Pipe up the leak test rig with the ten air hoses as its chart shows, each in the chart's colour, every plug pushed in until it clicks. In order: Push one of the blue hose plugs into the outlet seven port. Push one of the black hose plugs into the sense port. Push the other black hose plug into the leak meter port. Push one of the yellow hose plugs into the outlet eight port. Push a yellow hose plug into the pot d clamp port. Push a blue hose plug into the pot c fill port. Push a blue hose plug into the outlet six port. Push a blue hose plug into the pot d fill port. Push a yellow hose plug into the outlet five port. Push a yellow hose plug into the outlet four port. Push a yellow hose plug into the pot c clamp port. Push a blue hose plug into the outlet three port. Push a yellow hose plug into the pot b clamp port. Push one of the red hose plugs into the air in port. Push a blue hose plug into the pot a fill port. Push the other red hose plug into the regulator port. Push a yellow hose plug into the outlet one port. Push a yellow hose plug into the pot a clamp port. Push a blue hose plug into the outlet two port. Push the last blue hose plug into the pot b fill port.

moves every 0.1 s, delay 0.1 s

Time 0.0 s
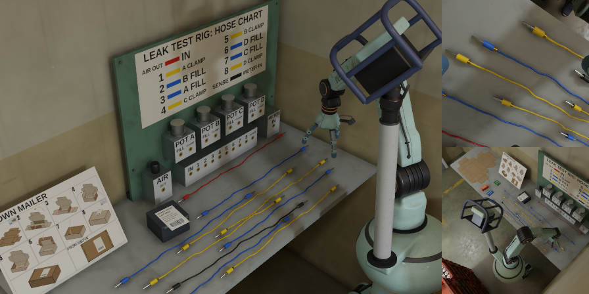C534 R600799686500600500431500428142t500418647i571541647m429541647e625681623

hold
B502503500
B508510500
B515518500
B520523500
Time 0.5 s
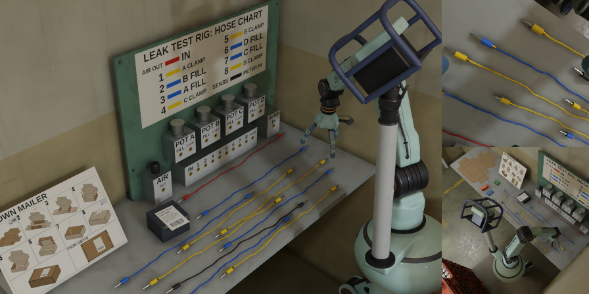C534 R598799686499600500431500428142t500418647i571541647m429541647e622681623

B519522500
B513516500
hold
hold
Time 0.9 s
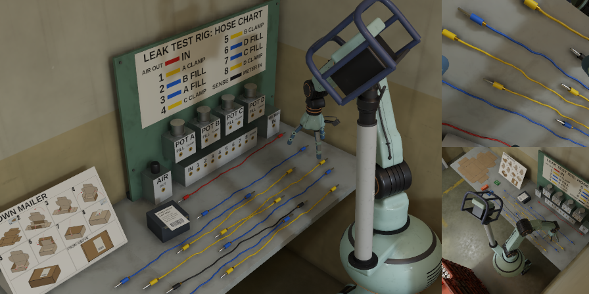C534 R585799685500600500431500428142t500418647i571541647m429541647e611681622

hold
hold
hold
hold
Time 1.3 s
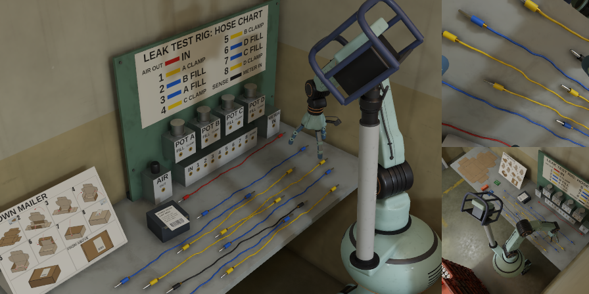C534 R587799685500600500431500428142t500418647i571541647m429541647e611681622

hold
R497499496t500505500i496498500m504498500
R491499490499501500500
R481501481497500499500t500504500i496498500m504498500
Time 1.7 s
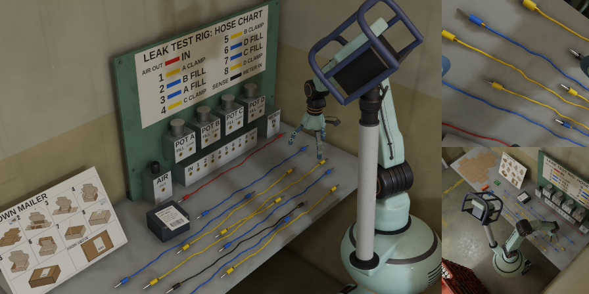C534 R586799683500600500430500428142t500421647i568539647m432539647e611681622

R472503473496498498500t500503500i497498500m503498500
R461505466496497498500t500503500i497498500m503498500
R453507462495497498500t500503500i497498500m503498500
R448509462495496497500t500503500i497498500m503498500
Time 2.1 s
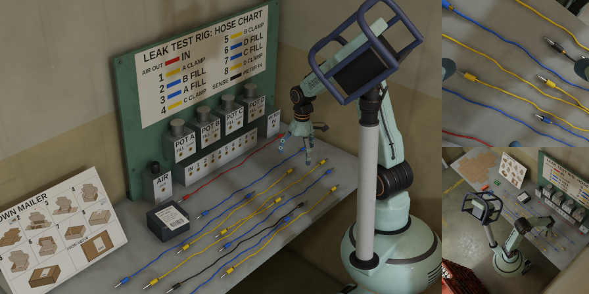C534 R571801670503600495432498426132t500426647i564537647m436537647e607681619

R446510464496497497500t500503500i497498500m503498500
R444510465497498498500t500503500i497498500m503498500
R443510467498499498500t500503500i497498500m503498500
R442511469500500498500t500503500i497498500m503498500
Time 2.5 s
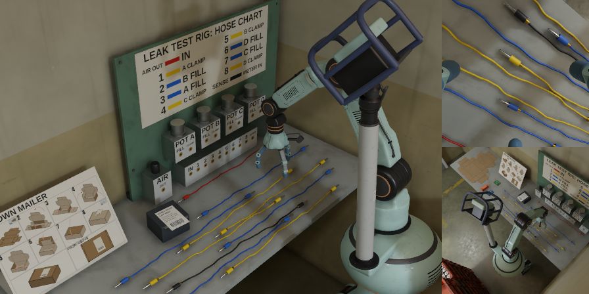C534 R547805654509599491435498424123t500430647i560534647m440534647e595686619

R441512471501501499500t500503500i497499500m503498500
R440512473501502500500t500498500i497499500m503498500
R439512475501503501500i497498500m503498500
R438513477502504502500i497498500m503498500
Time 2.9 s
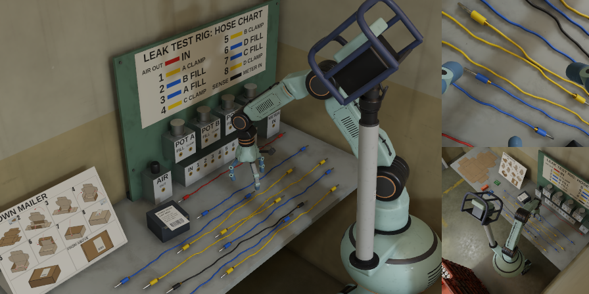C534 R522810642511599492434502425117t500431647i556533647m444532647e579694617

R437514479503506503500i497498500m503498500
R438514481503507504500i497498500m503498500
R438515484503507505500i497498500m504498500
R441516487503506505500i497498500
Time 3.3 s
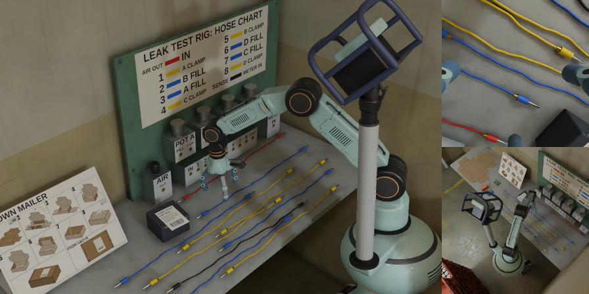C534 R494815633507600496427503431112t500430647i553530647m447530647e563707614

R447517490503506506500i496498500m504498500
R459518493503506505500m504498500
R472520496502506504500i496498500m504498500
R485523499i496498500m504498500
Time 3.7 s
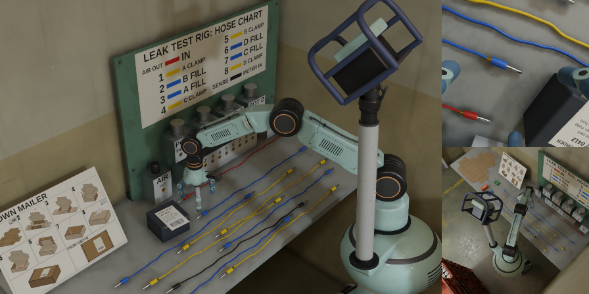C534 R473823628502600500421501438106t500430647i549528647m452528647e551724611

R494526500i496498500m504498500
R498526500i496498500m504498500
R499525500i496498500m504498500
R499521500i496498500m504498500
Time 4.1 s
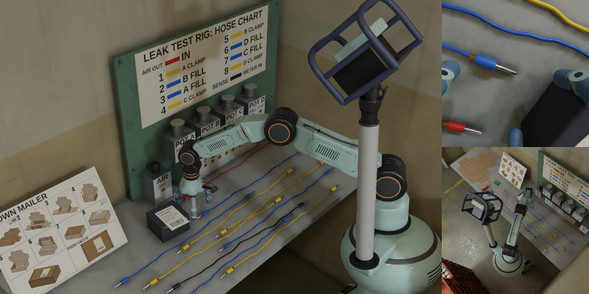C534 R470834628500600500420500440099t500429647i545526647m456525647e547733611

R499516500i496498500m504498500
R500509500i496497500m504498500
Ri496497500m504497500
Ri496497500m504497500
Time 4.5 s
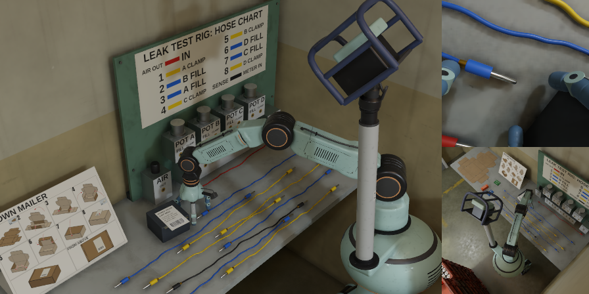C534 R470840628500600500420500440092t500429647i540523647m461523647e545737611

Ri495497500m505497500
Ri495497500m505497500
Ri495497500m505497500
R499500499i495497500m505497500
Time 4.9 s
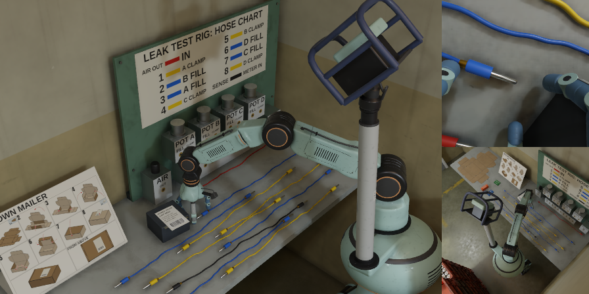C534 R470840628500600500420500440084t500429647i535520647m466519647e545737611

R496500497i495497500m505497500
R494500495i495497500m505497500
R493500495i495497500m505497500
R492500494i495497500m505497500
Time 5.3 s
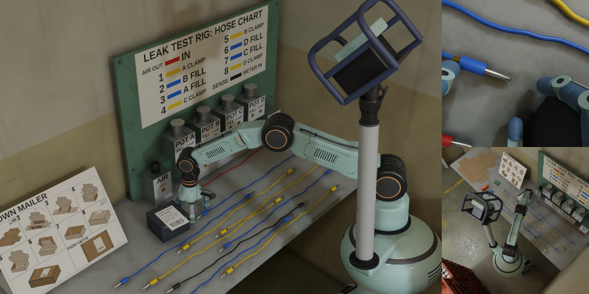C534 R468839627500600500420500440075t500429647i529516647m472515647e545738610

R491500493i494498500m506499500
R489501492i493500500m507501500
R488501491i492501500m508502500
R487501491i491503500m508502500
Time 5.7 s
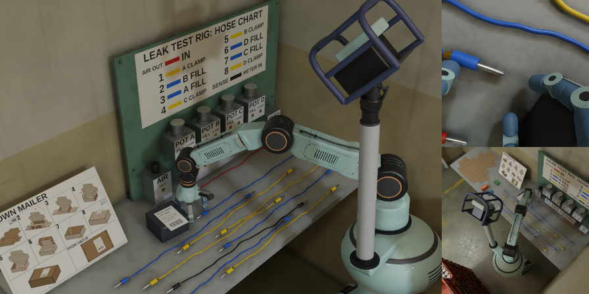C534 R466839625498600499420498440068t500429647i528507647m475507647e544740610

R486501491i491503500m508503500
R485501491i490504500m508503500
R486502491i490504500m508503500
R487502492i490505500m508503500
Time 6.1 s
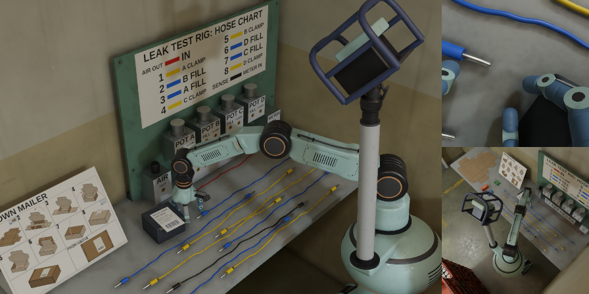C534 R462839623498600499421498439059t500429647i522503647m482503646e542744608

R488502492i491504500m507503500
R490502492i491505500m507503500
Ri491505501m507503501
Ri492505501m507503501
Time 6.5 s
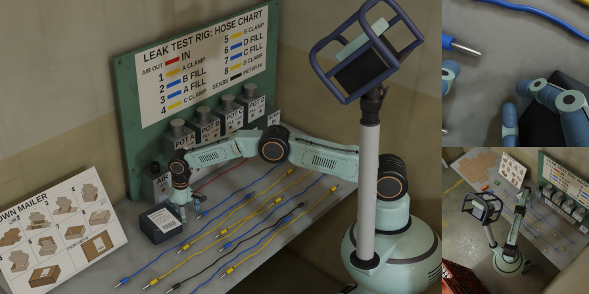C534 R460839622497600499420497440050t500429647i515500646m487500646e541748607

Ri492503500m507503500
Ri491502500m507502500
Rt500502500i493503499m505503499
Rt500517500i489501495m510499495
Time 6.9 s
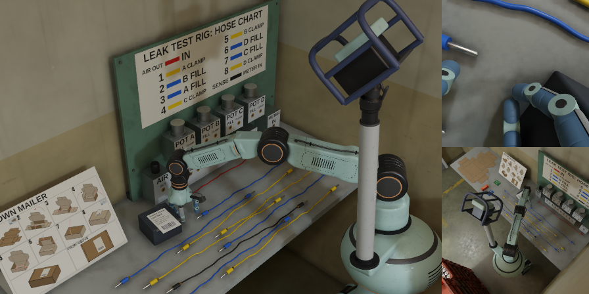C534 R459839622498600499420498440043t500429647i509498647m492500647e541749607

Rt500526499i481496488m518494488
Rt500530497i474492482m526490481
Rt500523497i473492482m527490481
Rt500517496i474494482m525493482
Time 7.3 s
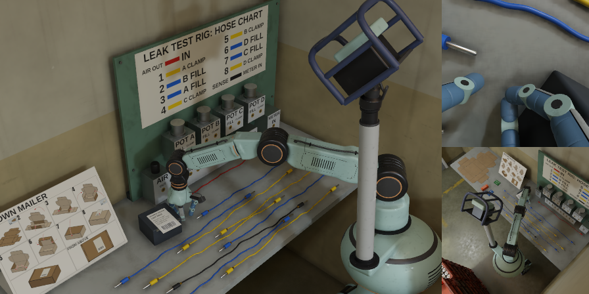C534 R459839622499600499420498440023t500460645i505492643m496494643e541750607

Rt500512497
Rt500508497i475498483m524496482
Rt500504499i476498483m523496482
Rt500502500i477498484m522497483
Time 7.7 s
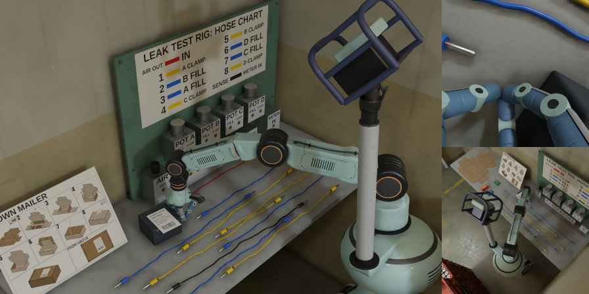C534 R459839621499600500420499440016t500475642i505489642m496491643e541751606

hold
Ri478499484m521498484
Ri479499484m520498484
Ri480499485
Ri481499486m519498486
Ri482499486m518498486
hold
Ri482499487
Rm517499488
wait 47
R500499500
R502496502
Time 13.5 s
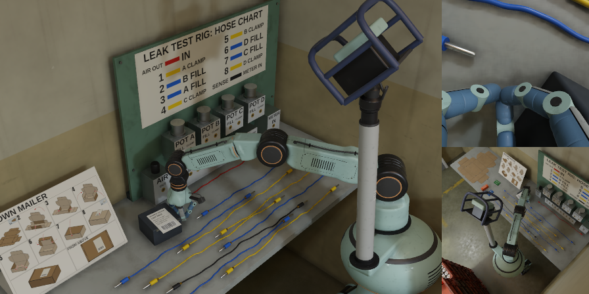C534 R459839621499600500420499440017t500475642i505488639m495490639e541751606

R505490504i483500489
R506480505
R506471504t500498500i485501491m515500491
R505469503t500496505i508514508m492514508
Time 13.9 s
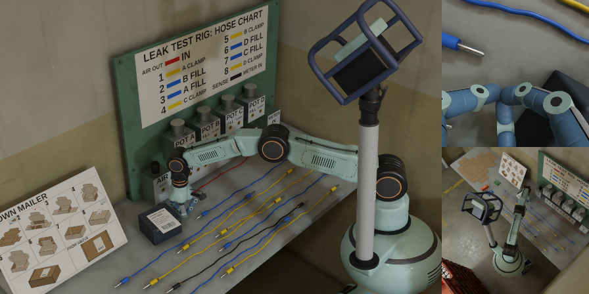C534 R460835623499600500420499440016t500475642i505488639m495490639e542745607

R505471505502499499500t500503505i512516508m488516508
R514479513504499497500t500506503
R526488523506500495500t500512500i507507502m492506502
R538493535507500493500t500502499i499502499m501501499
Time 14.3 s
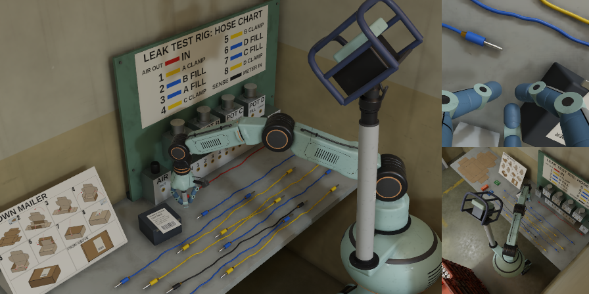C534 R464823626501600503421503439019t500477647i514502646m486504646e545735608

R545496541508500492500t500505497i490497495m510496495
R548498543509499491500t500503499i498501499m502501498
R549499544509499490500t500509497i493498496m507497495
R549500545509499491500t500501502i505504503m495504503
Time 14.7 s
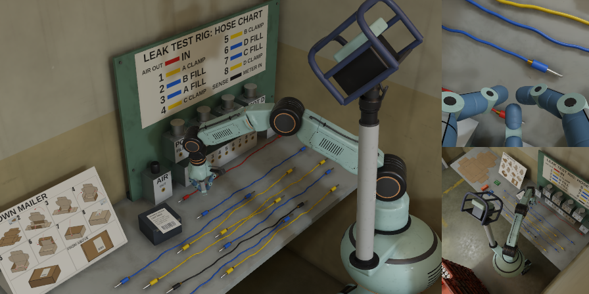C534 R483821643512598515422518440010t500484645i510503644m490504644e552723613

R549501545509498491500t500499500i499501500m501500500
R549502545509498490500t500495502i506504503m494505503
R548503545509498491500t500496501i505504502m495504502
R549504544508498491500
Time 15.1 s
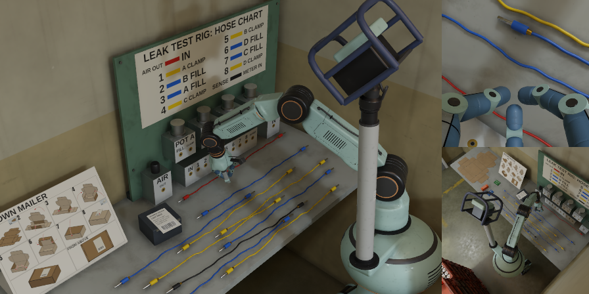C534 R505821663524593528427536441012t500485645i512506645m488506644e559716620

R550504545508498491500t500498501i503502501m497502501
R549504545508498491500
R548504545507498491500t500498500i502501500
R549505545506498492500t500498500i501501500m499501500
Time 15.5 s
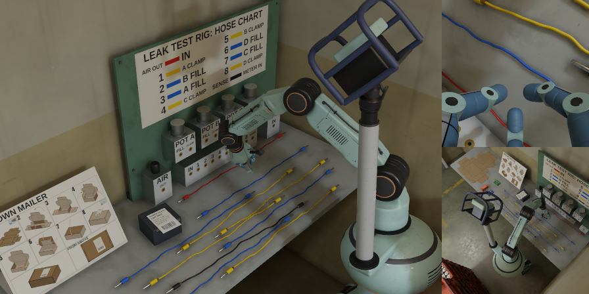C534 R527822683534586539435551444022t500482647i516509646m483509646e564714627

R550506545506499492500t500497500i502502500m498501500
R549506545506499492500
R549507545505499493500
R549509546505499494500m499501500
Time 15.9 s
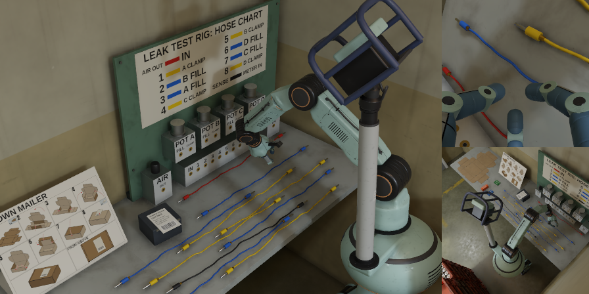C534 R549824703543578546443563448027t500479647i518511647m482510646e570715636

R548510545505500494500
R548511545504500494500
R546513543504500494500
R540514537504500495500
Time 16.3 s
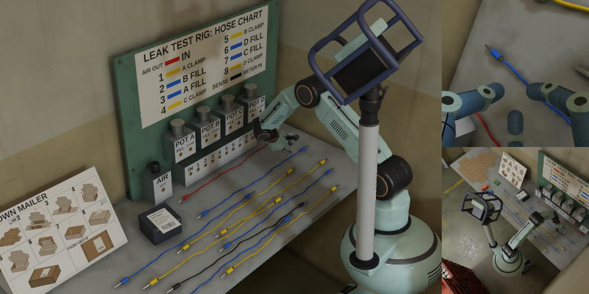C534 R571828723549571551449571451028t500478647i519511647m481511646e577719647

R532515530503500496500
R521514519
R511511511501499499500
R504506504
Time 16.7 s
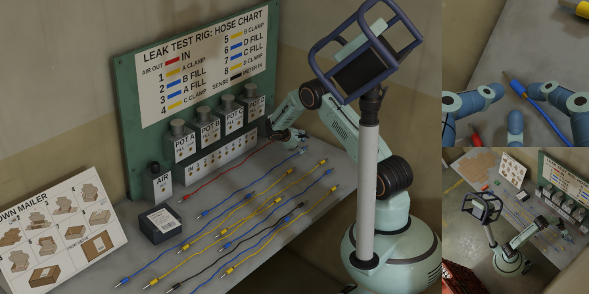C534 R585834736553566553453575454028t500478647i519511647m481511646e582727656

R501502501
hold
hold
R502501505
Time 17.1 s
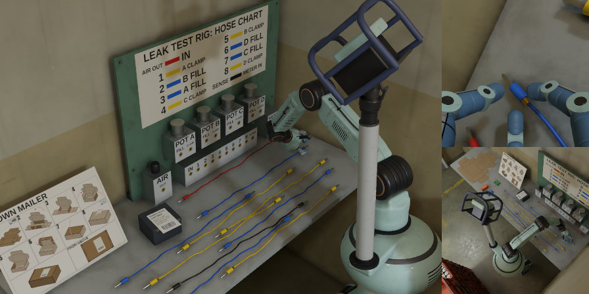C534 R586835737553565554454576454028t500478647i519511647m481511646e582728657

R504503509500499499500
R505507512
R505511512500499500500t500501500i499499500m501500500
R503512508t500504498i495497498m505497498
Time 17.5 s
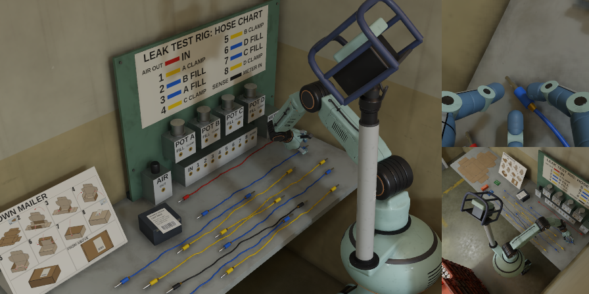C534 R588838741553565554455576453028t500478647i519511647m481511646e583731658

R502510504500499500500t500504500i497498500m504498500
R500507501t500502499i497498499m503498499
R500505500t500502501i498499501m502499501
R500503500t500501499i498499499m502499499
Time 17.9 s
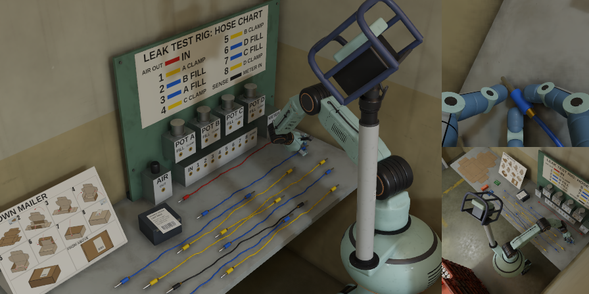C534 R588841743553565555455576453019t500482646i515508646m485508645e583735660

R500503500t500504499i494498498m505498498
Rt500505498i493497497m506498497
Rt500506498i492497497m508497497
Rt500505498i492497496m508498497
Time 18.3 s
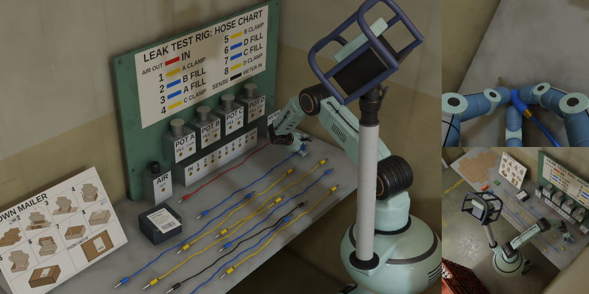C534 R588842743553565555455576453012t500487644i513505645m487505644e583735661

Rm508498497
R501500500
hold
hold
hold
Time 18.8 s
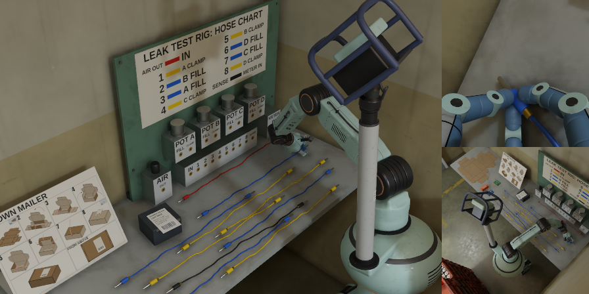C534 R588842743553565555455576453009t500489643i512504644m487504644e583735661

R500496500
R500491500
R500485500
R499482499499499501500i492499497
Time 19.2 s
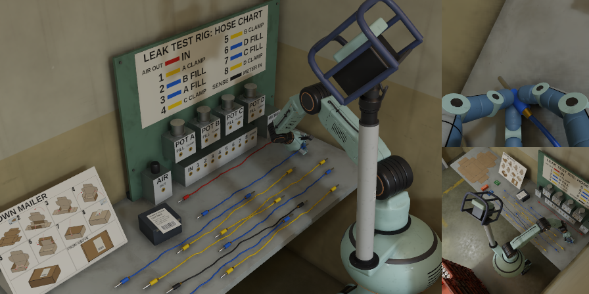C534 R588840743553565555455576453009t500490643i512504644m487504644e583734660

R495481497496494503500
R490483493493490504500
R484485489490485506500m508499496
R480488486489482507500
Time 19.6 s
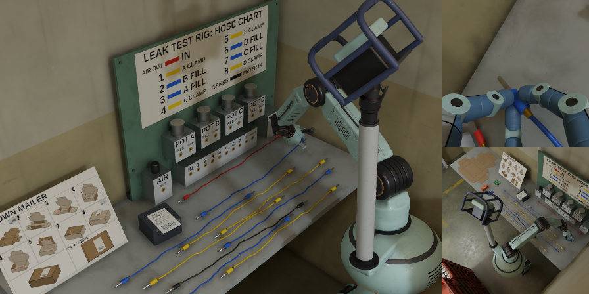C534 R585832741543571555458570442009t500490643i512505645m487504644e586724657

R478489485490481507500
R477491485491479508500i491498496
R477493485493478508500
R477494485494478508500
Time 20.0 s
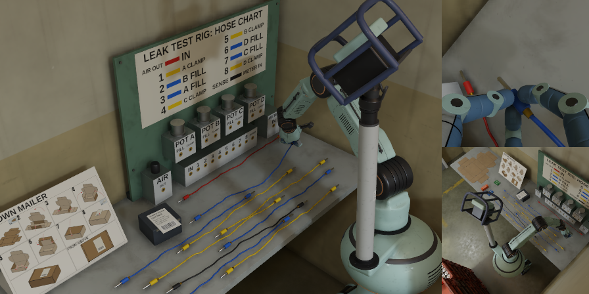C534 R574828734518582554472557423009t500490643i512505645m487504644e590712651

R477494486496478508500
R478495487498479508500
R482497488500482506500
R486498491501486505500
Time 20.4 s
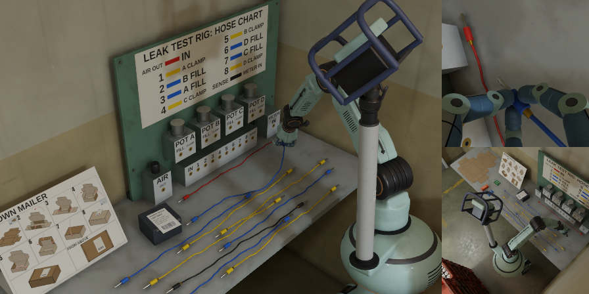C534 R564825728492585552493551414009t500490643i512505645m487504644e593706647

R489499493501490504500
R493500495500493503500t500500501
R496500497
Rt500500499
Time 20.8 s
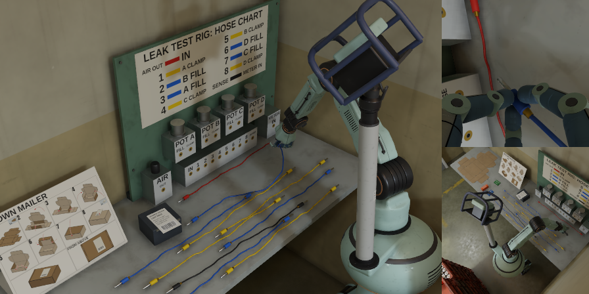C534 R559825725482585550502551414009t500490644i512504645m487504644e595704646

Rt500500499
hold
Rm508499497
hold
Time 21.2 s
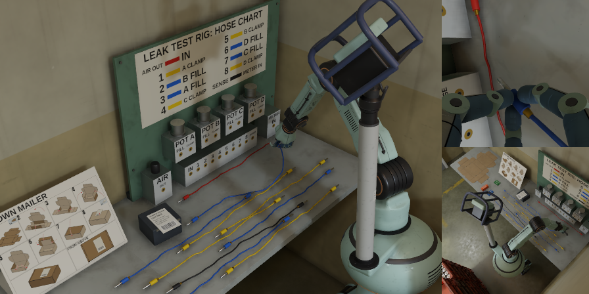C534 R559825725481585550502551414009t500489643i512504645m487504644e595704646

R497500499500498501500
R495500497500496501500
R497500498500497501500
R499500499m509499497
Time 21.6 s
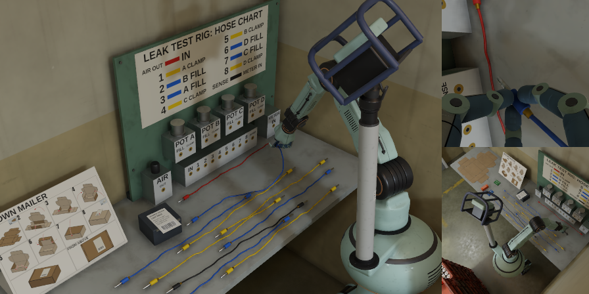C534 R558825724479585549505551414009t500489643i512504645m487505644e595704646

hold
hold
R498500499500499501500t500501500i492498496m508498496
R497500499500498501500
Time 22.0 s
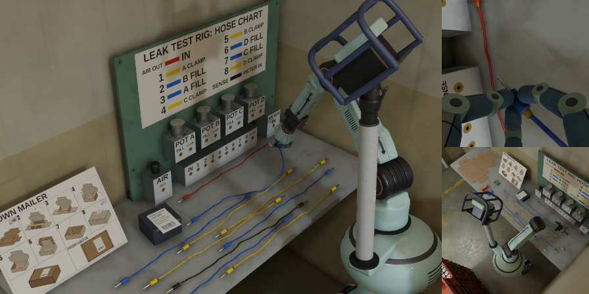C534 R557825724479585549505551414009t500489643i512504645m487504645e595704646

R497499499500498500500
hold
hold
hold
Rm507499497
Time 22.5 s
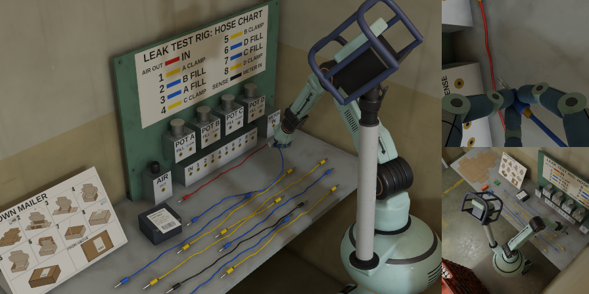C534 R556825724477585548507551414009t500490643i513504645m488504644e595704646

R499500499499499500500
R495498496498495502500
R490497493497490503500
R485497490498485505500
R480497488499481507500
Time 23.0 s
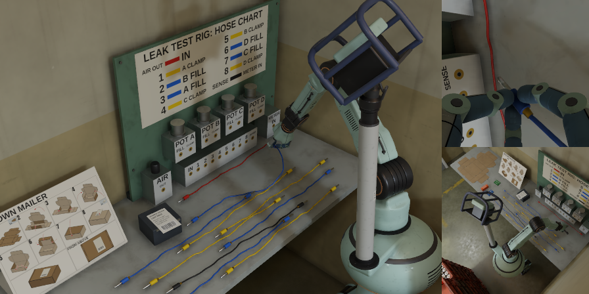C534 R554824722472585544512549413009t500490643i512504645m487504644e595703646

R479498488502482509500
R480500489506483511500
R479502492511485510500
R478505496514487509500
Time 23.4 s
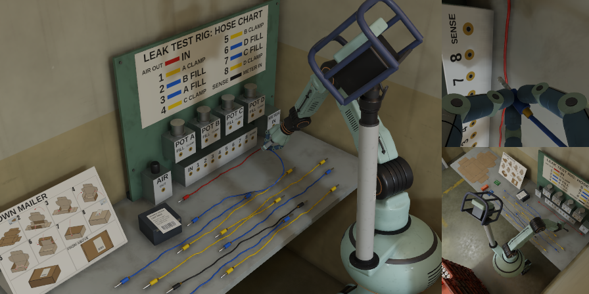C534 R544823716451579536529554421009t500490643i512504645m487504644e596704647

R479511502515490506500
R480515508515494503500
R481515513510497501500
R483513515
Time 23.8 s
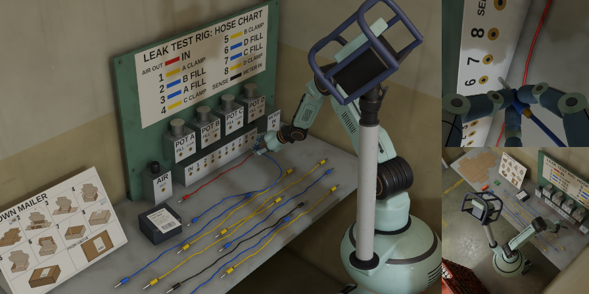C534 R534827717438566543534572439009t500490643i512504645m487504644e592711651

R486508514t500501499
R490503511i491499496
R495501506
hold
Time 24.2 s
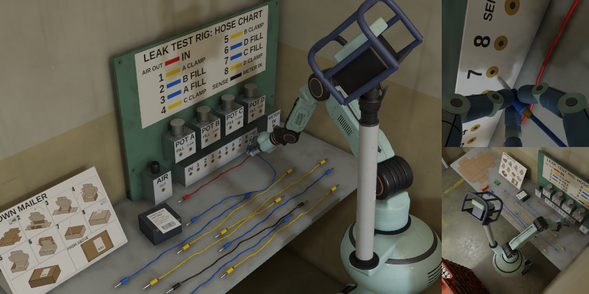C534 R528831723438564545535574442009t500490643i512504645m487504644e589717654

R500500500m508500497
hold
hold
R498499500m508499497
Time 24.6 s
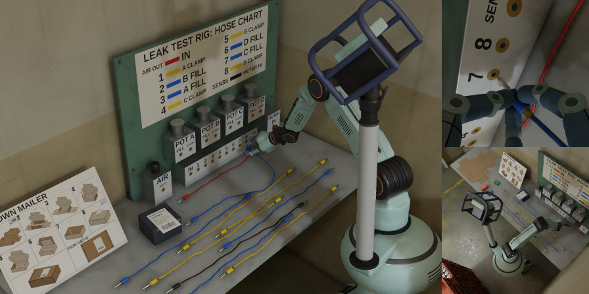C534 R528831724438564545534574442008t500490643i512504645m487505644e589718654

R496498501500501501500
R495498503
R495499504
R496500504
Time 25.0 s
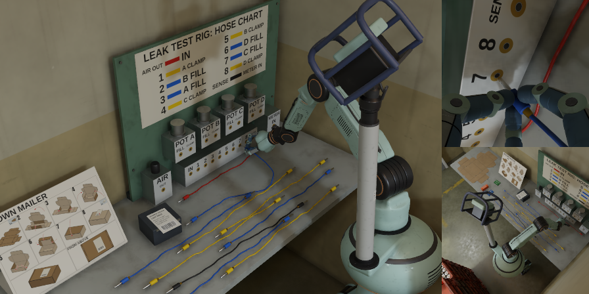C534 R526830725438564545533574442009t500490643i512504645m487505645e588718654

R496500503
R497500503502500501500
R497501503503500502500i492498496m508498496
R498502502503500503500
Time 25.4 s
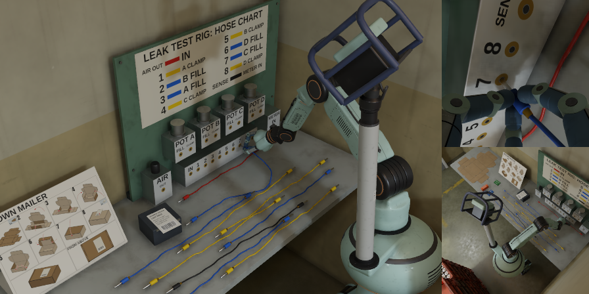C534 R525830726437563546533575443008t500490643i512504645m487505645e587719655

R498502502503500503500
R499501501502500502500
hold
hold
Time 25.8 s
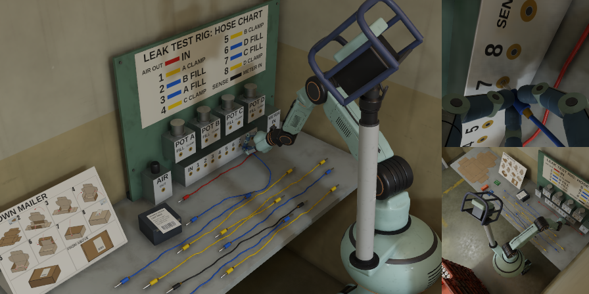C534 R524831727435559548530578445008t500490643i512504645m488504644e587721656

hold
R500502500501500501500t500499501i493499497m506499498
R499504499502500502500i495500498m504500499
R499505498502501502500i498500499m501500499
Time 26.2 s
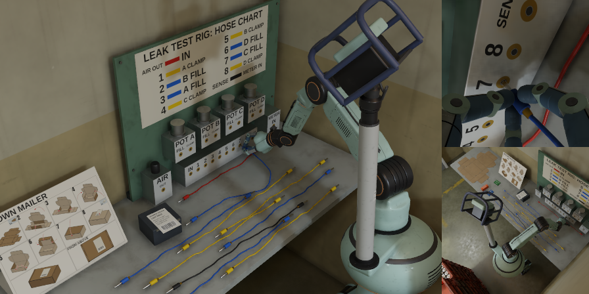C534 R524831727434557549529579446009t500490643i513504645m487504644e587721656

R499505498503501503500t500500499i501500500m500501500
R499506498504500504500
R500506497503500503500i499501500m500501500
R502504496502500502500
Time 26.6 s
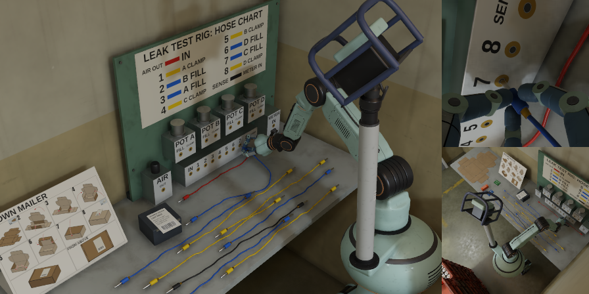C534 R524832726432552552525583450012t500488643i514504645m486505645e586724657

R503504496501500501500
R505503495t500504499m501500500
R506502493500500500500t500503499i500501500m499501500
R506502493t500504498i500501500
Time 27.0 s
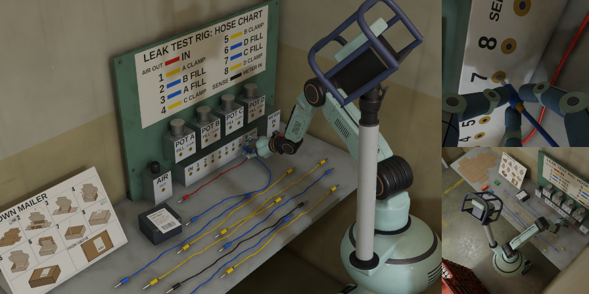C534 R525833725431550553523584452013t500486644i514505645m486505645e586724657

R505502494
Rt500504497
Rt500504497
Rt500504498
Rt500504498
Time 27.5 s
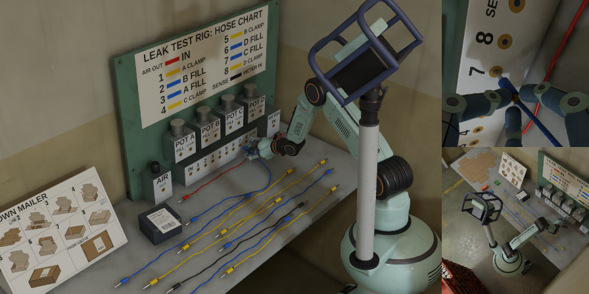C534 R527833723431549553523585452013t500488642i514505645m485506645e587724657

Rt500494503i501503501m498504502
Rt500497502i495500498m504500499
Ri494499498
Rm505498498
R500500500
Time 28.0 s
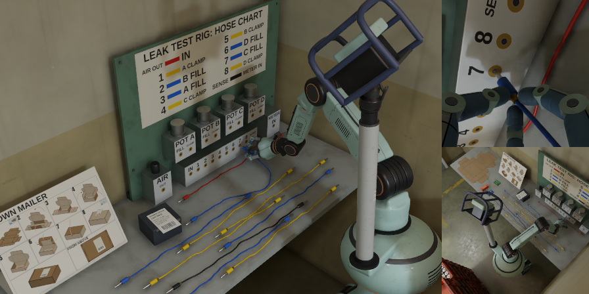C534 R527833723431549553523584452011t500485644i511506644m488506644e587724657

hold
Rt500501500
R499499501498500498500
R498497502497499497500
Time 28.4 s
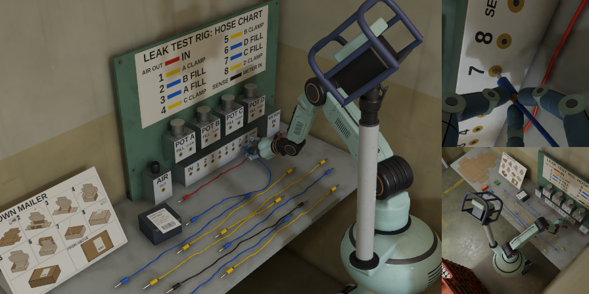C534 R527833723431550553524584451010t500485644i510506644m490506644e587723657

R497496503496499497500t500501500i497498499
R496496505496499496500t500501500m501499500
R494496508t500502500i496497498m503498499
R492497509t500503499i495496497m505497498
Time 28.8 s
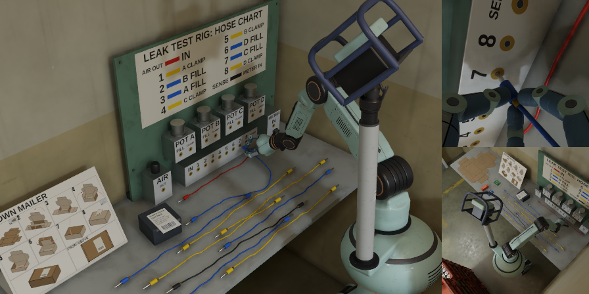C534 R526831724433556549529580447010t500486644i510506644m489506644e587721656

R490498510t500503499i495496497
R489499511t500501500i497497499m503498499
R489499510m502498499
R488499511
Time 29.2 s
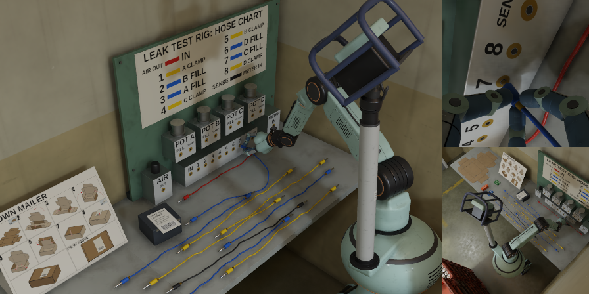C534 R524831727434557549529579447010t500488644i509509644m490509644e587722656

R489499510
hold
hold
hold
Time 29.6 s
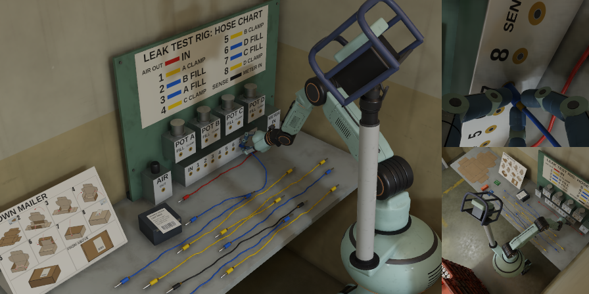C534 R522831729434557549529579447011t500487644i510510645m489509644e586723656

R496500502
R498500500t500497501i500496500m500497500
Rt500494502i505499501m495500502
Rt500491502i508502501m492502502
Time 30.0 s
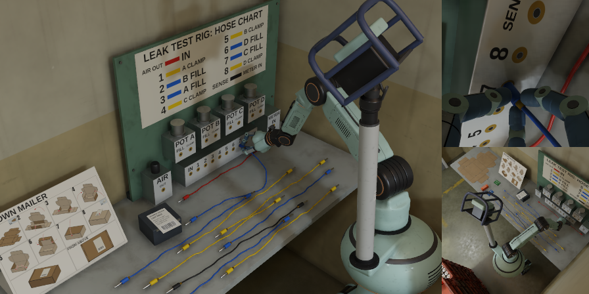C534 R522831728434557549529580447012t500486645i511509645m489508644e586723656

Ri508502502m492503502
Ri506502501
Ri503501500m498501500
Ri501500500
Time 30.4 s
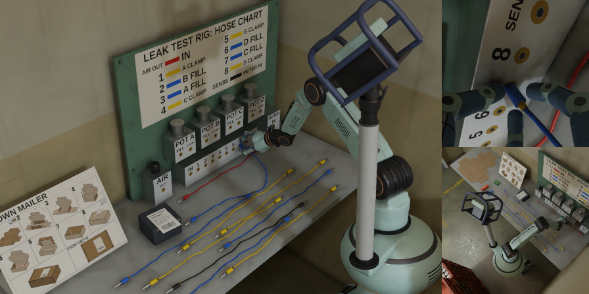C534 R522831729434556549529580447028t500479646i519511647m481511647e586723656

R501499500
R502496498t500499501
R504491495
R508485492499501500500
R511481488496503500500
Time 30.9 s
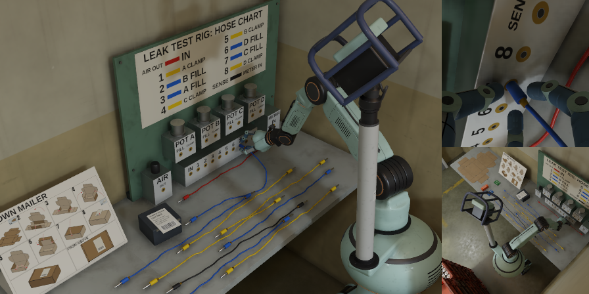C534 R523829727434556549529580447029t500478647i520511647m481511646e587721655

R515483479490507499500t500500499
R517487471484511497500
R518491465480515496500
R520495462479518496500
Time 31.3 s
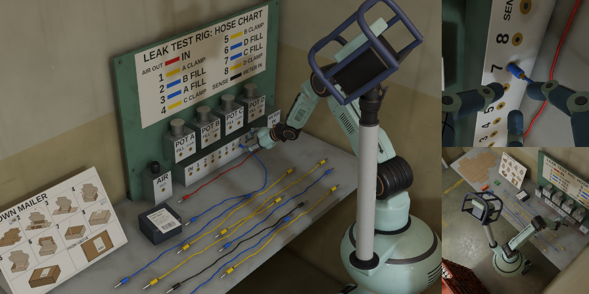C534 R530821717441566547522569431029t500478646i520511647m481511646e591706645

R520497461479520495500
R519499460480521494500
R519501460483522493500
R518502460484523492500
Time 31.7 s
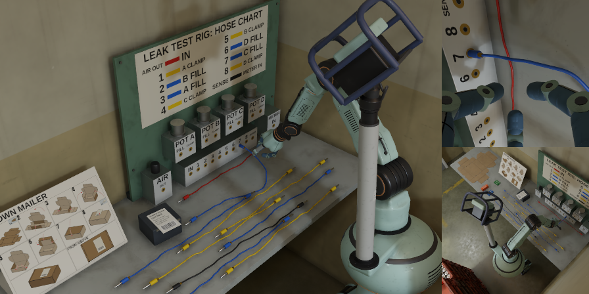C534 R538821702457581540504547412029t500478646i520511647m481511646e592698637

R518503457486525491500
R519504456488526489500
R521506454492528487500
R522507452495529486500
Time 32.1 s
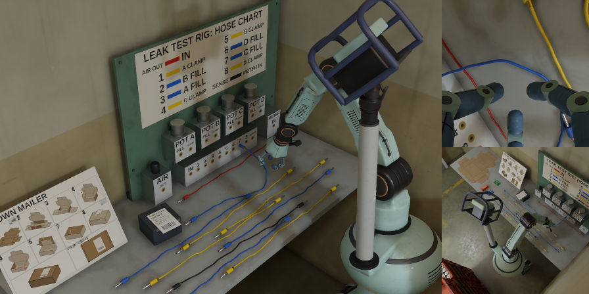C534 R547822684482592534475529408029t500478646i520511647m481511646e591692627

R522509449499528484500
R523510448504526482500
R525513447510523480500
R527516447515519478500
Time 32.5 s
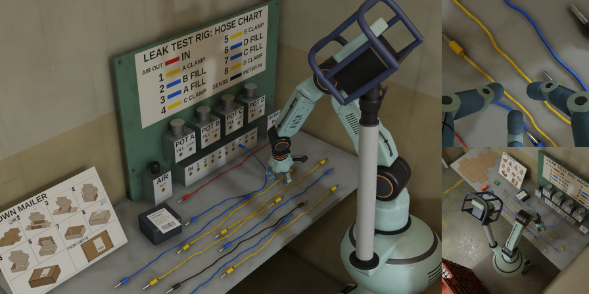C534 R558825662517593533446537424029t500478646i520511647m481511646e584691619

R523519456516513480500
R519520467515507483500
R514518481512504488500
R508514493508503493500
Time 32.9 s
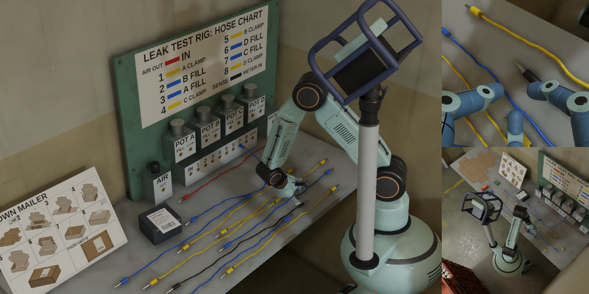C534 R569832643549574546447567448029t500478646i520511647m481511646e565703611

R503508499504501497500
R501503500501500499500
hold
hold
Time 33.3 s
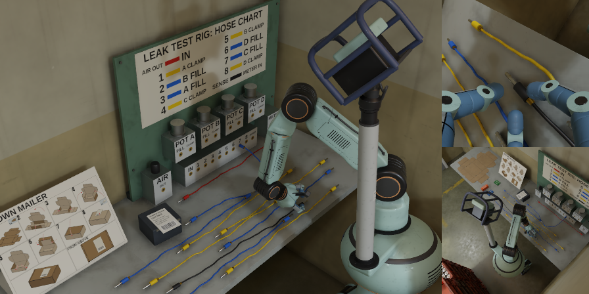C534 R571836642554567551450574455029t500478646i520511647m481511646e559710610

R502501503
R504504507
R505509508
R505512507i499500500
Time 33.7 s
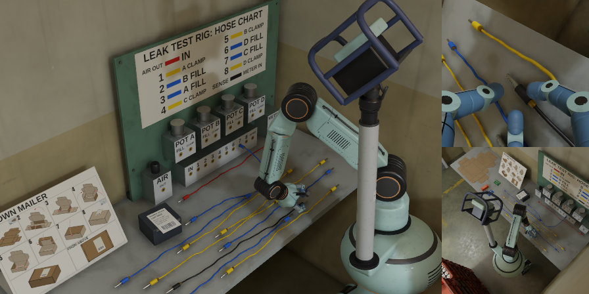C534 R572837643554567550451574455029t500478646i520511647m481511646e559711611

R503512505t500503499i495497498m504498498
R501509502t500504500i496498500m504498500
R500506500
R500504500t500501500i498499500m501500500
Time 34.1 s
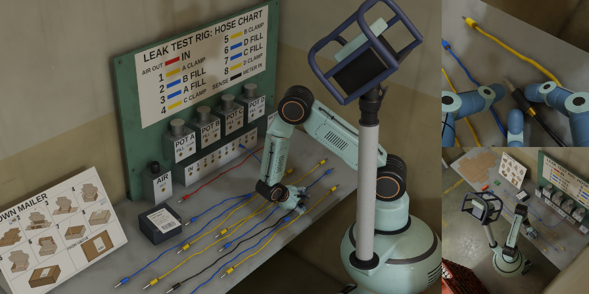C534 R574841645554567550451574455023t500480646i516509646m483510645e557715613

R500503500t500504498i493497497m506497497
R500503500t500508497i489496495m510496496
Ri491496496
hold
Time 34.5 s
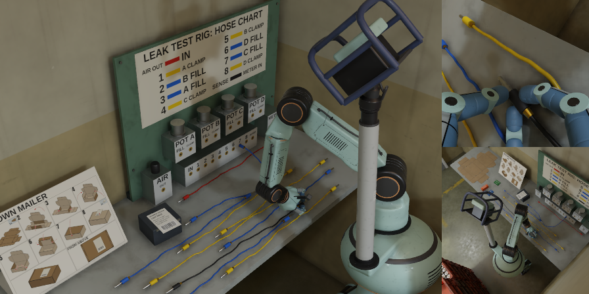C534 R574843645554567550451574455013t500485644i513505644m487505644e556716614

Rt500499501i496500499m504501499
Rt500501500i492499497m507499497
hold
Rt500501499
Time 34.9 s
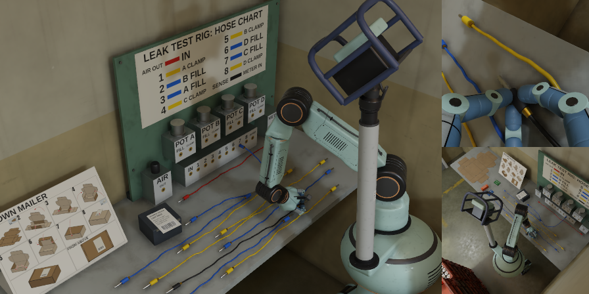C534 R574843645554567550451574455010t500488644i513504645m487504644e556716614

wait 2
R500495500
R501490500
R501485501499499500500
R500481503497499501500
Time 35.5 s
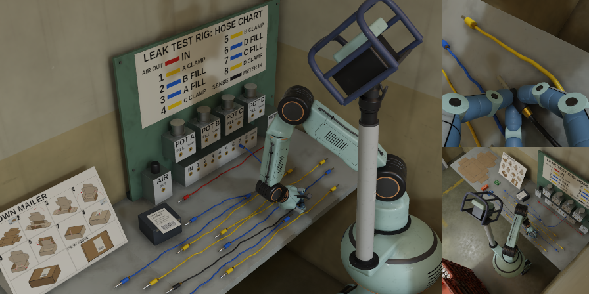C534 R574841645554567550450574455009t500489643i512504645m487504644e558714613

R497480512493498505500
R495482523489496509500
R494485536486493513500
R491486544486490515500
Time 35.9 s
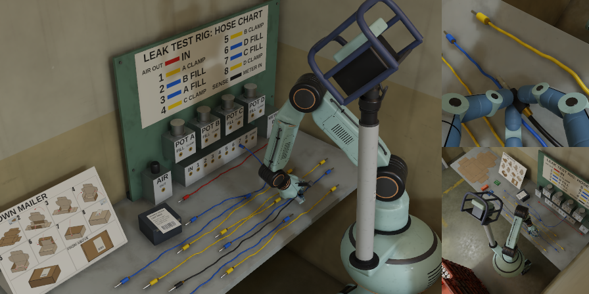C534 R573833650547576545447565445009t500489643i512504645m487504644e568703616

R491488546488486514500
R491490546490482514500
R491492544494479513500
R491493542497478512500
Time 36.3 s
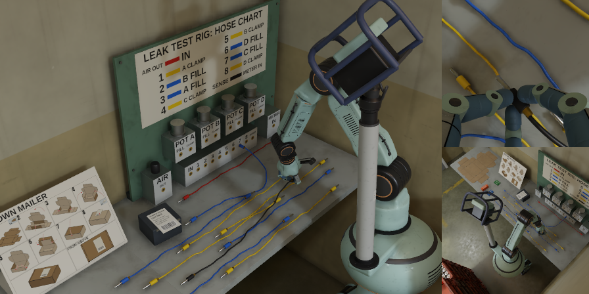C534 R568828670521591535450541424009t500489643i512504645m487504644e585693624

R491495539499477511500
R491495539501476510500
R492496538503477509500
R492497537505477508500
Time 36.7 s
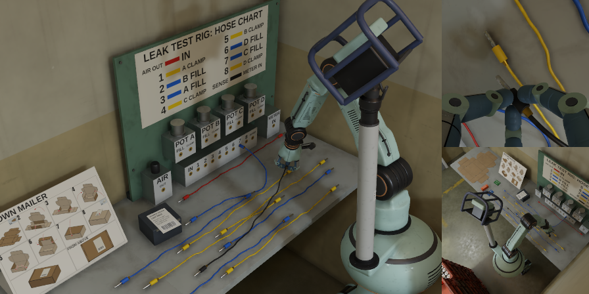C534 R564826688494593535473533409009t500489643i512504645m487504644e594692631

R492497537507476507500
R491497538509477507500
R491498537511478507500
R490499537513478506500
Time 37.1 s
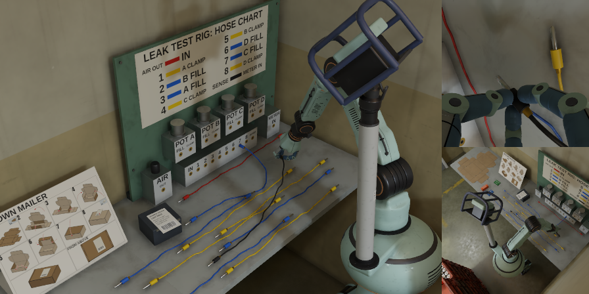C534 R559824704471588538502540408009t500489643i512504645m487504644e598696639

R490501536514479506500
R489503536514480506500
R489505535515481505500
R488508532514483504500
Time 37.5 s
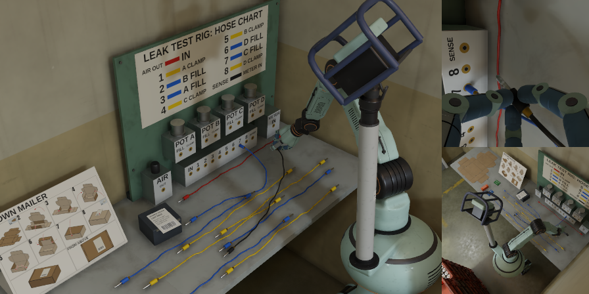C534 R555824720451576542525559423009t500489643i512504645m487504644e601703649

R487511524511487503500i492498496
R487513518507492502500
R485512515503496501500
R484511514501499501500
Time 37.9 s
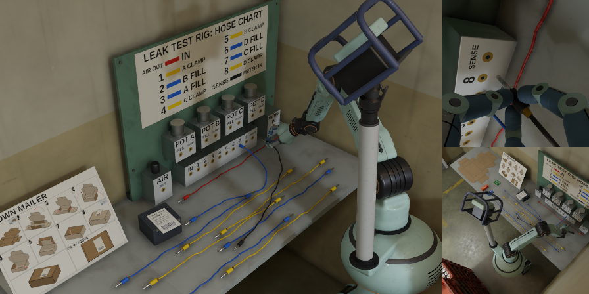C534 R549827732439567543537571440009t500489643i512504644m487504644e601714658

R487507512
R491503509
hold
hold
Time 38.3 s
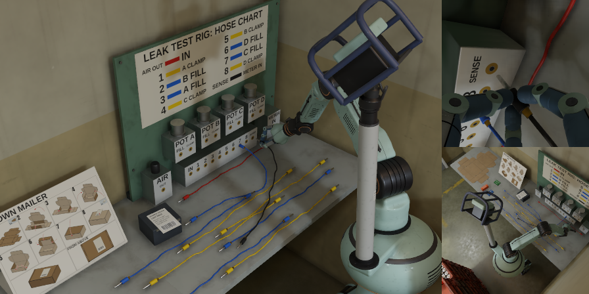C534 R543830737438566542537572441009t500489643i512504644m487504644e598720661

R500500500
hold
hold
hold
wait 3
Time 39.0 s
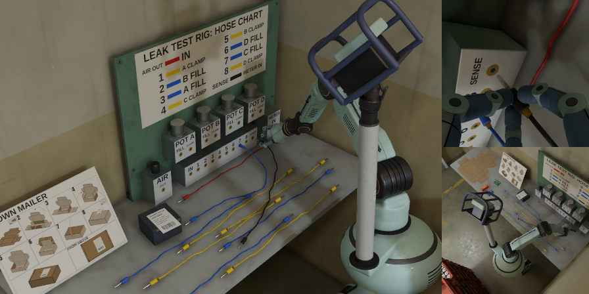C534 R543830738438566543536572441009t500489643i512504644m487504644e598720661

Ri493498497
hold
hold
Ri493499497
hold
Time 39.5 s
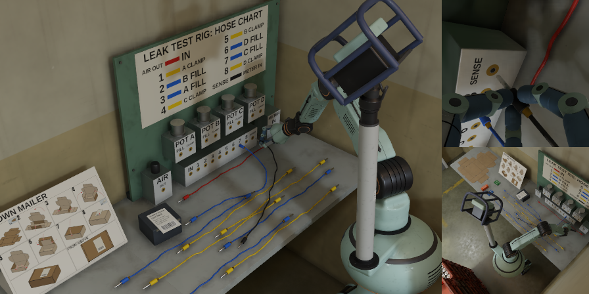C534 R543830738438566543536572441009t500489643i512504644m487504644e598720661

hold
R499500501500499500500
R498500502500498500500
R498501503499498499500
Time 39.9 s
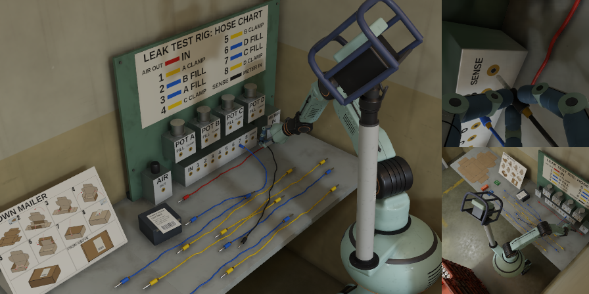C534 R543830738438566542537572441009t500489643i512504645m487504644e598720661

R497500504499497499500
R497500504
R497500503500498500500
R496500503
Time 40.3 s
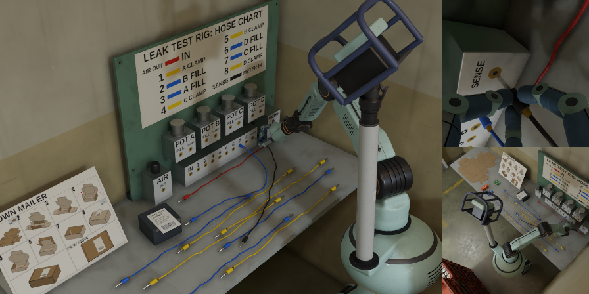C534 R542830739437567539540571442009t500489643i512504645m487504644e598722662

R497500503
R497500504
R496500504
R496501503501500501500
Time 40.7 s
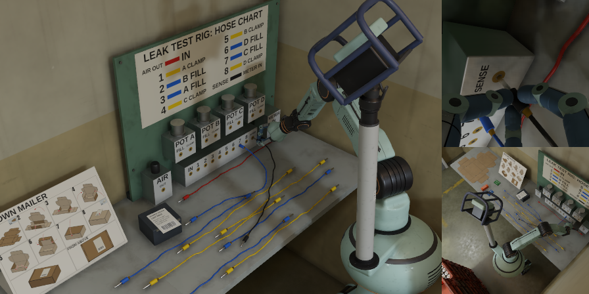C534 R540830741437567539540571442009t500489643i512504645m487504644e598723663

R497501502502500503500i492499497
R498501502503500503500
R499502502503500503500
R499502501502500502500
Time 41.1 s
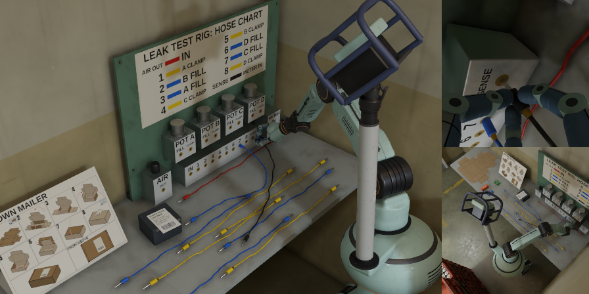C534 R539831742435564541538574445009t500489643i512505645m487504644e598725663

R499501501501500501500
hold
hold
hold
R499503499501501501500t500499501i494499498m506500498
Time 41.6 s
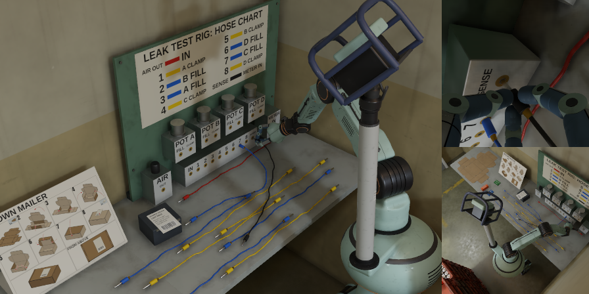C534 R539831742434562542537576446010t500489643i512505645m487505644e598725664

R499504498502502502500t500498501i495499498m505500498
R498505498503502504500t500497501i497500499m503501499
R499506498505503505500t500496502i500503501m500503501
R499506498505504505500t500495503i503505502m497505503
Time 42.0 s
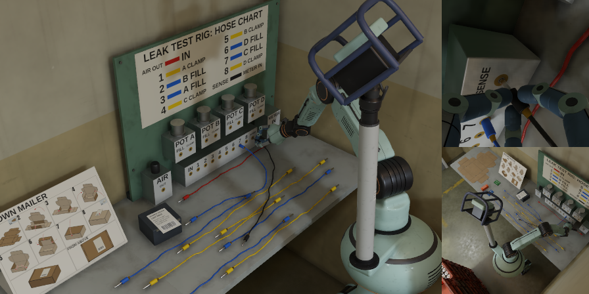C534 R539832741432559545533578447011t500487644i513504645m487504644e597726664

R499505497505504505500
R501504497504503503500t500497502i503503501m498503501
R503503497502502502500t500498501i501501500m499501500
R504502495
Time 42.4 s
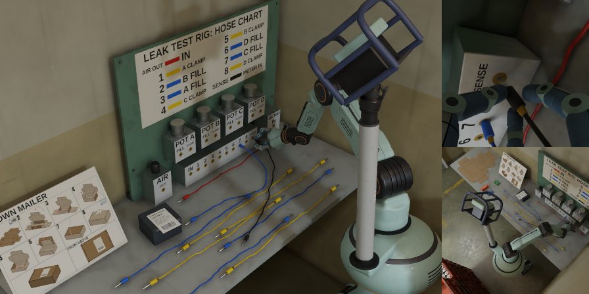C534 R539833741431550553525584451020t500481647i515509646m485509647e596728664

R505502494t500499499i501501500m498501500
R505501494
R504500496
R503500498
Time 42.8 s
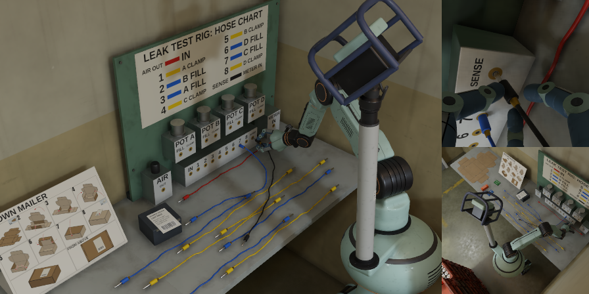C534 R541833738431549553523584452024t500478647i516510646m483510647e597727664

R501500499t500501500
hold
hold
Rt500501500m501500500
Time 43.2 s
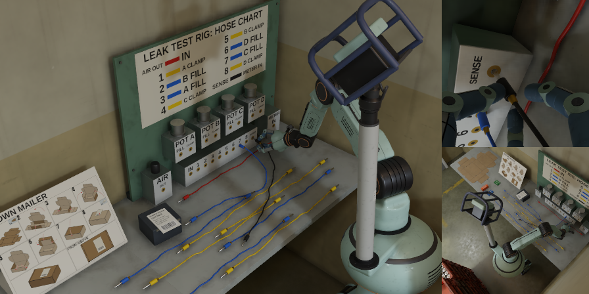C534 R542833738431549553523584452024t500479647i517510647m482510647e597727664

Rt500506498i493496497m507496497
Rt500512494i485491492m515491492
Rt500511495
Rt500504499i497498499m503498499
Rt500501500i500500501m500500501
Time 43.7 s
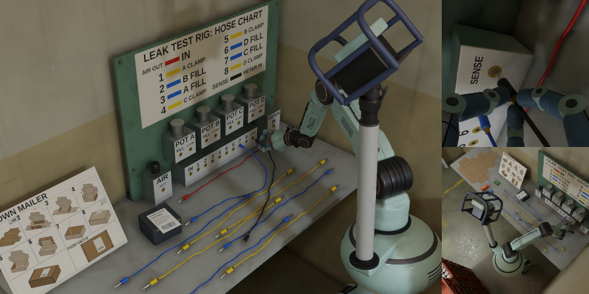C534 R542833738431549553523584452008t500485644i509505643m491505643e597727664

Rt500502500
R499499501499500499500i499499500
R499498502498499497500t500503499i498499499m502499499
R498496502496499496500t500503499
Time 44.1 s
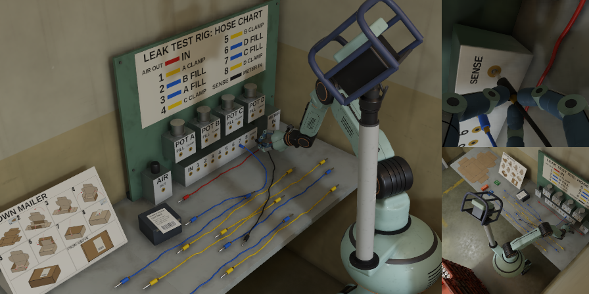C534 R542833738432550553524584451010t500485645i510505644m490506644e597726664

R497495504496499496500t500503499
R495496506497499498500t500503499i497498499m503498499
R494498508t500503499i496497498m504497498
R492499508t500503499i494496497m506496497
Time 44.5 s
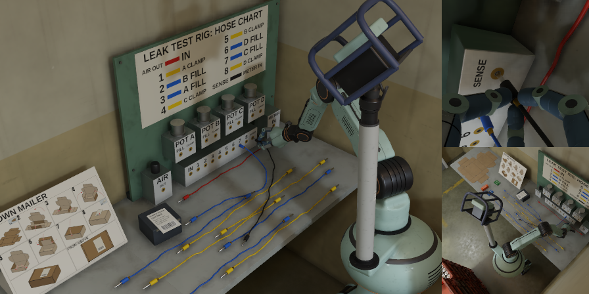C534 R541831739433556549528580448008t500488644i510506644m490506644e597724663

R490498509t500500501i497497499m503497499
R488499511t500499501
R489501510
R488500511501500500500t500501500
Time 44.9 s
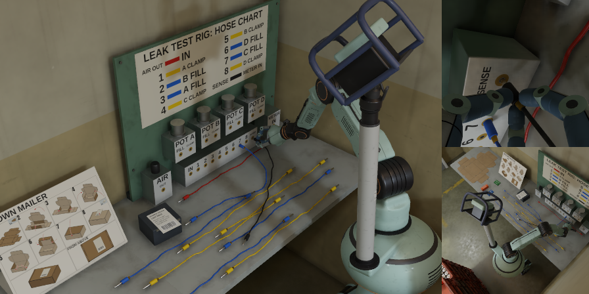C534 R539831741434557549529580447009t500488644i510508644m490508644e597725663

R487501512
R487501511
Ri493495497m507496497
Rt500502499i491495496m507496497
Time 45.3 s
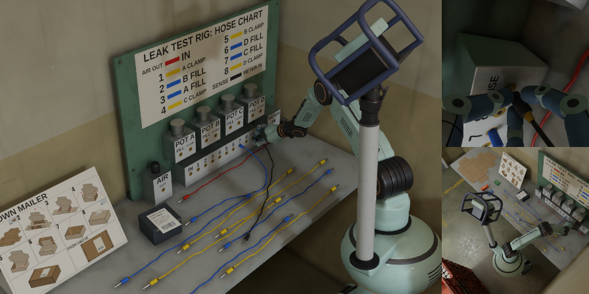C534 R536831745434557549529580447011t500489645i513507646m488506645e595727664

Rt500503498i490495495m508496496
Ri492496496m506497497
Rt500501500i497499499m502499499
Rt500499500i501501500m499501500
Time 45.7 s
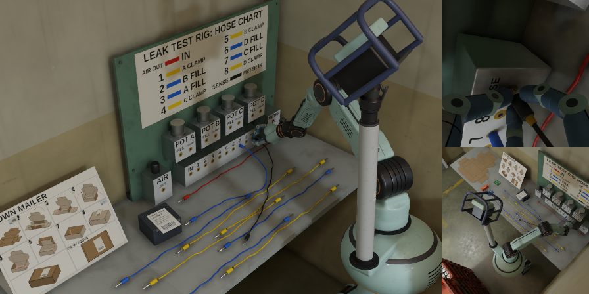C534 R535831745434556549529580448011t500488644i513506646m488506645e595728664

R500500500t500497500i503502500m497502500
Rt500495500i504503500m496503500
Rt500493501i505504500m495504500
Rt500493502m496503501
Rt500492502i502502500
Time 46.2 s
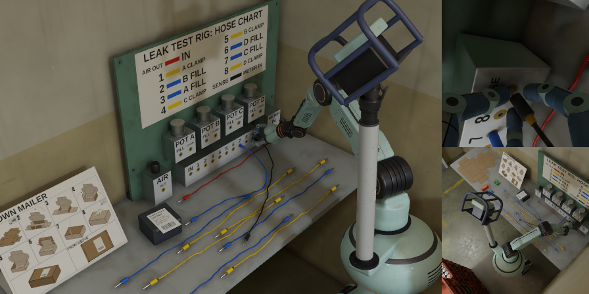C534 R535831744434556549529580447020t500484644i517509646m484508645e595728664

Rt500492503m499501501
Rt500491503
Rt500490503
Rt500490503
Rt500489504
Rt500489504
hold
Rt500488504
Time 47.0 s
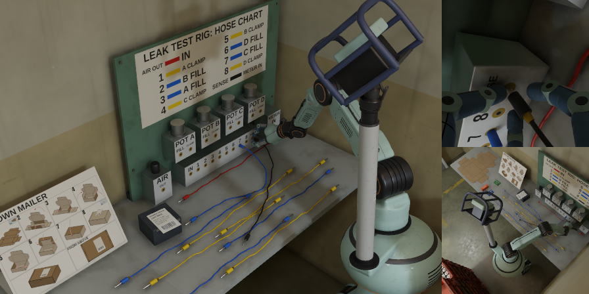C534 R536831744434556549529580447026t500481645i519511646m481510647e595727664

R501499500
R503499497t500487505
R506500494501500501500
R508501493
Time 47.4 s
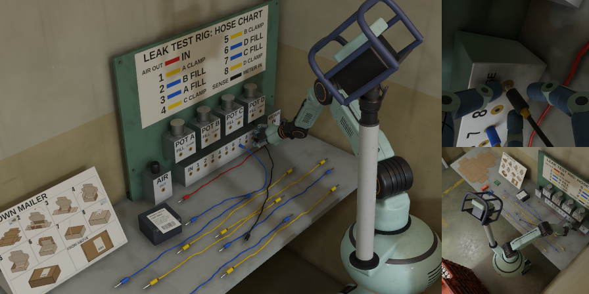C534 R538831742433556550528581448032t500471649i519511646m481510647e596726663

R507502493t500499500
R505502494500500501500t500507498
R503501496t500509497
hold
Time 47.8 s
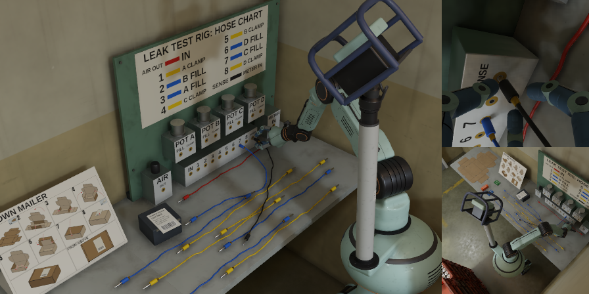C534 R540832740433555550527581448031t500473648i519511646m481510647e597725663

hold
Rt500506499i497498500m504498500
Rt500506500
Rt500505500i497498500m505498500
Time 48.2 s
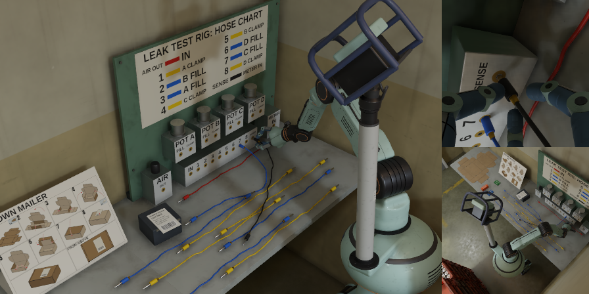C534 R540832740433555550527581448024t500480647i518510646m483510647e597725663

Rt500505500i496498500m505498500
Rt500499500m505497500
R500501500i496498501m505497500
Rt500499499i496498500m505497499
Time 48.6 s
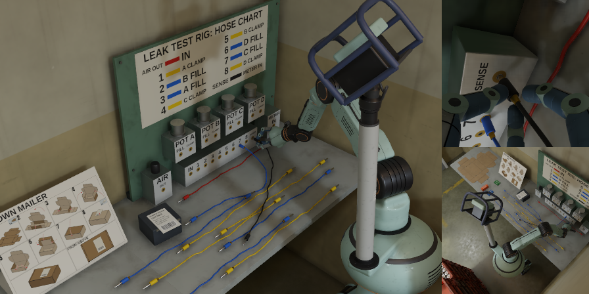C534 R540832740433555550527581448016t500482647i514508646m489507647e597725663

Ri496497500m505497500
Ri495497500m504497500
Ri496497500m499500500
Ri497499500m499500499
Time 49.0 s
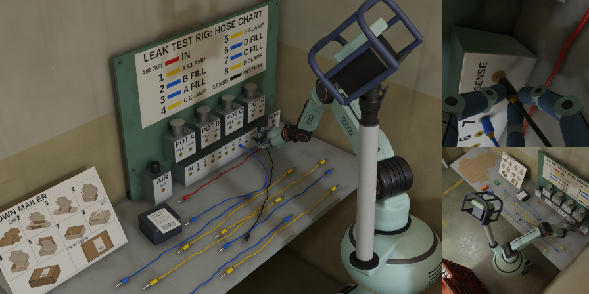C534 R540832740433555550528581448010t500481647i510506647m492505648e597725663

Rt500507497i491495494m511494493
Rt500513494i485491489m519489488
Rt500514494i484490488m519489488
Rt500513494i484491489
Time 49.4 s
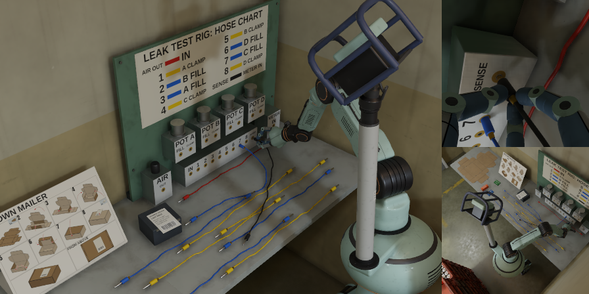C534 R540832740433555550527581448007t500483646i508504646m494503646e597725663

R499499501500500499500
R498498502
R495498505499500499500
R493498507t500514493i482489487m519488486
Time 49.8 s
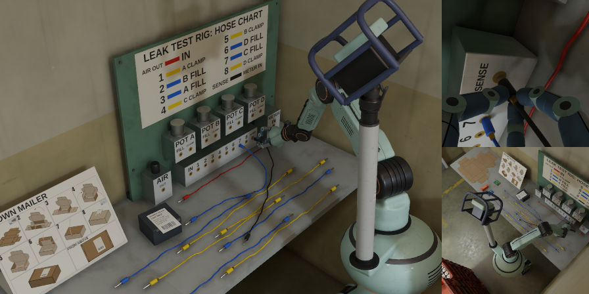C534 R540832740433555550528581448006t500484645i508505646m494505646e597725663

R491497509t500514493i480487485m521486484
R489497512500500500500t500515492i478485483m523484482
R487498513
R488498513
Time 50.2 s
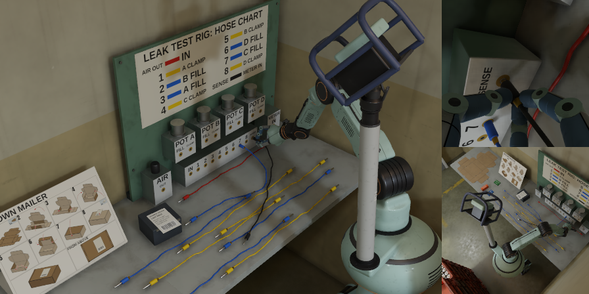C534 R538831742434557549529580447006t500488644i508508646m495508646e596726663

R492498509
R493498508
hold
hold
R497498504t500510495i481485485m520484484
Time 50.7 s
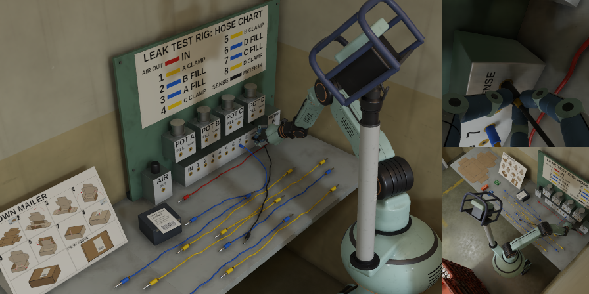C534 R537831743434557549529579447006t500488643i508509646m496509646e596727663

R499498502t500502499i492492493m507492493
R499498502t500493502i506500499m492501499
R499498502t500490503i511502501m487504501
Rt500490503i512502501m486504501
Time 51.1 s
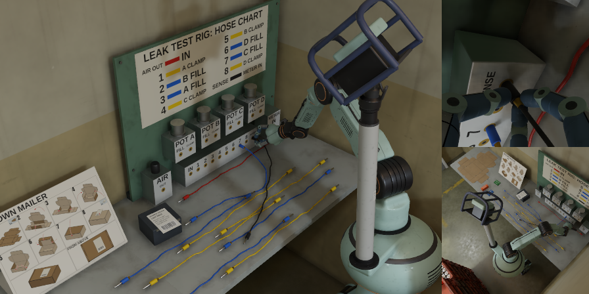C534 R537831743434556549529580447013t500484644i511510645m492510645e596726663

Rt500495502i510502501m489502501
Rt500499500i503501500m496500500
Ri499500500
R501499499
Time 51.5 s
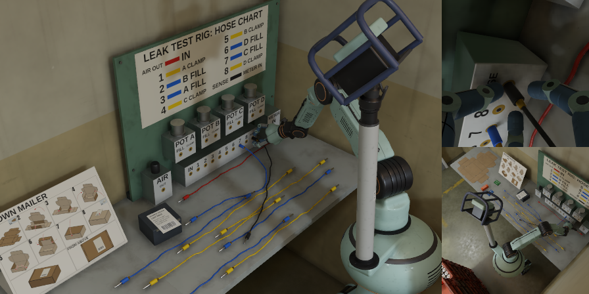C534 R537831743433556549529580447030t500478647i521511647m480512646e596726663

R503495497
R505490495
R508484490500499499500
R509481483500497498500
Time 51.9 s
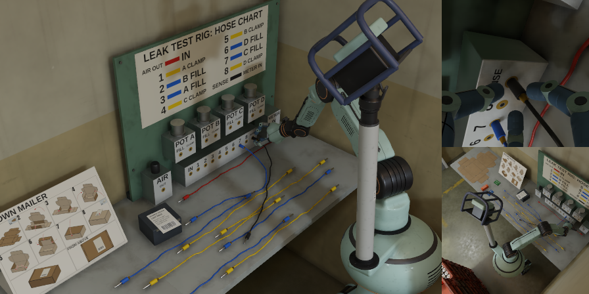C534 R539828741434556549529580447029t500478646i519511647m480512646e597724662

R506484471500492497500
R502489458500487495500
R497493446501482494500
R494496438501478494500
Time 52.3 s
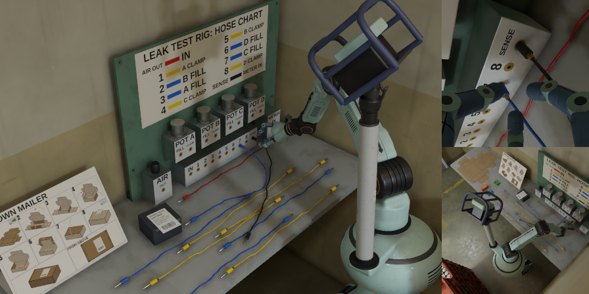C534 R541821726431560540541578453029t500478646i519511647m481511646e599713657

R492499435500476494500
R491501434500474495500
R490502435501473496500
R489503435501471496500
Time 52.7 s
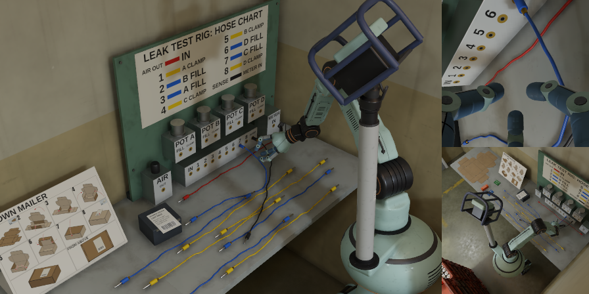C534 R537821697426565516560575473029t500478646i519511647m481511646e599705649

R489503435501469497500
R489504436501469498500
R488505436501468499500
R488506438500467500500
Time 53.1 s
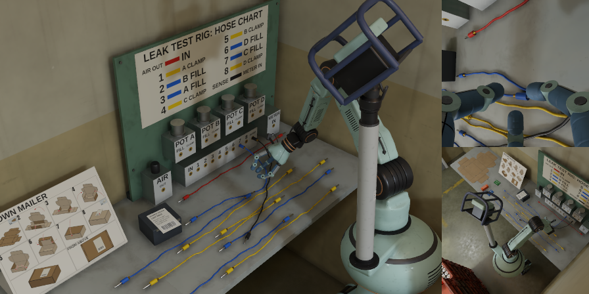C534 R533823668429568485569573505029t500478646i519511647m481511646e595702644

R488507440500468501500
R488508441501467501500
R488508442501467501500
R488509443500468502500
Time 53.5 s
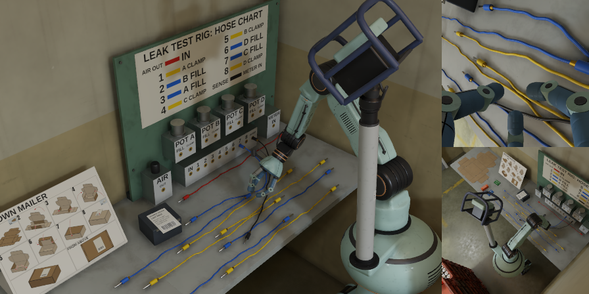C534 R528826641443569455558572538029t500478646i519511647m481511646e587704641

R488511444500468503500
R488513447500469503500
R489514455500473502500
R492515463500478502500
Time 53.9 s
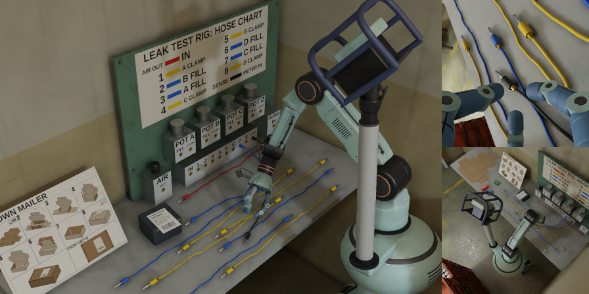C534 R523831617467568434531574560029t500478646i519511647m481511646e575709636

R495514476500485501500
R497511487499491500500
R499506495499496500500
hold
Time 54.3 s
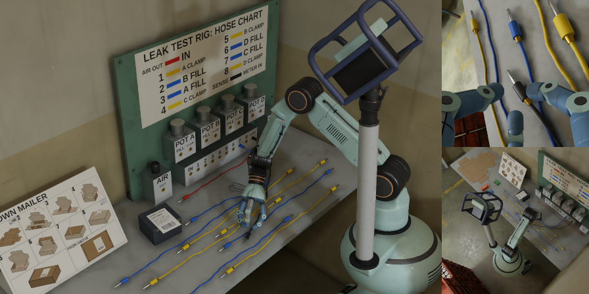C534 R522836607481567428518574565029t500478646i519511647m481511646e566716632

hold
R500501496
R500503491500502500500
R500507489500503500500
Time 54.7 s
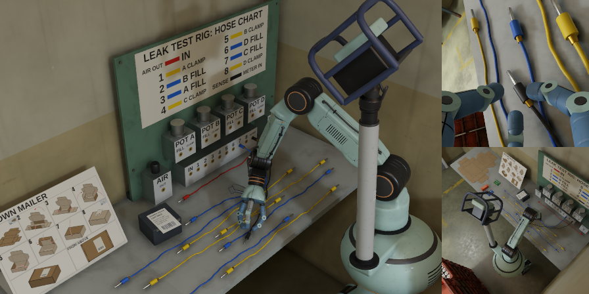C534 R522837606481567428518574564029t500478646i519511647m481511646e566716632

R500511490500504500500
R501512493t500503499i495498498m504497498
R501510497t500504500i496498500m503498500
R500507500m503498501
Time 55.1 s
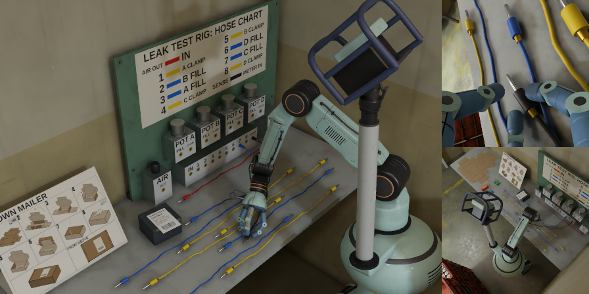C534 R522841602478567429521574564024t500479646i517509645m482510645e564718631

R500505500t500501500i499501500m501500500
R500504499t500504498i494500498m506497497
R500504499t500508497i490499497m510496495
R500503499i491499497m509496496
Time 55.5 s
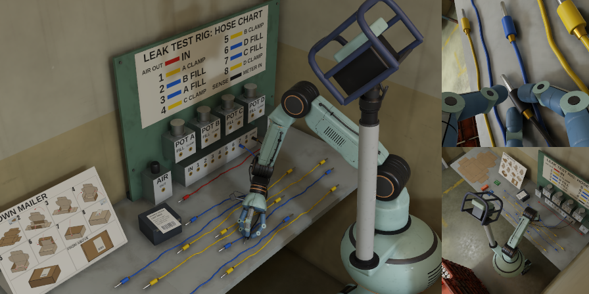C534 R522842602477567429520574564014t500484645i513503643m486507644e563720632

hold
Rt500500501i496503500m505499499
Rt500502499i493501498m508498497
Rt500502499i492501498
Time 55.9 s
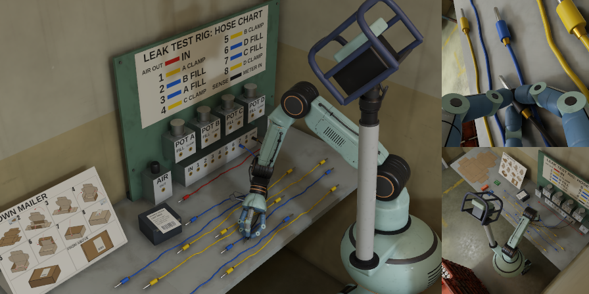C534 R522843602477567429520574564009t500488644i512501643m487505644e563720632

Rm509497497
hold
Rt500502500
hold
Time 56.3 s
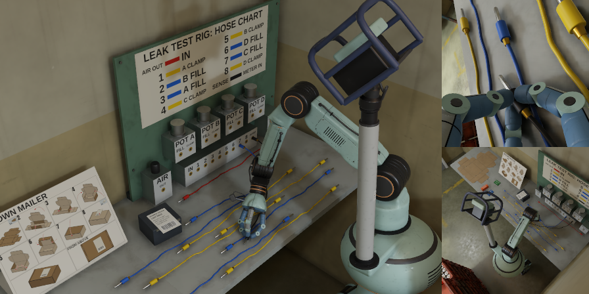C534 R522843602478567429521574564008t500490643i511501643m487505645e563720632

Ri491501498
R501497499t500502499i491500497m510497496
R503494498500498500500
R509494495500496500500t500502499i490500496
R513496494500495500500
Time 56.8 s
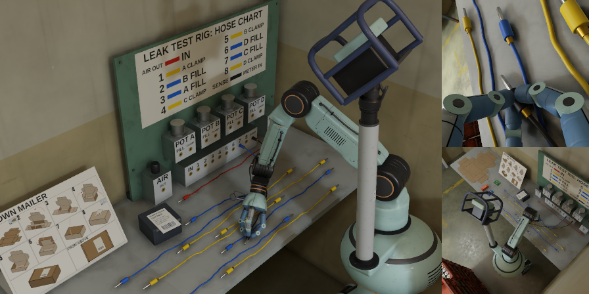C534 R523841602478567429520574564007t500491643i512501644m487505645e564719631

R510501496500496500500
R505506498500497500500
R501505499t500502500
Ri492501498
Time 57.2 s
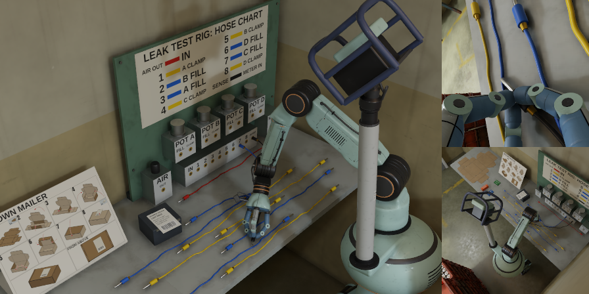C534 R527841600482567428516574565003t500491643i510500643m490502644e564718631

hold
Rt500502499
hold
R500500500
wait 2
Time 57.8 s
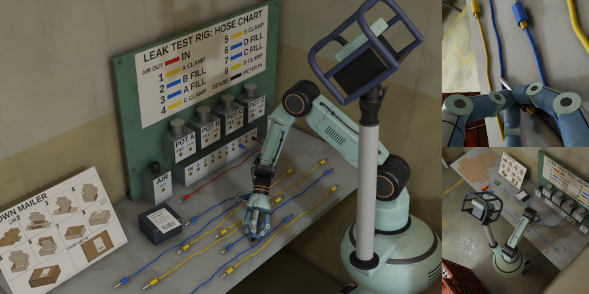C534 R527841600483567428516574565004t500491644i510500644m490502644e564718631

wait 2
Rt500497501i497504500m502503500
Ri498505501m501503501
R499502500t500497501
R499504500t500501500i495503499m504501499
R500503500500501500500t500505498i491500496m508498496
R500502500
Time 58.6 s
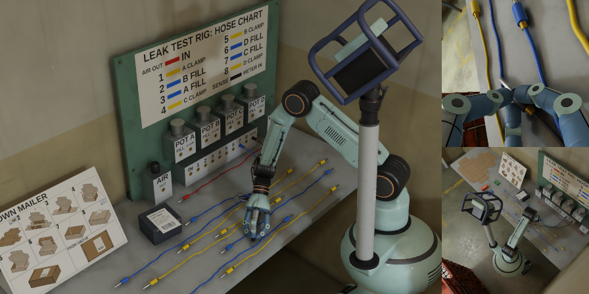C534 R527842600483567428516574565007t500489645i511501645m489503645e564719631

hold
hold
Rt500497501i496504499m503503499
R500500500t500496502i497504500m502503500
hold
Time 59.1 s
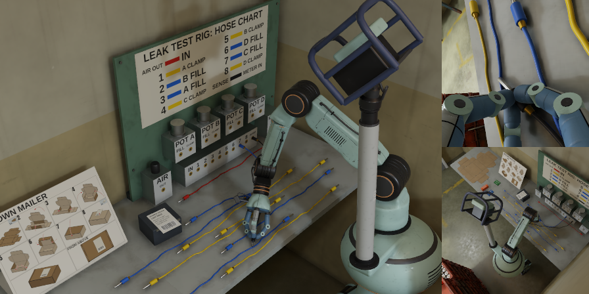C534 R527842600482567428516574565006t500490644i511501645m489502644e564719632

Ri497504500
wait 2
Rt500499500i499503500m501503500
Rt500495501i503505501m497505501
Rt500492501i507508502m493507502
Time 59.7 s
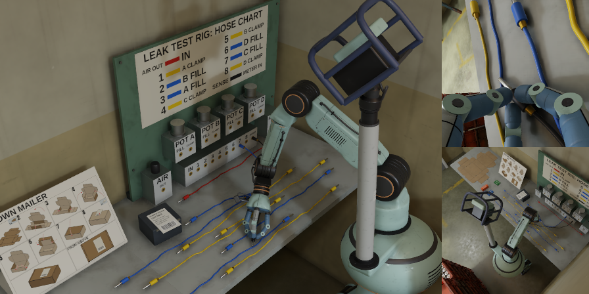C534 R527842600482567428516574565008t500487646i511502645m489503645e564719632

Rt500492501i508508502m492507502
Ri506508501
Ri505507501m496504501
Rt500499500i505507501m496503501
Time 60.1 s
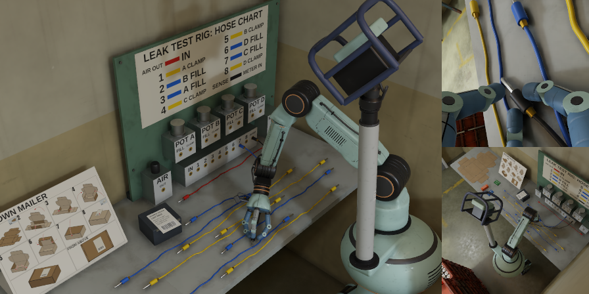C534 R527842600482567428516574565024t500479647i517508646m483509646e564719632

Ri504507501m496504501
Ri504507501
hold
Ri503507502
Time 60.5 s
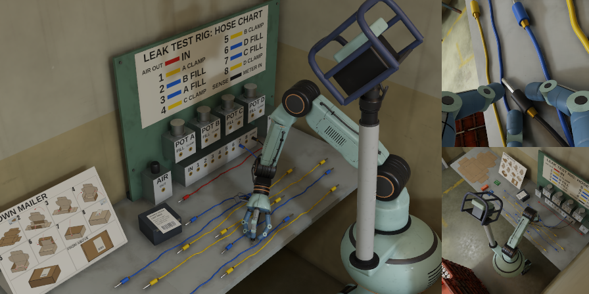C534 R527842600482567428516574565027t500478647i519510646m481510646e564718631

Ri503507502m497504502
hold
Ri503507502
hold
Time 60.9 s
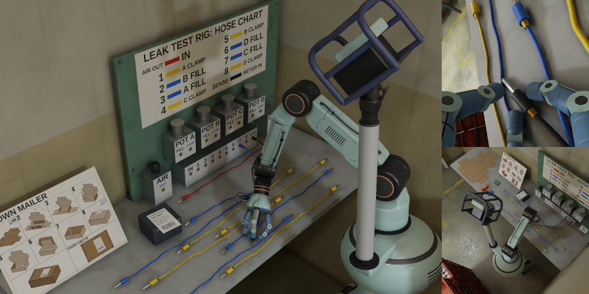C534 R527841600482567428516574565028t500478647i519510646m481510646e564718631

R499501501i503507502m498504502
R499497501501500499500
R499492503503500499500i503507502m498504501
R498486506505500499500m500502500
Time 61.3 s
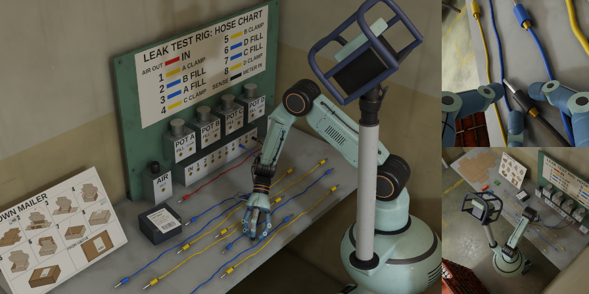C534 R527840601482568429516573566032t500478647i521514647m479513648e564717631

R498484508506500499500i499498500m501498499
R499491507505500498500i498495499m502497499
R500498505503500498500
Ri498497499
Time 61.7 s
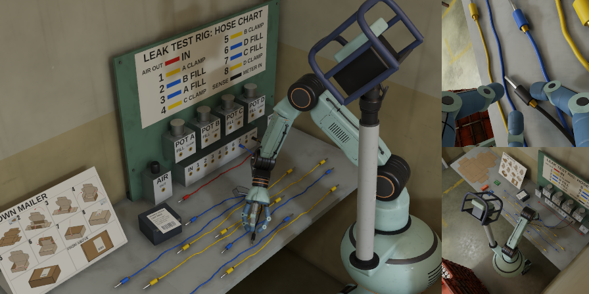C534 R526836604484574434518568571031t500478647i521513648m480512647e568711628

R500500500501500500500
R500500500
hold
R500500499500499500500
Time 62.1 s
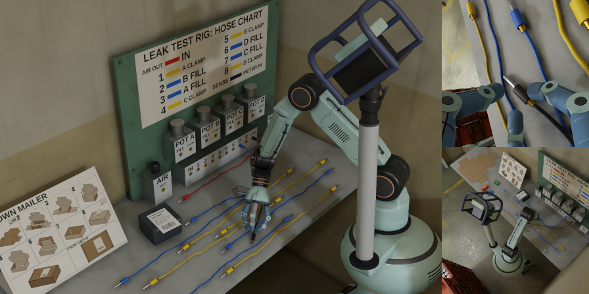C534 R526836604484574435518567572029t500478647i519512647m481511647e568710628

R500502496500497500500
R501504493500495500500
R501507493500493500500
R500510494500492500500
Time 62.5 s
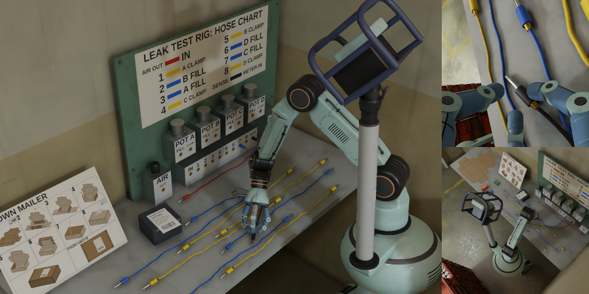C534 R526837602488574434514567573029t500478647i519512647m481511647e567711627

R500512496500495500500
R501512498t500502499i498498499m502499499
R500508499t500505498i493496497m507496497
R500505500t500505500i496498500m504498500
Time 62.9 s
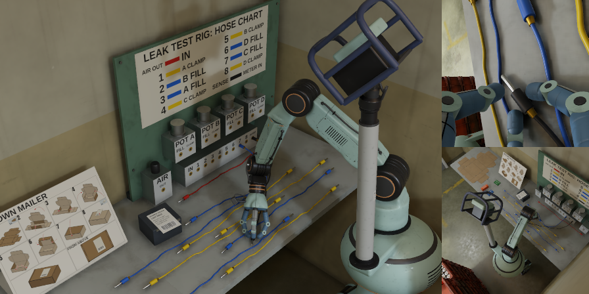C534 R527842601492574434509567574025t500479646i518509646m482509646e563715627

R500504500t500503501i497500501
Rt500498501i501502501m499502501
Rt500503499i495500499m504500499
Rt500507497i492498497m508498497
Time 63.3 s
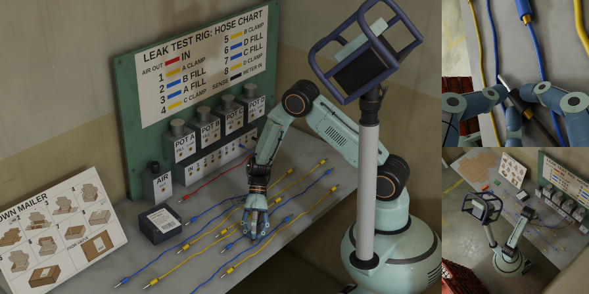C534 R527842601491574434509567574017t500482646i515506645m486506645e563716628

Rt500508496i490497496m510497496
Rt500506497i490497496m509497496
hold
Rt500503499
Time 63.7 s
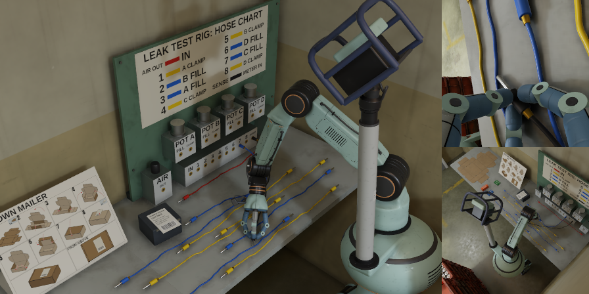C534 R527843601491574434509567574010t500489643i513504645m488505644e563717628

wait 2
R500496499
R500490500
R500484501
R502481504500503500500
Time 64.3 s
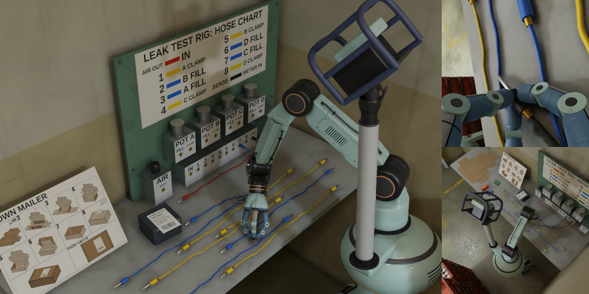C534 R527841601491575434509567574009t500489643i513504645m488505644e564715627

R506482516500510499500
R511486529500516497500
R515489539501520496500
R517491546501524496500
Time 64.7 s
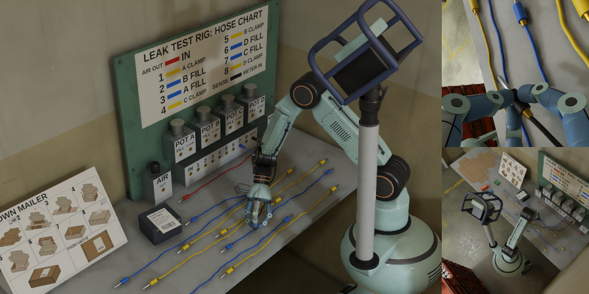C534 R529833608484575436521566572009t500489643i513504645m488505644e571708629

R519492548501525496500
R519494548501525496500
R518494549502525497500
R519495550502525497500
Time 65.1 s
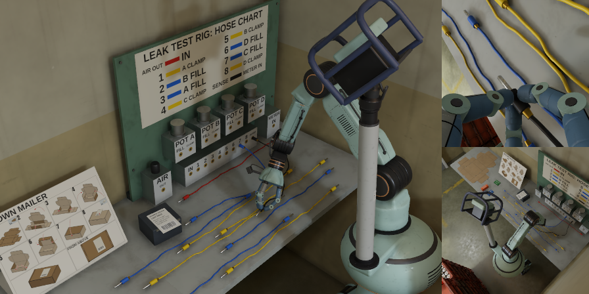C534 R537830629466577446549563559009t500489643i513504645m487505644e583703636

R519495550502524497500
R518496549502524497500m509497496
R517496549502524498500
R518496549502524499500
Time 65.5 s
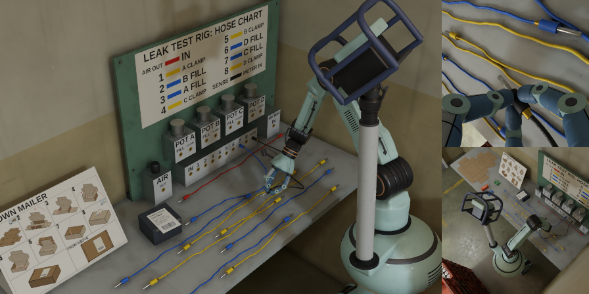C534 R544828651452580464571560538009t500489643i513504645m487505645e593700641

R518497549502523499500
R517497549502522499500
R517498550502521499500
R518498550502521500500
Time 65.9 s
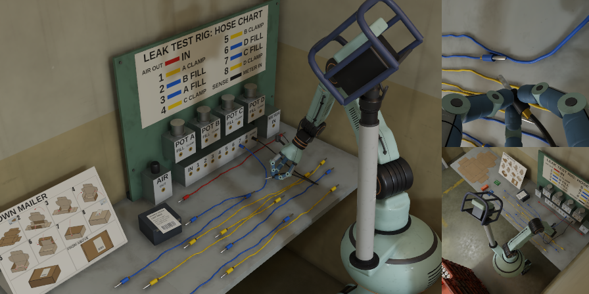C534 R552826674443581484580558512009t500489643i513504645m487505645e601699645

R517497551502521500500
R516498549503520501500
R516499550503519501500m510498496
R517499550503518501500
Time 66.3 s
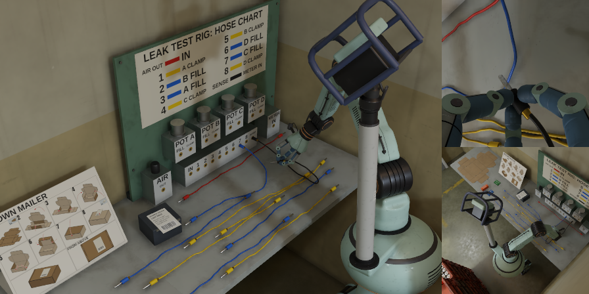C534 R560825697441581505580559488009t500489643i513504645m487504645e606701649

R516498551503518502500
R515499550503517503500
R515500551503517503500
R515501551503516503500
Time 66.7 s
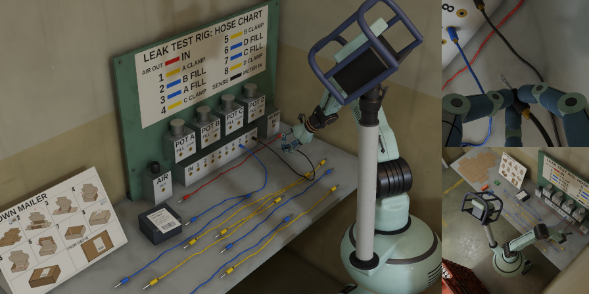C534 R567824720442578523572562469009t500490643i513504645m487504645e610705655

R514501550504515503500
R512502550504514503500
R510504548504513504500
R506505542504511504500
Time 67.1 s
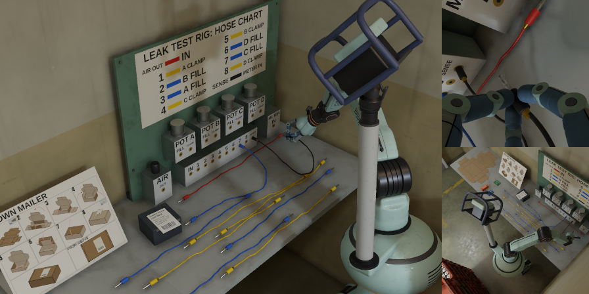C534 R573825742446574539560567456009t500490643i513504645m488504645e613713661

R499508532503507502500i491497496
R492511523502504502500
R487511518501502501500
R485509515
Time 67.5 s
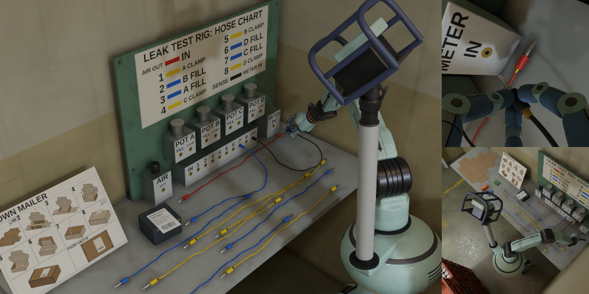C534 R574828758447571547552571452009t500490643i513504645m488505645e613722667

R487506512
R490503509
Rm510499496
hold
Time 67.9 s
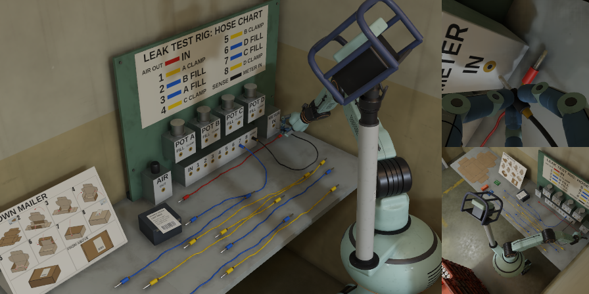C534 R568831763448571548552571452009t500490643i513504645m488504645e611729670

R500500500i490497495
Rt500501500
Rm510498496
hold
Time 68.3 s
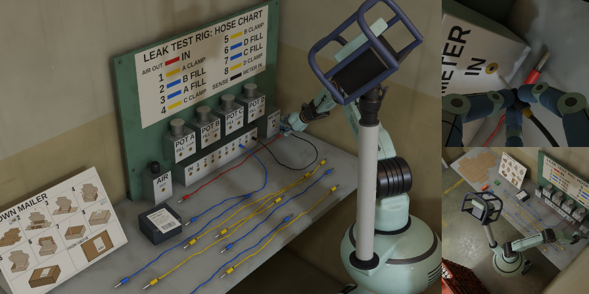C534 R568831764448570548552571452009t500490643i513504645m488505645e610729670

R499500501501501501500
R498500502503501503500
R497500503503502503500
R497499503503502503500
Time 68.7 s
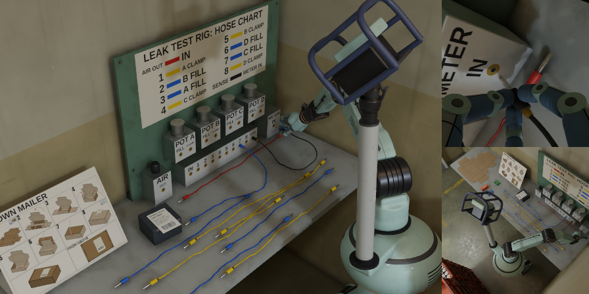C534 R567831764447568550550573453009t500490644i513504645m488505645e610729670

R497499503503501502500i490498495
R498500503502501502500
R497500503
R496499504
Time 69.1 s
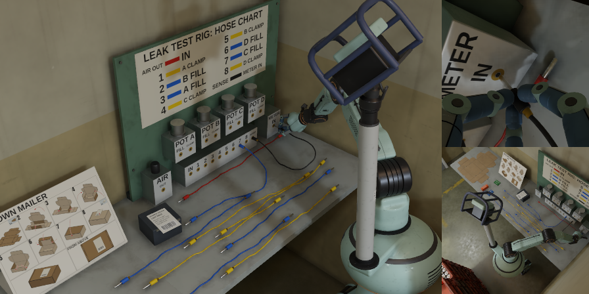C534 R566830765446565554546576455009t500490644i513504645m488505645e610730670

R496499504
R497500503m510497495
R497501503502500501500
R498502502503500503500
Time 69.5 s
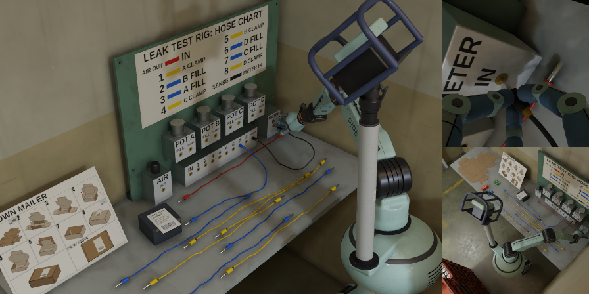C534 R565830767445564554546577455009t500490644i513504645m488505645e609731670

R498502502503500503500
R499502502503500503500
hold
hold
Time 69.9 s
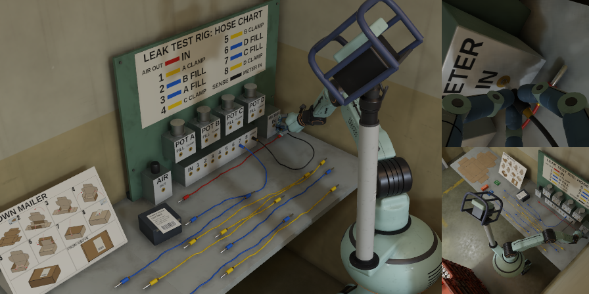C534 R564831768443559556542581458009t500490644i513504645m488505645e610733671

hold
R500502501501500501500t501500500i492499496m508499496
R500504500i494499498m505499498
R500505500502500502500i498500499m502500499
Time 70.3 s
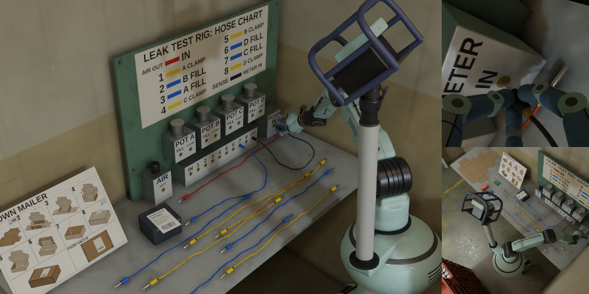C534 R564831768442558557542581459009t500490644i513504645m488505645e610734671

R500506499503501503500t500499500i501501500m499500500
R501506499504501504500t500498500i501501500m499501500
R501506499503500503500t500499500
R502506498502500502500
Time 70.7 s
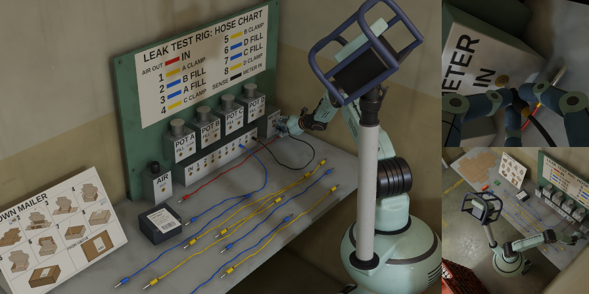C534 R564832767440553560538585463012t500488644i515504645m487505645e610735672

R503504497
R505503495t500503499
R506503494500500500500t500503498i502501500m498501500
R506502494
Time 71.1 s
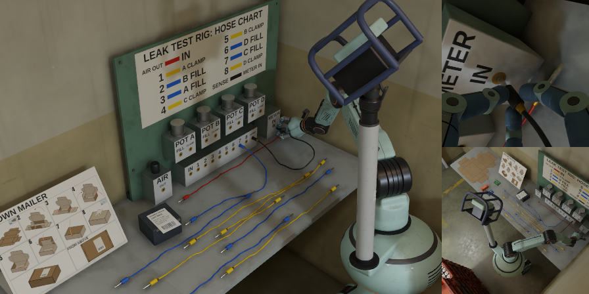C534 R565833766439550561536586464015t500484645i515505645m487506645e611735672

R505502495t500504497i501501500
hold
R501501498t500504498
R500501499
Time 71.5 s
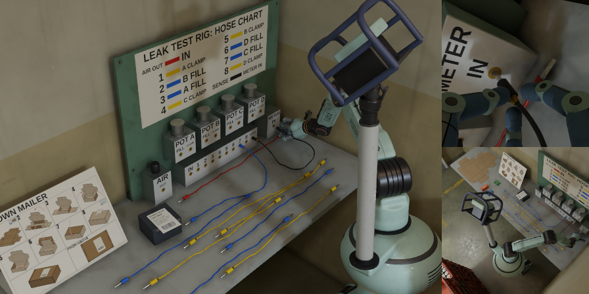C534 R568833764439550561536586465017t500485644i516506645m485507645e612734672

hold
Rt500496502i500504501m499503501
Rt500500501i494500498m505500499
Ri494499498
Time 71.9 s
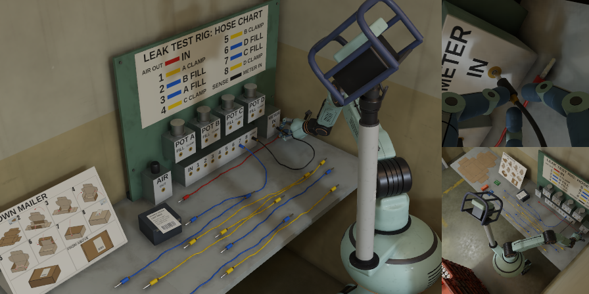C534 R568833764439550561536586464018t500484644i516508646m485508645e612734672

Ri495498498m505498498
Ri497498499m503498499
Rt500502499
Ri498499500
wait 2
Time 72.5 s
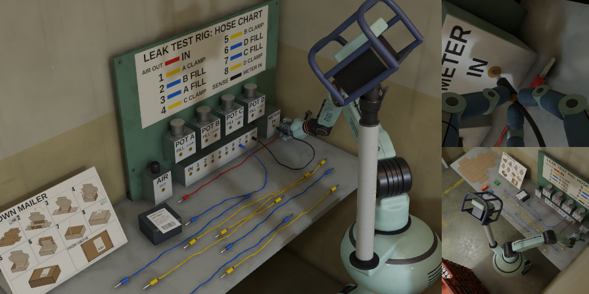C534 R568833764439550561536586464010t500484645i510506644m490506644e612734672

R499499501498500499500t500503500m501499500
R498497502497500497500
R496496503496500496500i498499499
R494495505496500496500t500502499i497498499m502498499
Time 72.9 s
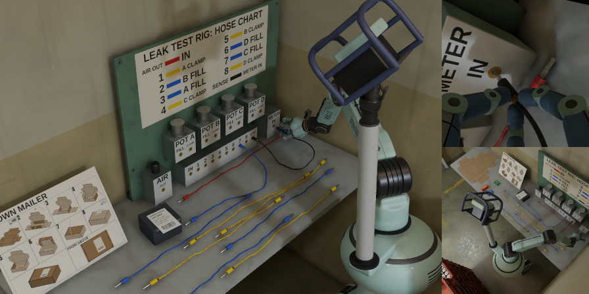C534 R567832764440554560538584462009t500486645i510506644m490506644e612733672

R492496507t500502499i496497498m504498498
R491498509t500503499i495496498m505497498
R490499510t500501500i497497498m503498499
R487498512
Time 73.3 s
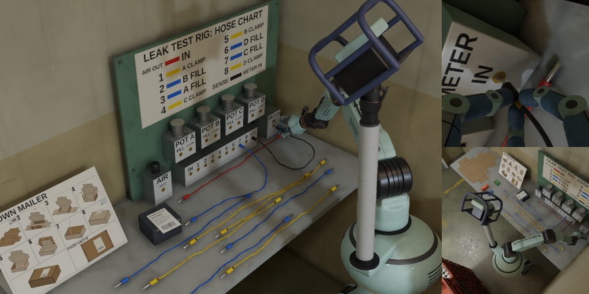C534 R565831767442557558540582459008t500488644i510507645m490506644e610733671

R488499511
R487500512
R488501511
Rt500501500i494494498m507495497
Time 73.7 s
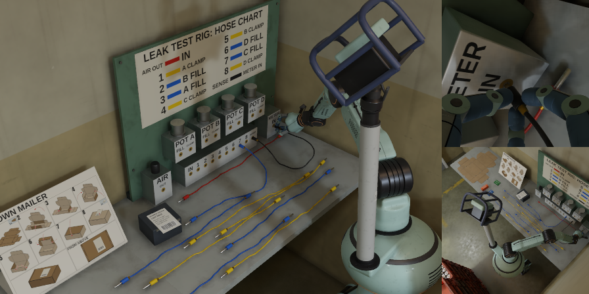C534 R562830769442557558541582459012t500488644i513508645m487508646e609734671

Ri492496497m507496497
Rt500503499i491496496m508496496
Rt500504498i490495495m509495495
Ri491496496m508496496
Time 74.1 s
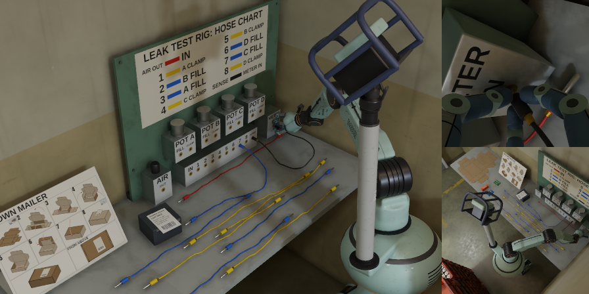C534 R561831770442557558540582460011t500488644i512507646m488507646e608736672

R500500500t500501499i496498498m503498498
Rt500499500i501500500m499500500
Rt500497500i503502500m498502500
Rt500495501i504502500m496503500
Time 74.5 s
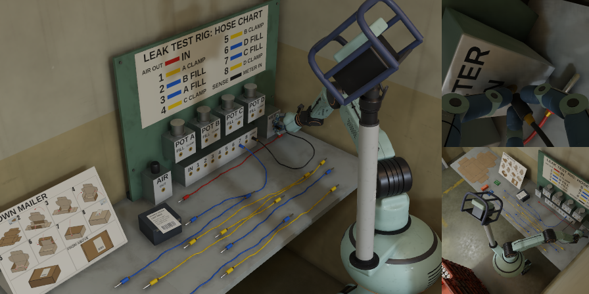C534 R561831770442557558540582460013t500487644i514507646m487507646e608736672

Ri503502500
Rt500496500i503502500m497502500
Rt500496501
Rt500496501
hold
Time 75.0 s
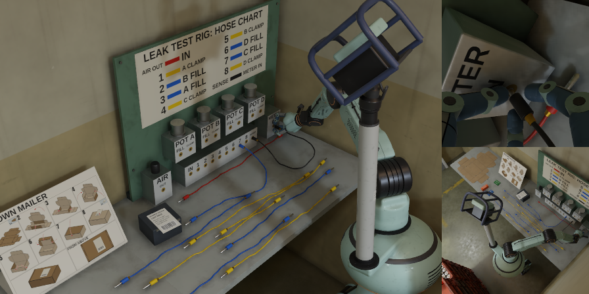C534 R561831770442557558540582460023t500483644i518510646m483510646e608736672

hold
Rt500496502
hold
Rt500495502
Rt500495502
hold
R501500498
R504500496
R507501493t500496502
R509503491501500500500t500500501
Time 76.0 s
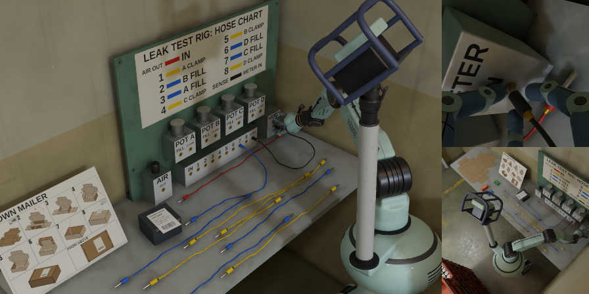C534 R562831769442557558540582460026t500479646i518510646m483510646e609735672

R508503492501500501500t500501500m499501501
R507503494501500501500i501501501
R504503496m499501501
Rt500499500
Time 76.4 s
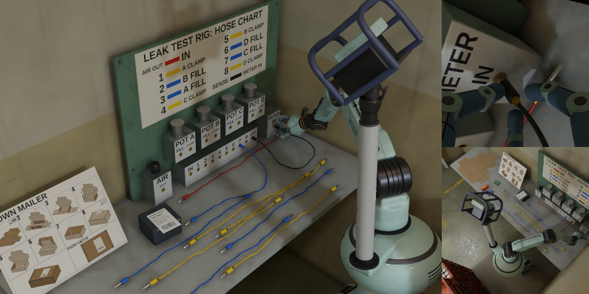C534 R565832766441556559539583461026t500479647i518510646m482511646e610733671

R500500500
Rt500504500i497498500m503498500
Rt500505500i496497500m504497500
Rt500505500i495497500m504497500
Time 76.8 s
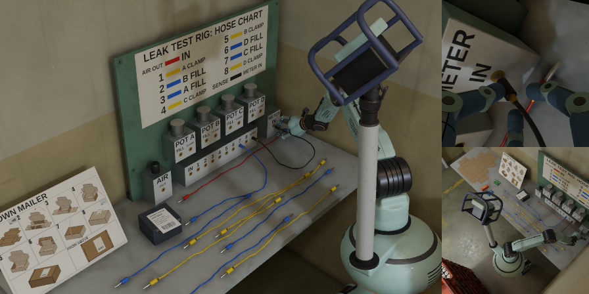C534 R566832766441556559540583461025t500480647i518510647m483510647e610733671

Rt500500499i495497500m505497500
Ri495498500m505497500
Ri495497500m505497500
Ri495497500m505497500
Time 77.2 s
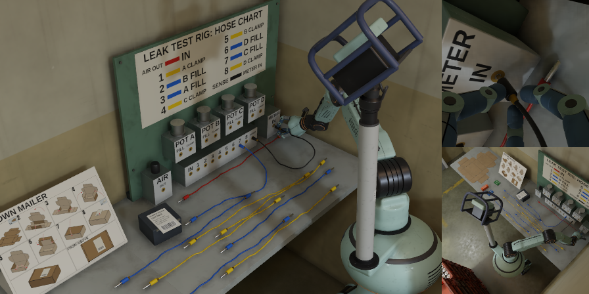C534 R566832766441556559539583461016t500480646i512507647m488507647e610733671

Rt500500501i495497500m505497500
Ri495497499m505497499
Rt500502499i497498498m503498498
Rt500511496i487492492m513493492
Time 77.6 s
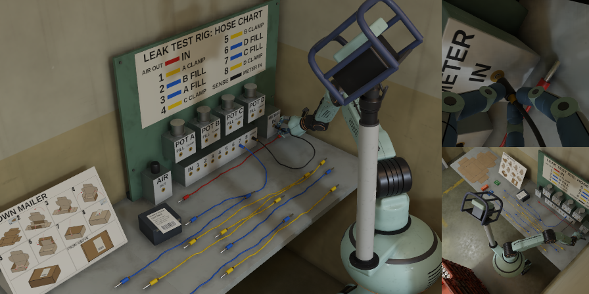C534 R566832766441556559540583461010t500479647i508505648m492504647e610733671

Rt500518492i478488485m521488485
Rt500520490i475486481m525486481
R499500501499500500500
R498499502499500499500t500518491i477487483m522488483
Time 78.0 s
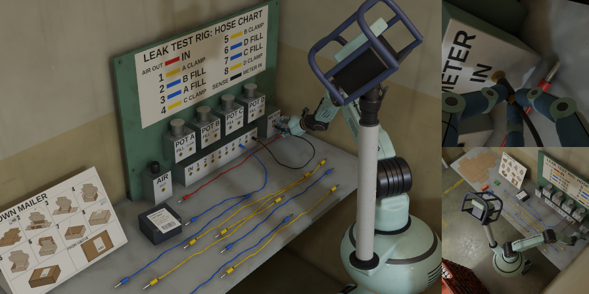C534 R566832766441555559539583461006t500482646i507504646m494503646e610733671

R496498504499500499500t500514493i482489487m518489487
R494498506499500499500t500515493i480487485m520488485
R492497508t500516492i478485483m521485483
R489497510t500516492i478483482m522484482
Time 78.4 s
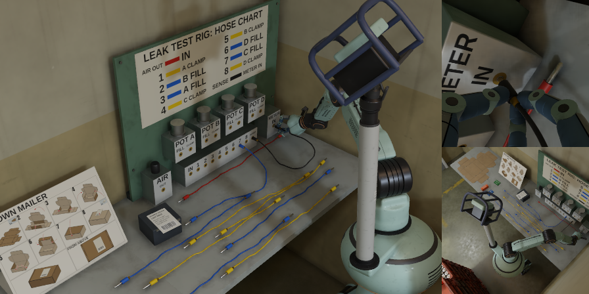C534 R565832767442557558540582459006t500485644i505508646m496507646e610733671

R488498512
R487498513
R489498511
hold
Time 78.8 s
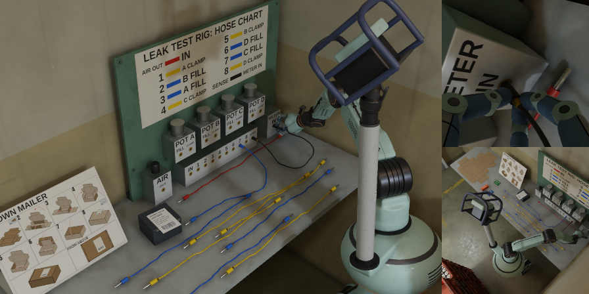C534 R563831769442558558541582459006t500487644i505510647m496509646e609735672

R493498506
hold
Ri478480481m523483482
R496498504t500509496i482485486m517486487
R498498501t500500499i498492494m502495495
R499499501t500492503i511500499m489502500
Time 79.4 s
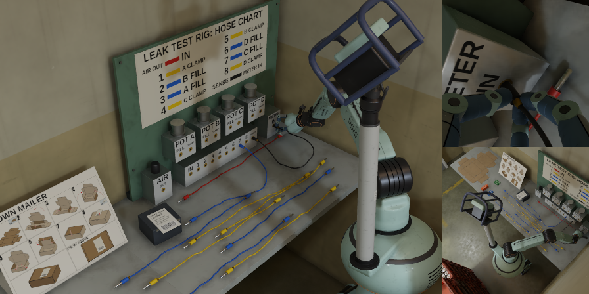C534 R563831769442558558540582459007t500487644i505510647m496509646e609735672

Rt500491503i514501500m486504501
Rt500491503i514503501m485504502
Rt500496501i509502501m491501501
Rt500499500i503500500m497499500
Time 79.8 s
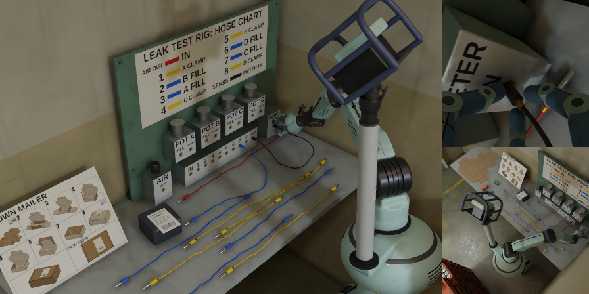C534 R562831769442557558540582460026t500478647i517511646m483512646e609735672

Rt500501500i500499500
R500499499i498499500
R502496497
R506492494i499500500
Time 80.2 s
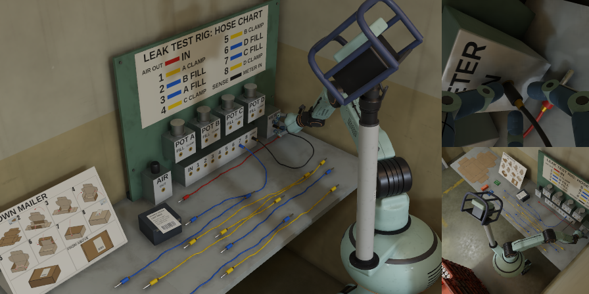C534 R563831769442557558540582460030t500478647i520511646m480511647e609734671

R513485487
R521480479m501500500
R528479472
R533480467
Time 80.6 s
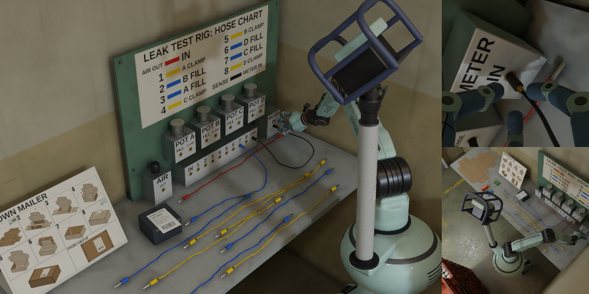C534 R568825763442557559540582460029t500478647i519511646m480511647e612726668

R535482466
R536484464499500500500
R531488467493504499500
R523492471485511498500
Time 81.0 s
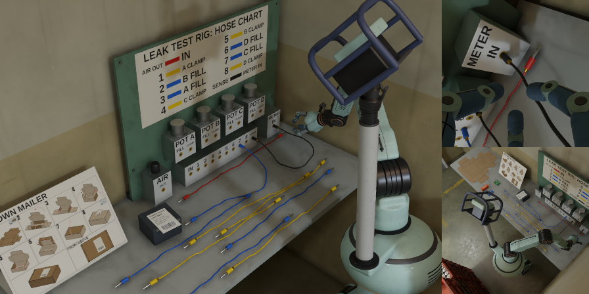C534 R583817748442557559540582460028t500478647i519511646m481511647e619711661

R516497474481517497500
R511502476479521496500
R509505477480524495500
R508506478483526493500
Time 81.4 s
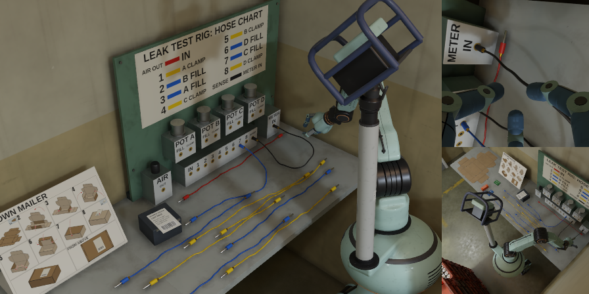C534 R592816736458573554530567432028t500478647i519511646m481511647e618700652

R507507478488528492500
R507509478492529491500
R506510479494525492500
R504508485497519494500
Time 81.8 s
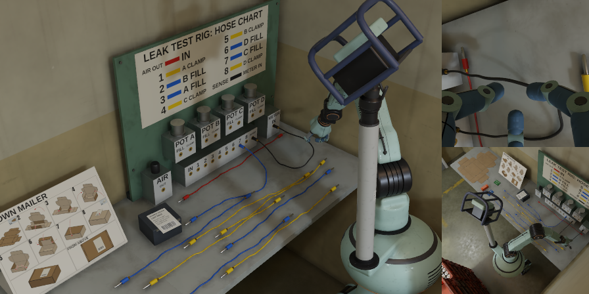C534 R596819727487586550503551414028t500478647i519511646m481511647e612695645

R503507489500515495500
R503507489502515495500
R504510485504518493500
R506514482506522492500
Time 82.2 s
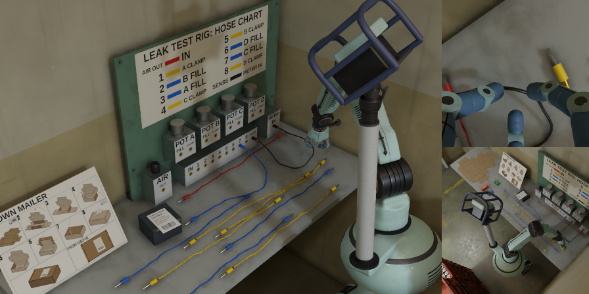C534 R598822721507587549484550415028t500478647i519511646m481511647e606696643

R507518481510523492500
R508519483513521492500
R507520488513516493500
R506520493512512495500
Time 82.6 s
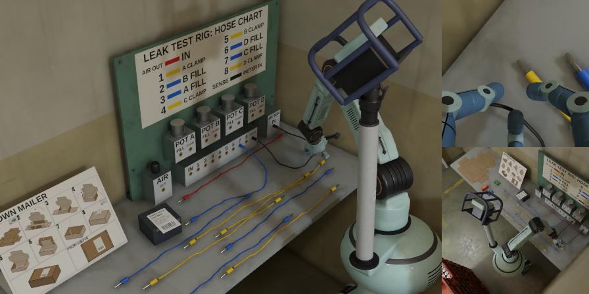C534 R602829714533577555465564431028t500478647i519511646m481511647e596702646

R504516497509507497500
R502511500506504499500
R501506500
hold
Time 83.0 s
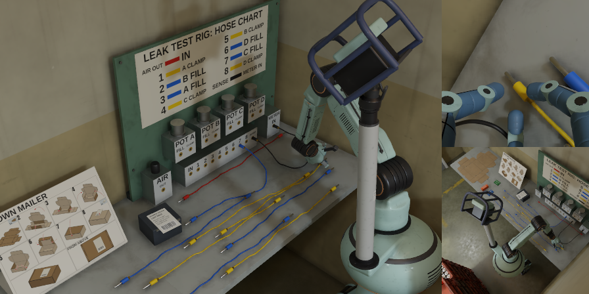C534 R604835712543567560461574446028t500478647i519511646m481511647e589711650

hold
hold
R502501504
R504503509
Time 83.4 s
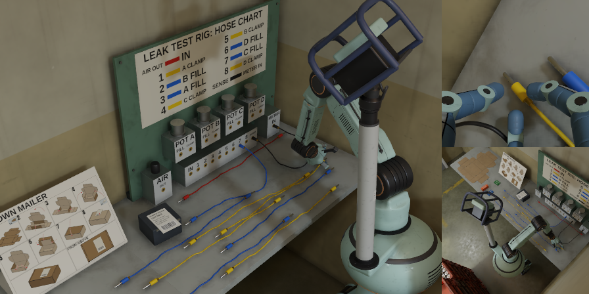C534 R604836712544567560461574446028t500478647i519511646m481511647e589712650

R504508510
R503512509500501500500t500501500m501499500
R502512506t500505498i495497498m505497498
R501509503t500504500i497498500m503498500
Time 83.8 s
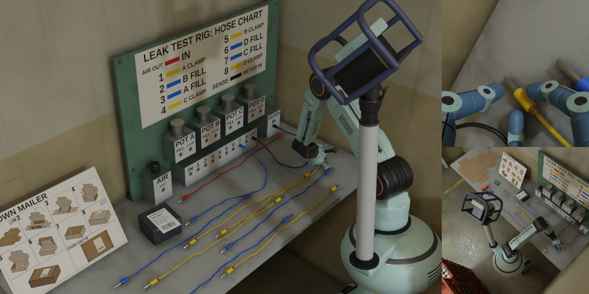C534 R606840716544567560460574446027t500478647i519511646m482511646e590715653

R500505500t500503499i497498499m503498499
R500504499t500502501i498499501m502499501
R500504500t500502500i498500500m502500500
Rt500505498i494498498m506498498
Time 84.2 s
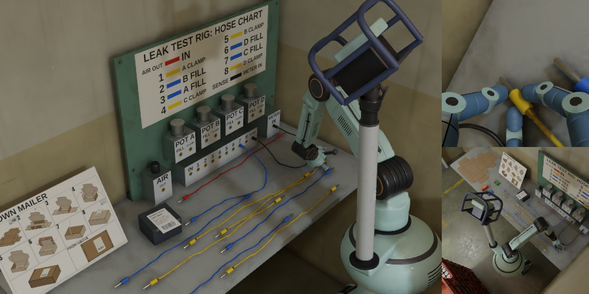C534 R606842716544567560460574447017t500483646i515506645m485506646e589718655

Rt500509496i490496495m510496495
R501502500t500505498i494499498m506499498
Rt500503499i492498497m508498497
R500501500t500503499i491498497m509498497
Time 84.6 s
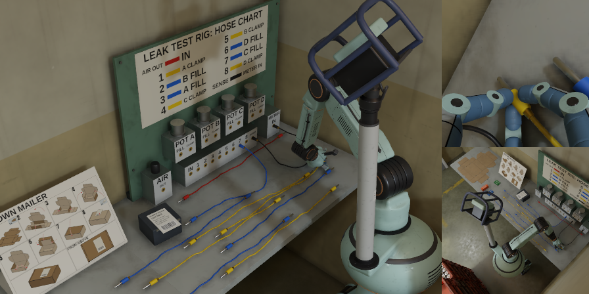C534 R606843716544567560460574446010t500489644i513504644m487504644e589718655

Rm509498496
hold
Rt500504498i491498496m509498496
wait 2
R500496501
R500491501
R500485500
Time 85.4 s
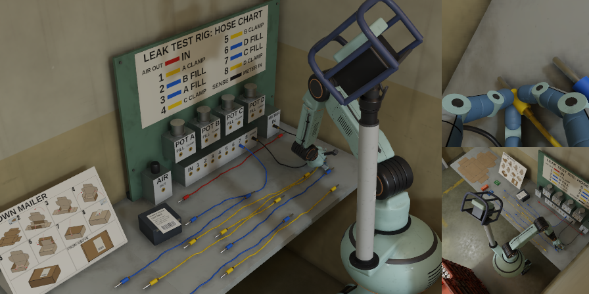C534 R606842717544567560460574446008t500490644i513504645m488504645e589718655

R498481500498499500500
R490479501494495502500
R481480501490491504500
R473483501487487505500
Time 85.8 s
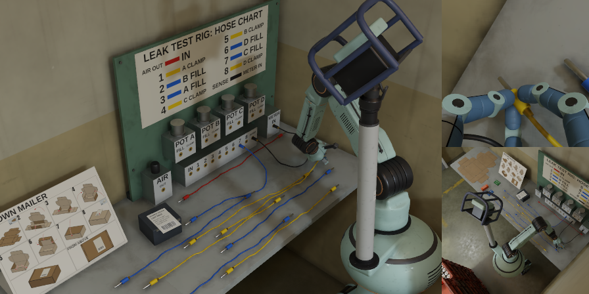C534 R604834717542570558461572442008t500491643i513504645m488504645e592710651

R468487502486483507500t500502499
R467489503487481508500
R468491503490480509500
R468492503493478510500
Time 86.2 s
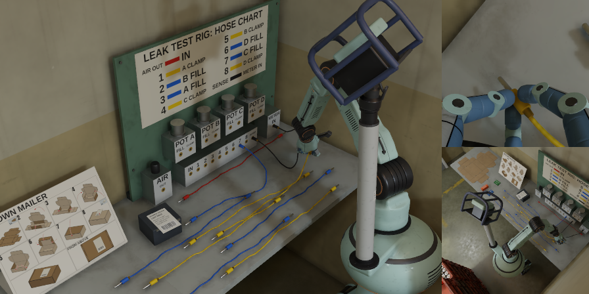C534 R591829717522583551472555421008t500491643i513504645m488504645e596702645

R469494502495477510500
R469495502497477509500
R471496503499478509500
R476498502500481508500
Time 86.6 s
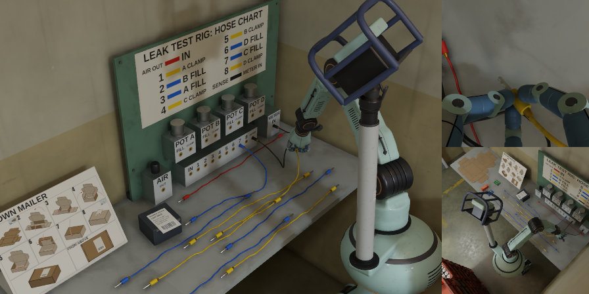C534 R576826718493588547494546412008t500491643i513504645m488504645e599699644

R480499502501485507500
R482498502502487506500
R482498502503487506500
R476499503506483507500
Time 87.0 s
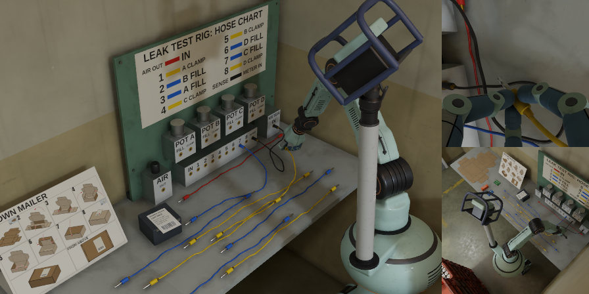C534 R565825719473586543511548413008t500491643i513504645m488504645e600700645

R467501504509479509500
R464503506512478510500
R464504508514480509500
R470509510513485507500
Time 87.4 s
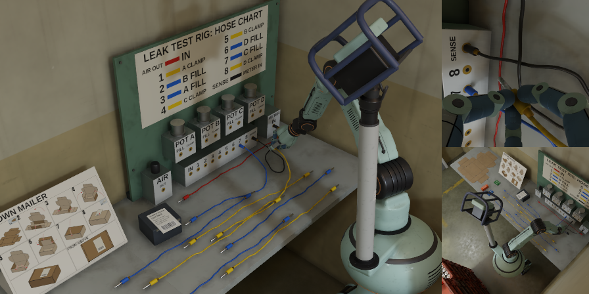C534 R551824720451576543529560426008t500491643i513504645m488504645e599705649

R476513512510490505500
R480513514506495503500
R483511515
R486507513
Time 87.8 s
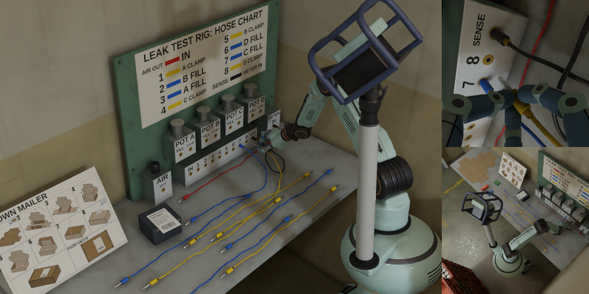C534 R540829726439566544535573441008t500491643i513504645m488504645e595714655

R490503510500500500500
R495501505
hold
hold
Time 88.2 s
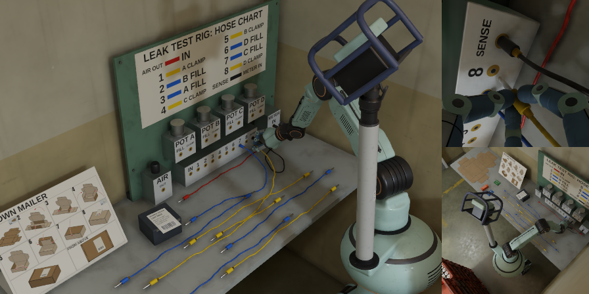C534 R535831730439565544535573441008t500491643i513504645m488504645e593718657

hold
R499500501
R498500503501500501500
R497500504
R497500504502500501500
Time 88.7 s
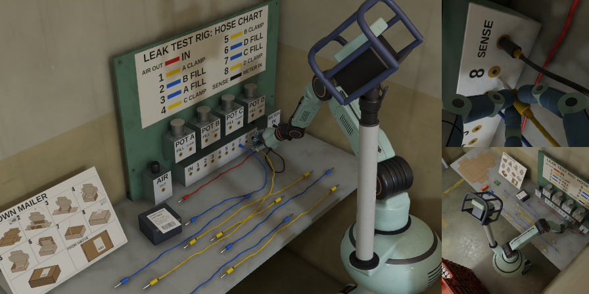C534 R534830731438565545535574442008t500491643i513504645m488504645e593719658

R497500504
R497501504500500501500
R496501504
R496500504
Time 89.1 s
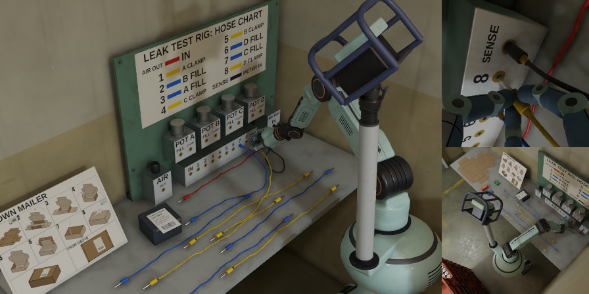C534 R533831733437563546534575443008t500491643i513504645m488504645e592720658

R497500503501500501500
R497501503503500502500
R498501502503500503500
R498502502503500503500
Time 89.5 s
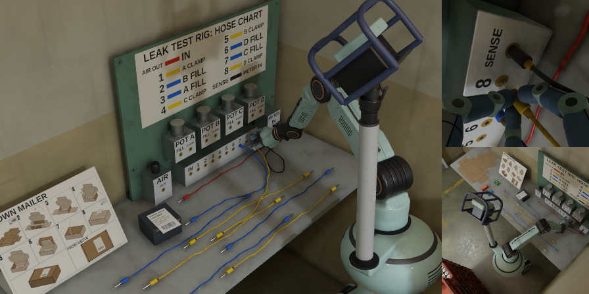C534 R531831734436561547532576444008t500491643i513504645m488504645e592722659

R499502502503500502500
hold
R498501501500500501500
hold
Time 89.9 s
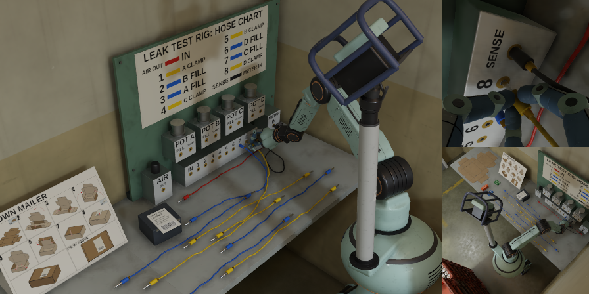C534 R531831734434558549530579447008t500491643i512504645m488504645e592723660

hold
R499502501501500501500t500501500i492498497m508498497
R500504500t500500501i493499497m507499497
R499505499502501502500t500498501i495500498m505500498
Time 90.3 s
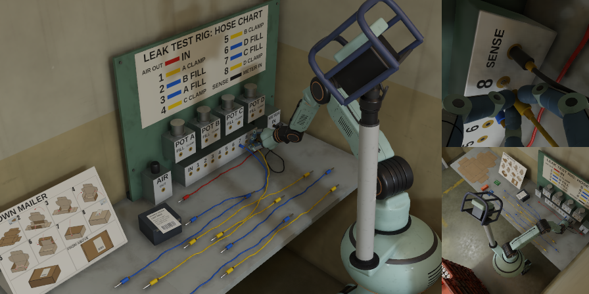C534 R531831734434557549529580447008t500491643i512504645m488504645e592724660

R499506499503501503500t500494502i500503500m500503500
R499507498503501503500t500492503i503505502m497505502
R500507497503501503500t500493503i503506502m497506502
R502504497t500495502i503505502m498505502
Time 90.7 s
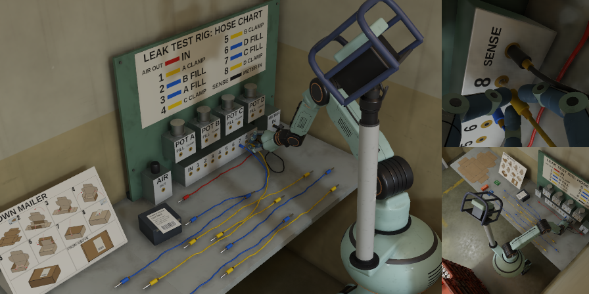C534 R531832734432552552525583450014t500485645i514506645m486506645e591725661

R503503496501500501500t500497501m498504501
R504502495m498503501
R505501494t500498499i503502500m496503500
R506500494t500499499
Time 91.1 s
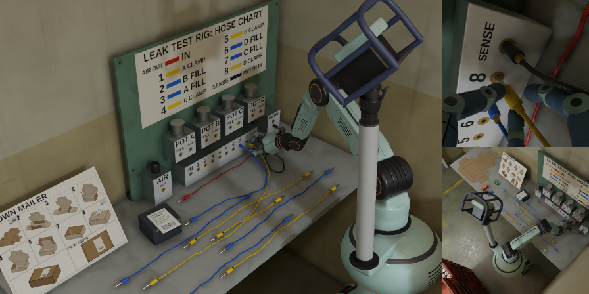C534 R532833732431549553523584452023t500479648i516510647m485510647e591726661

R505501495i501500499
R503501497t500501500
Rt500502500i499499500m498500501
hold
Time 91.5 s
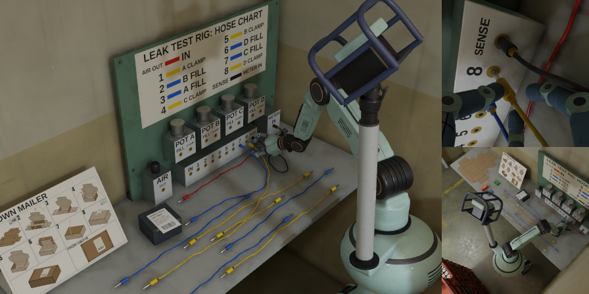C534 R535834730431549553523584452027t500478647i518511646m482512647e592725661

Rm499499500
Rm501499500
Rt500506498i494496497m508495497
Ri493496497m508495497
Rt500506498m507496497
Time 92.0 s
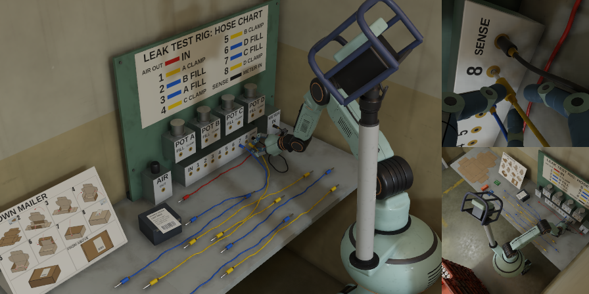C534 R535833730431549553523584452019t500482646i514508645m485509646e592725661

R500500500i496498499
Rt500504498m502499499
Rt500504499
Rt500504499i499499500m502499500
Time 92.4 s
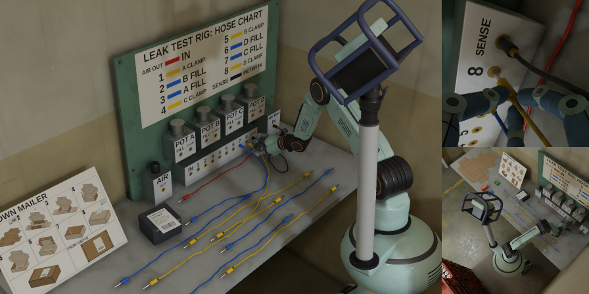C534 R535833730431549553523584452011t500484645i510506644m489507644e592725661

hold
Rt500504498m502498499
Ri498499500m502498499
Rt500505499
hold
Rt500505498m503498499
Rt500506498i498499499
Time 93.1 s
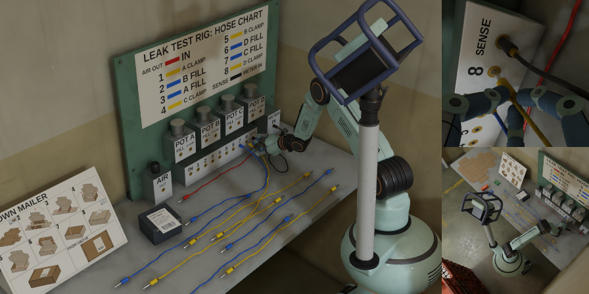C534 R535833730431549553523584452009t500485646i509505644m489506645e592725661

hold
R499499501499500498500
R498497502497499497500
R496496504496499497500m504497499
R495495506496499496500
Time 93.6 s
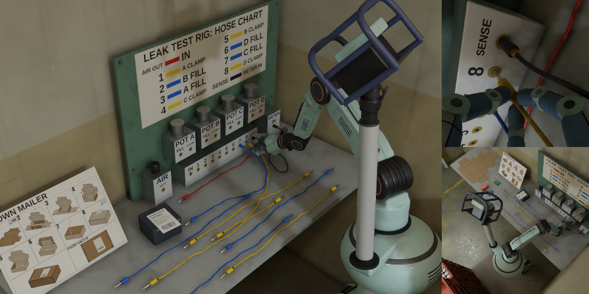C534 R534833730432552552525583450009t500486646i509506645m490507645e592724660

R493496508i497497499m504496498
R491498510t500503499i495496498m506496497
R489498511t500501500i496497498m505496497
R486498514
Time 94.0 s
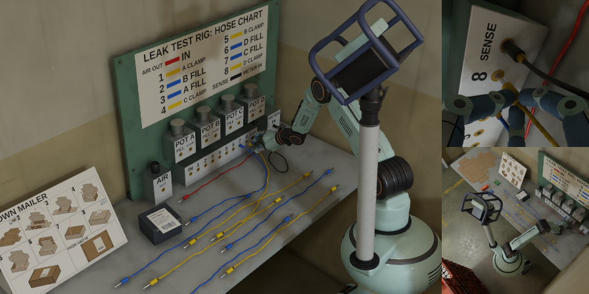C534 R533832732434557549529580447007t500491644i509508645m489509646e592723660

R484499516
R483499516m505492498
R487502512i493493497m508492497
Rt500502499i491495496m509495496
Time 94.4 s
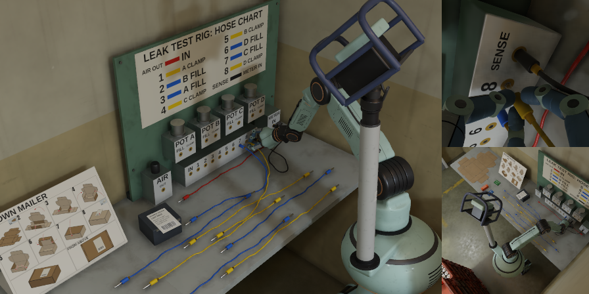C534 R529831736434557549529580447010t500491644i513507646m487508646e591725660

Rt500503499i490495496m509496496
Rt500504498i489495495m511495495
Rt500505498i488494494m512495494
R500500500500500500500t500505497i487493493m513494493
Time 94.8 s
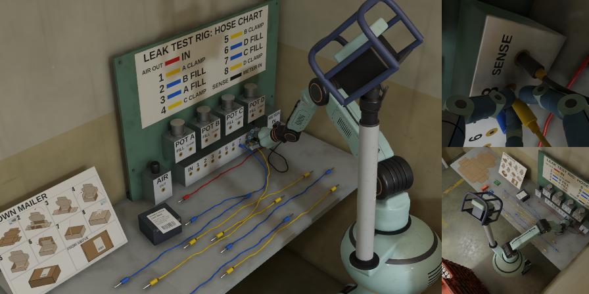C534 R529831737434556550529580447008t500491644i512506646m487506646e591725660

Rt500506497i486493493m514493493
Rt500507496i485492492m515493492
Rt500508496i484492491m516493491
R500500500t500509495i483491490m517492490
Rt500510495i482491489m518492489
Rt500510494i481490488m519491488
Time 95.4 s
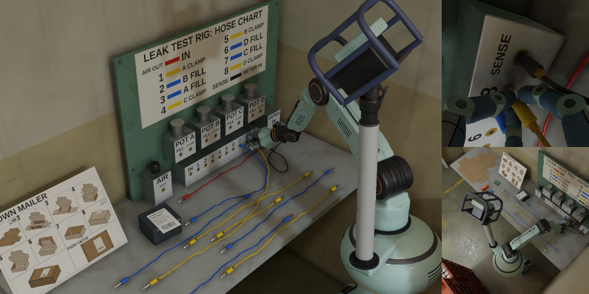C534 R529831737434556550529580447007t500492644i512505646m488505646e591725660

Rt500511494i480490488m520491488
Rt500512493i479489487m521490487
Rt500510494i481490488m520491488
R499499501t500501498i490496494m510496494
Rt500491501i502503499m498503499
Rt500487502i507506501m493506501
Rt500487502i508506501m493507501
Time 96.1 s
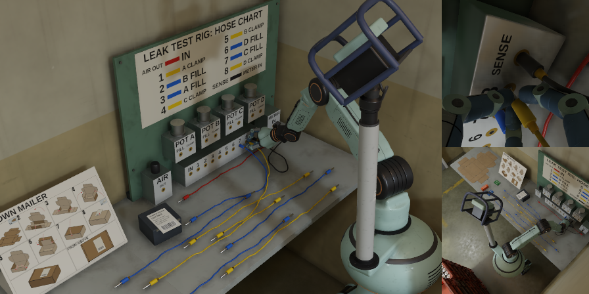C534 R528831737434556550529580447016t500484645i514508645m485507645e591725660

Rt500493501i508505501
Rt500494502i507504501
Rt500494503m496503502
Ri505503501m495503502
Rt500493503i504503501
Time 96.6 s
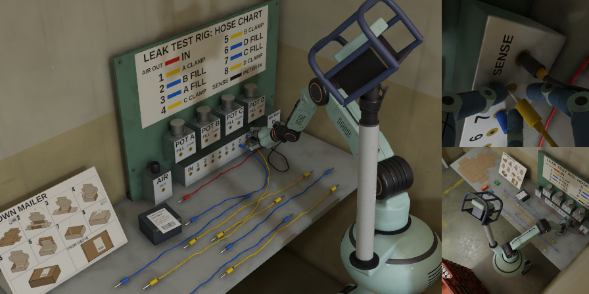C534 R529831737434556550529580447025t500481645i519511646m483510646e591725660

Rt500492503m495503501
Ri503502501
Rt500491503i503501501m495504501
Rt500491504m495504502
Rt500490504i502500501
R500501500t500489504
R502501498501500501500
R505501496
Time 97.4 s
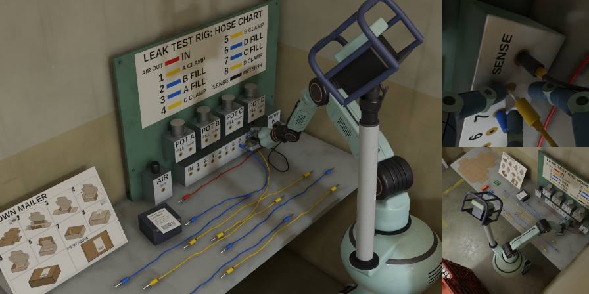C534 R529831736434556550529580447028t500480646i520512647m481510647e591725660

R507502493501500502500t500490503i501500501
R509503491502500502500t500494501m497504501
R510504490502500502500t500503499i500499500
R508504491503500502500t500507498
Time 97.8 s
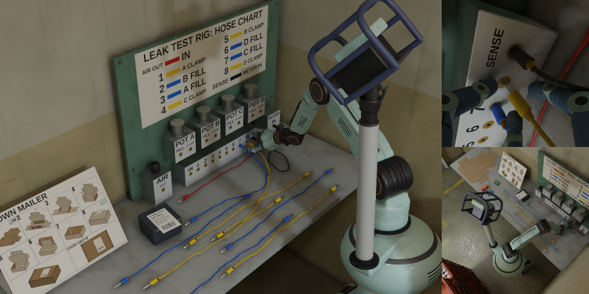C534 R532832734433553551526582449037t500469649i521512648m479511647e592724660

R506505493503500502500t500507498i498499499m499503500
R504504496502500502500m500502500
R502502498t500502499m501501500
Rm501500500
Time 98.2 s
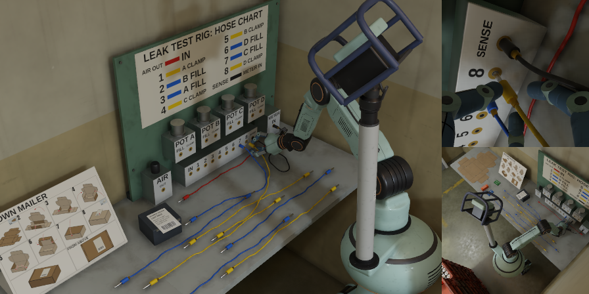C534 R534833731431549553524585452032t500477647i520511647m478514647e592725661

Rm501499500
Rt500505500i495497500m505496500
Rm505496499
Rt500505500i495497500m505495499
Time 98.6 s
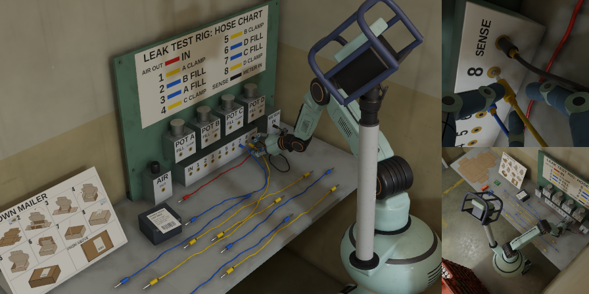C534 R535833730431549553523585452025t500480647i517510647m482512647e592725661

Rt500505500i494497500m505496500
Rt500500499i495497500m504497500
Rt500499500i494497500m505497500
Ri494497499m505497499
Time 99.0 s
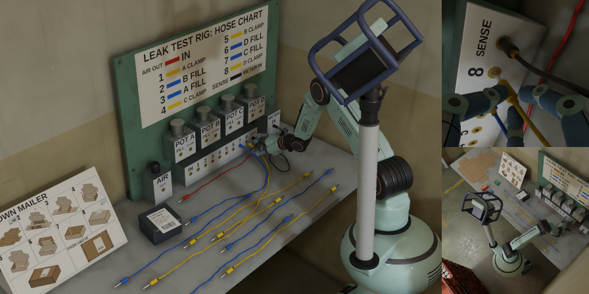C534 R535833731431549553523585452014t500482647i511506647m487507647e592725661

Ri494497500m505497500
Ri495497500m501500500
Rt500508497i491495495m509495495
Rt500516493i483490487m518490488
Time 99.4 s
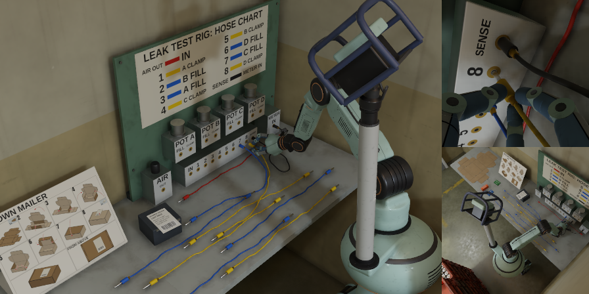C534 R535833730431549553523585452010t500481647i507504648m489506648e592725661

Rt500516492i482490486m519490487
R499499500499499499500t500515493m519490488
R498498501497499498500
R498497502496500497500
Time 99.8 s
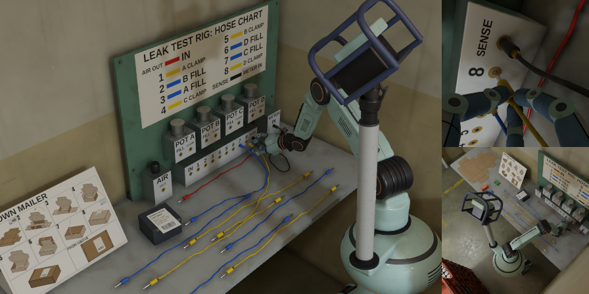C534 R534833731431550552524584452006t500484646i506503647m490505646e592725661

R496496503496500496500
R494496506497500496500t500515493i480489486m520488487
R491497509t500517491i478487483m522487484
R489498511t500518490i476485481m524485482
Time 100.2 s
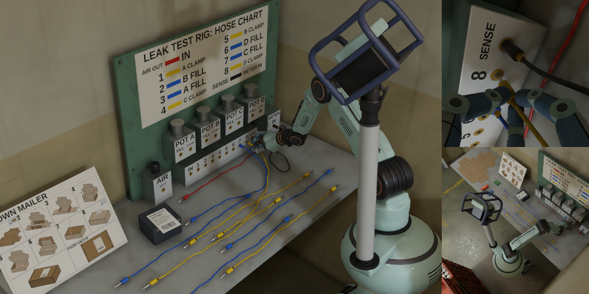C534 R534831732434556550528580447006t500486646i506505647m491506647e592723660

R488499512
R487498512
R486499512t500515492
R487500510
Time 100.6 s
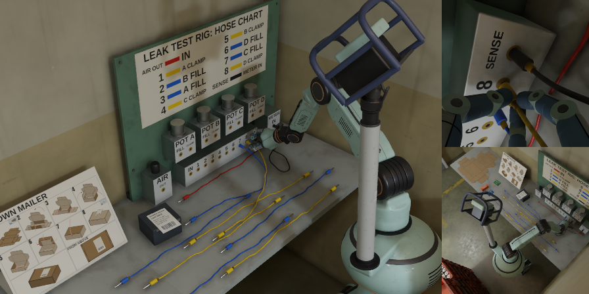C534 R531831735434557550529580447006t500488644i504507646m491508647e592724660

hold
R491499506
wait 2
R494499503t500513493i479484483m522484483
R497499500t500504498i491491492m511490492
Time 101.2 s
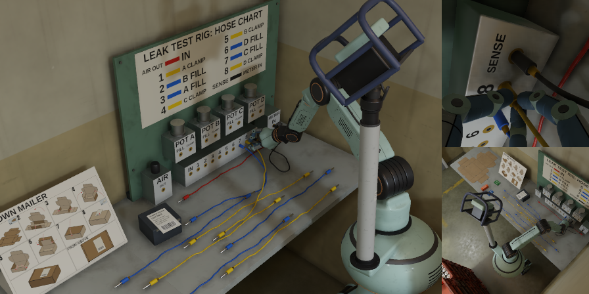C534 R530831736434557550529580447006t500489644i505508646m491509647e591725660

R497499500t500494501i507500498m496498498
Rt500490502i513504500m490502500
Rt500490502i514504501m489503500
Rt500493502i513503501m491503501
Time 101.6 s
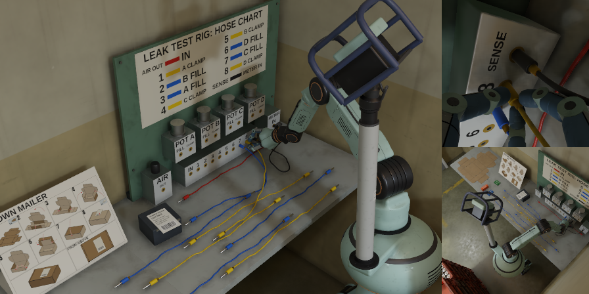C534 R530831735434556550529580447014t500483645i511509645m488508645e591724660

R501500500t500498501i509502501m496502501
Ri506502501m497501501
Rt500501500m497501501
Rm497502501
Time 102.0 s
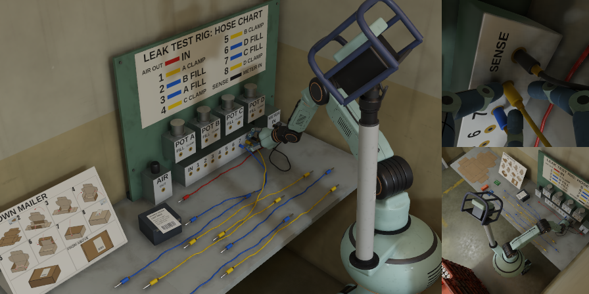C534 R530831736434556550528580448030t500477647i522511646m482510646e591724660

R501499499i501501500
R503496497m497502501
R506491494i500500501
R513484487i500500501m497502501
R521480480i499499500m501500500
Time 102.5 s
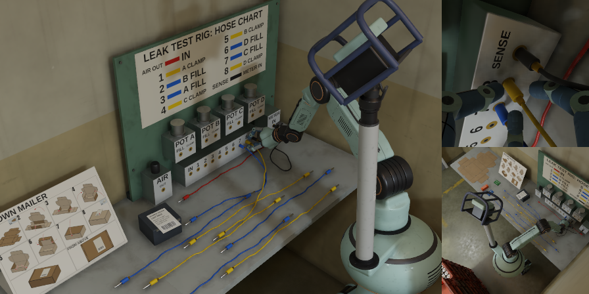C534 R531829734434556550528580448032t500478647i522512647m480511647e592722659

R527479473i497499500
R531481468
R533483467i498499500
R532485468
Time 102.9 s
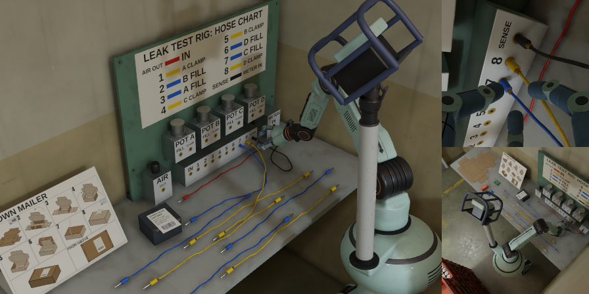C534 R542820723434556550528580448030t500478647i520512647m480512647e598709653

R526488471499498500500
R517491473499497499500
R504495470499493498500
R491499463499488497500
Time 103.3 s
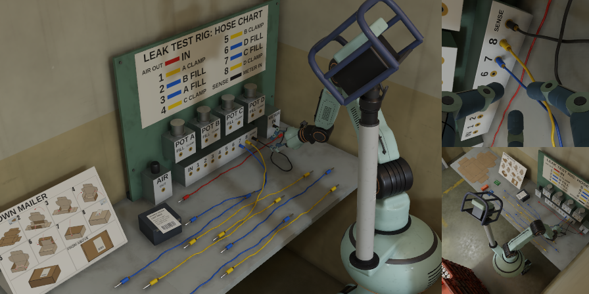C534 R554815710433557549530580448029t500478647i520511647m481512647e604700647

R481502455498483497500
R475504449498480497500
R471505446499477496500
R470506445500475496500
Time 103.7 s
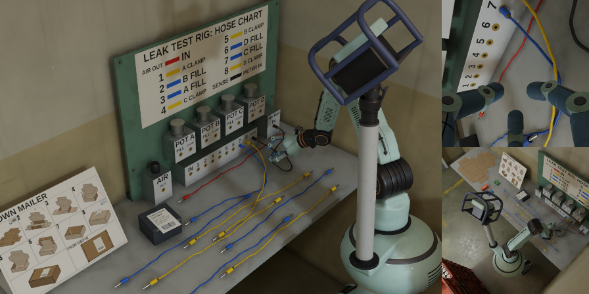C534 R547815690427560532544577455029t500478647i520511647m481511647e602696642

R469507445500474497500
R468508446500473498500
R468508447501472499500
R468509447502471500500
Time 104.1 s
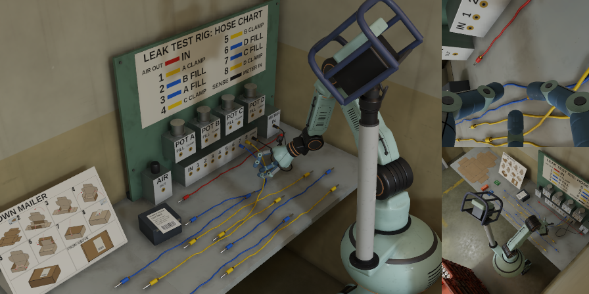C534 R533819665423564504562575476029t500478647i520511647m481511647e595697638

R468510447503470500500
R467510447503470500500
R467512448503470501500
R466513447504470502500
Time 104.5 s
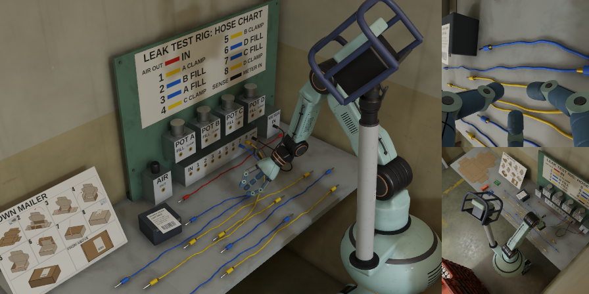C534 R520823641429565474566575508029t500478647i519511647m481511647e585701635

R467515449505472503500
R469516451504473503500
R474517458503477502500
R480517469503483502500
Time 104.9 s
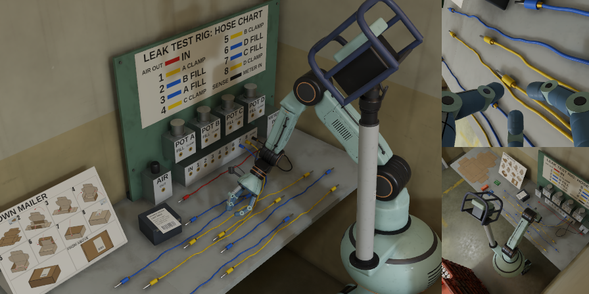C534 R506829618444566450553575540029t500478647i519511647m481511647e571709630

R487515481502489502500
R493511490501494501500
R497506496
hold
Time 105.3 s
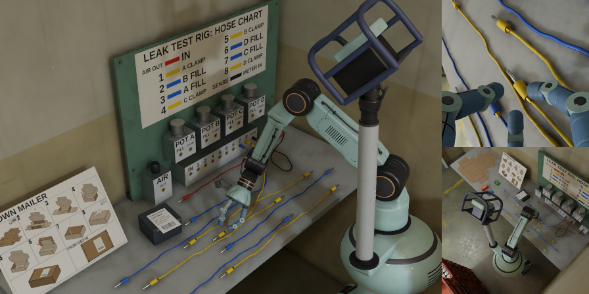C534 R500835608453567443543574551029t500478647i519511647m481511647e563716627

R500500500500500500500
hold
hold
R498501496
R497503491500499500500
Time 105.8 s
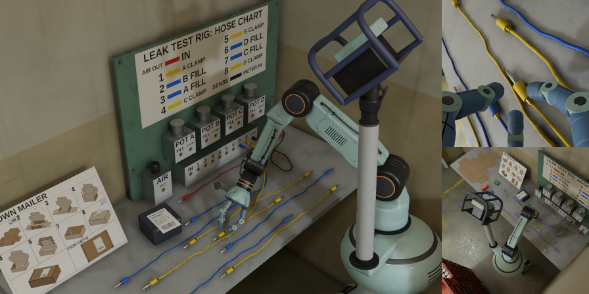C534 R499836608453567443543574551029t500478647i519511647m481511647e563716627

R496507489
R496511490500498500500t500502499i497499499m502499499
R498512493t500501500i499499500m501499500
R499510497t500504500i497498500m503498500
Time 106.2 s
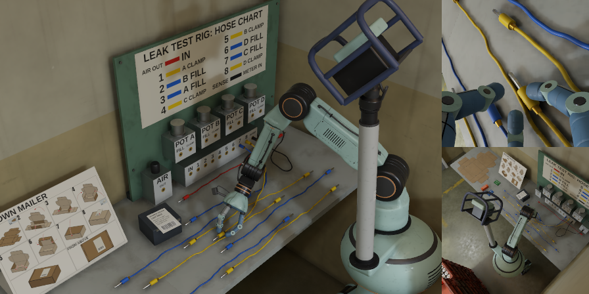C534 R498840603454567441542574552027t500479646i518511647m481511646e560718626

R499507500t500503499i496498498m504498498
R500504500t500504500i496498500m504498500
R500503500t500502499i496499499m503499499
R500503500t500505498i494498497m506498498
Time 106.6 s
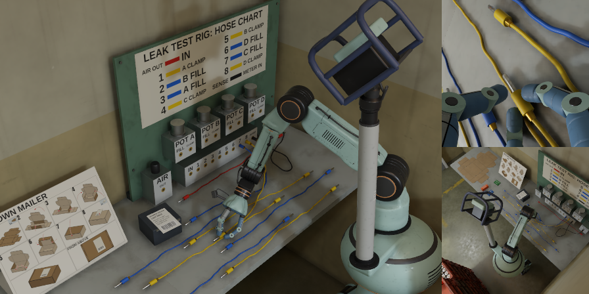C534 R498842603454567441541574553018t500483646i515507646m485507646e559721626

Rt500508497i489496495m510496496
Rt500507497m510497496
Rt500502499i495499498m506499498
Rt500503499i491498496m509497496
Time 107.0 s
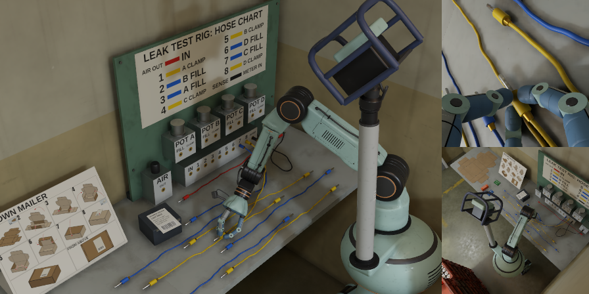C534 R498842603454567441542574552010t500489644i512504644m486505645e559721626

hold
hold
R500496500
R500490500m510498496
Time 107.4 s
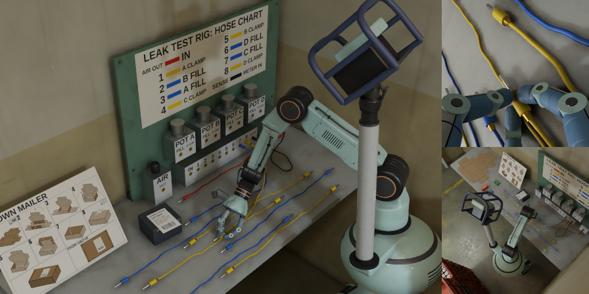C534 R498842603454567441542574552010t500489644i512504644m486505645e559721626

R500484501500501500500i492499497m507499497
R502480504500502500500t500499500i494500498m506500498
R507479514500505498500
R513479526500510497500i494499498
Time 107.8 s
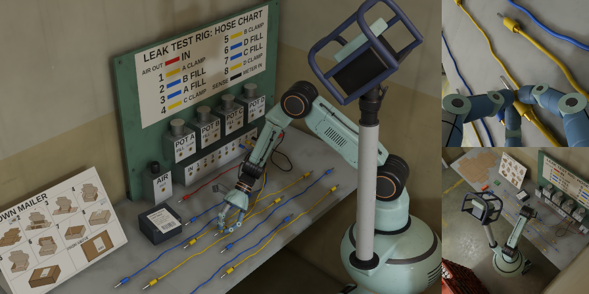C534 R499835604453567443543574551009t500490644i512505645m487504645e562716625

R519480536500513496500t500499501i495500499m504501499
R522480542500515495500t500498501i496500499m503501499
R523481545500516495500t500499501i495500498m504500499
R523483545501517496500t500501500i494499497m505499498
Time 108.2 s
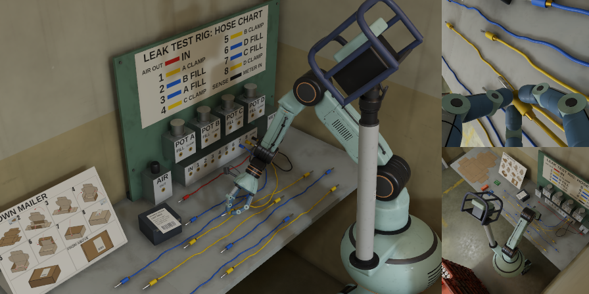C534 R507826621446570454558571541011t500488644i513505646m487505645e572706628

R522484545501517496500t500502499i493498496m507498497
R522484544501516496500t500503498i492497496m508498496
R514490528501510498500t500503499i491497496m509497496
R504497508
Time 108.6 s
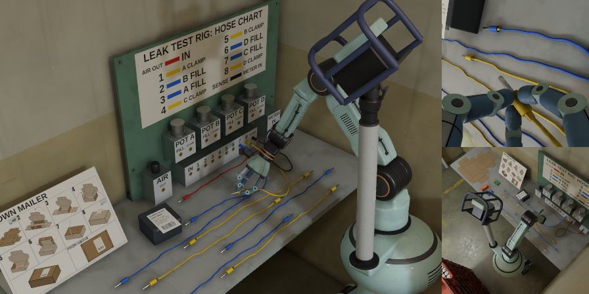C534 R516819641440574468569567526009t500490643i512504645m487505645e584698631

R499501500t500501500m508498497
R500500500t500499501i494499498m506500498
hold
Rt500499500
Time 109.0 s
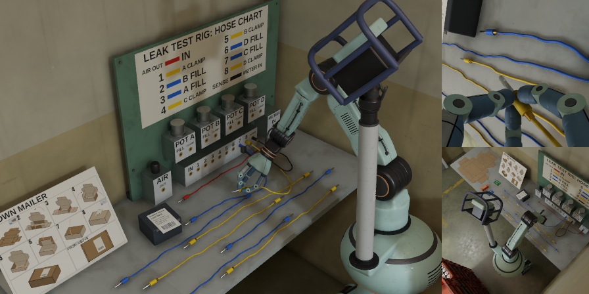C534 R517819642440574469570567526009t500490644i512505645m487505645e585698631

Ri493499497
R500500501500501500500
R502498505500503500500i494499497
R506496511500505499500t500498501i496500499m503501499
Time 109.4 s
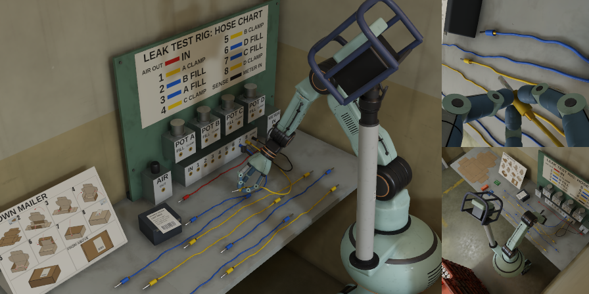C534 R517819642440574470570567525009t500489644i512505645m487505645e585698631

R511493520500508499500i497501499
R515490530501511499500
R519487539502515499500
R522486544502517499500i495499498m505500499
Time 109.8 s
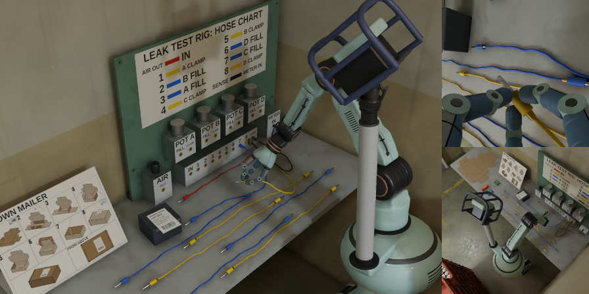C534 R522815653437575479573566515011t500488645i513506646m486506645e590695632

R523486546501518499500t500501499i494498497m506499498
R523486547501518499500t500502499i493497497m507498497
R523485547502518499500t500503499i492497496m508498496
R523486547502518499500t500503499i491497496m509498496
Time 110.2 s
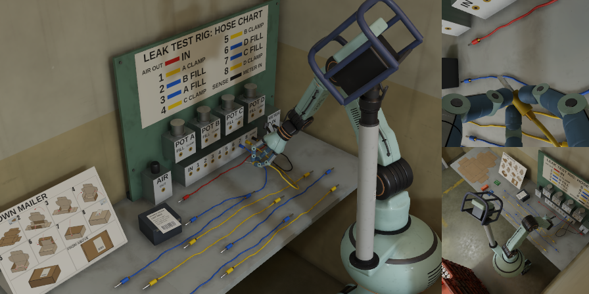C534 R532809674435576498576565495010t500489644i512505645m487505645e598691632

R523486548502518500500t500503499i491497495m509498496
R522487547502518501500t500502499
R522487548502518501500i490496495
R521488547502517501500
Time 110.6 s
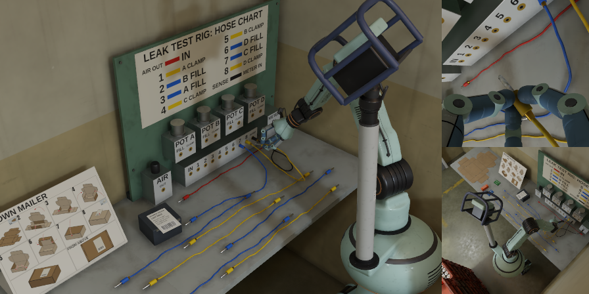C534 R542803695436575517571566477008t500491644i512505645m487504645e604689633

R521488548503516501500i491497496
R520489548503516502500m509498496
R519490549503515502500t500502499i492498496m509498496
R518492549503514502500
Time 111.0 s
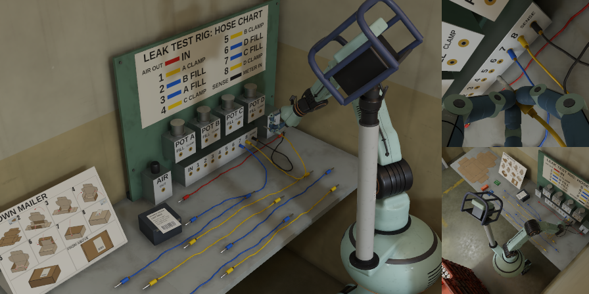C534 R552798717440572535562569462005t500492643i510503645m488503644e607691637

R511495534502510502500t500501500
R504498513
R500499502
hold
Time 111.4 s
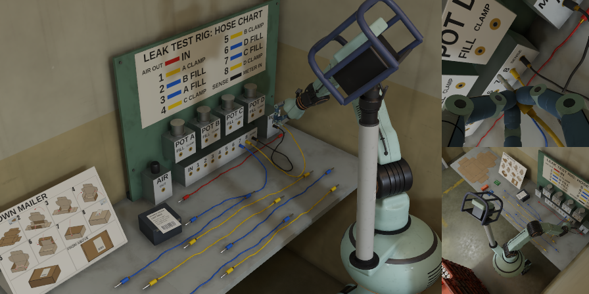C534 R556796729443571542556571457004t500493643i511503645m488503644e608693641

hold
R500500500
hold
R503502502
R506505504
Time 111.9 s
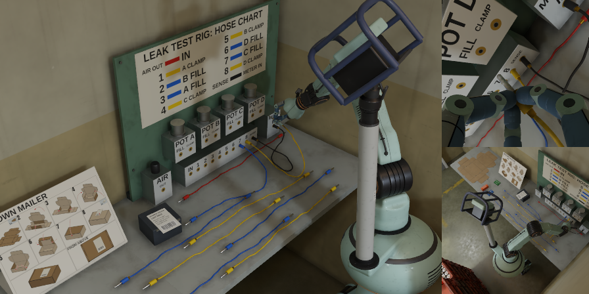C534 R556796729443570543556571457004t500493643i511503645m488503644e608693641

R509514505500500501500
R510523505501500501500
R510529505501500501500
R508531505
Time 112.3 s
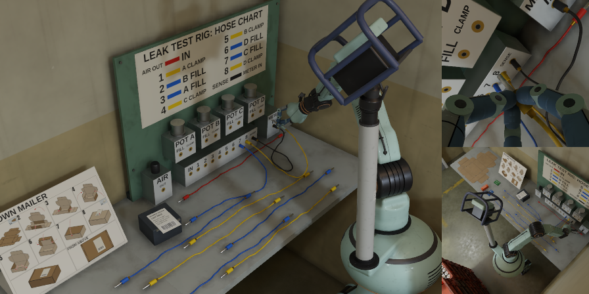C534 R560803731443570543555572458004t500493643i511503645m488503644e609696645

R508533505
R507532504501500501500
R505533503
R505533502
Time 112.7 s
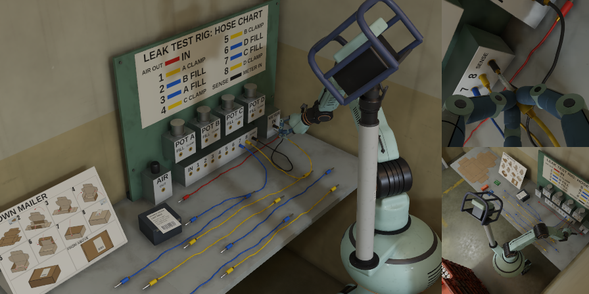C534 R563817734442569544554573458004t500493643i511503645m488503644e609704653

R505533502501500500500
R504533502
R503533502501501501500
R503530501
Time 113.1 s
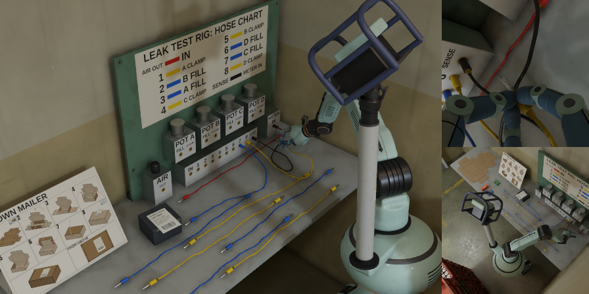C534 R565832734441568544554573459004t500493643i511503645m488503644e608714661

R502523500
R501515500
R500508500
hold
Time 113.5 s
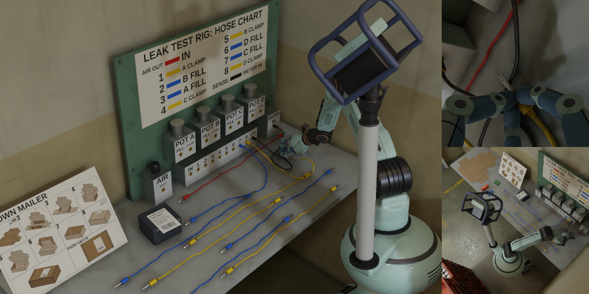C534 R565841735441567545553574459004t500493643i511503645m489502644e608722666

hold
hold
Rm508499497
Rt500499500i493499497m506500498
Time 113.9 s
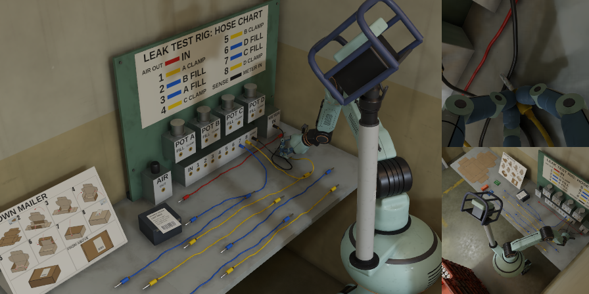C534 R565841735441567545553574459004t500492643i511503645m489501644e608723666

Rt500493502i500503500m500504500
Rt500488503i506507502m493508502
Rt500488503i508508502m491509503
Ri508507502m492509503
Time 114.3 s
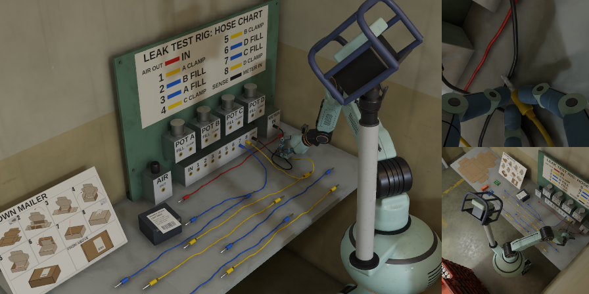C534 R565841735441567545554574459016t500483646i514507646m486505645e608723666

Rm494507502
Rm496506501
Rm497506501
hold
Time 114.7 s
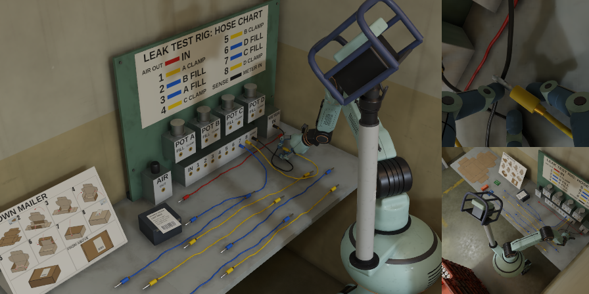C534 R565841735441567545553574459028t500478647i519510646m480510646e608723666

Ri502502501
hold
hold
Rm498506502
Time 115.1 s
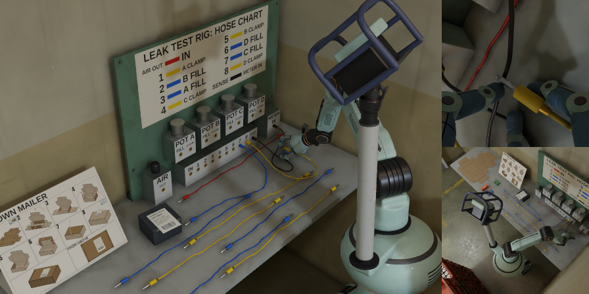C534 R565841735441567545553574459028t500478647i519511647m480510646e608723666

hold
R501499499
R502495499m499506501
R505490499
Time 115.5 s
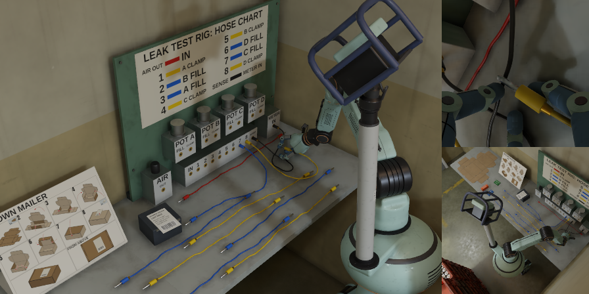C534 R565840735441567545553574459030t500478647i520512647m479512647e608722666

R507487498i499499499m500503500
R507489497m501500500
R506495497m501496499
R504499499
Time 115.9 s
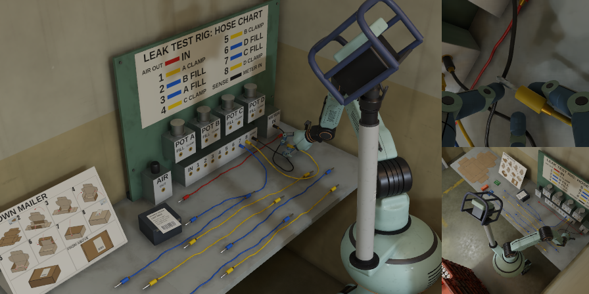C534 R568836734441567545554574459031t500478647i520511646m480515648e609718664

Rm501497499
Rm501498500
hold
hold
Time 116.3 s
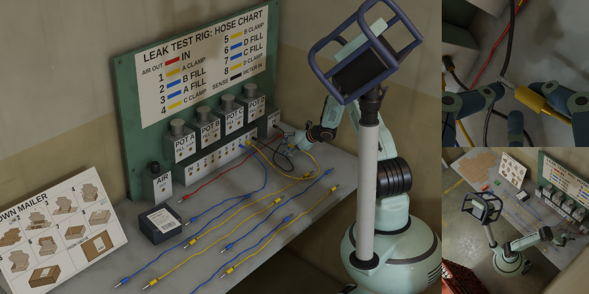C534 R569836733441567545554574459029t500478647i519511646m481511647e610718664

hold
hold
hold
hold
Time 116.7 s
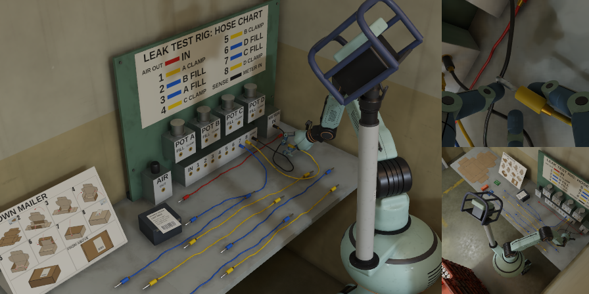C534 R569836733441567545554574459028t500478647i519511646m481511647e610718664

R501500500501498501500
R501499500500496501500
R502499500500493500500
R503499501500490500500
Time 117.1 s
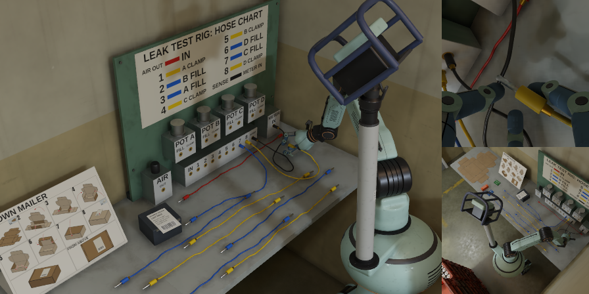C534 R569836733439567542555574462028t500478647i519511646m481511647e611718664

R504500501500488500500
R504500501500486500500
R504500500500487500500
R504501500500489500500
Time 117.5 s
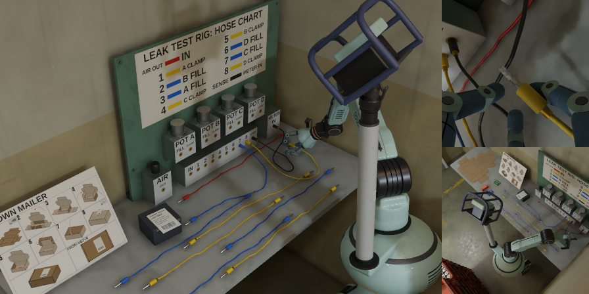C534 R571835733432567530561574473028t500478647i519511646m481511647e615721667

R503501500500492500500
R501501500500495500500
hold
R500500500
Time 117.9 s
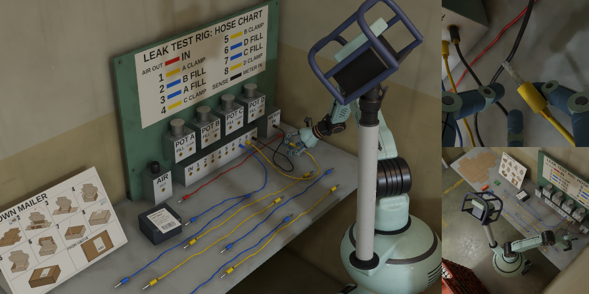C534 R572836733430567523564574479028t500478647i519511646m481511647e617723668

hold
hold
hold
hold
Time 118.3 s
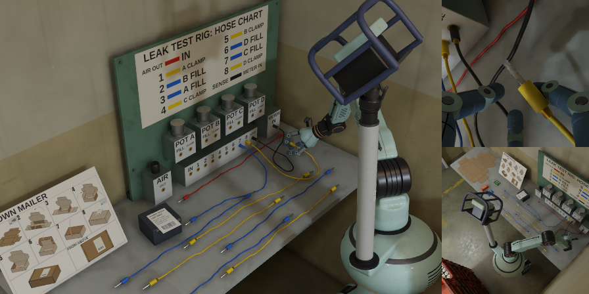C534 R572836733430567523564574479028t500478647i519511646m481511647e617723668

hold
hold
hold
hold
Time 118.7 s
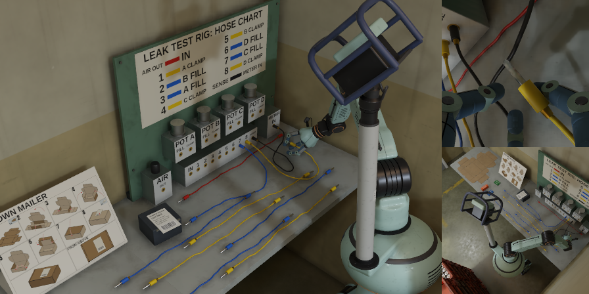C534 R572836733430567523564574479028t500478647i519511646m481511647e617723668

hold
R500500500499500499500t500499500m499500500
R501501501498501497500t500498500i501501500m498501500
R501501501497503494500
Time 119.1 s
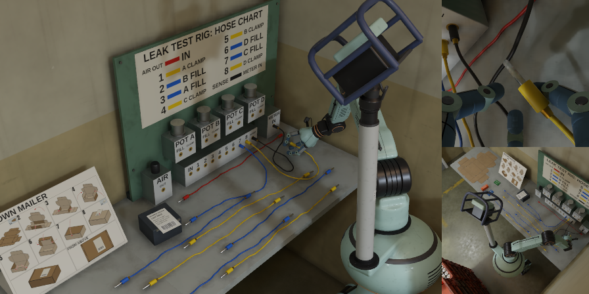C534 R572836733430568523565573478029t500478647i519511646m481511647e617723668

R501502500496504491500t500497500i502501500m498502500
R501502500495505490500
R502503501495505489500t500497500i503501500m498501500
R502503501496505489500
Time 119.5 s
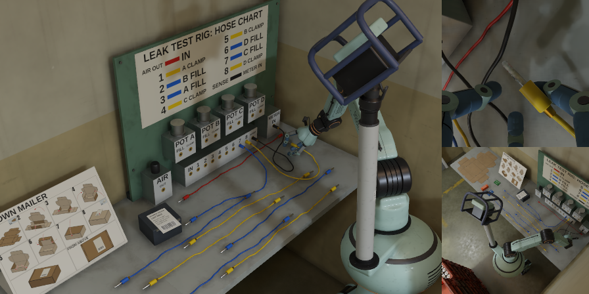C534 R573837733441578522572563470034t500475647i521513646m479513647e614721666

R502502501496505489500t500497500i503501500m497501500
R502502501495505489500t500498500i502501500
R502503501495504489500t500498500i502501500m497502500
R502503501495504489500
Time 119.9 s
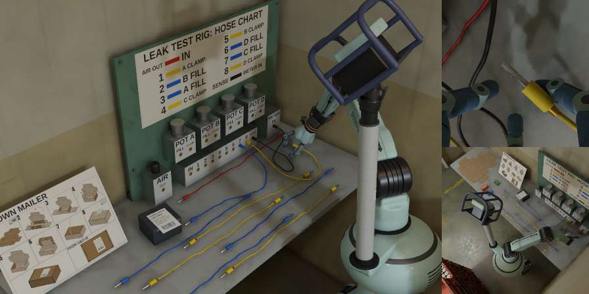C534 R574839734456588520578548460040t500472647i525514647m476514647e610719665

R502502500496505490500t500498500i501501500
R501502500497504492500t500499500i501501500
R501501501498502495500
hold
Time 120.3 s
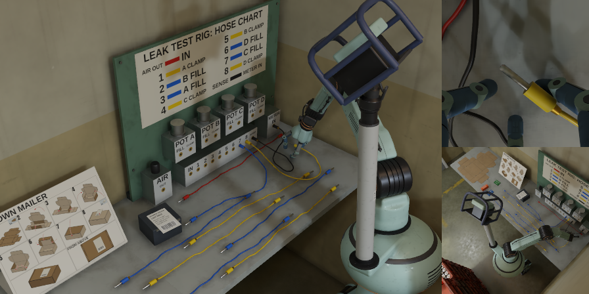C534 R575840734469594517581535454044t500470647i526515647m474515647e607719664

hold
hold
hold
R500500499502500500500
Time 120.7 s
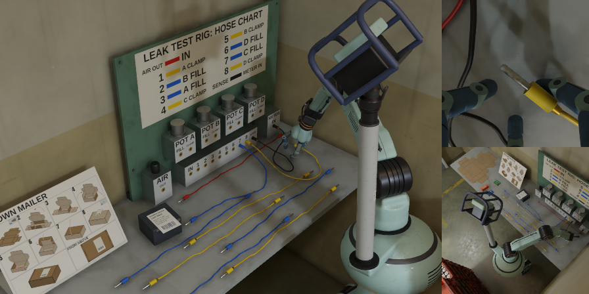C534 R575840734470594517581534453044t500470647i526515647m474515647e607720664

R500500499504501501500t500502499i499499499m502499499
R499499499508501501500t500501500i499499500m501499500
R500499499511501500500m501499500
R500499499512501498500t500504499i495498499m505497498
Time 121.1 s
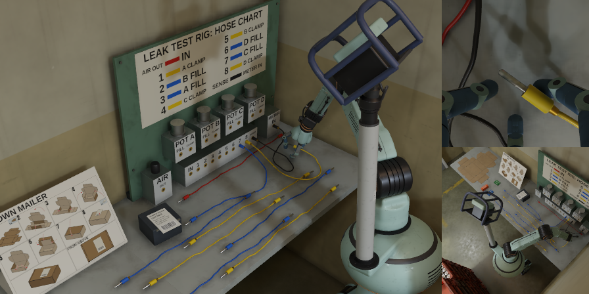C534 R575840734469592526581539456042t500471647i526515646m475514647e606718663

R501499499512501494500t500502500i498499500m501499500
R501499499510501491500t500503499i496498499m504498499
R500499499509501490500t500499501i501500501m499501501
R499500499509501489500t500503499i496498499m504498499
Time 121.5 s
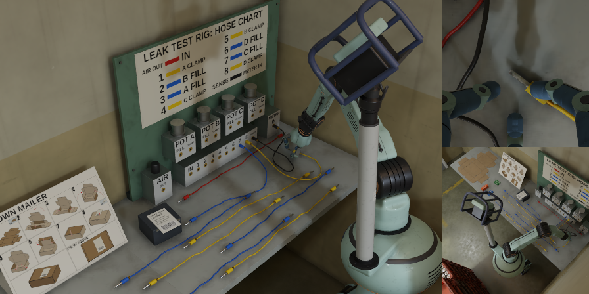C534 R576839734478589541584538461036t500474646i522513646m478512646e603714659

R499500499508501488500t500499500i501500500m499500500
R499499499508501488500t500500501i500500501
R500499499507501488500t500499501i501501501m498501501
R499499500506501487500
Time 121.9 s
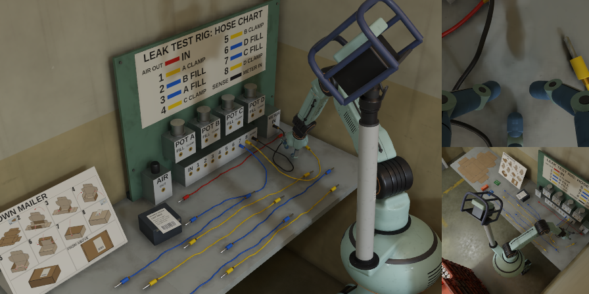C534 R576839734494585552589528464036t500474647i522513647m478512646e597714656

R499499500504501488500
R499500499502501491500
R500500499501501494500
hold
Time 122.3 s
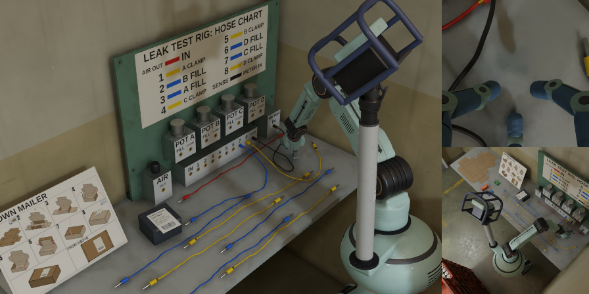C534 R576838734508582556592516464037t500474647i522513647m477513647e592715655

R500500501500500499500
hold
hold
R502496500499501502500t500501500i499499500m501500500
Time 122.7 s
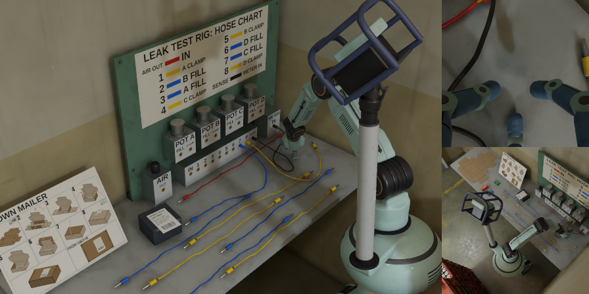C534 R576838734510582556592514464037t500474647i522513647m477513647e592716655

R504491501498503505500
R510484502497506510500t500505498i494497498m506497498
R517478503497508515500t500501500i499499500m501499500
R524476505498511520500t500504499i495497498m504497498
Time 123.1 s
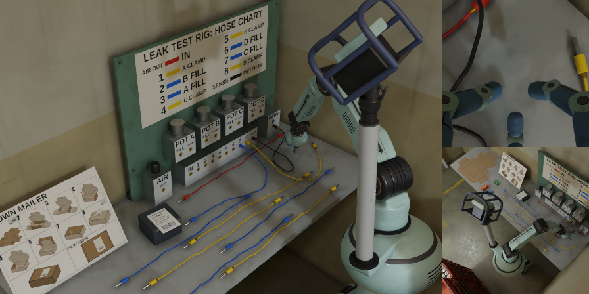C534 R579833735504585553588523457030t500477646i519511646m480512646e595712654

R529477507498513524500t500499501i501500501m499501501
R532483507498514526500t500502499i496498499m504498499
R534490507499514527500t500499501i501501501m498501501
R533500507502514524500t500503499i497498499m503498499
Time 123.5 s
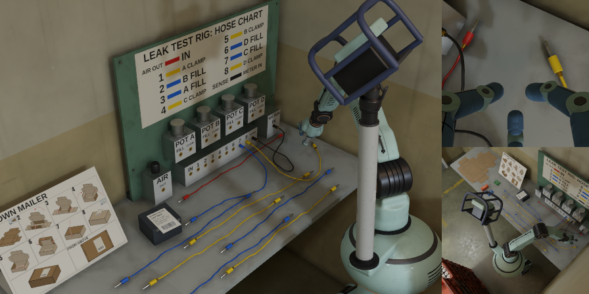C534 R591824738483584552564550441027t500478646i517510646m482511646e609704653

R531508509505515522500t500499501i501501501m499501501
R526519510507515517500t500500501i502501501
R521527510509513512500t500499501m499501501
R513525508507509507500
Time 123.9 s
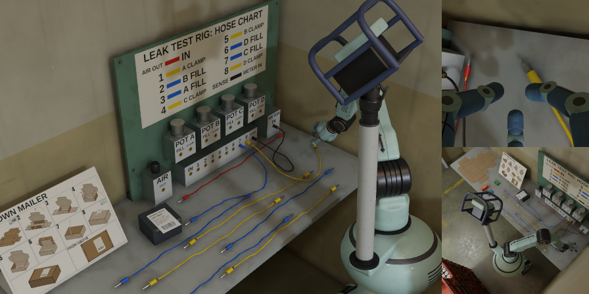C534 R604829742472572563532569435028t500477647i518511647m481511646e619707658

R506518505504505503500
R500510502
R499504500501501500500
hold
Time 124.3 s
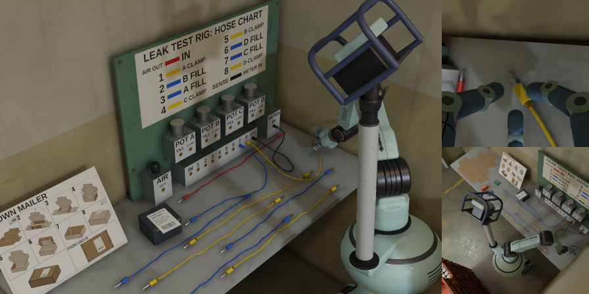C534 R606836744473567569524574438029t500478647i519511647m481511647e620715664

hold
R497502503
R494504506500499500500
R493508508500498500500
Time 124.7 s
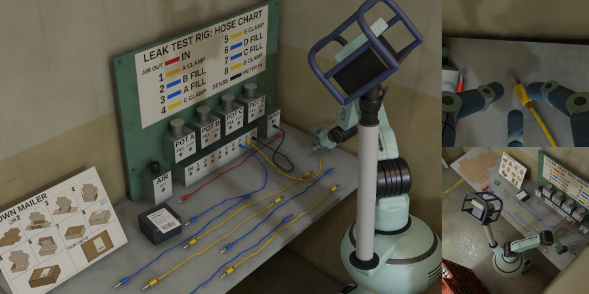C534 R605836745473567569524574438029t500478647i519511647m481511647e619716664

R494511508500498500500t500502499i498499499m501499499
R496512504i499499500m501499500
R499509501t500504500i497498500m503498500
R500506500t500503499i496498499m504498499
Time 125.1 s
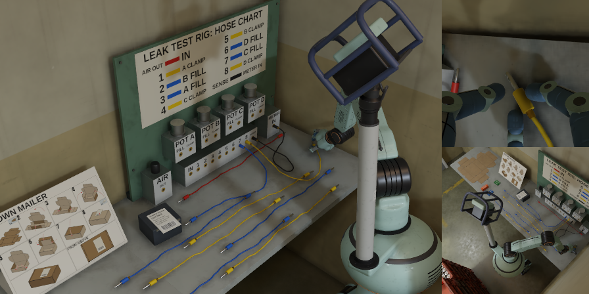C534 R603841748472567569525574438026t500479646i518510647m482511646e619720667

R500504500t500504500i496498500m503498500
Rt500502499i497499499m503499499
R500503500t500505498i494498497m506498497
Ri494498497m506498497
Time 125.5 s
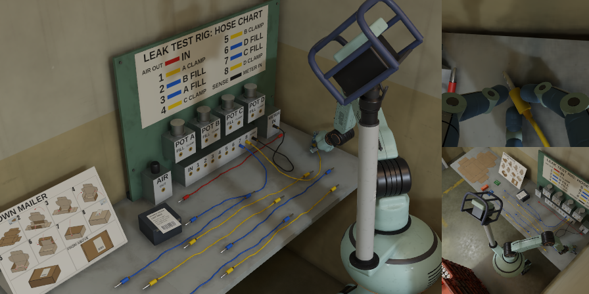C534 R603842748471567569525574438016t500483646i514506645m485506645e619722668

Rt500505498i492498497m508498497
Rt500504499i492498497m508498497
Rt500503499
hold
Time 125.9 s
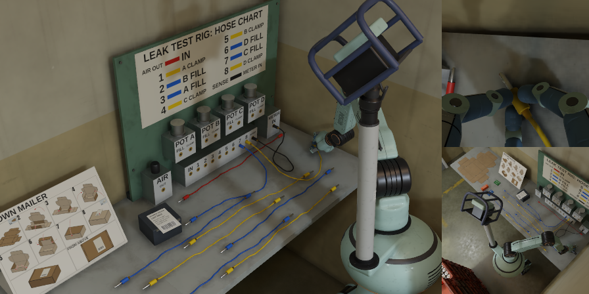C534 R603843748472567569525574438010t500489644i513504644m487505644e619722668

Ri492499496
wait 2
R500496500i492499497
R500490500
R499484500
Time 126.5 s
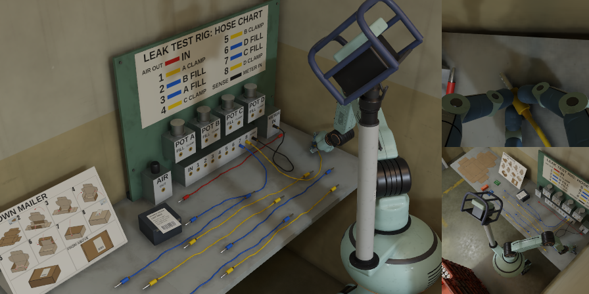C534 R603842748472567569525574438009t500489644i513504644m487505644e619722668

R498480500500499500500
R493475498500497501500
R486471495500495502500
R477466493500491503500
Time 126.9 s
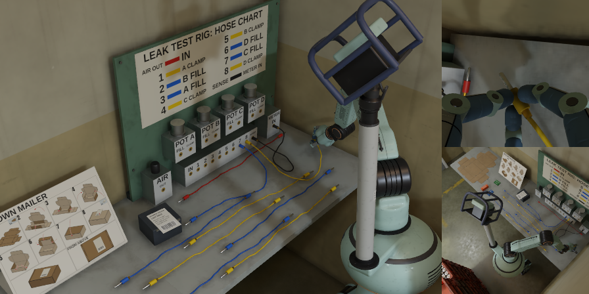C534 R602833747470566568526575439009t500489643i513504645m487505644e619715664

R471463491500489503500
R467463490499488503500m508499497
R465464490499486502500
R463465490499486501500
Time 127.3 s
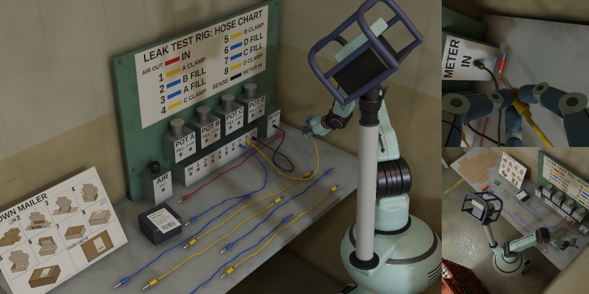C534 R589818743458565563532576443009t500489643i513504645m487505644e617705656

R462466491499486500500i491498496m508498497
R460468492500486499500
R460472493501486498500
R463479497501488498500i491499496
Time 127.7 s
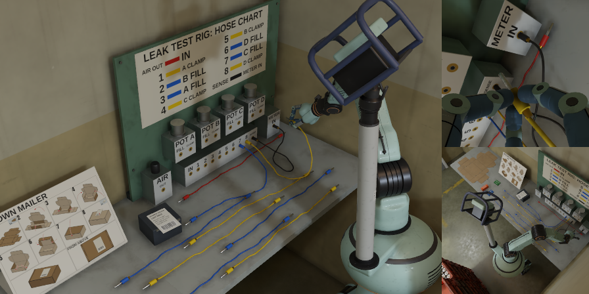C534 R572803739446566553544575451009t500489643i513504645m488505645e613698648

R468487502501490498500
R475499507500494499500m508498496
R481507511500497500500
R484510513500498500500
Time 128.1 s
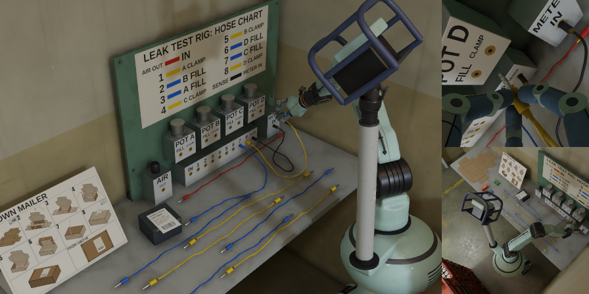C534 R558797739441567545553574458009t500489643i513504645m488505645e609698647

R486508514
R489505512
R492502509
R495500505
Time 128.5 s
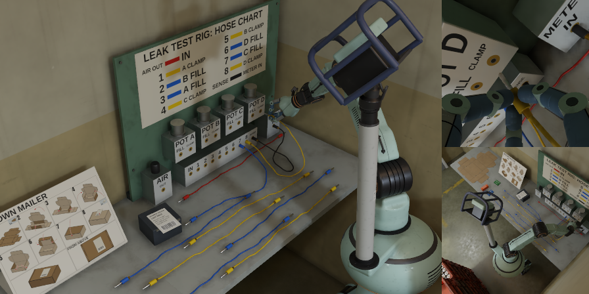C534 R552801744440567544554574459009t500489643i513504645m488505644e606704652

hold
Rt501500500
hold
hold
R499499502500501500500
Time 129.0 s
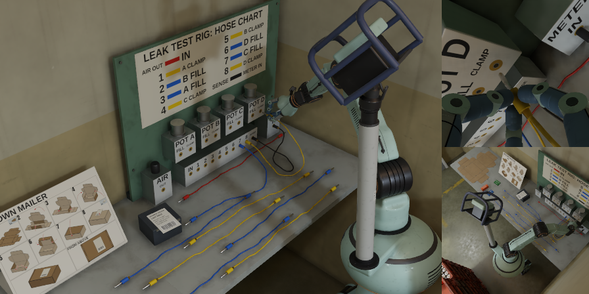C534 R551801746440567544553574459009t500489643i513504645m488505644e606705653

R497499503499502499500
R497499504
R497499504499501499500
R497499504
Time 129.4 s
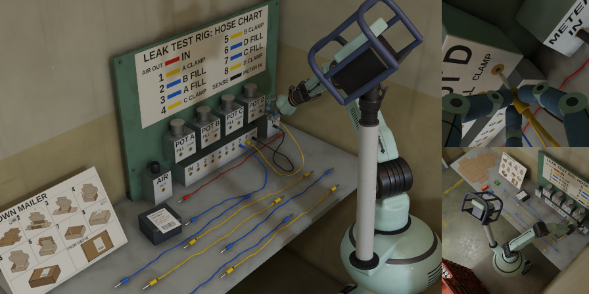C534 R550800747442568544553573457009t500489643i513504645m488505644e605705653

R496500503
R496500503
R496500504i490499496
R496501503502500501500
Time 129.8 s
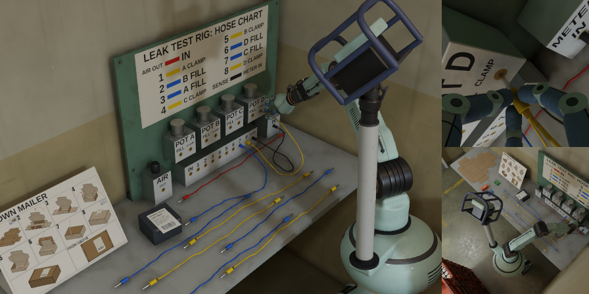C534 R548800749442569544553573457009t500489643i513504645m488505644e604706653

R497502502503500503500
R498502502503500503500
R499501502503500503500
hold
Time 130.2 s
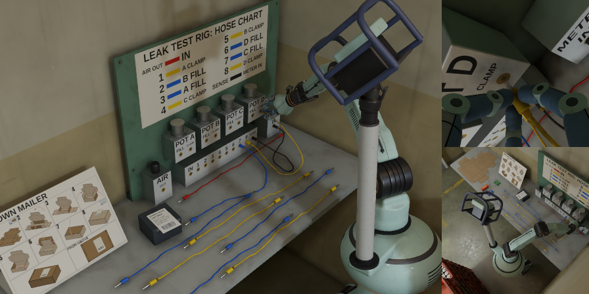C534 R547801750440565547551576460009t500489643i513505645m488505644e604708654

Rt500501499i492498496m507498497
hold
hold
R499503500501501501500t500499501i494499498m506499498
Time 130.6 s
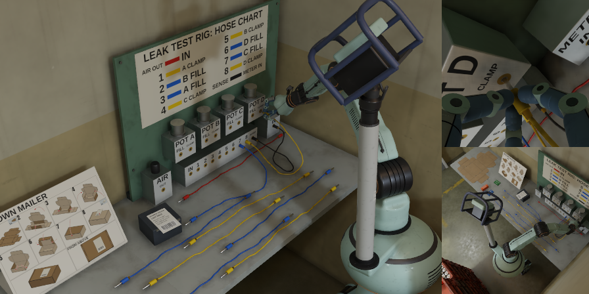C534 R547801750439564548550577461009t500490643i513505645m487505644e604708654

R500505499502502502500t500498501m505499498
R500505499504504504500t500497502i496501499m503501499
R499505499505506506500t500495503i500503501m500503501
R500506499505506506500t500494503i502505502m497504502
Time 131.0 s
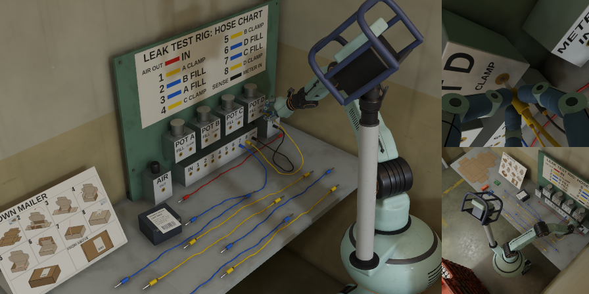C534 R547802750439559553544581462011t500487644i513504645m487505644e604708654

R501506498505505505500t500495502i502505502m497505502
R503504497503504503500t500496501i502504501
R504503497502503502500i501501500m499501501
R505502496
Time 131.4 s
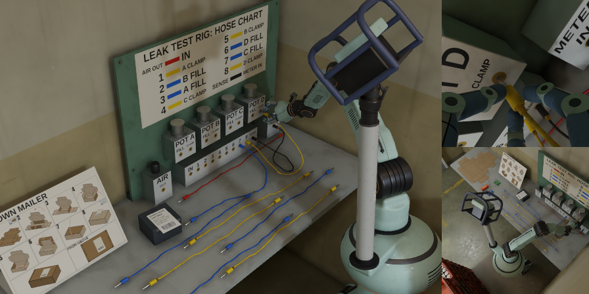C534 R548803749439551560537586464021t500480647i516509647m484509646e603708654

R506501494t500499500i502501500m498501500
R506500494i502501500
R505500495
Rt500501500
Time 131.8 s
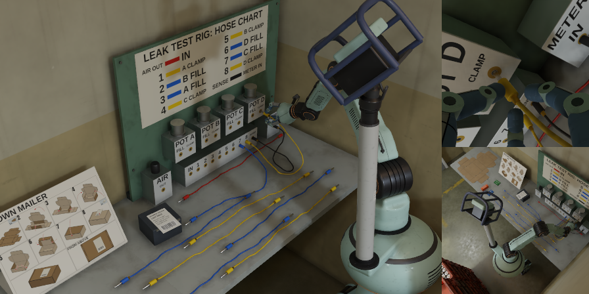C534 R550803746439551561536586464025t500479647i517510647m483510647e604707653

hold
hold
hold
hold
Rt500498500i502501500m499501500
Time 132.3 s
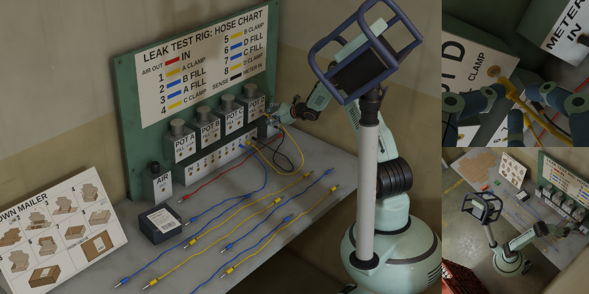C534 R550803746439551561536586464025t500480647i517510647m482510647e604706653

R500499500
hold
Rm499500500
Rt500506499i496497500m504497500
hold
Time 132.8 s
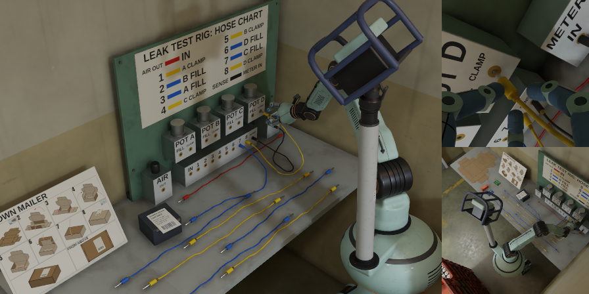C534 R550803746439551561536586464028t500478647i519511647m481511647e604706653

Rt500506500i495497500m504497500
Rt500505500i495497500m505497500
Rt500499500i495497500
Ri495497500m505498500
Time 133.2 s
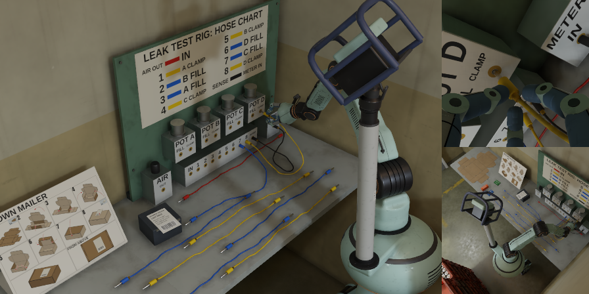C534 R550803746439551561536586464016t500484647i514508647m486508647e604706653

Ri495497500m505497500
Ri494497499m505497500
Ri499500499m505497500
Rt500504499i494497497m505497498
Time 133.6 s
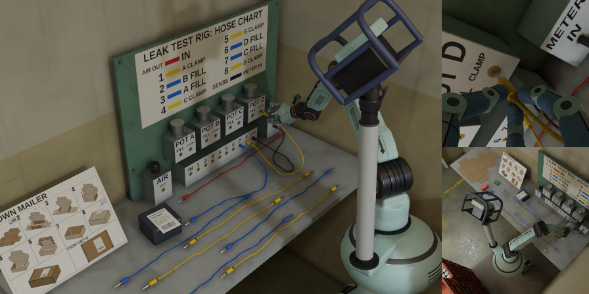C534 R551803746439551561536586464010t500482647i510505648m491505647e604706653

Rt500511495i484491491m514492491
Rt500518491i476487484m521488484
Rt500514493i480489487m518490487
Ri481490488
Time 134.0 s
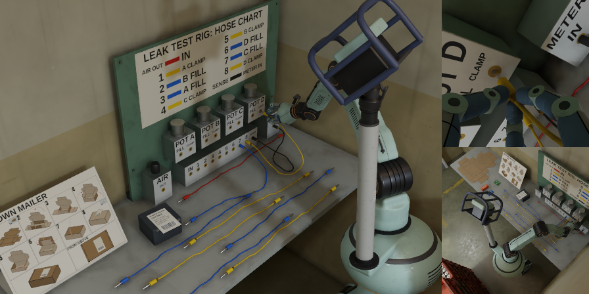C534 R550803746439551561536586464006t500484646i509504647m492503647e604706653

hold
Rt500514493i480490487m519491487
hold
Rt500515493i479489486m520490486
R499499501498500498500m520490485
R498497502497500497500t500515492i478489485
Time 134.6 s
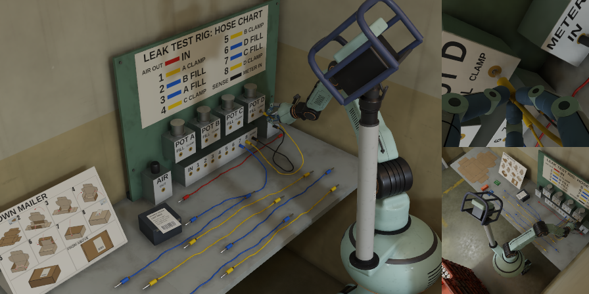C534 R550803746439551561536586464006t500485646i509504647m492503647e604706653

R497496503496500496500t500516492i478488485m521489485
R495496505496500496500t500516491i477487483m522488483
R493497507t500518490i475486481m524487481
R491498510t500517491
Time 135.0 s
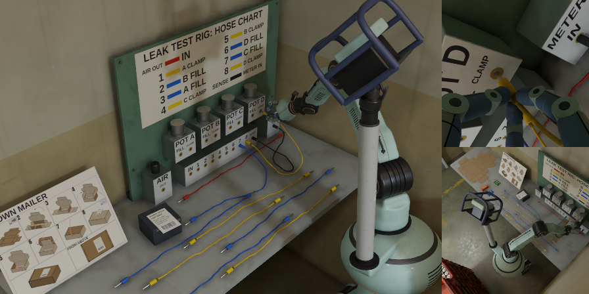C534 R549801747442557558540582460006t500486645i508505647m492504647e604705652

R489500511
R488499511
R487499512
R486500513
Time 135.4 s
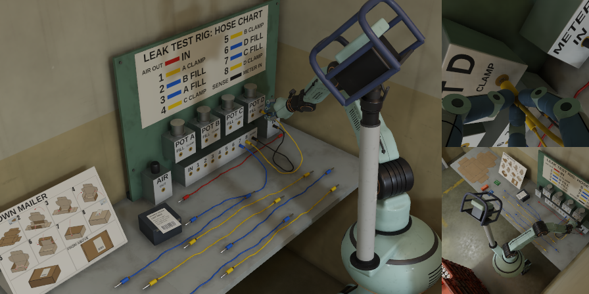C534 R547801750442557558541582459005t500490643i508507647m493507646e603707653

hold
hold
hold
hold
R496500504t500511494m524483482
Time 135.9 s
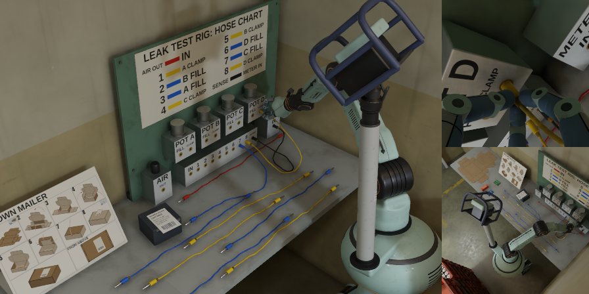C534 R546801751442558558541582459005t500491643i508508647m493508646e602708653

R498500502t500507496i481485486m518486487
R498500501t500498500i495494494m504495495
Rt500490503i508502499m491503500
Rt500489503i511504499m488505500
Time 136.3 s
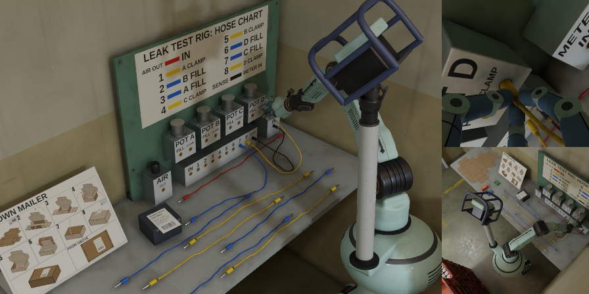C534 R546801751442557558541582459007t500488643i509508646m492507646e602707653

Rt500489503i511504500m488505501
Rt500495501i507503501m493503501
Rt500499501i502501501m498501501
R501499500t500501500
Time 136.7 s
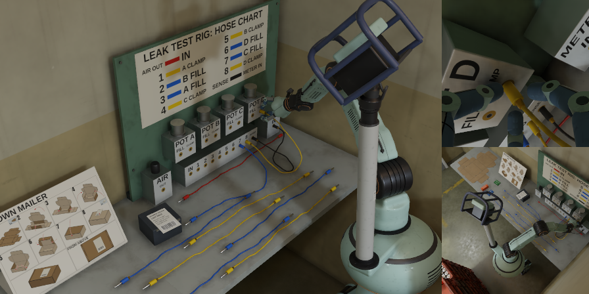C534 R545801751442557558541582460031t500477647i520512646m480512646e602707653

R502495498m501499500
R504490495
R507485491500499500500
R507482485499498499500
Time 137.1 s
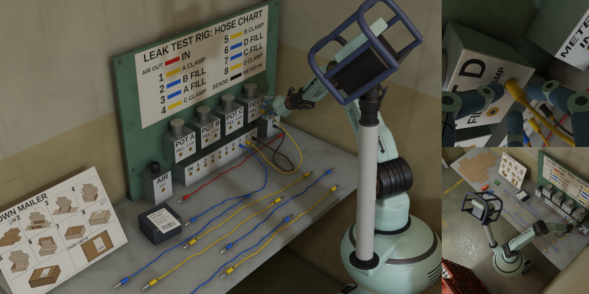C534 R547798750442557558541582460029t500478647i520511647m480511647e603706652

R500488476499495498500
R491496467499492498500
R481503458498488498500
R473508451497485497500
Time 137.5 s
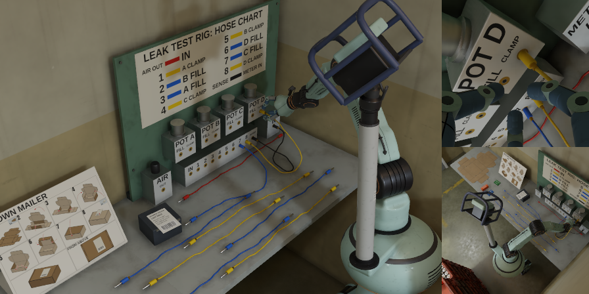C534 R545794737438559552546581463029t500478647i520511647m481511647e604699646

R470511448496483497500
R468513447497482497500
R467515447497480497500
R466516448497479498500
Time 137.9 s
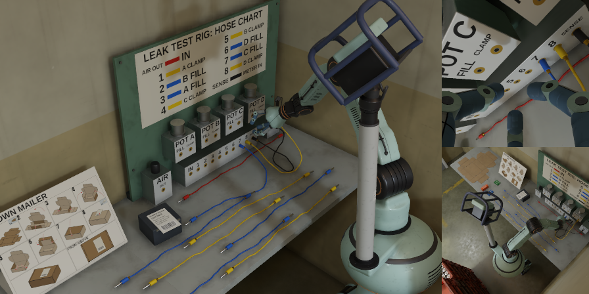C534 R531799714430564532558577473029t500478647i520511647m481511647e601696640

R466516449497479498500
R465517449498479498500
R465518449498478499500
R465518449498478499500
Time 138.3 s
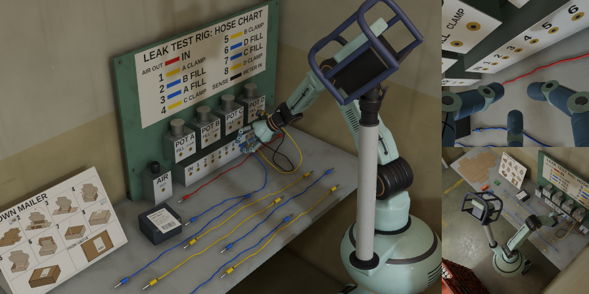C534 R516806691426567508566574491029t500478647i520511647m481511647e594698639

R464518450498478499500
R464519450498477500500
R465520450499477500500
R465520451500478501500
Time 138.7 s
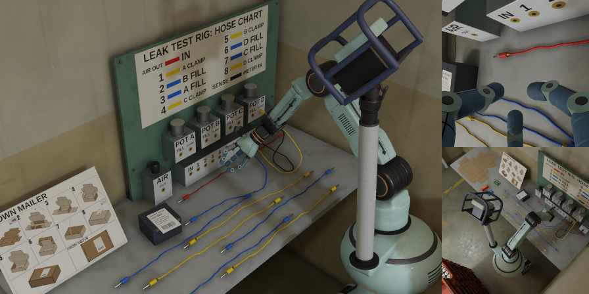C534 R501815667429568482567573512029t500478647i520511647m481511647e584704638

R465521452500478501500
R465522452500478501500
R465523453500479502500
R467524456501481502500
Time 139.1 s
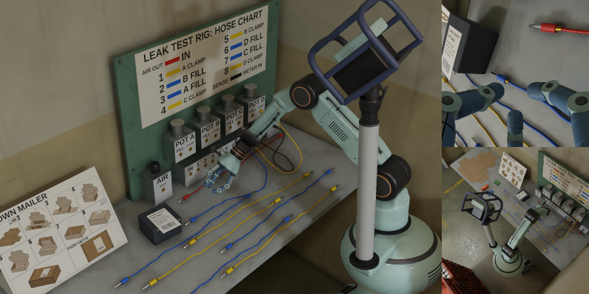C534 R485824645438568460559574534029t500478647i520511647m481511647e571715637

R473523463501484502500
R479521471501488502500
R486517482501492501500
R493511491500496501500
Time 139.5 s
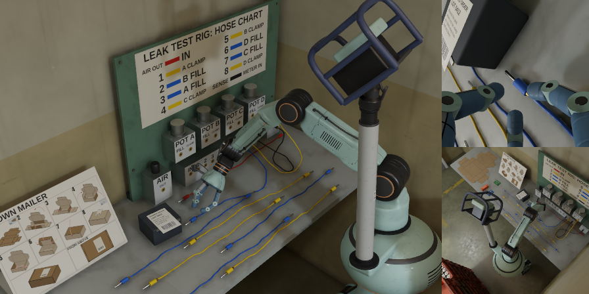C534 R474834630448567448548574547029t500478647i520511647m481511647e559727633

R497505497500498501500
hold
hold
R498502497
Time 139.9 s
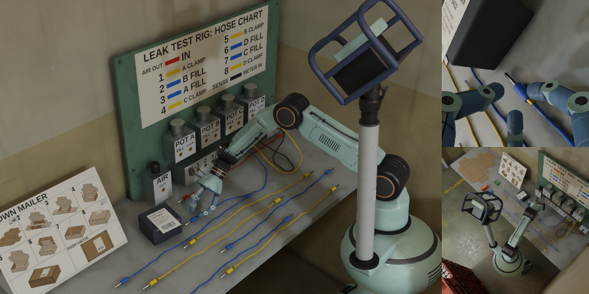C534 R473836628449567446546574549029t500478647i520511647m481511647e557731633

R496504493500499500500
R495508492500498500500
R495512494500498500500t500501500i499499500m501500500
R497512496t500504499i495497498m506497498
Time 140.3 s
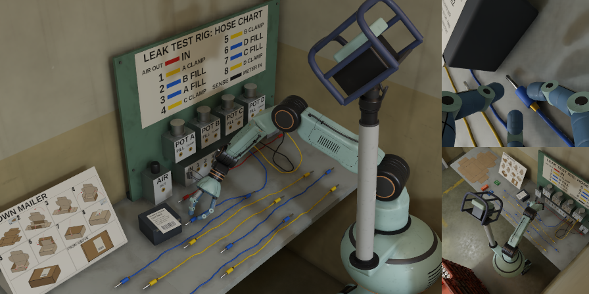C534 R471838626450567445545574550029t500478647i520511647m481511647e556733632

R499509498t500504500i496498500m504498500
R500505499t500503499i497498499m503498499
R500504500t500503501i498499501m502499501
Rt500502499i498500499m502499499
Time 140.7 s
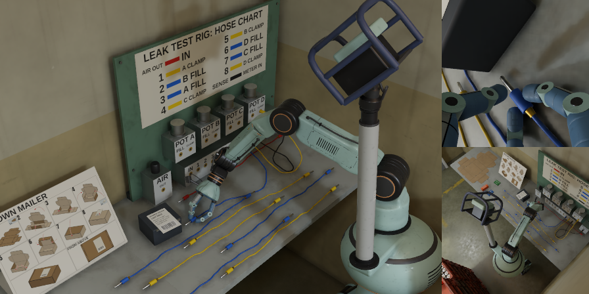C534 R471842625450567445545574550019t500482646i516508646m485508646e554736632

R500503500t500505498i494498498m507498498
Rt500506497i493498497m508497497
Rt500506497i491497496m509497496
Rt500505498m509497496
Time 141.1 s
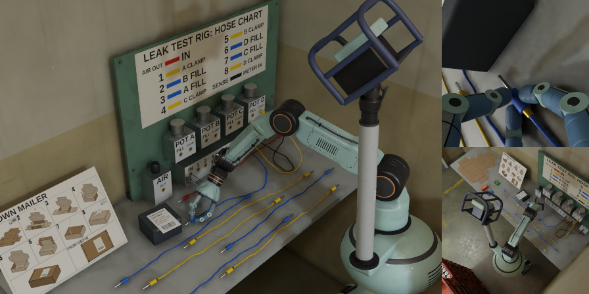C534 R471842625450567445545574550010t500488644i513505645m488505645e554737632

hold
Rt500502500i491498497
hold
hold
Ri491498496m509498496
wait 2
R500496499
R500490499
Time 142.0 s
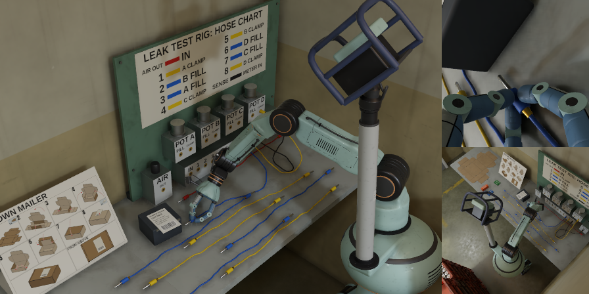C534 R471842625450567445545574550008t500490644i513504645m488504645e554737632

R500484501500501500500
R502479503499503500500
R509476511498508499500m509499496
R517475520497513498500i491499496
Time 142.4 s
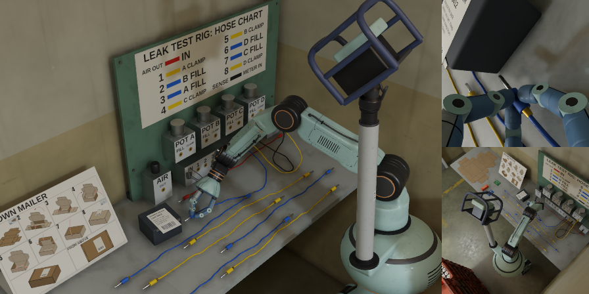C534 R471836625449567446546575549008t500490644i513504645m488504645e556732631

R524475529496518498500
R528475534496522497500
R530475537496524497500
R530476538497524497500
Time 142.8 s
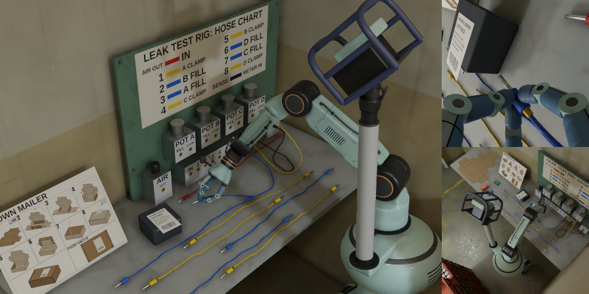C534 R481825637438566457559575530008t500490644i513505645m488504645e566717633

R530478538497524498500
R530478538497525498500
R531479538498526498500
R530480538498525499500
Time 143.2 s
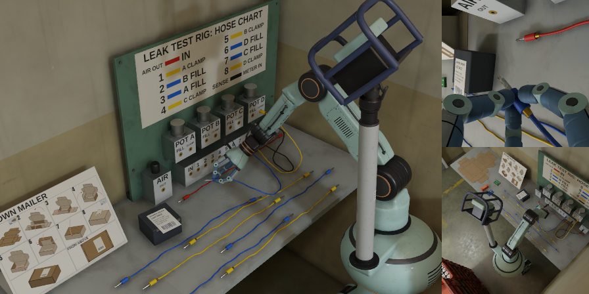C534 R494815655428566480567574502008t500490644i513505645m488504645e579704633

R530480539498525499500
R529481540499524499500
R528481540499524500500m510499496
R528482540499524501500
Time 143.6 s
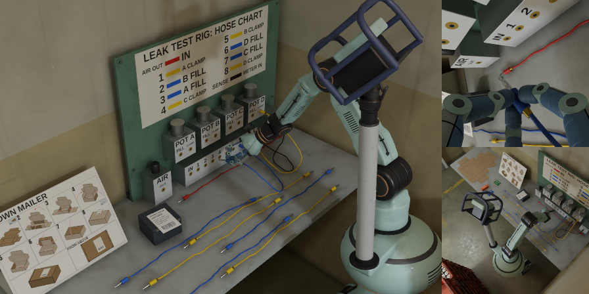C534 R507806673425566506563573474008t500490644i513505645m488504645e589695631

R527483542499523501500
R526484543499522501500
R521488540499520502500i490498495
R515492537499517502500
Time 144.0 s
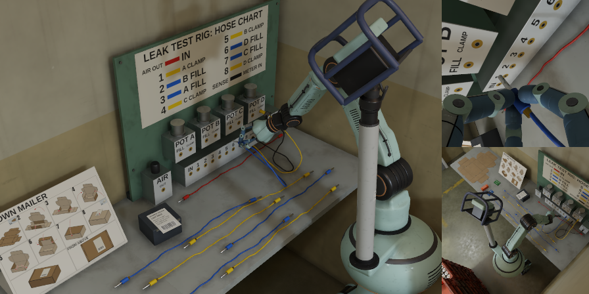C534 R520798692430565530549573453008t500491644i513505645m488505645e596690629

R504500529500511501500
R495507523500507500500
R488509519
R486509516500501500500
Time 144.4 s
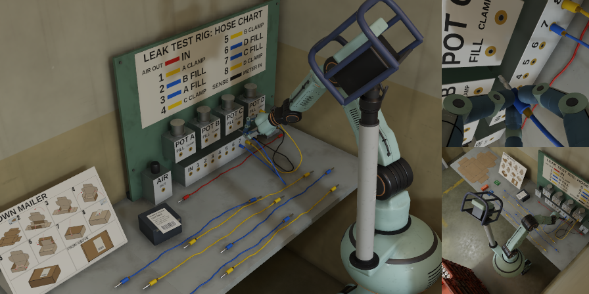C534 R523798705436565541538573444008t500491644i513505645m488505645e596692632

R488506513
R491502509
R495500505m510499496
R498500501
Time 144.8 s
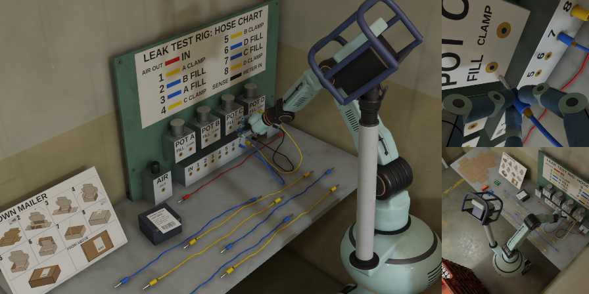C534 R518800711436565542537573443008t500491644i513505645m488505645e592697637

hold
hold
hold
R499500502
R497499504
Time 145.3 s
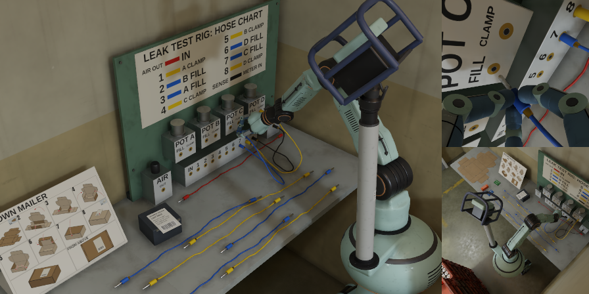C534 R517800712436565542537573443008t500491644i512505645m488505645e592697637

R496499504
R496499504
R496500504
R496500504
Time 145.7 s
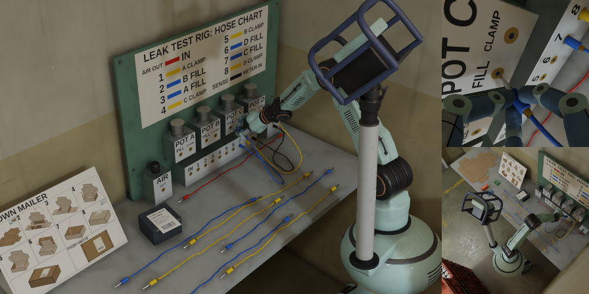C534 R516800714436565542537573443008t500491644i512505645m488505645e591698637

R496500504
R496500504501500501500
R497501503502500502500
R498501502502500503500
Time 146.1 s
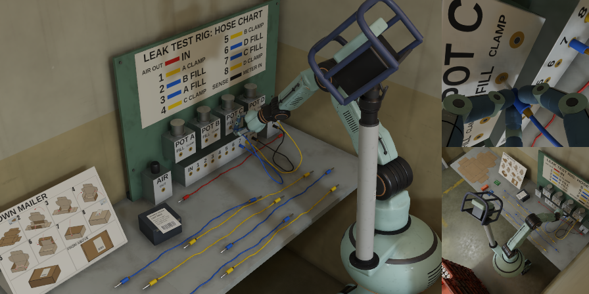C534 R514800715435564542537574444008t500491644i512505645m488505645e590700638

R498501502503500503500
R498502502503500503500m511500495
R498501502502500502500i492498496m509497495
R499501502
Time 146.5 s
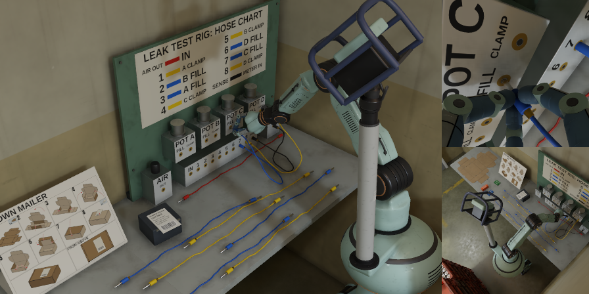C534 R513801716433559544533578447008t500491643i512505644m488505645e590701639

hold
Rm509497496
Rt500499500i493498497m508497497
R499502500501500501500i494499498m506498497
R499504499502501502500i496499499m505499499
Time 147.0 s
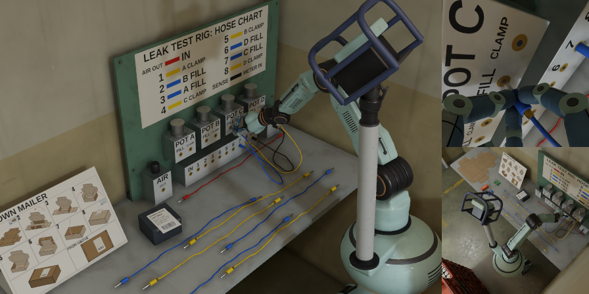C534 R513801716433559545533578447008t500491643i512505644m488505645e590701640

R498506498502502503500i499500499m502500499
R499506498503503503500i501501500m499501500
R499506498504503503500t500499500
R500506498503503504500
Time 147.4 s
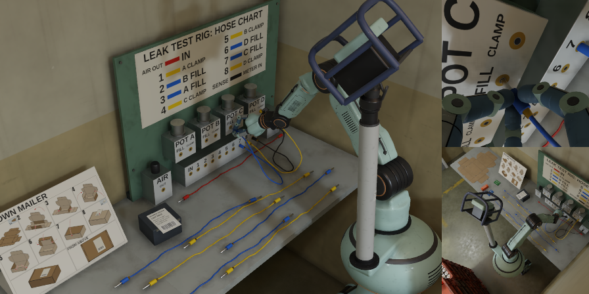C534 R513802715432554549529581449010t500490643i514504644m487504645e589702640

R502505497502503503500m500501500
R503504496
R504503495t500504499
R505503494500500500500t500504498i501502500m499501500
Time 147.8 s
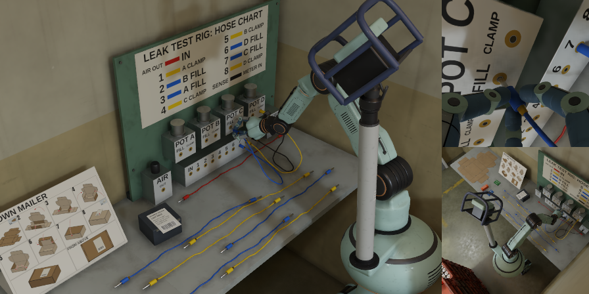C534 R514803714431550553523584451014t500485645i514505645m486506645e588702640

R506502494
R505502494t500505497i501501500
R503502496t500505497i499499500
hold
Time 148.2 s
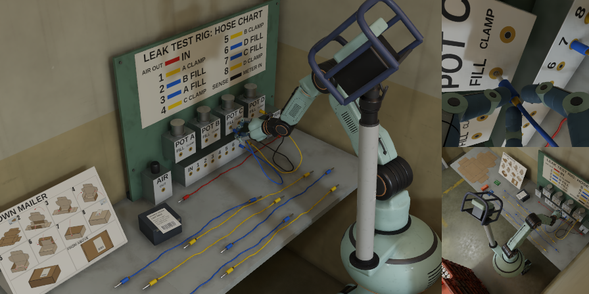C534 R516803712431549554523584452015t500486644i515507645m485506645e589701639

hold
Rt500504498
Rt500504498
Rt500502498i502501500m498501500
R501501500
Rt500501499
Rt500501499
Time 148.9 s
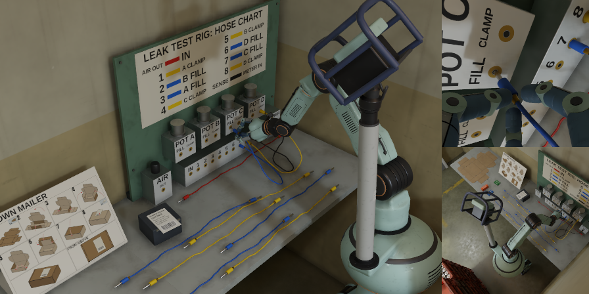C534 R517803712431549553523584452015t500488642i515507644m484507645e589701639

Rt500493503i499501502m503501501
Rt500492504
Rt500493504i498500502m503500501
R499500500t500496502i496499501m503498501
Ri495498500m504498501
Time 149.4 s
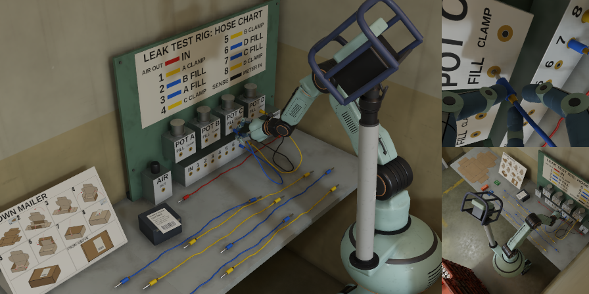C534 R517803712431550553523584451019t500480646i515508647m486508646e589701639

Ri495497499m504498500
Ri495497500m505497500
Ri495497500m505497500
Ri495497500m505497500
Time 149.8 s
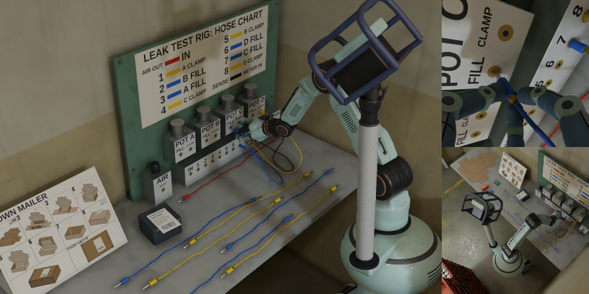C534 R516803712431550553523584451013t500479647i509505647m490506647e589701639

Rt500502499i497498498m504498498
Rt500511496i488493492m512493492
Rt500518492i480489485m520488485
Rt500521490i477487482m524486481
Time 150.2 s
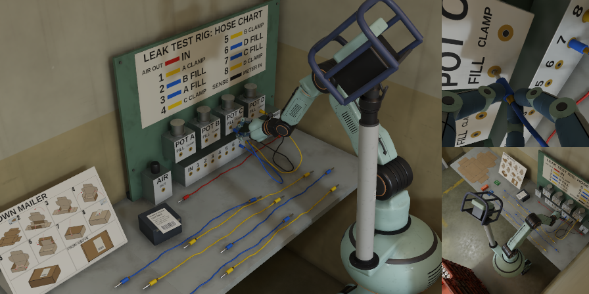C534 R516803712431550553523584451007t500480646i506503646m494504647e589701639

R500500500499500499500
R500499501498499497500
R498497501496498496500m522486482
R498496503495499496500
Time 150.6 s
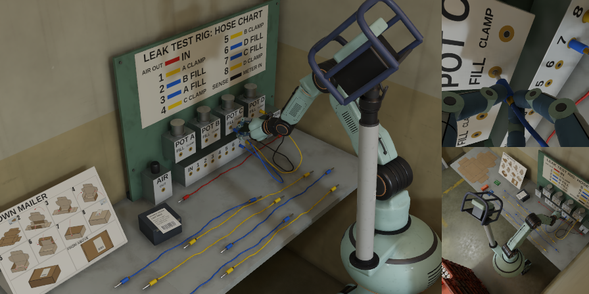C534 R516803712432551552525583451005t500481646i505503646m495504646e589700638

R496497505497500497500t500517492i480488485m520487484
R493498507t500519491i479487483m521486482
R491499508t500516492i481488485m519486484
R489499511t500517492i479486483m522484482
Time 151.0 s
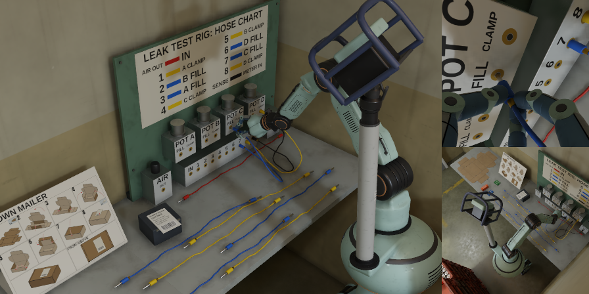C534 R516801713434556550528580447005t500483645i504505646m495506646e590700638

R486499513
R485499514t500514493
R486498512
R486498511
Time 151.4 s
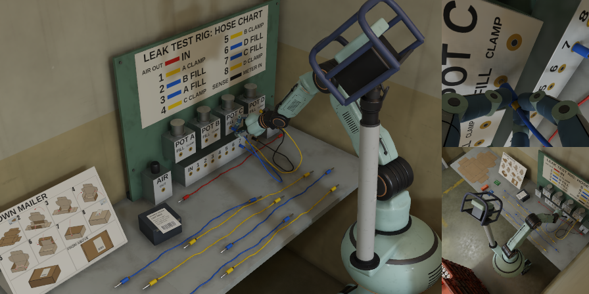C534 R514801716434557549529580447006t500488643i504509646m496511647e589701639

R489498509
hold
hold
R495498502i478483482
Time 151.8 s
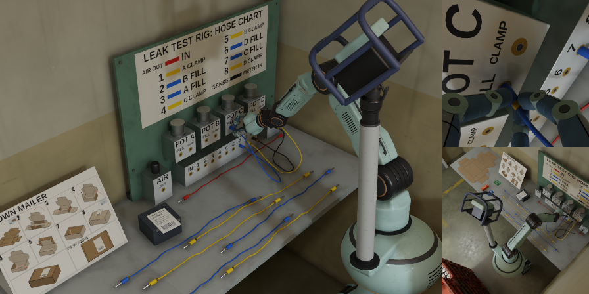C534 R512801717434557549529580447006t500488643i505508646m495510647e588702640

R497498500t500507496i486488488m515485487
R497498500t500498501i501497497m500496496
Rt500492502i512503500m489503499
Rt500491503i514504501m485501500
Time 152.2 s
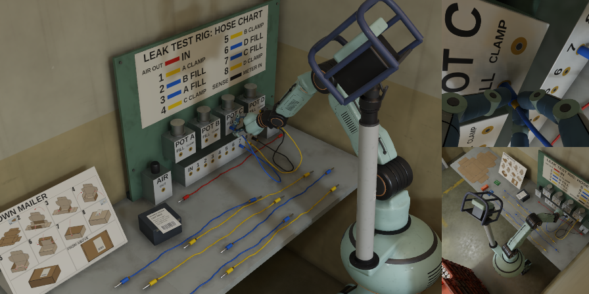C534 R512802717434557550529580447008t500486644i505508645m495510646e588702640

Rt500492502i514503501m486503501
Rt500497501i508502501m493500501
Rt500500501i502500500
R501499500t500501500i499499500m500499500
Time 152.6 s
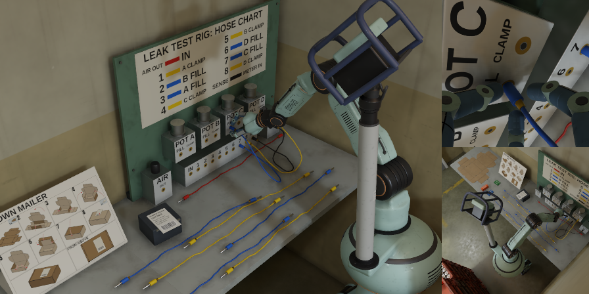C534 R511801717434556550528580447031t500477647i520512646m480512646e588702639

R503495498
R505491495m501500500
R508485492499500500500
R513482489497502499500
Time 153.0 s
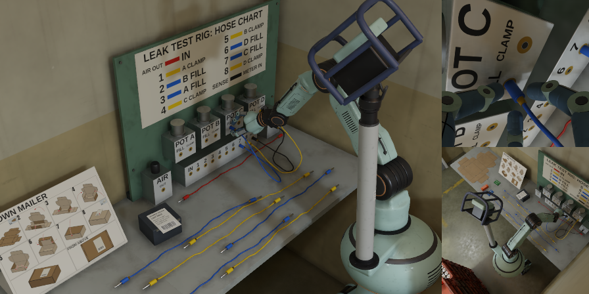C534 R513799716434556550528580447029t500478647i519511646m480511646e589700638

R524488487492506498500
R534497486488511496500
R543505486485517494500
R549511485483521493500
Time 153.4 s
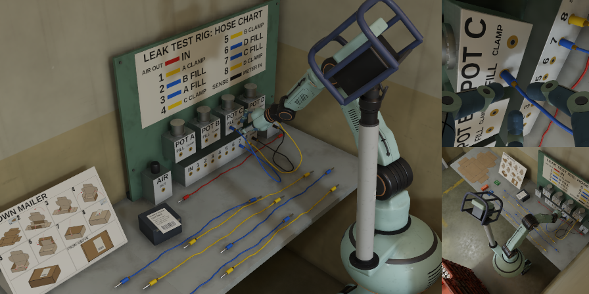C534 R523794711440563549525573437029t500478647i519511646m481511646e595692632

R551515486484524492500
R550518487486525492500
R544519488489524492500
R539518490491522492500
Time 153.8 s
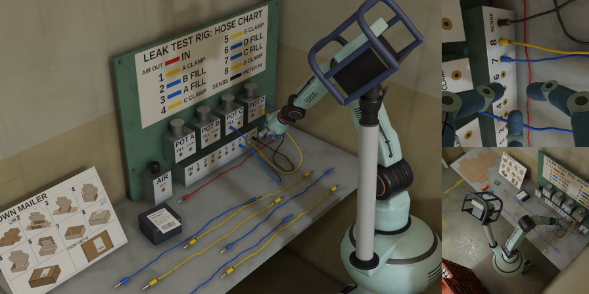C534 R545800705464579549506555416029t500478647i519511646m481511646e600687626

R538518491493522492500
R544521491495526490500
R550525490498529488500
R554529489502530486500
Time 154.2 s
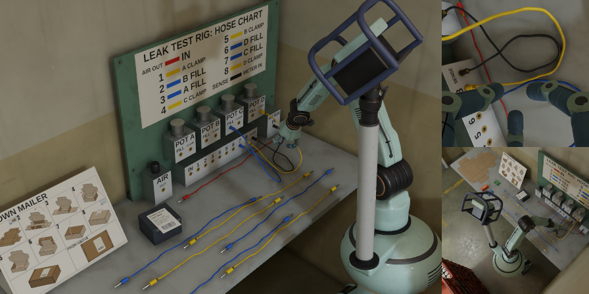C534 R565808701491587548481546413029t500478647i519511646m481511646e600686626

R556531490506530485500
R556534490509528485500
R554535491512523486500
R546534494512518488500
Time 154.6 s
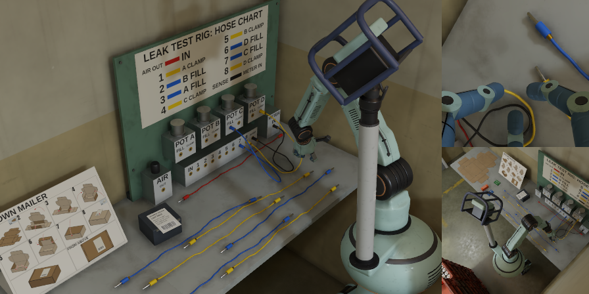C534 R593824696534580550455560434029t500478647i519511646m481511646e592697636

R536531497510513490500
R522524499507507493500
R511517500504504496500
R504508500502502499500
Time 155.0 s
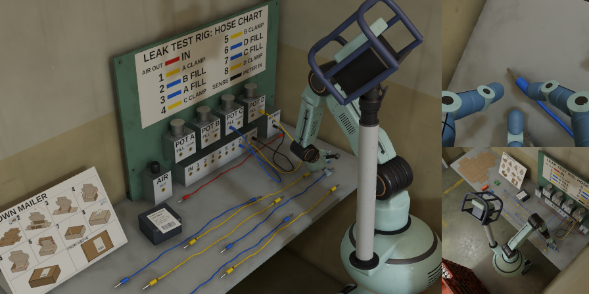C534 R606834695550569552453573450029t500478647i519511646m481511646e586707644

hold
hold
R500500501
R502501504
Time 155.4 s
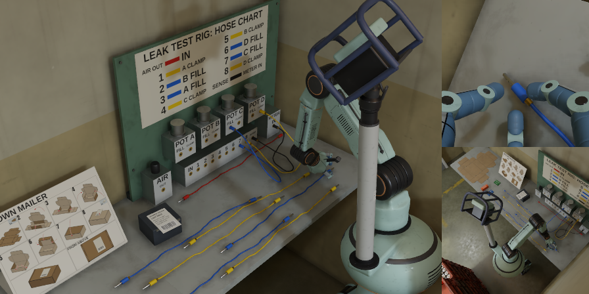C534 R607836695552567553453574452029t500478647i519511646m481511646e585710646

R504503507
R505508509500499500500
R505512509t500501500
R503512506500499500500t500504498i496498498m505497498
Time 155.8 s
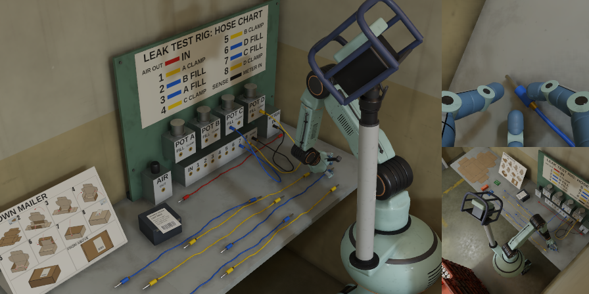C534 R609838698552567553453574452029t500478647i519511646m481511646e586712648

R501509502t500504500i497498500m504498500
R500505500t500502499i498499499m502499499
R500503500t500504499i495497498m505497498
R500503500t500507497i491496496m508496496
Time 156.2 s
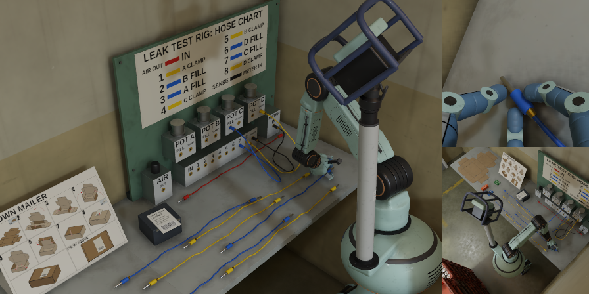C534 R610842700551567553454574452021t500481646i517509645m484508646e586715650

R500503500t500507498m508496497
R500502500i493497497
Rm506499498
hold
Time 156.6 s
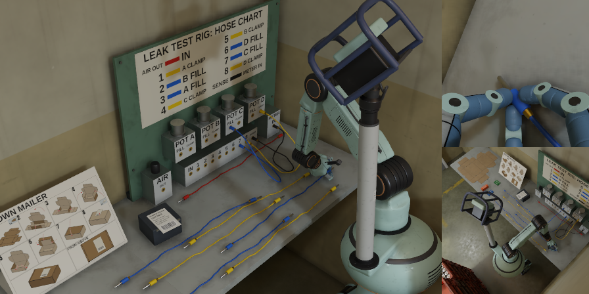C534 R610843700551567553454574451010t500488644i513505643m487504644e585716651

Ri494499498
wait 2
R501495500
R500489500
R499482500499499500500
R496478500497498501500
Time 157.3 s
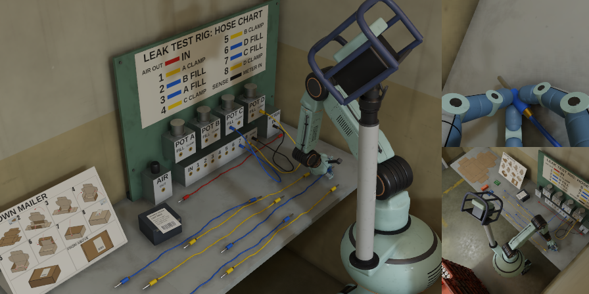C534 R610840699551567553454574451010t500489644i513505644m487505644e586714650

R487477499491495504500
R476478498487490507500
R470480497485486509500
R466482496485482511500
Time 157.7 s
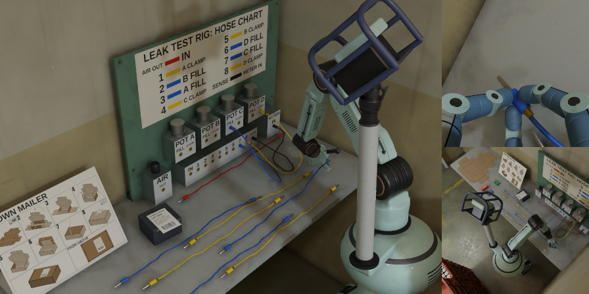C534 R604831699543576549454565439010t500489644i513505644m488505644e591702642

R465484497487479512500
R467486497489478512500m506499497
R468487497493477512500
R468489497496476512500
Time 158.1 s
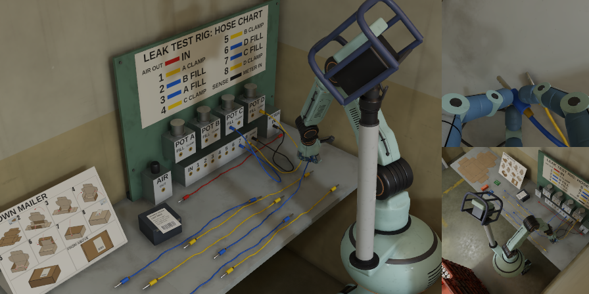C534 R588824697516590541468544416010t500489644i513505644m488505644e598692634

R468490497498476512500
R468490497500475512500
R470492496502476510500
R471493497504478510500i493499497
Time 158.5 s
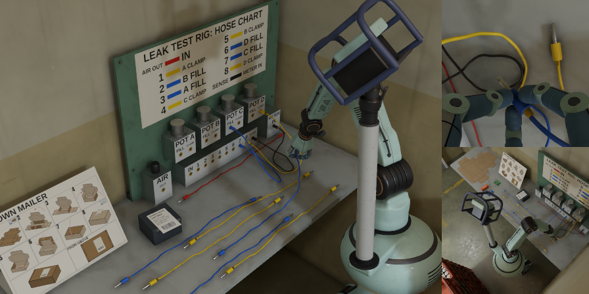C534 R573819696485591539494539408010t500489644i513505644m488505644e602688631

R470494498506479510500
R470494499508479509500
R470495498510479509500
R470496499512481508500
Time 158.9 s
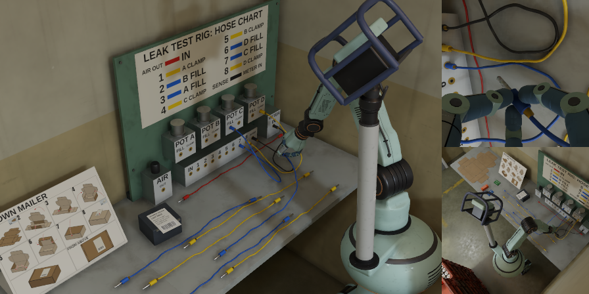C534 R559816694461584538518547414010t500489644i513505644m488505644e603689631

R469497500514482507500
R468500502515483506500m506499498
R472505506514487505500
R476510510511491504500
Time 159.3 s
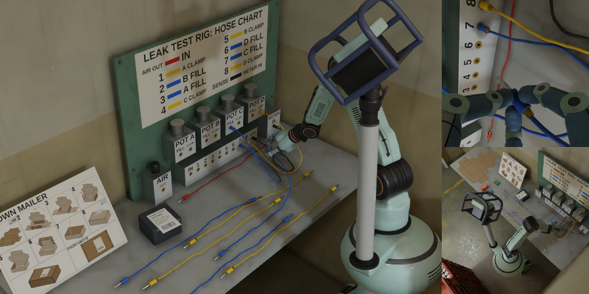C534 R545814695442571540534566433010t500489644i513505644m488505644e599692635

R477517515506495502500
R478522520i494498497
R478523522t500502499i492498497m508498497
R478522522
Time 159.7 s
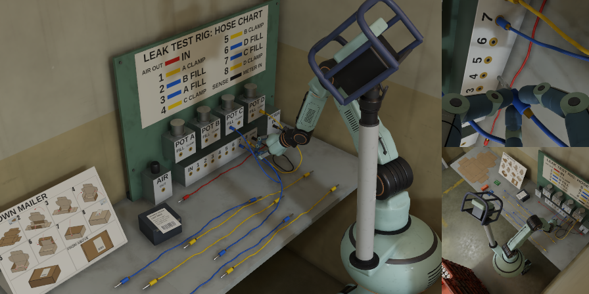C534 R534820701437565542537573443010t500489644i513505644m488505644e592702642

R481518518t500502499
R484514516t500502500
R486511515
R487508514
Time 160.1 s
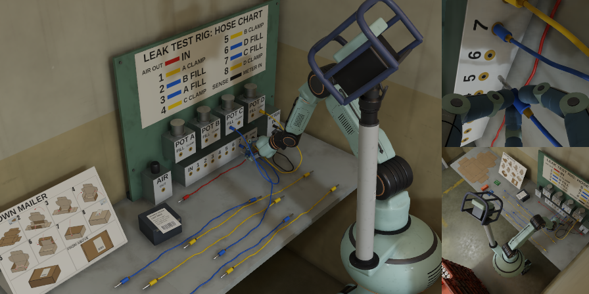C534 R525828710436565542537573443009t500490643i513505644m488504644e587712649

R489505511
R492502508
hold
R499499501
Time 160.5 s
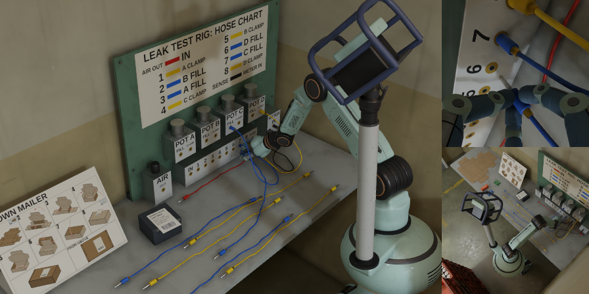C534 R521831715437565542537573443008t500490644i513505644m488504644e585716651

hold
hold
hold
R499500501501500501500
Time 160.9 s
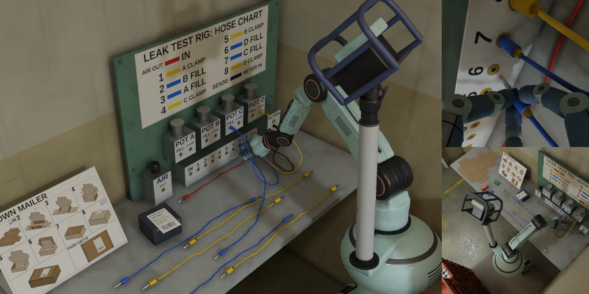C534 R520831715437565542537573443008t500490644i513505644m488504644e585716651

R497500503
R497500504502500502500
R497499504
R497499504
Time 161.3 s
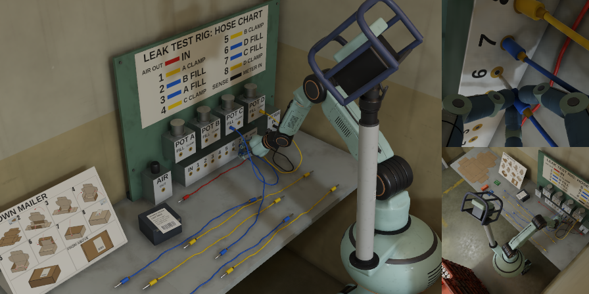C534 R519831716435563543535575444008t500490644i513505644m488504644e584717651

R496500504
R496501504
R496501504500500501500
R496500503502500502500
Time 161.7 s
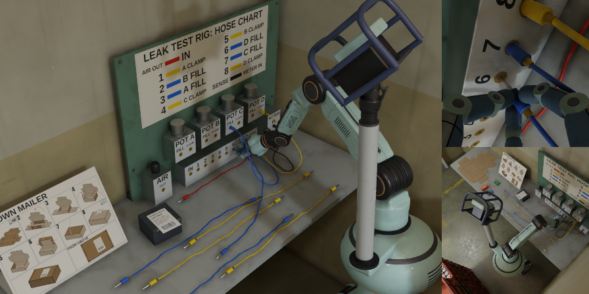C534 R517830718435562543535575444008t500490644i513505644m488504644e584718652

R498501502503500502500t500501499
R498502502503500503500t500502499i491497496m509498496
R499502502503500503500
R499501501502500502500i491497497
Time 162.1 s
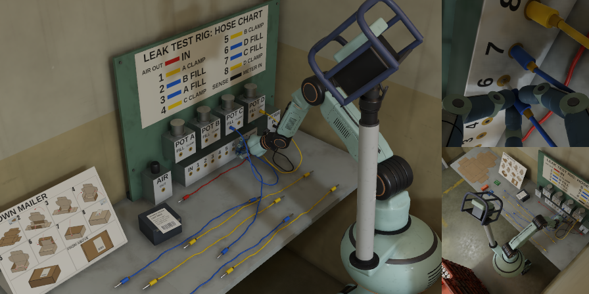C534 R517831719432558546532579448008t500491643i513505644m488505644e583721653

hold
hold
R499502500501500501500t500501500i493498497m507498497
R499504499501501501500t500500501m507499498
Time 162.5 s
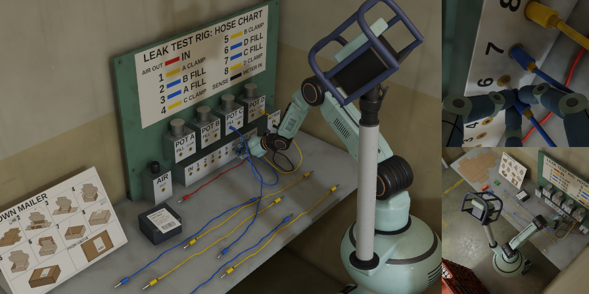C534 R517831719432557547531580448008t500491643i513505645m488505644e583721653

R498505499502502502500t500498501i496500499m504500499
R498506499503502503500t500494502i500502501m500503501
R499507498503503503500t500492503i503504502m497505502
R500507498502503503500t500493503i503505502
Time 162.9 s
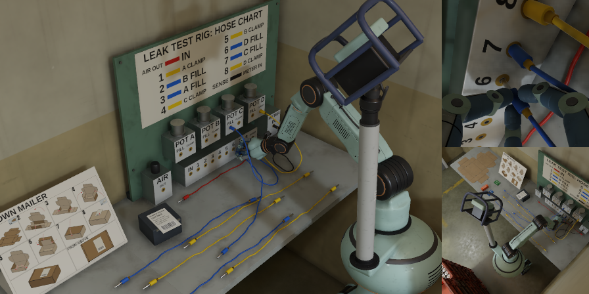C534 R516832719431552551527583451012t500487645i514505646m487505645e582723653

R501504497501502502500t500495502i502504501m497504501
R503503497501501501500t500497501i502503501m498501501
R504502496m499500500
R505501495t500498499i502502500m498501500
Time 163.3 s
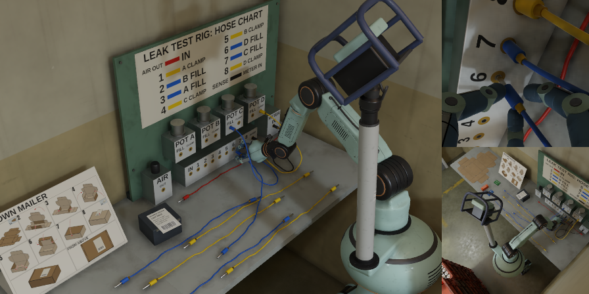C534 R517833717431549553523584452023t500479648i516510647m484509647e581724653

R506500494m499501500
R505500495t500500499i501500500
R503500498t500501500i500499500
Rt500502500
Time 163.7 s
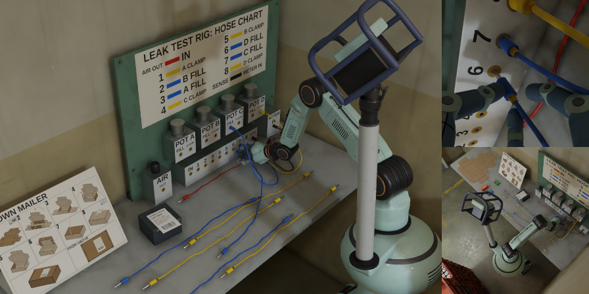C534 R519833715431549553523584452026t500478647i518511647m483510647e581723653

hold
hold
Rt500498500i502501500m498501500
R500499500
hold
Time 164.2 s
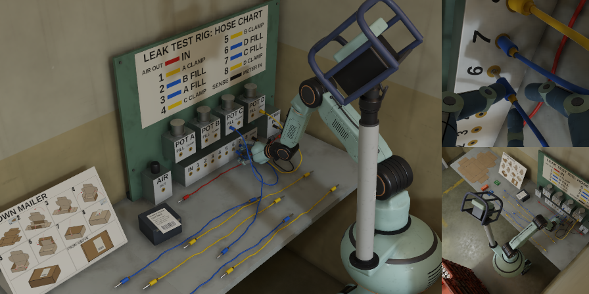C534 R520833715431549553523584452025t500479647i518510647m483510647e581723653

hold
Rt500505500i495497500m505497500
Rm505497500
Rt500505500i495497500m505497500
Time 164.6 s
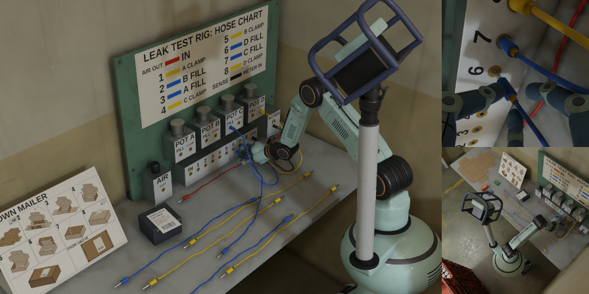C534 R520833715431550553523584452023t500480647i517510647m483510647e582723653

Rt500506500i495497500m505497500
Rt500500499i495497500m505497500
R500501499t500499499i495497499m505497499
Ri494497499m505497499
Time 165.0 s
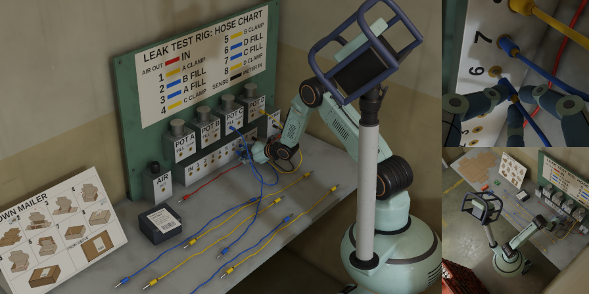C534 R520833715431549553523584452013t500482647i511506647m489506647e582723653

Ri495497500m505497500
Ri499500500m501500500
Rt500509497i490494494m510495494
Rt500516493i481489486m519489487
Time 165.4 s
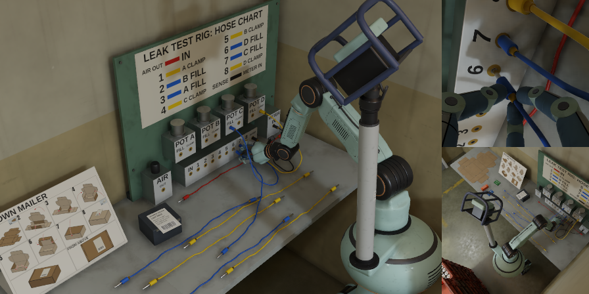C534 R520833715431549553523584452010t500481647i509505648m491505647e581723653

Rt500521490i475486481m524486482
R500500500t500514493i482490487m518490488
R499499501498500498500t500513494i482490488m517491489
R499498502497499497500
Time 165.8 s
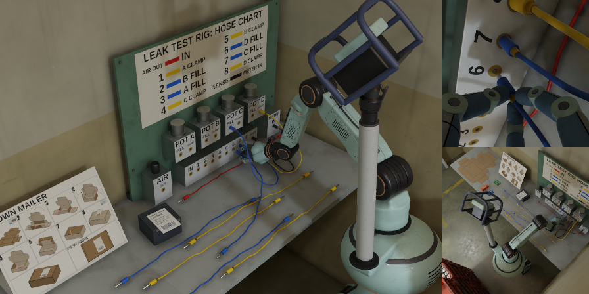C534 R520833715432550553523584451006t500484646i508504647m493504646e581723653

R497496504496499496500i482490488
R495496506496499496500t500515493i480489486m519489487
R493496508t500516491i478487483m521487484
R491498510t500518490i476486481m523486482
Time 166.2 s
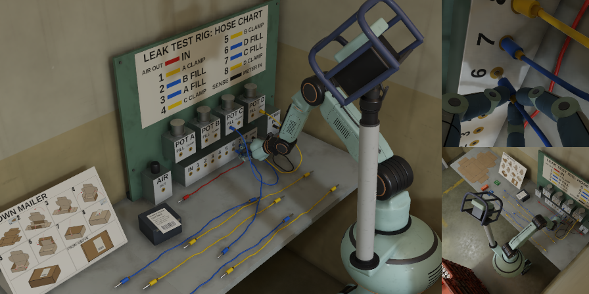C534 R519832716434556550528580448006t500485646i508505647m493505646e582720652

R489499511
R488498512t500516491
R487499513
R487500513
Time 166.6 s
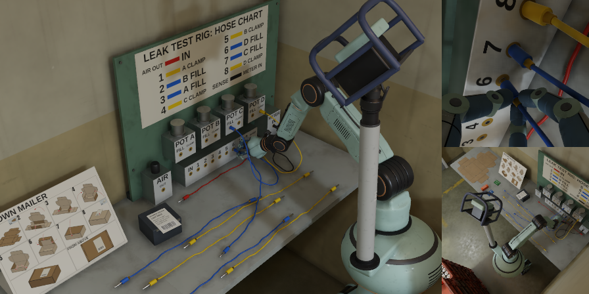C534 R516831719434556549529580447005t500489643i508508647m494508646e582721652

hold
R493499506
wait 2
R496499504t500511495i479484484m520485484
R498499502t500502499i491491492m507492492
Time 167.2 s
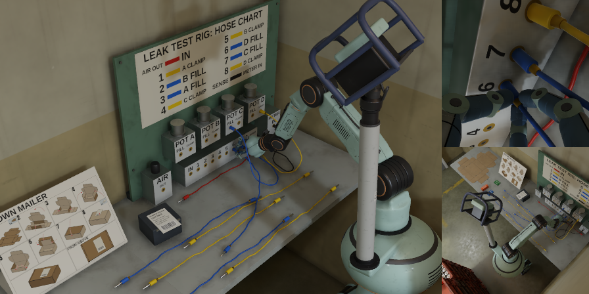C534 R515831720434557549529580447006t500489643i507508647m494508646e582722653

R498499501t500492503i506500499m493500499
Rt500489503i511503500m488503500
Rt500489503i512503500m487503501
Ri510503501
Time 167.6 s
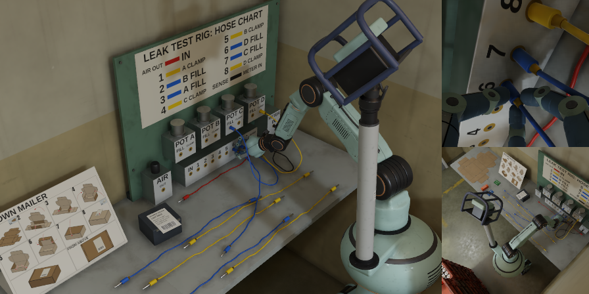C534 R515831720434556550528580448016t500482645i512509646m488508645e582722652

Rt500499501i507502501m497501501
Rt500501500
R501499500i503501500
R503496498
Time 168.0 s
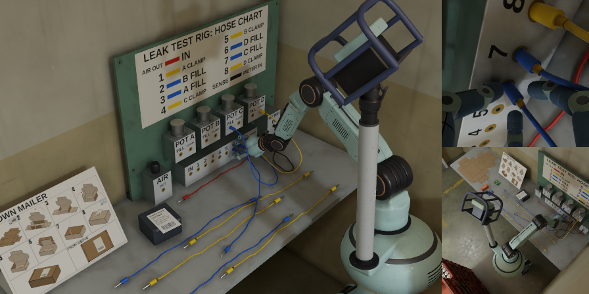C534 R515831720434556550528580448030t500477647i521511647m480511647e582722652

R507491494i501501500
R514485487i500501500
R520481480i499500500
R526480473i497499500
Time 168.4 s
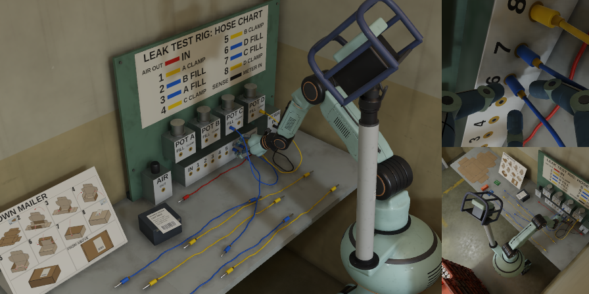C534 R518827717434556550528580448031t500478646i522512646m481511647e584717650

R531480468
R534482466
R534484466
R535484466499498498500
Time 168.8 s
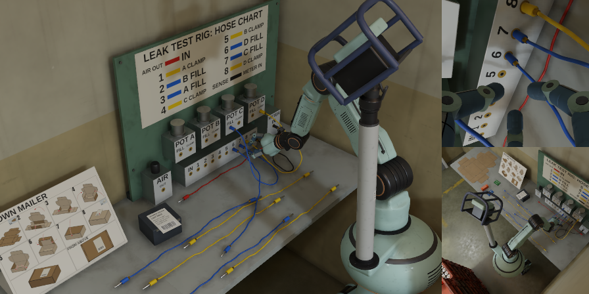C534 R531819704434556550528580448029t500478646i520511646m481511647e590704644

R534483465499495497500
R528484462500491496500
R519487458500488496500
R507493451499482495500
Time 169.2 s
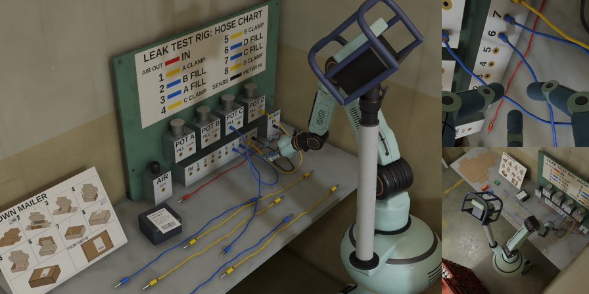C534 R546811688433558545535579450029t500478646i520511646m481511647e599693635

R495499444499477495500
R486504442499474495500
R480508443499472496500
R476510444500470497500
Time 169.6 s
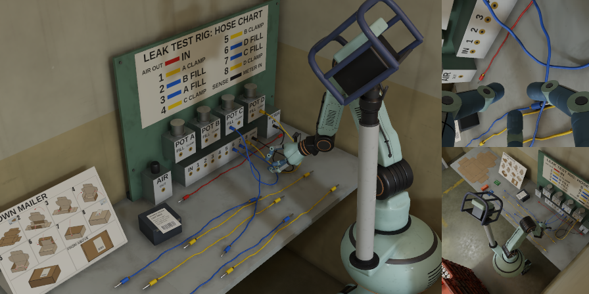C534 R544811661426564519557575466029t500478646i520511646m481511647e601687628

R473512444500469498500
R471514446500469499500
R471514448500469499500
R470515449501469500500
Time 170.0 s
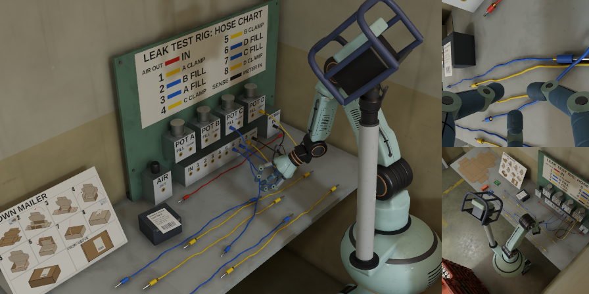C534 R534815639426567491567574492029t500478646i520511646m481511647e594690627

R469516450502469501500
R468518449502469502500
R468519449503470503500
R467521450503471504500
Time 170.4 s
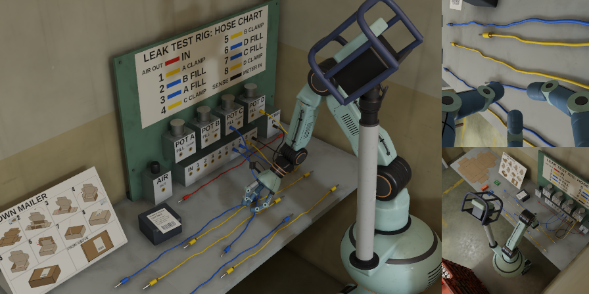C534 R519823613439567458561574529029t500478646i520511646m481511647e577700625

R469521453503473504500
R473521460503478503500
R478519469502483503500
R486515480501489502500
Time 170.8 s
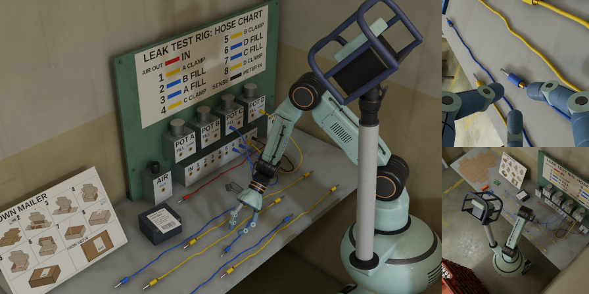C534 R508831596453567443545574550029t500478646i520511646m481511647e566708621

R493511489501494501500
hold
R499502499500499500500
hold
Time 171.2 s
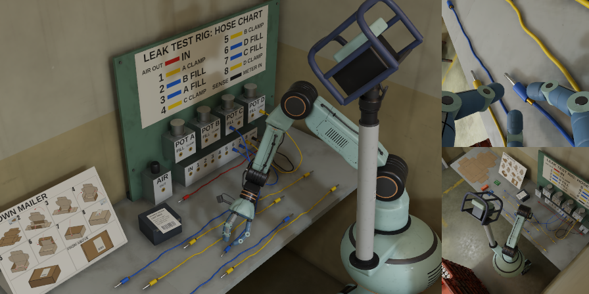C534 R504836589459567438537574556029t500478646i520511646m481511647e561713619

R500500500
R500500499
R498501496
R497503493500499500500
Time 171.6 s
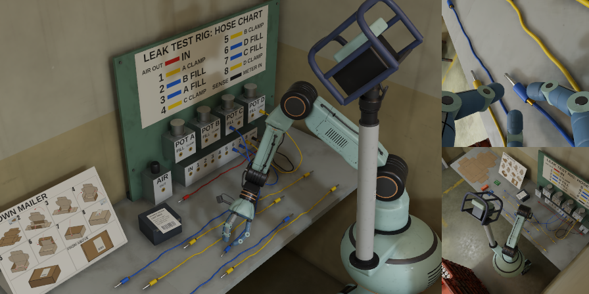C534 R504836589459567438537574556029t500478646i520511646m481511647e560714619

R497508492500498500500
R497512492500497500500m501500500
R498512495t500504499i495497498m506497498
R499508499t500504500i496498500m504498500
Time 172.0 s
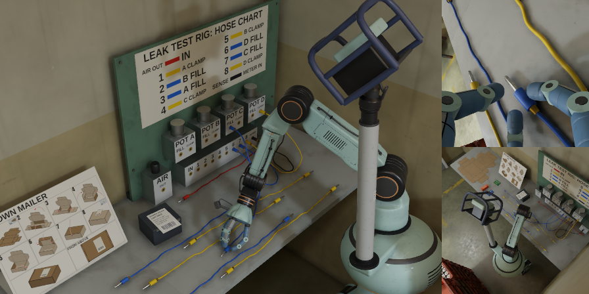C534 R503840586461567437535574557028t500478646i519511646m481511647e558717618

R500505500t500502499i497499499m503499499
R500503500t500505498i494497497m506497497
R500503500t500507497i491495496m510495495
R500503500t500507498i492496497
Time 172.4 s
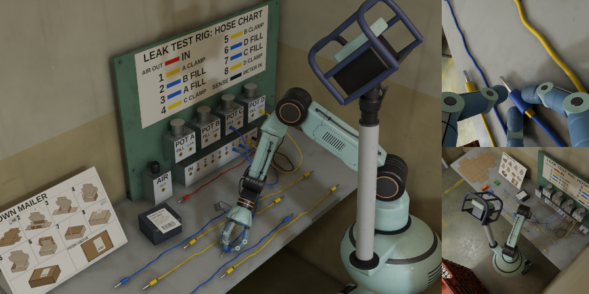C534 R503842586461567437535574557015t500484645i514507644m487507645e556719618

hold
Rm507498497
hold
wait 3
R500495500
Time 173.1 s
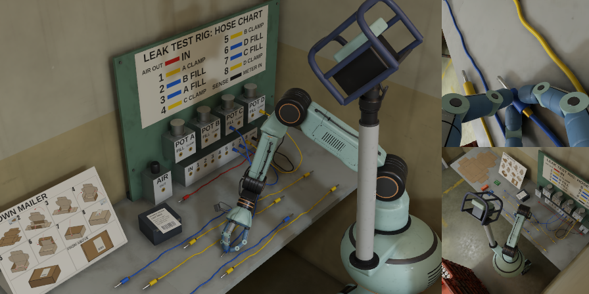C534 R503843586461567437535574557010t500489643i513505644m488505644e556719618

R500489500
R501483501500501500500
R503479503500503500500
R511478513500507498500
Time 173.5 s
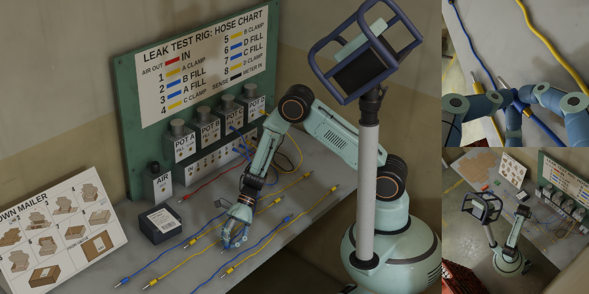C534 R503837586460567438536574557010t500489643i513505644m488505644e558716618

R519478524500511496500
R525479534501516495500
R528480539501519494500
R528481542501520494500
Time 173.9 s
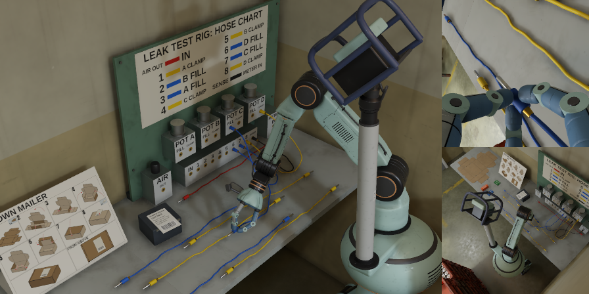C534 R512828598452570447551571548010t500489643i513505644m488505644e569704620

R527482544501520495500
R525483545501521496500
R524483546502522496500
R523484547502522497500
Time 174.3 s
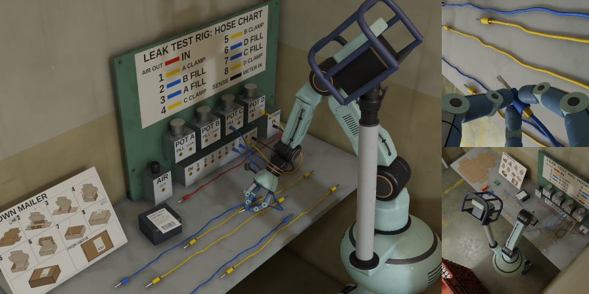C534 R523820618443574465568567530010t500489643i513505644m488505644e583694622

R522484548502522498500
R521485549503521498500
R520486549503521498500
R518486550503521499500
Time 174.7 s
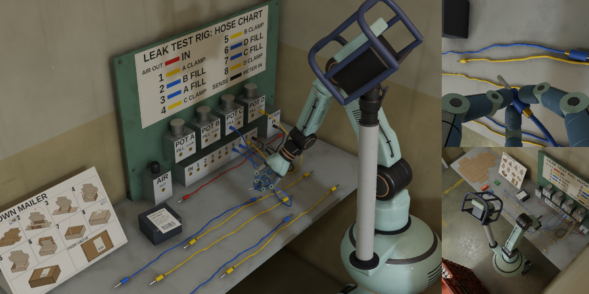C534 R533813640437577487576564508010t500489643i513505644m488504644e596687622

R516486550503521499500
R516487551503521500500
R515487551503519501500
R514487552503519501500
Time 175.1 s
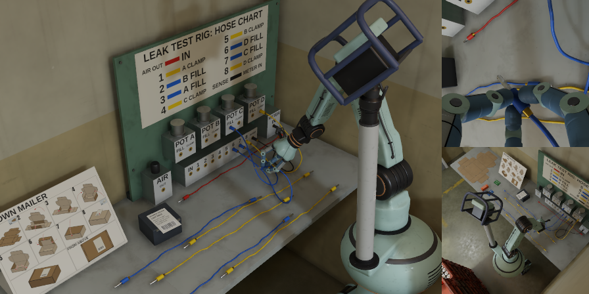C534 R541807662436577509575564486010t500489643i513505644m488504644e603683621

R512488552503518501500
R510489553503517501500i494498497
R509489553503517502500
R508489553503516503500
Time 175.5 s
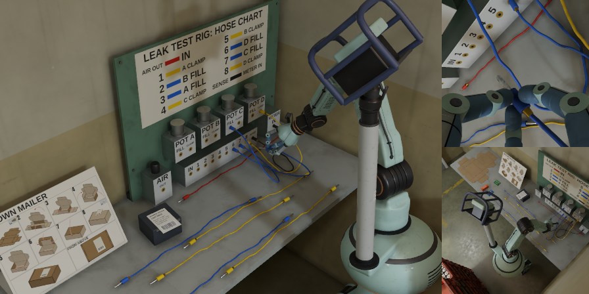C534 R546802686440575528568567469010t500489643i513505644m488504644e606684624

R507490554503515503500m507499497
R505492554503514503500
R504493554503513503500
R501494553503512503500
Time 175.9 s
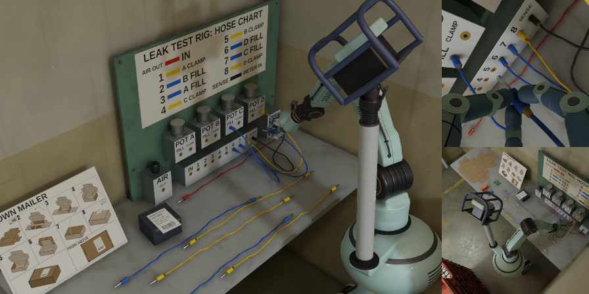C534 R549798710444571543557571458010t500489643i513505644m488504644e606687630

R498497549503510503500
R494503538502507503500
R490508527501505502500
R486509521
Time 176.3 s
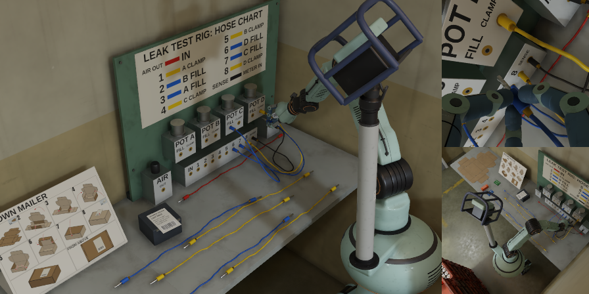C534 R548797729447567552548574452010t500489643i513505644m488504644e604693638

R484508517
R487505513
R490503510
hold
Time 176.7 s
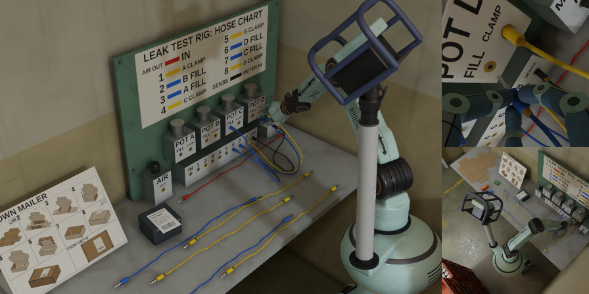C534 R543800735448567553547574452010t500489643i513505644m488504644e600699644

Rm508500497
hold
hold
R499499501i493499497m507498497
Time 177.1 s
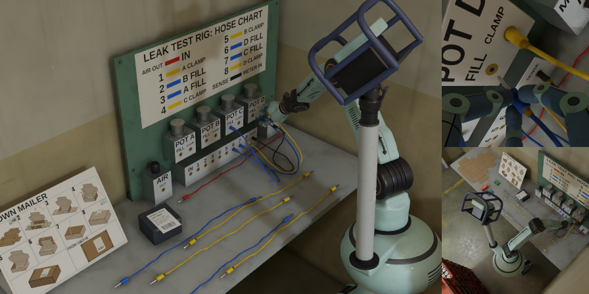C534 R542801736448567553547574452010t500489643i513504644m488505644e600700645

hold
R500500500
hold
hold
Rm507499497
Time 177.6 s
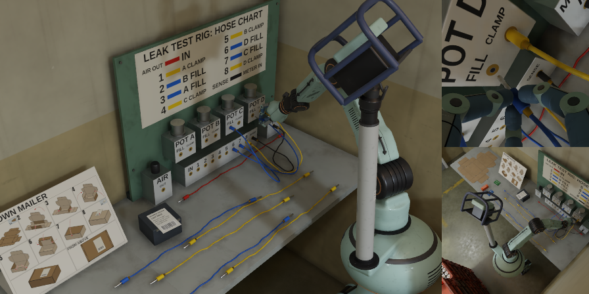C534 R542801736448567553547574452010t500489643i513505644m488504644e600700645

R499500501
R498500502
R496500503
R496500504501501500500
R496501504
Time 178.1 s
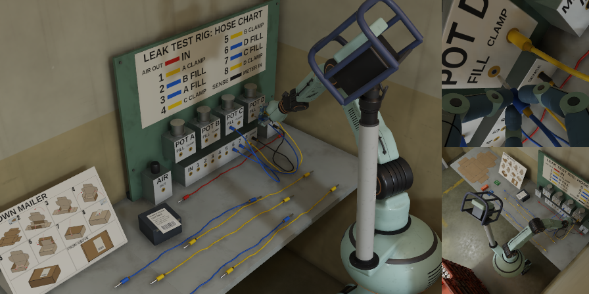C534 R541800737448567553547574452010t500489643i513505644m488504644e599700645

R496501504
R496500504
R496500504
R496500503500500501500
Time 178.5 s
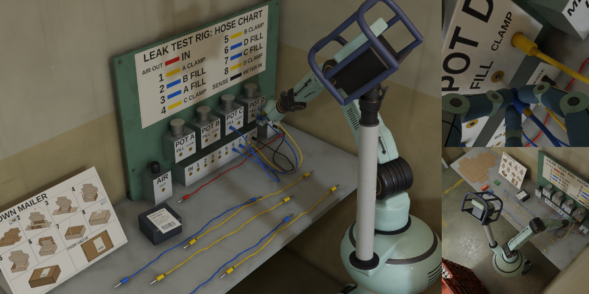C534 R539801739448566554546575452010t500489643i513505644m488504644e598702646

R497500503502500502500
R498501503503500503500
R498502502503500503500
R499502502503500503500
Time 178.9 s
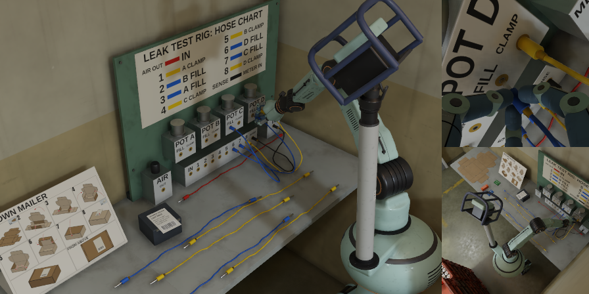C534 R537801740447564555544577454009t500489643i513505644m488504644e598703647

hold
hold
hold
hold
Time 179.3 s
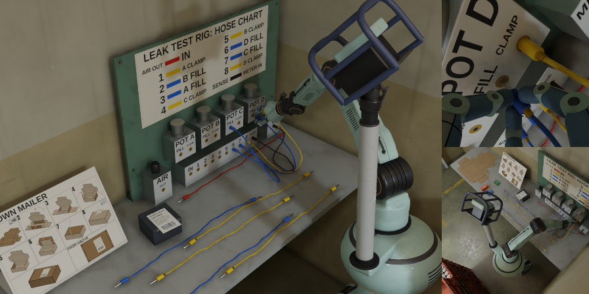C534 R537801740445561557542579456009t500489643i513505644m488505644e598703647

R499503501501500501500t500499500i494499498m506500498
R500504500502499501500i496499499m504500499
R500505500503499502500i499500499m501500499
R500506500504499504500t500501500i500501500m500501500
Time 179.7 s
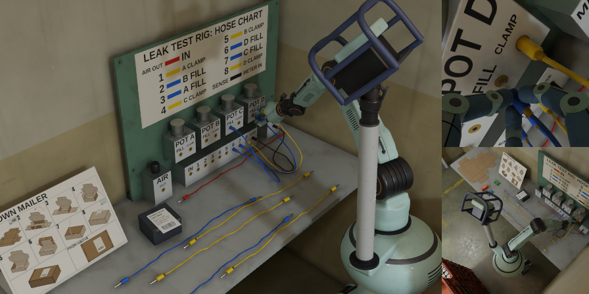C534 R538802740444559558542580458010t500488643i513505644m488504644e598704648

R500506500504499505500t500501500i500501500m500501500
R501505499503499504500
R502505498502500502500
R503505497502500501500
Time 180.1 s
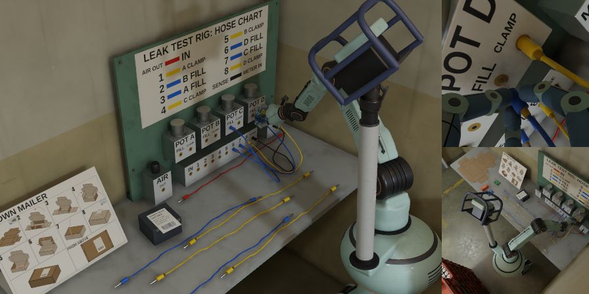C534 R538802740440552560537585463012t500487644i515505644m487504644e598705649

R504504496t500503499i498500500m502500500
R506503495t500503498i500501500m500501500
R507502494t500504497
R506502494t500505497
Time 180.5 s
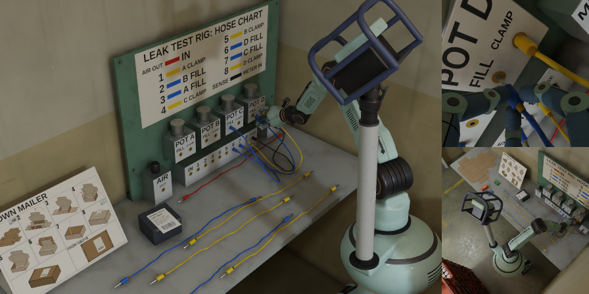C534 R539803739439550561536586465014t500484645i514505644m487505645e598705649

Rt500505497i499500500
hold
Rt500504498
Rt500504498
Rt500502498i502501500m498501500
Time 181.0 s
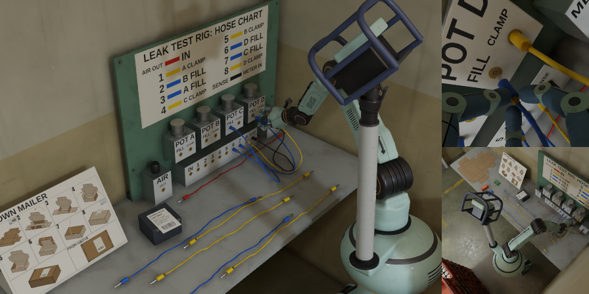C534 R541803737439550561536586465012t500486643i514505644m487505644e599704649

R501501499
R501500499t500502499
Rt500502499
R500501500
Rt500493503i499502502m501502502
Rt500492504
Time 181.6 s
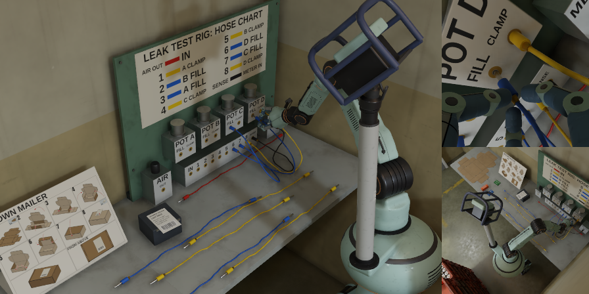C534 R541803737439551561536586465015t500487642i515506644m485506644e599704649

Rt500493504i498501502m502501502
Ri497499501m503499501
Ri496498500m504498500
Ri495497500m504497500
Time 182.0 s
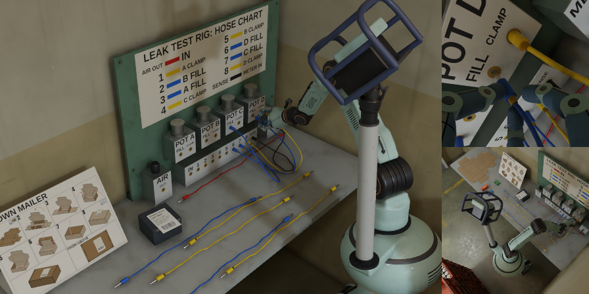C534 R541803737439551561536586464020t500479647i514508647m486508647e599704649

Ri495497500m505497500
Ri495497500m504497500
Ri495497500m505497500
Rm505497500
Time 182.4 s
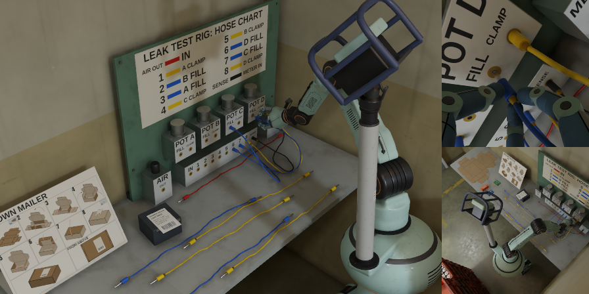C534 R541803737439551561536586464012t500478647i509505647m491505647e599704649

Rt500508497i491495494m509495494
Rt500516493i483490487m516491487
Rt500522489i476486480m524487480
R499499500498500499500i477486482m523487482
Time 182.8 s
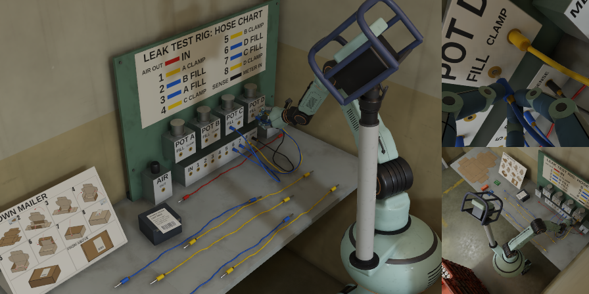C534 R541803737439550561536586465006t500480646i505503646m495503646e599704649

R499499500497500498500
R498497501496500496500
R497496503496500495500
R496497505497500497500
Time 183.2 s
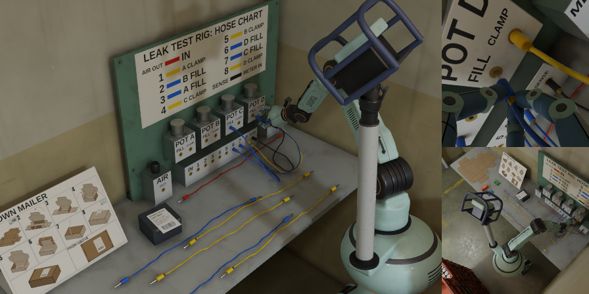C534 R540802737441554559538584462005t500481646i505504646m495503646e599703648

R494499506
R491499509
R488499511t500518492
R486499513
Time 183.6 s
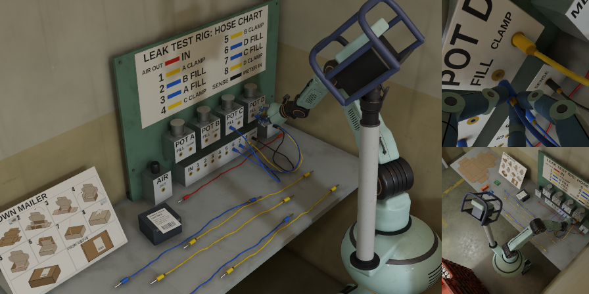C534 R540801738442558558541582459005t500484644i504507646m495506646e599703647

R486499513
R487498512t500514493
R488499511
R491498508
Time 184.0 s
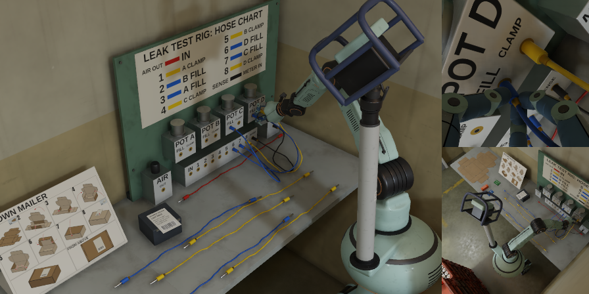C534 R537801742442558558541581459006t500486644i505509647m495508646e597705649

hold
hold
R495499504t500511494i479484483m520484484
R498499501t500503498i492491491m508492492
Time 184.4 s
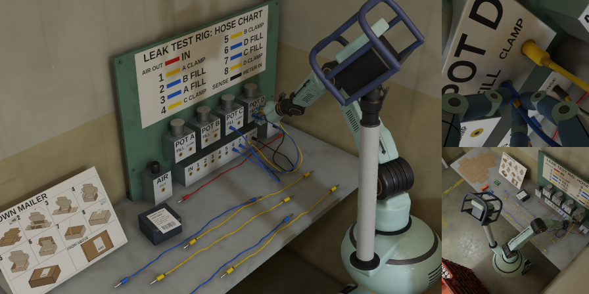C534 R536801742443558557541581459007t500487644i505510647m495509646e597705649

R498498501t500494502i507500498m493500499
Rt500492503i513504500m487504501
Rt500491503i514504501m485504501
R499500500t500495501i512502501m488502501
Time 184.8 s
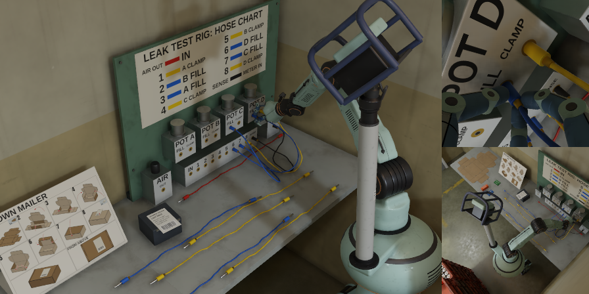C534 R536801742442558558541582459016t500482646i510511646m489510646e597705649

Rt500499500i505499500m495500500
Ri501498500m500499500
R501499500
R502496498
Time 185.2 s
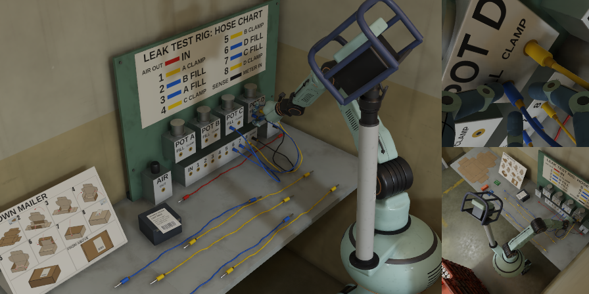C534 R536801742442557558541582459031t500478647i520512646m479512646e597705649

R504491495i499499500
R508485492499501500500
R512482488498503500500
R517486481493508500500
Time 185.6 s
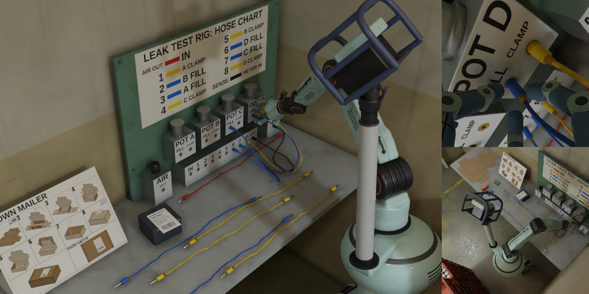C534 R538797740442558558540582459029t500478647i519511646m481511646e599701646

R522494475488513500500
R526501470485518499500
R527507467484521498500
R527510466484524498500
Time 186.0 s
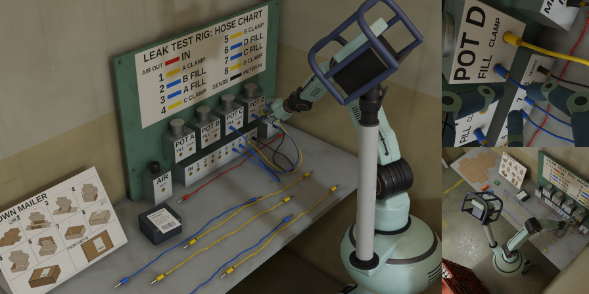C534 R548794730453567558531574440028t500478647i519511646m481511646e602692637

R526513467484525498500
R524516468486525497500
R523517469488526496500
R523520469491528495500
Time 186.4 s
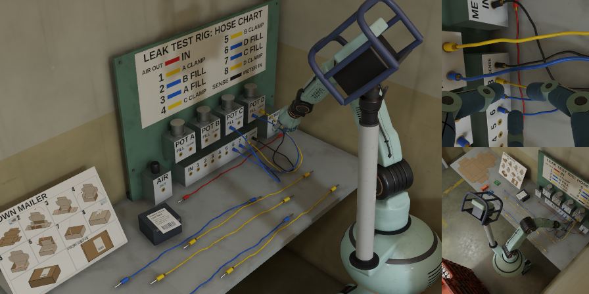C534 R560799716476580554506557418028t500478647i519511646m481511646e603687628

R524523469493531494500
R524527468495532492500
R523530469498532490500
R521535472502532488500
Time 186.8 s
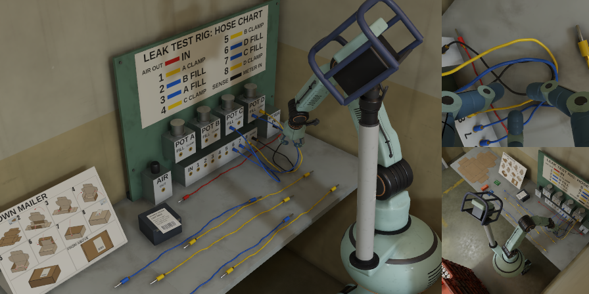C534 R571809702506587550472549418028t500478647i519511646m481511646e599687626

R519539475507530487500
R515541481510526486500
R511542488512521487500
R507535495511515490500
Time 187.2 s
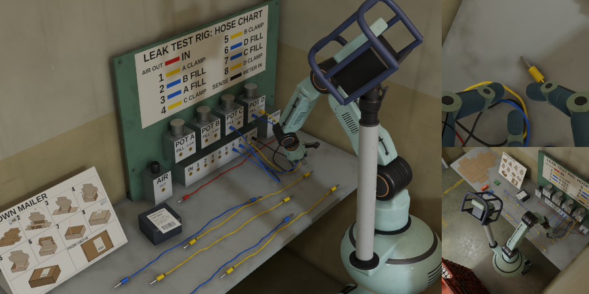C534 R581825691542578546450563440028t500478647i519511646m481511646e584700633

R504524500508509494500
R503514501504505497500
hold
hold
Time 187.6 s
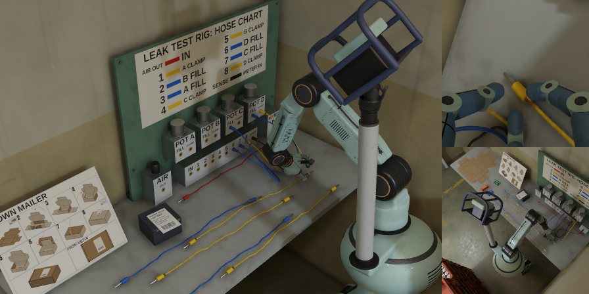C534 R583836690557567547448574457028t500478647i519511646m481511646e573714639

R500500501
R502501504
R505503507500499500500
R506508508500498500500
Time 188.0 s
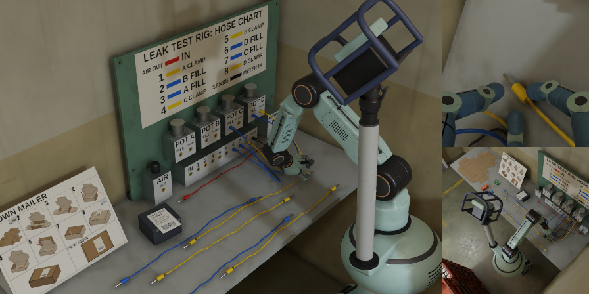C534 R584836691558567547448574457028t500478647i519511646m481511646e573715639

R506512508500498500500t500501500
R504511506t500504498i495498498m504497498
R502509502t500504500i497498500m503498500
R500506500t500502499i497499499m503499499
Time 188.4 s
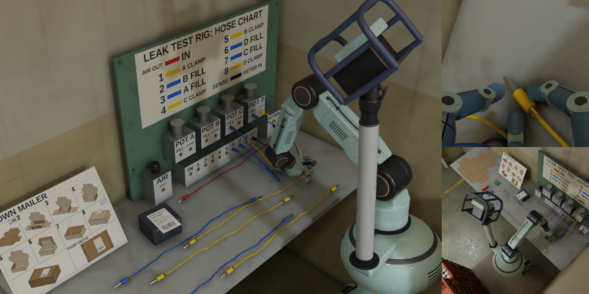C534 R586840695557567548449574456026t500479646i518510646m482511646e573718642

R499504500t500502501i499499501m502499501
R500503500t500501500m500501500
R500503500t500503499i496499499m504499499
Rt500507497i491497496m509497497
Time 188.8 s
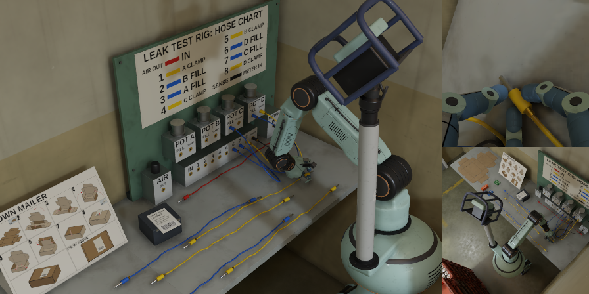C534 R586842694557567548449574456018t500483646i515507645m485507645e573719643

Rt500508497i491497496m509497497
Rm508498497
Rt500501500i494499498m505500498
Rt500501500i492498497m507499497
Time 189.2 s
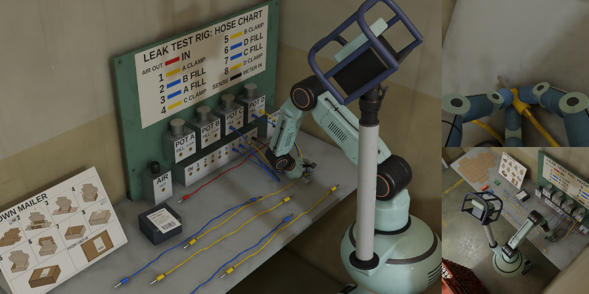C534 R586843694556567548449574456010t500489644i513504644m487504644e573720643

Rt500502499
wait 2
R500496501
R500490500i492499496m508499497
R500484500500498500500t500501500
R499479499500496500500
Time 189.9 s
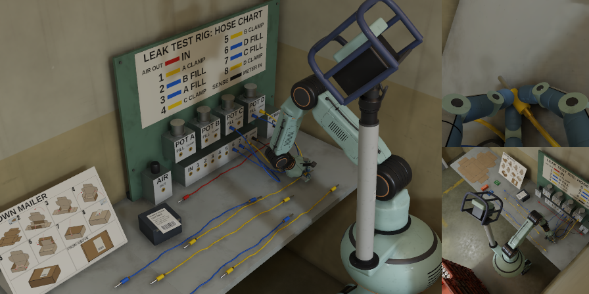C534 R586841695556567548449574456009t500490643i513504645m487504644e573718642

R494476498500491499500
R489475497499484497500
R484475495498479496500
R481475494499476496500
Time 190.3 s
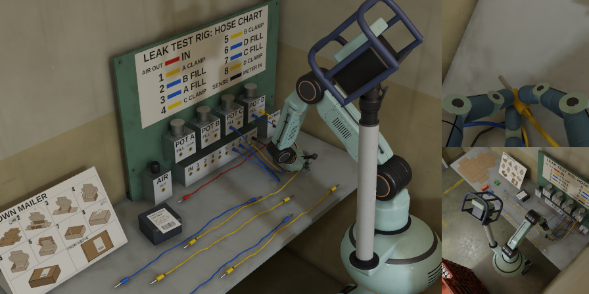C534 R583830694550566556458575449009t500490644i513505644m487505644e576709637

R479477494499475496500i491499496m508499496
R477479494499475496500
R477481495499475495500
R476483494499475495500
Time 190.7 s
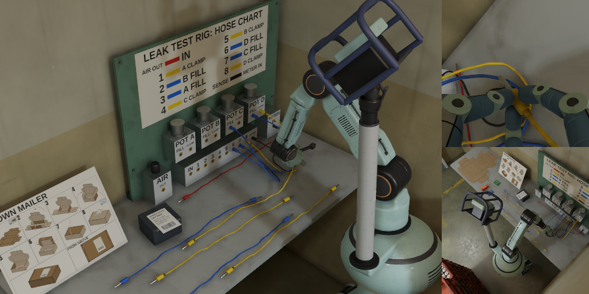C534 R573820692530565570484576436009t500490644i512505644m487505644e580699628

R475485494500475495500
R475487495500475495500
R474490495500475494500
R473491495501475494500m509499496
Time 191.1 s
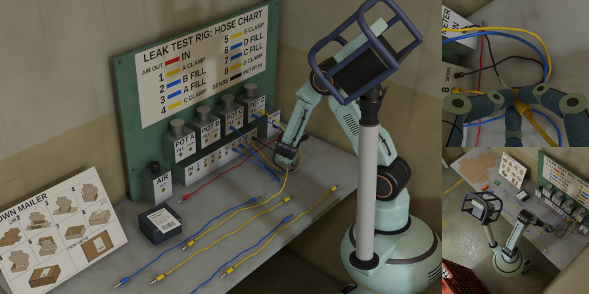C534 R560813689505564577520575437009t500490644i512505644m487505644e585692622

R471493495502475494500
R470496495502475493500
R468500497502476493500
R467504499502476493500
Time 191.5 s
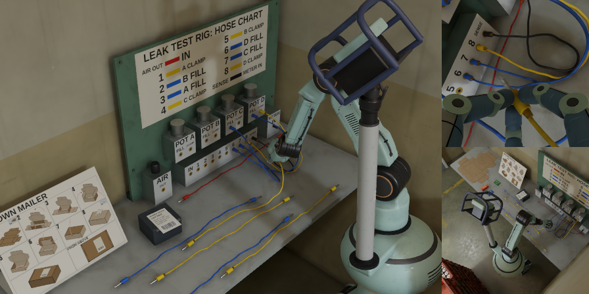C534 R548810687485562577546573450009t500490644i512505644m487505644e586691621

R468509501503477493500
R469513505503480494500
R471520513502487496500
R474524520501494498500t500502499i491497497m509498497
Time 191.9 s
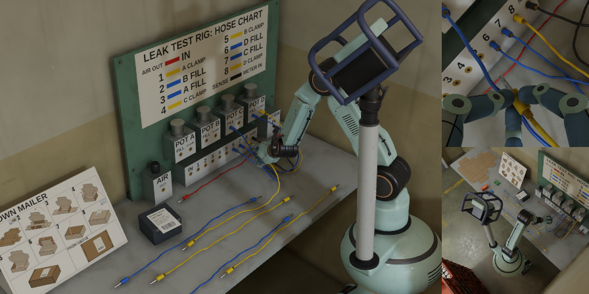C534 R534814687467562571568568472009t500490644i512505644m487505644e582695624

R475525524
R476524525i491497496
R479521522t500502499m509497496
R482517519
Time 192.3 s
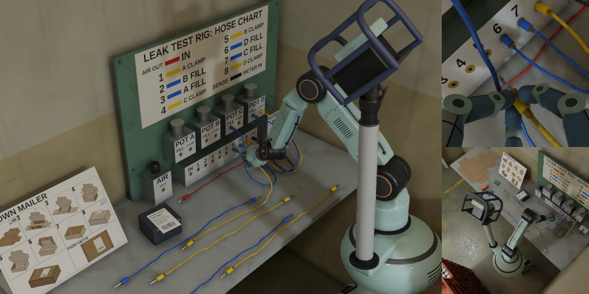C534 R522824697464562570571567477008t500491643i512505645m487505645e574707632

R484513517i490497496
R485510515
R488505512
R491502509m510498496
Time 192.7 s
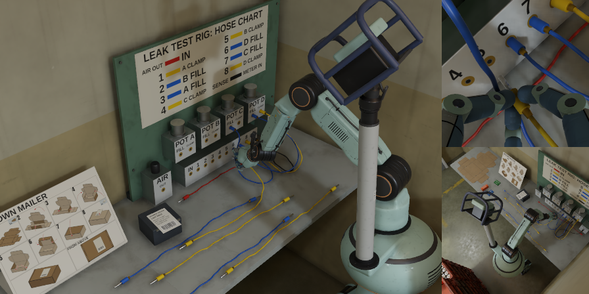C534 R515830704464562570570567476008t500491643i512505645m487504645e570715636

R495501505t500502500
hold
Ri490497495
Rt500503499m511497495
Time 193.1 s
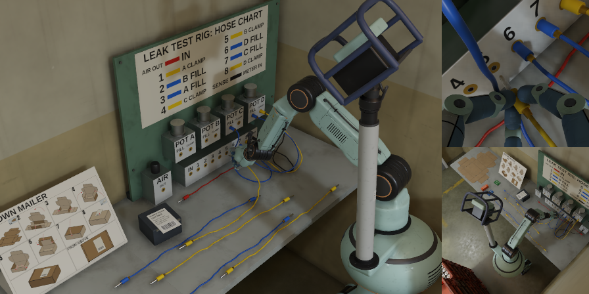C534 R512831707464562570570567476007t500492644i512505646m487504645e569717637

R500499500
R503497497i489496495
R507495493
R512490488
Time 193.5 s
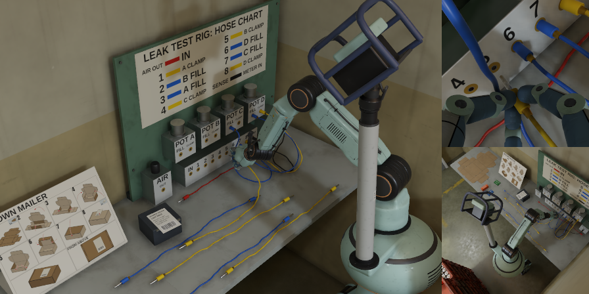C534 R513830706464562570570567476007t500492644i512505646m487504645e569716636

R517484483
R521480479
R523478478
R522476479
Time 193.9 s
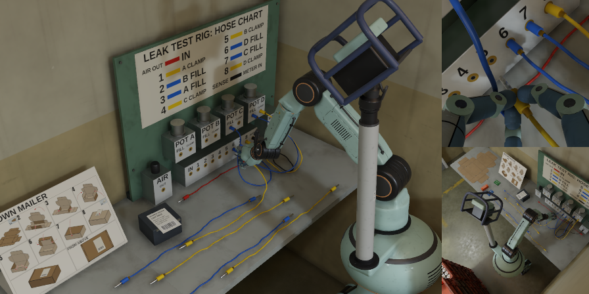C534 R520824699464562570570567477007t500492644i512504646m487504645e573708632

R521475480
R520475480
R517474479
R512475478
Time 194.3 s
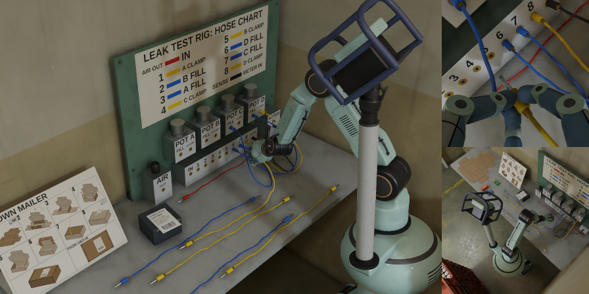C534 R529813690464562570570568477007t500492644i512504646m487504645e582696625

R506479477
R495487477
R484495478
R475504482
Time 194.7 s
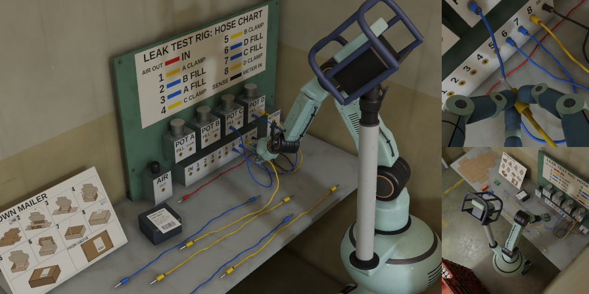C534 R532804680464562570570568477007t500492644i512504646m487504645e588688616

R469512487
R468519495
R470523503
R475524511
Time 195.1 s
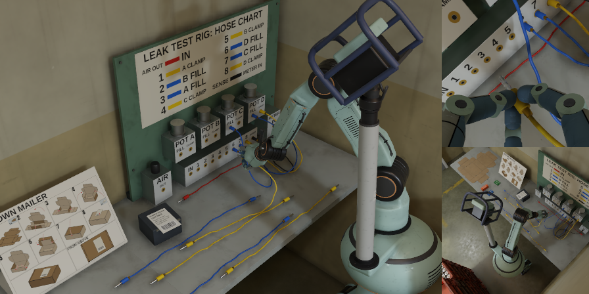C534 R519809674465562570570567476007t500492644i512504646m487504645e579693615

R479525517
R484526523
R488524526
R493520527
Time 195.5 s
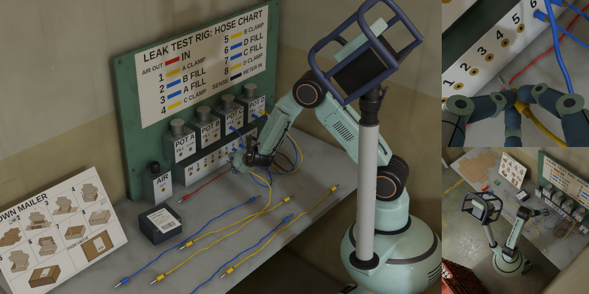C534 R509820681465562570570567476007t500492644i512504646m487504645e569705621

R498516527
R502511525
R504508522
R505506519
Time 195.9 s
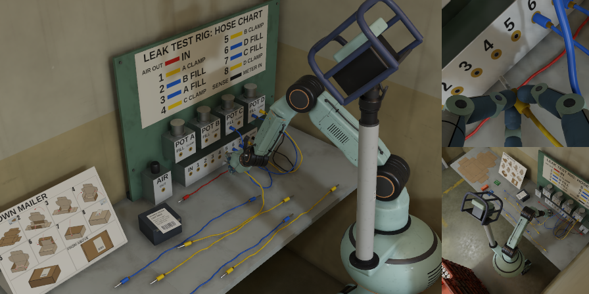C534 R508827693464562570570567476007t500492644i512504646m487504645e566713629

R506505520
R507504520
R507504519
R506503516
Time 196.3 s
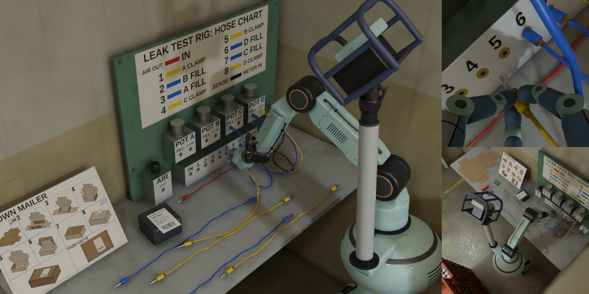C534 R510830702464562570570567476007t500492644i512504646m487504645e568716634

R504502511
R502501506
R501500502
hold
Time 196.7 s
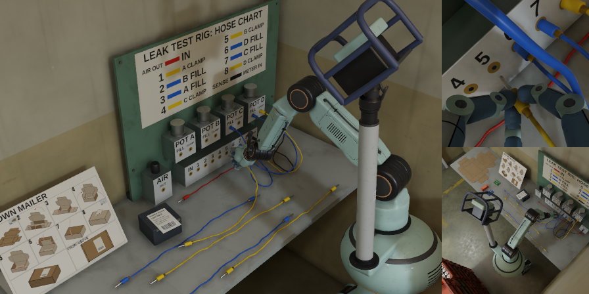C534 R512831707464562570570567476007t500492644i512504646m487504645e569717637

hold
hold
R499500501501500501500
R497500502502500502500
R497499503503500503500
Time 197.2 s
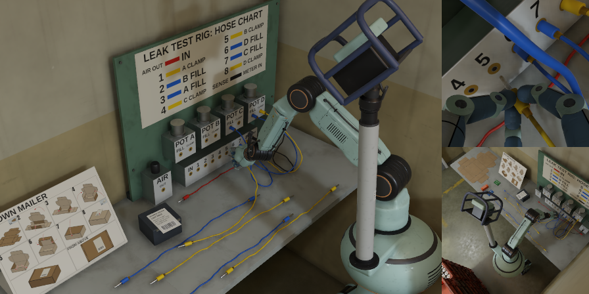C534 R512831707464561571569568477007t500492644i512504646m487504645e569717637

R497499503503500504500
R498500503503500503500
R497500503
R497500503
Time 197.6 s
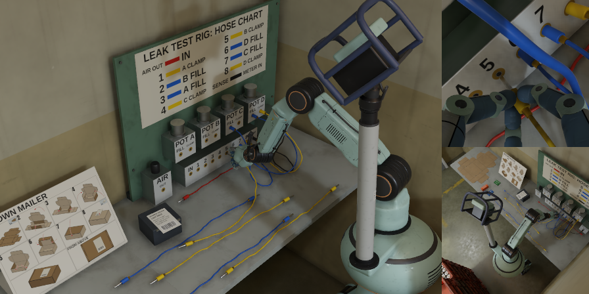C534 R511830708461556573566572480007t500492644i512504646m487504645e568719638

R497500503
R497500504
R496500504501500501500
R497501503502500502500
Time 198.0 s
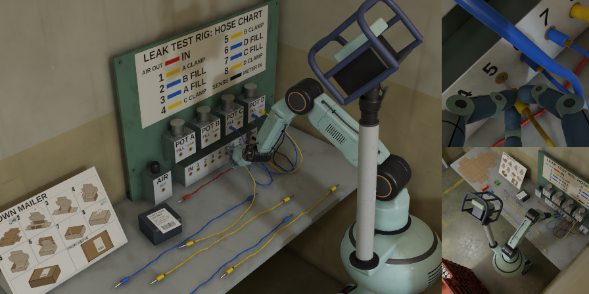C534 R509830710461556573566572480007t500492644i512504646m487504645e568720638

R498502502503500503500
R498502502503500503500
R498502501503500503500
hold
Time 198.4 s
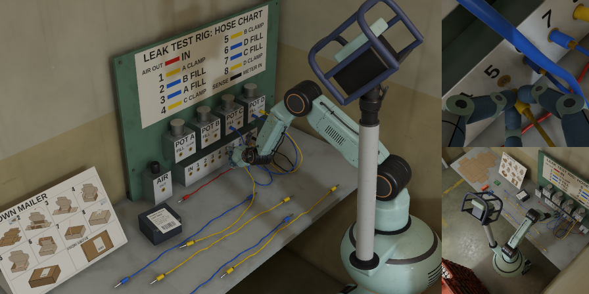C534 R508831711459551576563576483006t500493643i512504646m488504645e567722639

hold
hold
hold
R500503502500499500500i490497495m510497496
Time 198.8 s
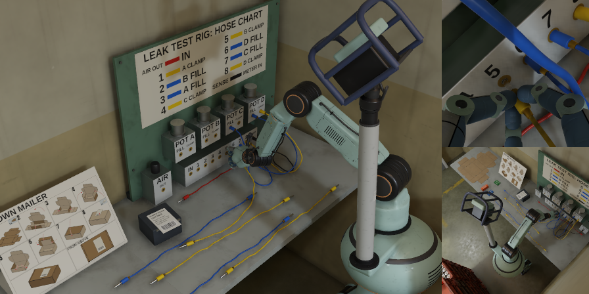C534 R508831711459550576562577484006t500493643i512504646m488504645e566723639

R501504502t500501500i491497496m509498497
R501505502501498501500t500498501i494499497m506499498
R501506502502498502500t500493502i499503499m501503500
R502506502501498502500t500490503i503505501m497505501
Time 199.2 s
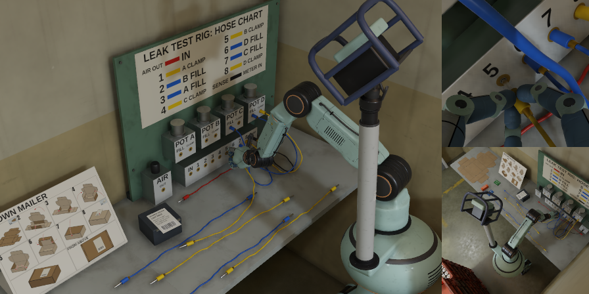C534 R509832711456548576562577486007t500491644i513503646m488503645e566724640

R503506502501498501500t500491502i503506501m496506501
R503505500t500494502i502506501m497505501
R504503498500499500500t500496501i502504501m498502501
R505502497500499500500i501503501
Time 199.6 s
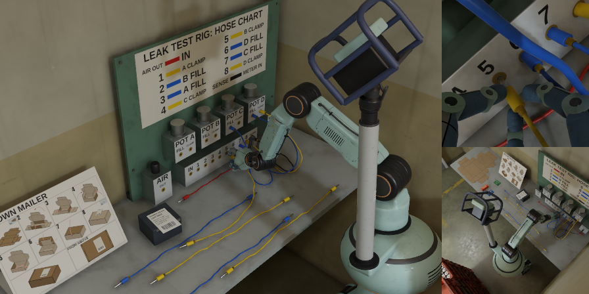C534 R509833711454546576561579489021t500480647i516509646m484509646e567725641

R506501496t500498500i503503501m499501500
R506500495
R505500495t500501499i503502500
R503500497
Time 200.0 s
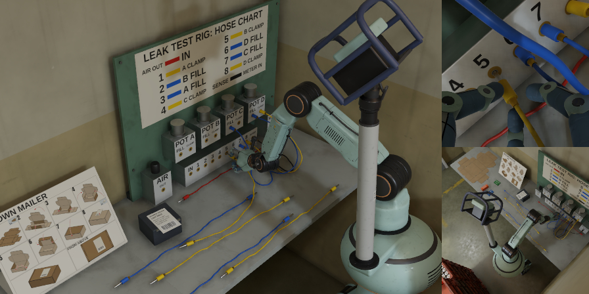C534 R512833709454546575561579489026t500477647i518511647m483510647e567724641

R501500499t500502500
Ri500500499
Rt500501500
Rt500499500i502500500m498501500
R500500500t500498499
R500499500
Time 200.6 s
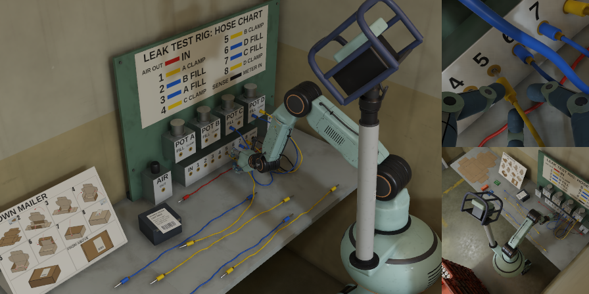C534 R512833708454546575561579489026t500479647i519512646m483510647e567724641

hold
R500500500
Rt500504500i497498500m504497500
Ri496498500
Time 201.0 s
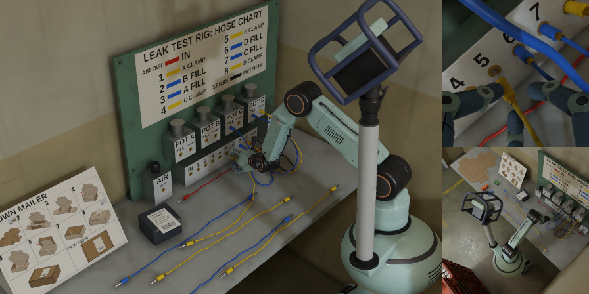C534 R512833708454547575561579489029t500477646i520512647m481511647e567724640

Rt500504500i496497500m505497500
Rt500504500i496497500m505497500
Rt500499500i496497500m505497500
Ri496498500m505497500
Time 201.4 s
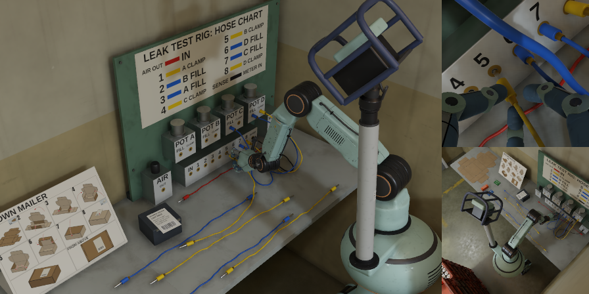C534 R512833708453546575561579489018t500482647i515509647m487507647e567724641

Ri495498500m505497500
Ri495497500m505497500
Ri496497500m506497499
Ri495497500m501500499
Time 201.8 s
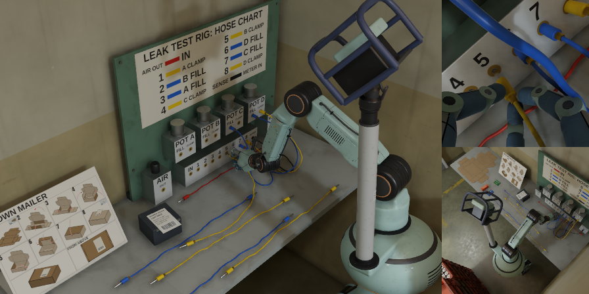C534 R512833708454546575561579489011t500480646i510506647m492505648e567724641

Ri495497500
Rt500507497i491495494m510494494
Rt500514494i484490488m519489488
Rt500514494i484490488m520489488
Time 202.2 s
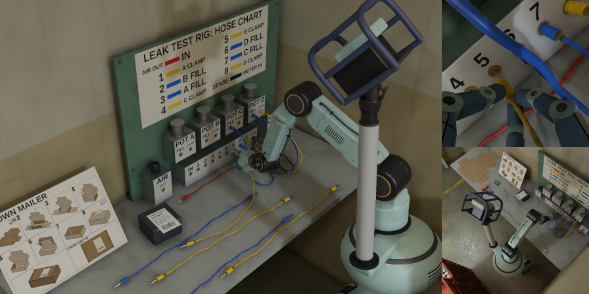C534 R512833708453546575561579489007t500480646i506504647m494504646e567724641

Ri485491489m518490488
R499499500499501499500
R498498501497502497500
R496497502496503496500
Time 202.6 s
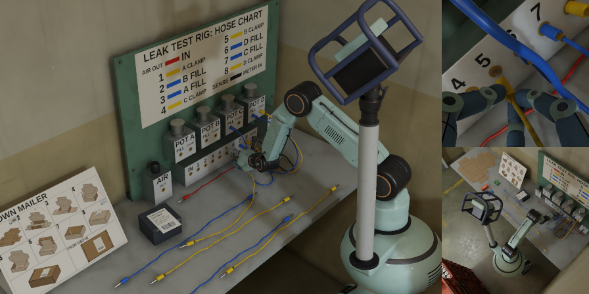C534 R512833708454547575561578488005t500481646i506504646m496503646e567724640

R494496503496502496500
R491497507t500515493i483489487m518488486
R489498510t500516493i481487485m520486484
R487499512t500516493i479485483m521484482
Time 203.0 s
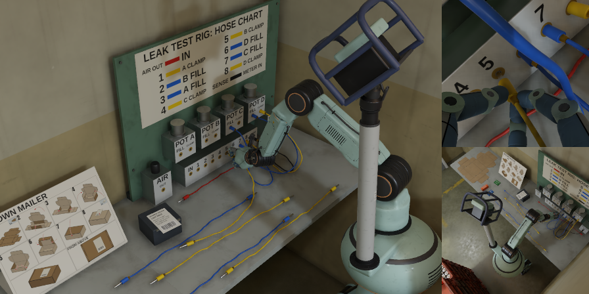C534 R511832709458553574564575483005t500484644i506507646m497506646e567721639

R486498514i478484482
R487498513m521482482
R486498514t500512494
hold
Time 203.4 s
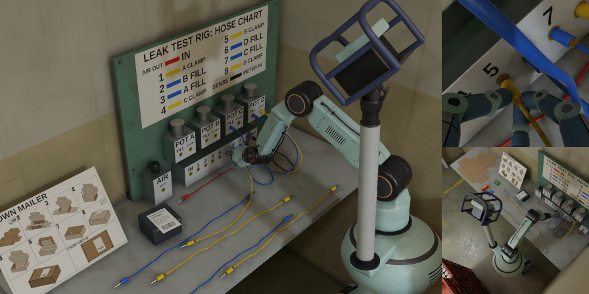C534 R508831711459553574565574483006t500488643i506510647m498509646e567723639

hold
hold
hold
R496498504i477482481m522483481
R499498501t500506497i484487488m514487488
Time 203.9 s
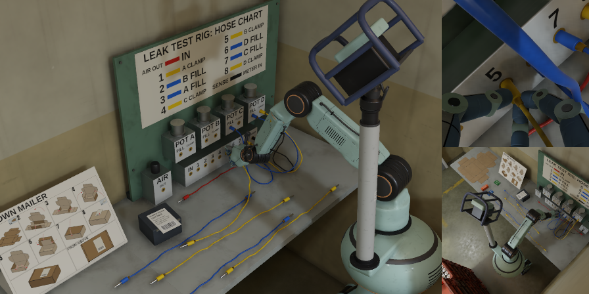C534 R507832712459553574565574483007t500488643i507510647m497509646e567724640

Rt500497501i499495496m498497496
Rt500492503i510502499m487504500
Rt500491503i512503500m485505501
Rt500492503i512502501m485504502
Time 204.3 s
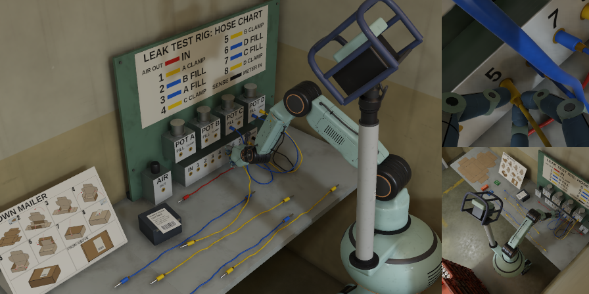C534 R507831712458553574564575483012t500484644i509511646m493509645e567723640

Rt500497501i510500501m492501501
Rm497499500
Ri504499500m500499500
Rt500501500m501499500
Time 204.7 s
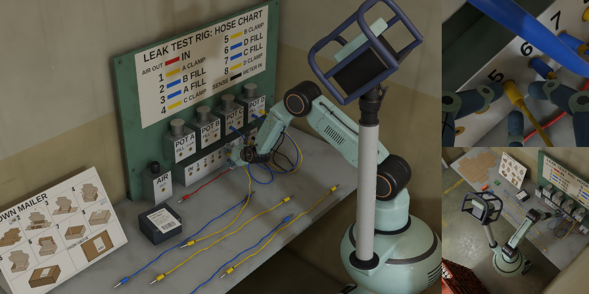C534 R506831712458552574564575483032t500477647i522512647m480512647e567723639

hold
R503496498i499500500
R506491496i498500500
R508484491i497499500
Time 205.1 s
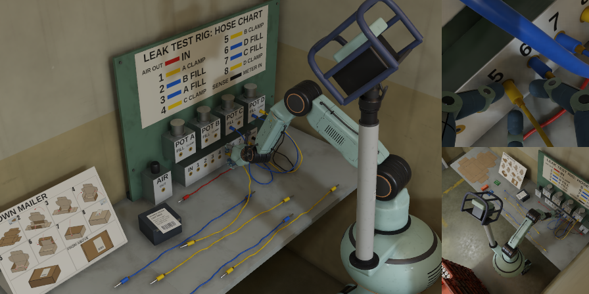C534 R507830712458552574564575483031t500478647i523512647m481511647e567722639

R509479485i497499500
R506478474
R502480464i498500500
R506482459
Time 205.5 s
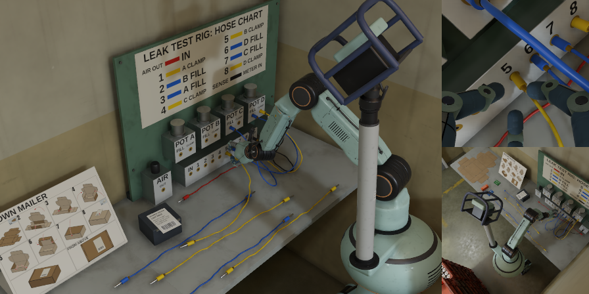C534 R510821703458552574564575484029t500478647i520511647m481511647e570713634

R513484458500501500500
R518488460498505502500
R521493464496510504500
R524499466494518506500
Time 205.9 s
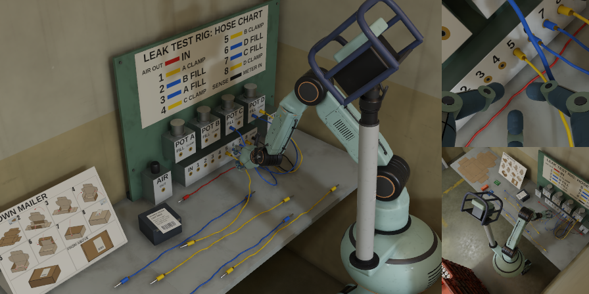C534 R517815685460553575562576479028t500478647i519511647m481511647e572703624

R527504467492525507500
R528508469492528508500
R528509472493529509500
R527510474495530509500
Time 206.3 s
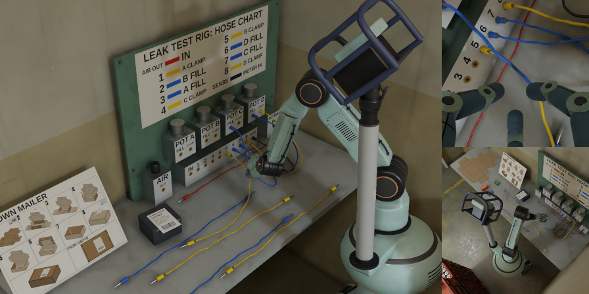C534 R529817671482558579539578452028t500478647i519511647m481511647e571700615

R525510476496531508500
R524511477496531507500
R523512478497532507500
R522513480498532506500
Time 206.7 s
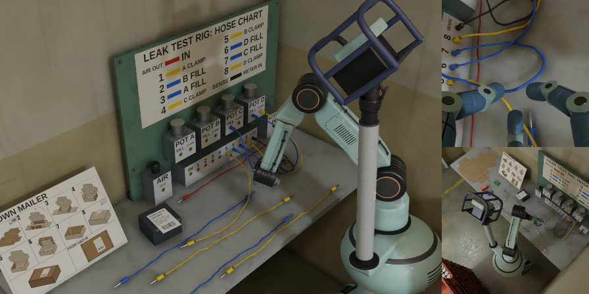C534 R541821660510562578503578437028t500478647i519511647m481511647e567701609

R522514481498532505500
R522516484499531504500
R521518486499531504500
R517519490499528503500
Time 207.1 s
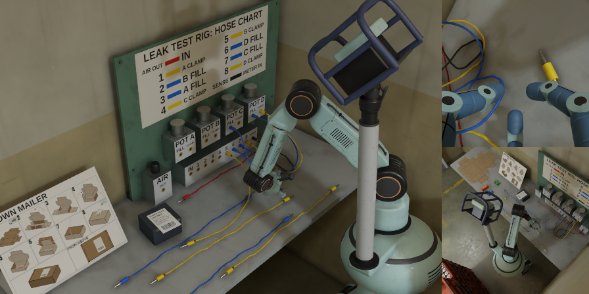C534 R552828652539565565468576443028t500478647i519511647m481511647e562706608

R514519494500524501500
R509516498500517500500
R505512500500511500500
R502506501500506501500
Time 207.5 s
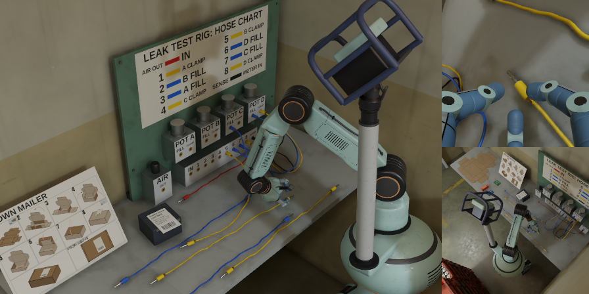C534 R558835649556566550451575456028t500478647i519511647m481511647e557714612

R501502500
hold
R500500500
hold
R502501504
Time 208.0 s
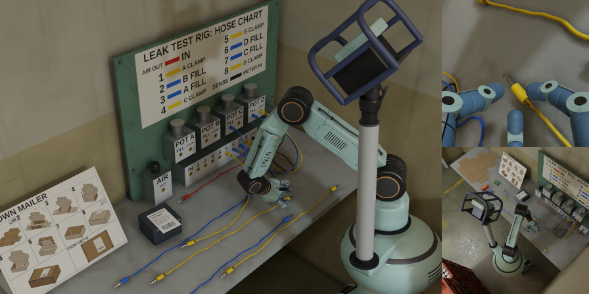C534 R558836649557567548448574457028t500478647i519511647m481511647e557715613

R504502507
R505507509
R505511509t500501500m501500500
R503511506i499499500m501499500
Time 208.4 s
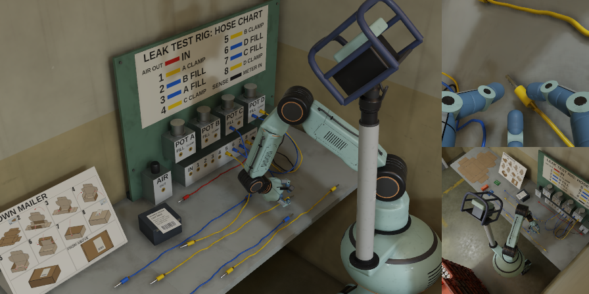C534 R560838652557567548449574457028t500478647i519511647m481511647e557716615

R502510503t500504500i497498500m503498500
R501507501t500504499i497498499m504498499
R500504500t500507498i492496497m508496497
R500503500t500509496i490496495m511495495
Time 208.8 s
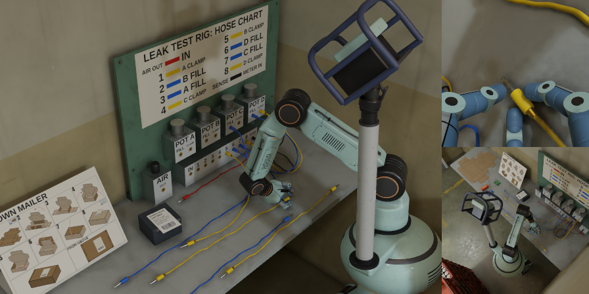C534 R561842654557567548449574457021t500482647i517508646m483508646e556719617

R500503500i491496496
Rt500505498i492497497m508497497
Rm508498497
hold
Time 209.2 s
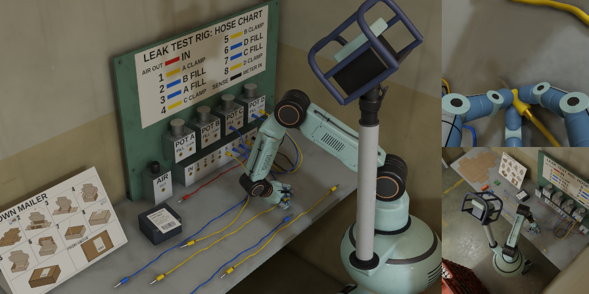C534 R561843654557567548449574457009t500489644i513504644m488504644e555720617

Ri492499497
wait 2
R500496500
R500491500
R500485500500499500500
R499481500499497500500i491498496
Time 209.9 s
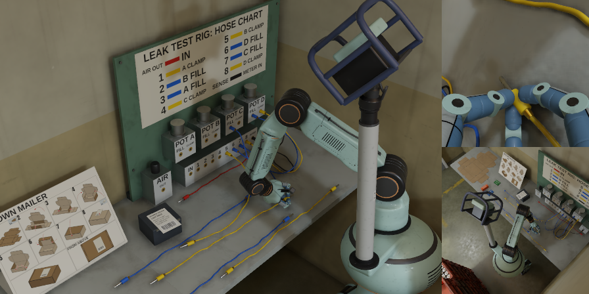C534 R561841654557567548449574457009t500490643i513505645m488504645e556718617

R496481501499491499500t500501500m509499496
R492483502500485500500
R488483502499479500500
R484483502499476499500
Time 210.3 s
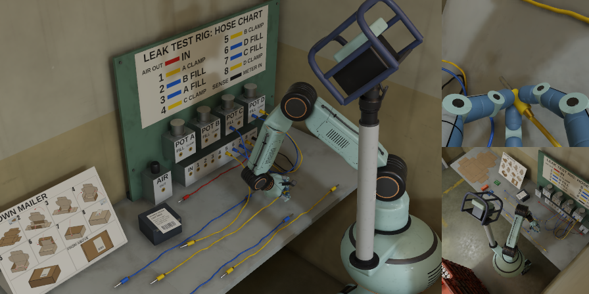C534 R559833654550567554455574450008t500490644i513505644m488505645e560711614

R483485503499476499500
R481487504499475499500
R481487505499475499500
R480487505499475499500
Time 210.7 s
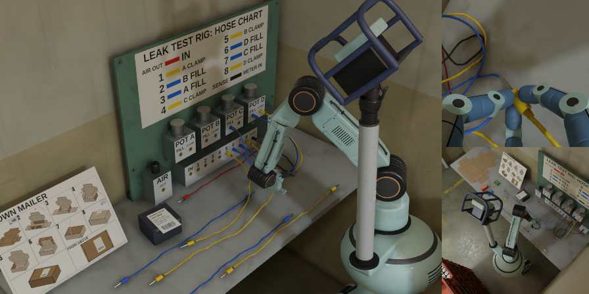C534 R550826656528568568477573436008t500490644i513505644m488505645e565703610

R480488505499475499500
R479489505500475498500m509499496
R478489506500475498500
R477489507500475498500i491499496
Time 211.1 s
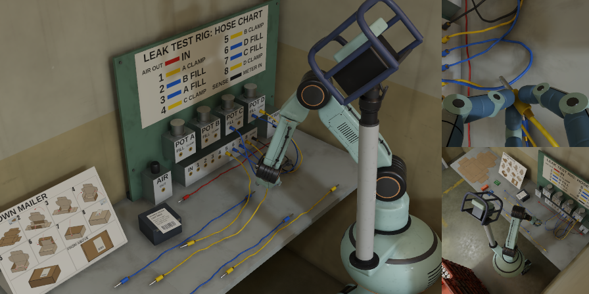C534 R541821658502568573505573432008t500490644i513505644m488505645e571697609

R476489507501475497500
R475489508502475497500
R473491509503475497500i491498496
R471492511504475497500
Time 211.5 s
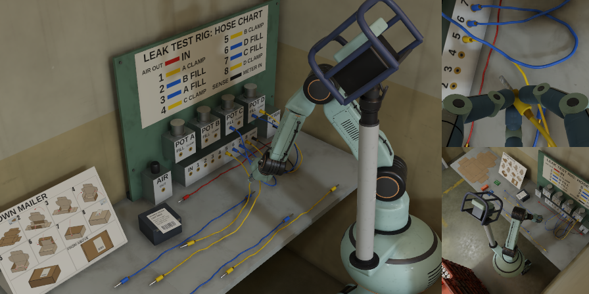C534 R529816662478568570534573440008t500490644i512505645m488505645e576694610

R471495513504477496500
R471500515504481496500m509500496
R472509519503487498500
R474517523501493499500m510500496
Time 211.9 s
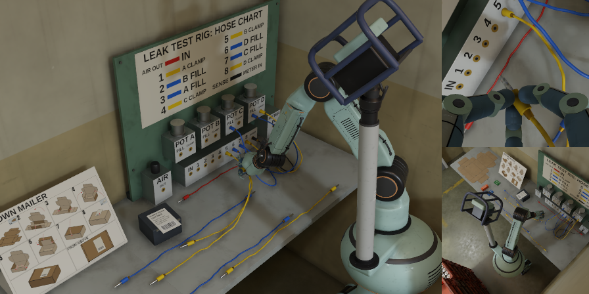C534 R516814667460566564556573460008t500490644i512505645m488505645e577695614

R475522526t500500499
R477522529
R483521532
R489519534t500500501
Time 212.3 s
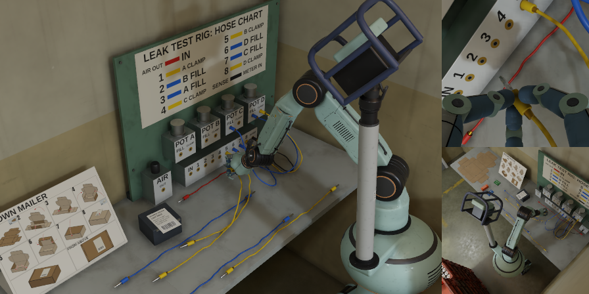C534 R505822678457566562559572464009t500490643i512505645m488505645e569705622

R496515532t500501500i492497497m508497497
R501510528m508497496
R504506524m508498496
R505505522i492498496
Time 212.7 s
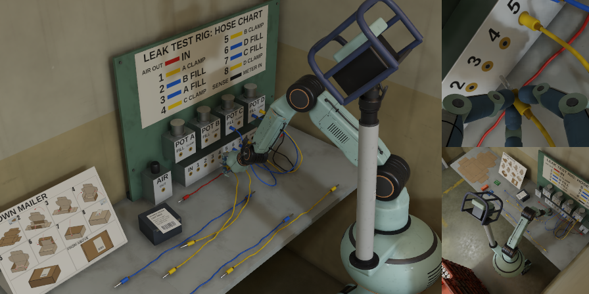C534 R502829691457566562559572464008t500490643i512505645m487504645e567713630

R505504518
R504503512
R502501507t500503499i491497496m509498496
R501500502
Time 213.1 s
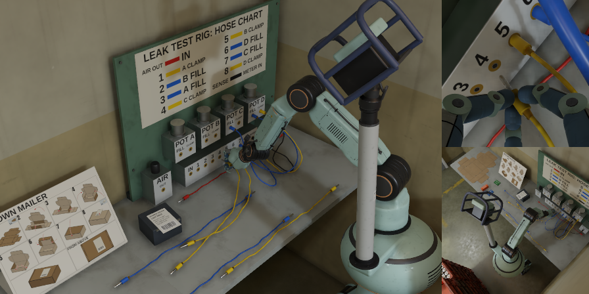C534 R504831699457566562559572464008t500490643i512505645m487504645e568716634

hold
Rm510498496
hold
hold
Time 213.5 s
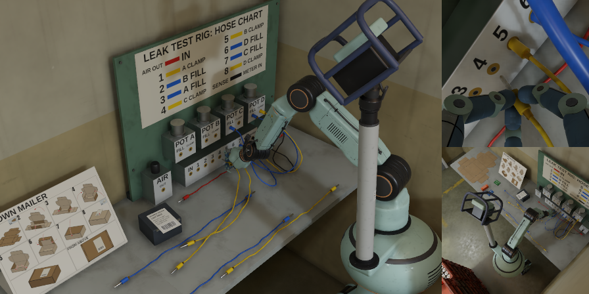C534 R505831700457566562559573464008t500491643i512505645m487504645e568716635

R499499501501499501500
R498499503501498501500
R498499504501497501500
R498499504501497502500
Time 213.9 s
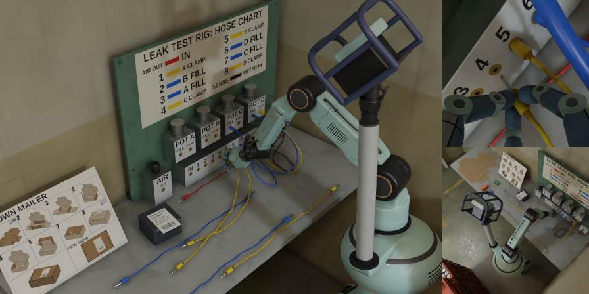C534 R504830700455565562559573466007t500491643i512505645m488504645e568716635

R498499504
R498499504501498501500
R497499503
R496500503
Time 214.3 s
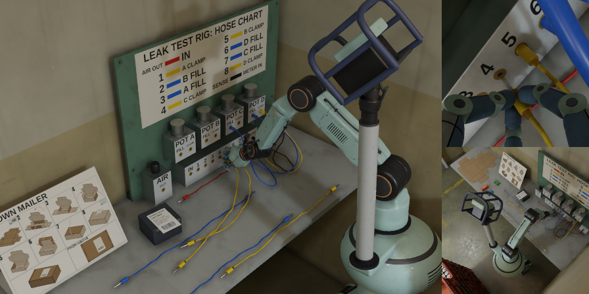C534 R503830702452563561558575469007t500492643i512505645m488504645e569717636

R496500503
R497500503
R498501503501500501500
R498502502503500503500
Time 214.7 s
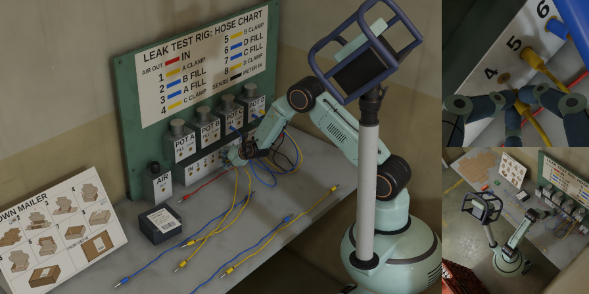C534 R501830703452563561558575469007t500492643i512505645m488504645e569718637

R498502502503500504500
R498501501503500503500
Rm510497496
hold
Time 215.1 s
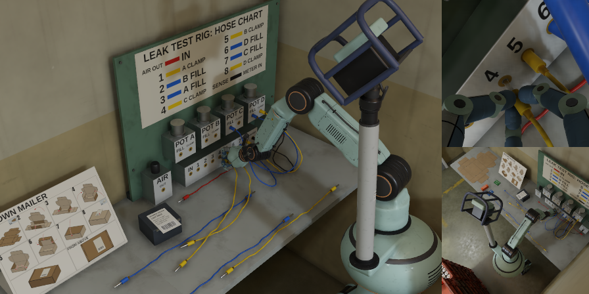C534 R501830704449558564555579472007t500492643i512505645m488504645e568720638

hold
R499503501501500501500t500501500i492497496m508498496
R500505501t500500501i493498497m507499497
R500506501502501502500t500498501i495499498m505500498
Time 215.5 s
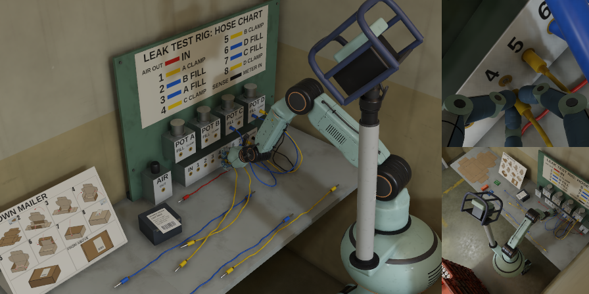C534 R501831704449557564554580473007t500492643i512505645m488504645e567720638

R501506501503501503500t500494502i500502500m500503500
R501507500503501503500t500491503i503504502m497505502
R502507500503501503500t500492503i503505502m496506502
R503505499t500494502i502504501m497505501
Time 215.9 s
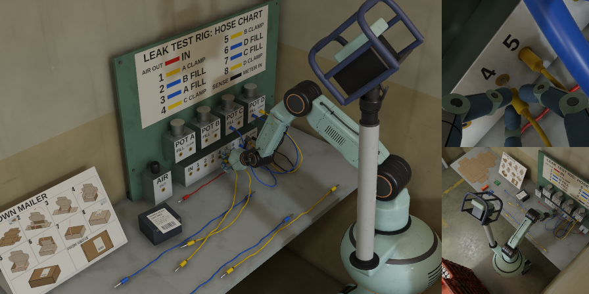C534 R501832704447552567551583475014t500486645i514506646m486506646e566723638

R504503497501500501500m499502500
R505502496i501502500
R506502495t500498499i502503500m499500500
R506501495t500499499i503503500
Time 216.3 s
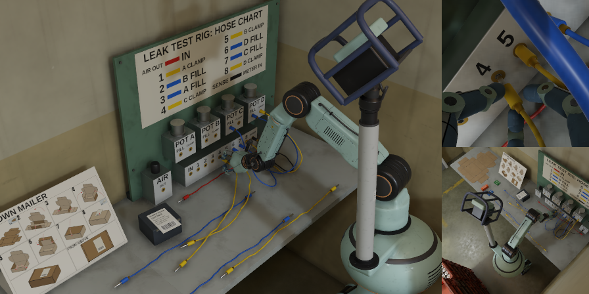C534 R503833702446550568549584477023t500479648i516509646m484510647e566724638

R505500495t500500499
R503500497t500502500m499500500
Ri501500501
hold
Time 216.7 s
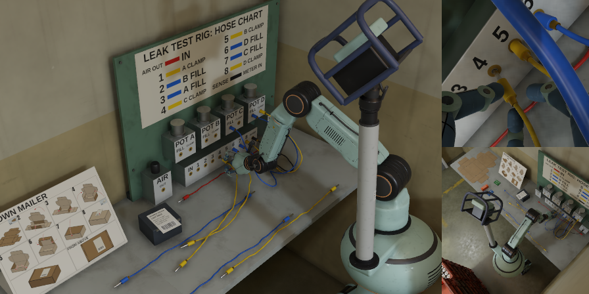C534 R505833700446550568549584477026t500478647i518511646m483510647e566723638

hold
R500499500t500499500i501500500m498501500
Rt500498500
R501499499
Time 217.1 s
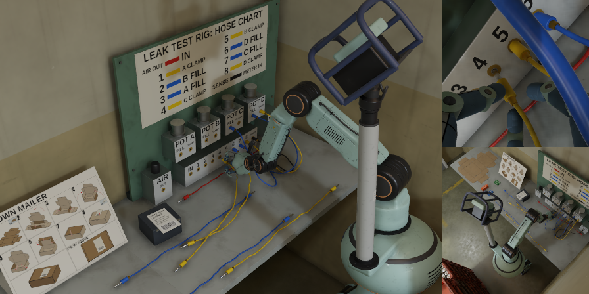C534 R505833700446550568549584477027t500479647i519511647m482510647e566723638

R501500500t500506500i495497500m504498500
Rt500506500
Rt500506500i495497500m505497500
Rt500500499i495497500m505497500
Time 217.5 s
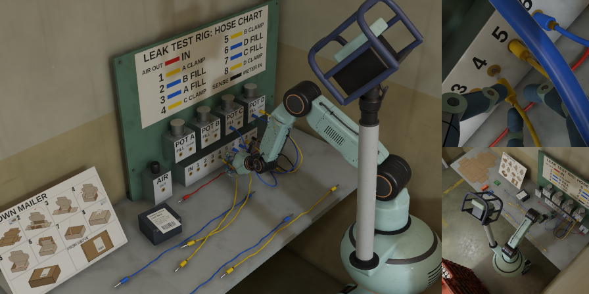C534 R505833700446550568549584477020t500482647i515509647m485509647e566722638

Ri495497499m505497500
Ri495497499m505497499
Ri495497500m505497500
Ri496497500m501500500
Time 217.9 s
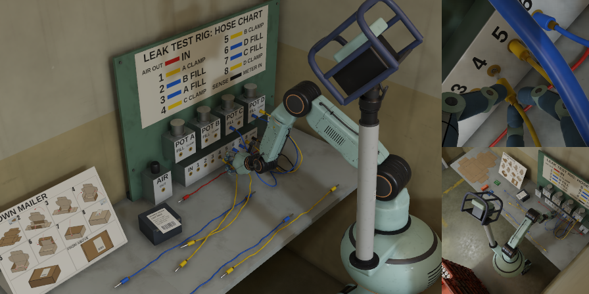C534 R505833700446550568549584477012t500481647i510506647m489506647e566722638

Ri496497500
Ri498499499m503498499
Rt500508497i490494493m513493493
Rt500514494i483490488m520489488
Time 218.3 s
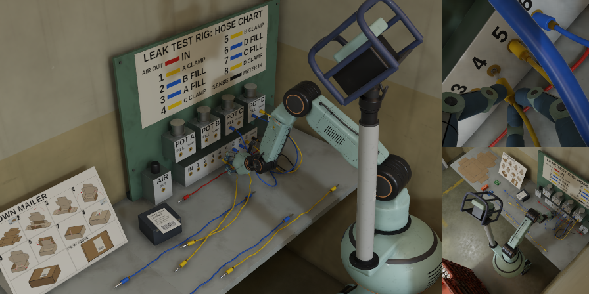C534 R505833700446550568549584477010t500481646i507504647m490506647e566722638

Ri483491488m519489488
R499499500499501499500t500513494
R498498500498501498500
R497496501496501496500
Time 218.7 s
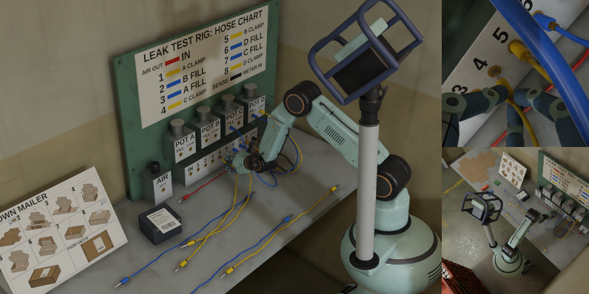C534 R505833700447551568549584476006t500483646i506503646m492505647e566722638

R497496502495501496500
R495497504
R492498507499500499500t500514493i481490487m520488486
R490498510t500516492i479488485m522486484
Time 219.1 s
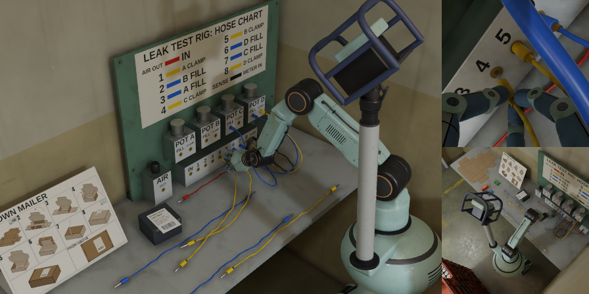C534 R504831701450556566552580472006t500484645i506504646m492506647e567719637

R488499511t500516492i478486483m524484482
R486499513m523482481
R484499514
R483500515t500509495i482482485m520480483
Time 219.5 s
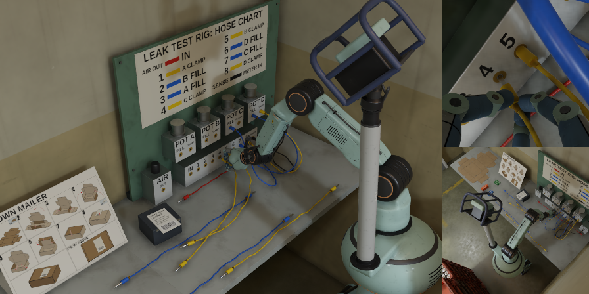C534 R503831702451557566553580471007t500490642i503510645m495513647e567720637

R482500516t500504499i487483490m515481488
R483500516t500499501i492485494m510483492
Rt500495504i496487498m505485496
hold
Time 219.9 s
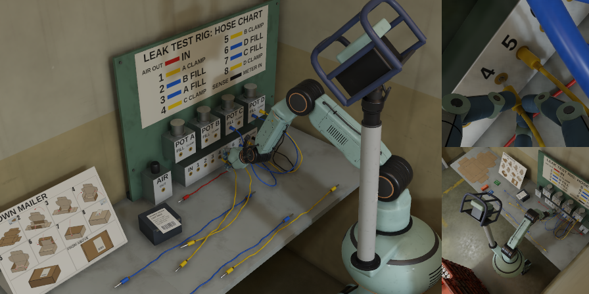C534 R501830704451557566553579471010t500491642i506512647m495516647e567720637

R491501506t500499501i491489494m506484494
Rt500503499i489491493m508487493
hold
R498497499t500501499i492494494m504490495
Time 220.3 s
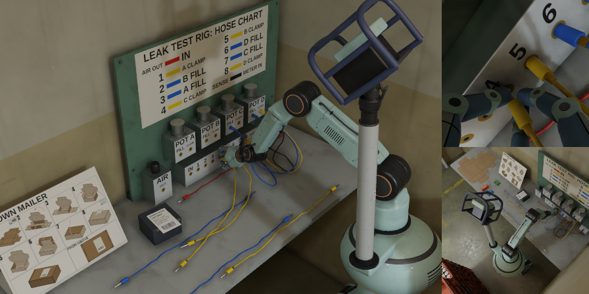C534 R498832707451557566553580471008t500487645i508506647m495510647e566723638

Rt500496501i502499498m495496498
Rt500492502i509504499m488500500
Rt500492502i511505500m488503500
Rt500492502i509504499m489503500
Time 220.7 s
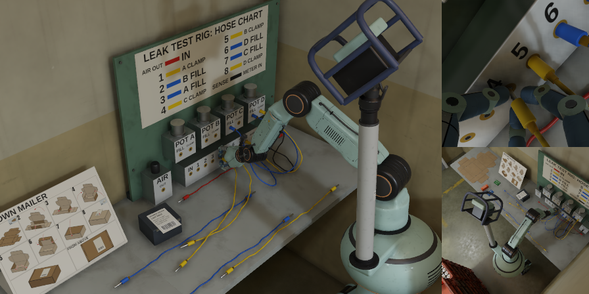C534 R498831706450556566553580472017t500483645i514509647m487509646e566723638

Rt500493502i505502500m495501500
Rt500493502i501500500
Rt500492502
hold
R501499499t500492503
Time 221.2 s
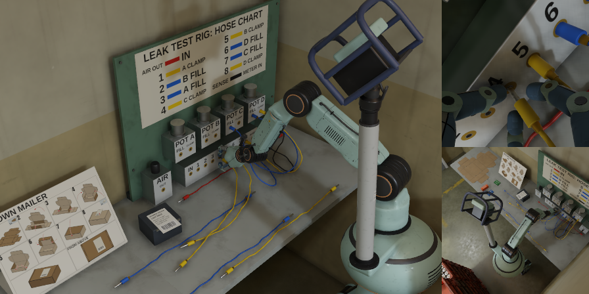C534 R498831706450556566553580472027t500481645i519511646m480511646e566722638

R504500497501501501500t500491503
R506501494502501501500t500493503
R508502492502501502500
R509502491502501502500t500503499
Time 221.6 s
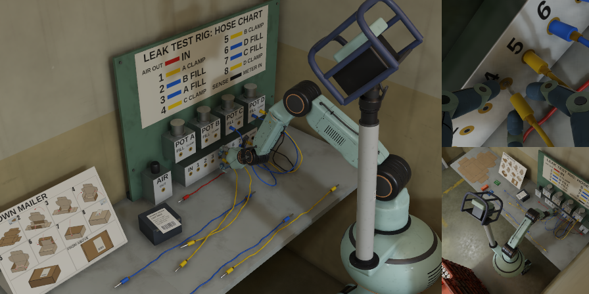C534 R500831704450554568551581473032t500472648i519511646m480511646e566722637

R509503491502501502500t500505498
R508504493502501502500
R506505495502501502500t500503499
R503503497502500502500
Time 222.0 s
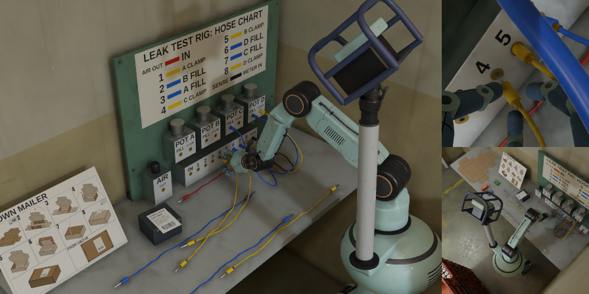C534 R504832701449551570548584474029t500477646i519510646m480511646e565722637

R501501499501500501500t500501500
Ri500501500
Rt500503500i497499500m503499500
Rt500504500i496498500m504498500
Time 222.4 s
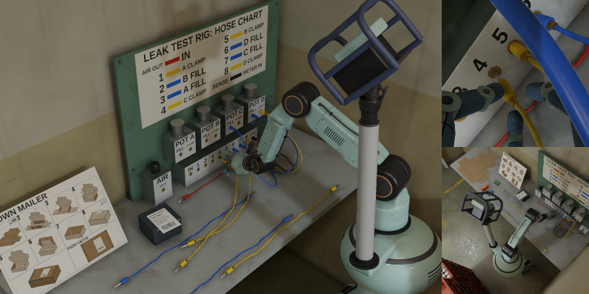C534 R505833700449549571547585475028t500478646i519511646m480511646e565723637

Rt500504500i496498500m504498500
Rt500504500i496498500m504498500
Rt500504500i496498500m504498500
Rt500499500i496498500m504498500
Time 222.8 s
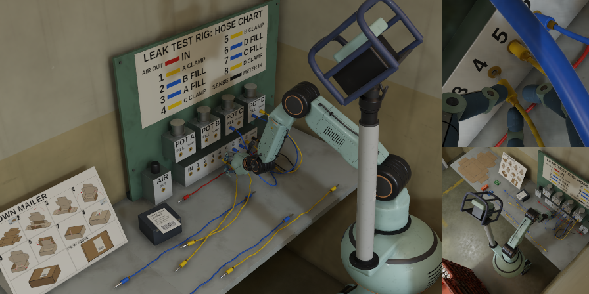C534 R505833700449549571547585475018t500483647i514508647m485509647e565723637

Ri496498500m504497500
Ri496497500m504497500
Ri496497500m504497500
Ri496497500m505497500
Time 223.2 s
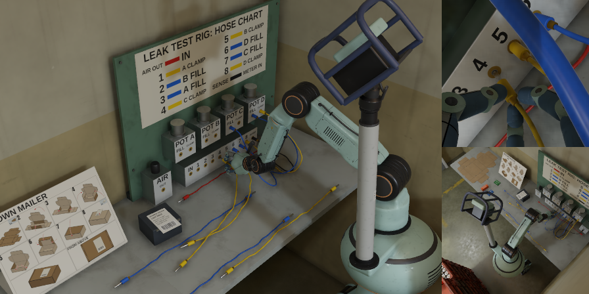C534 R505833700449549571547585475012t500481647i510505647m489506647e565723637

Ri495497500m501500500
R500500500t500506498i493497496m507496496
Rt500514494i484491489m517491489
Rt500517492i481489485m521488485
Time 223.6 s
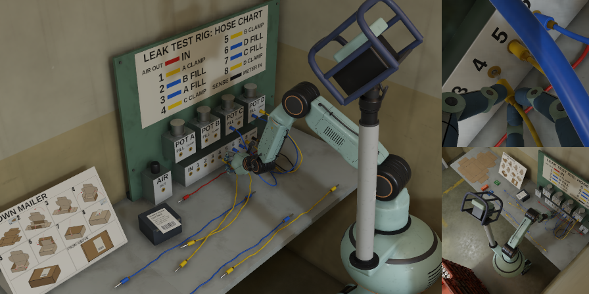C534 R505833700449549571547585475008t500482646i507504647m491505647e565723637

Rt500514494i483491488m518490488
R500500500499500499500
R500499501498499498500
R499497502497498496500
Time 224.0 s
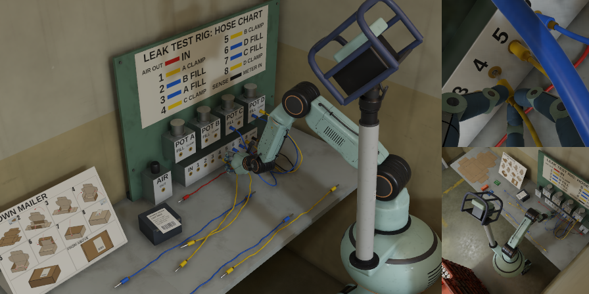C534 R504833700449550570548584475006t500483646i507503646m492504646e565723637

R498496503495498495500
R496496505
R493497507t500515492i481489486m520488486
R491498509499500499500t500516492i479488484m522487484
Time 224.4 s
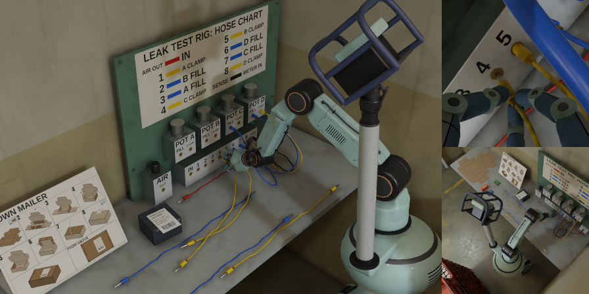C534 R504831701450555567552581472006t500484646i506504646m492506647e567720637

R490499510t500517491i477486482m524485482
R489499511
R488498511
R487499512
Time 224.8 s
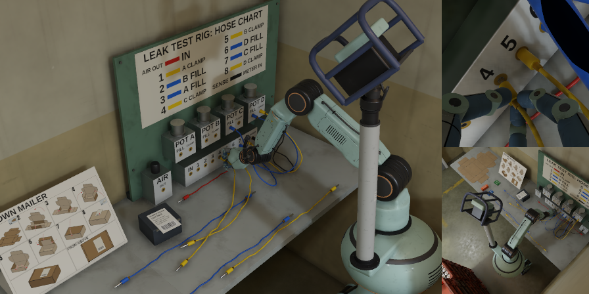C534 R502831703451557566553579471006t500488644i506507646m493509647e567720637

R486499513
R489499510
hold
hold
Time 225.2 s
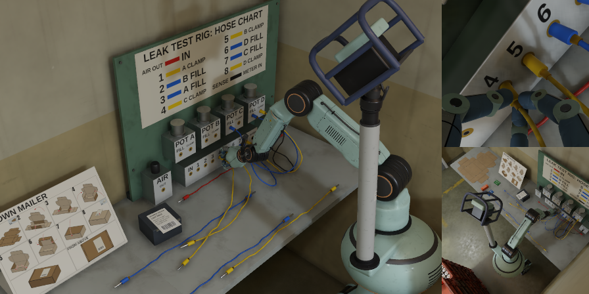C534 R500831705451557566553579471006t500489644i506509646m493510647e566721638

R495499503t500512494i479484484m522483483
R497499501t500505497i490490491m511489490
R498499501t500495501i505499498m496498497
Rt500490503i512503501m489503500
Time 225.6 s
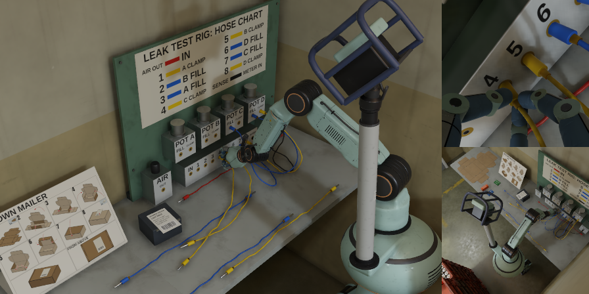C534 R500831705451557566553580471008t500487644i507508646m493510646e566721638

Rt500490503i513503501m488503500
Rt500493502i512503501m488502501
Rt500498501i505501501m495500501
R500500500i501500501m499499501
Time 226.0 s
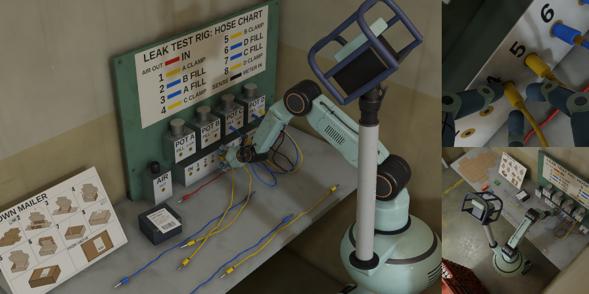C534 R499831706451556566553580471030t500477647i519511646m480512646e566721638

Rt500501500
hold
hold
R503496499
R506490496i500501500
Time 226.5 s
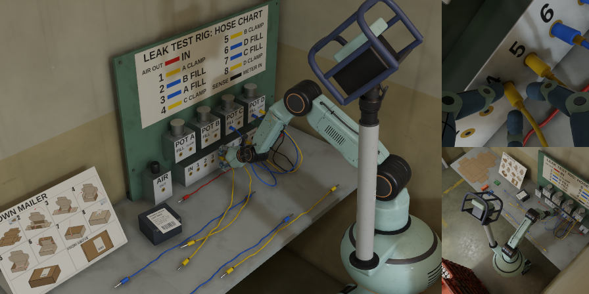C534 R500831705451556566553580471029t500478647i519511647m480511647e566721637

R508484490
R508479484
R506479474
R503480464
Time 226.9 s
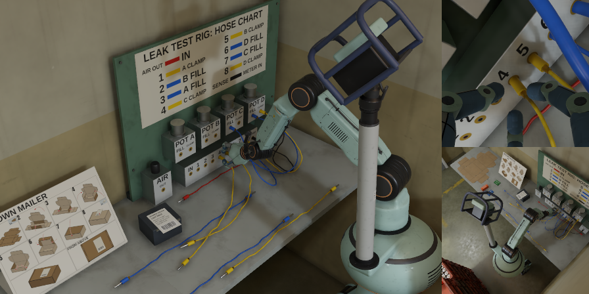C534 R503823700451556566553580471029t500478647i519512647m480511647e569714634

R506482459
R511485459i500499500
R512489463500498498500
R508492467499496495500
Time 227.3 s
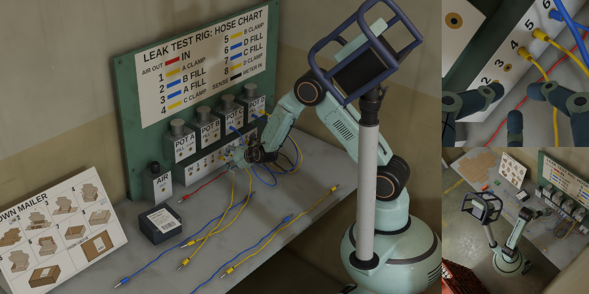C534 R507816682450556566553580472029t500478647i519511647m480511647e572704624

R500496463497492491500
R491500456495486487500
R484503448494481485500
R479504443493477484500
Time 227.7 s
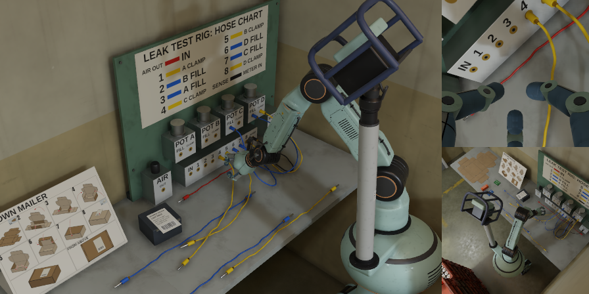C534 R505815661450569553572567480028t500478647i519511647m480511647e575696615

R477505442492475485500
R476506443491473488500
R475507444490472490500
R476508446489472492500
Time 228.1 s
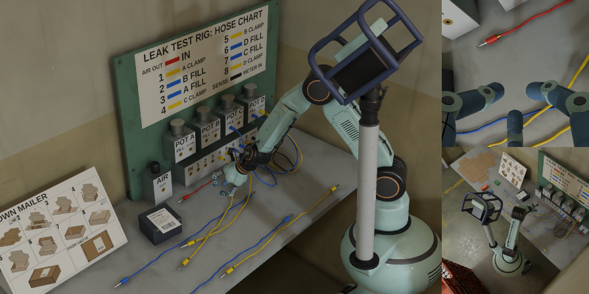C534 R496818638450582528586552502028t500478647i519511647m480511647e575694610

R476507448489472495500
R476507449490472497500
R476507451490472499500
R476508452489472501500
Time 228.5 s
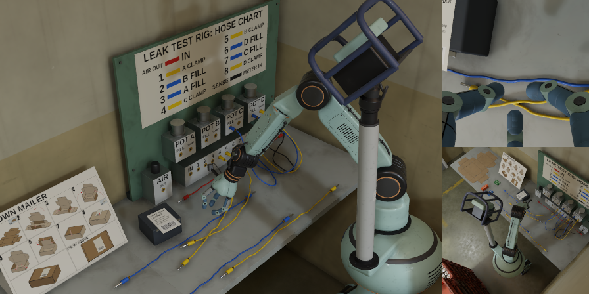C534 R486822614452587495583547530028t500478647i519511647m480511647e570698608

R476511452488473504500
R476512452488474507500
R476514452488475509500
R477517454488477510500
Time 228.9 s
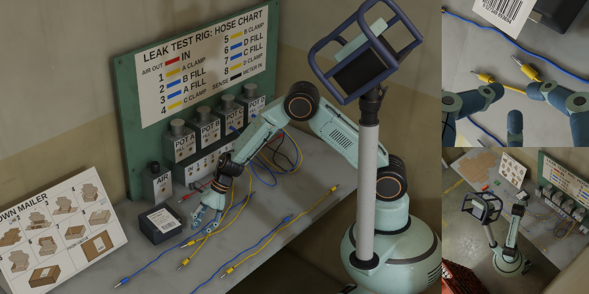C534 R476826591456581462562558552028t500478647i519511647m480511647e561707607

R481518463490482509500
R485518472492486509500
R490515482494491507500
R495512491496495504500
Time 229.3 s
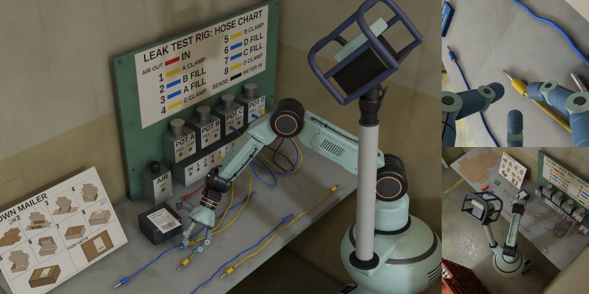C534 R469834575459570441540572557028t500478647i519511647m480511647e550722606

R498507496
hold
R500501500499500500500
hold
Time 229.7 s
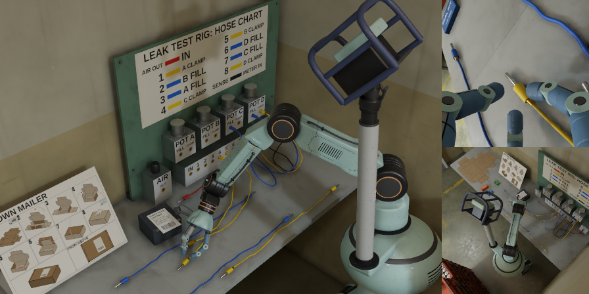C534 R468836574459567438537574556028t500478647i519511647m480511647e548726606

hold
R498501497
R497504493
R497509491
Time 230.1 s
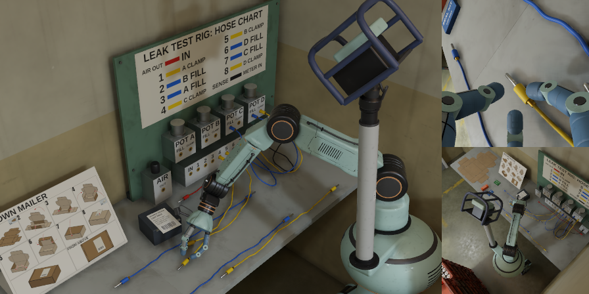C534 R467836573459567438537574556028t500478647i519511647m480511647e548727606

R497512492500501500500t500502499i498499499m502499499
R498511495t500502500i499500500m502499500
R499508498t500502500i499500500
R500505500t500503499i495497498m505498498
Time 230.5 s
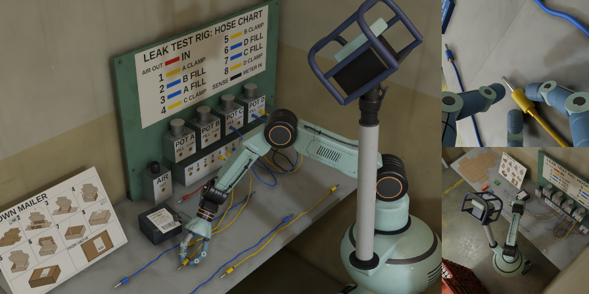C534 R466841570459567438538574555026t500480647i518510647m482510647e546731604

R500504500t500507497i491496496m509496496
R500504500t500508496i489495495m510495495
R500503500m508496497
Rt500503499
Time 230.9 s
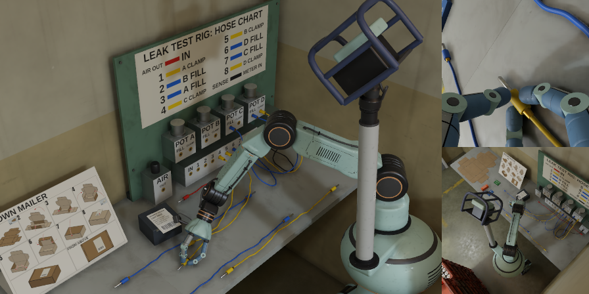C534 R466842570459567438537574555011t500487643i513505644m487505644e545732604

hold
Rm507499497
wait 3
R499495499
R500489500
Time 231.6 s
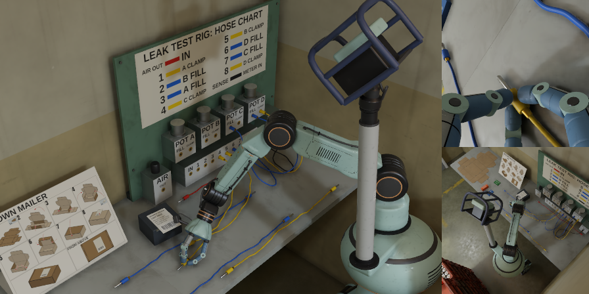C534 R467842570459567438538574555010t500489643i513504644m487504644e545732605

R501484501
R503480503500502500500
R512479511499505498500
R521479521498509495500
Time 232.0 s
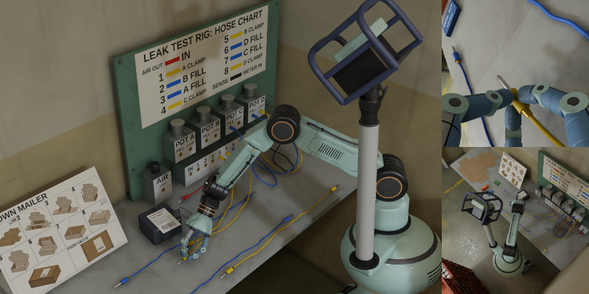C534 R468835571457567439539574554010t500489643i513504644m487504644e548727604

R528480530498512494500
R532481535498513493500
R533482538498515493500
R532483540498516494500
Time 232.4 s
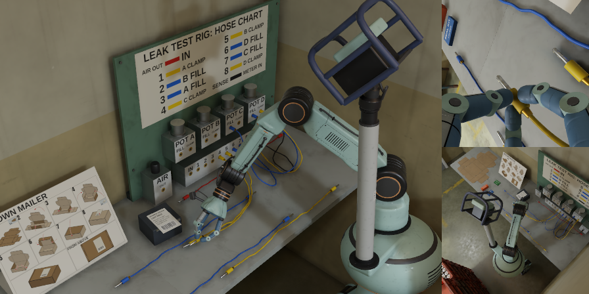C534 R480826585452569446555572543010t500489643i513504644m487504644e557713610

R532484542498516495500
R531485543498517495500
R530485544499518495500
R529486543499518496500
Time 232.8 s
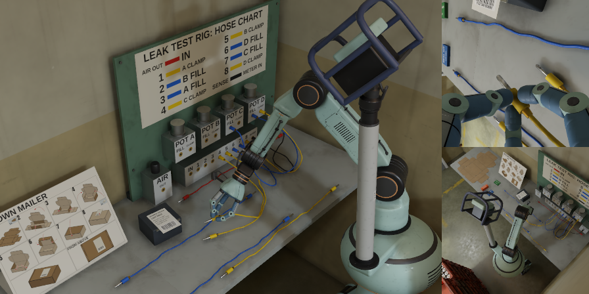C534 R494819604444571457569568524010t500489643i513504644m487504644e569702616

R527486543499519497500
R526486545499519497500
R526487545499519498500
R525487546500519498500
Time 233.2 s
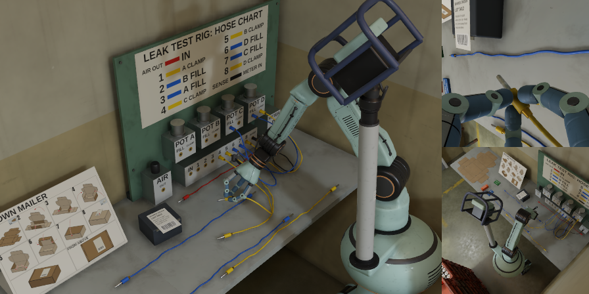C534 R506813624437573473575566502010t500489643i513504644m487504644e581693619

R523487547500519499500
R522488547500519500500
R522488547501519500500
R521488548501519500500
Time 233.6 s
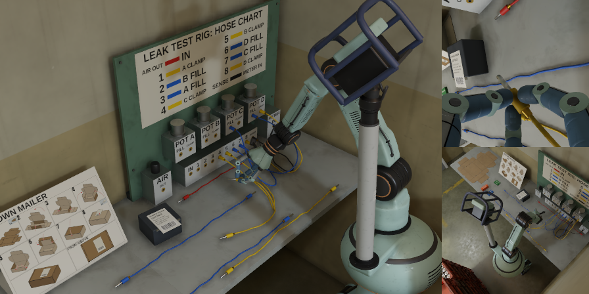C534 R516807645432573491573565479010t500489643i513504644m487504644e591688621

R519489548501518501500
R518489550501518501500
R517489550502517501500
R516490549502516502500
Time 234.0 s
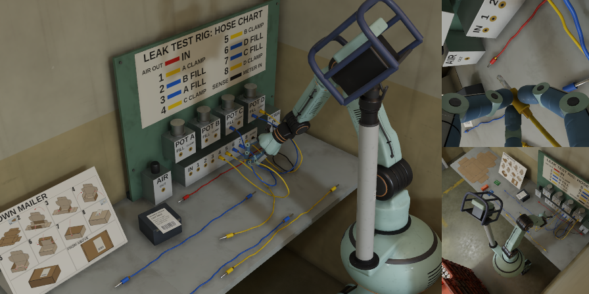C534 R525802667431572510564566461010t500489643i513504644m487504644e598686623

R515490551502516502500
R513491551502515502500
R511492552502515503500
R509494551502514503500
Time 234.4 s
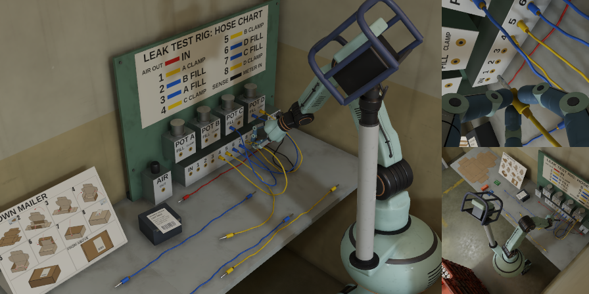C534 R531798690433569528551569449010t500489643i513504644m487504644e601686626

R506495549503512503500
R503498544503510503500
R497503535502507502500
R492508524501504501500
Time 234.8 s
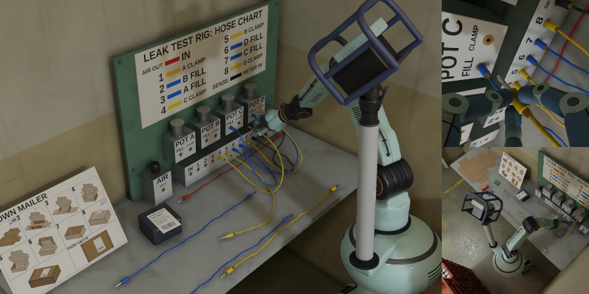C534 R534797711436565541539573444010t500489643i513504644m487504644e601691633

R487510518
R485509516
R487506513
R491502509
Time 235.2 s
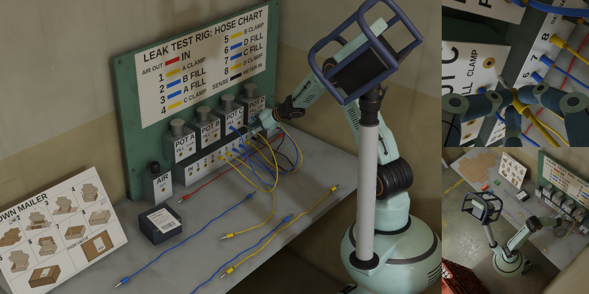C534 R528801719437565542537573443010t500489643i513504644m487504644e597697640

R495500504
hold
hold
hold
R500500501
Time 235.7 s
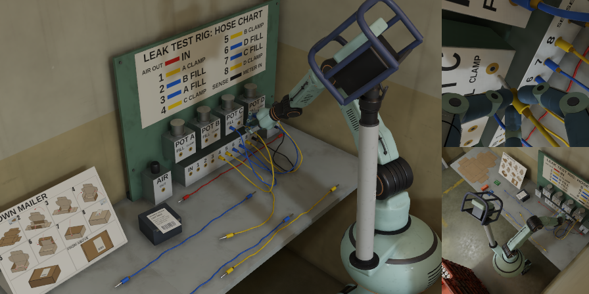C534 R526801721437565542537573443010t500489643i513504644m487504644e596699641

R498499503499500499500
R497499504498500498500i493498497
R497500504498500498500
R497500504498500499500
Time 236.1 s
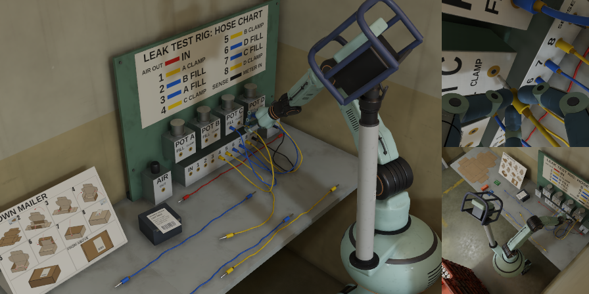C534 R526801722438567541538572442010t500489643i513504644m487504644e595699641

R497500503
R497499504499500499500
R497499503
R497500503
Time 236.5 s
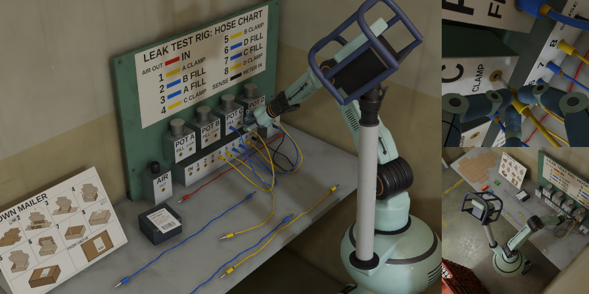C534 R524801724439568540539570440010t500489643i513504644m487504644e595700642

R496500504
R496501503501500501500
R497502502503500503500i493499497
R499502502504500503500
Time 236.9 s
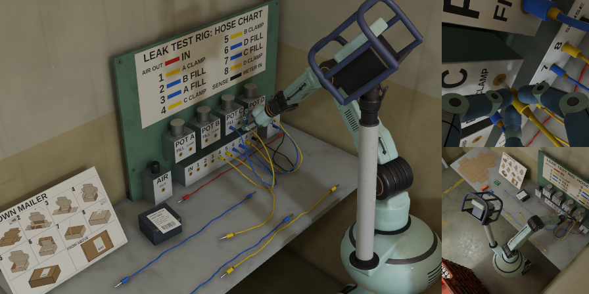C534 R523801725438567541538571441010t500489643i513504644m487504644e594701643

R499501502503500503500
R498501502502500502500
Ri493498497
hold
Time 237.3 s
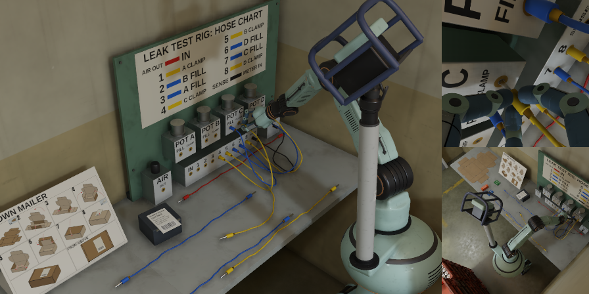C534 R523801725436563543536575444010t500489643i512505644m487505644e594702644

hold
R499502500501500502500t500499501i495499498m505500498
R499504499502501503500i497499499m503500499
R499505498503502504500t500499500i499500500m501500500
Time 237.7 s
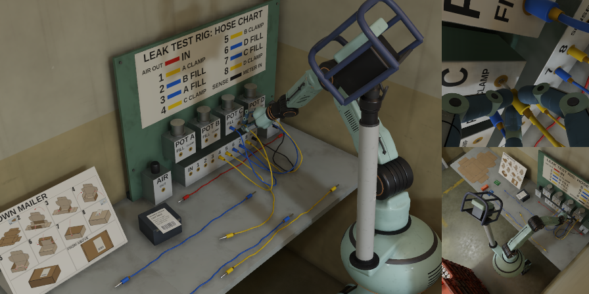C534 R523801725435562544534576445010t500488643i513505644m487505644e594702644

R499505498505502505500t500501499m501500500
R499506498506503505500i499501500
R500505498506503505500
R502504497504502504500
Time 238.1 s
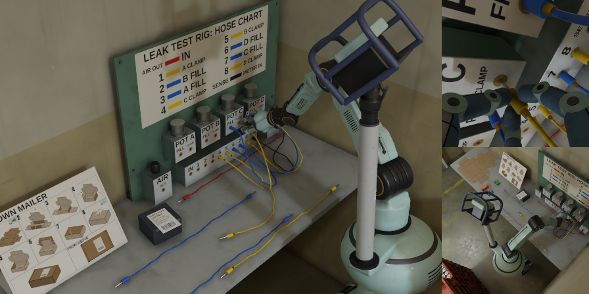C534 R522802724432553551526582450012t500487644i514504644m486504644e593703644

R504504496502501502500
R505503495
R506502493t500503498i500501499m500501499
R506502493t500504498i500501499
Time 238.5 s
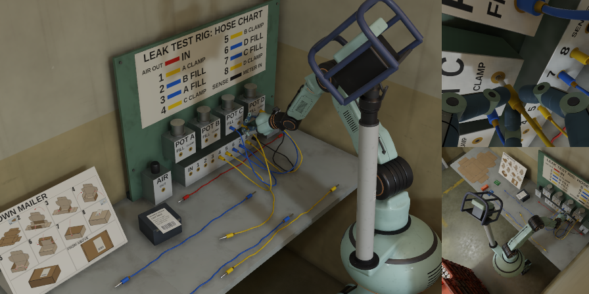C534 R524803723431549554523585452013t500485644i513505644m486505645e593703644

R505502495
R503501497t500504498
hold
Rt500504498
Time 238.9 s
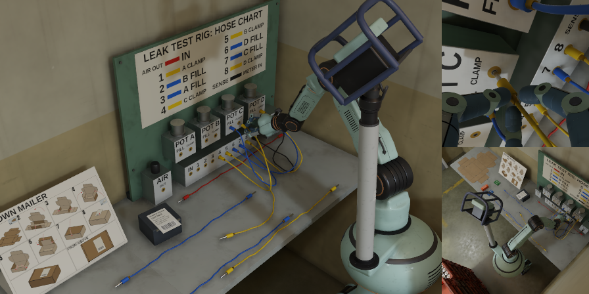C534 R526803721431549554523585452013t500487643i513506643m486505644e593702643

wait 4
Rt500501500
Rt500498500i502501500m498501500
R499500500m498501501
Rt500497501
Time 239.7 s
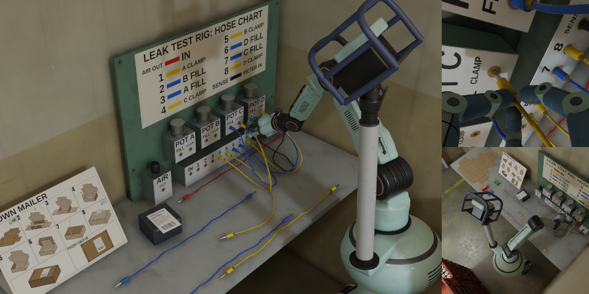C534 R526803721431550553523584452013t500488642i514506643m486506644e593702643

hold
Rt500496504i500502503m501502502
Rt500492504i500502503
Rm502501502
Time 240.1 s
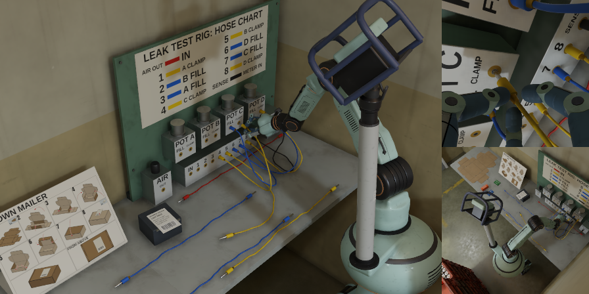C534 R526803721431550553524584452018t500484645i515508645m485508646e593702643

Ri497499501m503499501
Ri496498500m504498500
Ri496498500m505497500
Ri495497500m505497500
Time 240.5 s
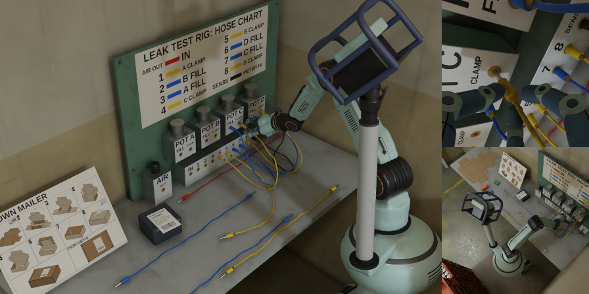C534 R526803721431550553524584452018t500478647i513507647m488507647e593702643

Ri496497500m505497500
Ri495497500m505497500
Rt500501500i498499499m503499499
Rt500508497i491495494m509495494
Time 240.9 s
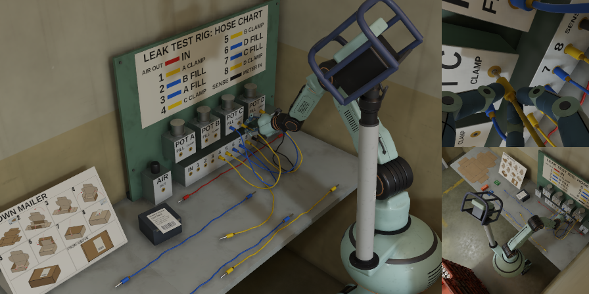C534 R526803721431550553524584452010t500478647i509505647m493504647e593702643

Rt500515493i483491488m517490487
Rt500520490i477487482m523487481
Rm522487483
Ri479487484
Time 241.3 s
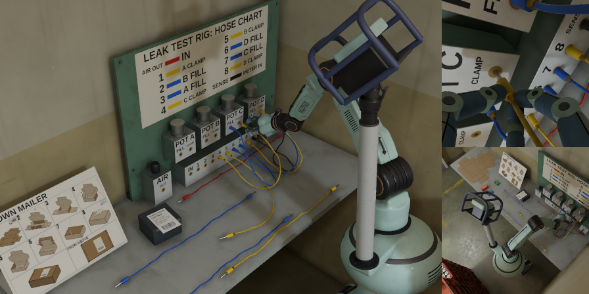C534 R526803721431549553523585452005t500481645i505504645m496503645e593702643

R500500500498500499500m520488484
R499498501497499497500
R498497502496498496500t500517493i482488486m518489486
R498497504496499496500t500515494i484489488m517491488
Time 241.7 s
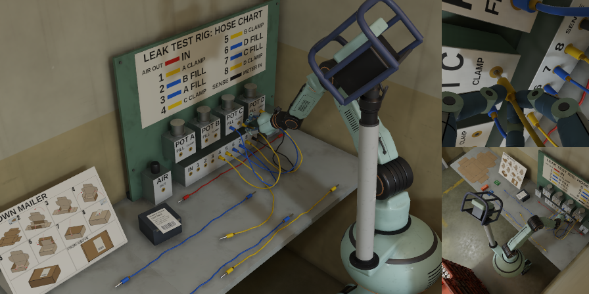C534 R526802721432552552526583450004t500481645i505505645m496502645e594701643

R496498506497500497500t500516493i482488486m518489486
R493498508t500518491i480486484m520488484
R490499510
R488500512t500515492
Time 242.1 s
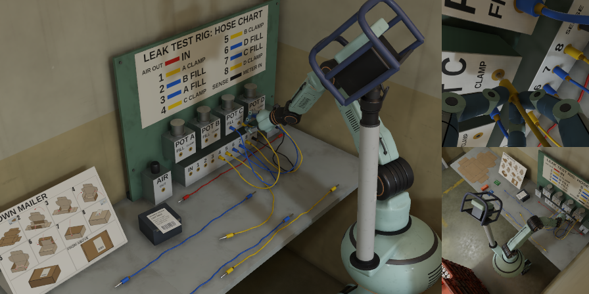C534 R525801723434556550529580447005t500485644i505508646m497505645e594701642

R486500514t500513494i480482483
R484500515t500508497i484484488m514486489
R484499516t500504499i487485490m511486492
R487500515t500504498i486483489m513486490
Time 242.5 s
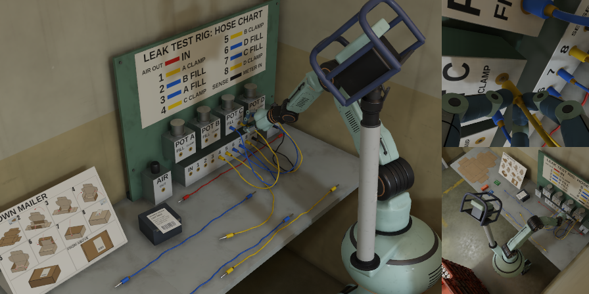C534 R522801724434557549529580447007t500489643i505512646m497510645e593702643

Rt500505498i485482488m514484489
R494499509t500506497i484482487m515484488
Rt500508496i483482486m516484487
Ri483481485m517483486
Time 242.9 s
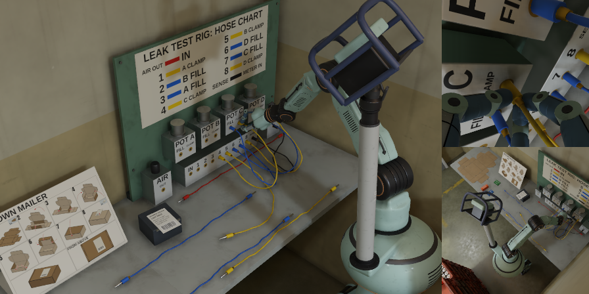C534 R521801726434557549529580447007t500488643i505512646m497509645e592703644

R497499506i482485486m517486487
R499499504t500502499i491491492m507492494
R500499502t500494502i505499498m493500499
Rt500490503i512503500m486504501
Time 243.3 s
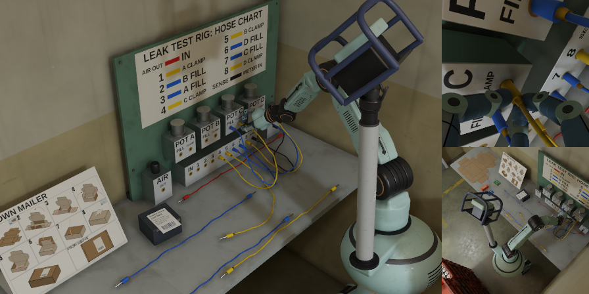C534 R521801726434557549529580447008t500487643i505512646m496509645e592703644

Rt500490504i513502501m485504502
R501499501i512501501m486503502
Rt500499501i506498501m494500501
Ri502498501m499499501
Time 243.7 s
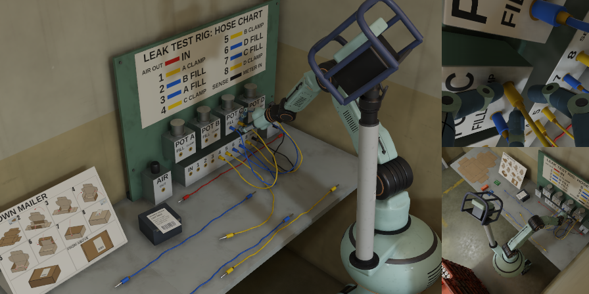C534 R521801727434556550529580447031t500477647i519513646m480513646e592703644

Rm502499500
R501498499i499499500
R503494497
R506488493
R509482488498502499500
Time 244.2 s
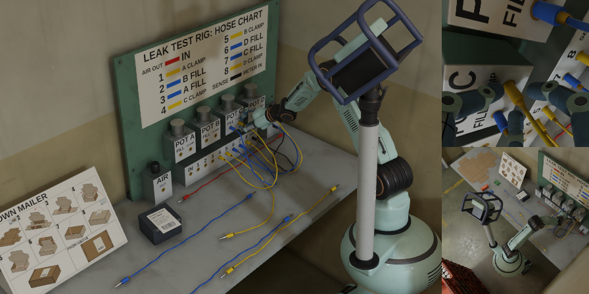C534 R521800726434556550529580447029t500478647i520511647m481511647e593702643

R512480480495506498500
R514484466489511497500
R514490454485516495500
R512497446482521493500
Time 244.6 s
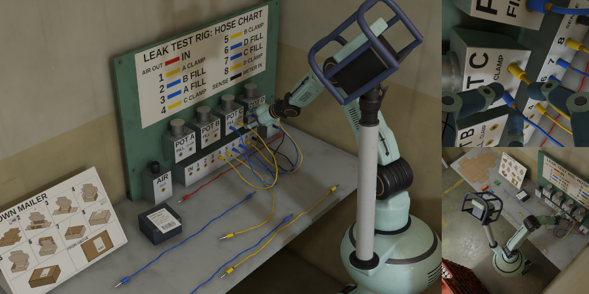C534 R527792717440562550525575438029t500478647i519511647m481511647e597692633

R508504447482521493500
R504507459487516494500
R501508471493512494500
R501509475494511495500
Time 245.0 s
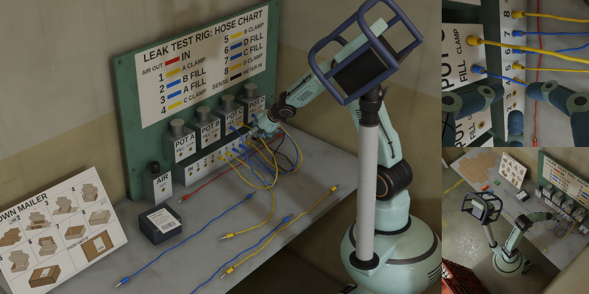C534 R532792696460578548510556418029t500478647i519511647m481511647e599684620

R500508475494512495500
R498514467493516493500
R496521458493522490500
R493526455495525487500
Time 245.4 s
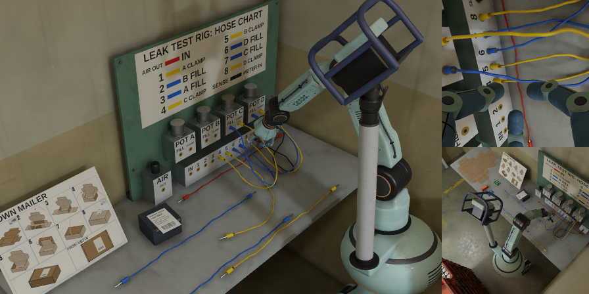C534 R532797684476585547497548412029t500478647i519511647m481511647e596684616

R490530456498526486500
R487535460503526486500
R485538465506525486500
R483542471510523487500
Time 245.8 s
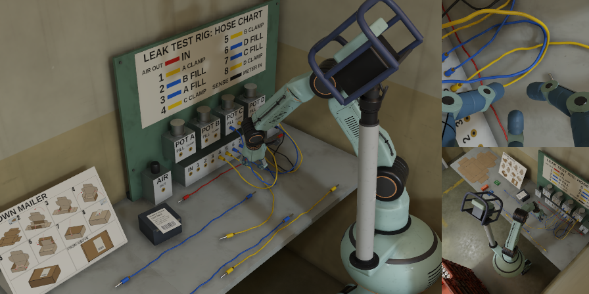C534 R529810665512587548472550418029t500478647i519511647m481511647e578693613

R483545476513522489500
R486541484513519492500
R490537491511516494500
R495527497508511497500
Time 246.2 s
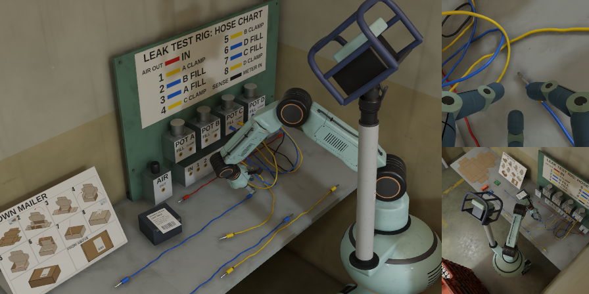C534 R523828655543573553458568440029t500478647i519511647m481511647e554718611

R499517500506506498500
R500508501503503499500
hold
hold
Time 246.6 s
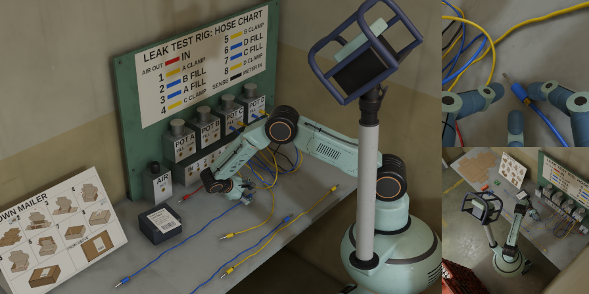C534 R522836654552567554454575452029t500478647i519511647m481511647e547731610

R503501504
R505503508500499500500
R505507510500498500500
R505511510t500501500i499499500m501499500
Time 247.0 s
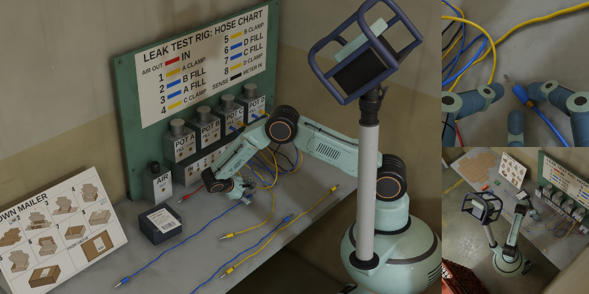C534 R523837656552567554454575452029t500478647i519511647m481511647e548731611

R503511506500499500500t500505498i494497498m505497498
R501509503t500504500i496498500m503498500
R500506501t500503499i497498499m503498499
R500504500t500502501i498499501m502499501
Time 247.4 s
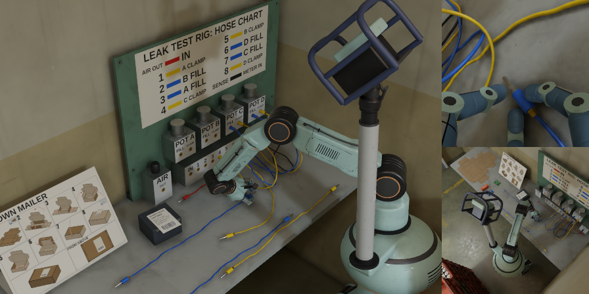C534 R524841659551567555455575451020t500482646i515509646m484509646e547734613

R500503500t500502499i497499499m502499499
R500503500t500505498i493497497m506498498
Rt500506498i493498497m507498498
Rt500506498i491497497m508498497
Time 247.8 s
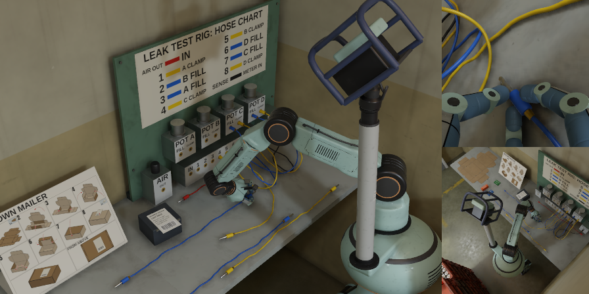C534 R524842659551567555455574451014t500485645i513505645m486505645e547734613

R501501500t500504498i491497496m508498496
Rm508498496
Rm509499496
hold
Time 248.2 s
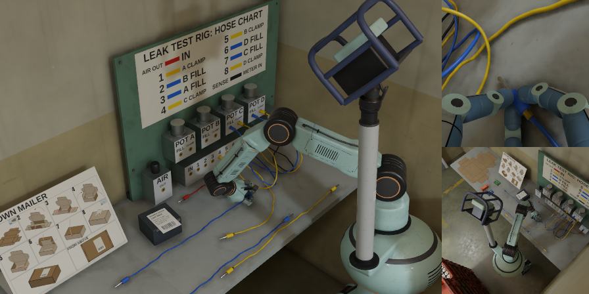C534 R524842659551567555455574451009t500489644i512504645m487504644e547734613

Ri491499496
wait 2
R500496500
R500490500
R500484500500499500500t500501500
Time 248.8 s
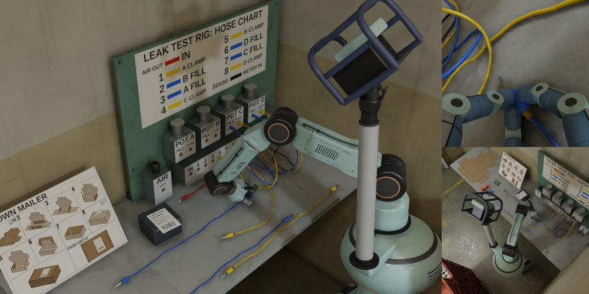C534 R524841659551567555455574451009t500490643i512504645m487504644e547734613

R500482501500497500500
R499483502501491499500
R498485503503484498500
R495487506503479498500
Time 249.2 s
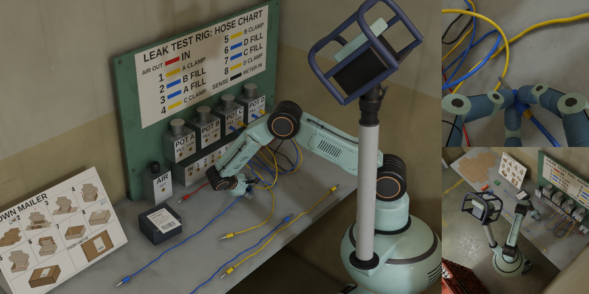C534 R524834660545566560461575448009t500490644i512504645m487504644e549727612

R494488509503477497500
R494489511502476497500
R494491511502475497500
R493492512501474497500i490498496
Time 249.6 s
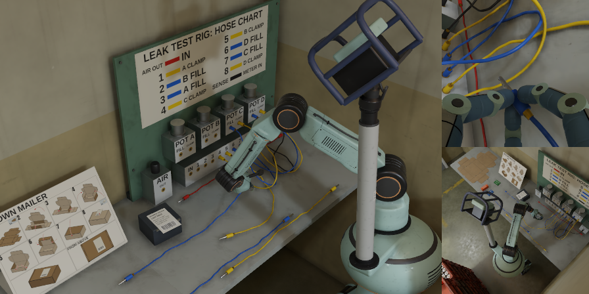C534 R520829664524562575484579440008t500490644i512504645m487504644e553719610

R492493513500475497500
R492494514500475497500
R492494514499475496500i490498495
R491495516499475496500m509500497
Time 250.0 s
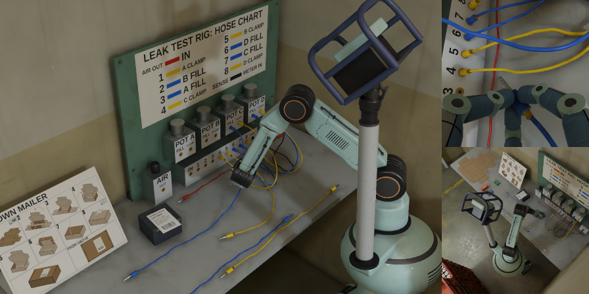C534 R516826670497561579512579440008t500490644i512504645m487504644e558713612

R490496517499475496500
R488497518498475496500m510500496
R487498519499475495500
R486502520500476495500
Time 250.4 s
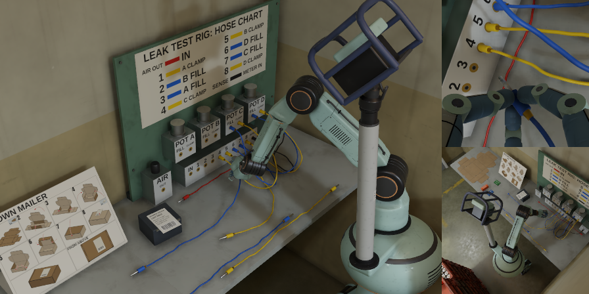C534 R511824677472563572539576448009t500490644i512505645m487505645e565708618

R485505521500479495500
R486509519500484496500
R486512517500489497500t500499500
R485511516
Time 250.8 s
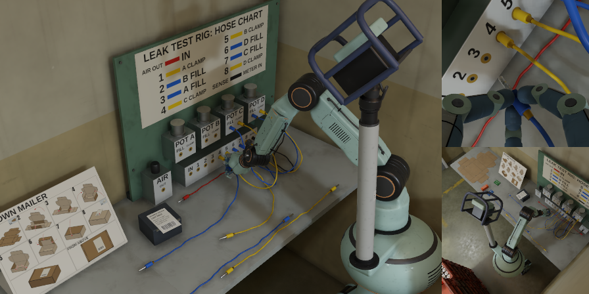C534 R504827685458566563558572462009t500490644i512505645m487505645e567709626

R485509516
R487505512t500502499i492498496m509498496
R491502509
R495500505
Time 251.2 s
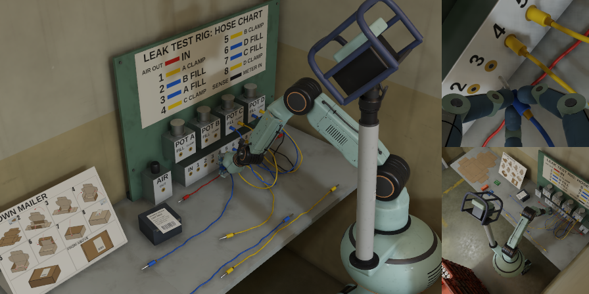C534 R498831691457566561559572464009t500490643i512505645m487504645e565715630

hold
hold
hold
R500500501501499500500
R499500502501498501500
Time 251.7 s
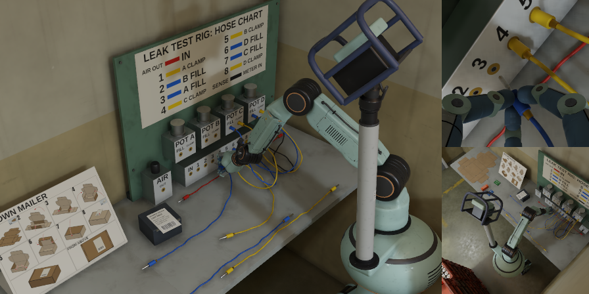C534 R497830692457566562559572464008t500490643i512505645m487504645e565716630

R498499504500498501500
R498499504500498501500
R498499504
R497500504501498500500
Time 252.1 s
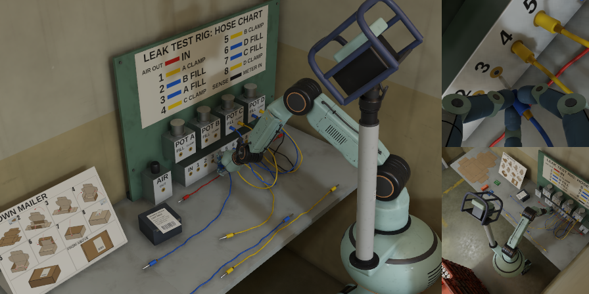C534 R496830694455565561559573466008t500490643i512505645m487504645e565717631

R497500503
R497500503
R496500503
R496500504
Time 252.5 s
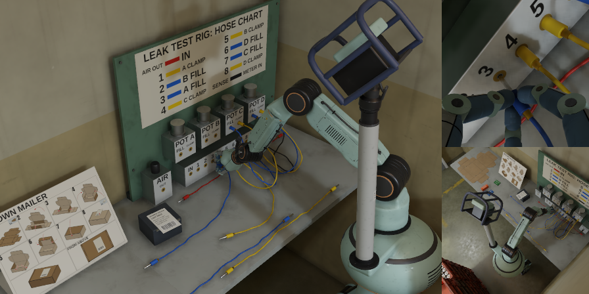C534 R495830695454565561560573468008t500490643i512505645m487504645e565717632

R497501503500500501500m510499496
R498502502502500503500
R498502502503500504500i491498496
R498501501503500503500
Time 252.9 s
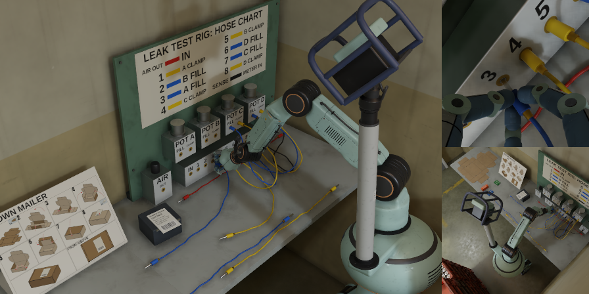C534 R494831696452563561558575468008t500490643i512505645m487504645e564719633

R499501501503500502500i492497496m508498496
hold
hold
Ri492498496
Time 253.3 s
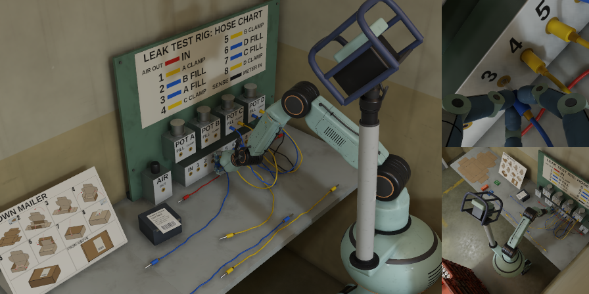C534 R494831697450559564556578471008t500491643i512504645m487504645e564720633

hold
R499501501t500499500i493499497m507499497
R500503501501500501500t500498501i494499498m506500498
R501505500502500502500t500499501i497500499m503500499
R501507500503501503500t500501500i499500500m501500500
R501506500504501504500t500500499i501501500m499501500
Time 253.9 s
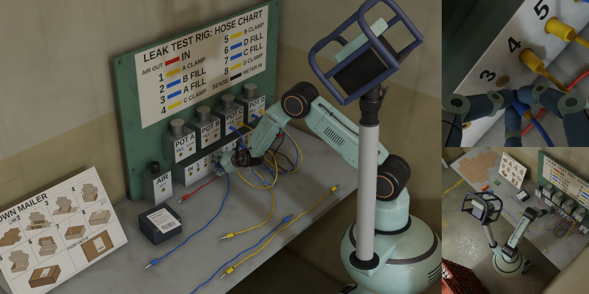C534 R494831697449557564554579472009t500490643i512504645m487504645e563721633

R502507500504500504500
R503507498503500503500t500501499
R504505497502500502500
R505504496
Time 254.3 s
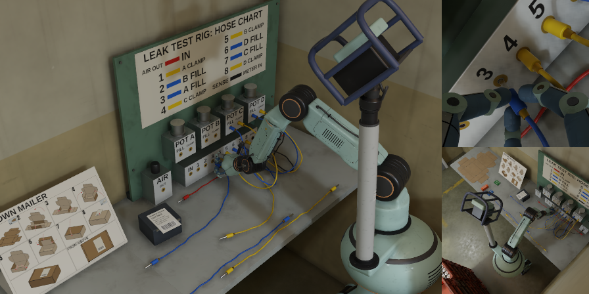C534 R494833696447550568549584477014t500486644i514505645m485505645e562724634

R506503494t500506498
R506502493t500506497i501501500m499501500
R506502494t500506497
R505502496t500506496m500501500
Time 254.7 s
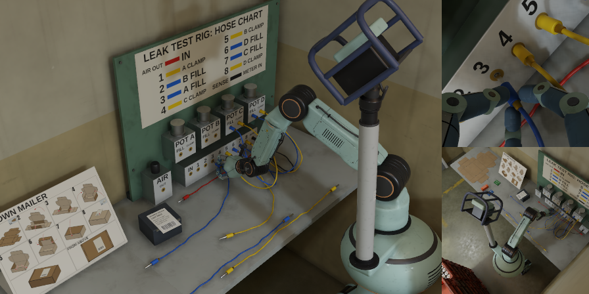C534 R496833694446549568548585478014t500485645i514505645m485505645e562724633

Rt500506497
Rt500506497
hold
Rm500499500
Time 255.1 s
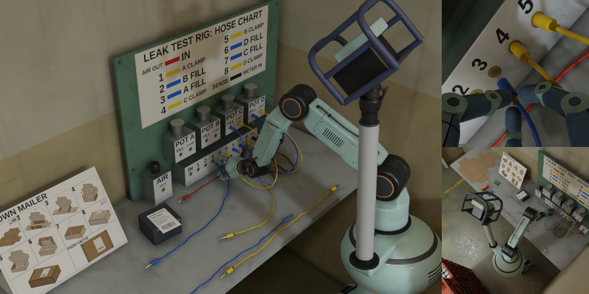C534 R498833693446549568549585478013t500488643i514506645m485506645e562723633

hold
Rt500503499
Rt500500499i502501500m498501500
R500502500
R500501500t500499500m499501500
Rt500499500
hold
Rt500496505i498501502m502502502
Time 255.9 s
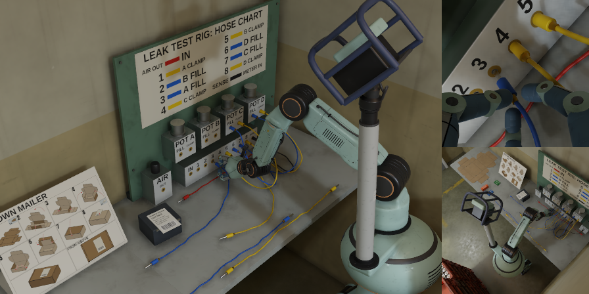C534 R498833693446549568549584477016t500488642i516507645m484506645e562723633

R499501500t500496505
Rt500497504i497500501m503501501
Rt500496501i495498500m504498500
R500501501t500497500i495498500m504498500
Ri495498500m504498500
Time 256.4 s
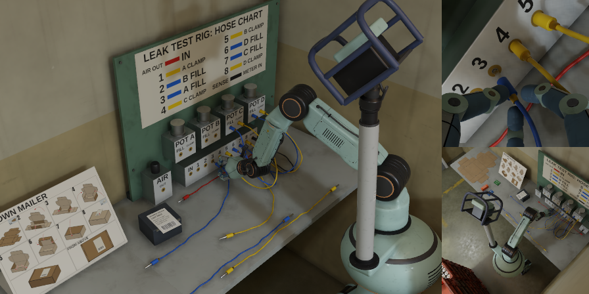C534 R498833693446549568549584477016t500483647i513507647m486508646e562723633

Ri495498500m504498500
Ri495497500m504497500
Ri495497500m504497500
Rt500503499i495497497m504498498
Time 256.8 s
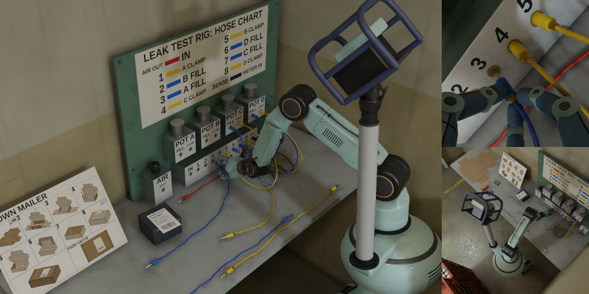C534 R498833693446549568549584477011t500481646i508505647m491505647e562723633

Rt500511495i486492490m514492491
Rt500518491i478487483m522488484
Rt500520490i476486481m524487482
R499499500498501498500
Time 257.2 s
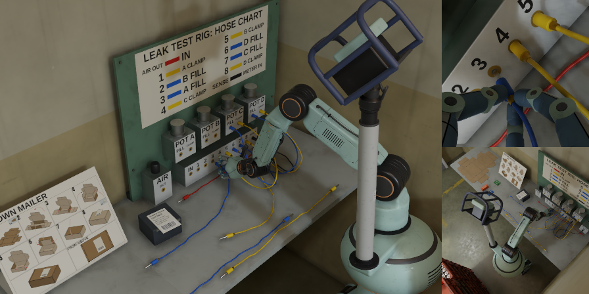C534 R498833693446549568549584477006t500482646i506503646m492504646e562723633

R498498501497501497500i477487482
R497497502496501496500
R495496504496501496500
R492496507
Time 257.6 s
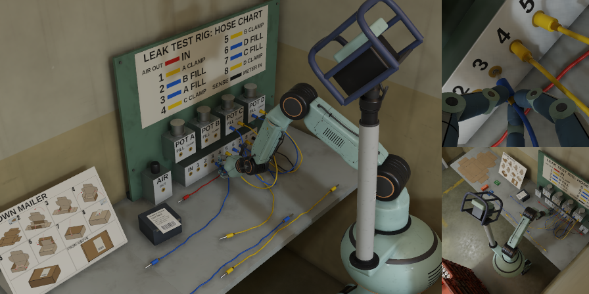C534 R497832693449554567551582474005t500484645i505504646m493505646e563721632

R490498510
R488499513
R486499514
R484500516
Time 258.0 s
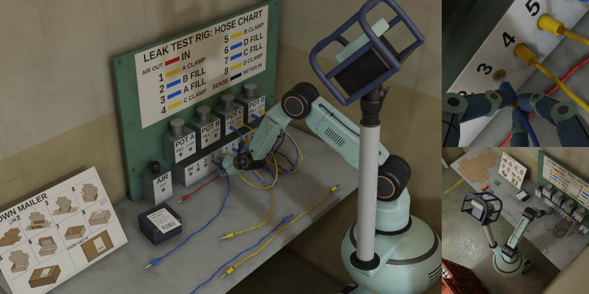C534 R496831694450556566553580472006t500488643i503509646m495510646e563721632

R484500514t500512495
hold
hold
hold
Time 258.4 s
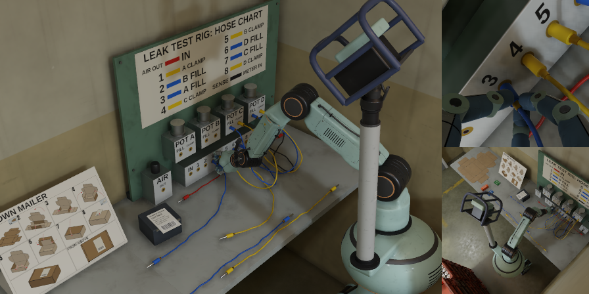C534 R493831698451556566553580472007t500489643i504510646m495511647e562722633

R495500502500500500500i479481482m521481482
R497500500t500506497i486485488m514485487
R497500500t500497501i501497497m499493496
Rt500490503i512503500m489500499
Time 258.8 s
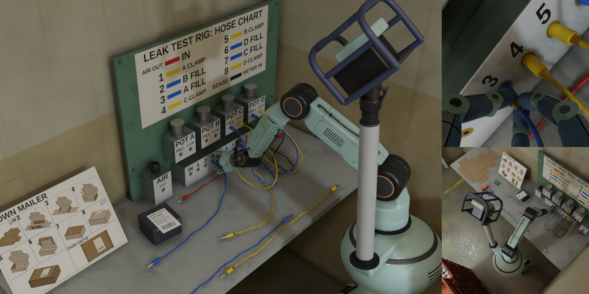C534 R493831698451556566553580472007t500489643i505509646m494511647e562722633

Rt500489504i514504501m486501501
Rt500490503i514503501m487502501
Rt500497501i509500501m494501501
Ri503499500m499500500
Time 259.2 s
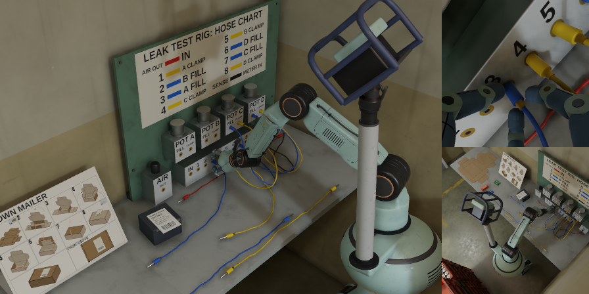C534 R492831698450556566553580472027t500477647i517512646m482511646e562722633

Rt500501500i500499500
R501499499i499499500
R503495497
R507490493
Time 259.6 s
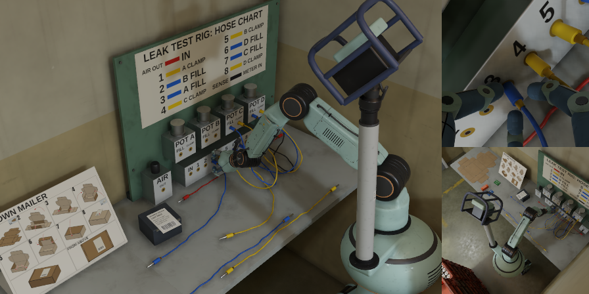C534 R492831698451556566553580472029t500477647i520511646m481511646e562722633

R515484485
R523480477
R529479471
R533480467
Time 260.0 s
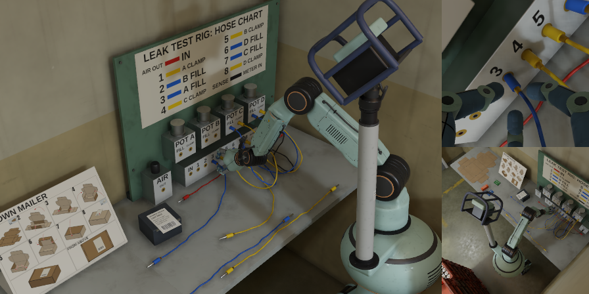C534 R498824691450556566553580472029t500478647i519511646m481511646e566713629

R535482465
R535484465499502500500
R526489469496510503500
R514494474493519507500
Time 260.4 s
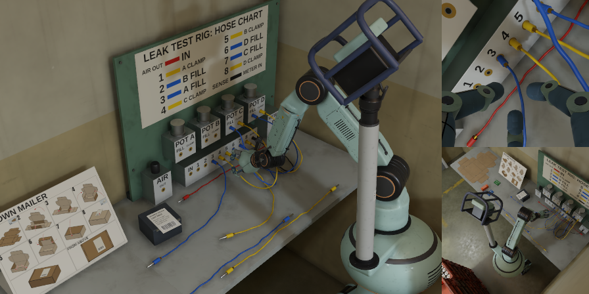C534 R514816676451556566552580471029t500478647i519511646m481511646e574700621

R505498477490525509500
R501500477489528510500
R499502478489528510500
R498503480489528511500
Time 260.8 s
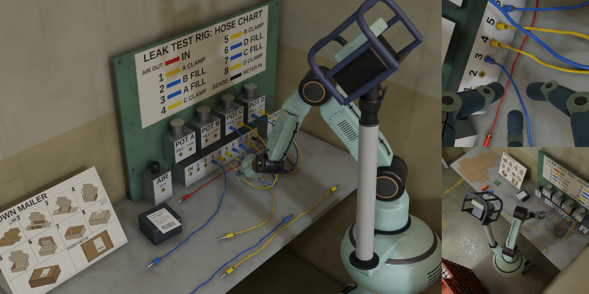C534 R518815666467560573527580446029t500478647i519511646m481511646e572697612

R497502482489528511500
R497502483488527511500
R497502484488527511500
R498502486488528511500
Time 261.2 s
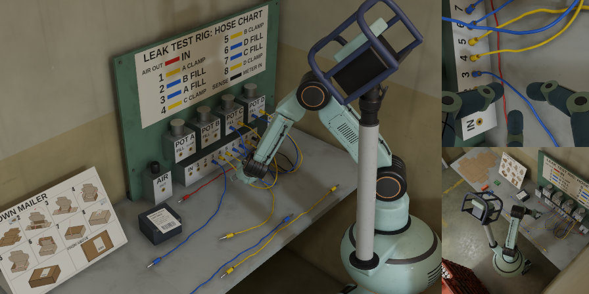C534 R518816657486569571487570430029t500478647i519511646m481511646e569698607

R498502486488527511500
R498502486488527511500
R498502488488527511500
R498503489487527510500
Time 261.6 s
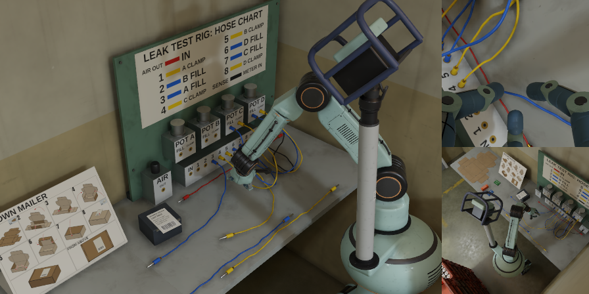C534 R517817651501580560447552433029t500478647i519511646m481511646e569698605

R498502489486527510500
R498502488486527510500
R499502489487527509500
R499502490486527508500
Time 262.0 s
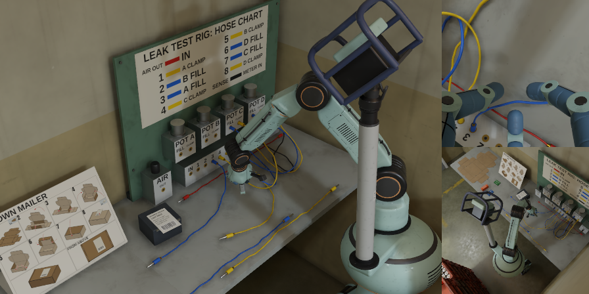C534 R516818645508591541416529454029t500478647i519511646m481511646e569698607

R498502490485527507500
R498502491486527507500
R499503490486527507500
R500503490485527506500
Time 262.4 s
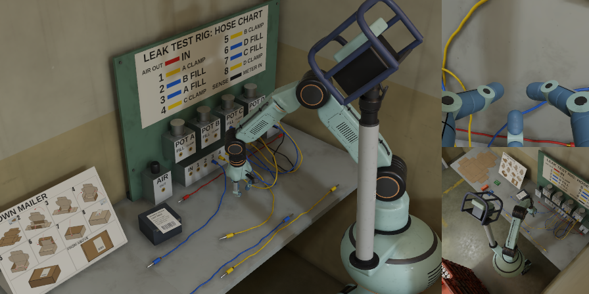C534 R516819640510598517401512488029t500478647i519511646m481511646e570699611

R499503490484528505500
R499503490484528505500
R499503490485527504500
R500503491484527503500
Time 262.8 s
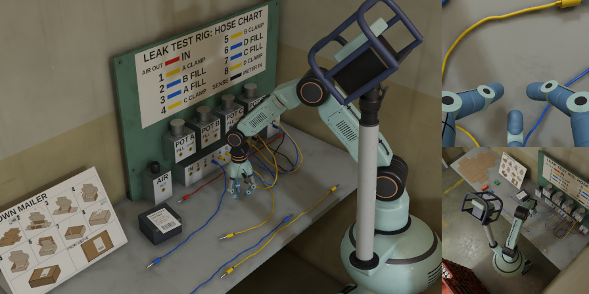C534 R515821634503600491404505528029t500478647i519511646m481511646e572699616

R500504490484528503500
R500504490484528502500
R500504490484527501500
R500504490484527501500
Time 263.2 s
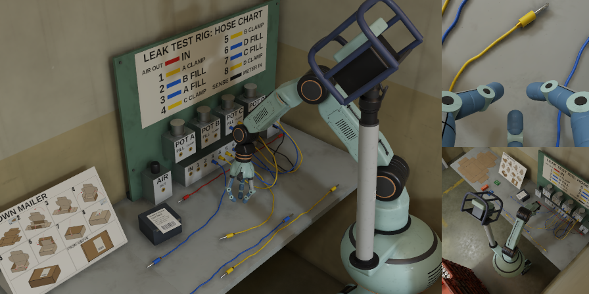C534 R514822629491595470424513564029t500478647i519511646m481511646e574700621

R499504489484527500500
R499505489484527499500
R499506489484527499500
R500505489484527498500
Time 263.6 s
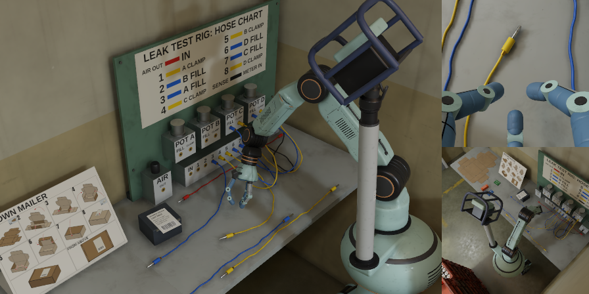C534 R513824624475586455455531584029t500478647i519511646m481511646e575702625

R500505488484527497500
R499505488484527497500
R498506487484527496500
R498507486484527496500
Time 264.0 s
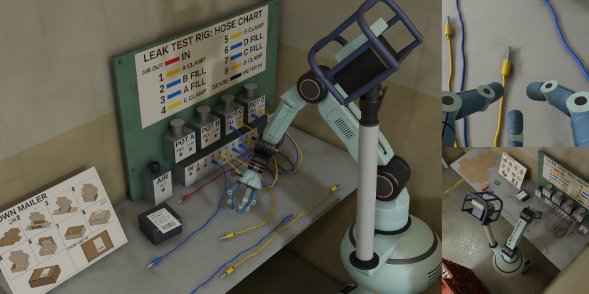C534 R513826618458575449493553584029t500478647i519511646m481511646e575703627

R498508485485527495500
R498508485486527494500
R497509485486527493500
R497511485487527493500
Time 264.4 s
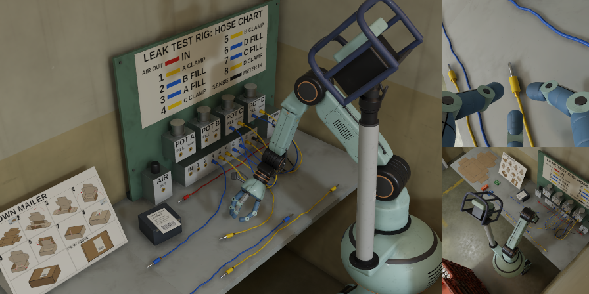C534 R511829612443568453530570565029t500478647i519511646m481511646e572705627

R497513487489524494500
R497512489492519495500
R497510493495514496500
R498507497497509497500
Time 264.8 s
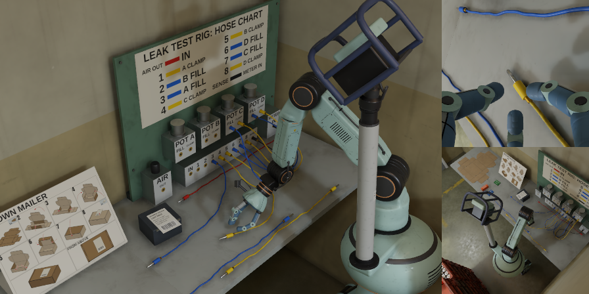C534 R509834606435566464556575536029t500478647i519511646m481511646e567708624

R499504499
hold
hold
hold
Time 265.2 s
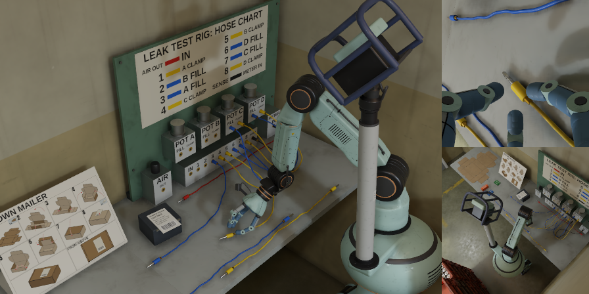C534 R509836606434567467560574530029t500478647i519511646m481511646e566709622

R496500497
R492502494
R491507492500501500500
R492511492t500502499i499500500
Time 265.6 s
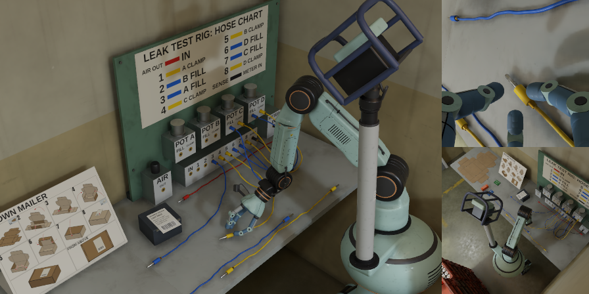C534 R507837604433567467560574530029t500478647i519511646m481511646e565709621

R495512496t500505498i495497498m505497498
R498509499t500504500i497498500m504498500
R499506499t500502499i497498499m503499499
R500504499t500502501i498499501m502499501
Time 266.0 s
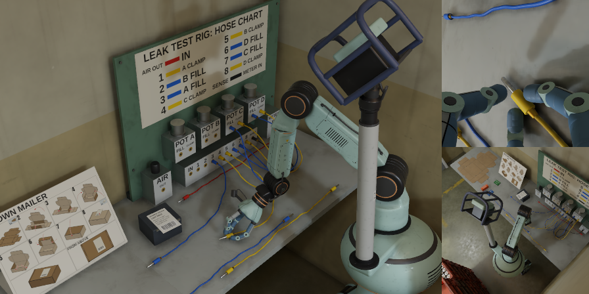C534 R505841602433567468560574529021t500482646i516509646m484509646e561714621

R500503500t500501500i498500500m502499500
R500503500t500505498i494498498m505498498
Rt500506497i493498497m507498497
Rt500507497i492497496m509497496
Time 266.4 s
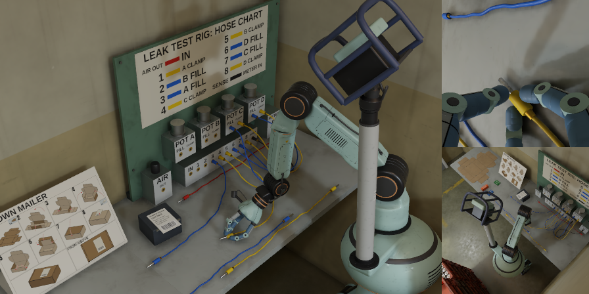C534 R505842602433567468560574529013t500485645i513505645m486506645e560715621

R500501500i492498496
hold
Ri492498497
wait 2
R500495500
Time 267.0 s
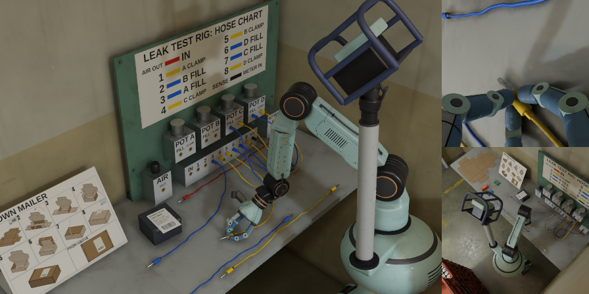C534 R505842602433567468560574529009t500490643i513504645m487505644e560715621

R500488500
R500481502499501499500m508498496
R500476506499502498500
R501473518498505495500
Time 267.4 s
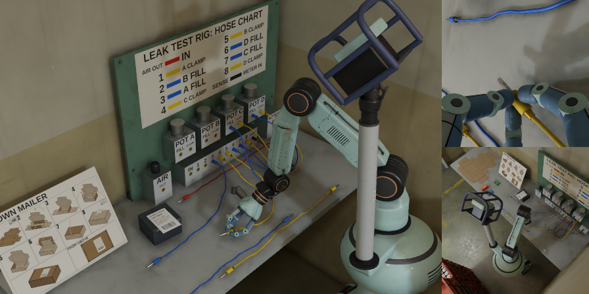C534 R505836603434567468561574528009t500490643i513504645m487505644e563711620

R503471531498508492500i491499496
R503470542500512490500
R503470547502515488500
R504471549504518488500m509499497
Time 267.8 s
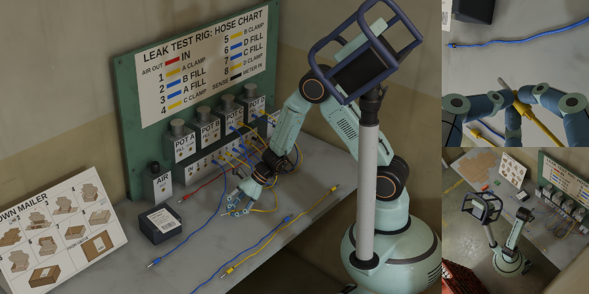C534 R506824618438575476573566517009t500490643i512505645m487504644e574699619

R504472550506520489500i492498496
R503474550508522492500
R503475552510524494500
R503475552511525497500m509499496
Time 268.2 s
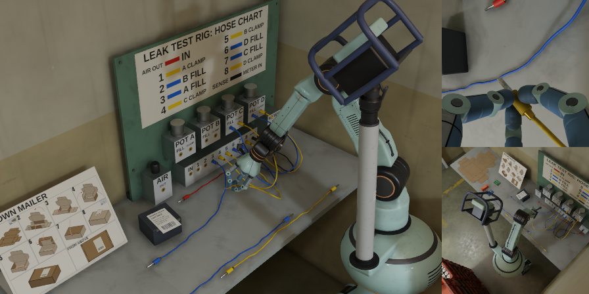C534 R508812641446584502584554497009t500490643i512505645m487505645e585689616

R502477549511524500500
R502483539509520501500
R500488529507515501500
R500490525507513502500
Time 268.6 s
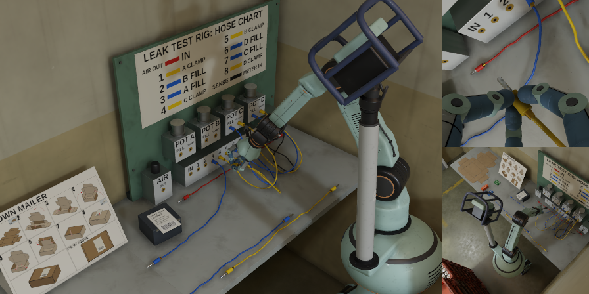C534 R510803661451582530580556478009t500490643i513505645m487505645e589686614

R500490527507513503500
R499488536508516505500
R499488542509518507500
R497491541509517508500
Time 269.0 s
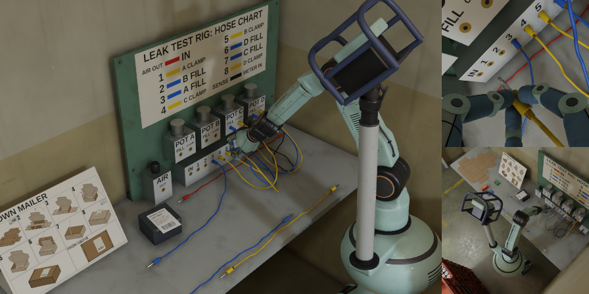C534 R510798675455575549570563467009t500490643i513505645m487505645e589687615

R494497536508513507500
R491505526505508505500
R489510518503504503500t500500501i491498496
R487510515501502501500m510499496
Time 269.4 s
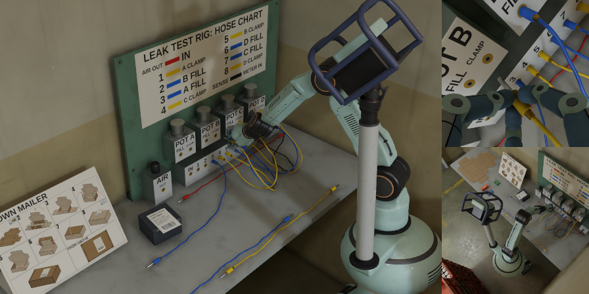C534 R507798690458566562558572462009t500490643i512505645m487505645e584692619

R486508514
R488505511
R492502507t500500499
R497500503
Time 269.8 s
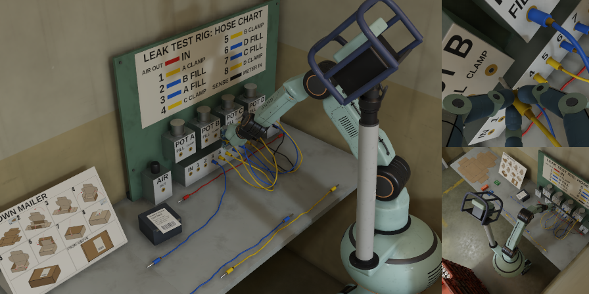C534 R501801696459566563557573462009t500490644i513505645m488505645e579697623

hold
hold
hold
R499500501
R498500502500499500500
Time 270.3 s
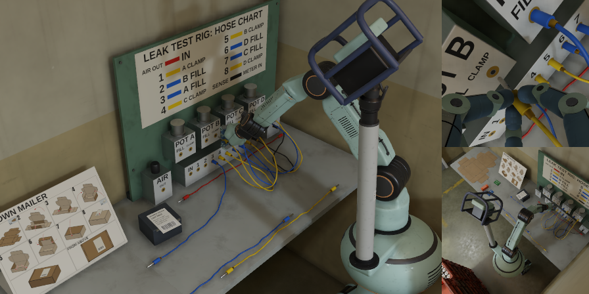C534 R501800696458566563557573462009t500490643i513505645m488505645e578698624

R497500503
R496500504500499500500
R496500504499499499500
R496500504m510499495
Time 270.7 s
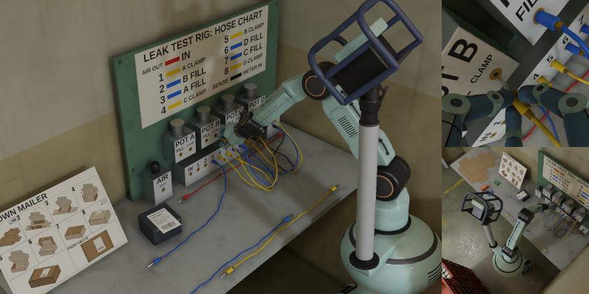C534 R499800697458566562558573463009t500490643i513505645m488505645e578699624

R496500504
R496500504
R496500504501500501500t500500501
R497501503502500502500m510500496
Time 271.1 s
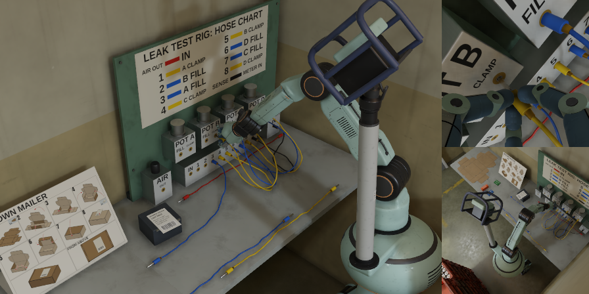C534 R498800699458567562559572463009t500490643i513505645m488505644e577700625

R498501503503500503500
R498501502503500503500
R498502502503500503500
hold
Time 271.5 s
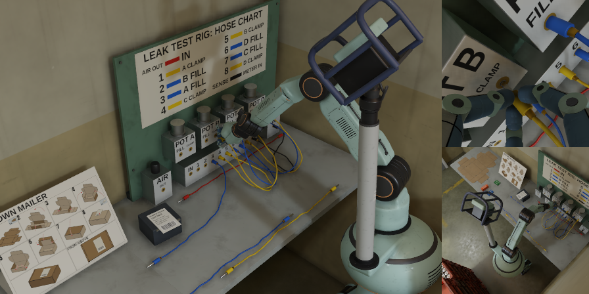C534 R497801700456563564556575465009t500490644i513505645m488505645e576701626

Rm509498496
hold
hold
R500503501501499501500i492498496m508498496
R501505501502499502500t500499500i494499498m505499498
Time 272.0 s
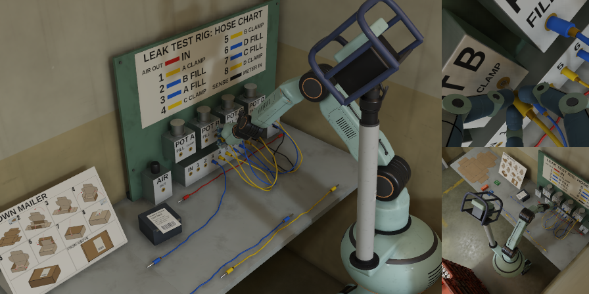C534 R497801700455561565555577466009t500490644i513505645m488506645e576701626

R501506501503499503500i498500499m502500499
R501506501505498504500i501501500m499501500
R502507500505498504500t500499500m499502500
R502506499504498504500
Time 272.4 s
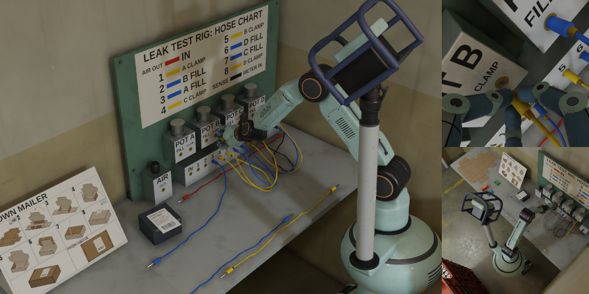C534 R497802700451555567552581472011t500488644i514504645m487505644e575702627

R503505497503498503500i500501500
R504504496502499502500t500503499
R506503495
R507502494t500504498i501501500m499501500
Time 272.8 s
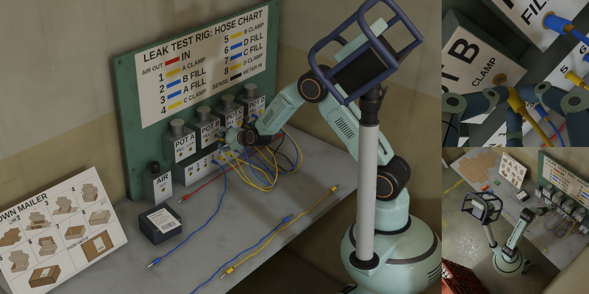C534 R498803699446549569548585477015t500484646i515505645m486506644e575703627

R506502494t500505497
R505502495
R503502496
Rt500504498
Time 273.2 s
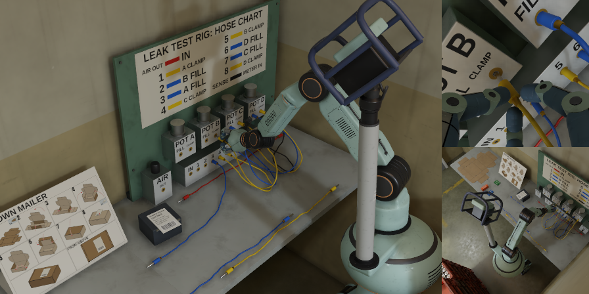C534 R501803697446549569548585477016t500485644i515506645m486507644e576702627

hold
Rt500504498
Rt500502498i501501500m499501500
R500501500
R500500500t500501499i501501500
hold
Rt500501500
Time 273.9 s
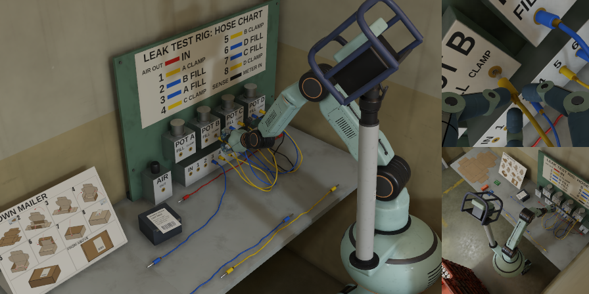C534 R501803696446549569548585477017t500486643i516507645m485508645e576701626

Rt500494503i498501502m501500502
Rt500493503
R500501500i497500501m502500501
Ri495498500m504498500
Ri495498500m504498500
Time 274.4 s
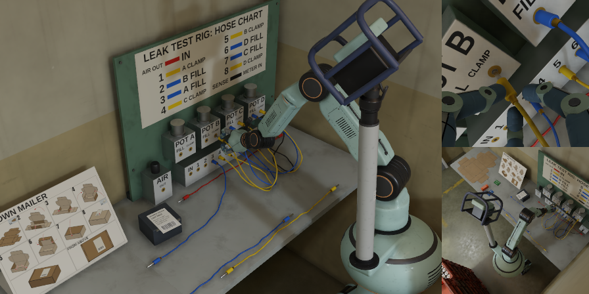C534 R501803696446549569548585477020t500479646i515508647m485508646e576701626

Ri495498500m504498500
Ri495497500m504498500
Ri495497499m504498500
Ri495497499m504498500
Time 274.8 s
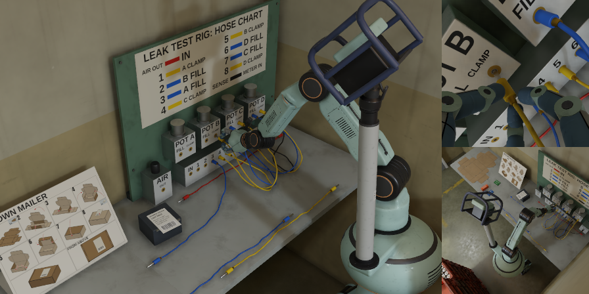C534 R501803696446549569548585477013t500479646i509506647m490506646e576701626

Ri496497500m502499500
Rt500507498i491495495m509495495
Rt500515494i483490488m518490488
Rt500520490i477487481m524486481
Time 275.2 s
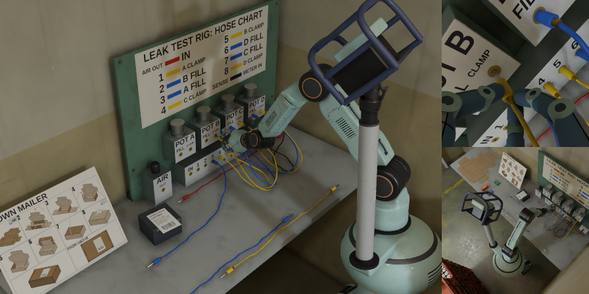C534 R501803696446549569548585477008t500479646i505503647m492505647e576701626

R500499500498501499500
R499497501497501497500i479488483m522486483
R497496502496501496500
R495496504496501496500t500518492
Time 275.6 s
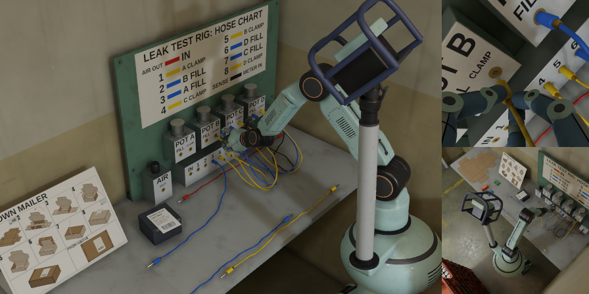C534 R501802696448551568549583475004t500482645i503502645m494505646e576701626

R492497507
R489498510499500499500
R486498513m522484482
R484499515t500513493
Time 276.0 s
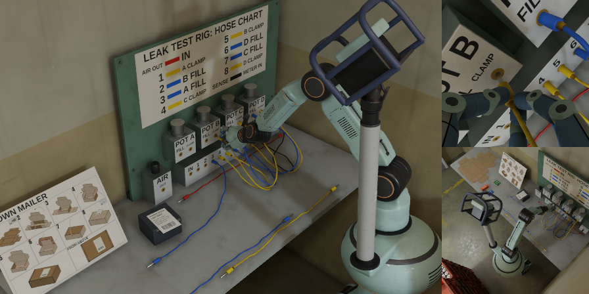C534 R500801697450556566552580471005t500486644i503506645m494508647e577700626

R482499517
R481499518t500510495m523479481
R484501514
Rt500507497i481482485m520480484
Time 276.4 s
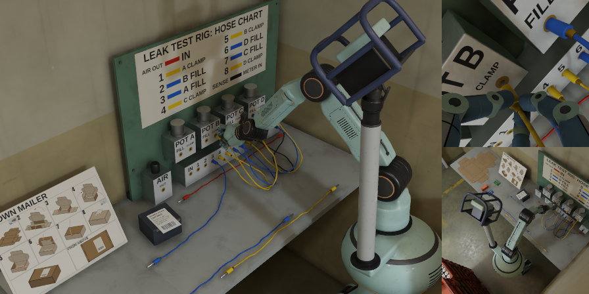C534 R497801701451557566553580471007t500490642i504509646m494512647e576702627

Rt500508496i480481484m520480483
Rt500509496i479481483m521479482
Ri478483483m522480482
R494500502t500505498i486487489m515484488
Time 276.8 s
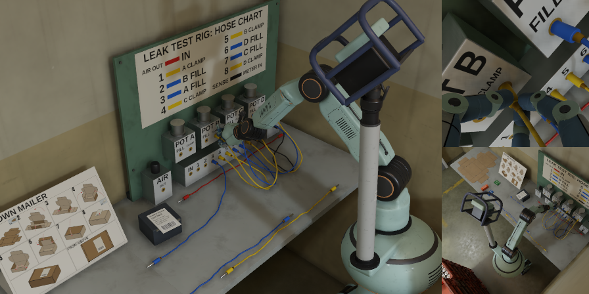C534 R496801702451556566552580471007t500489642i504509646m495512647e575703627

R496500500t500496502i501497497m500493496
R496500499t500490503i512503500m489500499
Rt500489504i514504501m486501500
Rt500491503i514503502m486503501
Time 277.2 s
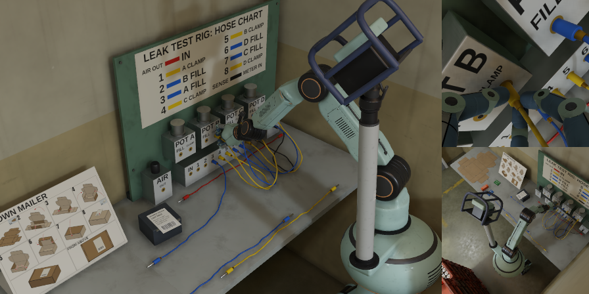C534 R495801701450556566552580471016t500482645i510511645m489510646e575702627

Rt500497501i510501501m493501501
Ri503499500m498499500
Rt500501500i499499500
R500499500m501499500
R502496499
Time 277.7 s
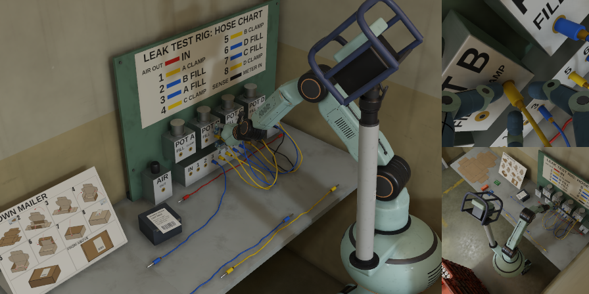C534 R495801701450556566552580471031t500477647i521512647m480511647e575702627

R504491496
R508485492
R512481488
R518479482
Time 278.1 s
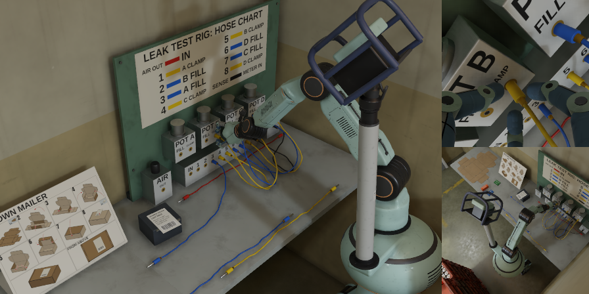C534 R497797699450556566552580471029t500478647i519511647m481511647e578699625

R524480476
R529484471
R532488469
R529493471
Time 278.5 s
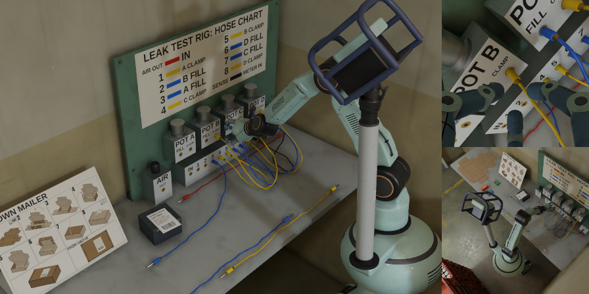C534 R507789689450556566552581472029t500478647i519511647m481511647e587689617

R524496476
R516498485
R510499491
hold
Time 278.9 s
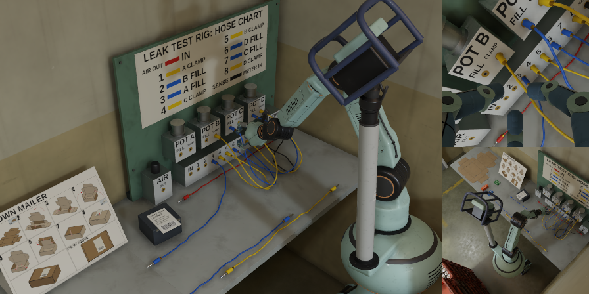C534 R518786679450556566552581472029t500478647i519511647m481511647e595683611

R501500499
hold
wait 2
B500502500
B500504500
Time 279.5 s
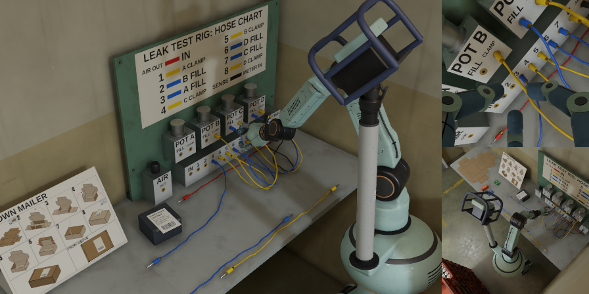C534 R519787678450556566552580471029t500478647i519511647m481511647e596682611

B500508500
B500511500
B500514500
B500517500
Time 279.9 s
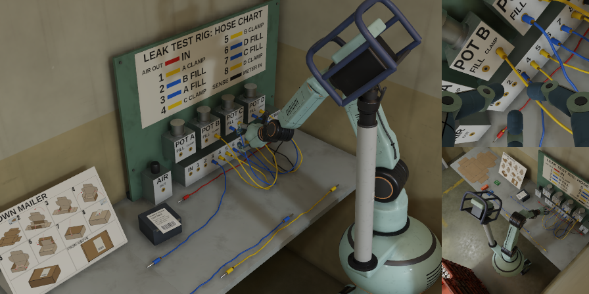C534 R517787676450556566552580471029t500478647i519511647m481511647e593682608

B500520500
B500522500
B500525500
B500527500
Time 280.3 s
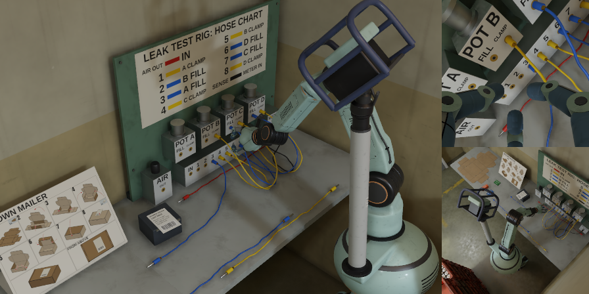C534 R511787670450556566552580471029t500478647i519511647m481511647e587682602

B500530500
B500532500
B500534500
B501535500
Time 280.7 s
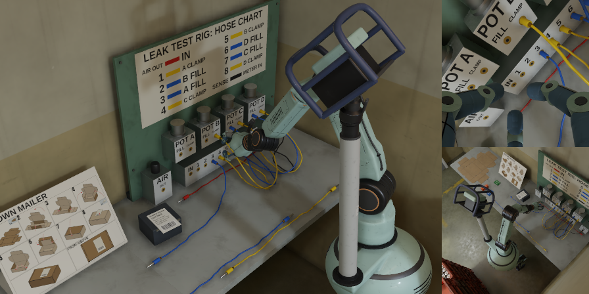C534 R502787660450556566552580471029t500478647i519511647m481511647e578682593

B501535500
B500537500
B500538500
B500538500
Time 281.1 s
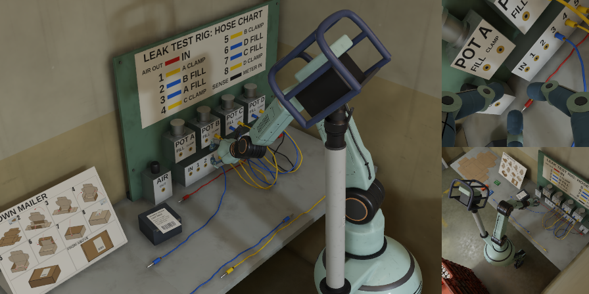C534 R490787649450556566552580471029t500478647i519511647m481511647e567682582

B500538500
B500539500
B500538500
B500538500
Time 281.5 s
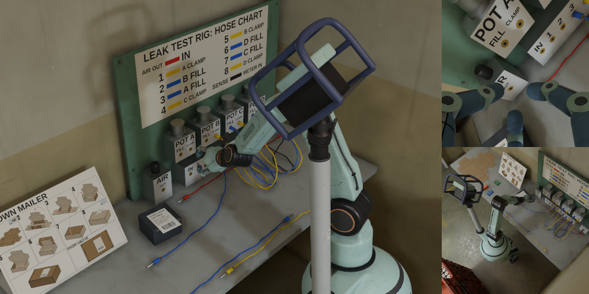C534 R479787637450556566552580471029t500478647i519511647m481511647e555682570

B500538500
B500536500
B501535499
B501533499
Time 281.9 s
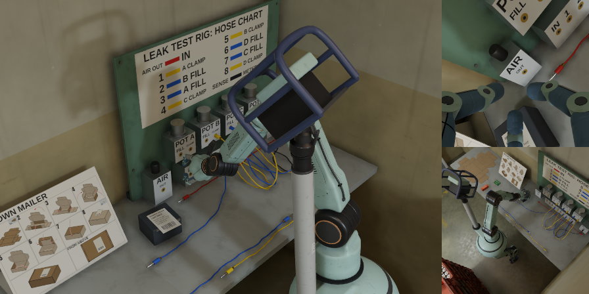C534 R467787625450556566552580471029t500478647i519511647m481511647e544682558

B500532500
B500530500
B500527500
B500525500
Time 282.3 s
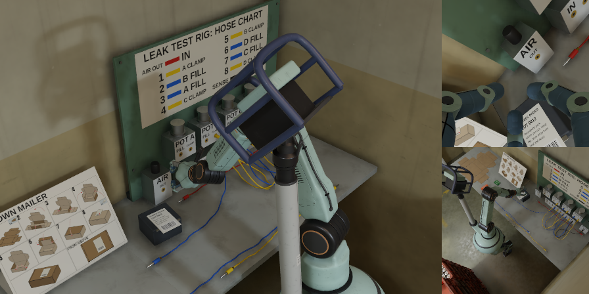C534 R457787615450556566552580471029t500478647i519511647m481511647e533682548

B500523500
B500520500
B500517500
B500514500
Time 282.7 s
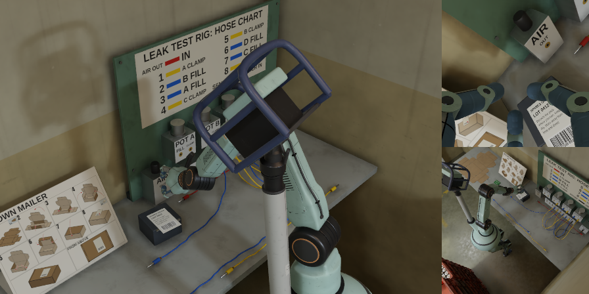C534 R450787608450556566552580471029t500478647i519511647m481511647e526682541

B500511500
B500508500
B500504500
hold
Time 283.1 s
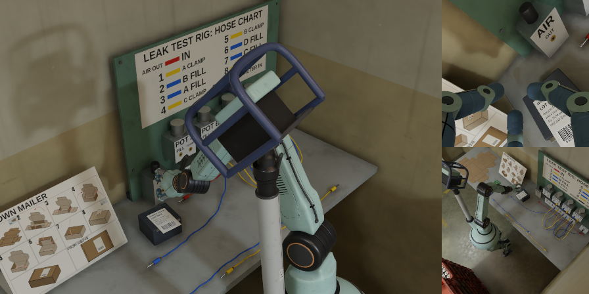C534 R446787604450556566552580471029t500478647i519511647m481511647e523682537

hold
R501500501501498498500
R500500502501496496500
R501502507502493492500
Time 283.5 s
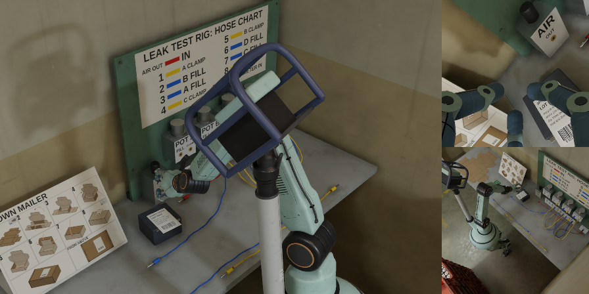C534 R446787604450556566554580473029t500478647i519511647m481511647e523682537

R503504512504490488500t500499500i501500500m499501500
R505508517504487485500
R506511520505484482500
R505512521506482481500
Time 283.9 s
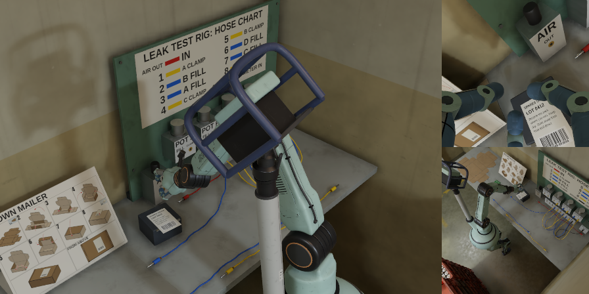C534 R447789609451561562570570485030t500477647i520511647m480511647e523683539

R505512520505481480500
R505512520505480480500
R505512519505479481500
R505512519505479482500
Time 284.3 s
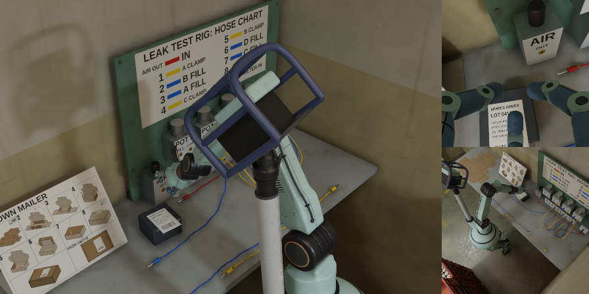C534 R450794618454571554588546514031t500477647i520511647m480512647e522686546

R505512519504478483500t500499500
R505512519504476483500
R505513519505475484500
R505514519505474484500
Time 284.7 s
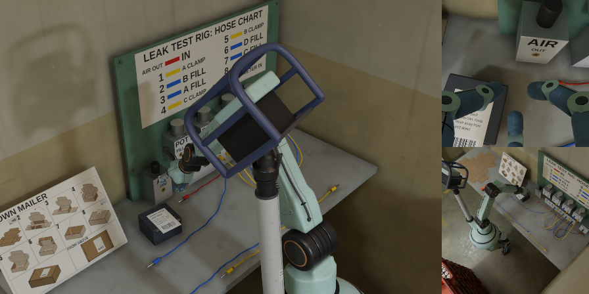C534 R452800626458579544586520546031t500476647i520511647m480512647e520690553

R504513519504473485500i501501500
R504513519504472485500
R504513518504473486500
R504513518503473487500
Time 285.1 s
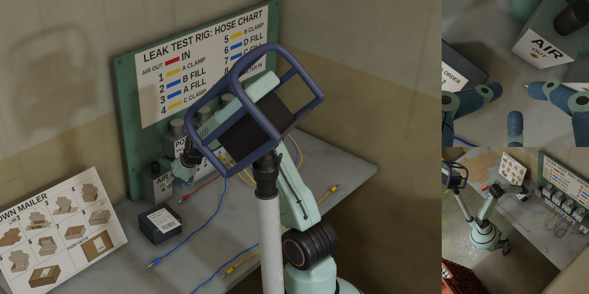C534 R454806634462587533562497578032t500476647i521512647m480512647e518696561

R505514518503472487500m499501500
R504515518503471487500
R504515518503471488500
R504515518503471488500
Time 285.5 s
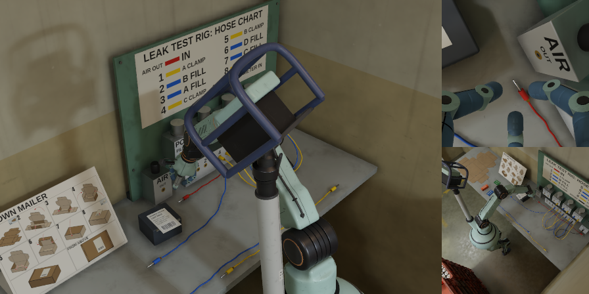C534 R456813642469592522522484596033t500476647i521512647m479512647e516705570

R504516517503471488500
R504517518502471489500
R503518518501472489500
R503520517501472490500
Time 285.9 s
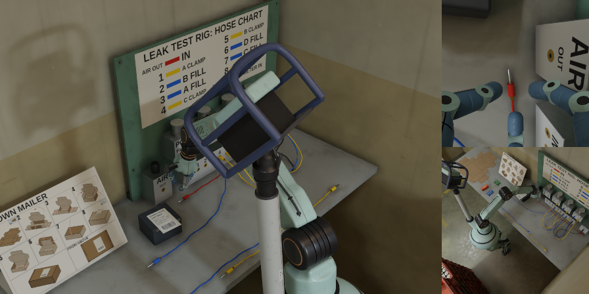C534 R458820650478597513474481595033t500476647i521512647m479512647e513716578

R503522516501472490500
R502521513501475491500
R501520510500479493500
R501516506500486495500
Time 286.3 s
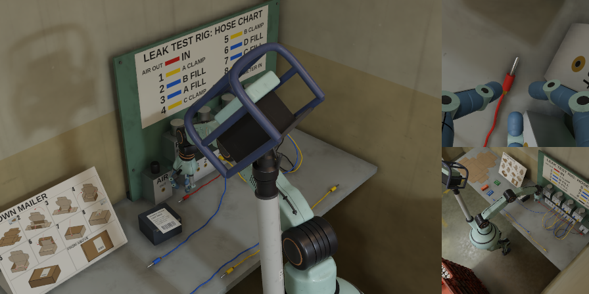C534 R460829656489599507436487576033t500476647i521512647m479513647e510732585

R500510502500492497500
R500505500
hold
R500500500500500500500
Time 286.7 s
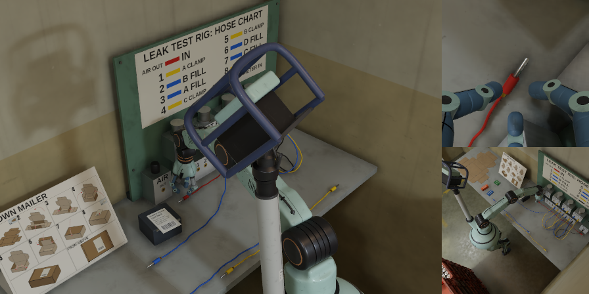C534 R460834658493600505425491565033t500476647i521512647m479513647e508739587

hold
R500501500
R500505501500501500500
R501509502500503500500
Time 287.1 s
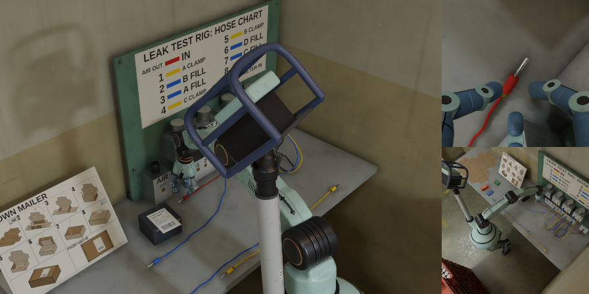C534 R460834658493600505425491565033t500476647i521512647m479513647e508739587

R501513503
R500515502501502500500t500501500i499499500m501499500
R500515501t500505498i494497498m505497498
R500511500t500505500i496497500m504497500
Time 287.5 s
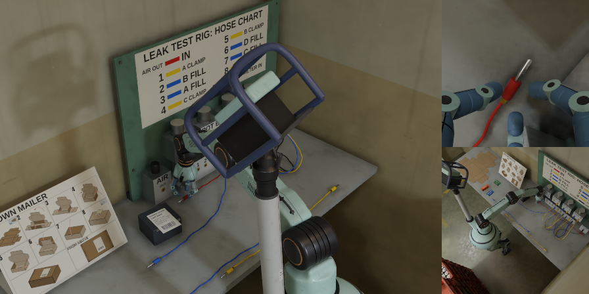C534 R461839659494600506427491568033t500476647i521512647m479512647e508743588

R500506500t500501500i499500500m500499500
R500503500t500502500i496498499m503498499
Rt500505498i492496497m508496497
Rt500507497i490494495m510495495
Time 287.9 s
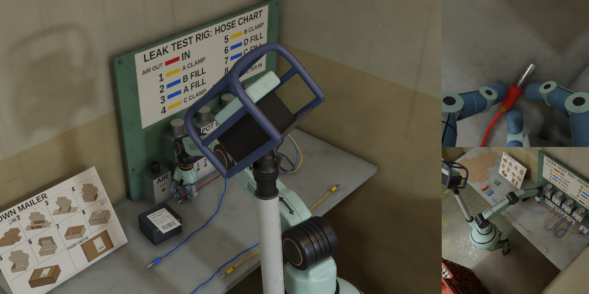C534 R461842659494600506427491568024t500481646i517510646m482510646e508745588

Rt500507497i492495496m508496496
Ri496497498m505496497
Rt500504499i502499501m501497500
hold
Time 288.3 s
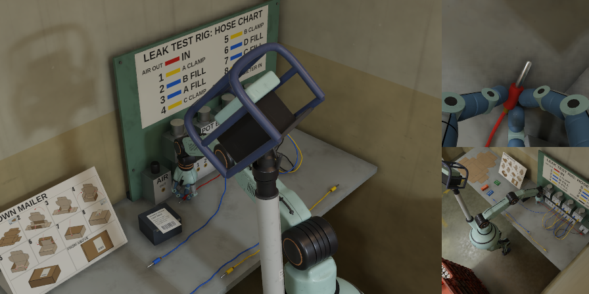C534 R461842659494600506427491568013t500483645i510507643m488508644e508745588

Rm502495499
Rt500505498i500497499m504494497
Rt500506498i498496499
Rm505494497
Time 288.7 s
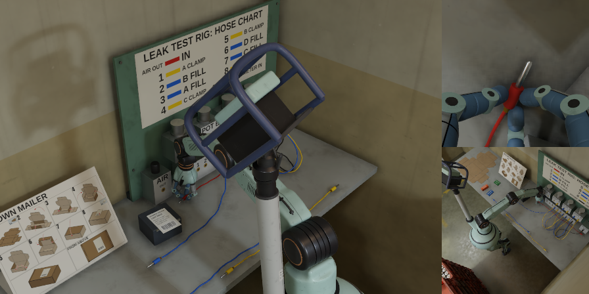C534 R461842659494600506427491568014t500483645i511507644m487508645e508745588

R500498497t500507497i498496499m505493497
R501494494500499500500
R503489490i500497500m503494498
R506487486500498500500t500505498i502498501m501495499
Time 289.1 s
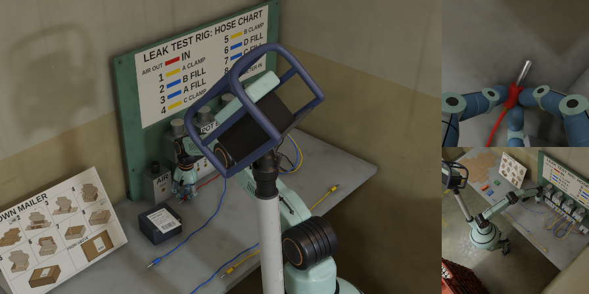C534 R461841658494600506427491567013t500483646i510507644m488507644e508742588

R509489482500496500500
R512492478499494500500t500506498i500498500m503495499
R516493472499491500500t500501501i496500499m503501500
R520494467500488500500t500499503i498501502m500503503
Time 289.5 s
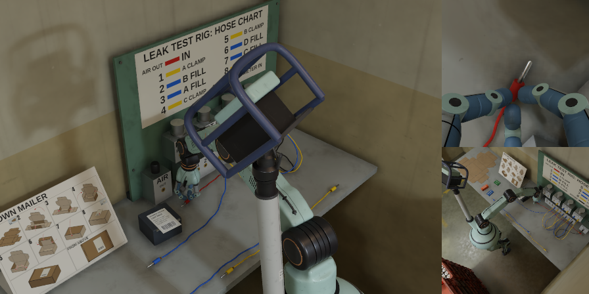C534 R465837650493600506423491563008t500488644i512505645m489503644e509730584

R517496471500489500500t500500503m501502503
R508499485t500502502i499499502
Rt500505500i496498500m504499500
R500500500499500499500t500506500i495497500m505498500
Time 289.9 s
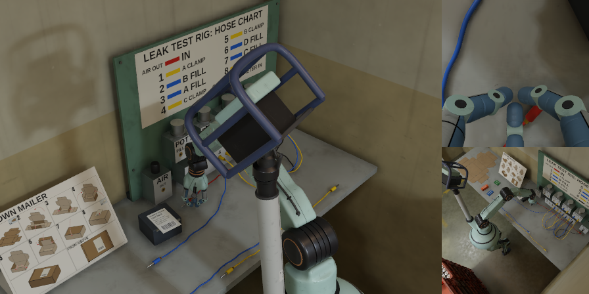C534 R471835639492600505415490552007t500489647i510506647m490505647e512718579

R500500500t500506500i495497500m505498500
Rt500501499i498499499m501499499
R500500500t500505497i494496496m506496496
R499498502t500504498i495497497m505497497
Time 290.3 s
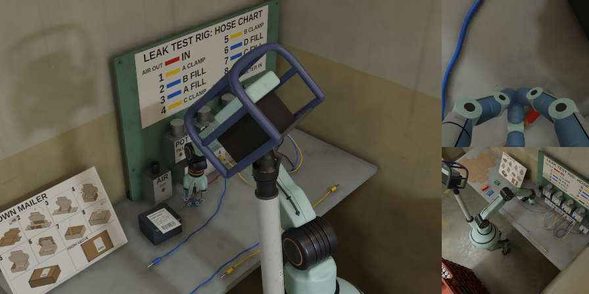C534 R471835639493600505415491552000t500493648i507504648m493505648e512719579

R497496505500501499500t500501499i498499499m502499499
R492494511499502498500t500492500i506503500m494503500
R486493518498502497500t500495500i503501500m497501500
R484497521497502497500t500488500i511506500m490506500
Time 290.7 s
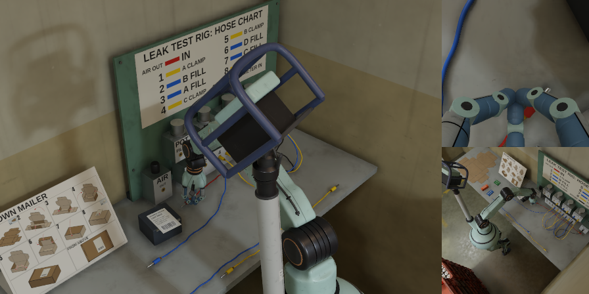C534 R469833641494600504416493553002t500491647i508504647m492505647e511720580

R484502522497503497500t500494500i505503500m495503500
R488505517498503497500t500490500i510506500m490506500
R492505511
R496503506500501499500
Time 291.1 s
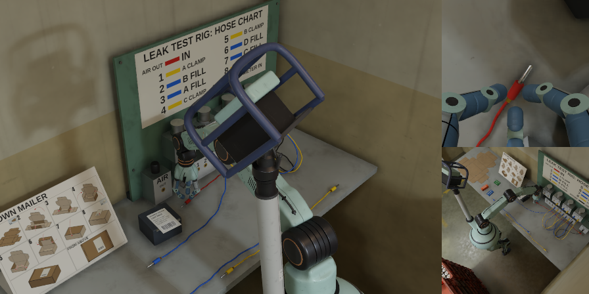C534 R463833650499600500418500557022t500480647i516509647m484509647e508734585

hold
R499501500
hold
hold
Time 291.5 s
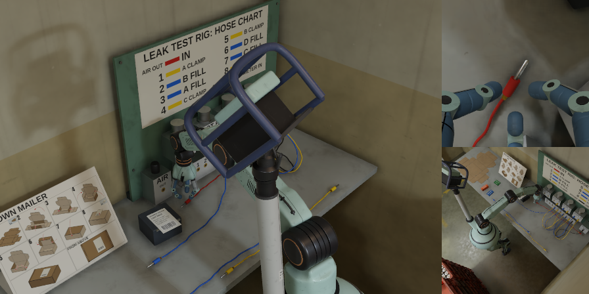C534 R462834651500600500418500557033t500476647i521512647m479512647e507738586

R501502501
R502506502
R502511503
R502515502m501500500
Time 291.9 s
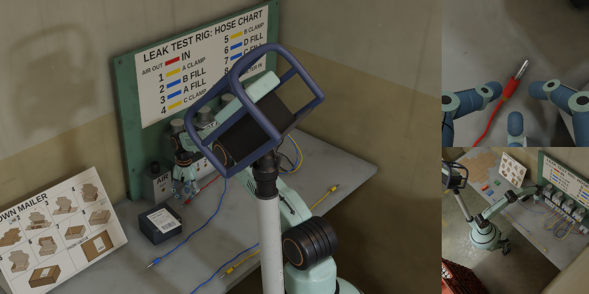C534 R462835652500600500418500557033t500476647i521512647m479512647e507739586

R501516501
R500513501t500504500i497498500m502499500
R500509500t500506500i495497500m504497500
R500505500t500502499i497499499m502499499
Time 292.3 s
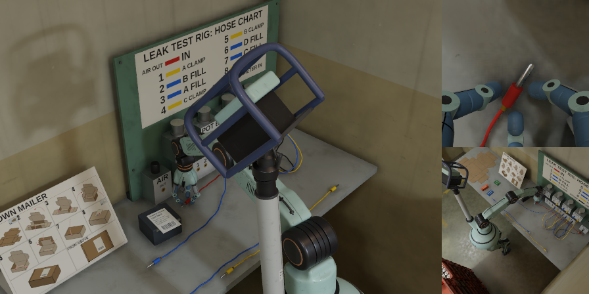C534 R463842652500600500418500557032t500476647i521512647m480512647e507743587

Rt500505497i493496497m507496497
Rt500508496i489494495m511494495
Rt500509497i489494495m511494496
Ri493495497m507495497
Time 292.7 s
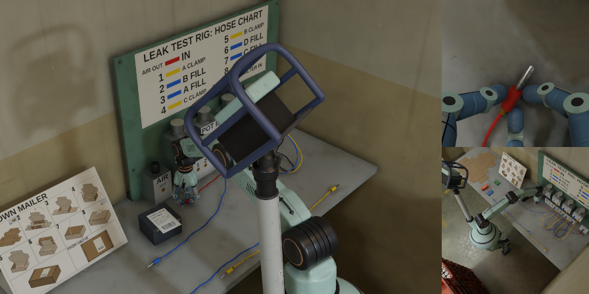C534 R463843652500600500418500557017t500482645i513508645m486509644e506744587

R500501500i498497499m505494497
Ri500497500
Rm504493497
hold
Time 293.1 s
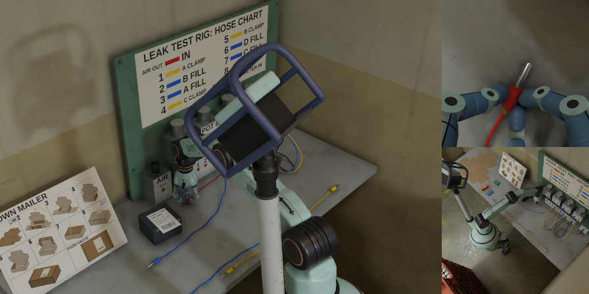C534 R463843652500600500418500557013t500483645i509507643m488509644e506744587

R500501500
R500499498
R500496495i500496499m504493497
R500493493i503497500m501494498
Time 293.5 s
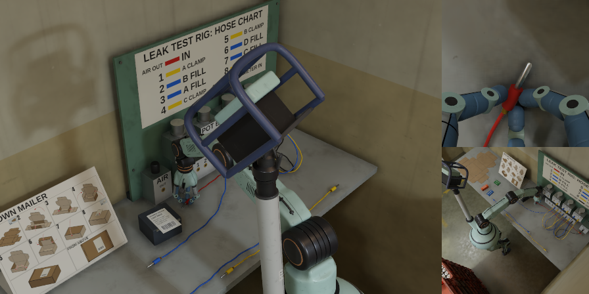C534 R463843652500600500418500557014t500483645i509507644m488508644e506743587

R501492491500499500500t500506497i504498501m500495499
R502492489500498500500
R505493487
R507493486500498500500t500503499i496499498m504499498
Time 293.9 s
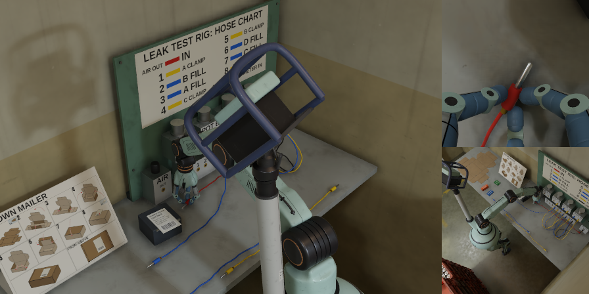C534 R463839648500600500417500556014t500484645i513506645m486506645e507736585

R508494484500497500500t500501501i494499498m505501499
R510496482500497500500t500498503i499501502m500503503
R508497487500497500500t500499503
Rt500501502i500500503m500500503
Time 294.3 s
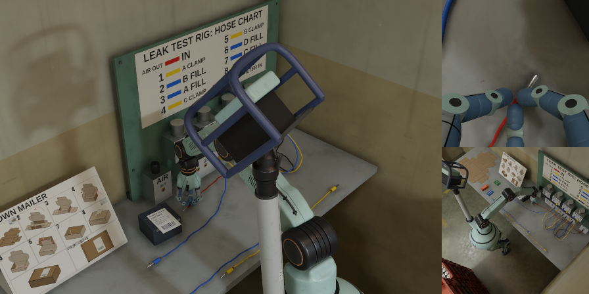C534 R467837641500600500415499553007t500487645i509505644m490506644e508727581

Rt500503501i498499501m503498501
R500501500t500505500i496498500m504498500
Rt500505500i495497500m505497500
R500500500t500505500m505497500
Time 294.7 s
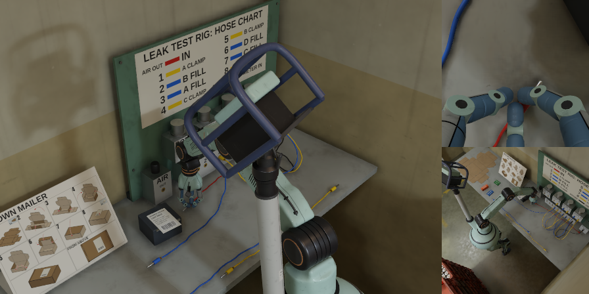C534 R468837640500600500414500552005t500490647i509505647m491505647e509725581

R500498501499503500500t500505500i496498500m505497500
R500497501499506501500t500502499i497498498m503498498
R501496502497512502500i498499498m502499498
R502495503495518503500t500499498i500500498m500500498
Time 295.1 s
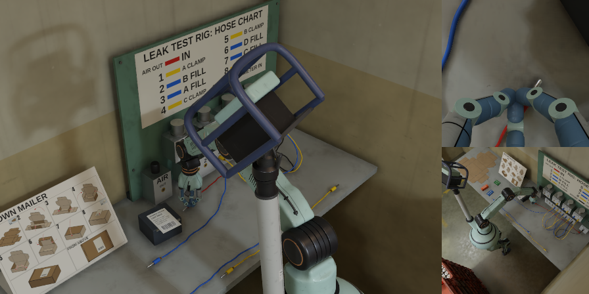C534 R468836640499600499417500555000t500493648i507504648m493504648e509725581

R502494505493523504500t500495499i504503499m496502499
R502494506491527504500t500496500i503502500
R502494507490529504500t500494500i505503500m495503500
R503494507490529504500t500495500i505502500m495503500
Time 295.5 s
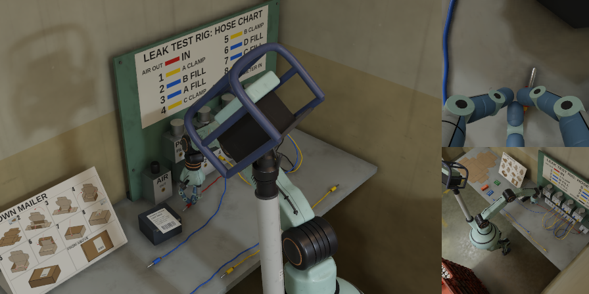C534 R468834642492599491440503580006t500489646i509506646m491505646e512727584

R503495507489529504500t500496500i504502500
R503496507487528503500t500496500i504502500m496502500
R503496507486528503500
R503497507486528504500t500496500i504502500m496502500
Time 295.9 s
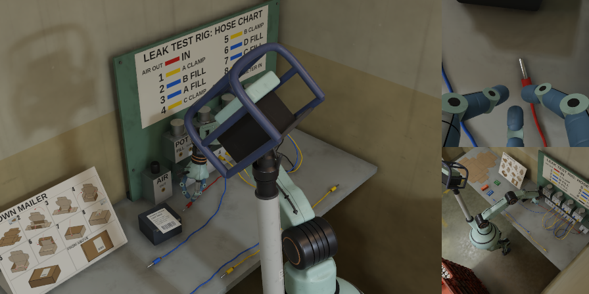C534 R469831644481596480480516597017t500483646i514508646m486508646e516731589

R503497508485527504500
R503499507484527503500t500497500i503502500m497502500
R503501507482526503500
R502502507481525503500
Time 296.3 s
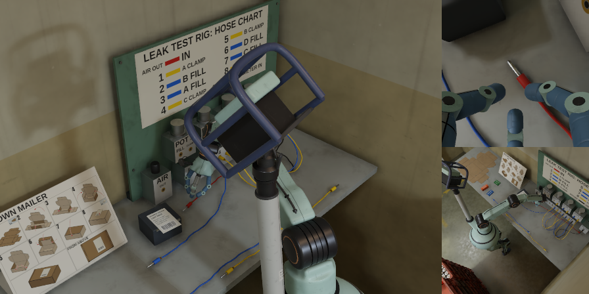C534 R470830647465589470519538591026t500479646i518510646m482510646e522737594

R501506506480524503500
R500509504480522503500
R499511501481519502500
R498512500483516502500
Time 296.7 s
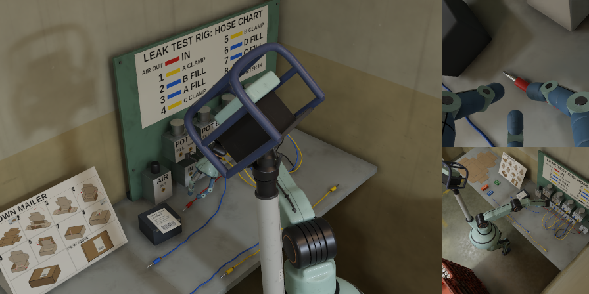C534 R470832649449577460546563563028t500478646i519511646m481511646e527749599

R498510499488511502500
R499507499493506501500
R499504499
R499502500499501500500
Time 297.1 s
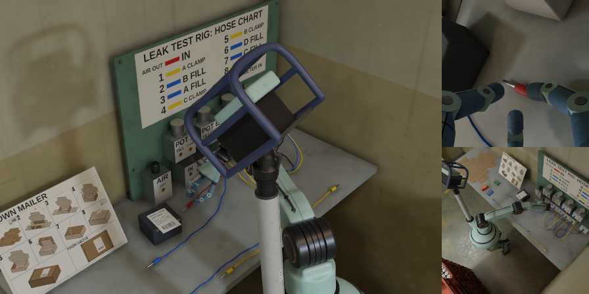C534 R469835649441568456554574541028t500478646i519511646m481511646e529757601

hold
hold
R498501497500499500500
R495503495500498500500
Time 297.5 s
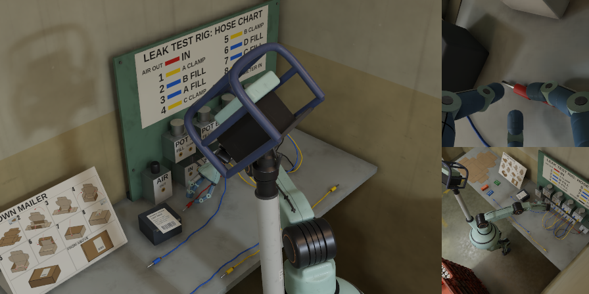C534 R469836649440567456554574540028t500478646i519511646m481511646e529758601

R493508494500497500500
R493513494500496500500
R496512497t500503499i496497498m504497498
R499508499t500504500i497498500m503498500
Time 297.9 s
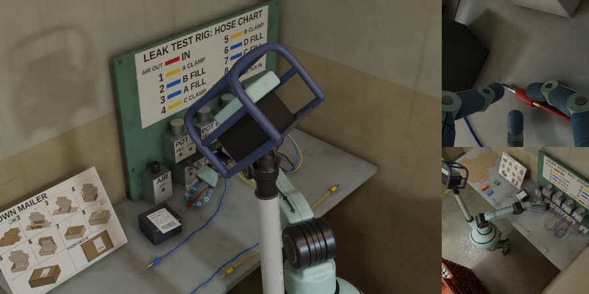C534 R466839646442567453552574542028t500478646i519511646m481511646e527762601

R500505500t500502499i498499499m502499499
R500504500t500502501i498500501m502499501
R500503500t500501500i499500500m501500500
R500503500t500504499i496499499m505498499
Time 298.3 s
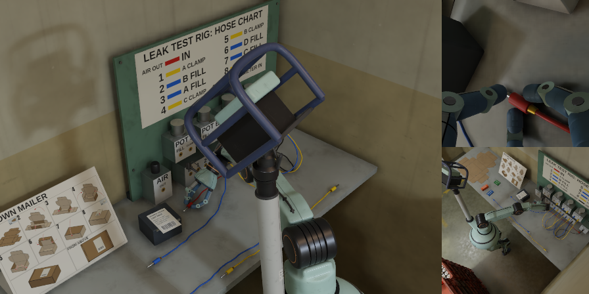C534 R466842646443567453552574542021t500481646i516508645m484508645e527764601

R500503500t500506498i493498498m507498498
Rt500507497i491497496m509497496
hold
Ri492498497
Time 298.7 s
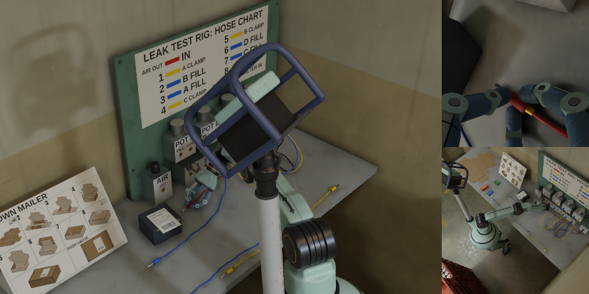C534 R466842646443567453552574542012t500487644i513505644m487505645e527765601

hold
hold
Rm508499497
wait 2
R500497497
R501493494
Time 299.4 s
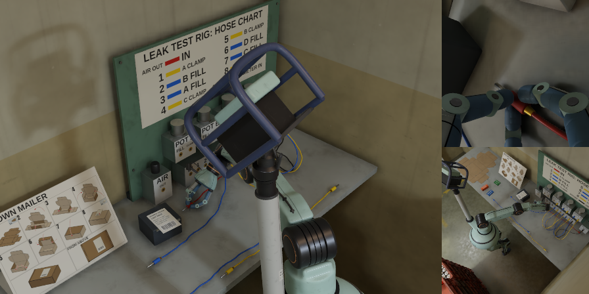C534 R466842646443567453552574542010t500489643i513505644m487505645e527765601

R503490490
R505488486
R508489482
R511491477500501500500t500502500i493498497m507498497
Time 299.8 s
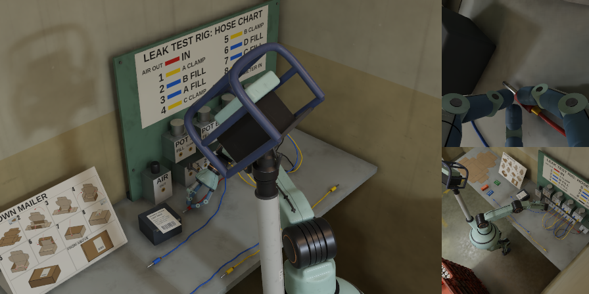C534 R468838641442567453552574542004t500490643i509504643m491504643e527754600

R514492473
R516493470t500494503i506504504m494504504
R510496480t500498503i503502504m497502504
R503499493t500500503
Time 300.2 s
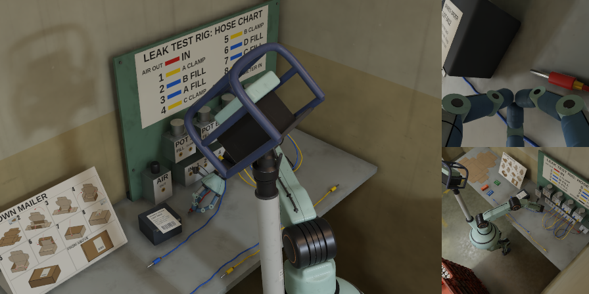C534 R474835629441567454552574542007t500487645i509505644m491505644e528737596

Ri498499501m502499501
R500500500499500500500t500505501i497498501m503498501
R500500500t500505500i496498501m503498501
Rt500506499i496498500m504498500
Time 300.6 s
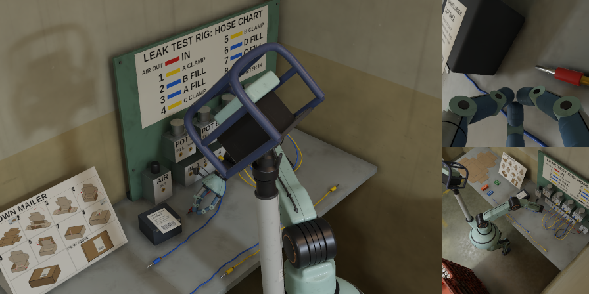C534 R474835629441567454552575541003t500491647i508505647m492505647e528735596

R500499501t500498499i500500499m500500499
R499497504501498499500t500498499m499500499
R497496510502495499500t500493499i505503499m495503499
R495496518502491498500t500494500i505503500m495503500
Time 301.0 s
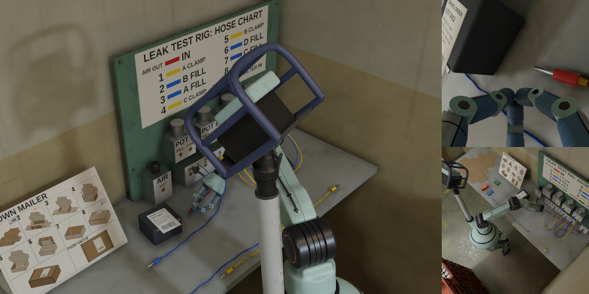C534 R474834630443568453552574543003t500490646i508504646m492505646e528736596

R494497525503488497500t500493500i507504500m493504500
R493501528504487496500t500493500i507504500m493504500
R493505525504488497500t500493500i507504500m494504500
R495506517502492498500
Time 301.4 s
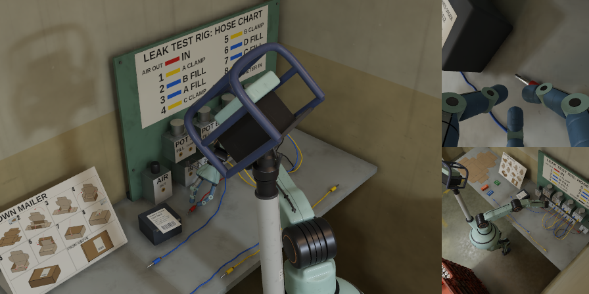C534 R472834641456573447547569556021t500481646i516509646m484509646e526749599

R497505510501495499500
hold
hold
hold
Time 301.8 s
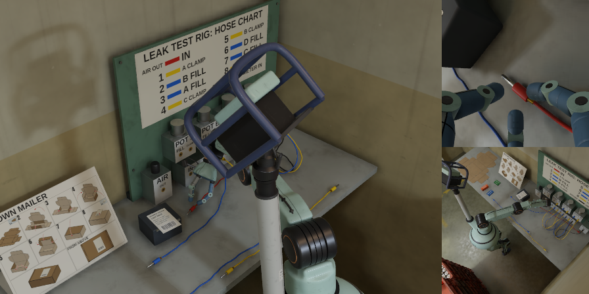C534 R471835644460574446544567560028t500478646i519511646m481511646e525766600

hold
R499502497
R497504493
R497508492
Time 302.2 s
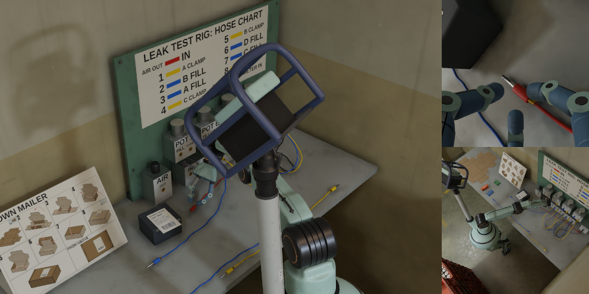C534 R470836643460574446544567560028t500478646i519511646m481511646e525764600

R498512493
R499513496t500504498i496497498m504497498
R499510498t500504500i497498500m503498500
R499507499t500502499i498499499m502498499
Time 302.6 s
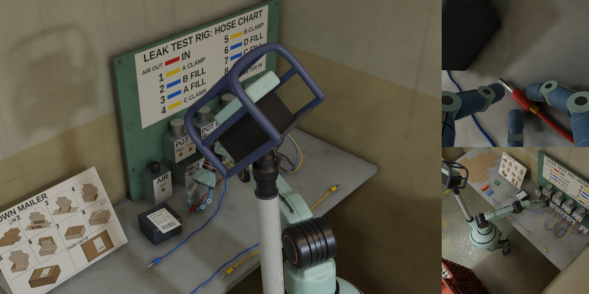C534 R469841641460574446544567559024t500480645i517510645m483510645e523763599

R500504500t500502501i499499501m501499501
R500503500t500499501i501501501m499501501
R500503500t500502499i497500499m503499499
Rt500507497i492497497m508497497
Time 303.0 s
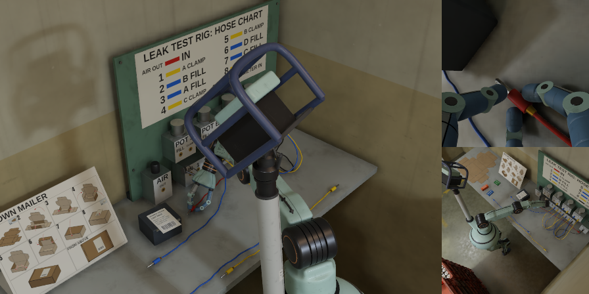C534 R469842641460574446544567560020t500481646i516507645m484507645e523764599

Rt500508497i490496496m510496496
Rt500503500i495499499m505499499
Rt500502499i493498497m507498497
hold
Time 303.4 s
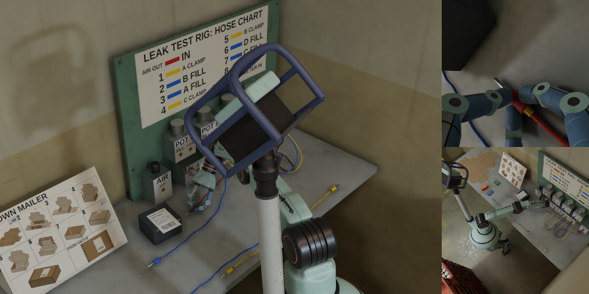C534 R469842641460574446544567560011t500487644i513505644m487505645e523765599

hold
R500497500
R500493500
R500490500m508499497
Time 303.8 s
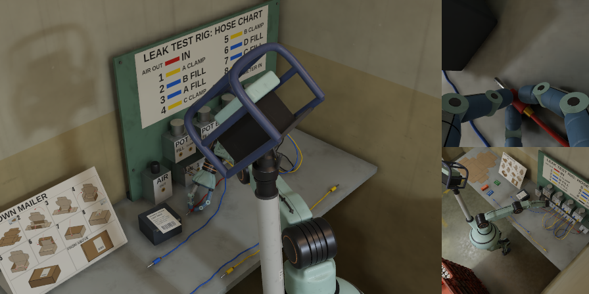C534 R469842641460574446544567559010t500488643i513505644m487504644e523764599

R500489500
R500490500
R500491500
Ri492499497
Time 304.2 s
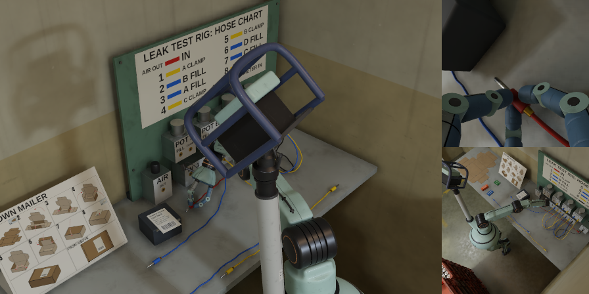C534 R469837641460574446544567560010t500488643i513505644m488504644e523760599

hold
Rm508499496
hold
hold
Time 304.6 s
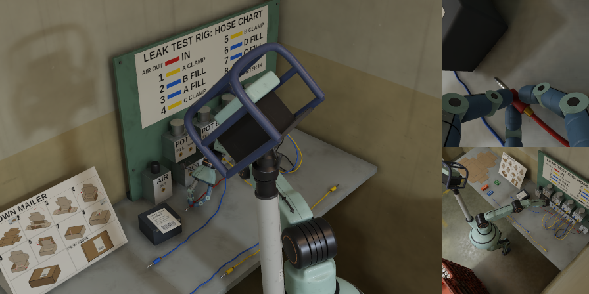C534 R469837641460574446544567560010t500489643i513505644m488504644e523759599

R501499497
R502498494
R503498491501501500500
R504497489
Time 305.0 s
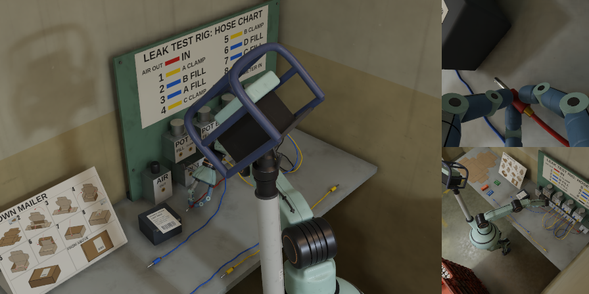C534 R470836639460574446544567559010t500489643i513505644m488504644e523756599

R505497487
R506497487500501499500
R506497487t500500501i492498496m508500496
R506498486500501500500m508500497
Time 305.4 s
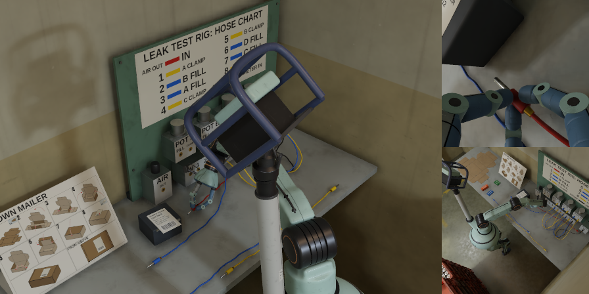C534 R472835633459574447545567559010t500489643i513505644m488504644e523745597

R507498484500501500500
R508498483500502500500
R508498482500502500500
R508498481499502499500
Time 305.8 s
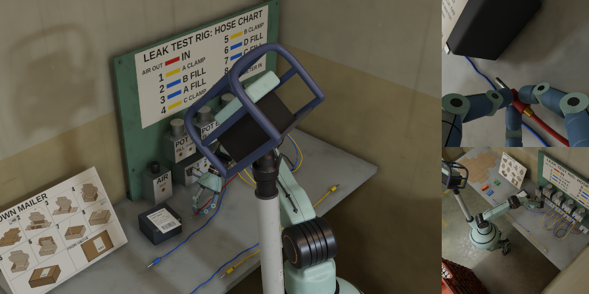C534 R475834626457574448546567558010t500489644i513505644m488505644e524736594

R507498480499503499500
R507499478500503500500
R506499476500503500500i492499496
R504499474500505500500
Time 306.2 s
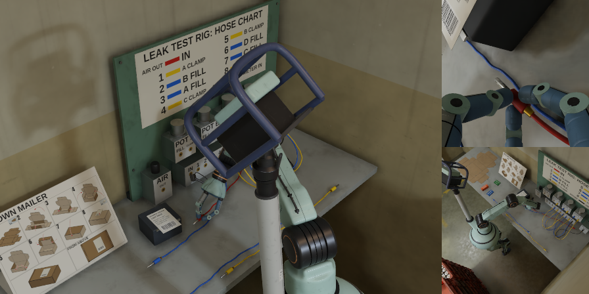C534 R479834615455574450550567555010t500489644i513505644m488505644e526725590

R501498471500506500500
R498498470500506499500
R495499469500507499500
R491499468500507500500
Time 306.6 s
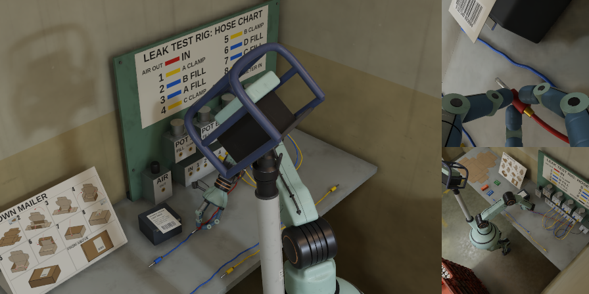C534 R478833604451575455554567551010t500489644i513505644m488505644e525717586

R487498468500507500500
R483498468499508500500m509500496
R480499470499507500500
R478499472500506500500
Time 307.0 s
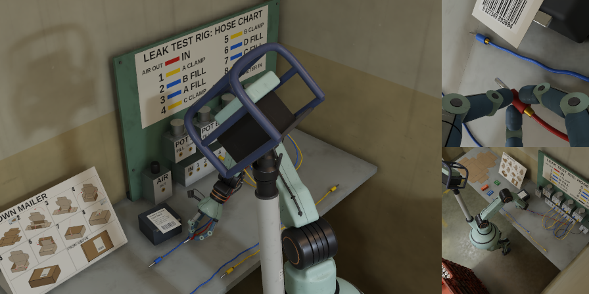C534 R472833590446574460560567544010t500489644i513505644m488505644e522710579

R476499473500505500500
R475499475500504500500
R474500476500504500500i491499496
R472499476500504500500
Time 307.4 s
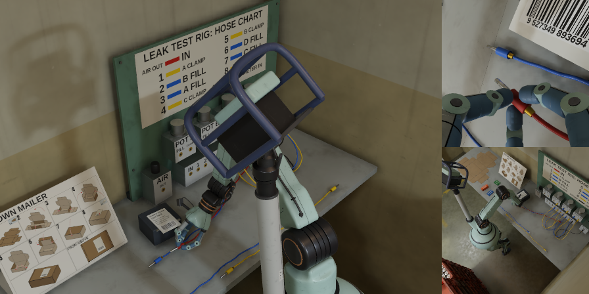C534 R461833578443574464563567539010t500489644i513506644m488506644e516707572

R471499478500504500500
R470499480500504500500
R469500481500504501500
R468500482500503501500m508499496
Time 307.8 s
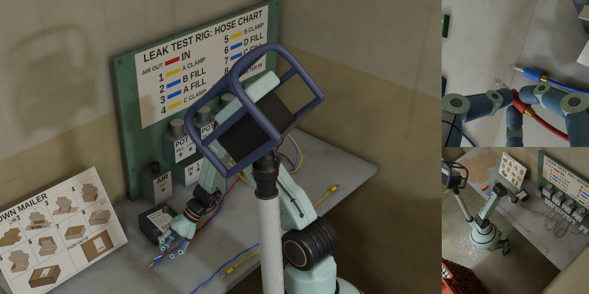C534 R447832569442575468566567535010t500489644i513506644m488506644e509706565

R467501484500503500500
R466501487500503500500
R465502489m508499497
R465503491
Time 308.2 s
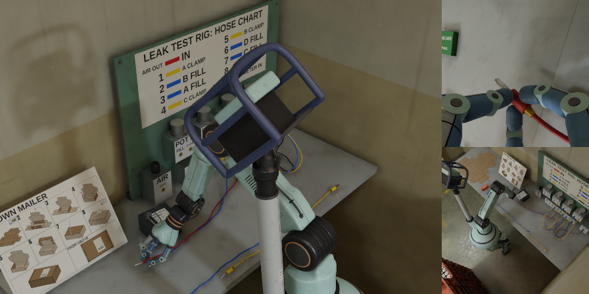C534 R432833562440574470567567533010t500489644i513506644m488506644e501708559

R464504492500498501500
R464504493500497501500t500501499i493498497m507497497
R464505494500498500500
R464506493501497500500
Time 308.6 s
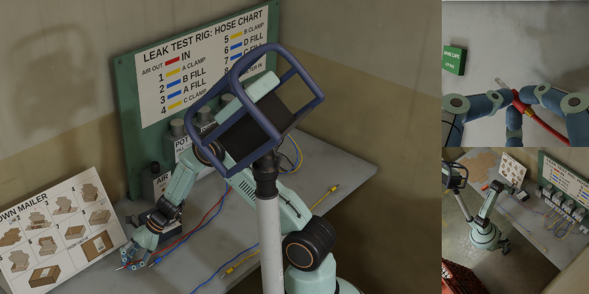C534 R416835559441574468566567534010t500489644i513506644m488505644e494713556

R464508492501497500500m507499497
R465509493500497501500
R470509493
R476510494500499501500
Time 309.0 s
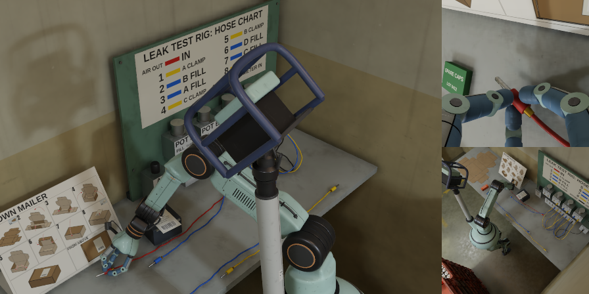C534 R401838555443574466564567538010t500489643i513506644m488505644e486722554

R483509495500499500500i493498497
R489507496500499500500
R495504498
Rm508499497
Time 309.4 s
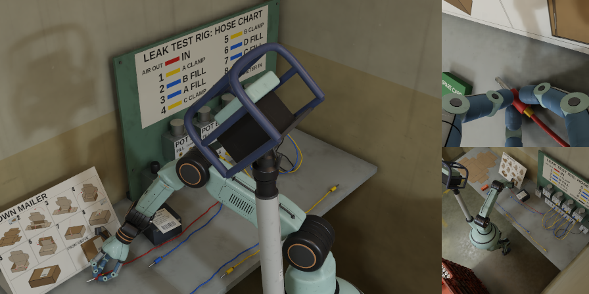C534 R394842553443575465564567539010t500489643i513506644m488505644e482729553

hold
hold
Ri496499498m504500498
Ri499500500m499500500
Rt500498500i502501500m498501500
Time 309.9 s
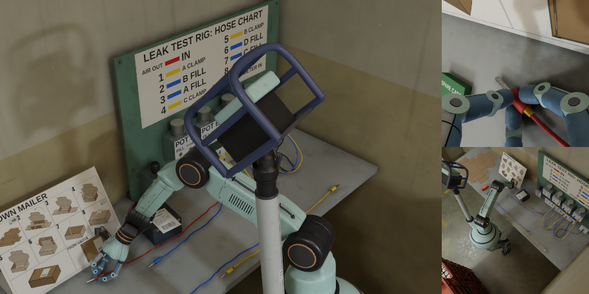C534 R394842553443574465563567539010t500489643i513505644m488505645e481730553

Rt500496500i503502500m497502500
hold
Rt500497501m498502500
Rt500496502i501502501m498503501
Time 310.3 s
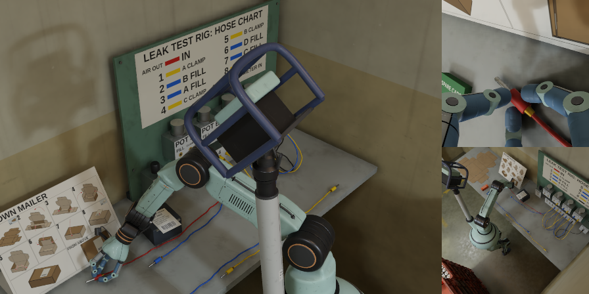C534 R394842553443574465563567539016t500486643i516507644m485506645e481730553

Rm498502501
hold
Ri501502501m498502501
hold
R500501499t500499501m500502501
R500503499t500502499i496500499m505499499
Rt500505498i493498497m507498497
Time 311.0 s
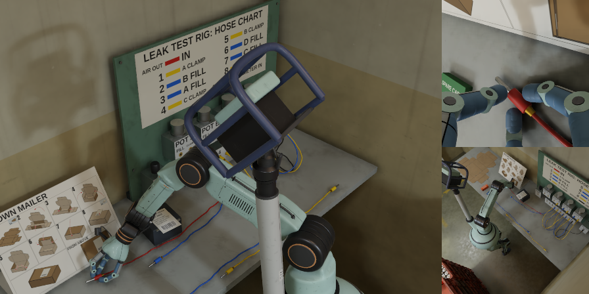C534 R394842553443574465563567539020t500482646i516508645m484508645e481729553

R499503499t500506498i492497497m508497497
hold
Rt500503499i494498498m506498498
Ri494499498
hold
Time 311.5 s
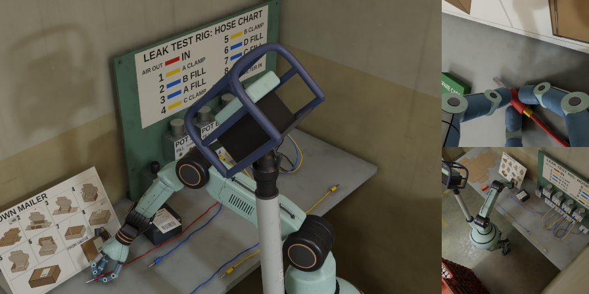C534 R394842553443574465563567539011t500487644i513505643m487505644e481730553

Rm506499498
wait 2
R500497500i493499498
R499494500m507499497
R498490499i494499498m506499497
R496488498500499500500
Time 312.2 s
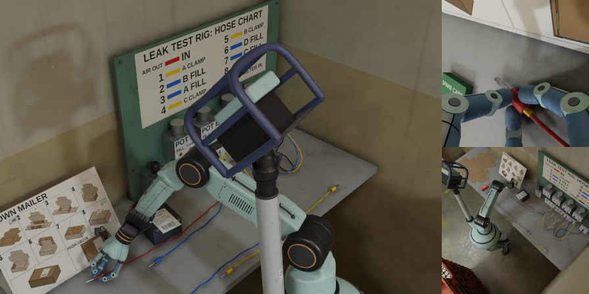C534 R394841553443574465563567539010t500488643i513505644m487505644e482729552

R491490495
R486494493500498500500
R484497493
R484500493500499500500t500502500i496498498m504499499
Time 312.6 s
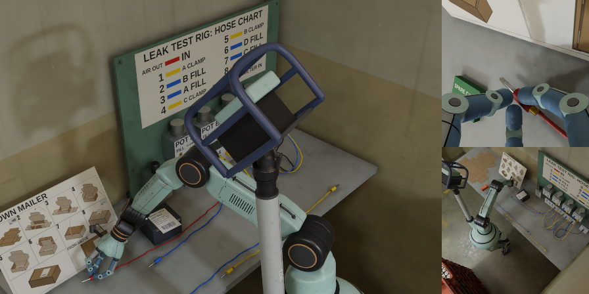C534 R390837551444574464563567540006t500489643i510505643m491504642e481728551

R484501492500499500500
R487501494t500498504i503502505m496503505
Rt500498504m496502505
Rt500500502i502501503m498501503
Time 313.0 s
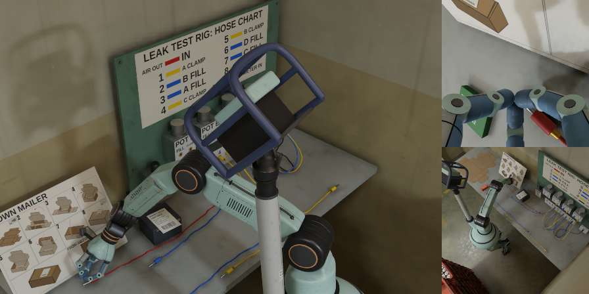C534 R384837548445575463562567541003t500489644i508504643m492504643e478732549

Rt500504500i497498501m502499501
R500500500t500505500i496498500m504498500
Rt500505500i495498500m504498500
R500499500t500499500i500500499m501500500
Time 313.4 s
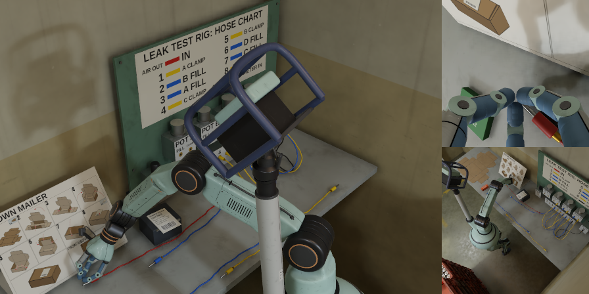C534 R384837548444575463562567541003t500491646i508505647m491505647e478732549

R503498502i501500500
R507496504499499501500t500493500i505503500m495503500
R512493507498497503500i505503500
R517493510497497504500t500493500i506504500m493503500
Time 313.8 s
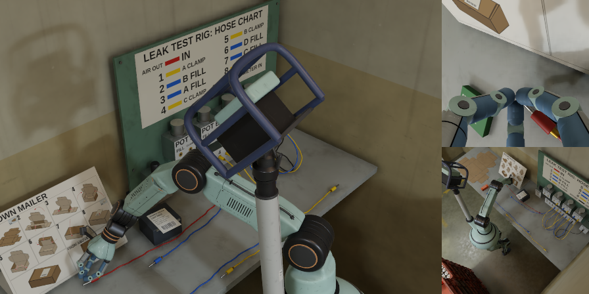C534 R385836549444574462562567541005t500489647i509505647m491505647e479731549

R520497511497497505500t500493500i507504500m493504500
R518501510497496505500t500494500i506504500m494503500
R513504507497497503500t500495500i505503500m495503500
R507504504
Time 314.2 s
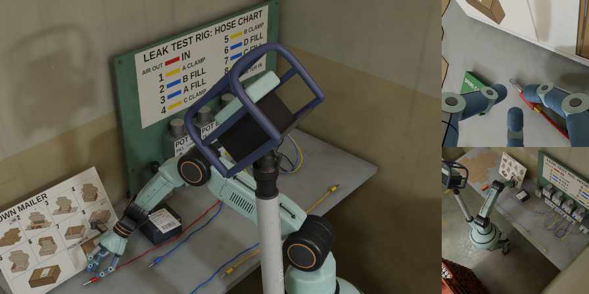C534 R393834553441568457554573541023t500480647i516510647m483509647e483729554

R503502501t500499500m499501500
R501501500
hold
hold
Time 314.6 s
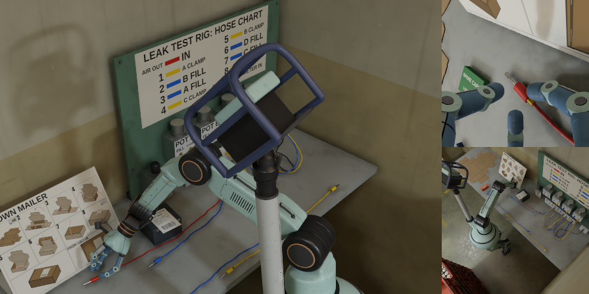C534 R395836554441567455554574540028t500478647i519511647m481511647e483729556

R497501497
R495504494
R494509493
R494513493500501500500t500501500i499499500m501499500
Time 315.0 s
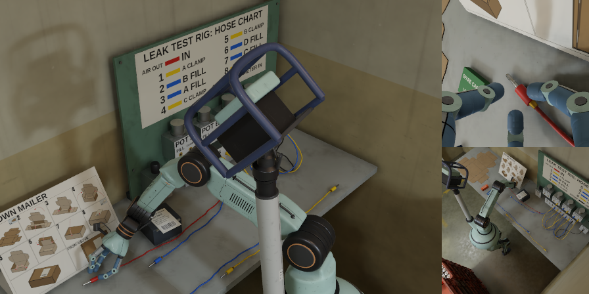C534 R393837552441567455554574540028t500478647i519511647m481511647e483730555

R497512495t500504498i495497498m505497498
R499508498t500504500i496498500m503498500
R500505500t500503499i497498499m503498499
R500504500t500502501i498499501m502499501
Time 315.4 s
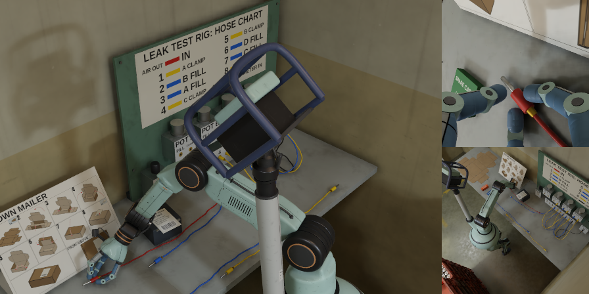C534 R392841551441567456554574540021t500482646i516509646m484509646e481734554

R500504500t500501499i498499499m502499499
Rt500505498i494498497m506498497
R500503500t500508496i490496495m510496495
Rt500504499i494499498m506499498
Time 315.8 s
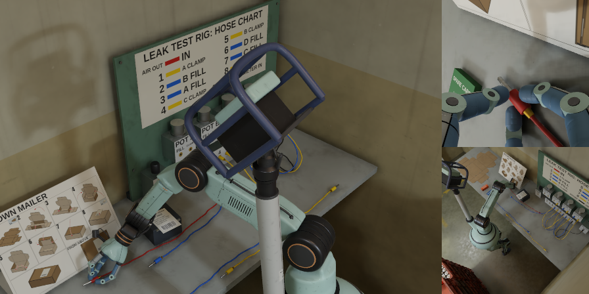C534 R392842551441567456554574540013t500485645i513505644m487505644e480735555

Rt500503499i492498497m507498497
Ri492499497m508498497
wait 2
R500497500
R499493500
R499490500m509499497
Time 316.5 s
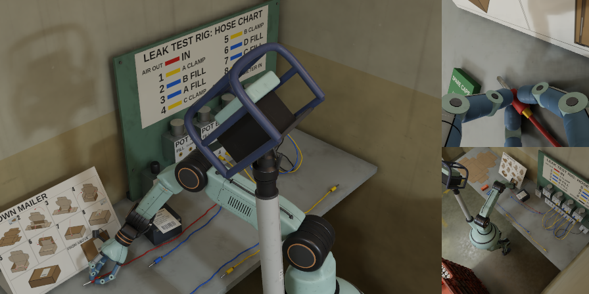C534 R392842551441567456554574540009t500489643i513504644m487504644e480734555

R500489499
R500490499i491498496m509499496
R500491500
R500495500
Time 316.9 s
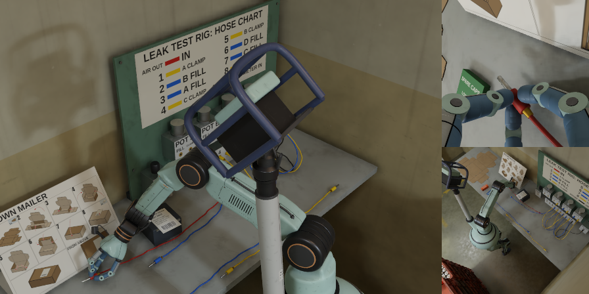C534 R392838550441567456554574540009t500489643i513504644m488504645e481731554

hold
hold
hold
R498500500
R496500499
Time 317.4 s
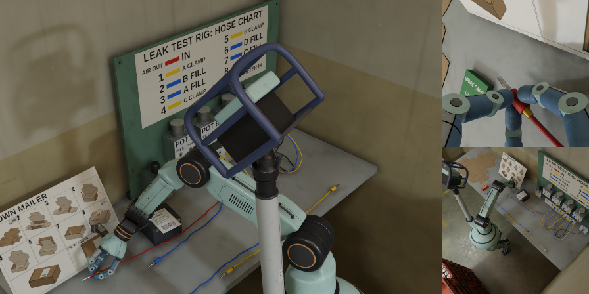C534 R392836551441567456554574540009t500489643i513504644m488504645e482730554

R494500497
R492500496501500499500i491499496
R491500496
R490500496501501499500
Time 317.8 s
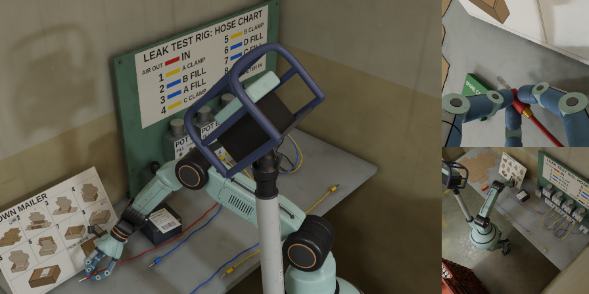C534 R389836549441568456555573541009t500489643i513504644m488504644e481731553

R490501496
R491501496501500499500m509499496
R491501496501500499500
R490501496i490499496
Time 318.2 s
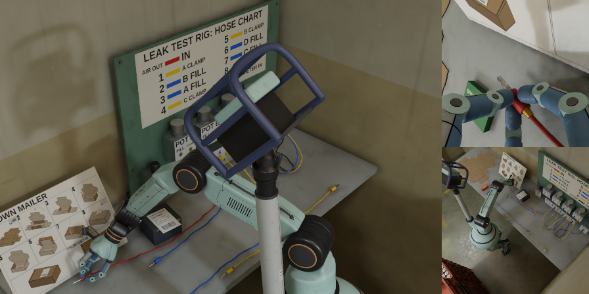C534 R385837548442569457556572541009t500489643i513504644m488504645e479733551

R490502496501501499500
R491502496
R491502496501500499500
R491503497501500499500t500500501
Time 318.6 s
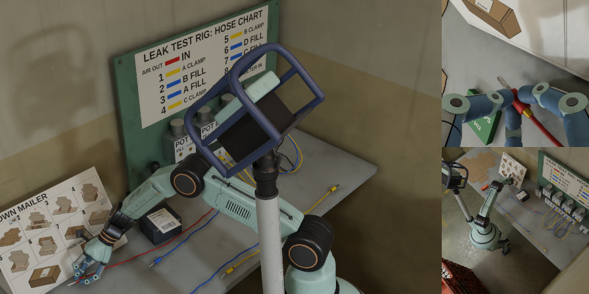C534 R381837546443571458557571542009t500489643i513504645m488504645e477735549

R491504496501501499500
R491504496501501499500
R493506497501500498500
R495507498502500498500m510499496
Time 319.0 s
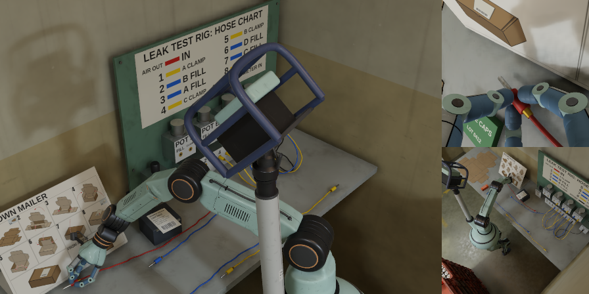C534 R377839544444572460559569542009t500489644i513504645m488504645e475739547

R496506499
R498504499501501499500
Rt500500499
hold
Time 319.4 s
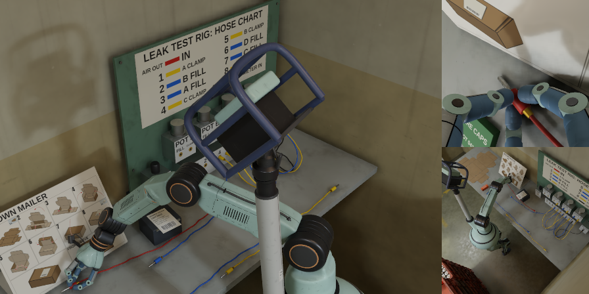C534 R375842544445574461561567543009t500489644i513505645m488505645e474741546

hold
Rt500501499i492498496m508498496
hold
Rt500498501i495500498m504500498
Rt500492503i501504501m498504501
Rt500489504i506506502m494506502
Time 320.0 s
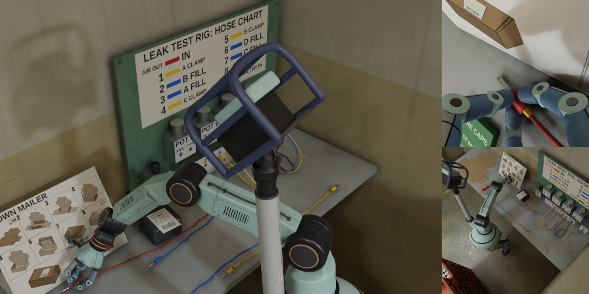C534 R375842544445574462561567543009t500489643i513504645m487504645e474741546

Ri506506502m494506502
Ri506505502m494505502
Rt500498500i505505501m495505501
Ri505505501
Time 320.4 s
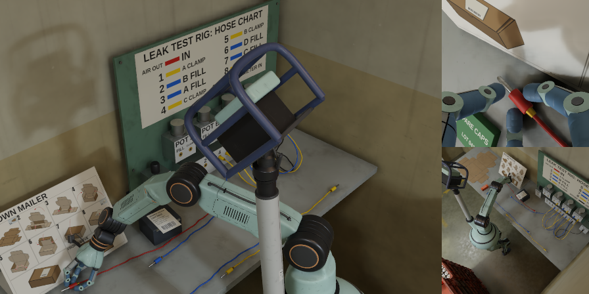C534 R375841544445574462560567543025t500479647i517509646m483509646e474741546

Rm496505501
Ri504505502m496505502
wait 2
R500497500i503505502m497505502
R501491500
R506484502499504499500
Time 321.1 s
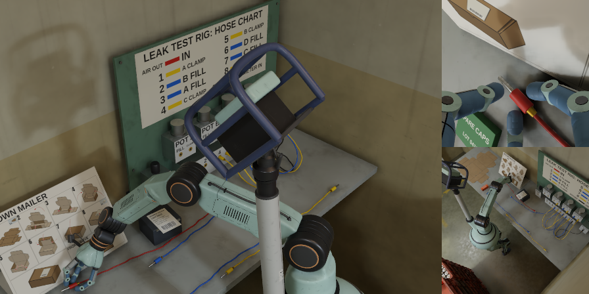C534 R375841544445574462561567543031t500478647i520512647m480512647e474740546

R512479504498509497500i499498500m501498500
R525476510497515495500i498497499m502497499
R538474516496521494500
R545475521496525493500i498498499m502498499
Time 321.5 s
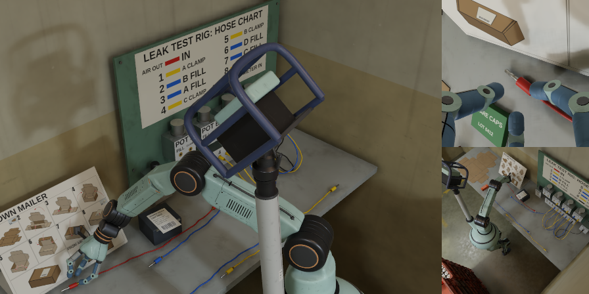C534 R383831547443576469570565529031t500478647i521513647m479513647e482722546

R549477524497527492500
R549480525498528493500
R549482527499529493500
R547486528499529493500
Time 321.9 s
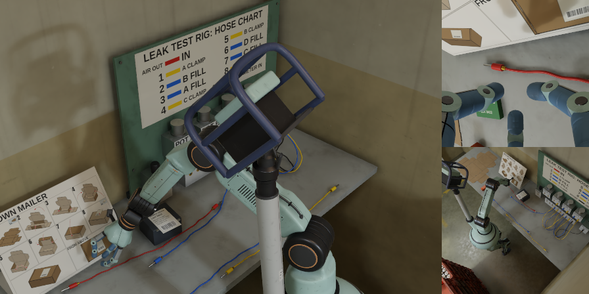C534 R402822557441579487580560498029t500478647i519511647m481511647e492707545

R545489527500529494500
R544491529501530494500
R542493528501529495500
R531497520501521496500
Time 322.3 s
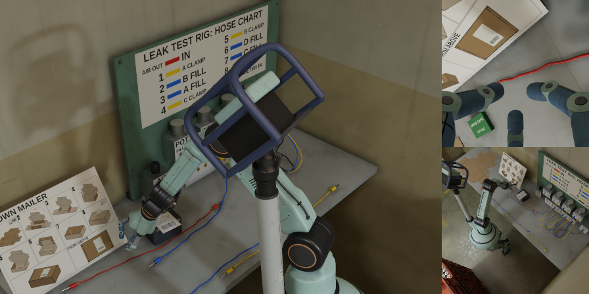C534 R422816570447584511576553462029t500478647i519511646m481511647e504695542

R519500513502513498500
R512501510502509499500
R511500509501509500500
R512500509501509500500
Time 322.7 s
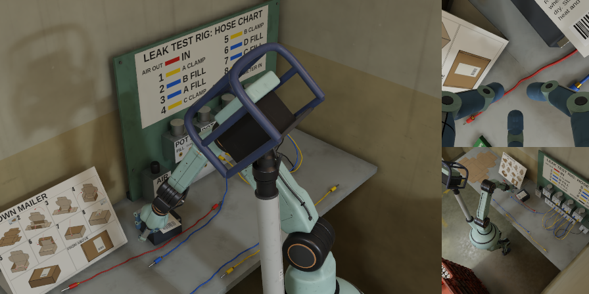C534 R432815578455586524567551446029t500478647i519511646m481511647e508692541

R512500509502509500500
R513500510501509500500
R522500518502517499500
R533500529503526498500
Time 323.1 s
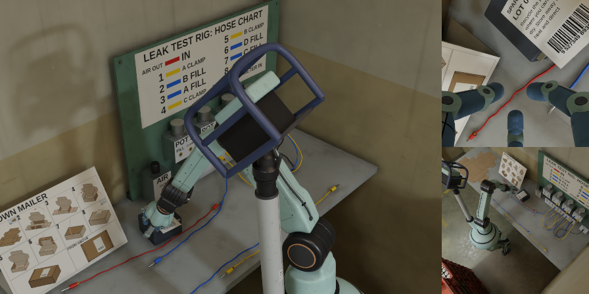C534 R437814582458585531559551437029t500478647i519511646m481511647e510691541

R537501533503529497500
R537503535504531497500
R535506536505531497500
R534508536505531497500
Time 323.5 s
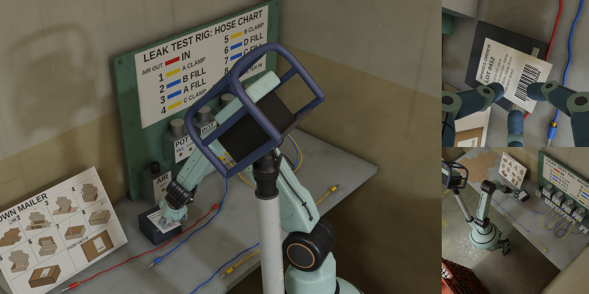C534 R453815596478585548530553421029t500478647i519511646m481511647e511691543

R533510537504531497500
R531511538504531497500
R530514539505531497500
R529517540505531497500
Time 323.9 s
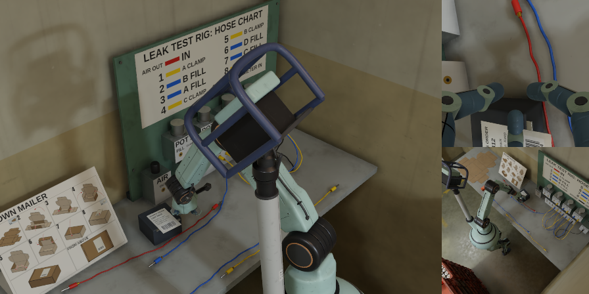C534 R468819613506582557493558418029t500478647i519511646m481511647e507697550

R529520541505531497500
R527523540506529498500
R522525536505526499500
R517524529504522499500
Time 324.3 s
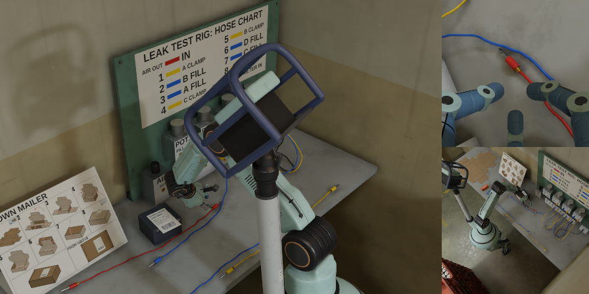C534 R482827631535577554461564434029t500478647i519511646m481511647e501711563

R512519519503515499500
R506514510502509500500
R503507504
hold
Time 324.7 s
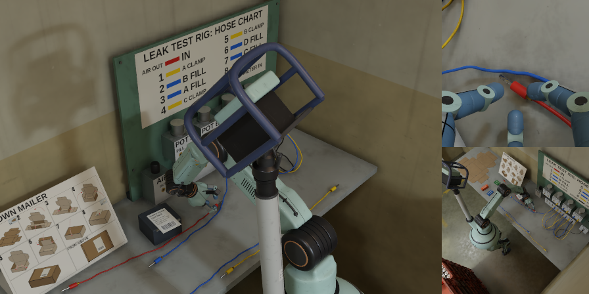C534 R488835640548575546446566448029t500478647i519511646m481511647e498723571

R500500500
hold
hold
R501501503
R503502507500501500500
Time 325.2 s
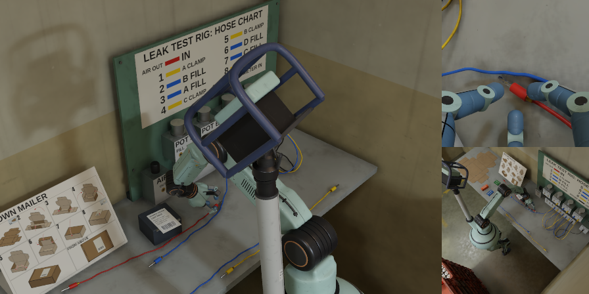C534 R488836640548575546446567448029t500478647i519511646m481511647e498724571

R504507509
R504512508500501500500
R503512505t500504498i496497498m504497498
R501509502t500504500i497498500m503498500
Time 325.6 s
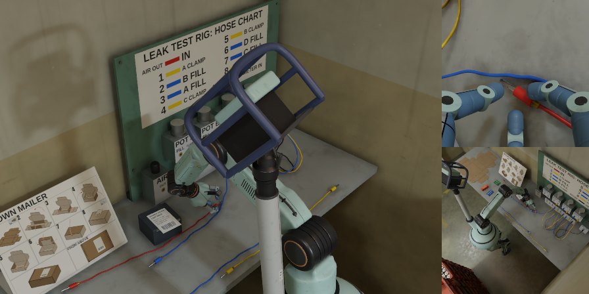C534 R489839643549575545445567449029t500478647i519511646m481511647e499727574

R500507500t500502499i498499499m502499499
R500504500t500501501i499500501m501500501
R500503500t500501500i498500500m501500500
R500503500t500504498i495498498m505498498
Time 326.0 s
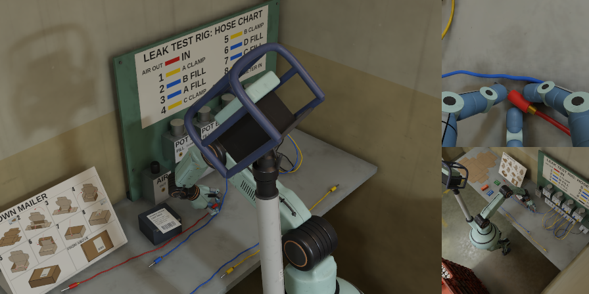C534 R490842644549575546445567449021t500481646i516508645m484508645e498729575

Rt500508497i491497496m509496496
R500502501i491497496
Rm508498497
Rt500503499
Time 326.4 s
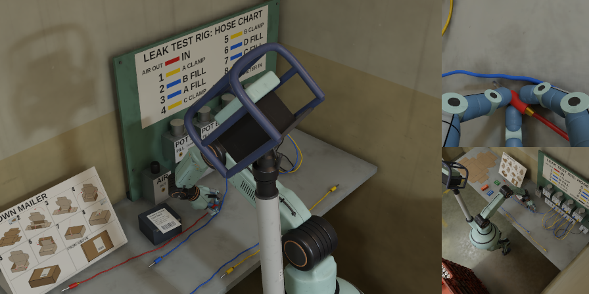C534 R490842644549575546445567449011t500487644i513505644m487505644e498730575

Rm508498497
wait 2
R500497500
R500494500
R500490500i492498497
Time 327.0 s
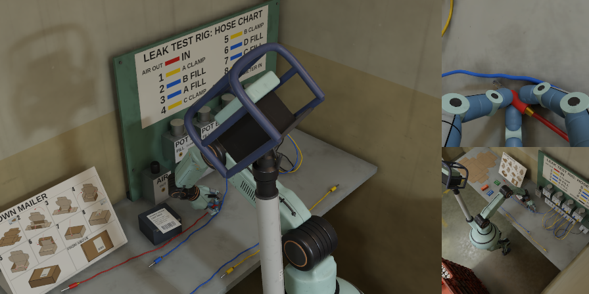C534 R490842644549575546445567449010t500489644i513505644m487505644e498730575

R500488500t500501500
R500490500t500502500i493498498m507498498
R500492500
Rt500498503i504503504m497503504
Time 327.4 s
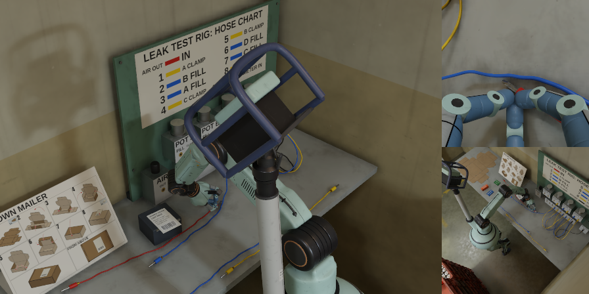C534 R490838644548575546445567449001t500490643i507504642m493503642e499726574

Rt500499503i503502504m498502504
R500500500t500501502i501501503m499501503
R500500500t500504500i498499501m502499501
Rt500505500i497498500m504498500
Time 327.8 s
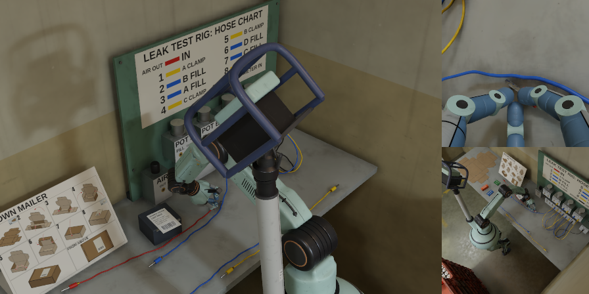C534 R490836644549575546445567449005t500490646i509505646m491505647e499726573

Rt500501500i501500500m500500501
Rt500486500i511506500m488506500
hold
hold
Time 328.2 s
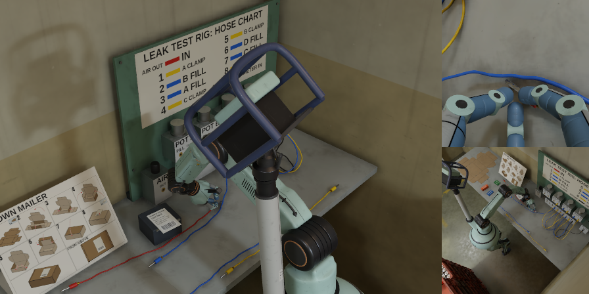C534 R490836644549575546445567449014t500485647i513507646m487507647e499726573

hold
hold
hold
R500503500
R500507500500501500500
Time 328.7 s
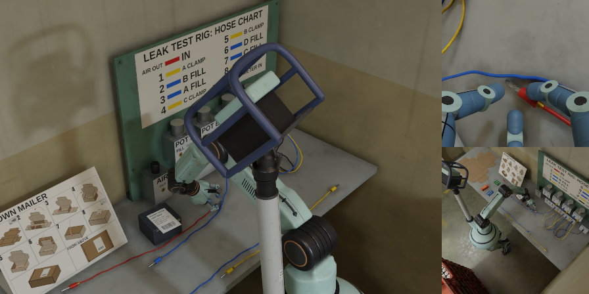C534 R490837644549575546445567449028t500478646i519511646m481511647e499726573

R500510501
R500511501500502499500
R498509502
R495505503
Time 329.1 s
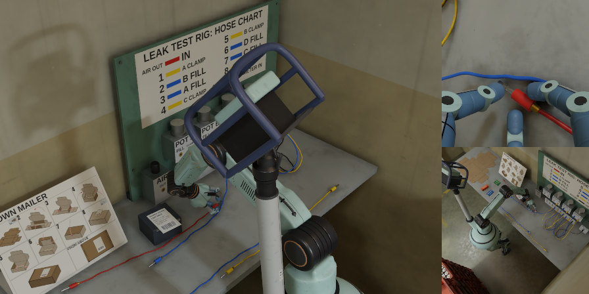C534 R490841644550574544445567451028t500478646i519511646m481510647e498729575

R492503505
R491502507i500502500m499502500
R492501506m498503501
R493501505i499504501m498504501
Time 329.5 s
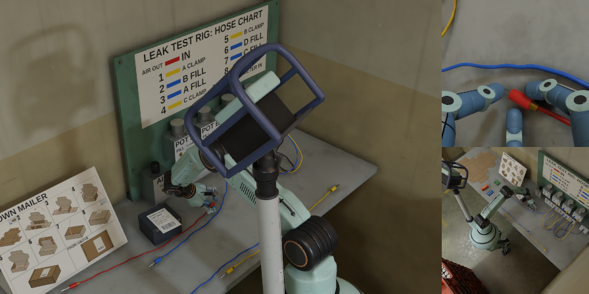C534 R486841646550574544445567451026t500478646i519509646m482509645e497733575

R495500504m498504502
R499497502i499504501m497504502
R501494500i500504501m497504502
R502491499
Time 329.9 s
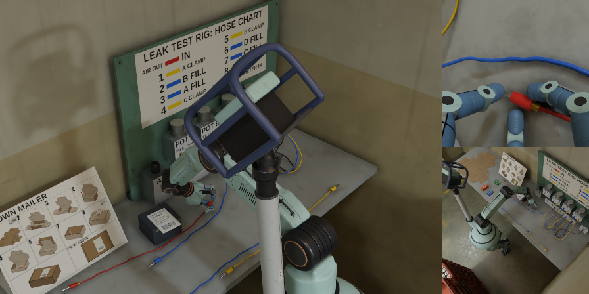C534 R485840647550574544445567451028t500478646i518512647m481512647e497734575

R501490499i501499500m500499500
R501492499m501498499
R501496500
hold
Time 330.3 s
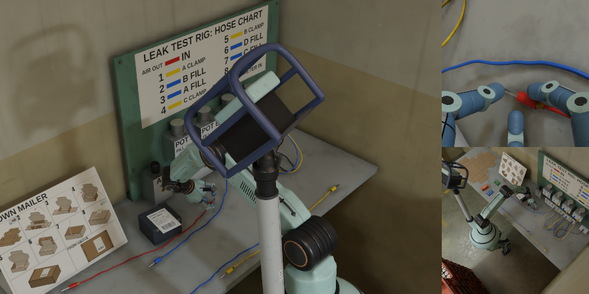C534 R485837647550574544445567451029t500478646i519512647m480512647e497731575

hold
R500499499500499500500
R499499498501497500500
R499498497502493499500
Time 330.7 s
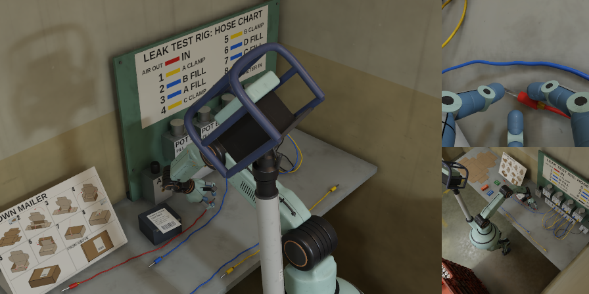C534 R486837647550574545445567450029t500478646i519512647m481511647e498730574

R500497495502491499500
R500497494502488498500
R500498494503485498500
R500499493503485498500
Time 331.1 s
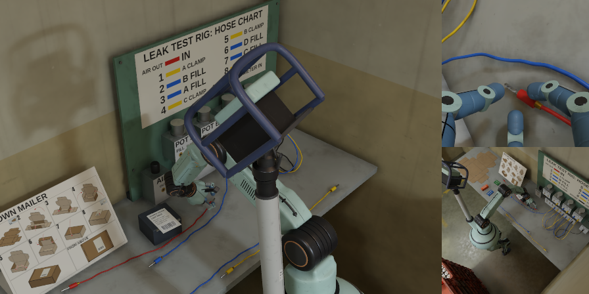C534 R485835645543571555456570444029t500478646i519512647m481511647e498725572

R499500492503485498500
R499501493502487498500
R500501495502489499500
R500501497501492499500
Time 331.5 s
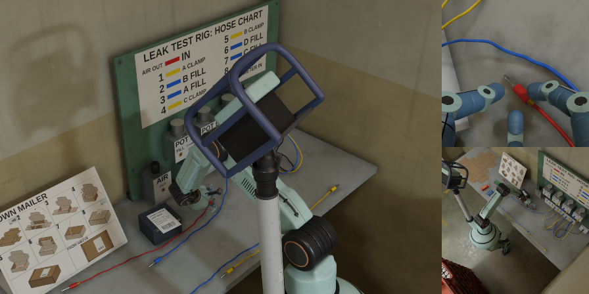C534 R484835642532568566470574439029t500478646i519511647m481511647e499721569

R500501498500496499500
R500501499501498500500
hold
R500500500500500500500
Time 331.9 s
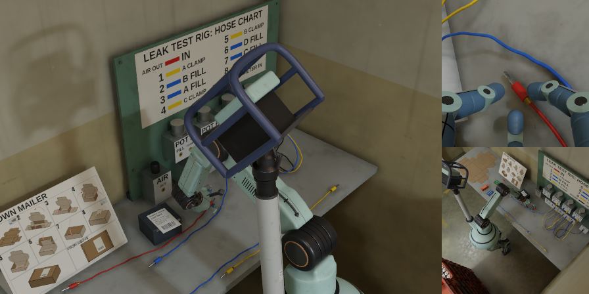C534 R484836642528567569474574438029t500478646i519512647m481511647e499720568

hold
hold
R501501505500501500500
R502503510
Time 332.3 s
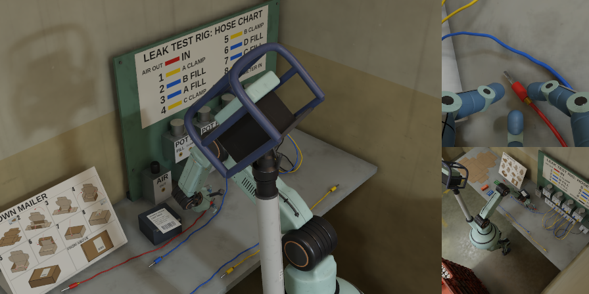C534 R484836642528567569474574438029t500478646i519512647m481511647e499720568

R502508512500503500500
R501512511500504500500i499499500m501499500
R500511507t500504499i494496498m505497498
R500509502t500504500i496498500m504498500
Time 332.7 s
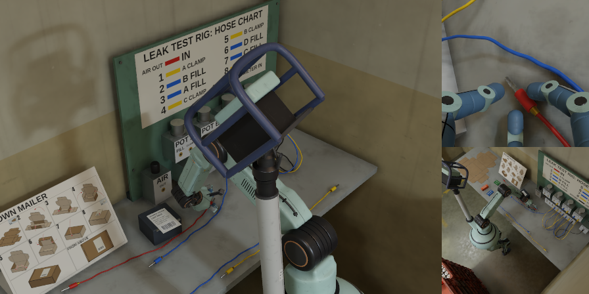C534 R485840647532567567472574439028t500478646i519511647m481511647e498724571

R500506500t500502500i497498499m503498499
R500504500t500503501i498499501m502499501
R500504500t500502499i497499499m502499499
Rt500506497i493497497m507497497
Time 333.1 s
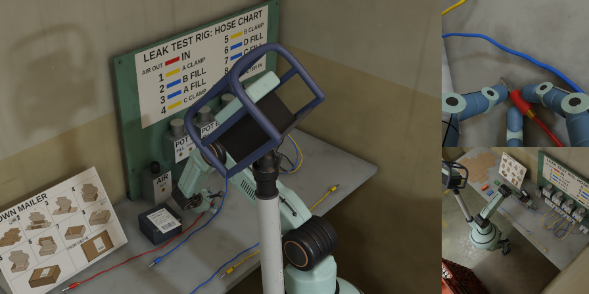C534 R485842647531567567472574440017t500483647i514507646m485507646e498726572

Rt500508496i489496495m510496495
Rt500504499i493498498m506499498
Rt500503499i492498496m508498497
Ri491498496m509498496
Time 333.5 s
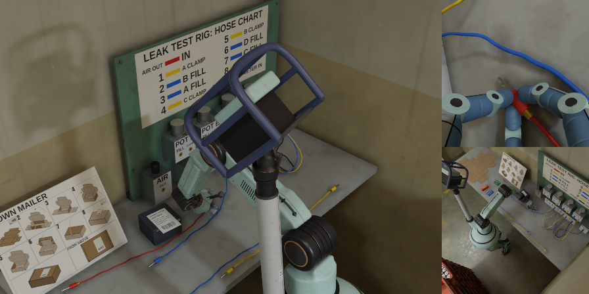C534 R485842647531567567472574439010t500489644i512504645m487504644e498727573

Rt500502499
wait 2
R500497500
R500494500
R500490500
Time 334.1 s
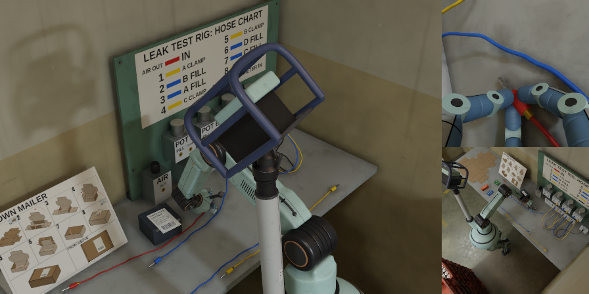C534 R485842647531567567472574440009t500490643i512504645m487504644e498727572

R500489500
R500490500
R500492500
R500495500
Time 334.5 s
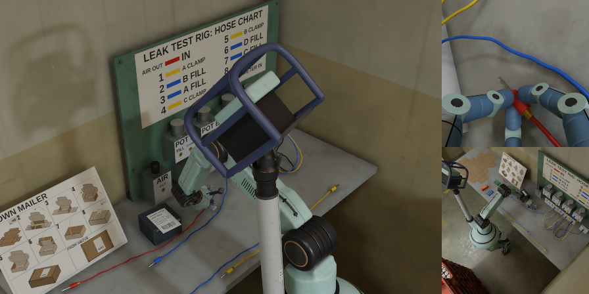C534 R485838647531567567472574440009t500490643i512504645m487504644e499723571

hold
hold
hold
R500499501498499500500
R500498502496497500500
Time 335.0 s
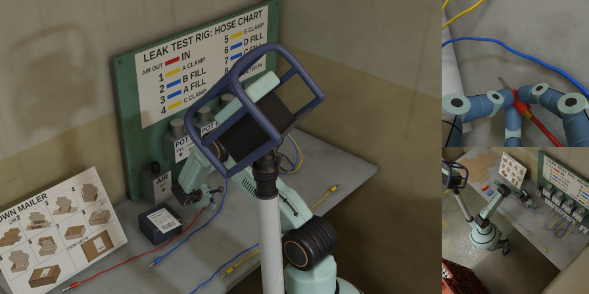C534 R485836647531567567472574440009t500490643i512504645m487504644e499722571

R501495503493494500500m510499496
R502493505490491501500i490499496
R502491507488488502500
R503490508487484503500
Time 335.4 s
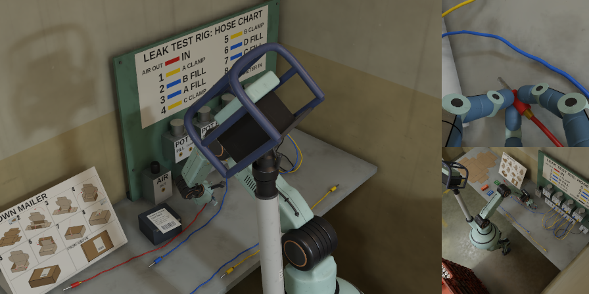C534 R485835648526573563477568430009t500490643i512504645m487505645e503718571

R503490508488481504500
R502489509490479505500m510498496
R502489510493478505500i490497495
R502491510496477506500
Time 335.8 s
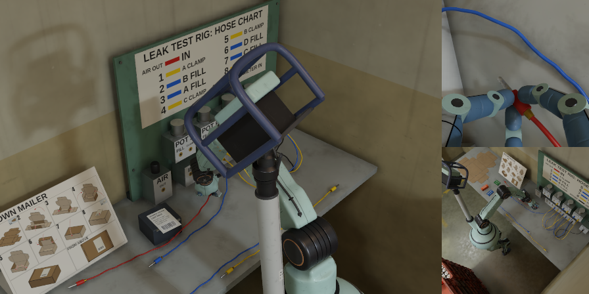C534 R486830651506584553496554416009t500490643i512505645m487505645e513710573

R502492510500477506500
R501493509502477506500
R501495508504479505500
R500495509506482505500i490498495
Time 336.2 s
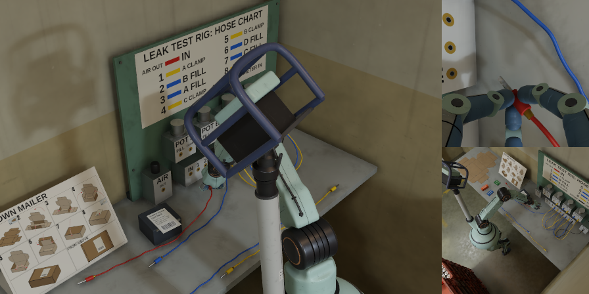C534 R485827656481584550521553418009t500490643i512505645m487505645e521707575

R499496509507483505500
R498499512510481505500
R496502514513479504500
R493506514513483503500
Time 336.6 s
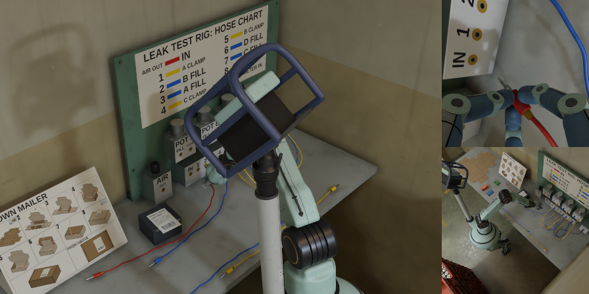C534 R484825660461577550538564433009t500490643i512505645m487505645e526708579

R490510513511488503500m511499495
R487511514506494502500
R486511515
R487507513
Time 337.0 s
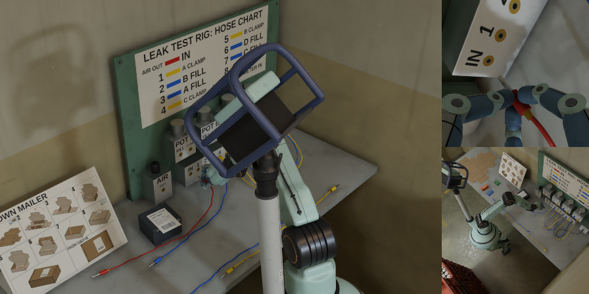C534 R480828666448567553547574452008t500490643i512505645m487505645e527716585

R490504510
R494501505
Rt500500501
hold
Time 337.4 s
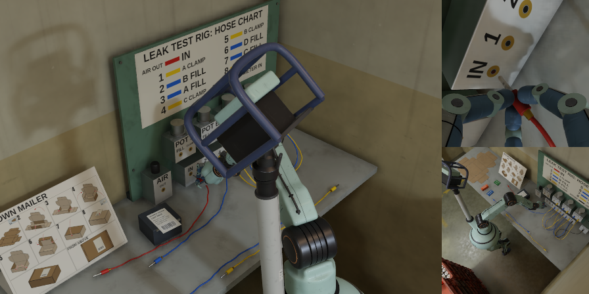C534 R475830671448567553547574452008t500490643i512505645m487505645e525720587

hold
hold
Rt500500499
hold
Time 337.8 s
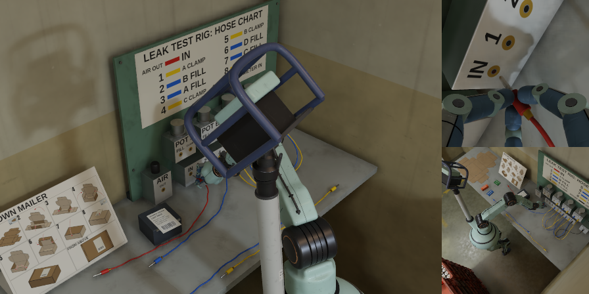C534 R475830671448567553547574452009t500490644i512505645m487505645e525720587

Ri490498496
hold
hold
hold
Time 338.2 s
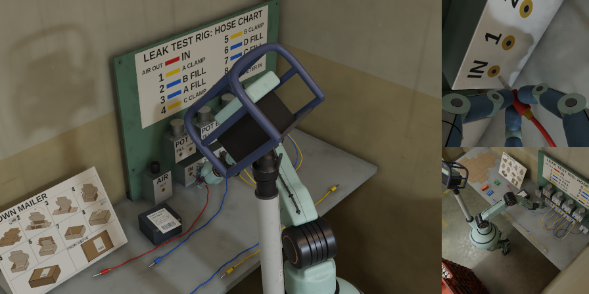C534 R475830671448567553547574452009t500490643i512505645m487505645e525720587

hold
hold
hold
hold
hold
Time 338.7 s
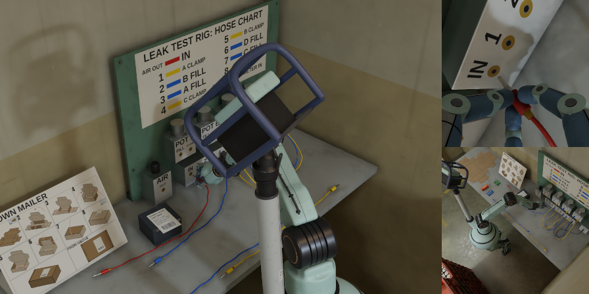C534 R475830671448567553547574452009t500490643i512505645m487505645e525720587

R499500502501499500500
R499499503501497501500i490498495m511499495
R499499504501496502500
R498499504502496502500
R497500504
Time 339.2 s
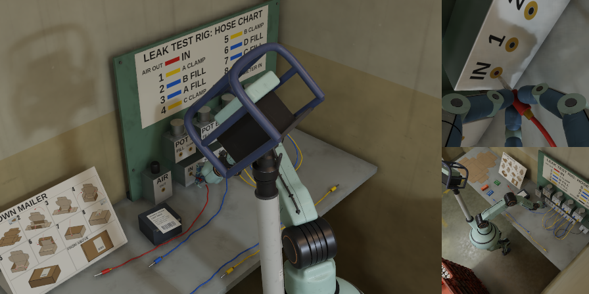C534 R475830672446566552548575454009t500490643i512505645m487505645e526721588

R497500504
R496500504m512499495
R496500504t500500501
R497501503501500501500t500502500i491497496m509498496
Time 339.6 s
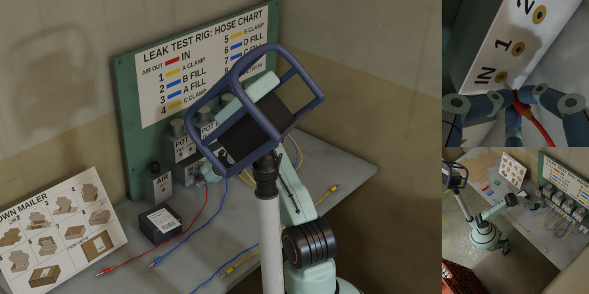C534 R473830673444565552548576456009t500490643i512505645m487505645e525723589

R497501503502500503500
R498501503503500503500
R499502502504500503500t500501499
R499502501
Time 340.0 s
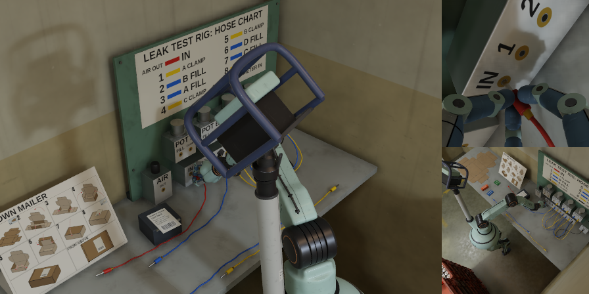C534 R472830675442562553545579458008t500491644i512505645m487504645e525724590

R499501501501500501500
R499500501
hold
Rt500499500i492498496m508499496
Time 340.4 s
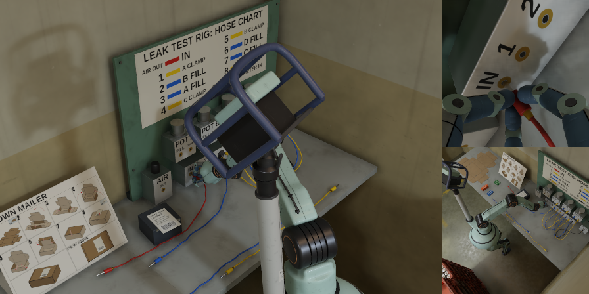C534 R472831675441559555544581460008t500491643i512505645m487505645e525725590

R499502500500500501500t500498501i493499497m507500498
R500504500501501501500i494499498m505500498
R500506499502501502500t500500501i498500499m502500499
R499507499503502504500t500501499i501500500m500501500
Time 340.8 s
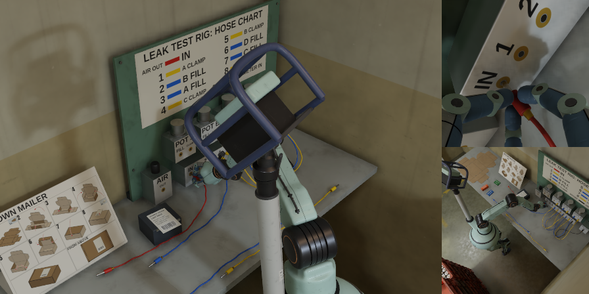C534 R472831675441558556542582461009t500489644i512504645m487504645e525726590

R500507499503502504500t500500499i501502500m499501500
R500507498503502503500
R502506497502502502500m500501500
R503505495501501501500
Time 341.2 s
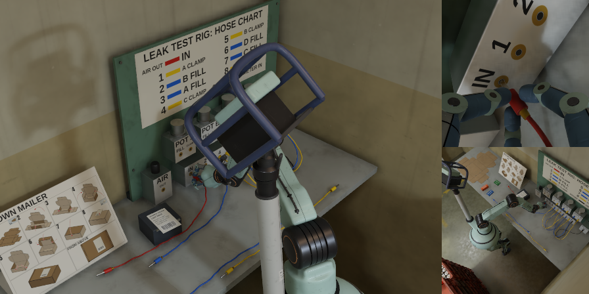C534 R472832674439551560536586464014t500486644i514505645m485505645e524728591

R504504494t500504498
R506503494500500500500t500504498i501501500m499501500
R506503494t500505497i502501500
R506503494t500505497
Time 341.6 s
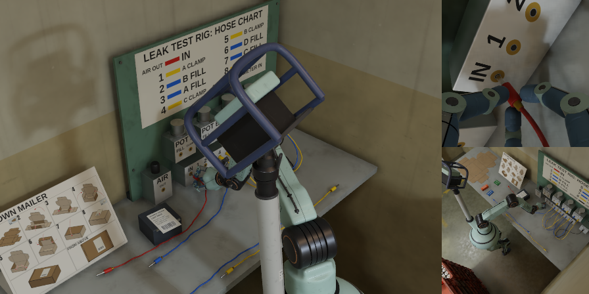C534 R474833672439550561535587465016t500484645i514506645m485505645e525728591

Rt500506497i501500500
R502502498t500506497
hold
hold
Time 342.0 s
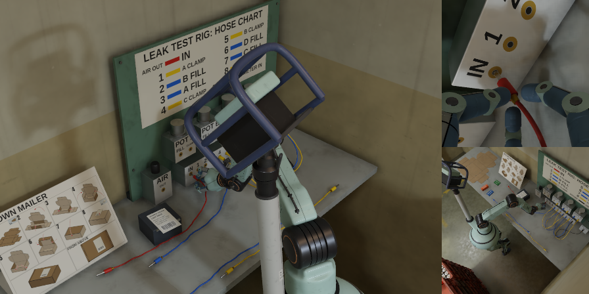C534 R475833671439550561535587465016t500486643i516507645m485506645e525727591

Rt500505498
Rt500505498
Rt500503498i501501500m498501500
R500502500t500502498
R500501500
hold
Rt500502499
Rt500493504i497501502m502502502
Rt500492504i497501501
Ri496500501m503501501
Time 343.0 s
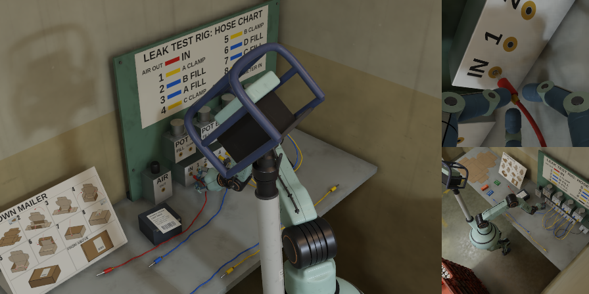C534 R475833671439550561536586464018t500485643i516508646m483507645e525727591

Rt500497501i495498500m504498500
Ri496497500m505497500
Ri495497500
Ri495497500m505497500
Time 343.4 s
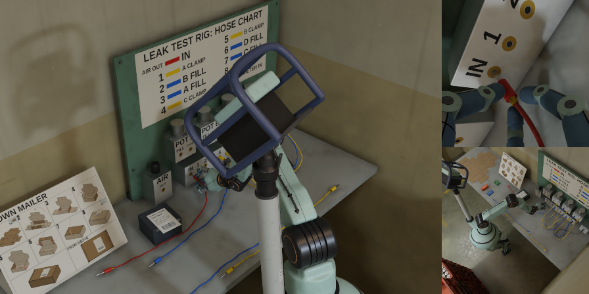C534 R475833671439551561536586464017t500478646i511507647m487507647e525727591

Ri495497500m505497500
Ri495497499m505497499
Rt500503499i496497497m504498497
Rt500510496i488493492m512494492
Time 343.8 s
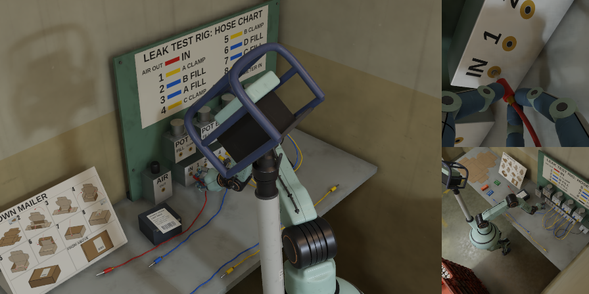C534 R475833671439551561536586464010t500478647i507504647m492505647e525727591

Rt500517492i481489485m519489486
Rt500520490i478487482m522487483
R499499500498500498500t500519491
R498498501496500496500
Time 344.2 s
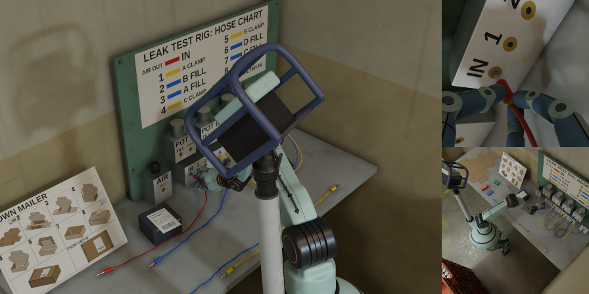C534 R475833671439550561535586464005t500480645i504502645m494504645e525727591

R496496503496500496500
R495496505496500496500
R492497508
R489498510
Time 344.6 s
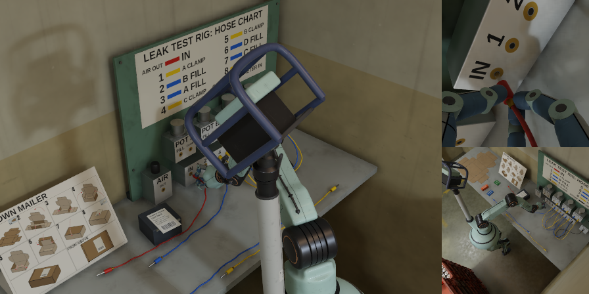C534 R475832672442557558540582460005t500482645i503504645m495505645e525724589

R486499513
R484499515
R484499514
R485498511t500512494
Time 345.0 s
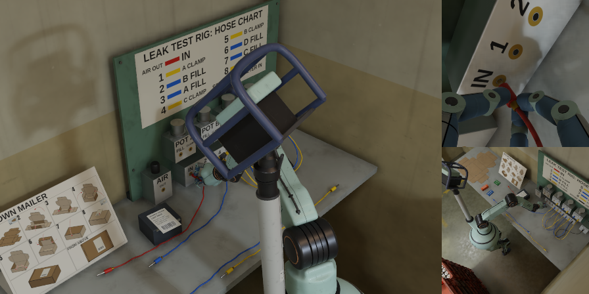C534 R472832674443558558541581459006t500486643i503508645m495509646e524726590

R488498508
hold
hold
hold
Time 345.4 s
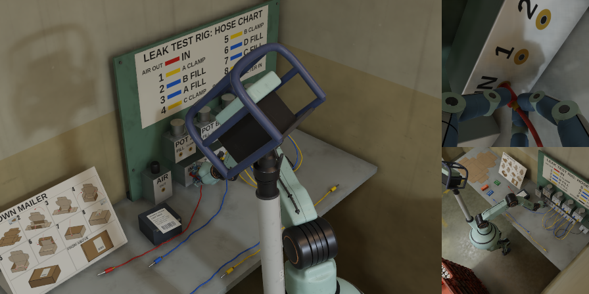C534 R471832676443558558541581458006t500486643i503508645m495509646e524727590

R494498503i479484483m521483483
R496498500t500509496i483486487m517486487
R497498500t500502500i497495496m504494495
Rt500494503i511503501m491502500
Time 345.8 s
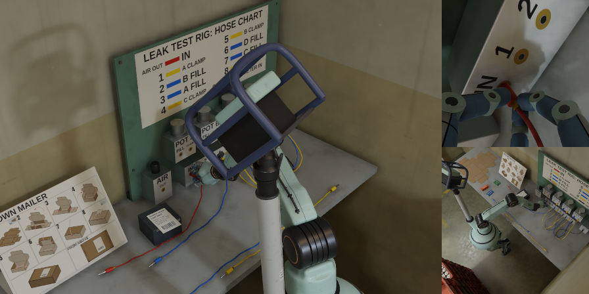C534 R471832676443558558541581459007t500486643i504508646m495509646e524726590

Rt500493503i514505501m487503501
Rt500492502i515504501m486503501
Rt500496501i511501501m491501501
Rt500499500i504499500m497499500
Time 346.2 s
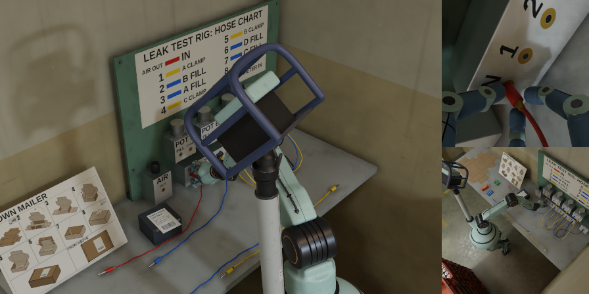C534 R470831676442558558541582459025t500479646i516512646m484512646e523726590

R500499500i500499500
R502495498t500501500
R504490495
R508484490
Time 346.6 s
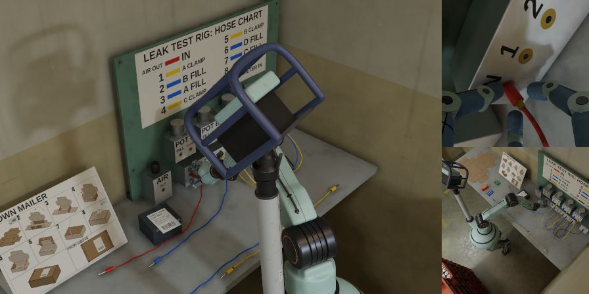C534 R470830676442558558541582459029t500478647i520511646m480511646e524726590

R510482484500499499500
R508485472498496498500
R505490460497494498500
R503493449496492497500
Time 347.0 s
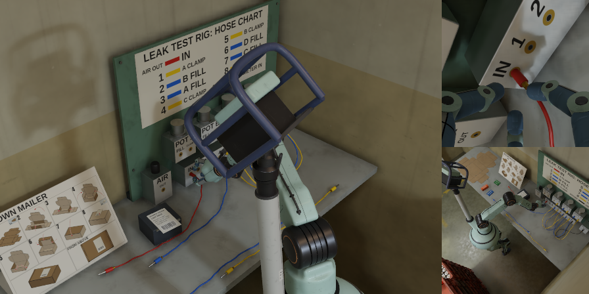C534 R474823668442559556543581460029t500478647i519511646m481511646e526716585

R502495440495490496500
R500497437495488496500
R500499436496487497500
R499500437496487498500
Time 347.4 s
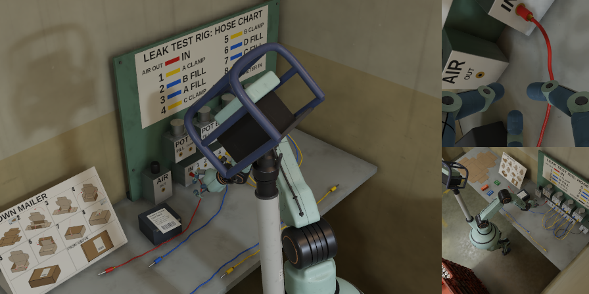C534 R475821643438565544552576462029t500478647i519511646m481511646e527704576

R498500436496486498500
R497501438496485498500
R497502437496484498500
R496503438495483499500
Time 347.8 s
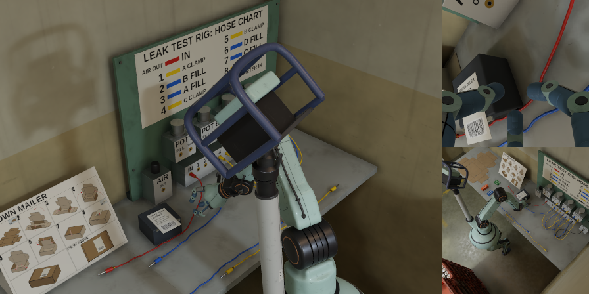C534 R474821615433569528562573470029t500478647i519511646m481511646e527697568

R495504437495482500500
R493505437495481501500
R491507438495480502500
R489509444496480502500
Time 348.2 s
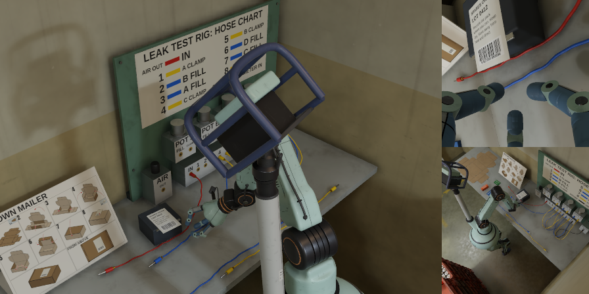C534 R472823587429570507568571482029t500478647i519511646m481511646e525695564

R486510453497481503500
R482512466498482504500
R478514481499485504500
R472516499501487506500
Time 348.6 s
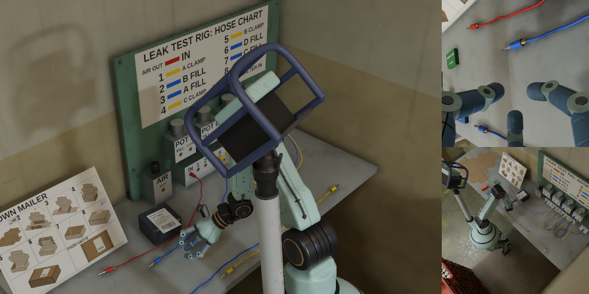C534 R466827566428567484568573499029t500478647i519511646m481511646e518699565

R468517514504489507500
R469517521505491507500
R472514522505494507500
R480509517504497505500
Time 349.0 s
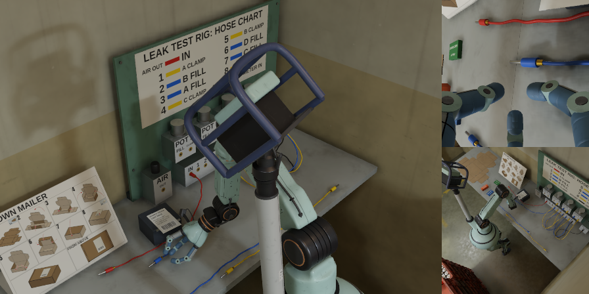C534 R453834569425561474560579513029t500478647i519511646m481511646e510711571

R488505510503498503500
R494502505
hold
R500500501
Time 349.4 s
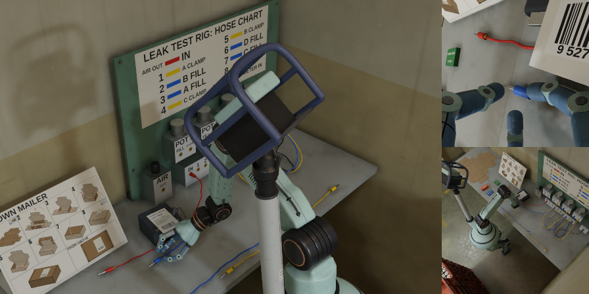C534 R447836574423559474556581519029t500478647i519511646m481511646e507716573

hold
R500501500
R497501498
R493503496500499500500
R491507494500498500500
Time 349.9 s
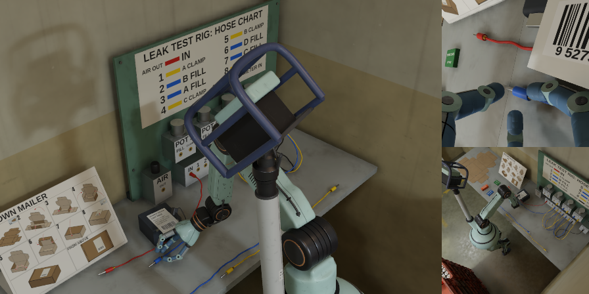C534 R446837574423559474556581519029t500478647i519511646m481511646e507716573

R492511494t500501500
R495511496500499500500t500504498i495497498m505498498
R498508499t500504500i496498500m504498500
R500505500t500501500i499500500m501500500
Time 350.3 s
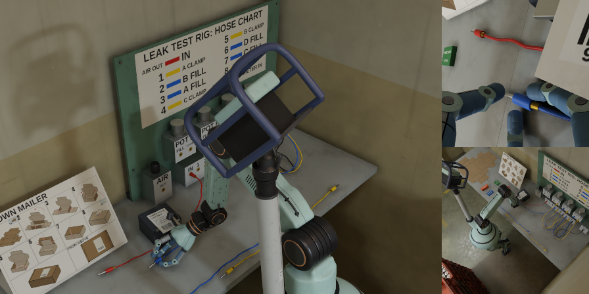C534 R443841572424559472555581520026t500479646i518511646m482510646e504720573

R501504500t500503499i497498499m503498499
R500504500t500506497i493497496m507497496
R500504500t500506497i492498496m508498496
Rt500505498i492498497m508498497
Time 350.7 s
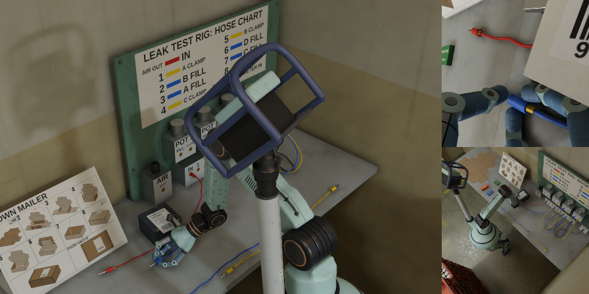C534 R443842572424559472555581520016t500484645i515506644m485506644e503721574

Ri494500498
Rt500499501i497502500m503502500
Rt500500501i495501499m505501499
Rt500501500i494500498m506500498
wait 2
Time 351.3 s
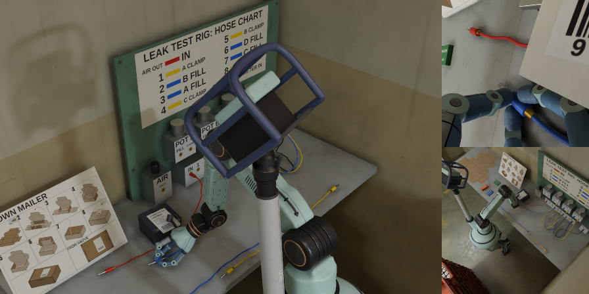C534 R443843572424559472555581520010t500489643i513504643m487504643e503722574

R500499500
R500496500
R504497499
R509499497
R514500496500498500500
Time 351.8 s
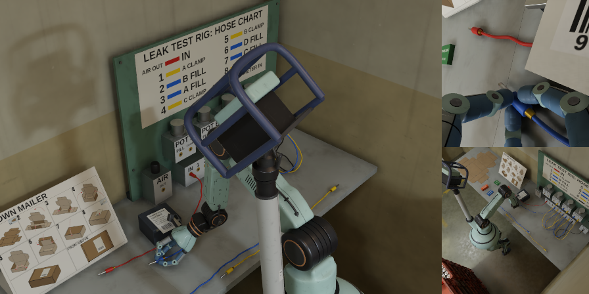C534 R444842572424559472555581520009t500489643i513504643m487504644e504721574

R517500496500494499500
R518500496501489498500
R516500496502486498500
R514500497502484497500
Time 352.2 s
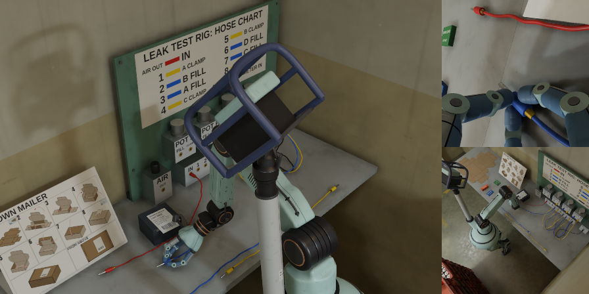C534 R452842570429560465554580528009t500489643i513504643m487504644e507720576

R513500497501483497500
R513499497501482497500
R513500497502483497500
R514500497502485498500
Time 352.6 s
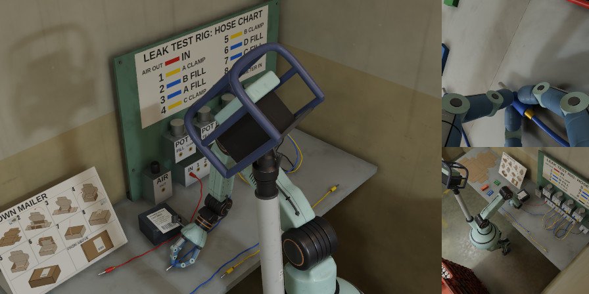C534 R458842568442564450548577543009t500489643i513504643m487504644e509719577

R514500497501487498500
R512500497501492498500
R509500497500496499500
R505500498
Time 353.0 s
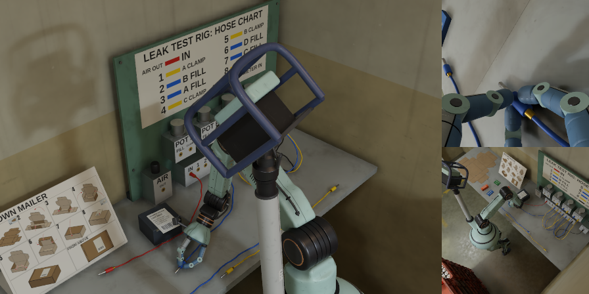C534 R464842566452567443543574552009t500489643i513504643m487504644e510719577

R502500500
hold
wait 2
Rt500497501i497501500m503502500
Rt500493503i502504502m498505502
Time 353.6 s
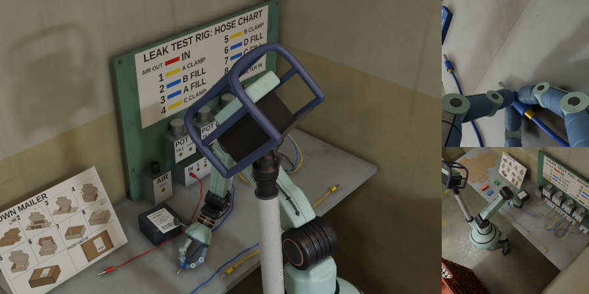C534 R465842566453567442542575552010t500489643i513504643m487504644e510719578

Rt500490503i506506503m494506503
Rt500492502i506505502m494505502
Ri505505502m495504502
Ri505505501m495504501
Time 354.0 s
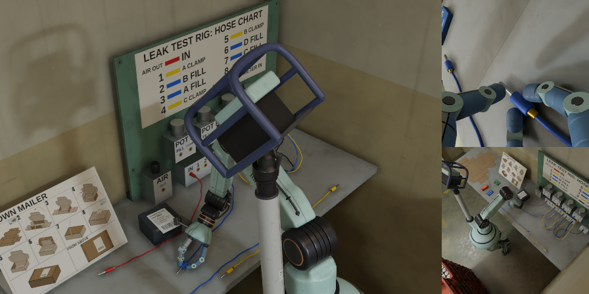C534 R465842566453567442542575552023t500479646i517508646m483509646e510719578

Rm496504501
Ri505505502m496505501
Rm496505502
Ri504505502
R500502500500498500500t500501500i502504501m498503501
R500503501500492500500t500504499i497500499m504499499
R500504501500486500500t500506498i493497498m507497498
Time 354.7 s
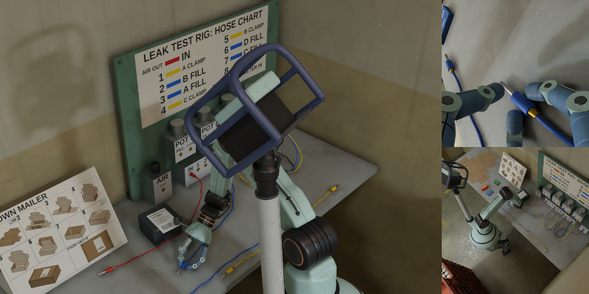C534 R465842566454567442541575552027t500478646i519510646m481510646e510719578

R500504501500489500500t500507497i491496497m510496496
R500504501t500507498i491497497m509497497
R500503500t500505498
Rt500503499i494499498m506499498
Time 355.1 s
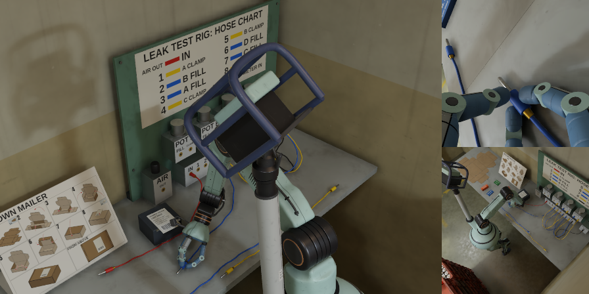C534 R465843567462567436534575557012t500486644i513505643m487505643e508722578

hold
Rm506500498
Ri494500498
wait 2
R500496499
R500491499
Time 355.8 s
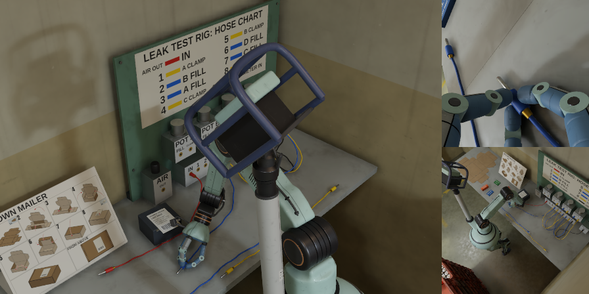C534 R465843567462567436534575557010t500488643i513504643m487504644e508722578

R501485501500501500500
R503481504501503499500
R508479511501509498500
R514479519500515497500
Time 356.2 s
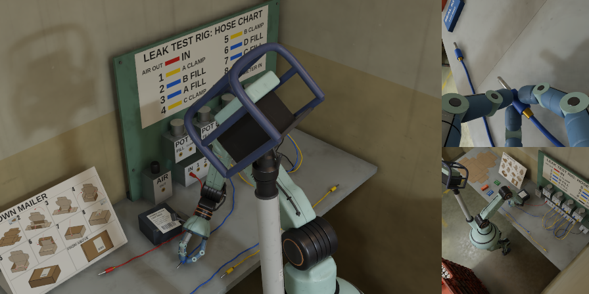C534 R466836568460568438537574557010t500489643i513505644m487505644e511716576

R520482524499519496500
R522486527499523495500
R522490527499524494500
R521491527499524494500
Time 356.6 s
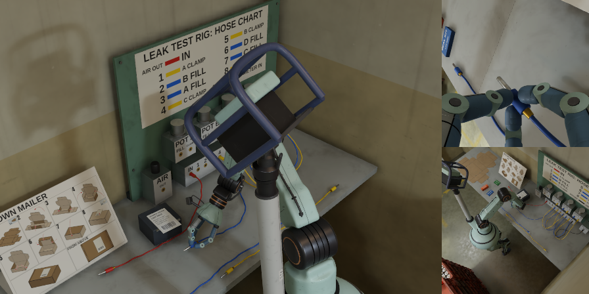C534 R474829579447570452557571541010t500489643i513505644m487505644e521707575

R519491528499525494500
R518492529499525495500
R516492530498525495500
R513490531499525496500
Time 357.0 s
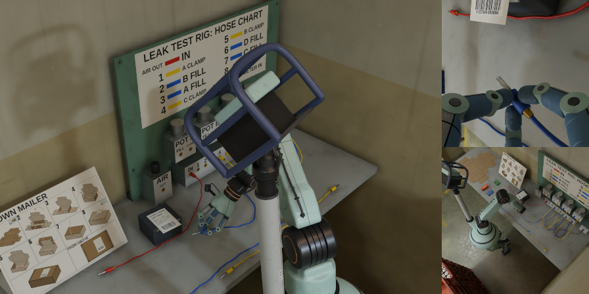C534 R483825592438574473573566514010t500489643i513505644m487505644e530701574

R510486533500525497500
R508482536501525498500
R505478538501525499500
R503473539502525501500
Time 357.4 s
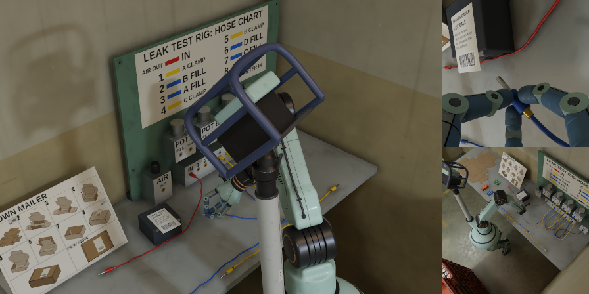C534 R487818608435576497576564484010t500489643i513505644m487505644e535696570

R501469539502525502500
R499467539502524503500
R496467540503522505500
R492468541502521506500
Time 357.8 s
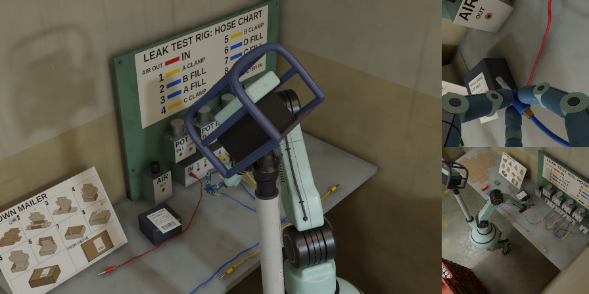C534 R487804627436573523562567460010t500489643i513505644m487505644e538689563

R488474542501519506500
R484480544501517507500
R480493541500513506500
R477505536500510505500
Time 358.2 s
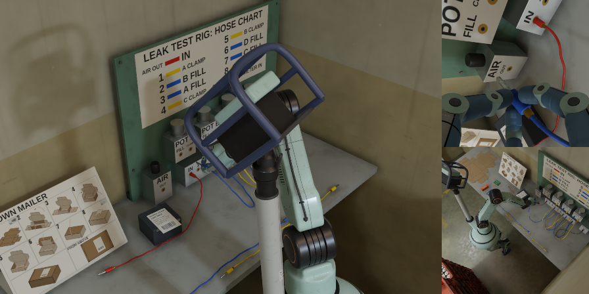C534 R481794646438567540543573446010t500489643i513505644m487505644e537689562

R478512527500506504500
R482515520499503502500
R484513516
R485510515
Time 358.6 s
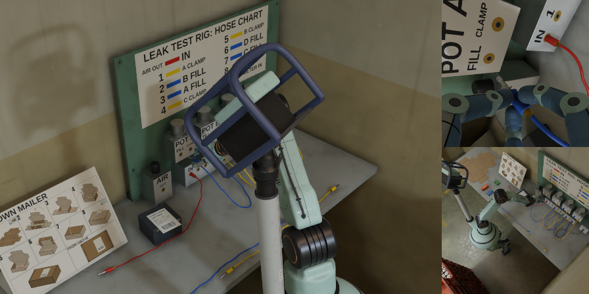C534 R472799657438565544535573441010t500489643i513505644m487505644e532697570

R488506512
R491503509
R495501504
hold
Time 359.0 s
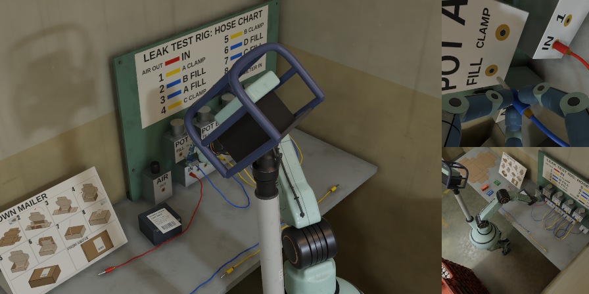C534 R468801662438565544535573442010t500489643i513505644m487505644e529702574

hold
hold
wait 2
R500500501500499500500
R499500501498498499500
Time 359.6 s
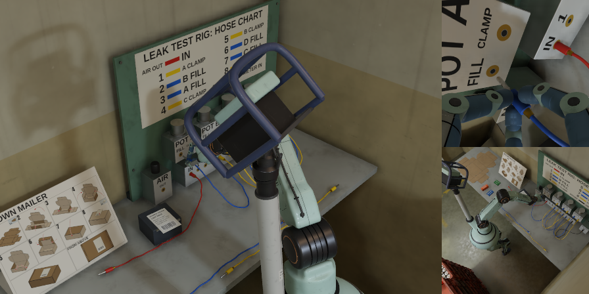C534 R467801662438565544535573442010t500489643i513505644m487505644e529702574

R499499502496496497500
R498498503495495495500
R498499503494494494500
R498500503494494495500
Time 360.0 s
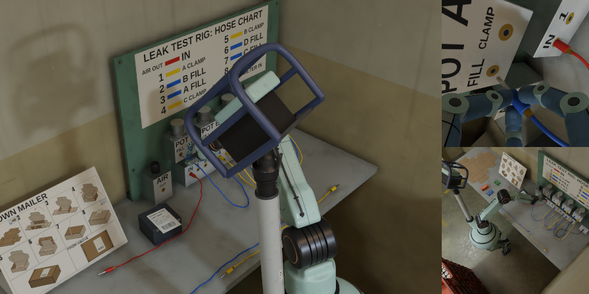C534 R467801663439570536543568440010t500489643i513505644m487505644e529703576

R499499502496496496500
R500499501498497497500
hold
hold
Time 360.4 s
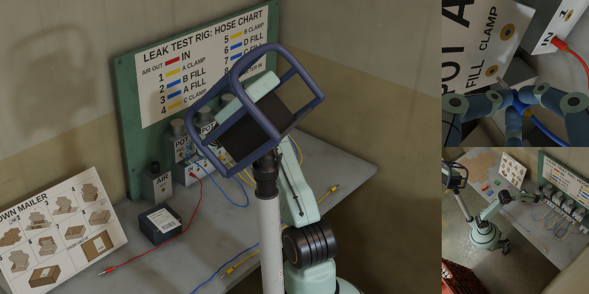C534 R467801663441576529550562439010t500489643i513505644m487505644e528705577

hold
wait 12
R500500500501501501500
R500501499502503502500
R500501498504506504500
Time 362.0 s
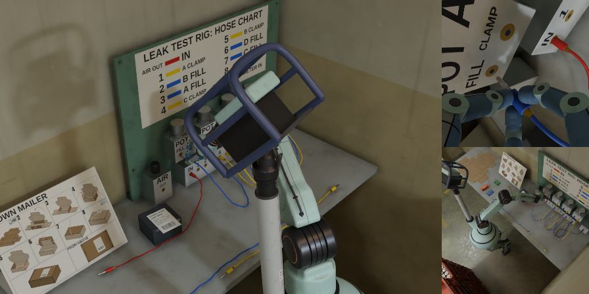C534 R467800664441575530549563439010t500489643i513505644m487505644e528705577

R500500499506507505500
R501500499505506504500
R501501499503504503500
R501501500502502502500
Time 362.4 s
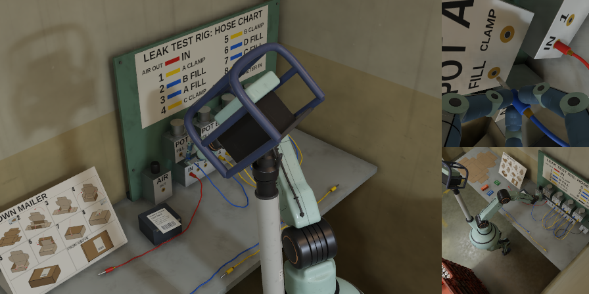C534 R467800663439569540539570440010t500489643i513505644m487505644e528703575

hold
R500500500
hold
hold
hold
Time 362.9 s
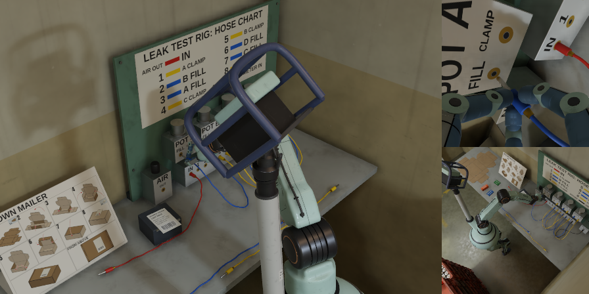C534 R467801663439567542537571441010t500489643i513505644m487505644e528703575

hold
R499499501499500499500
R498499502499499499500
R497500503499499499500
R497500504
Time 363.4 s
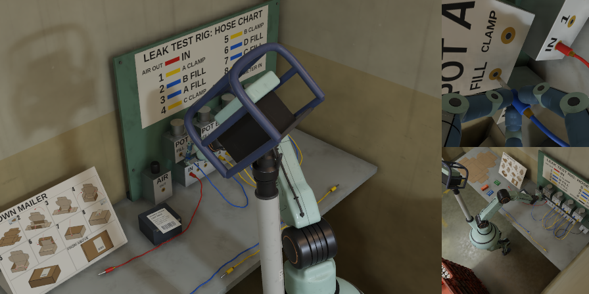C534 R466800664439568541538570440010t500489643i513505644m487505644e528703575

R496499504
R496500503
R496500503
R497501503502500502500
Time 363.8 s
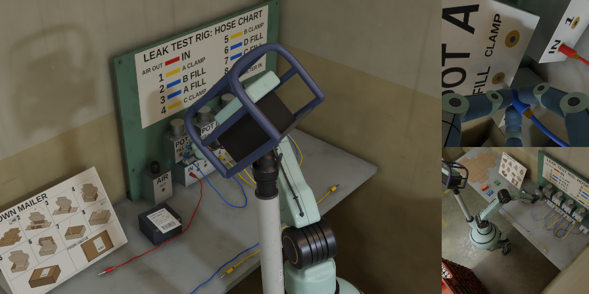C534 R464801665440569541539570440010t500489643i513505644m487505644e527704576

R497502503503500503500
R498502502503500503500
R499501501503500503500
R499501501i494498497
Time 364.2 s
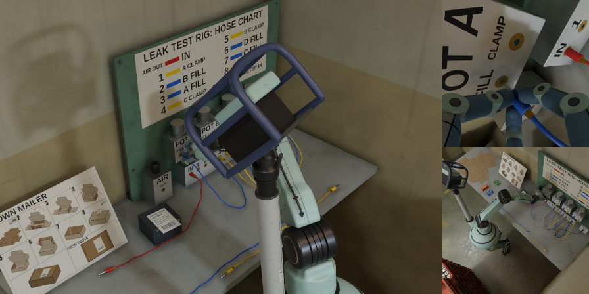C534 R464801666437564543536574443010t500489643i513505644m487505644e527705577

hold
hold
R499502500501500501500i495499498m505499498
R499504499502500502500t500499501i496500499m504500499
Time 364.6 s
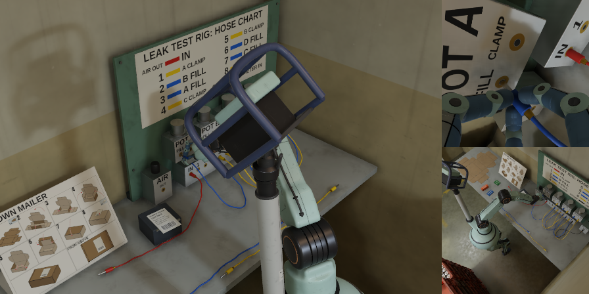C534 R464801666436563544535575444010t500489643i513505644m487505644e527706577

R499505498504501504500t500498501i497500499m503501499
R499506498505502506500t500498501
R499506498506502506500t500498501i498502500m502502500
R500506497505503505500i498503501m501503501
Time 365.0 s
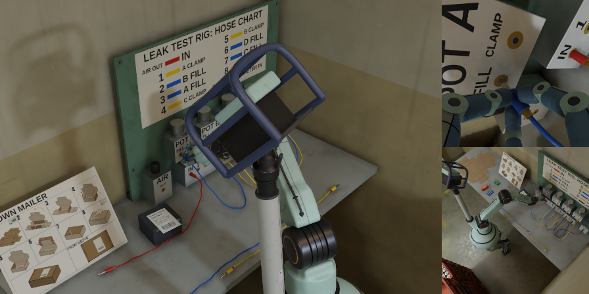C534 R464802666433556549529580448011t500487644i513504643m487504644e527706578

R502505496504502504500
R503504496503501502500i498502500m500501500
R504503495i499500499
R505502493t500503499m499499500
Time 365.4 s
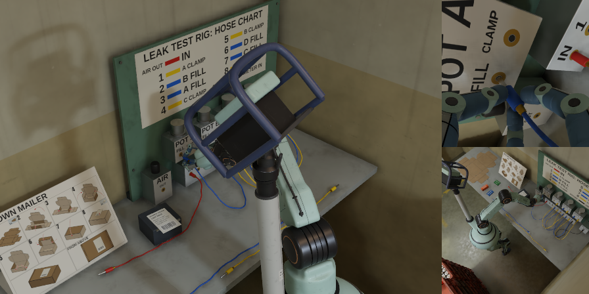C534 R464803664432549554523585452016t500482646i513507645m487507645e527707578

R506501493t500502499i500499500m500499500
R505501495t500500499i501501500m499501500
R503501497t500499500
hold
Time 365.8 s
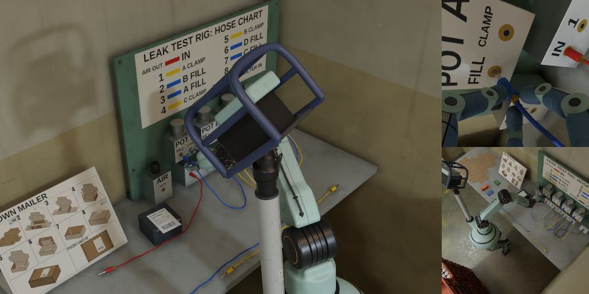C534 R467803662432549554523585452017t500482646i513507645m486507645e527705577

hold
R500499500t500499500i502501501m498501501
Rm498501500
hold
Rt500504501i498499502m502500502
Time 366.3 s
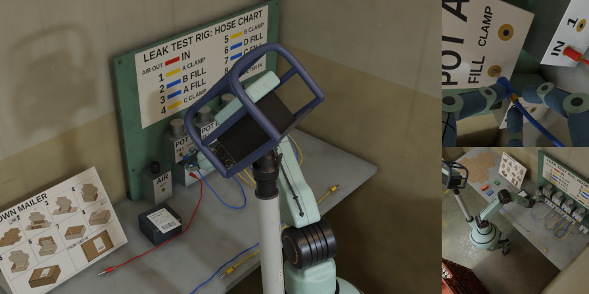C534 R467803662432550554523584452021t500480646i515509645m485508645e528705577

Rm501500502
Rt500504500i497498500m502499501
Rt500499500i495497500m504497500
Ri495497500m505497500
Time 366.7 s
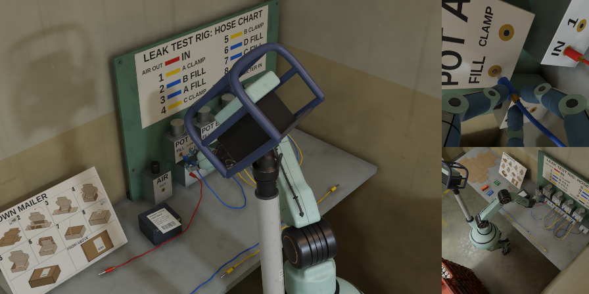C534 R467803662432549554523584452016t500483647i513507647m486508647e528705577

Ri495498500
Ri495497500m505497500
Ri499500500m505497500
Ri500500499m505497500
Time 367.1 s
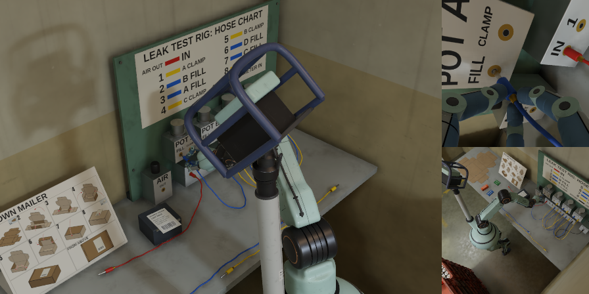C534 R467803662432550554523584452011t500481647i509505648m491505647e528705577

Rt500509496i489494493m509495494
Rt500515493i481489488m516491488
Rt500516493i480489487m517491487
R500500500499500500500
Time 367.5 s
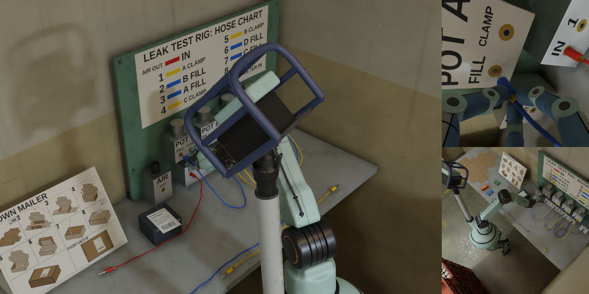C534 R467803662432549554523585452007t500483646i508504646m493503647e528705577

R500499501498499499500
R499498502497499497500
R497497503496499496500
R495496505496499496500t500514493i480488487m518490487
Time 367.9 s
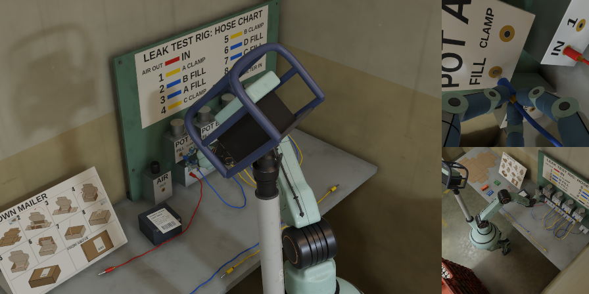C534 R467802662433553552526582449006t500484646i508505647m492504647e528704576

R493497508t500516492i478487485m520488485
R491498510t500517491i476485483m522487483
R489499511t500518490i475485481m523486482
R488499511t500517491
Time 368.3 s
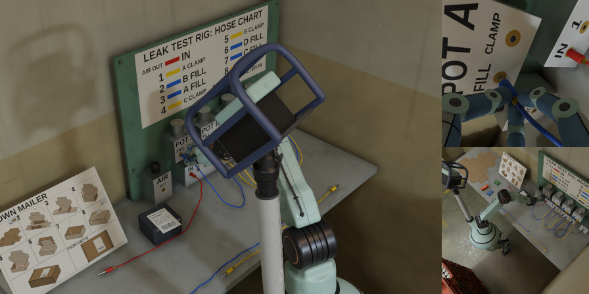C534 R465801665434556550528580447006t500487645i507507647m493506646e528705576

R487500512t500515492i476482481
R487500513
R491500509
R493499506
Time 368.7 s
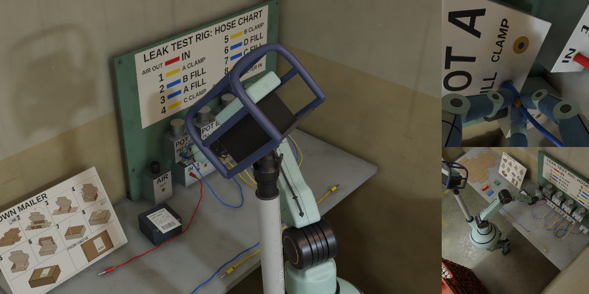C534 R462801667434557549529580447006t500489643i506510647m494508646e526707578

hold
hold
R496500503t500511494i478483483m519485485
R499499501t500502499i491491492m507492493
R499499500t500492502i506500498m493500499
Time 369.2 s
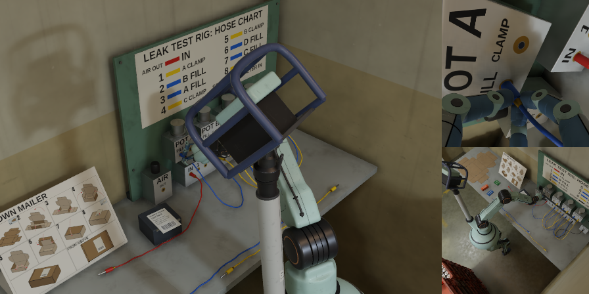C534 R462801667434556550529580447006t500489644i506510647m494508646e526707578

Rt500489503i512503500m488503501
Rt500489503i512503500m487503501
Rt500494501i511501500
Rt500499500i504500500m497501500
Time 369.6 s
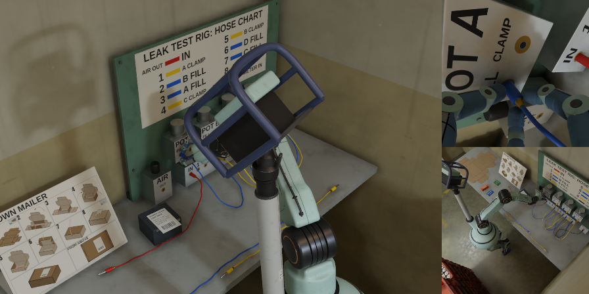C534 R462801667434556550528580447024t500479646i516512647m484510646e526706577

Ri500499500
hold
R502495498
R505489495
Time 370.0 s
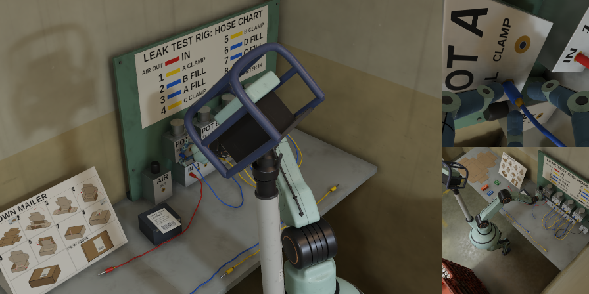C534 R462801667434556550528580447029t500477646i520511646m480511646e526706577

R508484490500499500500
R507483484500498499500
R500489474500494497500
R490498465500490496500
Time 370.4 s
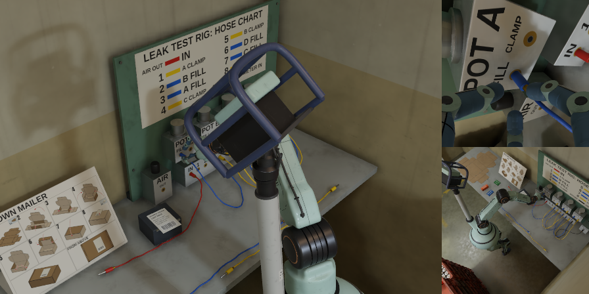C534 R465795663433556549529580448029t500478646i519511646m481511646e529700573

R480506456500486496500
R472512448500483495500
R469516446500480495500
R468518446500479496500
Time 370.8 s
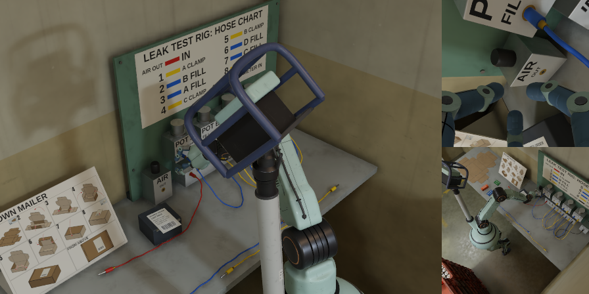C534 R457797643429561536544578456029t500478646i519511646m481511646e527696567

R467519446500478496500
R466520447501477496500
R466522448502476497500
R466522449502476498500
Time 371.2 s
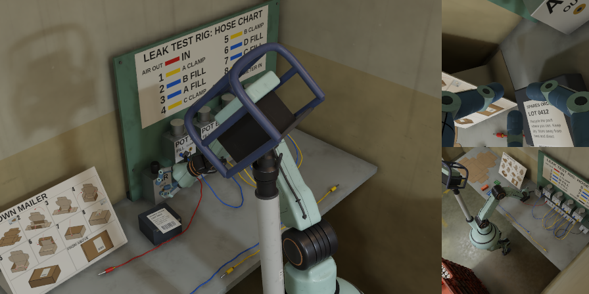C534 R441806616425565510562575478029t500478646i519511646m481511646e518699564

R465523449502476499500
R465523450502476500500
R464525449502476500500
R465525451503477500500
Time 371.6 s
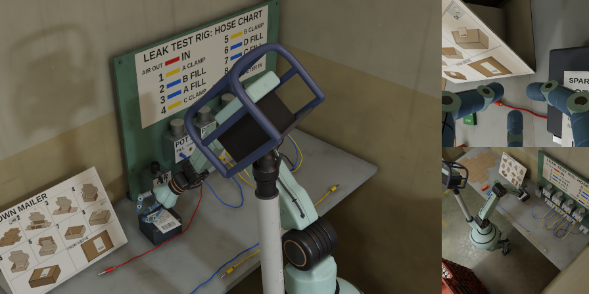C534 R427815596426567488567574501029t500478646i519511646m481511646e509705564

R465527452503478501500
R467528455502479502500
R471527461502482502500
R478524471502486502500
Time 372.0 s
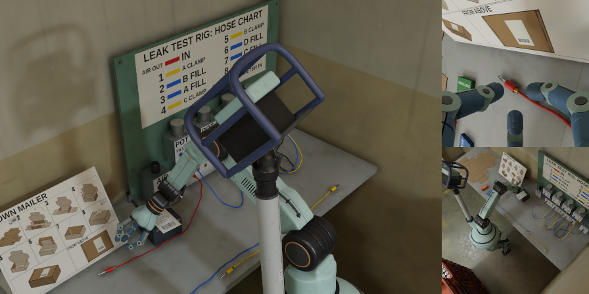C534 R411828572435567465561574529029t500478646i519511646m481511646e493719562

R486519482501491501500
R492513491501496501500
R496506497500498501500
R499502500
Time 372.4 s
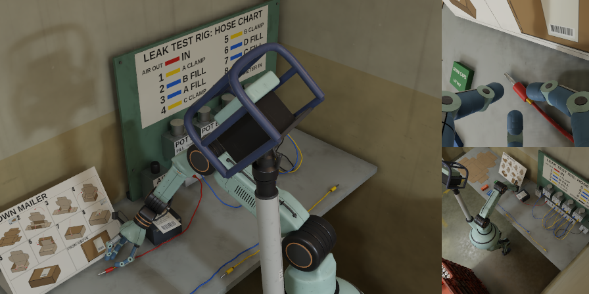C534 R405835565438567459556574537029t500478646i519511646m481511646e489725561

hold
R501500500
R500500499
R497501497
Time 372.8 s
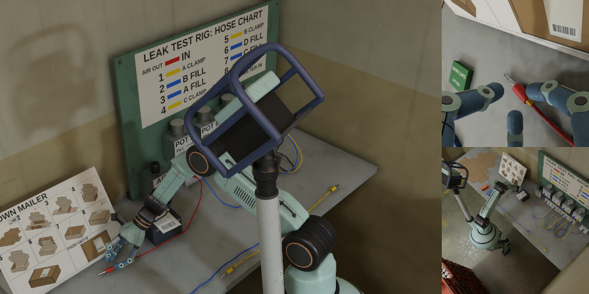C534 R405836564438567458555574537029t500478646i519511646m481511646e489726562

R495503494
R495508493
R495512493m500501500
R497512495t500503499i496498499m504498499
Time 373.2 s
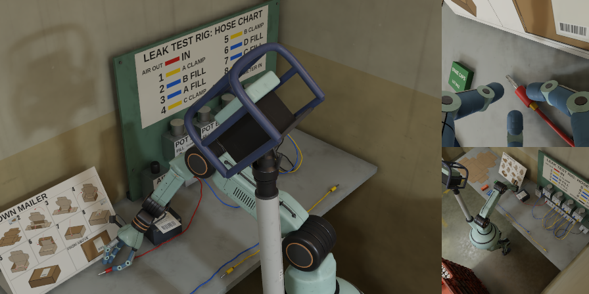C534 R403838562438567458555574537029t500478646i519511646m481511646e487728561

R499509498t500504500i497498500m503498500
R499505500
R500503501t500502499i497499499m502499499
R500503500t500506498i493497497m507497497
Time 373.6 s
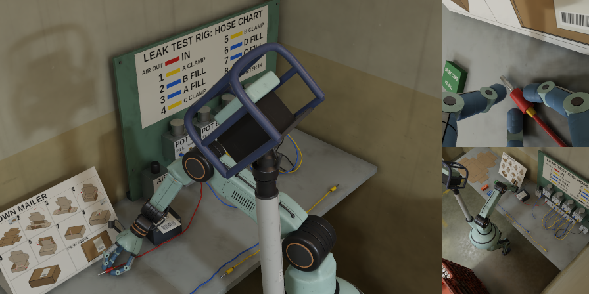C534 R402841561438567458555575537021t500481646i516508646m483509646e486731561

R500504500t500508497i490496496m510496496
hold
R500501500i492498497m508498497
hold
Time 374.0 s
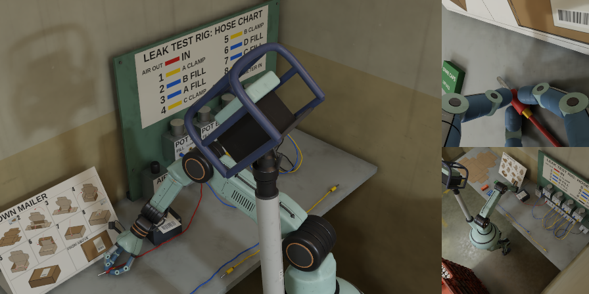C534 R402842561438567458555574537010t500488644i512504644m487505644e486731561

hold
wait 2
R500496500
R500491500
R501486499
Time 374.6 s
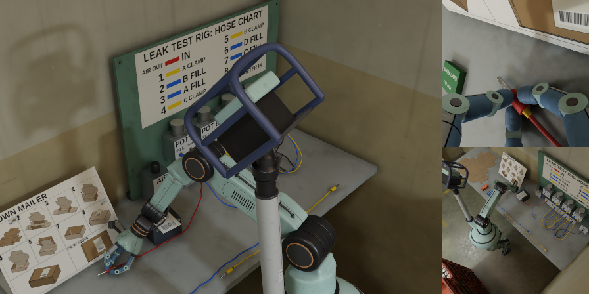C534 R402841561438567458555574537009t500489643i512504644m487505644e486731561

R504484497
R514486493
R525489490500502500500
R536492488500504500500
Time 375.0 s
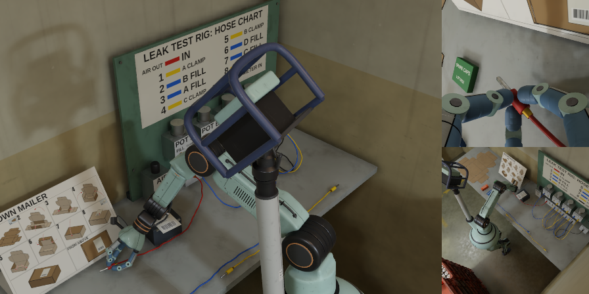C534 R407835559438567459556574537009t500489643i512504644m487505644e488724559

R543496488500505500500
R546498491500507499500
R547499495500508499500
R548498501500507500500
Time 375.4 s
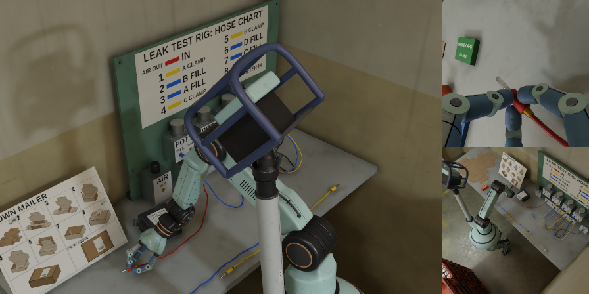C534 R426833555434567466559574532009t500489643i512504644m487505644e495713558

R547498506500506500500
R545498510499505499500
R544497513499505499500
R542495520498509498500
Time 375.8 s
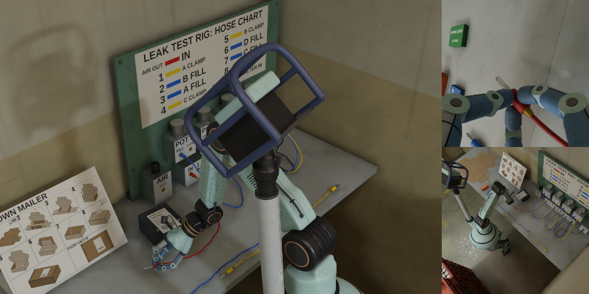C534 R446832558431567472562574525009t500489643i512504644m487505644e504707561

R541493527495515496500
R538492531493520495500
R535492533493523495500
R530491534493524496500
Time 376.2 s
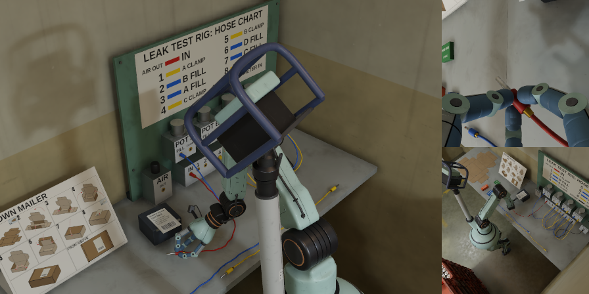C534 R464829571429569484569572503009t500489643i512504644m487505644e515702566

R527491535493525497500
R524490537494524498500
R520489540494524499500
R515488543494525501500
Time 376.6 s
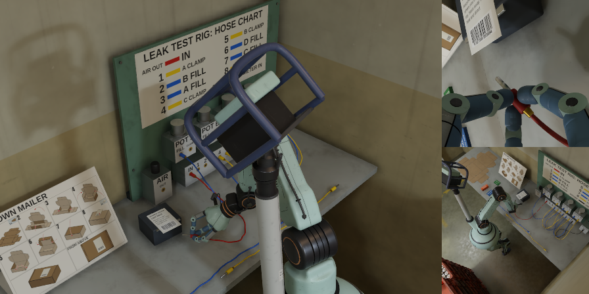C534 R476825587429570503567568471009t500489643i512504644m487505644e525697567

R510486544495524502500
R505478543495524504500
R500472540496522507500
R493474537498518507500
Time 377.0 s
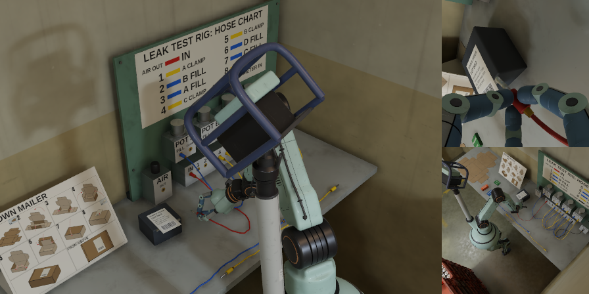C534 R479817607430568523547567443009t500489643i512504644m487505644e531693565

R487482535498515507500
R480497535497510506500
R475512533497507505500
R474523529498504503500
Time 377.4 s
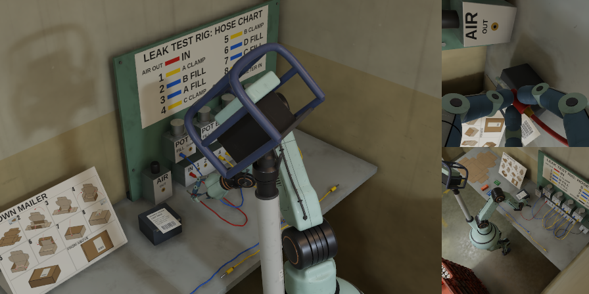C534 R473812623429562533528568432009t500489643i512504644m487505644e530693565

R476527525
R476527524
R476525523
R479521520
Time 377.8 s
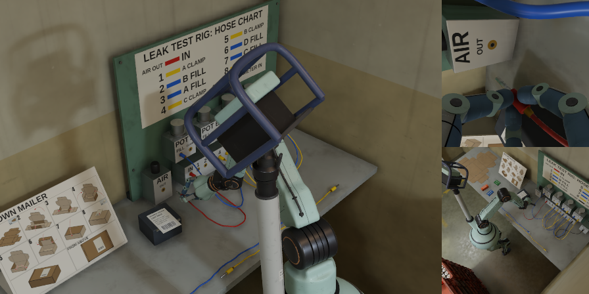C534 R462823634429562534525568431009t500489643i512504644m487505644e523706575

R483517517
R485513515
R485510514
R488506512
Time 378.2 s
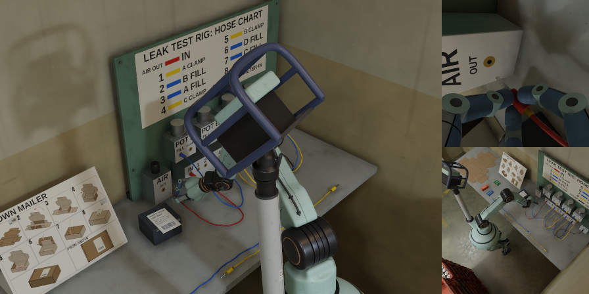C534 R454830642429562534526568431009t500489643i512504644m487505644e518716581

R491502508
R495500504
hold
hold
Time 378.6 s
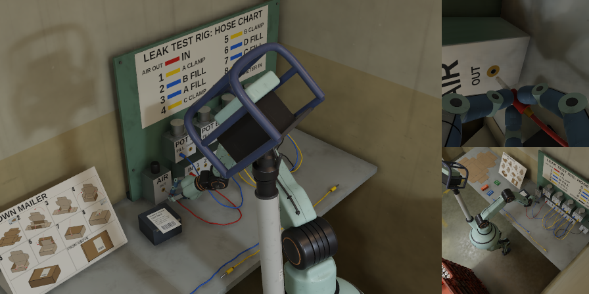C534 R451830645429561534526568431009t500489643i512504644m487505644e516719582

hold
R500500501499500500500
R498500503498500498500
R497500504497499497500
R497499504497499497500
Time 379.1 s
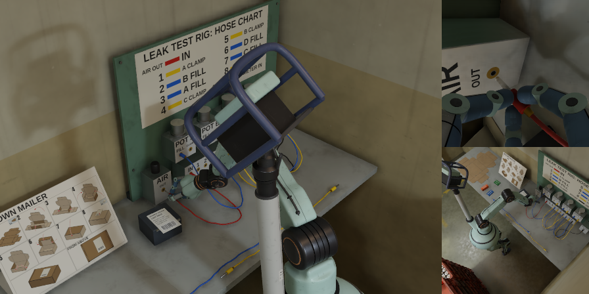C534 R450830646430563533527566430009t500489643i512504644m487505644e516719582

R498499504
R497499504499500499500
R496500504
R496500504
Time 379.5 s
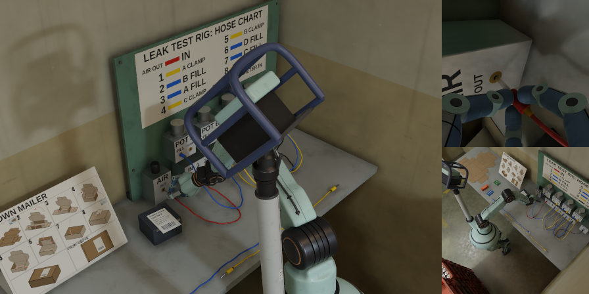C534 R449830648431566531529563428009t500489643i512504644m487505644e516720582

R496501503501500501500
R497502502502500502500
R498502502503500503500
R498501502504500503500
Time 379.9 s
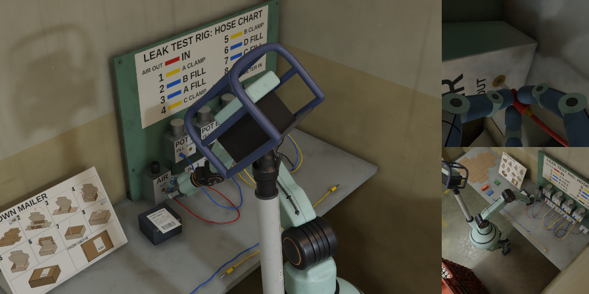C534 R447831649430564532528565429009t500489643i512504644m487505644e515721583

R499501502503500503500
hold
hold
hold
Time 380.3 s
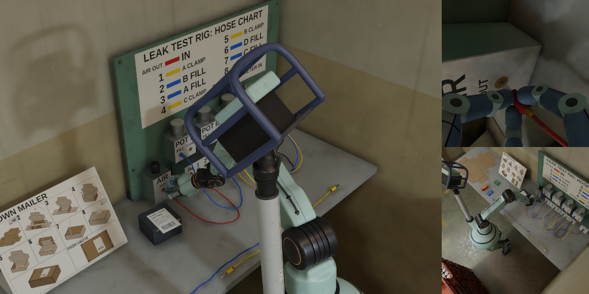C534 R447831649428561534526568432008t500489643i511504644m488505644e515722583

hold
hold
R500500500
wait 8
R499503499501501501500t500499500i495499498m505499498
R498505498502501502500t500499501i496500499m505500499
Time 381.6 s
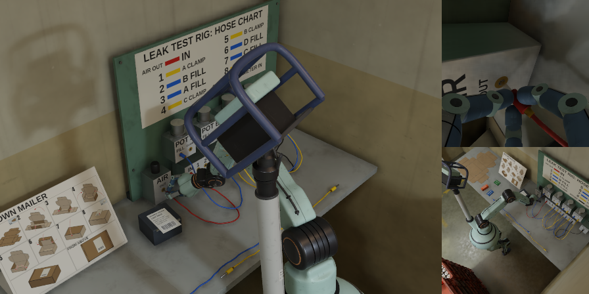C534 R447831649428561534525568432008t500489643i511504644m487505644e515722583

R498506497504502504500t500497502i498501500m503501500
R499506497506504506500t500495502i501504501m499503501
R498507497506504506500t500494502i503506502m497505502
R499507497506503505500t500495502i503506503m497506503
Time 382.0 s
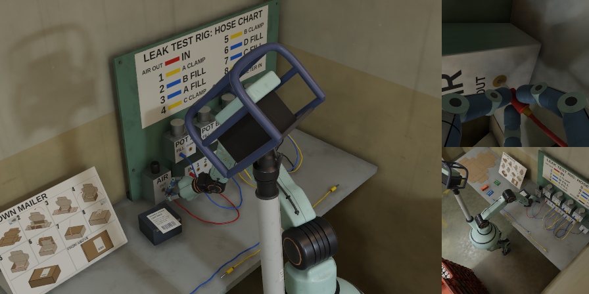C534 R447832648426554540519574435011t500486645i513503644m487504644e514724584

R501504496504503504500t500497502i503504502m498504502
R502503496502502503500i501501501m499501501
R503502495
R505501494t500499500i502501500m498501500
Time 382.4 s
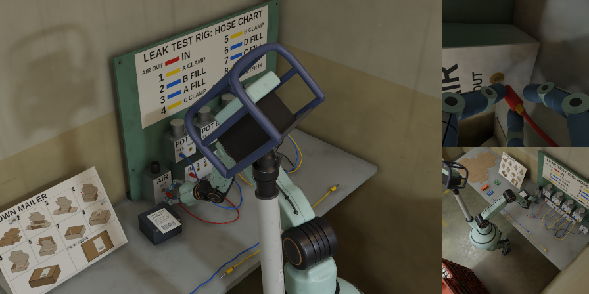C534 R447833647424547546511579439022t500480647i516509647m484509647e513727584

R505501494t500500499
R505501495m499501500
Rt500501499
Rt500502499
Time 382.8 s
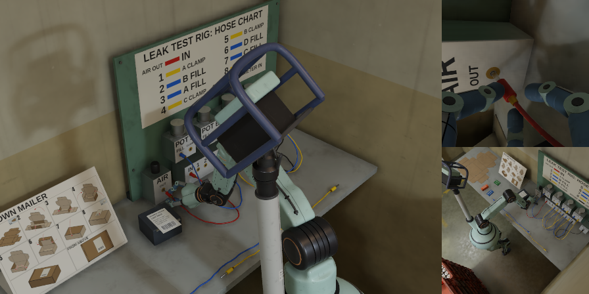C534 R449834645424546546511579439026t500478647i517510647m483510647e513726584

hold
hold
R500499500t500499499i501501500m498501500
hold
hold
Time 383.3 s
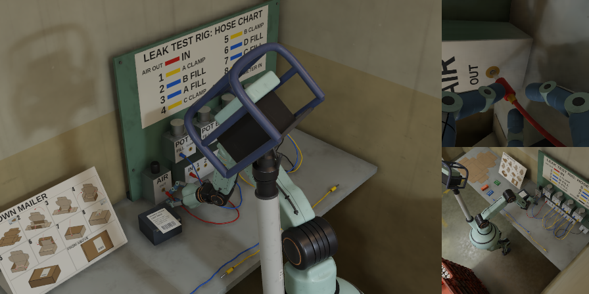C534 R450833644424546546511579439026t500479646i518511647m482511647e513726584

Rt500504501i495497500m505497500
Rt500503501m505497500
Rt500504501i495497500m505497500
Rt500499500i495497500m505497500
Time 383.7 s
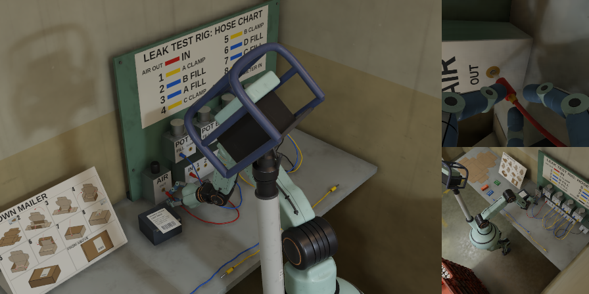C534 R450833645424546546511579439020t500481647i515509647m485509647e513725584

Ri495497500m505497500
Rt500499499i495497499m505497499
Ri495497499m505497499
Ri495497500m505497500
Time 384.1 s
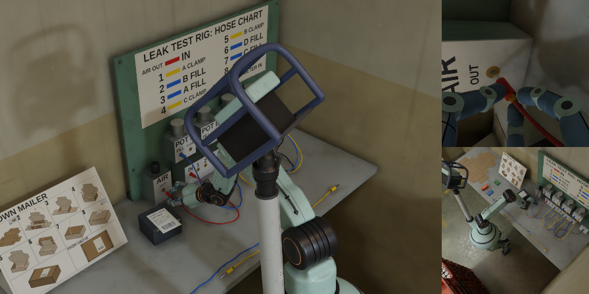C534 R450833644424546546511579439012t500480647i509506647m491506647e513725584

Ri500499500
Rt500507498i491495495m509495495
Rt500515494i482490487m517490487
Rt500521490i475486481m523487481
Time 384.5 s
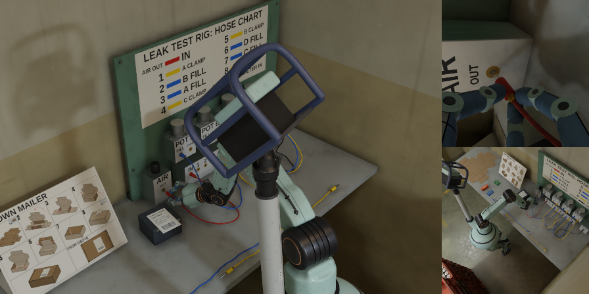C534 R450833645424546546511579439008t500481646i508504647m494504647e513725584

R500500500t500514494i482490488m516491488
R500499501499499498500t500514494i482490488m517490488
R499498502497498497500t500516492i480489485m519489485
R498497504496498497500t500513494i483490489m516491489
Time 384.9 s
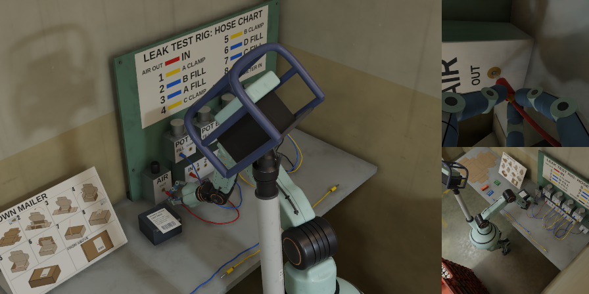C534 R450833645425548545513578439006t500482646i507504646m494503646e514725584

R496496506496498496500t500515493i481489487m518490487
R494497508t500517492i479488484m520488484
R491498510t500518491i477486482m522486482
R489499512
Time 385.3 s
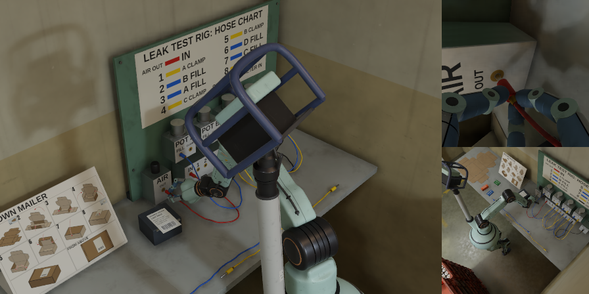C534 R449832647426552542517575436005t500484645i506505646m494505646e515723583

R489498512
R488499513
R487499514
R489500512
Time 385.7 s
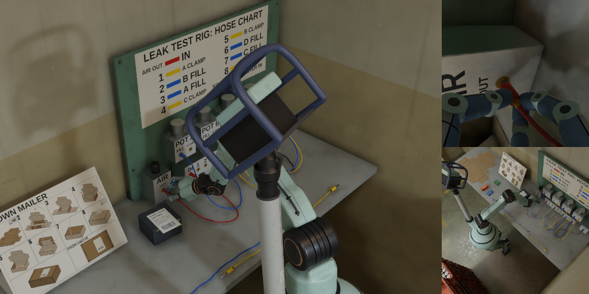C534 R445831650426553541517575436006t500488643i504509646m495509646e514725584

hold
hold
hold
R497499504t500510495i480484484m519485484
R499499502t500502500i493492493m507492493
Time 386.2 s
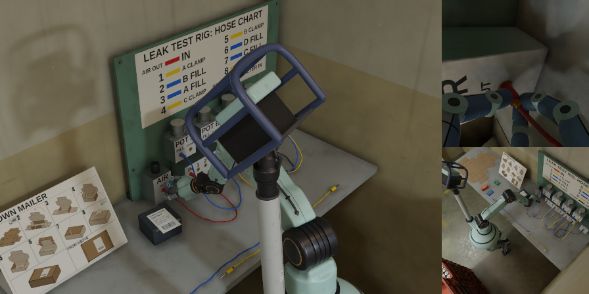C534 R445831650426553541517575436006t500488643i504510646m495510646e513725584

R499499501t500493503i508500499m492501499
Rt500490503i513503500m487504500
Rt500490503i514503500m486503501
Ri512501501m489501502
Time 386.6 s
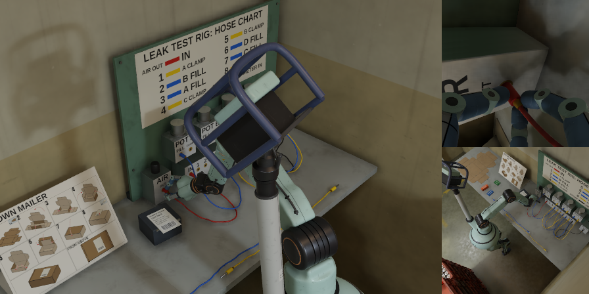C534 R445831650426552542517575436016t500482645i511511645m489511645e513725584

Rt500499501i505499501m496499501
Ri501499500
R501500500t500501500i499499500
R503496498
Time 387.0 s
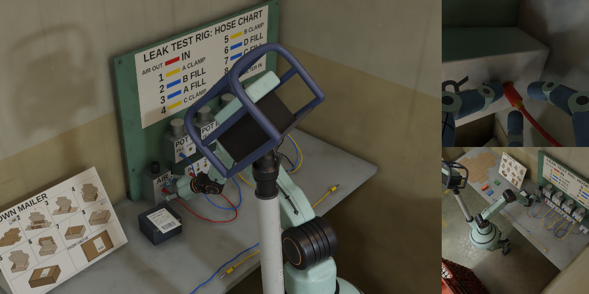C534 R445831650426552542517575436030t500478647i520511646m480511647e513725584

R506491493i499500500
R514484486
R522479478
R528477472
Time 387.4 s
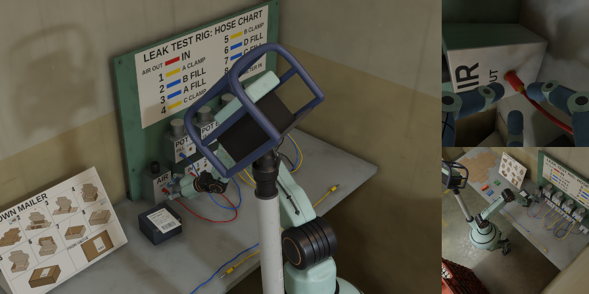C534 R450826646426552542517575436029t500478647i519511646m480511647e515720582

R533479468
R534481466
R533484466500498500500
R530488468501494497500
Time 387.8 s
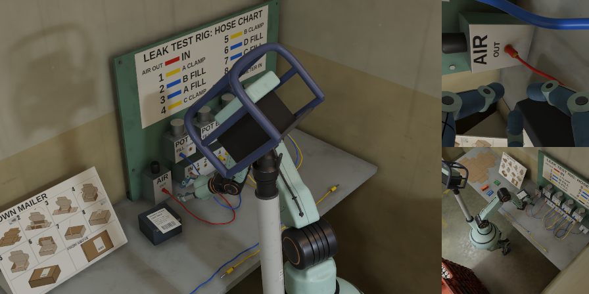C534 R464817632426552542517575436029t500478647i519511646m480511647e522706575

R527493469503490494500
R527499465506483492500
R529504460507476490500
R530507458508472490500
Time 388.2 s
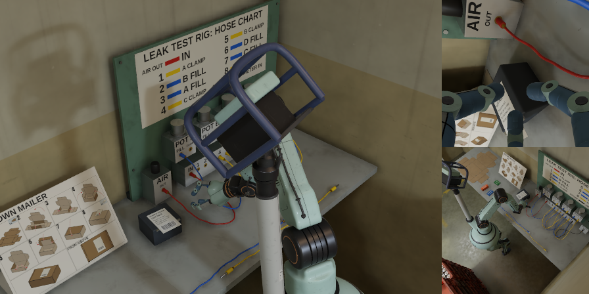C534 R476815616424557531536577447029t500478647i519511646m480511647e529698570

R529508459508471491500
R527509461508470492500
R526510462508469493500
R525511462507469495500
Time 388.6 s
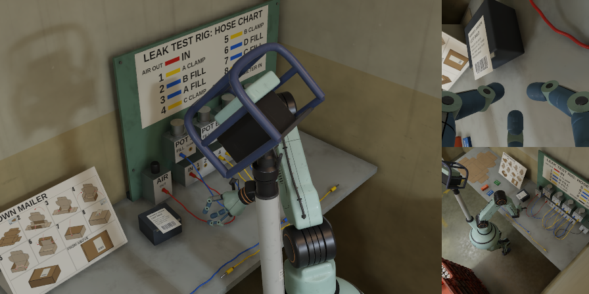C534 R489819598424565506562575478029t500478647i519511646m480511647e537695570

R524512463506468497500
R522513465505468498500
R521515465504468499500
R520517466502468500500
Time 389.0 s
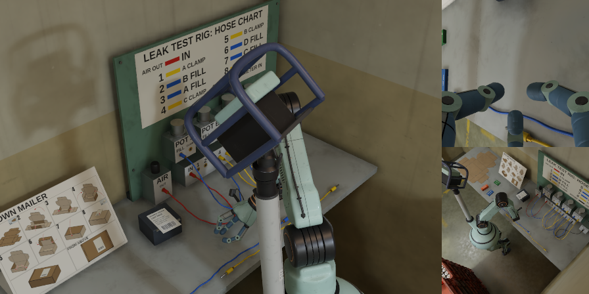C534 R499824581430568479567573516029t500478647i519511646m480511647e540697573

R518519467501469501500
R513521472500473501500
R508520480499478501500
R503516487499484501500
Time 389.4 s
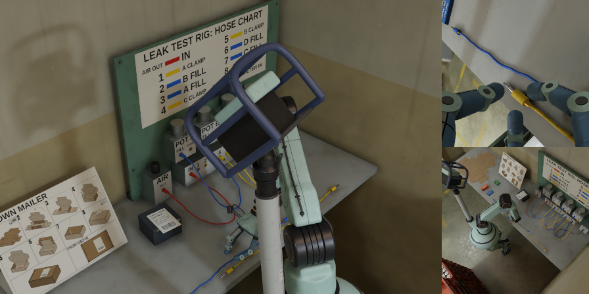C534 R506833567444568453553573543029t500478647i519511646m480511647e539704580

R500511494500490501500
R500506498500495501500
R500502500
hold
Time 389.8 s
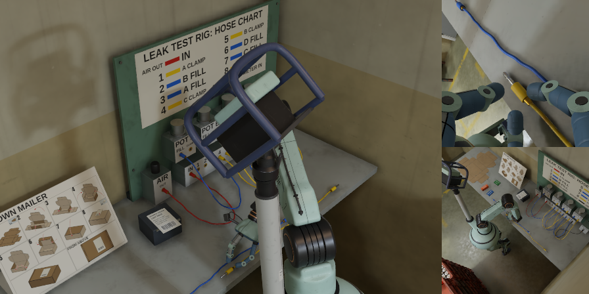C534 R507837565449567445545574549029t500478647i519511646m480511647e536709584

hold
R498501496
R496503492
R495507490500501499500
R495511490
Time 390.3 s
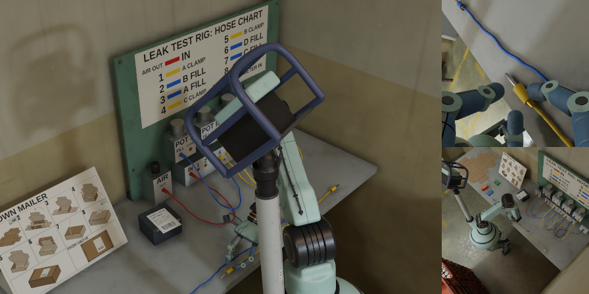C534 R506837563449567446545574549029t500478647i519511646m480511647e535710584

R497511494t500504498i496498498m505497498
R499509498t500504500i497498500m504498500
R500506500i497498501
R500504499t500499500i500501500m501500500
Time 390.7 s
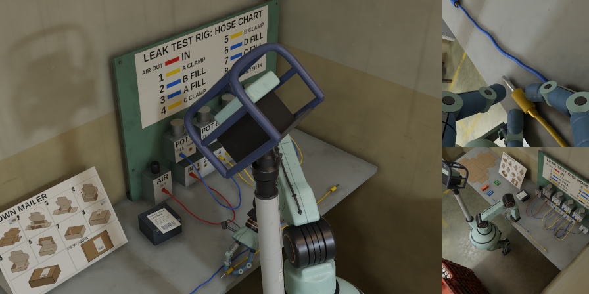C534 R504842560449567446546574549023t500481646i517509645m483510646e533713586

R500504499t500504498i494499498m506498498
Rt500508497i490497496m510496496
R499503499t500507498i491498497m508497497
Rt500505498i492499497m507497497
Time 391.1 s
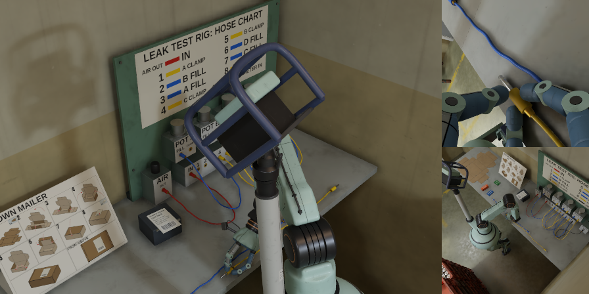C534 R505843560449567446546574549013t500485645i515504644m488506644e533714586

Rt500503499i491500497m507498497
hold
hold
Rt500502499i491500497m508497497
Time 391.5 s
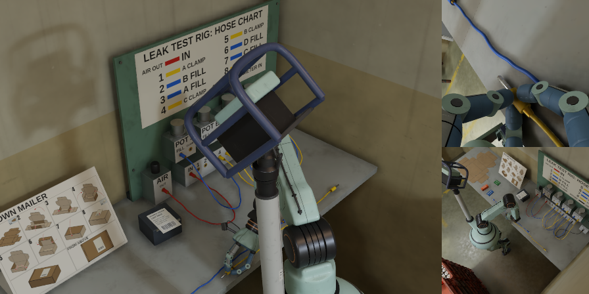C534 R504843560449567446546574549009t500489644i513503644m488505644e533714586

hold
hold
R500496499t500503499
R500490499
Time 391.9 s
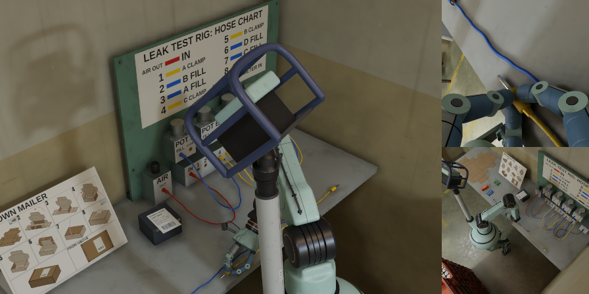C534 R505843560449567446546574549008t500490643i513503644m489504645e533714586

R499484501500501500500
R498479505502502500500
R497473513505505500500
R494468521508508500500
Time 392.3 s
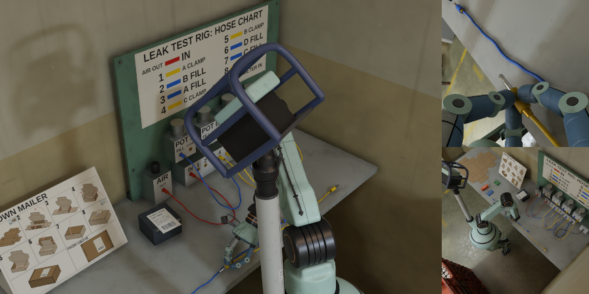C534 R504835562448569449548573550008t500491643i513504644m488504645e534708582

R492464528511512500500
R490462532512515500500
R489462535512517501500
R489463538511518501500
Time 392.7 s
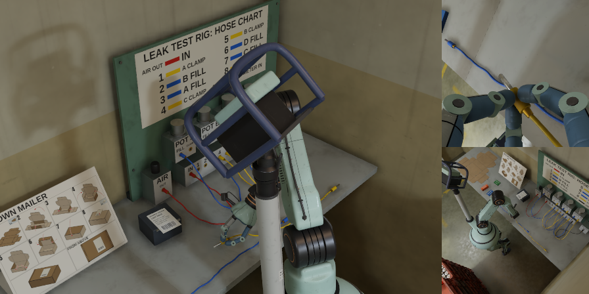C534 R500819575440575472558564551008t500491643i513504644m488504645e539692566

R489467541509520502500
R489471542507521503500
R489475545505522504500
R489478548503523504500
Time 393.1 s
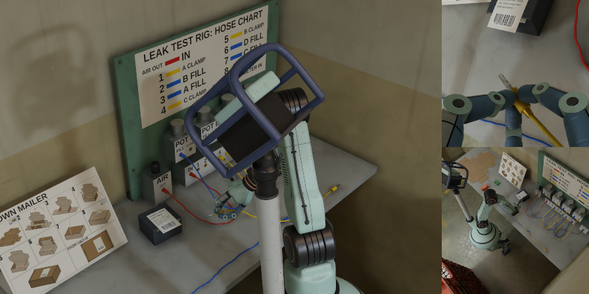C534 R495805594434575501570561539008t500491643i513504644m488504645e542682552

R491485551501523504500
R493492552499523505500
R497500553497524506500m509498496
R501506554496525506500i491498497
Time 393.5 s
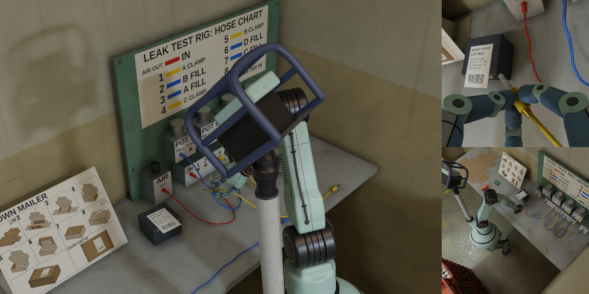C534 R491799617433571524574566513008t500491643i513504644m488504645e541683552

R505513553495525505500
R507518551494524505500i491498496
R507522550494523506500
R507526548495522505500
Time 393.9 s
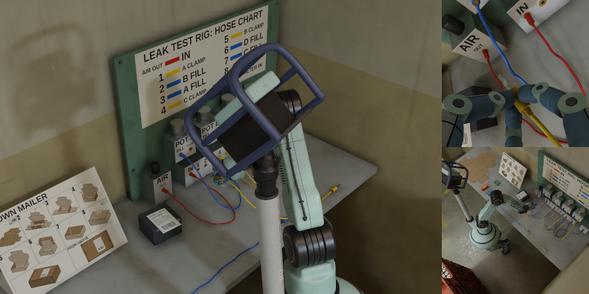C534 R493804641439568541567571480007t500491643i513504645m488504645e539690564

R504530546495519505500
R500533544496517505500t500501500
R494535540497514505500
R489534535497510504500
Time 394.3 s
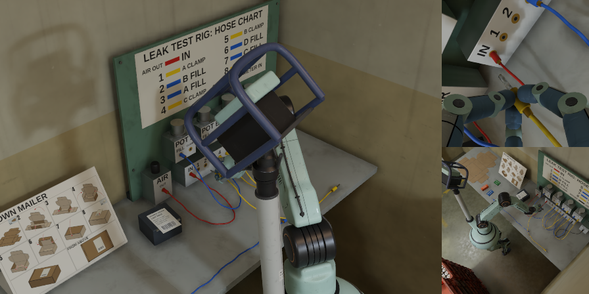C534 R494817661447567551553574458007t500491643i513504645m488504645e537702578

R486529527499506503500
R485523520500503502500
R485518517500502501500
R485512515
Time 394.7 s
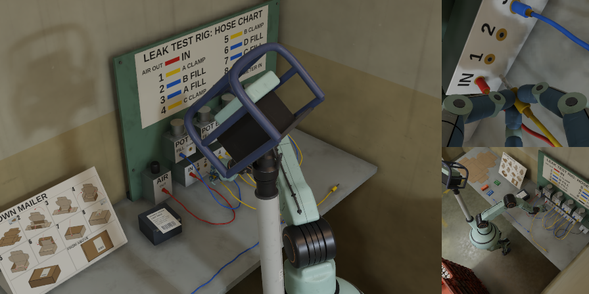C534 R488828673448566554546575452007t500491643i513504645m488504645e532716587

R486507512
R490504509
hold
R499500501
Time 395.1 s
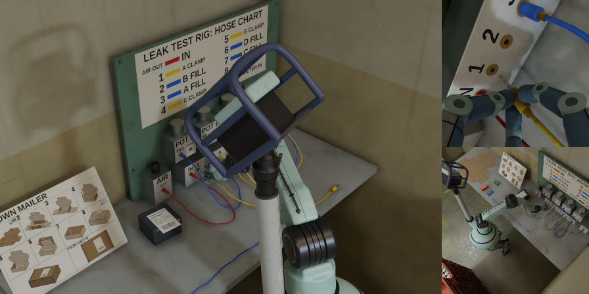C534 R483831678448566554546575452007t500491643i513504645m488504645e530722590

hold
hold
hold
R499500501501498500500
R498499503501497501500
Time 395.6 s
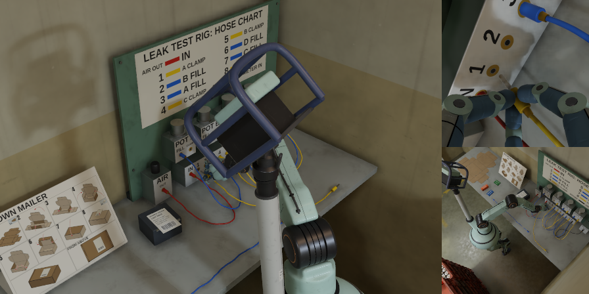C534 R483831678448566554546575453007t500491643i513504645m488504645e529723590

R498499504501497502500
R498499504501497502500
R497499504501498501500
R496500504
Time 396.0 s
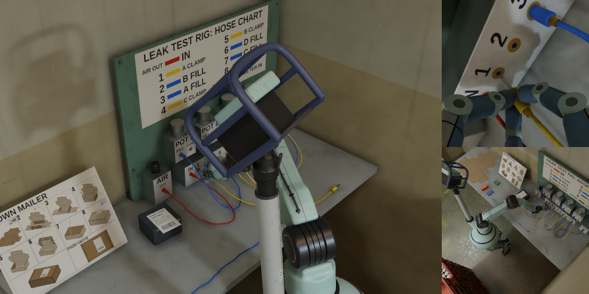C534 R482830679444564553546577456007t500491643i513504645m488504645e530724591

R496500504
R496500504
R497501503501500502500
R497502502503499503500
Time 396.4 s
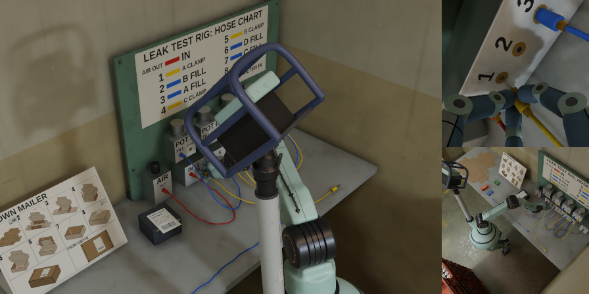C534 R480830681444563553546577456007t500491643i513504645m488504645e530726592

R498502502504500503500
R499502502503500503500
R499501501502500502500
hold
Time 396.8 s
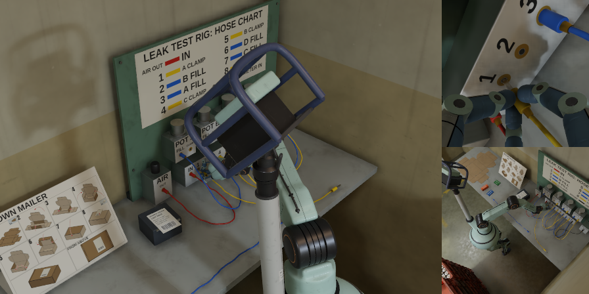C534 R479831682441558555543581460007t500491643i513504645m488505645e530728593

hold
hold
R499502501t500499500i492498497m507498497
R500504500501501501500i495499498m505499498
R500506500502501502500t500500501i498500499m502500499
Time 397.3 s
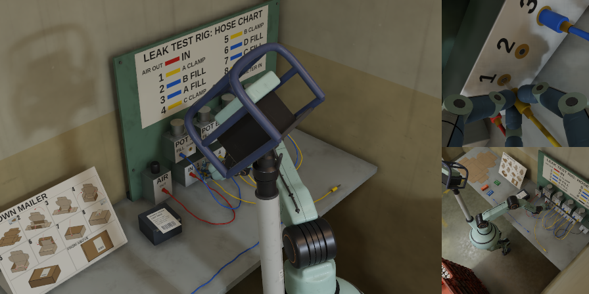C534 R479831682440558556542582461007t500491643i513504645m488505645e530728593

R500506500503501503500t500499500i501501500m499501500
R500506500503502503500t500499500i502502500m498502500
R501507499502502503500i501502500
R502506498501501502500
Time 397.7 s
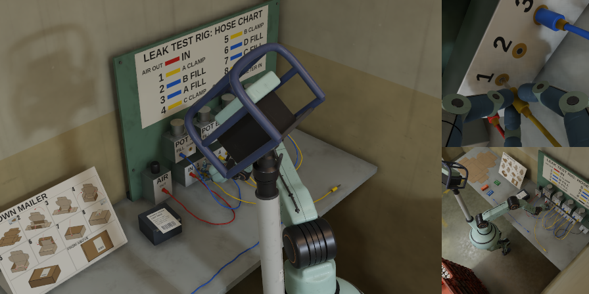C534 R479832681439553559538585463011t500489644i515504645m487504645e530730594

R503505497501501501500
R505504495
R506503494t500502498i501501500m498503501
R506503494
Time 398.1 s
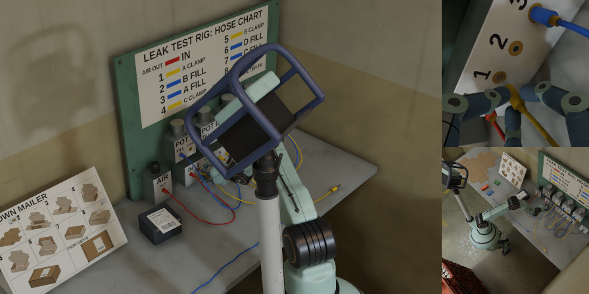C534 R480833680439550561536587465014t500485645i515505645m486505645e530730594

R505502495t500503497i500501500m497503501
R503502497t500504498
Rt500504498
Ri500499500
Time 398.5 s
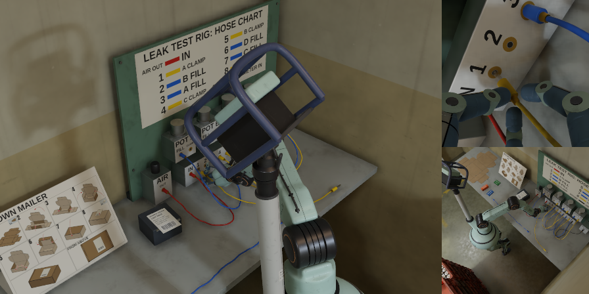C534 R483833678439550561536586465016t500486644i516506645m484507646e531729594

hold
R500501499t500500499i502501500m497502500
Rt500496501i503504501m496504501
R500500499t500494502m496505501
Rt500494502i502504501m497504501
R500500500t500495502i501502501m497503501
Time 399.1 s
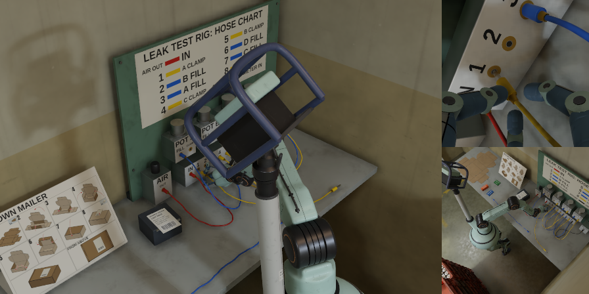C534 R483833678439551561536586464025t500481645i518509645m481511646e531729594

Rt500502502i497500501m502499501
Rt500503501i497499501m503498500
Rt500505500i496498500m505497500
Rt500506500i496497500m505496500
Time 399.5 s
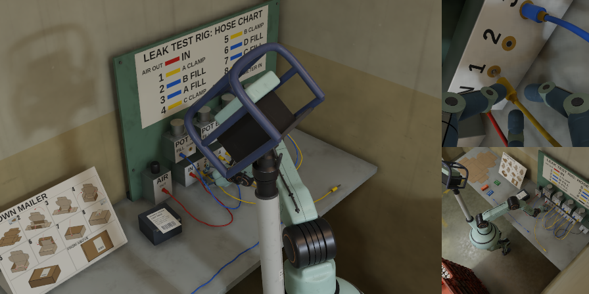C534 R483833678439551561536586464024t500481647i516510647m482511647e531729594

Rt500501500i496497500m505497500
Ri496497500m505497500
Rt500499499i495498500m505497500
Ri495498500m505497500
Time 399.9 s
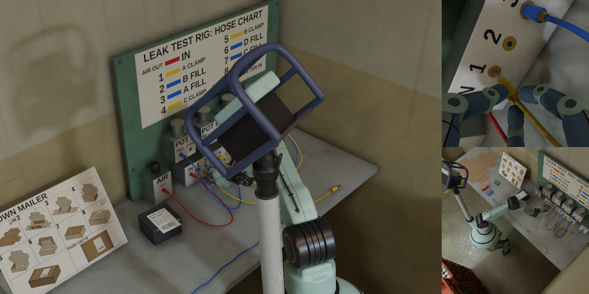C534 R483833678439551561536586464015t500482647i512506647m488508647e531729594

Ri495497500m505496500
Ri495497500m505496500
Rt500504499i495497497m505497497
Rt500512495i485492490m515492490
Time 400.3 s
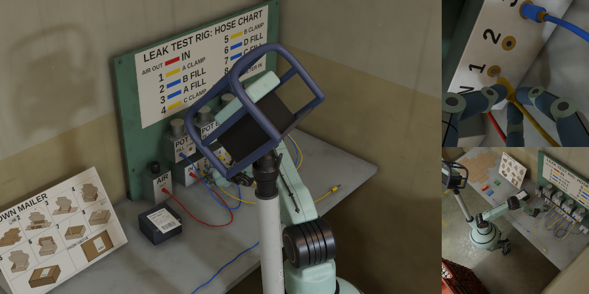C534 R483833678439551561536586464010t500481647i509505648m491505648e531729594

Rt500519491i477487483m523487483
Rt500521489i475486481m525486481
hold
R499500500498500498500t500519490
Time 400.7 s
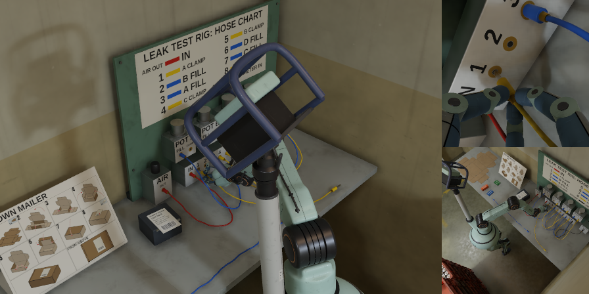C534 R483833678439550561536586465006t500484646i507504647m492504647e531729594

R498498501496500497500
R497496503496500496500
R495496505496500496500
R493497507
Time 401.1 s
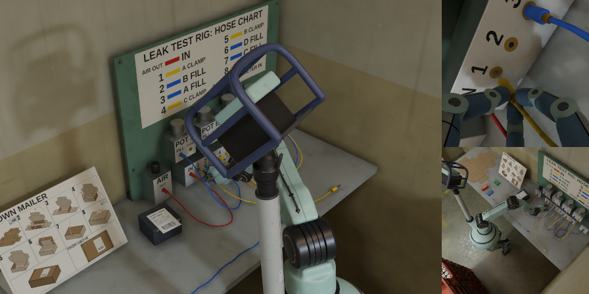C534 R482832679441556559539583461006t500485646i507504647m492504647e530727593

R491498510
R489499511
R488498511
R487499512
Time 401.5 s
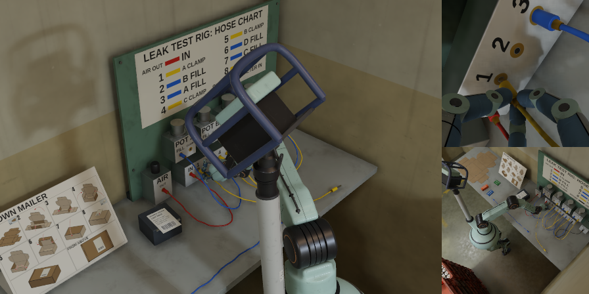C534 R480831681442558558540582459005t500488644i507507647m493508647e529727593

R486500513
hold
R493499506
hold
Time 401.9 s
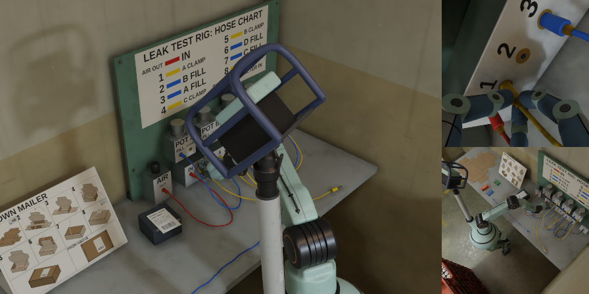C534 R478831683442558558541582459006t500490643i506509647m494509647e528729593

hold
R496499503t500511494i479484483m521484483
R498499500t500502499i491491492m509491492
R498500500t500492502i506500498m493500498
R498499501t500489503i512503500m488503500
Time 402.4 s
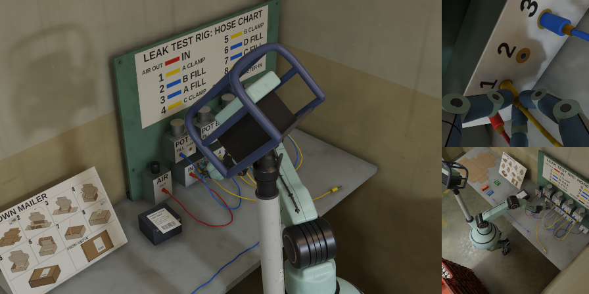C534 R478831683442558558541582459007t500489644i507509647m494509647e529729593

Rt500489503i513503500m487503500
Rt500494502i510502501m488503501
Rt500499501i503501501m490501501
hold
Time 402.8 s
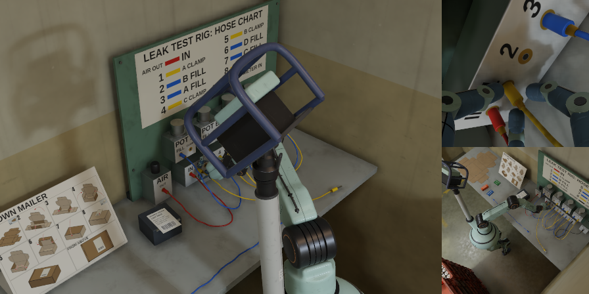C534 R478831683442557558540582459028t500477647i519511646m483511646e528729593

Rt500501500i499500500m494502501
R501499498
R503495495
R507490491
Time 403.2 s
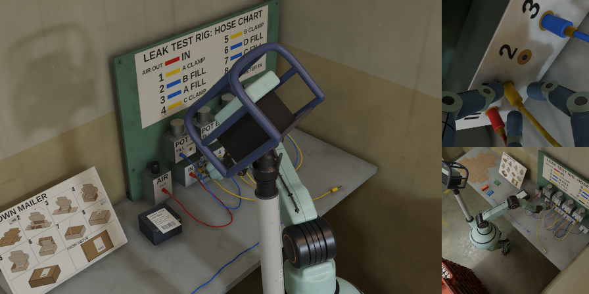C534 R478830683442557558540582459029t500478647i520511647m480511646e529729593

R516483483m496501502
R525478475
R533477468m502499501
R536479464m505499499
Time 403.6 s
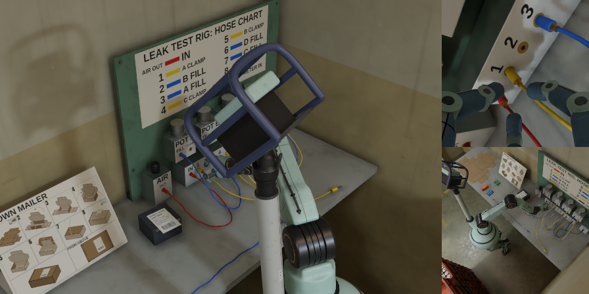C534 R488821673442557558540582460032t500478647i519511647m476512648e534715587

R536482464
R535486467498500499500
R536491475493505499500
R541495482487511499500
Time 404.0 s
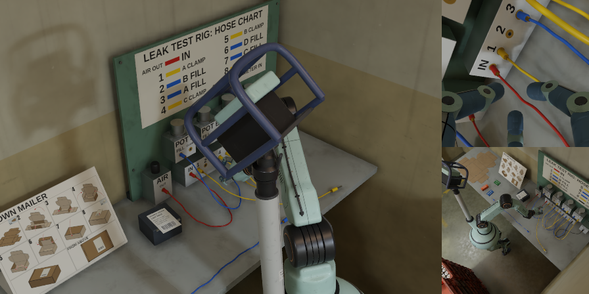C534 R502815660443559558540581457029t500478647i519511647m480511647e540705581

R551498486483517498500
R561501488480523497500
R565503490481527496500
R564505493483528494500
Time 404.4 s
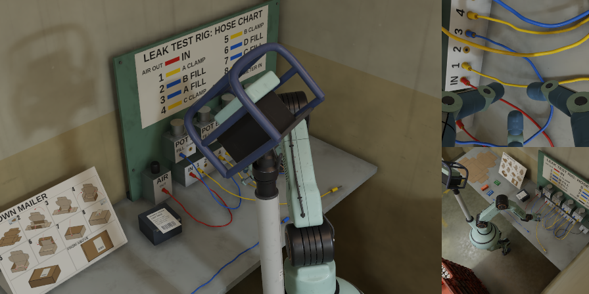C534 R526815653461574555525566429029t500478647i519511647m480511647e547696574

R563506496486530493500
R563506499489532492500
R561508501493533491500
R561509504496533491500
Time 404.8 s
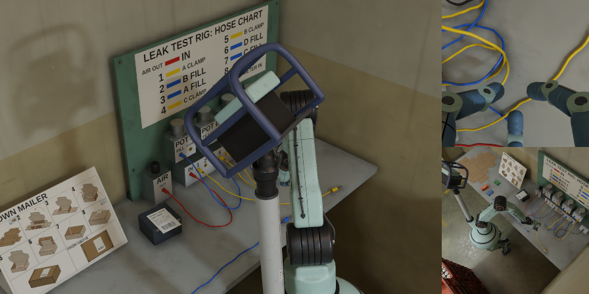C534 R554818652492586550494550413029t500478647i519511647m480511647e551693571

R558510506498531491500
R554510508500529490500
R552511511504529490500
R552512515507528490500
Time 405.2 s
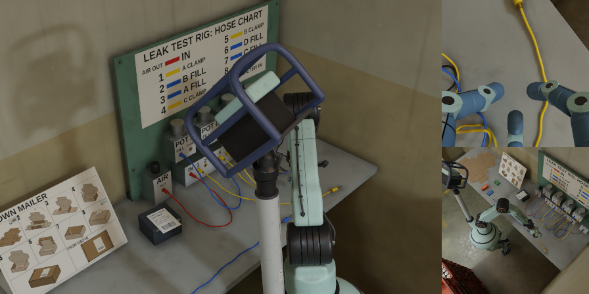C534 R579823654525586545462551423029t500478647i519511647m480511647e554697576

R551515518510526490500
R548518520512523490500
R539520520512518491500
R528520517510513493500
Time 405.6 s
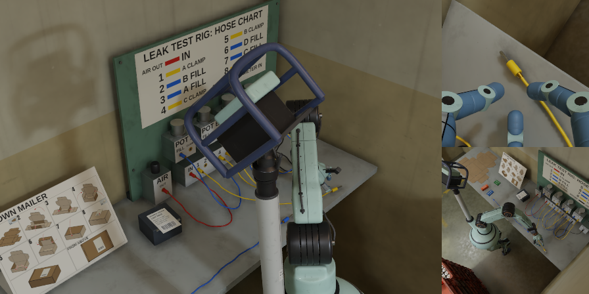C534 R602830662551575542446566448029t500478647i519511647m480511647e558709587

R517516511508508495500
R509511506505505497500
R503506503
hold
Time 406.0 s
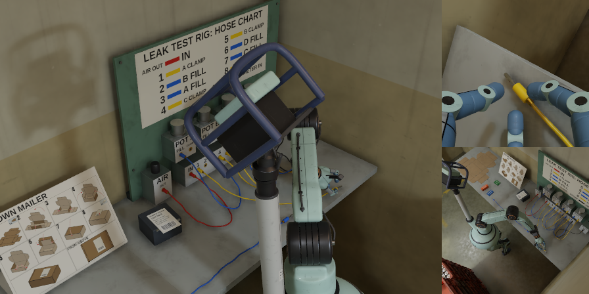C534 R608836666560568542445574461029t500478647i519511647m480511647e560720594

hold
hold
R503501503
R506504507
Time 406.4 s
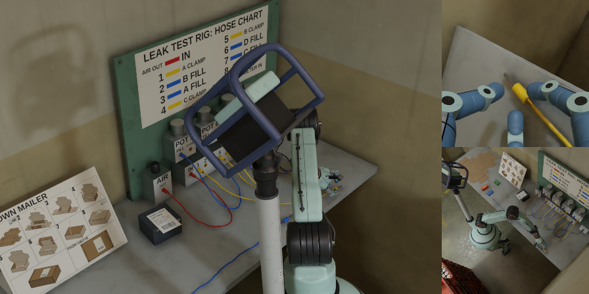C534 R608836667560567543445574461029t500478647i519511647m480511647e560721594

R506509508
R505512507t500502500i499499500m501499500
R503510505t500505498i495497498m505497498
R502509501t500504500i496498500m504498500
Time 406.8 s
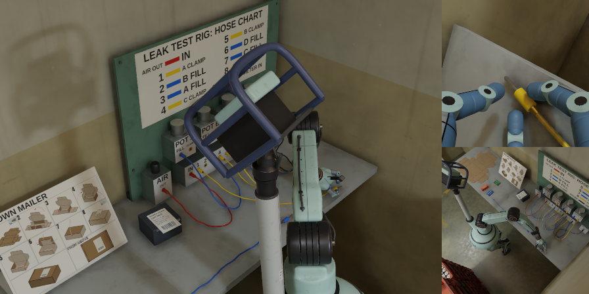C534 R611840670560567543445574461027t500479647i519511647m481511647e561725596

R500505500t500503499i497498499m503498499
R500503500t500502501i498499501m502499501
R500503500t500502499i498499499m502499499
R500503500t500505498i494497498m506498498
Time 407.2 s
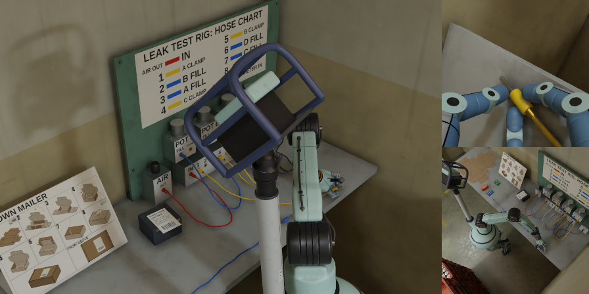C534 R611842670560567543445574461017t500483646i515507646m485507646e562727597

R500503500500501500500t500509496i489495495m510495495
Rt500507497m509496496
hold
Rt500495502i501503501m499504501
Rt500498501i497501499m503501499
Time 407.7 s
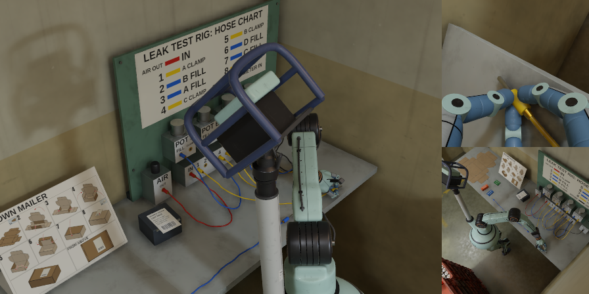C534 R611842670561567542445574462009t500490644i512504645m487504644e562728598

Rt500502499i492499497m507499497
Rt500506498i490497496m509497496
hold
Rt500503499m509498496
hold
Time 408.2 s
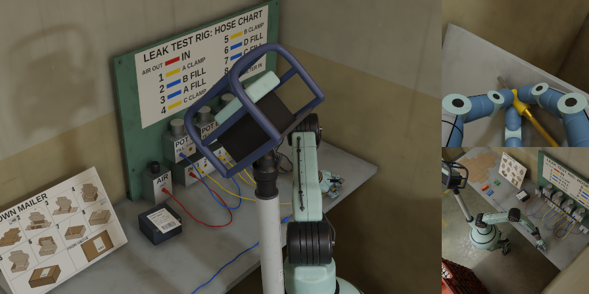C534 R611842670561567542445574462009t500490644i512504645m487504644e562728598

hold
R500495500
R500489500
R499483501500499500500m510498496
R496478502500498500500
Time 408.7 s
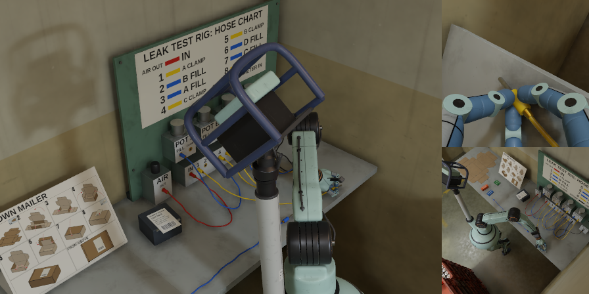C534 R611840670561567542445574462008t500490644i512504645m487505644e562726597

R489472503500496500500t500501499i490498495
R481466505500494501500
R475460507500491502500
R471457509499488502500
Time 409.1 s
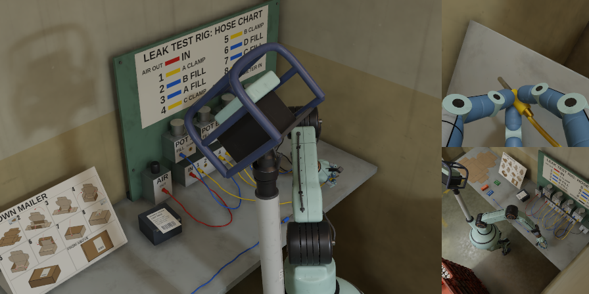C534 R606828671558568546447574458008t500490644i512504645m487505645e559716592

R468457510499486502500t500501500
R466459510500485502500
R463461509500483502500
R461463508499482502500i490499495
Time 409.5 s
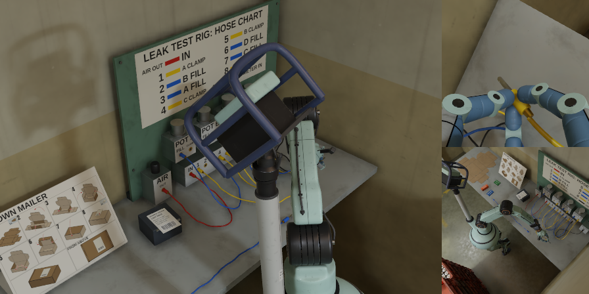C534 R591809676545569556455572448008t500490644i512504645m487505645e555703582

R459466507500481502500
R455468506500479501500
R454474503500479500500
R451477501500478500500m511498495
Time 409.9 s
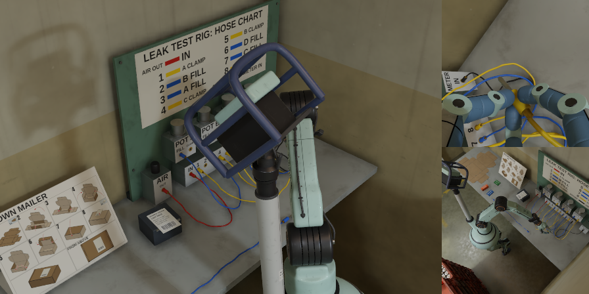C534 R572794679526570566471571436008t500490644i512504645m487505645e551694572

R450483496500478500500
R449486492500478500500
R450490489500478500500
R451493486500479500500
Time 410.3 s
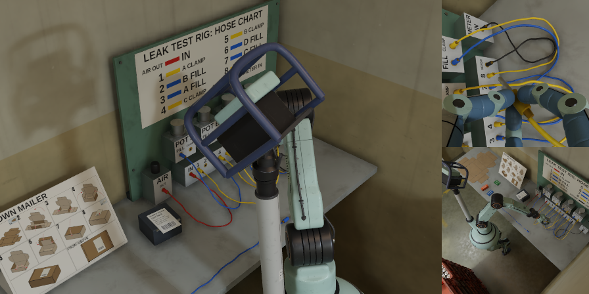C534 R550785677504570572493572431008t500490644i512505645m487505645e548688564

R452497484500480500500
R452499483500480500500
R452501483500480500500i489499495m511498495
R452503483500481500500
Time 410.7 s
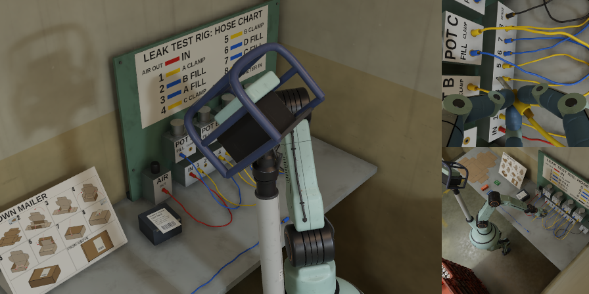C534 R527783671483570570516572432008t500490644i512505645m487505645e544686559

R452507484500481501500
R453510486501481501500
R452514489501482501500
R453517493501484501500
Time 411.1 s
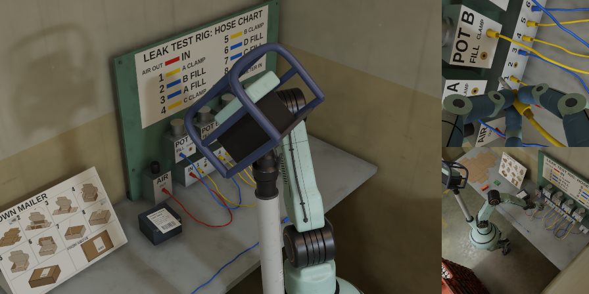C534 R503786663461569562536573442008t500490644i512505645m487505645e539687560

R458522500501486501500
R464524508501488501500
R473522512501492501500
R481518513501496501500
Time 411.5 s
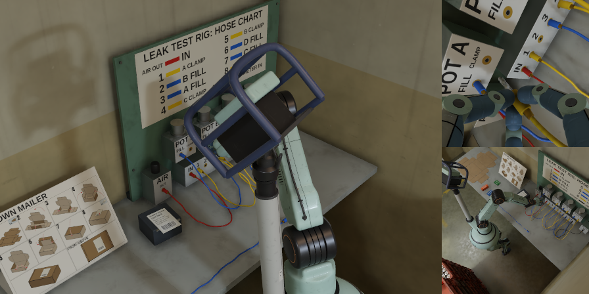C534 R487794663450568554546574450008t500490644i512505645m487505645e535693567

R485513514t500500501
R486509515
R489505513i489500495m512498495
R492502509t500500499
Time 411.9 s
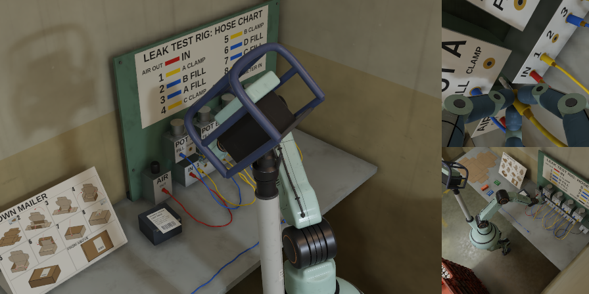C534 R479800669448567553547574452008t500490645i512505645m487505645e531701574

R496500505
R499500501i489499495m512498494
hold
hold
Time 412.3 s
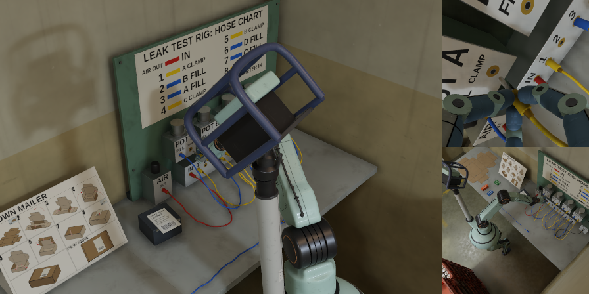C534 R476801671448567553547574453008t500490644i512505645m487505645e530703576

Rt500500501
R499500502500499501500m511498495
R497499504501499502500
R496499504502500501500
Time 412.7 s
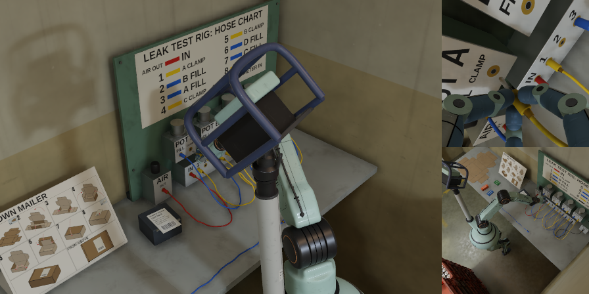C534 R476801672447566553547575453008t500490644i512505645m488505645e530703576

R496499504502500501500
R496500504m512498494
R497500504
R497500504
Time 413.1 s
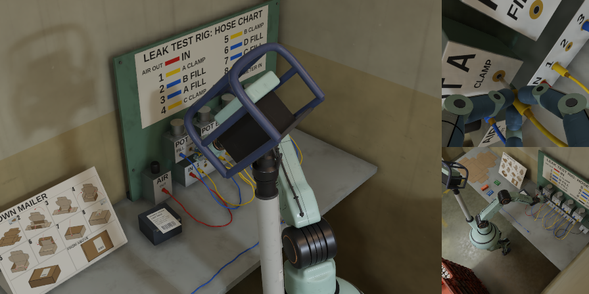C534 R474800673446564554546577455008t500490645i512505645m488505645e529704577

R496500504
R496501503501500502500
R497502502502500503500
R498502502503500503500
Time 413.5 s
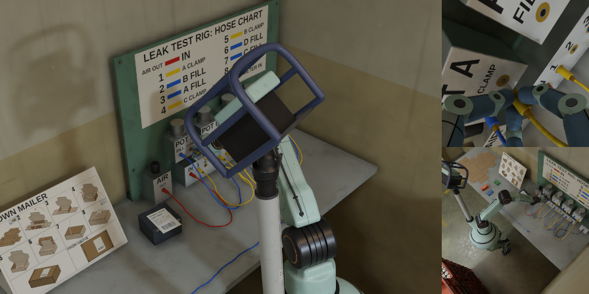C534 R473800675445563555545577455008t500490645i512505645m488505645e529705578

R498501502503500503500m511498495
R499501502502500502500i489500495
hold
hold
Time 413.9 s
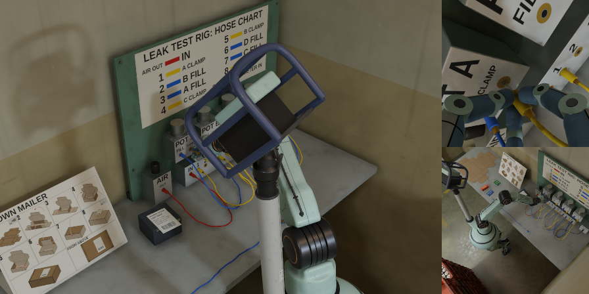C534 R473801675443559557542581458009t500490645i512506645m488506645e529706579

R499502500501500501500t500499500i490499496m510498496
R499504500502500501500i493500497m507499497
R499506500502500502500i497500499m502500499
R500506500503500503500i501501500m499501500
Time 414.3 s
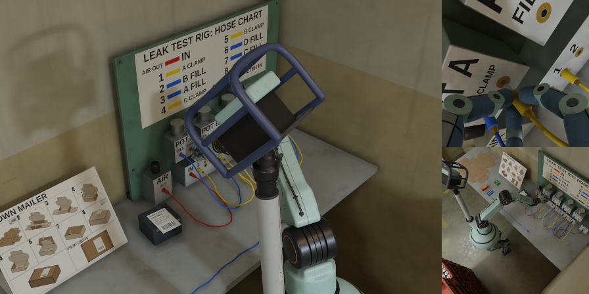C534 R473801675442558558541582459009t500490645i512506645m488505645e529707579

R500507499503500503500t500499500i501502500m498502500
R501507498503500503500t500499500
R503506497502500502500
R503504497501500501500i500501500m501500500
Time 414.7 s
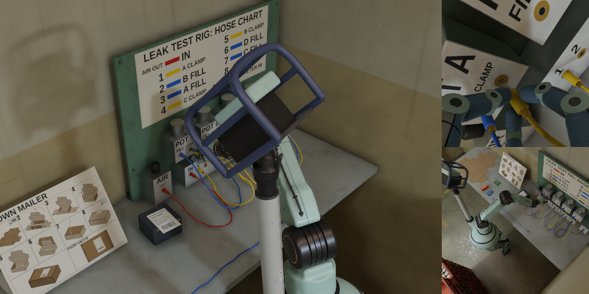C534 R473802675440552561537585463015t500486645i514506645m486506645e529708580

R504503495t500504498m502499500
R506502494t500504498i502501500m500500501
R506502494t500504497m499500500
R505502495t500504497i500499500
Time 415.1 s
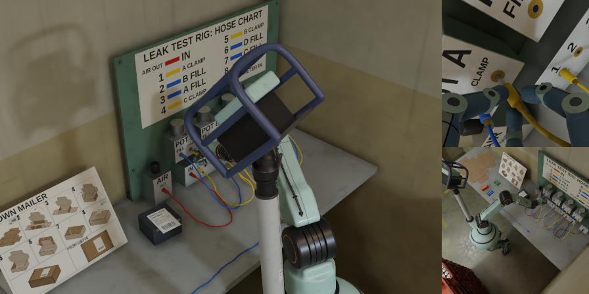C534 R475803673439550561536586465016t500484646i515507645m486506645e530707579

R503501497t500505498i499500500
Rt500505498
R500501499
hold
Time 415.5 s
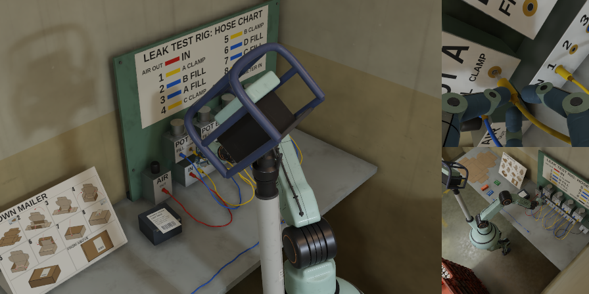C534 R476803672439551561536586465015t500486645i514508645m485506645e530706579

Rt500499499i502501500m498502500
Rt500496500i503502501m497503501
R500500500t500495501i504503502m497504502
Rt500495501m497503501
R500500500t500496502m498502501
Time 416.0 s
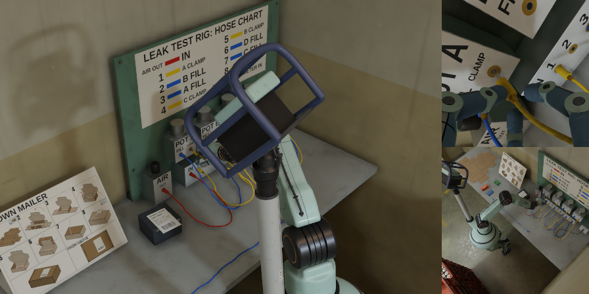C534 R476803672439551561536586464023t500481645i518510646m483510646e530706579

hold
Rt500498501i496498500m503498501
hold
Ri495498500m504497500
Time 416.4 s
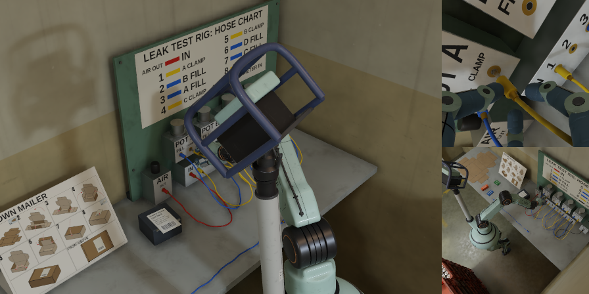C534 R476803672439551561536586464026t500477647i517510647m482510647e530706579

Ri495497500m505497500
Ri495497500m505497500
Ri495497500m505497500
Ri495497500m506497500
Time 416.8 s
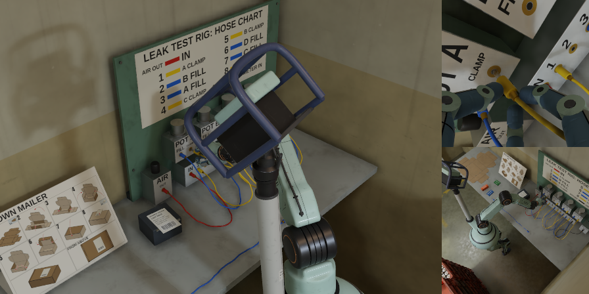C534 R476803672439551561536586464017t500477647i511506647m488507647e530706579

Ri495497500m506497500
Ri495497499m506497499
Ri494497499m506497499
Rt500501500i498499499m502499499
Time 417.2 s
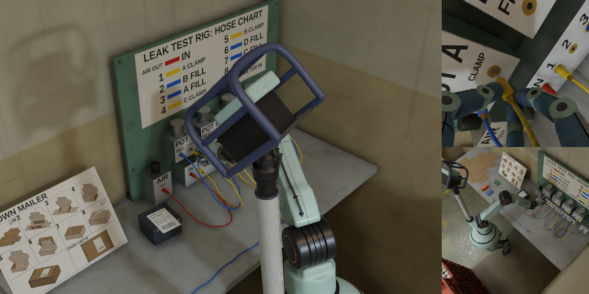C534 R476803672439551561536586464009t500477647i506503647m494503647e530706579

Rt500509497i491495494m509495494
Rt500516493i482490486m518490486
Rt500521490i476486481m524486481
R500500500499500499500
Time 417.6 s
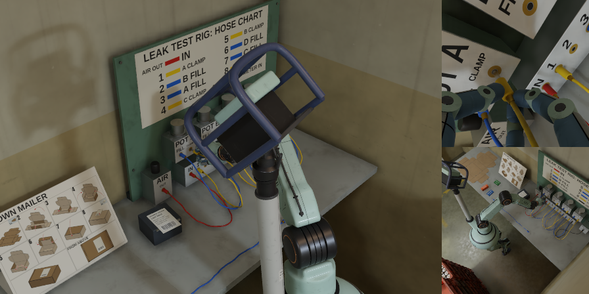C534 R476803672439551561536586464005t500479646i505502646m495502646e530706579

R499498501497500498500t500519491
R497497502496500497500
R496496503496500496500
R494497506497500496500
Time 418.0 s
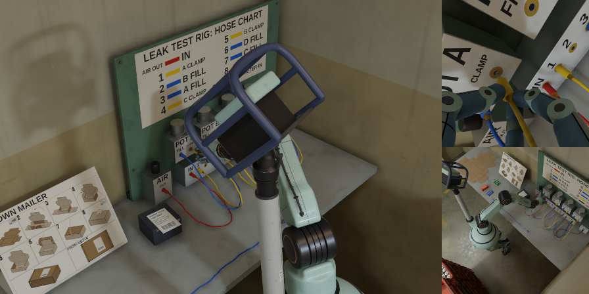C534 R476802672441555559538584461004t500480646i504502646m496502646e530705578

R492498508
R490498509
R487497512
R486498513t500514493
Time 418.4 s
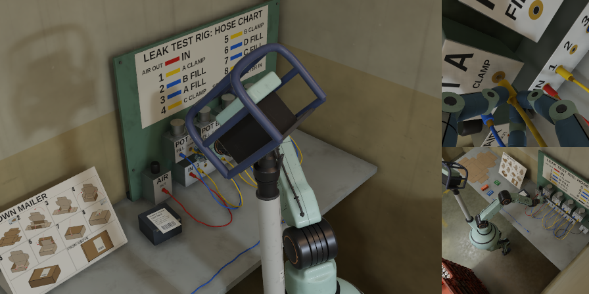C534 R474801674443558558541581459005t500484644i505507647m496506647e529706578

R486497514
R486498513
Rm523481480
R493497506
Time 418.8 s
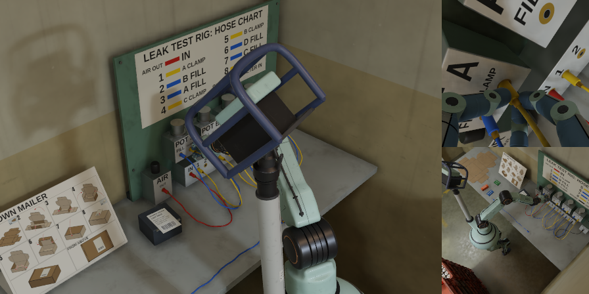C534 R471801676443559558541581459006t500486643i505508647m496508647e528708579

hold
hold
R496498503t500509495i479483482m521484483
R499498501t500502499i492491491m508492492
R499497501t500494503i507500498m492501499
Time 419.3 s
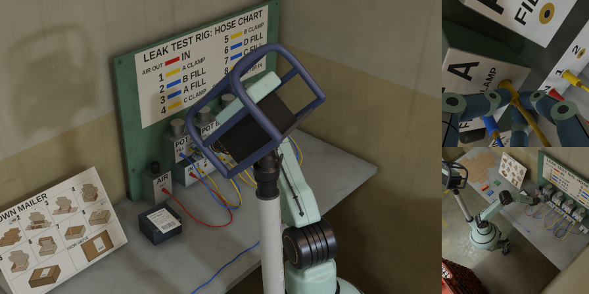C534 R472801676443558558541581459006t500486643i505508647m496508647e528707579

Rt500492503i513504500m486504500
Rt500492504i514504501m484505501
Rt500496502i512502501m487502501
R500501500t500499500i505500500m495500500
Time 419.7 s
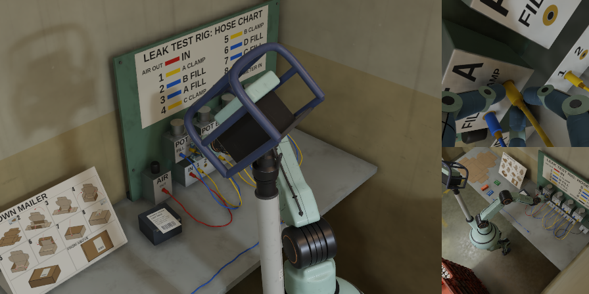C534 R471801677442558558541582459024t500479646i516511646m485511646e528707579

Ri501499500m500499500
R500499499i498499500
R502495498
R505490495
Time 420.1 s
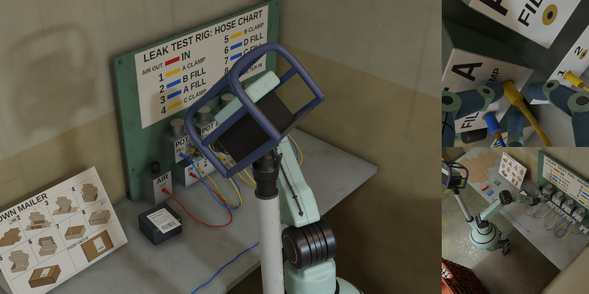C534 R471801676442558558541582459030t500478646i520512647m480512646e528707579

R509485492501498498500
R512483489502495496500
R517487485505489490500
R522494481507484485500
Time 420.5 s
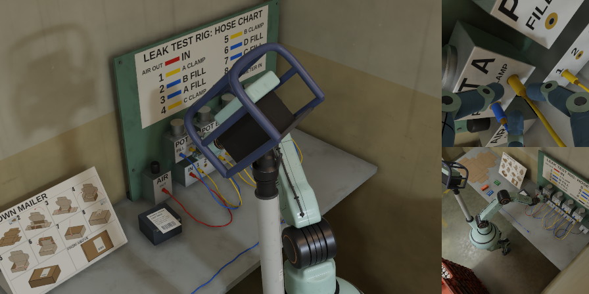C534 R475795673442558557545581462029t500478646i519511647m481511646e531702575

R525499480507480482500
R526502479507478480500
R525504480508478480500
R524505481507477480500
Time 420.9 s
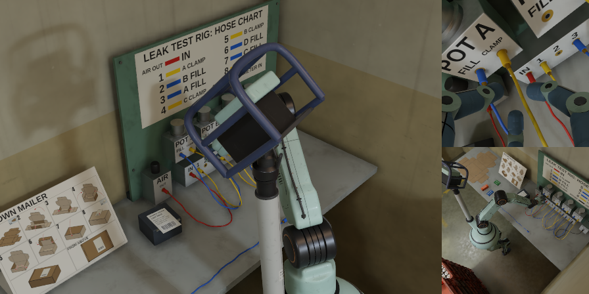C534 R486794664444567548572569488028t500478646i519511647m481511646e536695570

R523505483506477480500
R522505483506476480500
R520506484506476480500
R520506485505475481500
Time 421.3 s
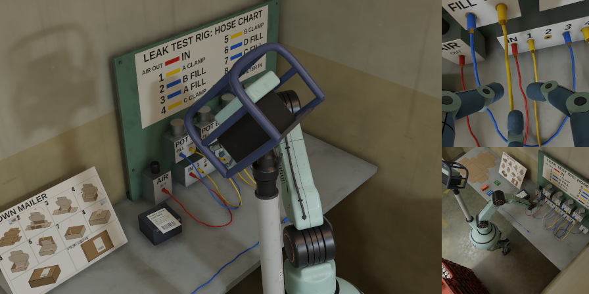C534 R496796656451578538587544523028t500478646i519511647m481511646e539692567

R519506485504476481500
R518507486504476481500
R517507486503475481500
R517507487503475481500
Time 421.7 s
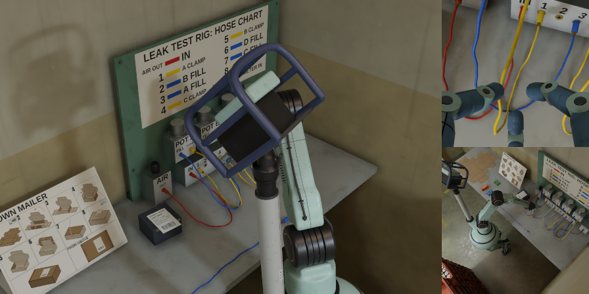C534 R505799649463588528581516557028t500478646i519511647m481511646e540690565

R516507487503475481500
R516507487502475482500
R516507488501475482500
R515507489500476482500
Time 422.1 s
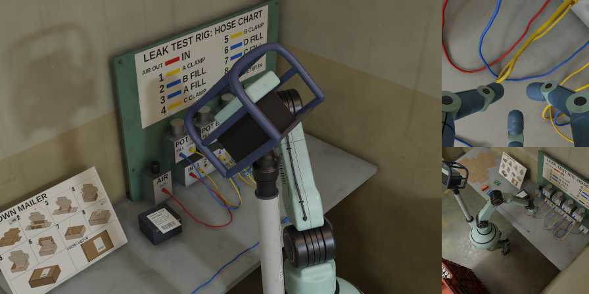C534 R513803643479596521554493584028t500478646i519511647m481511646e539689563

R514507489500476482500
R514508488499475481500
R514508489498475481500
R514508489498475482500
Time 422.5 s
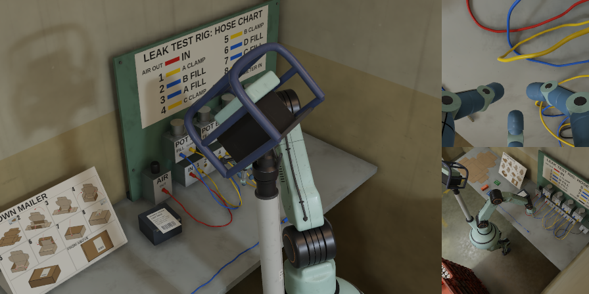C534 R520806638499599517515483597028t500478646i519511647m481511646e537689562

R514508489498475483500
R514508489497475482500
R514509490496475482500
R513509490496475482500
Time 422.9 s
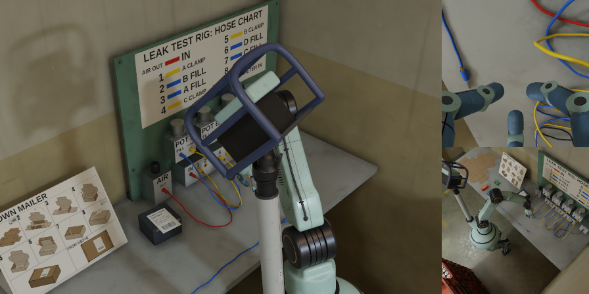C534 R527809633519597518473488596028t500478646i519511647m481511646e535690562

R513509490495475482500
R513509490494475482500
R514510490494476483500
R513510491494476483500
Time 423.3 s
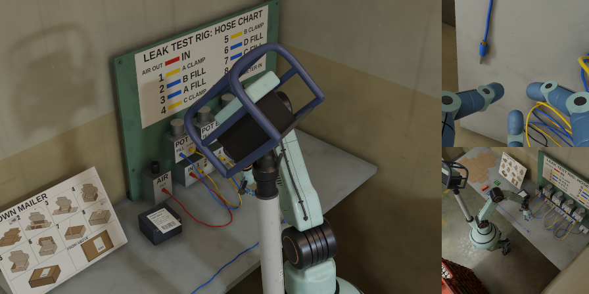C534 R534813629537590522438507578028t500478646i519511647m481511646e531691563

R513510492493476483500
R513511491492475483500
R514512491492475483500
R514512491491476483500
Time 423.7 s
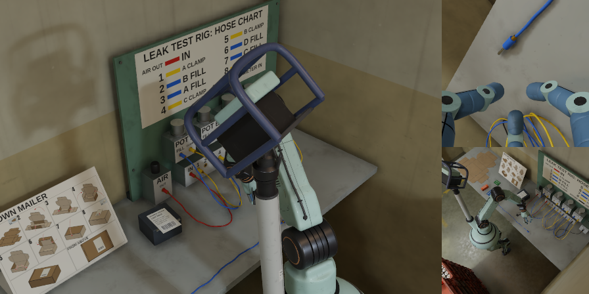C534 R540818625550582529419533548028t500478646i519511647m481511646e528694564

R513512492491476484500
R513513493490476484500
R514514493490476485500
R514516493489475485500
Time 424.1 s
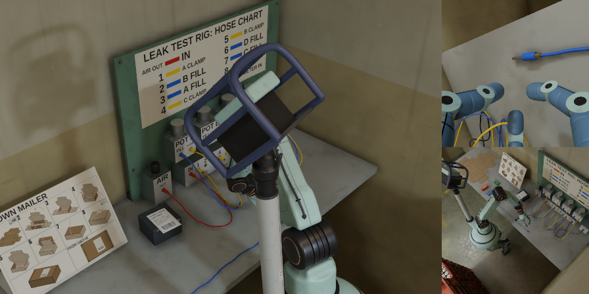C534 R546823622557573538419558510028t500478646i519511647m481511646e524698567

R514517494489475485500
R513518496489476486500
R511518498490479489500
R509516499491483492500
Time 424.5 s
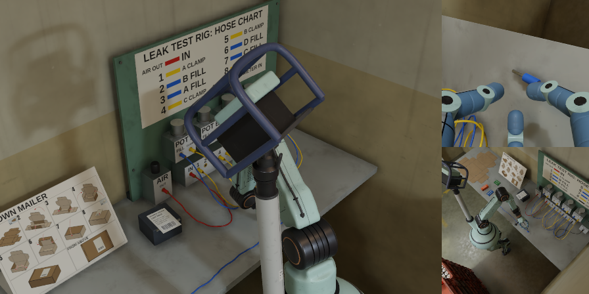C534 R552830620556567548437573471028t500478646i519511647m481511646e523703573

R506512500494488494500
R503508501497493496500
R501504501499497499500
hold
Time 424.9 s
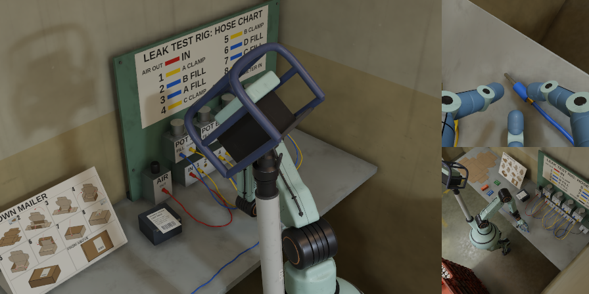C534 R555836620553567552452574454028t500478646i519511647m481511646e523708577

R500500500500500500500
R500500500
hold
R503501503500499500500
R505503507
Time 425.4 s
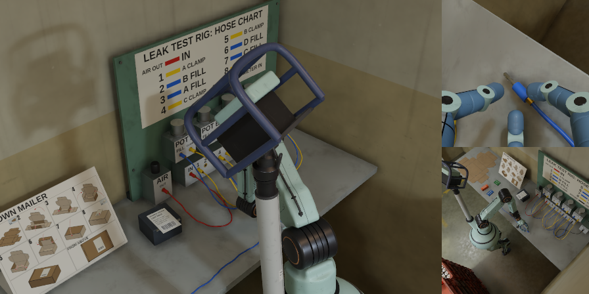C534 R555836621553567552453574453028t500478646i519511647m481511646e523708577

R506508508500499500500
R505512508500498500500i499499500
R503511505t500504499i495497498m505497498
R501508502t500504500i497498500m504498500
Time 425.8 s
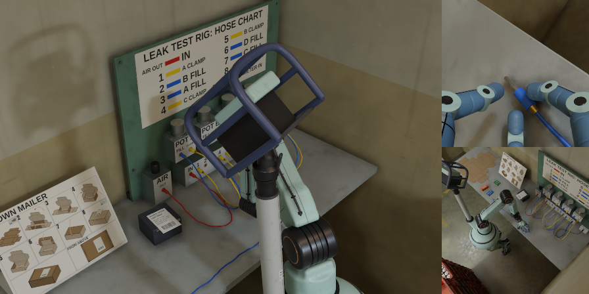C534 R557840624552567553454574452028t500478646i519511647m481511646e524712581

R500506500t500502499i497498499m503498499
R500504500t500503501i498499501m502499501
R500503500t500501500i498500500m501500500
R500503500t500505498i494498497m505499498
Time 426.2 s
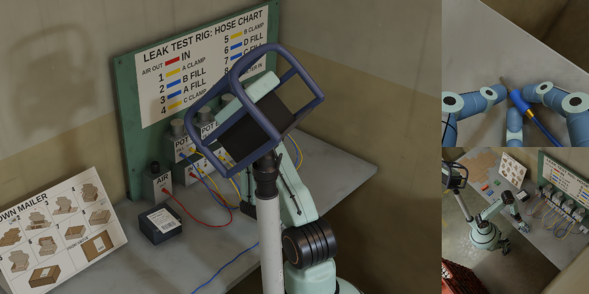C534 R557842624551567554454574452019t500481646i515507646m485507645e524714583

Rt500508496i489496495m510496496
hold
hold
Rt500500501i493499498m507500498
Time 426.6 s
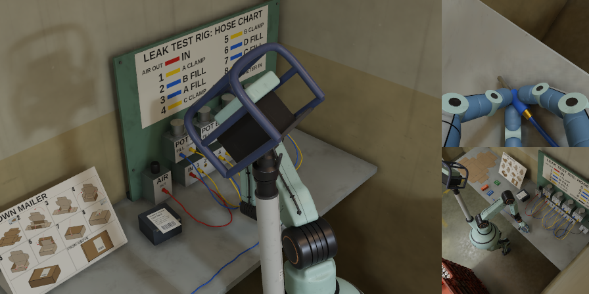C534 R557843624551567554454574452009t500489643i512504644m487504644e524715583

Rt500501500i491498496m509499496
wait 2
R500495500
R500490500
R500484501
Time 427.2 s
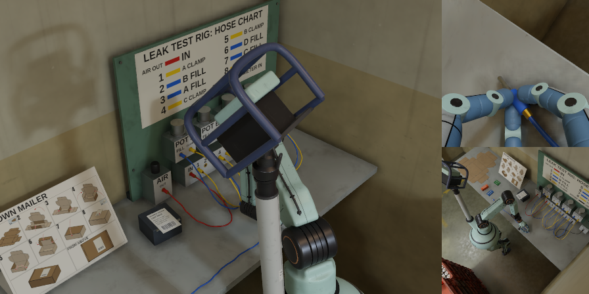C534 R557842624551567554454574452009t500489643i512504645m487504645e524714582

R499479503499499501500i491499496
R496471508497497502500
R494466514495495502500
R492461520492491504500
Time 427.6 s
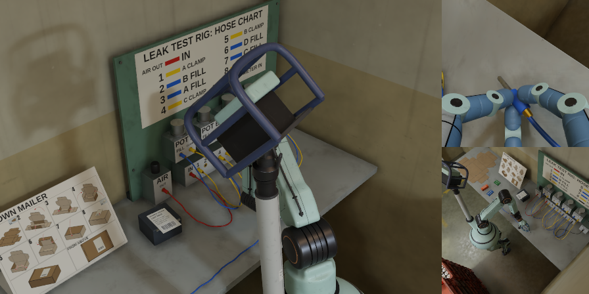C534 R556833626549569554454573449009t500489643i512504645m487504645e528704576

R489458525490486506500
R487461527490482507500
R485467527491478507500
R484475525494476506500
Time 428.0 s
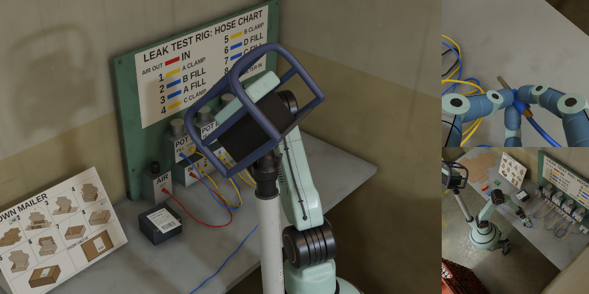C534 R551816636533579552461561432009t500489643i512504645m487504645e538690563

R482481522497475505500
R480485519499475505500
R479488516500475504500
R479492513501475503500
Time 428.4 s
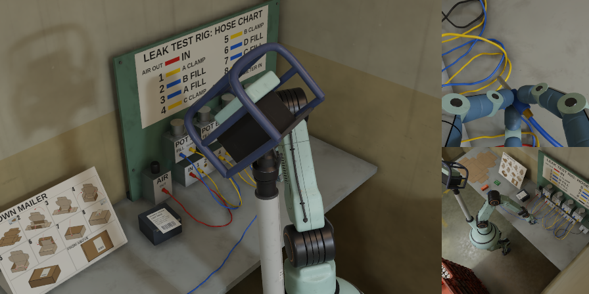C534 R541806646504584555488555417009t500489643i512504645m487504645e544686559

R478495510501475503500
R477498509503475504500
R476500508505476504500
R474504508506476503500i490499496
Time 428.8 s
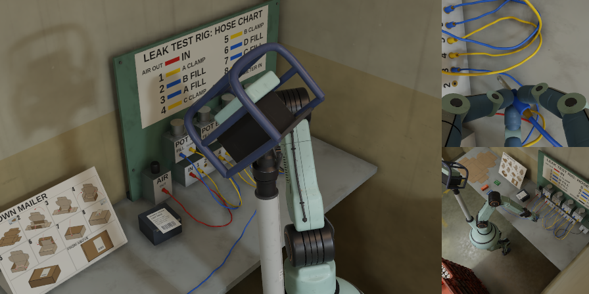C534 R532804650483582554513556418009t500489643i512504645m487504645e545686561

R473508509507476503500
R472513511509477503500
R470517514511478504500m509499496
R469522519511481503500
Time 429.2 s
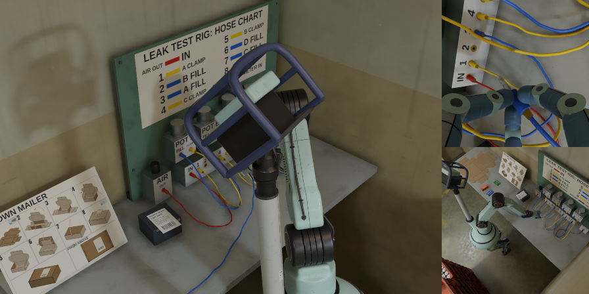C534 R519807655460575553538566435009t500489643i512505645m487504645e545692568

R469526523510484502500
R471526524506490502500i490498495
R473525524
R475525524
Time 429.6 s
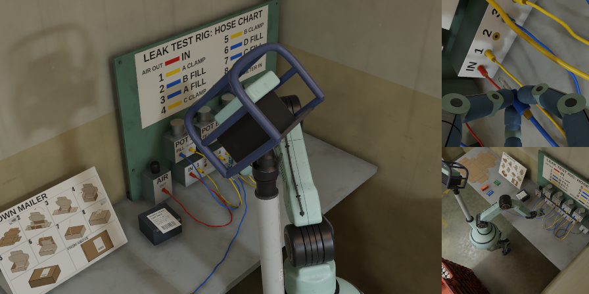C534 R505816664445566551548575455009t500489643i512505645m487504645e542704581

R476525524m510500496
R480522524
R484518523
R489515521
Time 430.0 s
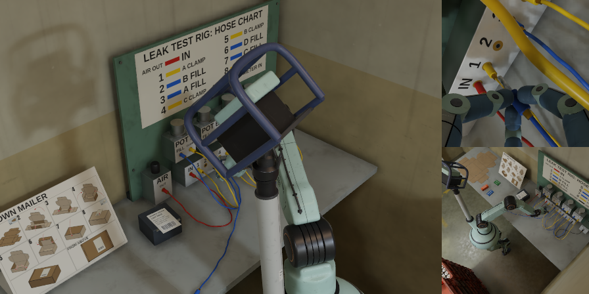C534 R495825676445566551548575455009t500489643i512505645m487504645e537717589

R491512519
R494509515
R496505511
R498502506
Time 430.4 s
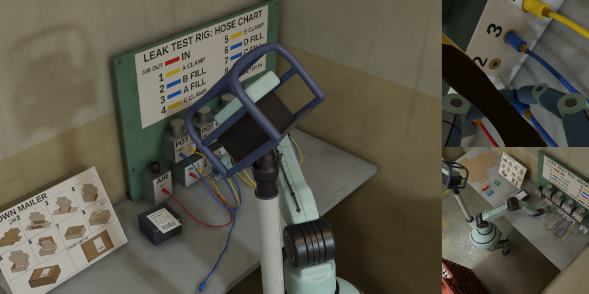C534 R491830684445566551548575455009t500489643i512505645m487505645e535725594

R500501502
hold
hold
hold
hold
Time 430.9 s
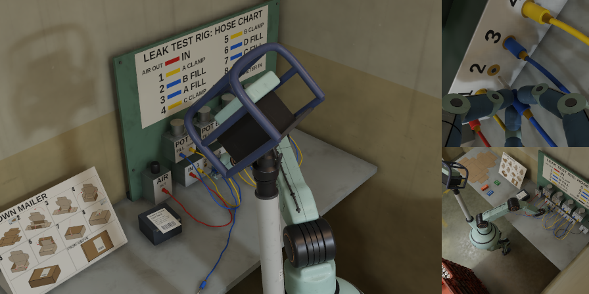C534 R491831686445566551548575455009t500489643i512505645m487505645e535727594

hold
R499500501
R497500502
R496499503
R496499504
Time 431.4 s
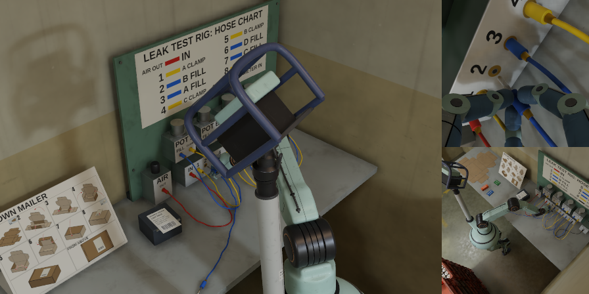C534 R490831686445566551548575455009t500489643i512505645m487505645e535727595

R496499505
R496500504t500500501
R496500504
R496500504
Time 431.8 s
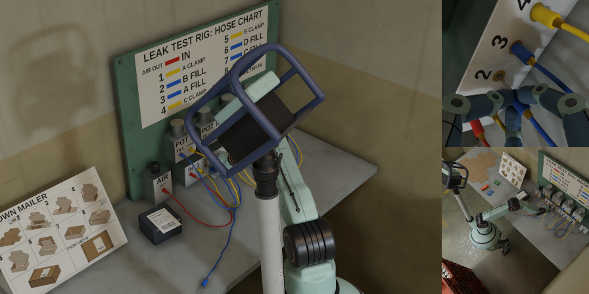C534 R488830688445566551548575455009t500489644i512505645m487505645e534729595

R497500503
R497501502502500502500
R497502502503500503500t500500499
R498502502503500503500
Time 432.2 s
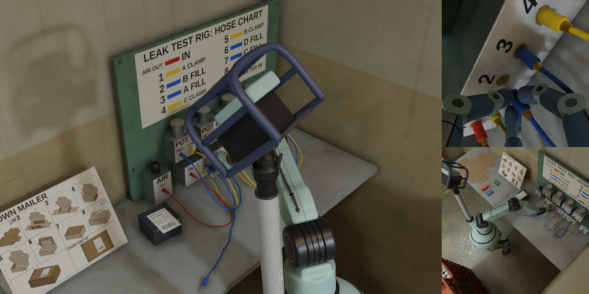C534 R487831689444564552547577456009t500489644i512505645m487505645e534730595

R499501502503500503500
hold
Rt500501500i492497496m508498496
hold
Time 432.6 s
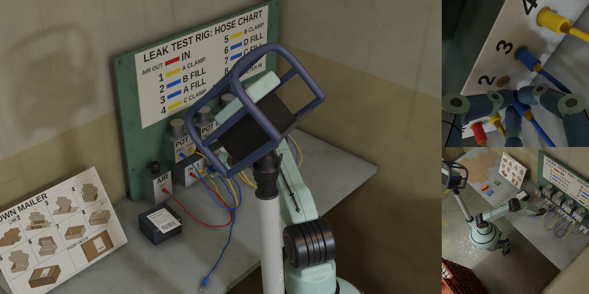C534 R487831690442561554544579458009t500490643i512505645m487505645e534731596

hold
R499502501t500499500i494498497m507499497
R500504500501500501500t500498501i495499498m506499498
R499505499502501503500t500499500i497500499m503500499
R499506499504501504500t500501500i500501500m500501500
R500507499504501504500t500500499i500501500m499501500
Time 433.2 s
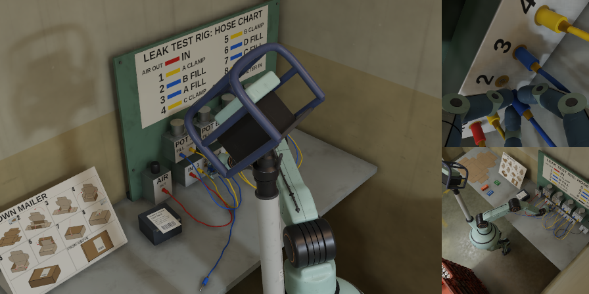C534 R487832690441559556542581459010t500489644i512504645m487504644e534732596

R501507498504502504500t500500499
R502506497503502503500t500501500
R503505496502501502500i499501500
R505504495t500504499
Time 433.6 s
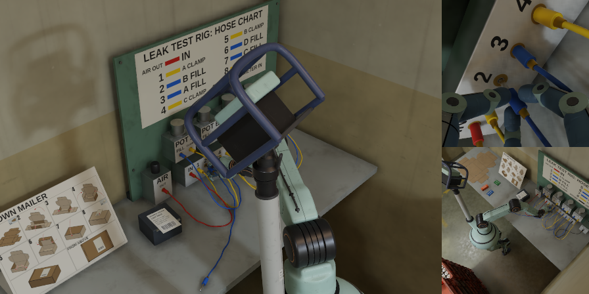C534 R487833689439552560537586464013t500486644i513504645m486504644e534733597

R506503494t500504498i500502500m499502501
R506503493t500505497i500502500m498503501
R506503494t500505496i501502499m498503500
R504502496t500506497m500500499
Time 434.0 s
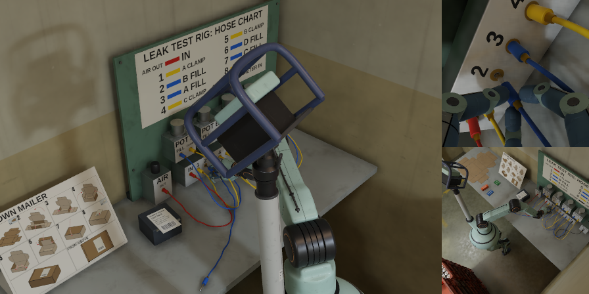C534 R489833687439551561536586464015t500484645i513506645m485506645e535733597

R502502498t500506497i501500500m501499500
R501502499
hold
Rt500504498i501501501m499500500
Rt500503498i502501500m498501500
R501501499
Rt500503498
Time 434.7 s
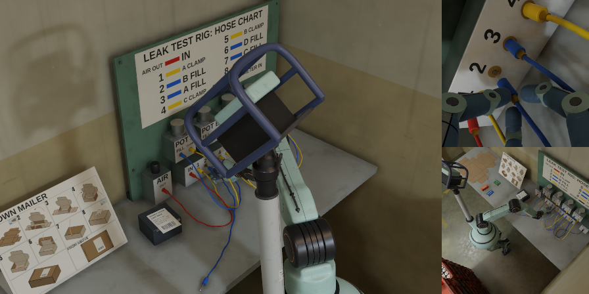C534 R490833686439551561536586464015t500486644i515507645m485506645e536732597

Rt500502498
Rt500494503i499501502m502501502
Rt500492504
Rt500492504i498501502m503500501
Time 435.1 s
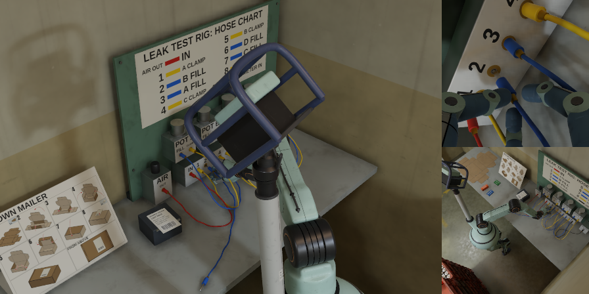C534 R490833685439551561536586464018t500485644i516508646m484508646e536732597

Ri496499501m505498500
Ri496498500m505498500
Ri495497500m505498500
Ri495497500m505497500
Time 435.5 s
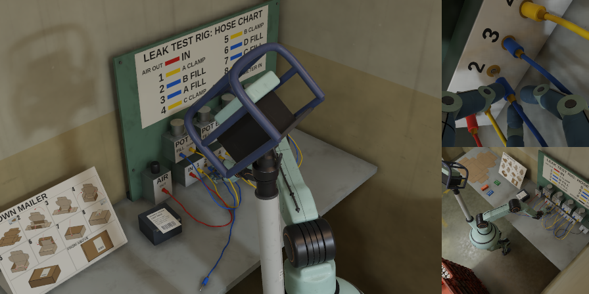C534 R490833686439551561536586464016t500479646i512507647m489506647e536732597

Ri495497500m505497500
Ri495497499m505497499
Ri494497499m501499499
Rt500506498i493496495m507496495
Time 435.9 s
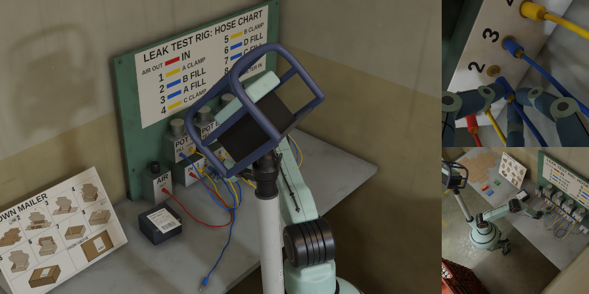C534 R490833686439551561536586464010t500478647i507504647m493504647e536732597

Rt500513495i484491489m516491489
Rt500520491i478487482m524487482
Rt500519491i477487482m524487482
R500501500i478487482
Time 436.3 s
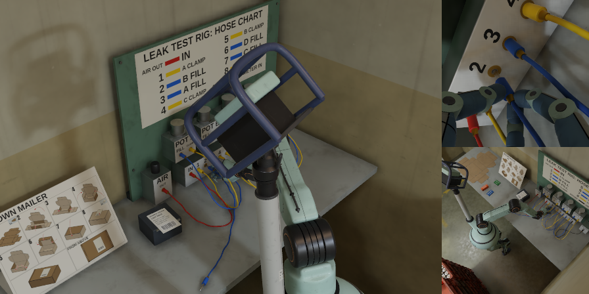C534 R490833686439551561536586464005t500480646i505503646m495503646e536732597

R499500501498500498500
R498498501496500497500
R496496502496500496500
R495496505496500496500
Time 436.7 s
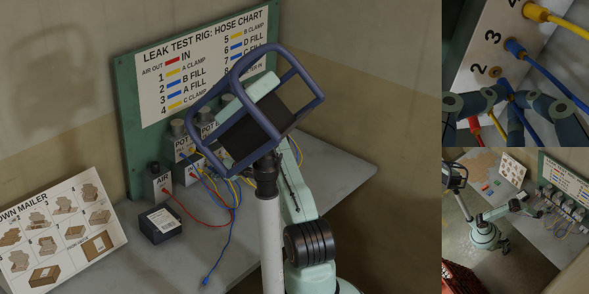C534 R490832686440554559538584462004t500481645i504504646m496503645e535731596

R493497508
R490499509
R487499512
R486499514
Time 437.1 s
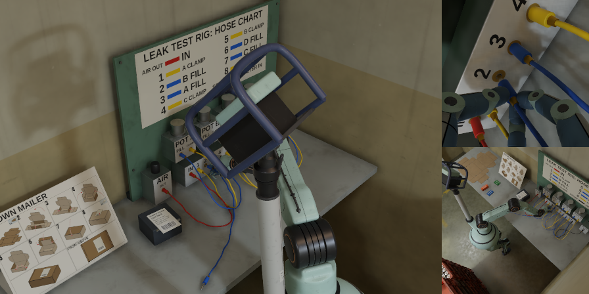C534 R488831688442557558540582459005t500484644i505506646m495505646e535730596

R487499512
R486499513
R490499509
Rt500511495
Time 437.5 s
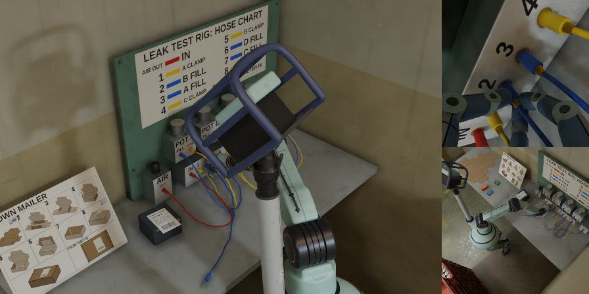C534 R485832691442558558541582459006t500487643i505509647m496509646e533733596

hold
hold
R496499503t500510495i477483482m522483482
R498499501t500505498i486488489m514488489
R499498501t500497502i502497497m498498497
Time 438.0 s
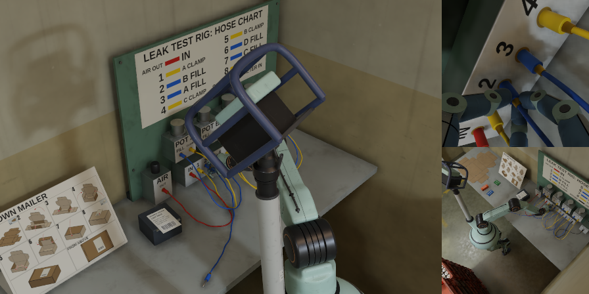C534 R485831691442558558540582459006t500487643i505509647m495508646e533733596

R498498501t500492503i512503500m487504500
Rt500491503i514504500m486504500
Rt500493502i513503500m486503501
Rt500498501i507500500m489502501
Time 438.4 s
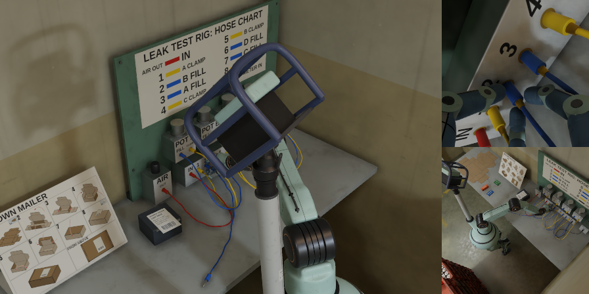C534 R485831691442557558540582459024t500479646i516512646m485511645e533732596

hold
Ri502499501m493501502
R501500498
R503496496m494502502
R507490492i501500501
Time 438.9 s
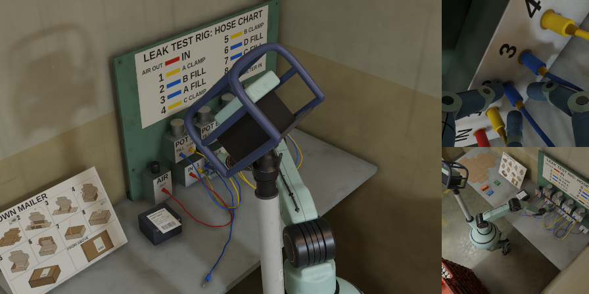C534 R485831691442557558540582459029t500478647i520511646m480510646e533732596

R515483484
R523479477m497501501
R529478471i499500500m502500500
R533480467m505499500
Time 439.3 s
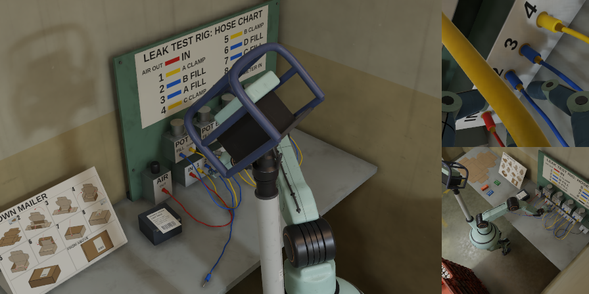C534 R491825684442557558540582460033t500478647i521511647m476512647e536723593

R535481466m505499499
R535483465499501500500i499500500m503499499
R529488466494507502500
R521493466488515504500
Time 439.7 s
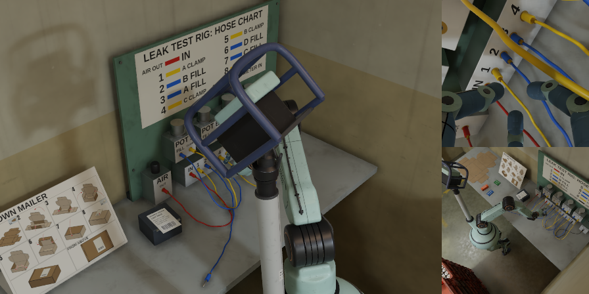C534 R506816670443557559540582459029t500478647i520511647m480512647e543708585

R515497465484521505500
R512499464482523506500
R510500463482525506500
R509501462482526507500
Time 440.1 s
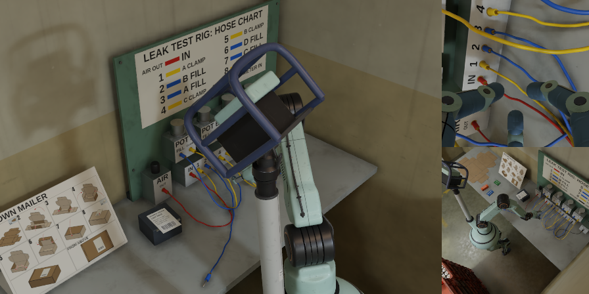C534 R514814654455566560518573434029t500478647i519511647m481511647e543698575

R507502463483526507500
R506502465484526507500
R504502465484526507500
R504502466484526507500
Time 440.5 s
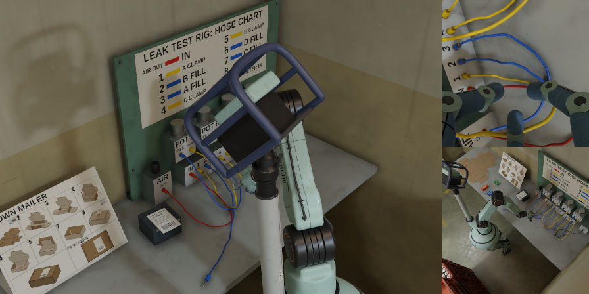C534 R518815638470576557481554418029t500478647i519511647m481511646e540690564

R503502467485527507500
R502503468485527508500
R501503470486527508500
R501503471486527507500
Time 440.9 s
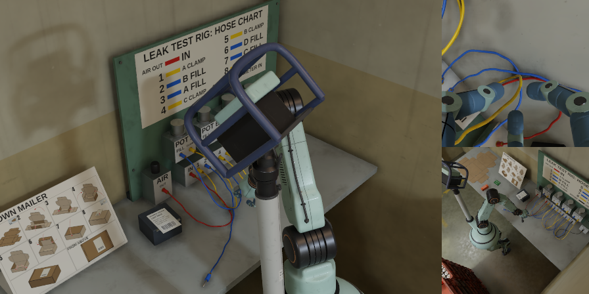C534 R520816623482586549443531424029t500478647i519511647m481511646e539685556

R499503470486527507500
R498503471487527507500
R497503471487527505500
R496503472488527504500
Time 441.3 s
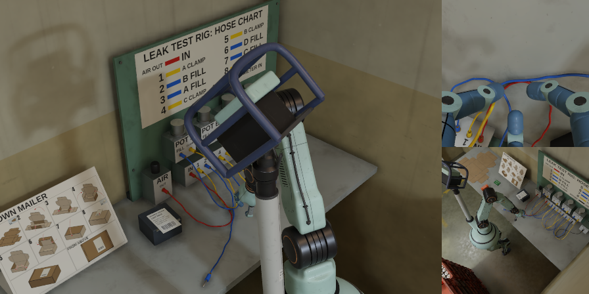C534 R520818610490593537414510451029t500478647i519511647m481511646e538682550

R495504472489528503500
R494505472488528502500
R493505474488528502500
R493504474488528502500
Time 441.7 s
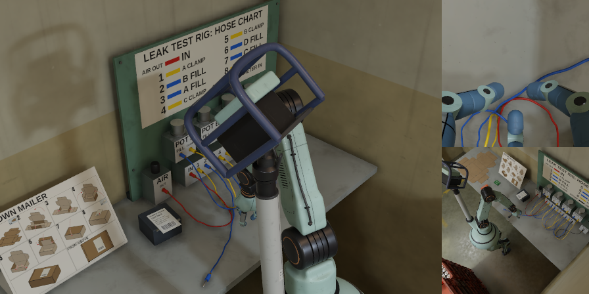C534 R519819597497597522401500489029t500478647i519511647m481511646e536681547

R492504476488527501500
R491504477488528501500
R491505478488528501500
R490505479487527500500
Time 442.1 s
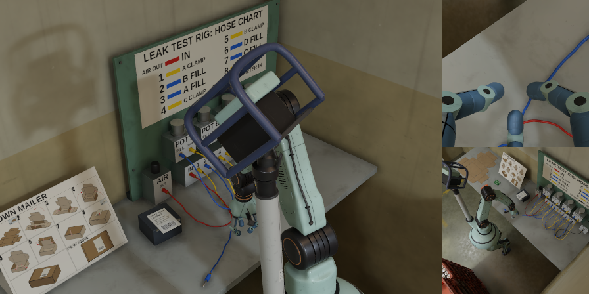C534 R516821586501600505405500533029t500478647i519511647m481511646e534682547

R489505480486527500500
R488505481486527500500
R488506481486526499500
R487506482486526498500
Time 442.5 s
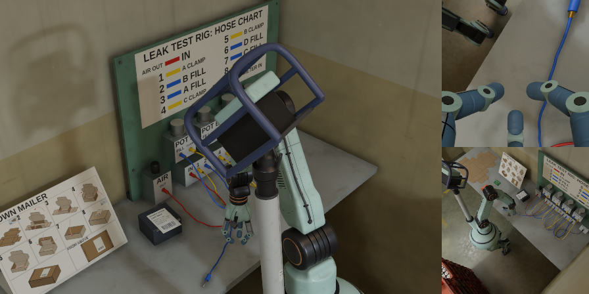C534 R511823576500599485427510567029t500478647i519511647m481511646e531685551

R485506484485526497500
R485507485485526497500
R484508485484526497500
R483508486484525497500
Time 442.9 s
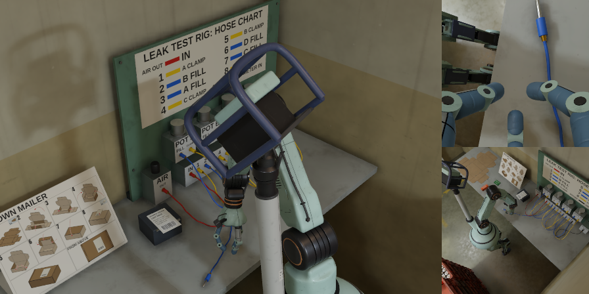C534 R504826568494593465459530586029t500478647i519511647m481511646e527690557

R482509487483524496500
R480511488482524495500
R480512490482523495500
R481513491483522495500
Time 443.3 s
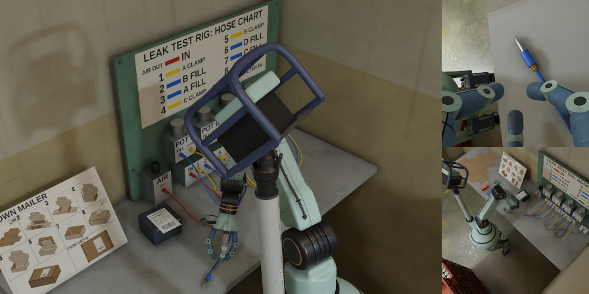C534 R496830561483582446495554584029t500478647i519511647m481511646e522698566

R485513493485519495500
R489512495487515496500
R494510497491510497500
R497507499494506498500
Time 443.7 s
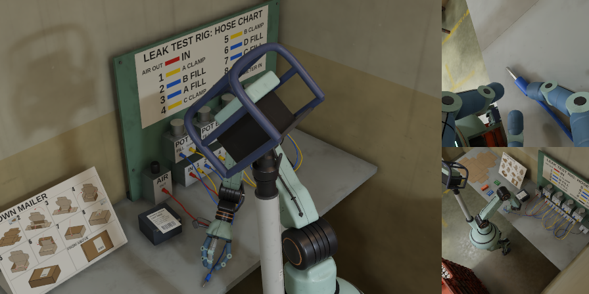C534 R488835557472570434522571567029t500478647i519511647m481511646e518709575

hold
R500501499500501500500
hold
hold
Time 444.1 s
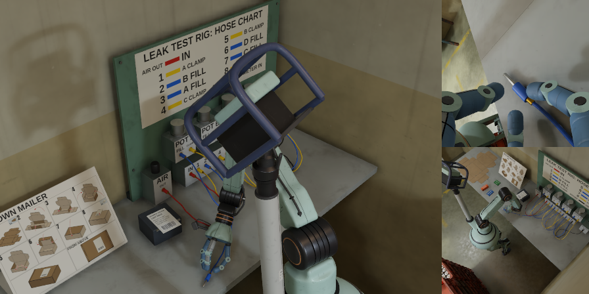C534 R487837557470567432528574561029t500478647i519511647m481511646e517712577

R500501496
R499503492500498500500
R497508491500497500500
R497512492500496500500t500501500i498499500
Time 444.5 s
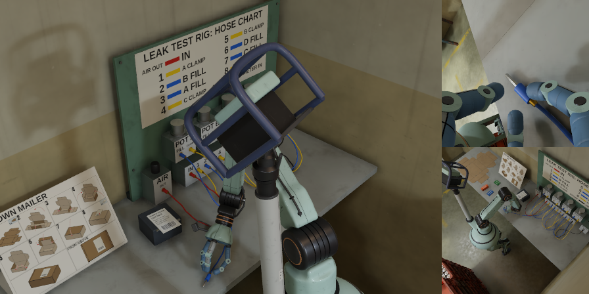C534 R487837555471567432527574562029t500478647i519511647m481511646e516712576

R499511495t500505498i494497497m505497498
R500508498t500504500i497498500m504498500
R500505499t500503499i497498499m503498499
R500503500t500502501i498499501m502499501
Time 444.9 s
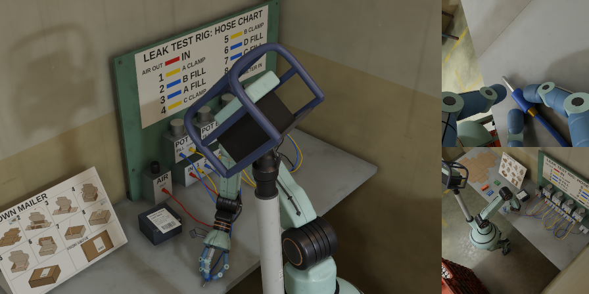C534 R487842553473567431524574563021t500482646i516509646m484510646e513716578

R500503500t500502500i498500500m502500500
R500503500t500505498i494498497m506498498
Rt500508496i490496495m510496495
Rm509497496
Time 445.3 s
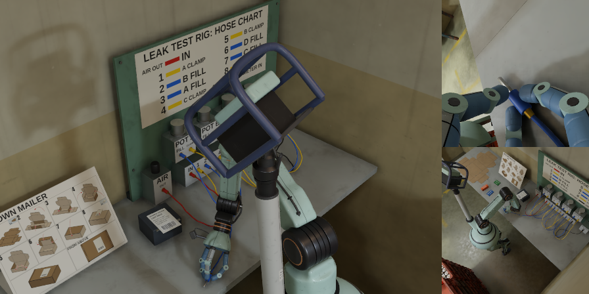C534 R487843553473567431525574563014t500485646i513505645m486505645e513716578

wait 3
Rt500502500m509499497
hold
Ri491499496
hold
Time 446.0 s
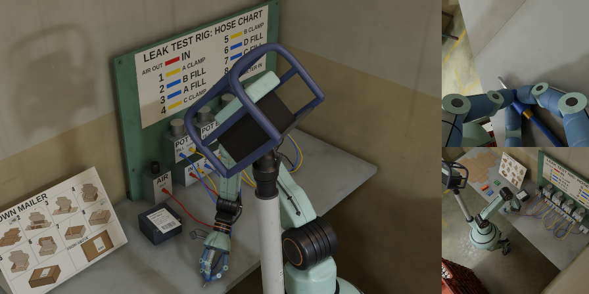C534 R487843553473567431525574563009t500489644i512504644m487504645e513717578

hold
R500496499m509499496
R500490500
R501485501500501500500t500501499
R503481504500503500500
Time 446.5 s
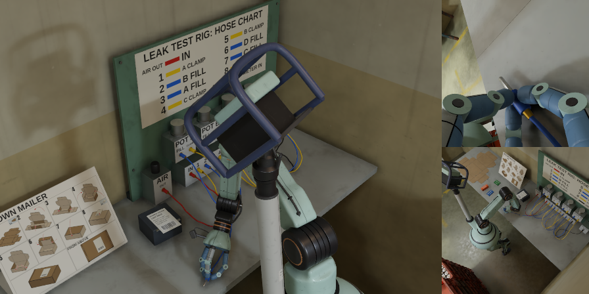C534 R487841553473567431525574563009t500490644i512504644m487505645e514715577

R510478512502508499500
R518477520503514497500
R524476526503520496500
R527477528503523495500
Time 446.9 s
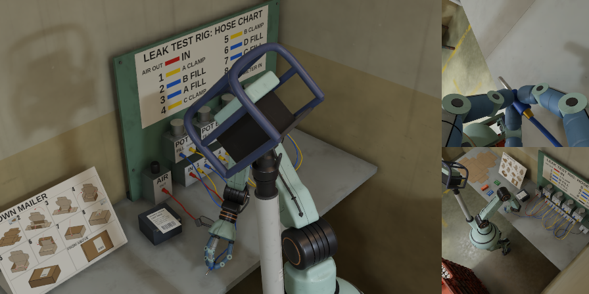C534 R491832558466570437534572561009t500490644i512504644m487505645e522705574

R529478529503524495500
R529480529503524495500
R528482529504524495500m510498495
R528483529504524495500i490499496
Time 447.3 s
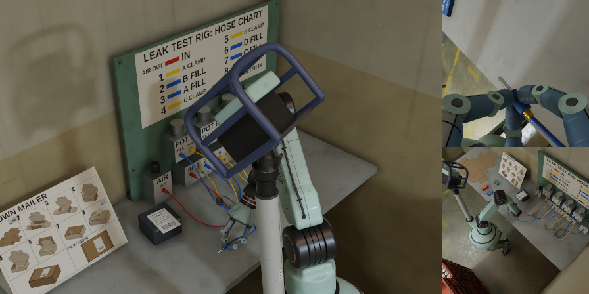C534 R503822571451575456559566547009t500490644i512504644m487505645e537694569

R527483531504524495500
R527483533503525495500
R525484535504525496500
R524485537504524496500
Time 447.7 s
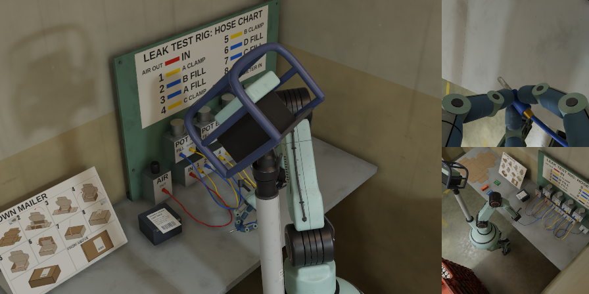C534 R515814586444581480577559524009t500490643i512505645m488505645e547686560

R522484541504524497500
R518483544504524498500
R514484547504523499500t500500501
R508485548505520500500
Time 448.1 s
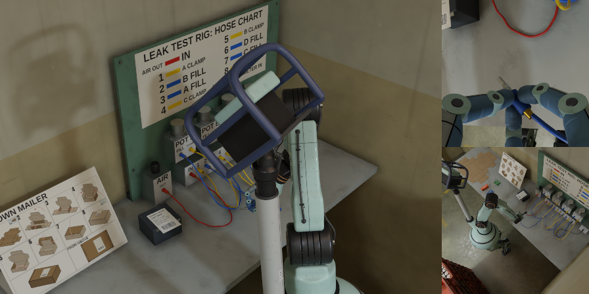C534 R525806607445583509583555494009t500490644i512505645m488505645e551682554

R502484549504519501500
R497484549504518502500t500501499
R492483549504517503500
R488483548504515504500
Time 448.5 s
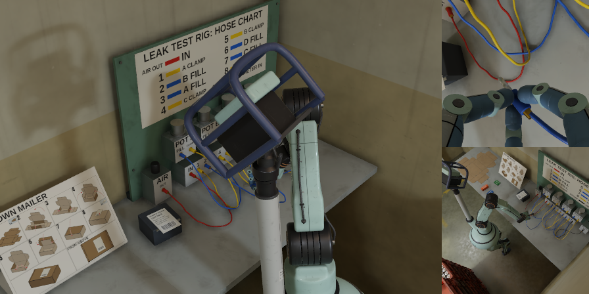C534 R527800627448582526578557476009t500490644i512505645m488505645e551683555

R484485548504514505500
R481487548504513506500m510499495
R477488547503511506500
R475492546503510507500t500499500i489499495
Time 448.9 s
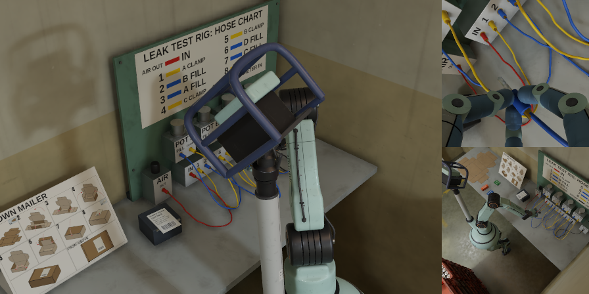C534 R520793648450576541567564463009t500490644i512505645m488505645e549686560

R472497545503509507500
R470503544502508507500
R469510540501506506500
R471515534500504505500t500502499i492497496m508498496
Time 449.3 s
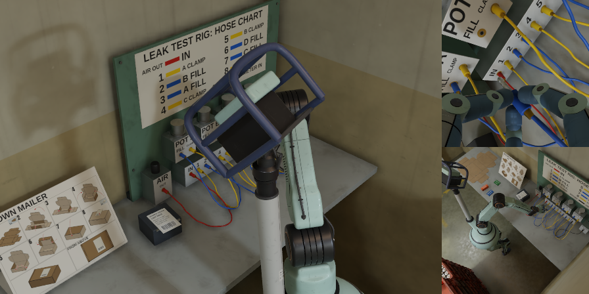C534 R509791669449570550554571456009t500489644i512505645m487505644e545693570

R475517526500502504500
R480517519500501503500
R482514516i491498496
R484511515m508498497
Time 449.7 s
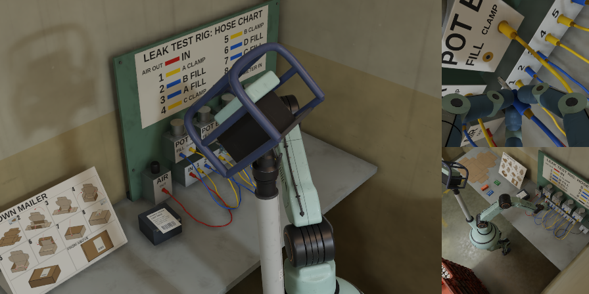C534 R498798681447567551548574453009t500490643i512504645m487505644e541703580

R487506512501500500500
R490503508
R495500504m509498496
hold
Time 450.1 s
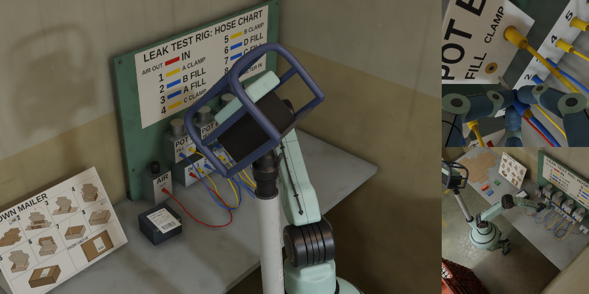C534 R493800686447567552548574453009t500490643i512504645m487505645e538709584

hold
Ri491499496
hold
Rt500501500
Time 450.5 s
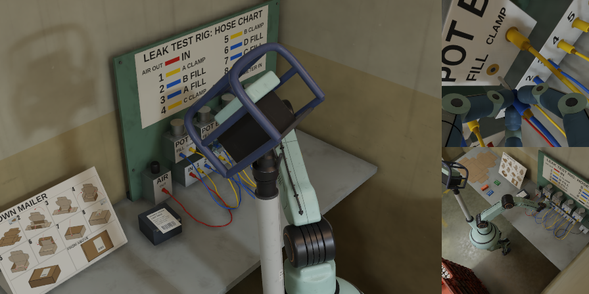C534 R492800687447567552548574453009t500490643i512505645m487505645e538709584

R499500502
R497500503
R496500504
R497499504500499500500m510499496
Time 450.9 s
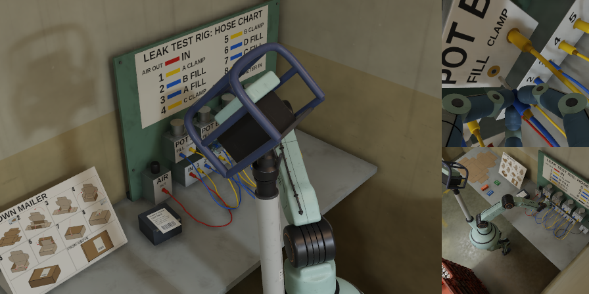C534 R492801688447567552548574453009t500490643i512505645m487505645e538710585

R497499504
R497499504
R496500503
R496501503
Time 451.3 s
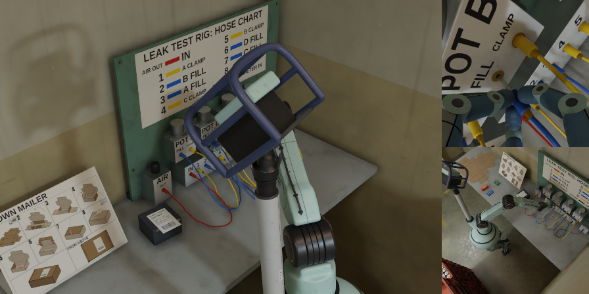C534 R490800689446567551548574454009t500490643i512505645m487505645e537711585

R496500504
R496500504
R497501502501500501500
R498501502503500503500
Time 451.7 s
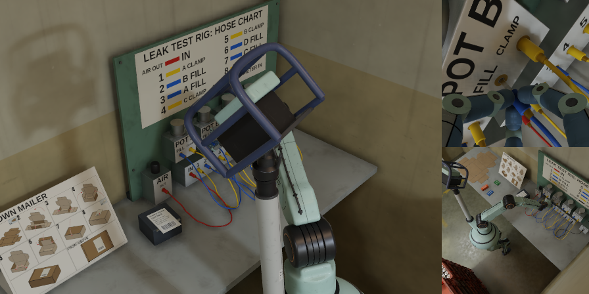C534 R488800691446567551548574454009t500490643i512505645m487505645e537713586

R498502502503500503500m510499495
R499502502503500502500
hold
hold
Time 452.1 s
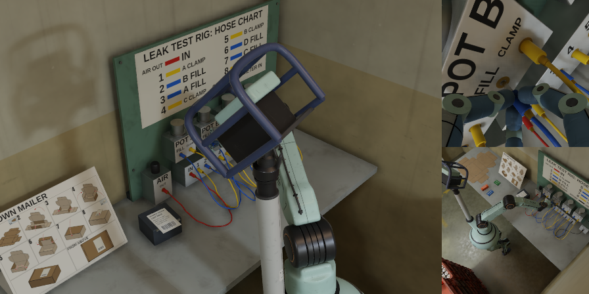C534 R488801691444562554546578457008t500490643i512505645m487505644e537713587

R499501501500500501500
hold
hold
R499503500501500501500t500499501i492499497m509499497
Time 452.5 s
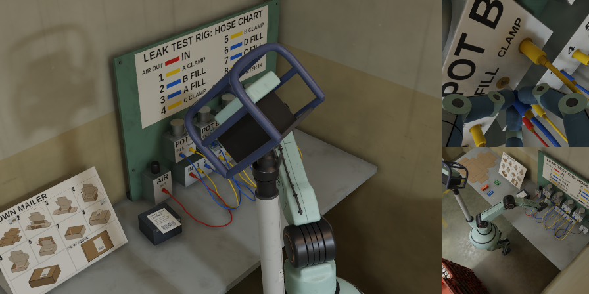C534 R488801691443562554545579457008t500490643i512505645m487505644e537713587

R499505499i494500498m506499498
R499506499503500503500t500499500i498500499m502500499
R499507499504501505500i501501500m499501500
R500508499504501505500
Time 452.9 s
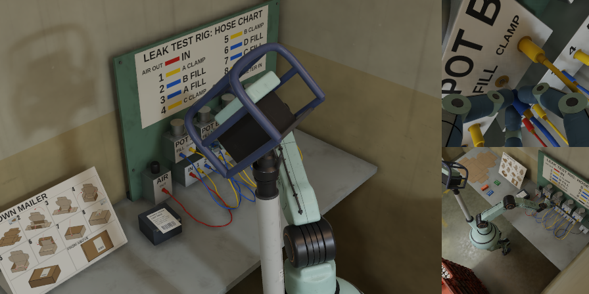C534 R488802691441558557542582460010t500489644i513504645m487505644e537714587

R501508498504501504500
R502506497503501503500
R504505496502500501500
R505504495t500505498
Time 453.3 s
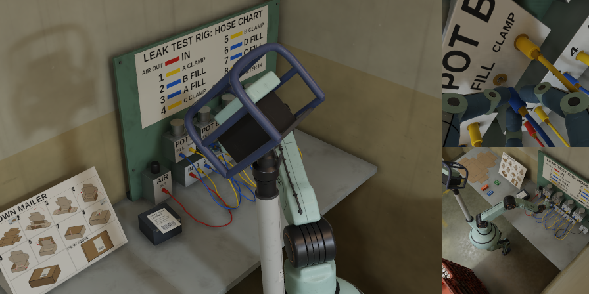C534 R489803690439551561536586464015t500485645i514506645m486506645e537714588

R506503494t500505497i501501500m499501500
R506503494
R506503494t500506497
Rt500506497
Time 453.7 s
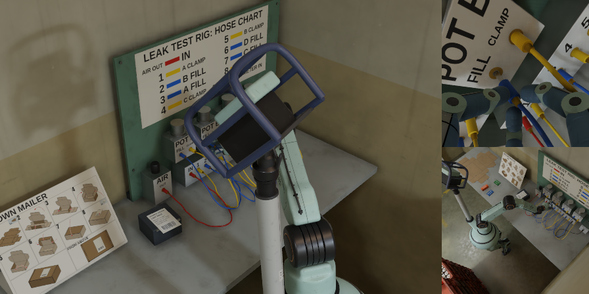C534 R491803688439551561536586465016t500485645i515506645m485507645e538713587

Rt500506496
Rt500506496m501500500
Rt500506497
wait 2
R500501500t500502499i501501500m498501500
Rt500501499
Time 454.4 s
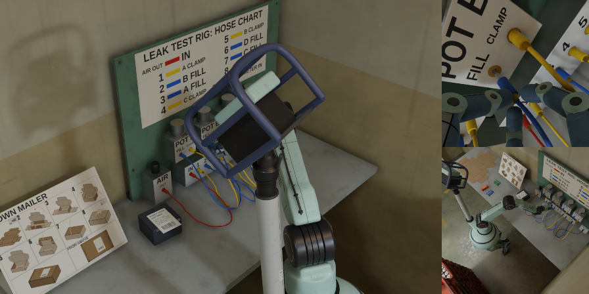C534 R492803687439551561536586465013t500488642i515507645m486507645e539712587

hold
Rt500493504i498501502m501500502
Rt500492505m501500502
Rt500492504i497500501m502500501
Ri496498500m504498500
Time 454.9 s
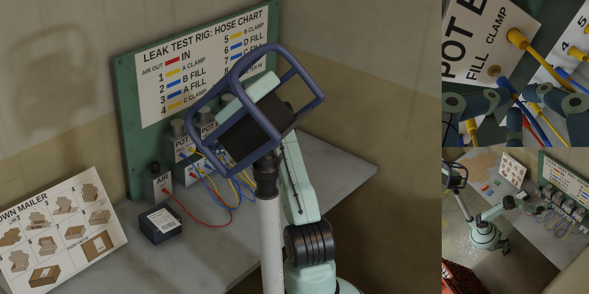C534 R492803687439551561537586465018t500483645i515508647m485508646e539712586

Ri495497500m505498500
hold
Ri495497500m505498500
Ri495497500m505497500
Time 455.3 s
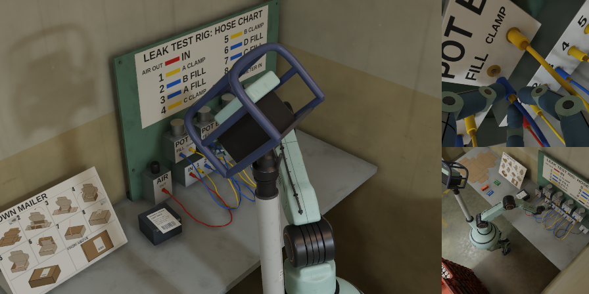C534 R492803687439551561537586465014t500479647i510506647m489506647e539712587

Ri495497500m505497500
Ri498499499m501499499
Rt500509497i489494493m510494494
Rt500516493i481489486m519489487
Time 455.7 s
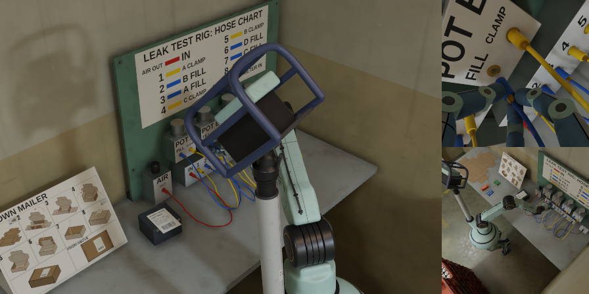C534 R492803687439551561537586465010t500479647i507504648m492504648e539712587

Rt500521490i476486481m524486481
R499499501498500499500
R499498501496500497500m523487482
R497497502496500496500
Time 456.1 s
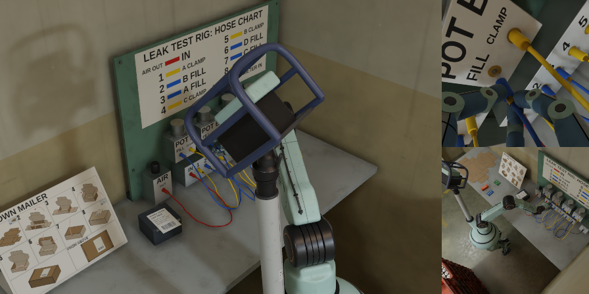C534 R491803687439552560537586464005t500481646i504503646m494504646e539712586

R495497505496500496500i478486482
R493498507
R490499510
R487500512
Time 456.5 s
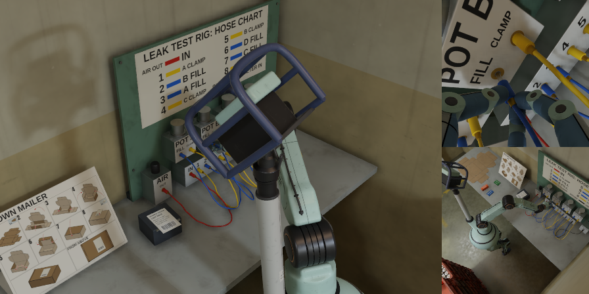C534 R491801688442557558541582460005t500484645i503505646m494506646e538711586

R485500514
R485500513t500514493
R486499511
R488499509
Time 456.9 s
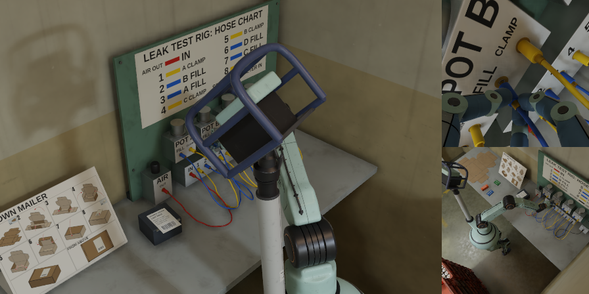C534 R488801691442558557541582459006t500487643i503509646m495510647e537714587

hold
R492499505
hold
hold
R495499502i477483482m523482482
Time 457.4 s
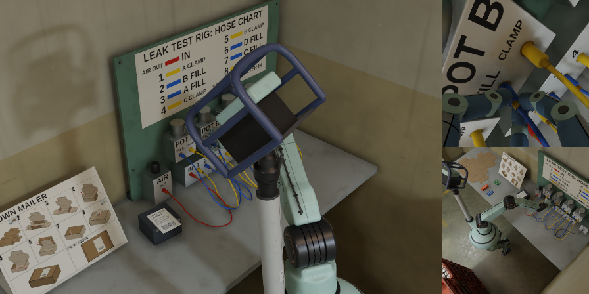C534 R487801692442558557541581459006t500487643i504509647m494510647e536715588

R497499500t500507497i485487488m516487488
R497499499t500498500i501497496m500496496
R497499500t500492503i513503500m489503500
Rt500491503i514504500m487504500
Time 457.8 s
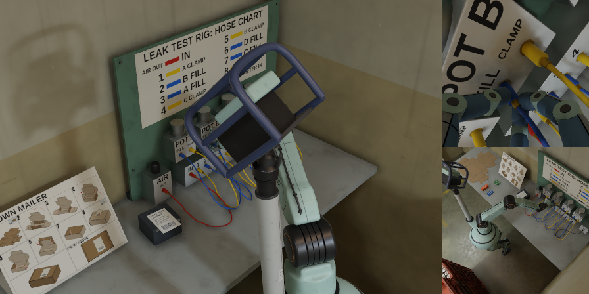C534 R487801692442558558541582460009t500485644i506509646m494510646e536714587

Rt500492503i514503501m486503501
Rt500497501i508501501m493500501
Ri503499501
Rt500501499i500499500m500499500
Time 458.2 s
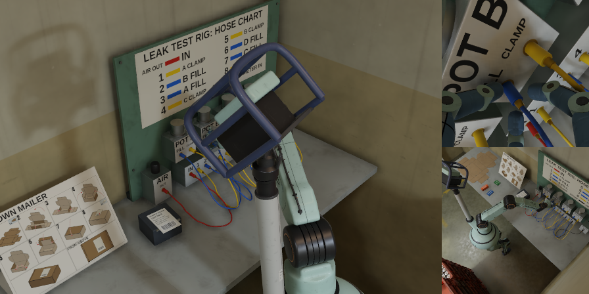C534 R486801692442557557541582460031t500477647i520512647m480512647e536714587

hold
R501498499
R503495497i499500500m501500500
R505489495t500499500i500501500m500501500
R508483492i500501500m500501500
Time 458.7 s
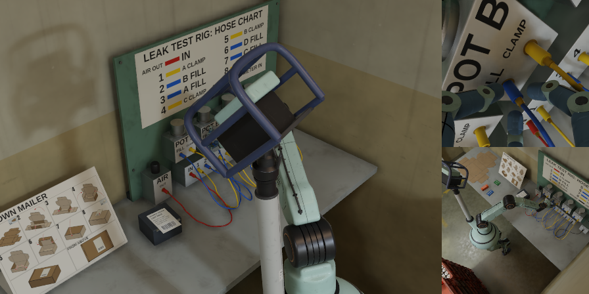C534 R487800691442557558541582460029t500478646i520511647m481511646e537713587

R512479485t500494500i505503500m495503500
R515478477i505502500m495502500
R517478471t500493500i507503500m493503500
R517480467
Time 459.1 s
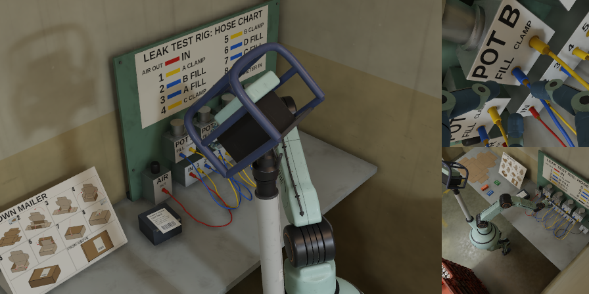C534 R493790683442557558541582460039t500472646i524514647m477514647e539704580

R516481464t500494500i506503500m494503500
R516481462
R515483462t500495500i505503500m495503500
R515484461
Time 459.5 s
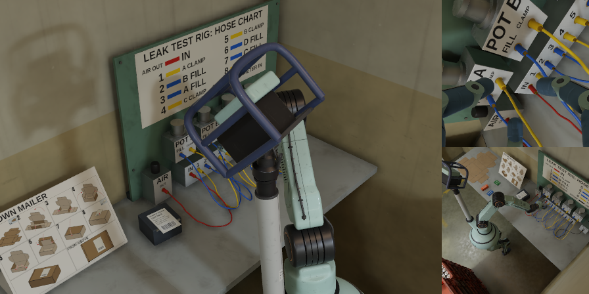C534 R500782667442557558541582460052t500466646i530517647m470517647e543691567

R515484462t500495500i504503500m496503500
R515484462t500497500
R513486464t500497500i503502500m497502500
R511489469t500498500
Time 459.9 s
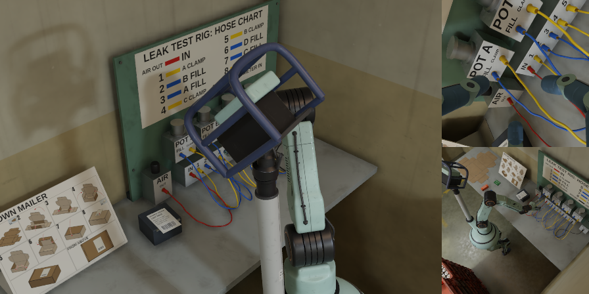C534 R507775650442557558541582460062t500461646i534520647m466520647e546682552

R508492477t500498500
R505495485
R503497492
hold
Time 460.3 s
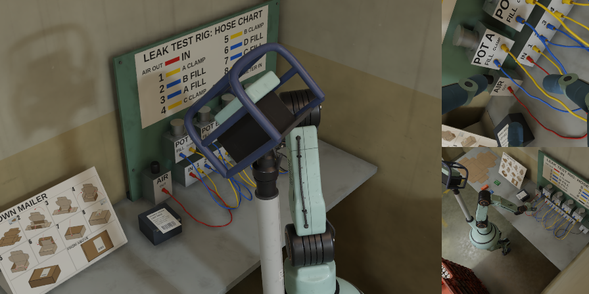C534 R510772641442557558541582460066t500459646i535520647m465520647e548677542

hold
hold
hold
hold
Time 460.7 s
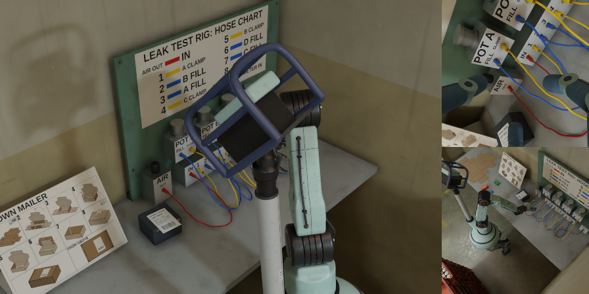C534 R510771641442557558541582460066t500459646i535520647m465520647e548677541

hold
hold
hold
hold
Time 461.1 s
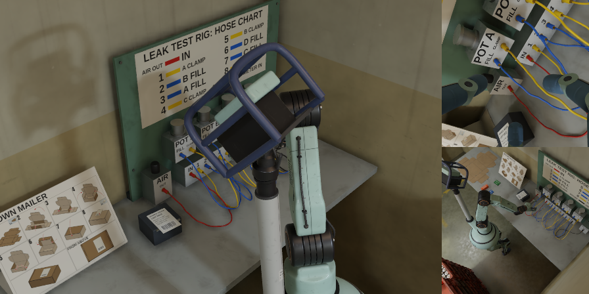C534 R510771641442557557541582460066t500459646i535520647m465520647e548677541

done
